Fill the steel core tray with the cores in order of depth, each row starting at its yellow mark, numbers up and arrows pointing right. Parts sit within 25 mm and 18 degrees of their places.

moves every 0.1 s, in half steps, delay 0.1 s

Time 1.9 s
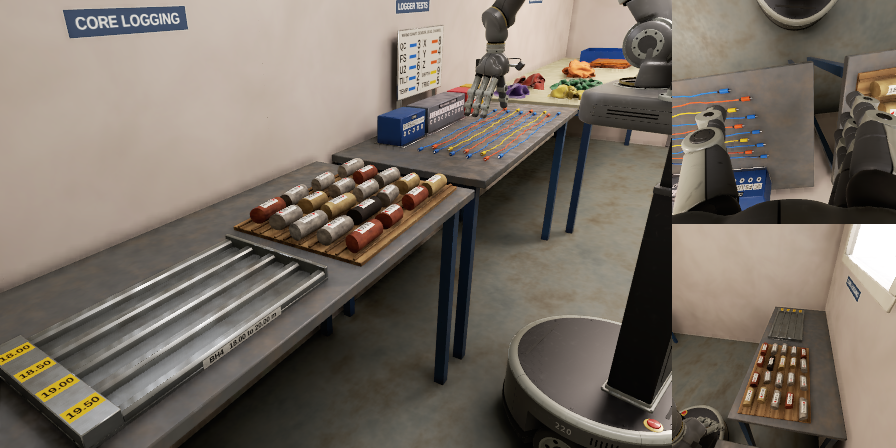C524 R628585675500600500428500431152t500408676i530590678m500590678r470590678e665446617

hold
B500500502
B500500507
B500500515
B500500522
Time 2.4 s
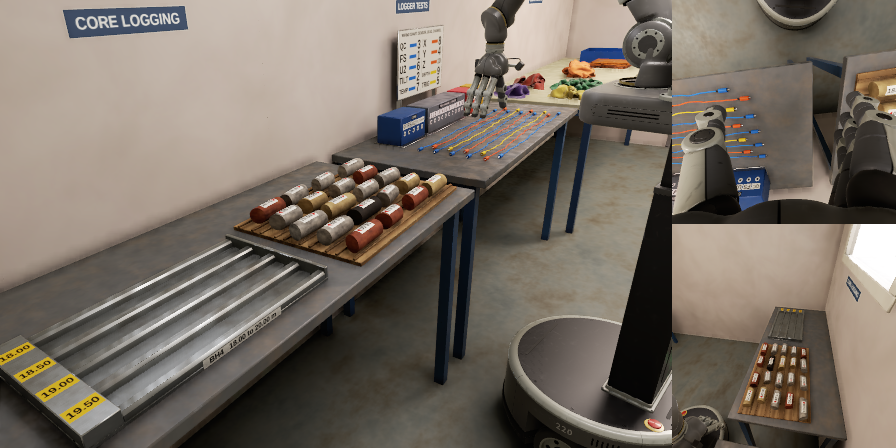C524 R627585674500600500429500430152t500408676i530590678m500590678r470590678e665446616

R498500499 B500500529
B500500536
B500500543
B500500548
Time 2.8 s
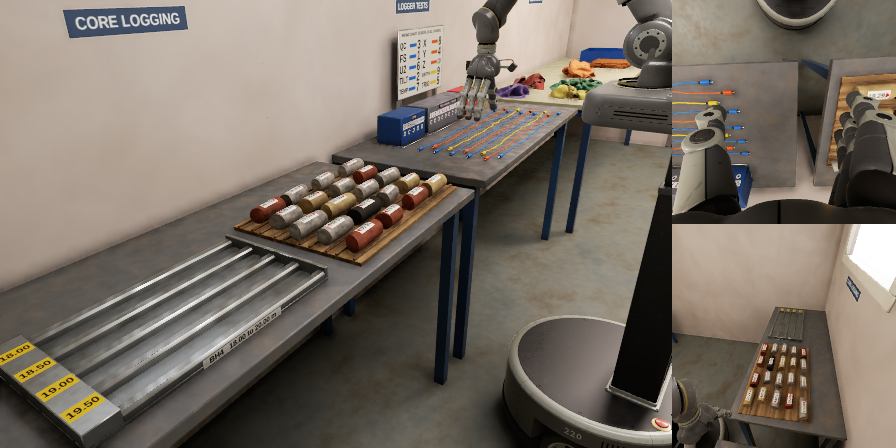C524 R617586666500600500436500424152t500408676i530590678m500590678r470590678e661446612

R500500497 B500500554
B500500559
B500500565
B500500569
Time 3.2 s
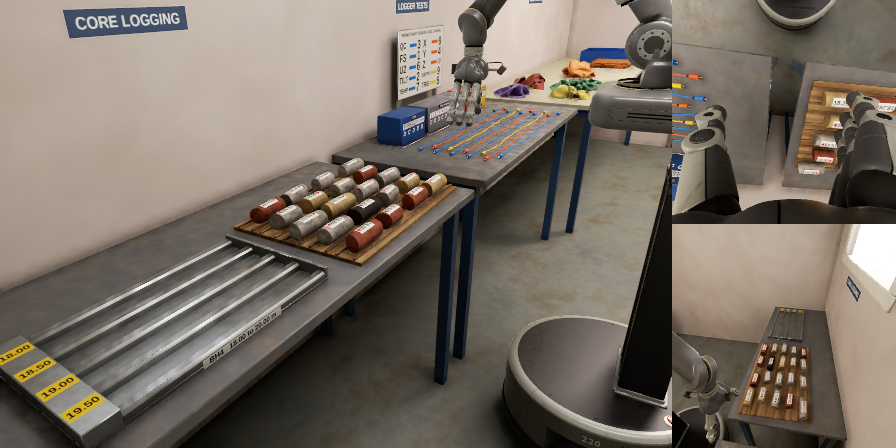C524 R602586648500600500449500414152t500408676i530590678m500590678r470590678e655446604

B500500573
B500500576
B500500579
B500500580
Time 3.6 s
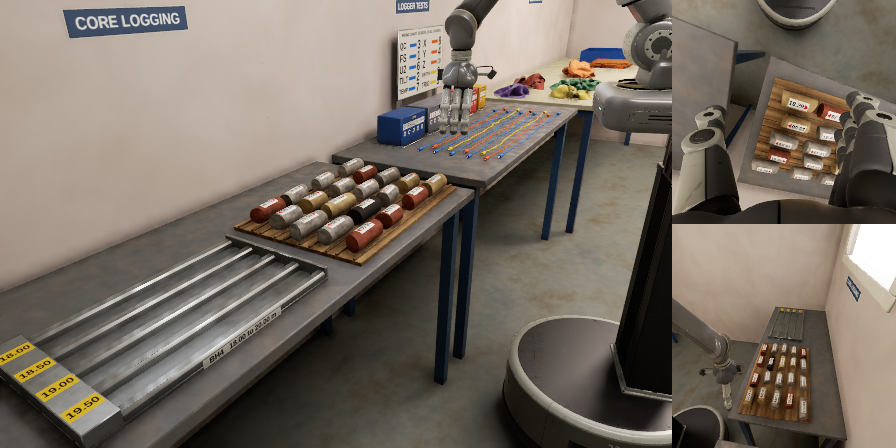C524 R587586622500600500470500405152t500408676i530590678m500590678r470590678e649446591

B500500582
B500500583
B500500583
B500500582
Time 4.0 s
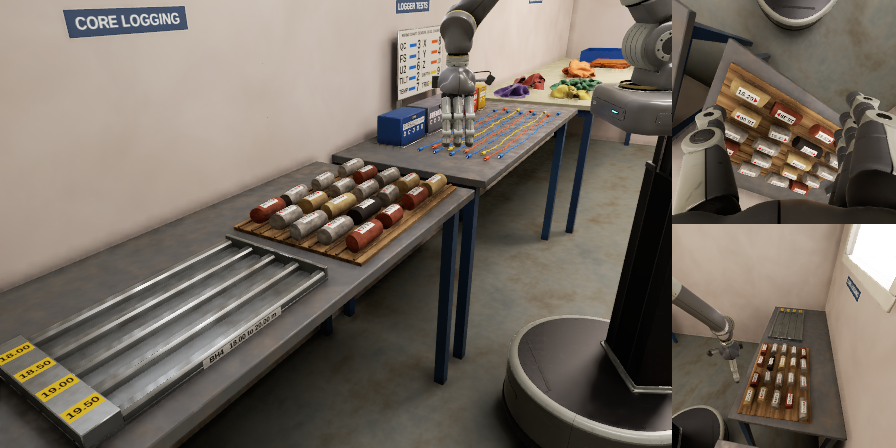C524 R578586590500600500495500400152t500408676i530590678m500590678r470590678e646446575

B500500581
R500500500 B500500580
B500500578
B500500575
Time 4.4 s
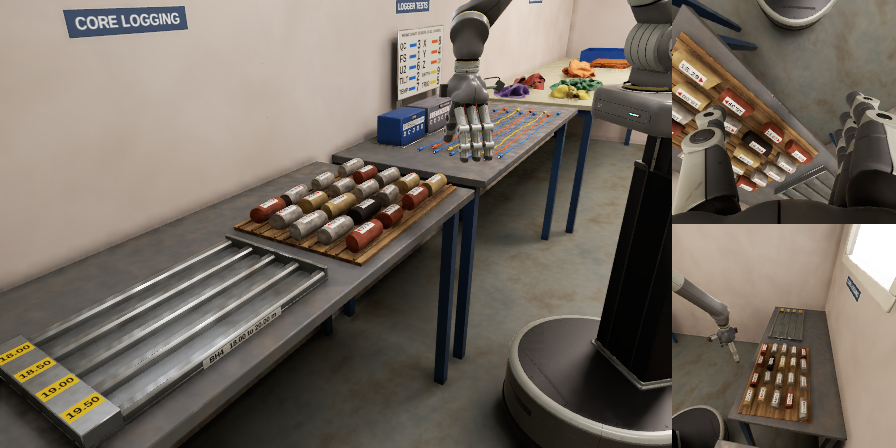C524 R577586557500600500520500402152t500408676i530590678m500590678r470590678e647446559

B500500571
B500500567
B500500562
B500500557
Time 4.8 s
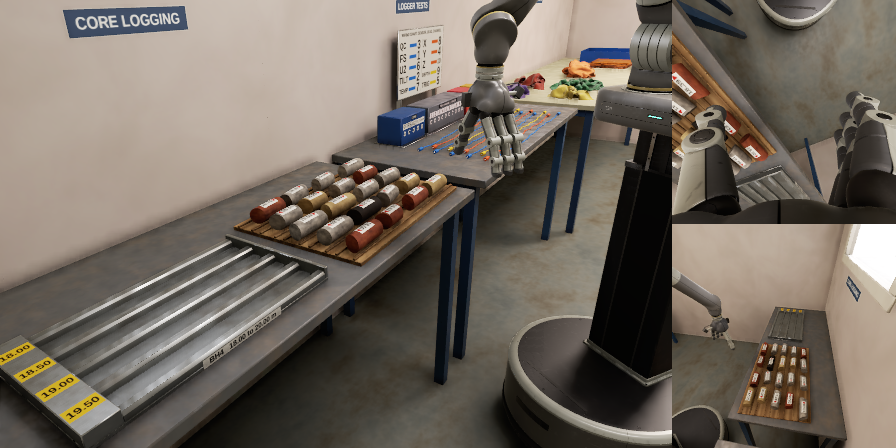C524 R583586529500600500540500408152t500408676i530590678m500590678r470590678e650446546

B500500552
B500500546
R499498502 B500500539
B500500533
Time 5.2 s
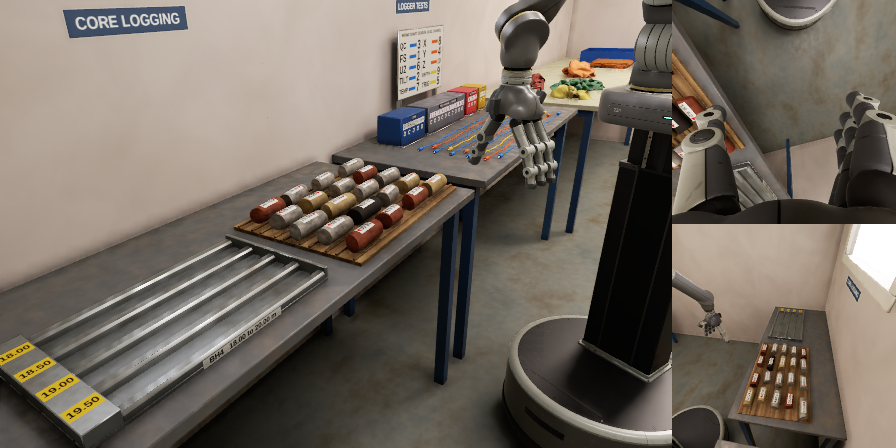C524 R591586510500600500554500416152t500408676i530590678m500590678r470590678e655446537

R499500502 B500500526
B500500519
B500500511
R499500502 B500500504
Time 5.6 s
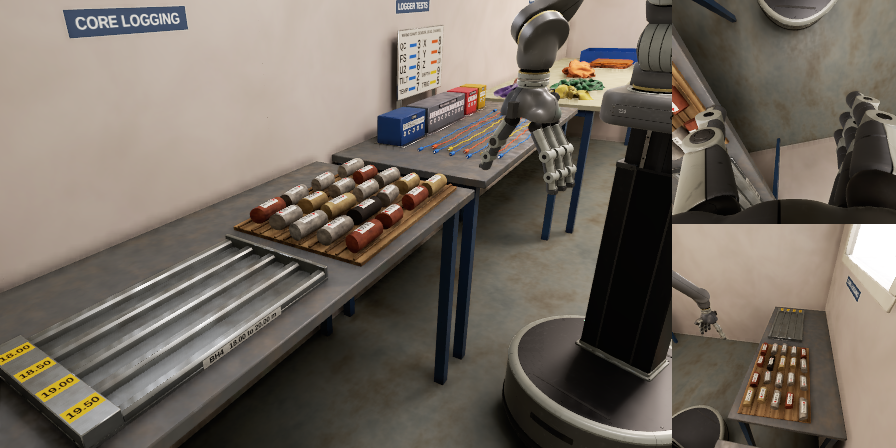C524 R596585502500600500560500420152t500408676i530590678m500590678r470590678e658446532

B503500501
B510500500
B517500500
B524500499
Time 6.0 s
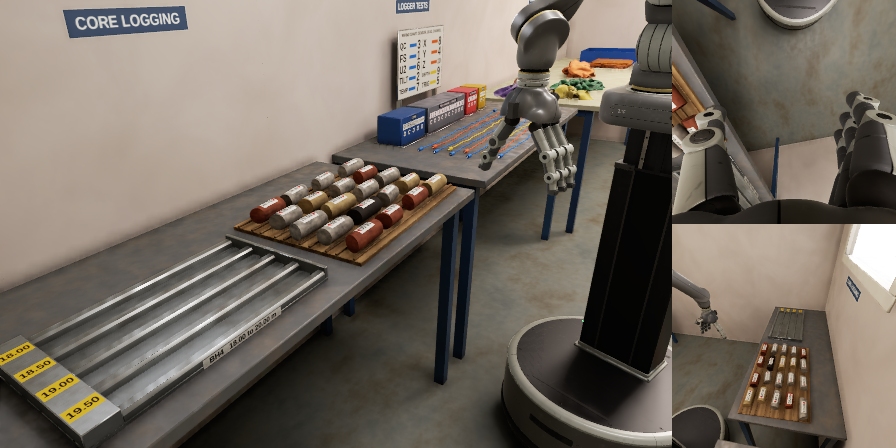C524 R594585500500600500560500420152t500408676i530590678m500590678r470590678e657446531

B530500499
B537500500
B542500500
B548500500
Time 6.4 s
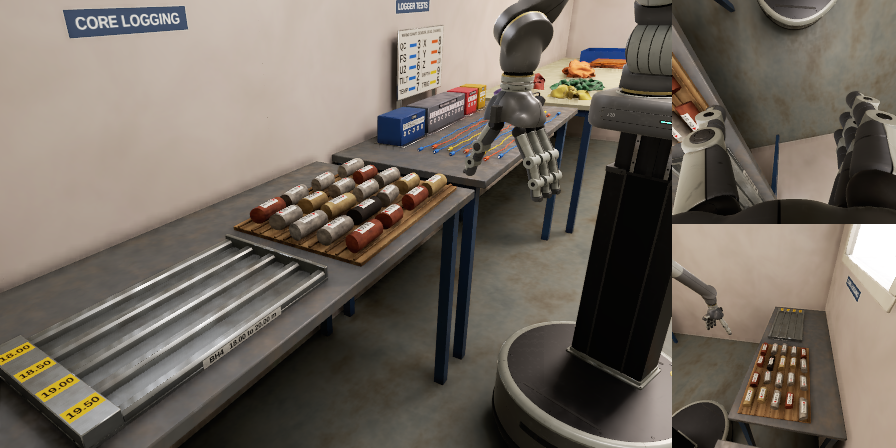C524 R582585492500600500560500420152t500408676i530590678m500590678r470590678e647446523

B553500500
B557500500
B561500500
B565500500
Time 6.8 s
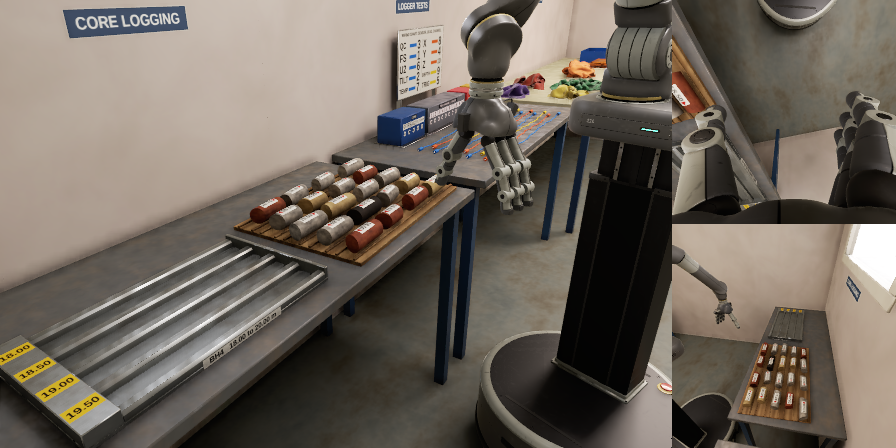C524 R563585477500600500560500420152t500408676i530590678m500590678r470590678e628446510

B568500499
B569500499
B571500500
B572500500
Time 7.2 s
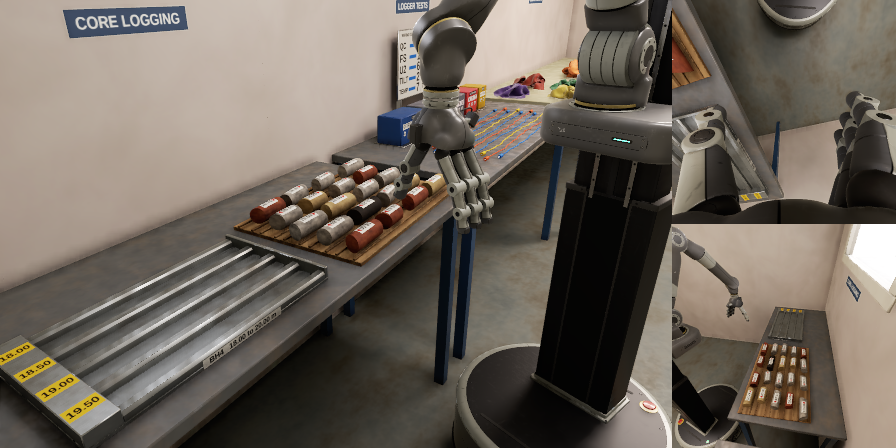C524 R539585460500600500560500420152t500408676i530590678m500590678r470590678e605446492

B572500500
B571500500
B570500500
B568500500
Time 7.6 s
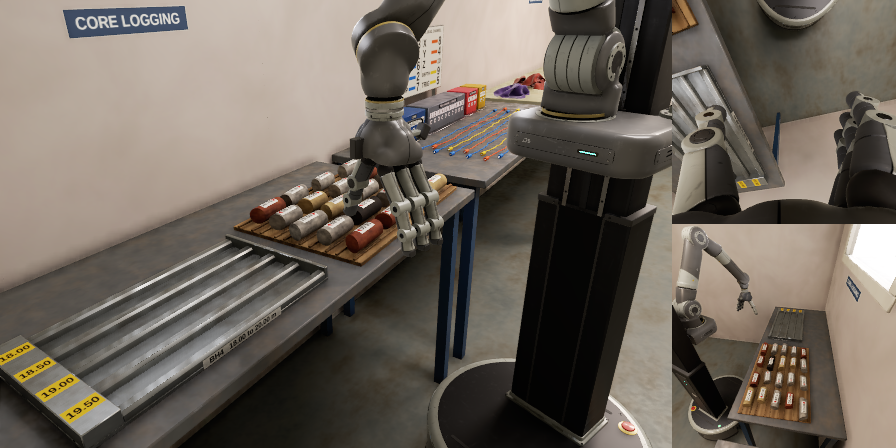C524 R514585441500600500560500420152t500408676i530590678m500590678r470590678e579446473

B565500500
B562500500
B558500500
B553500500
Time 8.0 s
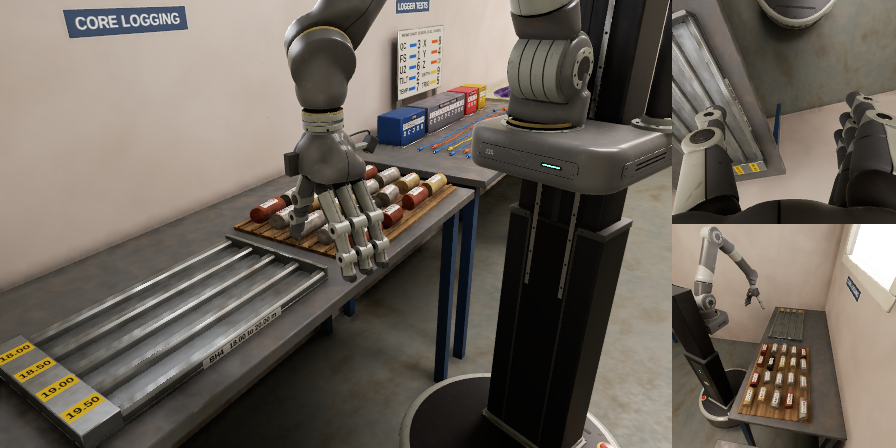C524 R491586424500600500560500420152t500408676i530590678m500590678r470590678e556446456

B549500499
B543500499
B537500500
B531500500
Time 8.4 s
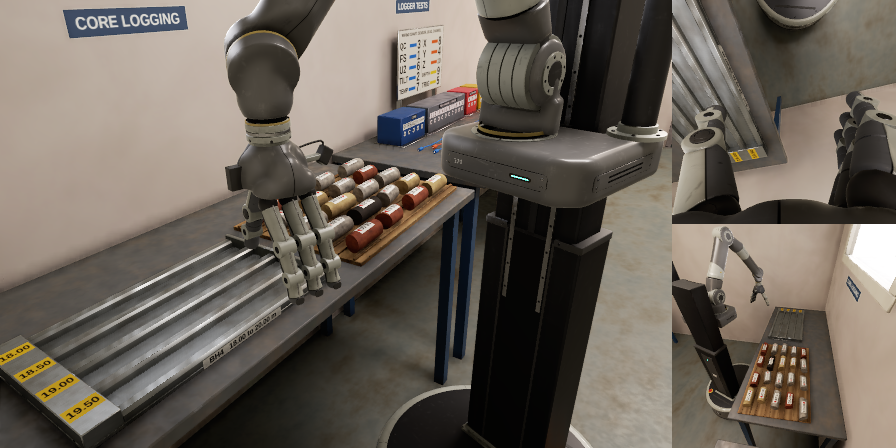C524 R474586412500600500560500420152t500408676i530590678m500590678r470590678e539446443

B525500500
B518500500
B511500500
hold
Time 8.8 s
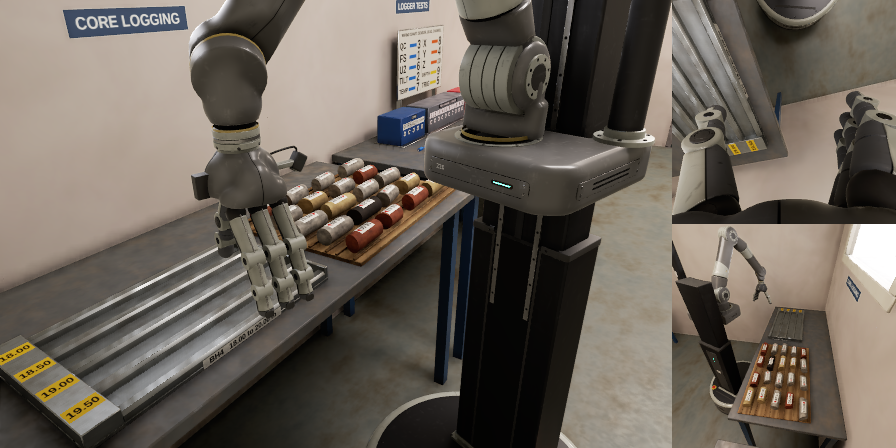C524 R466586406500600500560500420152t500408676i530590678m500590678r470590678e530446436

B501500495
B500500486
B500500476
R498500503 B500500466
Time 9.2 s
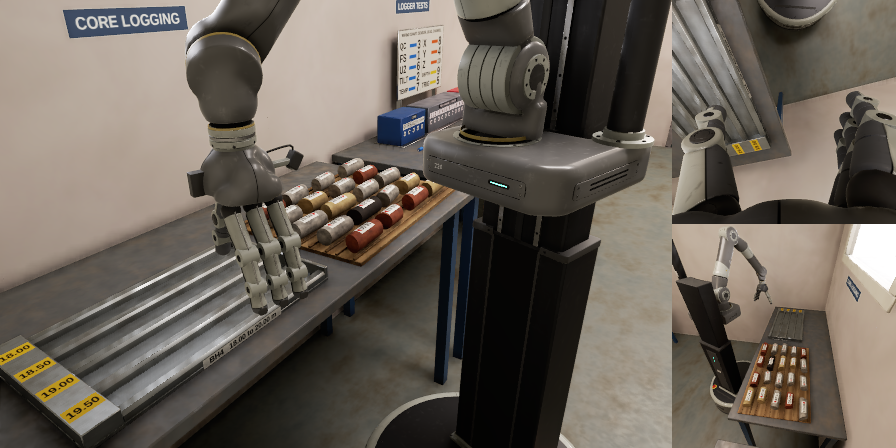C524 R464585408500600500557500418152t500408676i530590678m500590678r470590678e528446436

B500500457
B500500449
B500500442
B500500435
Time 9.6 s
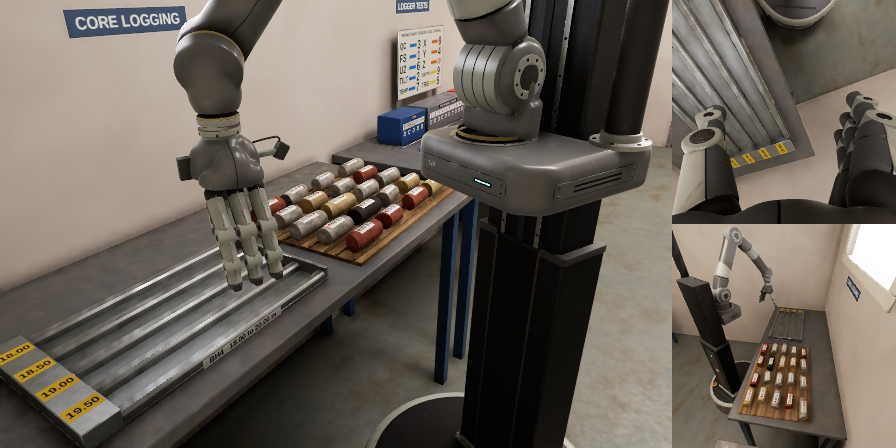C524 R456585425500600500546500411152t500408676i530590678m500590678r470590678e524446443

R499500502 B500500429
B500500425
B500500423
B500500421
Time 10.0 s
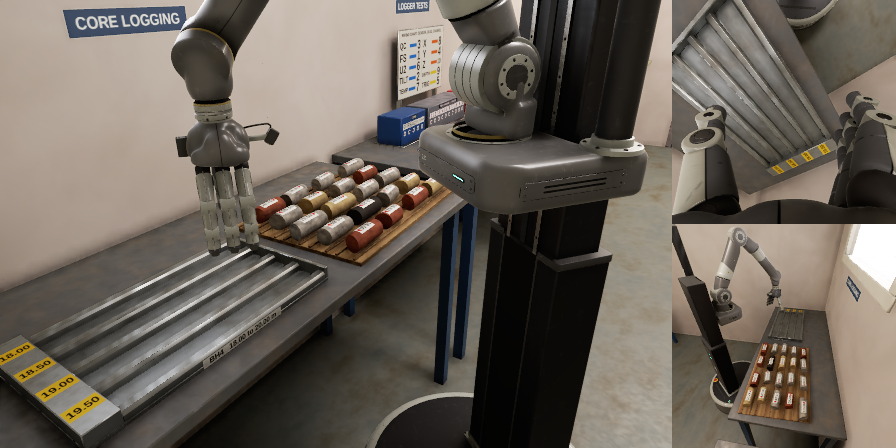C524 R448585454500600500525500403152t500408676i530590678m500590678r470590678e519446456

R502500501 B500500421
B500500421
B500500423
B500500426
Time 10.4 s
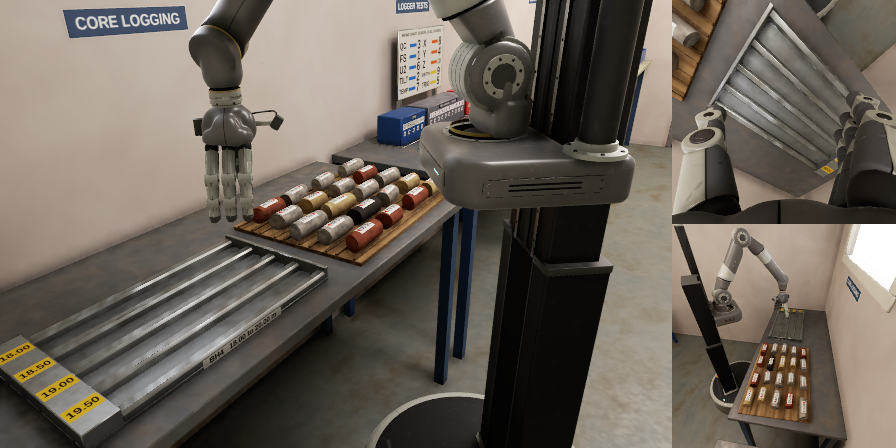C524 R448585486500600500501500400152t500408676i530590678m500590678r470590678e516446471

B500500431
B500500436
B500500443
R500500497 B500500451
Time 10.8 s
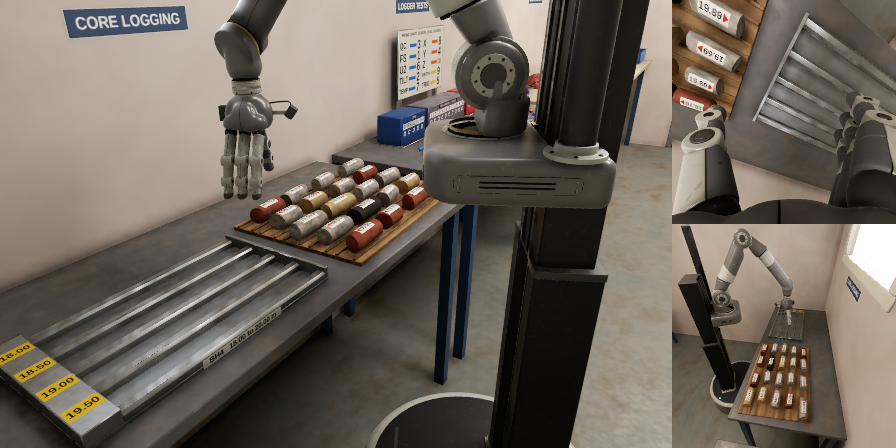C524 R453585513500600500481500402152t500408676i530590678m500590678r470590678e517446485

B500500460
B500500469
B500500478
B500500488
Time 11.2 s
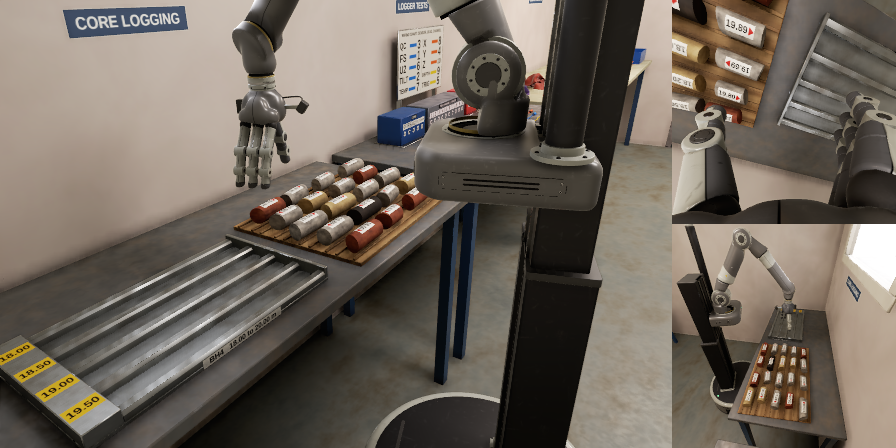C524 R458586527500600500469500405152t500408676i530590678m500590678r470590678e519446493

R500500497
hold
hold
hold
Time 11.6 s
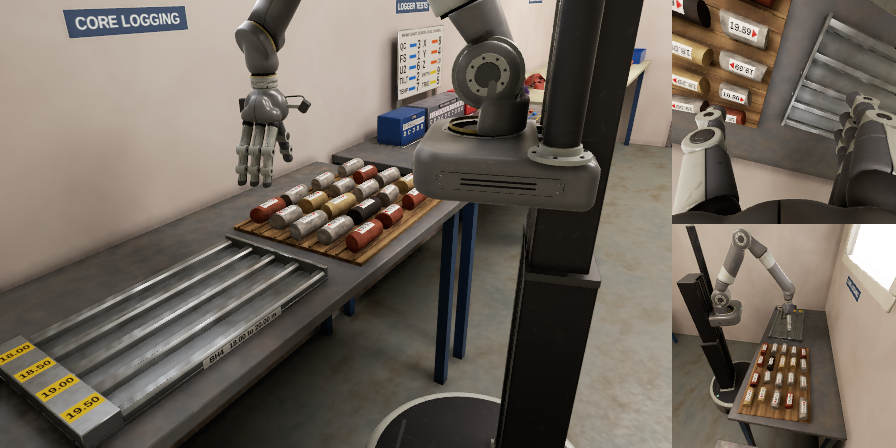C524 R459586528500600500468500405152t500408676i530590678m500590678r470590678e519446494

R503502502t500503500i500497500m500497500r500497500
R507502508500502500500t500511500i500489500m500489500r500489500
R519504519500506500500t500511500i500488500m500488500r500488500
R531508533498512499500t500510499i500489499m500489499r500489499
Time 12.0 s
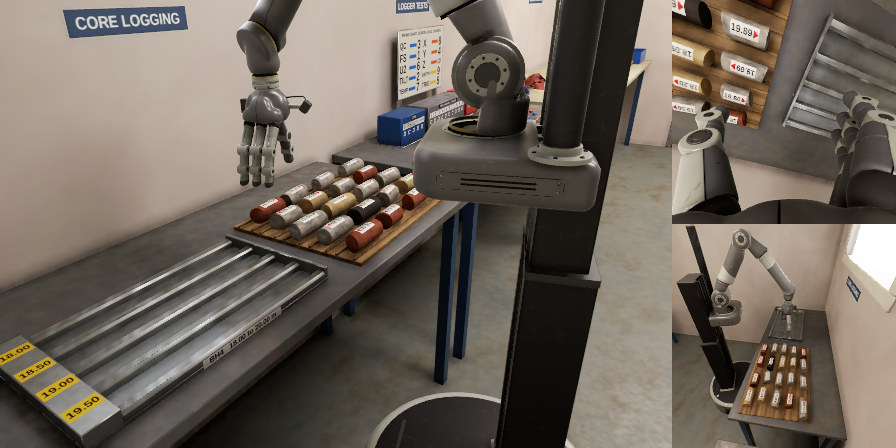C524 R460586529500600500467500406145t500414677i530583679m500583679r470583679e519446494

R544512548498522499500t500508499i500490499m500490499r500490499
R557514562498530499500t500507500i500489500m500489500r500489500
R563514566498534499500t500506500i500488500m500488500r500488500
R566516569497536498500t500507500i500488500m500487500r500487500
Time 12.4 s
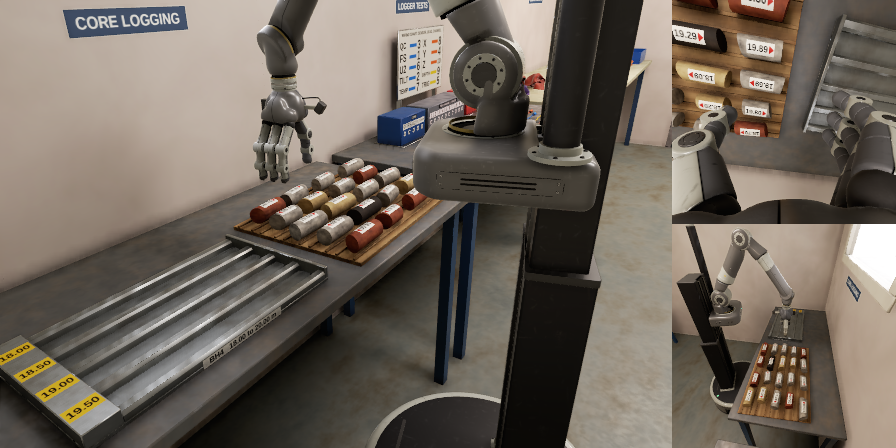C524 R470589540501600499451499413122t500424676i530570678m500570678r470570678e521446498

R568518570497536498500t500508499i500488500m500488500r500488500
R568520570498536499500t500508499i500488500m500488500r500488500
R568522570498538499500t500509499i500488500m500488500r500488500
R568524570498538499500t500509500i500488500m500488500r500488500
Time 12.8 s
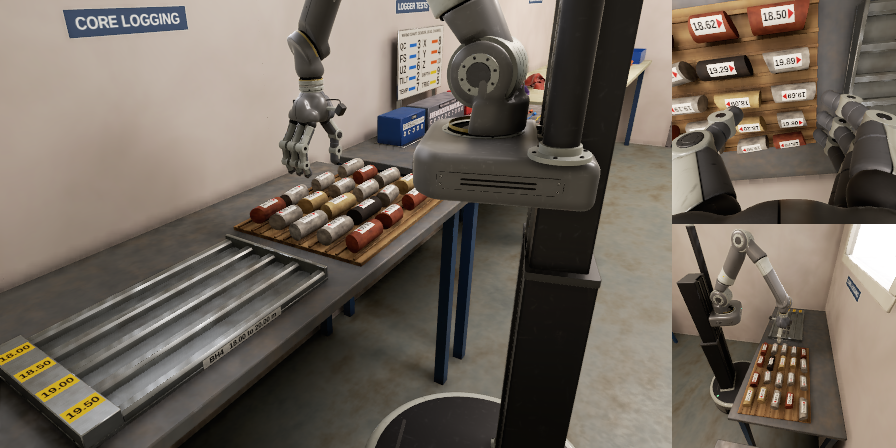C524 R485593556501600496428498430100t500432676i530555678m500555678r470555678e523448506

R567524571498536499500t500510500i500488500m500488500r500488500e496518542
R567524571498536499500t500511500i500495500m500495500r500495500e497522545
R566524569498538499500t500512500i500495500m500495500r500495500e502524548
R568526570497538500500t500511500i500496500m500497500r500497500e505526551
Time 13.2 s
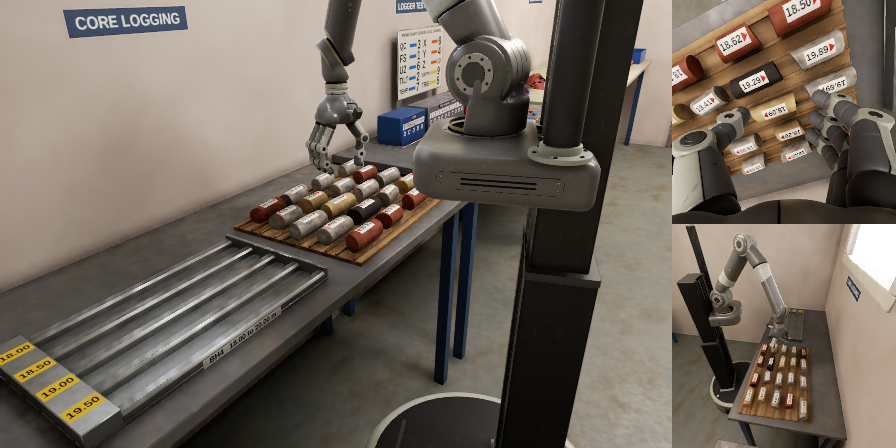C524 R500598571501600494411498454078t500443676i530544678m500544678r470544678e522452516

R567526571497536500500t500512500e507528555
R568526570498536499500t500504500m500497500r500497500
R568526570500538500500t500514498i500491499m500491499r500491499
R568526570499538502500t500504500i500499500m500499500r500499500
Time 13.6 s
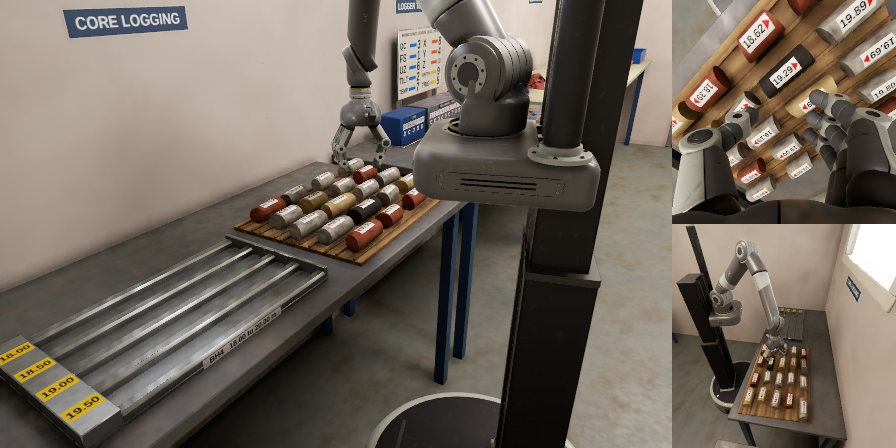C524 R515604587499600492402497481064t500453676i530541678m500541678r470541678e524458528

R568526570499536502500t500513498i500495499m500495499r500495499
R568526570499536502500t500499501i500504501m500504501r500504501
R568524570499538502500i500503500m500503500r500503500
R568522570499538502500
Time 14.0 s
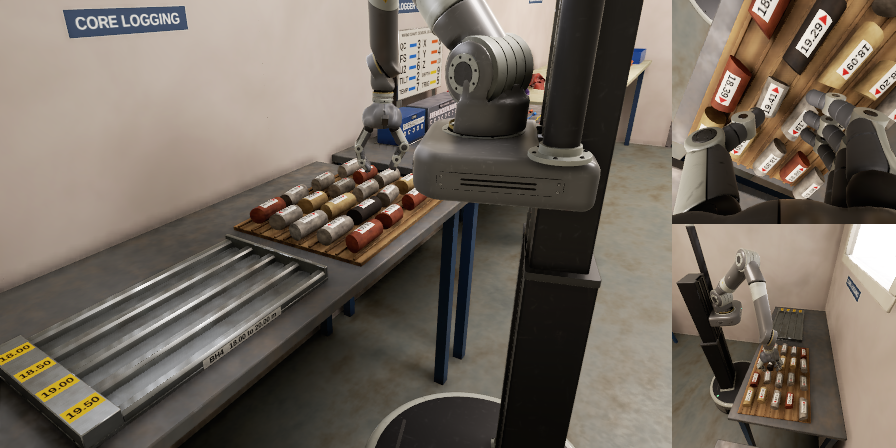C524 R530610602495599491401496509053t500461675i530538678m500538678r470538678e528466541

R566522569499536502500i500502500e519544549
R566522566499536502500
R559520561500534500500
R554516555502532501500
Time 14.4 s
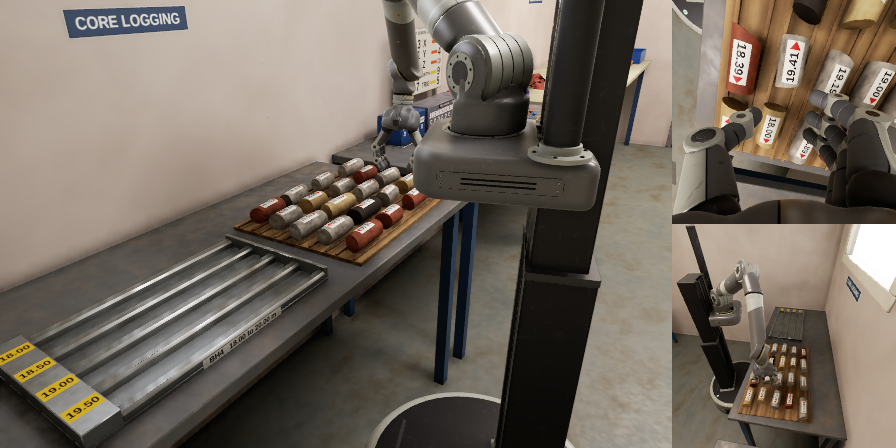C524 R544615617492599491407496537059t500458676i530540678m500540678r470540678e533476553

R544514545502528501500
R534514535499522502500
R522512524500514500500
R515508513502508501500
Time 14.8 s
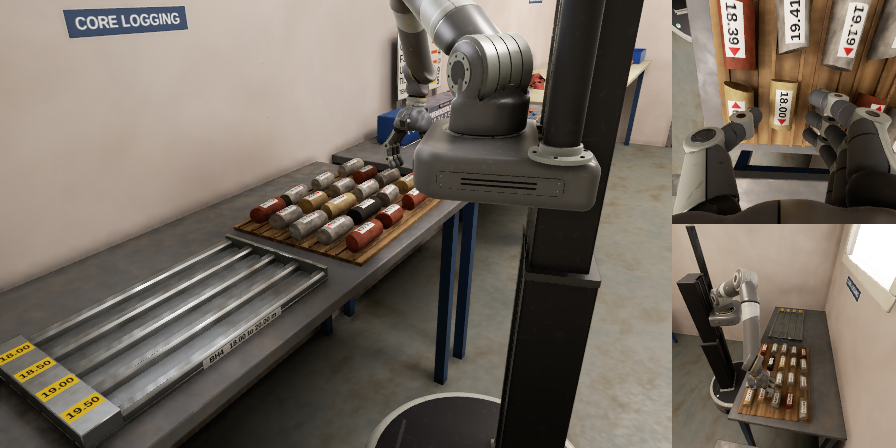C524 R553618626489599492416495554059t500458676i530540678m500540678r470540678e539484560

R505504506502504501500
R502502501
R500502500
hold
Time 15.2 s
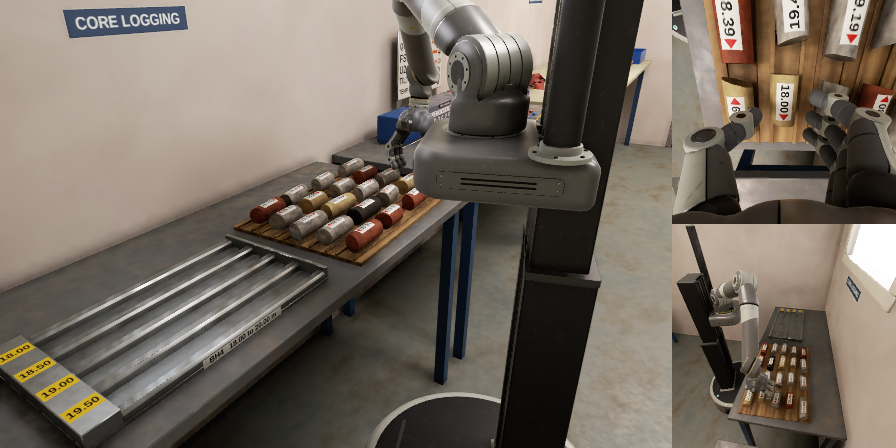C524 R554619628488599493417495556059t500458676i530540678m500540678r470540678e540486561

hold
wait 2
R498514499
R498528499
R498540499501502498500
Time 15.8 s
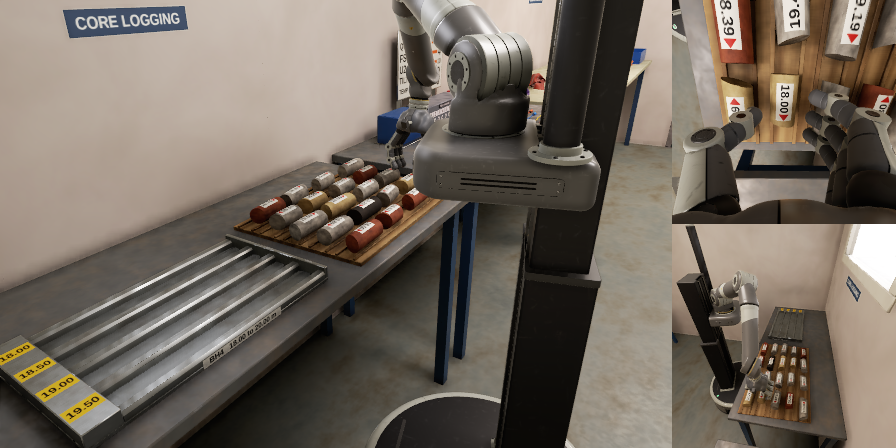C524 R554620627489599493417495556059t500458676i530540678m500540678r470540678e540487562

R499546502t500501500
R498538499500500500500t500506499i500497500m500498500r500498500
R500528500t500502500i500498500
R500514500t500507499i500496500m500496500r500496500
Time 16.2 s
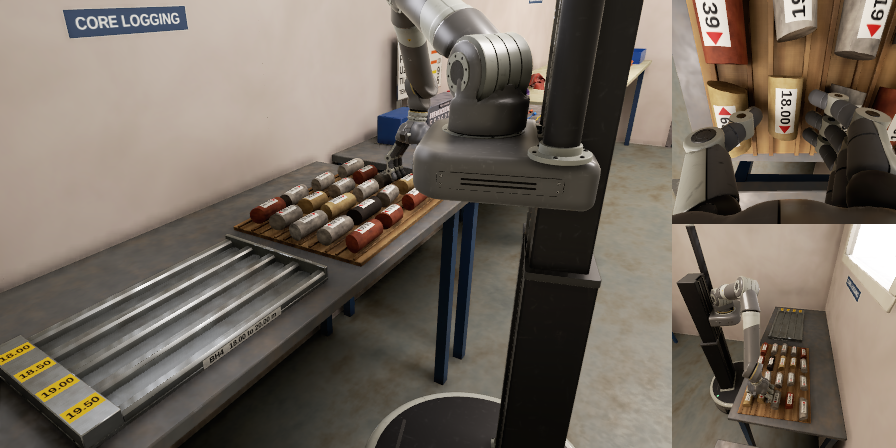C524 R554629627489599493418495557058t500459676i530540678m500540678r470540678e540492564

Rt500499500i500499500m500499500r500499500
hold
Rt500503500i500496500m500496500r500496500
Ri500495500m500490500r500490500
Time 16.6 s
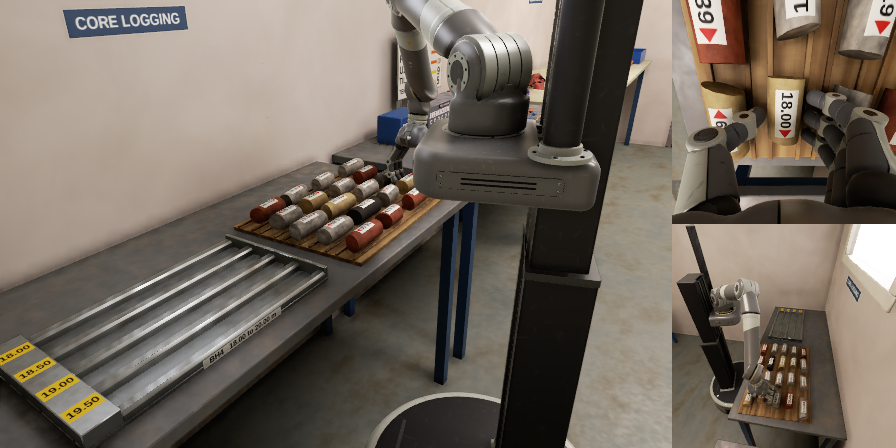C524 R554631627489599493418495557053t500462675i530537678m500538678r470538678e540494565

Ri500495500
R500500500t500504500i500495500m500495500r500495500
Rt500499500i500495500m500502500r500502500
Ri500499500m500499500r500499500
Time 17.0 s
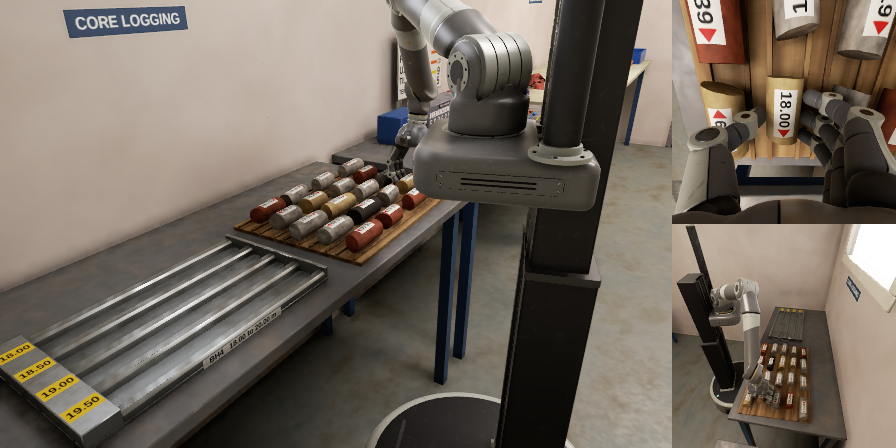C524 R554631628489599493418495557044t500464676i530532678m500532678r470531678e540494565

Rt500512497i500494498m500492498r500492498
Rt500526492i500487496m500484496r500484496
Rt500536486i500481494m500479494r500479494
hold
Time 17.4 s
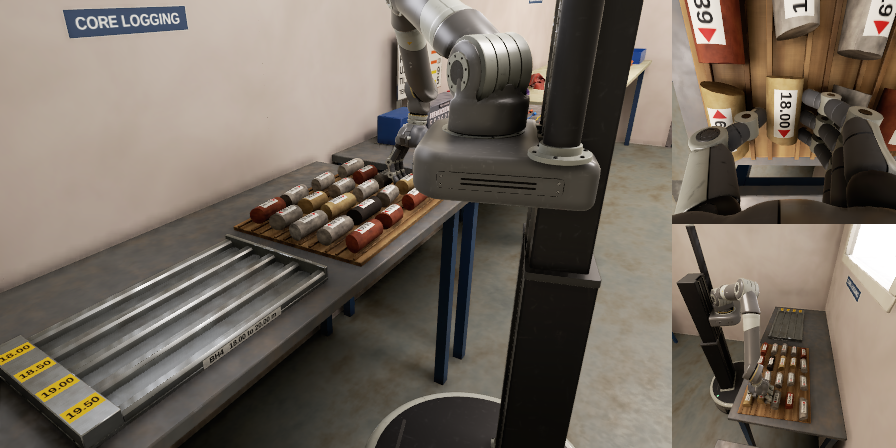C524 R554631627489599493418495557041t500466675i530531678m500531678r470531678e540494565

Ri500481495m500479494r500479494
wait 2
R500490500
R500478500
R497458500e492476487
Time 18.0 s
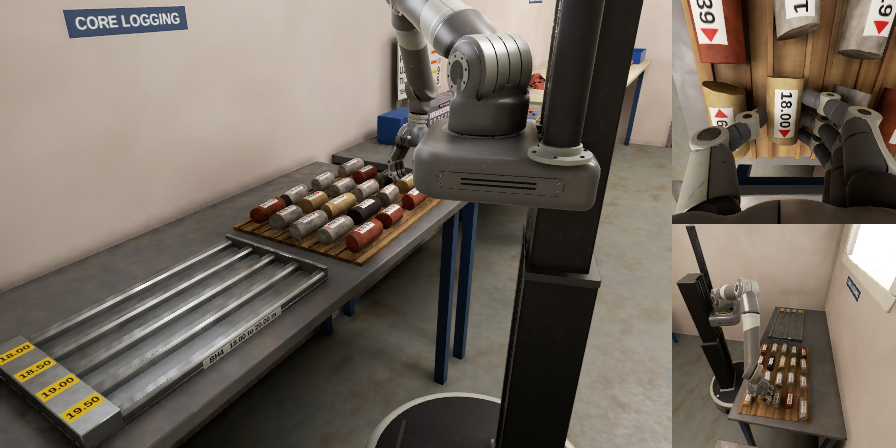C524 R554630628489599493418495557040t500467675i530530678m500531678r470531678e540493565

R497446498e491468481
R490436493e491458476
R483436480e485452469
R461442462
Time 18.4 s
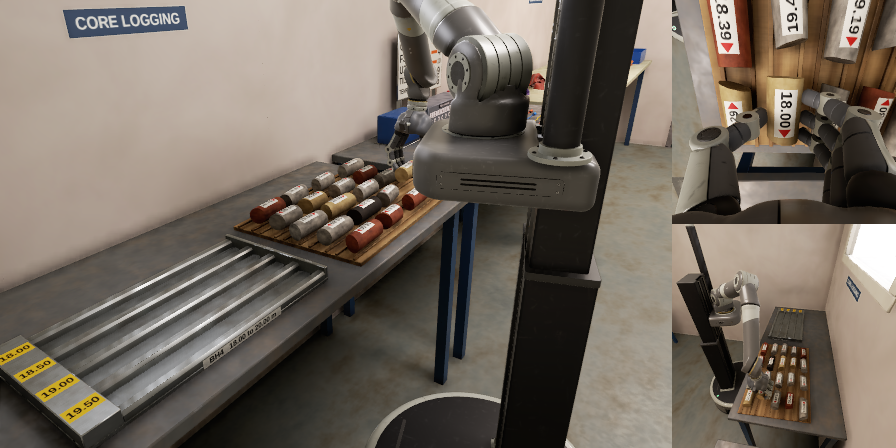C524 R553619626489599493418495557040t500467675i530530678m500531678r470531678e539486561

R441454442
R423470426
R414484414
R410494409
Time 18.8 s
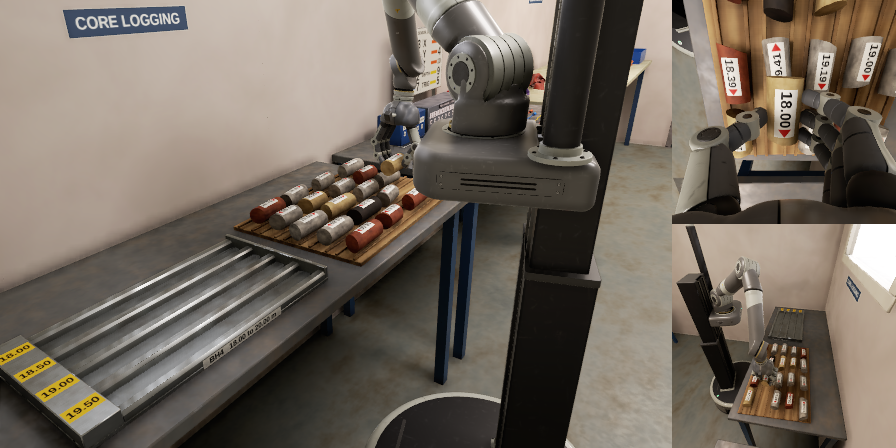C524 R539611613489599494418494557040t500467675i530530678m500531678r470531678e532474550

R409496408e454466441
R409498408e454472441
R409498408e460474440
R409498408e463476438
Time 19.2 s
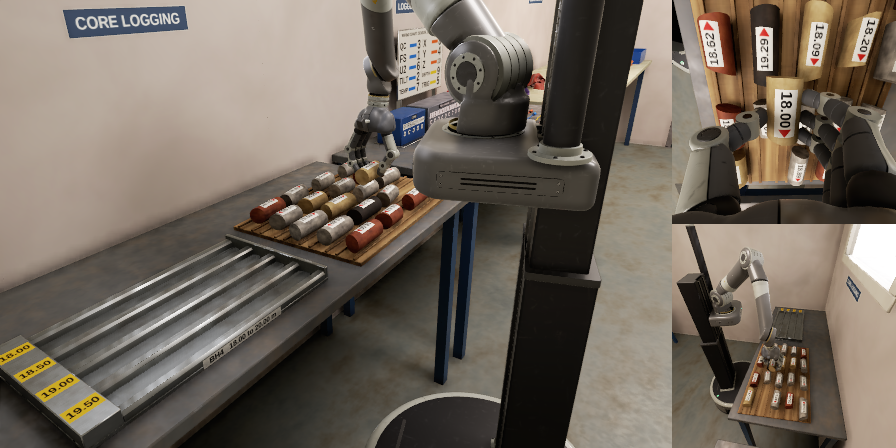C524 R519610593489599493418495557040t500467675i530530678m500531678r470530678e522466537

R409498408e465480439
R409498408497500500500e466482438
R409498408e466486438
R409496411e467488436
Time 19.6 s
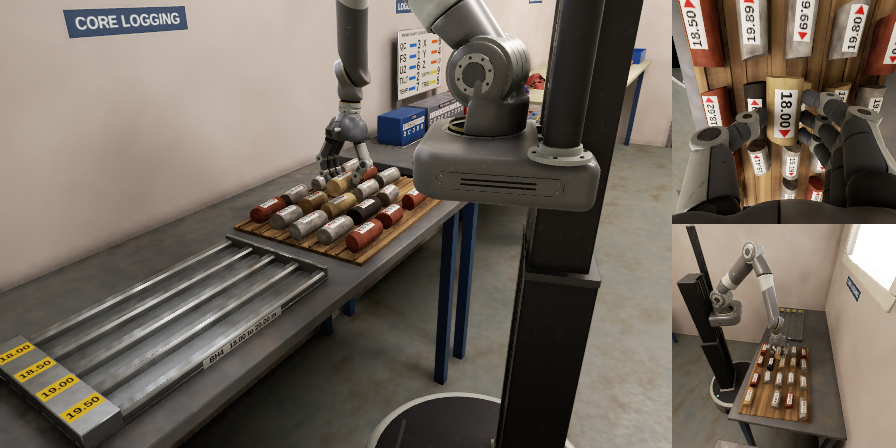C524 R499610572489599493418495557040t500467675i530530678m500531678r470530678e514461523

R409496408499500502500
R409498408
R409498408
R409498408
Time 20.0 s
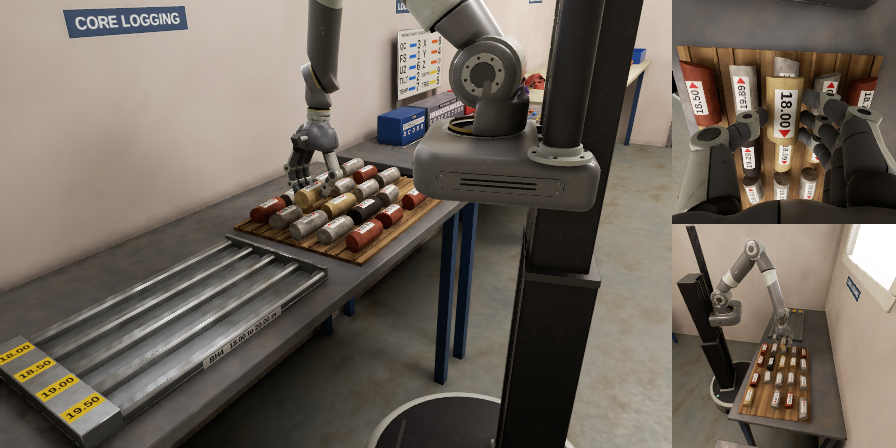C524 R479610552489599493418495557040t500467675i530530678m500531678r470530678e507459509

R409496408
R409496408499502502500e467510426
R409498411e469514425
R409498408e474516431
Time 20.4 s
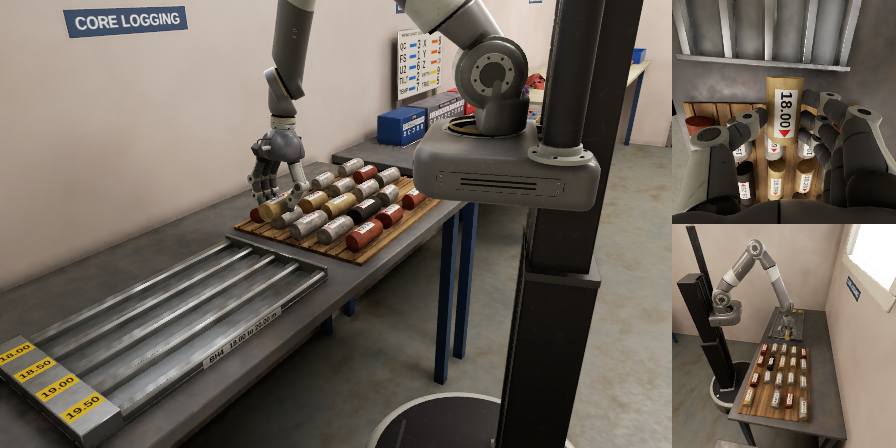C524 R458610532489599492419495558040t500467675i530530678m500531678r470530678e500460493

R410498409e477518433
R410496409e477522433
R410498409e476526435
R409498408e477528436
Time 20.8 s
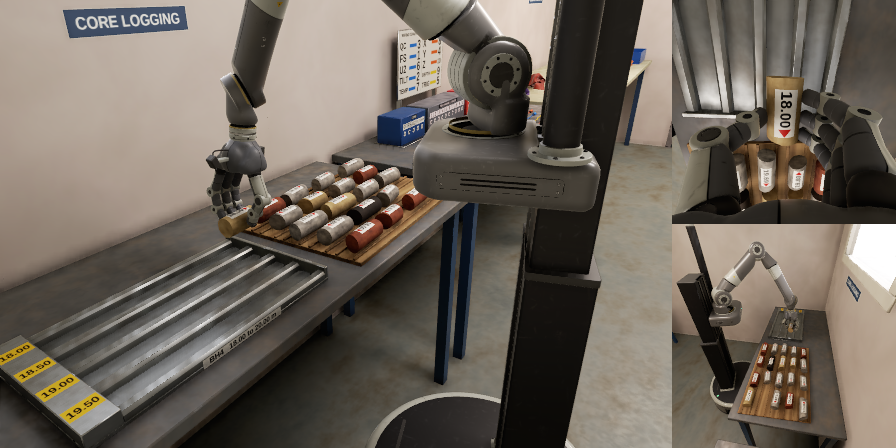C524 R438610512489599492419495558040t500467675i530530678m500531678r470530678e494465478

R409498411e480534440
R409496408e480538443
R410496409e480540446
R409496408e479546447
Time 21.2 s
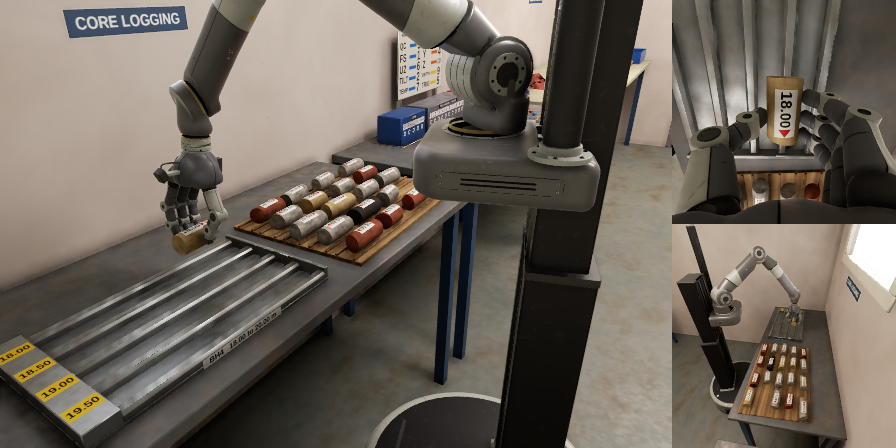C524 R418610492489599492419495558040t500467675i530530678m500531678r470530678e489473464

R409498411e478552452
R410498409e478556459
R410498409500502503500e476562465
R409496411
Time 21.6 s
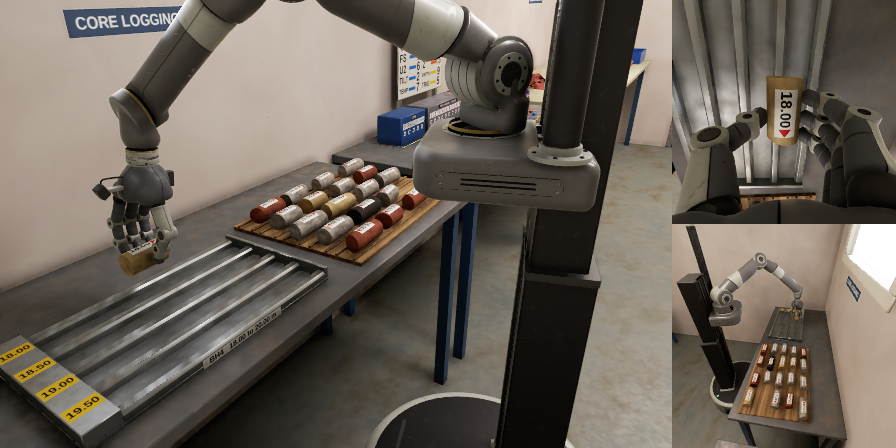C524 R398610472489599493419495558040t500467675i530530678m500531678r470530678e484485453

R412496413
R419498421
R426500428
R440508443
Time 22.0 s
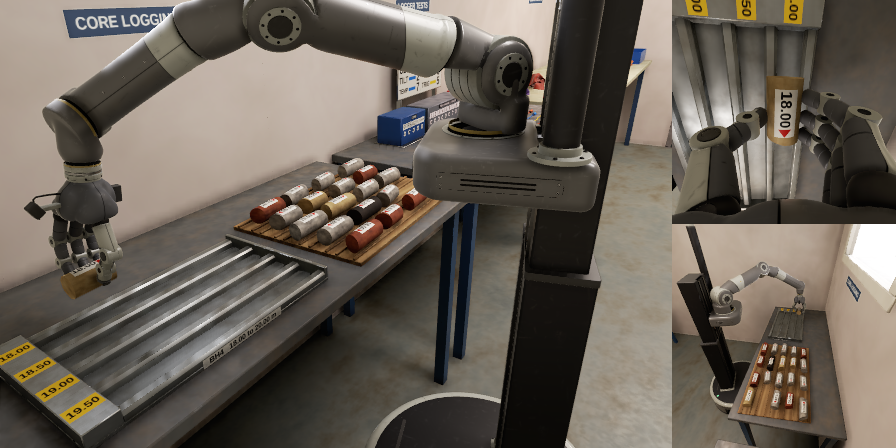C524 R379611453489599493419495559040t500467675i530530678m500531678r470530678e478501448

R453516456
R467520473
R479520485
R490516493
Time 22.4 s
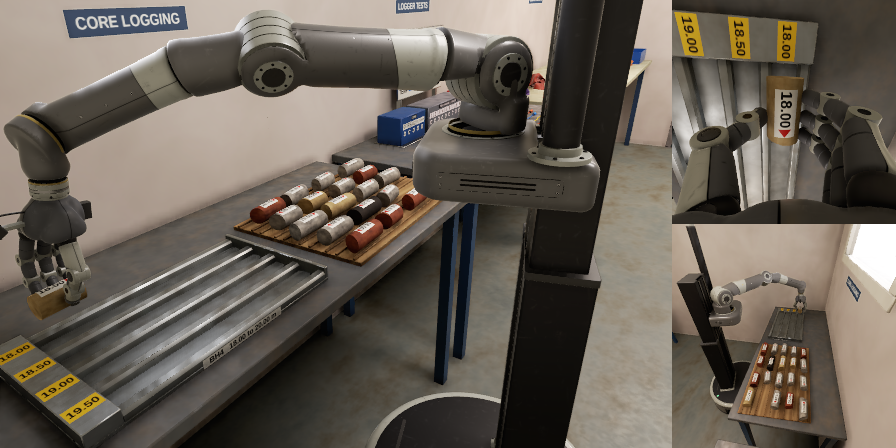C524 R370615444489599493419495558040t500467675i530530678m500531678r470530678e474518450

R497510498
hold
R499498502
hold
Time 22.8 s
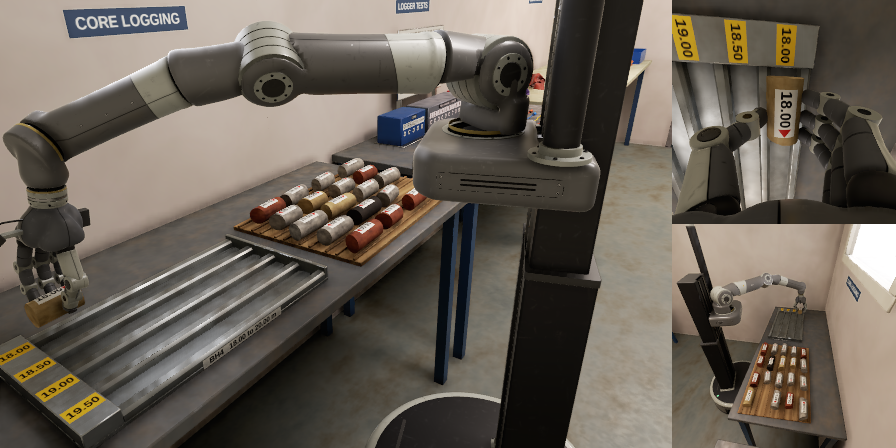C524 R369617443488599493419494558040t500467675i530530678m500531678r470530678e473522451

hold
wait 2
R502496501
R500496503
hold
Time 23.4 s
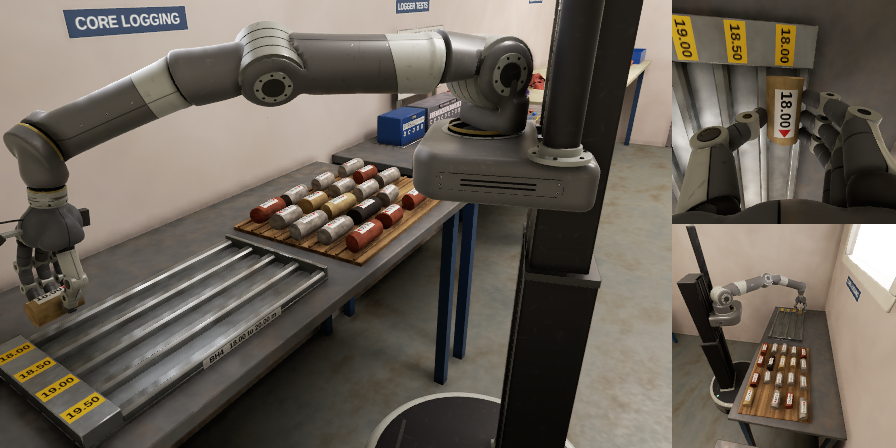C524 R369617443488599493419494558040t500467675i530530678m500531678r470530678e473522451

R502496501
hold
hold
R500508500501500498500
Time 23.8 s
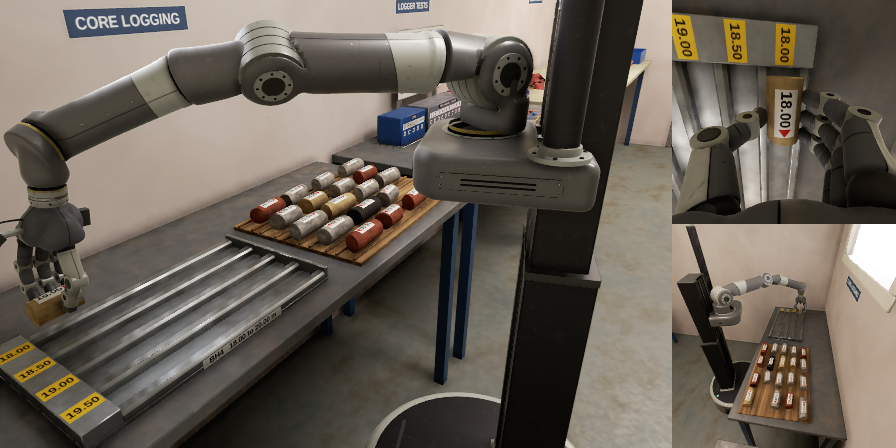C524 R369617443488599493419494558040t500467675i530530678m500531678r470530678e473521451

R499522502
R496536499501502498500
R495540494
R498540493
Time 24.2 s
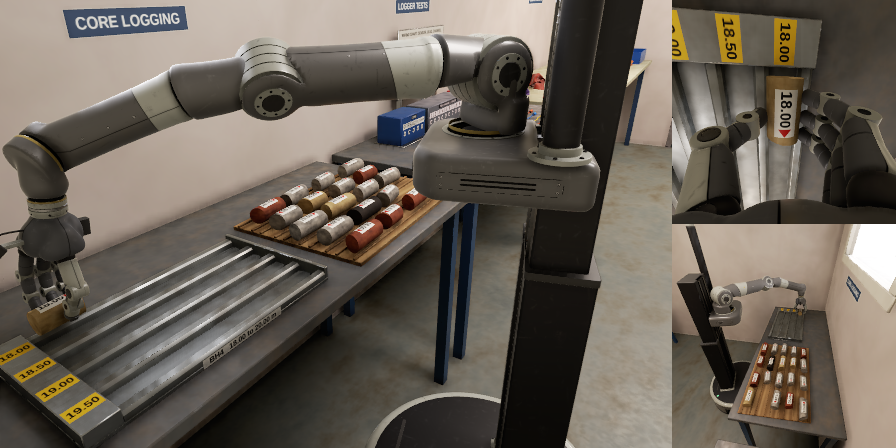C524 R369623443489599494419495559040t500467675i530530678m500531678r470530678e472528453

R496536495t500526491i500486496m500484495r500484496
R497524498t500509498i500495499m500494499r500495499
R500512500t500499500i500501500m500501500r500501500
R500502500t500498500i500502500m500502500r500502500
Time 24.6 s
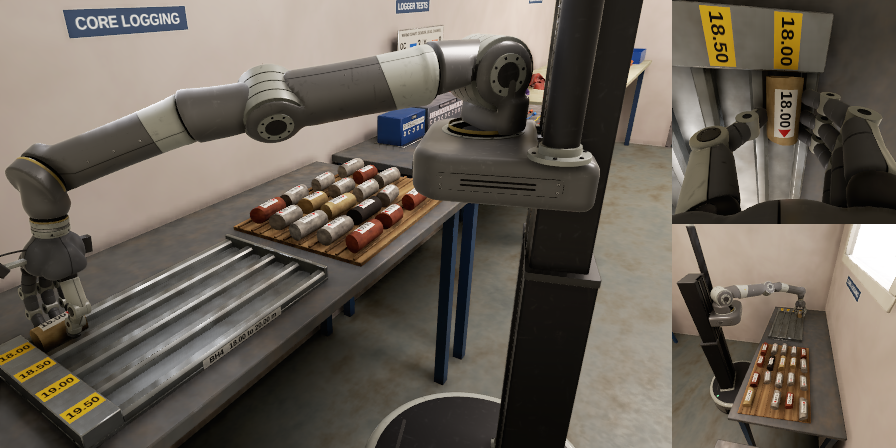C524 R368631442489599494419495559042t500466675i530530678m500531678r470531678e471538456

Rt500497500i500504500m500503500r500503500
Rm500503500r500503500
hold
hold
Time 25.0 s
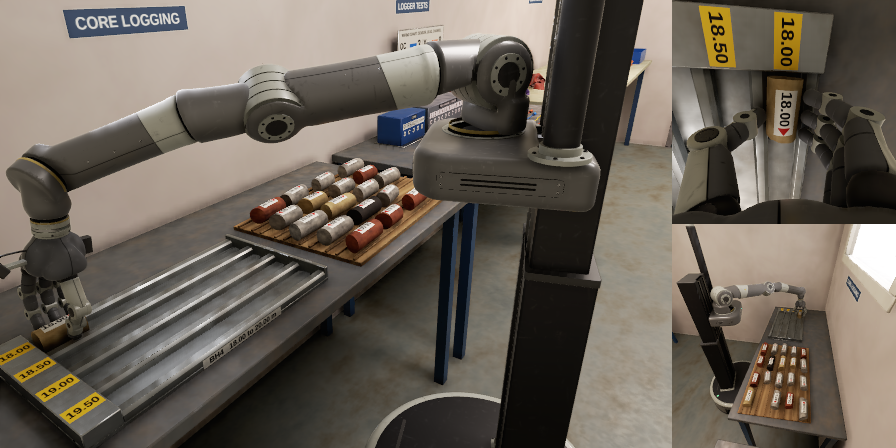C524 R368631442489599494419495559048t500463675i530533678m500534678r470534678e471538457

Rt500499500i500501500
Rt500499499
R500496500
R502484501
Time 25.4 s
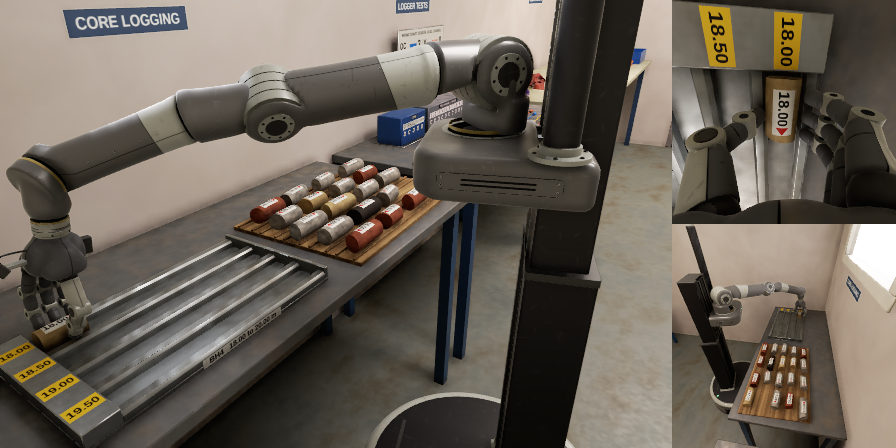C524 R368631442489599494419495559050t500462675i530534678m500535678r470535678e471538456

R502468501t500501500i500501500m500501500r500501500
R500454500t500501501
R505446504t500496501i500506500m500506500r500506500
R514444515t500495501r500505500
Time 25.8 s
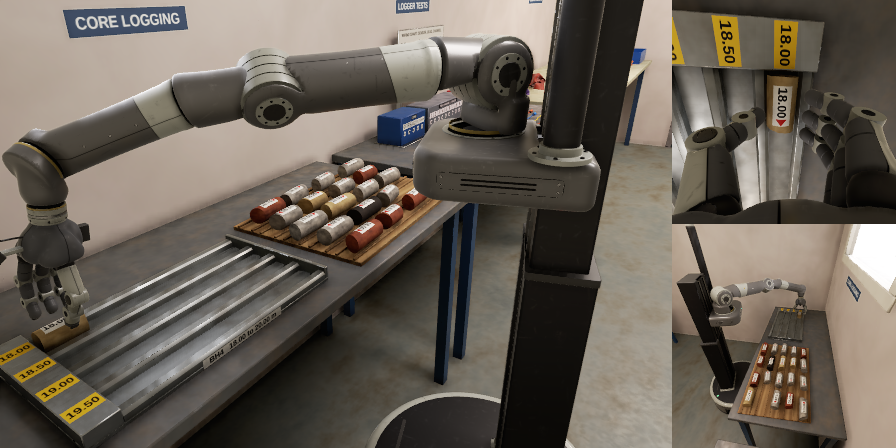C524 R368623442489599494419495559050t500462675i530535678m500536678r470536678e471531454

R527452530
R543470546501500498500e517418473
R554484558e521420478
R563492569502500497500
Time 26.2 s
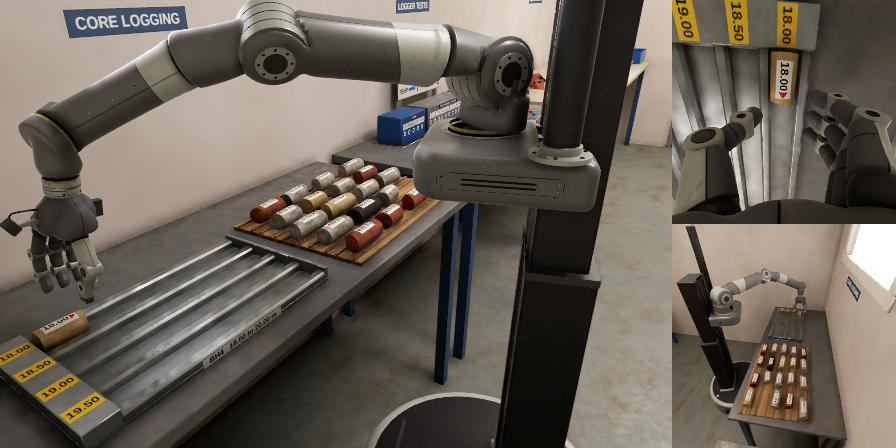C524 R375615450489599494419495559059t500458676i530540678m500541678r470540678e475513449

R574496582
R581500589502500497500
R586500593
R587500594502500497500
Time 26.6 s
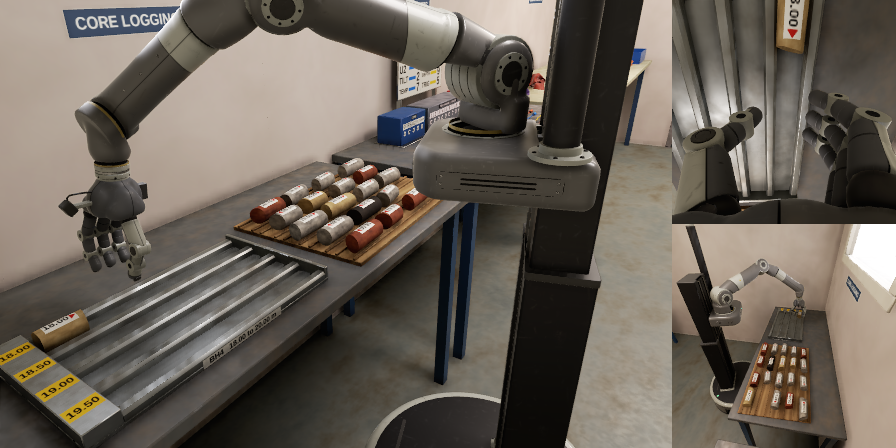C524 R392614468490599495419495559060t500458676i530540678m500541678r470540678e480495450

R588500597
R588500597501500496500e517454535
R588500597502500494500e514460538
R586500596e514462545
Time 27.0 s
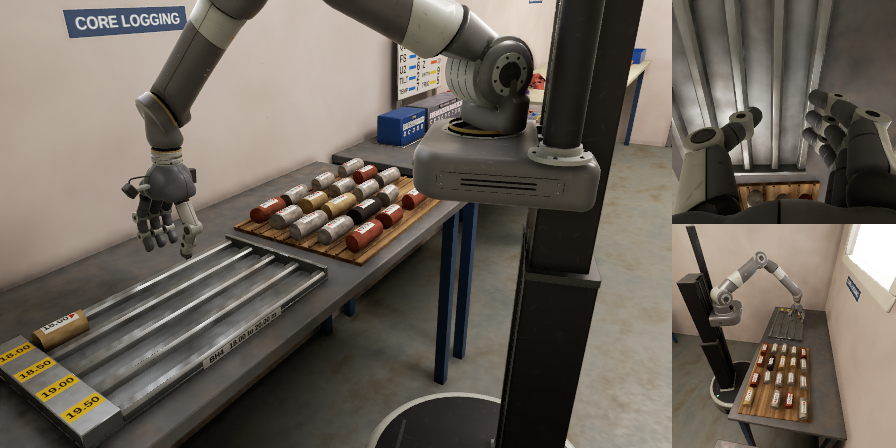C524 R411614489491600496419495559060t500458676i530540678m500541678r470540678e484482457

R586500593502500497500e514464548
R587500594502502497500
R586500593
R586500596502500497500
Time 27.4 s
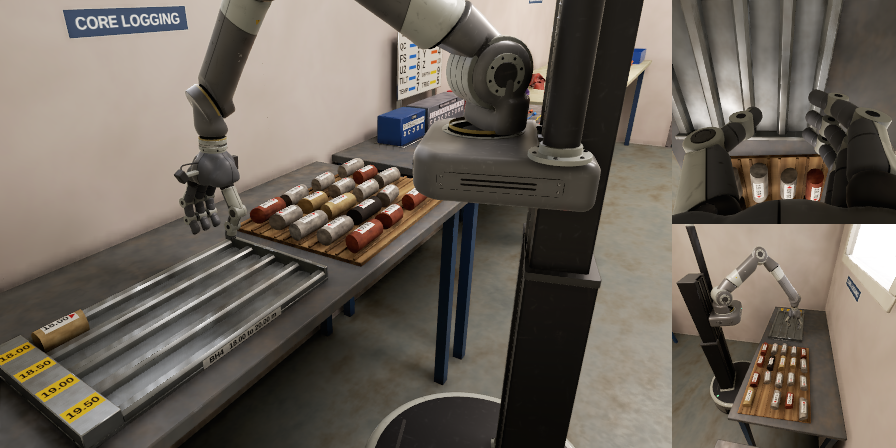C524 R430614510493600497419496559060t500458676i530540678m500541678r470540678e488473468

R586500596
R584500595501500496500
R584500595501500496500e513488557
R584498595502500497500
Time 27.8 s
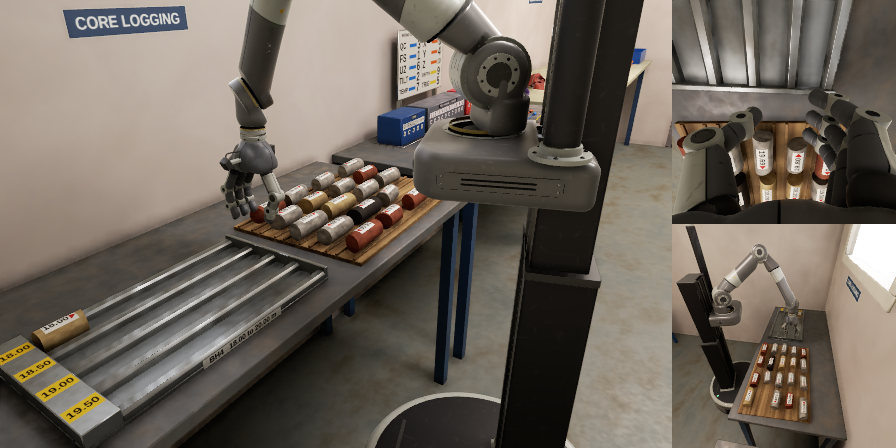C524 R449614531495600498419497559060t500458676i530540678m500541678r470540678e491468483

R587500594
R587500594502500497500
R586500596
R584500595502502497500
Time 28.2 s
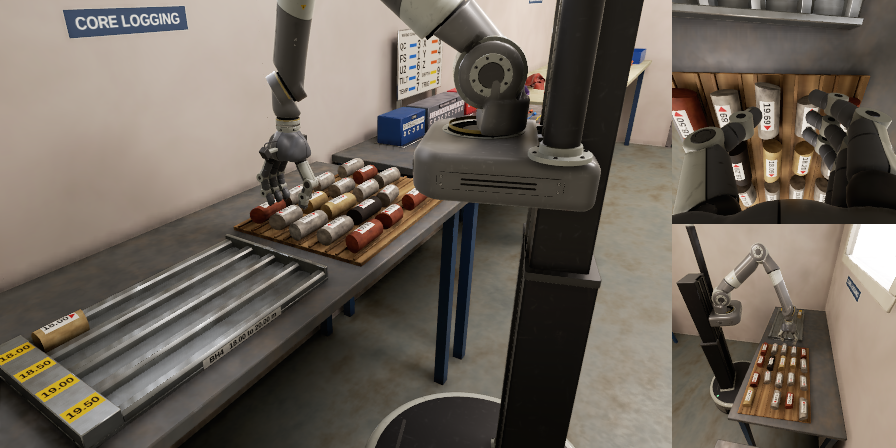C524 R468614551496600499419497558060t500458676i530540678m500541678r470540678e496465497

R586500593
R579500585e518506556
R572502578501500498500e516508549
R558506563502500497500e514510545
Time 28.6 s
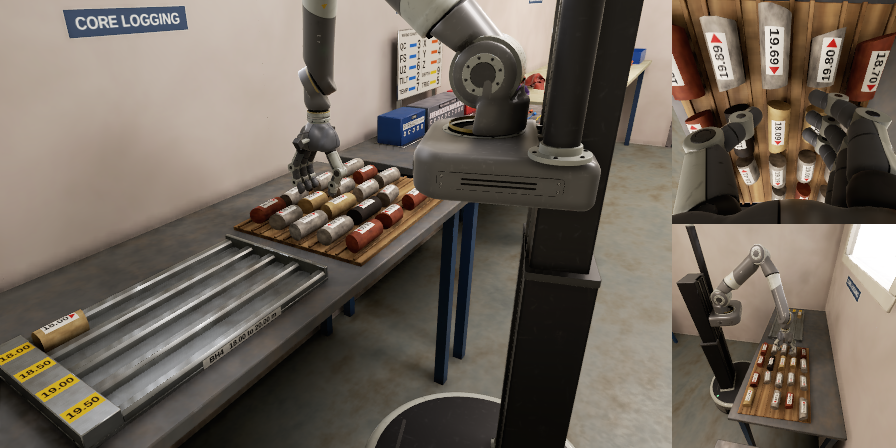C524 R486614571497600500419498559060t500458676i530540678m500541678r470540678e501466512

R545512550e512512538
R529516534
R519518521
R509514512
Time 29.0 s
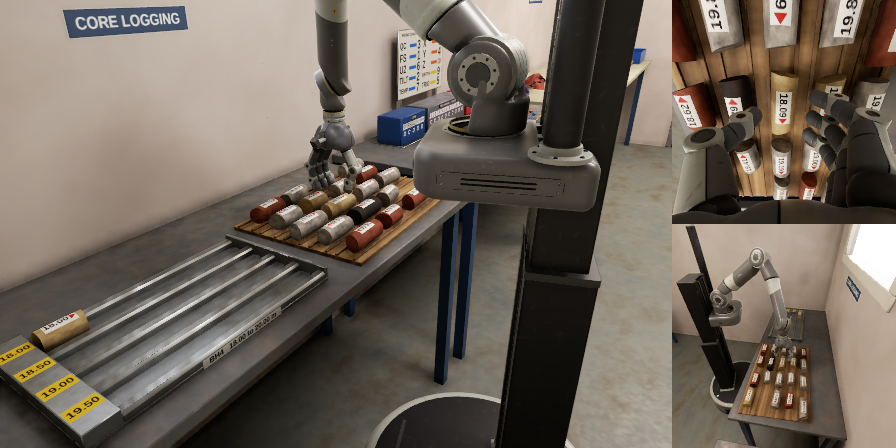C524 R495617581498600500419498559060t500458676i530540678m500541678r470540678e504468521

R505510504
R502506501
hold
hold
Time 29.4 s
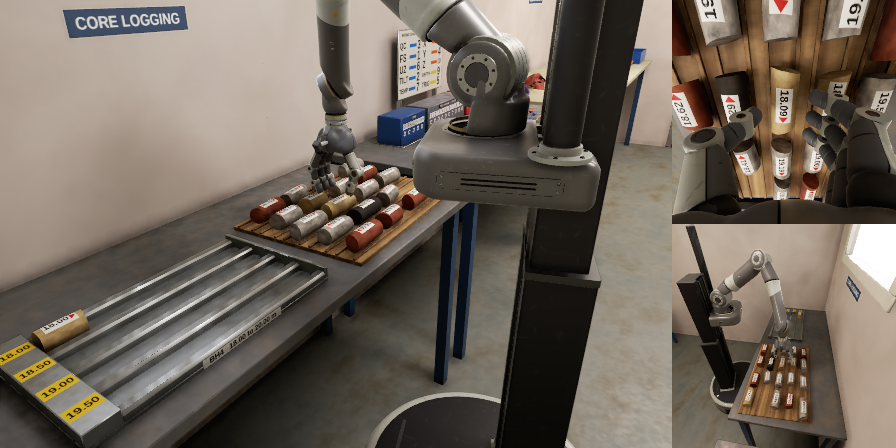C524 R496619582498600501419498559060t500458676i530540678m500541678r470540678e504470523

hold
hold
hold
R500500497
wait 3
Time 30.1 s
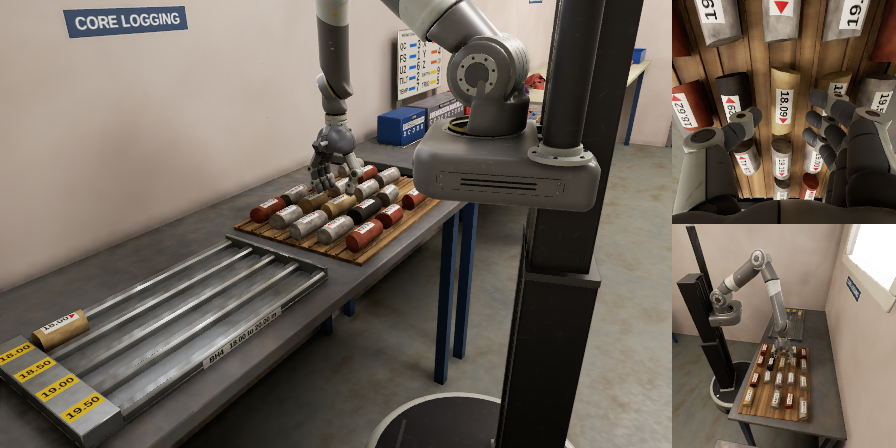C524 R496619582498600501419498559060t500458676i530540678m500541678r470540678e504470523

R502514501
R502530501
R500542500
R500546500m500499500
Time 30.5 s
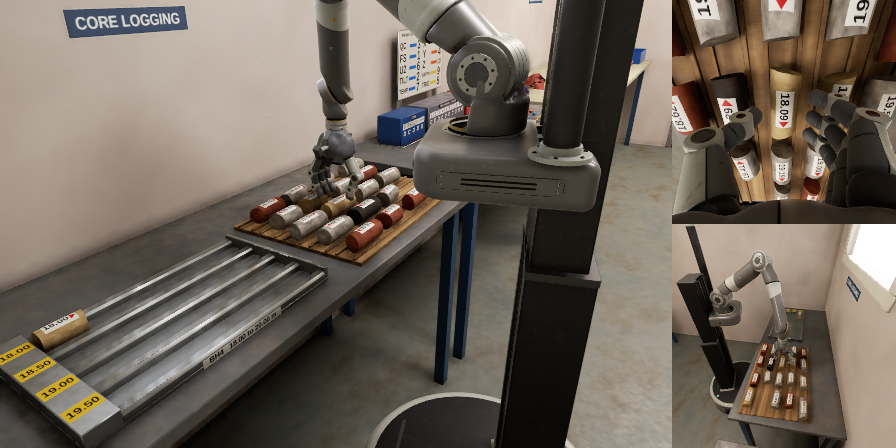C524 R496623582498600501419498559060t500458676i530540678m500541678r470540678e503472525

R501538498t500505499i500497499m500497499r500497499
R500526500503500500500t500502500i500498500m500497500r500498500
R498512499t500507499i500496500m500496499r500496499
Rt500500501i500501500m500499500r500500501
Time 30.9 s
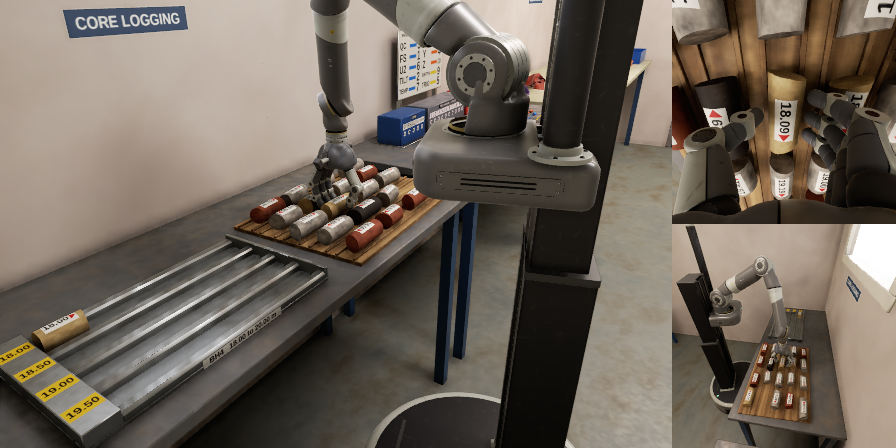C524 R496631582499600501419498559055t500460675i530538678m500538678r470538678e502477529

R500500500i500500501
Rt500503500i500496500m500496500r500497500
Rt500505500i500489500m500490500r500489500
Rm500495500r500494500
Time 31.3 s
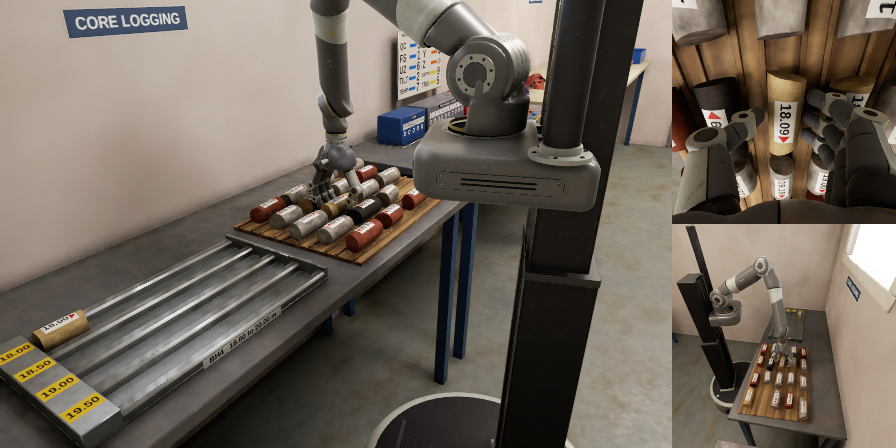C524 R496631582499600502419498559051t500462676i530536678m500536678r470537678e502477529

Rt500505500i500495500m500500501r500495500
R503502500t500506498m500498499r500497499
Rt500520494i500492497m500490497r500490497
Rt500532488i500484495m500483495r500483495
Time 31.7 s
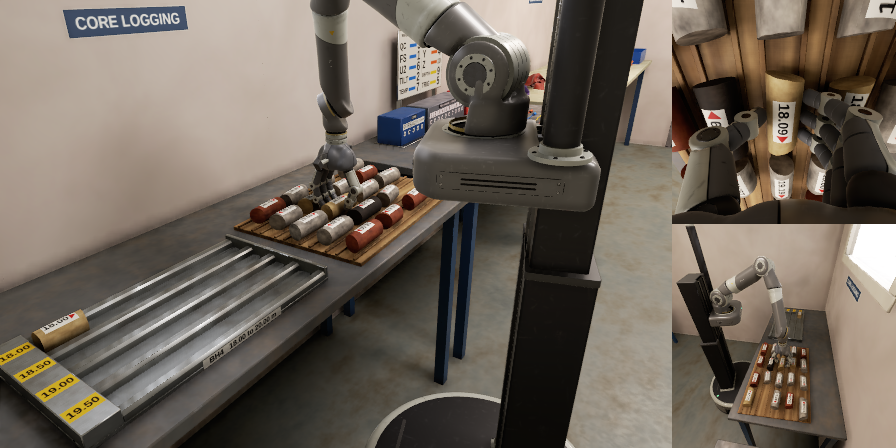C524 R496631582499600502419498559044t500465676i530532678m500532678r470532678e502477529

R500500500t500535486i500481494m500481495r500480494
Ri500480494m500481495r500480494
Rr500479494
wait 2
R500488500
R500476500
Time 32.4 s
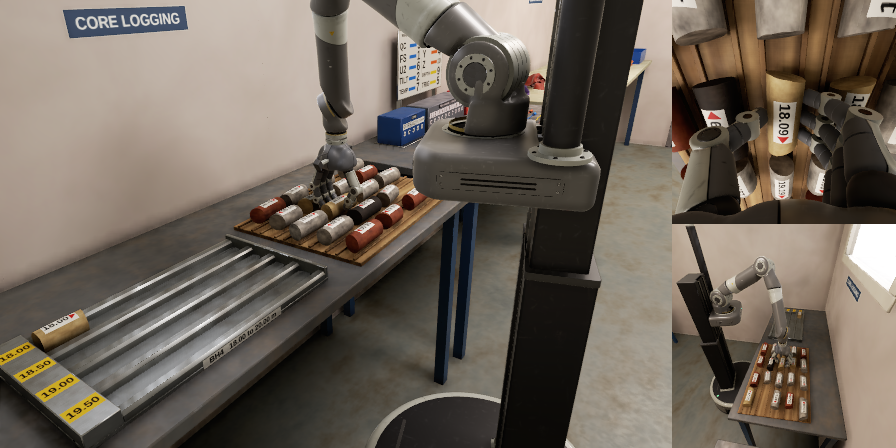C524 R496631582499600502419498559040t500467675i530531678m500531678r470531678e502478529

R500458500
R498444499
R492436491
R483436480
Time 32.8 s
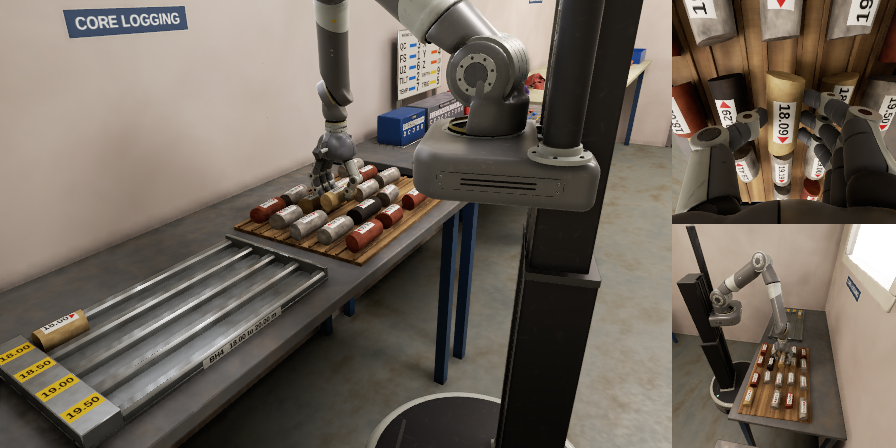C524 R496622582499600502419498559040t500467675i530531678m500531678r470531678e503472525

R464442461e492468440
R447454444e484474431
R432472427e479484430
R422484417e476492428
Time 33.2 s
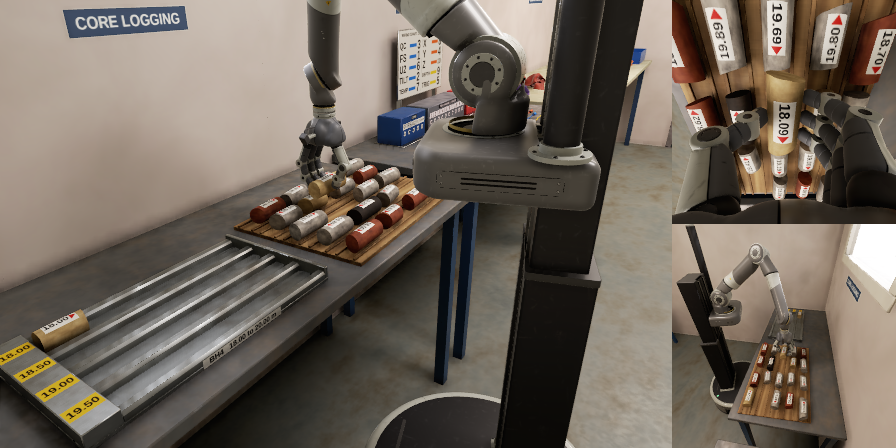C524 R487611572498600502419498559040t500467675i530531678m500531678r470531678e503465513

R418494412e473500428
R416496411e474504431
R416498411e477506431
R418498412e479510435
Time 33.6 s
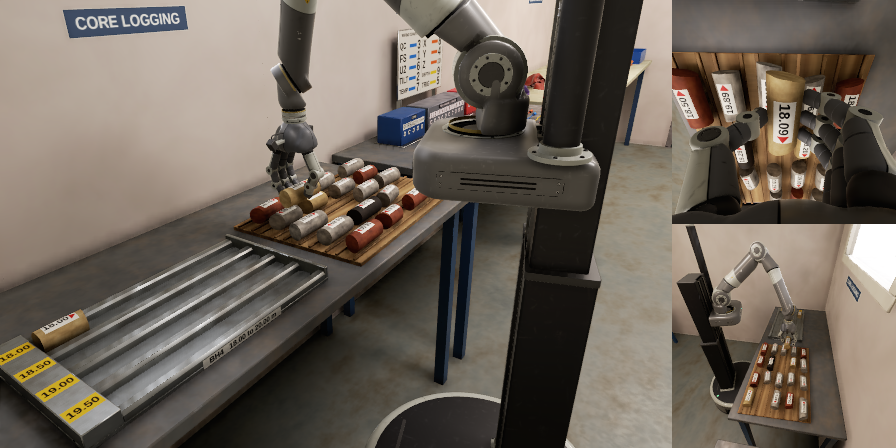C524 R468610553499600502419498559040t500467675i530531678m500531678r470531678e497464497

R418498412e480512436
R416496411499498502500e482514437
R416496411
R416496411
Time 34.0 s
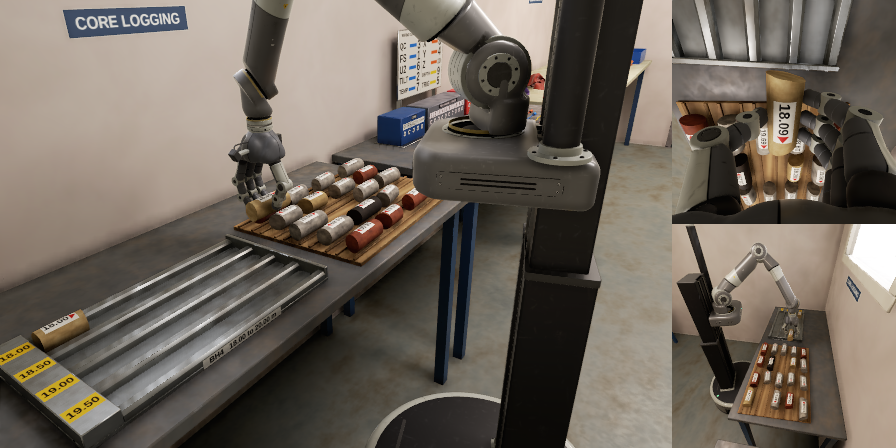C524 R450610533499600501419498559040t500467675i530531678m500531678r470531678e492467482

R418496412
R418498412
R418498412
R418496412e483536445
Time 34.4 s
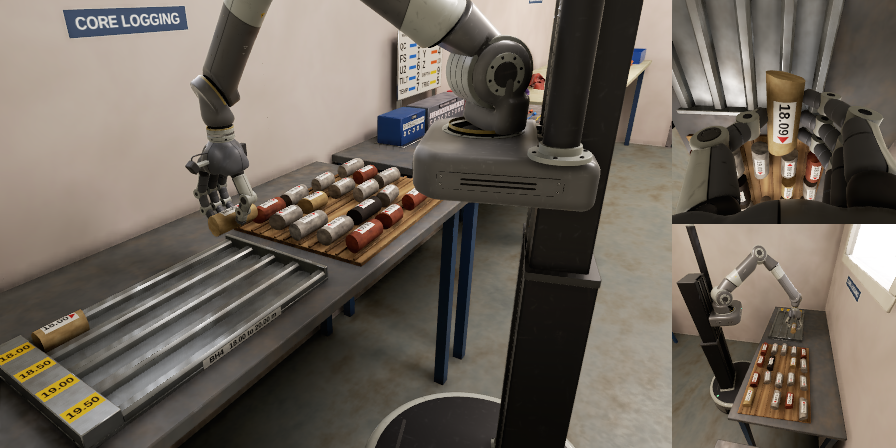C524 R432610514499600502419498558040t500467675i530531678m500531678r470531678e489472469

R415496413
R416496411499500502500
R418496412
R418498412
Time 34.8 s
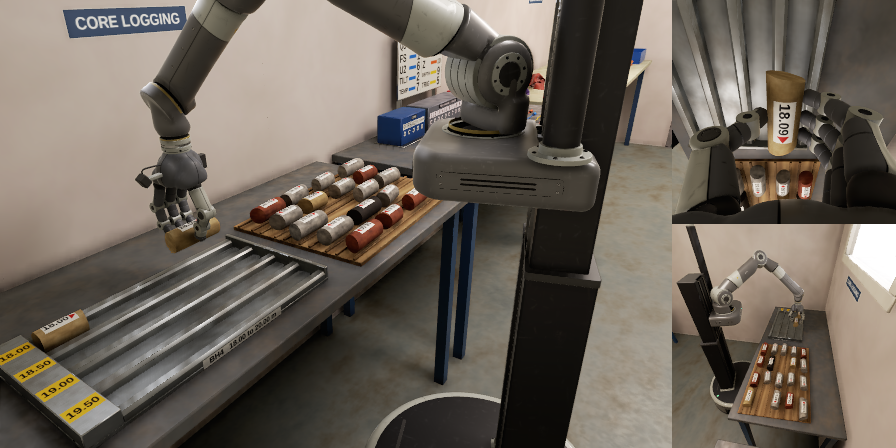C524 R413610494499600501419499559040t500467675i530531678m500531678r470531678e485480458

R418498412
R420498416
R425498423e479560477
R435500430
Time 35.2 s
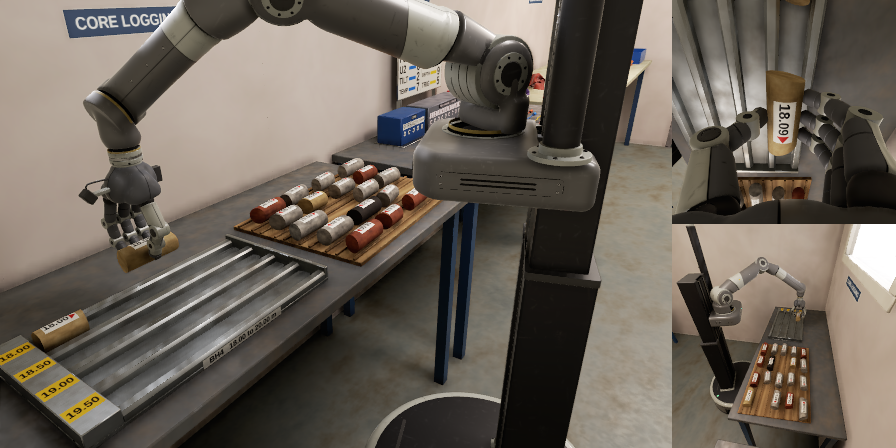C524 R395610475499600501419499559040t500467675i530531678m500531678r470531678e480492451

R447506444
R459514458
R472520474
R482520484
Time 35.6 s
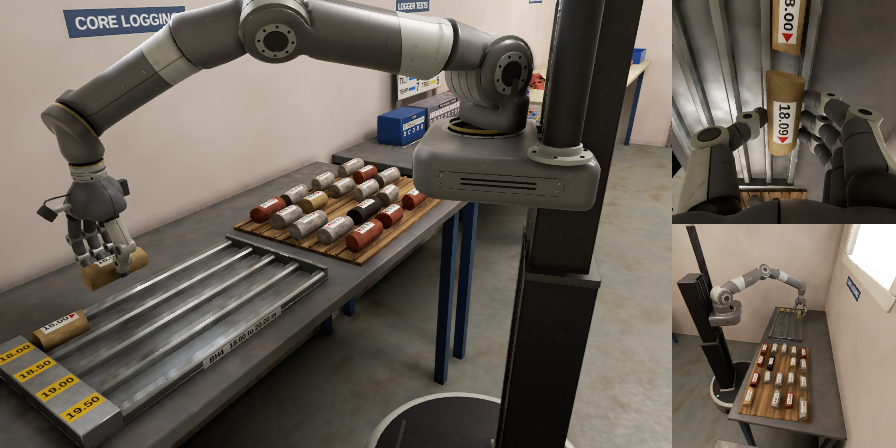C524 R385613464499600501419498559040t500467675i530531678m500531678r470531678e476505449

R493516492
R498510499
R500504500
hold
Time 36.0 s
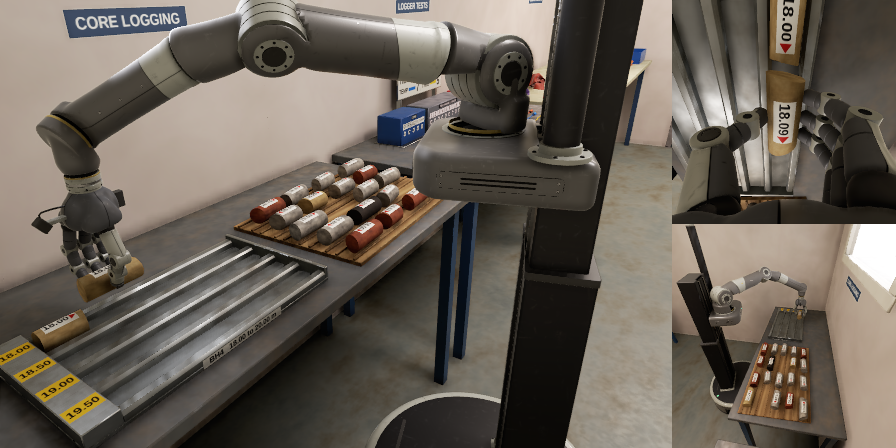C524 R383617462499600501419498559040t500467675i530531678m500531678r470531678e475510450

hold
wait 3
R500494503
hold
hold
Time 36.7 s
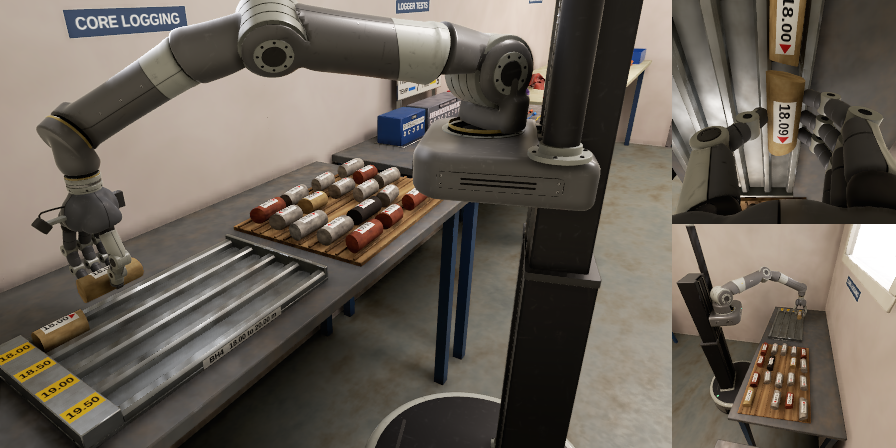C524 R383617462498600501419498559040t500467675i530531678m500531678r470531678e475510450

hold
R500508500498500499500
R500522500
R498538499500500497500
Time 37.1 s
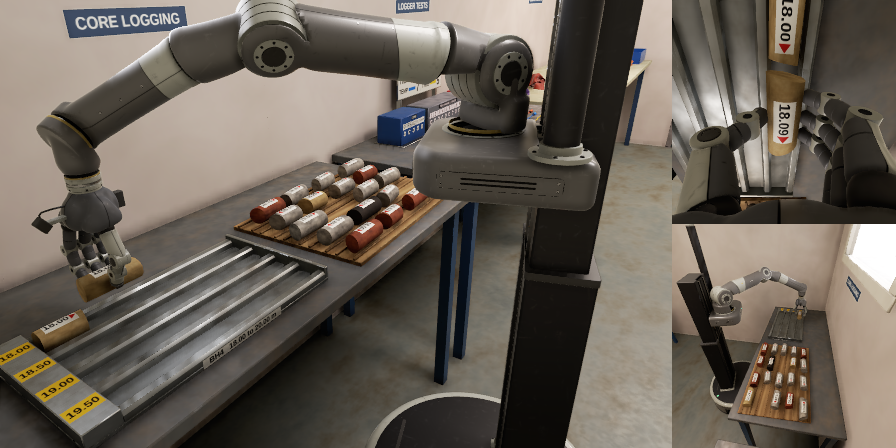C524 R383618462499600501419499559040t500467675i530531678m500531678r470531678e474511451

R495546494
R495544494
R496536495t500526491i500484495m500486496r500484495
R500524497499500502500t500509498i500495499m500495499r500495499
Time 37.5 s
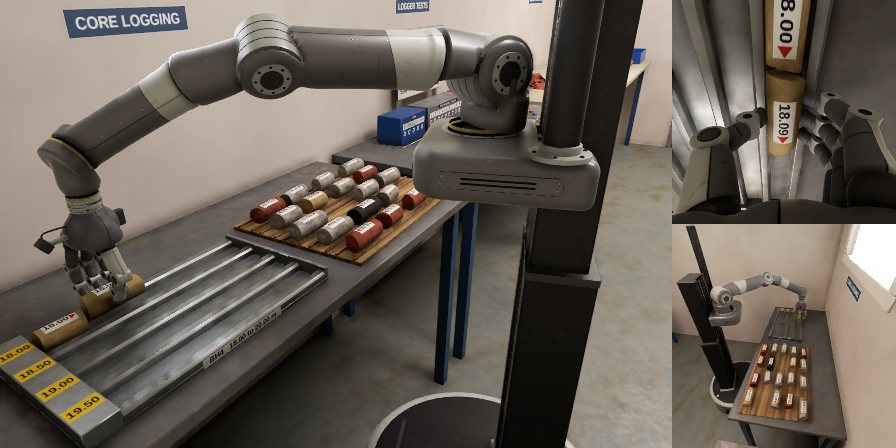C524 R382628461500600501419500559040t500467675i530531678m500531678r470531678e472520453

R500512500t500499500i500501500m500501500r500501500
R502502501t500498500i500502500m500502500r500502500
R502500501t500498500i500504500m500504500r500504500
Ri500503500m500503500
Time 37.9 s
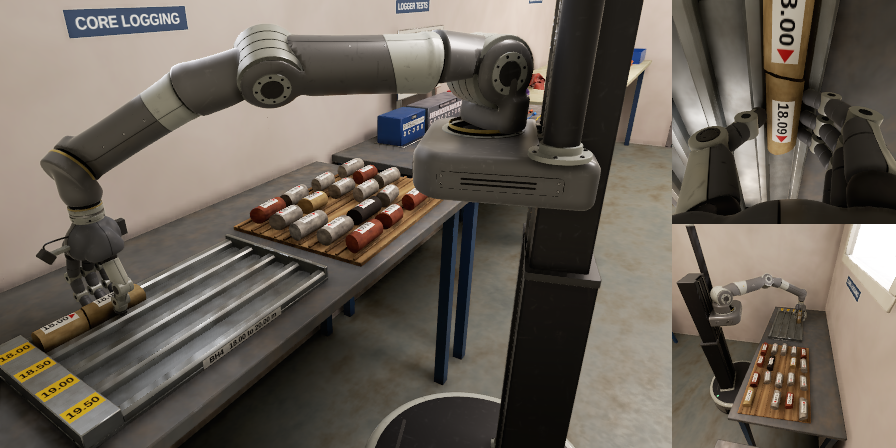C524 R382631461500600500419500559044t500465676i530532678m500532678r470532678e472523453

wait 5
Rr500501500
hold
hold
R500490500
R502474501
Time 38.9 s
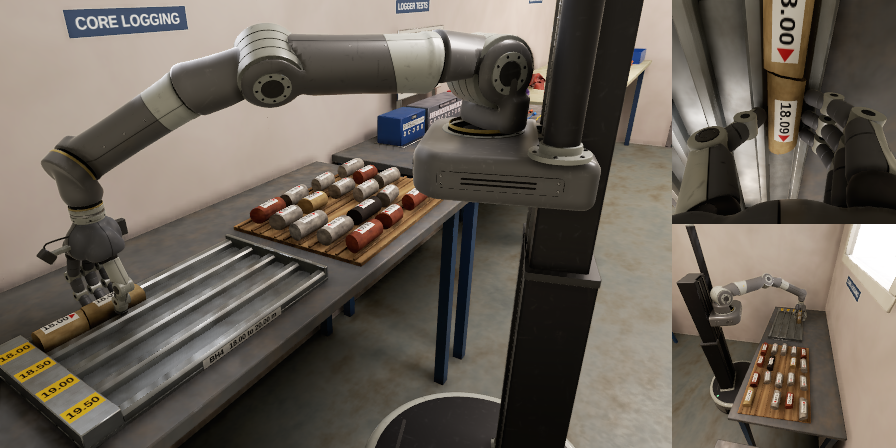C524 R382631461500600500419500559048t500464675i530535678m500535678r470535678e472523453

R502456501t500499500i500501500r500501500
R503446502t500495500i500504500m500504500r500504500
R509444512t500494500i500505500m500505500r500505500
R518448526i500505500m500505500e516446492
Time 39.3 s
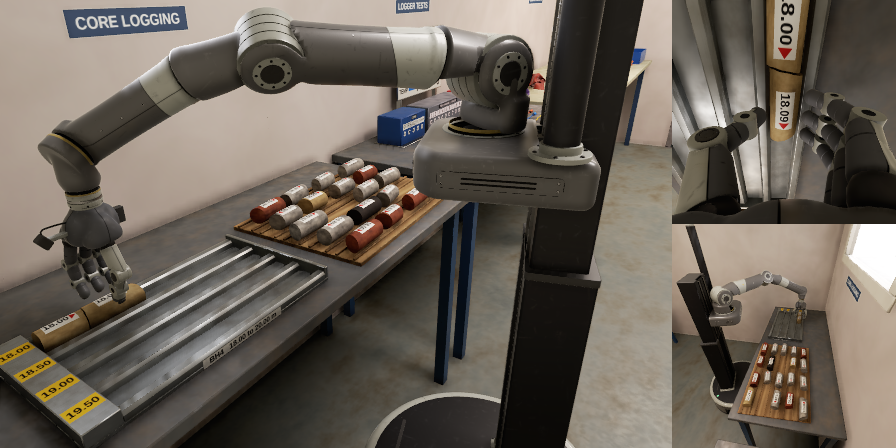C524 R382623461499600500419499559049t500463675i530536678m500536678r470536678e473516452

R536460549500500500500e516438495
R551474570e518430506
R565488587499500502500e517428517
R574496599e517432527
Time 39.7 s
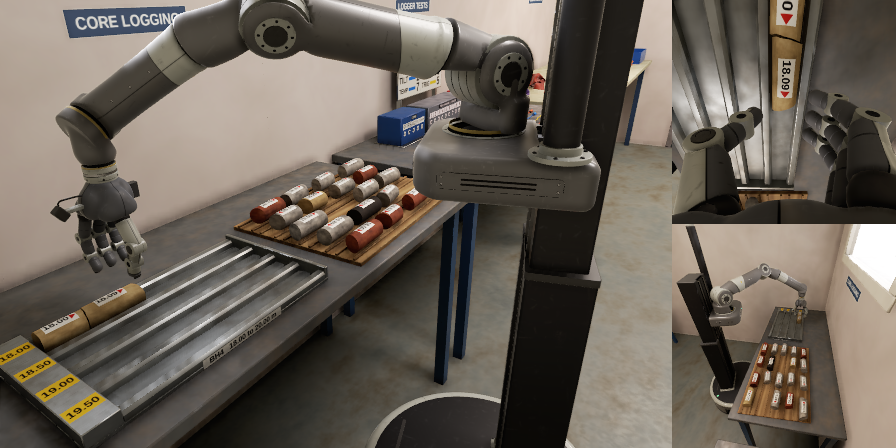C524 R389614471499600500419499559058t500458675i530540678m500540678r470540678e477502452

R577500604e513444537
R576500603500500500500e512450541
R576500603e513454547
R577500604500500500500e511460553
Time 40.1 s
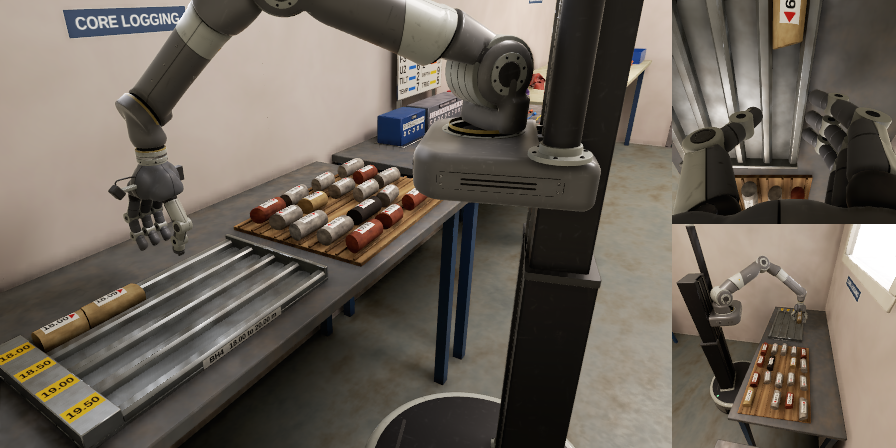C524 R405614493497600499419498558059t500458675i530540678m500540678r470540678e480488459

R577500604e511464556
R576500603499500502500e512468561
R576498603
R577498604
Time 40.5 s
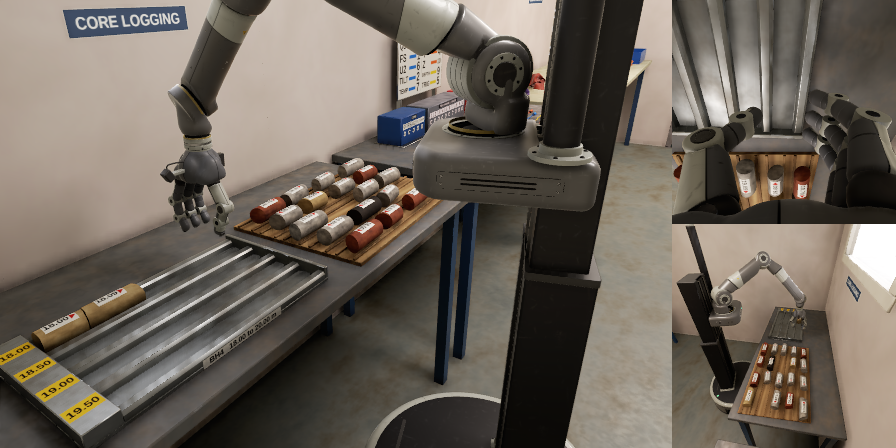C524 R422614516496600498419498558059t500458675i530540678m500540678r470540678e483479472

R576500603
R576502603500500500500
R576500603499500502500
R576498606e518492573
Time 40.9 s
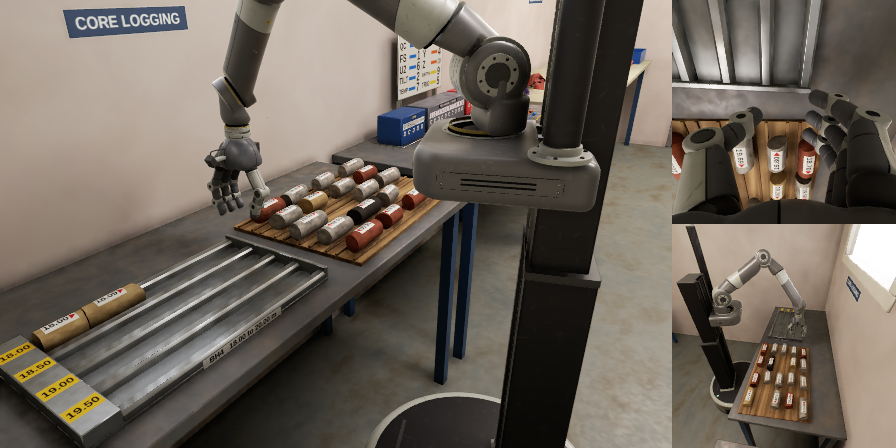C524 R439614539495600498419497558059t500458675i530540678m500540678r470540678e487474488

R577498604e518496570
R576500603499502502500e521500573
R576500603
R574500599
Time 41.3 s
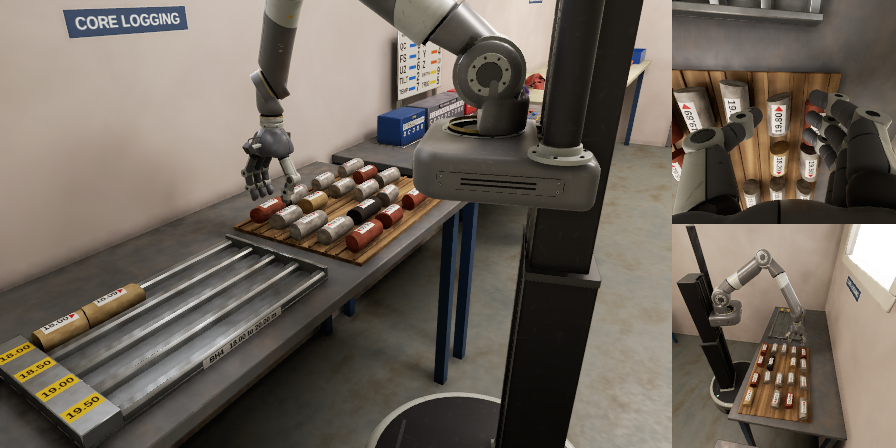C524 R456614562494600497419497559059t500458675i530540678m500540678r470540678e492473504

R567500591500500500500
R561502582
R550508567500500500500
R539514551
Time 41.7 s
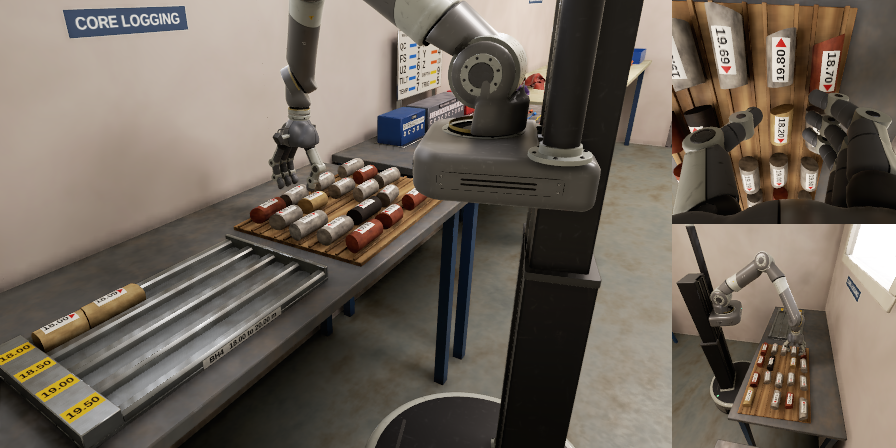C524 R471614582494600496419497559059t500458675i530540678m500540678r470540678e497474519

R524516535
R515516521502500501500
R507514510
R504510505
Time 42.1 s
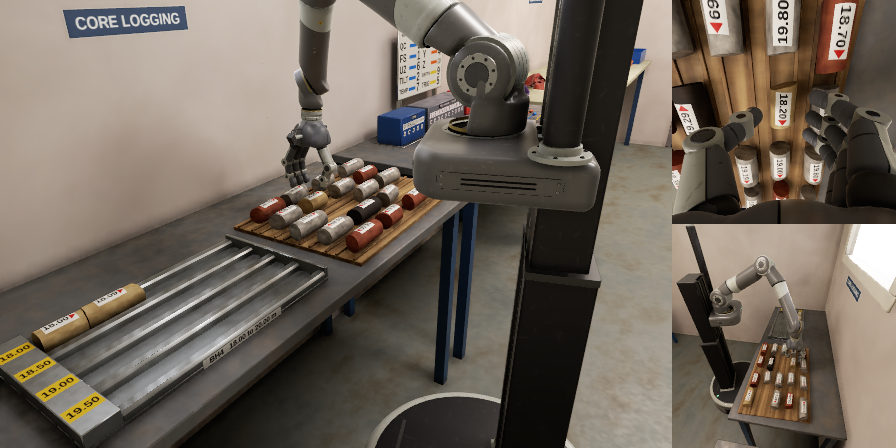C524 R477618590493600496419497559059t500458675i530540678m500540678r470540678e500477526

R500504500500500500500
hold
R500500500
hold
R500502500
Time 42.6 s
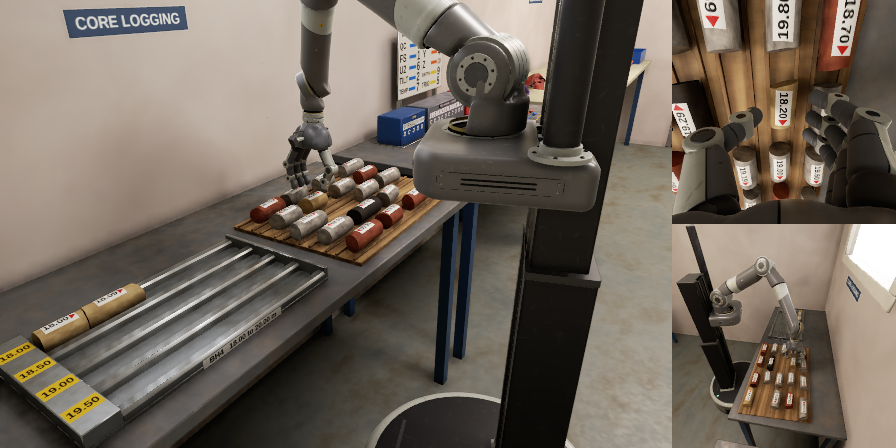C524 R478619591493600496419496558059t500458675i530540678m500540678r470540678e500478527

R501514498
R501528498
R500540500e487526511
R500546500
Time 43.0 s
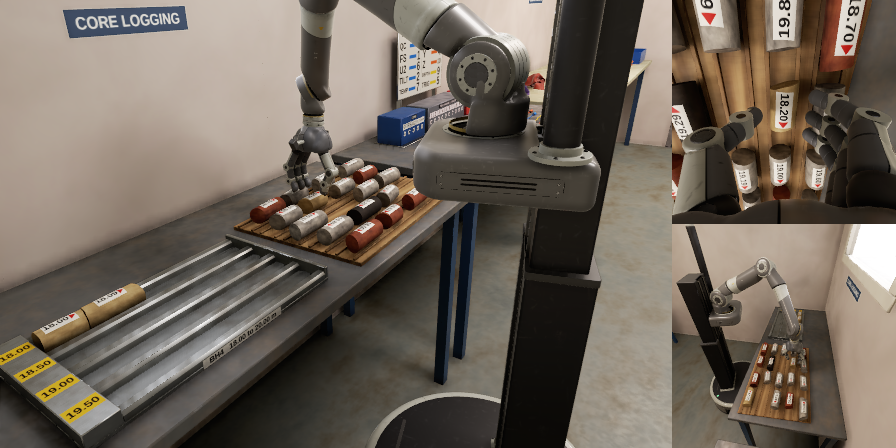C524 R478622591493600496419497558059t500458675i530540678m500540678r470540678e499480529

R500538497t500505500i500497500m500497500r500497500
R500526500t500501500i500498500m500498500r500498500
R500514500t500508499i500496500m500496500r500496500
R500504500t500499500i500499500m500499500r500499500
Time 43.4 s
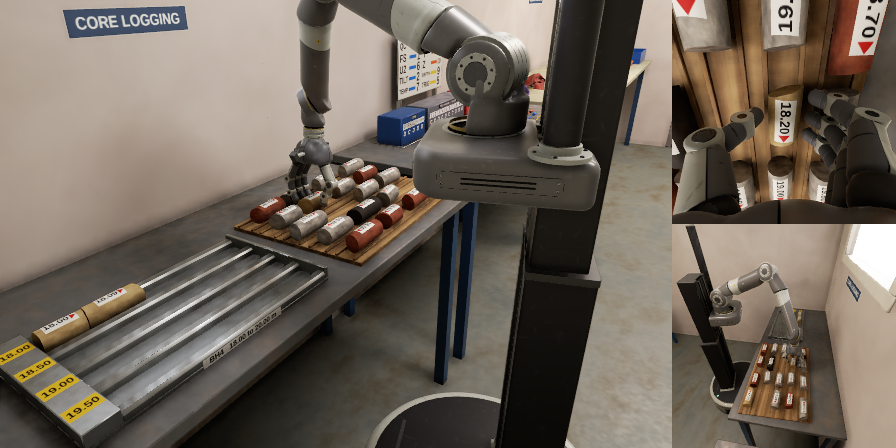C524 R478630591493600496419497559055t500460675i530539678m500539678r470539678e497486531

hold
Rt500503501i500496500m500496500r500496500
R500500500i500490500m500490500r500495500
Rt500509500i500495500m500495500
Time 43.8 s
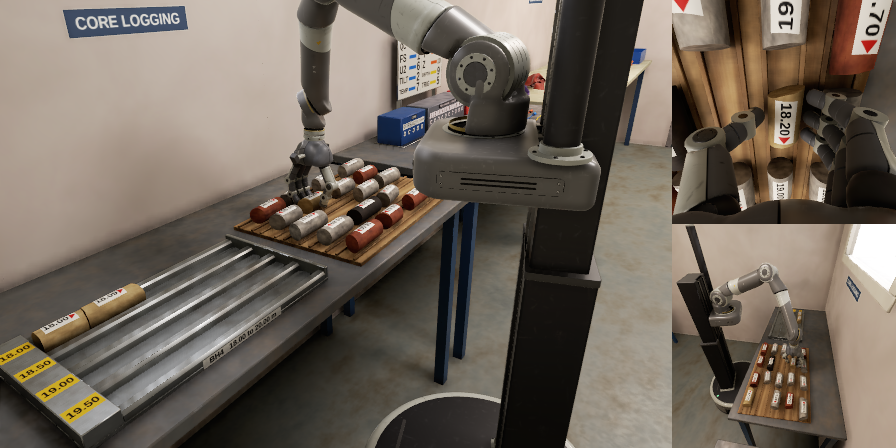C524 R478631591493600497419496559051t500462676i530536678m500536678r470536678e497486531

Rt500505500i500495500m500500501r500495500
Rt500499500i500502500m500502500r500495500
Rt500506498i500496499m500495499r500497499
Rt500520494i500488497m500488497r500491498
Rt500534487i500481495m500481495r500485495
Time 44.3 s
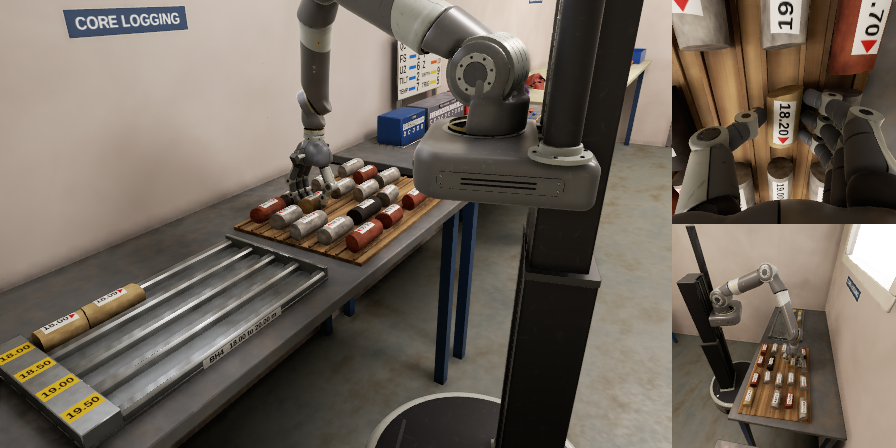C524 R478631591493600497419496559045t500465676i530533678m500533678r470532678e497486531

R500500500t500536485i500480494m500481494r500482495
Rt500536485i500480494m500480494
Rr500481494
Rt500535486
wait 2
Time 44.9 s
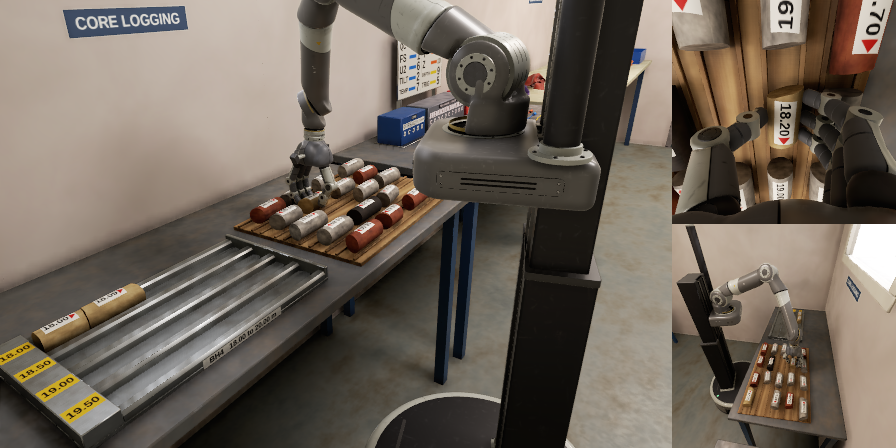C524 R478631591493600496419496559040t500468675i530531678m500531678r470531678e497486532

hold
hold
R500498497
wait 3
R500488500
R500476500
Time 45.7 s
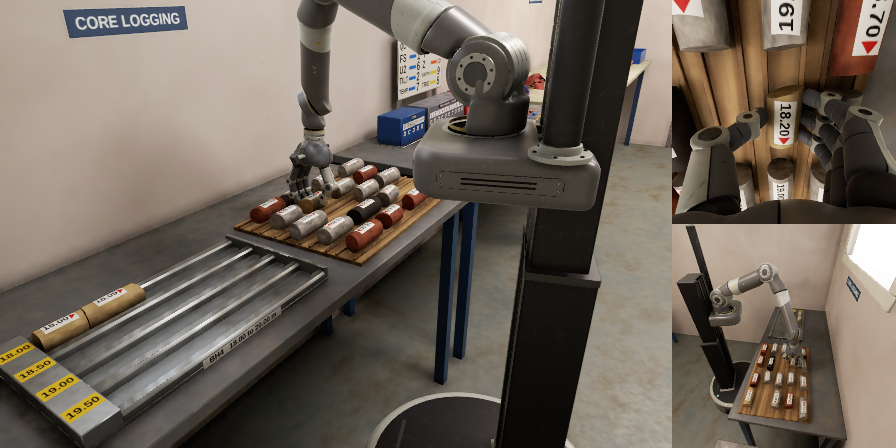C524 R478631590493600496419496559040t500468675i530531678m500531678r470531678e497486531

R500460500
R500448497
R494436491
R485436479
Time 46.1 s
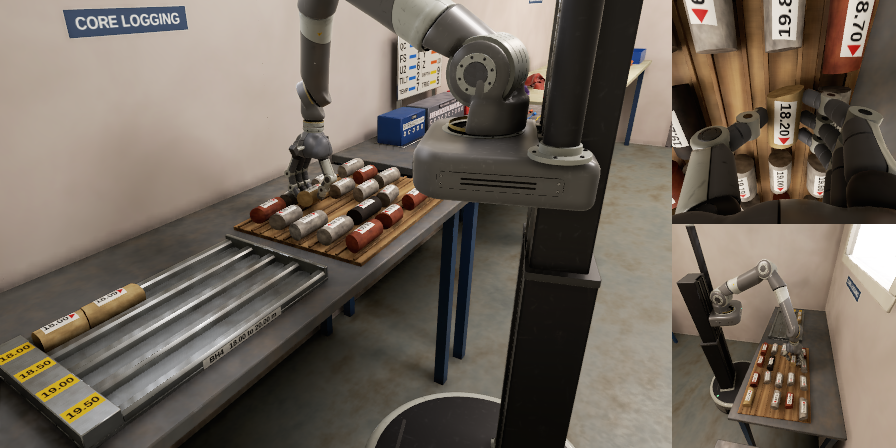C524 R477623590493600497419496558040t500468675i530531678m500531678r470531678e499481528

R470444460
R455456440
R441472422e481478434
R435484410e477486431
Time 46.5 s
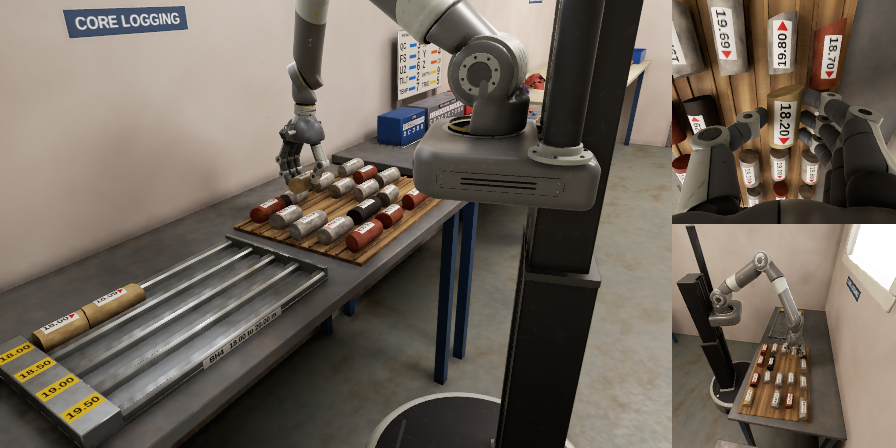C524 R471612582493600497419496559040t500468675i530531678m500531678r470531678e499472519

R430494403e475492432
R430498403e477496433
R430498403e479500435
R430498403e480502436
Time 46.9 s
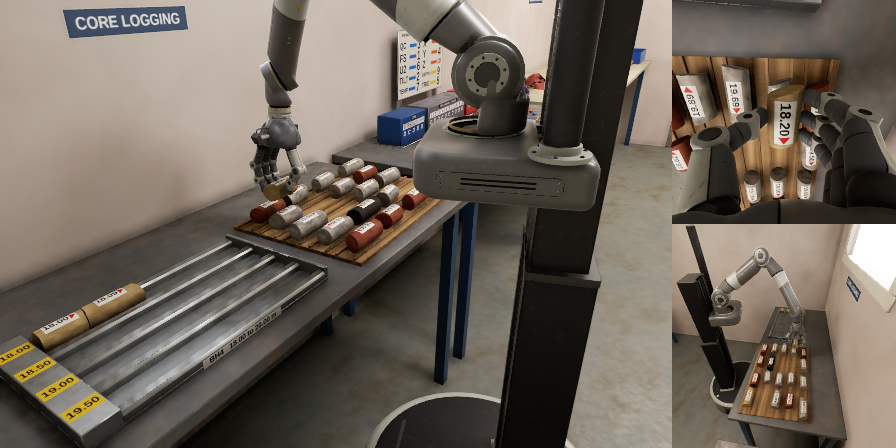C524 R456610562493600497419496559040t500468675i530531678m500531678r470531678e494470503

R428498405e482504437
R430498406e483508438
R428496405e483510438
R430498403e485512439
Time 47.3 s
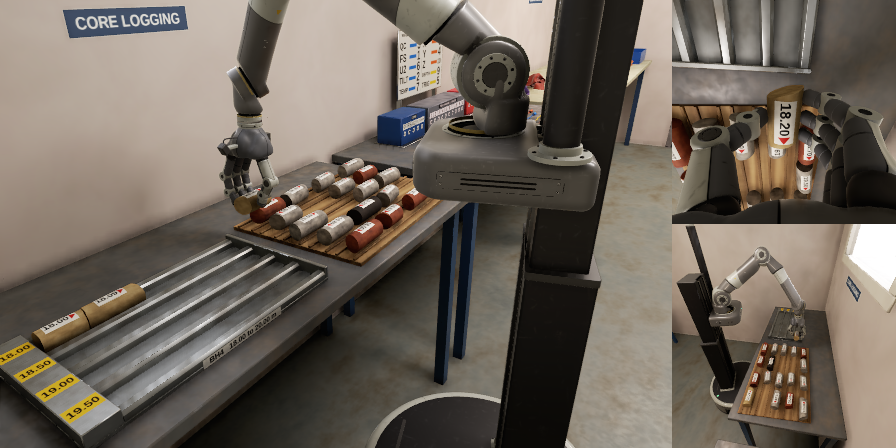C524 R440610540493600497419497559040t500468675i530531678m500531678r470531678e490471489

R430498403499500502500e485516439
R431498405
R431496405
R431498405
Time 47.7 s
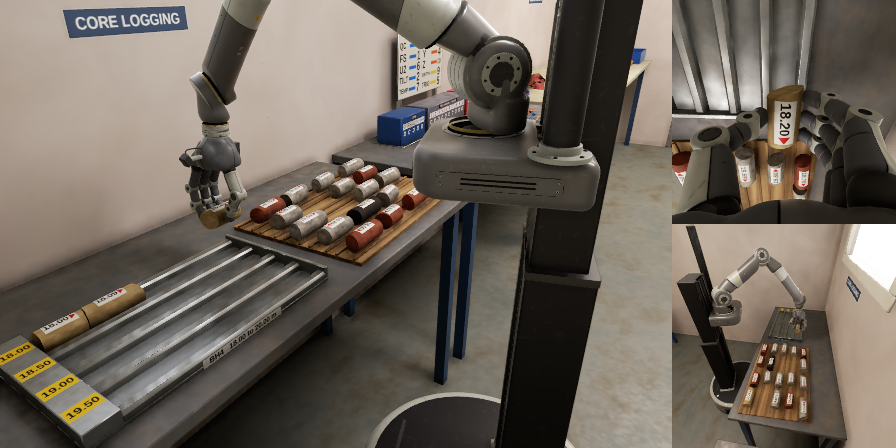C524 R425610519493600496419496559040t500468675i530531678m500531678r470531678e486474475

R428498405
R432500407
R438500415
R446500425
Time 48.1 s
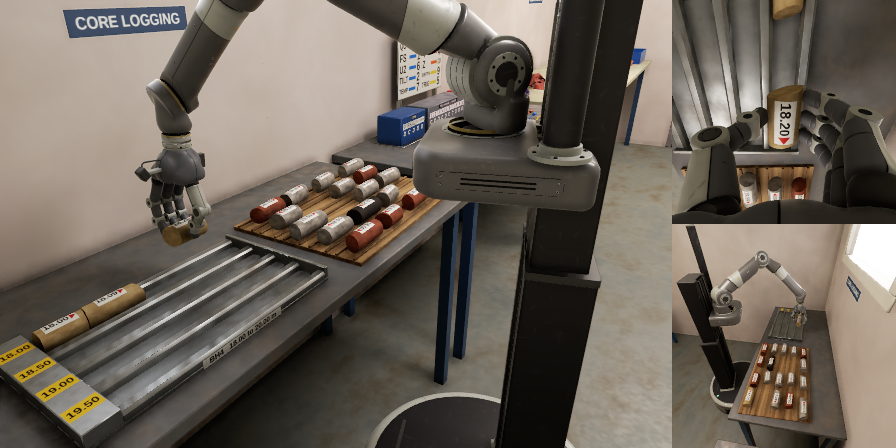C524 R409610498493600496419497559040t500468675i530531678m500531678r470531678e483481464

R455508440e489534467
R464516454
R475520469
R487520481
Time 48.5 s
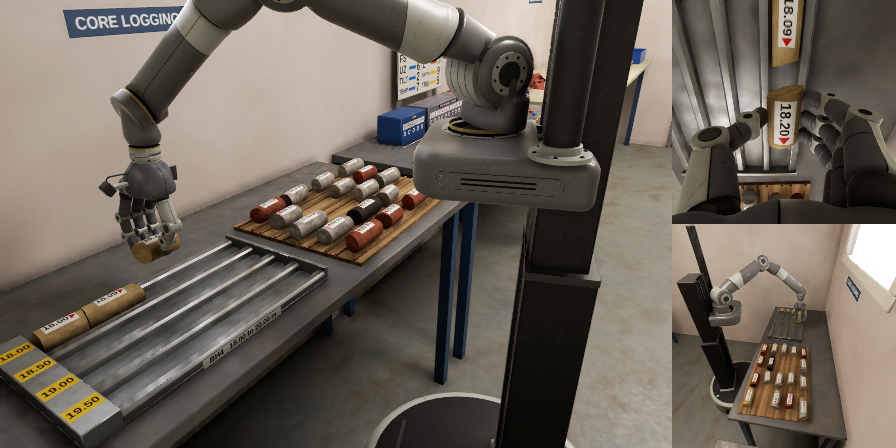C524 R399612484493600497419497559040t500468675i530531678m500531678r470531678e480489457

R494518491
R497512498
hold
hold
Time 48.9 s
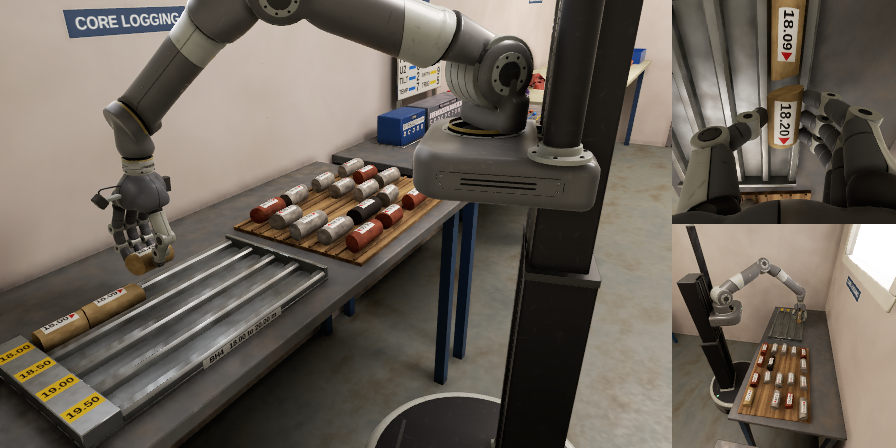C524 R397617481493600496419496559040t500468675i530531678m500531678r470531678e479493456

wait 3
R502498501
hold
R503498502
hold
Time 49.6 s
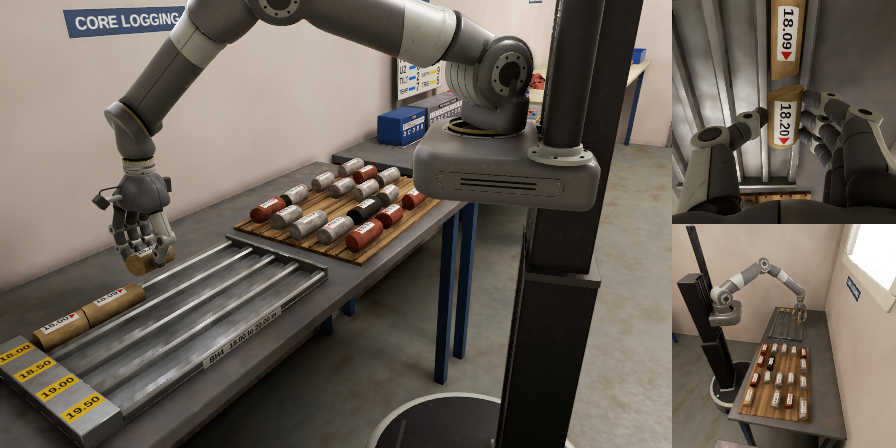C524 R397617482493600496419496559040t500468675i530531678m500531678r470531678e479492456

hold
hold
R498510499504500495500
R497524498507500490500
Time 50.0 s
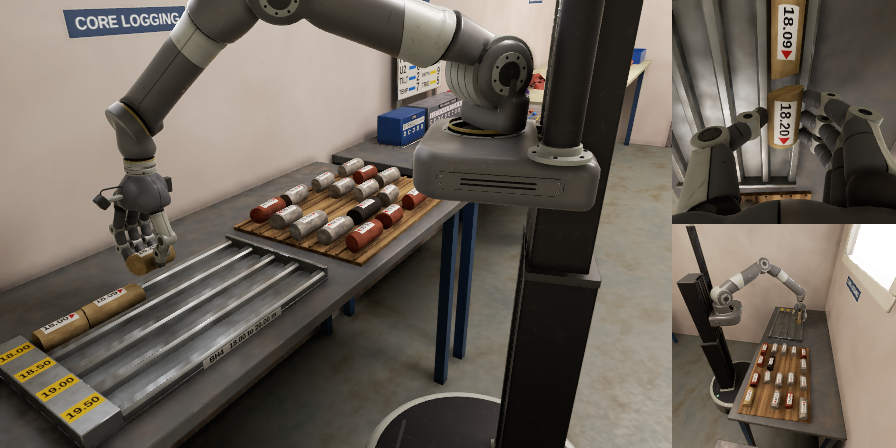C524 R397617482493600496419496559040t500468675i530531678m500531678r470531678e479492456

R494538495504500491500
R493544492
R496542495
R496536495t500526491i500484496m500484496r500485496
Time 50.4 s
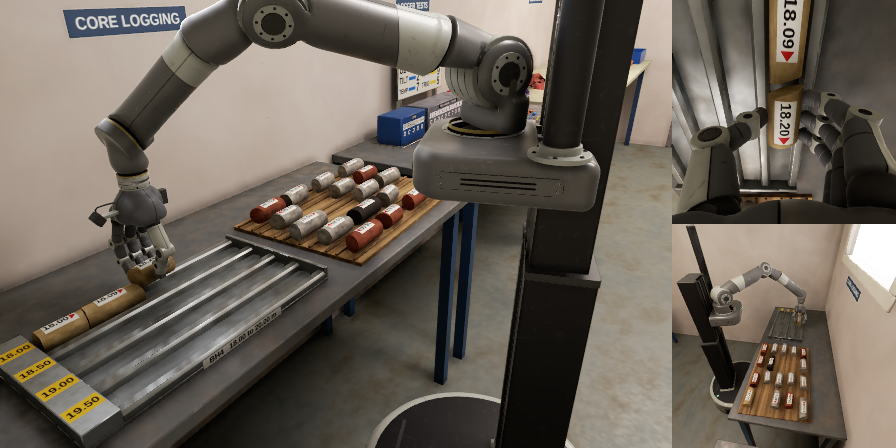C524 R396625481499600499419499559040t500468675i530531678m500531678r470531678e476501455

R498524496502500501500t500509498i500495499m500495499r500495499
R501514498t500499500i500501500m500501500r500501500
R500504500t500498500i500502500m500502500r500502500
Rt500497500i500503500m500503500r500503500
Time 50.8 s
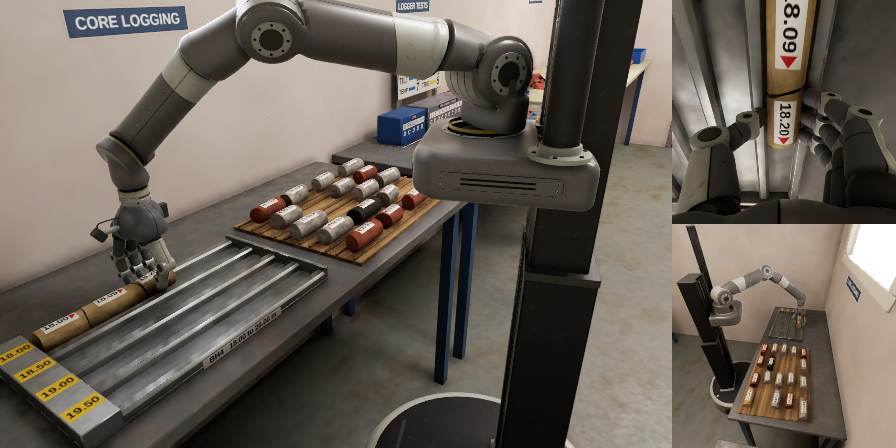C524 R396631480498600500419499559043t500466676i530532678m500532678r470532678e474506455

hold
Ri500502500m500502500
hold
hold
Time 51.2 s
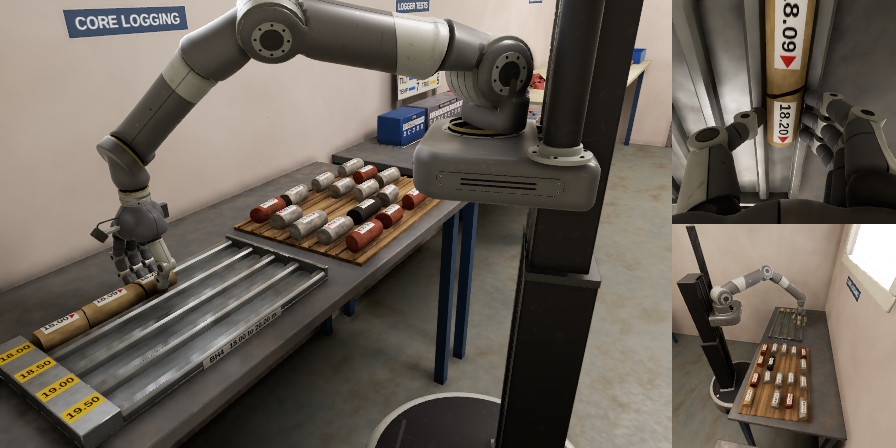C524 R396631480498600500419499559048t500464676i530535678m500535678r470535678e474506455

hold
R502488501
R502474501t500499499
R502458501t500499500
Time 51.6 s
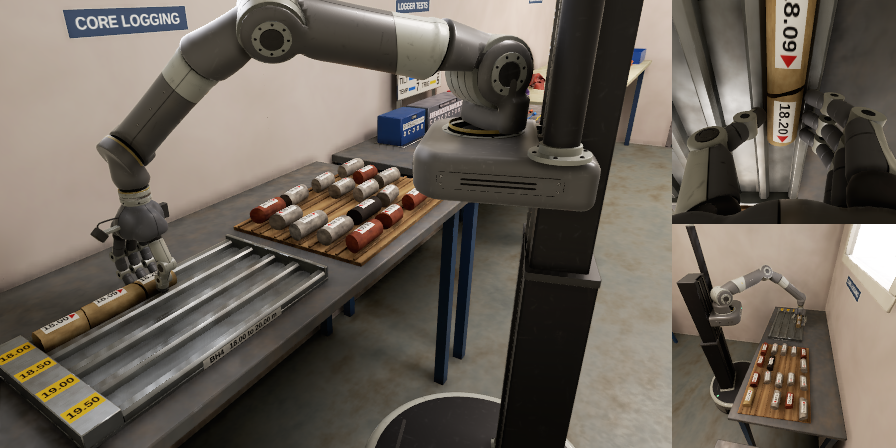C524 R396631480498600500419499559049t500463676i530535678m500535678r470535678e475505455

R503448502t500496500i500504500m500504500r500504500
R512444511500502500500t500495501i500505500m500505500r500505500
R525448521500506500500r500505500e519454494
R545462536501518498500t500496500
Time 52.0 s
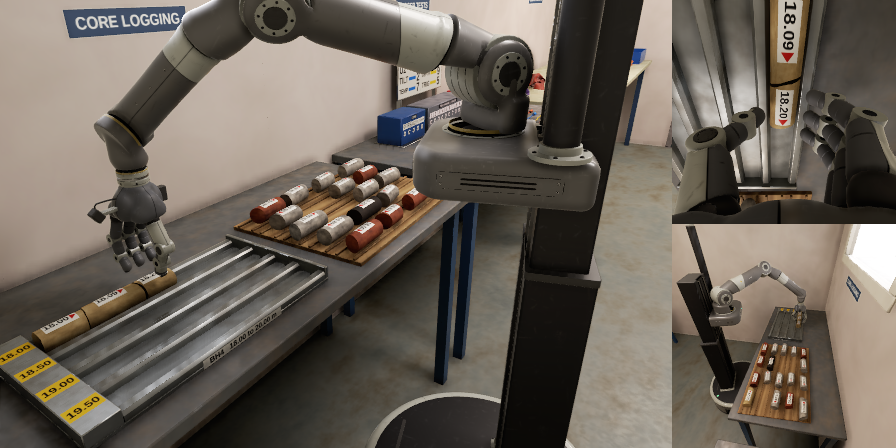C524 R397620481498600500419498559054t500461675i530538678m500538678r470538678e477497455

R565476550501528498500
R581490565498538499500
R591496575498546499500
R596500578501548498500
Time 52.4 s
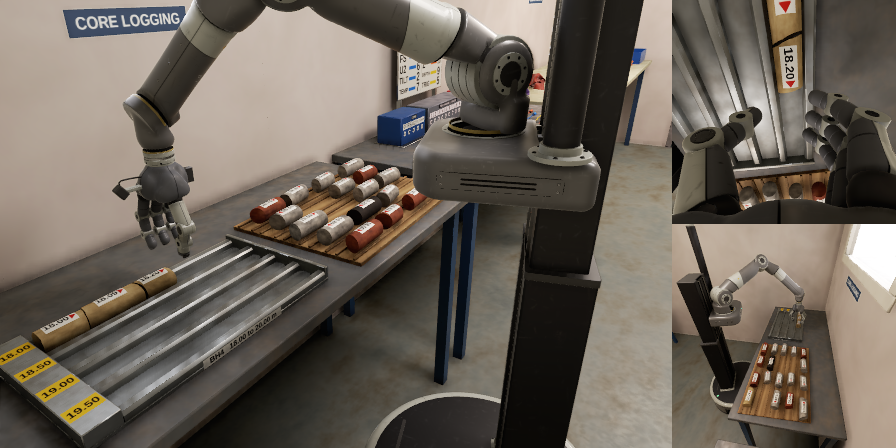C524 R410614492498600500433498574059t500457676i530540678m500540678r470540678e482486455

R596500576501550498500e516470509
R596500576500550497500e512476514
R596500578500548497500e510478520
R596500578501548498500e508480526
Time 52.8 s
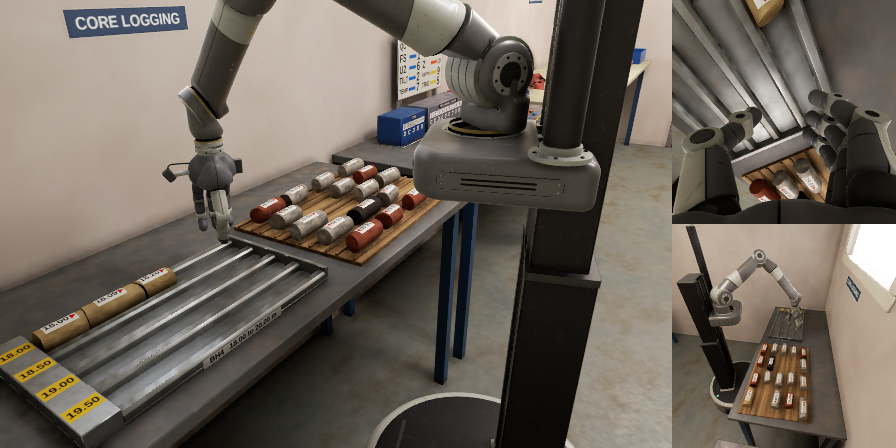C524 R431614509498600501465499594060t500457676i530540678m500540678r470540678e486478458

R597500577500550500500e506482529
R597500577498550499500
R598500580500548497500
R596500578501548498500
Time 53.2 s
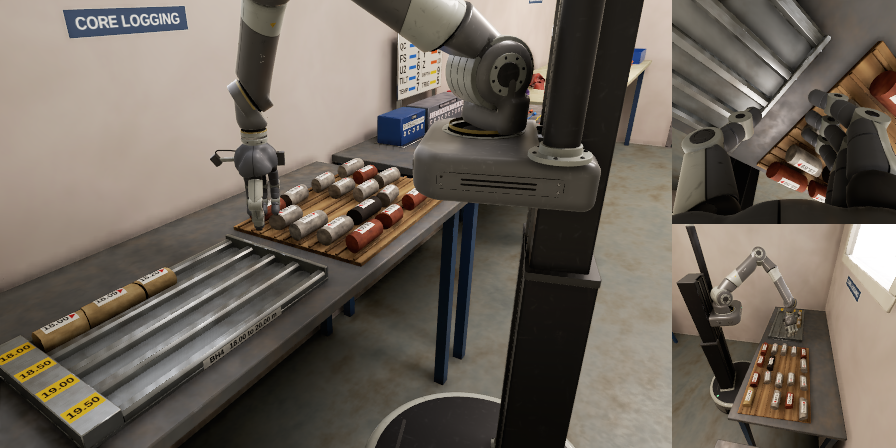C524 R453614526498600501502500600060t500457676i530540678m500540678r470540678e487474465

R596500576501550498500
R596500576501550498500
R597500577500548500500
R596500578500548500500e494508558
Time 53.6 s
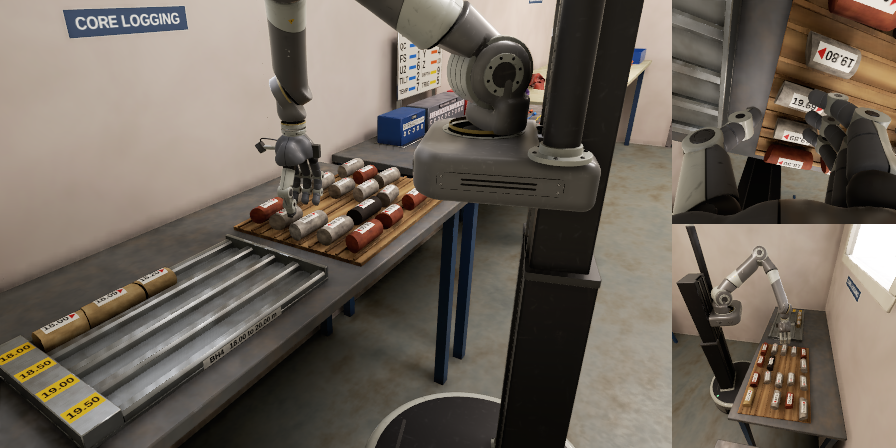C524 R474614543499600501539499592060t500457676i530540678m500540678r470540678e488472476

R599500578498550499500
R596500576500550497500
R597500577501550498500
R597500577500548500500
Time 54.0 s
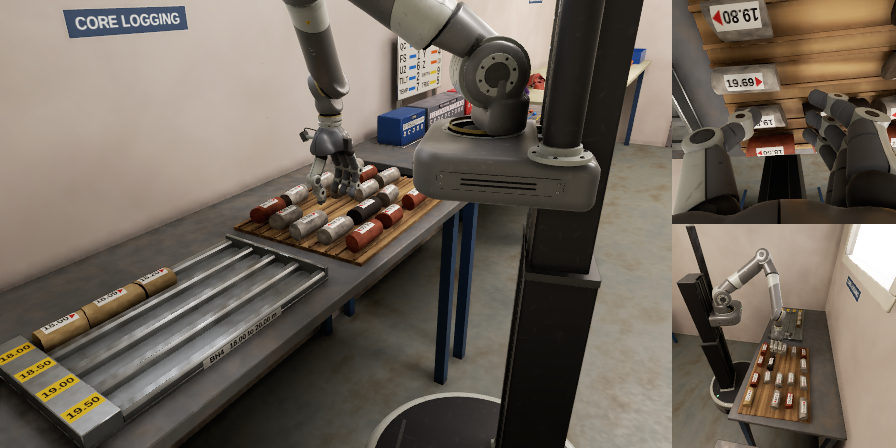C524 R496614560500600500571500571060t500457676i530540678m500540678r470540678e487475491

R597500577500548500500
R596500578501550498500
R596500578501550498500e509534579
R596498578500548500500e515536583
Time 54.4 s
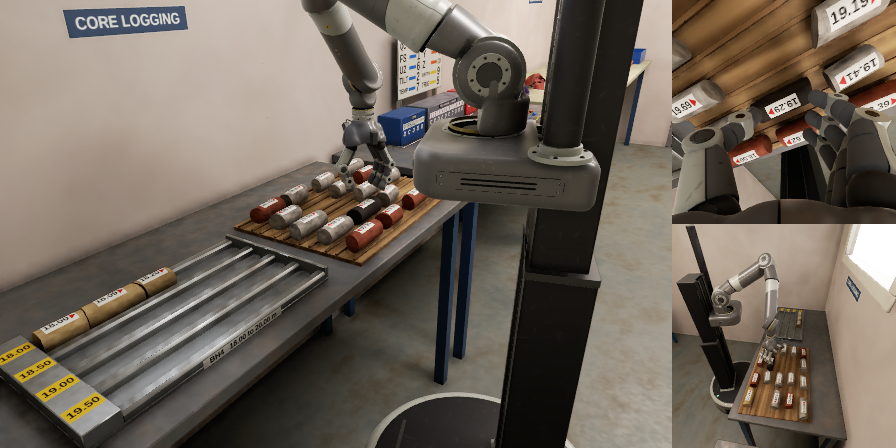C524 R517614577500600500592500539060t500457676i530540678m500540678r470540678e489479509

R596498576500548500500
R597500577501550498500
R596500576503550500500
R596500576502548501500
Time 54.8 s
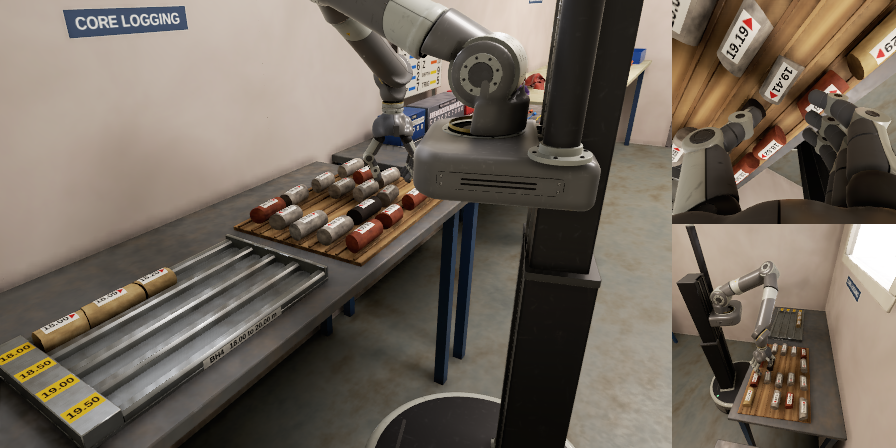C524 R539614594500600500600500502060t500457676i530540678m500540678r470540678e493487527

R594500574500548500500
R586500568500546500500
R575502560503542500500
R562508548503536500500e531540545
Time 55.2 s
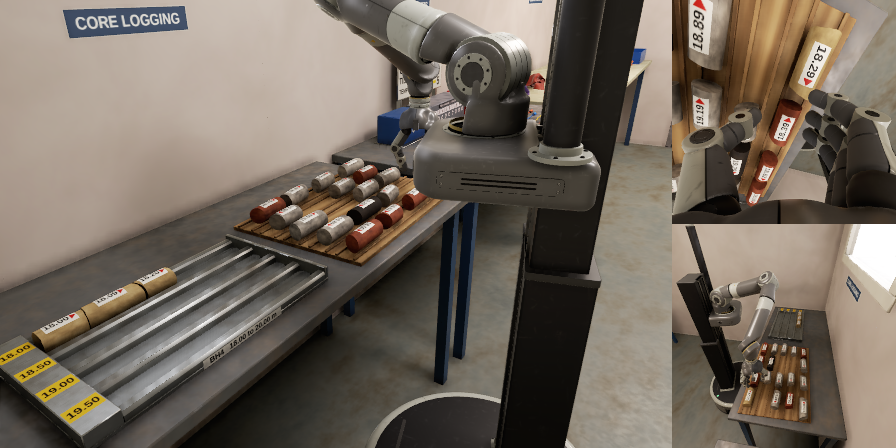C524 R559614610500600499594500466060t500457676i530540678m500540678r470540678e503496545

R549514538501528498500e525538536
R533516527501518498500e520530527
R521516515502512501500e513520517
R510514507
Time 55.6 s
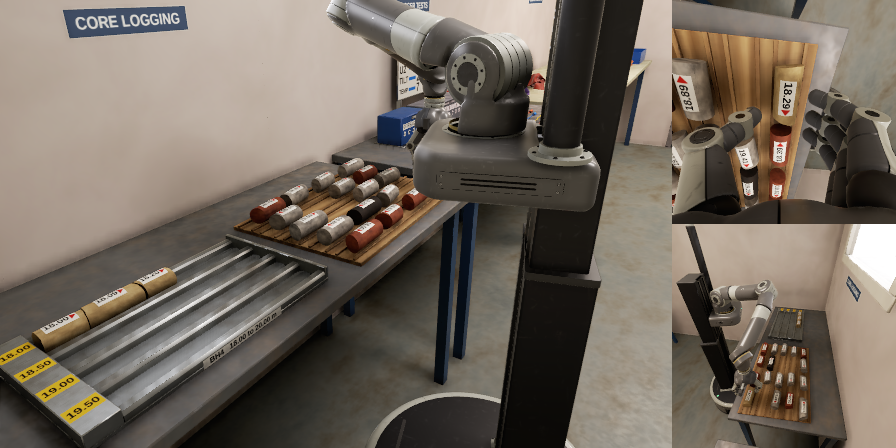C524 R570617619500600499584499446060t500457676i530540678m500540678r470540678e510504554

R503510502
R500504500501500498500
hold
hold
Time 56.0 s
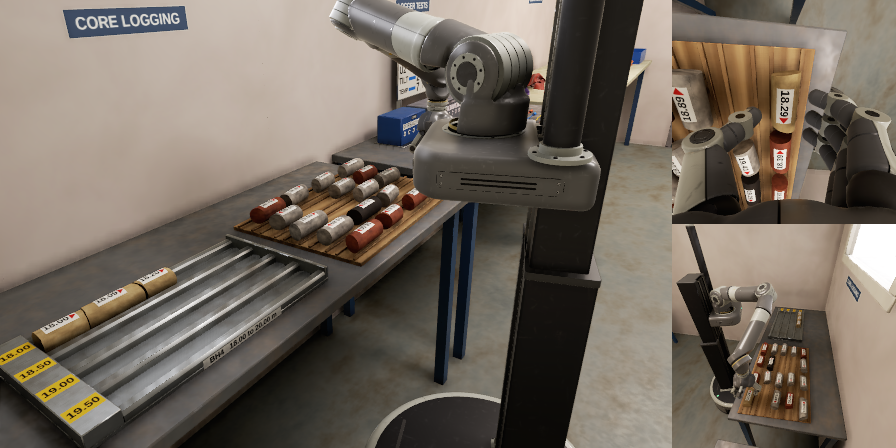C524 R571619620500600500583500444060t500457676i530540678m500540678r470540678e511506555

R500500500
hold
R498500499
hold
hold
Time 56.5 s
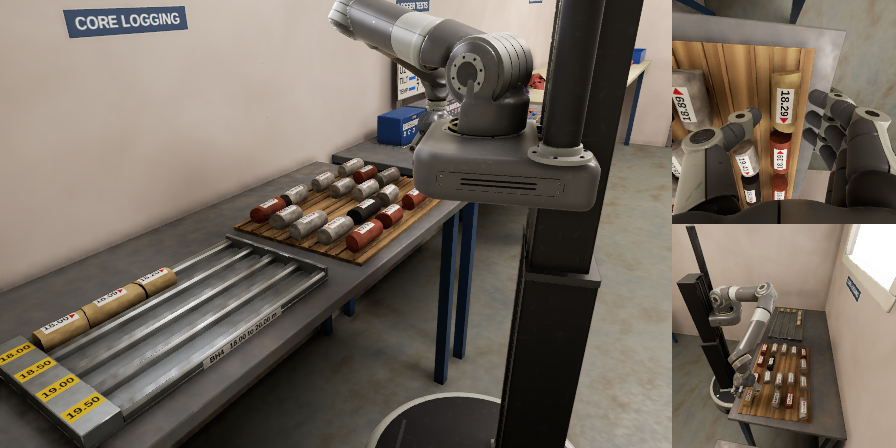C524 R571619620500600500583500444060t500457676i530540678m500540678r470540678e510506555

hold
R501514498
R501528498
R501540498
R498544499t500503500i500498500m500498500r500498500
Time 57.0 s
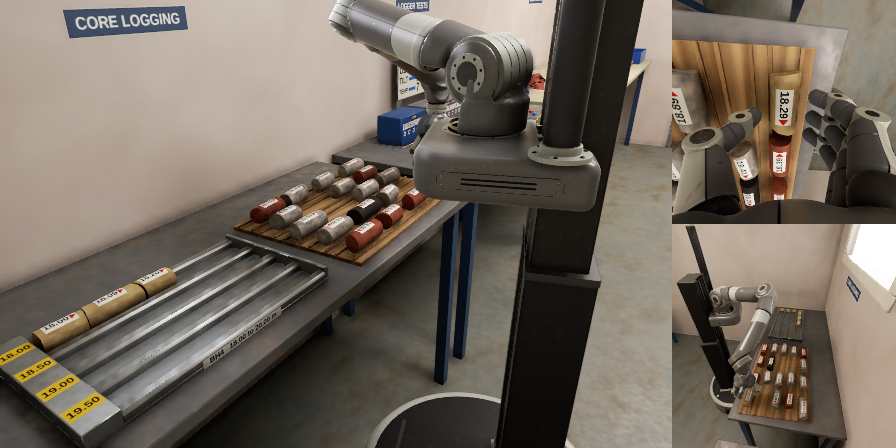C524 R571622619500600500583500444060t500457676i530540678m500540678r470540678e511508556

R500538497t500506500i500497500m500497500r500497500
R500526500500500500500t500503500i500498500m500498500r500498500
R500514500t500507499i500496499m500496499r500496499
Rt500499500i500500499m500500499r500499500
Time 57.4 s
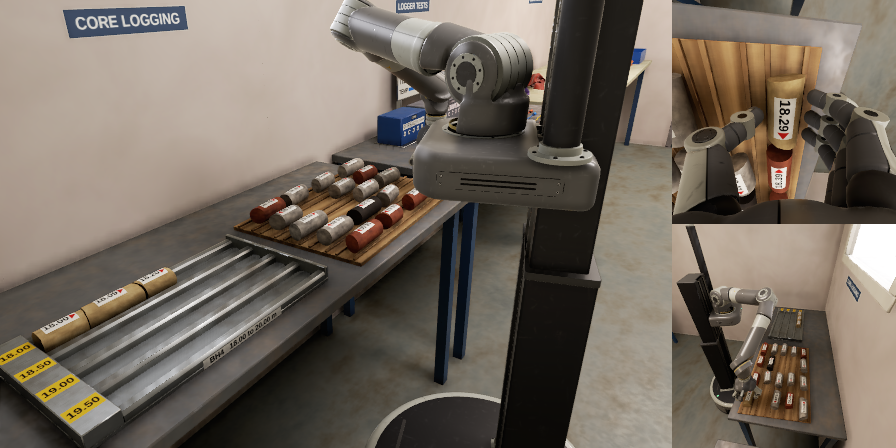C524 R571630619500600500583500444054t500460676i530538678m500538678r470538678e511513557

Ri500501500m500501500r500500501
Rt500503501i500497501m500497501r500497501
R500500500i500490500m500490500r500490500
Ri500490500m500490500r500494499
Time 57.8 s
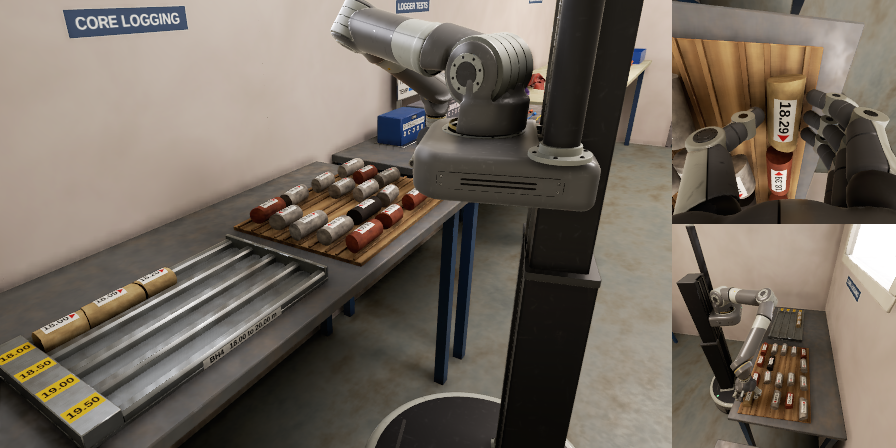C524 R571631619500600500583500444051t500462676i530536678m500536678r470536678e511513557

Rt500505500i500495500m500495500r500494500
Rt500507498r500497499
Rt500521494i500492498m500492498r500490498
R500502500t500533487i500484495m500484495r500483495
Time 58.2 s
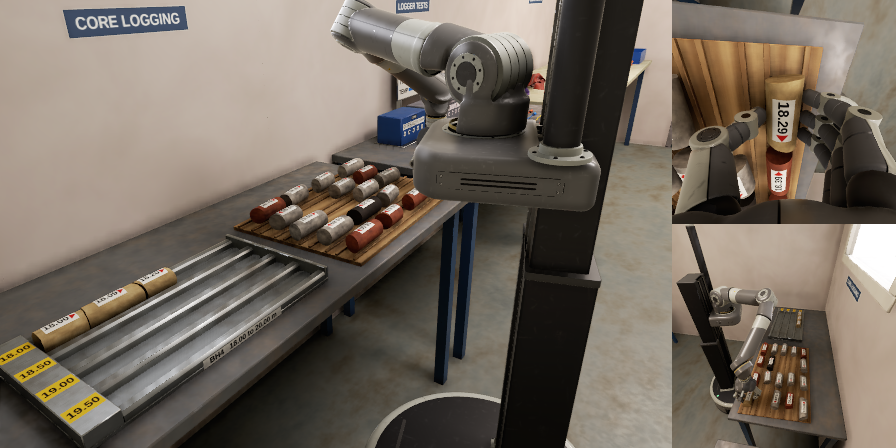C524 R571631619500600500583500444043t500465676i530531678m500531678r470531678e511513557

Rt500536485i500481494m500481494r500481494
Rt500536485i500480494m500480494r500479494
hold
Rt500535486
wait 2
R500490500
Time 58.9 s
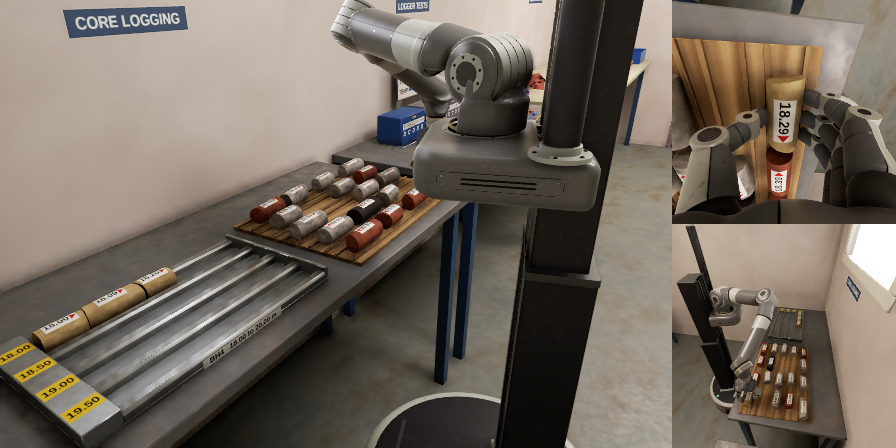C524 R571631619500600500583500444040t500467675i530531678m500531678r470531678e511514557

R500478500
R499458502
R498446499
R490436493500498500500
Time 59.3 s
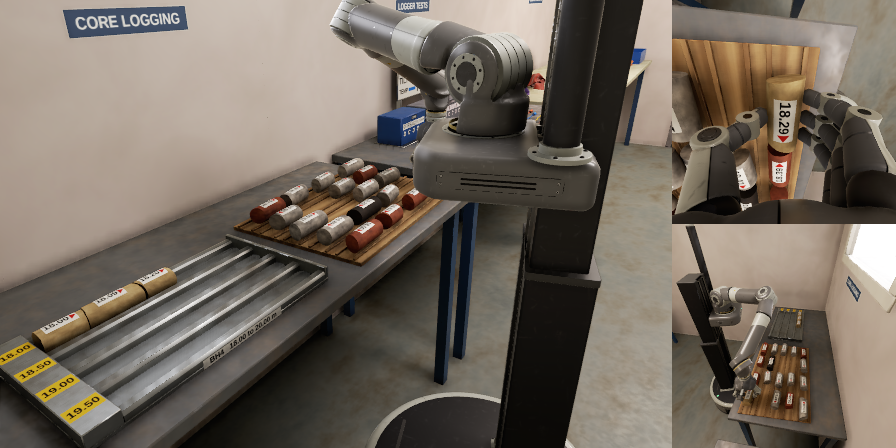C524 R571625619500600500583500444040t500467675i530531678m500531678r470531678e511511557

R480434483500494500500e478456469
R457442468500482500500
R436454453500470500500
R413470439498458499500
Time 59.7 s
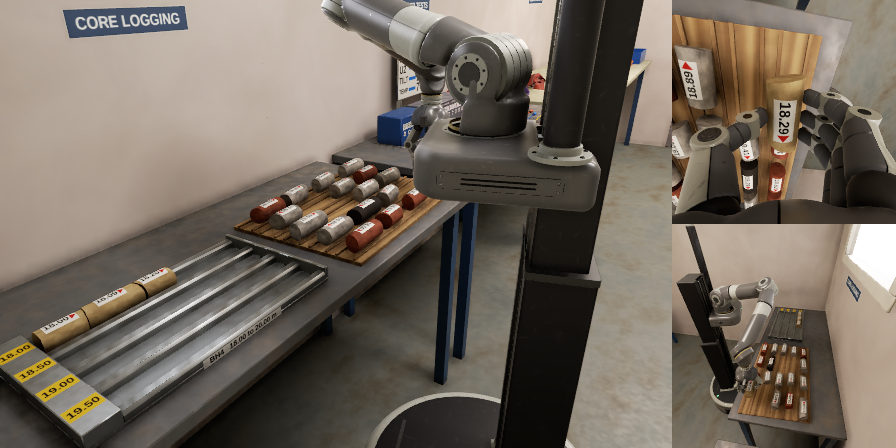C524 R564613614500600500588500452040t500467675i530531678m500531678r470531678e507501550

R403484429498448499500
R399494425500444500500
R398496422499444502500
R398498422497444500500e466462415
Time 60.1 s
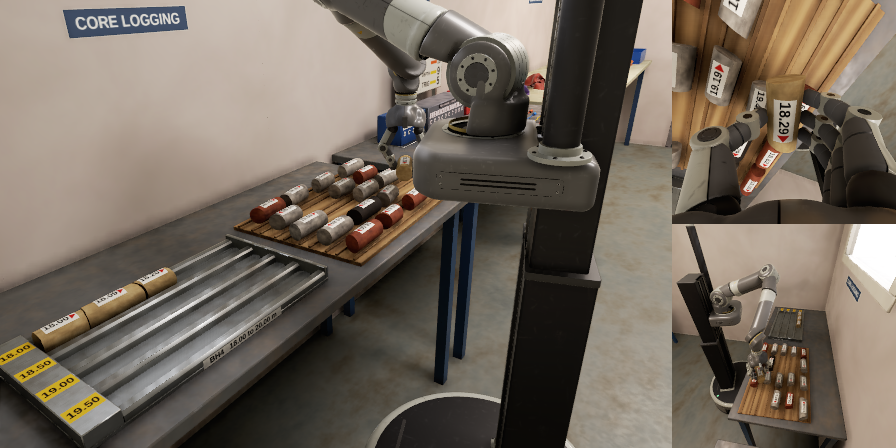C524 R543610599500600501599500489040t500467675i530531678m500531678r470531678e496489533

R399498425498444499500
R399498425500442500500
R399496425499444502500
R399496425497444500500
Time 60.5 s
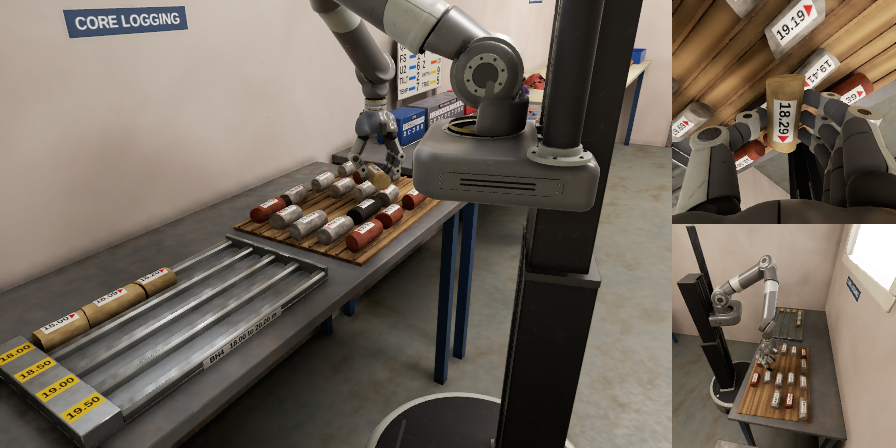C524 R521610582500600501594499533040t500467675i530531678m500531678r470531678e490480513

R399498425497444500500
R397498424499444502500
R398498422499444502500e496482425
R401496425500444500500e496488428
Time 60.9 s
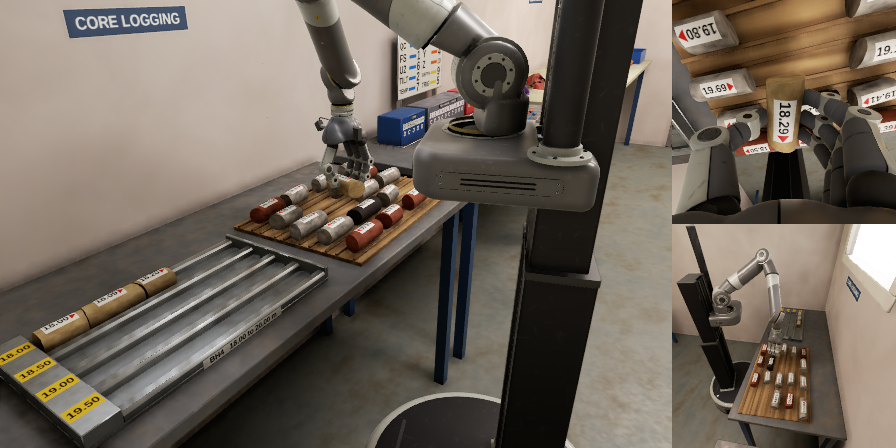C524 R498610566500600500572500569040t500467675i530531678m500531678r470531678e489474496

R399498425500444500500
R399498425499444502500
R399498425499444502500
R399496425499444502500
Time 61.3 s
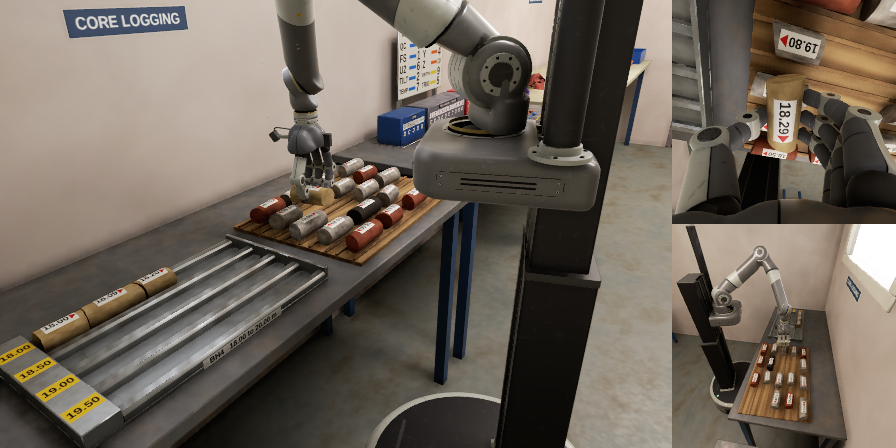C524 R476610549500600500536500593040t500467675i530531678m500531678r470531678e488471481

R397496424499444502500
R397496424499444502500
R399498425500444500500t500534487e494514461
R399498425500444500500e491518461
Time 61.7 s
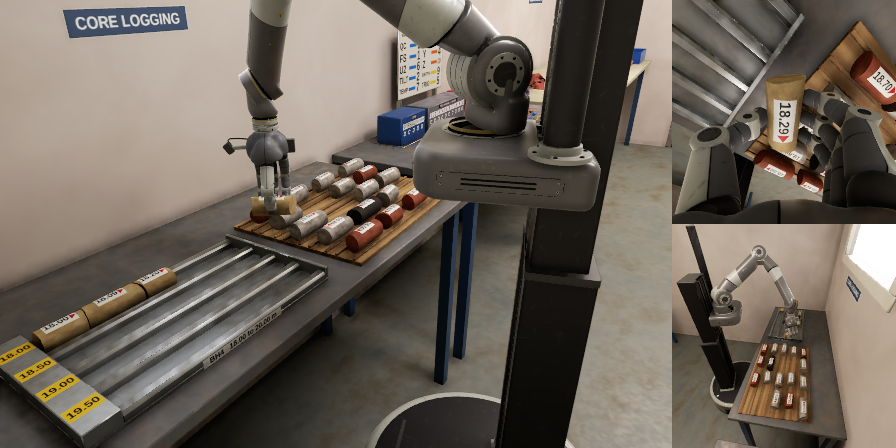C524 R453610532500600500493500600040t500467675i530531678m500531678r470531678e488471472

R400498424499444502500
R401496425499444502500
R403496429499444502500
R410498434499446502500
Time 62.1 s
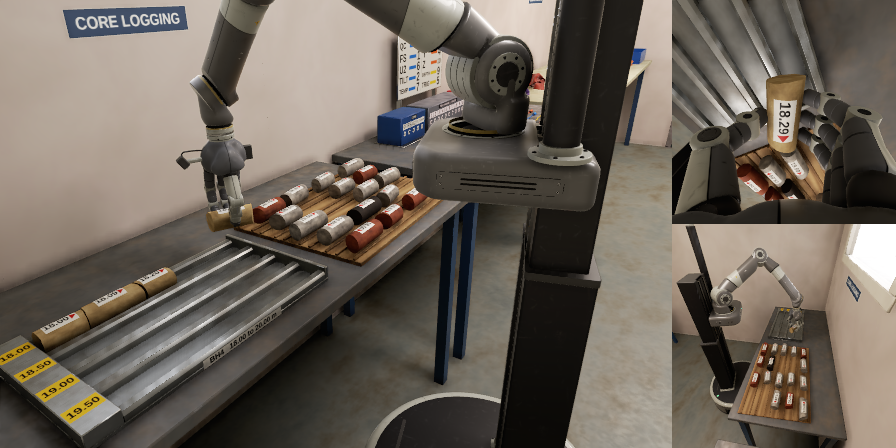C524 R431610516501600500452500588040t500467675i530531678m500531678r470531678e486476465

R420500441500450503500
R436508453500460503500
R450516463499468502500
R467522478499478502500
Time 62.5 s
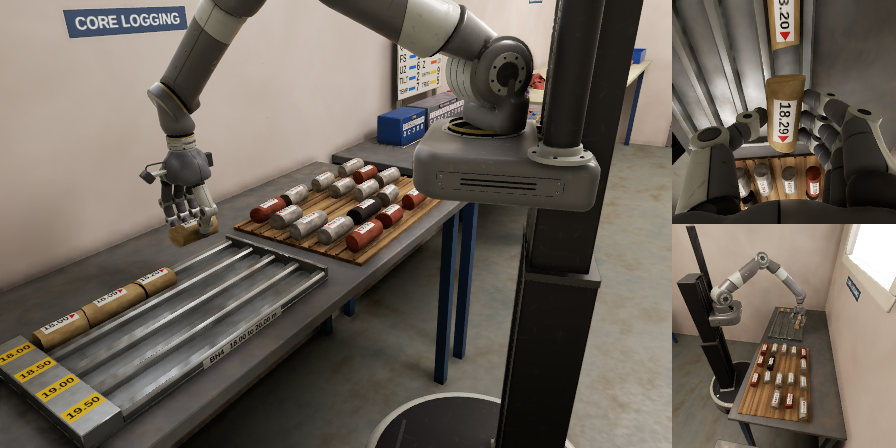C524 R415612503500600500425500566040t500467675i530531678m500531678r470531678e483482463

R479520487499488502500
R492516491499494502500
R497510498
hold
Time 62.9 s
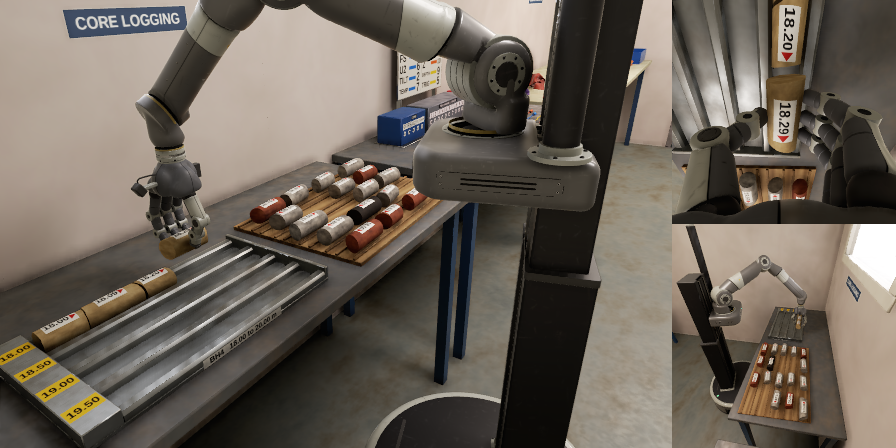C524 R411617501500600500419500558040t500467675i530531678m500531678r470531678e480487464

hold
hold
hold
R502510501e494514491
R502524504501500498500e490522493
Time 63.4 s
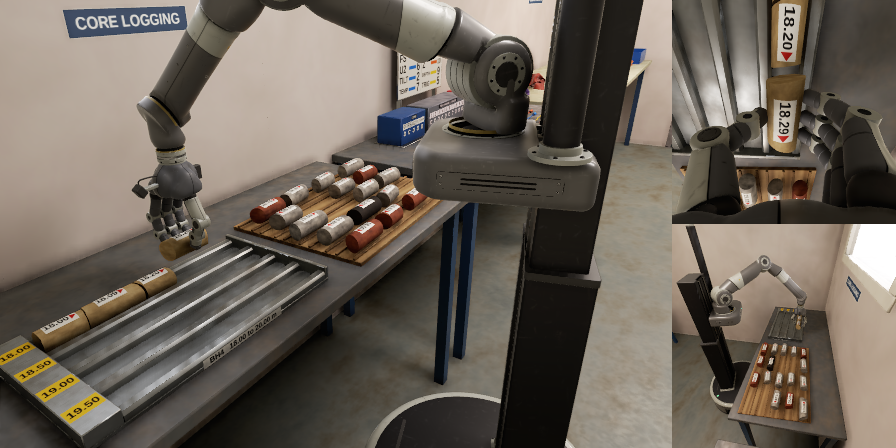C524 R411617501500600500419500559040t500467675i530531678m500531678r470531678e480487464

R500536500i500479493m500479493
R495542496
R495540494
R496536495t500526491i500484495m500484495r500484495
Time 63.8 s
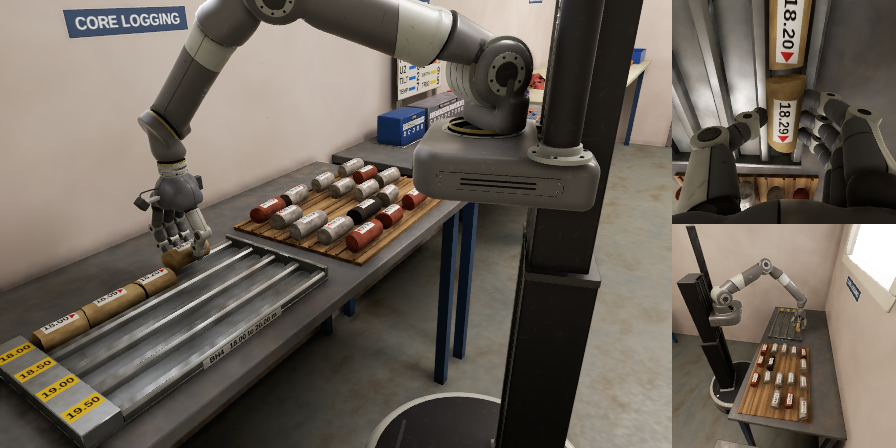C524 R410625501501600500419501559040t500467675i530531678m500531678r470531678e477493463

R500524497t500509498i500495499m500495499r500495499
R502514501t500499500i500501500m500501500r500501500
Rt500498500i500502500m500502500r500502500
R502500501t500498499i500504500m500504500r500504500
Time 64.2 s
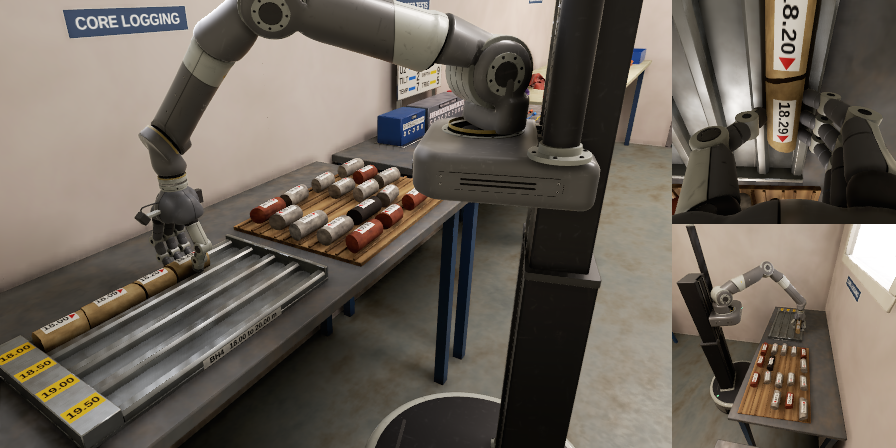C524 R410631500500600500419500559043t500465676i530531678m500531678r470531678e475498464

Rt500498499i500504500
Rm500503500
Rt500499500
Rm500501500r500501500
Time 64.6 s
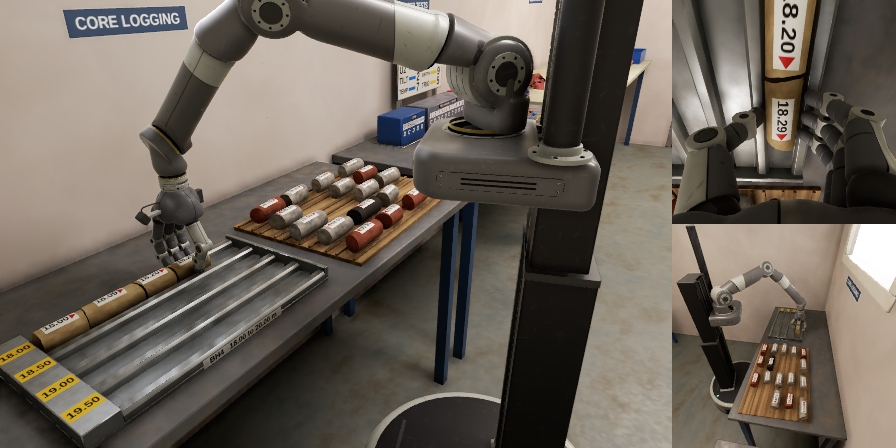C524 R410631500500600500419500559049t500462675i530535678m500534678r470534678e475497464

R500498500
R500488500
R501476498t500501500i500501500m500501500r500501500
R503460500
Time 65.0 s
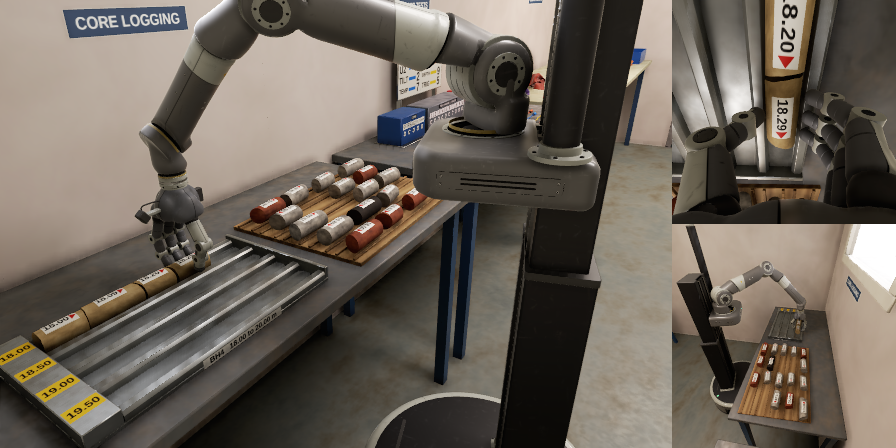C524 R410630500500600500419500559050t500462675i530535678m500535678r470535678e476497464

R503448502t500496501i500505500m500505500r500505500
R511444508r500505500
R525448516t500495501
R549460531t500497500
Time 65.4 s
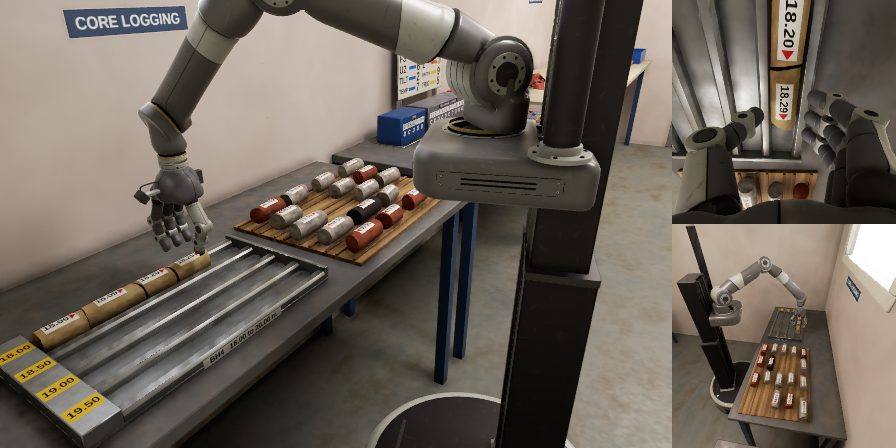C524 R412619501500600500419500559056t500460676i530539678m500539678r470539678e479489463

R570476547500498500500
R588490560e526450529
R600496566e525454536
R605500567498500499500e527456545
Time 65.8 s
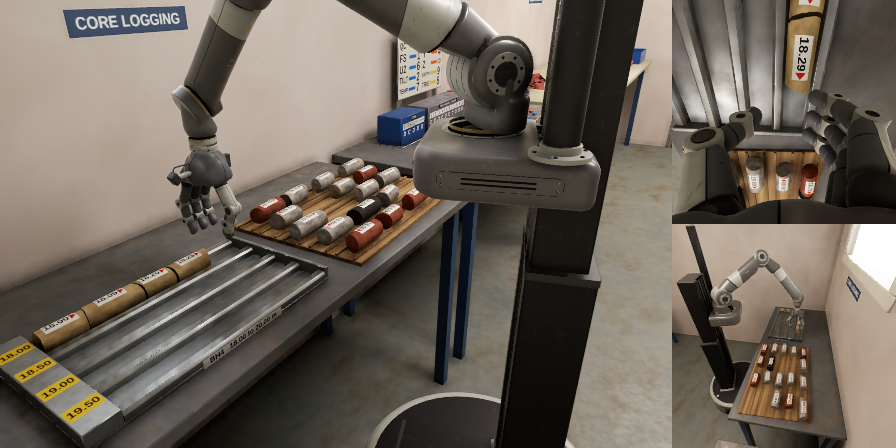C524 R428614512499600500418499558059t500457676i530540678m500540678r470540678e485478468

R606500568e528458553
R605500570500498500500e528462556
R605500570500498500500e529466559
R606500568e529470561
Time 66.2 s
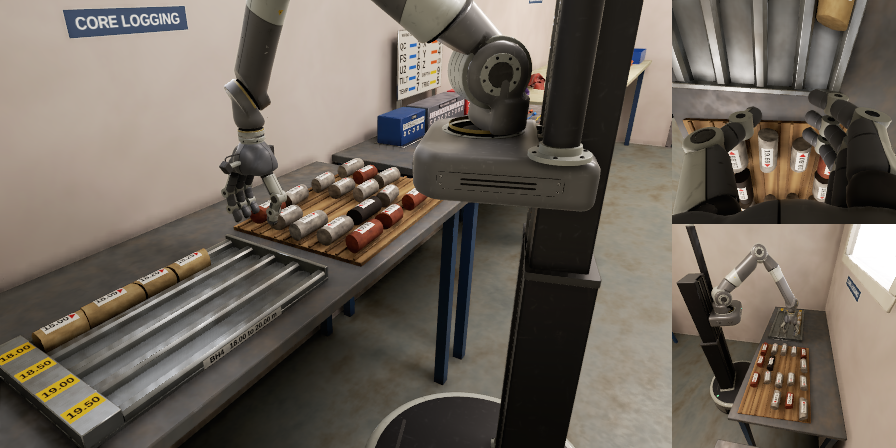C524 R452614527499600500418499557059t500457676i530540678m500540678r470540678e491468479

R605500567500500500500e533474564
R603500569e534478565
R605498570e536480569
R605500570498498499500e538484570
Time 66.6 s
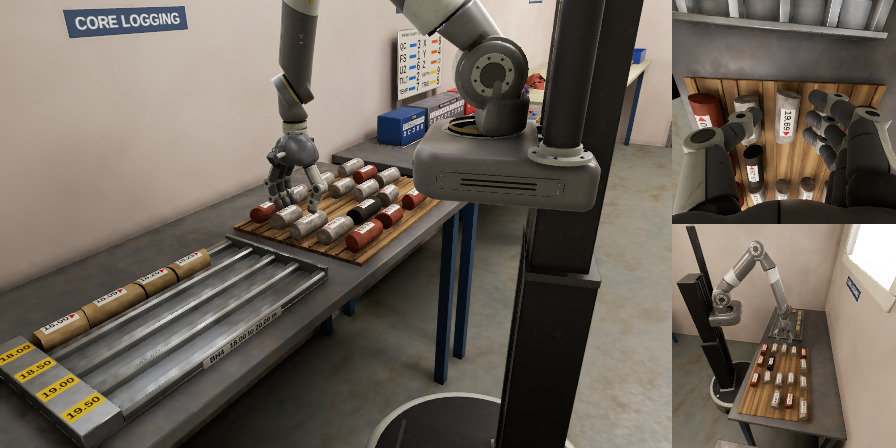C524 R475614542498600500418499557059t500457676i530540678m500540678r470540678e499462494

R605500567
R605500567
R605498570500500500500
R606500568
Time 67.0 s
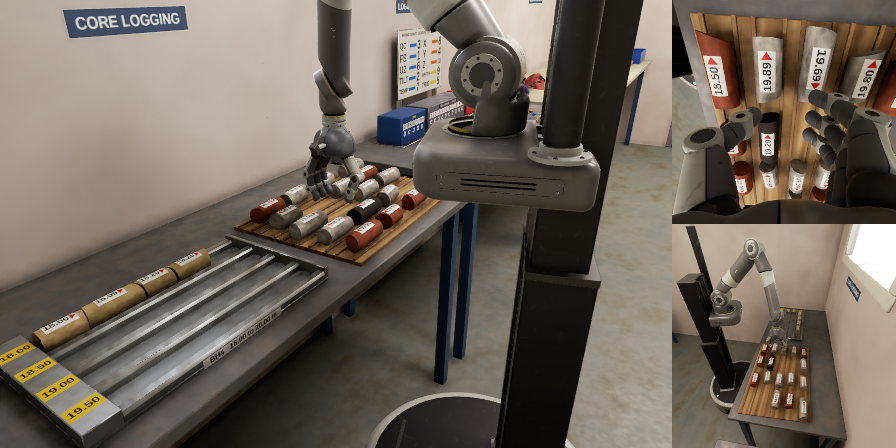C524 R498614557498600499417499556059t500457676i530540678m500540678r470540678e508458509

R605500570500498500500
R603500569
R603500569
R603500566500500500500e547510554
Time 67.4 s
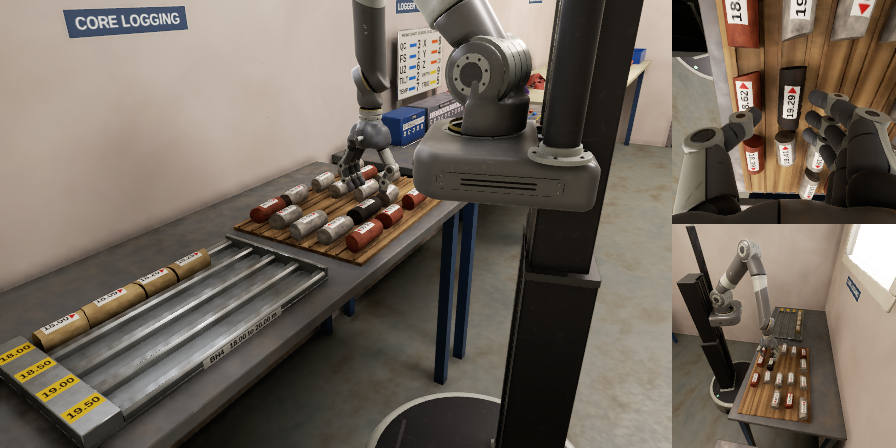C524 R521614572497600498417499555059t500457676i530540678m500540678r470540678e520458525

R601500565e546512552
R592502560500500500500e544514548
R584502555e541516542
R568508545e533516537
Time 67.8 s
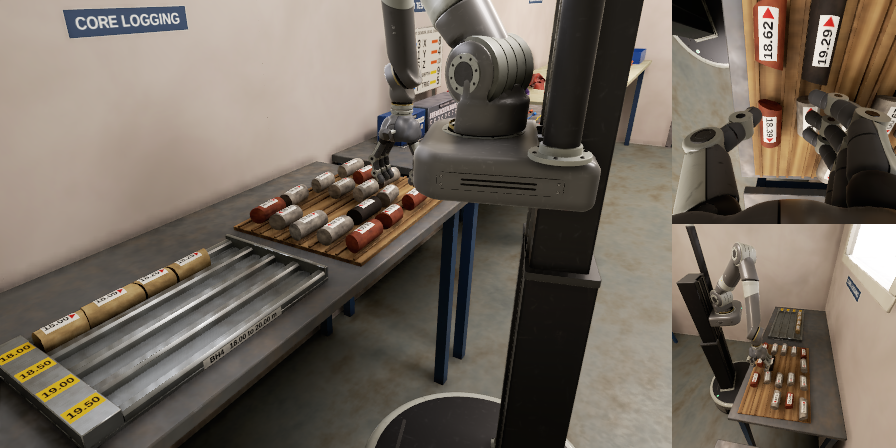C524 R542614586497600498416499555059t500457676i530540678m500540678r470540678e531460536

R552512534e525518533
R535516523500498500500e517516527
R522518514e512514521
R510514507e506510512
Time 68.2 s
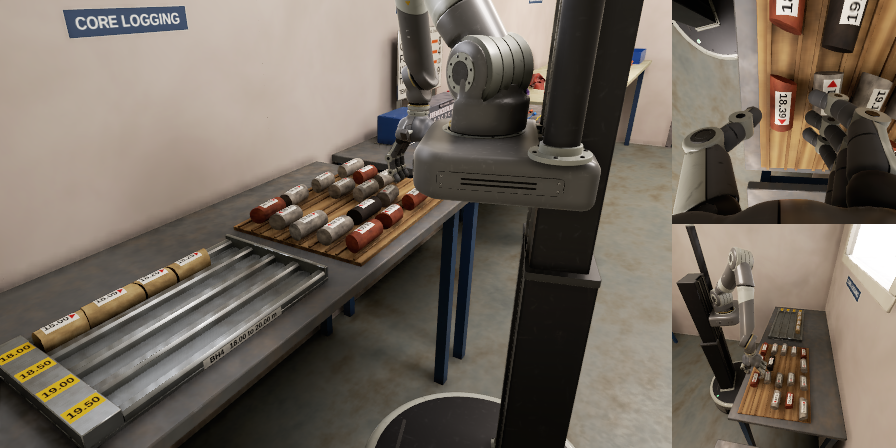C524 R553617593496600497416499554059t500457676i530540678m500540678r470540678e537464544

R502510501e501506506
R500504500e499502502
hold
hold
hold
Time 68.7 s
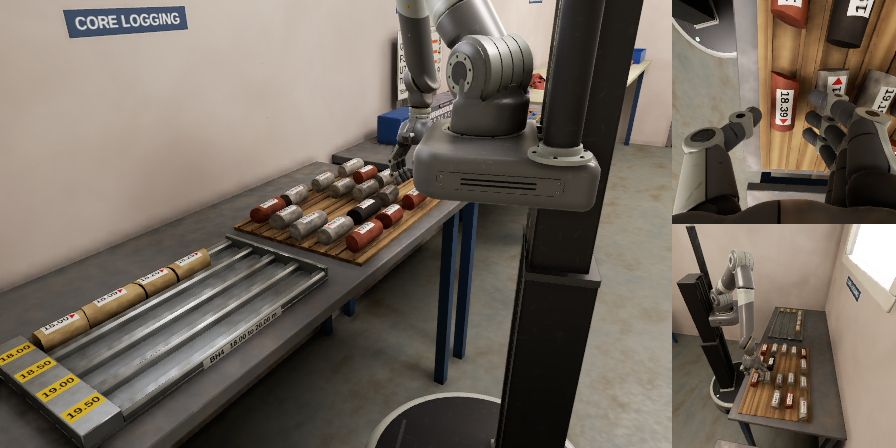C524 R553619593497600498416499554059t500457676i530540678m500540678r470540678e538466546

R500514500
R500528500502502501500
R500540500
R498544499
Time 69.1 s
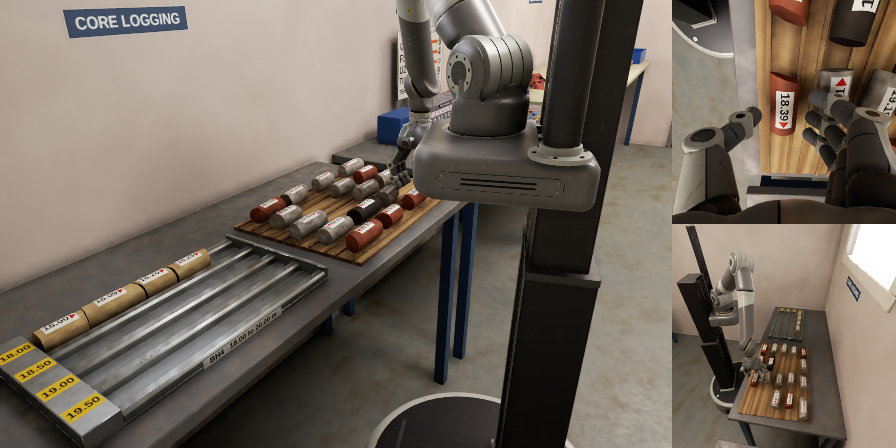C524 R553623594496600498416498555059t500457676i530540678m500540678r470540678e538468548

R500538500t500506499i500497499m500497499r500497499
R500528500t500502500i500498500m500498500r500498500
Rt500508499i500496500m500496500r500496500
Rt500500501i500500501m500500501r500500501
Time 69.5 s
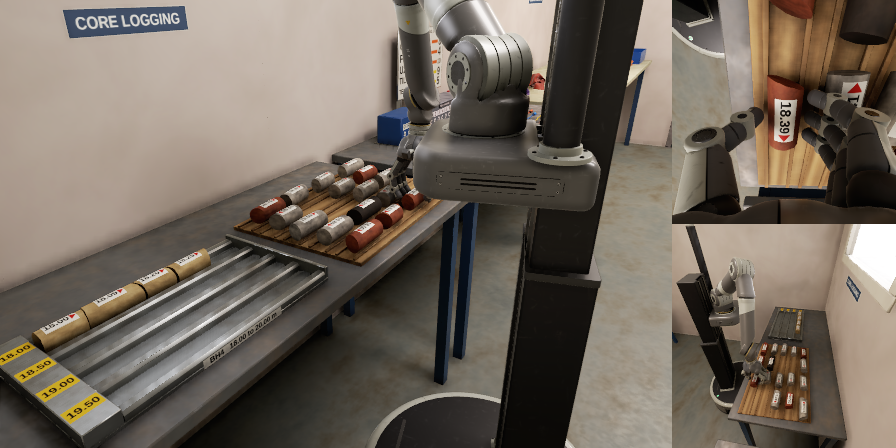C524 R553631593496600498416498555055t500460675i530538678m500538678r470538678e540473553

R498500499t500499500
Rt500503500i500496500m500496500r500496500
Rt500505500i500494500m500494500r500494500
Rt500505500
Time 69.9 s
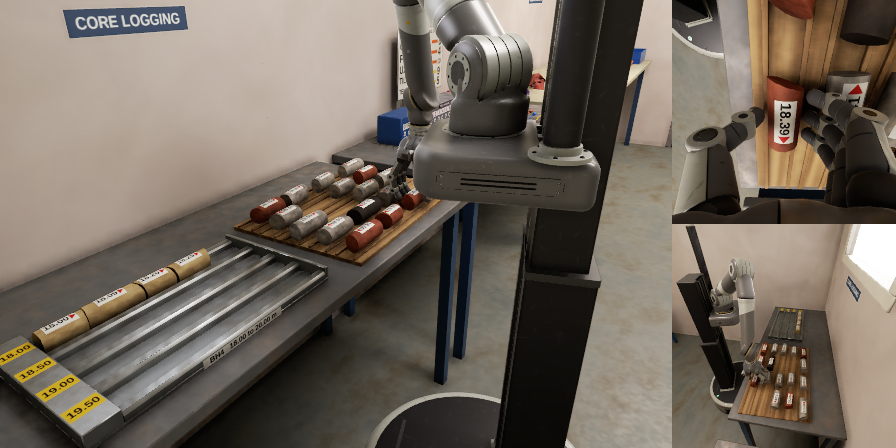C524 R553631593496600498416498555051t500462676i530536678m500536678r470537678e540473553

Rt500505500i500495500m500494500r500494500
Rt500500501i500499500m500499500r500499500
Rt500513497i500493498m500493498r500493498
Rt500526491i500487496m500487496r500487496
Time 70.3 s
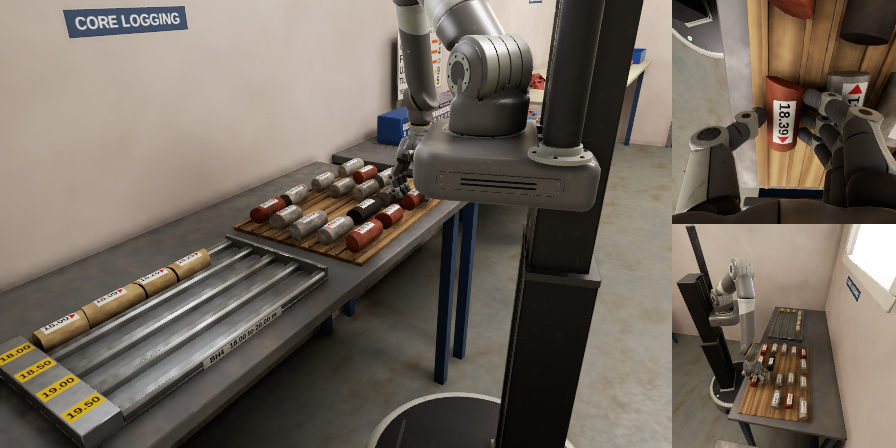C524 R553631593496600498416498555045t500465676i530533678m500532679r470533679e540473553

Rt500536484i500481494m500481494r500481494
Rt500535485
Rt500535485i500480494m500480494r500480494
Rt500534486
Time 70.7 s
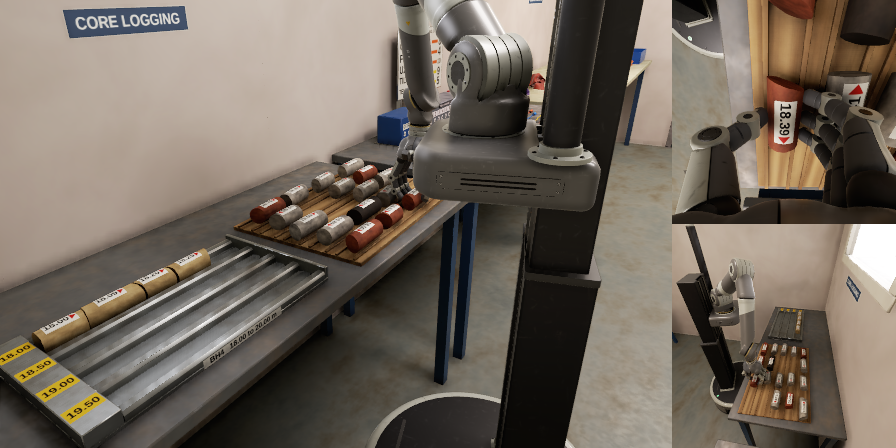C524 R553631593496600498416498555040t500468675i530531678m500532678r470532678e540474553

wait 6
R500488500
R500474500
R500458500
R498446499
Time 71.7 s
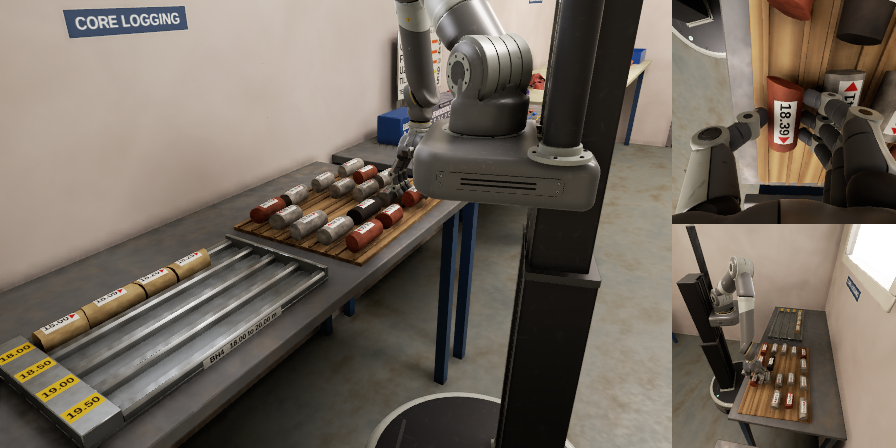C524 R553628593496600498416498555040t500468675i530532678m500532678r470532678e540472552

R489438494
R476438485
R453444473e466462445
R430454461e455466440
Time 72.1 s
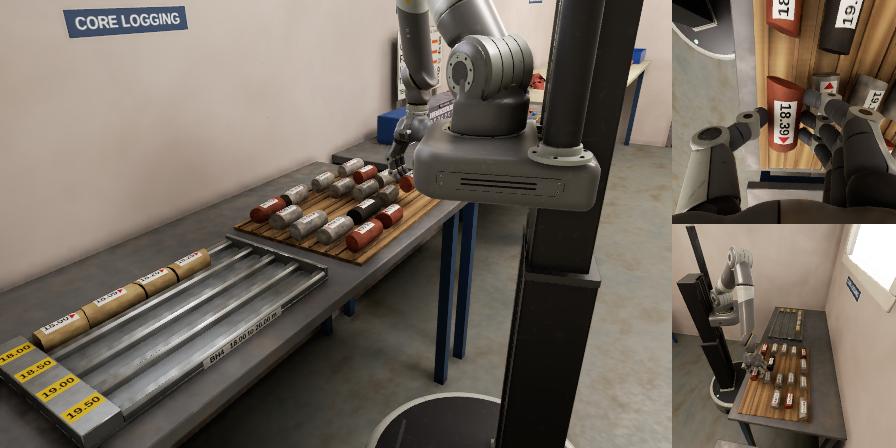C524 R550615591496600499416497555040t500468675i530531678m500532678r470532678e538463543

R408470447
R395486440
R387494437500502500500
R386496436
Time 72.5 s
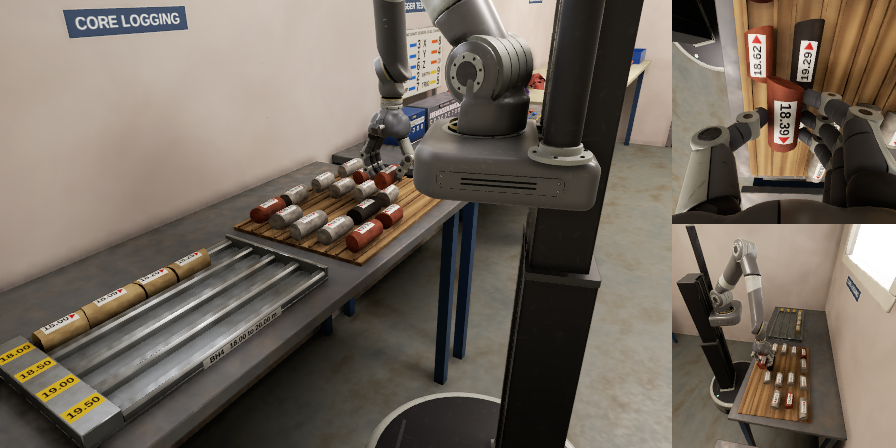C524 R529610580496600499417498555040t500468675i530531678m500532678r470532678e528457530

R389498435
R389498435497500500500
R387498437
R387498437e447508436
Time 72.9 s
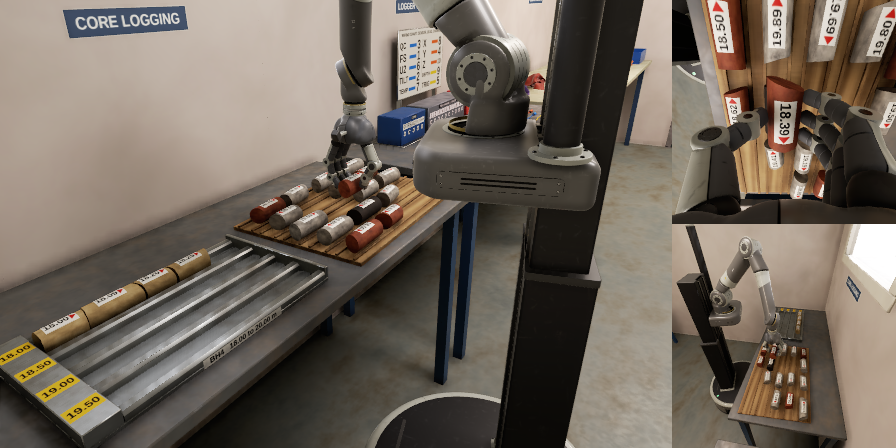C524 R504610566497600498417498556040t500468675i530531678m500532678r470532678e516456518

R389498435500502500500
R389498435
R387496437
R389498438
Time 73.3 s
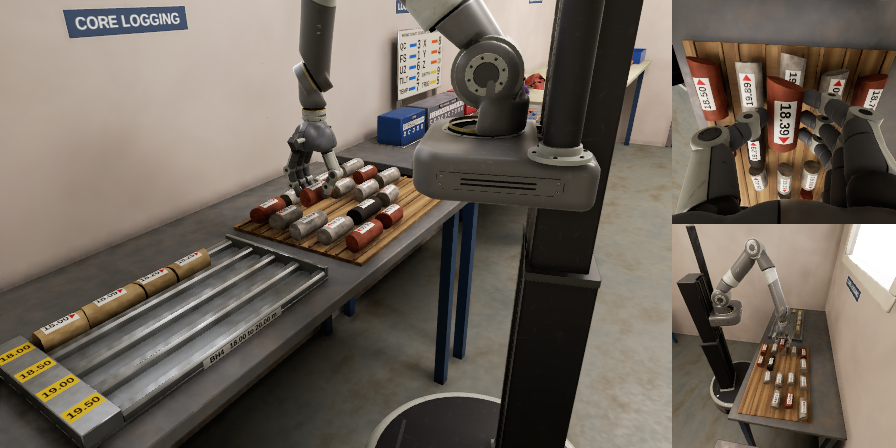C524 R479610551497600498418499557040t500468675i530531678m500532678r470532678e505459503

R389498438500502503500
R390498436
R390496436
R392496440
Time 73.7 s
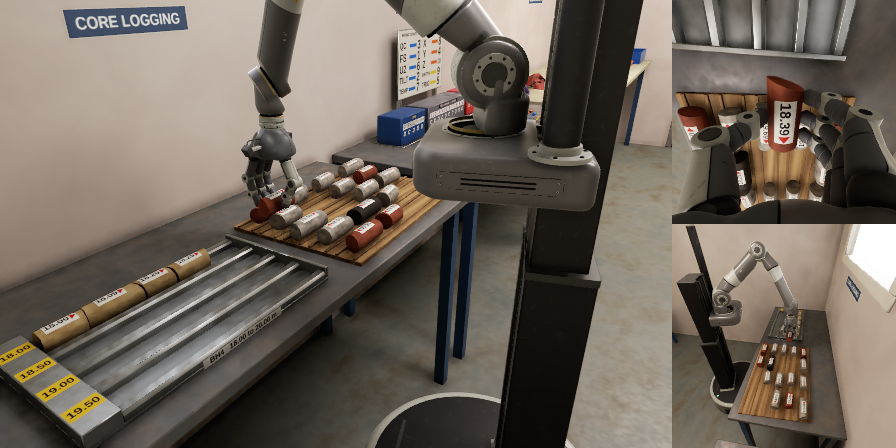C524 R455610538497600498418498557040t500468675i530531678m500532678r470532678e496463491

R400498444500502500500
R411502449e468538456
R428508459
R444516468
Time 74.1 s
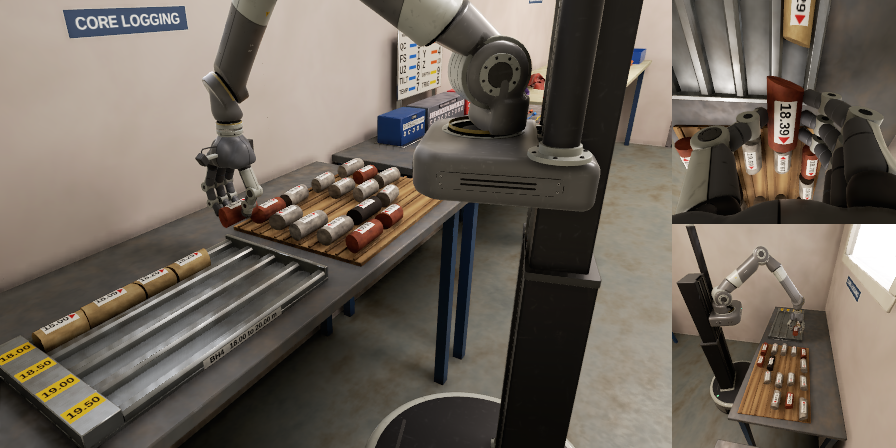C524 R433611526497600498419499558040t500468675i530531678m500532678r470532678e488471480

R464520481
R478522489
R489516494
R497510498
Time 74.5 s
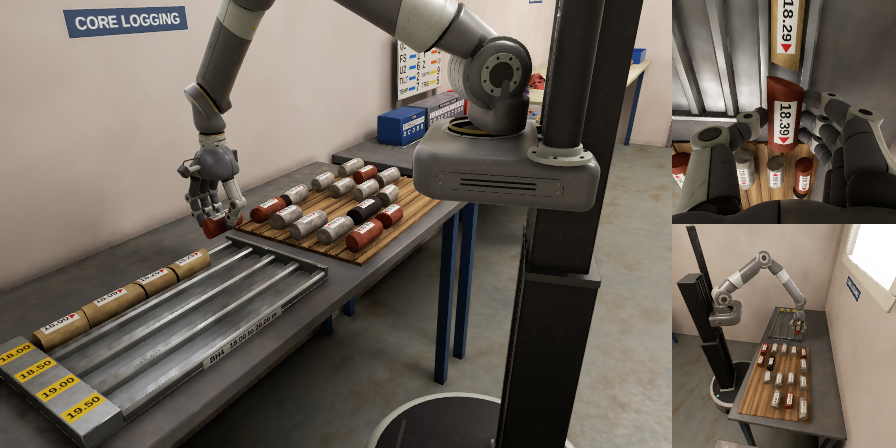C524 R426616522497600498419499558040t500468675i530531678m500532678r470532678e484478477

hold
hold
R502498501
hold
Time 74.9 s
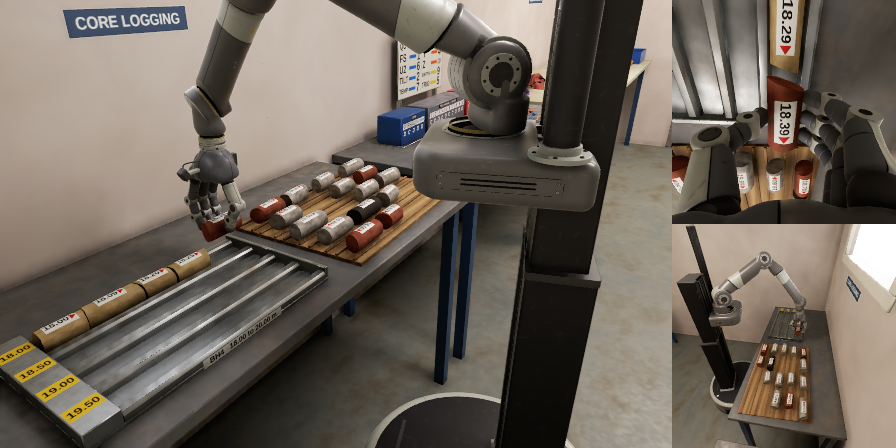C524 R426617522497600498419498558040t500468675i530531678m500532678r470532678e483479478

hold
hold
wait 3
R499510502501502498500
R497524500502502494500
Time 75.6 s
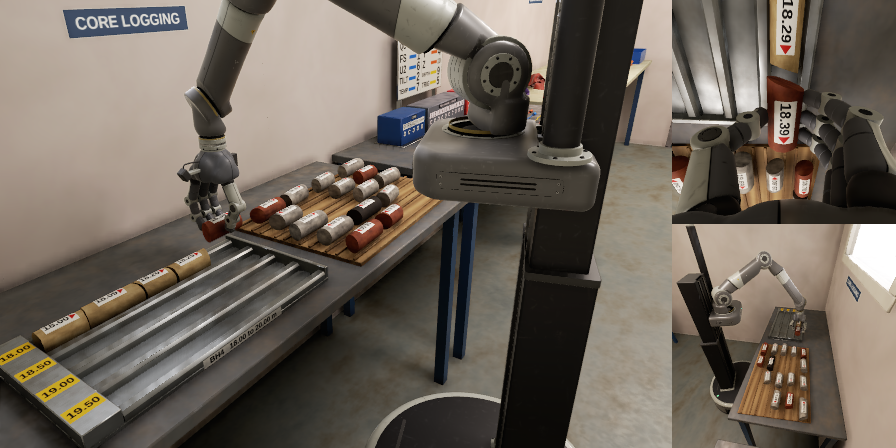C524 R426617522497600498419498558040t500468675i530531678m500532678r470532678e483479478

R495538494
R491544488501500498500
R496542492
R498536499t500526491i500485496m500484496r500484496
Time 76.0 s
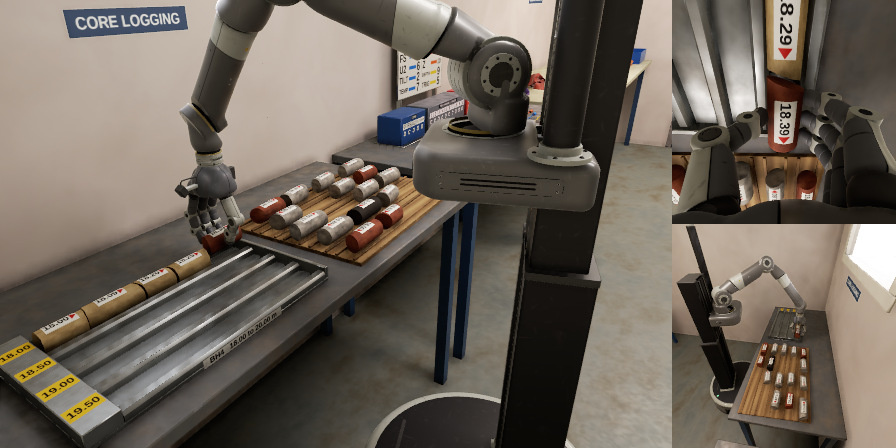C524 R425626520500600499419500559040t500468675i530531678m500532678r470532678e479486477

R502526501t500509498i500495499m500495499r500495499
R502514501t500499500i500501500m500501500r500501500
R500502500t500498500i500502500m500502500r500502500
R501500498t500498500i500503500m500504500r500504500
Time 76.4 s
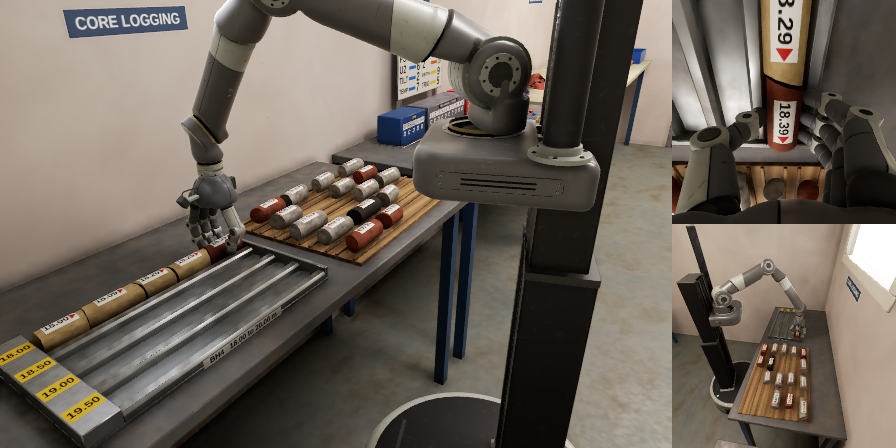C524 R425631520499600500419500559044t500465676i530533678m500533678r470532678e477490478

Ri500503500
Rt500499500
Ri500501500
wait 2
R502488501
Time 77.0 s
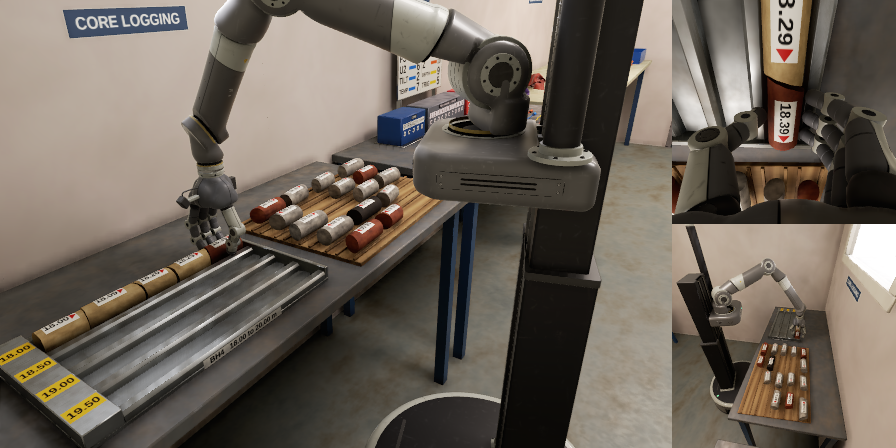C524 R425631520499600500419500559048t500464676i530536678m500536678r470536678e477490478

R502474501
R500458500t500499500
R503448500t500495500i500503500m500503500r500503500e518466486
R516444502t500494500i500505500m500505500r500505500e522460487
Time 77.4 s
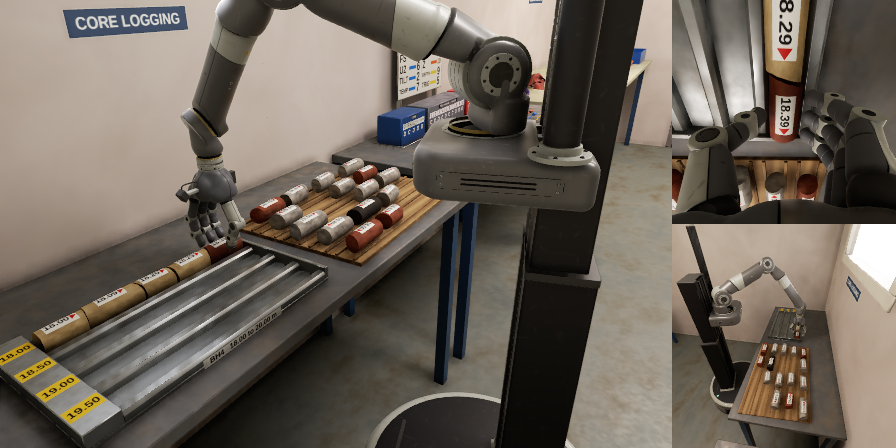C524 R425626520499600500419500559049t500464676i530536678m500536678r470536678e479486477

R531448505t500494500m500504500e528454493
R557462507e532450501
R583476512e535446506
R604490514500498500500
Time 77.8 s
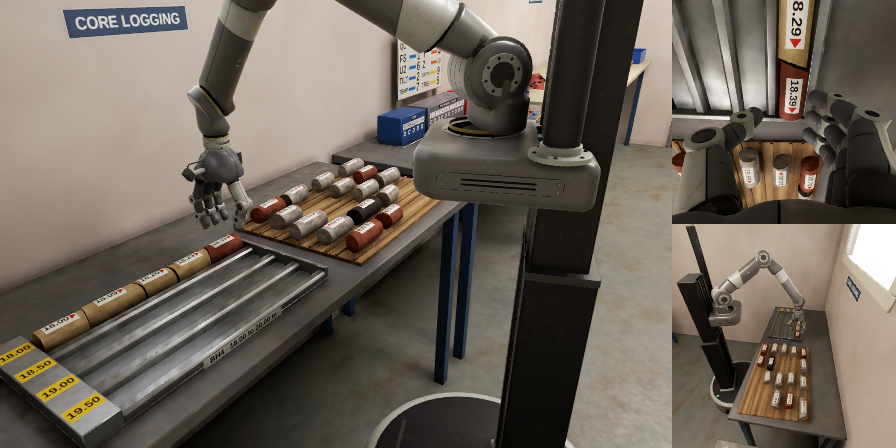C524 R432615521499600500419499559058t500459676i530540678m500540678r470540678e485476476

R617496517
R624500517500498497500
R625500515
R624500514
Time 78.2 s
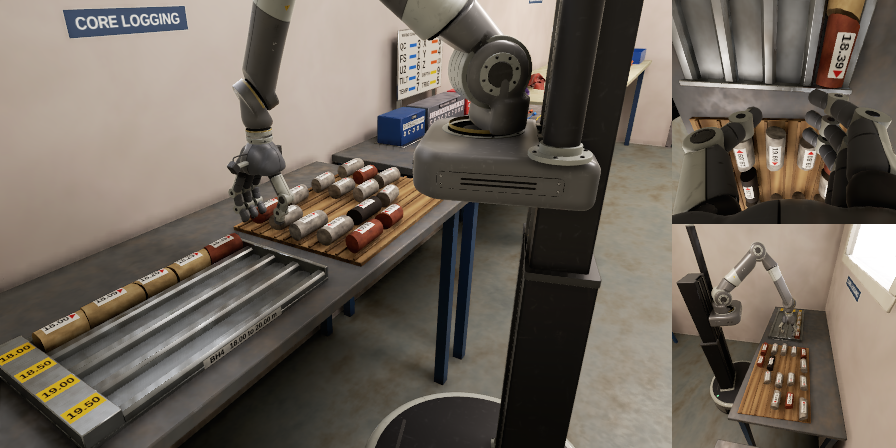C524 R457614525499600500418499558059t500458676i530540678m500540678r470540678e494464481

R623500516
R624500517501498498500e547468544
R620500516e547472547
R611502515e546476552
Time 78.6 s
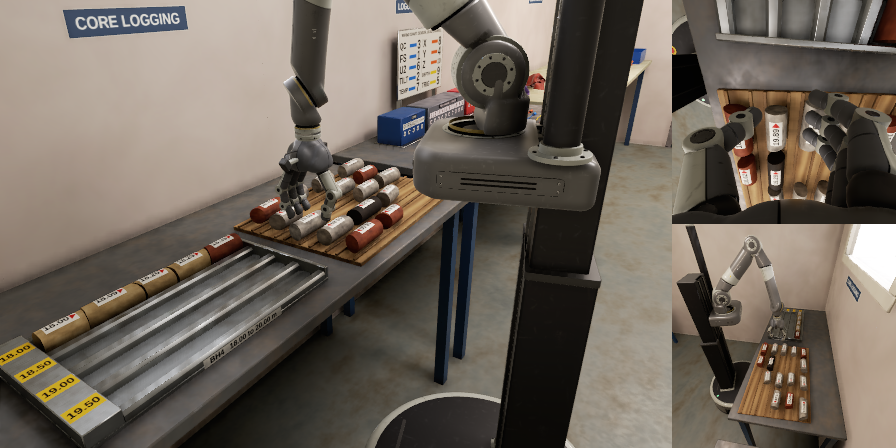C524 R484614528499600500418499557059t500458676i530540678m500540678r470540678e505455491

R601504512
R580508509498498499500
R561512508
R542518506
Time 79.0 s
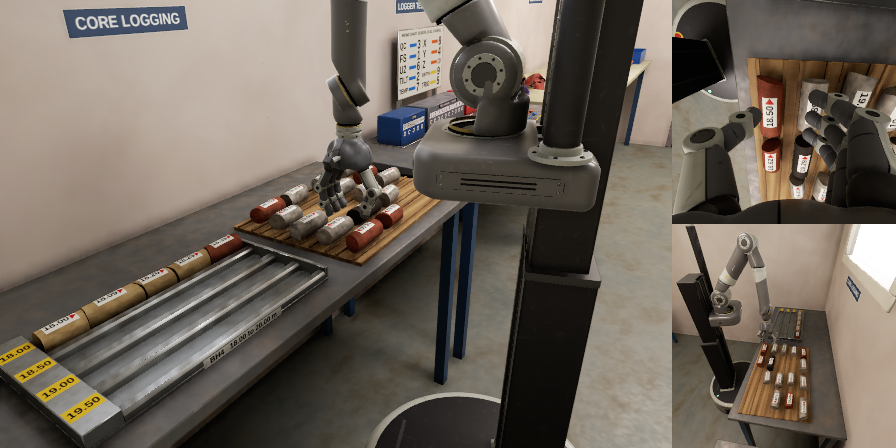C524 R506615531499600500417499556059t500458676i530540678m500540678r470540678e516451504

R526520502
R513516499
R504510501
hold
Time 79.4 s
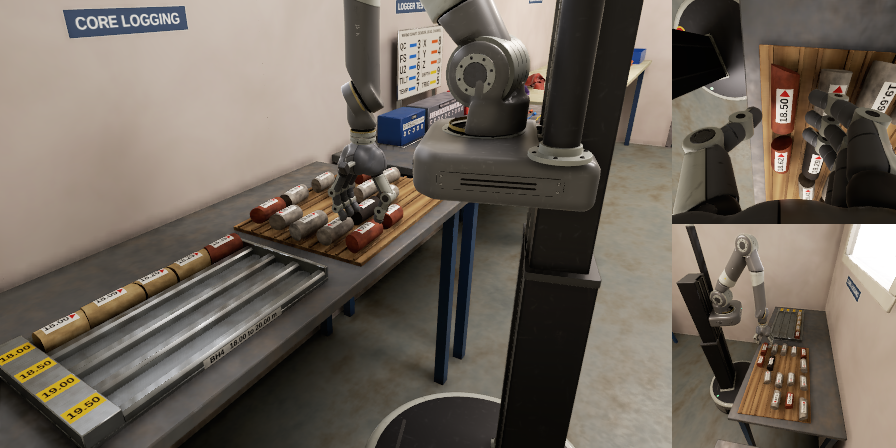C524 R512618531499600500417500556059t500458676i530540678m500540678r470540678e519452513

hold
hold
R498514499501500498500
R498530499
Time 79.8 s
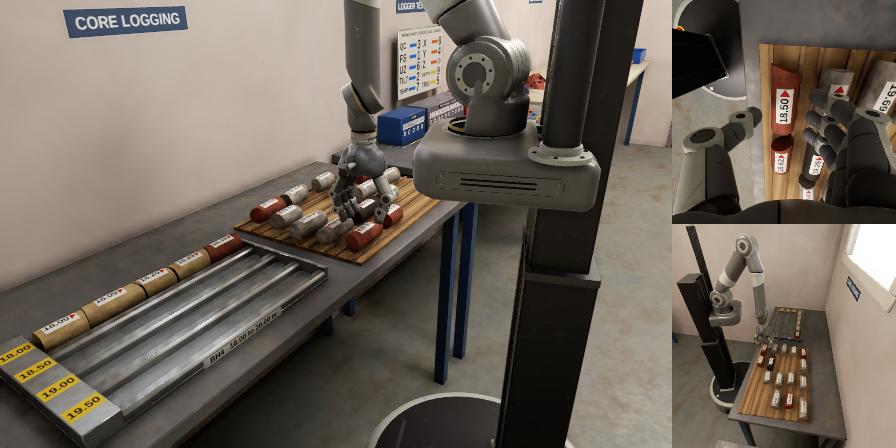C524 R512619531500600500417500556059t500458676i530540678m500540678r470540678e519453514

R500542500
R502544501
R501538498t500505500i500497500m500497500r500497500
R498526499t500502500i500498500m500498500r500498500
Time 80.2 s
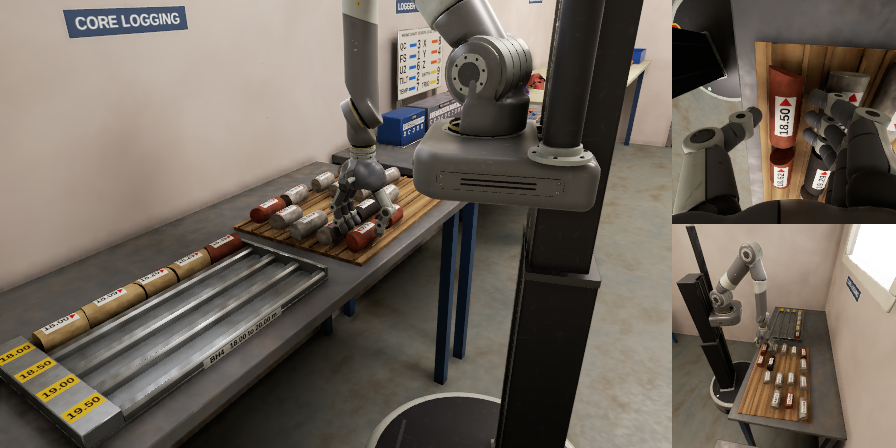C524 R512628531501600500417500556059t500458676i530540678m500540678r470540678e519460526

R498512499t500508499i500496499m500495499r500496499
Rt500500501i500499500m500499500r500499500
Rt500499500
Rt500503500i500497500m500497500r500497500
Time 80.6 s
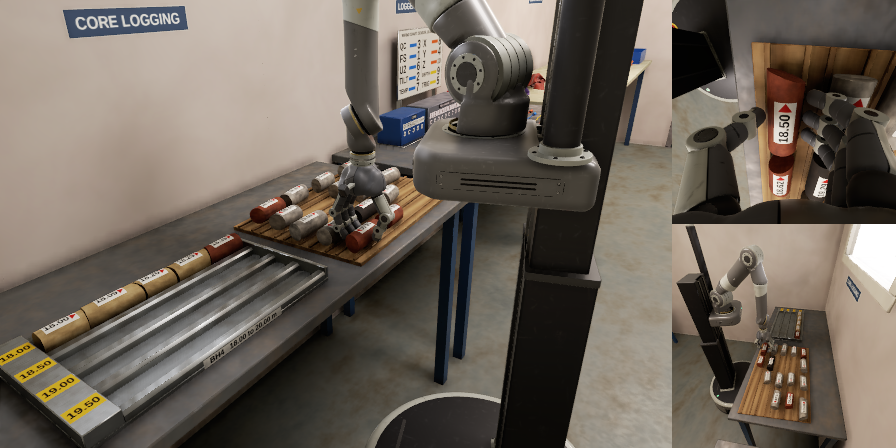C524 R512631531500600500417500556051t500462676i530537678m500537678r470538678e519463531

R502502501t500505500i500490500m500495500r500490500
Rt500505500
Rt500505500i500495500m500495500r500495500
Rt500499500i500502500m500495500r500502500
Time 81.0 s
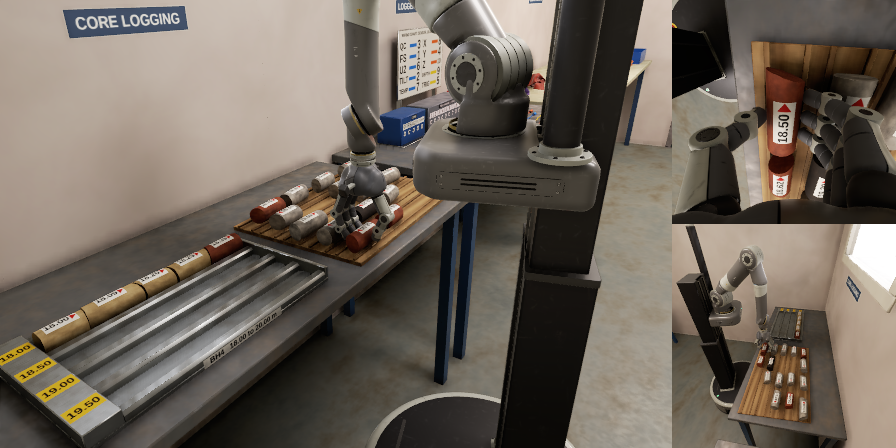C524 R512631531500600500417500556045t500464676i530531678m500533678r470531678e520463532

Rm500495500
Rt500513496i500492498m500494498r500492498
Rt500528491i500484496m500488496r500484496
Rt500538485i500479494m500482494r500479494
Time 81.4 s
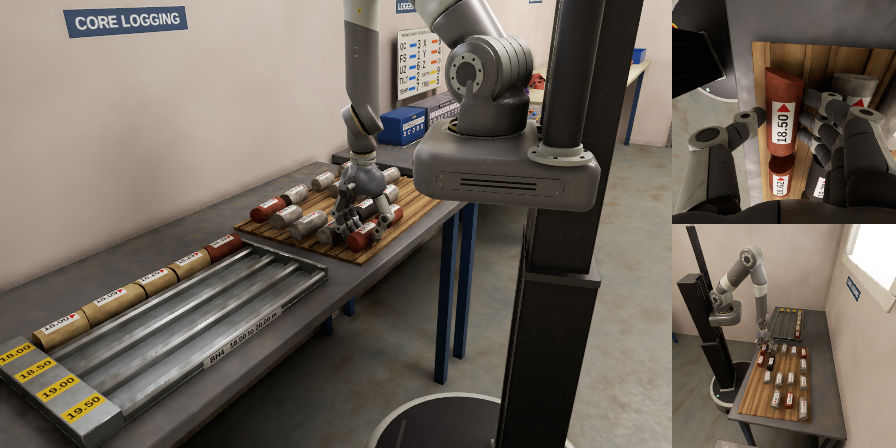C524 R512631531500600500417500556042t500465675i530531678m500531678r470531678e520463532

Rt500536486
hold
Rm500482495
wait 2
R500488500
R502476501
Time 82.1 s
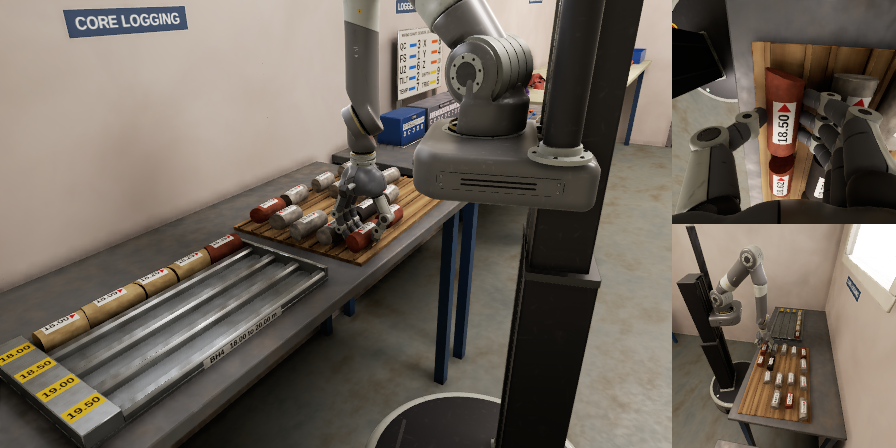C524 R512631531500600500417500556041t500467675i530530678m500530678r470530678e520463532

R502460501
R498444499
R490440493500496500500
R482442484500494500500
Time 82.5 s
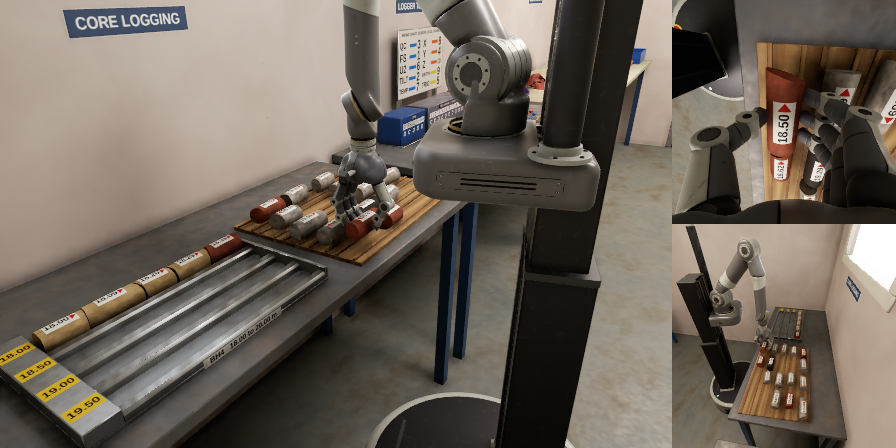C524 R512622531500600500417500556041t500467675i530530678m500530678r470530678e519456520

R464448471500484500500e496468410
R443454456500468500500e502472420
R424468441501450498500e493486428
R408482430501438498500e483498435
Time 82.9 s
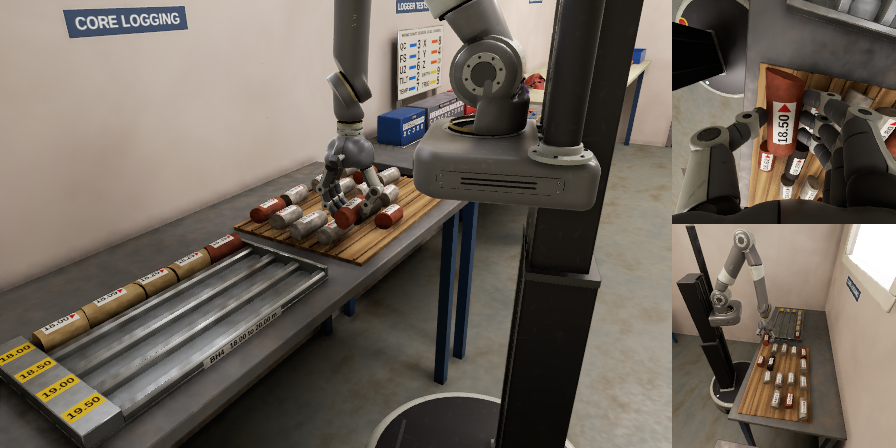C524 R502611524499600500408500540041t500467675i530530678m500530678r470530678e519448501

R400492424500432500500e474508441
R397496421500428500500e468514446
R398498420500428500500e469516455
R398498420499428502500e471518461
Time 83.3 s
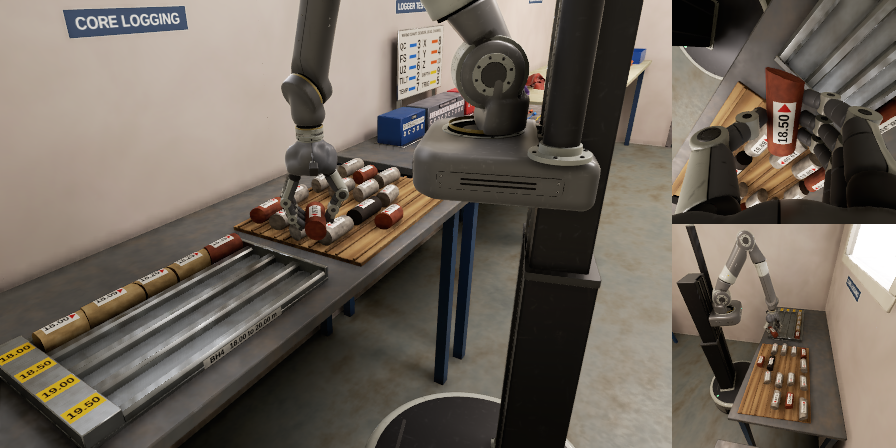C524 R480610507501600501401501488040t500467675i530530678m500530678r470530678e513449487

R398496422499428502500
R398496422499428502500
R397496421499428502500
R398496422499430502500
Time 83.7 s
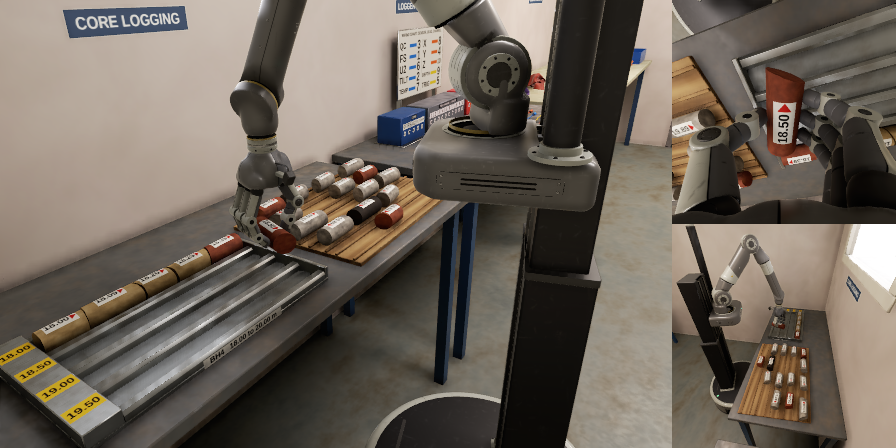C524 R458610490501600500422501437040t500467675i530530678m500530678r470530678e506454479

R398496422499430502500
R398498422499430502500
R397498421499428502500
R398496420499428502500
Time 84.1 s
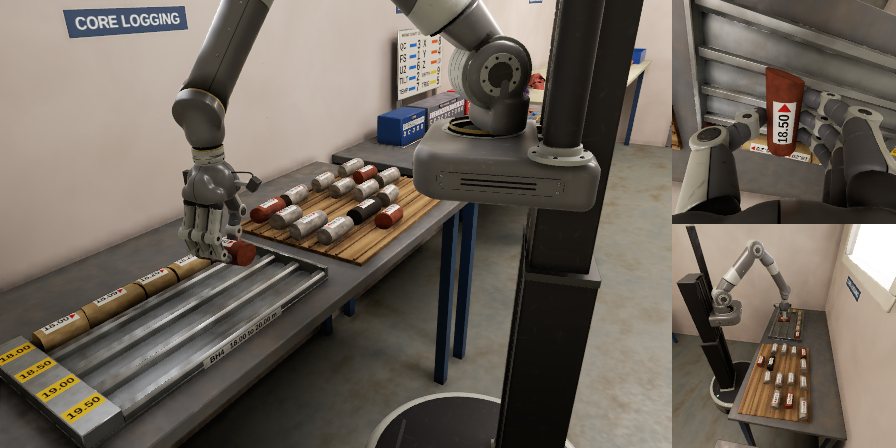C524 R435610472501600500466500406040t500467675i530530678m500530678r470530678e497462475

R399496421499430502500
R398496422499430502500e454560478
R398496422499428502500
R398496422499428504500
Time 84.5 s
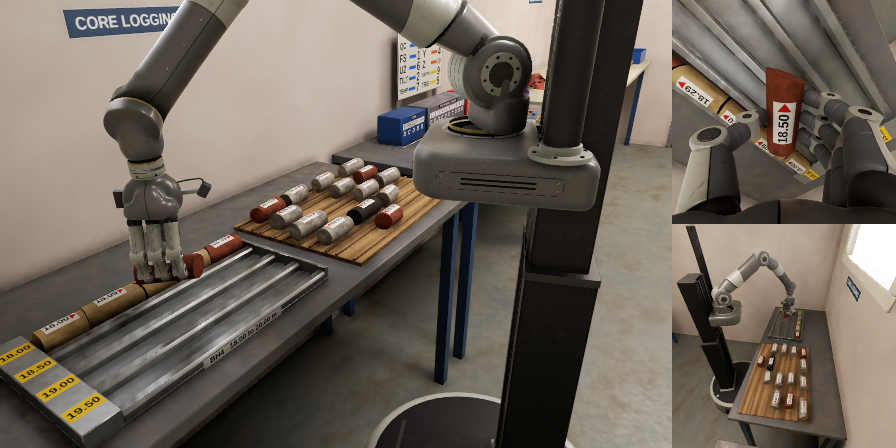C524 R413610455502600500521500402040t500467675i530530678m500530678r470530678e486474472

R406498428499432504500
R414498434499436502500
R428504447499444502500
R442512457499454504500
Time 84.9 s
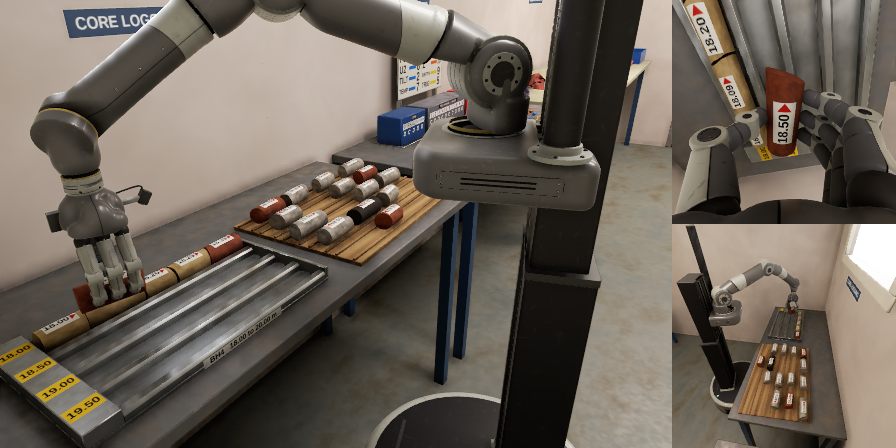C524 R393611440502600500566499425040t500467675i530530678m500530678r470530678e476493467

R460516470499468504500
R471518481499480502500
R484516491499490502500
R494512495
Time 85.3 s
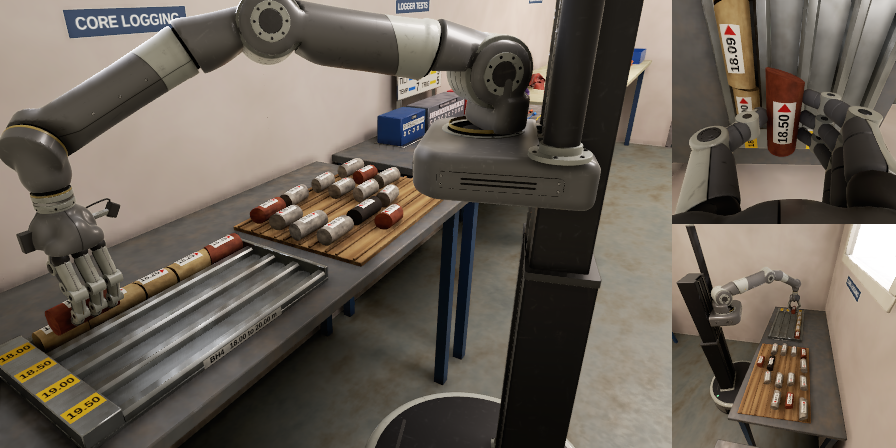C524 R385616434501600500581499441040t500467675i530530678m500530678r470530678e472509462

R498504499
hold
hold
hold
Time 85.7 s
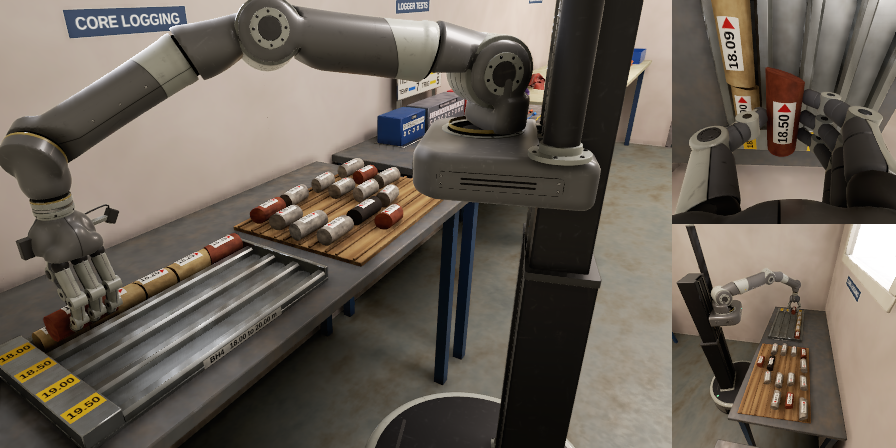C524 R385617433501600500581500441040t500467675i530530678m500530678r470530678e472511462

R503506500499498502500
R502520497
R501536496
R496542492
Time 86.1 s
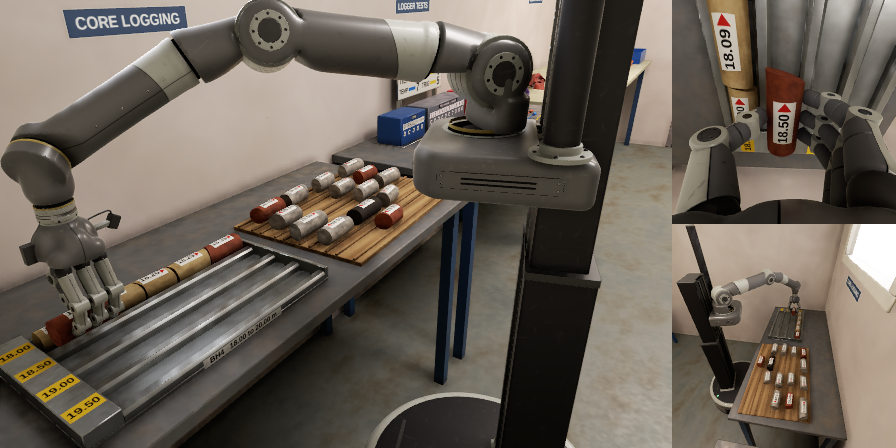C524 R385621433500600500581500442040t500467675i530530678m500530678r470530678e472512462

R496542492
R496536495t500526491i500485496m500486496r500485496
R498524499t500509498i500495499m500495499r500495499
R500512500t500499500i500501500m500501500r500501500
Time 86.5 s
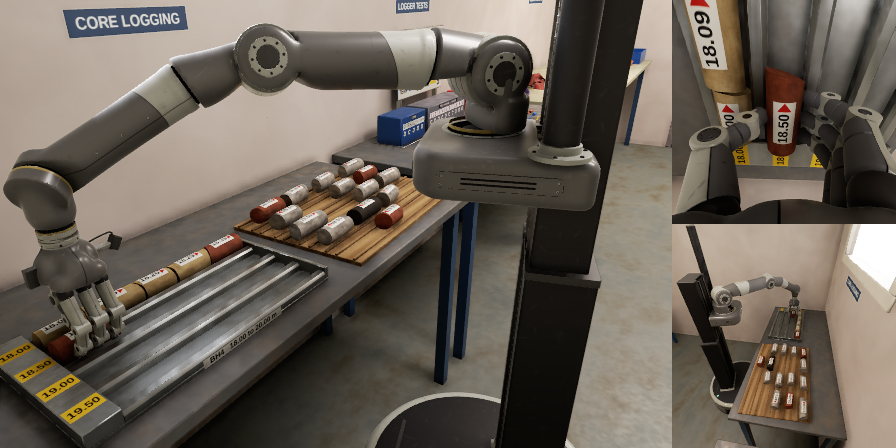C524 R384630431500600500581500442041t500466675i530531678m500531678r470530678e471521460

Rt500498500i500502500m500502500r500502500
R502498501t500497500i500503500m500503500r500503500
R502500501
Rm500502500
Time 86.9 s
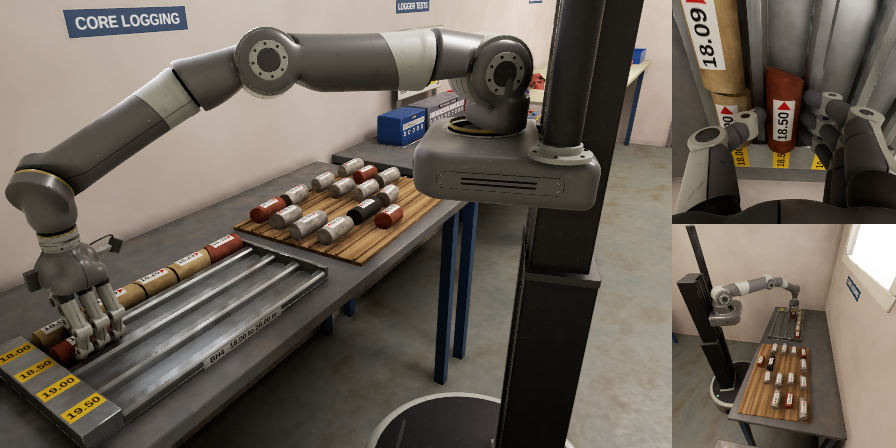C524 R384631432500600500581500442046t500464676i530533678m500533678r470533678e470523460

Rt500499500i500502500m500502500r500502500
hold
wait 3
R499502502
hold
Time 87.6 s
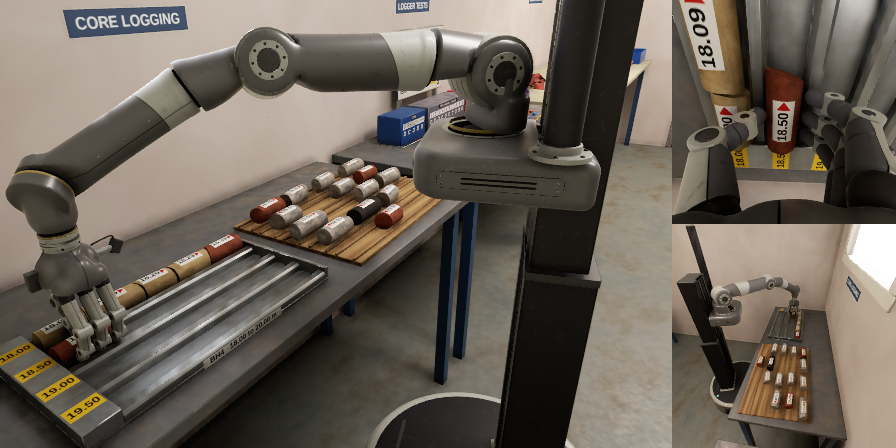C524 R384631431500600500581500442049t500463676i530535678m500535678r470535678e470523460

Rt500498500
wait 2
R502490501
R502476501t500497500
R500458500t500499500
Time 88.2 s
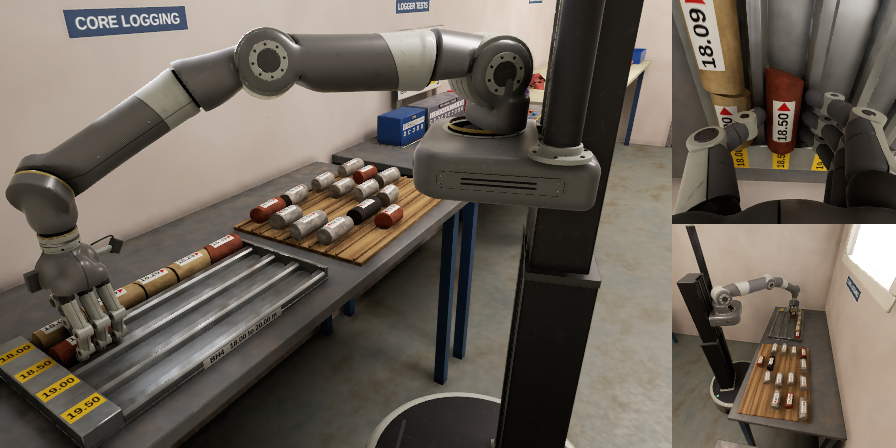C524 R384631432500600500582500442049t500463675i530535678m500535678r470535678e470522460

R502446501t500496500i500504500m500505500r500505500
R512444511500502500500t500496501i500505500
R523446522500508500500
R542460538500520500500
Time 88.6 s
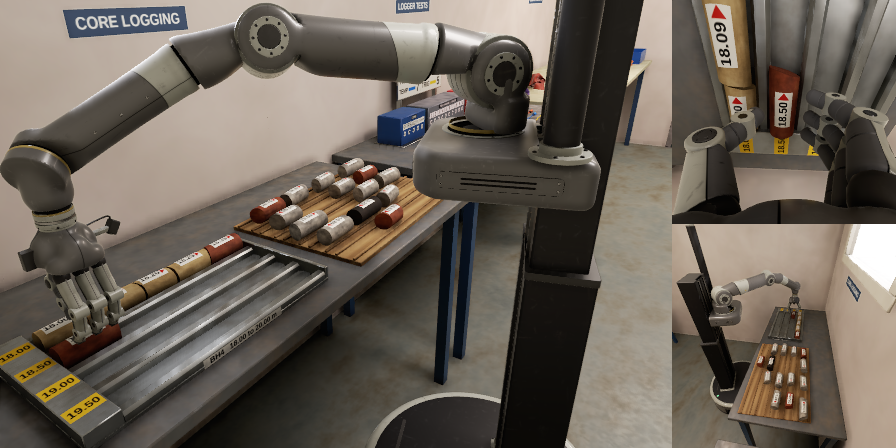C524 R385620433499600500581500442055t500460675i530538678m500538678r470538678e472512462

R559476551501530498500
R574488565500540497500t500499500r500501500
R584494572498550499500
R591498579500554500500
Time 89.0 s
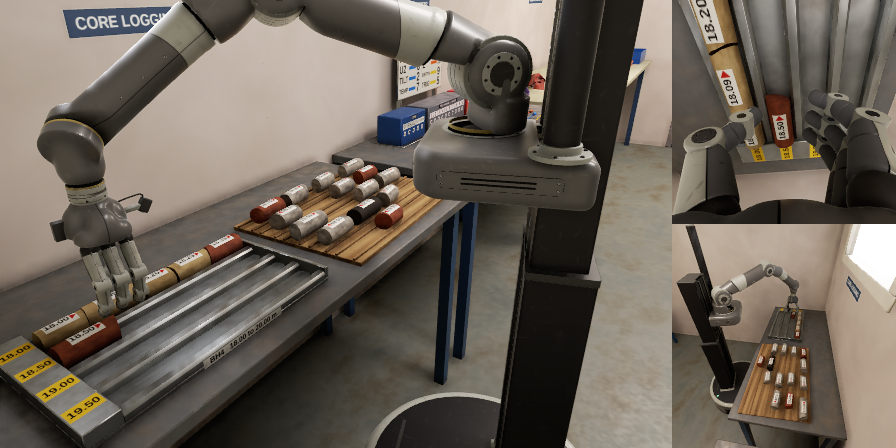C524 R397614443499600500567500425058t500458676i530540678m500540678r470540678e477492469

R594500582500556497500e541428522
R595502580500556497500e540436520
R594502582500556497500e539442521
R594500582500556497500e539448521
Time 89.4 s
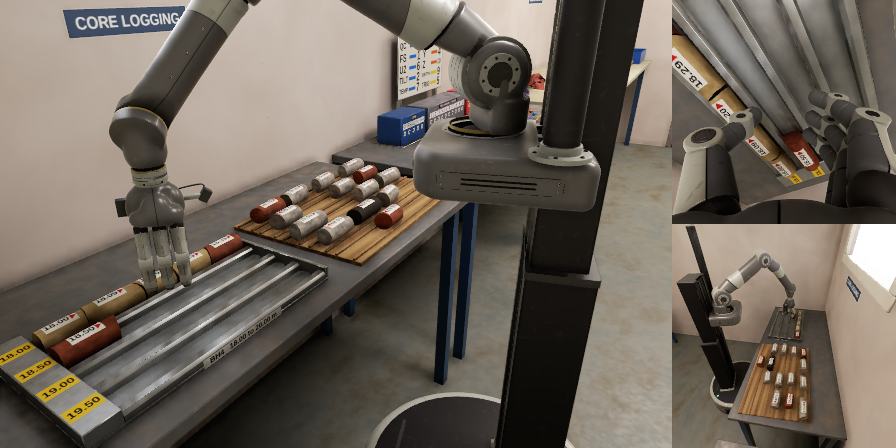C524 R417614461499600500530500405059t500458676i530540678m500540678r470540678e486475475

R594500582501556498500e538454523
R594500582501556498500e538458523
R593500579500556497500
R594500582500556497500
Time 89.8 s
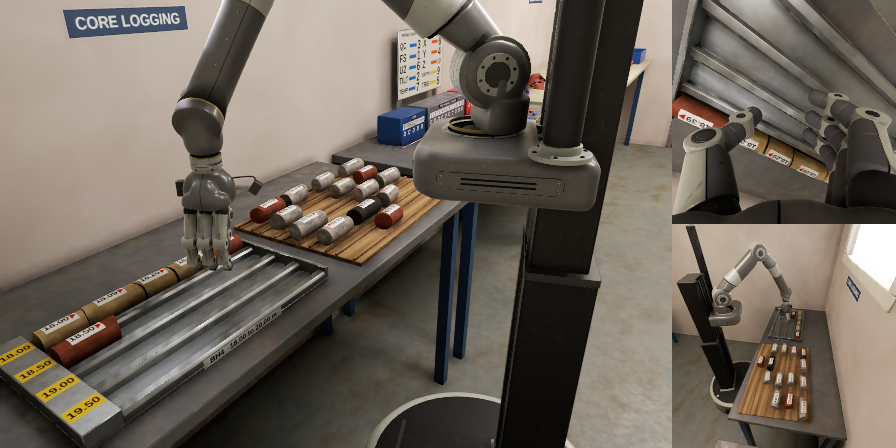C524 R437614478499600500487500401059t500458676i530540678m500540678r470540678e495464480

R592500580500556497500
R592500580501556498500
R594500582501556498500
R594500582500556497500
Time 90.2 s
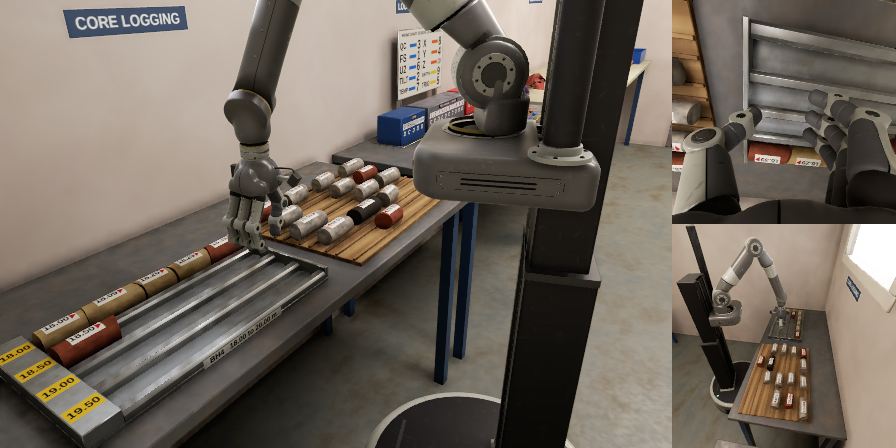C524 R458614496499600500446500416059t500458676i530540678m500540678r470540678e502457487

R591500582500556497500
R591500582501556498500
R592500580500556500500
R595500580500556500500
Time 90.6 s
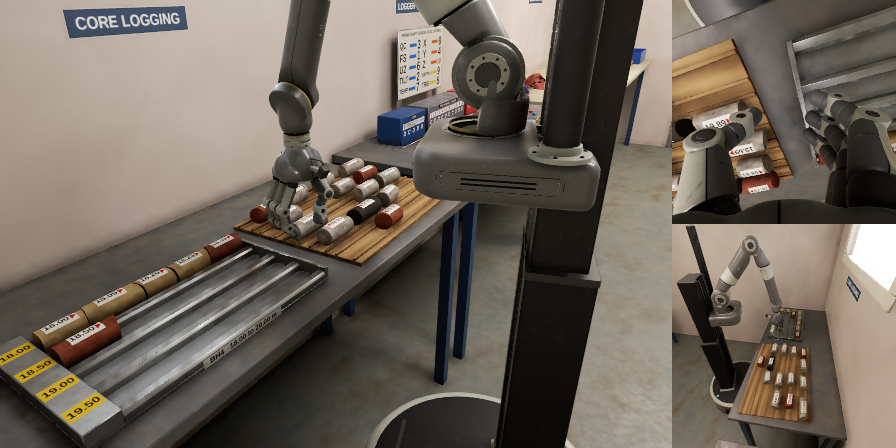C524 R478614514500600500416500446059t500458676i530540678m500540678r470540678e510453497

R594500582501556498500
R592500580501556498500
R592500580500556500500e538496550
R592500580500554500500e539500548
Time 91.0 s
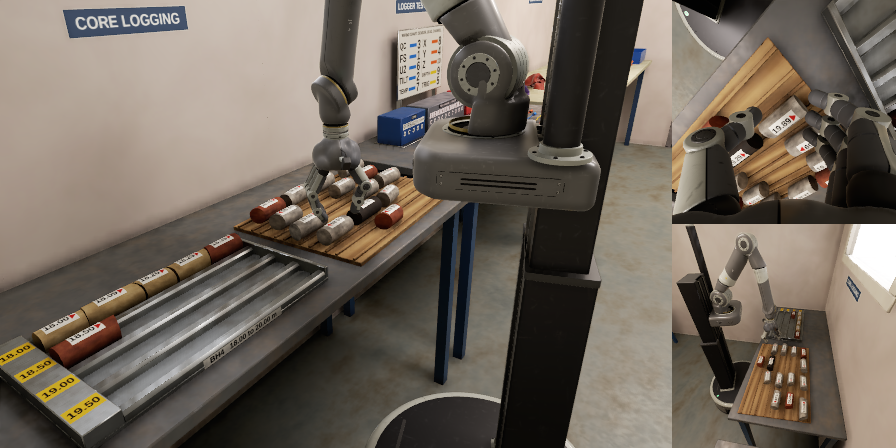C524 R499614532500600500401500487059t500458676i530540678m500540678r470540678e519451510

R589500581501554498500e540502547
R583500573501554498500
R576502566501550498500
R564508555500542500500
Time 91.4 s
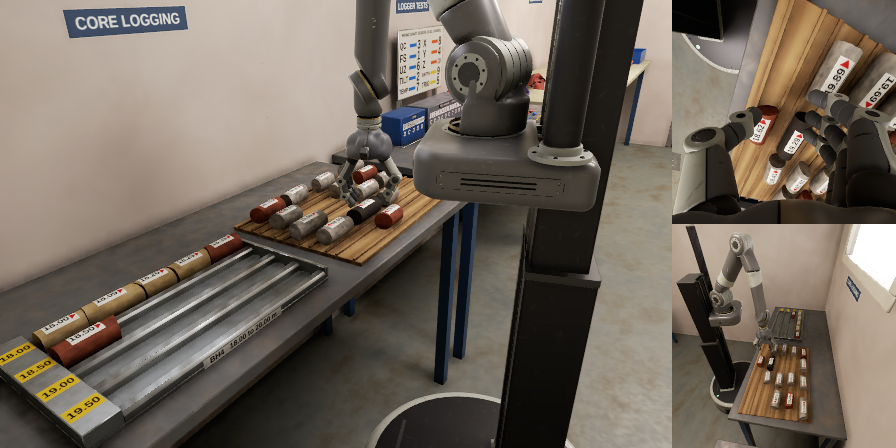C524 R519614549499600500404499529059t500458676i530540678m500540678r470540678e529451520

R551512542500534500500
R535516531501524498500
R520518520501514498500
R511516508501508498500
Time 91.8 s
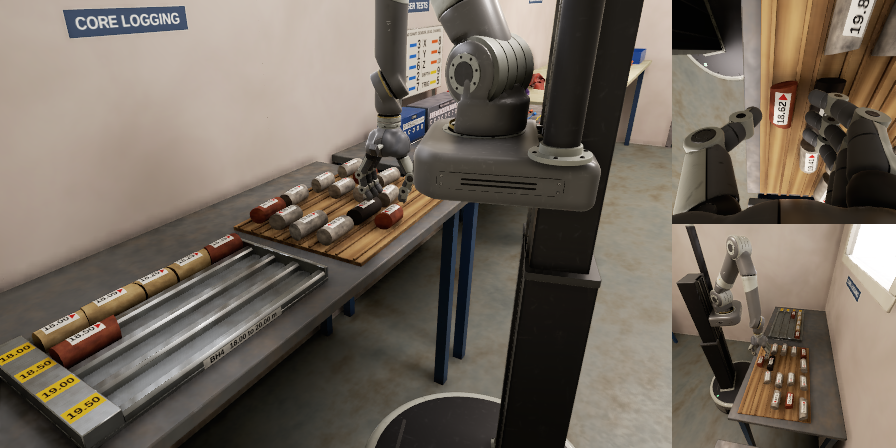C524 R530617559499600500415500553059t500458676i530540678m500540678r470540678e534453529

R503510502
R500504500500500500500
hold
R500500500
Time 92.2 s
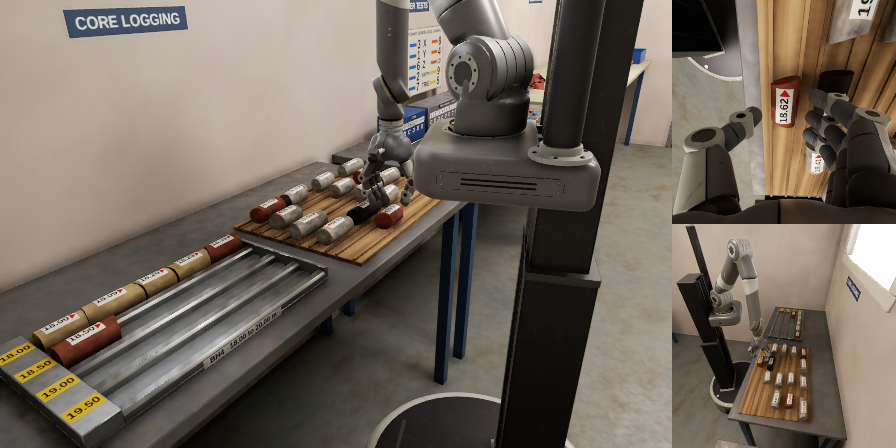C524 R532619560500600500417500556059t500458676i530540678m500540678r470540678e534455531

hold
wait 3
R500500497
hold
hold
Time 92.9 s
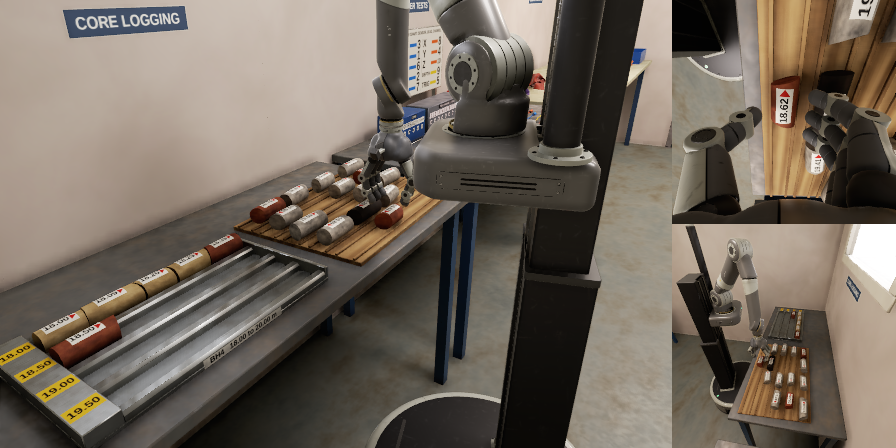C524 R532619560500600500417500556059t500458676i530540678m500540678r470540678e534455532

hold
R502512501
R502528501
R500540500
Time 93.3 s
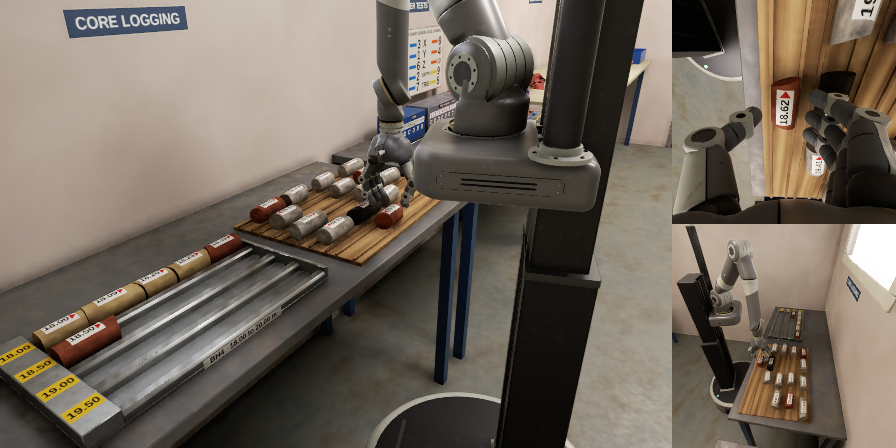C524 R532621560500600500417500556059t500458676i530540678m500540678r470540678e534456532

R500544500t500501500
R500538500500502500500t500506499i500497500m500497500r500498500
R500526500t500502500i500498500m500498500
R500512500t500507499i500496500m500496500r500496500
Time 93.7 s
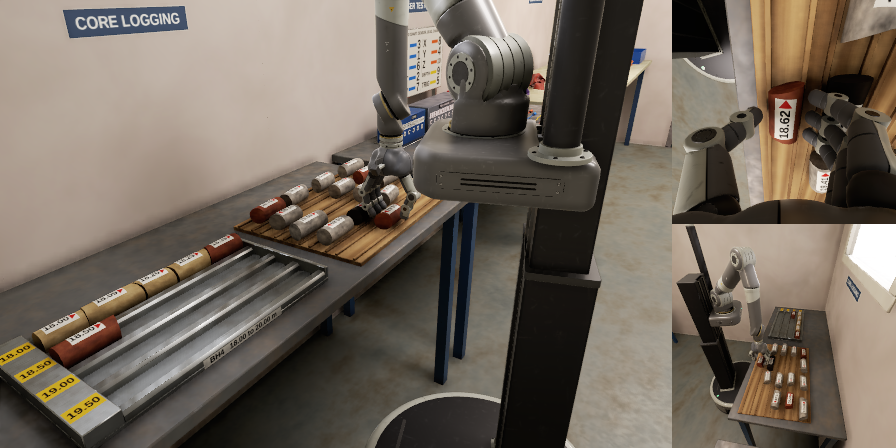C524 R532630560500600500417500556056t500460676i530539678m500539678r470540678e534463541

Rt500499500i500499500m500499500r500499500
R500500500t500499500
Rt500503500i500496500m500496500r500496500
Ri500495500m500495500r500490500
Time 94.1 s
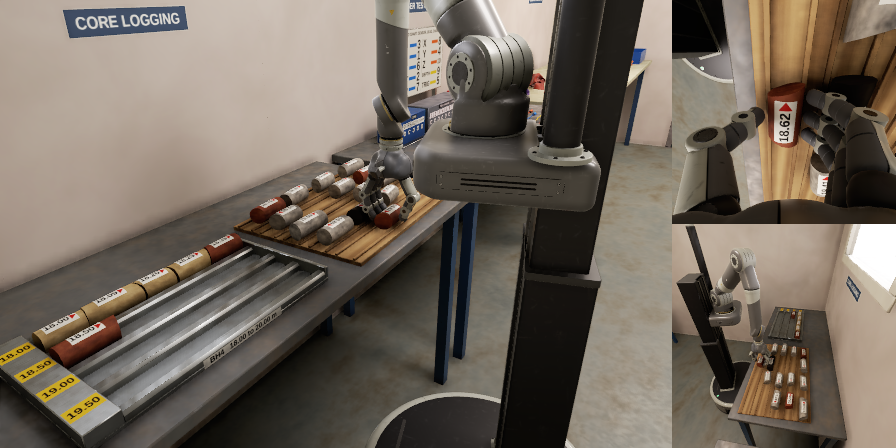C524 R532631560500600500417500556053t500461676i530537678m500537678r470538678e534464543

R500502500m500495500r500490500
Rt500505500i500495500m500495500r500495500
Rt500501500i500495500m500495500r500502500
Ri500499500m500499500r500499500
Rt500513496i500494498m500494498r500491498
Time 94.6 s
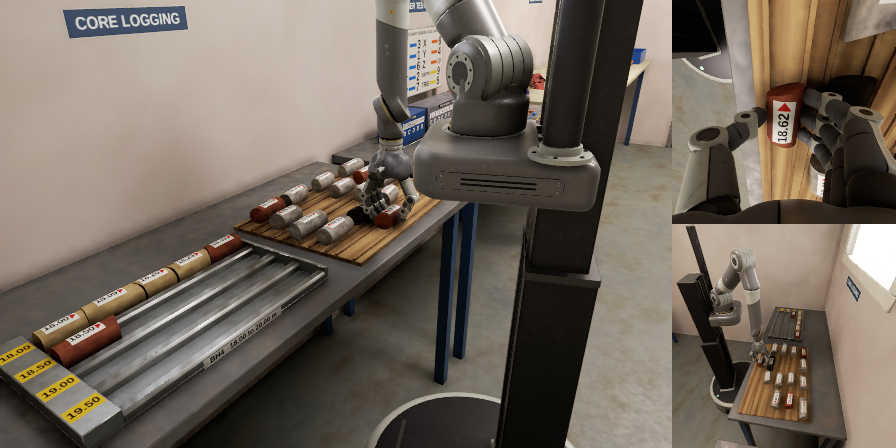C524 R532631560500600500417500556044t500464676i530532678m500532678r470532678e534464543

Rt500527491i500487496m500487496r500484496
R500500500t500536485i500482494m500481494r500480494
Rt500535486
Rt500535486i500481495m500481495r500480494
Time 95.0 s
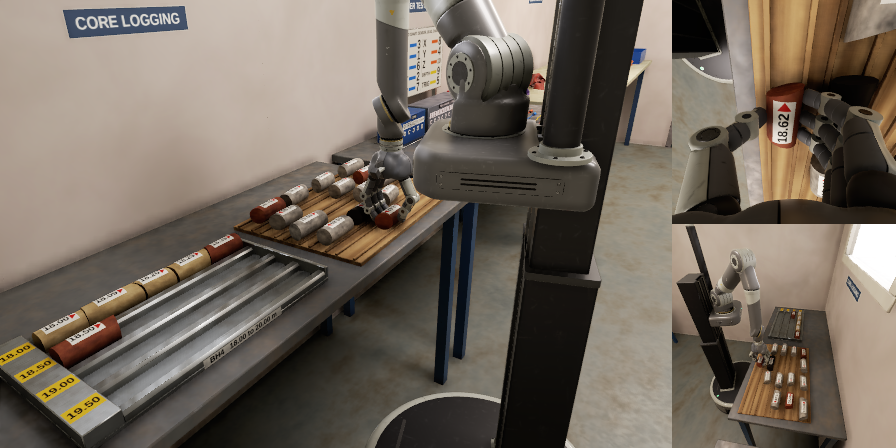C524 R532631560500600500417500556041t500466675i530531678m500531678r470530678e534465543

hold
hold
R500488500
R500476500
R500460500
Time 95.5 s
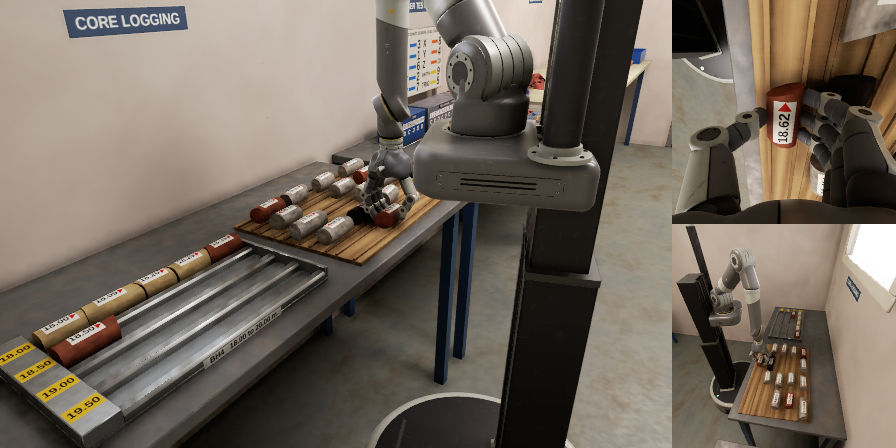C524 R532630560500600500417500556040t500467675i530531678m500531678r470530678e534464542

R498446496
R492438491500496500500
R479440482500492500500
R458446466500480500500
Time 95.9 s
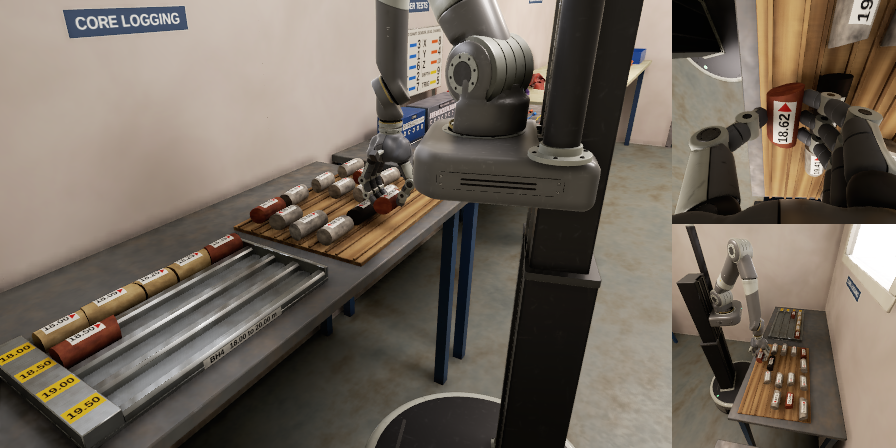C524 R530618559500600500416500555040t500467675i530531678m500531678r470530678e534456532

R440456450498466499500
R420472436498452499500
R409486428500440500500
R403494423500434500500e456498445
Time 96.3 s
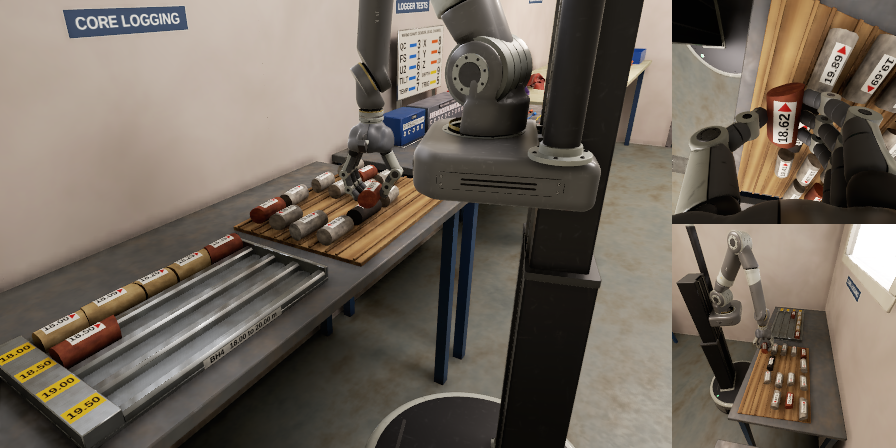C524 R516610547500600500404500528040t500467675i530531678m500531678r470530678e529449517

R402498420500434500500
R402498420500434500500
R404498422500434500500
R404498422499434502500
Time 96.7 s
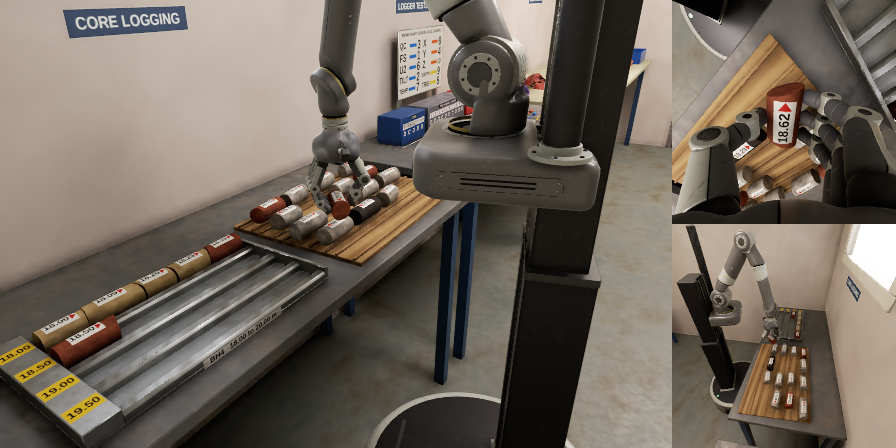C524 R494610530501600500403501477040t500467675i530531678m500531678r470530678e520449505

R402498420499434502500
R403498423499436502500
R403498423499434502500
R404498422499434502500
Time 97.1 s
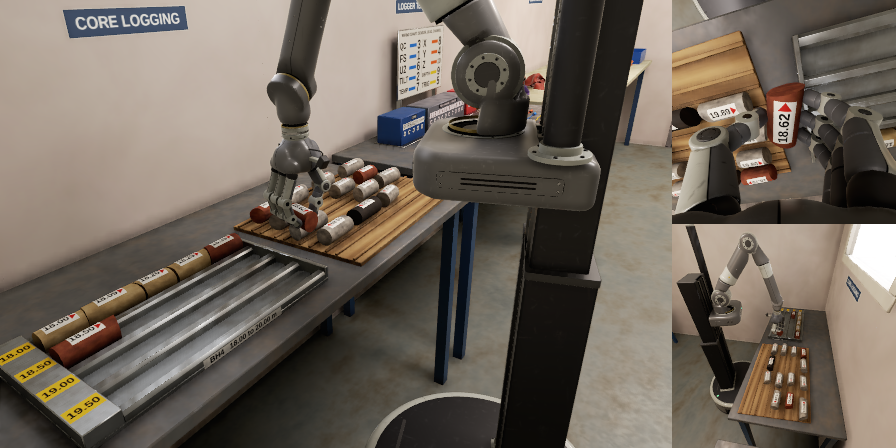C524 R473610513501600500426501433040t500467675i530531678m500531678r470530678e512451496

R404498422499436502500
R404498422499436502500
R403496423499434502500e461530472
R401496422499434502500e460532473
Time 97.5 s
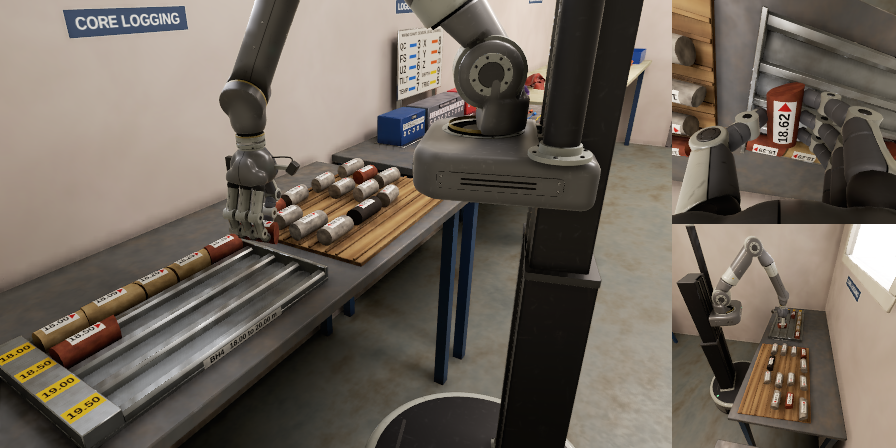C524 R451610495501600500468500405040t500467675i530531678m500531678r470530678e504456490

R402498420500434503500e460538480
R404498422500434503500
R405498423500434500500
R405498423499436502500
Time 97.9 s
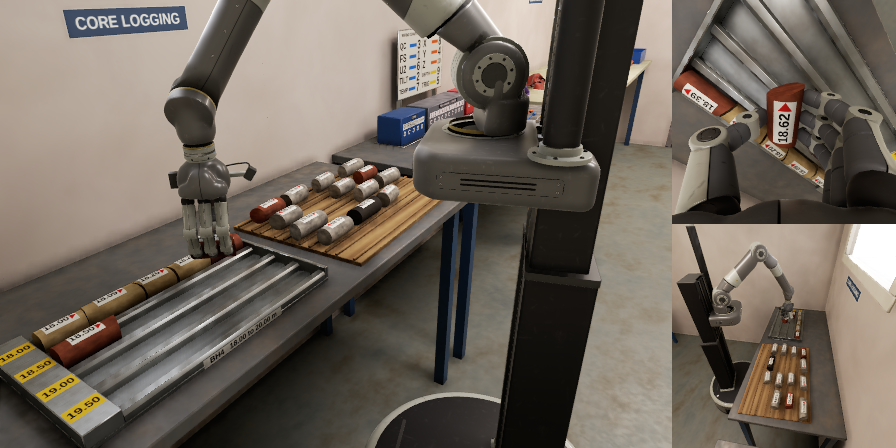C524 R430610478501600500518500402040t500467675i530531678m500531678r470530678e495464485

R405498423499436502500
R414498432499438502500
R423502439499442502500
R437508451499452502500
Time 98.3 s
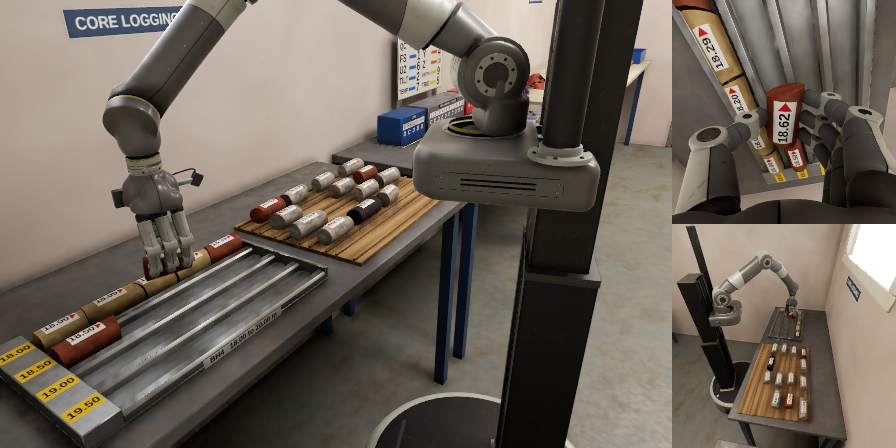C524 R410610462501600500562499422040t500467675i530531678m500531678r470530678e484477482

R451516462499462502500
R467520473500474503500
R480522483500486503500
R492518491499494502500
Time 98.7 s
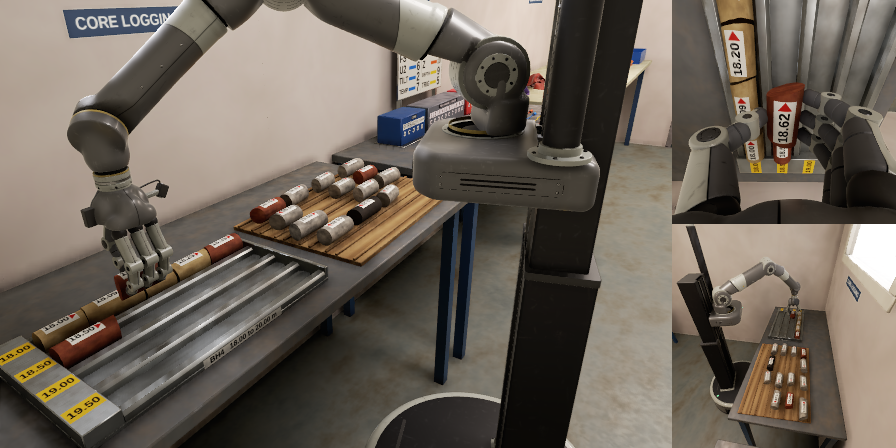C524 R400614454501600501580500440040t500467675i530531678m500531678r470530678e478489479

R496510499
R500504503
hold
hold
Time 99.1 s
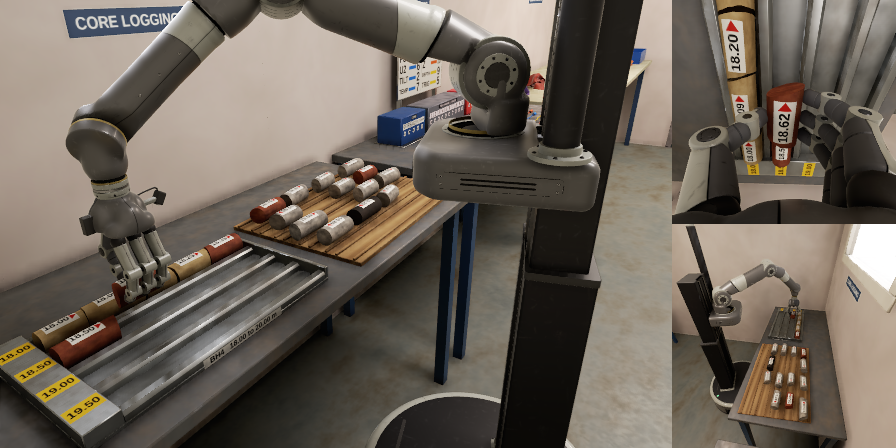C524 R399617454501600500581500441040t500467675i530531678m500531678r470530678e476492478

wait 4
Rt500533487i500480494m500480494
hold
hold
R501508498500498500500
R502522497
R499538494499498502500
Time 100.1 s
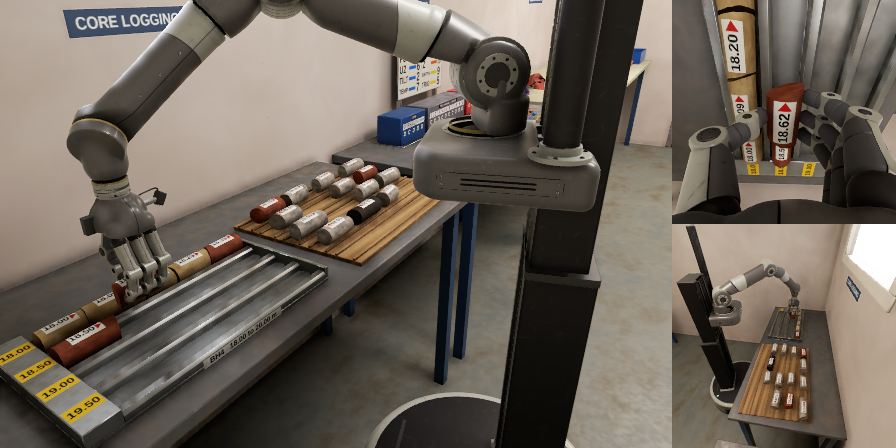C524 R399618454500600500581500442040t500467675i530531678m500531678r470530678e476492478

R496544492
R496542492
R496536495t500526492i500485496m500485496r500484496
R500526497t500509498i500495499m500495499r500495499
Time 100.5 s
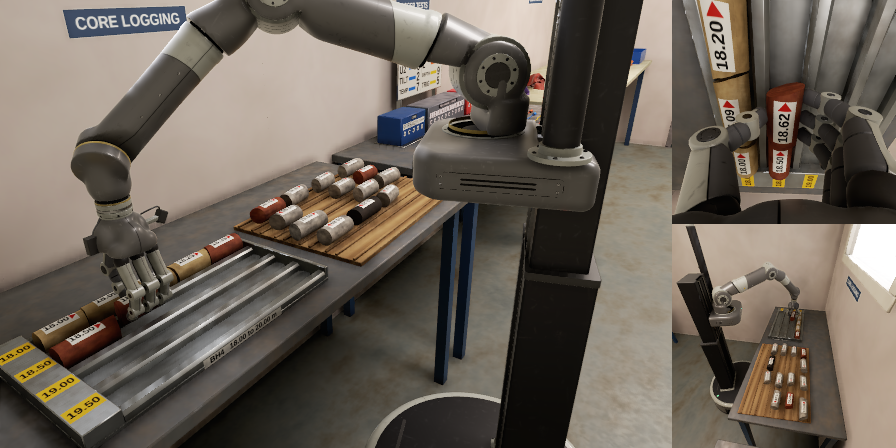C524 R399627452500600500582500442040t500467675i530531678m500531678r470530678e474498477

R500514500t500499500i500501500m500501500r500501500
Rt500498500i500502500m500502500r500502500
Rt500497500i500503500m500503500r500503500
R503500500i500503500
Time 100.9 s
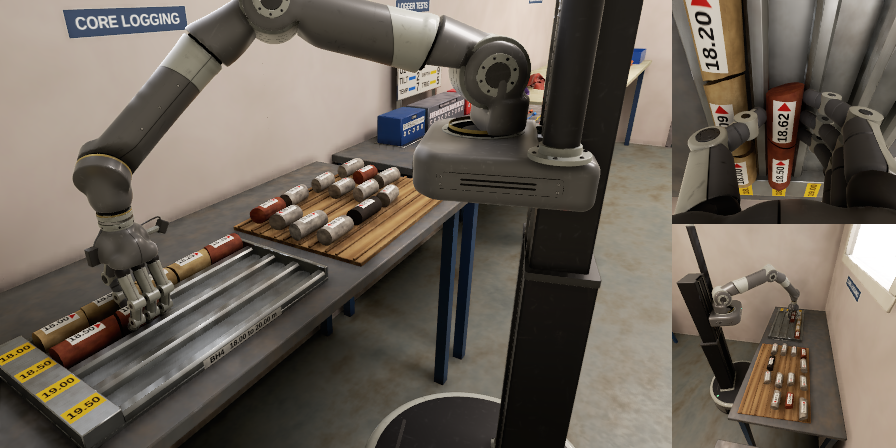C524 R398631452500600500582500442045t500464675i530532678m500532678r470532678e473501477

Rm500502500r500502500
hold
R500500500t500500499
hold
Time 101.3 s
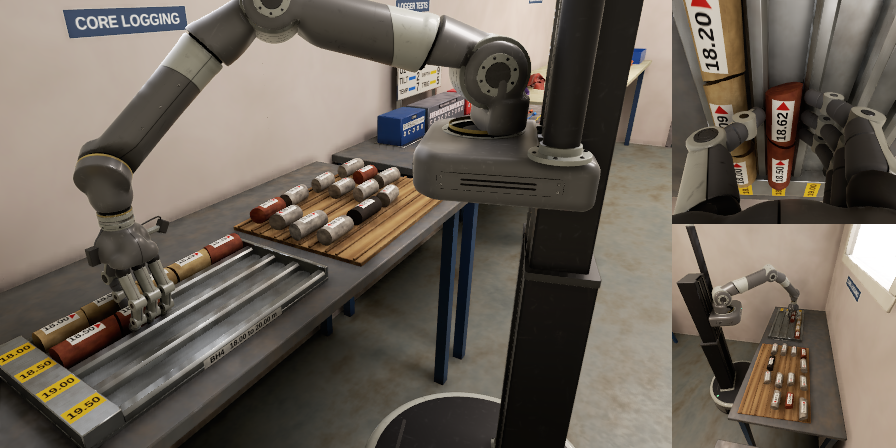C524 R399631452500600500582500442049t500462675i530535678m500534678r470534678e473501477

R500492500
R502480501
R500464503i500501500m500501500r500502500
R500452503t500500501i500502500m500502500
R504446511500502500500t500495501i500505500m500506500r500506500
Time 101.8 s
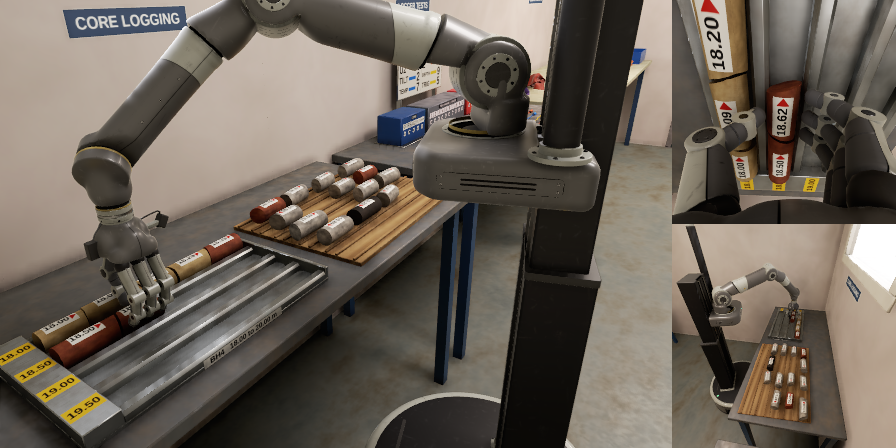C524 R399627452499600500582500442049t500463675i530535678m500535678r470535678e474498477

R509444522500508500500i500505500
R517454547500522500500e521452515
R525470573501540498500
R534486595500560497500
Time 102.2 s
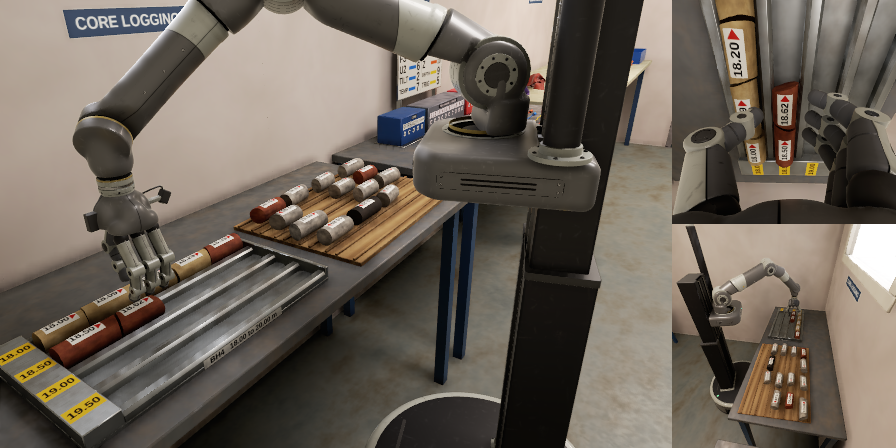C524 R401616458499600500577501436058t500459675i530540678m500540678r470540678e478488480

R541494612498576499500
R547498622500584500500
R547500622501584498500
R545500620500584497500
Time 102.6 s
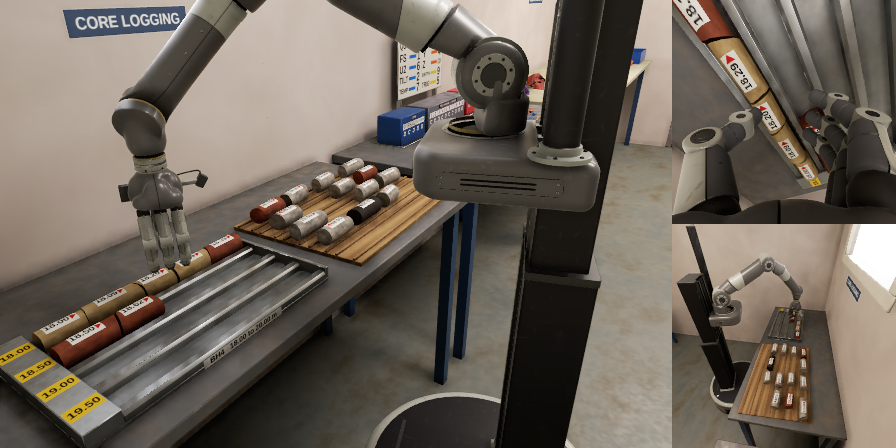C524 R409614481499600500533500406059t500458675i530540678m500540678r470540678e484479488

R545500625500586500500
R545500625500586500500
R547500622500584500500e514488528
R547500622501584498500
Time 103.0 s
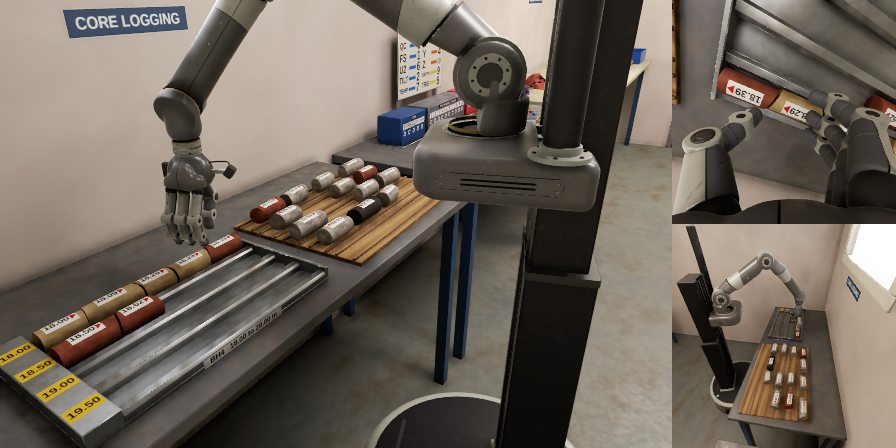C524 R419614508499600500468499405059t500458675i530540678m500540678r470540678e488474497

R544500622501586498500
R544500622500586500500
R546500623500584500500
R545500620500584500500
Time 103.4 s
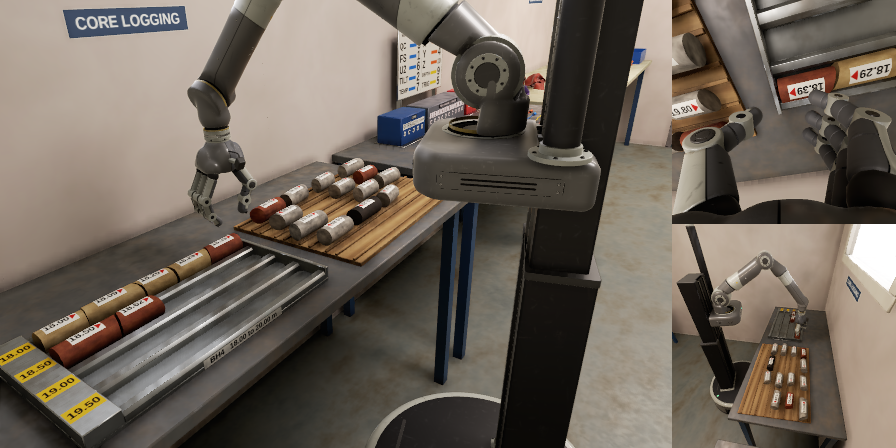C524 R429614535499600500417500445059t500458675i530540678m500540678r470540678e491474504

R544500619500584500500
R541500612500582500500
R538502603500578500500
R532506585501566498500e492526521
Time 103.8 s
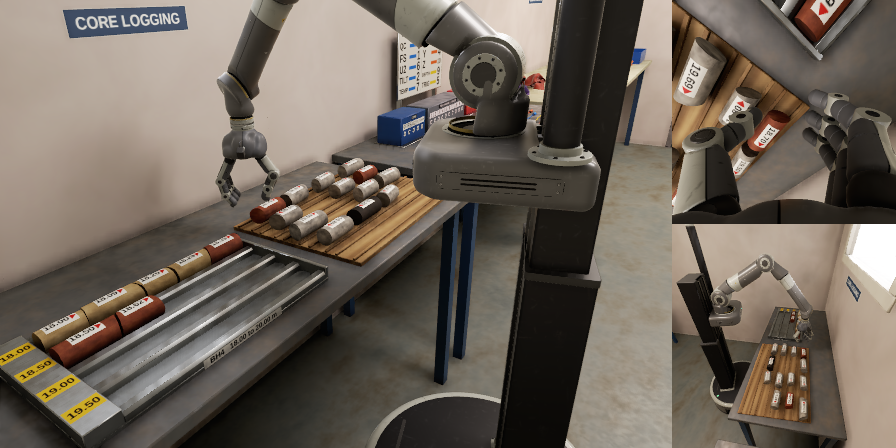C524 R439614561500600500400500506059t500458675i530540678m500540678r470540678e492477512

R526512569501554498500e490528517
R517514547500538500500e493524517
R512516531500524500500
R507516518502512501500
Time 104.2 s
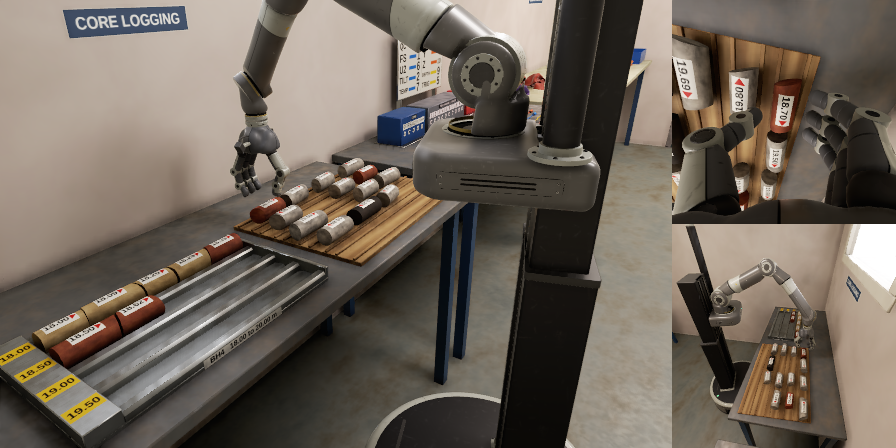C524 R445616576500600499412500547059t500458675i530540678m500540678r470540678e490482517

R502512507502504501500
R502506501
R500502500500500500500
hold
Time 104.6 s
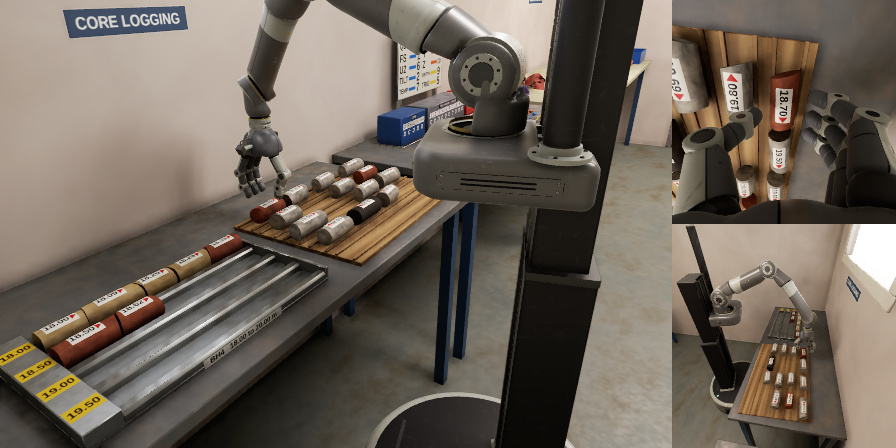C524 R446619579500600500414500552059t500458675i530540678m500540678r470540678e490485519

hold
R501500498
hold
R500504500
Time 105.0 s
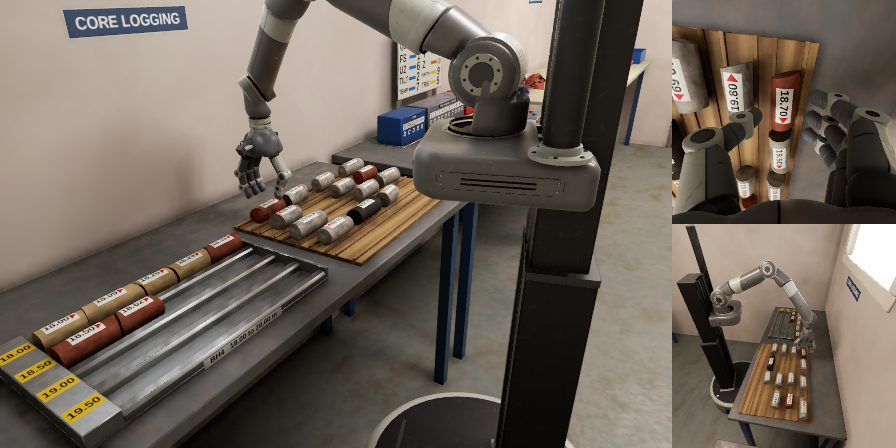C524 R446619579500600500415500552059t500458675i530540678m500540678r470540678e490485519

R498516499
R500530497
R501542498
R500544500m500499500r500499500
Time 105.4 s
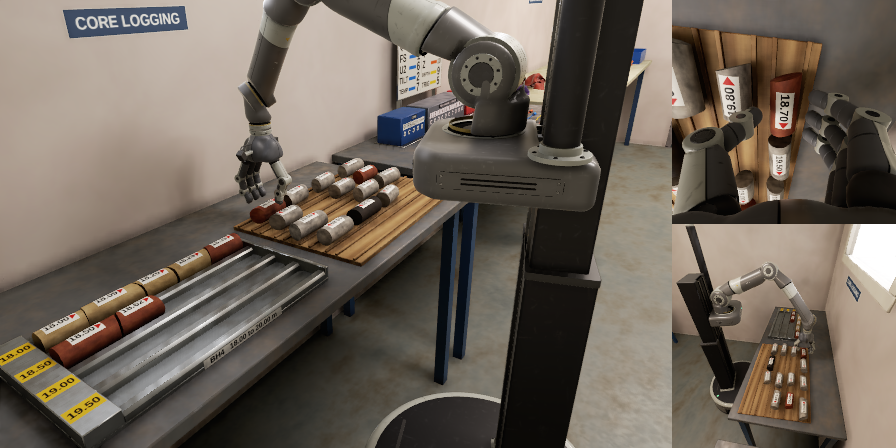C524 R446624578500600500415500552059t500458675i530540678m500540678r470540678e489487520

R500538500t500506499i500497499m500497499r500496499
R500524500t500500501i500499500m500499500r500499500
R503512500t500508499i500495499m500496499r500495499
Rt500499500i500499500m500499500r500500501
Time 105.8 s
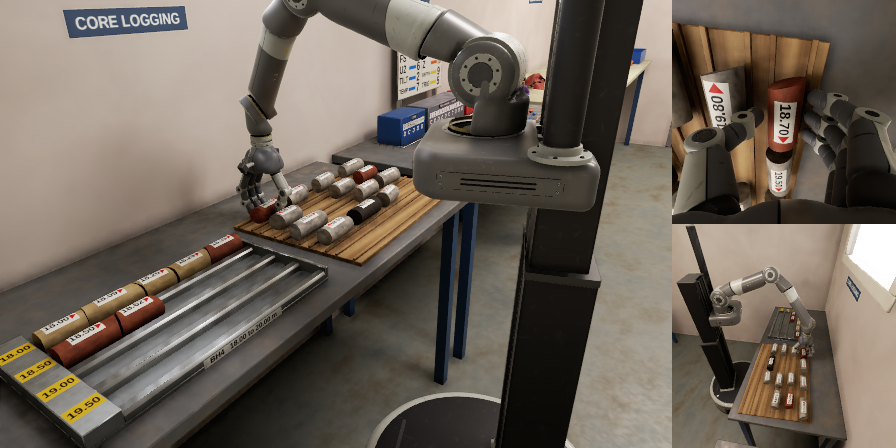C524 R446631578500600500414500552055t500460675i530539678m500539678r470538678e487492522

R500500500t500499500r500500501
Rt500504501i500496501m500496501r500496501
Rt500506501i500490501m500490501r500494500
Rt500506500r500494499
R500502500t500505500i500495500m500495500r500493499
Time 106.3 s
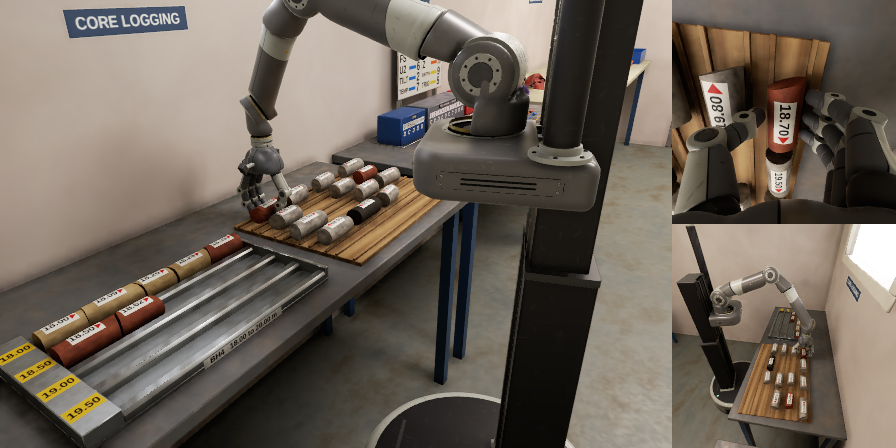C524 R446631578500600500414500552047t500464676i530534678m500534678r470535679e487492522

Rt500508498i500496499m500496499r500495499
Rt500522493i500489496m500489496r500489497
R501502498501500498500t500534486i500482494m500482494r500483495
R501500498t500536485i500481494m500481494r500481494
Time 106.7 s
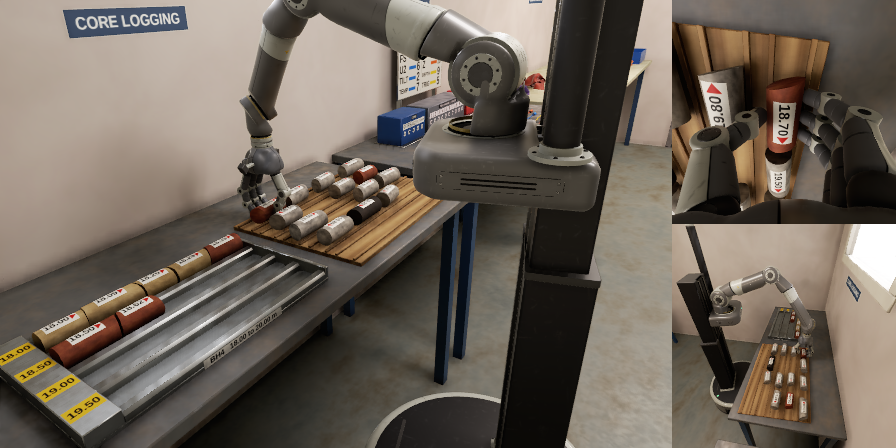C524 R446631578500600500415500552042t500466676i530532678m500531679r470531678e487492522

Ri500480494m500480494
Rr500481494
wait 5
R501498498
hold
hold
R500488500
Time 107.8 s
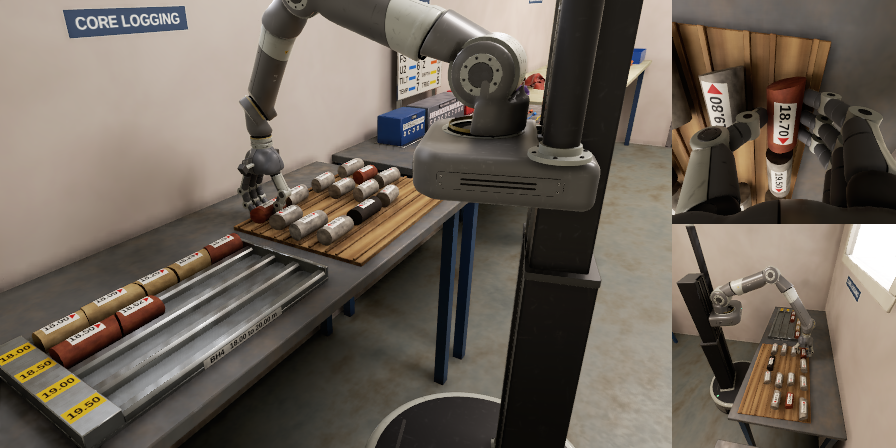C524 R446631578500600500415500552040t500467675i530531678m500531678r470531678e487492521

R500476500
R500458500
R500444497
R497434490
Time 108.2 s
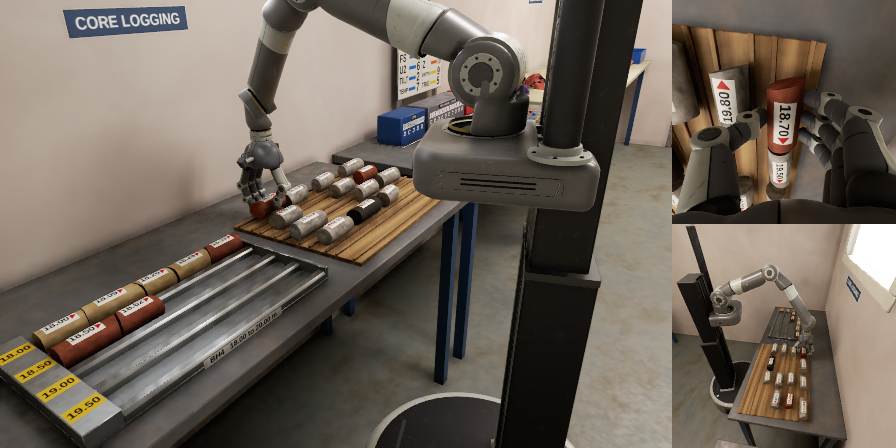C524 R446625578500600500415500552040t500467675i530531678m500531678r470531678e488489520

R493434475
R484442451
R477454426500502500500
R470470406
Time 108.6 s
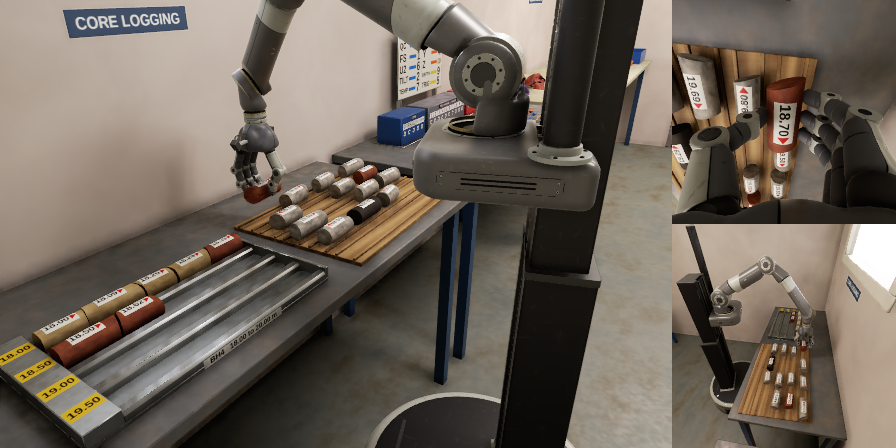C524 R444613570500600500415500552040t500467675i530531678m500531678r470531678e491479514

R465486392498502499500
R465494385498502499500e487486426
R465498385500502500500
R465498382500502500500
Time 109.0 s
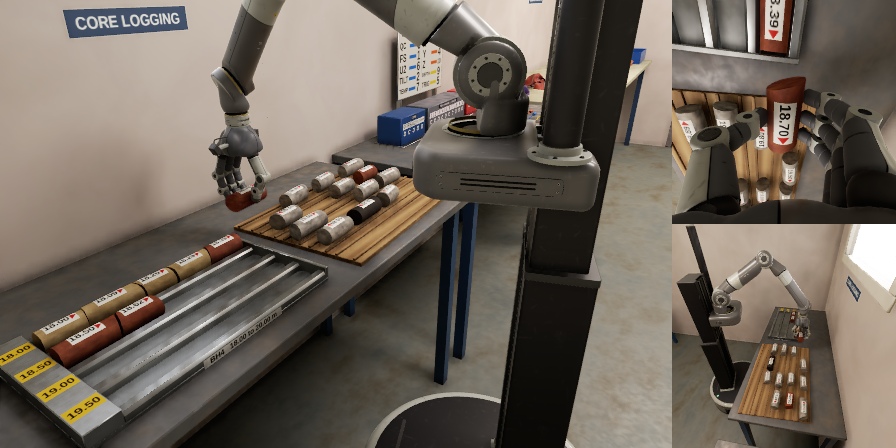C524 R436610547500600500416500554040t500467675i530531678m500531678r470531678e489474499

R464496384
R464496384498502499500
R464498384498504499500
R465498385
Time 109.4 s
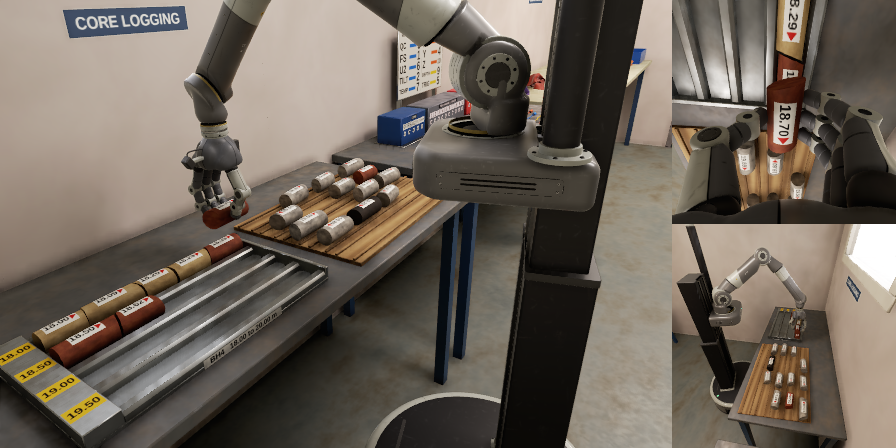C524 R428610521500600500417500555040t500467675i530531678m500531678r470531678e488472484

R465498385499502502500
R465496385499502502500
R466496388500502500500
R470498396500502500500e499516434
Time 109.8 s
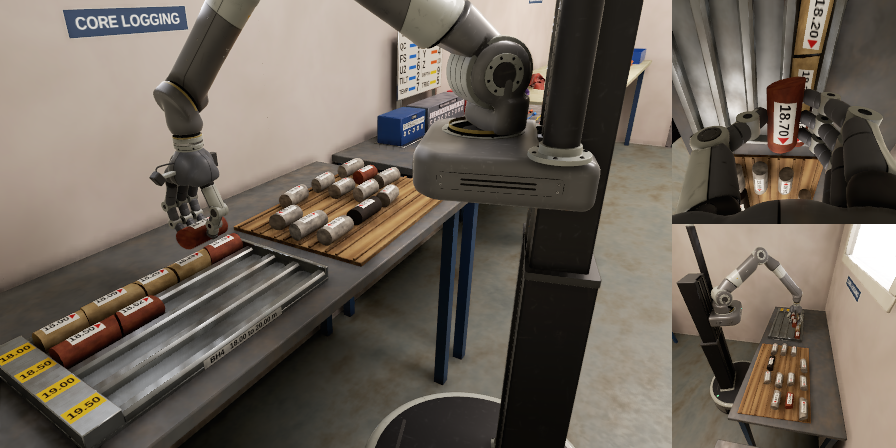C524 R420610496500600500418500557040t500467675i530531678m500531678r470531678e487473470

R473502408e498518442
R477510426499502502500e495520459
R482514444e493520472
R488520462e492520484
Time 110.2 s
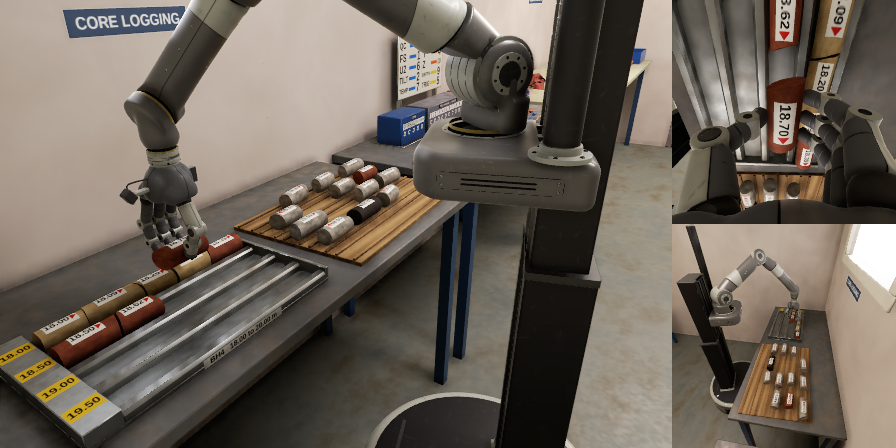C524 R415612477500600500419500558040t500467675i530531678m500531678r470531678e487477457

R493520475e492518491
R497518490500500500500e492514497
R500510497
R500504500
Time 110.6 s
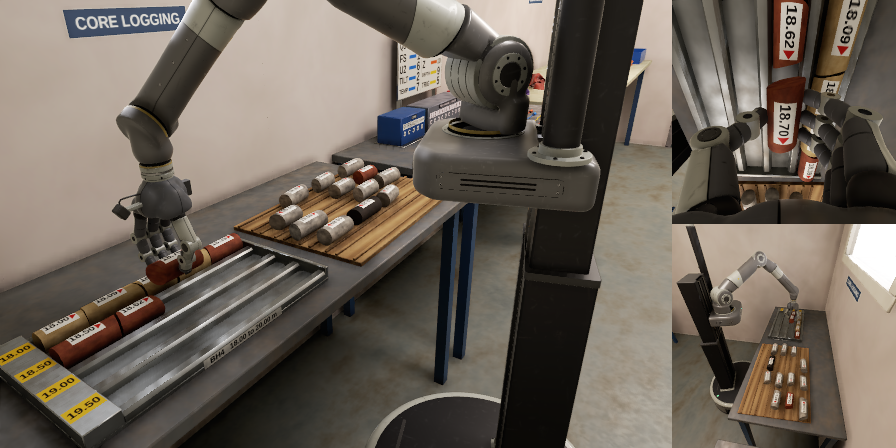C524 R413616472500600500419500558040t500467675i530531678m500531678r470531678e485482454

hold
hold
hold
R502508501
R502522501
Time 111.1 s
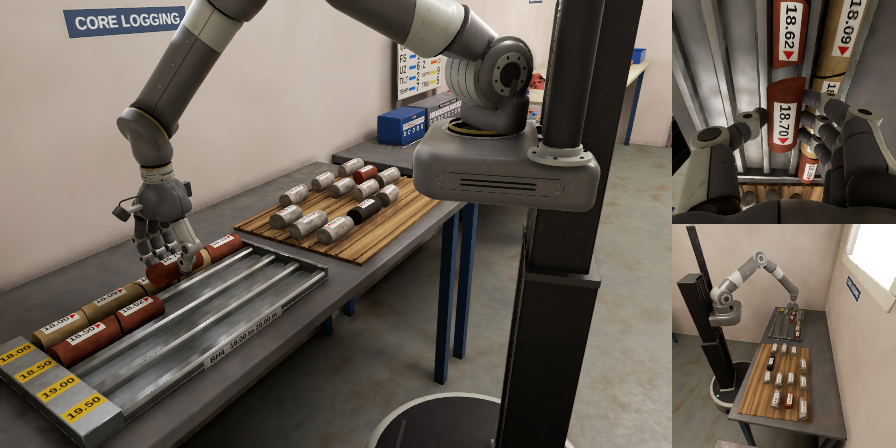C524 R413617472500600500419500558040t500467675i530531678m500531678r470531678e485482455

R497538498
R494544495
R496542495
R498536496t500527491i500484496m500484496r500485497
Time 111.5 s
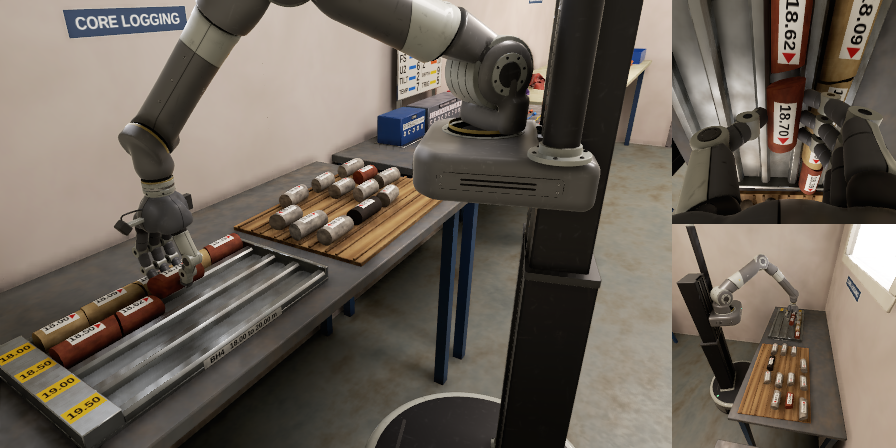C524 R412625472500600500419500558040t500467675i530531678m500531678r470531678e482487455

R500524497t500509498i500495499m500495499r500495499
R500512500t500499500i500501500m500501500r500501500
R500502500t500498500i500502500m500502500r500502500
R500502500t500497500i500503500m500503500r500503500
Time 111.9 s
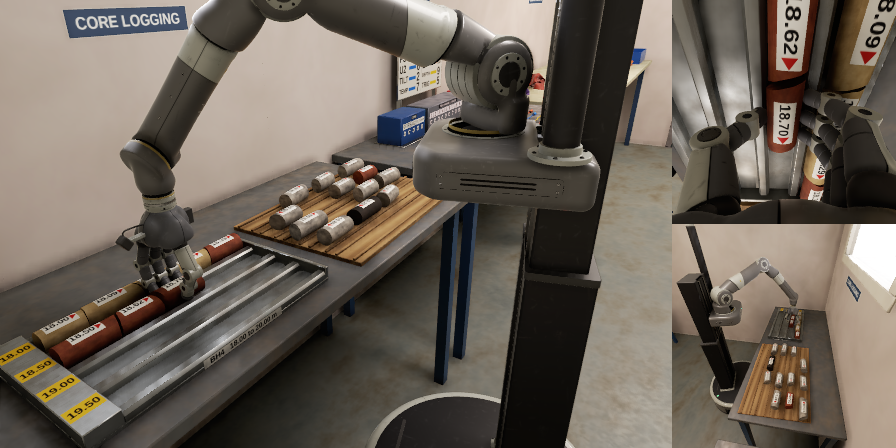C524 R412631471500600500419500558043t500466676i530532678m500532678r470532678e480491454

Ri500503500m500503500r500503500
Rr500503500
Rr500503500
R499502502m500502500r500503500
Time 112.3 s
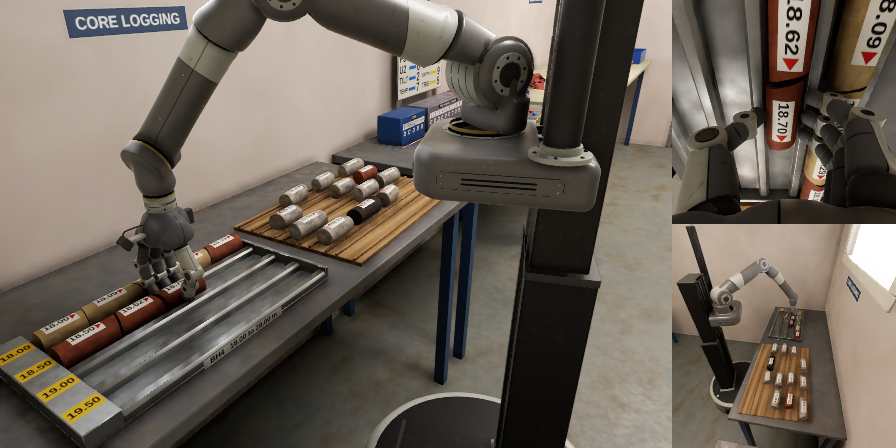C524 R412631471500600500419500558048t500463676i530535678m500534678r470533678e480492454

R499500502r500503500
R500490500500500500500r500503500
R503474500m500502500r500503500
R503458500r500501500
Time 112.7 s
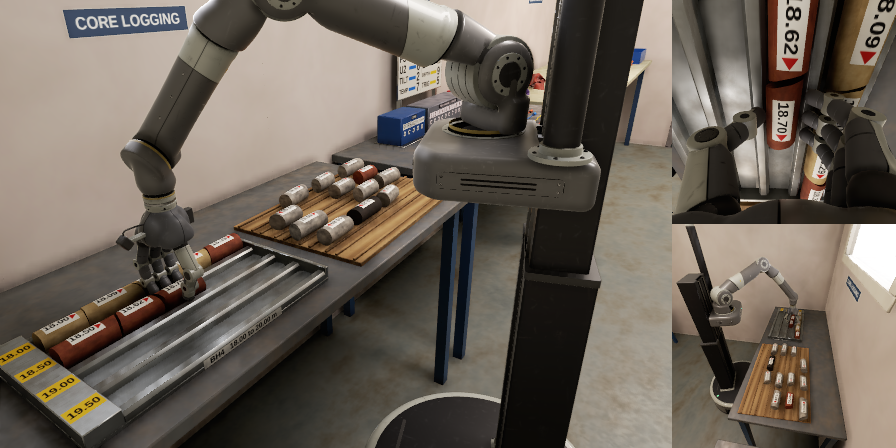C524 R412630471499600500419499558049t500463676i530535678m500536678r470536678e480491454

R503448502t500496500i500504500m500504500r500503500
R509444512500502500500t500495500i500505500m500504500r500504500
R515448526500508500500t500495500
R530462550500518500500r500502500
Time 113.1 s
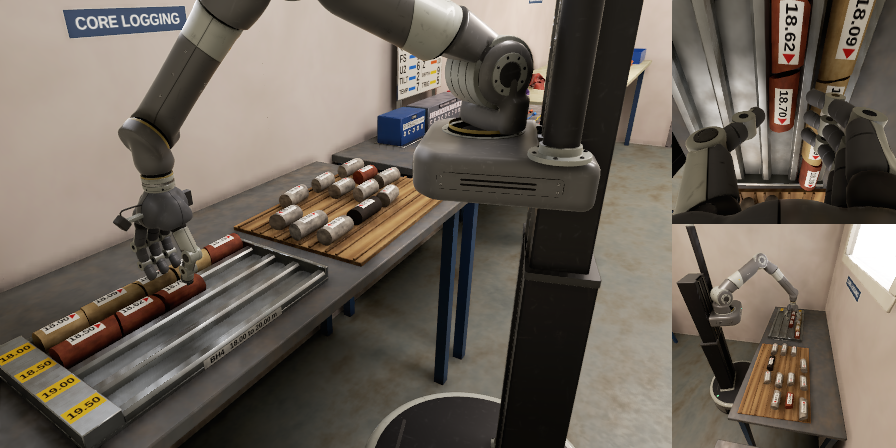C524 R413620472499600500419499559054t500461676i530538678m500539678r470539678e484483454

R541478572501530498500
R552490591500542497500
R560496601498550499500
R562500605500552500500e505482531
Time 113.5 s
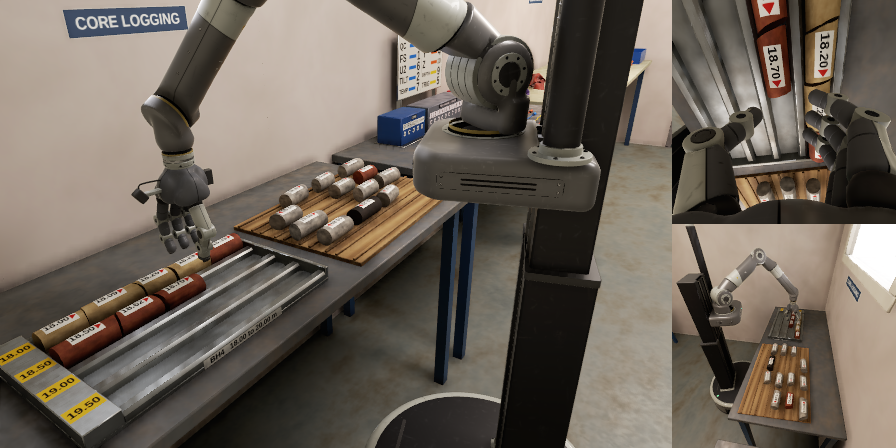C524 R422614487499600501434499575059t500458676i530540678m500540678r470540678e488476459

R562500608500554500500e503488530
R563500606500554500500
R563500606501552498500
R562500608501552498500
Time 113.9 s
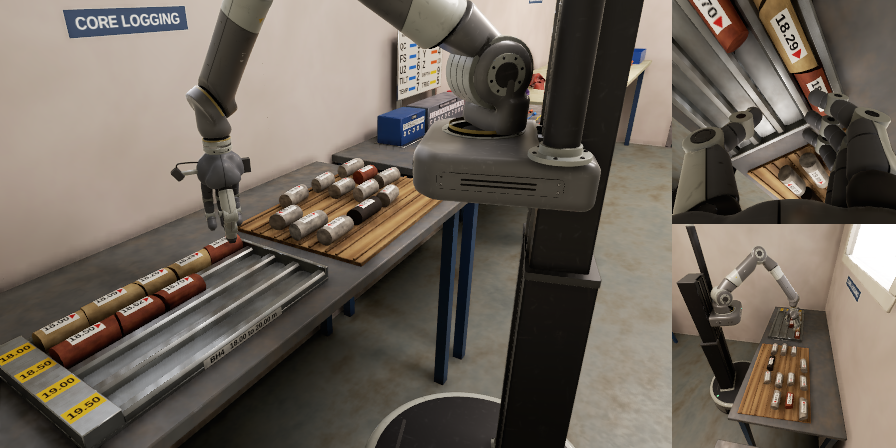C524 R435614510499600500469499595059t500458676i530540678m500540678r470540678e488472468

R563500606501552498500
R563500606500554500500
R563500606500554500500
R562500608501552498500
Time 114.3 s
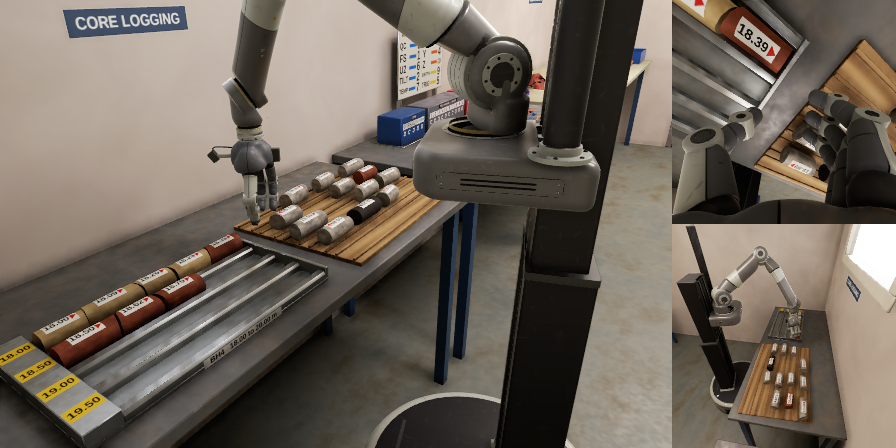C524 R449614533500600500510500600059t500458676i530540678m500540678r470540678e488472478

R560500607501552498500
R560500607502554501500
R563500606502554501500
R563498606501552498500e490530554
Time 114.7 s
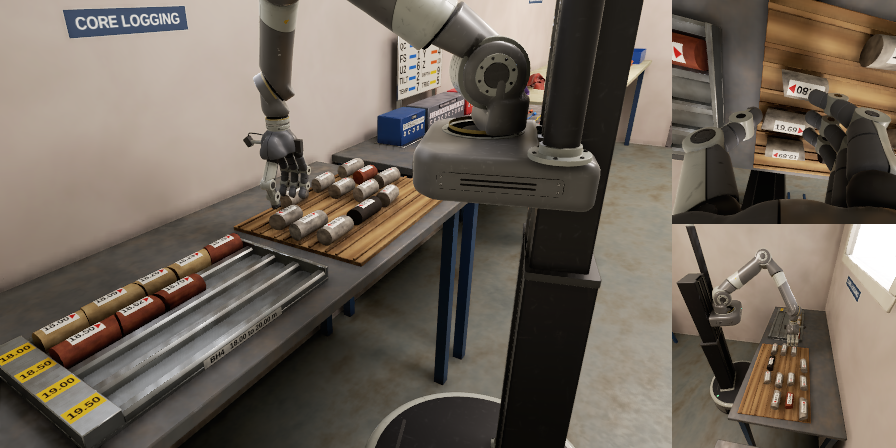C524 R463614557500600501549499587059t500458676i530540678m500540678r470540678e487475491

R562500605501552498500e488536556
R560500607502552501500e495536564
R564500609502552501500e500538567
R565500607501554498500e503540570
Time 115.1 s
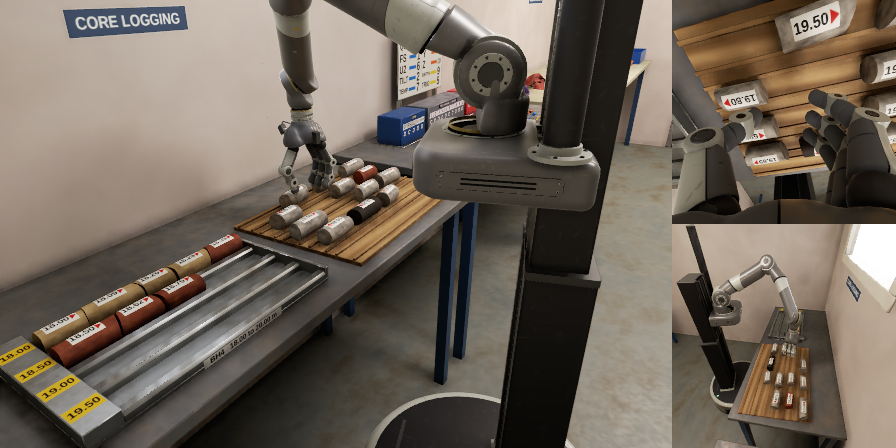C524 R477614580501600500579499561059t500458676i530540678m500540678r470540678e485482504

R562500605501554498500e507544572
R560500607500552500500e511548576
R563500606502552501500
R563500606503554500500
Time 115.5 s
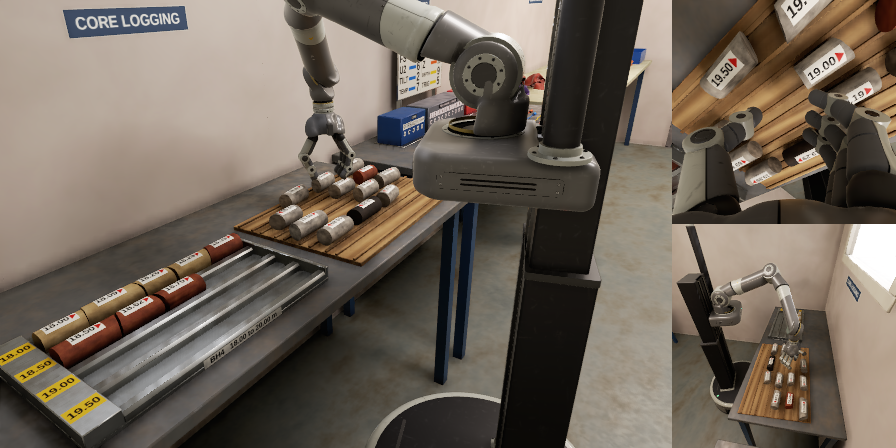C524 R490614604502600500597498524059t500458676i530540678m500540678r470540678e487492521

R562500605502554501500
R562500605502552501500
R563500603500552500500
R557500594501550498500
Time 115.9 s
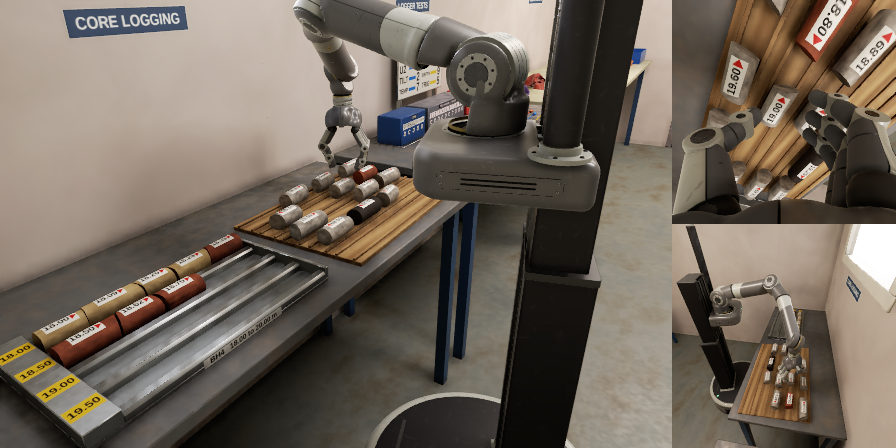C524 R504614627502600499599498483059t500458676i530540678m500540678r470540678e494504538

R548502583503546500500
R539508568502538501500
R530512554502530501500
R522516538503520500500
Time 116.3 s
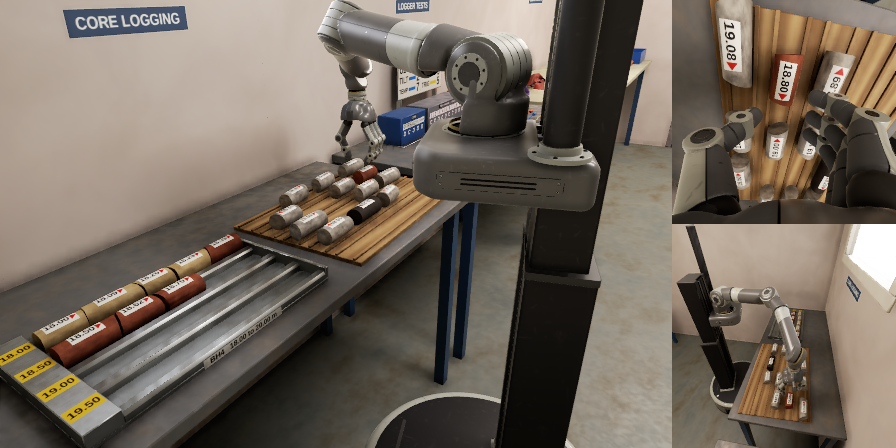C524 R515615646502600498587497450059t500458676i530540678m500540678r470540678e505516553

R512516521504510501500
R506514509502504501500
R499508504502502501500
R502506501
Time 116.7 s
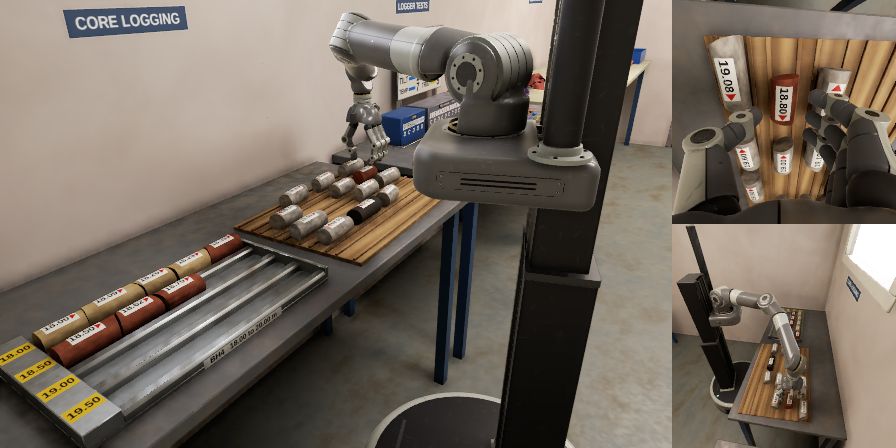C524 R519618651502600498581498442059t500458676i530540678m500540678r470540678e510521558

hold
hold
hold
R497514500
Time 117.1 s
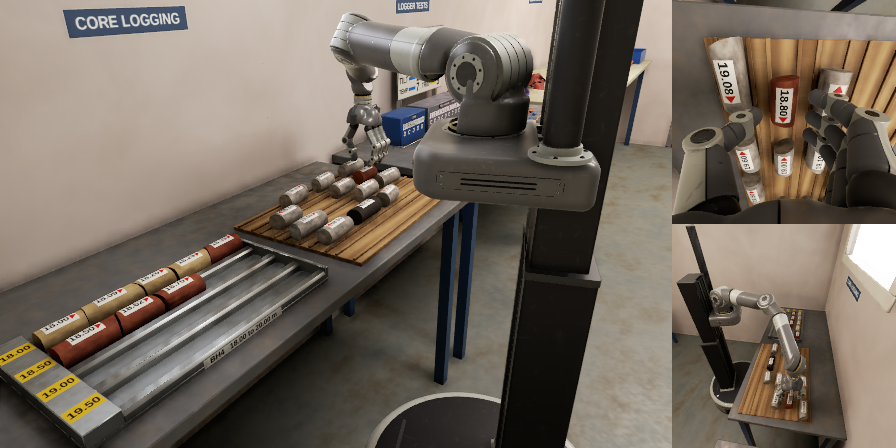C524 R519619652501600499581498441059t500458676i530540678m500540678r470540678e510521558

R497528500
R500542500
R500544500i500499500m500499500
R501538498500500500500t500505500i500497500m500497500r500498500
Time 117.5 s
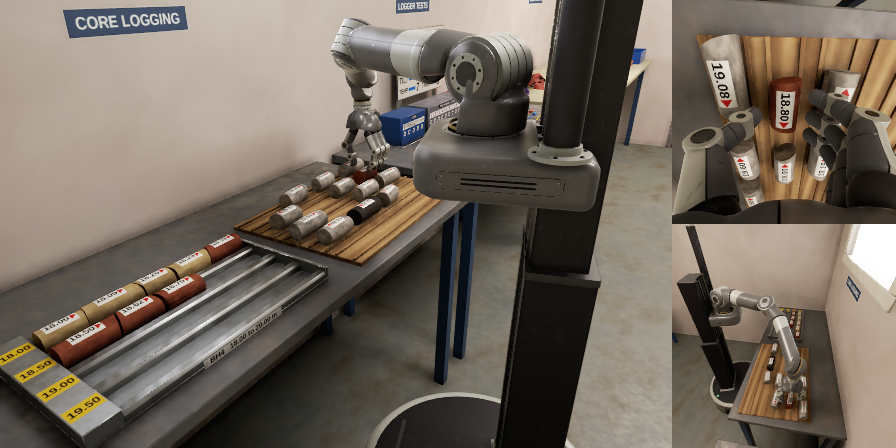C524 R519624652502600499581498441059t500458676i530540678m500540678r470540678e511525559

R498526499t500502500i500498500m500498500
R498514499t500507499i500496499m500496499r500496500
Rt500499500i500499500m500499500r500499500
R500500500t500499500
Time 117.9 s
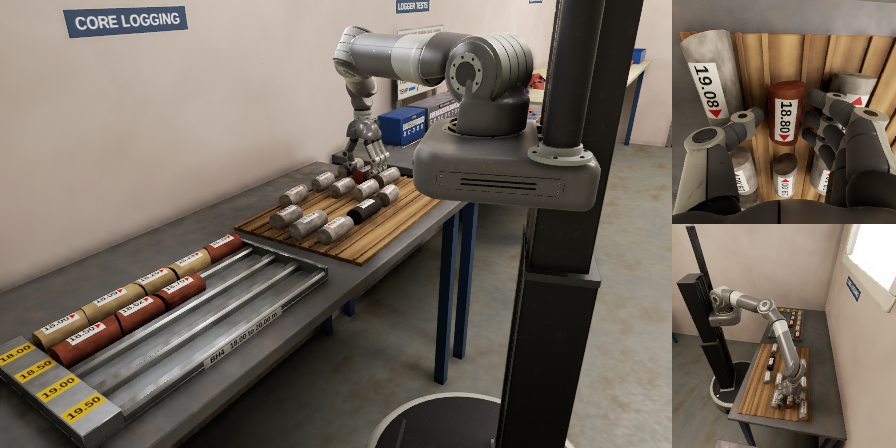C524 R519631652502600499581498441054t500461676i530538678m500538678r470538678e512528559

Rt500503500i500496500m500496500r500496500
Rt500505500i500495500m500495500r500490500
Rt500509500i500495500m500495500
R500500500t500504500i500495500m500495500r500499500
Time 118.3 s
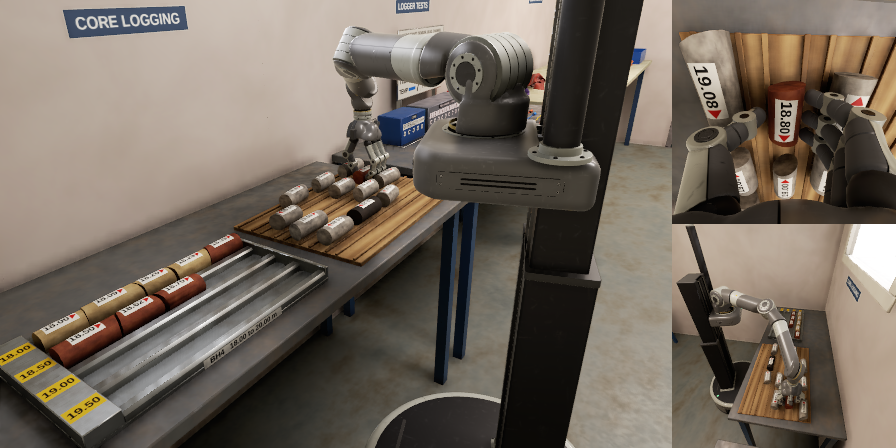C524 R519631652502600499581498441047t500464675i530534678m500534678r470533678e512528559

Rt500499500i500499500m500495500r500502500
Rt500506499i500496499m500497499r500495499
Rt500520494i500490497m500490497r500487497
Rt500533488i500483495m500484495r500481495
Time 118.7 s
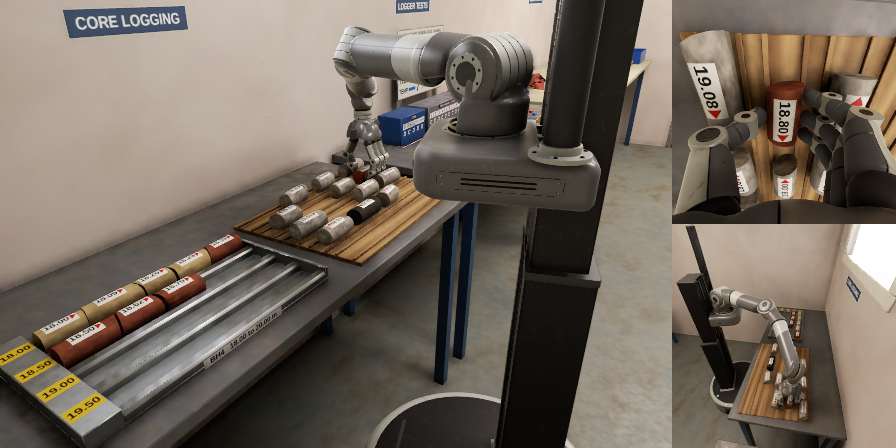C524 R519631652502600499581498441043t500465676i530532678m500532678r470532678e512528559

Rt500536485i500481494m500481494r500480494
Rr500480494
Ri500480495r500479494
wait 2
R500488500
R500476500e492494494
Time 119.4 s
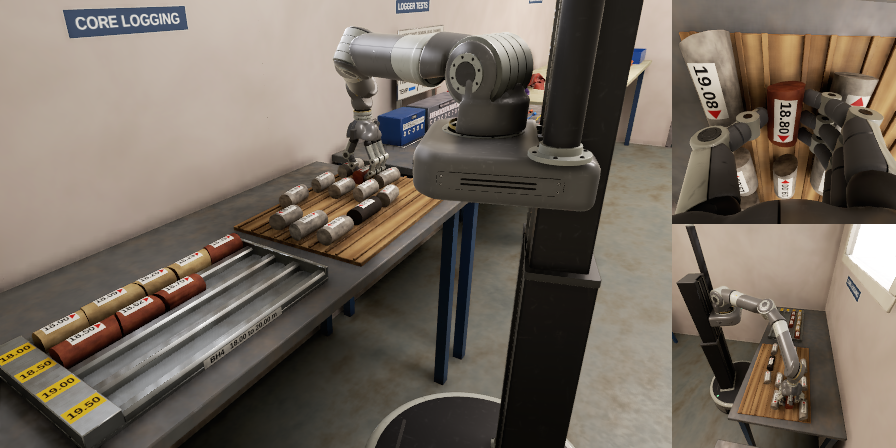C524 R519631652502600499581498441040t500468675i530532678m500531678r470531678e512528559

R500458500e492480494
R500444497e492468494
R494436491500498500500
R488438476500492500500
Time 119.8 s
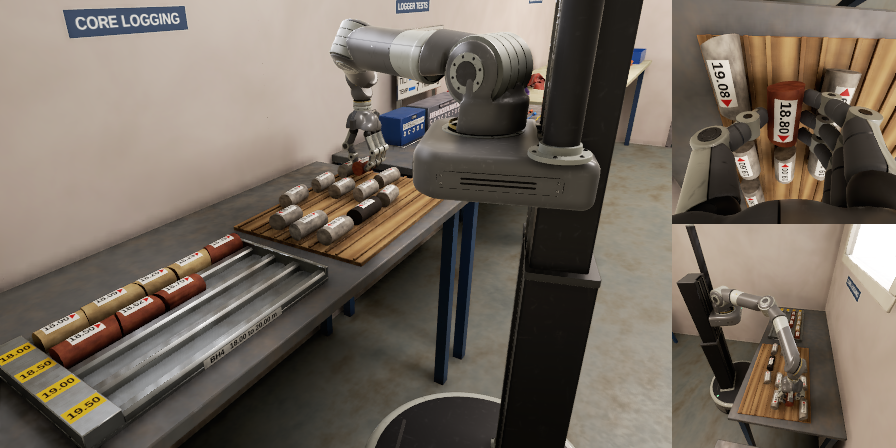C524 R518621651501600499581498441040t500468675i530532678m500531678r470531678e510524558

R473444453500480500500
R459452430498468499500
R448468409498454499500
R440484396498444499500
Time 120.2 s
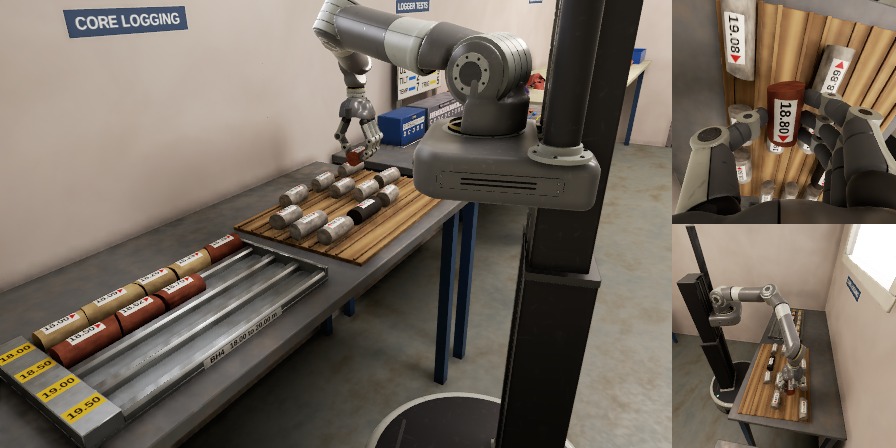C524 R512611640501600499590499457040t500468675i530532678m500531678r470531678e502511549

R437494389498440499500
R436498388498438499500e456444411
R437498389500438500500
R437498389498438499500
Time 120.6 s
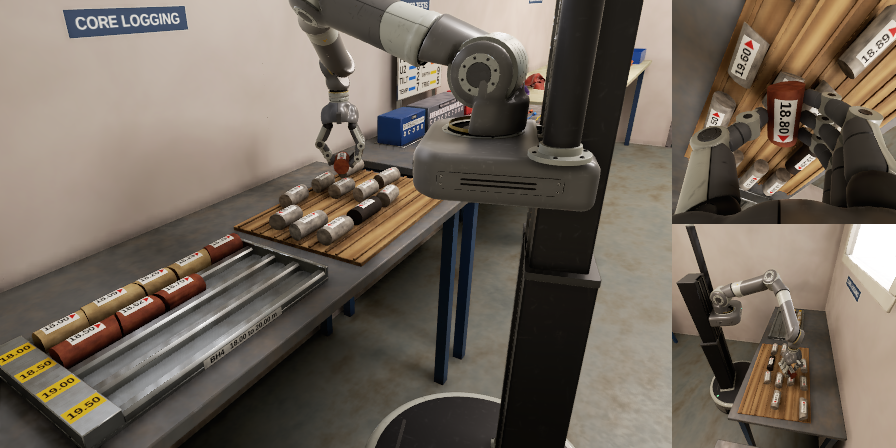C524 R498610616501600500600499502040t500468675i530532678m500531678r470531678e490497530

R437496389498438499500
R437498389498438499500
R437498389498438499500
R437498389498438499500
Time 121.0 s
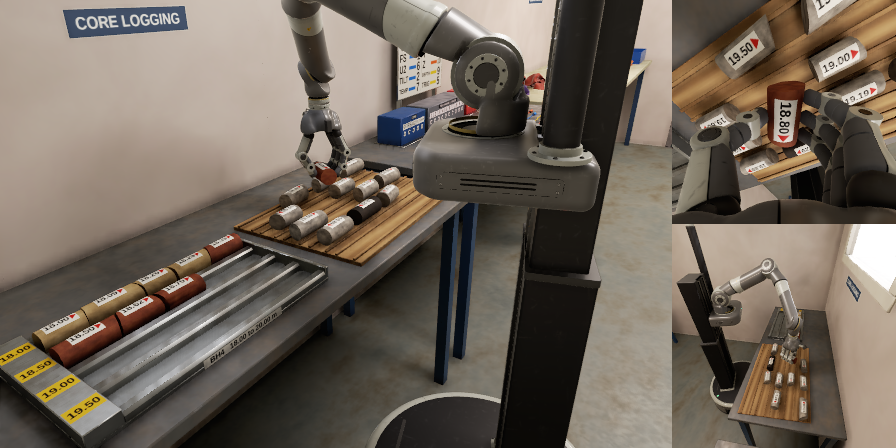C524 R484610591502600501588498548040t500468675i530532678m500531678r470531678e487485512

R439496390500440500500
R439498390500440500500
R437498389497438500500
R436498391497438500500e507474440
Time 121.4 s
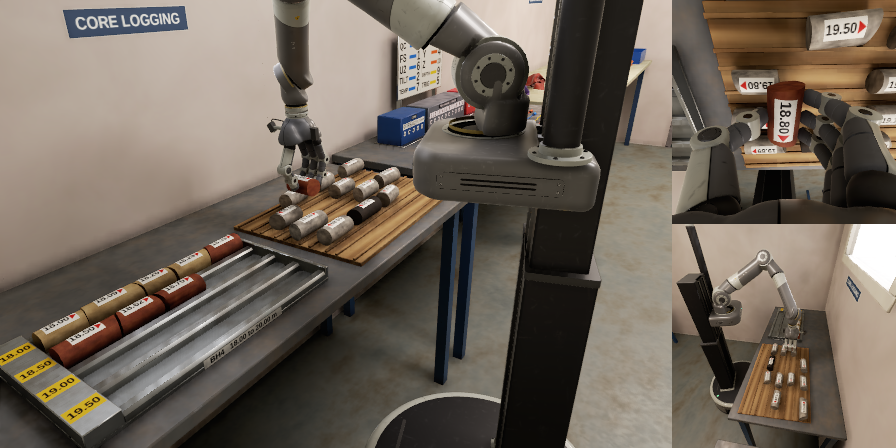C524 R471610567501600502556497583040t500468675i530532678m500531678r470531678e488475497

R438498392498440499500e505480439
R437498389498440499500
R437496389499440502500
R439496390499438502500
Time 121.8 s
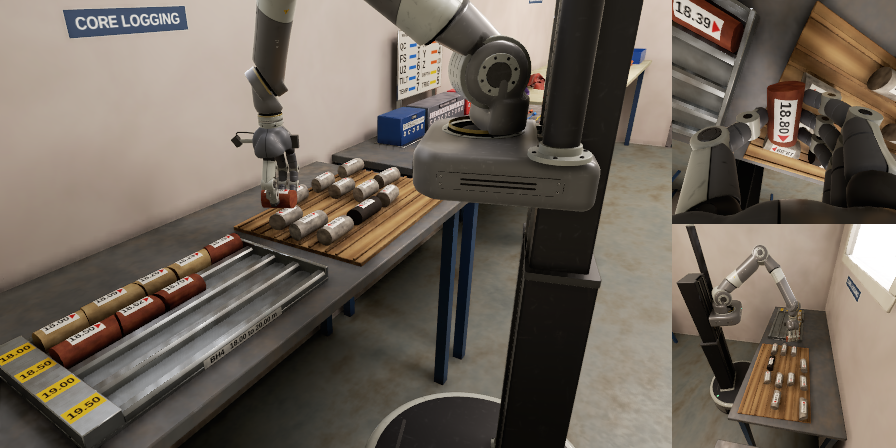C524 R457610543501600502513498599040t500468675i530532678m500531678r470531678e490470484

R439498390498438499500
R436498391500440500500
R438498392499440502500
R441498394499440502500
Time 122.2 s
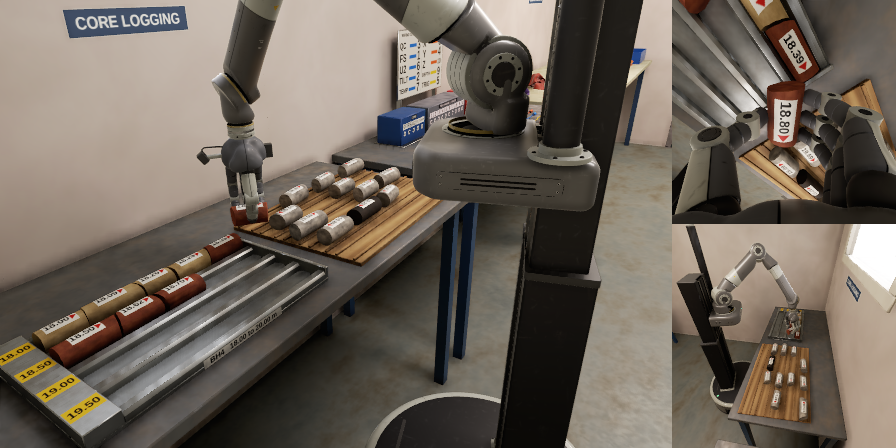C524 R443610519500600502466498594040t500468675i530532678m500531678r470531678e492467474

R446498405499442502500
R451502412500446500500
R461508429500456500500e492516474
R469516445499466502500
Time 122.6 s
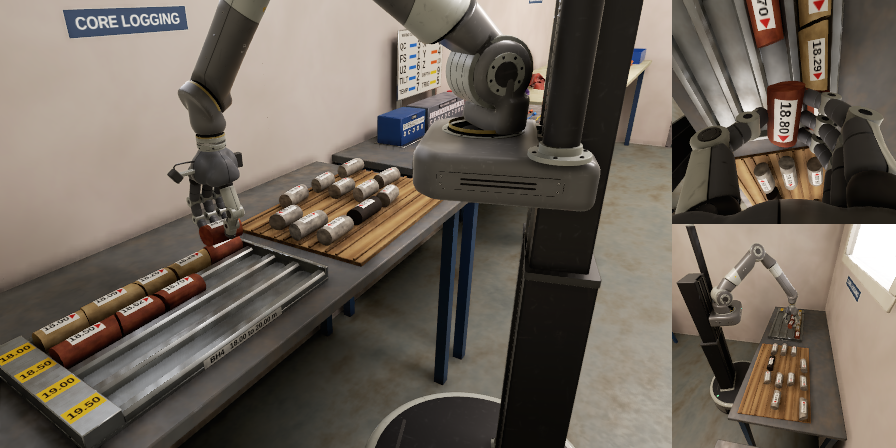C524 R431611498499600502430498571040t500468675i530532678m500531678r470531678e492468467

R479522465497476500500
R488522479497486500500
R494516491499494502500
R500510497
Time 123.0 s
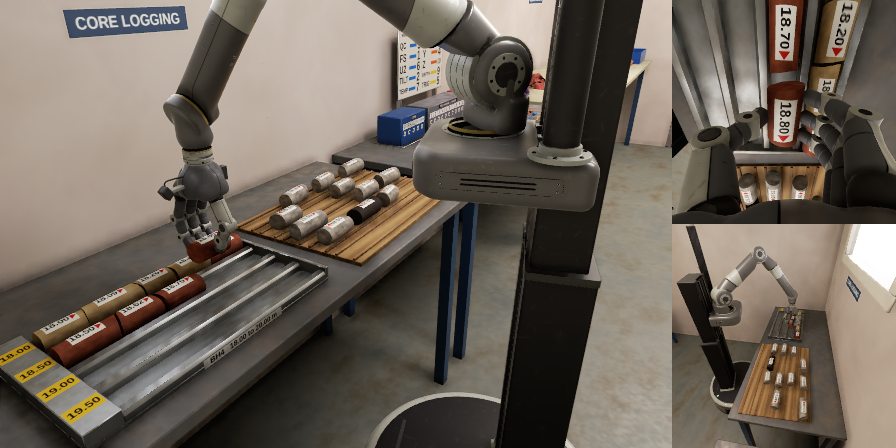C524 R427616491499600500419499559040t500468675i530532678m500531678r470531678e489472465

R502504501500500500500
hold
hold
hold
R500510503500498500500
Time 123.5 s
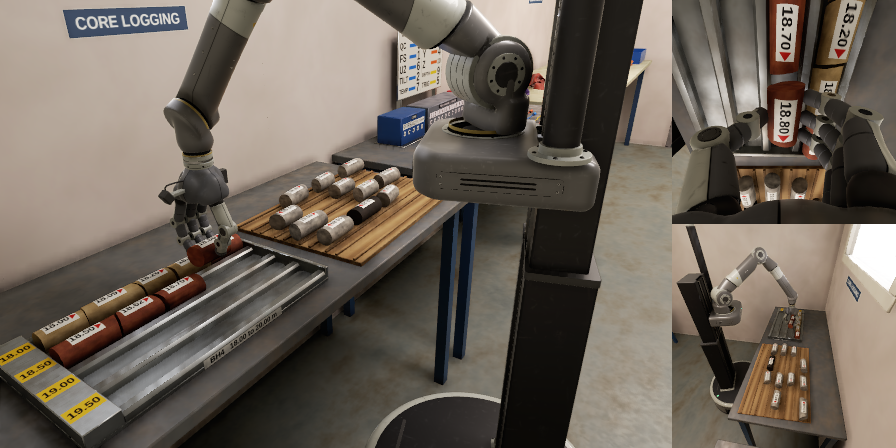C524 R427617491499600500419499559040t500468675i530532678m500531678r470531678e488474465

R499524504501498498500
R498538499500498497500
R495544494
R496542495
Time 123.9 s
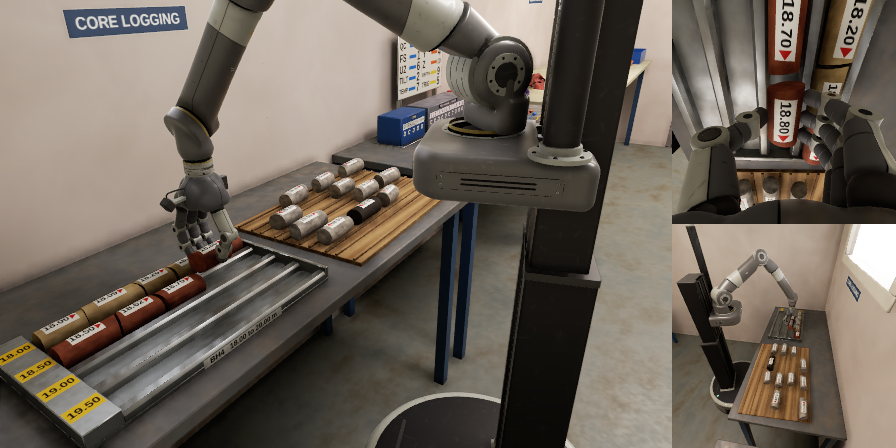C524 R427622491500600500418500558040t500468675i530532678m500531678r470531678e485477465

R498536496t500526491i500485496m500485496r500484496
R500524497t500509498i500495499m500495499r500494499
R500514500t500499500i500501500m500501500r500501500
Rt500498500i500502500m500502500r500502500
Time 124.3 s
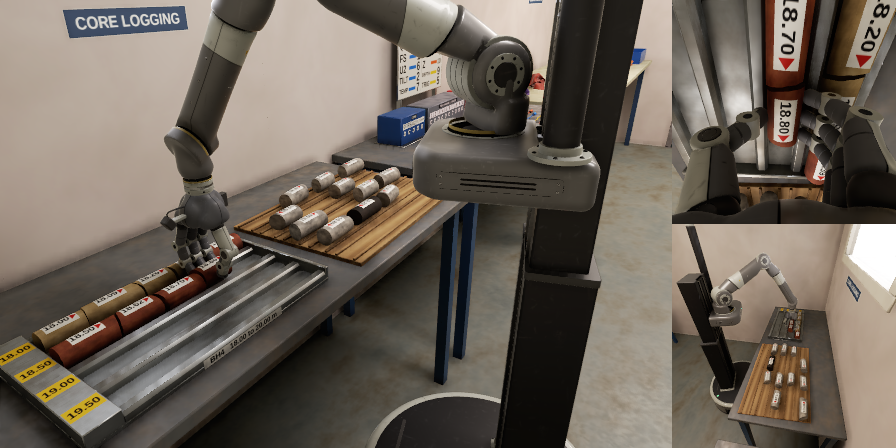C524 R426631490500600500418500557041t500467675i530532678m500532678r470531678e482483466

R502504501t500498500i500504500m500504500r500504500
hold
Rt500498500
Ri500503500m500503500r500502500
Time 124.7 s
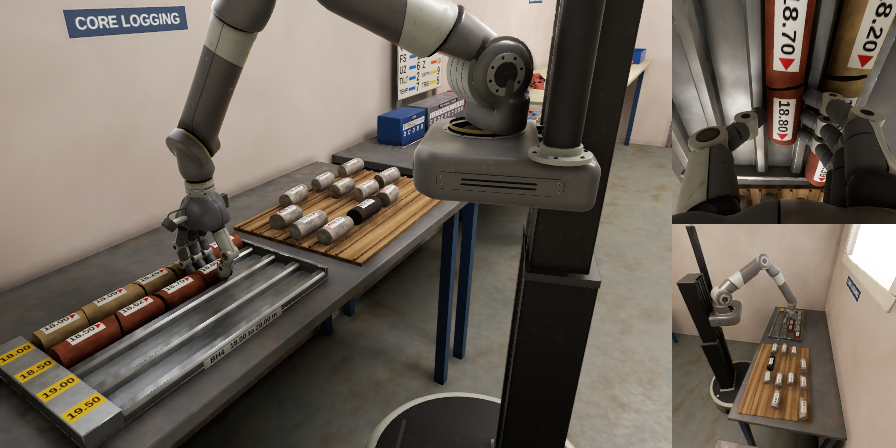C524 R426631490499600501418499557046t500465675i530534678m500534678r470534678e482483466

Rr500502500
hold
R499498502i500502500
R500486500500500500500
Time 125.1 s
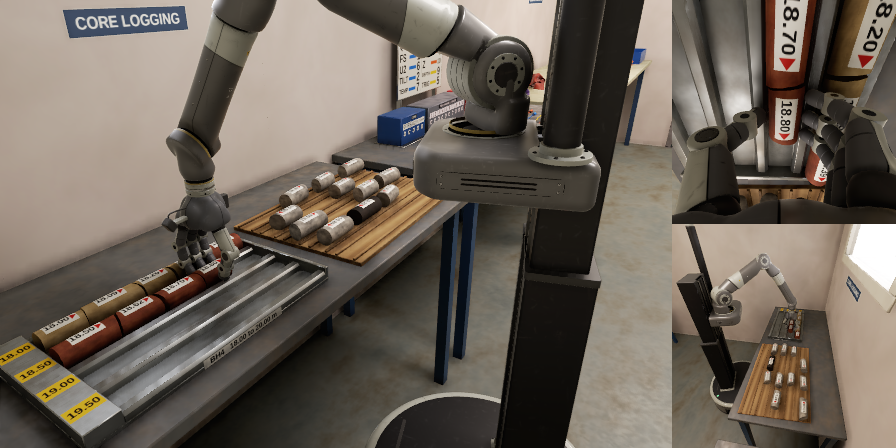C524 R426631490499600501418499557049t500463676i530535678m500535678r470535678e482483466

R502470501
R503454500m500499500
R505446504t500495500i500504500m500504500r500505500
R512446514
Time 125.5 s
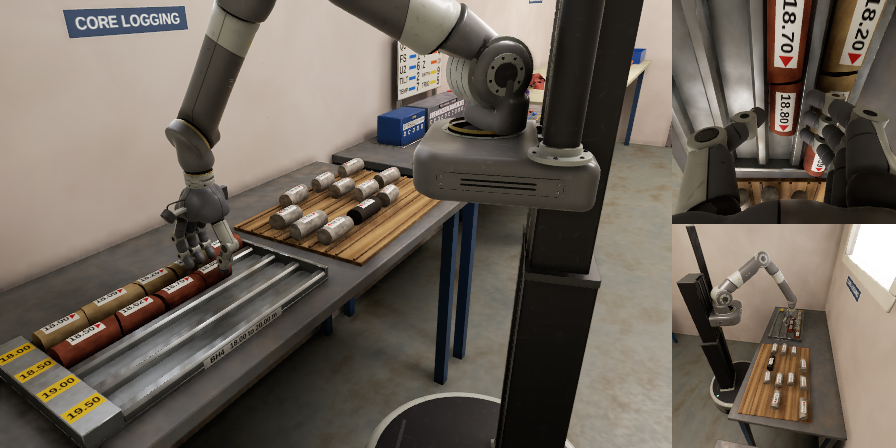C524 R426625490498600501418498557050t500463676i530537678m500536678r470536678e484479465

R523452532t500495500
R540468554
R554482575
R566492593e516474552
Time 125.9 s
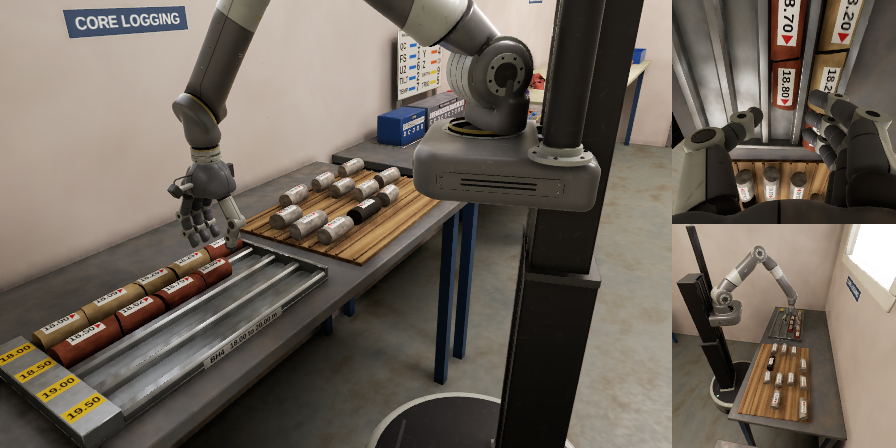C524 R431615497499600501418498557058t500459675i530540678m500540678r470540678e490470469

R571498599
R574500602
R574500602
R576500603500502500500
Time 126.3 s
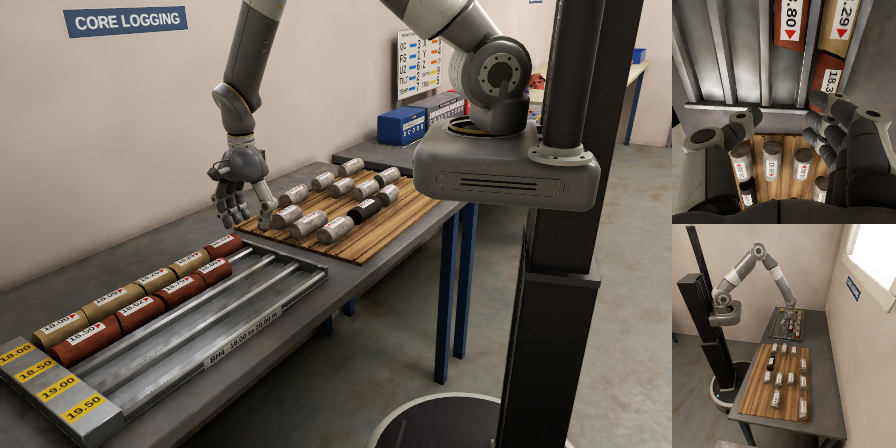C524 R447614518499600501418499557059t500458675i530540678m500540678r470540678e494465482

R576500603
R574500602501502498500
R576500603
R574500602
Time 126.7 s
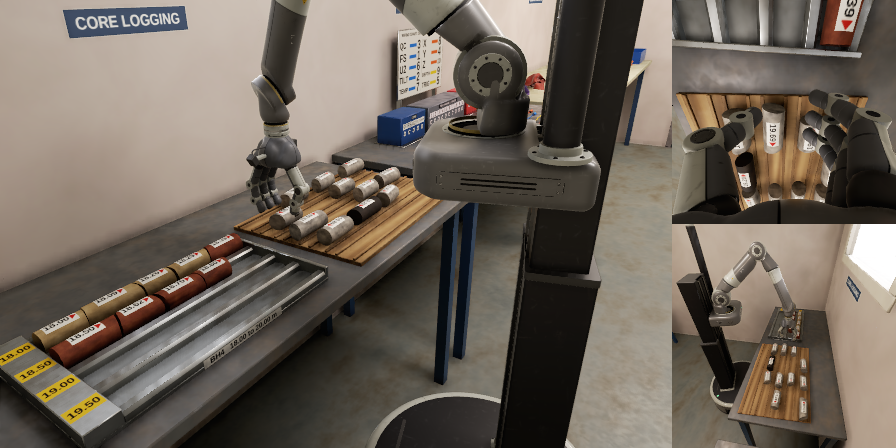C524 R463614541499600501419499558059t500458675i530540678m500540678r470540678e499462499

R576500603
R574500605498502499500e526508566
R574500602
R574500602
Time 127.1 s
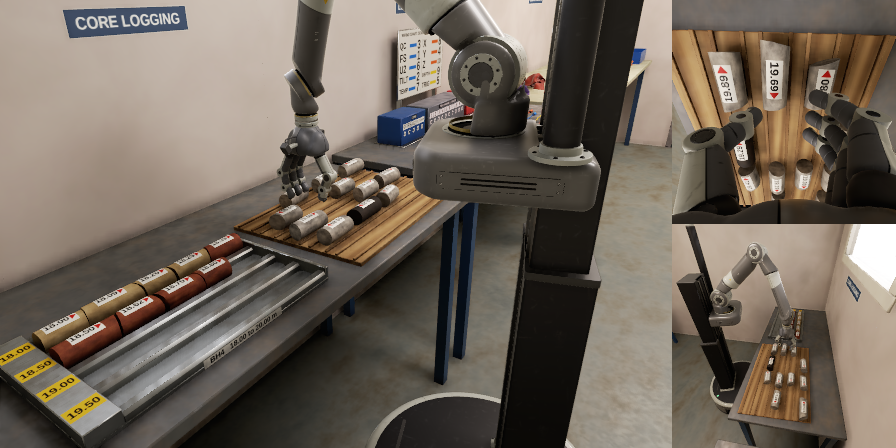C524 R480614563499600500419499559059t500458675i530540678m500540678r470540678e506463514

R574498602
R576500603
R574500602
R574500602501502498500
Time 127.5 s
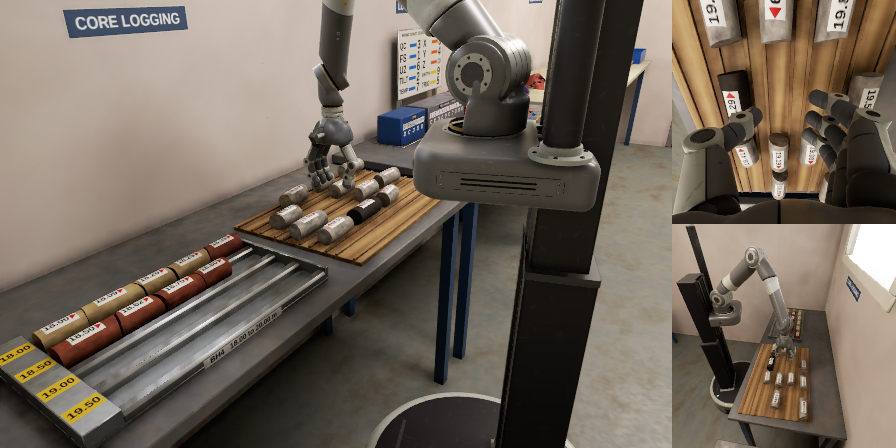C524 R496614586499600500419500559059t500458675i530540678m500540678r470540678e513466529

R574500602
R574500602
R574500602
R572500601502502501500e535538553
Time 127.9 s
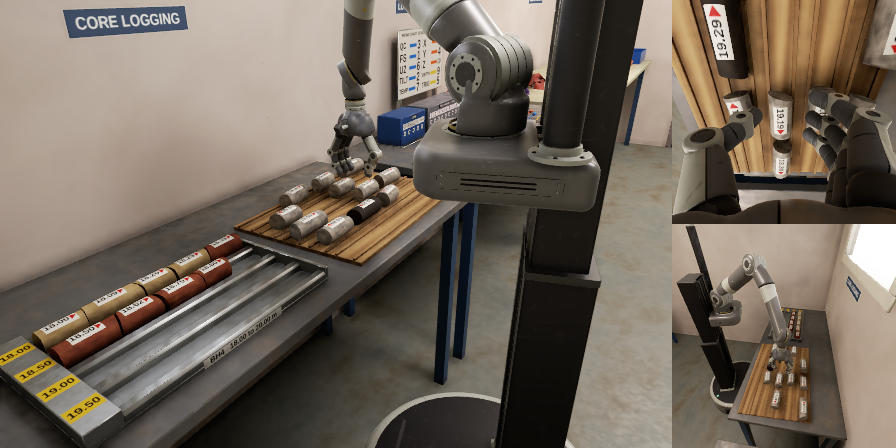C524 R513614608500600499420500560059t500458675i530540678m500540678r470540678e521472542

R570500597
R565500587
R557504577
R547510562
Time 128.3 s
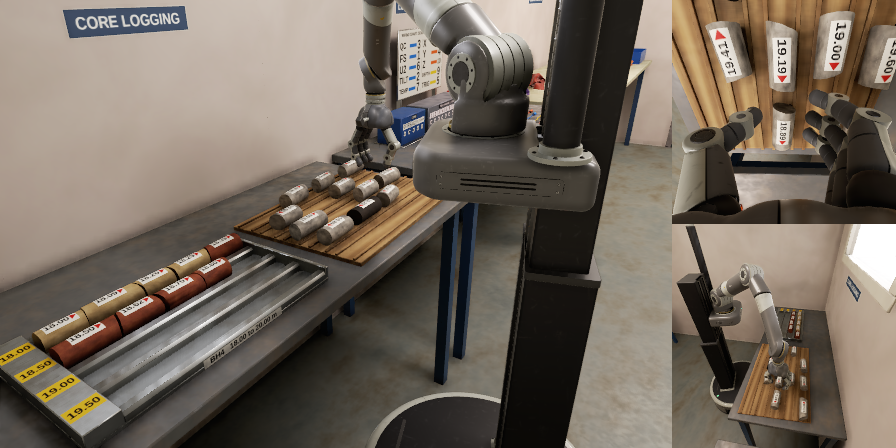C524 R528614629500600499420500560059t500458675i530540678m500540678r470540678e530481554

R534514545
R520516530
R513516517
R505514506
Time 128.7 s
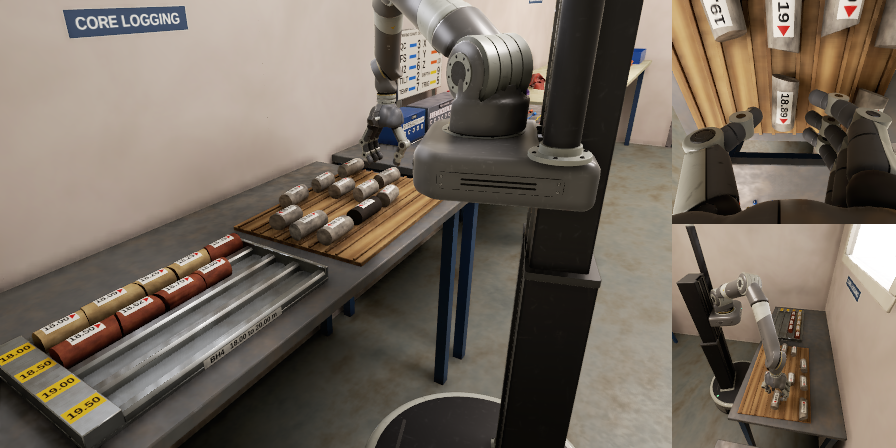C524 R536617640500600500420500560059t500458675i530540678m500540678r470540678e535489561

R500508503
hold
R500500500
hold
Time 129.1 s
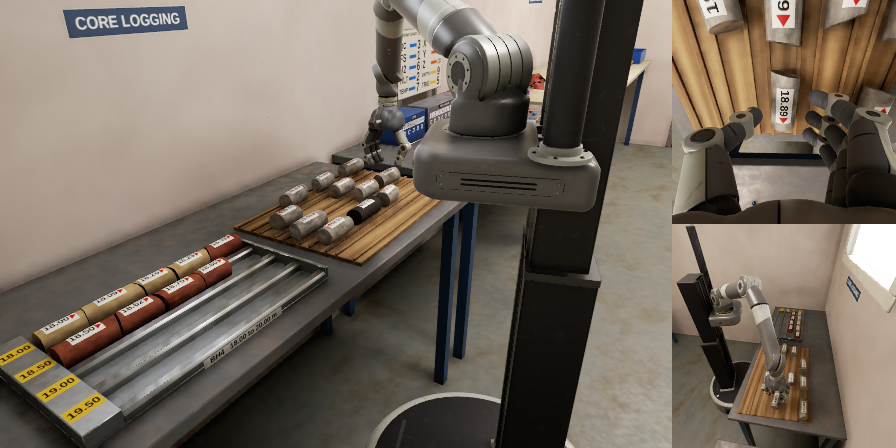C524 R537619641500600500420500560059t500458675i530540678m500540678r470540678e535491562

hold
R501514498500502500500
R501530498
R498542499
R497544500501500498500
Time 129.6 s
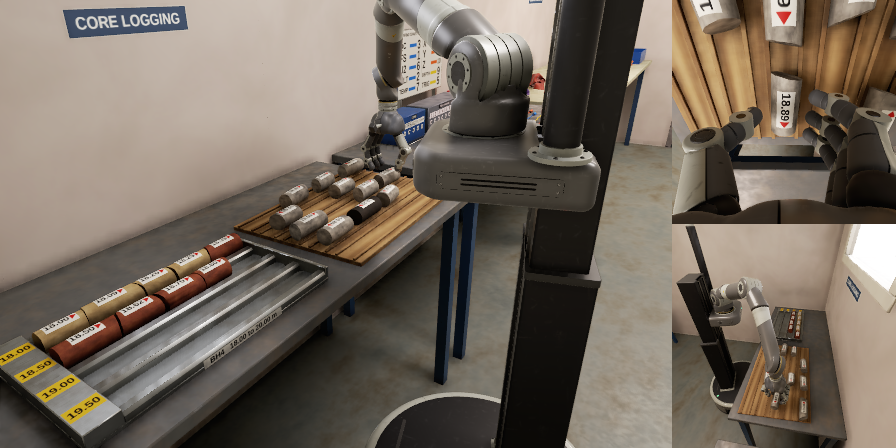C524 R537623641500600500421500561059t500458675i530540678m500540678r470540678e535493563

R500538500t500505500i500497500m500497500r500497500
R500526500500500500500t500502500i500498500m500498500r500498500
R501514498t500508499i500496500m500496500r500495500
Rt500499500i500499500m500499500r500499500
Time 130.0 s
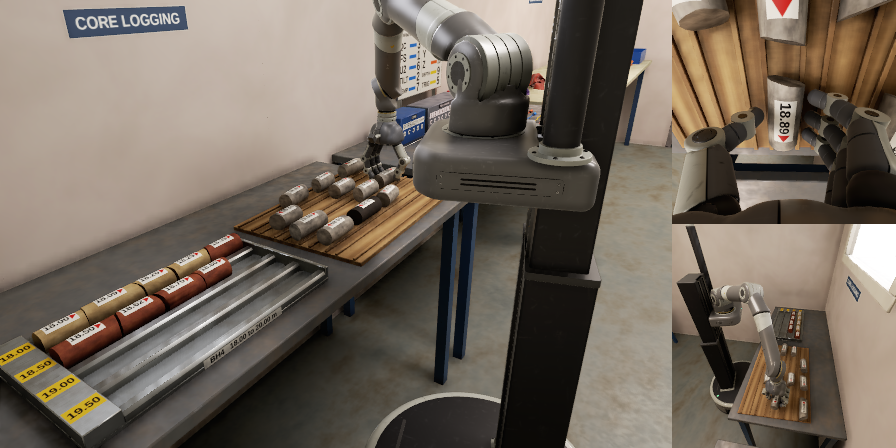C524 R537631641500600500421500561055t500460675i530539678m500538678r470539678e535498565

hold
Rt500503501i500496500m500496500r500496500
R500500500i500490500m500490500r500495500
Rt500506500m500495500r500495500
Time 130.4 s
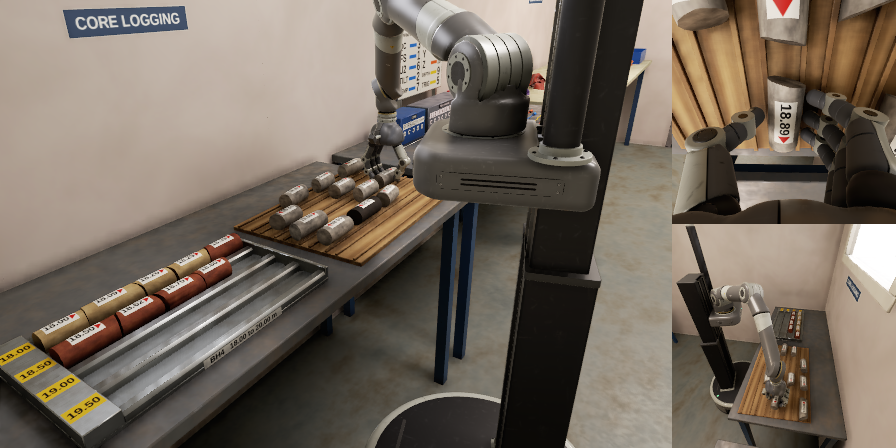C524 R537631641500600500421500561050t500462676i530536678m500536678r470536678e535498565

Rt500505500i500495500m500501500r500495500
Rt500501500i500502500m500502500r500495500
Ri500499500m500499500r500499500
Rt500514496i500491498m500491498r500493498
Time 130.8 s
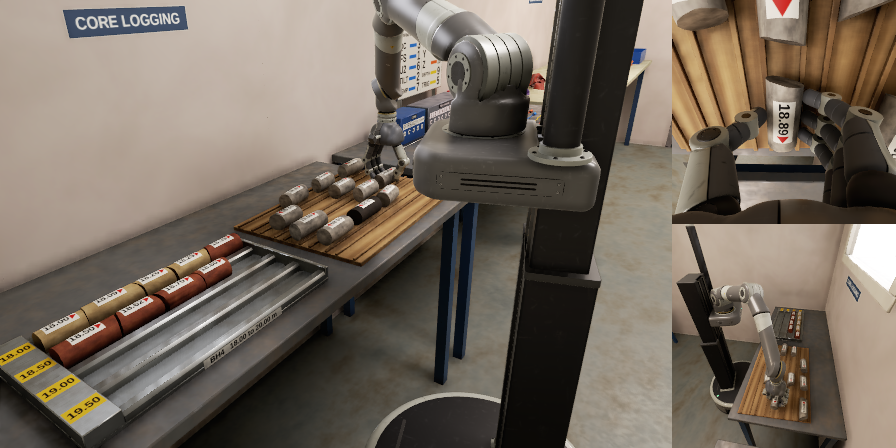C524 R537631641500600500421500561046t500465676i530533678m500534678r470532679e535498565

R500502500t500527490i500483495m500484496r500487496
Rt500536485i500478493m500480494r500481494
R500500500
Rr500481495
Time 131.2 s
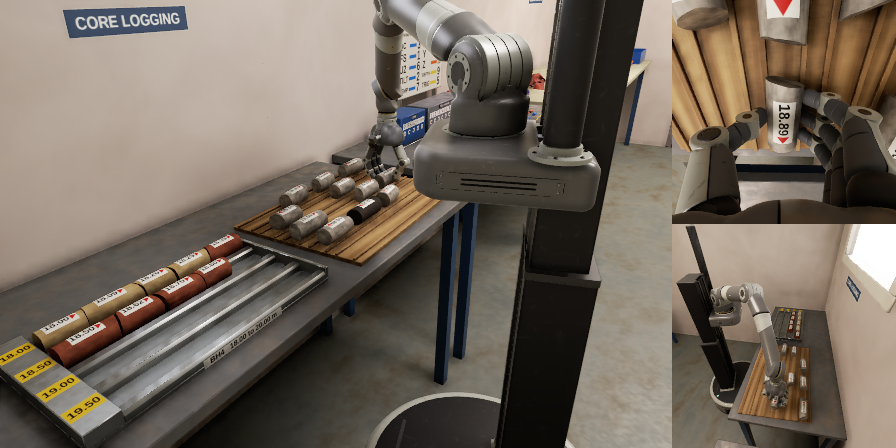C524 R537631641500600500421500561041t500467675i530531678m500531677r470531678e535499565

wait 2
R500488500
R500476500
R500458500
R500444497
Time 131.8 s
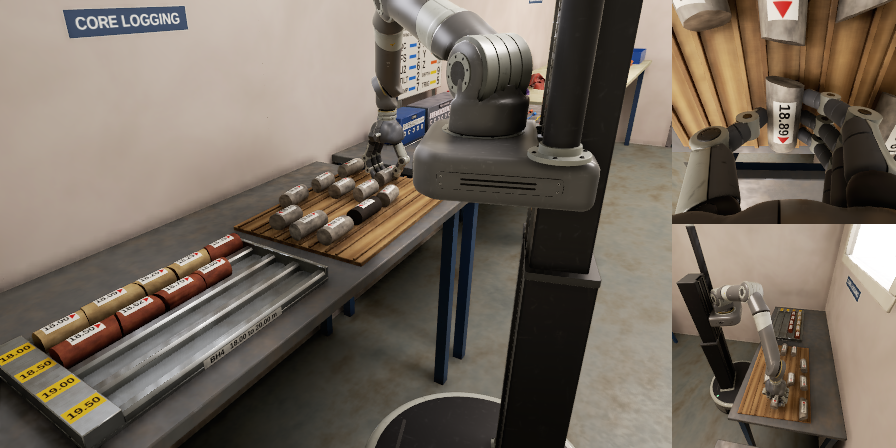C524 R537628641500600500421500561040t500467675i530531678m500531678r470531678e535497565

R493434490
R484434478
R466442455
R450454433e464442451
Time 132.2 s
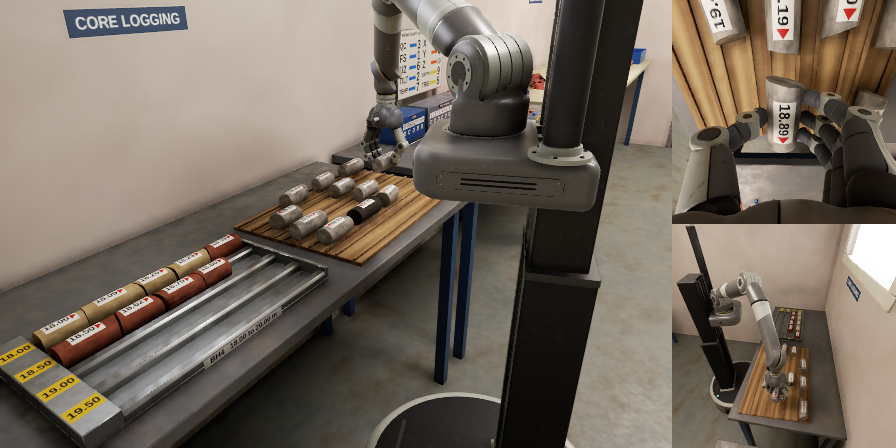C524 R534615638500600500421500561040t500467675i530531678m500531678r470531678e534487560

R437470414e456444442
R428484402
R424494394498498499500
R422496393
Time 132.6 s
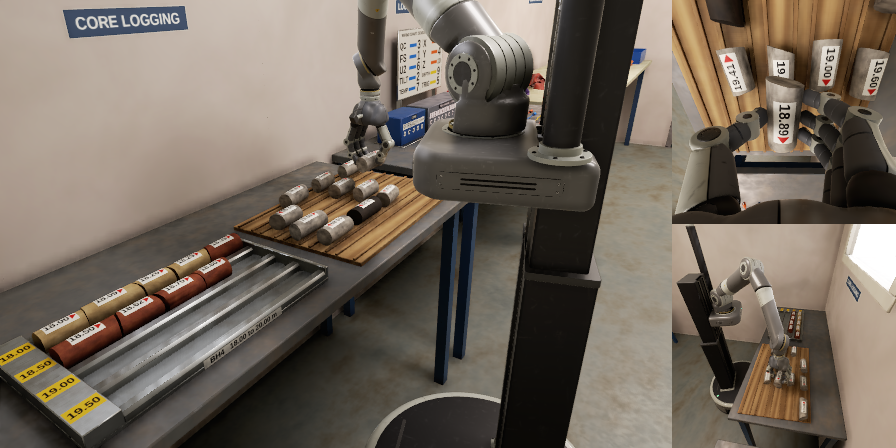C524 R520610618500600501421500561040t500467675i530531678m500531678r470531678e526474547

R422498393
R423496396
R423496396
R424498394499498502500
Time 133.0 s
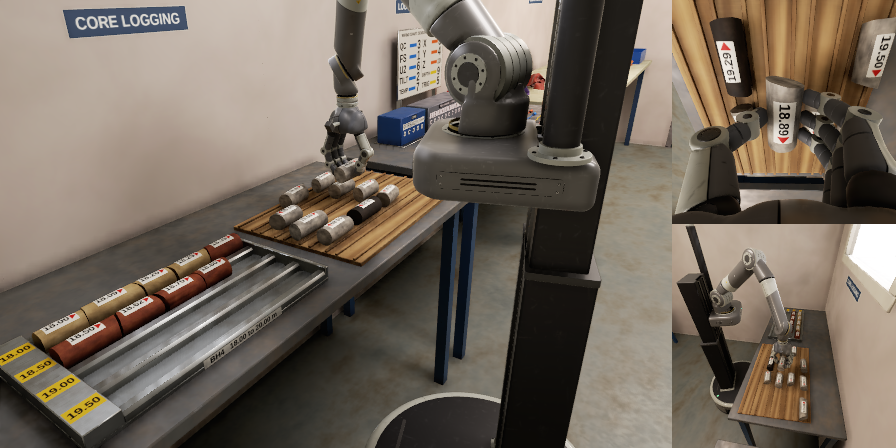C524 R503610595500600501420500560040t500467675i530531678m500531678r470531678e518466534

R422498393
R423496396e461486432
R423498396e461490429
R421498395
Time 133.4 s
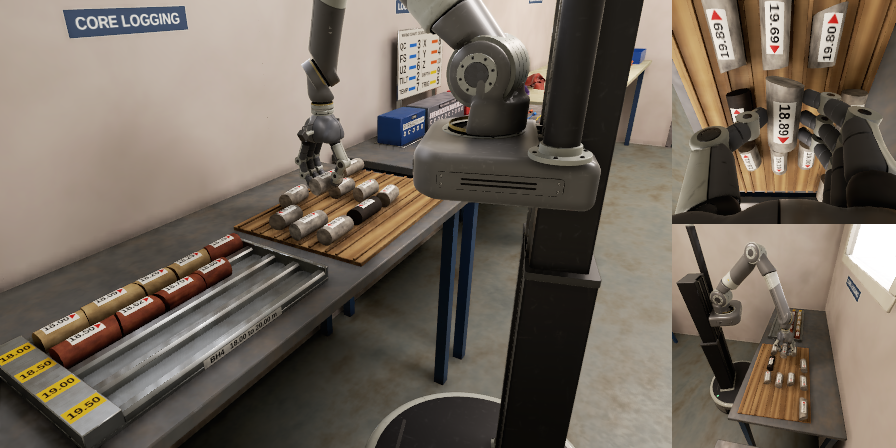C524 R486610572500600500420500560040t500467675i530531678m500531678r470531678e510462519

R424496394498498499500
R424496394
R424498394
R424498394
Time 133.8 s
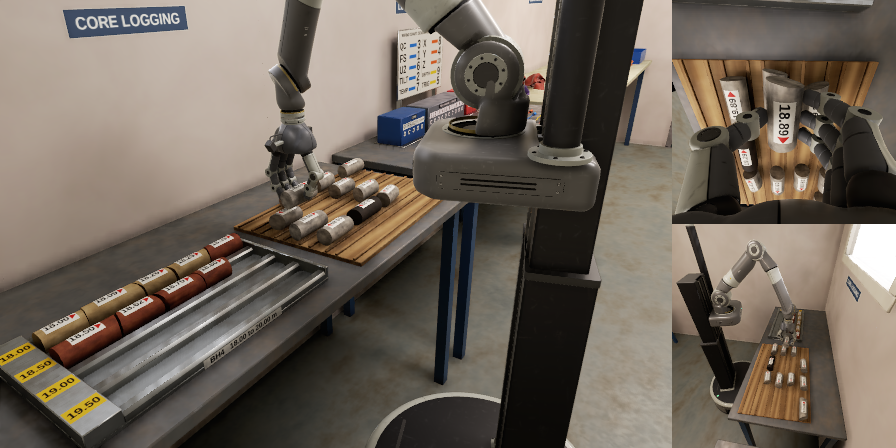C524 R469610549500600500419500559040t500467675i530531678m500531678r470531678e503460504

R426498395
R428498399
R432498407499498502500
R439500418
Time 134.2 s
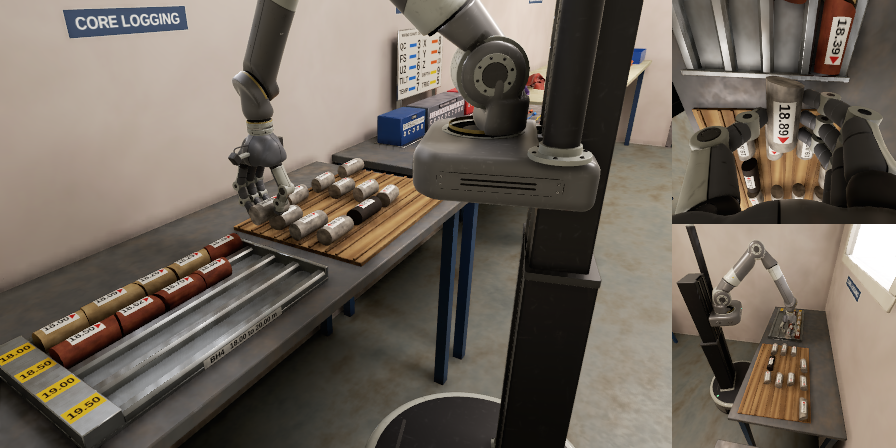C524 R452610526500600500419500559040t500467675i530531678m500531678r470531678e498462489

R451508432
R462516447
R473520465
R485522479
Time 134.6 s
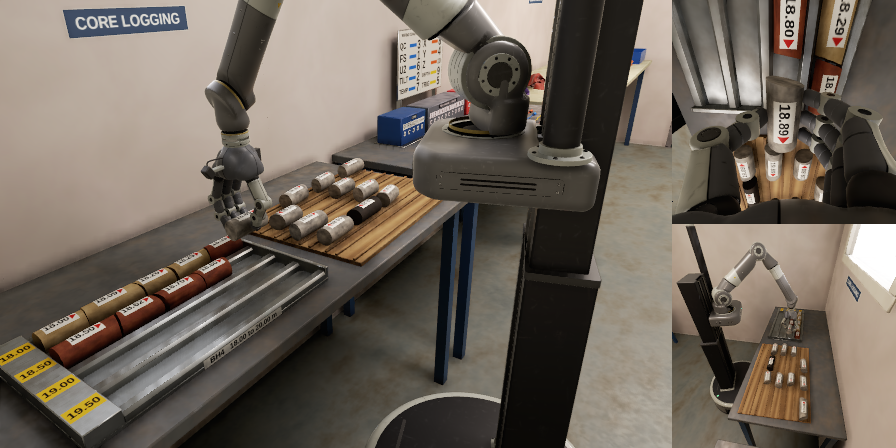C524 R442613512500600500419500559040t500467675i530531678m500531678r470531678e493465480

R493516490
R498510496
R500504500
hold
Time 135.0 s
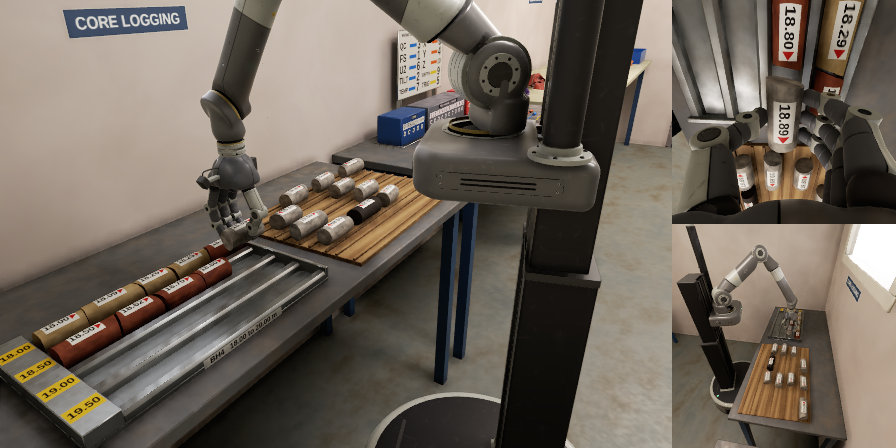C524 R441617510500600500419500559040t500467675i530531678m500531678r470531678e491468479

hold
hold
R502510501
R500524503502502501500
R497536498t500534487r500480494e479528492
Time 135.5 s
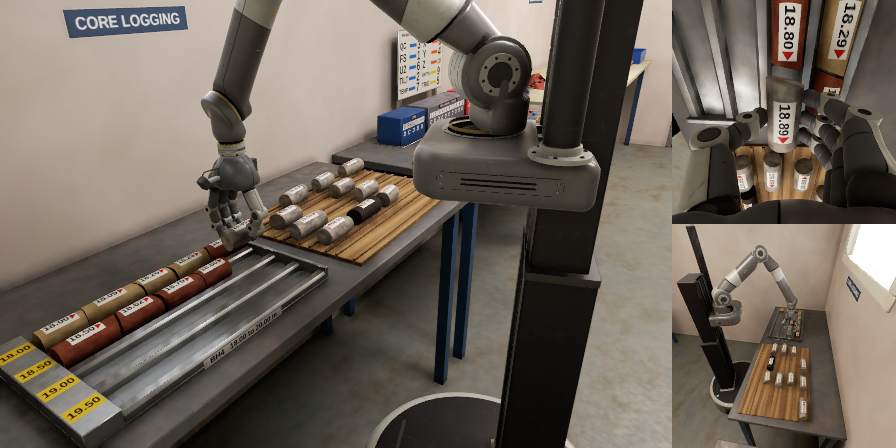C524 R441618510500600500419500558040t500467675i530531678m500531678r470531678e490469479

R493544490e474534491
R494542491e477532501
R498536499t500526491i500484495m500486496r500485495e482526507
R502524501500500500500t500509498i500494499m500495499r500495499e489516504
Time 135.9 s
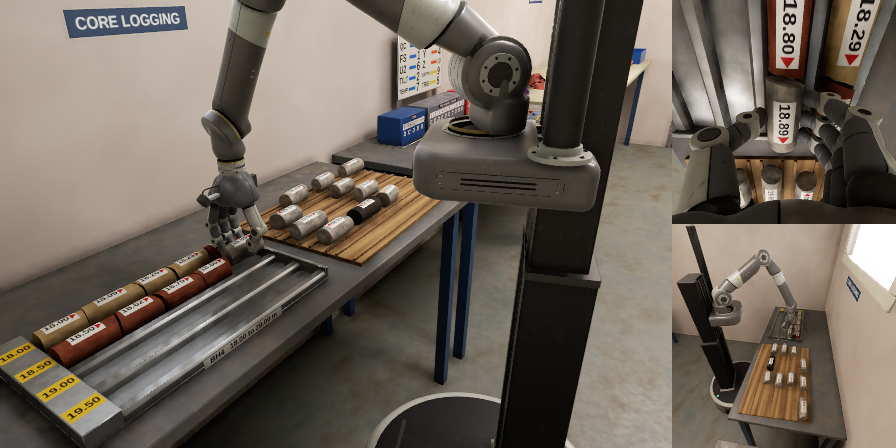C524 R439627509500600500419500559040t500467675i530531678m500531678r470531678e485476479

R503512500t500499500i500501500m500501500r500501500e495508504
R500504500t500498500i500502500m500502500r500502500e499502502
R500500500t500498500i500504500m500503500r500503500
Ri500503500r500503500
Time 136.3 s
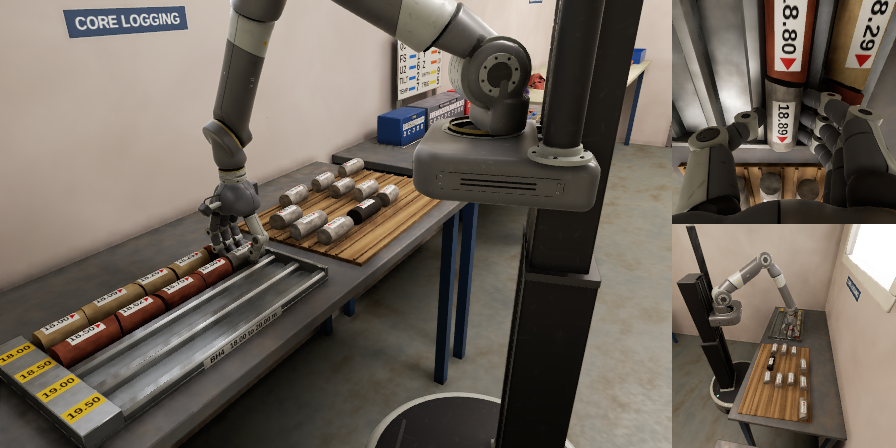C524 R440631509500600500419500559045t500464676i530532678m500532678r470532678e483478479

Rm500502500
hold
hold
hold
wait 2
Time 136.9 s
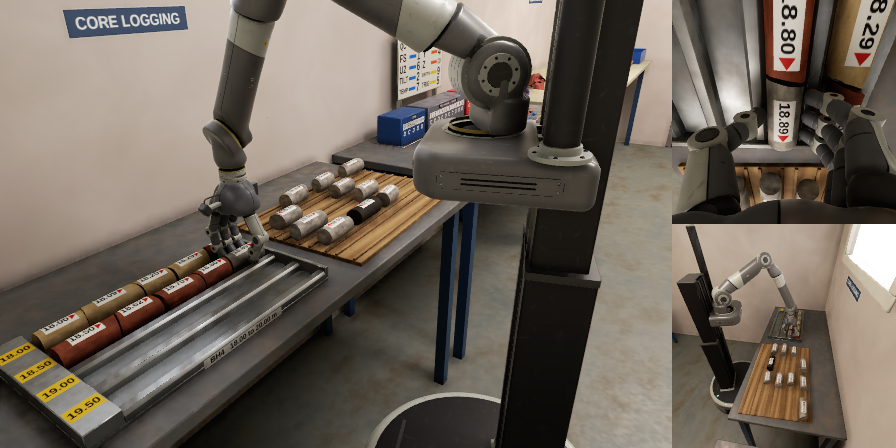C524 R440631509500600500419500559048t500464676i530535678m500535678r470535678e483479479

R499502502
hold
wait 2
R502488501t500500499
R502476501
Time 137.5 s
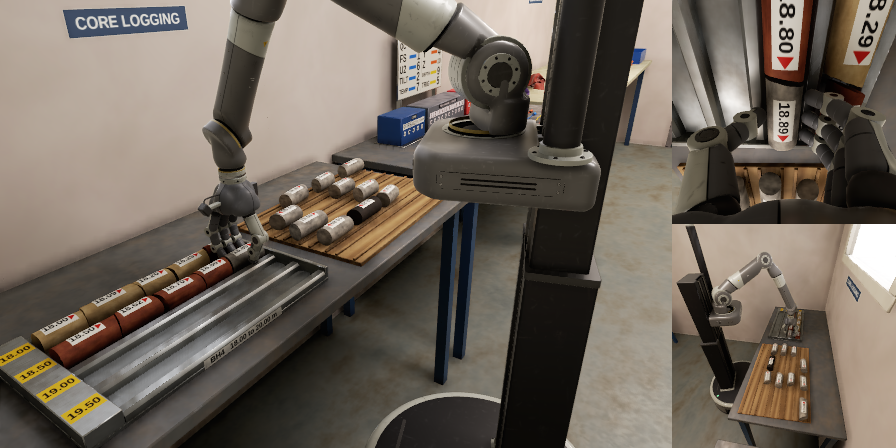C524 R439631509500600500419500559048t500464676i530534678m500535678r470535678e483479479

R500458500t500499500i500502500r500501500
R503448502t500495501i500505500m500504500r500504500
R506444512t500494501i500506500m500505500r500505500
R514448525m500505500
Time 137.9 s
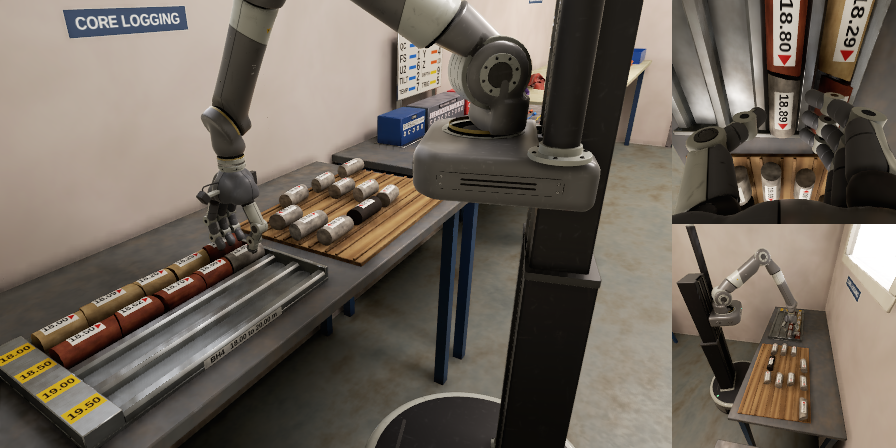C524 R440623509499600500419499559049t500463675i530536678m500535678r470536678e487473478

R526462549r500503500
R538478573t500498500
R548490593500498500500
R554496602
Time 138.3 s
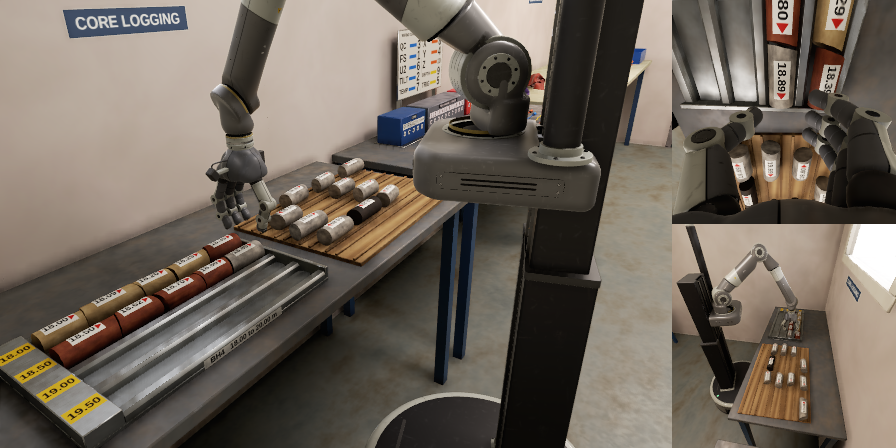C524 R445615520499600500419499559058t500458676i530540678m500540678r470540678e493466483

R556500606
R556500606
R558500607501498498500
R558500607
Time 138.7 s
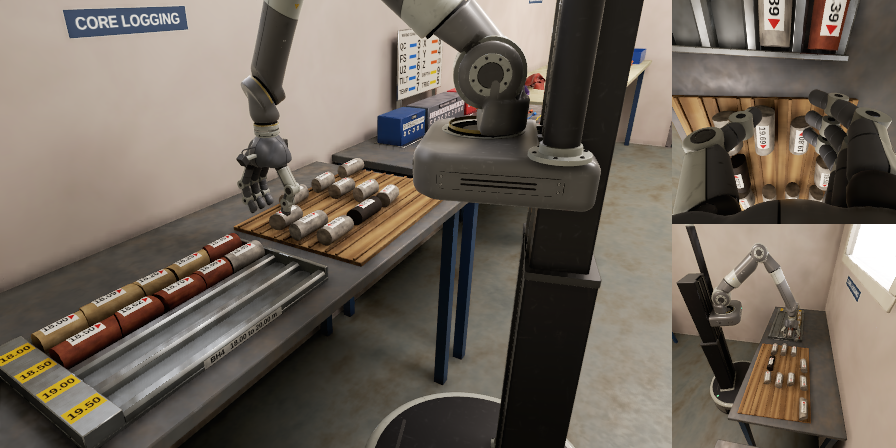C524 R457614542499600500419499558059t500458676i530540678m500540678r470540678e496465499

R558500607500498500500
R558500607
R556500606
R556500606e519518559
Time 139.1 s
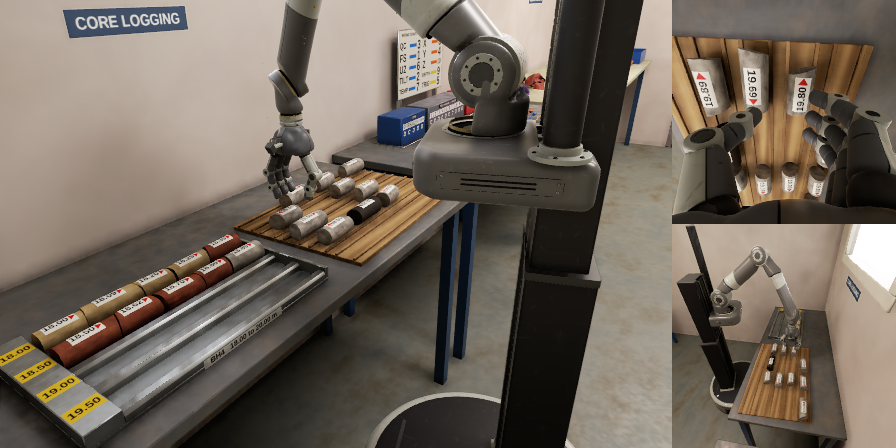C524 R470614566500600500418500557059t500458676i530540678m500540678r470540678e502467515

R556500606500498500500
R556500606
R558500607
R554500602
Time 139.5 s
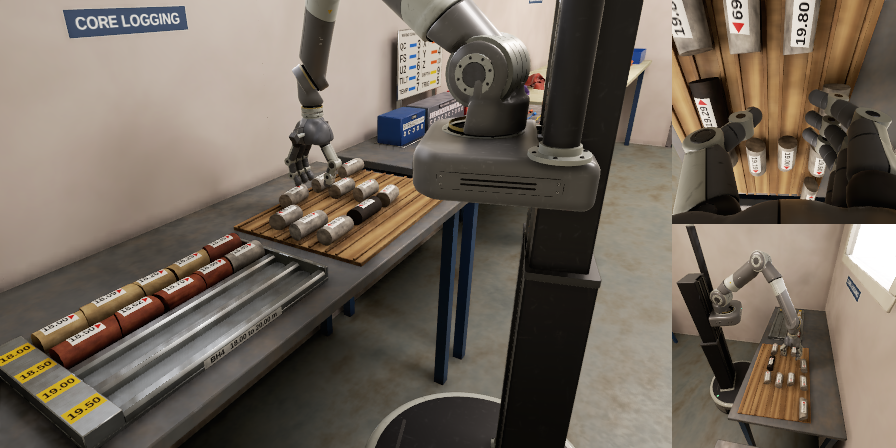C524 R482614589500600499417500556059t500458676i530540678m500540678r470540678e507471529

R550500594501498498500
R544502585
R536508569
R528514553502500501500
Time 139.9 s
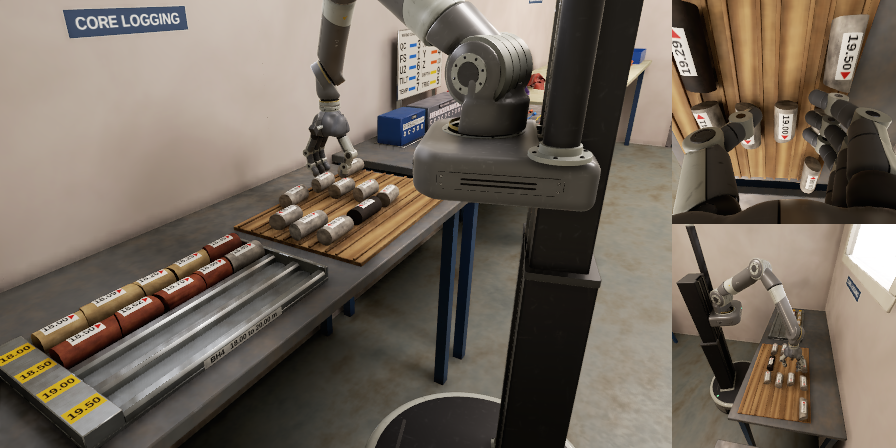C524 R493614610500600499417501555059t500458676i530540678m500540678r470540678e513478541

R518516536
R512516521
R504514511
R502510504
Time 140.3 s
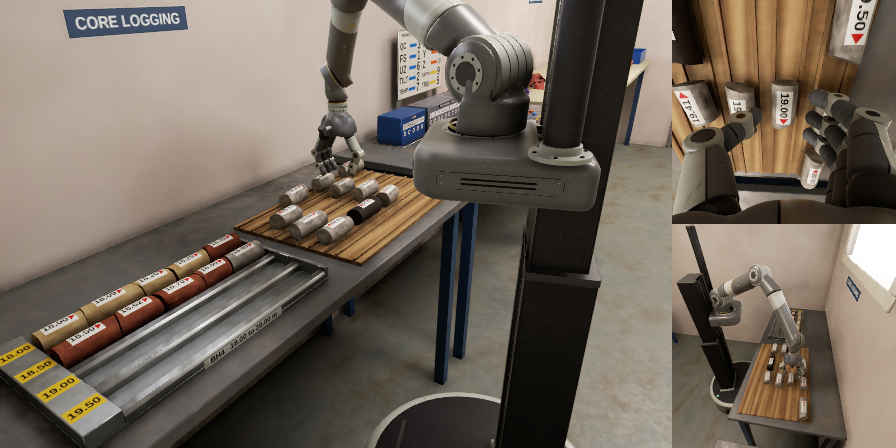C524 R498618619500600499417500555059t500458676i530540678m500540678r470540678e515483547

hold
hold
hold
hold
R501514498
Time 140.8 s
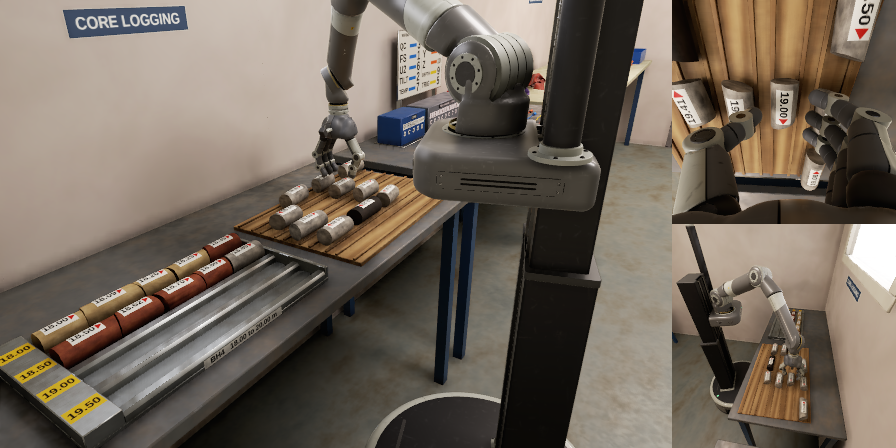C524 R498619620500600500417500555059t500458676i530540678m500540678r470540678e515484548

R501530498
R500542500
R500544500
R498538499t500506499i500497500m500497500r500497500
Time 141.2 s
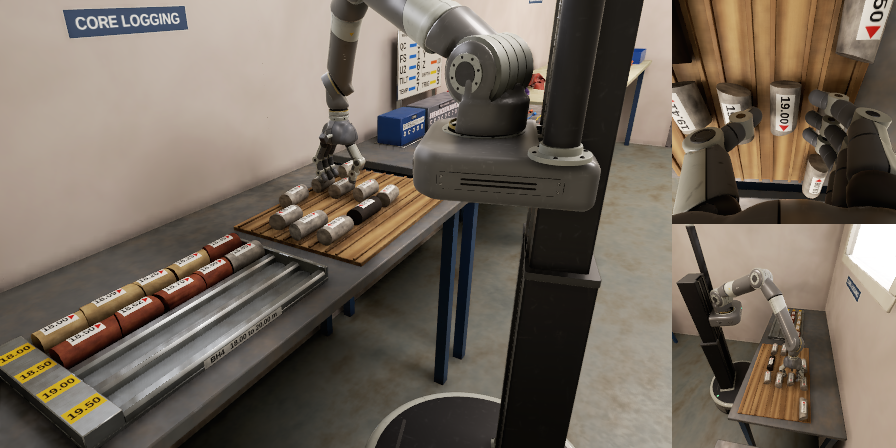C524 R499625620500600500417500555059t500458676i530540678m500540678r470540678e515488550

R498526499t500503500
R498514499t500511500i500489500m500489500r500489500
R501506498t500504500i500498500m500498500r500498500
Rt500517496i500491498m500492498r500491498
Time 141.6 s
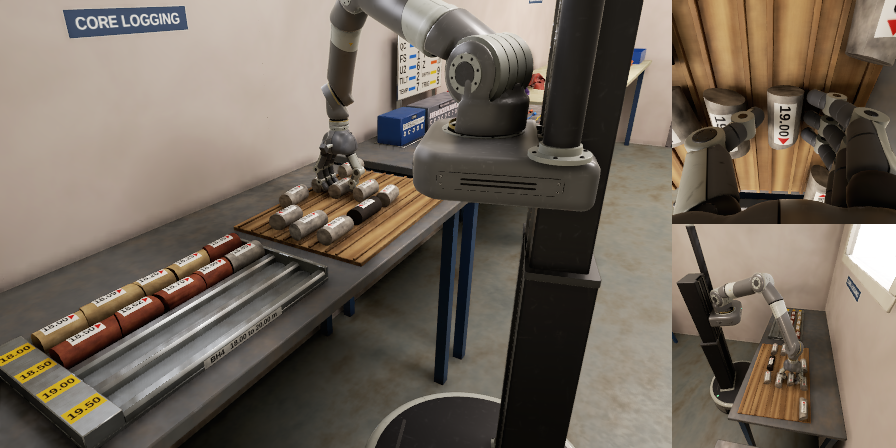C524 R498631619500600500417500555052t500462675i530537678m500537678r470537678e514492552

Rt500499500i500495500m500501500r500499500
R500500500500498500500i500500501r500501500
R499498502t500512497i500494499m500494499r500494499
Rt500527491i500488497m500486497r500486497
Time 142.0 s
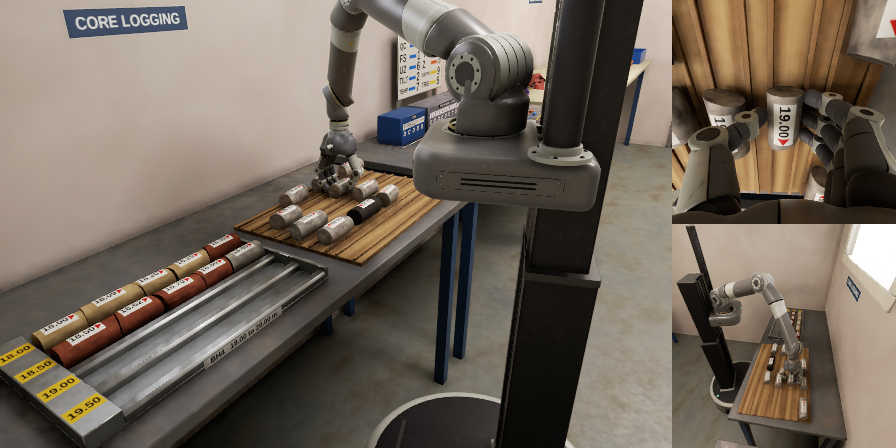C524 R498631619500600500416500555046t500465675i530533678m500534678r470534678e514492552

R500500500t500536485i500482494m500482495r500481495
R500498500t500534486m500482495
R500488500i500481494m500481495r500480495
R499476502
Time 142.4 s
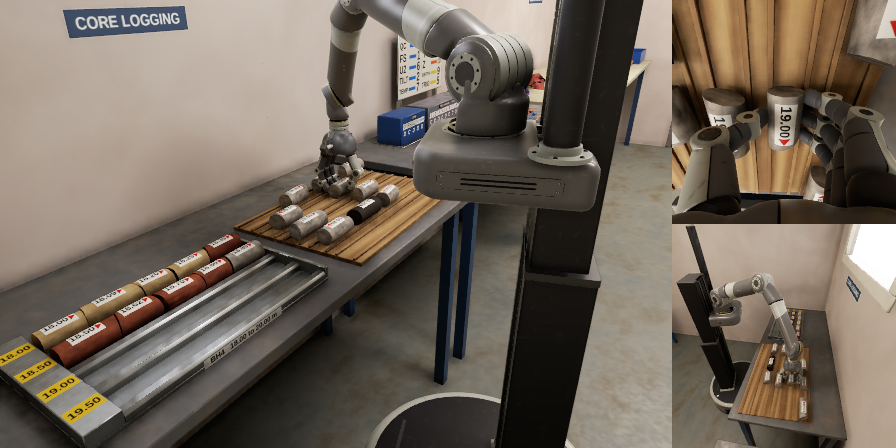C524 R498631619500600500416500555041t500469674i530532678m500532677r470533678e514492552

R500460500
R500446497
R494436491e497458473
R488436476e493454465
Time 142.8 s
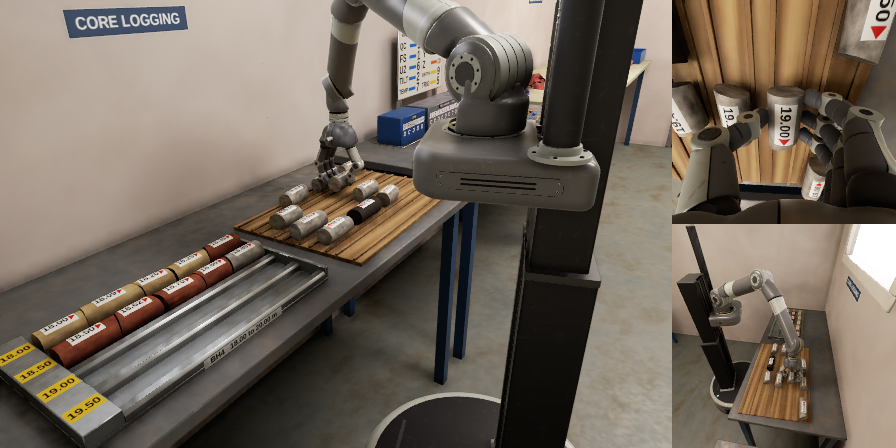C524 R498624619500600500416500555040t500468675i530532678m500532677r470532678e515487549

R477444451e489450454
R463454428
R453470408
R447484396
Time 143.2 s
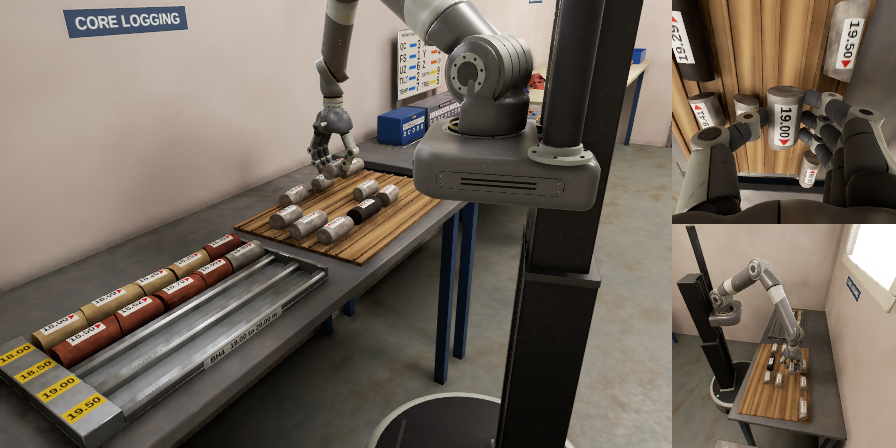C524 R493612610499600500416500555040t500468675i530532678m500532677r470532678e513476539

R445494390
R444498387
R444498387498502499500
R444498387
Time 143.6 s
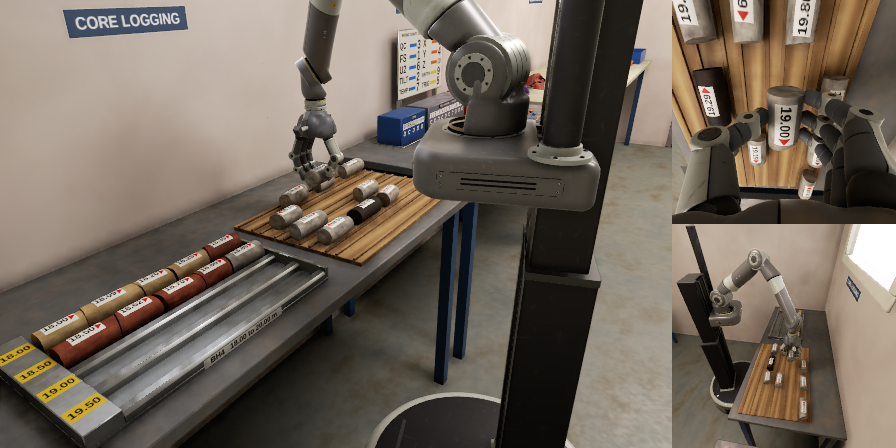C524 R481610586500600500416500555040t500468675i530532678m500532677r470532678e508467525

R444498387
R444498387
R444498387
R443498388e477492426
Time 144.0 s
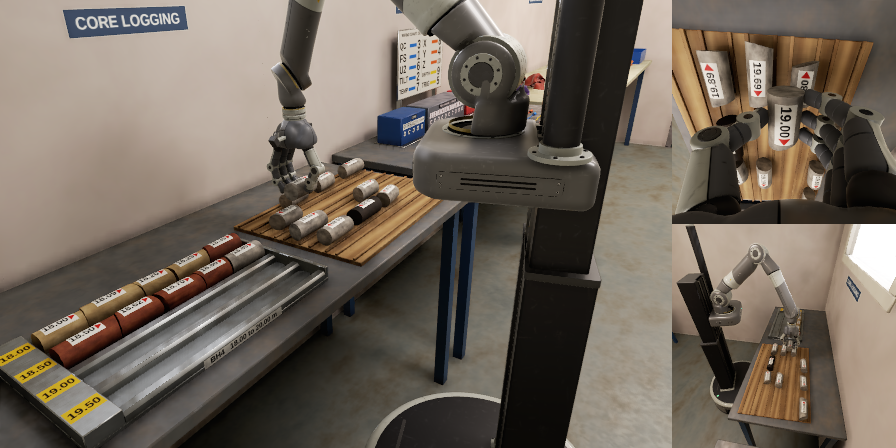C524 R469610561500600500417500555040t500468675i530532678m500532677r470532678e503463510

R443498388
R444498387500502500500
R446496388
R446496388
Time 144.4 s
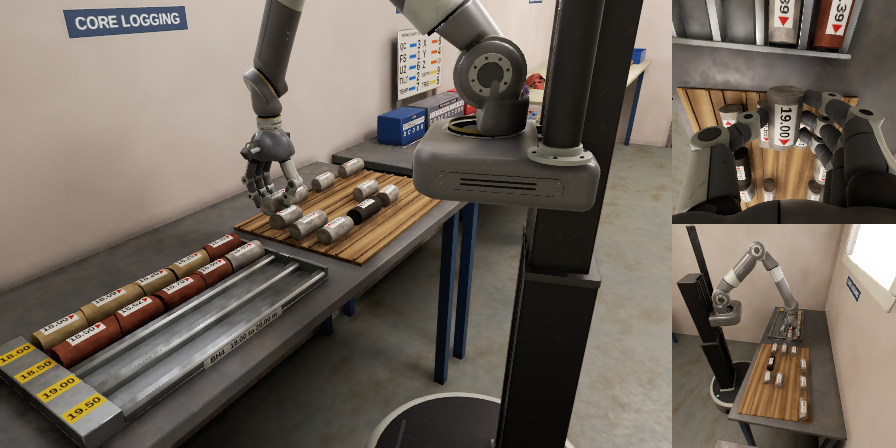C524 R456610536500600500417500556040t500468675i530532678m500532677r470532678e498462494

R443498388
R443498388
R443498388
R444498387499502502500
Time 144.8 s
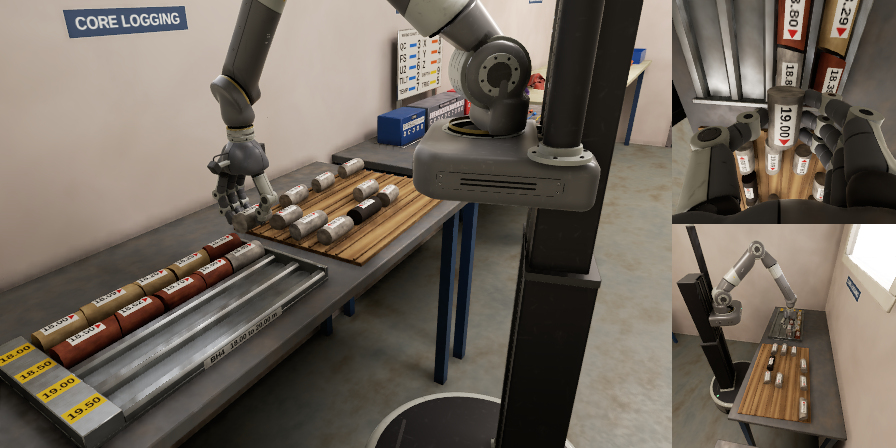C524 R444610512500600500417500556040t500468675i530532678m500532677r470532678e495463479

R446498388e491520428
R446498388e491524428
R443498388
R443496388
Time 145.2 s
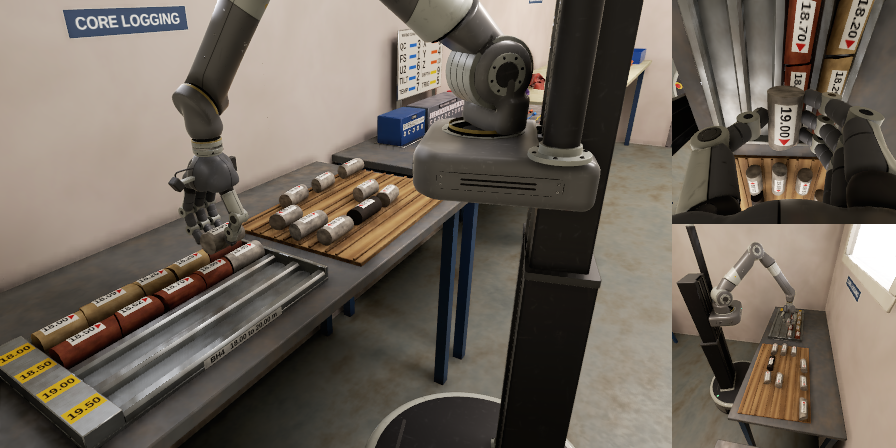C524 R432610487500600500418500557040t500468675i530532678m500532677r470532678e493467463

R445498390
R445498390
R443498388500502500500
R445496390
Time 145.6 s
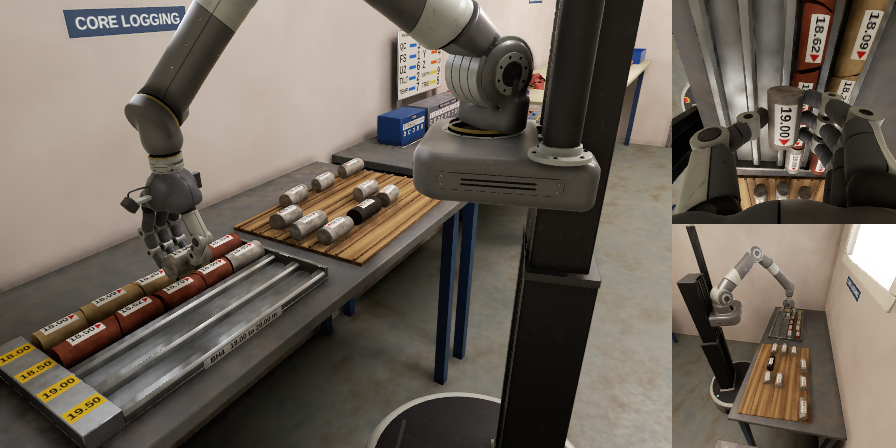C524 R419610462500600500418500557040t500468675i530532678m500532677r470532678e491474450

R445498390499500502500
R448498392
R451500402
R455500412
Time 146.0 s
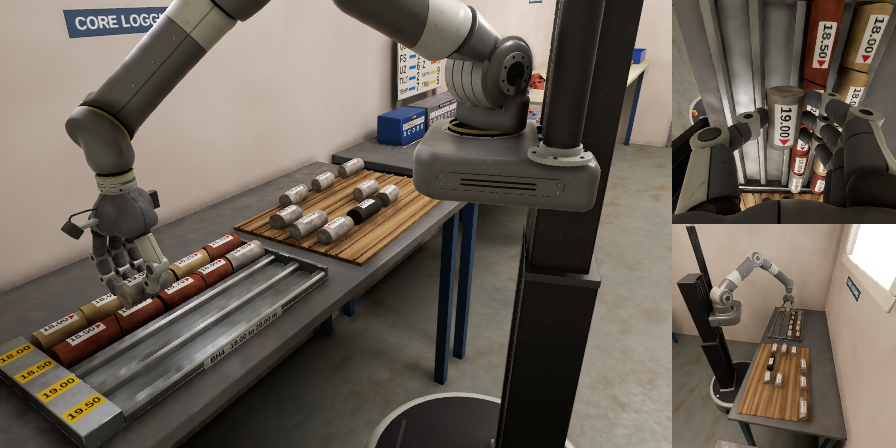C524 R407610438500600500418500558040t500468675i530532678m500532677r470532678e489485440

R463508428499502502500
R472516444
R482522464
R488522479
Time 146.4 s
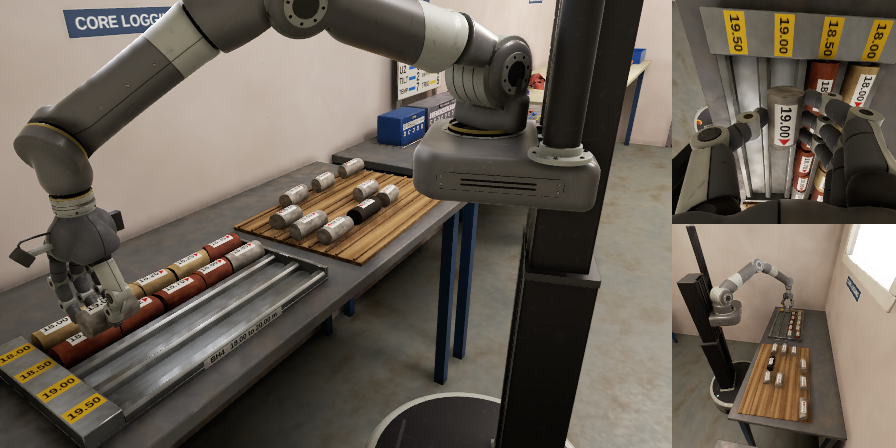C524 R399613421500600500419500559040t500468675i530532678m500532677r470532678e485498434

R496516489
R500510497
R500504500
hold
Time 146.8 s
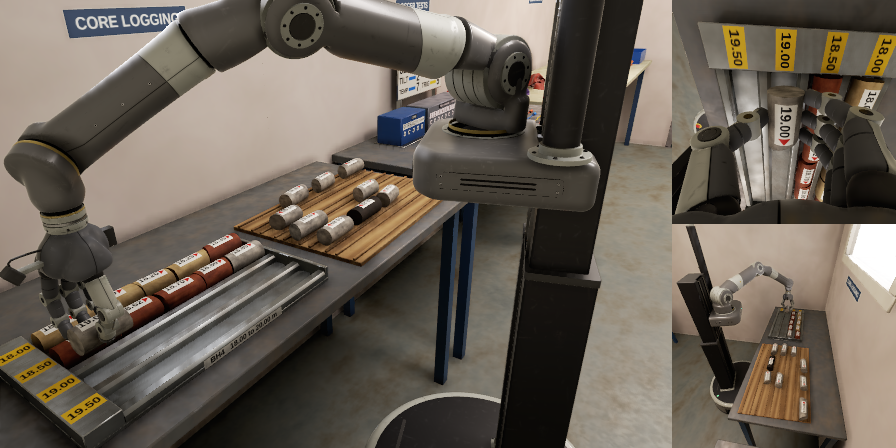C524 R397617418500600500419500559040t500468675i530532678m500532677r470532678e484503434

hold
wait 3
R500496503
hold
hold
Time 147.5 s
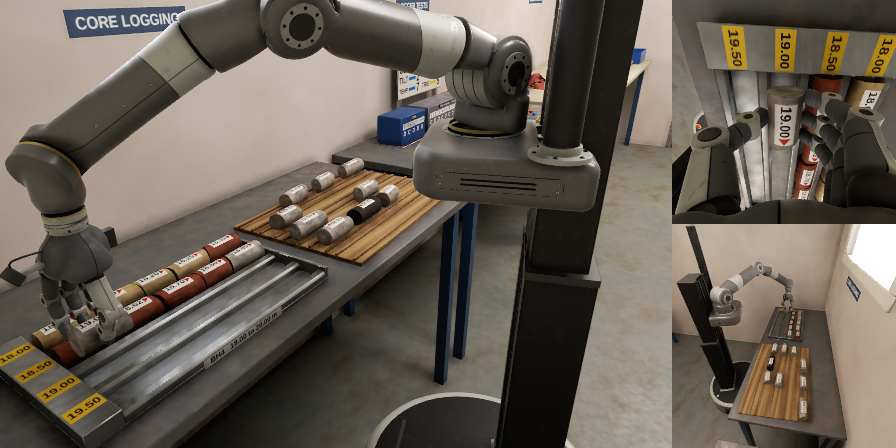C524 R397617418500600500419500559040t500468675i530532678m500532677r470532678e484503434

hold
R500510500
R501522498
R498536496501500498500
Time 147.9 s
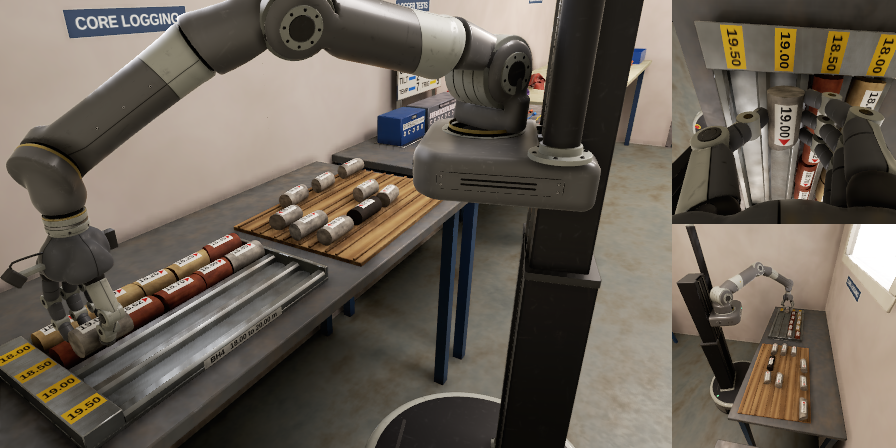C524 R397619418500600500419500559040t500468675i530532678m500532677r470532678e484503434

R496544492
R496544495
R498538496t500525492i500485496m500486497r500485496
R498524499t500509498i500495499m500495499r500495499
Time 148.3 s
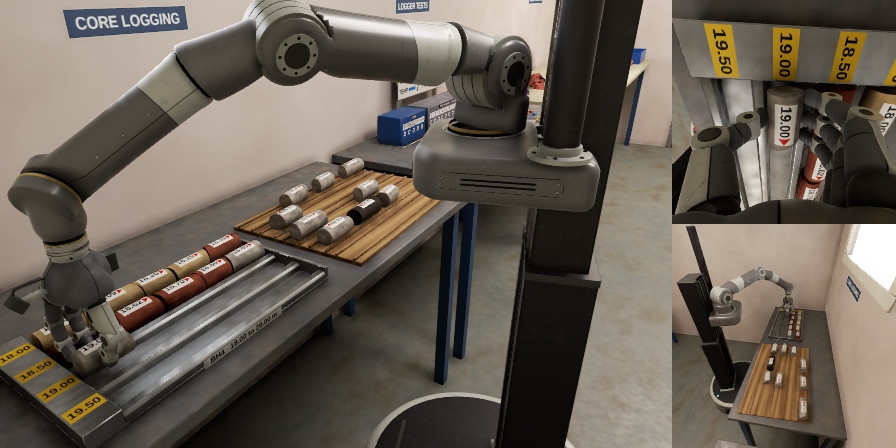C524 R396628417501600500419500559040t500468675i530532678m500532677r470532678e482511433

R501512498t500499500i500501500m500501500r500501500
R500504500t500498500i500502500m500502500r500502500
Rt500498499i500503500m500503500r500503500
hold
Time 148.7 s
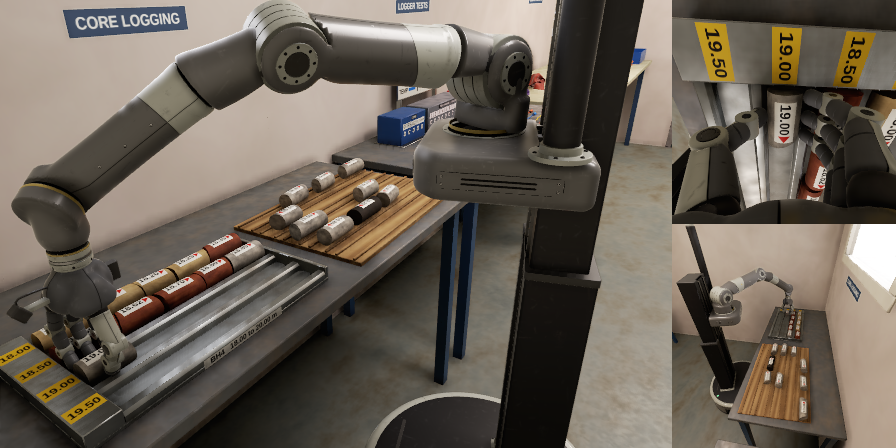C524 R396631417500600500419500559045t500466675i530533678m500534678r470534678e481514433

hold
Ri500502500m500502500
hold
R500500503i500502500r500502500
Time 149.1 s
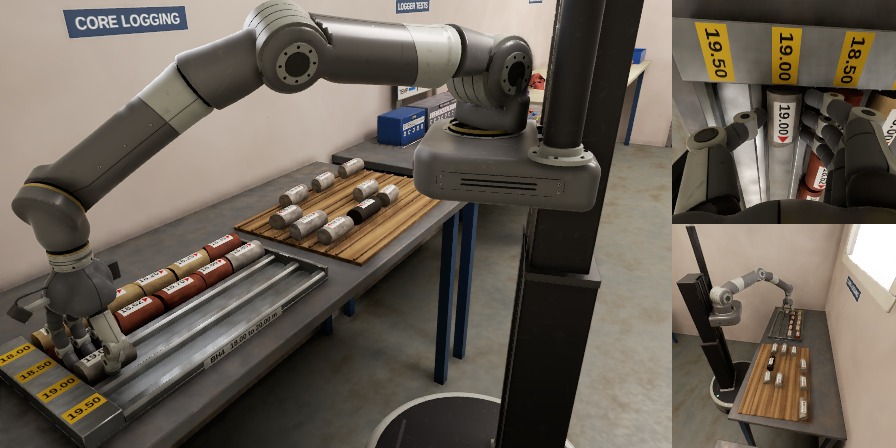C524 R396631417500600500419500559047t500465674i530535678m500535678r470535678e481514433

R500488503500500500500
R500474503r500501500
R502458501t500499501m500499500e508472496
R503448502t500494501i500504500m500504500r500504500e512466494
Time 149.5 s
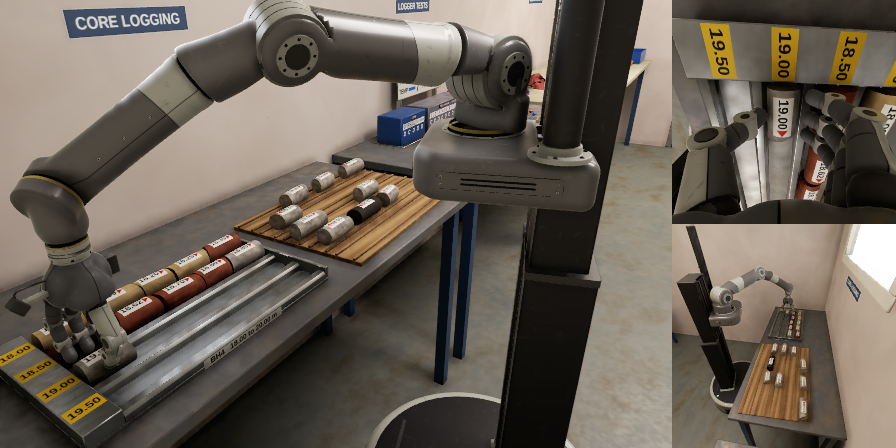C524 R396627417500600500419500559048t500465674i530536678m500536678r470537678e481512433

R506444512t500493501
R514448528t500494501i500504500
R524462555
R533476579
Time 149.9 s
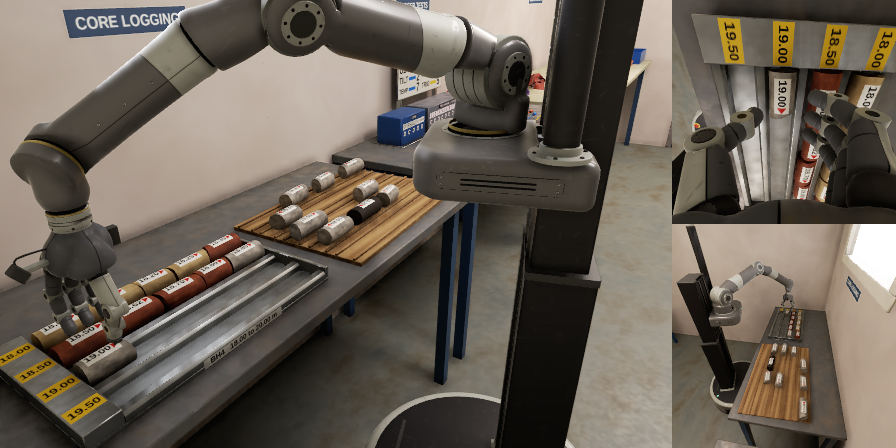C524 R398616421499600500419499558057t500459676i530540678m500539678r470540678e484502433

R541490600503500500500
R549496613504498498500t500499500
R553500616
R551500617
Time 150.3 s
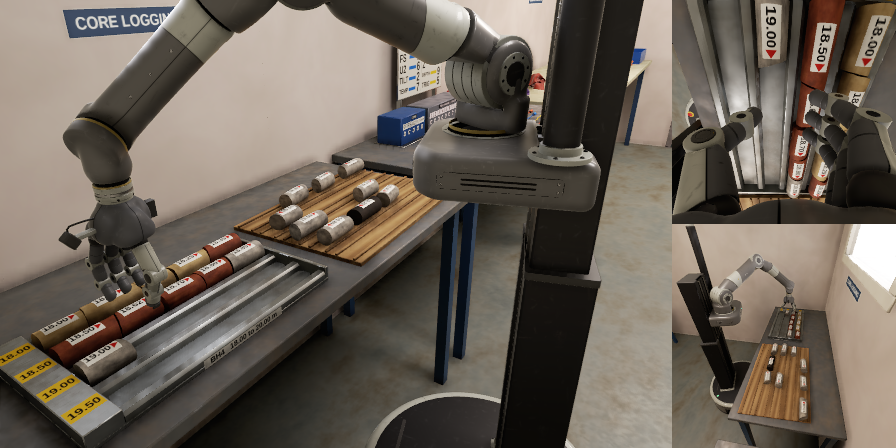C524 R408614444500600502418499558058t500458676i530540678m500540678r470540678e487488440

R549500618503500500500
R551498620e505464544
R552498618502500497500
R551500617
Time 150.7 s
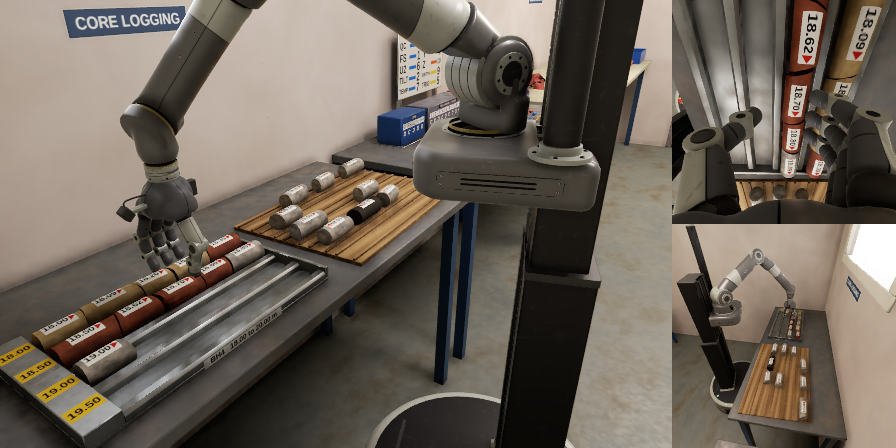C524 R419614470500600503418498558059t500458676i530540678m500540678r470540678e489477451

R549502618503500500500
R551500620503500500500
R552498618
R551500617504500498500
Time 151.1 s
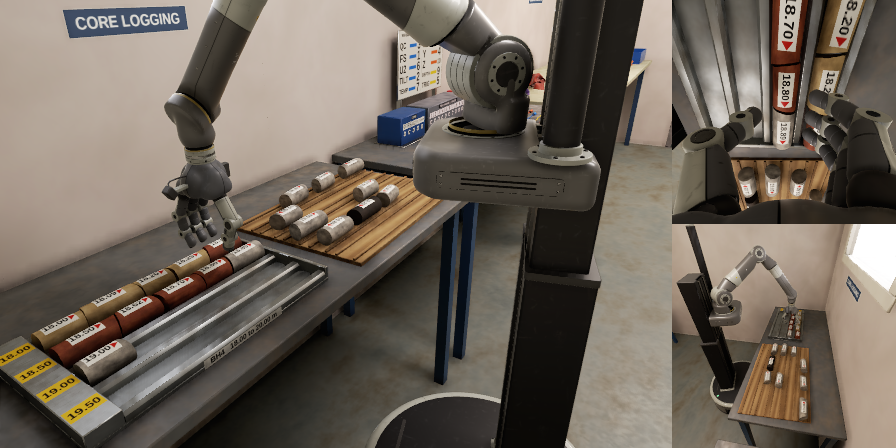C524 R431614496500600504418498557059t500458676i530540678m500540678r470540678e490471464

R551500617
R551500617
R551498620503498500500
R552500618
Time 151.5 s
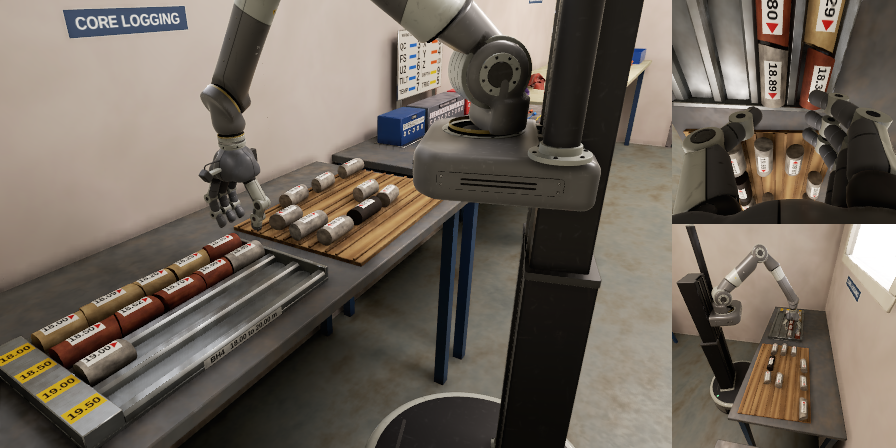C524 R442614522501600505418498557059t500458676i530540678m500540678r470540678e491468480

R551500617
R551500617503500500500e510504564
R551500617
R551500617503500500500
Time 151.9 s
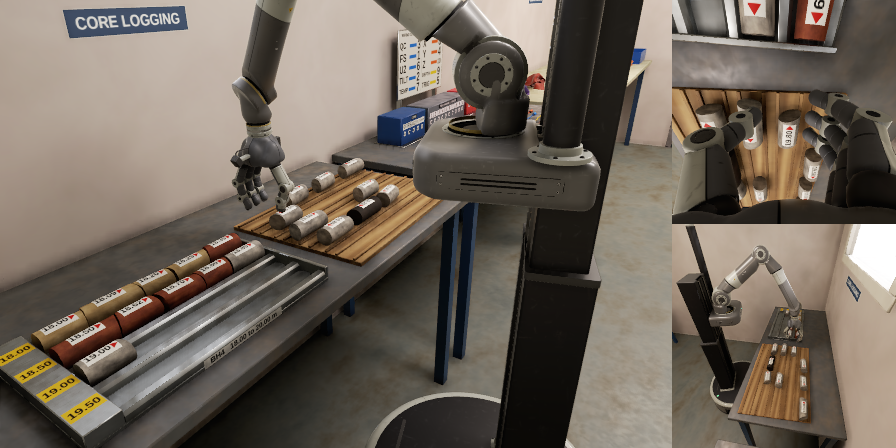C524 R453614548501600507417497556059t500458676i530540678m500540678r470540678e493468495

R551498620
R552498618503500500500
R551500617
R551500617503500500500
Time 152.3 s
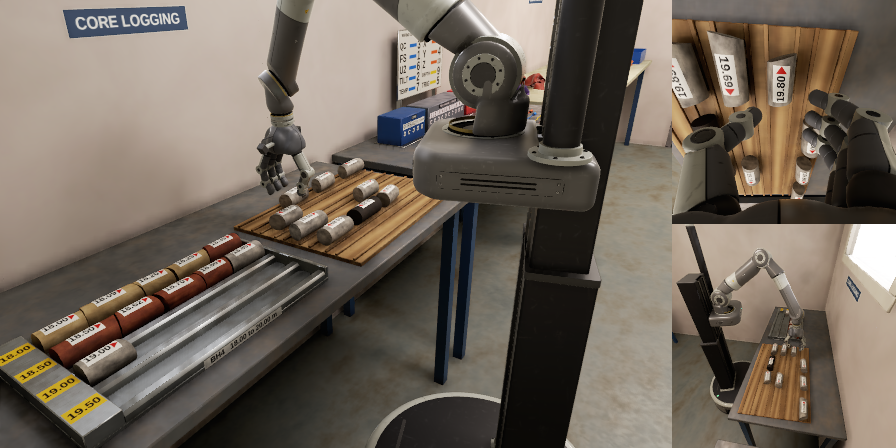C524 R464614574501600508417497556059t500458676i530540678m500540678r470540678e497470511

R552500618
R552500618503500500500
R551500617503500500500
R551500617503498500500e521536563
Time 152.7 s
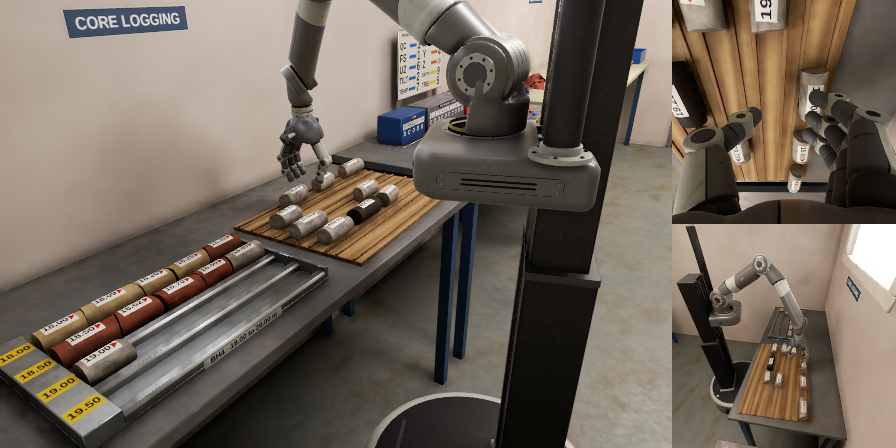C524 R476614600502600509417496556059t500458676i530540678m500540678r470540678e502475527

R549500618
R551500617504500501500
R552498618
R551498617
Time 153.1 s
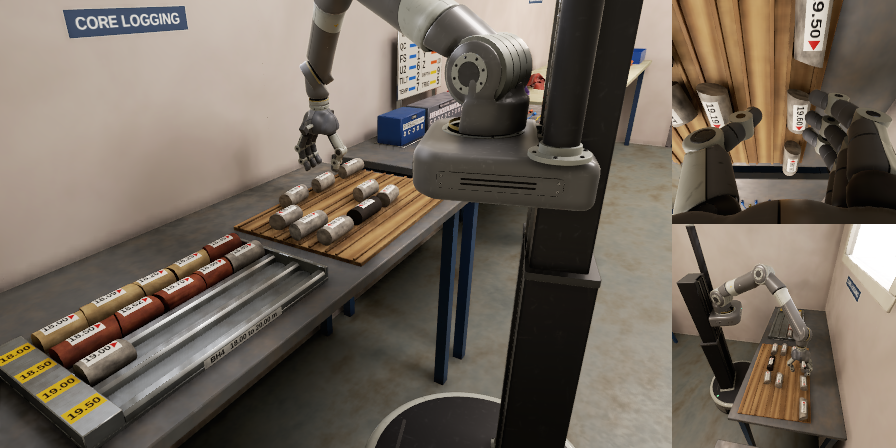C524 R487614626502599510417496555059t500458676i530540678m500540678r470540678e508484542

R549500616503500500500
R549502613
R546502603504498501500
R540502594
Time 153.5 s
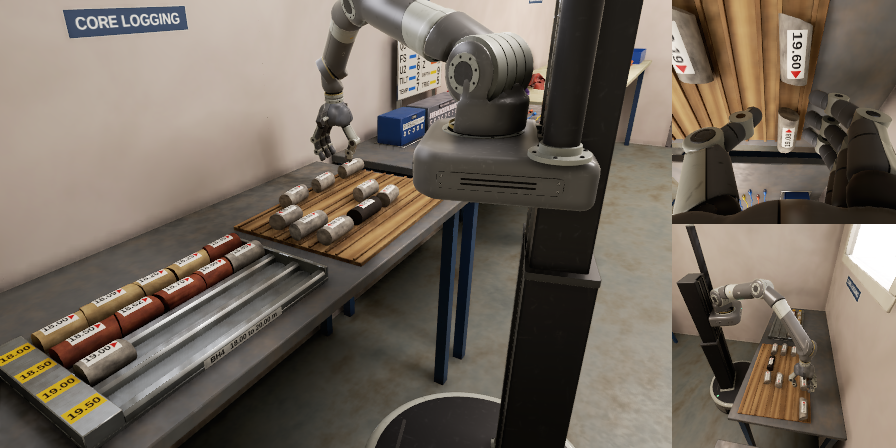C524 R498614651503599511417496555059t500458676i530540678m500540678r470540678e517498556

R532506578
R525512561503500500500
R516516542
R509516524
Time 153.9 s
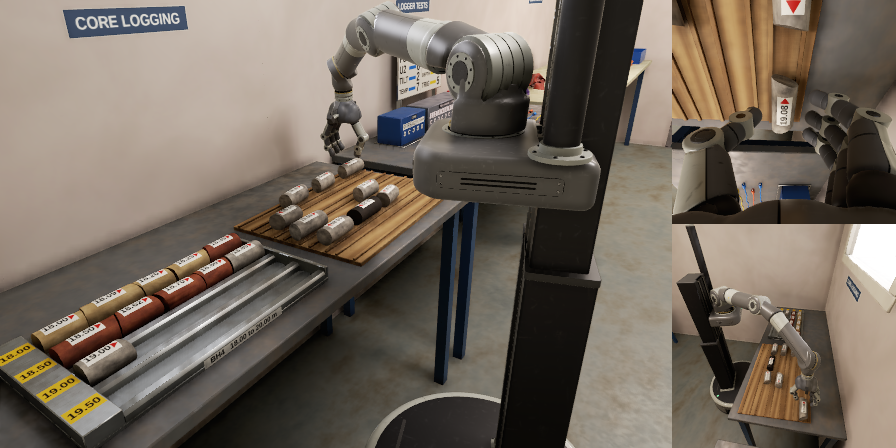C524 R505616666503599512416496555059t500458676i530540678m500540678r470540678e526516566

R503514512
R501510506
hold
R500500500
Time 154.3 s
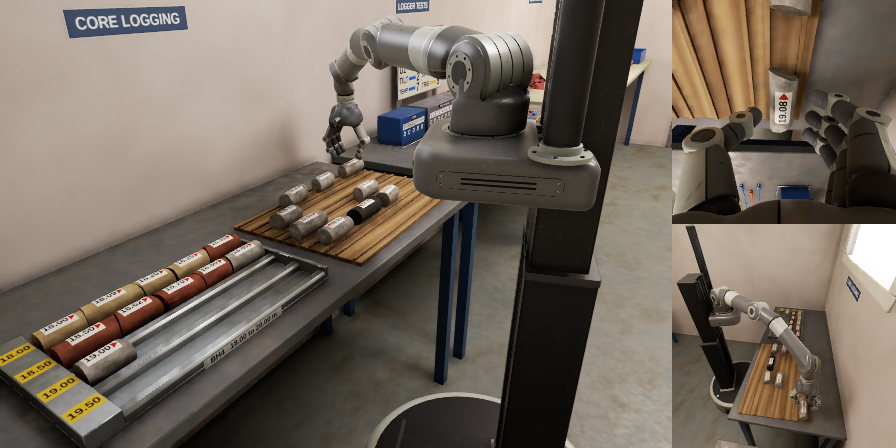C524 R506619669503599513416495555059t500458676i530540678m500540678r470540678e528524568

hold
hold
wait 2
R501500498
hold
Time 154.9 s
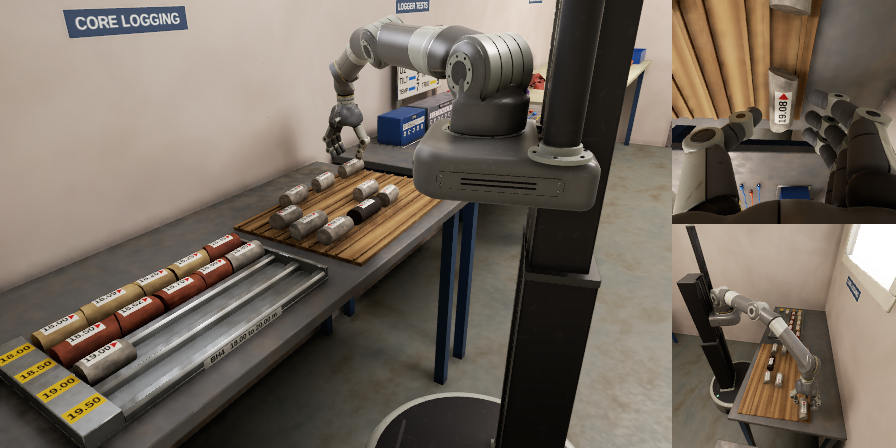C524 R506619669502599513416495555059t500458676i530540678m500540678r470540678e528523568

R500500497
hold
R500500500
hold
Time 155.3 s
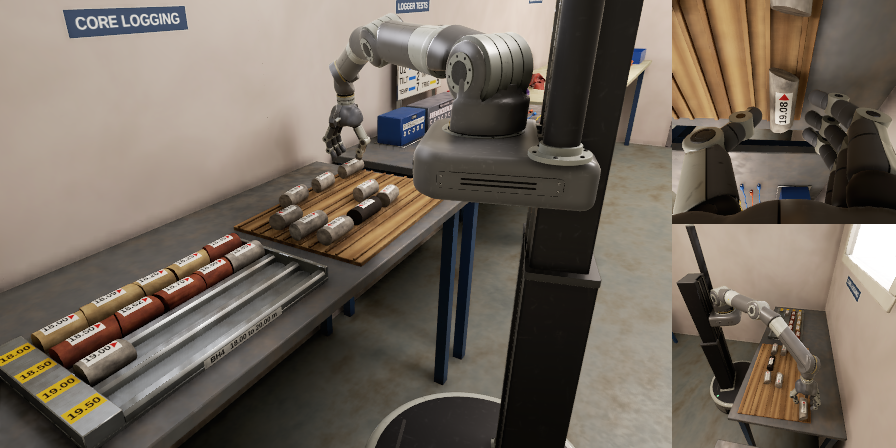C524 R506619668502599513416495555059t500458676i530540678m500540678r470540678e528522568

R502508501
R500520500
R501536498
R500544500
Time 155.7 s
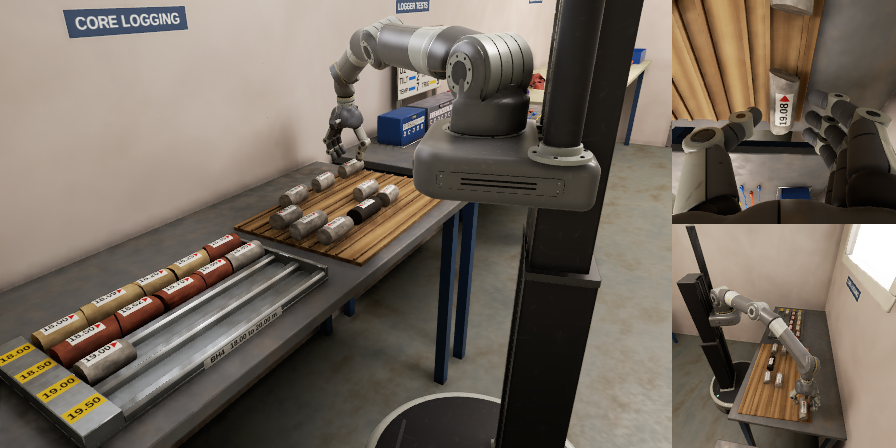C524 R506621668503599513416495555059t500458676i530540678m500540678r470540678e528525568

R500544500t500502500i500499500r500499500
R500534500502500501500t500510499i500495500m500496500r500495500
R500520500t500507500i500493500m500493500r500493500
R500508500t500511500i500489500m500489500r500488500
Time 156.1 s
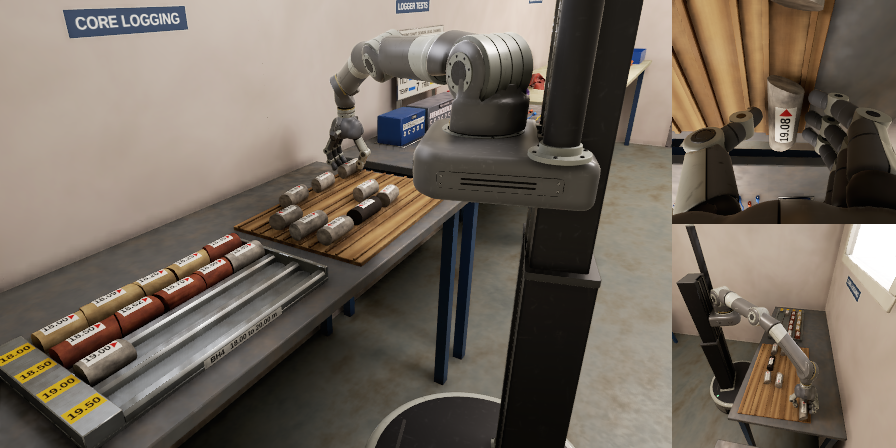C524 R506630668502599513416495555057t500459676i530539678m500539678r470539678e529532569

Rt500505499i500497500m500498500r500497499
Rt500517495i500492498m500493498r500492498
Rt500529489i500487496m500487496r500487496
R500500500t500534486i500483495m500483495r500482495
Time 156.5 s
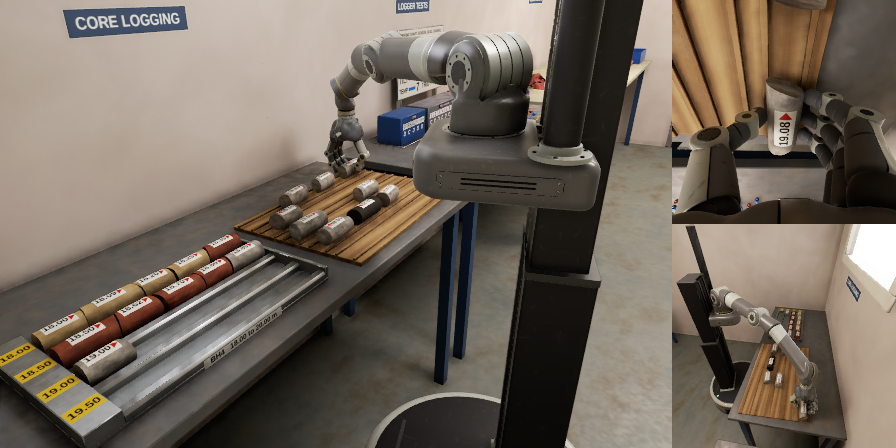C524 R506631669502599513416495555043t500467675i530533678m500533678r470533678e529532569

Rt500534486i500481495m500481495r500481495
Rr500480495
hold
R500494500
R500484500
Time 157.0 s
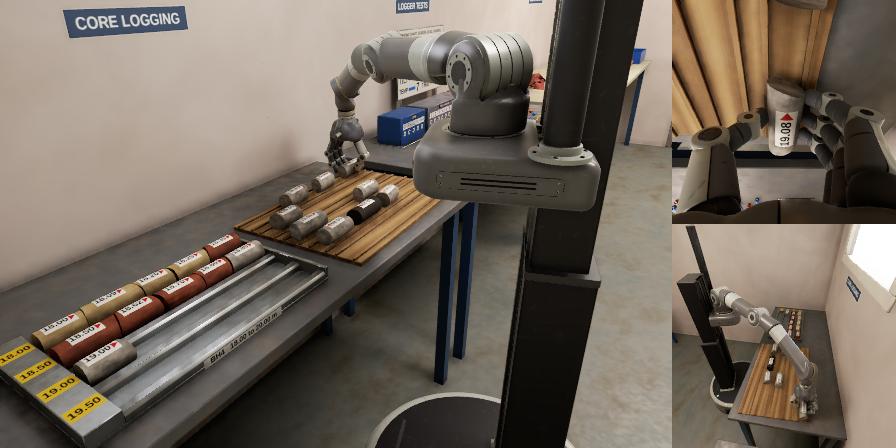C524 R506631668502599513416494555040t500469675i530532677m500533677r470532678e529532569

R500468500
R498448499
R496434492500498500500
R493432482
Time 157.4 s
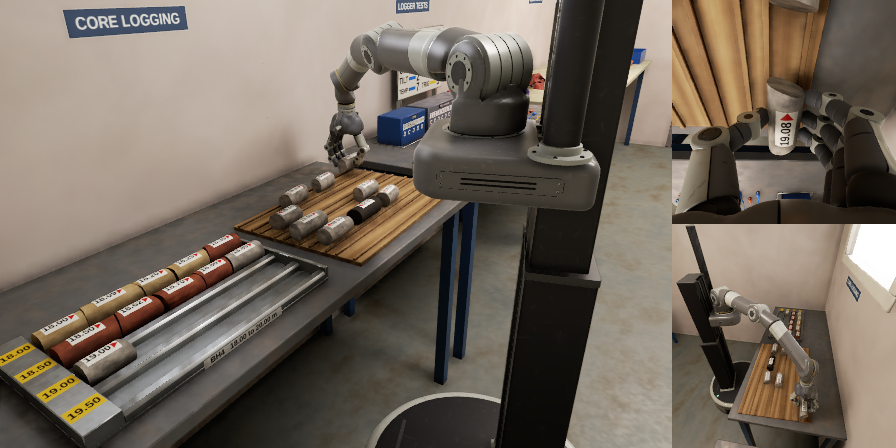C524 R506624668502599513416494554041t500469675i530532677m500533677r470532678e529527568

R486438465500492500500
R479448445500482500500
R469460425500476500500e467396453
R463474406498468499500
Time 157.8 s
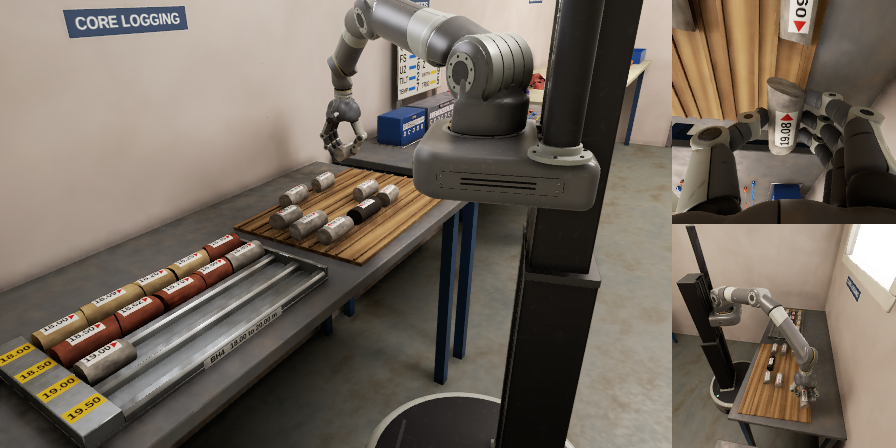C524 R502612659500599514412494546040t500469675i530532677m500533677r470532678e524507563

R458486395500462497500
R456494388500456497500
R453496381498454499500
R453496378498454499500
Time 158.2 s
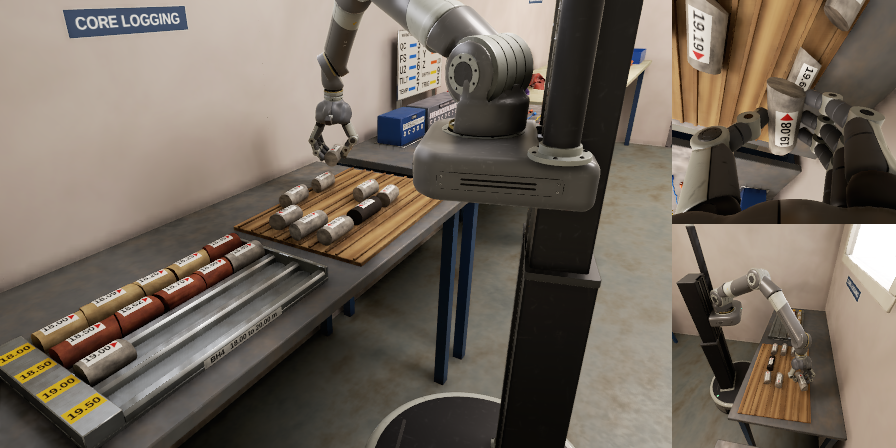C524 R492610636497599514402494517040t500469675i530532677m500533677r470532678e519486552

R453496378498454499500
R452498380497454500500
R453498381497454500500
R453498381498454499500
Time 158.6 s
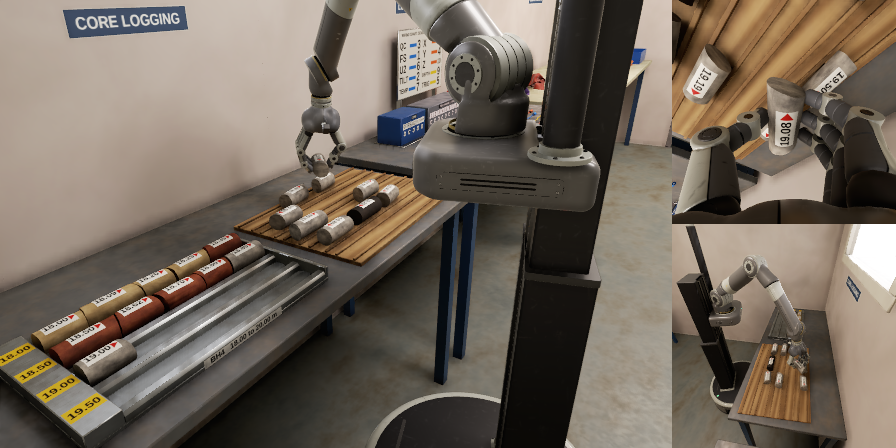C524 R482610609492599511402494482040t500469675i530532677m500533677r470532678e519472541

R452496380500454500500
R450496379500454500500
R453496381498454499500
R453498381497454500500
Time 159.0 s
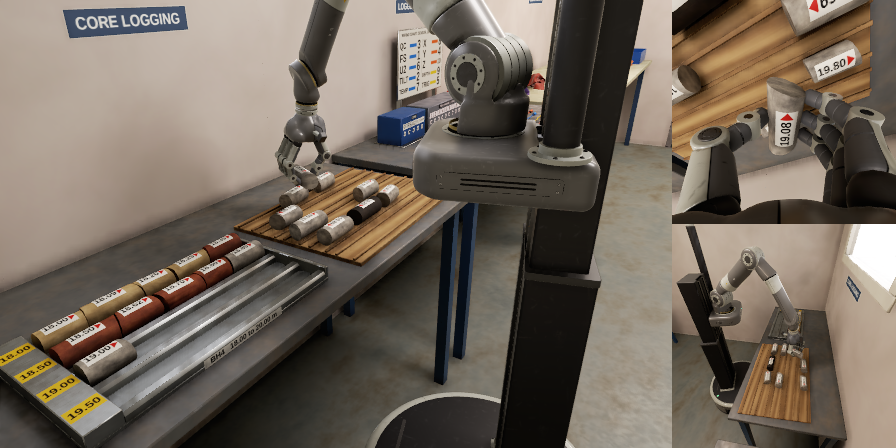C524 R471610583489599508414495448040t500469675i530532677m500533677r470532678e519464532

R451498382499454502500e486482462
R451496382500454500500
R452496380500452500500
R453498381498454499500
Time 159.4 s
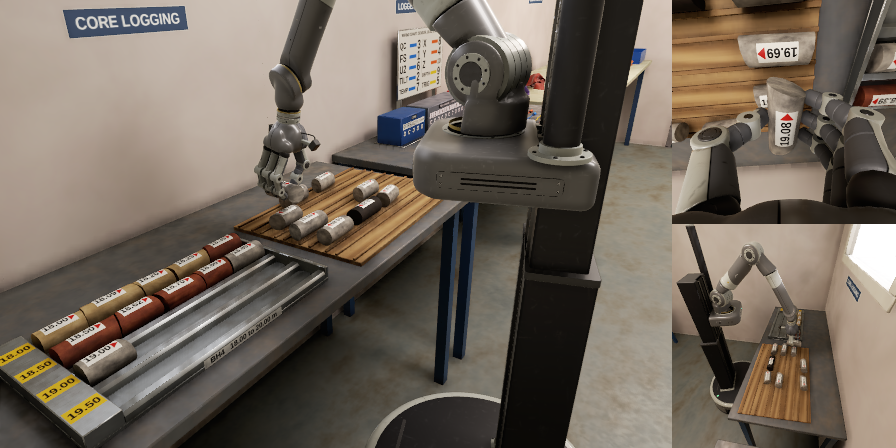C524 R460610557487599504438495422040t500469675i530532677m500533677r470532678e515460523

R452496383497454500500
R451496382499454502500
R452498380500454500500
R452498380500454500500
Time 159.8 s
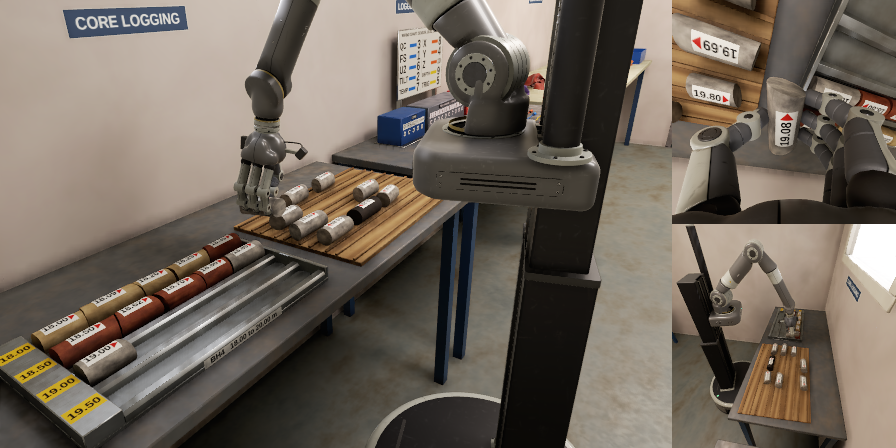C524 R450610530487599499469495405040t500469675i530532677m500533677r470532678e511459515

R451498382499454502500
R452496383499454502500t500532487i500481495m500481495
R452496380500454500500e468512456
R450496379500452500500e466516455
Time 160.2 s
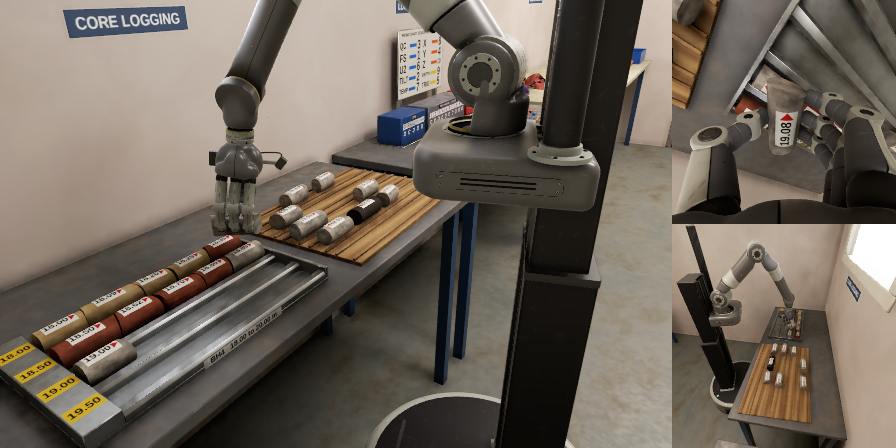C524 R439610504488599494505495400040t500469675i530532677m500532677r470532678e505460507

R452498380499452502500e465520459
R452496383499454502500e465524464
R452496383499454502500e465528464
R452496383499454502500
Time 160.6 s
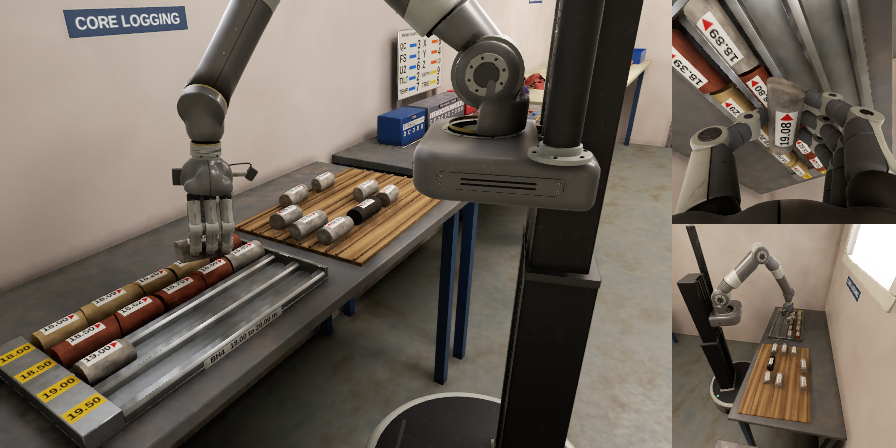C524 R428610478491599491540495408040t500469675i530532677m500532677r470532678e497464498

R453496386499454502500
R457498394499458502500
R461502404499460502500
R468508422499466502500
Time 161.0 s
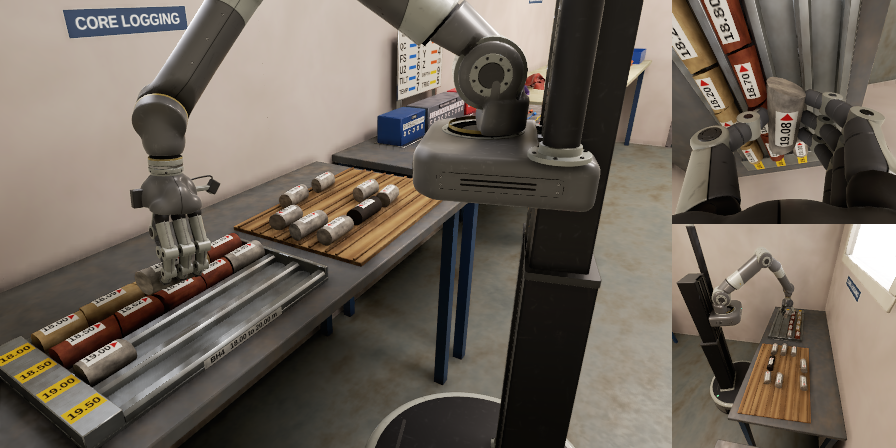C524 R418611453495599488568495427040t500469675i530532677m500532678r470532678e489472489

R476514442499474502500
R483518463499482502500
R491520476499490502500
R496518489499496502500
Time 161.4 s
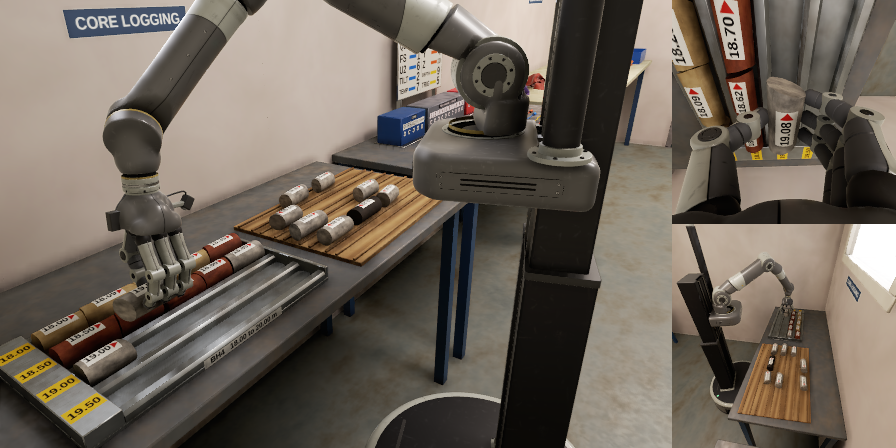C524 R413615441497599487580495441040t500469675i530532677m500532678r470532678e482480484

R500510497
R500502500
hold
hold
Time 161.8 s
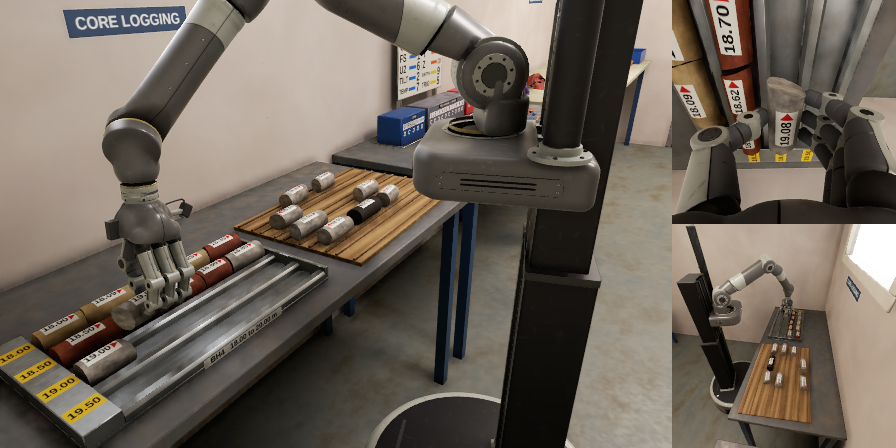C524 R413617440497599487581495442040t500469675i530532677m500532678r470532678e481483483

hold
hold
hold
R500496503
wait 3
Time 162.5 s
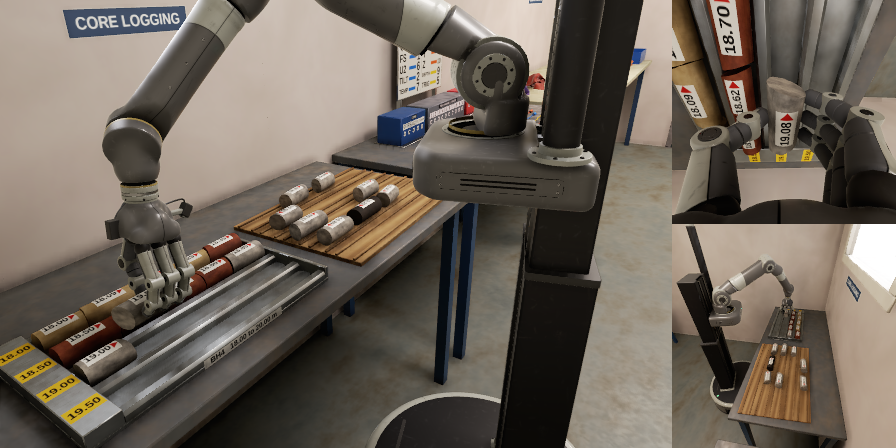C524 R413617441497599487581495441040t500469675i530532677m500532678r470532678e481483484

R500508497504498498500
R499522494506498495500
R499536492
R496542492
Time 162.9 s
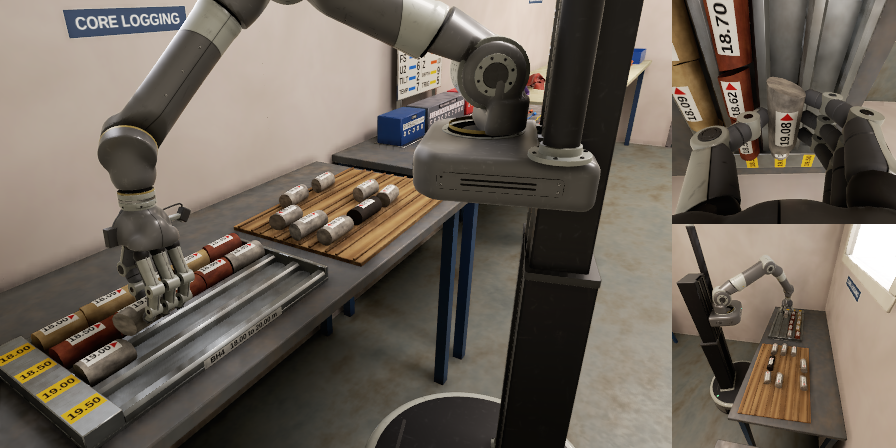C524 R412621440499599490581494442040t500469675i530532677m500532678r470532678e479486481

R496540495
R497536498502500501500t500524492i500485496m500485496r500485496
R498524499t500508498i500495499m500495499r500495499
R500512497t500499500i500501500m500501500r500501500
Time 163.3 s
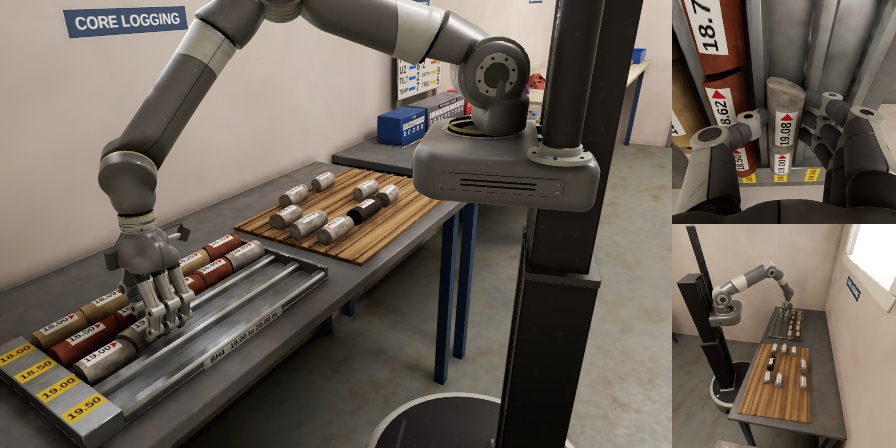C524 R412630439500600491581495442041t500468675i530532677m500533678r470532678e476493479

Rt500498500i500502500m500502500r500502500
Rt500498500i500503500m500503500r500503500
Rm500502500
R502502501i500501500m500501500r500502500
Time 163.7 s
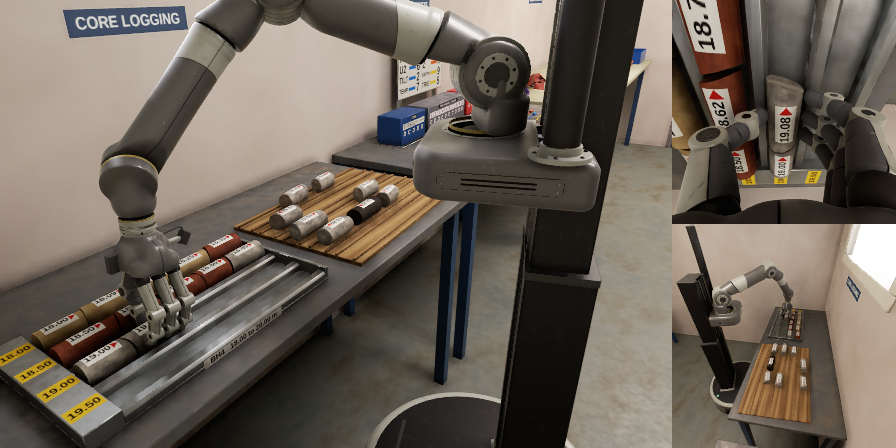C524 R411631439499600490581495442046t500465675i530535678m500535678r470534678e476494478

hold
Rt500499499
R500498500
R500488500
R502474501t500499500r500501500
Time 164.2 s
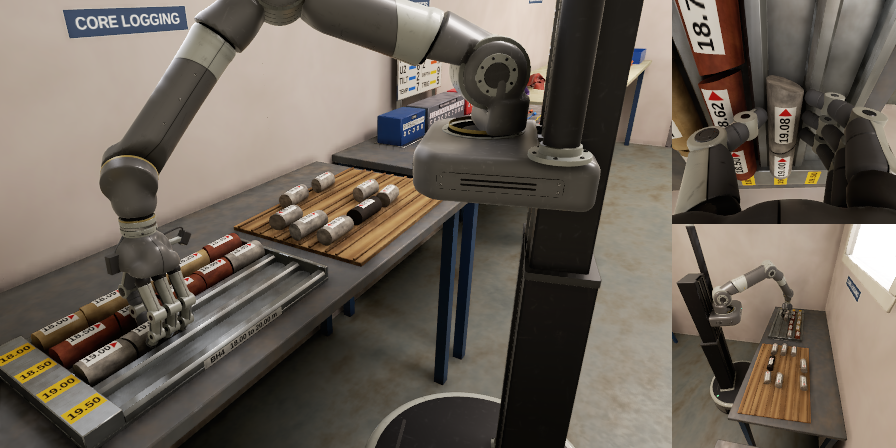C524 R412631439499600490581495442047t500465675i530535678m500535678r470535678e476494479

R502460501t500498501
R502448504t500494501i500505500m500505500r500505500
R508446513500502500500t500493501
R516448529500508500500
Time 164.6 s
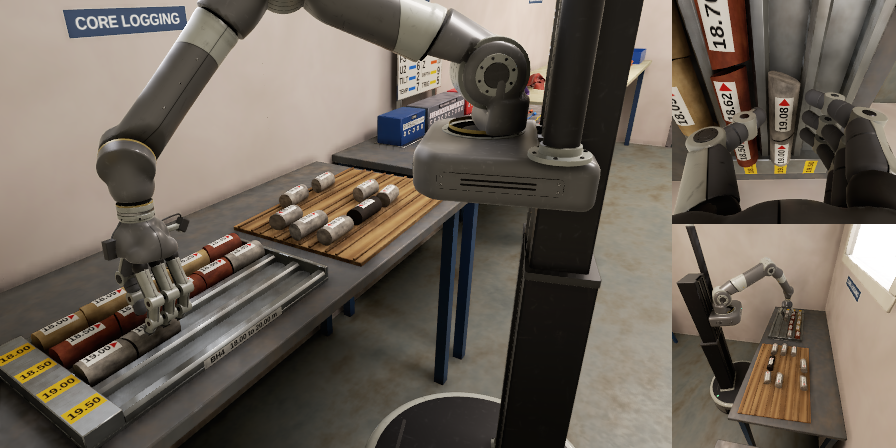C524 R412623439499600490581495442050t500463675i530536678m500536678r470536678e478488480

R531462553501520498500r500502500
R545476573501532498500e535444523
R557490594501544498500
R564496605501552498500
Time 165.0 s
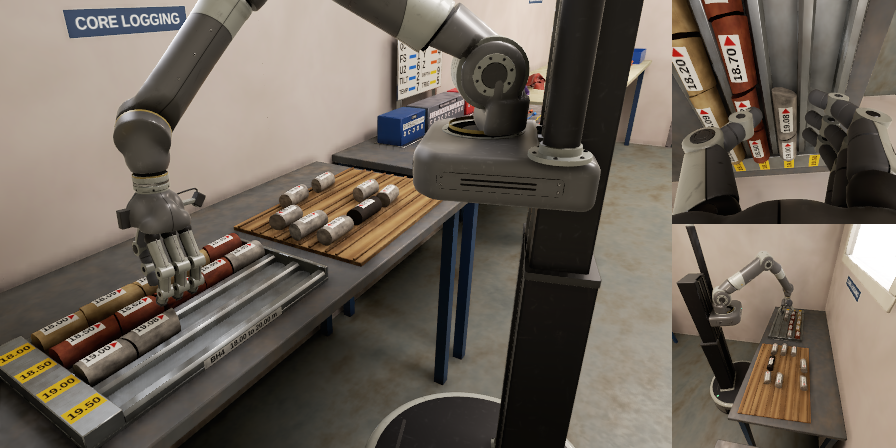C524 R418614450498600491572496431059t500458675i530540678m500540678r470540678e485477484

R566500609501556498500
R566500609501556498500
R566500609502556497500
R566500609502556497500
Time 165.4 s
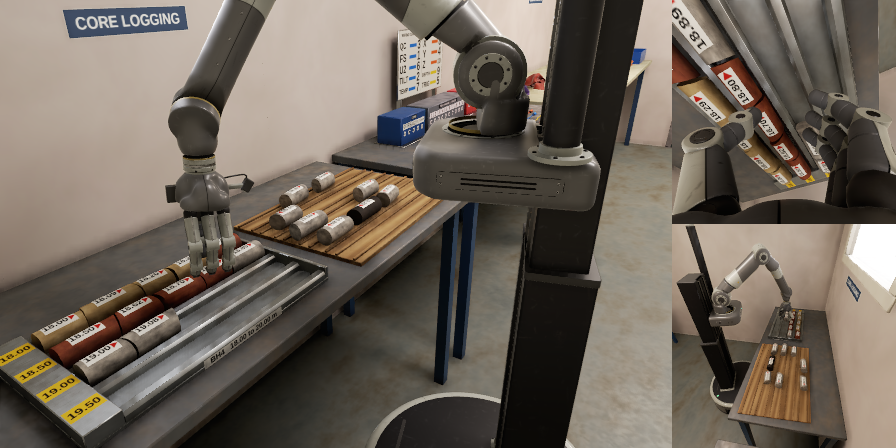C524 R433614473495600493538496408059t500458675i530540678m500540678r470540678e494466492

R568500610501556498500
R568500610501556498500
R565500610501556496500
R565500610501556496500e527486527
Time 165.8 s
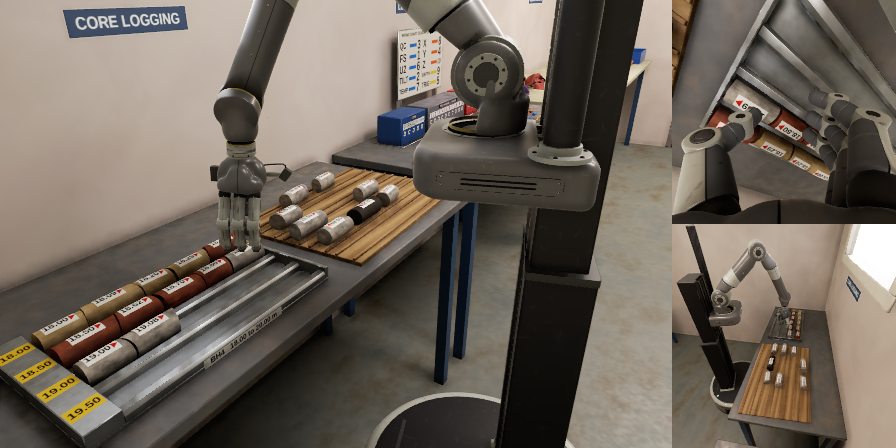C524 R447614497493600497495496400059t500457675i530540678m500540678r470540678e502460499

R566500609501554498500
R568500607501556498500
R565500610501556496500
R565500610501556496500
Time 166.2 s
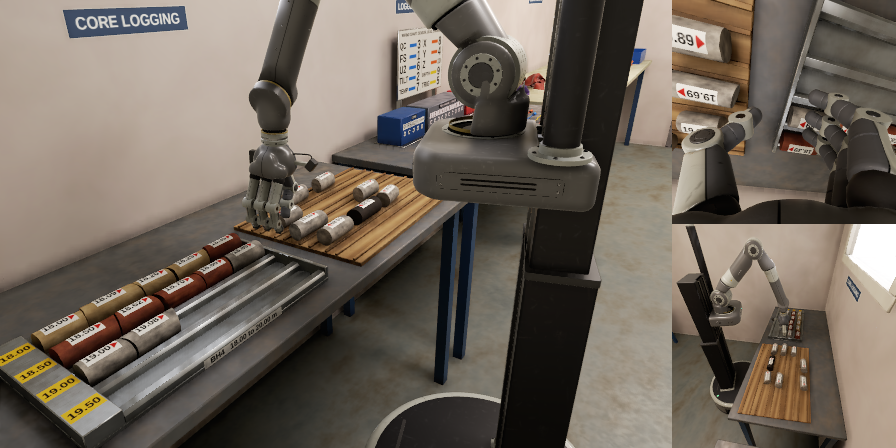C524 R462614521494600499454497411059t500457675i530540678m500540678r470540678e509457507

R565500610501556498500
R566500609501556498500
R568500610500556497500
R565500610500556497500
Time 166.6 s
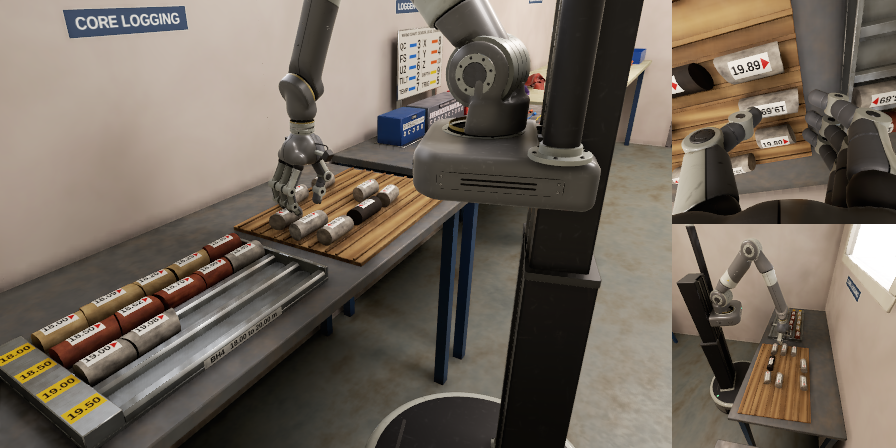C524 R477614546496600501421498439059t500457675i530540678m500540678r470540678e515457517

R566500609500556497500
R566500609498556499500
R566500609498556499500e515518541
R565500610501556498500
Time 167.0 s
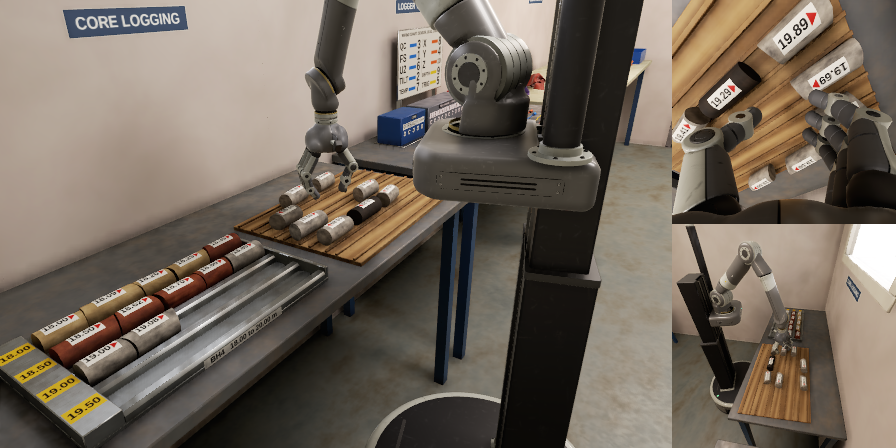C524 R491614570498600501402498478059t500457675i530540678m500540678r470540678e520460527

R564500609501554498500
R564500605498554499500
R560500597498552499500
R552502588500548500500
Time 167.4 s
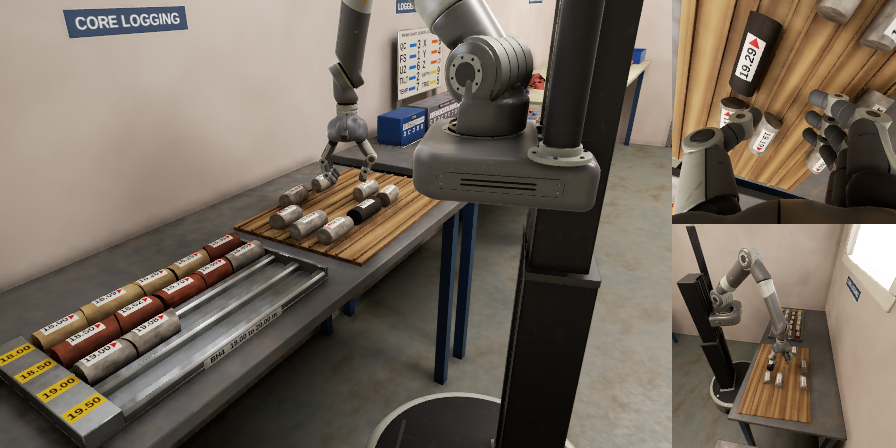C524 R506614594500600500402499521059t500457675i530540678m500540678r470540678e523465537

R542508571500542500500
R534514555500532500500
R523516537501522498500
R513516522503512500500
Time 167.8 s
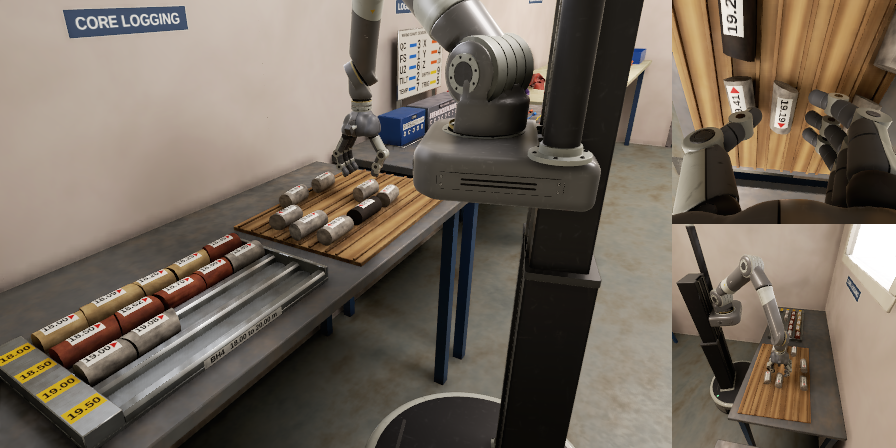C524 R516616610500600499414500551059t500457675i530540678m500540678r470540678e525473545

R504514511502506501500
R503510502
hold
R498500499
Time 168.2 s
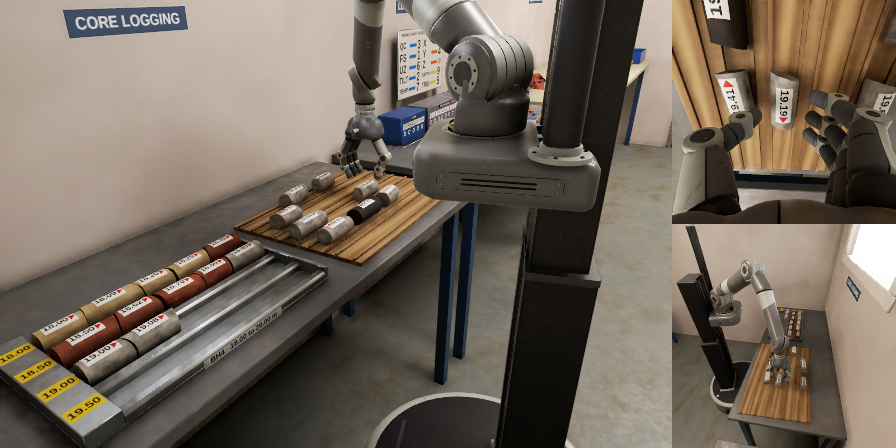C524 R518619613500600500417500556059t500457675i530540678m500540678r470540678e525476548

hold
R500500500
hold
hold
R501500498
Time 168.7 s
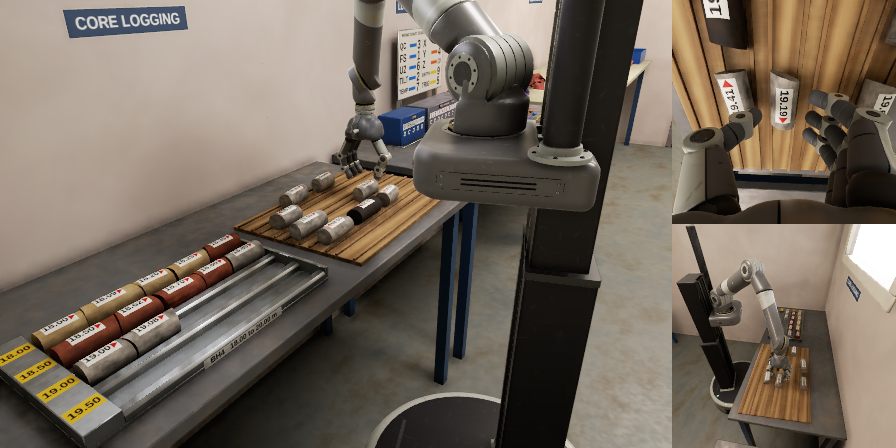C524 R518619613500600500417500556059t500457675i530540678m500540678r470540678e525476548

hold
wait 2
R500514500
R500530500
R498542499
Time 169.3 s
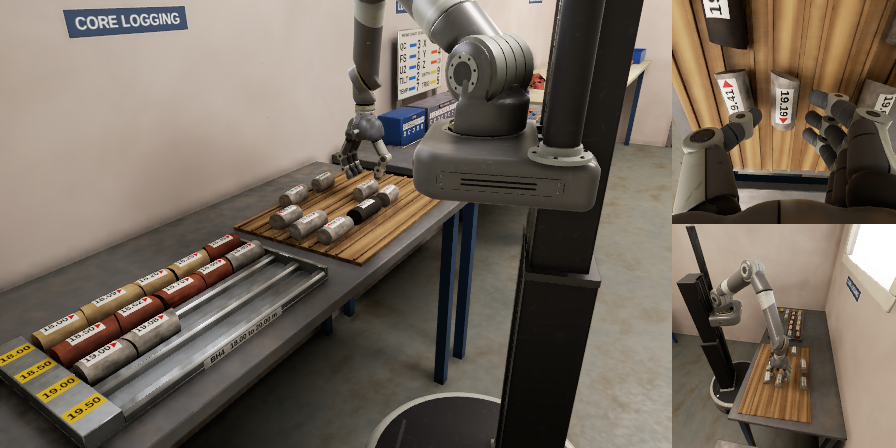C524 R518620613500600500417500556059t500457675i530540678m500540678r470540678e525476548

R500546497t500502500i500498500m500498500r500498500
R501538498501500498500t500506500i500497500m500497500r500497500
R500526500t500502500i500498500m500498500r500498500
R498514499t500509499i500496500m500496500r500495500
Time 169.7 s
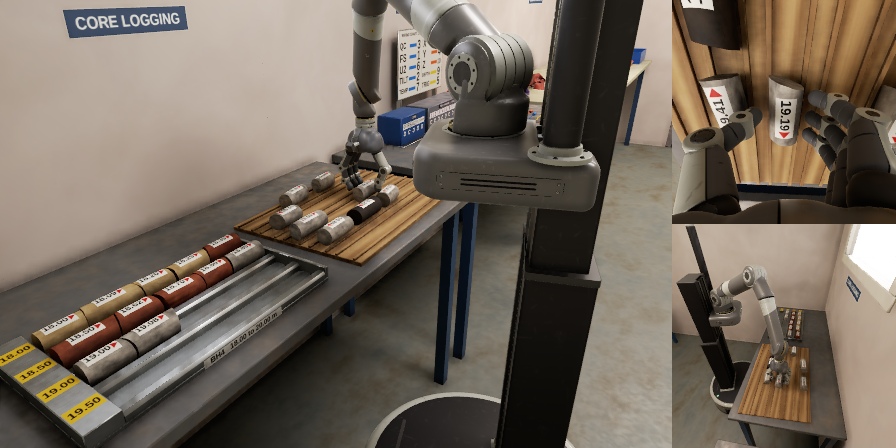C524 R518629613500600500417500556057t500459675i530539678m500539678r470539678e524482552

Rt500499500i500500501m500500501r500499500
Rr500501500
R500498500t500502501i500497500m500496500r500496500
Rt500504501i500495500m500494500r500495500
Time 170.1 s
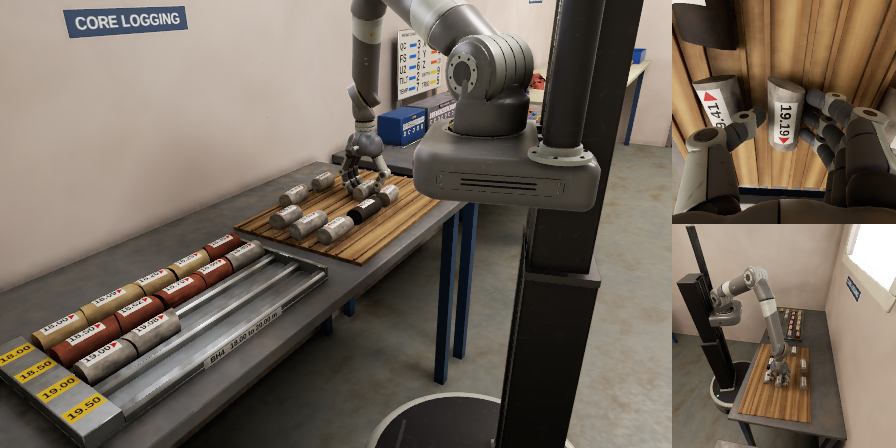C524 R518631613500600500417500556052t500462675i530538678m500538678r470537678e523483552

R500500500i500494499r500495500
R500502500t500505500i500495500m500494500r500499500
Rt500501500i500495500m500500499r500501500
Rt500513496i500494498m500493498r500493498
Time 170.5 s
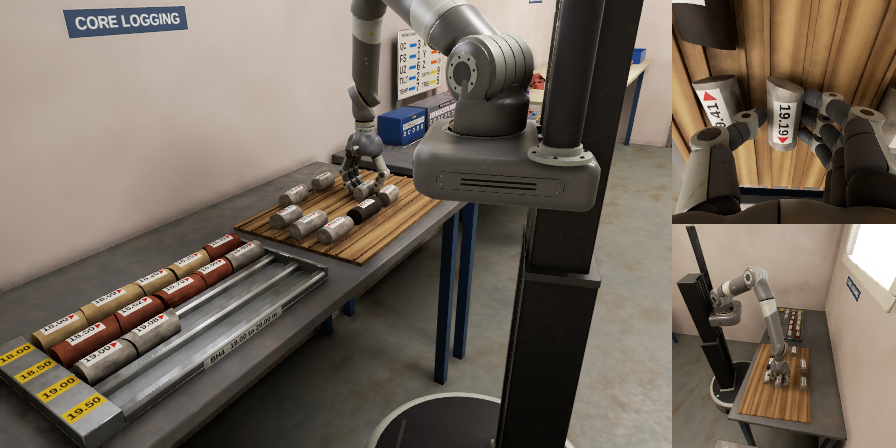C524 R518631613500600500417500556044t500465676i530533678m500533679r470533678e523484552

R500500500t500526491i500488497m500486496r500486497
Rt500537484i500482494m500480494r500480494
Rt500535485r500482495
Ri500481495m500480495r500481495
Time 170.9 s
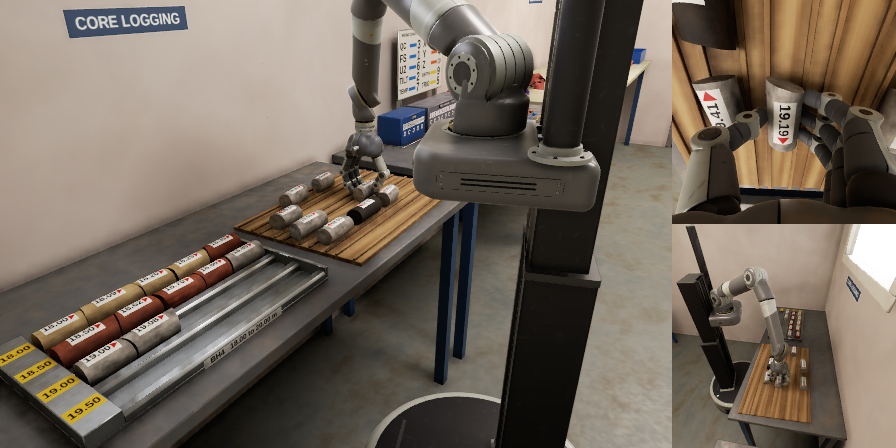C524 R518631613500600500417500556041t500467675i530532678m500532678r470532678e523484553

Rt500534486
Rm500480494
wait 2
R500488500
R500476500
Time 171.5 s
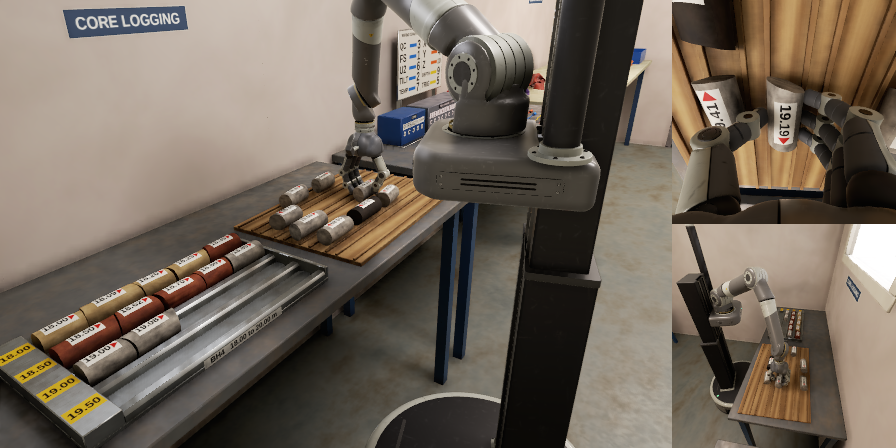C524 R518631613500600500417500556040t500468675i530532678m500532678r470532678e523484553

R500458500
R500444497
R494436491
R487436478
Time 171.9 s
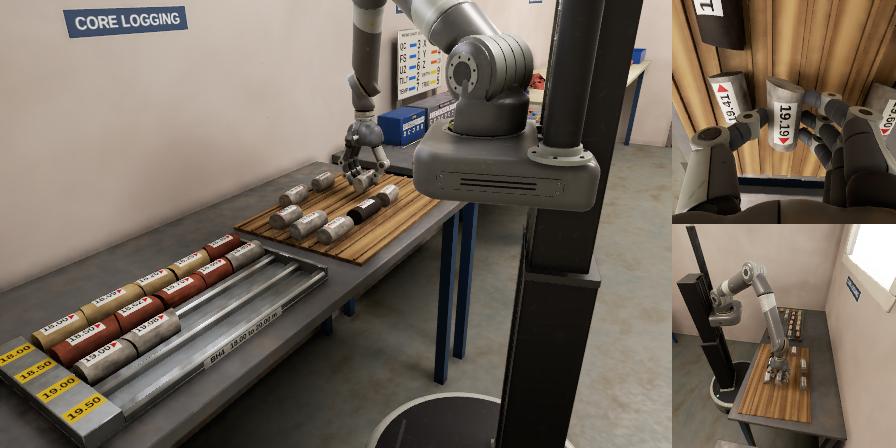C524 R517622612500600500417500556040t500468675i530532678m500532678r470532678e524478549

R476444455e486454452
R461454434e478454442
R448470415
R442484400
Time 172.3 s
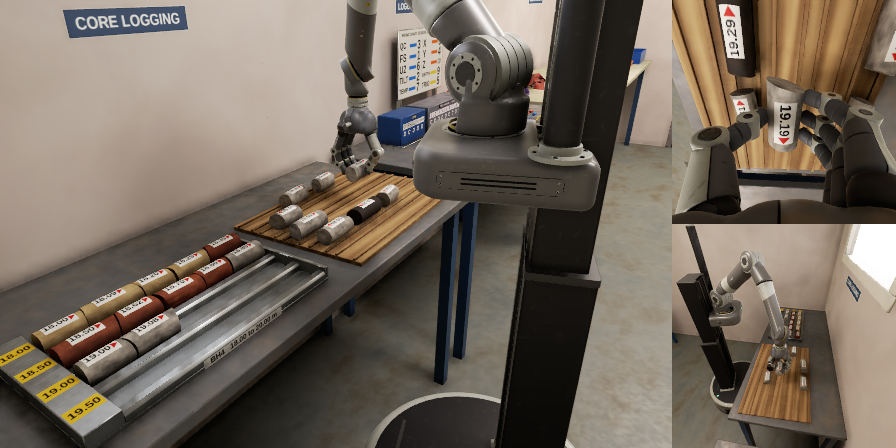C524 R511611601500600501417500556040t500468675i530532678m500532678r470532678e522468539

R438494395
R437498394
R438498395
R438498395497502500500
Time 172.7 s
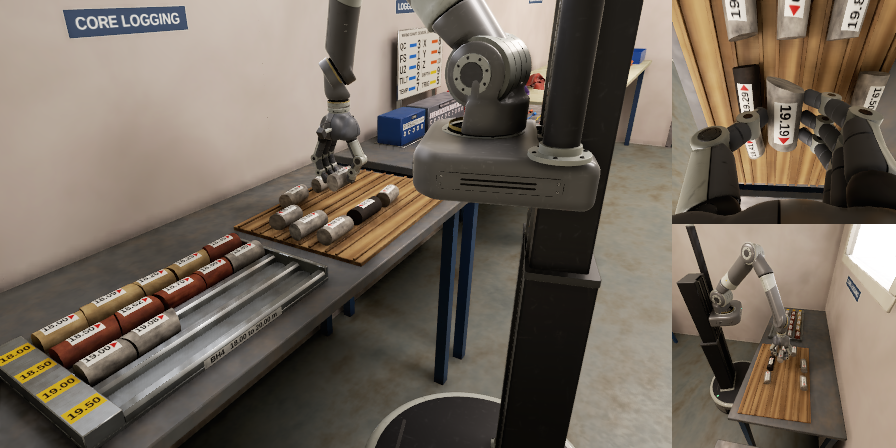C524 R497610578500600501417500556040t500468675i530532678m500532678r470532678e516461525

R438498395
R438498395
R438496395500500500500
R438496395e473492428
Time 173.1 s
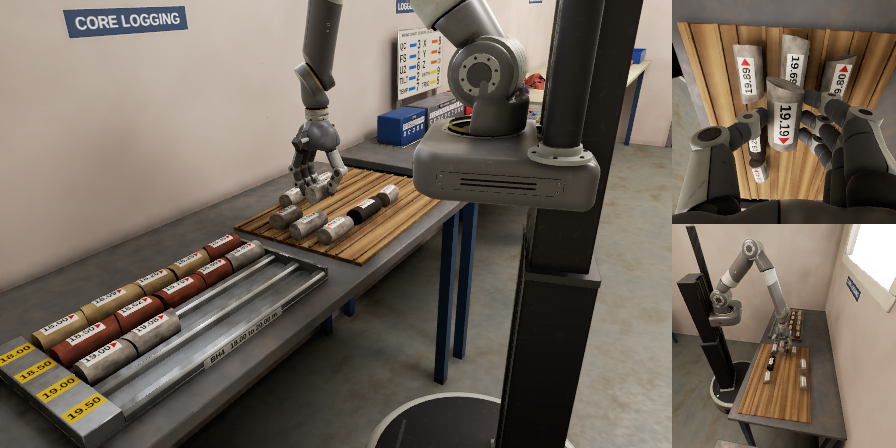C524 R484610555500600500418500557040t500468675i530532678m500532678r470532678e511457512

R440498396e473496428
R438498395
R438498395
R440498396
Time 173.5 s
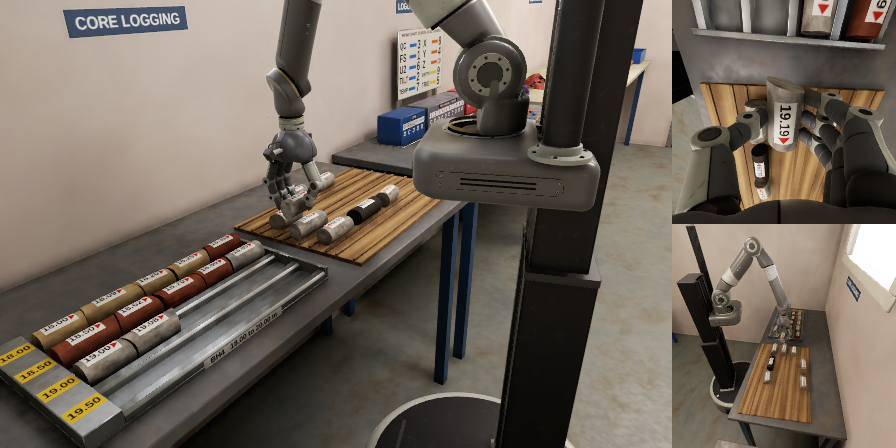C524 R470610532500600500418500557040t500468675i530532678m500532678r470532678e505456496

R440498396499502502500
R438496395
R438496395
R438498395
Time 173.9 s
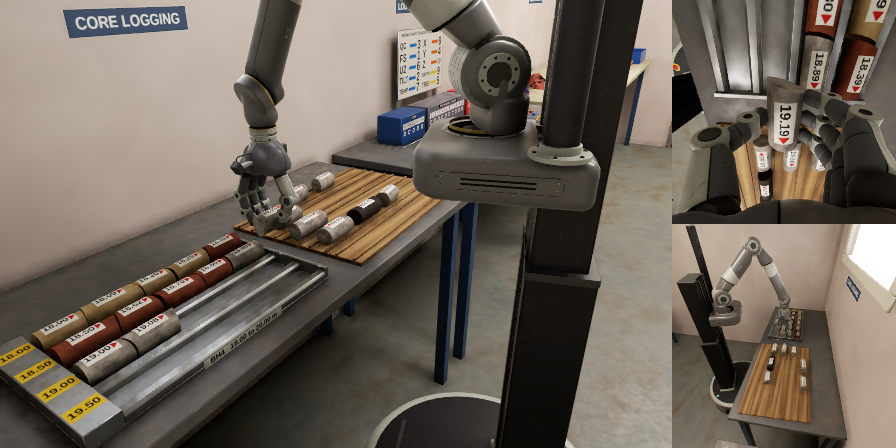C524 R456610509500600500418500558040t500468675i530532678m500532678r470532678e501457481

R438498395
R438498395
R439496398
R442498400e490528433
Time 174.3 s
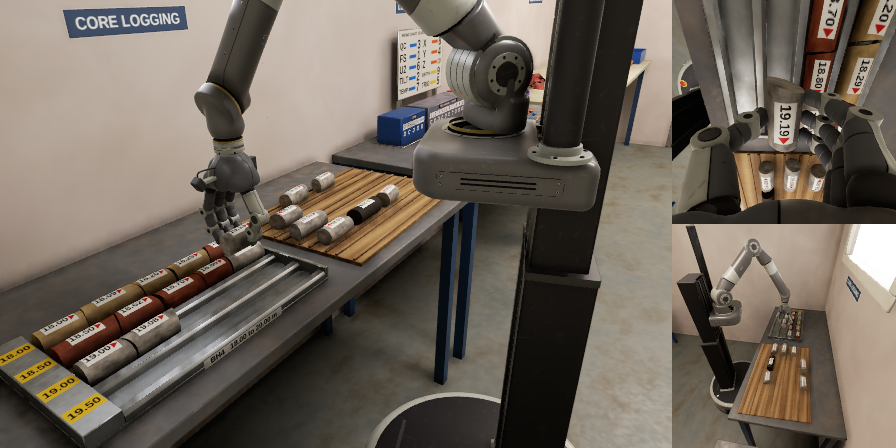C524 R443610486500600500418500558040t500468675i530532678m500532678r470532678e498461466

R446498408499502502500e491528438
R450500416e491528451
R460508433e489528464
R471516449e485528474
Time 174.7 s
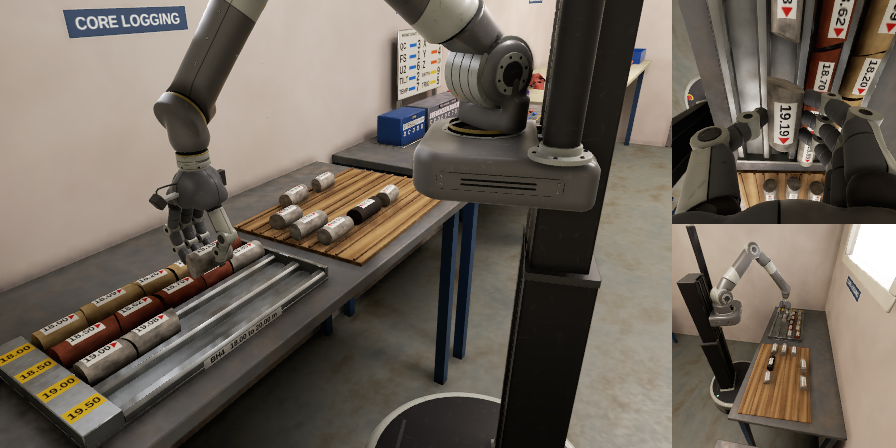C524 R431611466500600500419500558040t500468675i530532678m500532678r470532678e496467453

R481520466e485524484
R487520481e487522491
R494518491e490516497
R498510496e493508500
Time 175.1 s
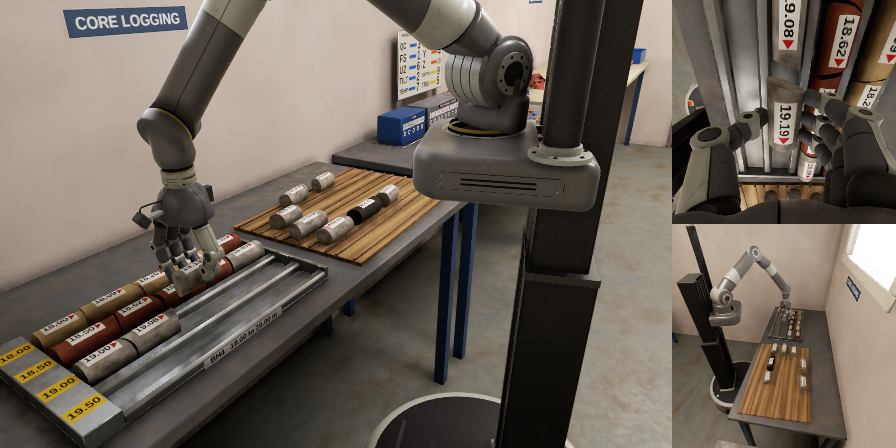C524 R427616459500600500419500558040t500468675i530532678m500532678r470532678e493473448

R500504500e496504502
Re499502502
hold
hold
R502508501
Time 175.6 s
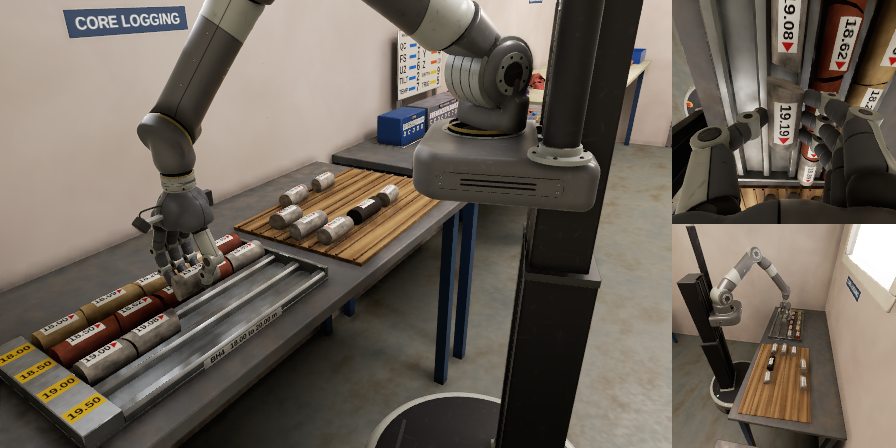C524 R427617459500600500419500558040t500468675i530532678m500532678r470532678e492474448

R502522501501502498500
R500536497
R496544492
R495542494
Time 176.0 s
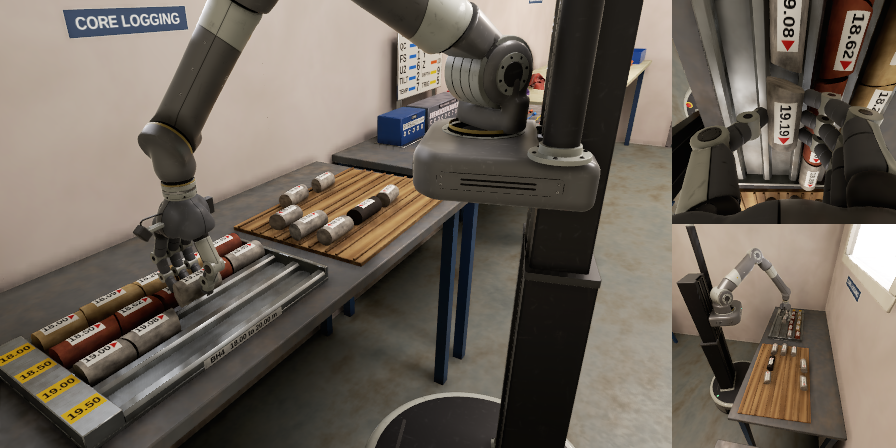C524 R427622459500600500419500559040t500468675i530532678m500532678r470532678e490478447

R495536496t500525492i500485496m500484496r500485496
R498524499t500509498i500495499m500495499r500495499
R501512498t500499500i500501500m500501500r500501500
R501502498t500498500i500502500m500502500r500502500
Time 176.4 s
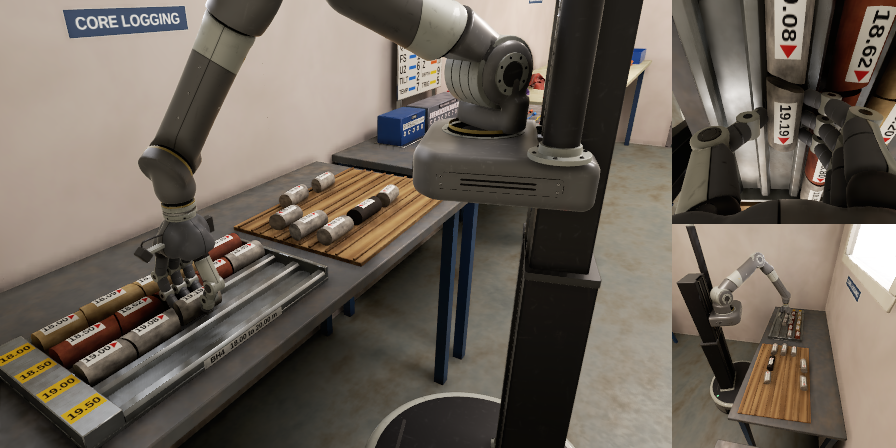C524 R426631458501600500419500559041t500467675i530532678m500532678r470532678e486484447

R500502500t500498500i500503500m500503500r500503500
Rr500503500
Rt500499499i500502500m500503500
Rr500503500
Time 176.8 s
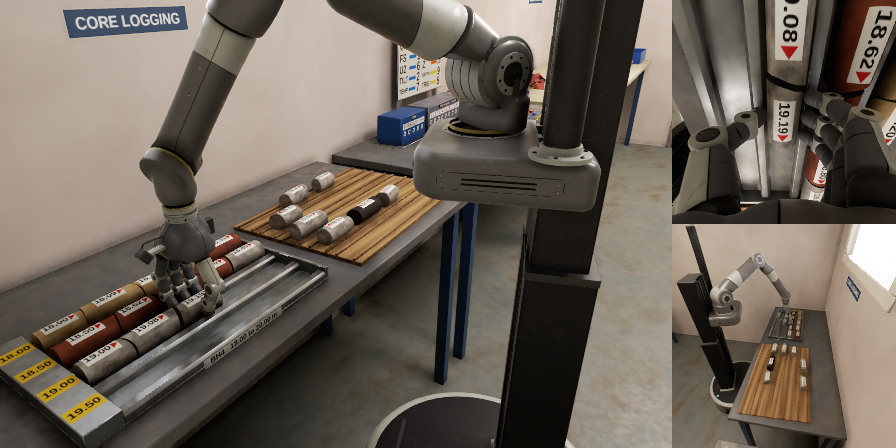C524 R426631458500600501419500559046t500465676i530534678m500534678r470534678e486484446

Rm500502500
Rm500502500
R500496500
R502486501
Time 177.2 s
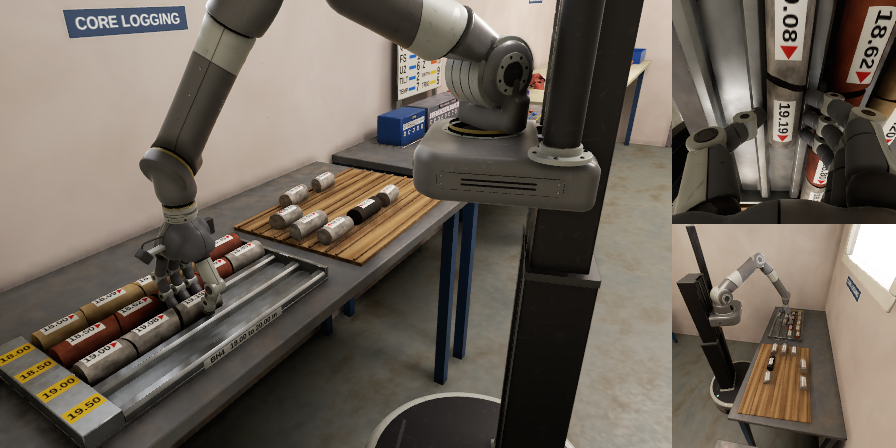C524 R426631458500600500419500559048t500464675i530535678m500536678r470536678e486484447

R503470500t500499501
R503454500i500501500m500499500r500499500
R505446504t500494501i500505500m500504500r500504500
R511446516
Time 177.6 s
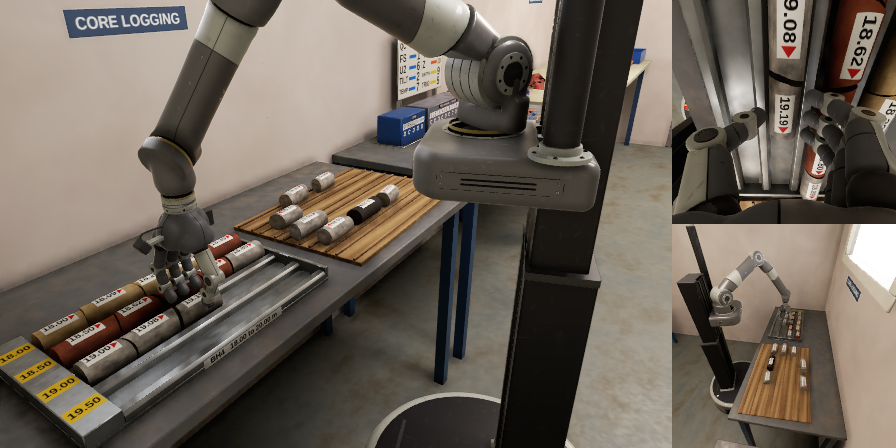C524 R426625458500600500419500559050t500463675i530535678m500537678r470536678e489480447

R523452532
R541466555t500497500i500502500
R555480573
R569492588500498500500
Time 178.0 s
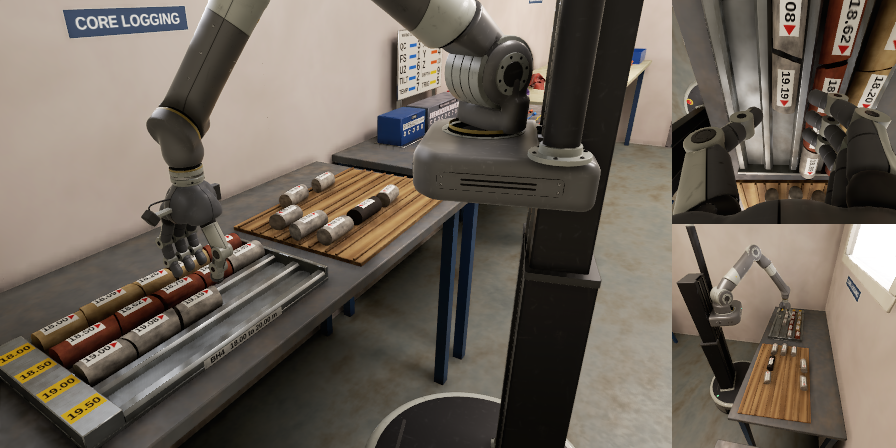C524 R431615465500600500419500559058t500459676i530540678m500540678r470540678e494470451

R576500596
R578500600
R578500600
R578500600
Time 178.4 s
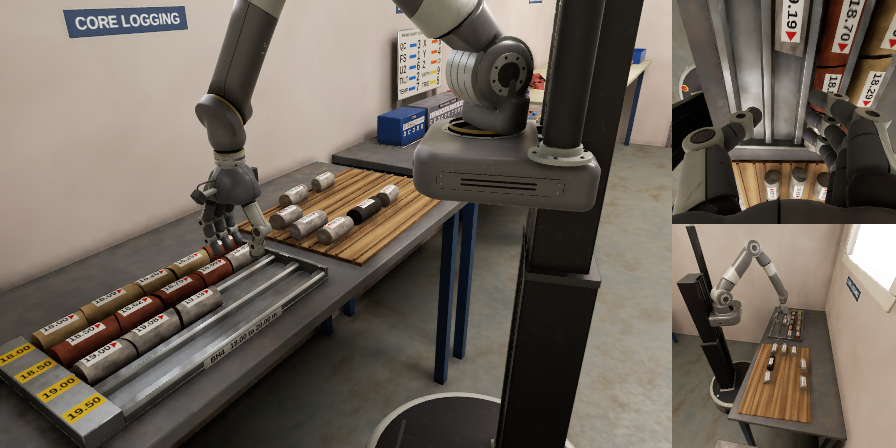C524 R447614485499600500419499558059t500458676i530540678m500540678r470540678e498462465

R578500600
R577500601501498498500
R577500601
R576500599
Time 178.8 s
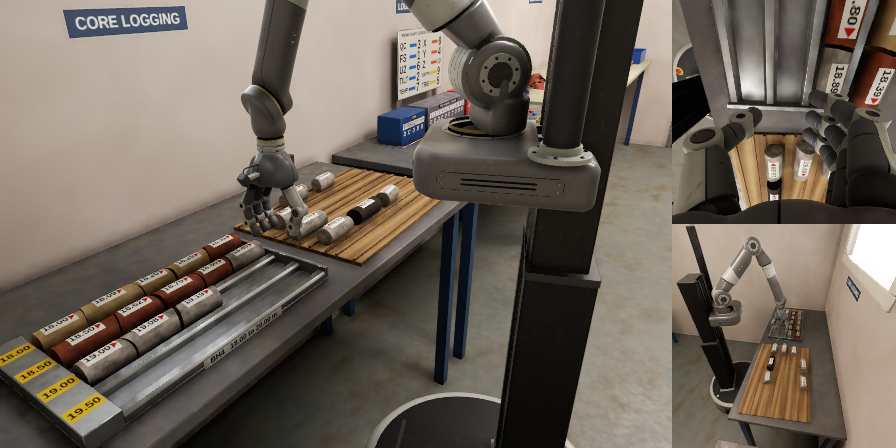C524 R464614507499600500418499558059t500458676i530540678m500540678r470540678e502457481

R578500600
R578500600e528494573
R578500600498498499500e529496571
R577500601
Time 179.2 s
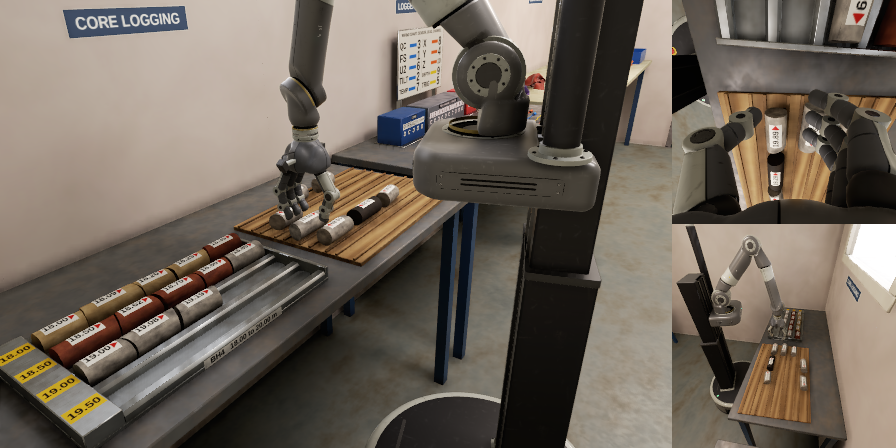C524 R482614529499600500418499557059t500458676i530540678m500540678r470540678e508454499

R578500600
R576500599
R573500593
R568502587
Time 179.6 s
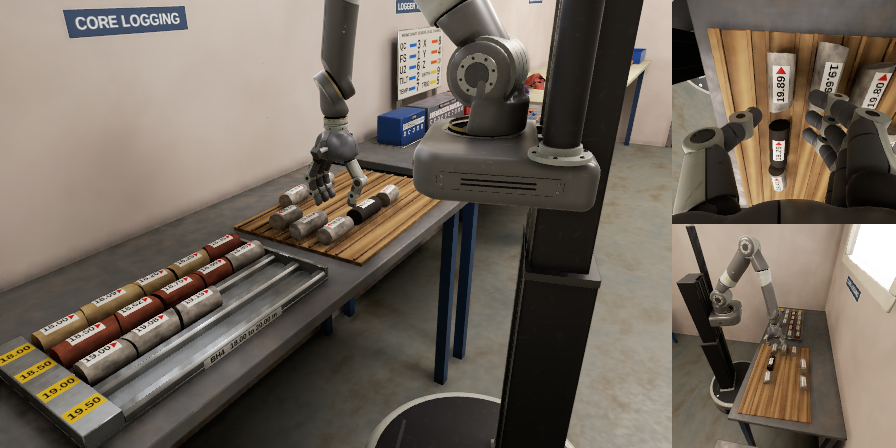C524 R499614551500600499418500557059t500458676i530540678m500540678r470540678e517455515

R559504576501498498500
R547508562
R534514545
R521518528
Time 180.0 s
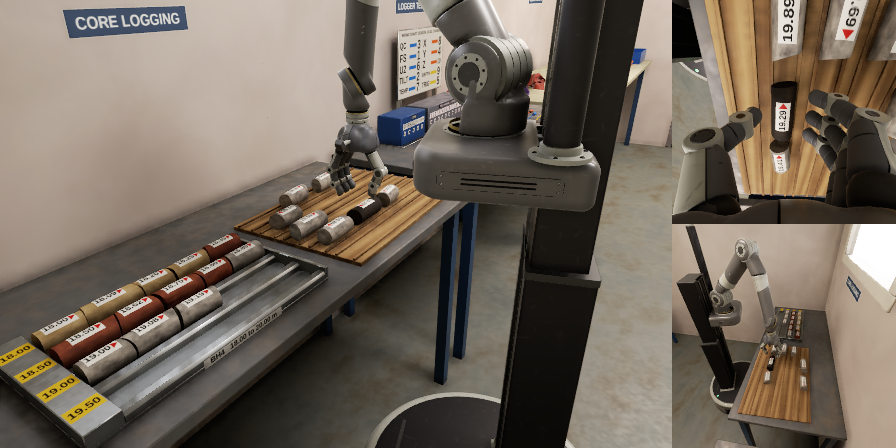C524 R512615568500600499417500556059t500458676i530540678m500540678r470540678e524457526

R513516517
R507512508
R502508501
hold
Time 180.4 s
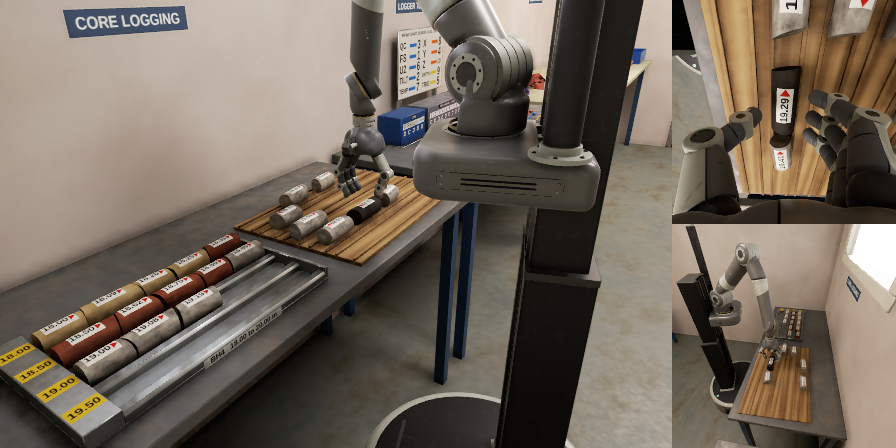C524 R515619572500600500417500556059t500458676i530540678m500540678r470540678e525460531

hold
hold
R500514500
R500530500502500501500
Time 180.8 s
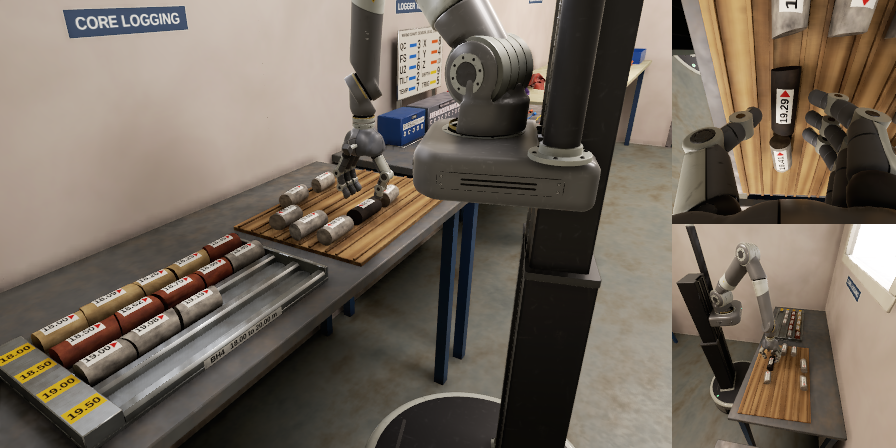C524 R515619572500600500417500556059t500458676i530540678m500540678r470540678e524460532

R500542500
R501544498
R501538498t500506500i500497500m500497500r500497500
R500526500t500502500i500498500m500498500r500498500
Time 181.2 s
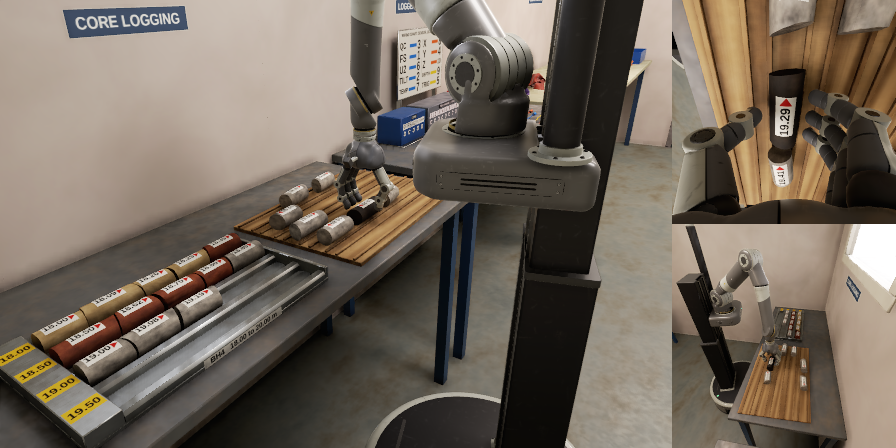C524 R515628572500600500417500556059t500458676i530540678m500540678r470540678e523466537

R500514500t500508499i500495500m500495500r500496500
Rt500499500i500499500m500499500r500499500
Rt500499500
Rt500503501i500496500m500496500r500496500
Ri500495500m500495500r500490500
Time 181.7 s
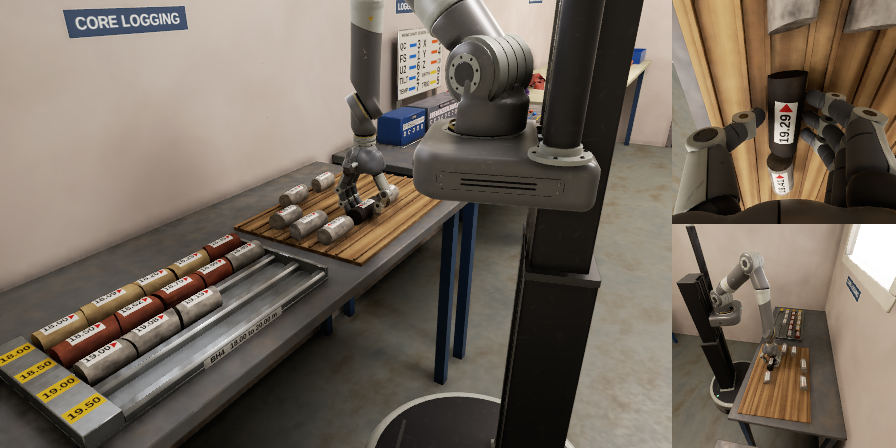C524 R515631572500600500417500556053t500461675i530537678m500537678r470537678e523468540

Rr500495500
R500500500t500505500i500499500m500495500r500501500
Rt500501500i500501500m500495500
Rt500506498i500497499m500497499r500496499
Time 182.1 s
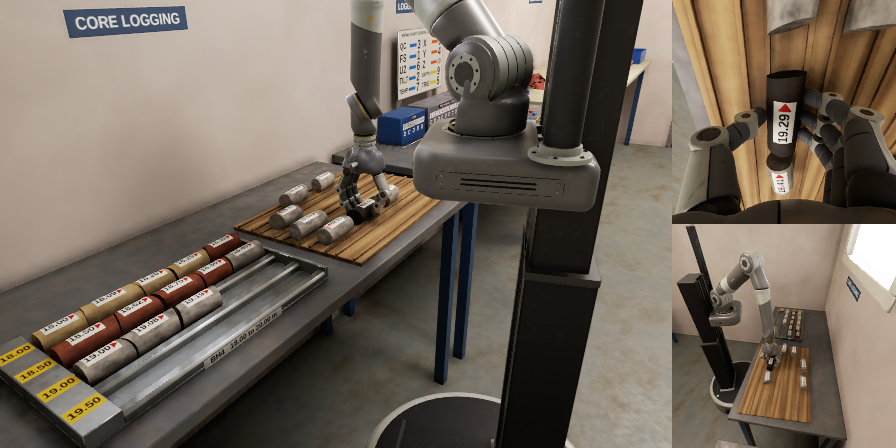C524 R515631572500600501417499556045t500465676i530533678m500533678r470533678e523468540

Rt500519494i500489498m500490498r500488498
Rt500532488i500482496m500483495r500481496
Rt500536485i500481495m500480494r500481495
Ri500481495m500480494r500481495
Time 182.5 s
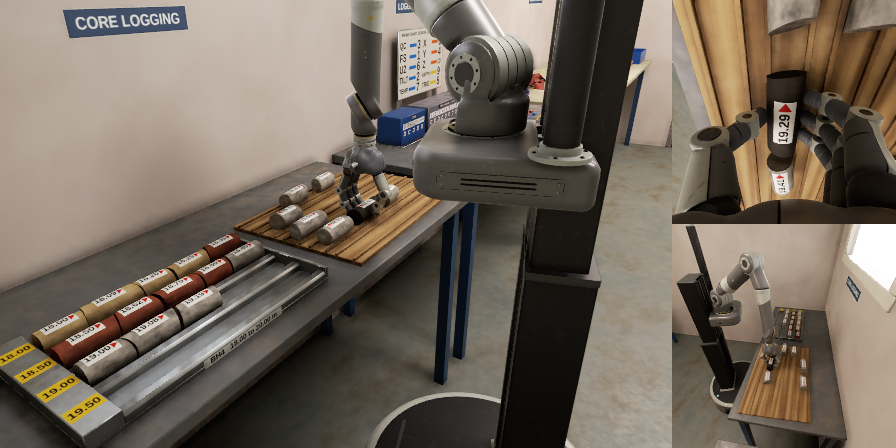C524 R515631572500600500417500556041t500467675i530532678m500531678r470531678e523468540

R499500502i500481494
hold
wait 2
R500490500
R500476500
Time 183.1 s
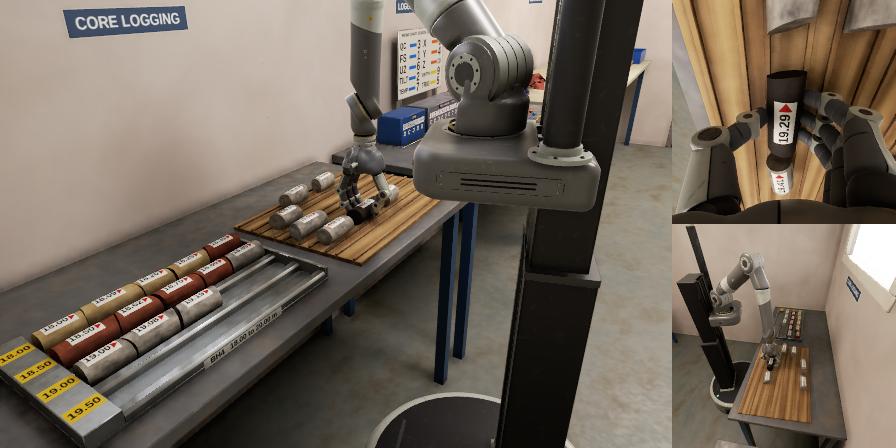C524 R515631572500600501417500556040t500468675i530532678m500531678r470531678e523469540

R500458500
R500446497
R496436492500496500500
R487434483500490500500
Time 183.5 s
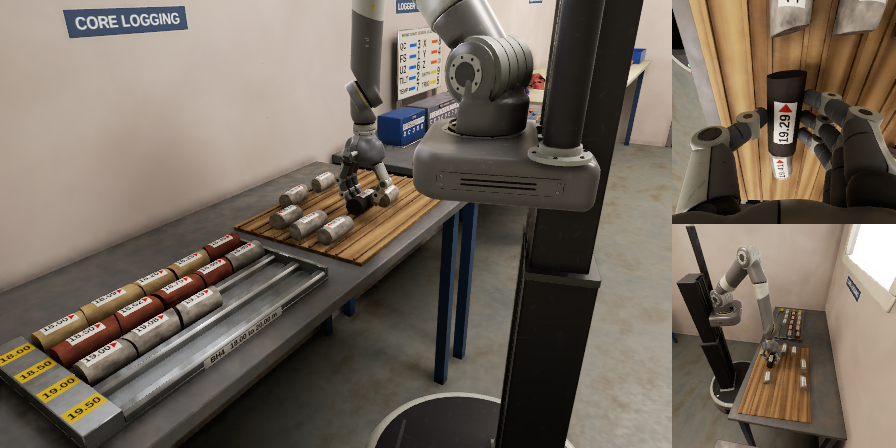C524 R515622572500600501417499555040t500468675i530532678m500531678r470531678e524463535

R472442467500476500500
R460454450500460500500
R447472434498442499500
R441486424498430499500
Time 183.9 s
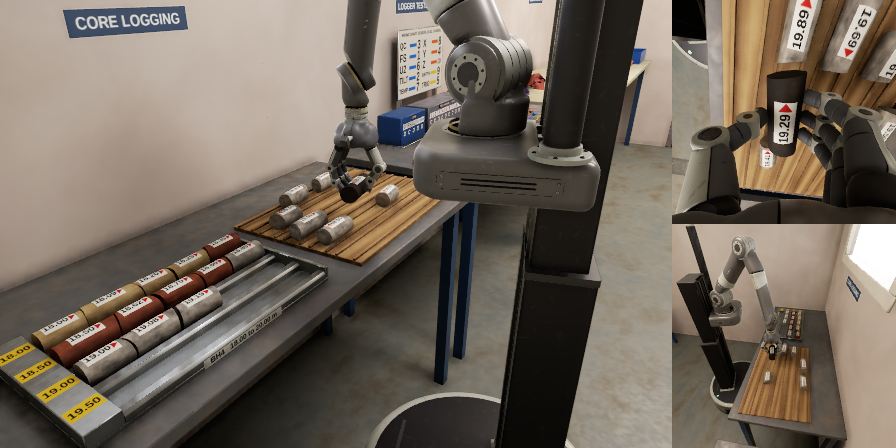C524 R508611563499600501406499535040t500468675i530532678m500531678r470531678e526454523

R437494421500422500500
R435496420500422500500
R437496421500422500500r500480494e476498465
R437498421500422500500
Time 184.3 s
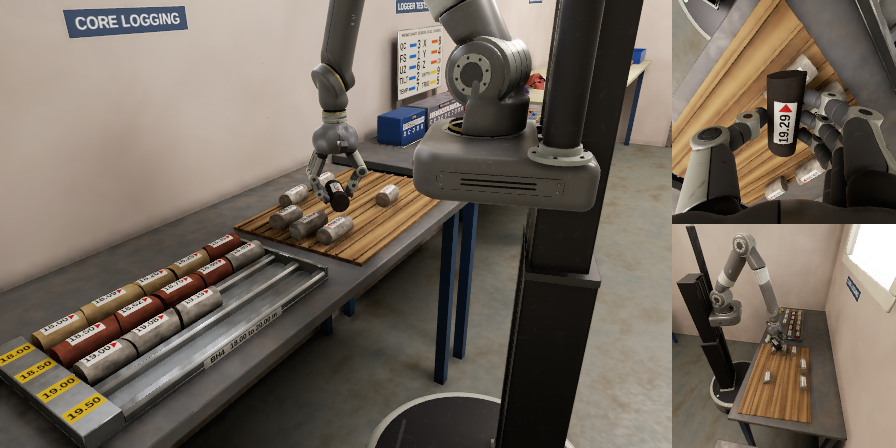C524 R494610546500600500403500477040t500468675i530532678m500531678r470531678e523451516

R436498418500422500500
R436496418500422500500
R437496421499422502500
R437498421497422500500
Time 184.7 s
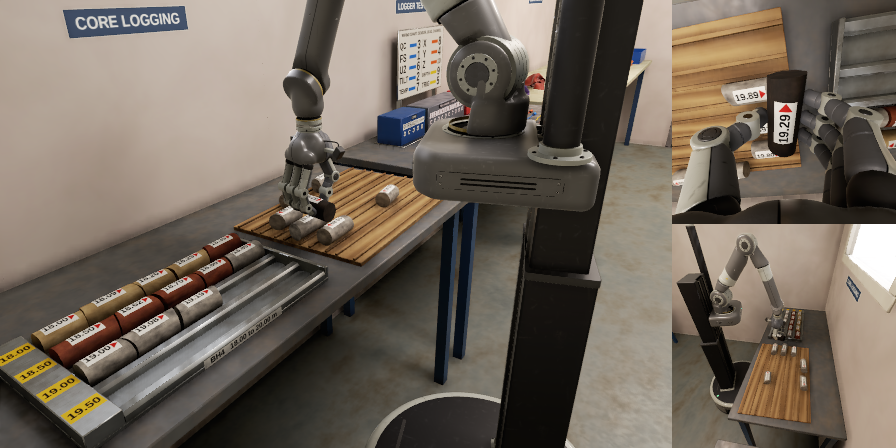C524 R480610528500600500434500425040t500468675i530532678m500531678r470531678e518451508

R437498421500422500500
R437496421500422500500
R435496420499422502500
R438496419499422502500
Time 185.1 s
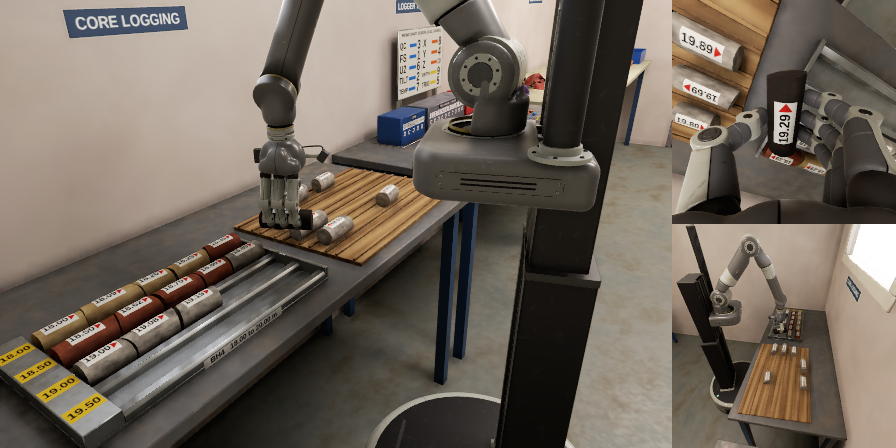C524 R466610510500600500488500401040t500468675i530532678m500531678r470531678e512453504

R438496422499422502500
R440496423500424500500
R443498428500426500500
R449502435499432502500
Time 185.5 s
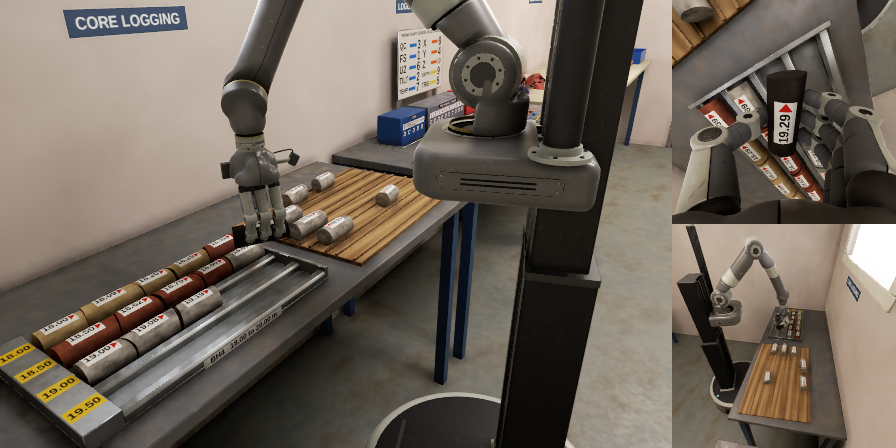C524 R452610493501600500546500411040t500468675i530532678m500531678r470531678e506457501

R458508449499444502500
R470514460499456502500e471524489
R480520473499470502500e474522491
R487520483499482502500
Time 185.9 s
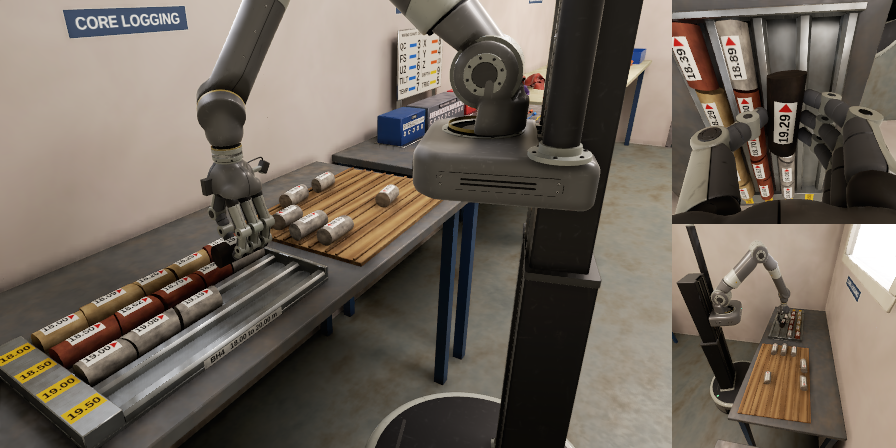C524 R444613483500600500577500437040t500468675i530532678m500531678r470531678e499462499

R495516494499492502500
R498510499
R500504500500500500500
hold
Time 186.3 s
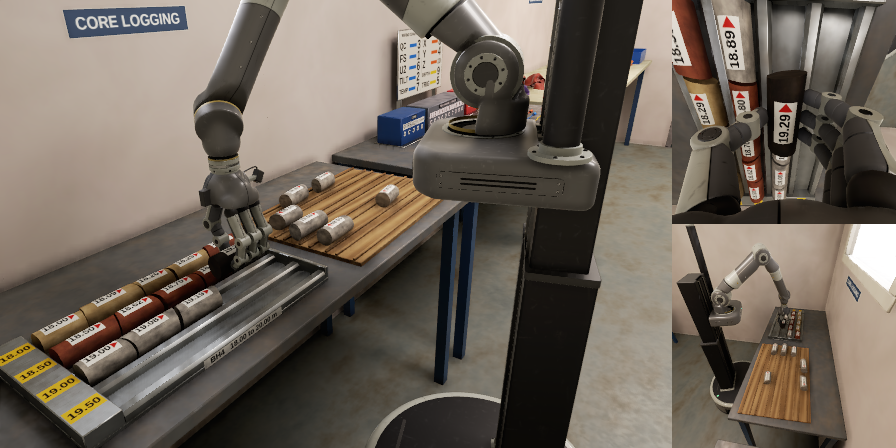C524 R443617481500600499581500441040t500468675i530532678m500531678r470531678e496466499

hold
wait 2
R501508498502500501500
R501522498502498501500
R499536494
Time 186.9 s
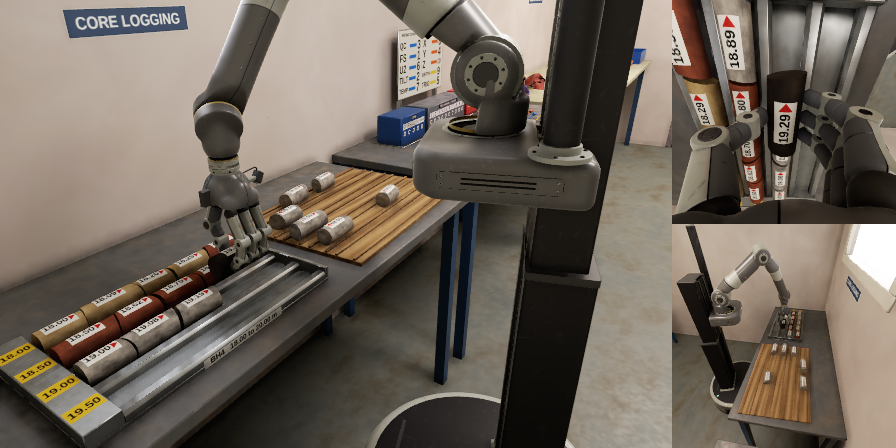C524 R442618481500600500581500441040t500468675i530532678m500531678r470531678e495467499

R496544492
R498542493t500534486i500480494m500479493
R499536494t500526491i500485496m500484495r500484495
R498524499500500500500t500509498i500495499m500495499r500495499
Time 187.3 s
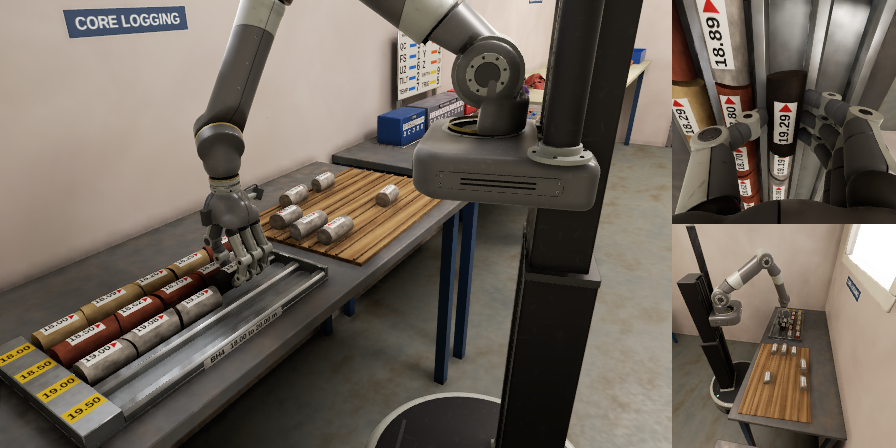C524 R442627480500600500581500442040t500468675i530531678m500531678r470531678e489473497

R500512500t500499500i500501500m500501500r500501500
R500504500t500498500i500502500m500502500r500502500
Rt500497500i500503500m500504500r500503500
Ri500503500r500503500
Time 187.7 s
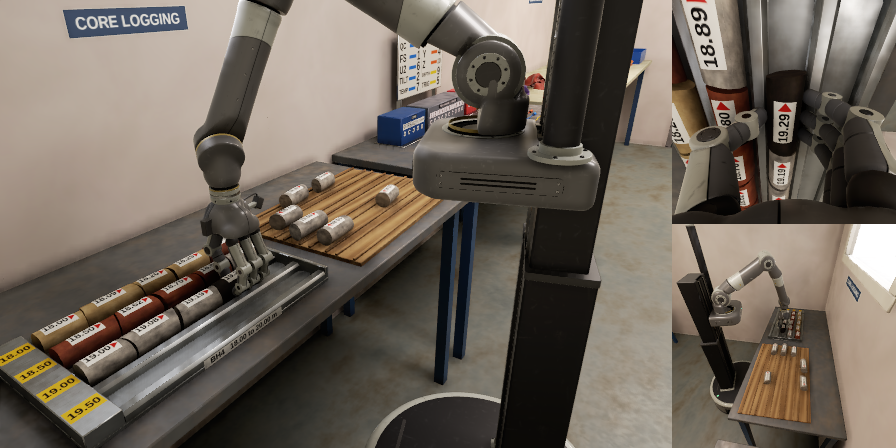C524 R441631480500600500581500442044t500465676i530533678m500532678r470532678e487476497

Ri500503500r500503500
Rt500500499m500503500
Rr500501500
R500498500
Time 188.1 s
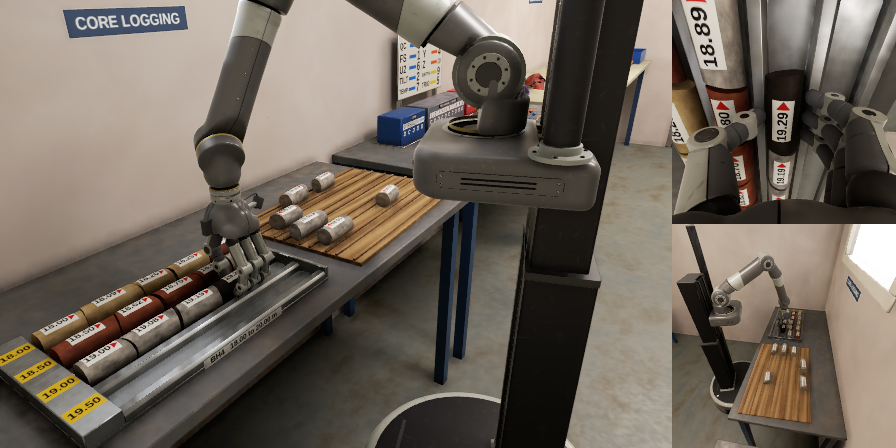C524 R442631480500600500581500442049t500463675i530536678m500536678r470535678e487476497

R500488500
R502474501m500499500
R502458501m500499500
R502448504t500495501i500504500m500504500r500505500
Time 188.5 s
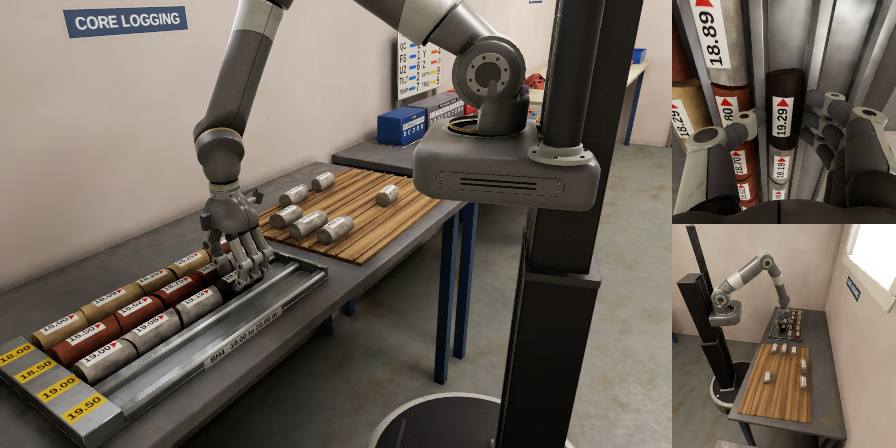C524 R442627480500600500581500442050t500463675i530536678m500536678r470535678e488474497

R509446512500504500500t500494501
R518450523500510500500i500504500
R534462545500524500500
R550476564498538499500
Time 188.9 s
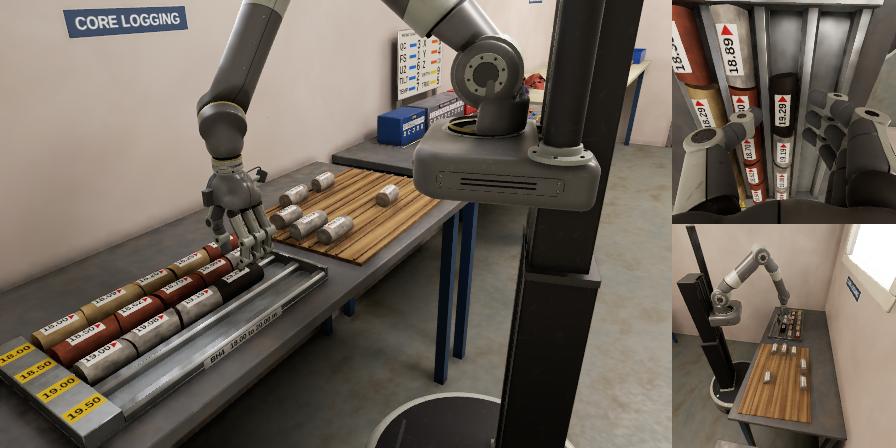C524 R445616483499600500578501437058t500458676i530540678m500540678r470540678e496466499

R561490582498552499500
R568498593500562500500
R572500595501568498500
R573498596501568498500
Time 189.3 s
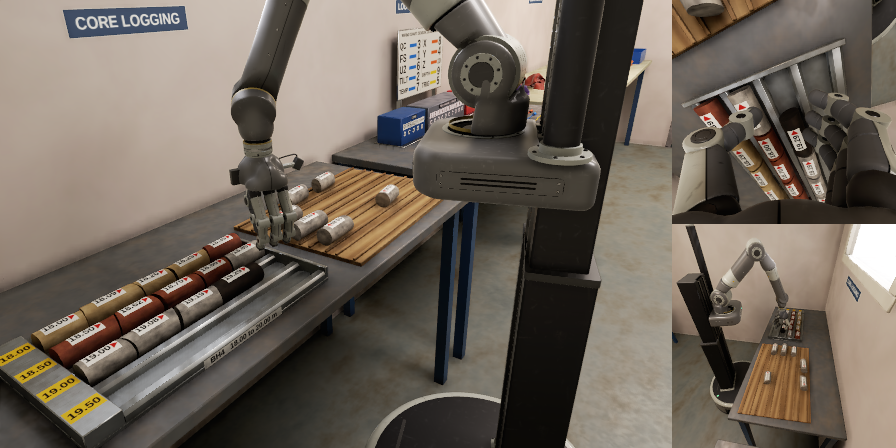C524 R458614502499600500546500411059t500458676i530540678m500540678r470540678e505459504

R573500596500568500500
R575500597500568500500
R573500596498568499500e533490529
R573500593498568499500e533494529
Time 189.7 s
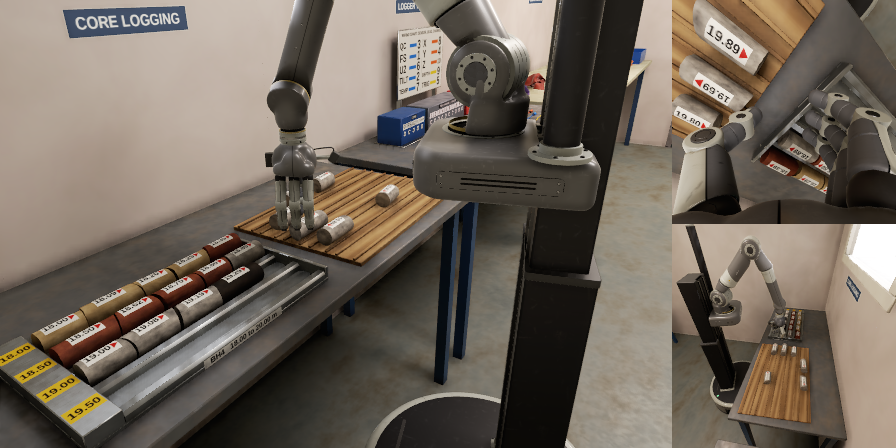C524 R475614523499600500495500400059t500458676i530540678m500540678r470540678e514455512

R572500595501568498500e535496536
R573500596501568498500e536498539
R573500596501566498500
R573500596501566498500
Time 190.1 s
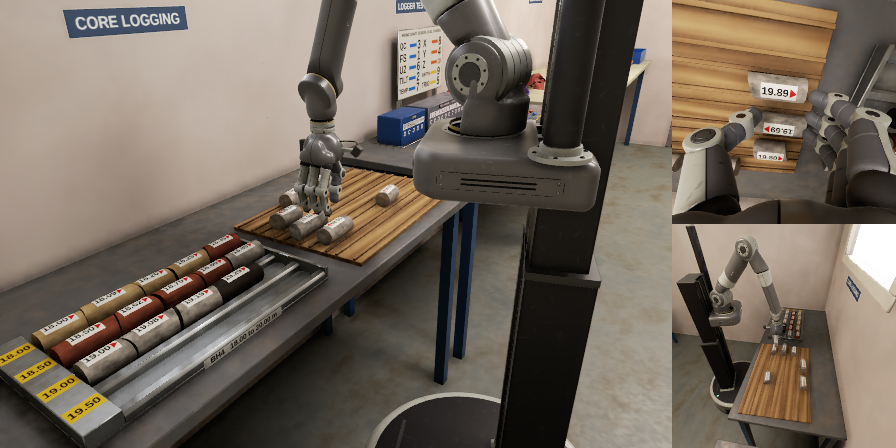C524 R491614544500600500445500416059t500458676i530540678m500540678r470540678e522454520

R573500596500568500500
R573500596500568500500
R574500595501568498500
R572500595501568498500
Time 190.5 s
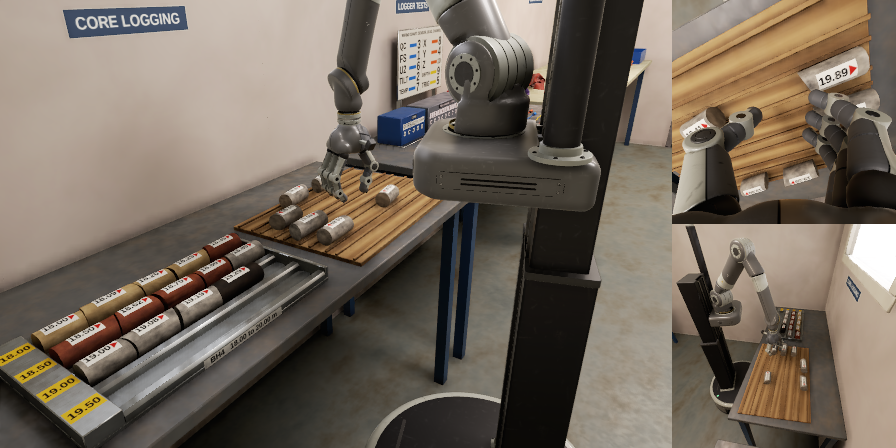C524 R507614565500600499411500455059t500458676i530540678m500540678r470540678e530455529

R573500593500568500500
R571500592500566500500
R564500585501564498500
R556502576503558500500
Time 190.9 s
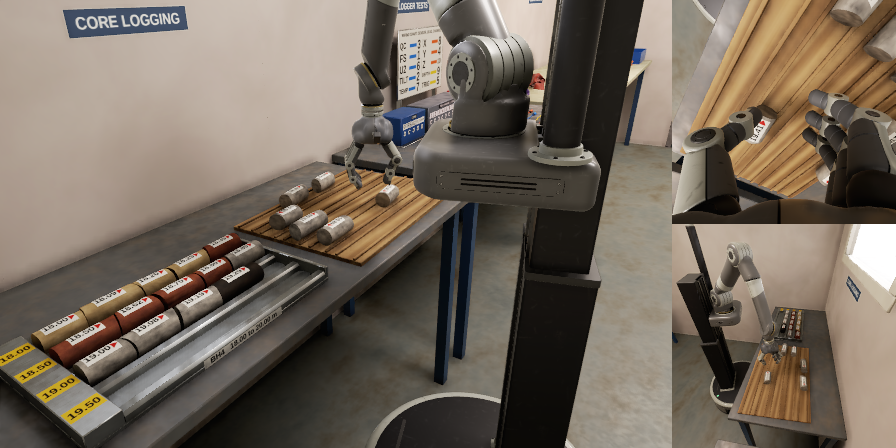C524 R523614586500600499400500505059t500458676i530540678m500540678r470540678e536459537

R547508562503548500500
R539514548500538500500
R525516533500526500500
R514516518501516498500e491518513
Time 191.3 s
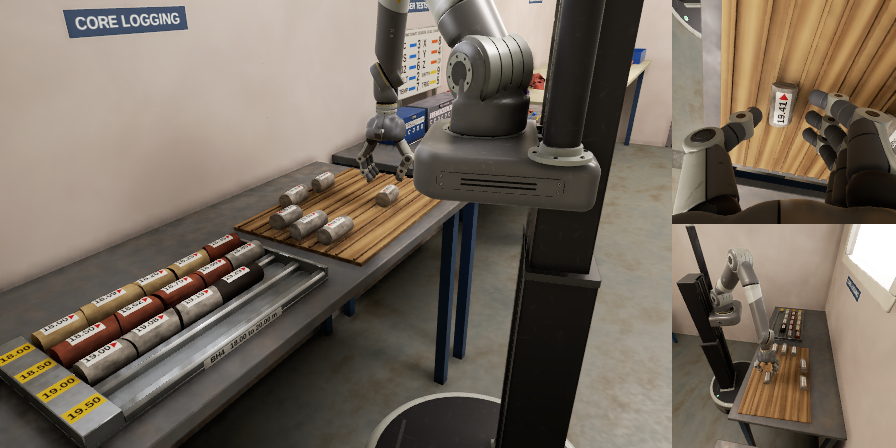C524 R533616598500600499408500539059t500458676i530540678m500540678r470540678e538464544

R507514508503508500500e490512507
R502510504
R500504500500500500500
hold
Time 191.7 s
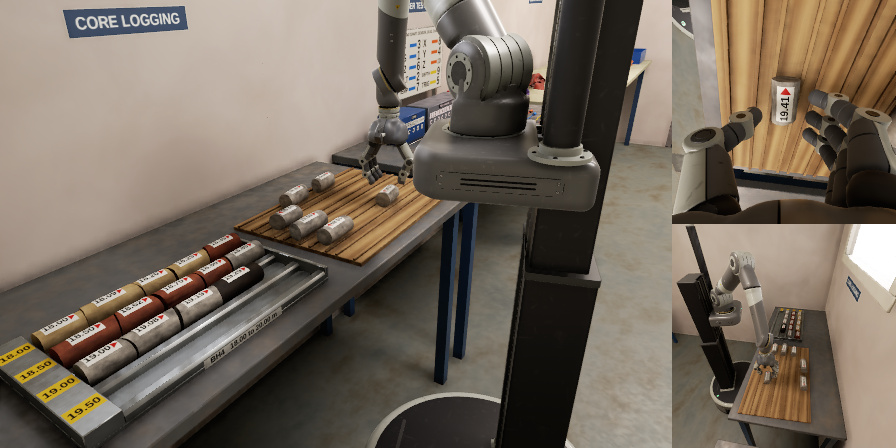C524 R534619600500600500410500544059t500458676i530540678m500540678r470540678e537467546

hold
hold
R500514500
R500530500
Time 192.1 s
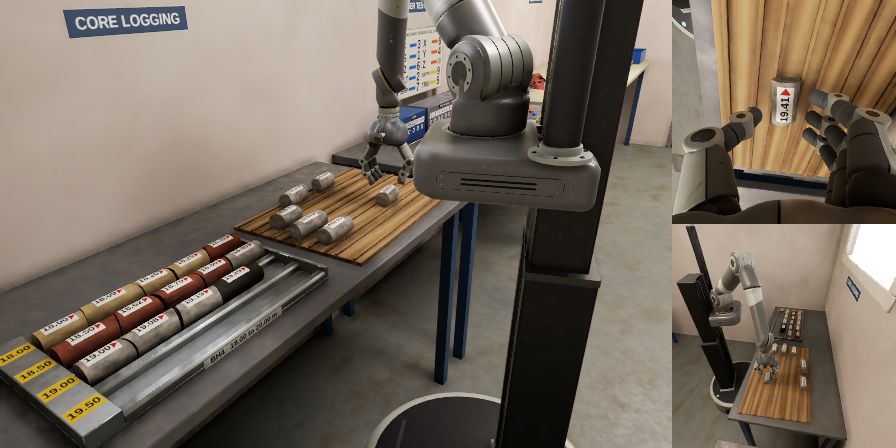C524 R534619600500600500410500544059t500458676i530540678m500540678r470540678e537467546

R500542500
R500544500
R500538500t500506499i500497500m500497500r500497500
R500526500t500503500
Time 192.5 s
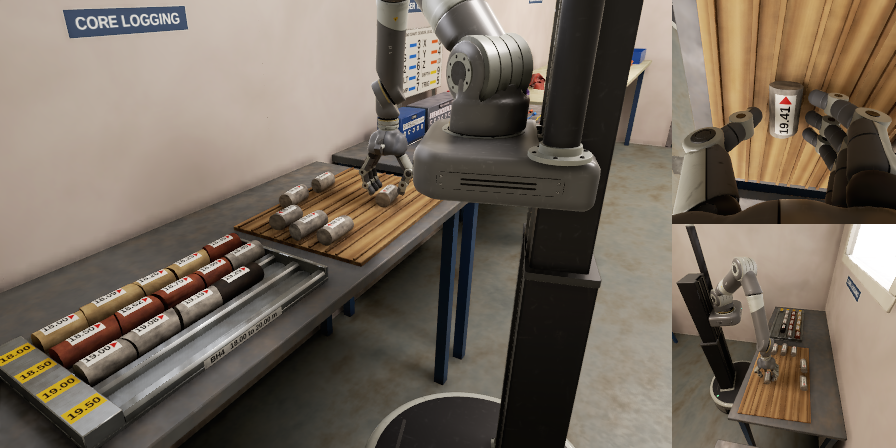C524 R534628600500600500410500544059t500458676i530540678m500540678r470540678e536472551

R500514500t500511500i500489500m500489500r500489500
R500506500t500504500i500498500m500497500r500497500
Rt500517496i500491498m500491498r500491498
Rt500501500i500499500m500499500r500499500
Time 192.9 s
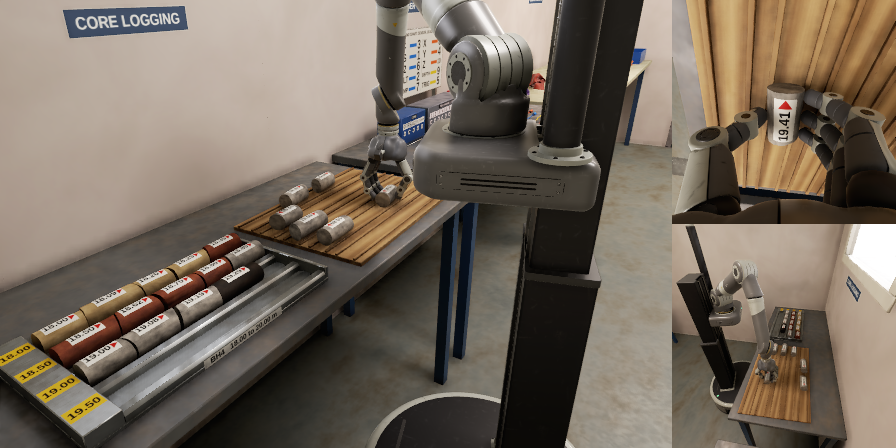C524 R534631600500600500410500544046t500465676i530534678m500534678r470534678e536475553

Rt500514497i500492499m500492499r500492499
Rt500525492i500485497m500485497r500485497
Rt500534486i500480495m500480495r500480495
hold
R500498500t500535485i500480494m500480494r500480494
R500488500t500534486
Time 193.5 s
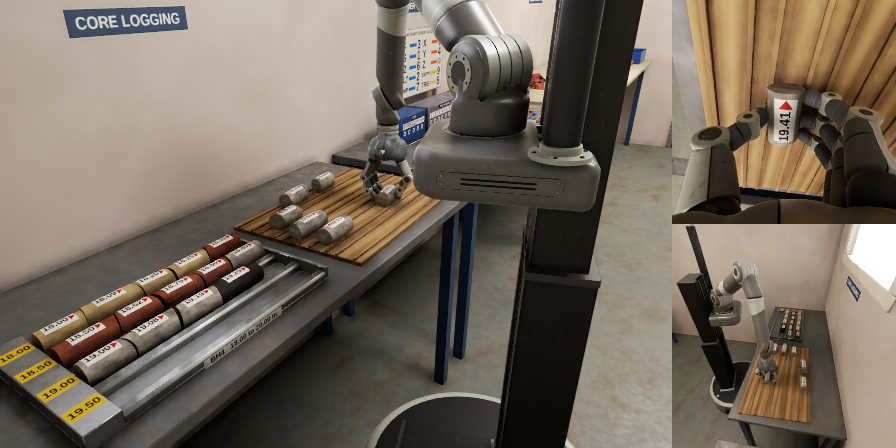C524 R534631600500600500410500544041t500468675i530532678m500532678r470532678e536475553

R500476500
R500460500
R498444499
R492436491500496500500
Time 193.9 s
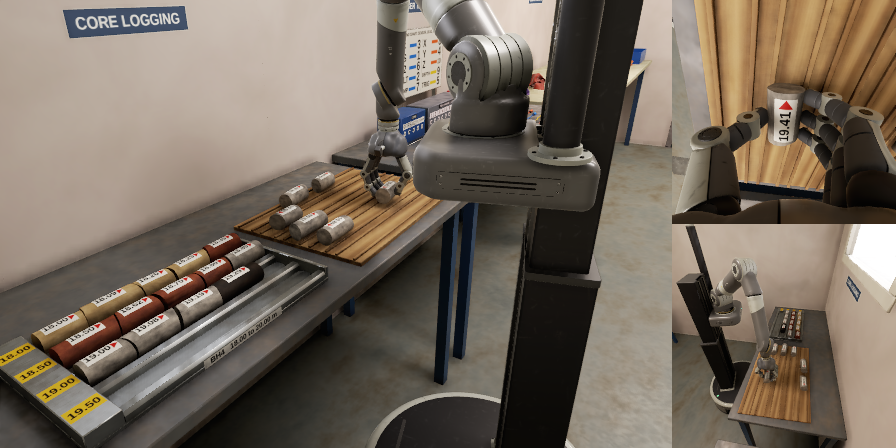C524 R534627600500600500410500544040t500468675i530532678m500532678r470532678e536472550

R485438479500490500500
R470446460500474500500
R453454438498458499500
R439470420498438499500
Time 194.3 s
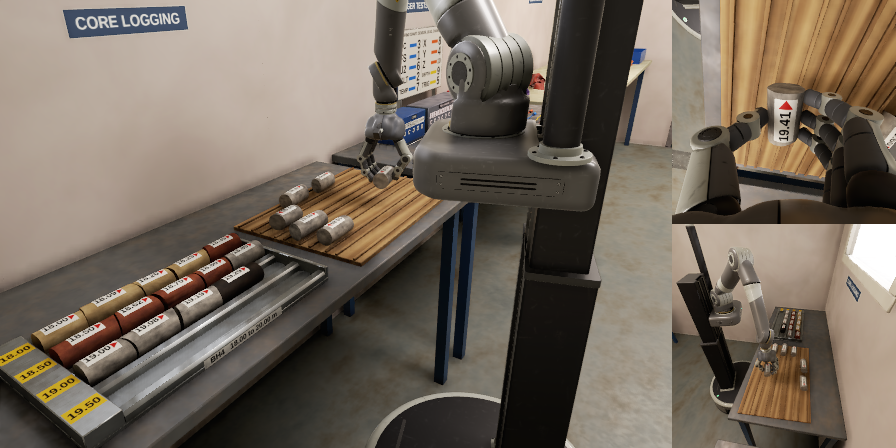C524 R530614595499600500406499535040t500468675i530532678m500532678r470532678e537462541

R429486411500424500500
R426496405500418500500
R425498403498418499500
R425498403498418499500
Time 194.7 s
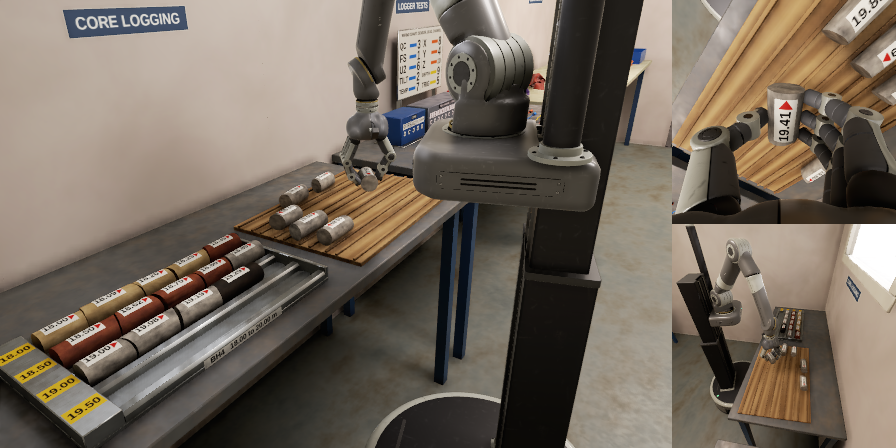C524 R515610576500600500402500481040t500468675i530532678m500532678r470532678e535455531

R425498403499416502500
R424498404499416502500
R424498404500418500500
R424498404500418500500
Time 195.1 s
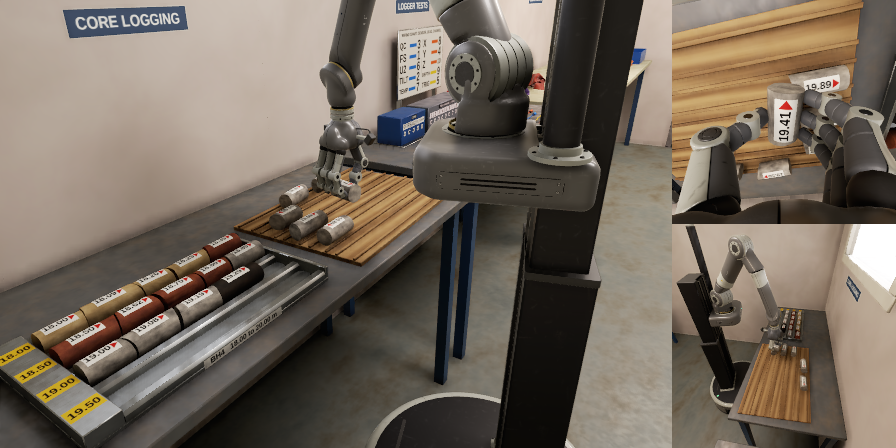C524 R499610555500600500433500426040t500468675i530532678m500532678r470532678e530452524

R425498403497418500500e467500468
R428498402497418500500e465502469
R427498404499416502500e467504471
R426498405499418502500e468508476
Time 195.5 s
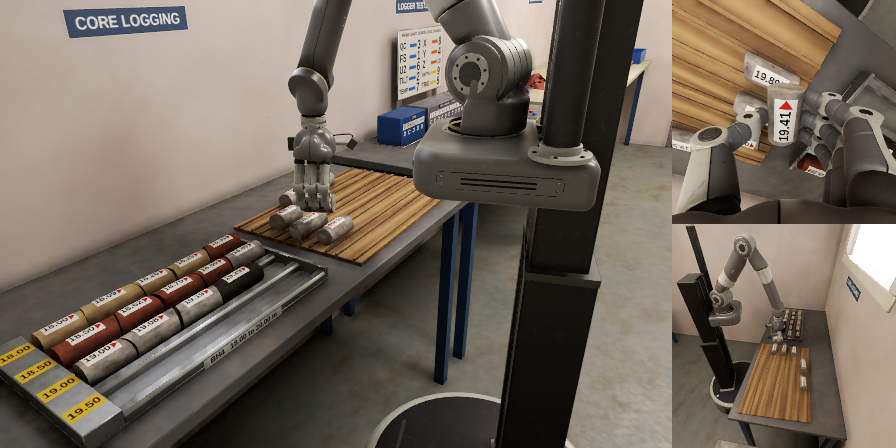C524 R482610534500600500490500401040t500468675i530532678m500532678r470532678e522452516

R427498407500418500500e468512479
R434498414500422500500
R441502424499428502500
R453508438499440502500
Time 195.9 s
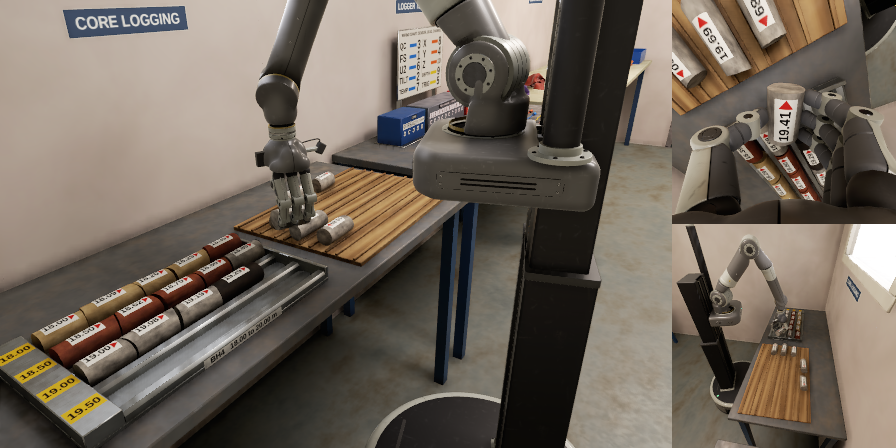C524 R467610514501600500550500414040t500468675i530532678m500532678r470532678e514455511

R463516453499454502500
R475522467499468502500
R484522481500480500500
R494518491
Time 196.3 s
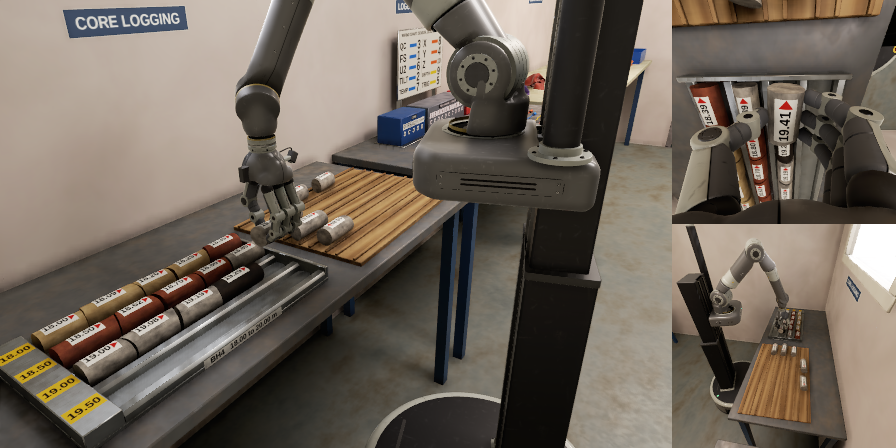C524 R458614502500600500579500438040t500468675i530532678m500532678r470532678e507459510

R497512498499498502500
R500504500
hold
hold
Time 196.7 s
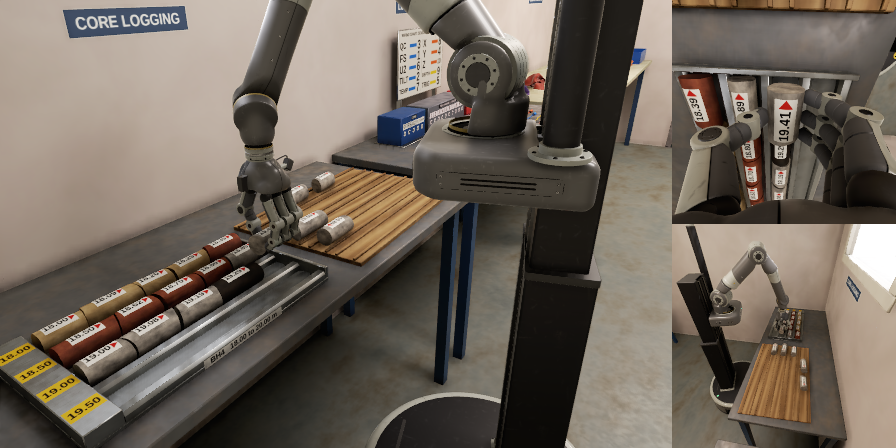C524 R457617501500600500581500442040t500468675i530532678m500532678r470532678e505462510

hold
R498510499
R498524496
R496538492501498498500
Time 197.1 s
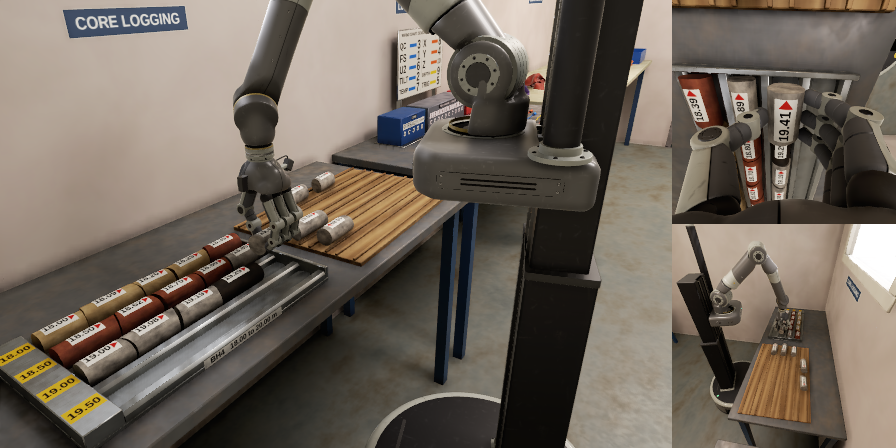C524 R457618501500600500581500441040t500468675i530532678m500532678r470532678e504462510

R494544488
R496542492
R497536498t500526491i500485496m500485496r500485496
R502524501t500509498i500495499m500495499r500495499
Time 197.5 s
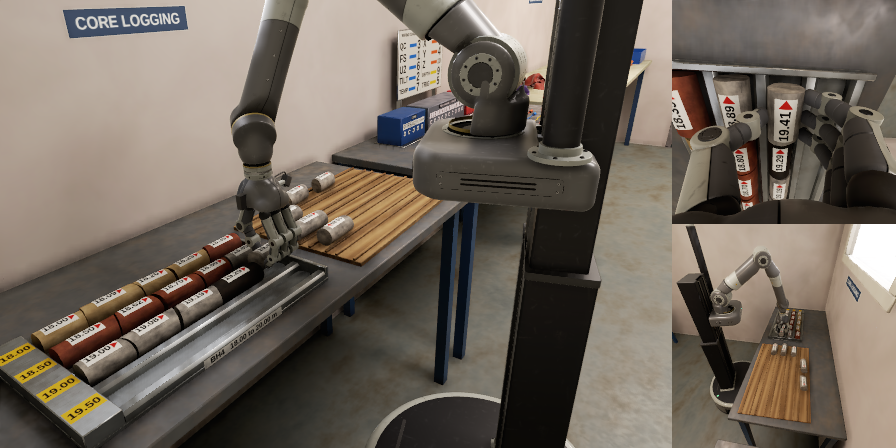C524 R456627499501600500582499442040t500468675i530532678m500532678r470532678e497469509

R501514498t500499500i500501500m500501500r500501500
R500504500t500498500i500502500m500502500r500502500
Rt500497500i500503500m500503500r500503500
hold
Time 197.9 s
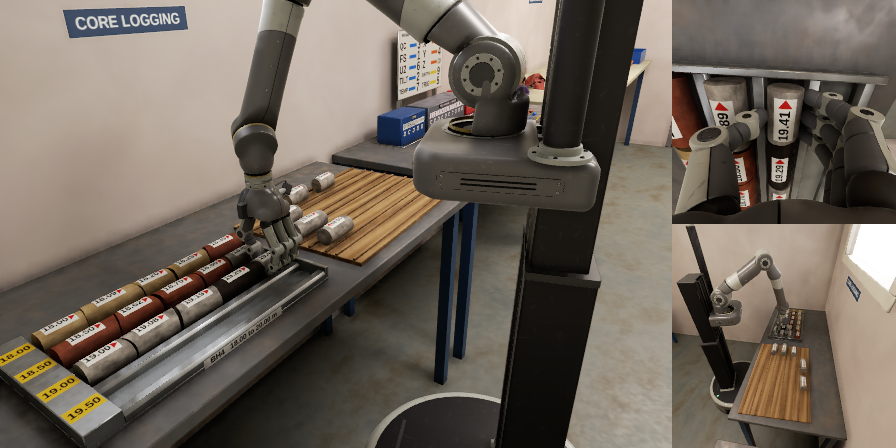C524 R456631499501600500582500442045t500465676i530534678m500533678r470533678e494472509

Rm500502500r500502500
Rm500501500
Rt500499500
hold
R500488500t500498500
R502474501
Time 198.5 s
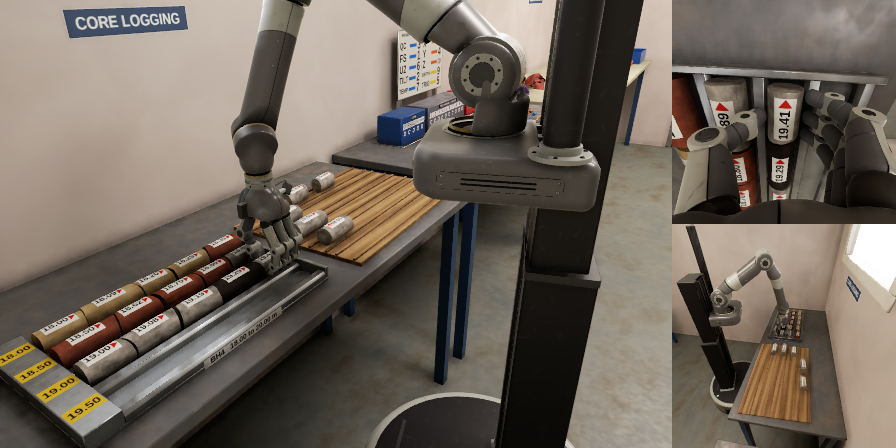C524 R456631499501600500582500442049t500464676i530536678m500536678r470536678e494472508

R502458501
R502448501t500495500i500504500m500504500r500504500
R499444512500504500500i500505500m500505500r500505500
R501448526500512500500
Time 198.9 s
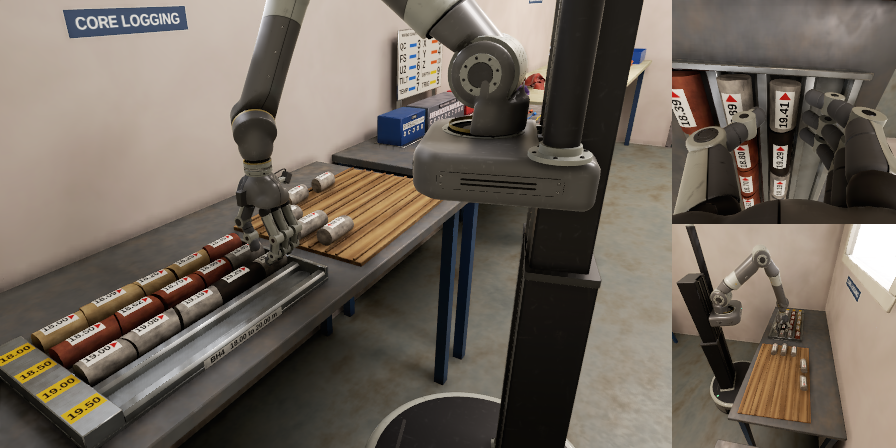C524 R456623500500600500581500442051t500462676i530536678m500536678r470536678e500466509

R504462548498528499500
R506478566498548499500
R506492586500566500500
R506498596500578500500e510502520
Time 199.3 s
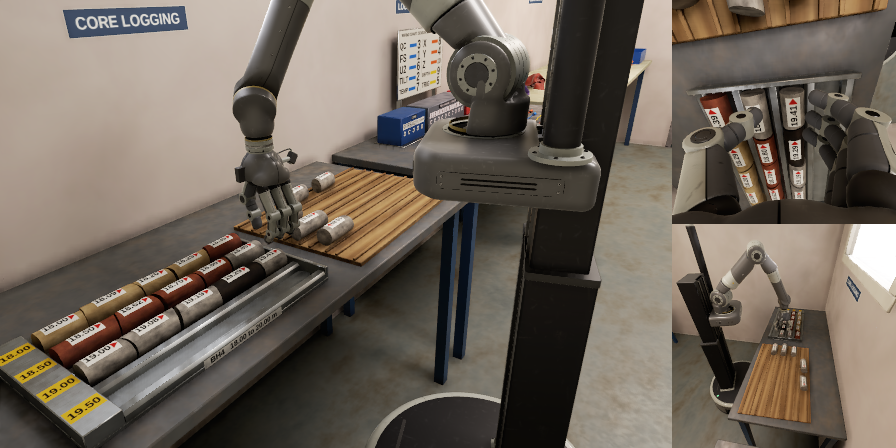C524 R457614509500600500567500426059t500458675i530540678m500540678r470540678e507461513

R507500602500584500500
R507500602500584500500
R507500602500584500500
R507500602500584500500
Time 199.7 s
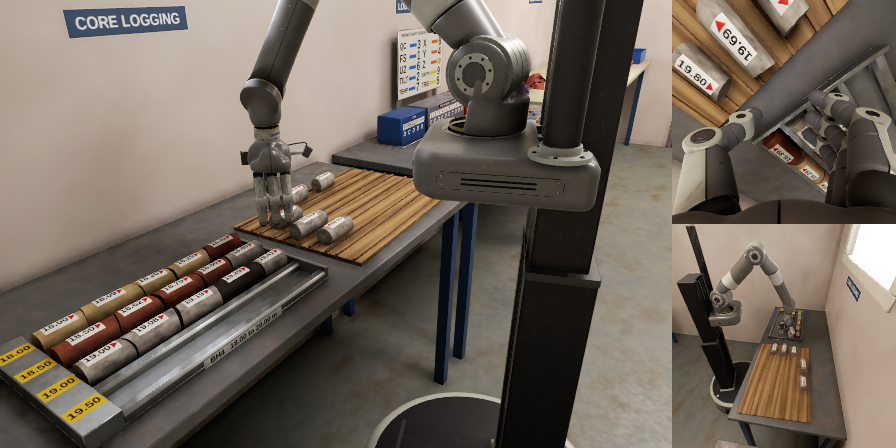C524 R458614531500600499511499401059t500458675i530540678m500540678r470540678e510462519

R507500602501584498500
R507500602501584498500
R507500602502582501500
R507500602502582501500
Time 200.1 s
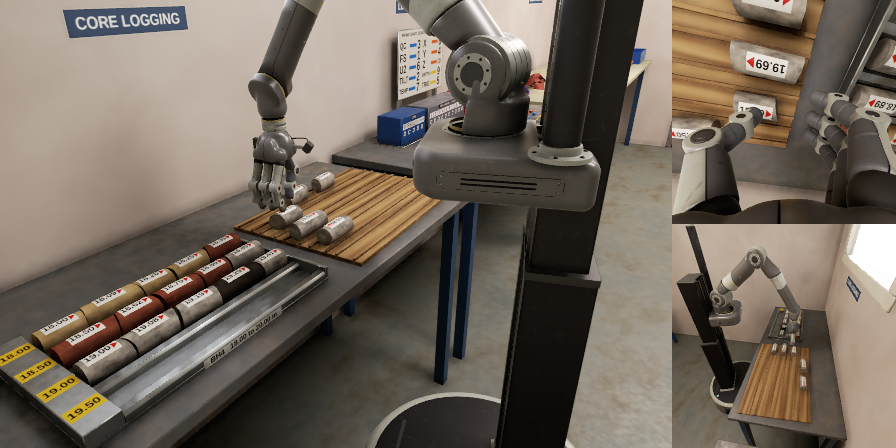C524 R459614553501600499449499414059t500458675i530540678m500540678r470540678e510465525

R507500602502584501500
R507500602501584498500
R508500600501584498500
R506500596502582501500
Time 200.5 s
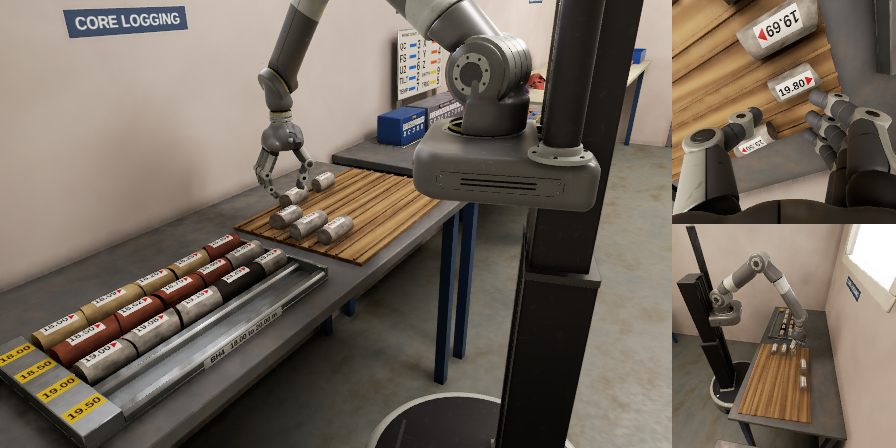C524 R461614576500600499407500463059t500458675i530540678m500540678r470540678e508472530

R506500589502578501500e480538517
R505502581502572501500
R503508564502560501500
R505514551500548500500
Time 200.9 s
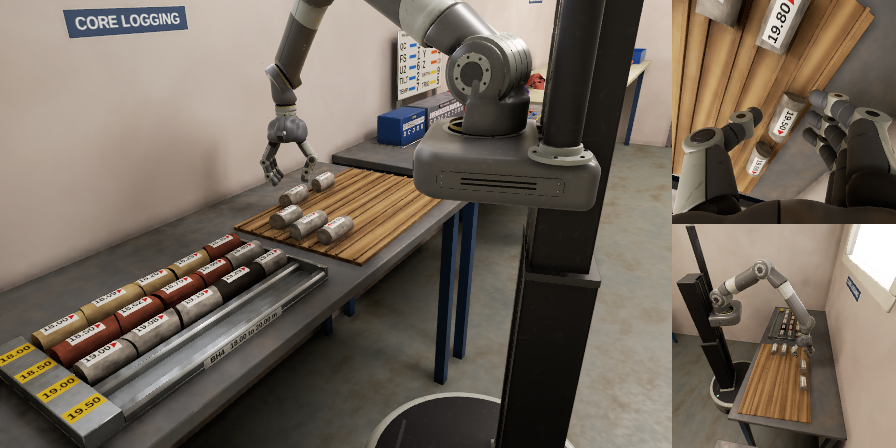C524 R462614596500600499402500522059t500458675i530540678m500540678r470540678e504480535

R504516535500534500500
R502516521503520500500
R501514508503508500500
R500510503
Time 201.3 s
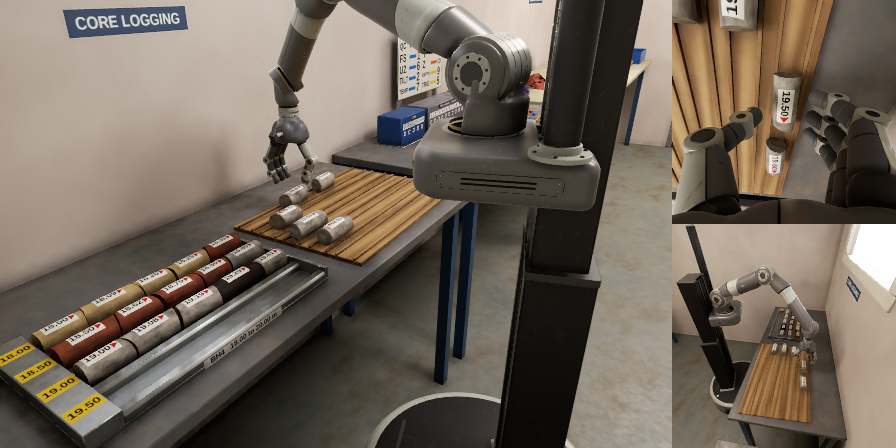C524 R463618604500600499412500548059t500458675i530540678m500540678r470540678e502487538

R500506500500500500500
R500502500
hold
hold
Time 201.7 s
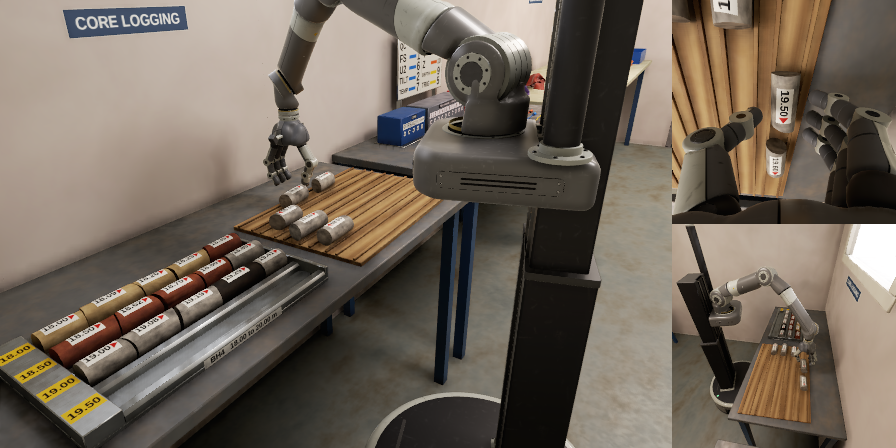C524 R463619605500600500413500549059t500458675i530540678m500540678r470540678e501488538

R500514500
R500528500
R501540498
R500544500502500501500
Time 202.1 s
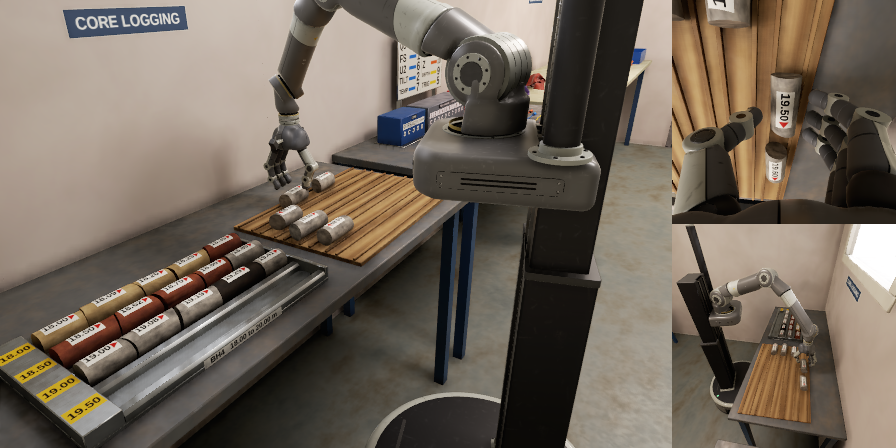C524 R463623605500600500413500549059t500458675i530540678m500540678r470540678e501490539

R500540500t500505500i500497500m500497500r500497500
R500526500t500502500i500498500m500498500r500498500
R498512499t500508499i500496499m500496499r500496499
R498502499t500499500i500499500m500499500r500499500
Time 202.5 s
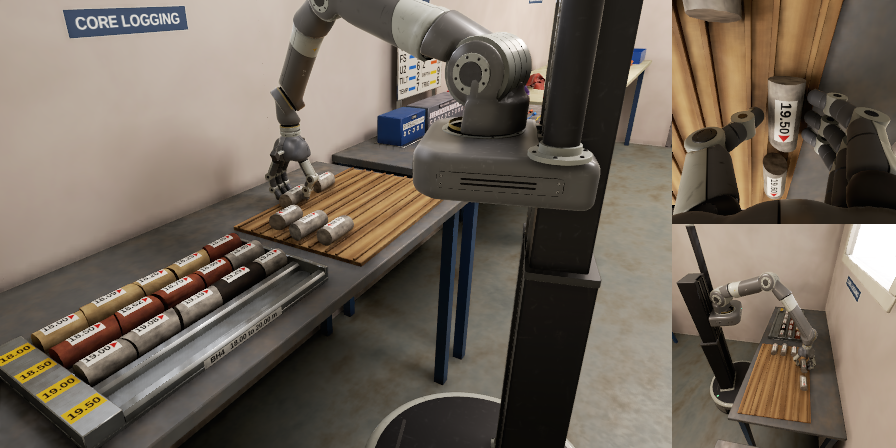C524 R463631605500600500413500549055t500460675i530539678m500539678r470539678e500495541

R500500500
Rt500503501i500497501m500497501r500497501
Ri500490500m500490500r500490500
R500500500t500502500i500499500m500499500r500499500
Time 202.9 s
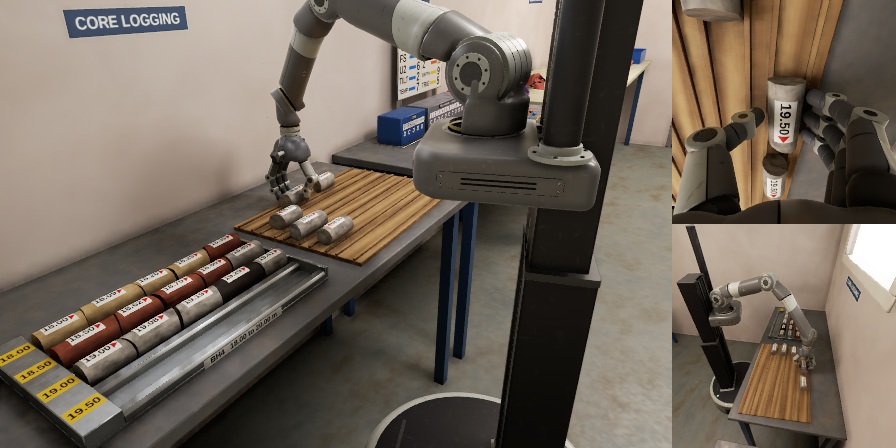C524 R463631605500600500413500549051t500462676i530537678m500537678r470536678e500495541

Rt500509498i500495499m500495499r500495499
R501502498t500521493i500491497m500491497r500491497
Rt500532487i500483495m500483495r500483495
Rt500533487i500482495m500482495r500482495
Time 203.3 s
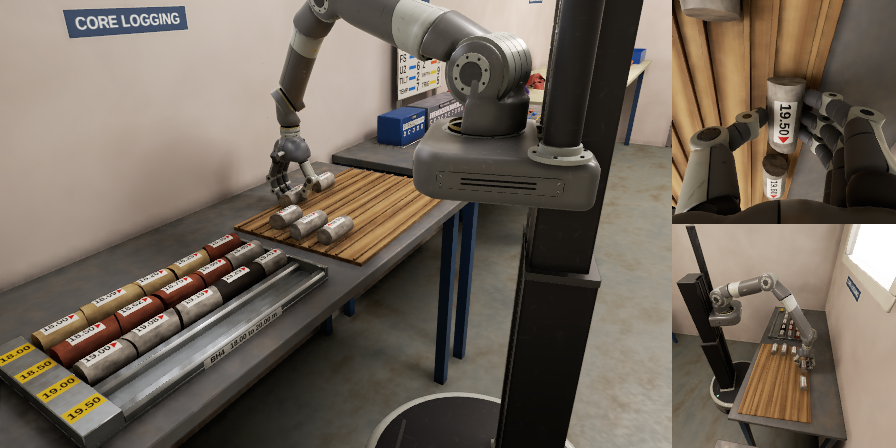C524 R463631605500600500413500549042t500467675i530533678m500533678r470532678e500495541

Rt500533487i500480495m500480495r500481495
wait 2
R500488500r500481495
R500476500
R500458500
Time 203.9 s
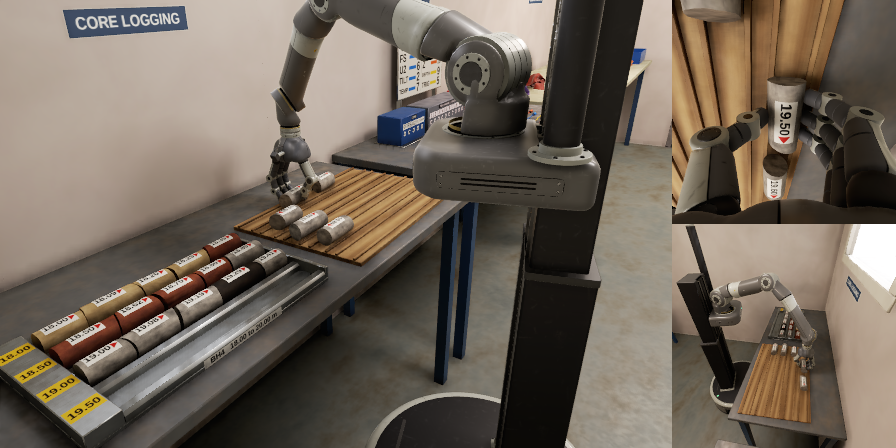C524 R463631605500600500413500549040t500468674i530532678m500532678r470532678e500495541

R500444497
R498436489
R495434474
R488442449
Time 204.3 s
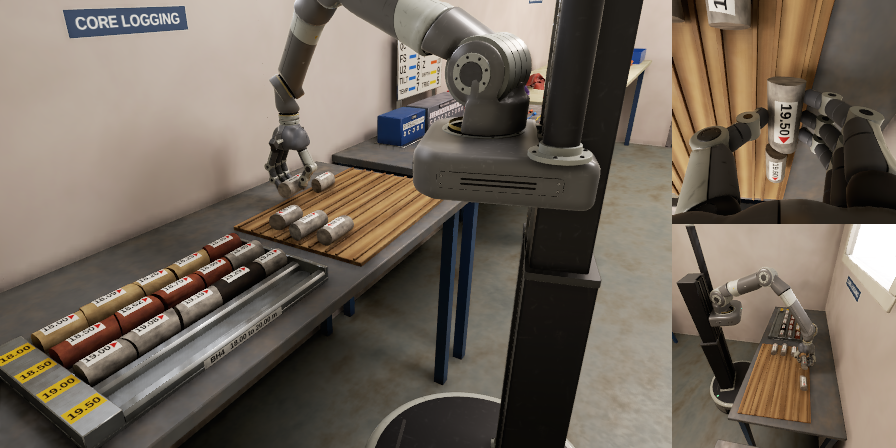C524 R463620604500600500413499549040t500468674i530532678m500532678r470532678e502487538

R481454421
R474470397500502500500
R471484384
R470494376498502499500
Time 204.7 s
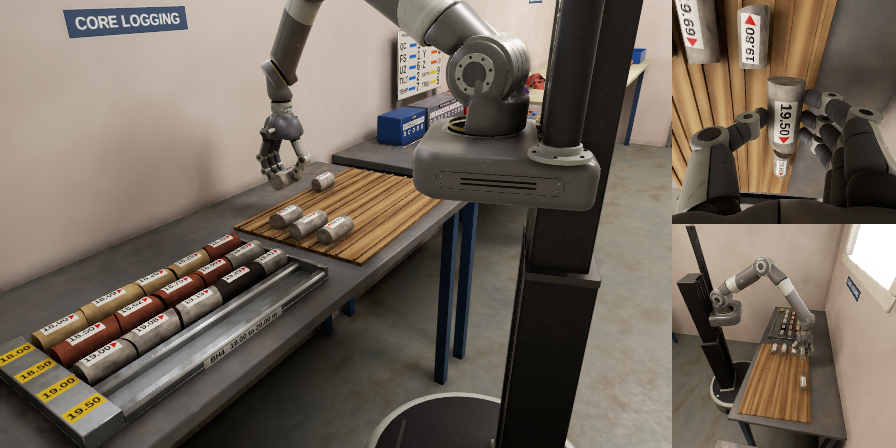C524 R459610588499600501413499549040t500468674i530532678m500532678r470532678e501475526

R470496376498502499500
R470496376498502499500
R469496377498502499500e483480425
R469498377498502499500
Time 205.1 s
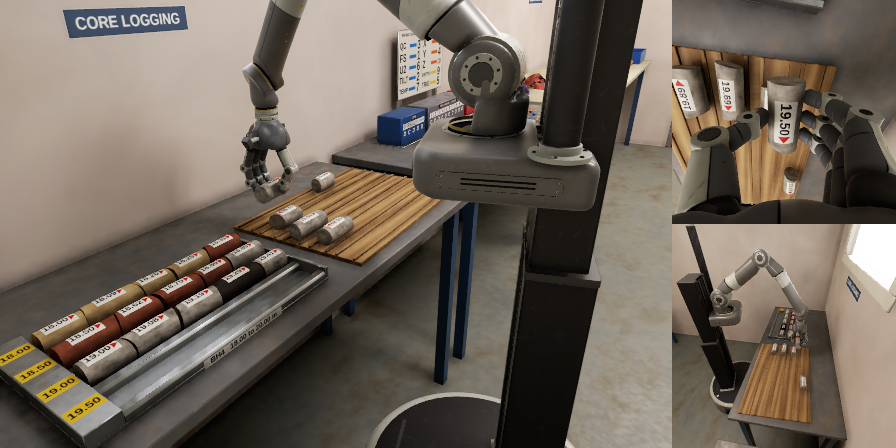C524 R452610561499600501414499551040t500468674i530532678m500532678r470532678e498468511

R470498376498502499500
R470496376
R470496376500502500500
R470498376500502500500
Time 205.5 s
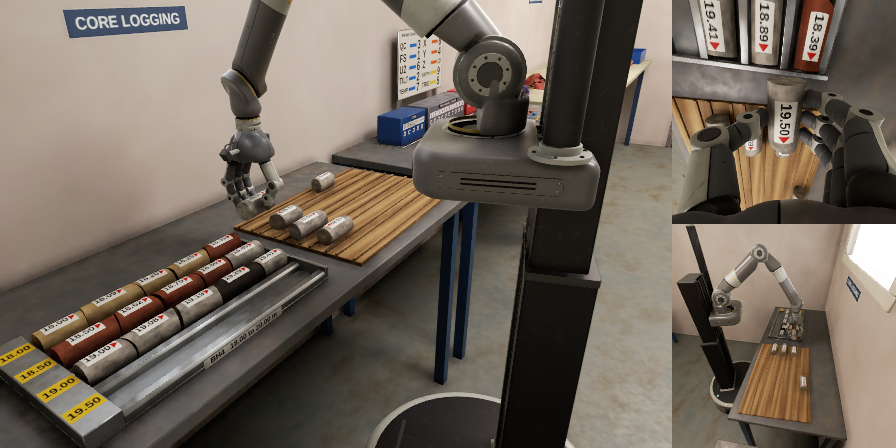C524 R445610533500600500415500552040t500468674i530532678m500532678r470532678e496465495

R470498376
R469496377498502499500
R470496376
R470498376499502502500
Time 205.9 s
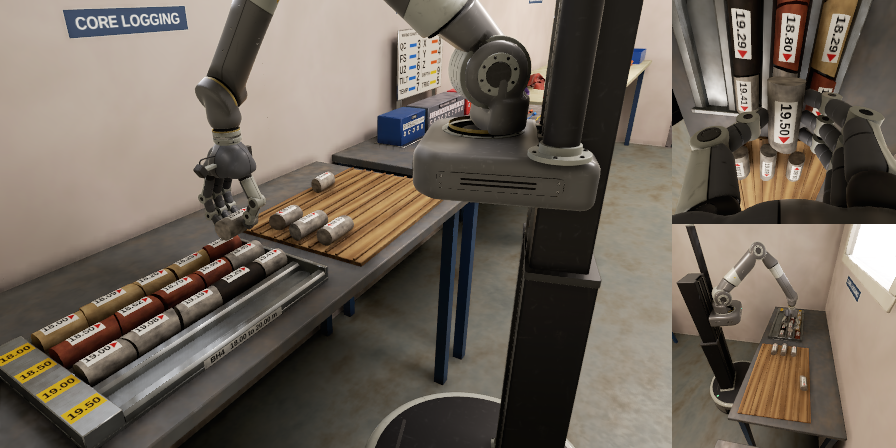C524 R438610506500600500416500554040t500468674i530532678m500532678r470532678e494464479

R470498376
R471496377500502500500
R470498376500502500500e501518424
R468498375499502502500
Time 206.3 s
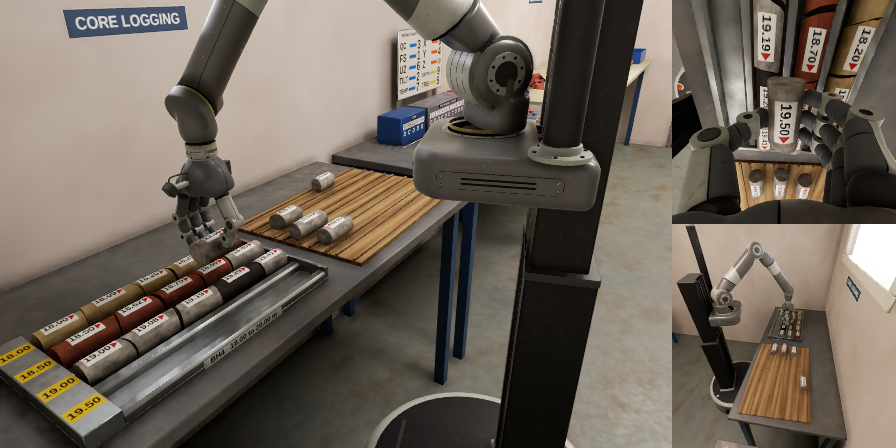C524 R432610479500600500416500555040t500468674i530532678m500532678r470532678e494466464

R469496377499502502500
R470496379
R470496379500502500500
R470498379
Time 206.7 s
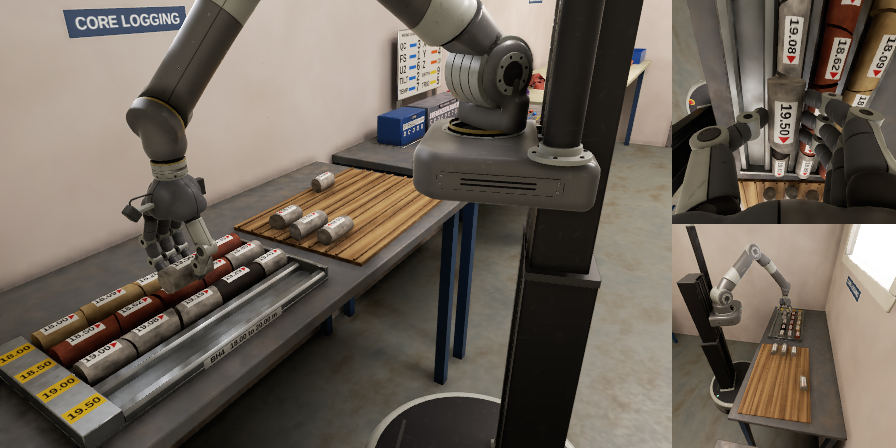C524 R425610451500600500417500556040t500468674i530532678m500532678r470532678e495471448

R471498381499502502500
R474498391
R477500403499502502500
R479508420
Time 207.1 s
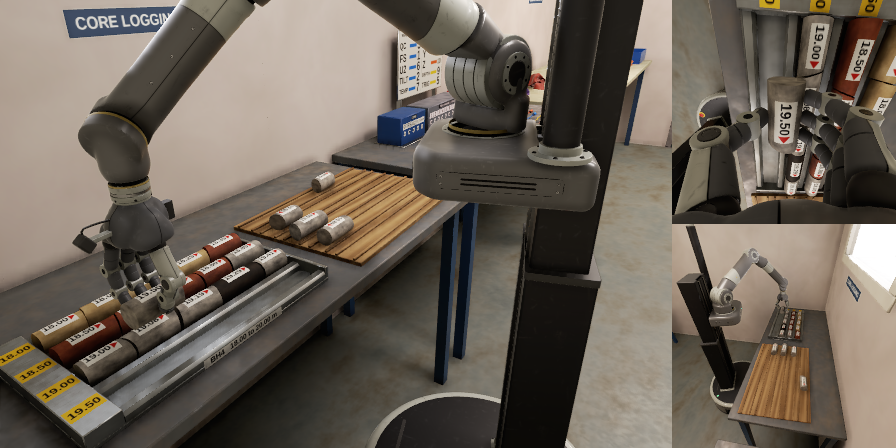C524 R418610425500600500418500557040t500468674i530532678m500532678r470532678e495479436

R483516438
R490520460
R495520476
R497516490
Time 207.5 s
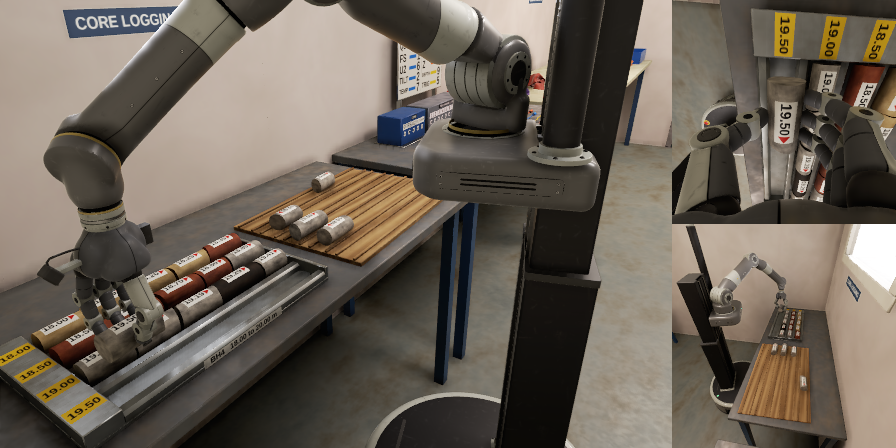C524 R415614411500600500419500558040t500468674i530532678m500532678r470532678e493487430

R500512497
hold
hold
R502496501500502500500
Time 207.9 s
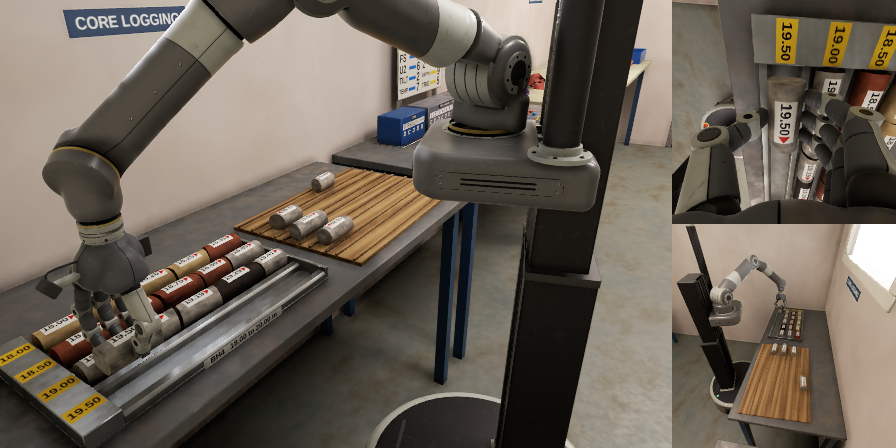C524 R414617409500600500419500558040t500468674i530532678m500532678r470532678e492490429

hold
hold
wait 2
R499496502t500532488i500480494m500480494
hold
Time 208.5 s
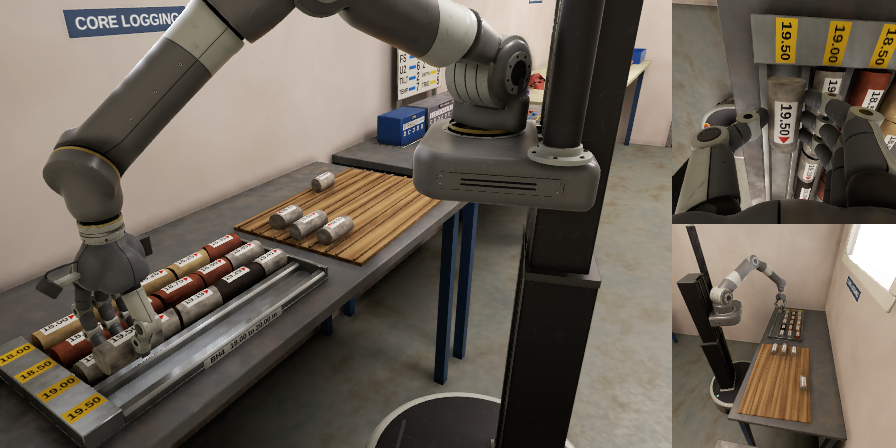C524 R414617410500600500419500559040t500468674i530532678m500532678r470532678e492490429

hold
hold
R502508501
R502522501500498500500
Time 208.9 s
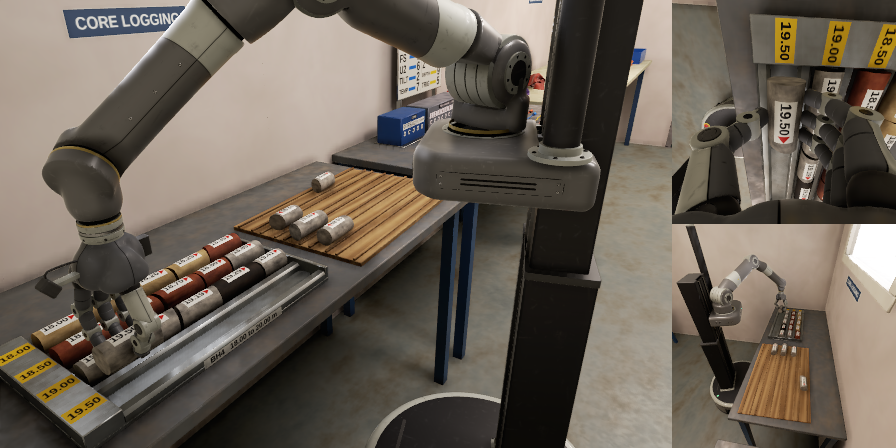C524 R414617410500600500419500559040t500468675i530532678m500532678r470532678e492490429

R498538499
R495544494
R496542495
R498536496500500500500t500524492i500485496m500485496r500485496
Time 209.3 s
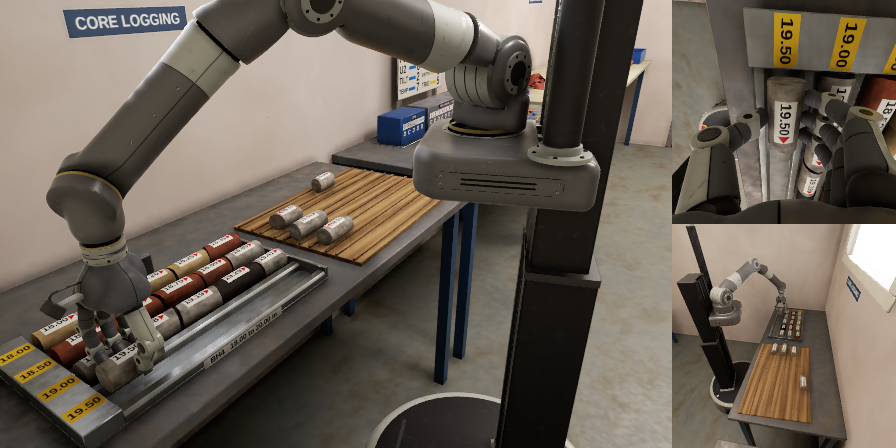C524 R413626409500600500419500558040t500468675i530532678m500532678r470532678e490496428

R498524499t500508498i500495499m500495499r500495499
R500512500t500499500i500501500m500501500r500501500
R500502500t500498500i500502500m500502500r500502500
Rt500498500i500503500m500503500r500503500
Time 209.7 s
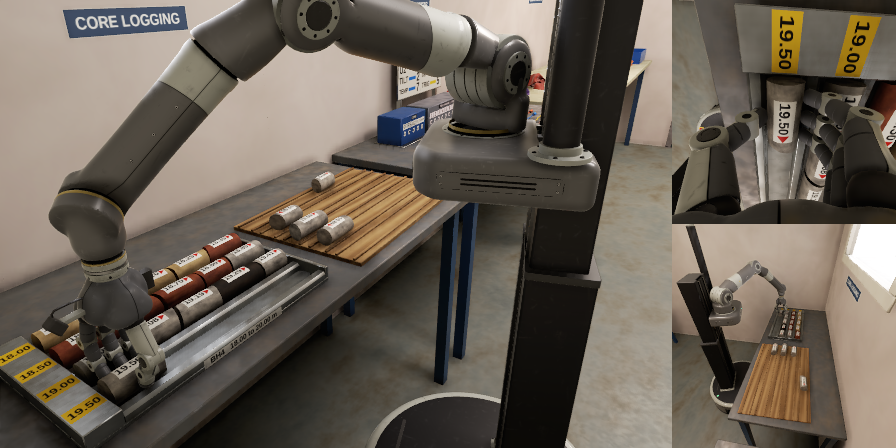C524 R413631408500600500419500558044t500466675i530533678m500533678r470533678e488501428

hold
Ri500502500m500502500r500502500
hold
hold
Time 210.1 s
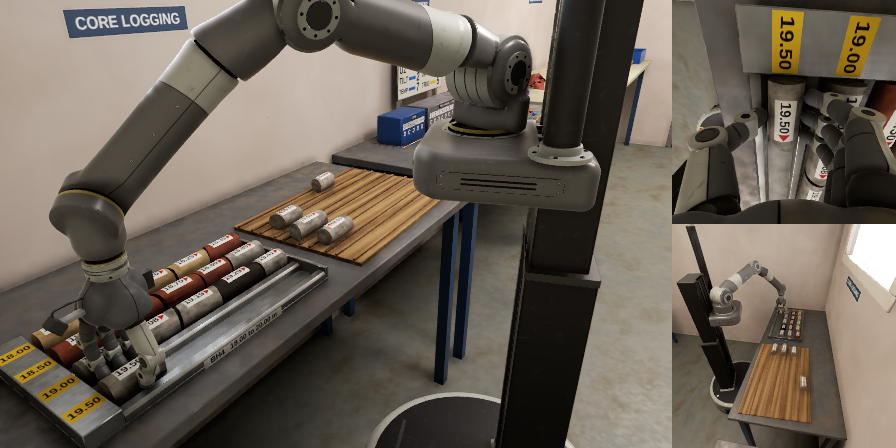C524 R413631408500600500419500558047t500465675i530535678m500535678r470535678e488501428

Ri500501500m500501500
hold
R500488503
R500474503i500501500m500501500
R500458500t500499500
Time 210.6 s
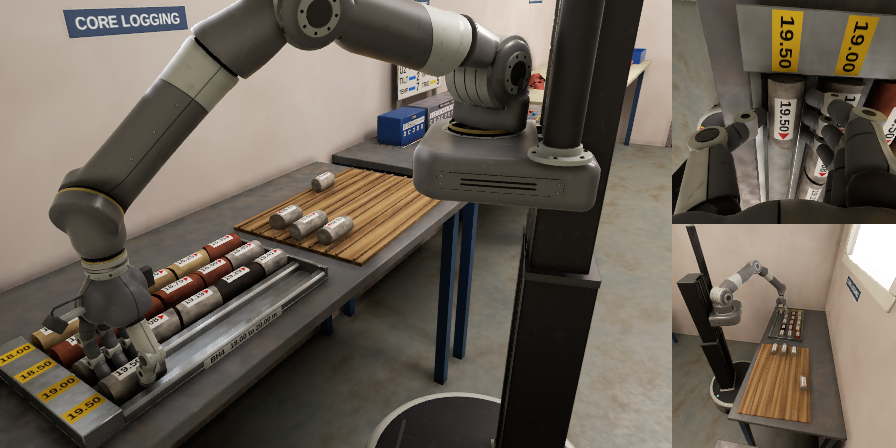C524 R413629409500600500419500558048t500465675i530536678m500536678r470535678e489500428

R502448501t500495500i500504500m500504500r500504500e517468497
R505444514t500493500i500505500m500505500r500505500
R510448530i500504500m500504500
R514460558
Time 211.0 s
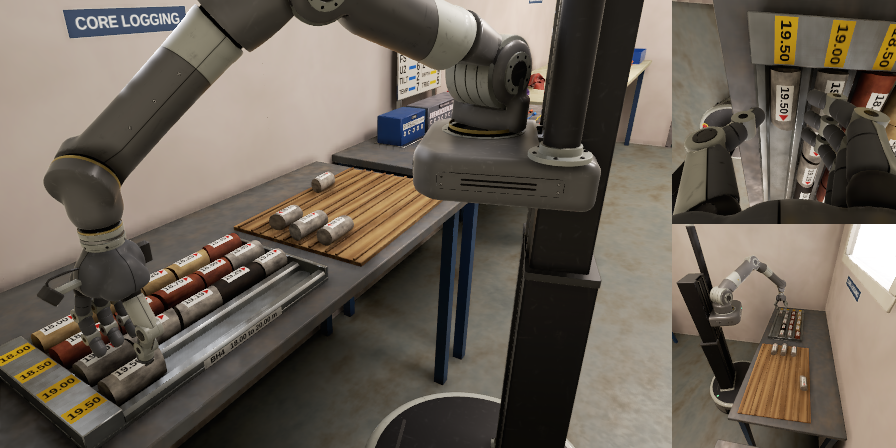C524 R414619410500600500418500558055t500460675i530539678m500539678r470539678e492492428

R524476582t500498501
R532490601500498500500
R535496611
R537500619
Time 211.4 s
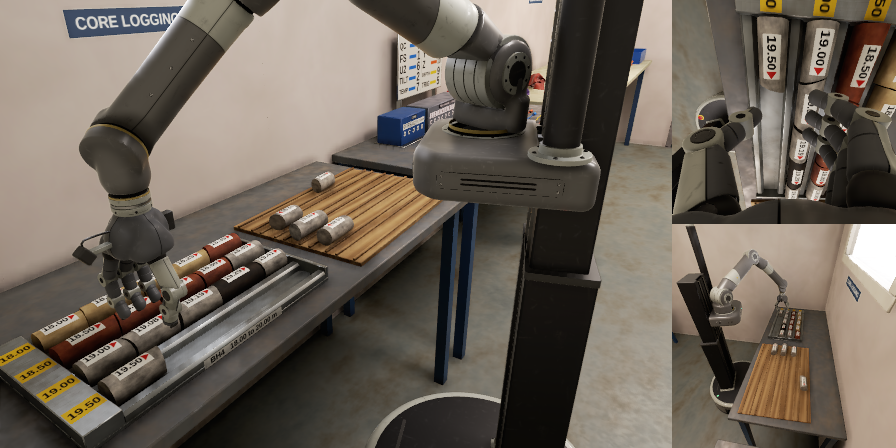C524 R420614429499600500418499557059t500457676i530540678m500540678r470540678e494481436

R537500619501498498500
R537500619
R537500619
R537500619
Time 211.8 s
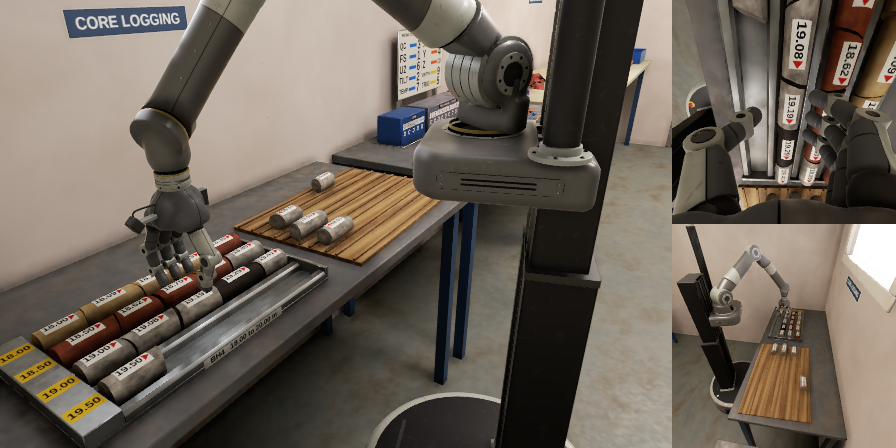C524 R428614456499600500417499556059t500457676i530540678m500540678r470540678e494472449

R537500619501498498500
R537500619
R537500619500498500500
R538500620e503488564
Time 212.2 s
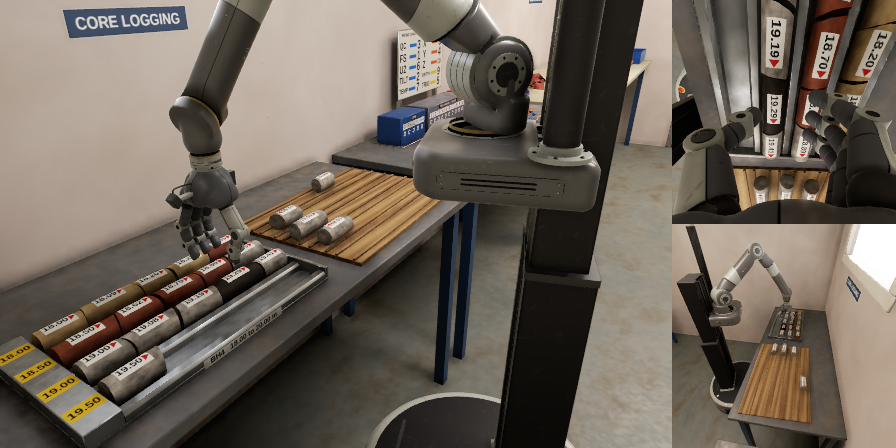C524 R436614482500600500417500555059t500457676i530540678m500540678r470540678e494467464

R538498620e503490564
R538500617501498498500
R535500618
R537500619
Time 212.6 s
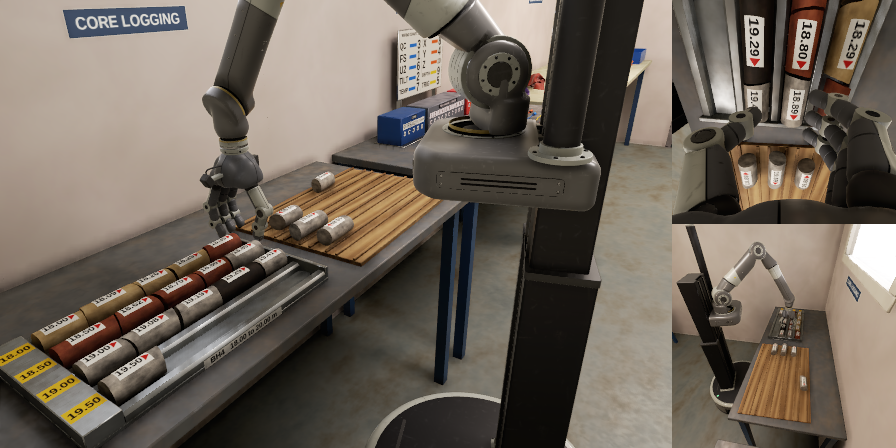C524 R444614508500600500416500554059t500457676i530540678m500540678r470540678e494464480

R537498619
R537500619500498500500
R537500619
R535500621
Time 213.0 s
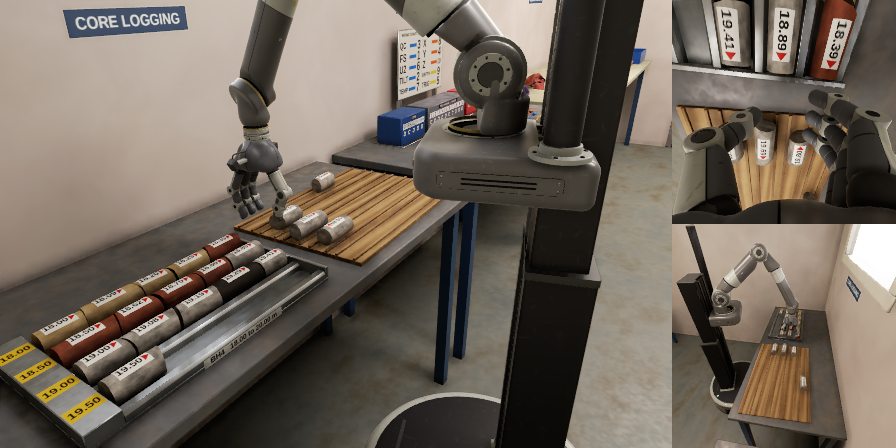C524 R452614534500600500415500553059t500457676i530540678m500540678r470540678e497464496

R537500619
R538500617500498500500
R537500619
R537500619
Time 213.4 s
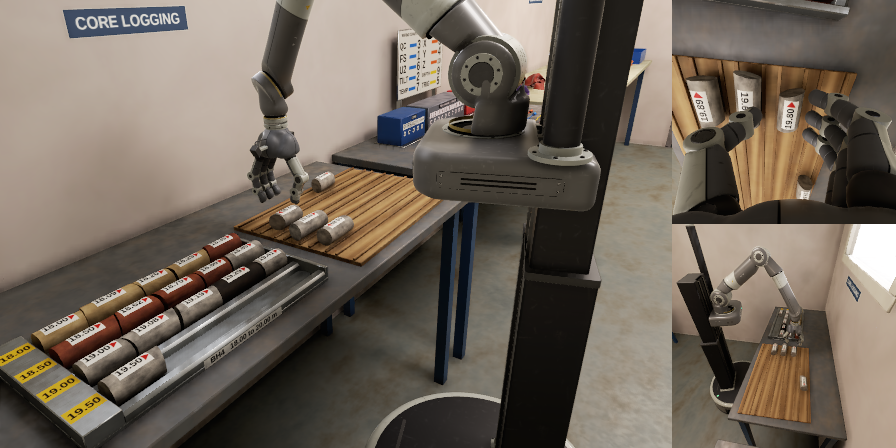C524 R460614560500600499415500552059t500457676i530540678m500540678r470540678e500467512

R537500619503498500500
R535498618
R538500617e516534559
R537500619e518538560
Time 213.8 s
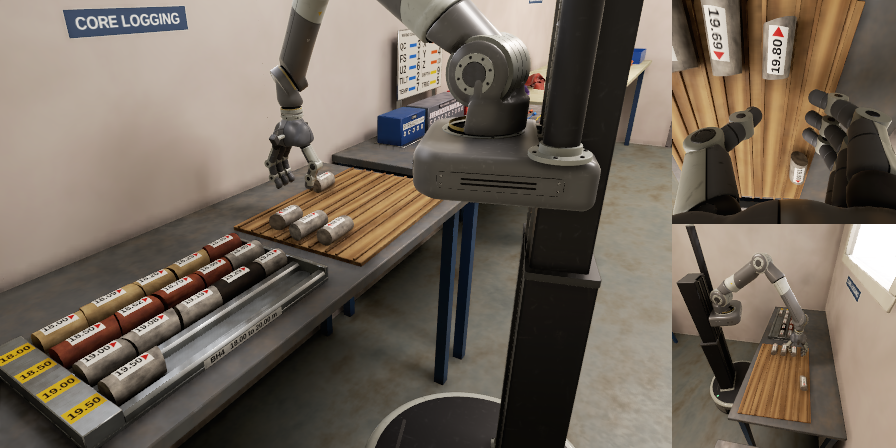C524 R468614586500600500414500551059t500457676i530540678m500540678r470540678e504472527

R537500619500498500500e521542563
R538500617e524546562
R536500613e525550561
R532500605502498501500e524552555
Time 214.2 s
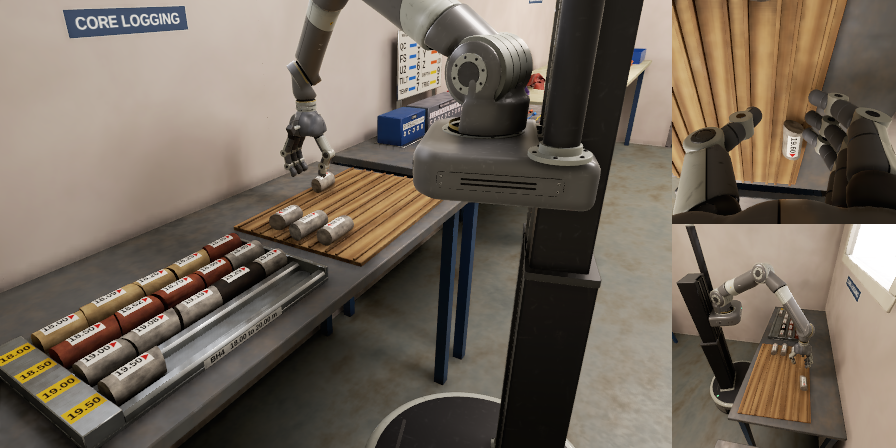C524 R477614612501600499414501551059t500457676i530540678m500540678r470540678e509482541

R527502595
R523508577
R519514559
R513518539
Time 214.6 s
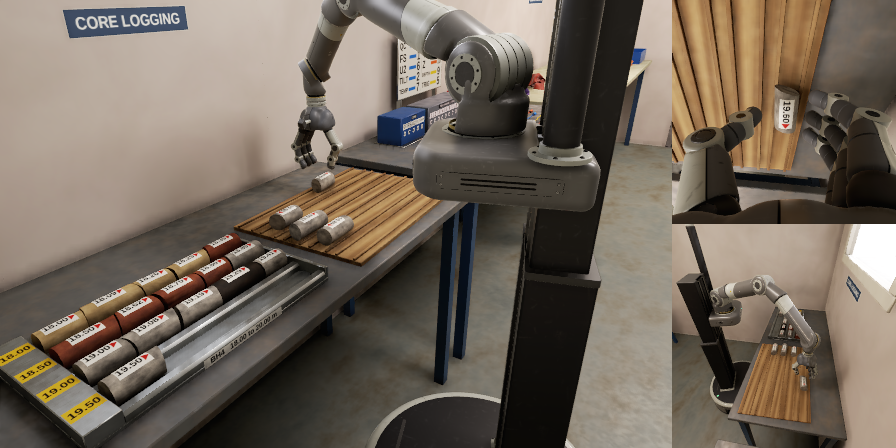C524 R482615632500600499413501550059t500457676i530540678m500540678r470540678e514494552

R507516525
R502512511
R502510504
hold
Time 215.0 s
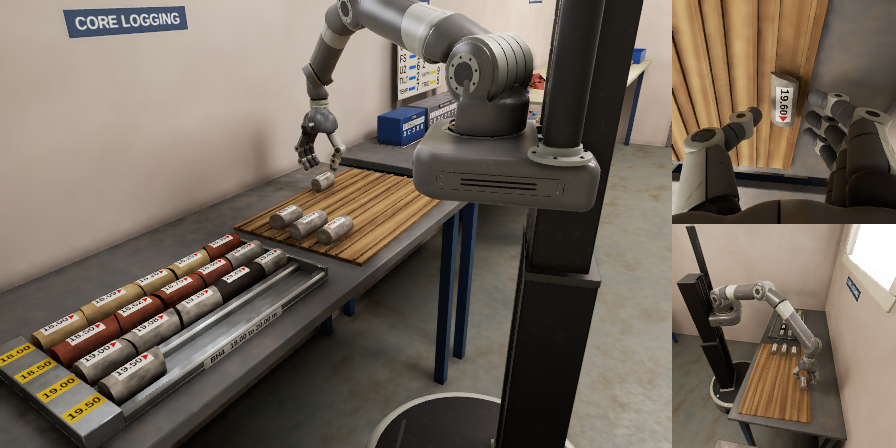C524 R484619636500600500413500550059t500457676i530540678m500540678r470540678e515501556

R500502500
hold
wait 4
R501500498
hold
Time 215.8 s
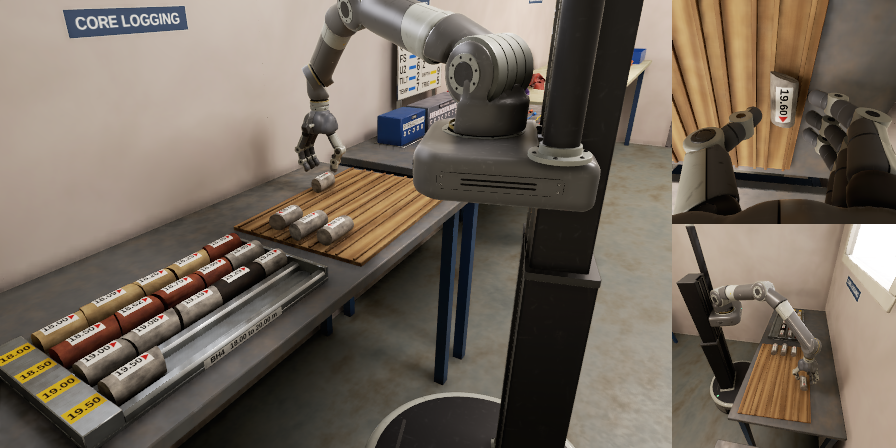C524 R484619636500600500413500550059t500457676i530540678m500540678r470540678e515501556

hold
hold
R498512499
R498528499
R501542498
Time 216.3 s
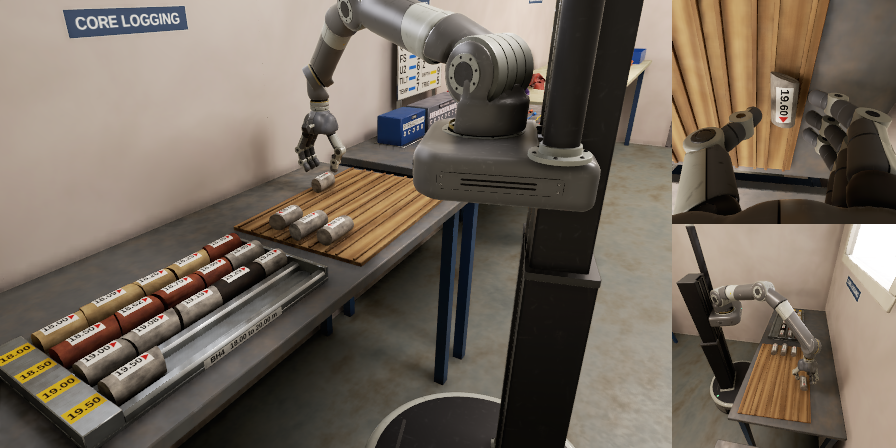C524 R484620636500600500413500550059t500457676i530540678m500540678r470540678e515502556

R501546498
R500538500t500506499i500497500m500497500r500498500
R500526500t500504500r500497500
R500514500t500511500i500489500m500489500r500489500
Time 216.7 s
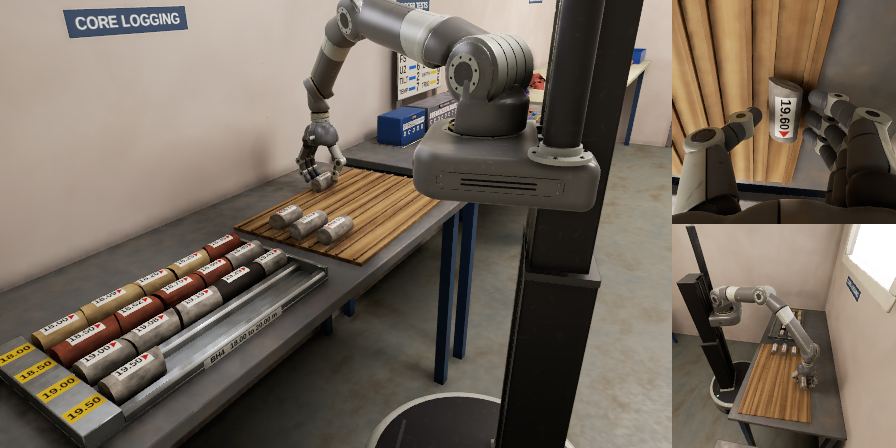C524 R484629636500600500413500550058t500458676i530540678m500540678r470540678e515508558

Rt500510500i500489500m500489500r500489500
Rt500511497i500494499m500494499r500495499
R500500500t500522492i500490497m500490497r500491497
Rt500535485i500484495m500484495r500485495
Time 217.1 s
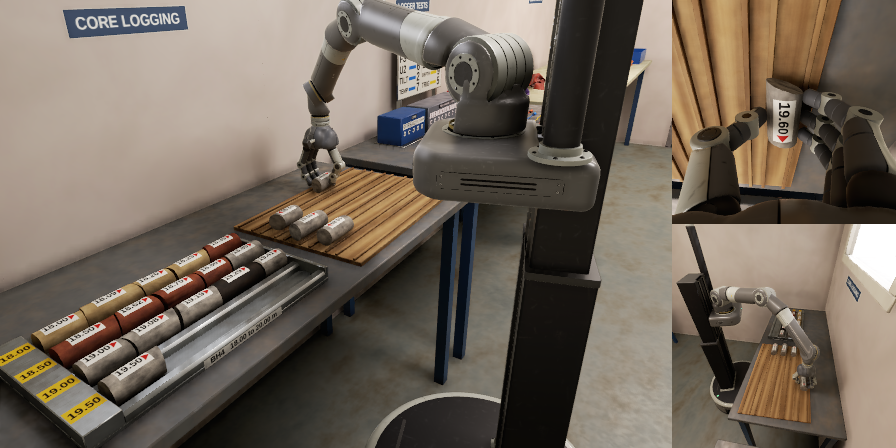C524 R484631636500600500413500550043t500465676i530532678m500532678r470532678e515509558

Rt500533486i500483495m500483495r500483495
Rt500534486i500481494m500480494r500481495
Rt500533487
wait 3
R500496500
hold
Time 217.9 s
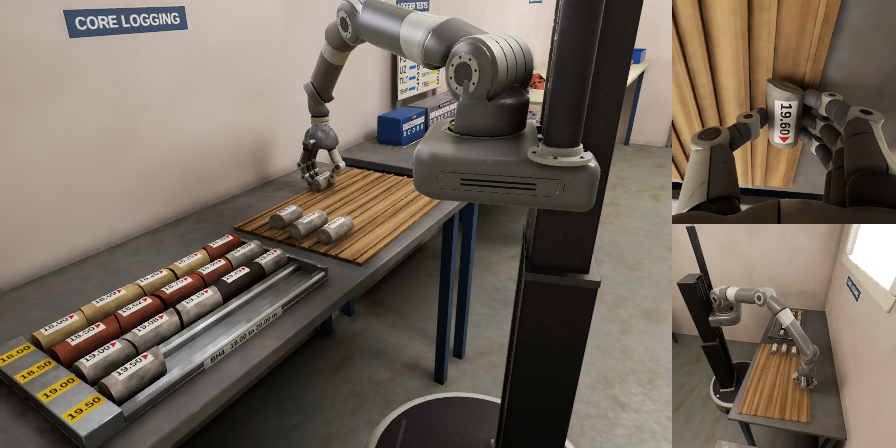C524 R484631636500600500413500550040t500468674i530532678m500532678r470532677e515509558

hold
R500486500
R500474500
R500458500
R500446497
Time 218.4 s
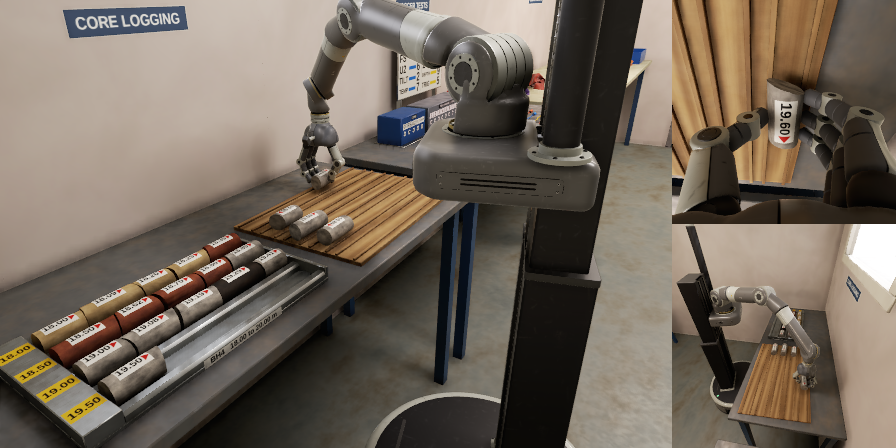C524 R484628636500600500413500550040t500468674i530532678m500532678r470532677e515507558

R496436489
R493436472
R486442448
R480454423
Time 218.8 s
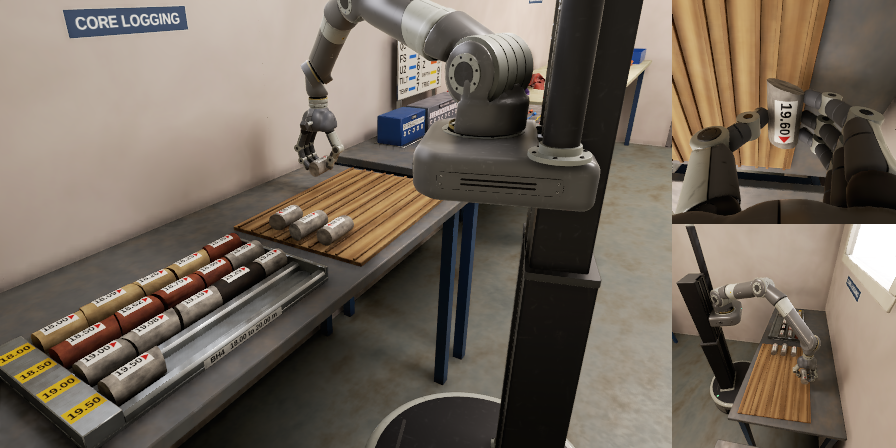C524 R483615632500600500413500550040t500468674i530532678m500532678r470532677e515497554

R473470398
R468484385498502499500
R466494378
R469496377498502499500
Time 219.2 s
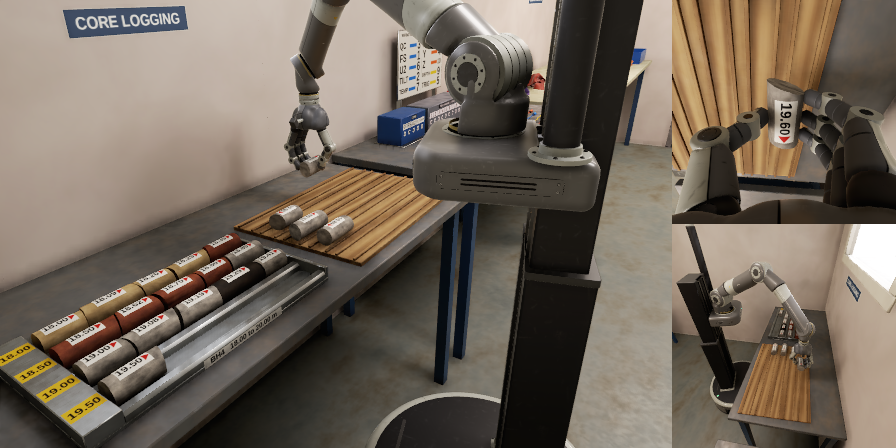C524 R477610610500600500414500551040t500468674i530532678m500532678r470532677e511480542

R467498376e477454431
R467498376500502500500e477460431
R467498376e481464431
R469496377498502499500e484468434
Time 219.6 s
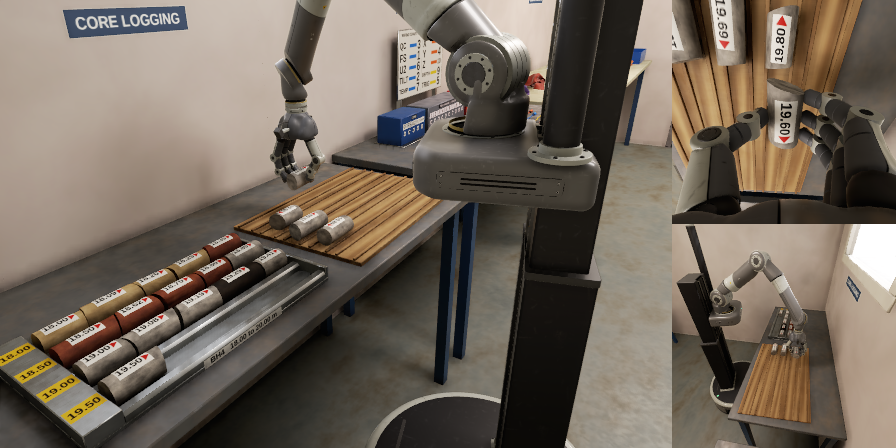C524 R469610582500600501415499552040t500468674i530532678m500532678r470532677e507470527

R469496377e484474434
R469498377498502499500e485476432
R469498377e488480432
R467496379499502502500e488482432
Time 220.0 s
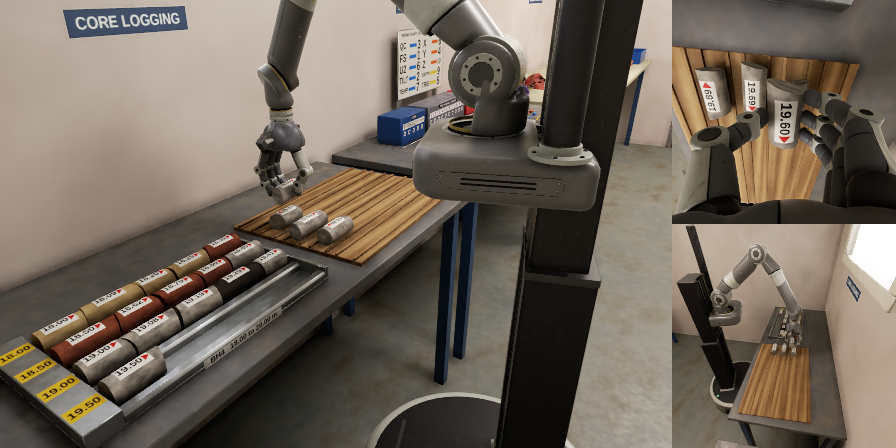C524 R462610555500600500415500553040t500468674i530532678m500532678r470532677e503463511

R467498376e489486430
R466498378498502499500e491488431
R467498376e491492431
R469496377e493494428
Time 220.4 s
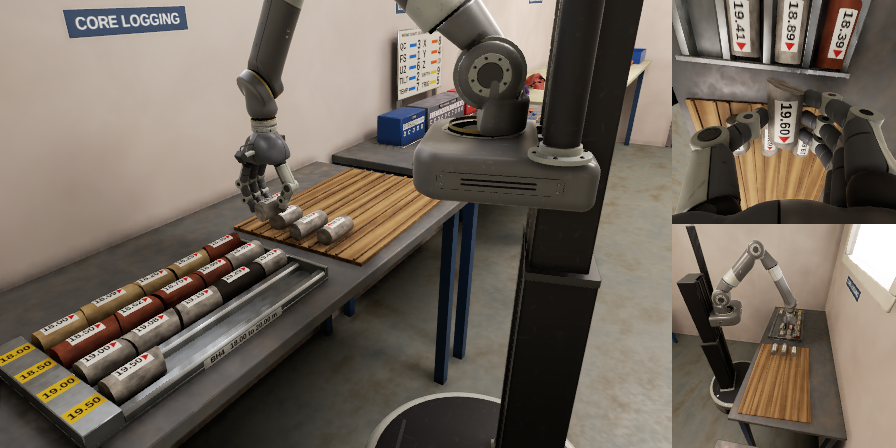C524 R455610528500600500416500555040t500468674i530532678m500532678r470532677e501460496

R469498377499502502500e495496426
R469498377e495500429
R467498379e497502430
R467496379500502500500e498506429
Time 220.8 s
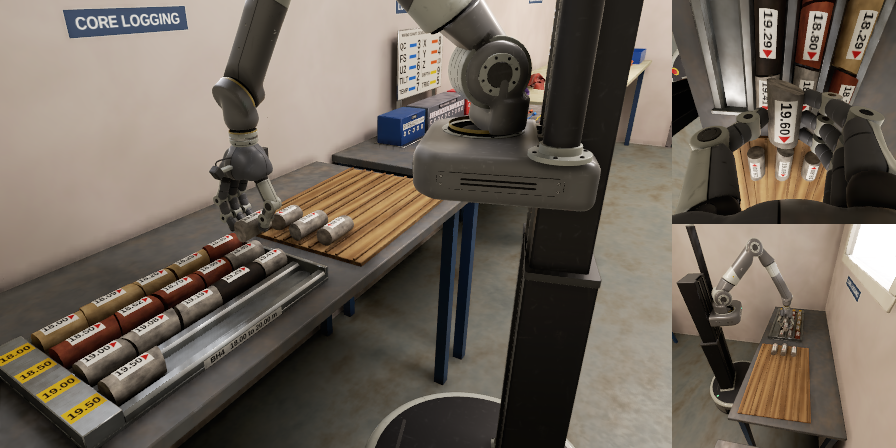C524 R448610501500600500417500555040t500468674i530532678m500532678r470532677e499459479

R469496377e499508430
R467498376
R467498376
R469498377498502499500
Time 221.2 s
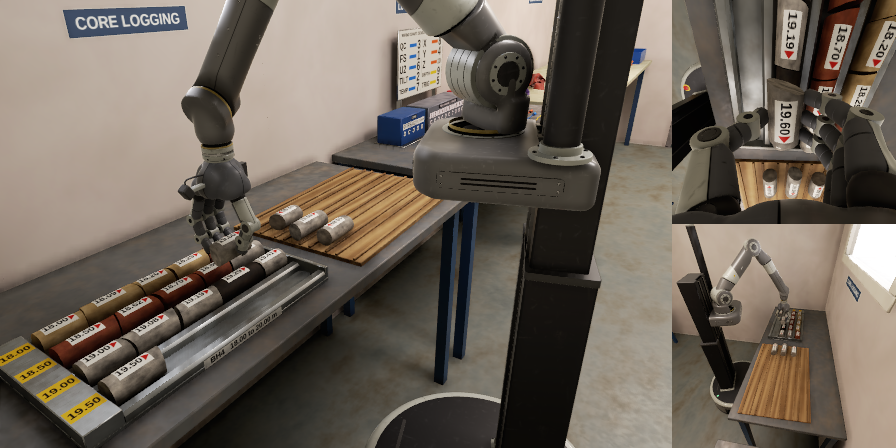C524 R440610474500600500417500556040t500468674i530532678m500532678r470532677e499461463

R469498380
R469498383499502502500t500532488i500480494r500481495
R471498391
R475500402
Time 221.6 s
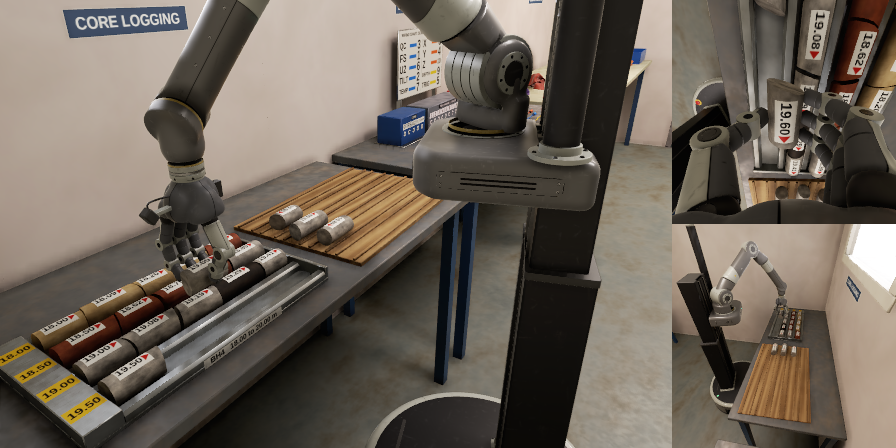C524 R433610448500600500418500558040t500468675i530532678m500532678r470532677e499466449

R480508423
R482516440499502502500
R488522462
R493522475
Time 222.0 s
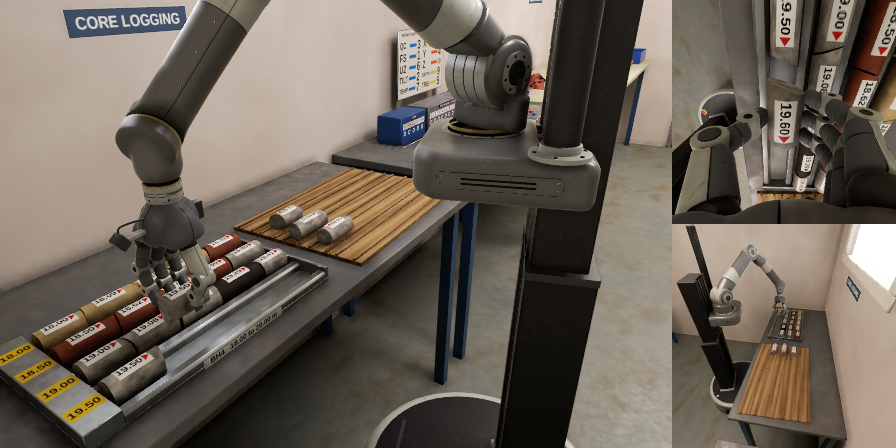C524 R429613432500600500419500558040t500468675i530532678m500532678r470532677e498472440

R497516490
R500510497
R500504500
R502500501500500500500
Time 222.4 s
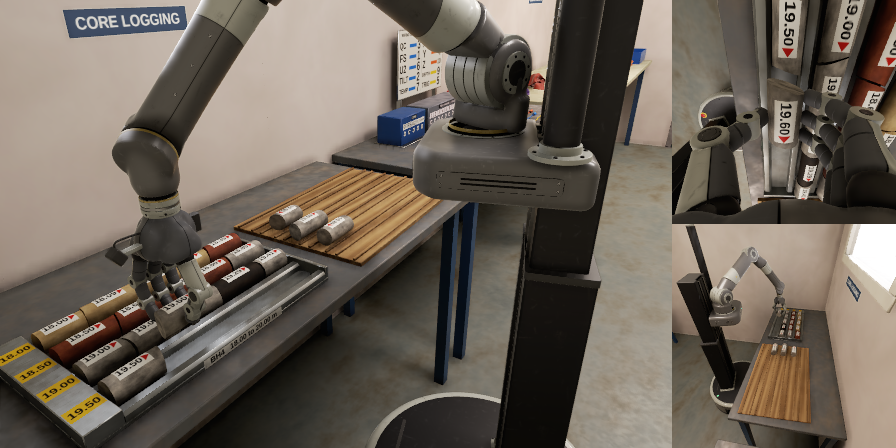C524 R428617429500600500419500558040t500468675i530532678m500532678r470532677e496476437

hold
R500496500
R500498500
R500508500
R500522500
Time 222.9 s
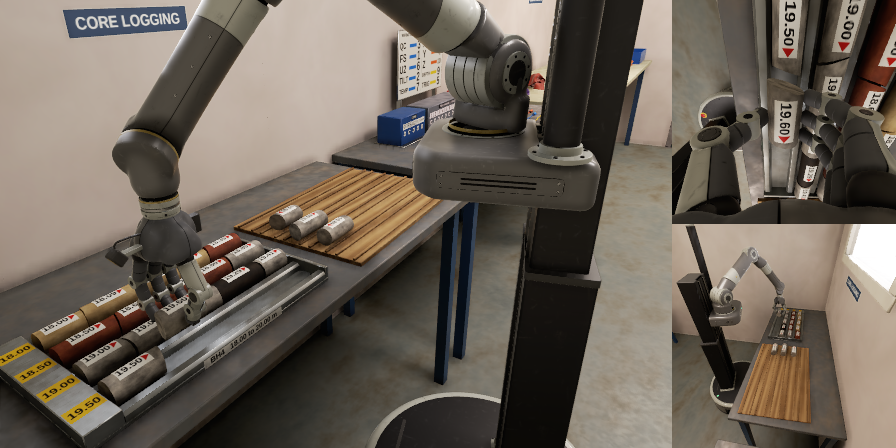C524 R428617429500600500419500558040t500468675i530532678m500532678r470532677e496476437

R497536498
R496546495
R496544495
R496536495500502500500t500525492i500485496m500485496r500485496
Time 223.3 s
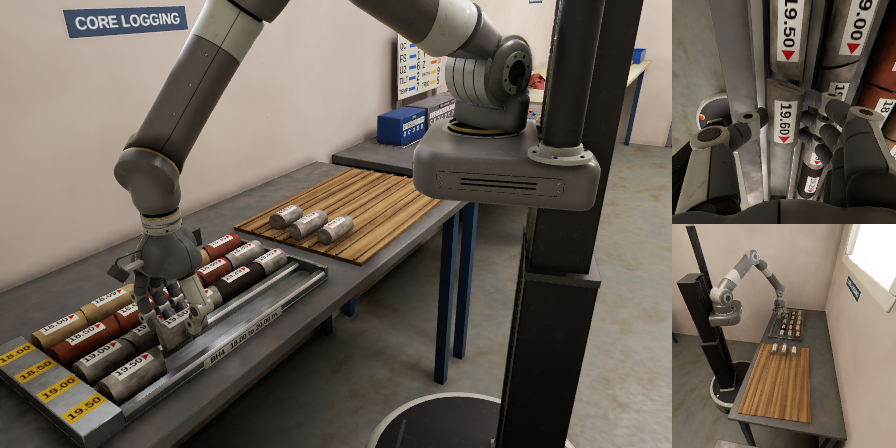C524 R428625429500600500419500558040t500468675i530532678m500532678r470532677e493481436

R500524497t500509498i500495499m500495499r500495499
R501512498t500499500i500501500m500501500r500501500
R500504500t500498500i500502500m500502500r500502500
Rt500498500i500503500m500503500r500503500
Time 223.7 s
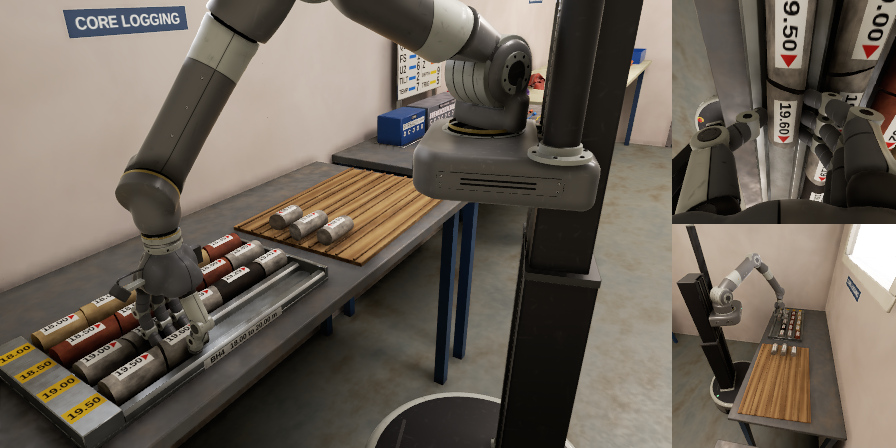C524 R428631428500600500419500559043t500467675i530532678m500533678r470533678e490486435

Rt500499499
Rr500501500
Ri500502500
Ri500502500
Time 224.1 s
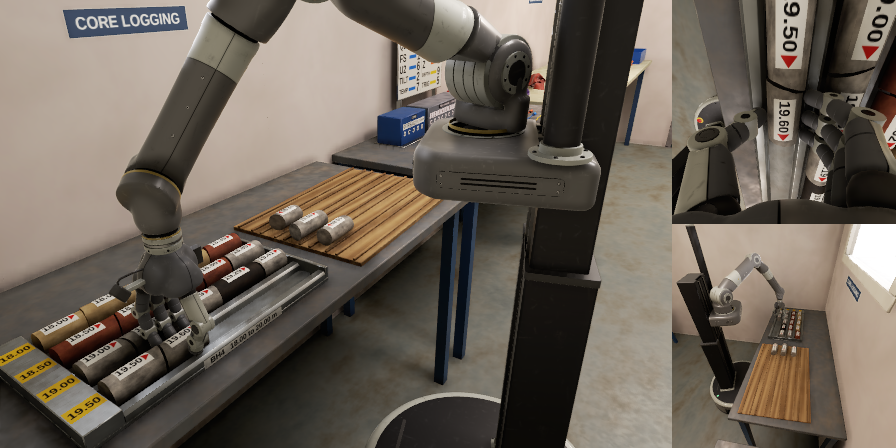C524 R427631428500600500419500559047t500465675i530534678m500535678r470535678e490486435

Rm500501500
hold
R500502503
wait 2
Ri500501500
hold
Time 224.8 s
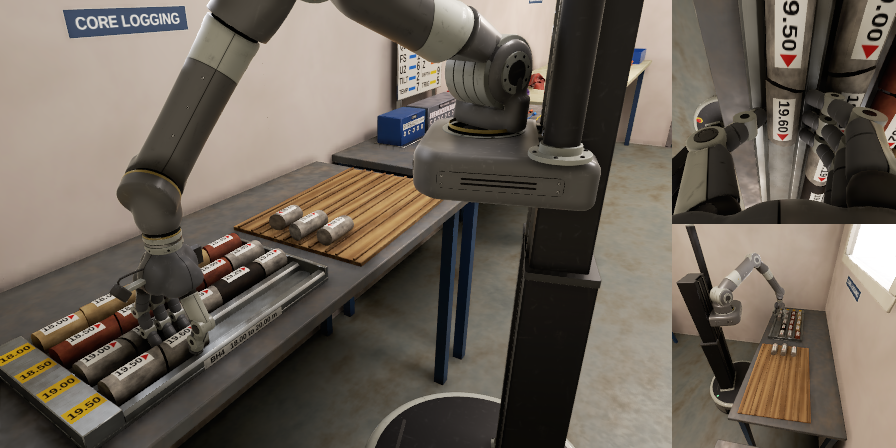C524 R427631428500600500419500559048t500464675i530536678m500536678r470535678e490486435

hold
R499490502
R499474502500500500500t500501501
R502458501t500500501i500499500
R505448504t500494501i500504500m500504500r500505500
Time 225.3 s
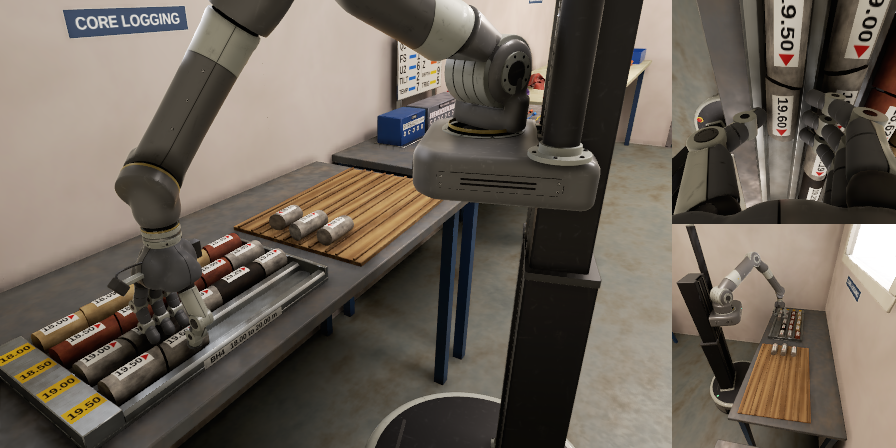C524 R427628428500600500419500559048t500464675i530536678m500536678r470535678e491484436

R505444514m500505500
R510446530t500494500
R521460555t500496500
R531476580
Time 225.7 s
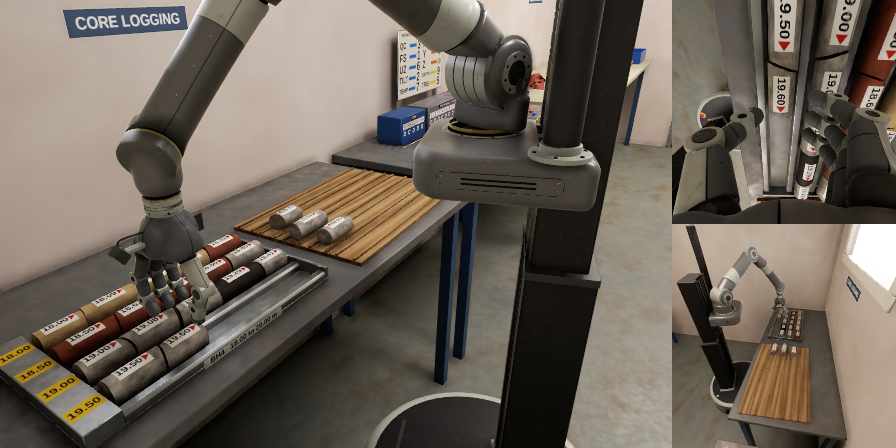C524 R429616433499600500419500559057t500459675i530540678m500540678r470539678e496475439

R538490600
R544498612e505468554
R548500617
R548500617
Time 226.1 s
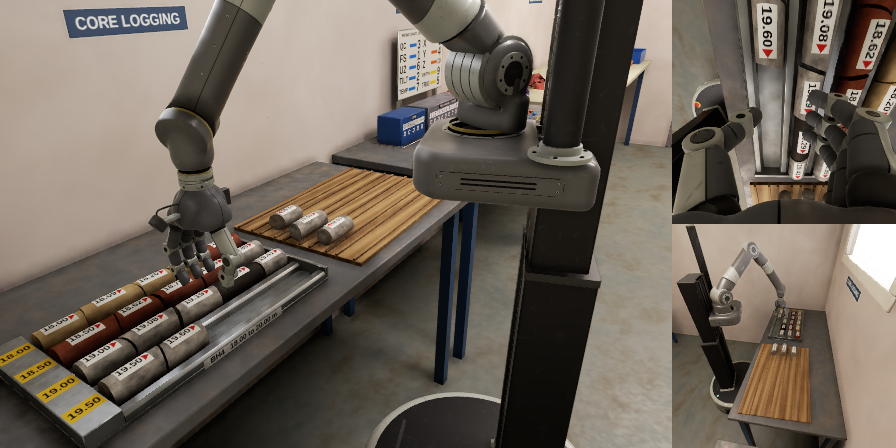C524 R438614456499600500419500559059t500458675i530540678m500540678r470540678e498467450

R547500619
R547500619501498498500
R547500619
R545500618
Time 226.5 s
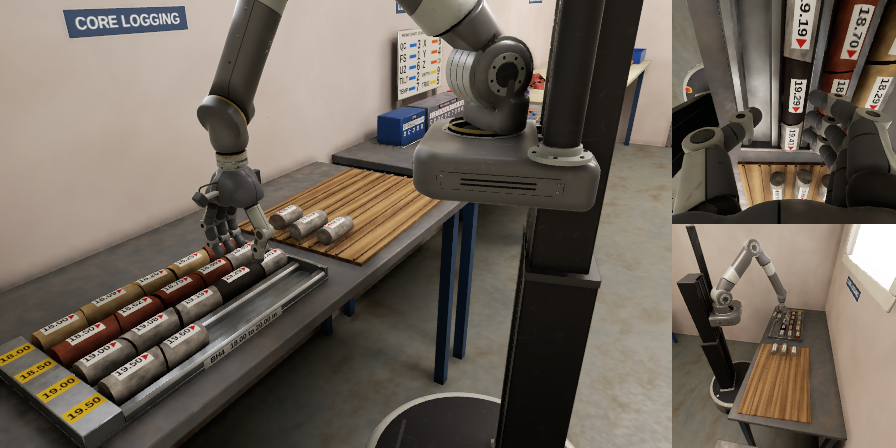C524 R448614482500600500419500558059t500458675i530540678m500540678r470540678e498461465

R547500619
R547500619
R548500617
R546500616
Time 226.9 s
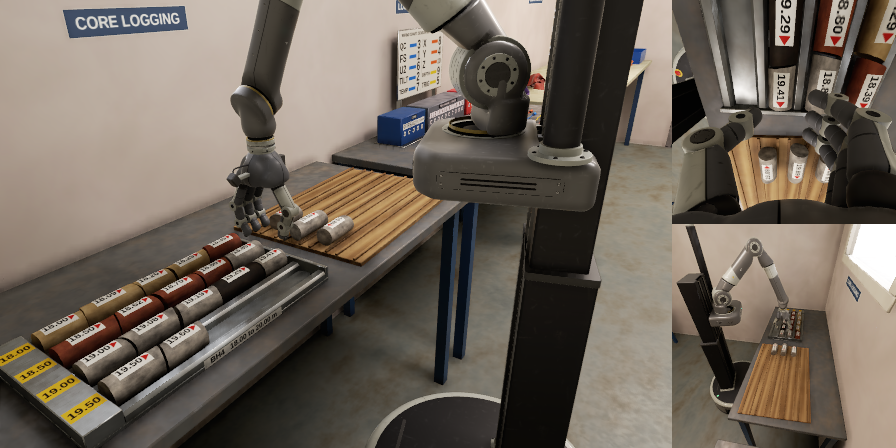C524 R459614508500600500419500558059t500458675i530540678m500540678r470540678e500459482

R546500616
R546500613
R542500605
R537502594
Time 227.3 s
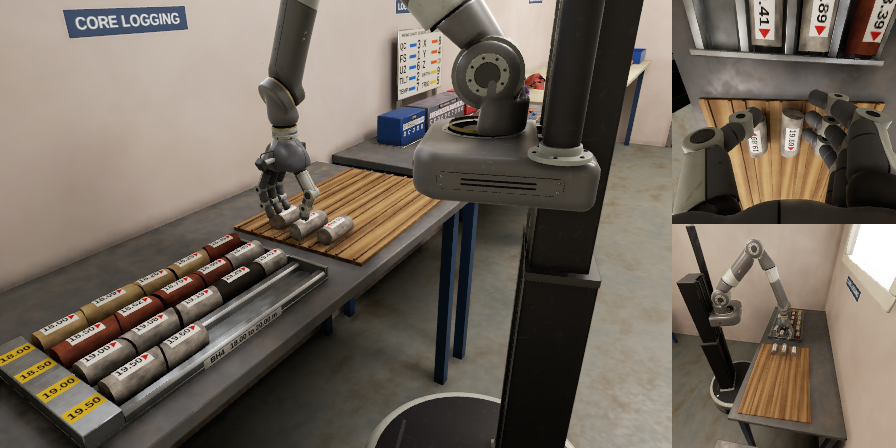C524 R469614533500600500419500558059t500458675i530540678m500540678r470540678e504458499

R529508576
R523514559
R516516539
R509516524
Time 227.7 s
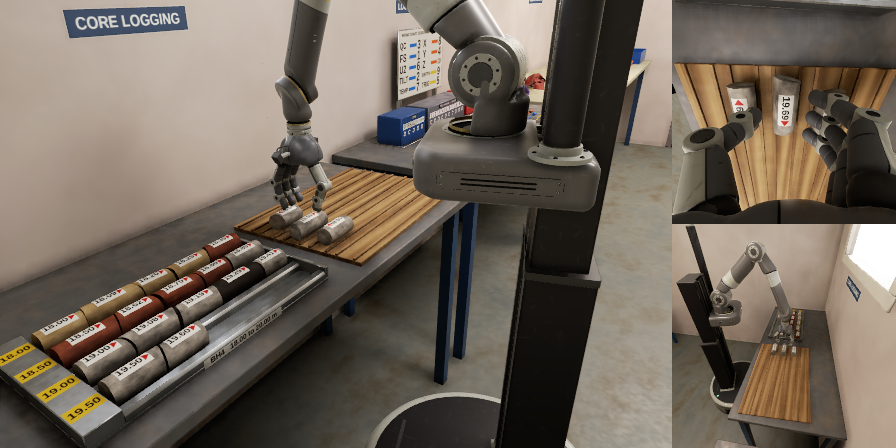C524 R475616548500600500419500558059t500458675i530540678m500540678r470540678e506460511

R504514511
R502510504
hold
R500502500
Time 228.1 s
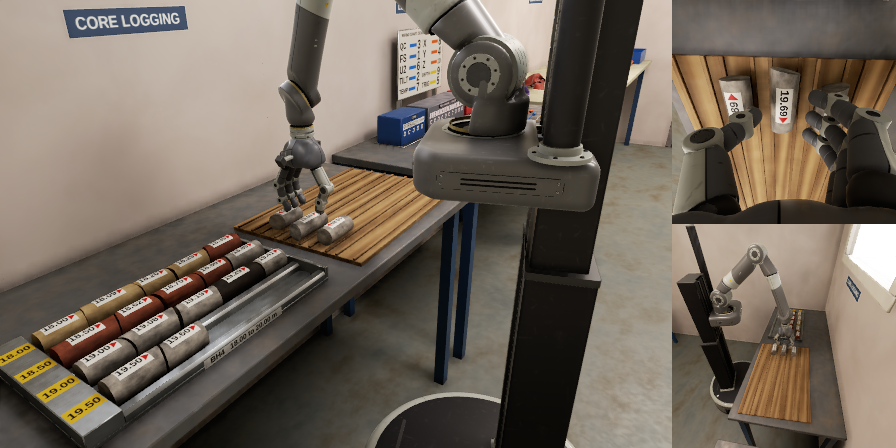C524 R476619551500600500419500558059t500458675i530540678m500540678r470540678e506463514

hold
hold
R498512499
R500528497
R500542497
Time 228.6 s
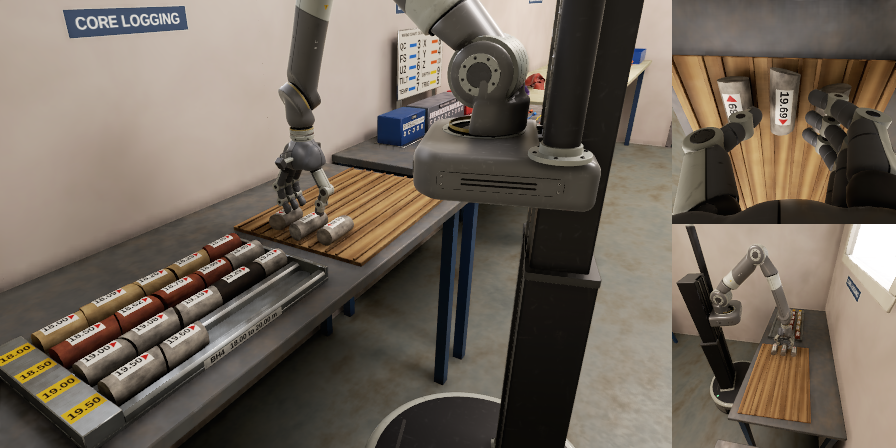C524 R476621550500600500419500558059t500458675i530540678m500540678r470540678e505464515

R500544500
R500538500t500506500i500497500m500497500r500497500
R501526498t500502500i500498500m500498500r500498500
R500512500t500509499i500496500m500496500r500496500
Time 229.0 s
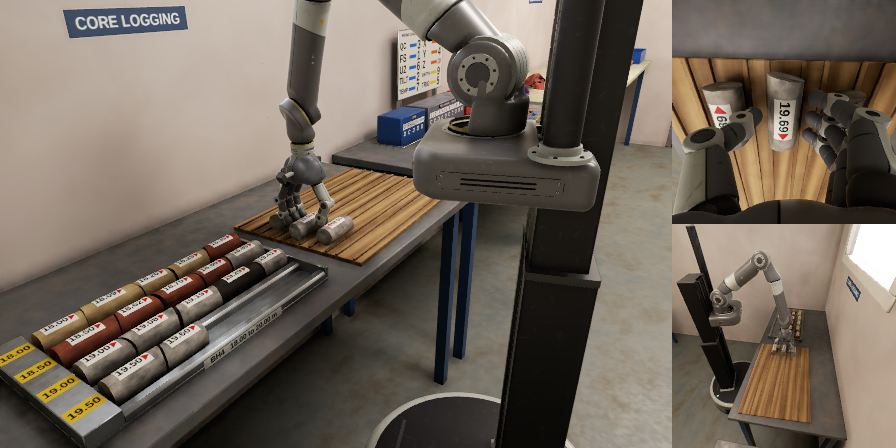C524 R476630550500600500419500558057t500459675i530539678m500539678r470539678e501470519

R500504500t500499500i500500501m500499500r500500501
hold
Rt500503500i500497500m500496500r500497500
Rt500504501i500490500m500490501r500494500
R500500500t500509501i500494500
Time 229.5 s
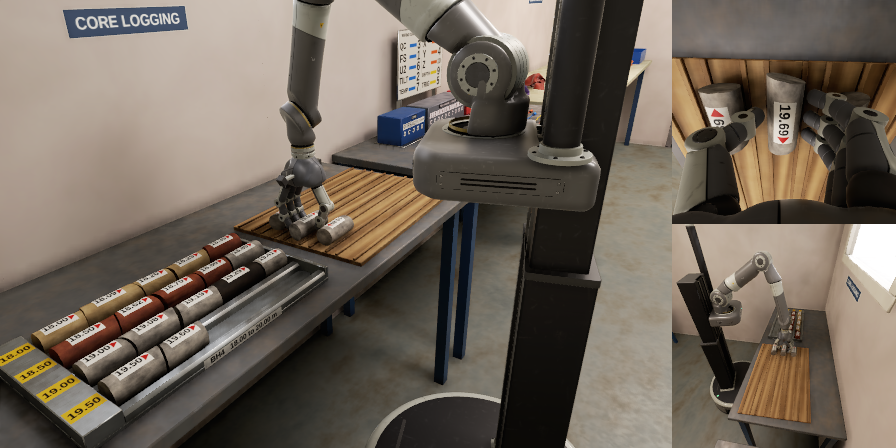C524 R476631550500600500419500558053t500461675i530538678m500537678r470538678e501471520

Rt500504500i500495500m500495500r500495500
Rt500499500i500501500m500501499r500495500
Rt500507498i500496499m500494498r500497499
Rt500521493i500488497m500486496r500490497
Rt500534487i500481495m500480495r500484495
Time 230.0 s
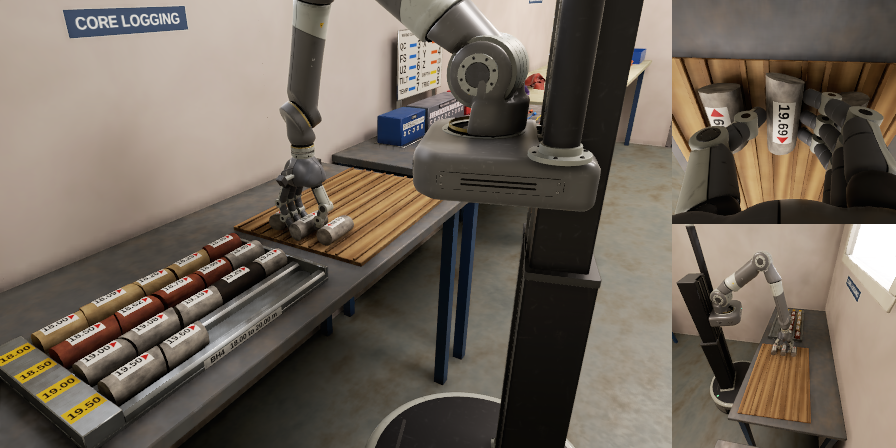C524 R476631550500600500419500558044t500464676i530532678m500532678r470532678e501471520

Rt500537485i500480494m500478494r500482495
R500500500r500482495
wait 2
R499490502
R499476502
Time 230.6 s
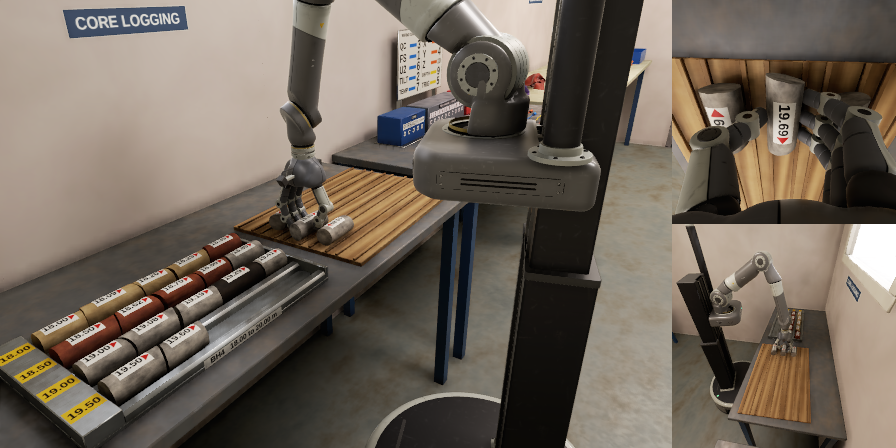C524 R476631550500600500419500558040t500467675i530531678m500530678r470531678e501471520

R500458500
R500444497
R496436489e520460460
R492438474e517460450
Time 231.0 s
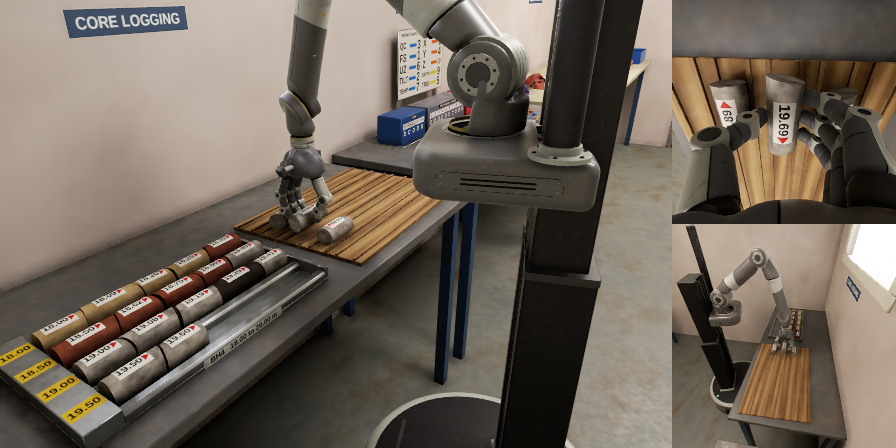C524 R476623550500600500419500558040t500467675i530531678m500531678r470531678e504466516

R483444445e514462441
R477454421e508466432
R466470398
R462486383
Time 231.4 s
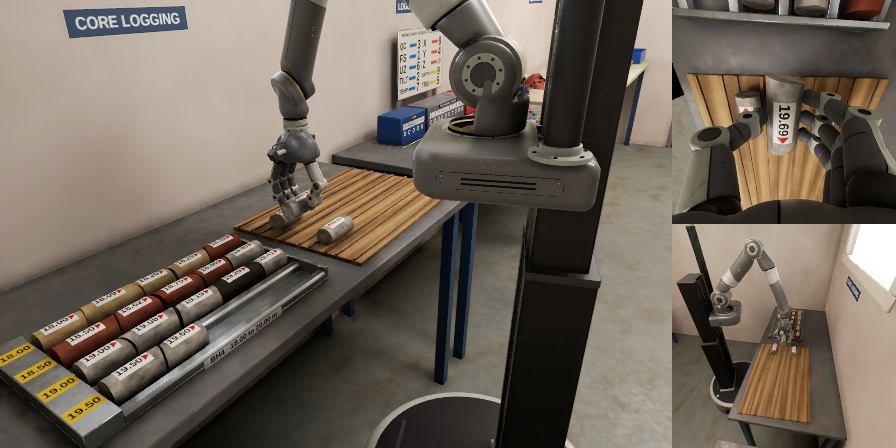C524 R472612539500600500419500558040t500467675i530531678m500531678r470531678e507457504

R460494376
R460496376
R460498376
R461498374
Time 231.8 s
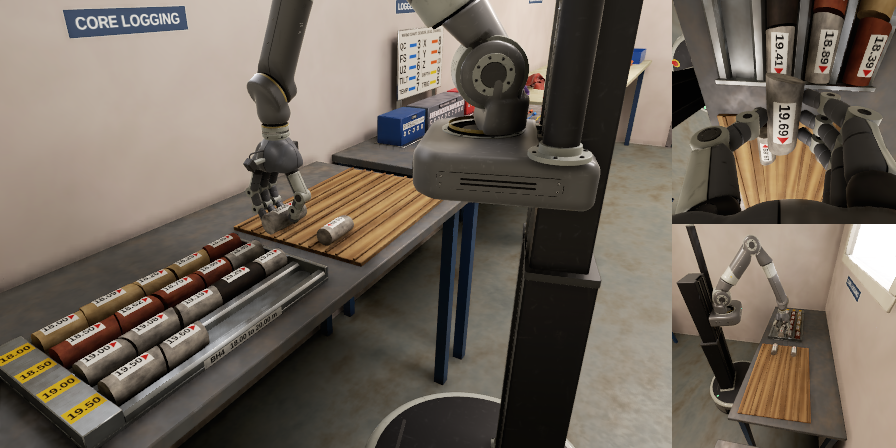C524 R463610513500600500419500558040t500467675i530531678m500531678r470531678e505455486

R461498374
R460496376
R460496376
R462498380
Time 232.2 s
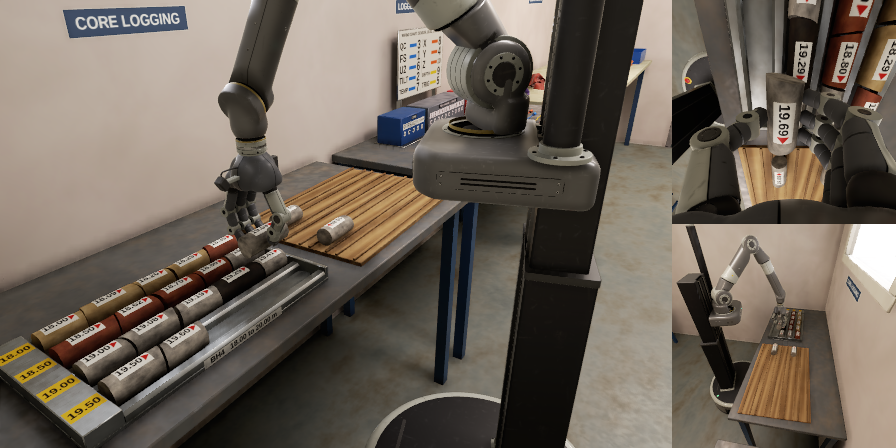C524 R454610485500600501419500558040t500467675i530531678m500531678r470531678e503456469

R465500389
R468500402
R474508421
R481514439
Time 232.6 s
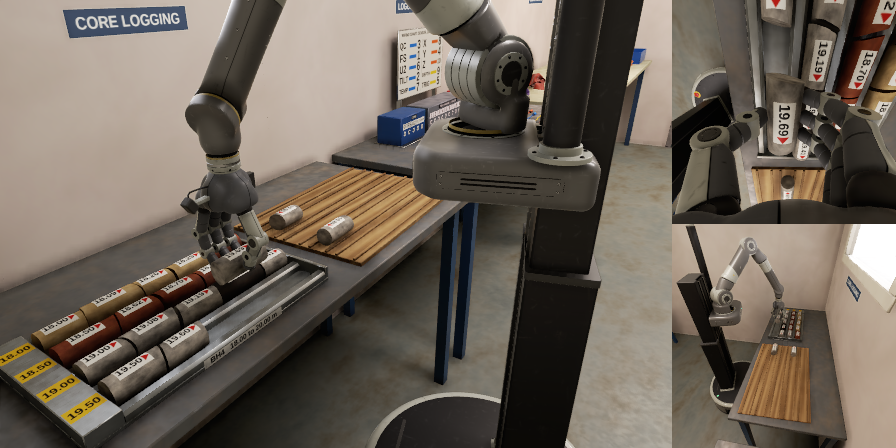C524 R446611461500600501419500558040t500467675i530531678m500531678r470531678e502460455

R487520461
R491520476
R497516488
R499510494
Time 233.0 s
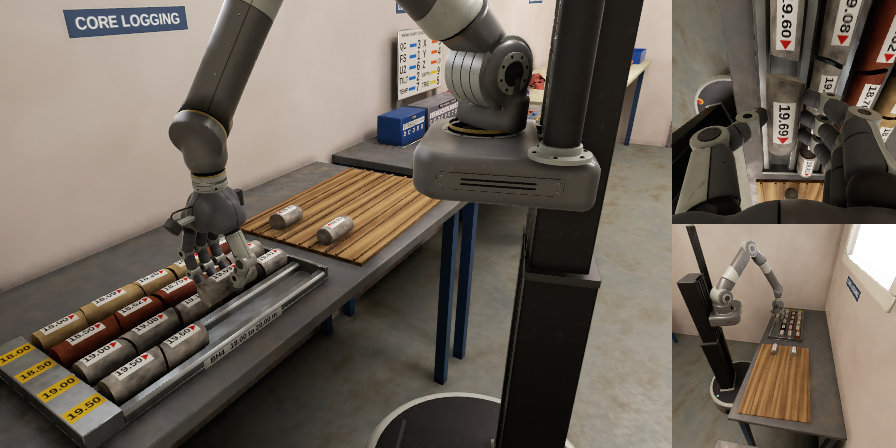C524 R443615450500600501419500558040t500467675i530531678m500531678r470531678e500465449

R500504500
hold
hold
hold
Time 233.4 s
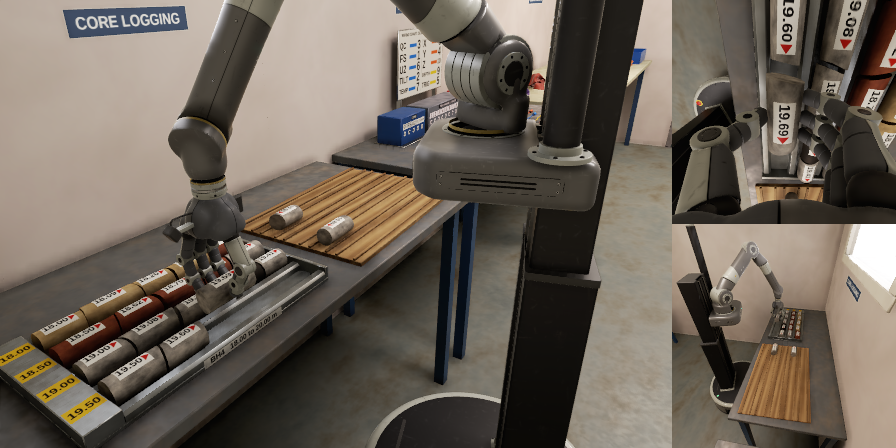C524 R443617450500600500419500558040t500467675i530531678m500531678r470531678e499466449

hold
R500508500
R501522498499502502500
R498538496
R496544495
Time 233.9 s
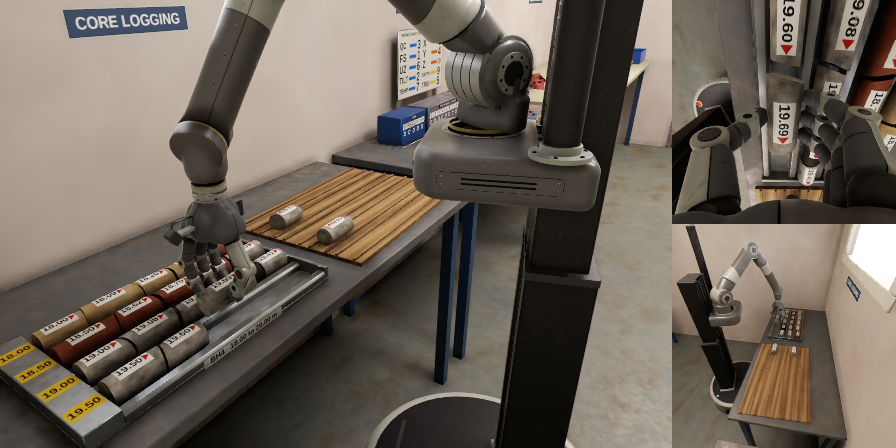C524 R443620449500600500419500559040t500467675i530531678m500531678r470531678e497468449

R495542494
R496536495t500527491i500485496m500484496r500486496
R500524497500500500500t500509498i500495499m500494499r500495499
R501512498t500499500i500501500m500501500r500501500
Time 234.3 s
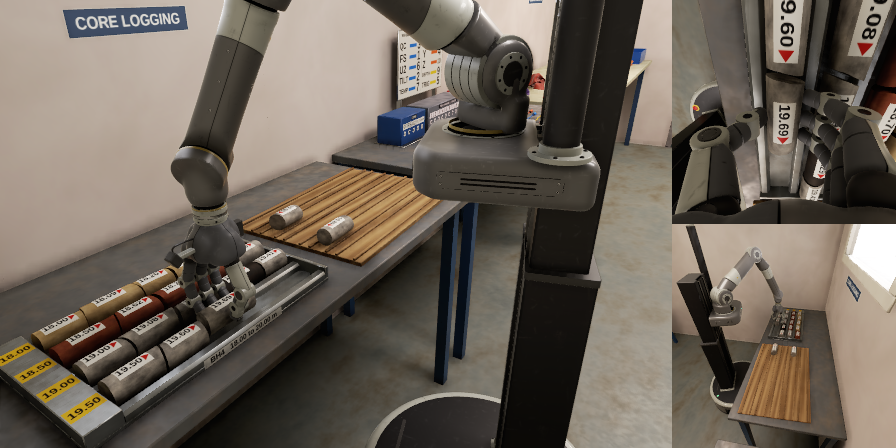C524 R442630448500600500419500559040t500467675i530531678m500531678r470531678e492475448

R500502500t500498500i500502500m500502500r500502500
Rt500498500i500503500m500504500r500504500
Rt500498500i500503500
R500502500i500503500m500503500r500503500
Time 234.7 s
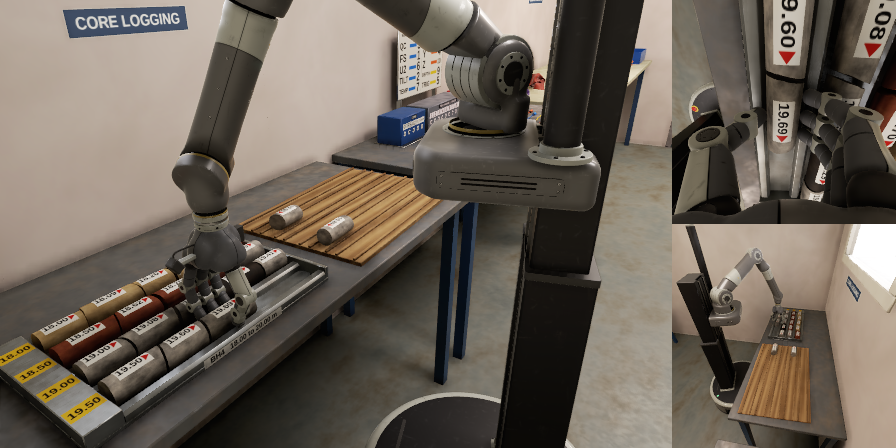C524 R442631448500600500419500559045t500464676i530533678m500533679r470533678e491476447

Rr500503500
Ri500502500m500502500
R499500502
R499488502r500502500
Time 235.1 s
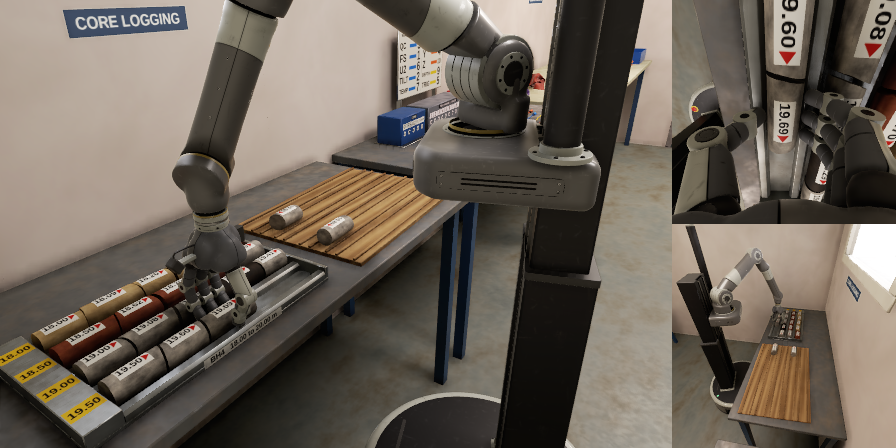C524 R442631448499600500419500559049t500463676i530535678m500535678r470535678e491476447

R500476503e515484493
R502460501m500501500e524474495
R503448502t500496500i500504500m500504500r500503500
R502444514t500495500i500505500m500505500r500504500
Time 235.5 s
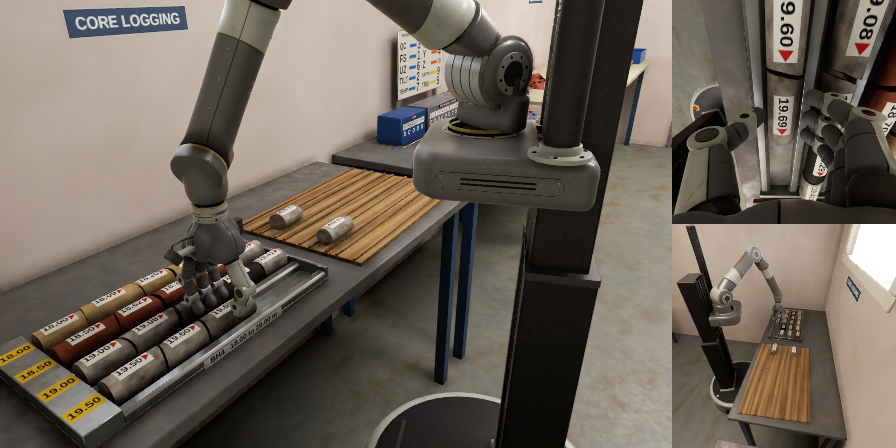C524 R442626448499600500419500559050t500463676i530536678m500536678r470537678e494473447

R503448532t500495500
R509462559
R514476585
R518490607
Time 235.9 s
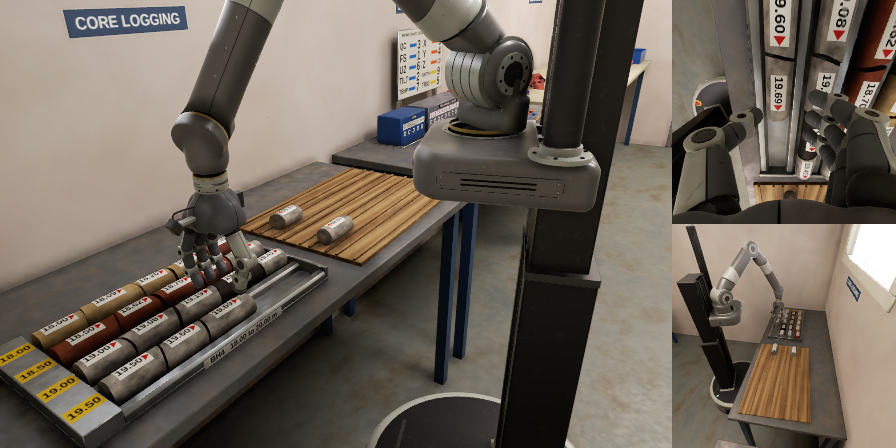C524 R443615455499600500419500559059t500458676i530540678m500540678r470540678e499465452

R517498619
R520500624501498498500
R519500626
R519500626
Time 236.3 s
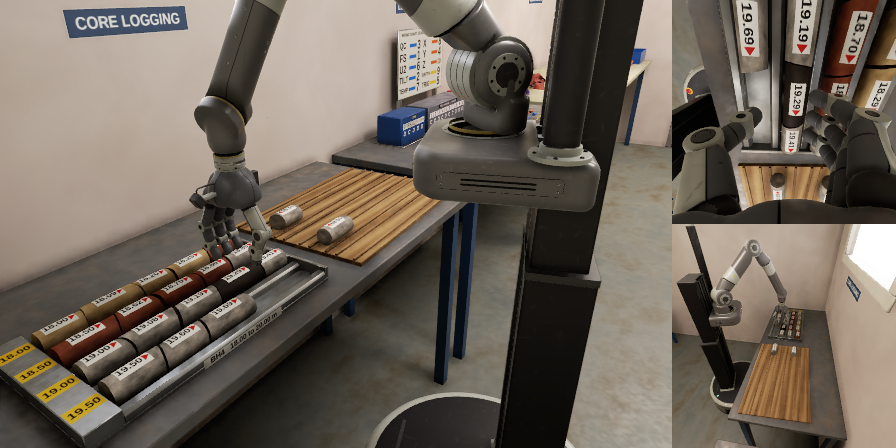C524 R447614480500600500419500558059t500458676i530540678m500540678r470540678e498461467

R521500627500500500500
R521500627
R519500626
R520500624
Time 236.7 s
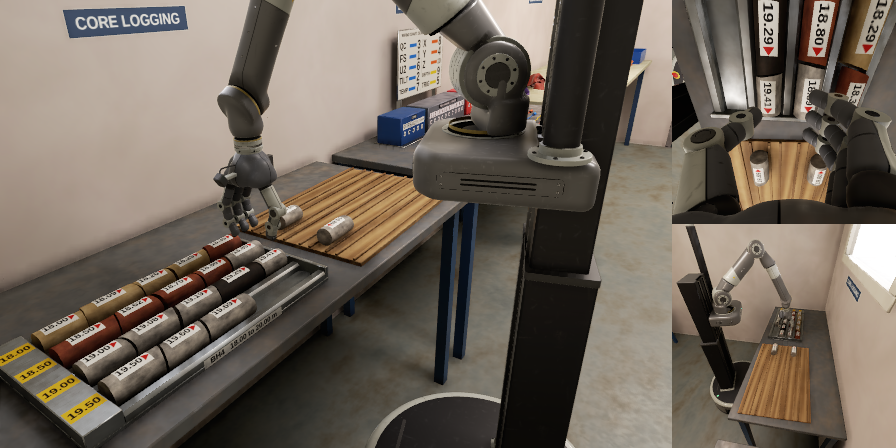C524 R451614508500600499419500558059t500458676i530540678m500540678r470540678e498461485

R517500625
R519500623502498501500
R520500621
R519500613
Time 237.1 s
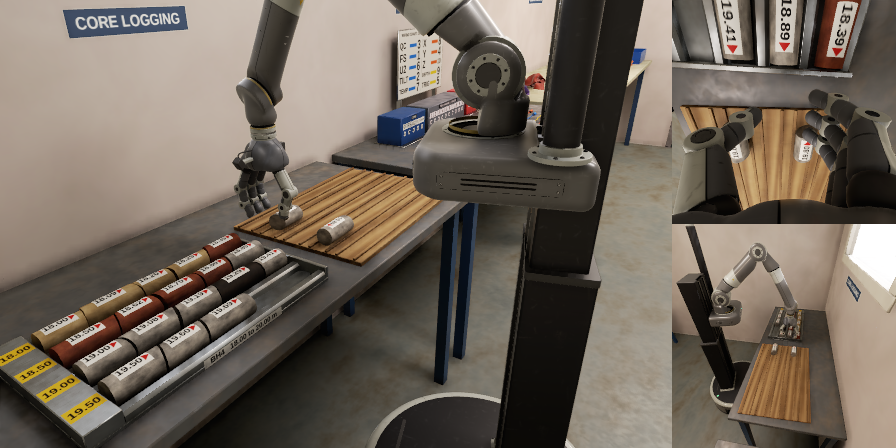C524 R455614536500600500418500557059t500458676i530540678m500540678r470540678e499463501

R515502601501500498500
R512508581
R509514562
R506516542
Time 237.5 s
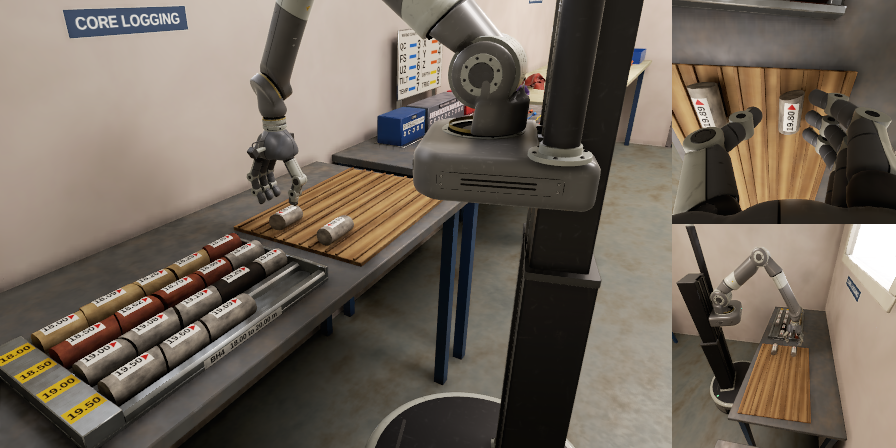C524 R459615558500600500418500557059t500458676i530540678m500540678r470540678e500468514

R504516525
R502514511
R500510503
hold
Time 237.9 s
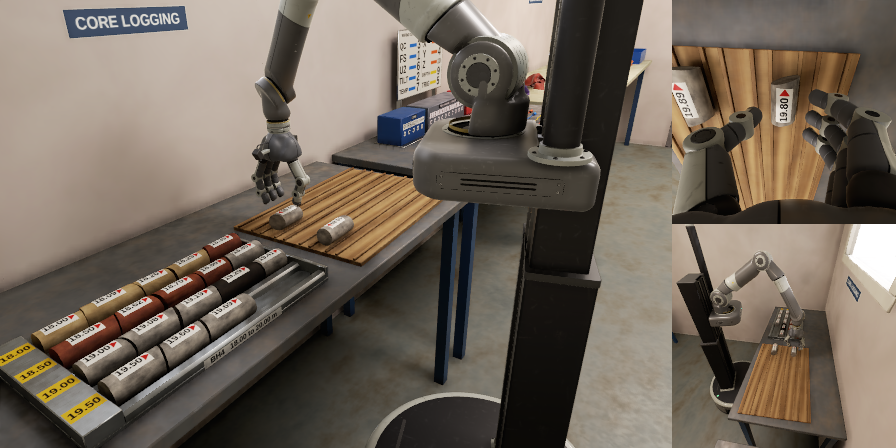C524 R460619564500600500418500557059t500458676i530540678m500540678r470540678e500471518

hold
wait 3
R501500498
hold
hold
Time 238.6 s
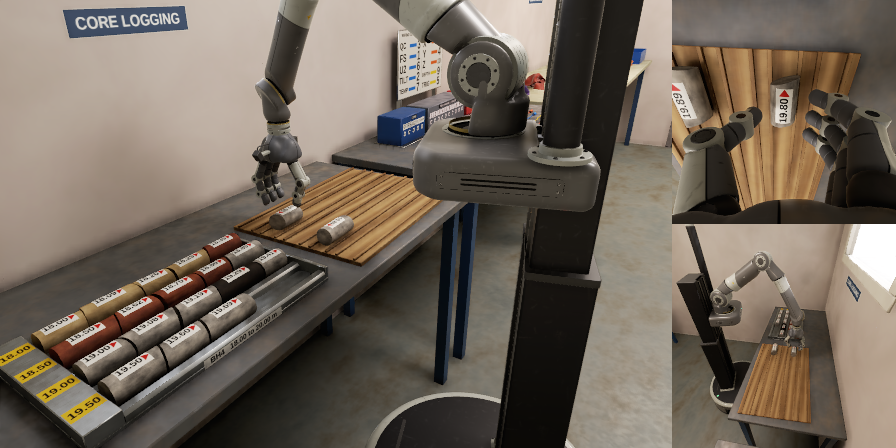C524 R460619564500600500418500557059t500458676i530540678m500540678r470540678e499472518

hold
R500514500
R500528500
R498542499e483526510
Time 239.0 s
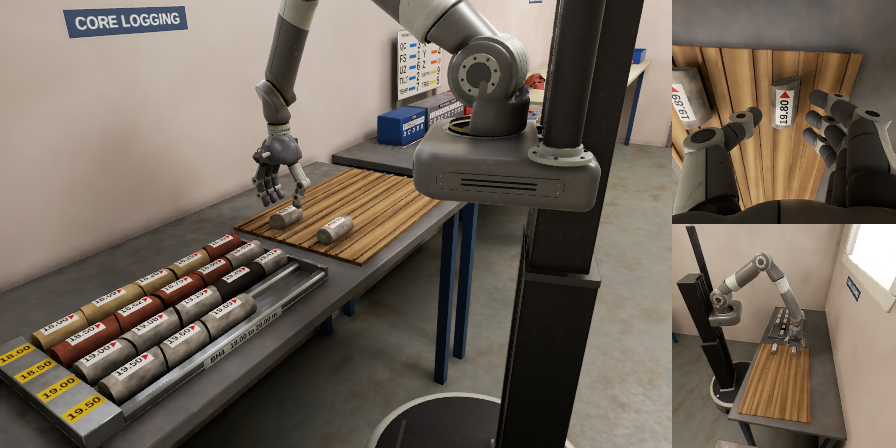C524 R460621564500600500418500557059t500458676i530540678m500540678r470540678e499472519

R498546499499500502500i500499500m500499500e483530513
R500538500t500505499i500497499m500497499r500498500
R502526501t500503500i500496500m500496500r500497500
R502514501t500511500i500489500m500488500r500489500
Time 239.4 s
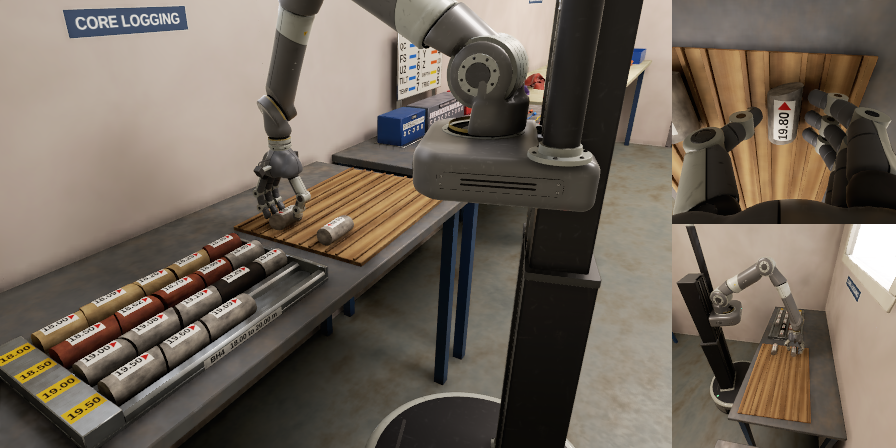C524 R460630564500600500418500557057t500459675i530539678m500539678r470540678e496478521

R500506500t500507500i500493500m500493500r500493500
Rt500512498i500494499m500494499r500494499
Rt500524492i500489497m500489497r500489497
Rt500535486i500482495m500482495r500482495
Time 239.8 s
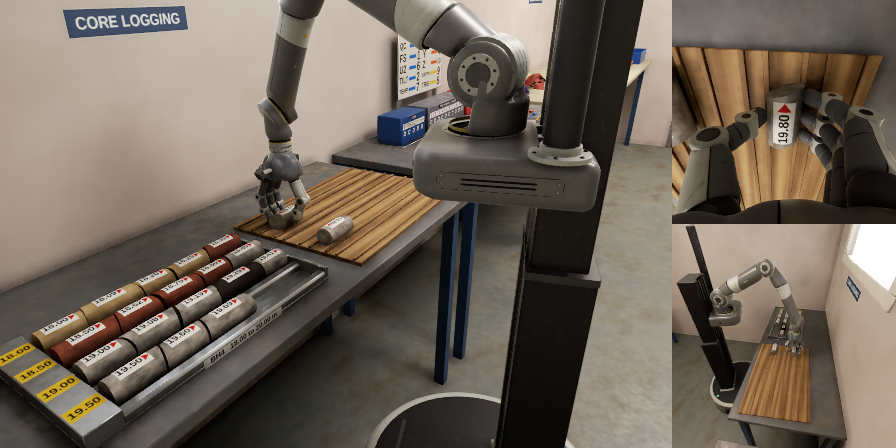C524 R460631564500600500418500557043t500466675i530532678m500532678r470533678e495480522

Rm500481494
Rt500534486i500480494m500479494r500480495
hold
R500496500
R500488500
R500476500
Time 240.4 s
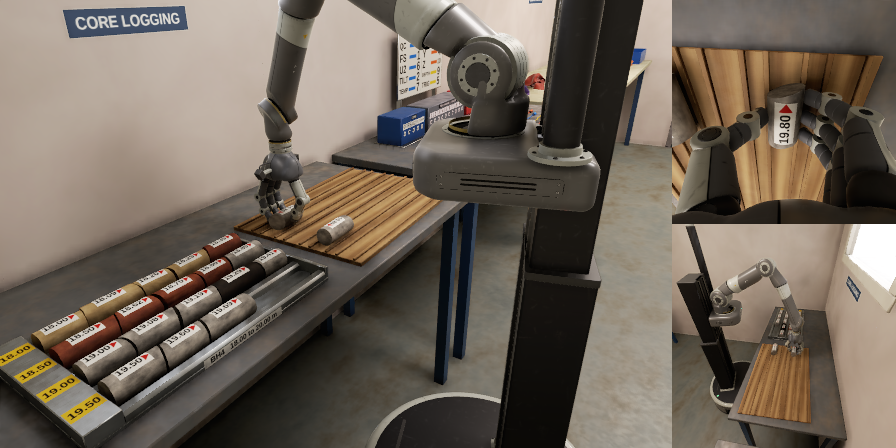C524 R460631564500600500418500557040t500468675i530532678m500532678r470532678e495480522

R500460500
R501444498
R500436493500496500500
R499438482500490500500
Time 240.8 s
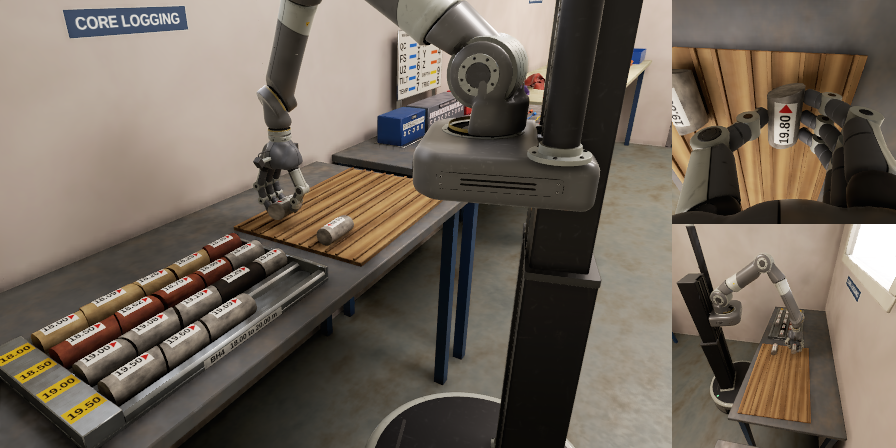C524 R460622564499600500418499557040t500468675i530532678m500532678r470532678e498474520

R497446463500476500500
R496454448500460500500
R500470433500442497500
R500486423500428497500
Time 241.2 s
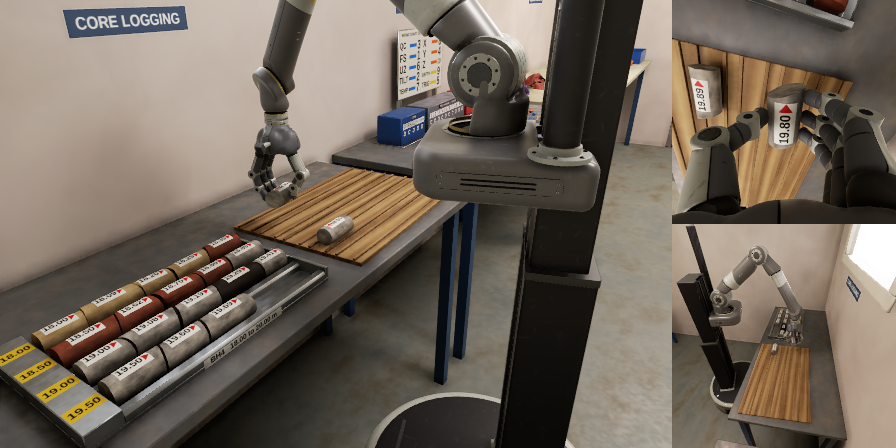C524 R460611555499600500407499536040t500468675i530532678m500532678r470532678e503464514

R496496418500422500500
R496496418500422500500
R499496417498422499500
R497498416498420499500
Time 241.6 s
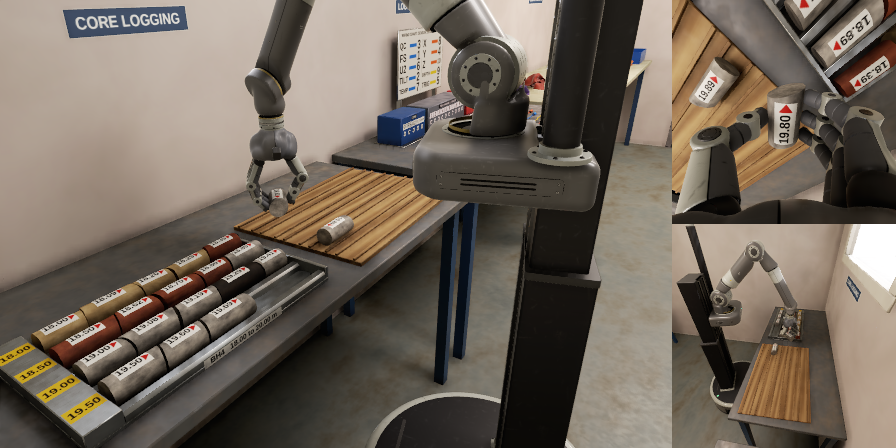C524 R459610537500600500403500478040t500468675i530532678m500532678r470532678e507459509

R499500417500420500500
R497498416500422500500
R497496416500424500500
R497498416498422499500
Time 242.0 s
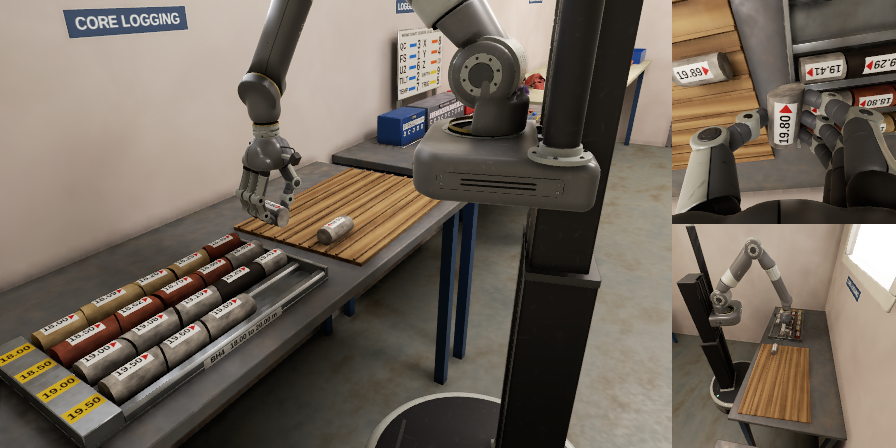C524 R458610518500600500433500426040t500468675i530532678m500532678r470532678e508457505

R499498417498422499500
R499498417499422502500
R497496416499422502500
R499498417500422500500
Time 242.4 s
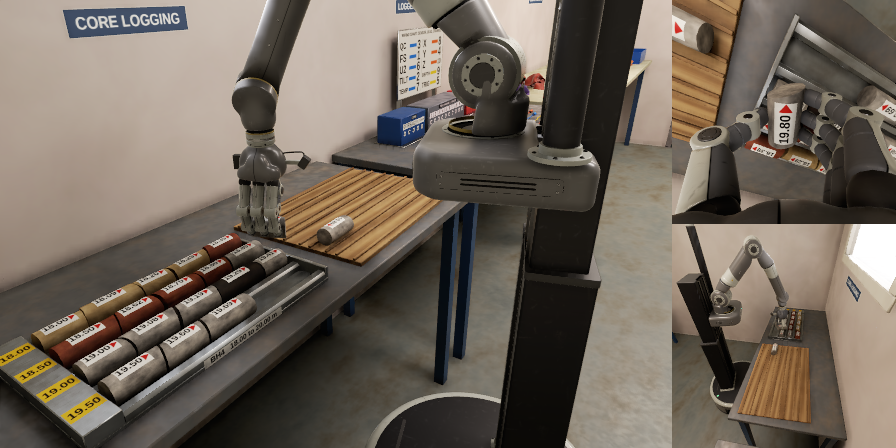C524 R458610500500600500488500401040t500468675i530532678m500532678r470532678e508456502

R498498419500422500500
R497498420498422499500e488502479
R499500427498426499500e487504481
R499502434499432502500e488508486
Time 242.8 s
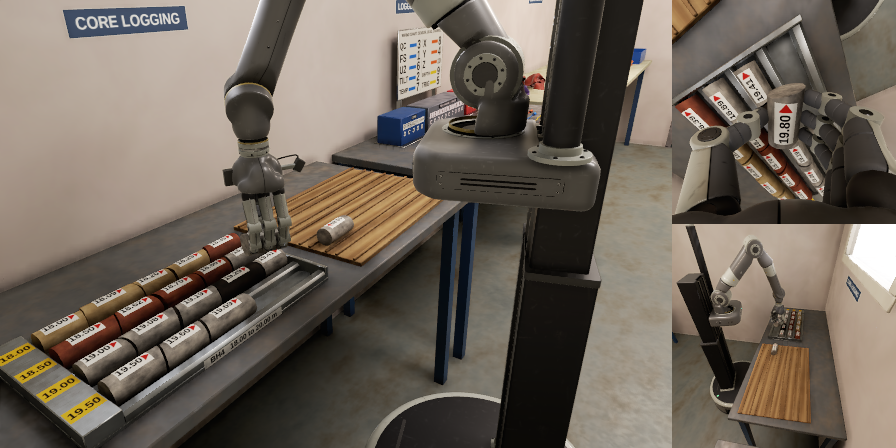C524 R457610482501600500546500411040t500468675i530532678m500532678r470532678e506456497

R499508447499444502500e484512491
R501516458500456500500e480516493
R499522472500470500500e479518495
R500522483499482502500e482518494
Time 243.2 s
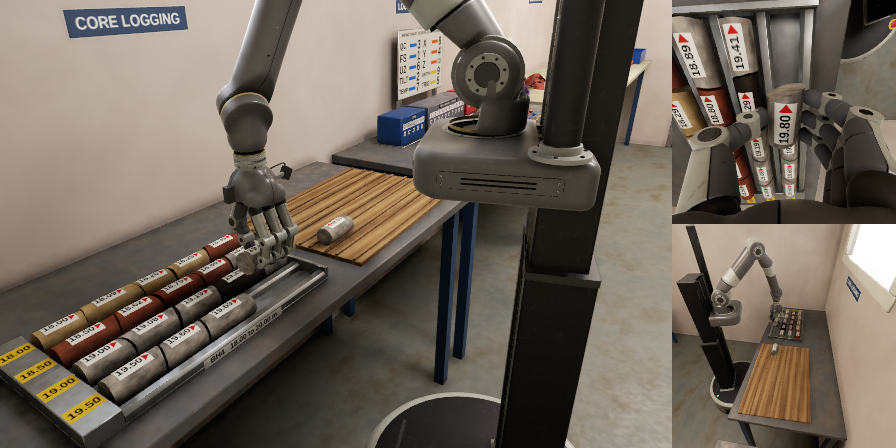C524 R457613471500600500577500436040t500468675i530532678m500532678r470532678e502458494

R500516493499490502500
R501510498
R500504500
hold
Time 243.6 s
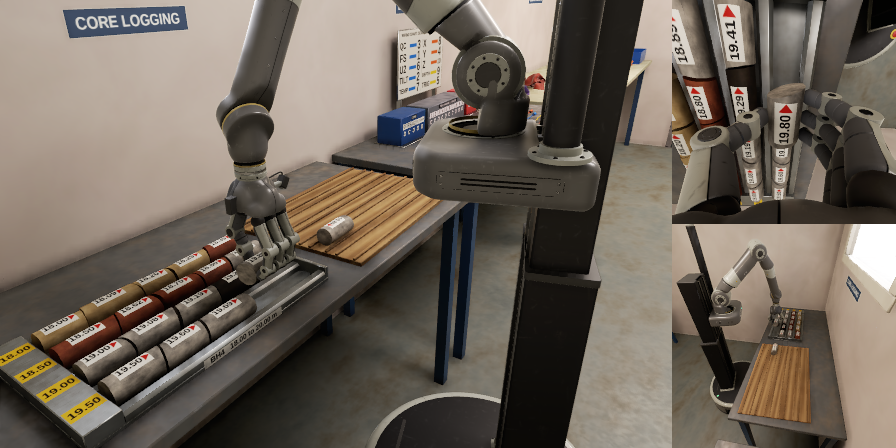C524 R457617470500600500581500441040t500468675i530532678m500532678r470532678e499461493

R500498500
hold
R500500500
R501510498
R501522498
R501536496
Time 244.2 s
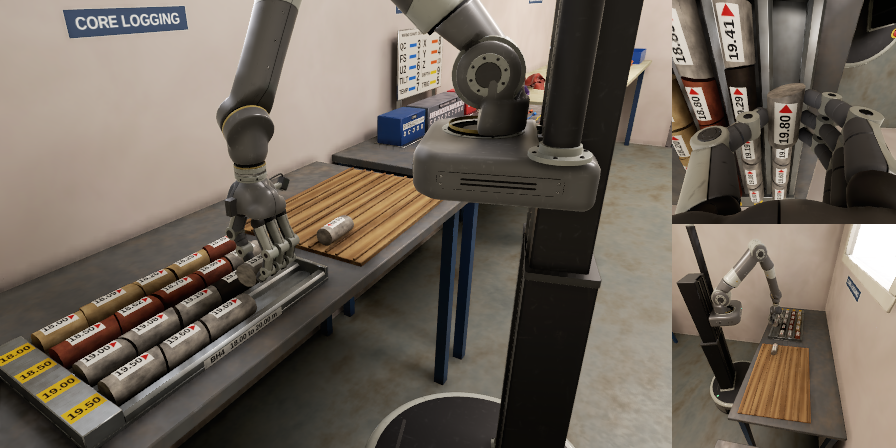C524 R457618470500600500581500441040t500468675i530532678m500532678r470532678e498462493

R498544493
R496544492
R496538495t500525491i500485496m500485496r500485496
R498524499t500509498i500495499m500495499r500495499
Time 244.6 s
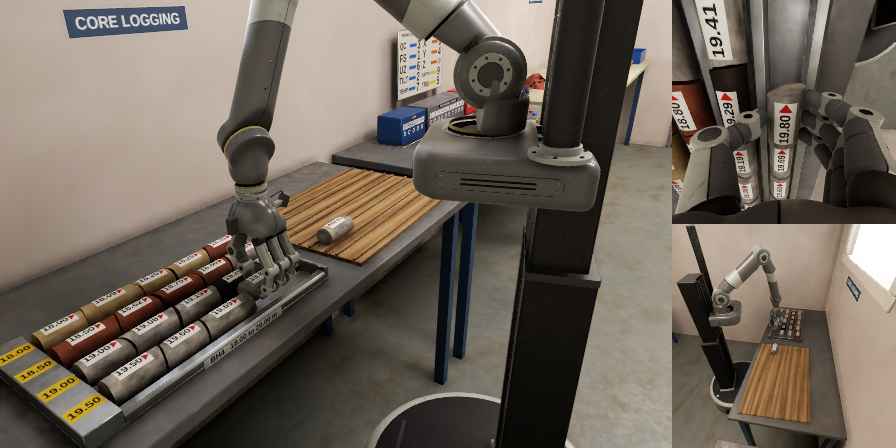C524 R457627468500600500581500441040t500468675i530532678m500532678r470532678e492468490

R502512501500500500500t500499500i500501500m500501500r500501500
R502504501t500498500i500502500m500502500r500502500
R500500500t500498500i500503500m500503500r500503500
hold
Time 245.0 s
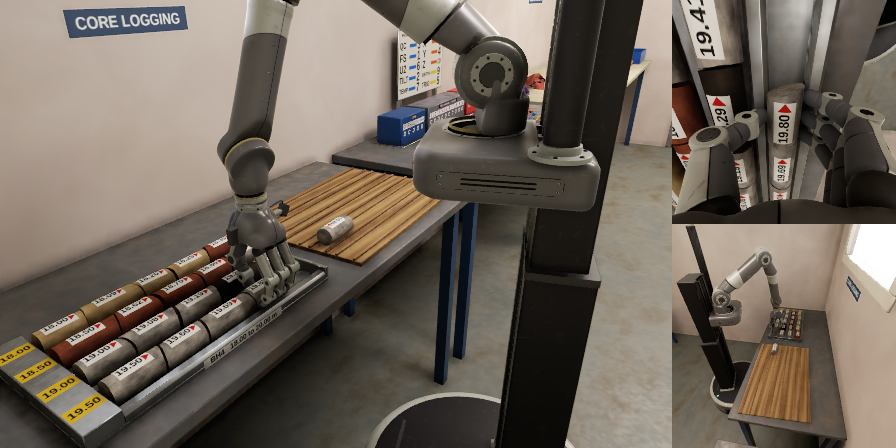C524 R456631468500600500581500441044t500465675i530533678m500533678r470533678e489471489

hold
Rt500500499m500502500
Rm500502500r500501500
R500498500m500502500
R500488500m500502500
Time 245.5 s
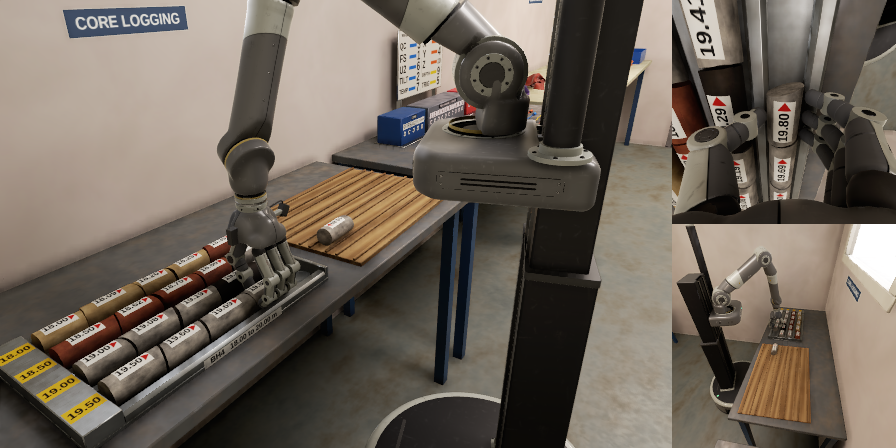C524 R456631468500600500581500441048t500464675i530535678m500535678r470535678e489471489

R500474500m500501500
R502458501t500499500m500499500
R502448504t500494501i500505500m500504500r500505500
R503444510500504500500t500493501
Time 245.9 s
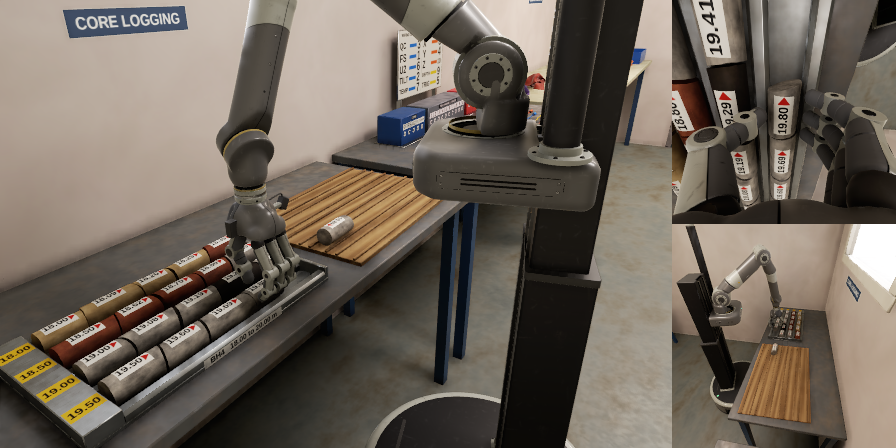C524 R456626468500600500581500441049t500464674i530535678m500536678r470536678e492467490

R509448519500512500500
R516462532498530499500
R524478545498548499500
R530490560501566498500
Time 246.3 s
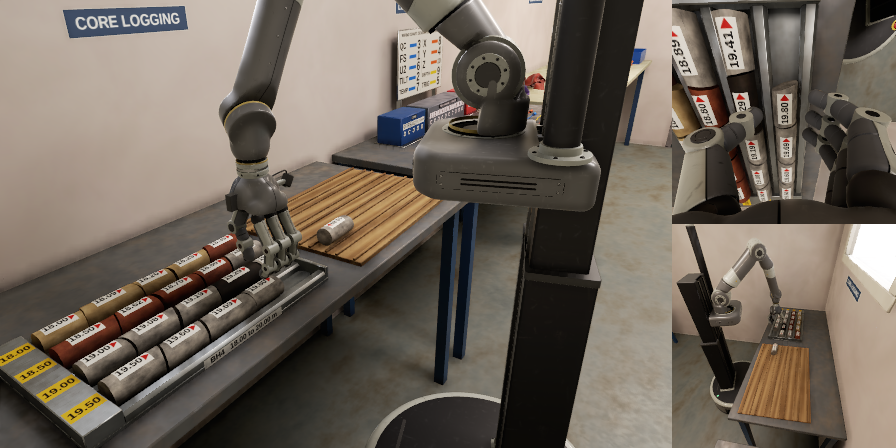C524 R458615472500600500574500432058t500458675i530540678m500540678r470540678e501459494

R535498568501580498500
R536500569500586500500
R535500571500586500500
R535500571500586500500
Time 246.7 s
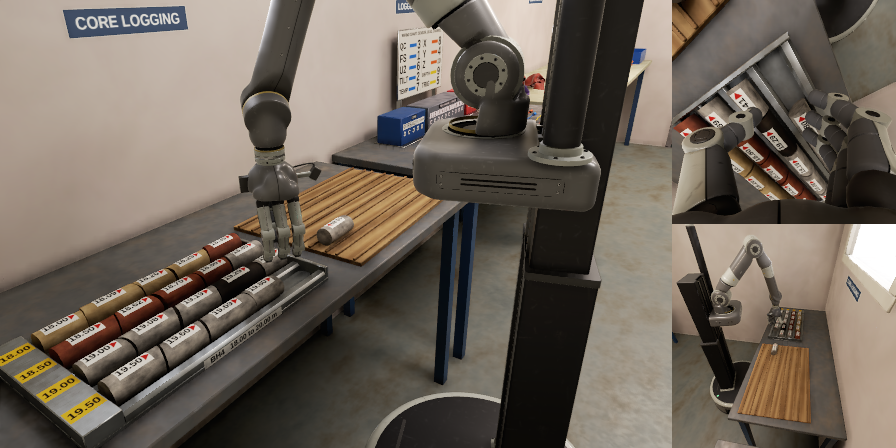C524 R466614486500600500525500403059t500458675i530540678m500540678r470540678e506455496

R536500569500584500500
R536500569500584500500
R537500572501586498500
R535500571501586498500
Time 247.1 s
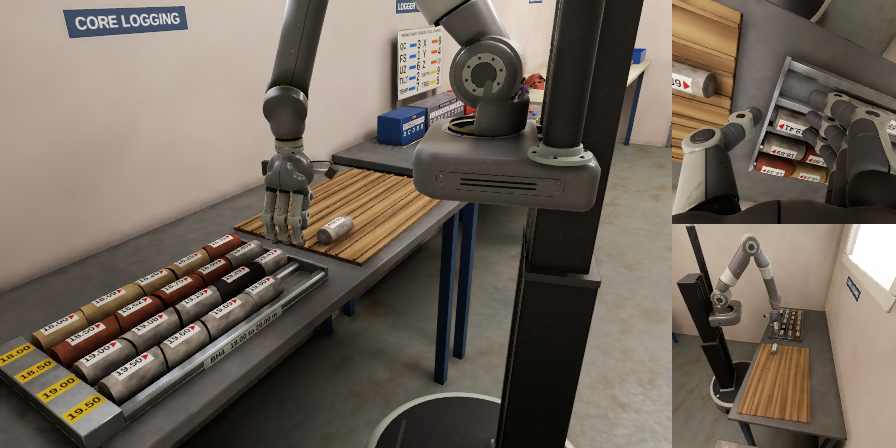C524 R474614502499600500460499408059t500458675i530540678m500540678r470540678e511453500

R536500569500586500500e511496513
R536500569500584500500
R535498571500584500500
R535500571501586498500
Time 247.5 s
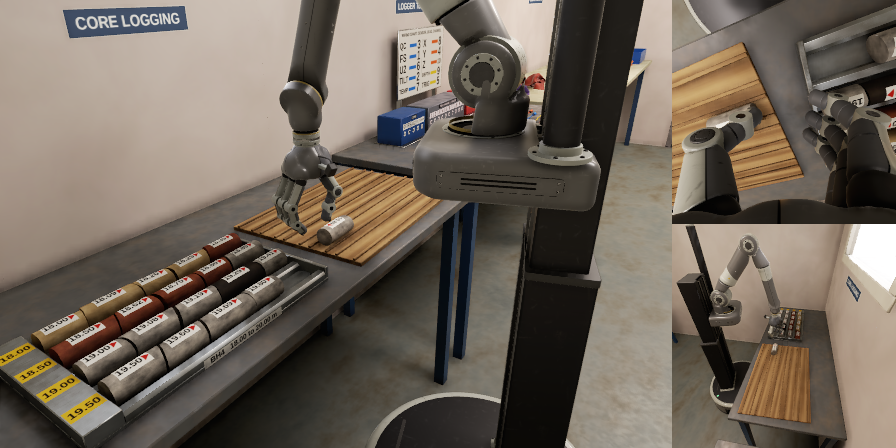C524 R482614517500600500412499452059t500458675i530540678m500540678r470540678e513452503

R535500568501584498500
R532500561500580500500
R528502556500574500500
R524508545500562500500
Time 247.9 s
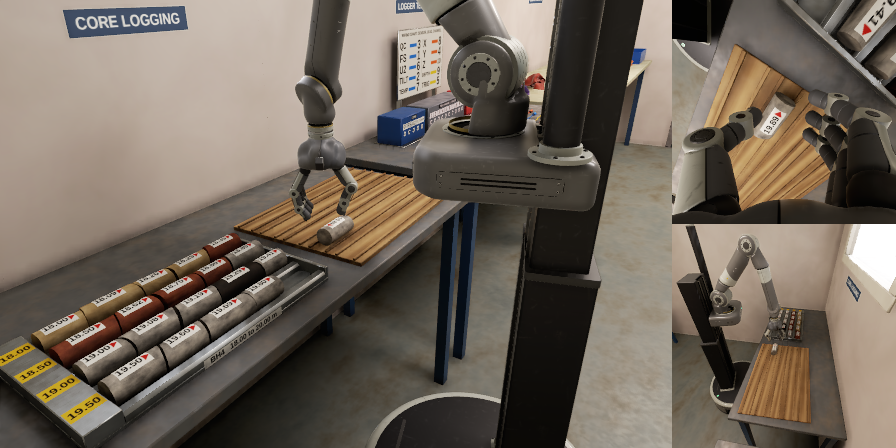C524 R489614532500600500401500515059t500458675i530540678m500540678r470540678e516452508

R518514533501548498500
R512518524501532498500
R507518515500520500500
R504514508500510500500
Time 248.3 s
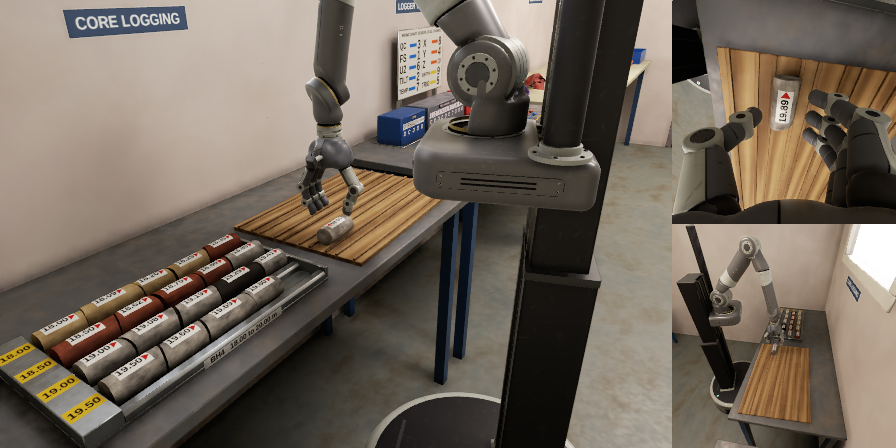C524 R493617540500600500414500551059t500458675i530540678m500540678r470540678e514455512

R502508501
R501504498
hold
R500500500
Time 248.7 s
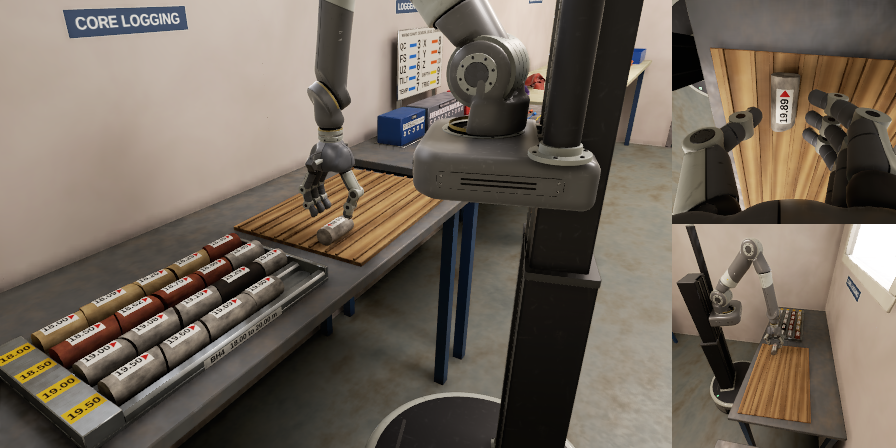C524 R494619541500600500417500555059t500458675i530540678m500540678r470540678e513457514

hold
R498502499
R500514500
R500528500502502501500
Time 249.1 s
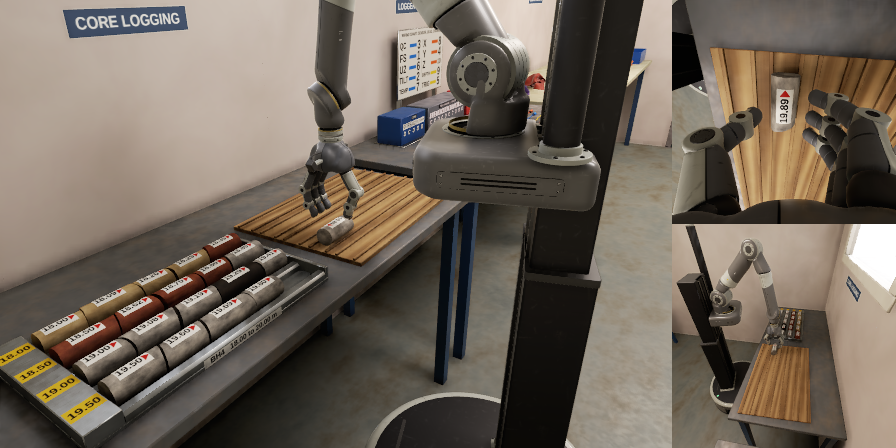C524 R494619541500600500416500555059t500458675i530540678m500540678r470540678e513457514

R500540500
R500546500
R500538500t500506500i500497500m500497500r500497500
R500526500t500502500i500498500m500498500r500498500
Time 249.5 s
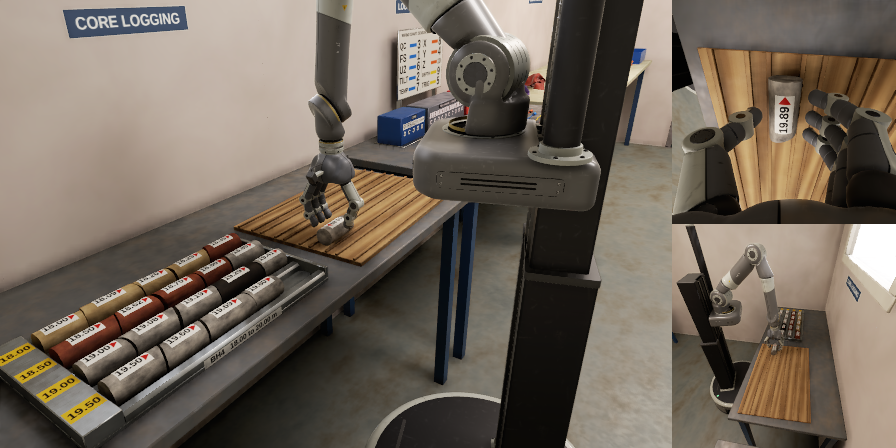C524 R494627541500600500417500556059t500458675i530540678m500540678r470540678e509463520

R500514500t500508499i500496500m500496500r500496500
Rt500499500i500500501m500499500r500499500
hold
Rt500503501i500496500m500496500r500496500
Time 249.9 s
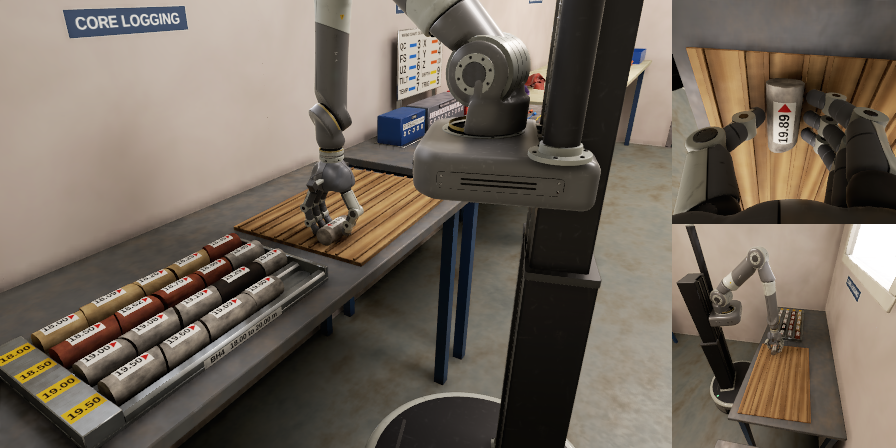C524 R494631541500600500417500556052t500462675i530538678m500537678r470537678e508466522

Ri500494499m500490500r500490500
Rt500509500m500495500r500495500
R500502500t500505500i500495500m500495500r500495500
Rt500499500i500496500m500501500r500501500
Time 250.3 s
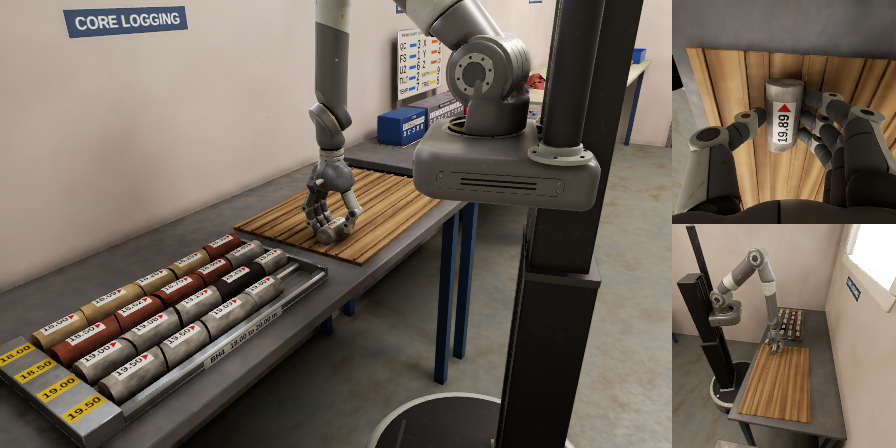C524 R494631541500600500417499556044t500465676i530533678m500532678r470532678e508466522

Rt500506499i500498500m500497500r500497500
Rt500520494i500492498m500490498r500490498
Rt500533487i500485496m500483495r500482495
R500500500t500537485i500482495m500481494r500480494
Ri500481495m500480494r500479494
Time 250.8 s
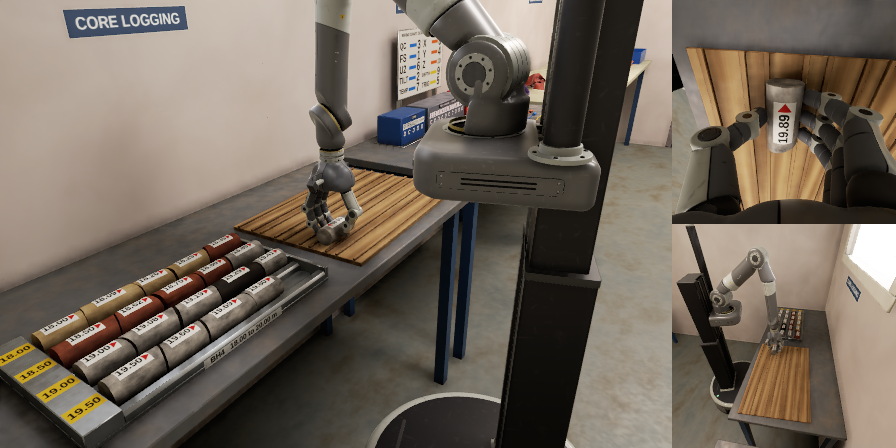C524 R494631541500600500417499556041t500467676i530532678m500531678r470531678e508466523

hold
Rm500479494
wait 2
R500488500
R500476500
R500460500
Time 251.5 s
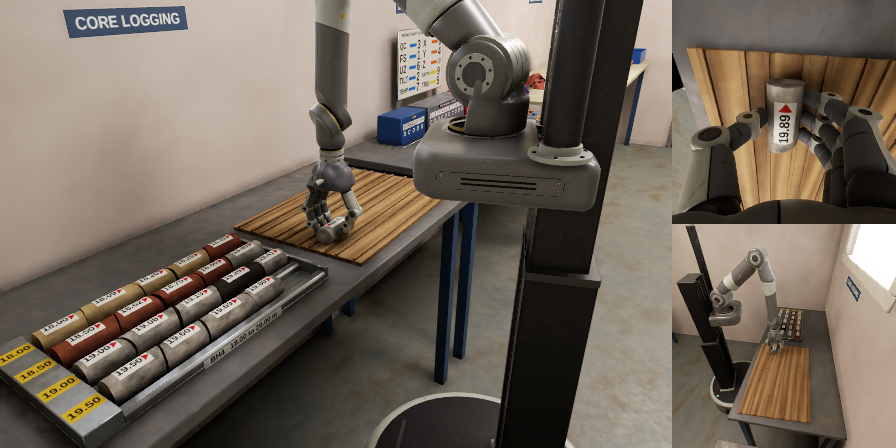C524 R494630541500600500417500556040t500468675i530531678m500531678r470531678e508465522

R500444500
R498436496500496500500
R496436489500490500500
R493444480500476500500
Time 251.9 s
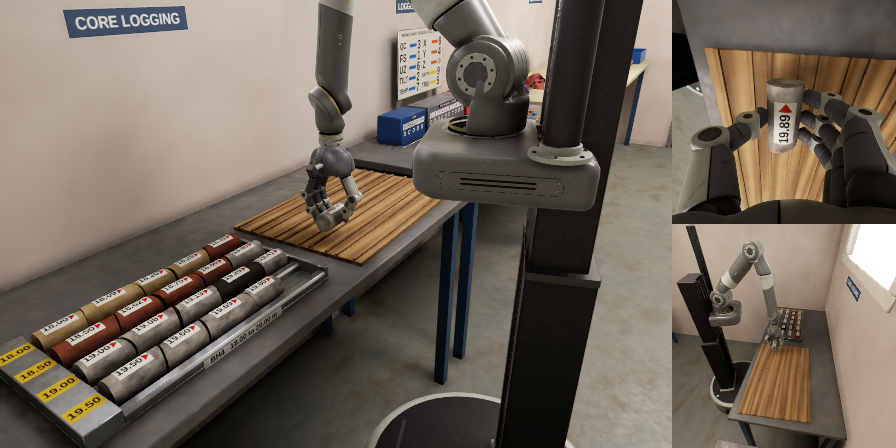C524 R493620540499600500416499555040t500468675i530531678m500531678r470531678e513457515

R487454471498460499500
R485472464500442497500
R481486459501428498500
R479494455500424500500
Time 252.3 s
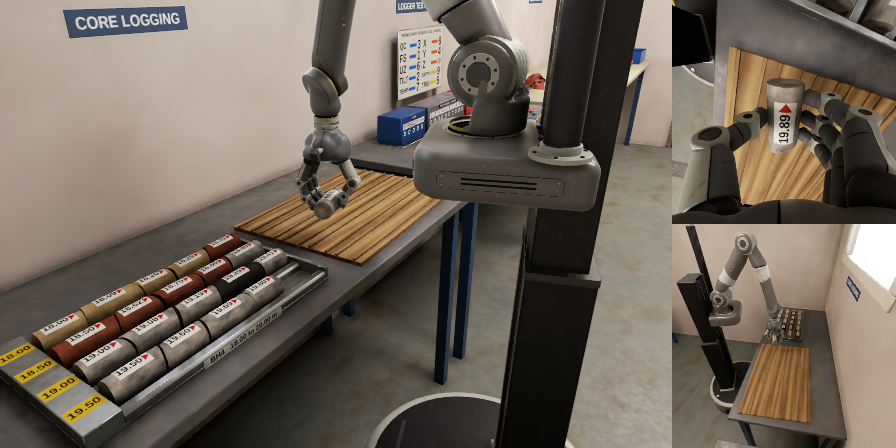C524 R491610534500600500404500528040t500468675i530531678m500531678r470531678e518450507

R480496453500422500500
R482498454500422500500
R480498453498422499500
R479498455498422499500
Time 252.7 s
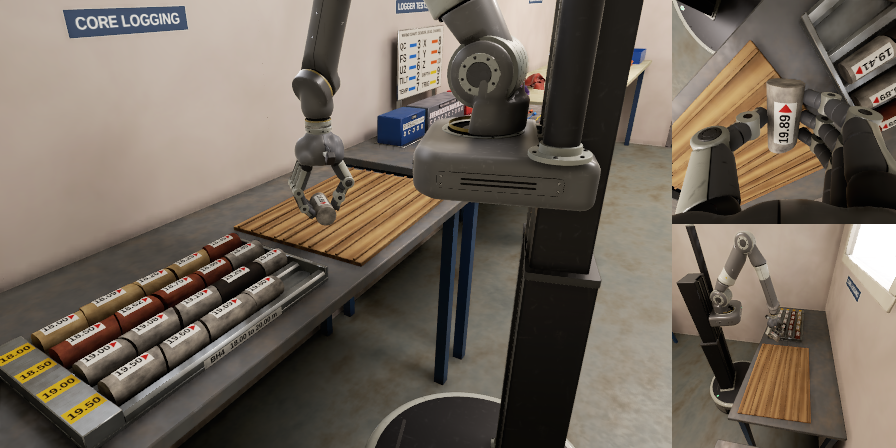C524 R487610524500600501405500469040t500468675i530531678m500531678r470531678e519449505

R479498455499422502500
R480498453499422502500e494502491
R482498454500422500500e493502490
R480498453500422500500e495502494
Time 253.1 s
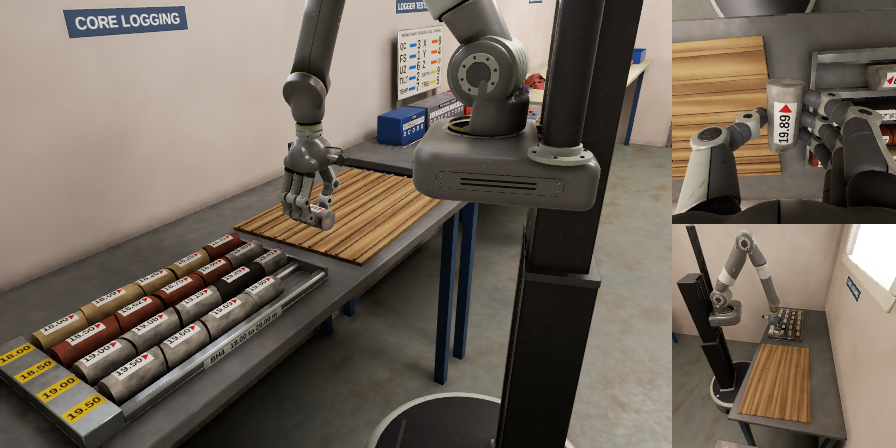C524 R482610514500600500440500420040t500468675i530531678m500531678r470531678e518449504

R480498456500424500500
R480496456500424500500
R480496453499422502500
R480498453499422502500
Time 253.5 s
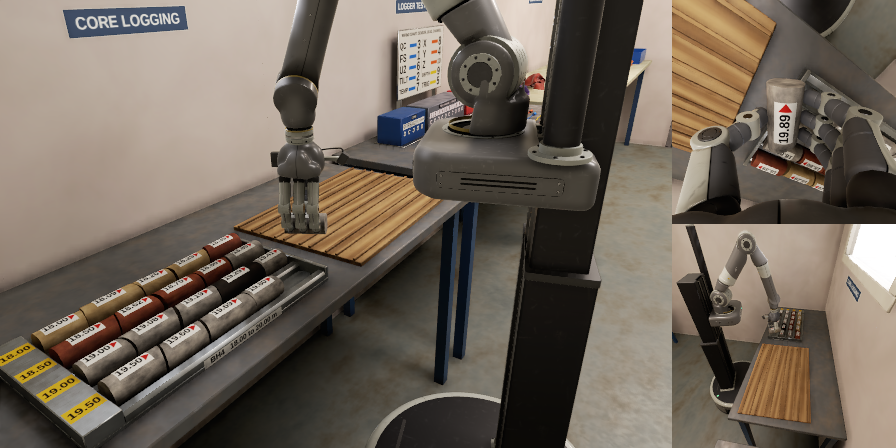C524 R478610504500600500496500400040t500468675i530531678m500531678r470531678e516450502

R482498457500424500500
R482498460500428500500
R485502464500432500500
R487508471500444500500
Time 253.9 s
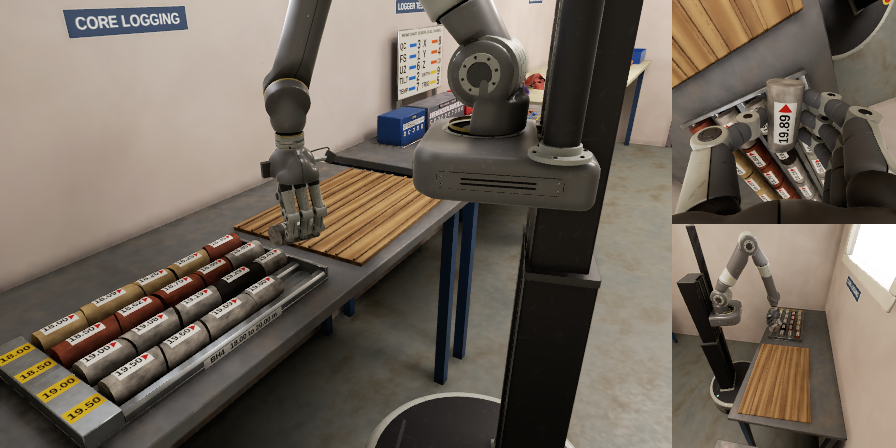C524 R473610494500600500552500415040t500468675i530531678m500531678r470531678e514451502

R489516477499456502500
R495522484499470502500
R497522490500482500500
R499516494500490500500i500481494
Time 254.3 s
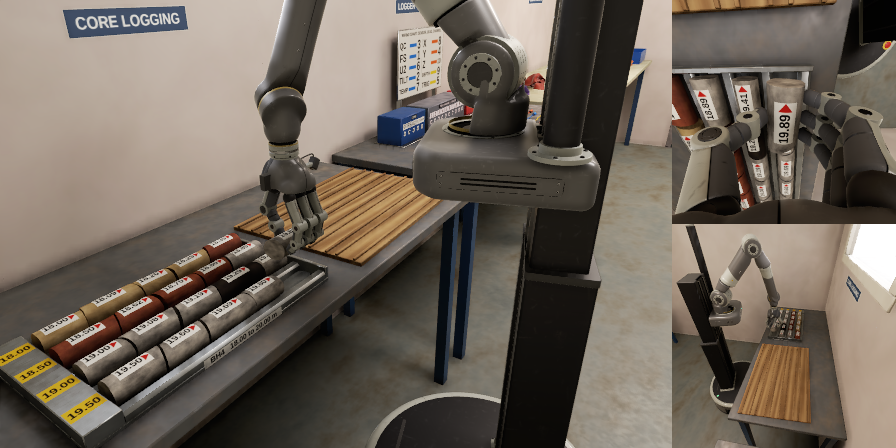C524 R471614489500600500578500438040t500468675i530531678m500531678r470531678e510455503

R498510499
hold
hold
hold
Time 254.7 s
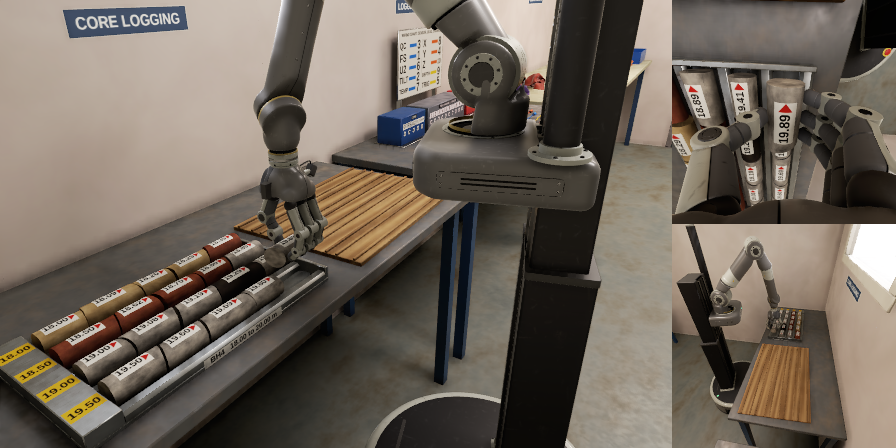C524 R471617489500600500581500441040t500468675i530531678m500531678r470531678e507457503

R503510500
R502524497
R499538492
R496544489
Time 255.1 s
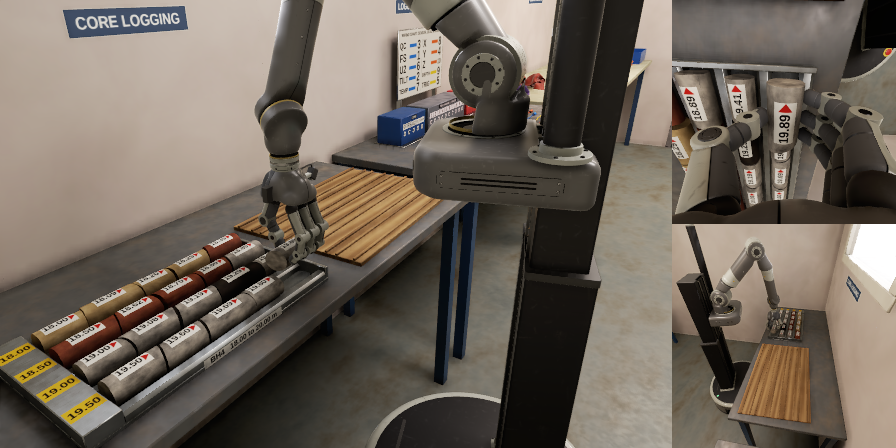C524 R471620488500600500581500441040t500468675i530531678m500531678r470531678e504458502

R496542492
R498536499501498498500t500526491i500485496m500484496r500484496
R500524500t500509498i500495499m500495499r500495499
R502514501t500499500i500501500m500501500r500501500
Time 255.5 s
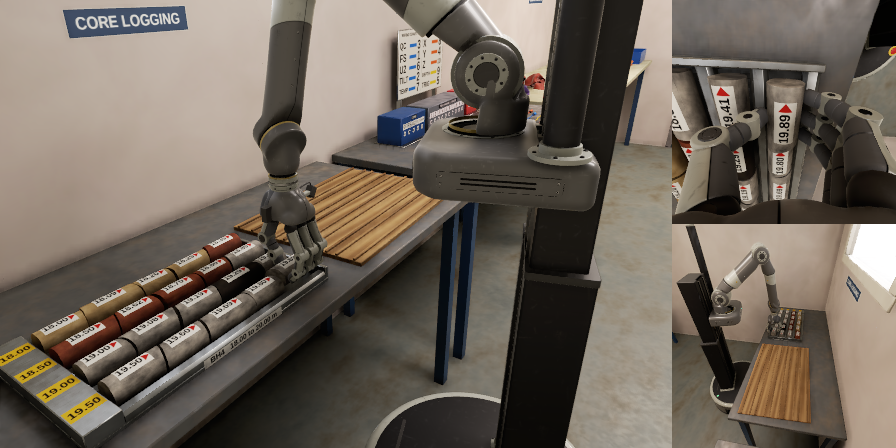C524 R470629487501600500581500442040t500467675i530531678m500531678r470531678e496466498

R500504500t500498500i500502500m500502500r500502500
Rt500497500i500503500m500503500r500503500
Ri500503500m500503500r500504500
Rm500503500
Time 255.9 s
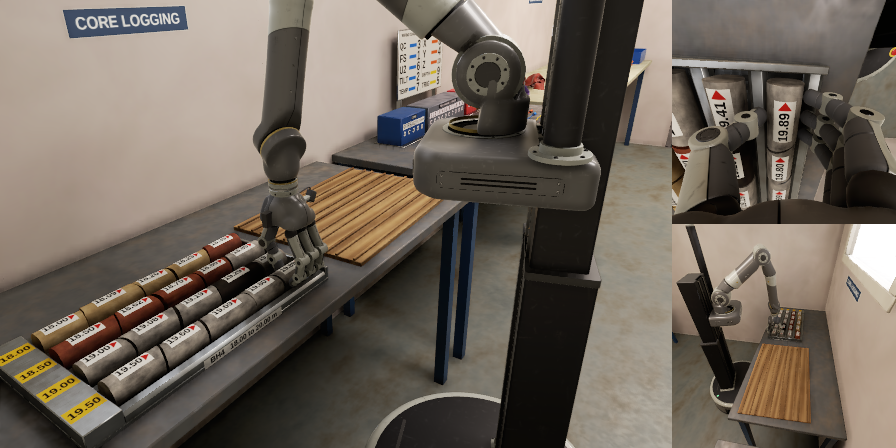C524 R470631487501600500581499442046t500464676i530534678m500533678r470533678e494467497

Rm500503500r500503500
Rt500499499
Rr500502500
R500490500t500500499
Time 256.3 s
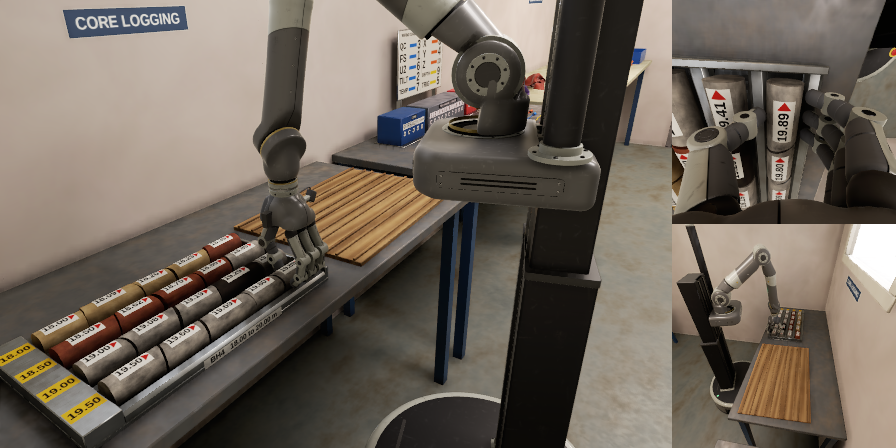C524 R470631487501600500581499442050t500463675i530536678m500536678r470536678e494467497

R500476500
R500456500t500500501
R500440500t500495501i500505500m500504500r500504500
R502424501t500486501i500513500m500513500r500512500
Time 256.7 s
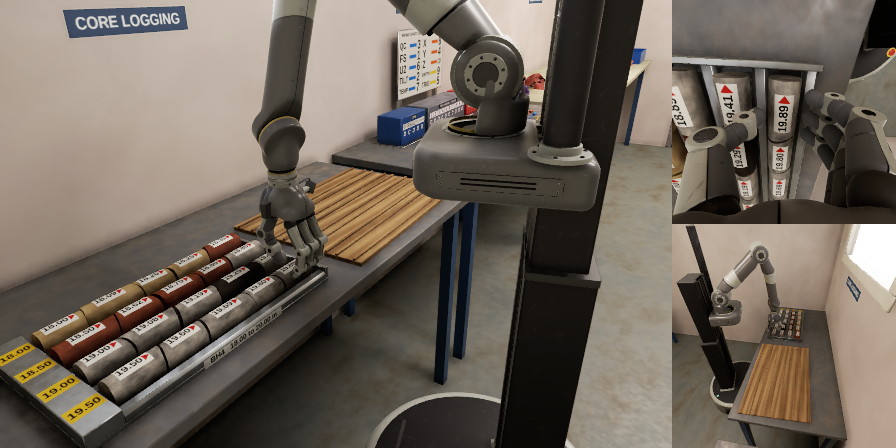C524 R470624487501600500581500442050t500463675i530536678m500536678r470537678e498463499

R500416500t500485500i500514500m500514500r500513500
R500416500t500488500
R500424500m500505500
R500440500
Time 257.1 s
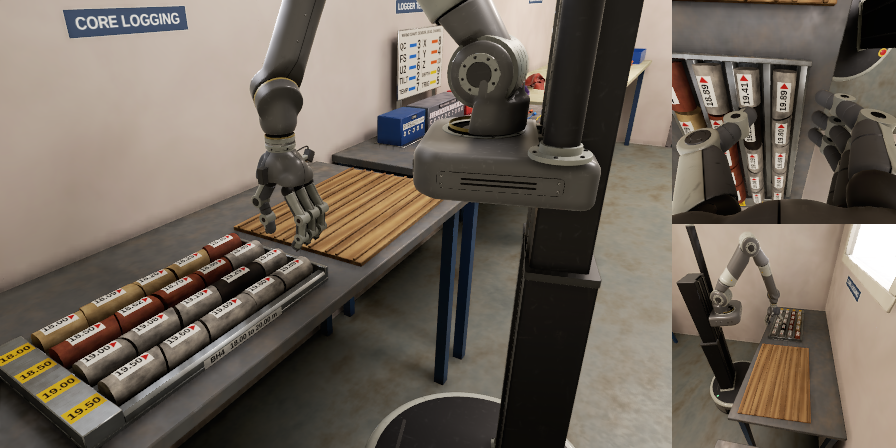C524 R470606487500600501581500442077t500449676i530549678m500550678r470549678e513452503

R500458500
R500478500
hold
hold
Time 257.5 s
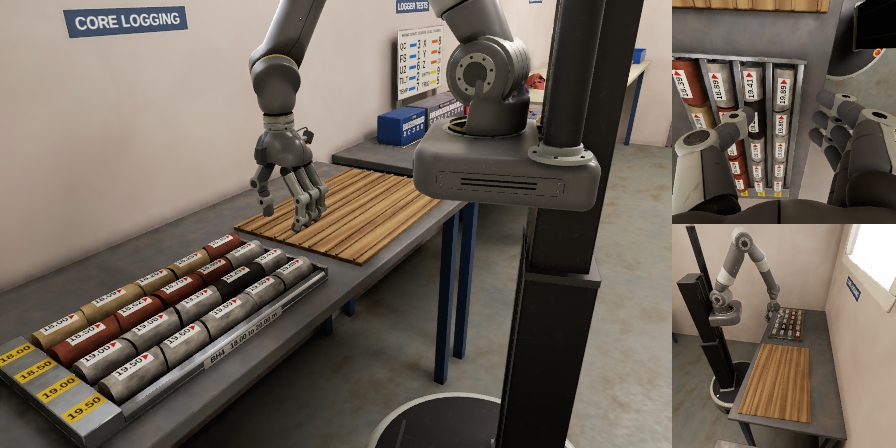C524 R470599487501600500581500442079t500448676i530550678m500550678r470550678e522447503

hold
hold
hold
hold
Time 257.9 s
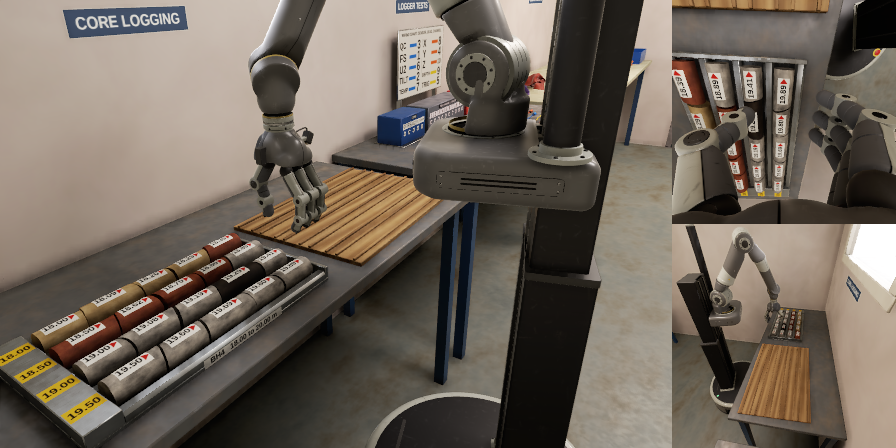C524 R470599487501600500581500442080t500448676i530550678m500550678r470550678e522447503

hold
hold
hold
hold
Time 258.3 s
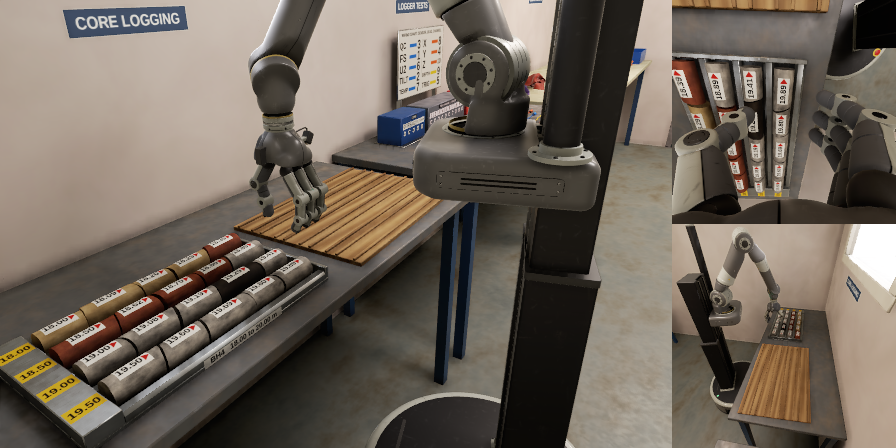C524 R470599487501600500581500442080t500448676i530550678m500550678r470550678e522447503

done
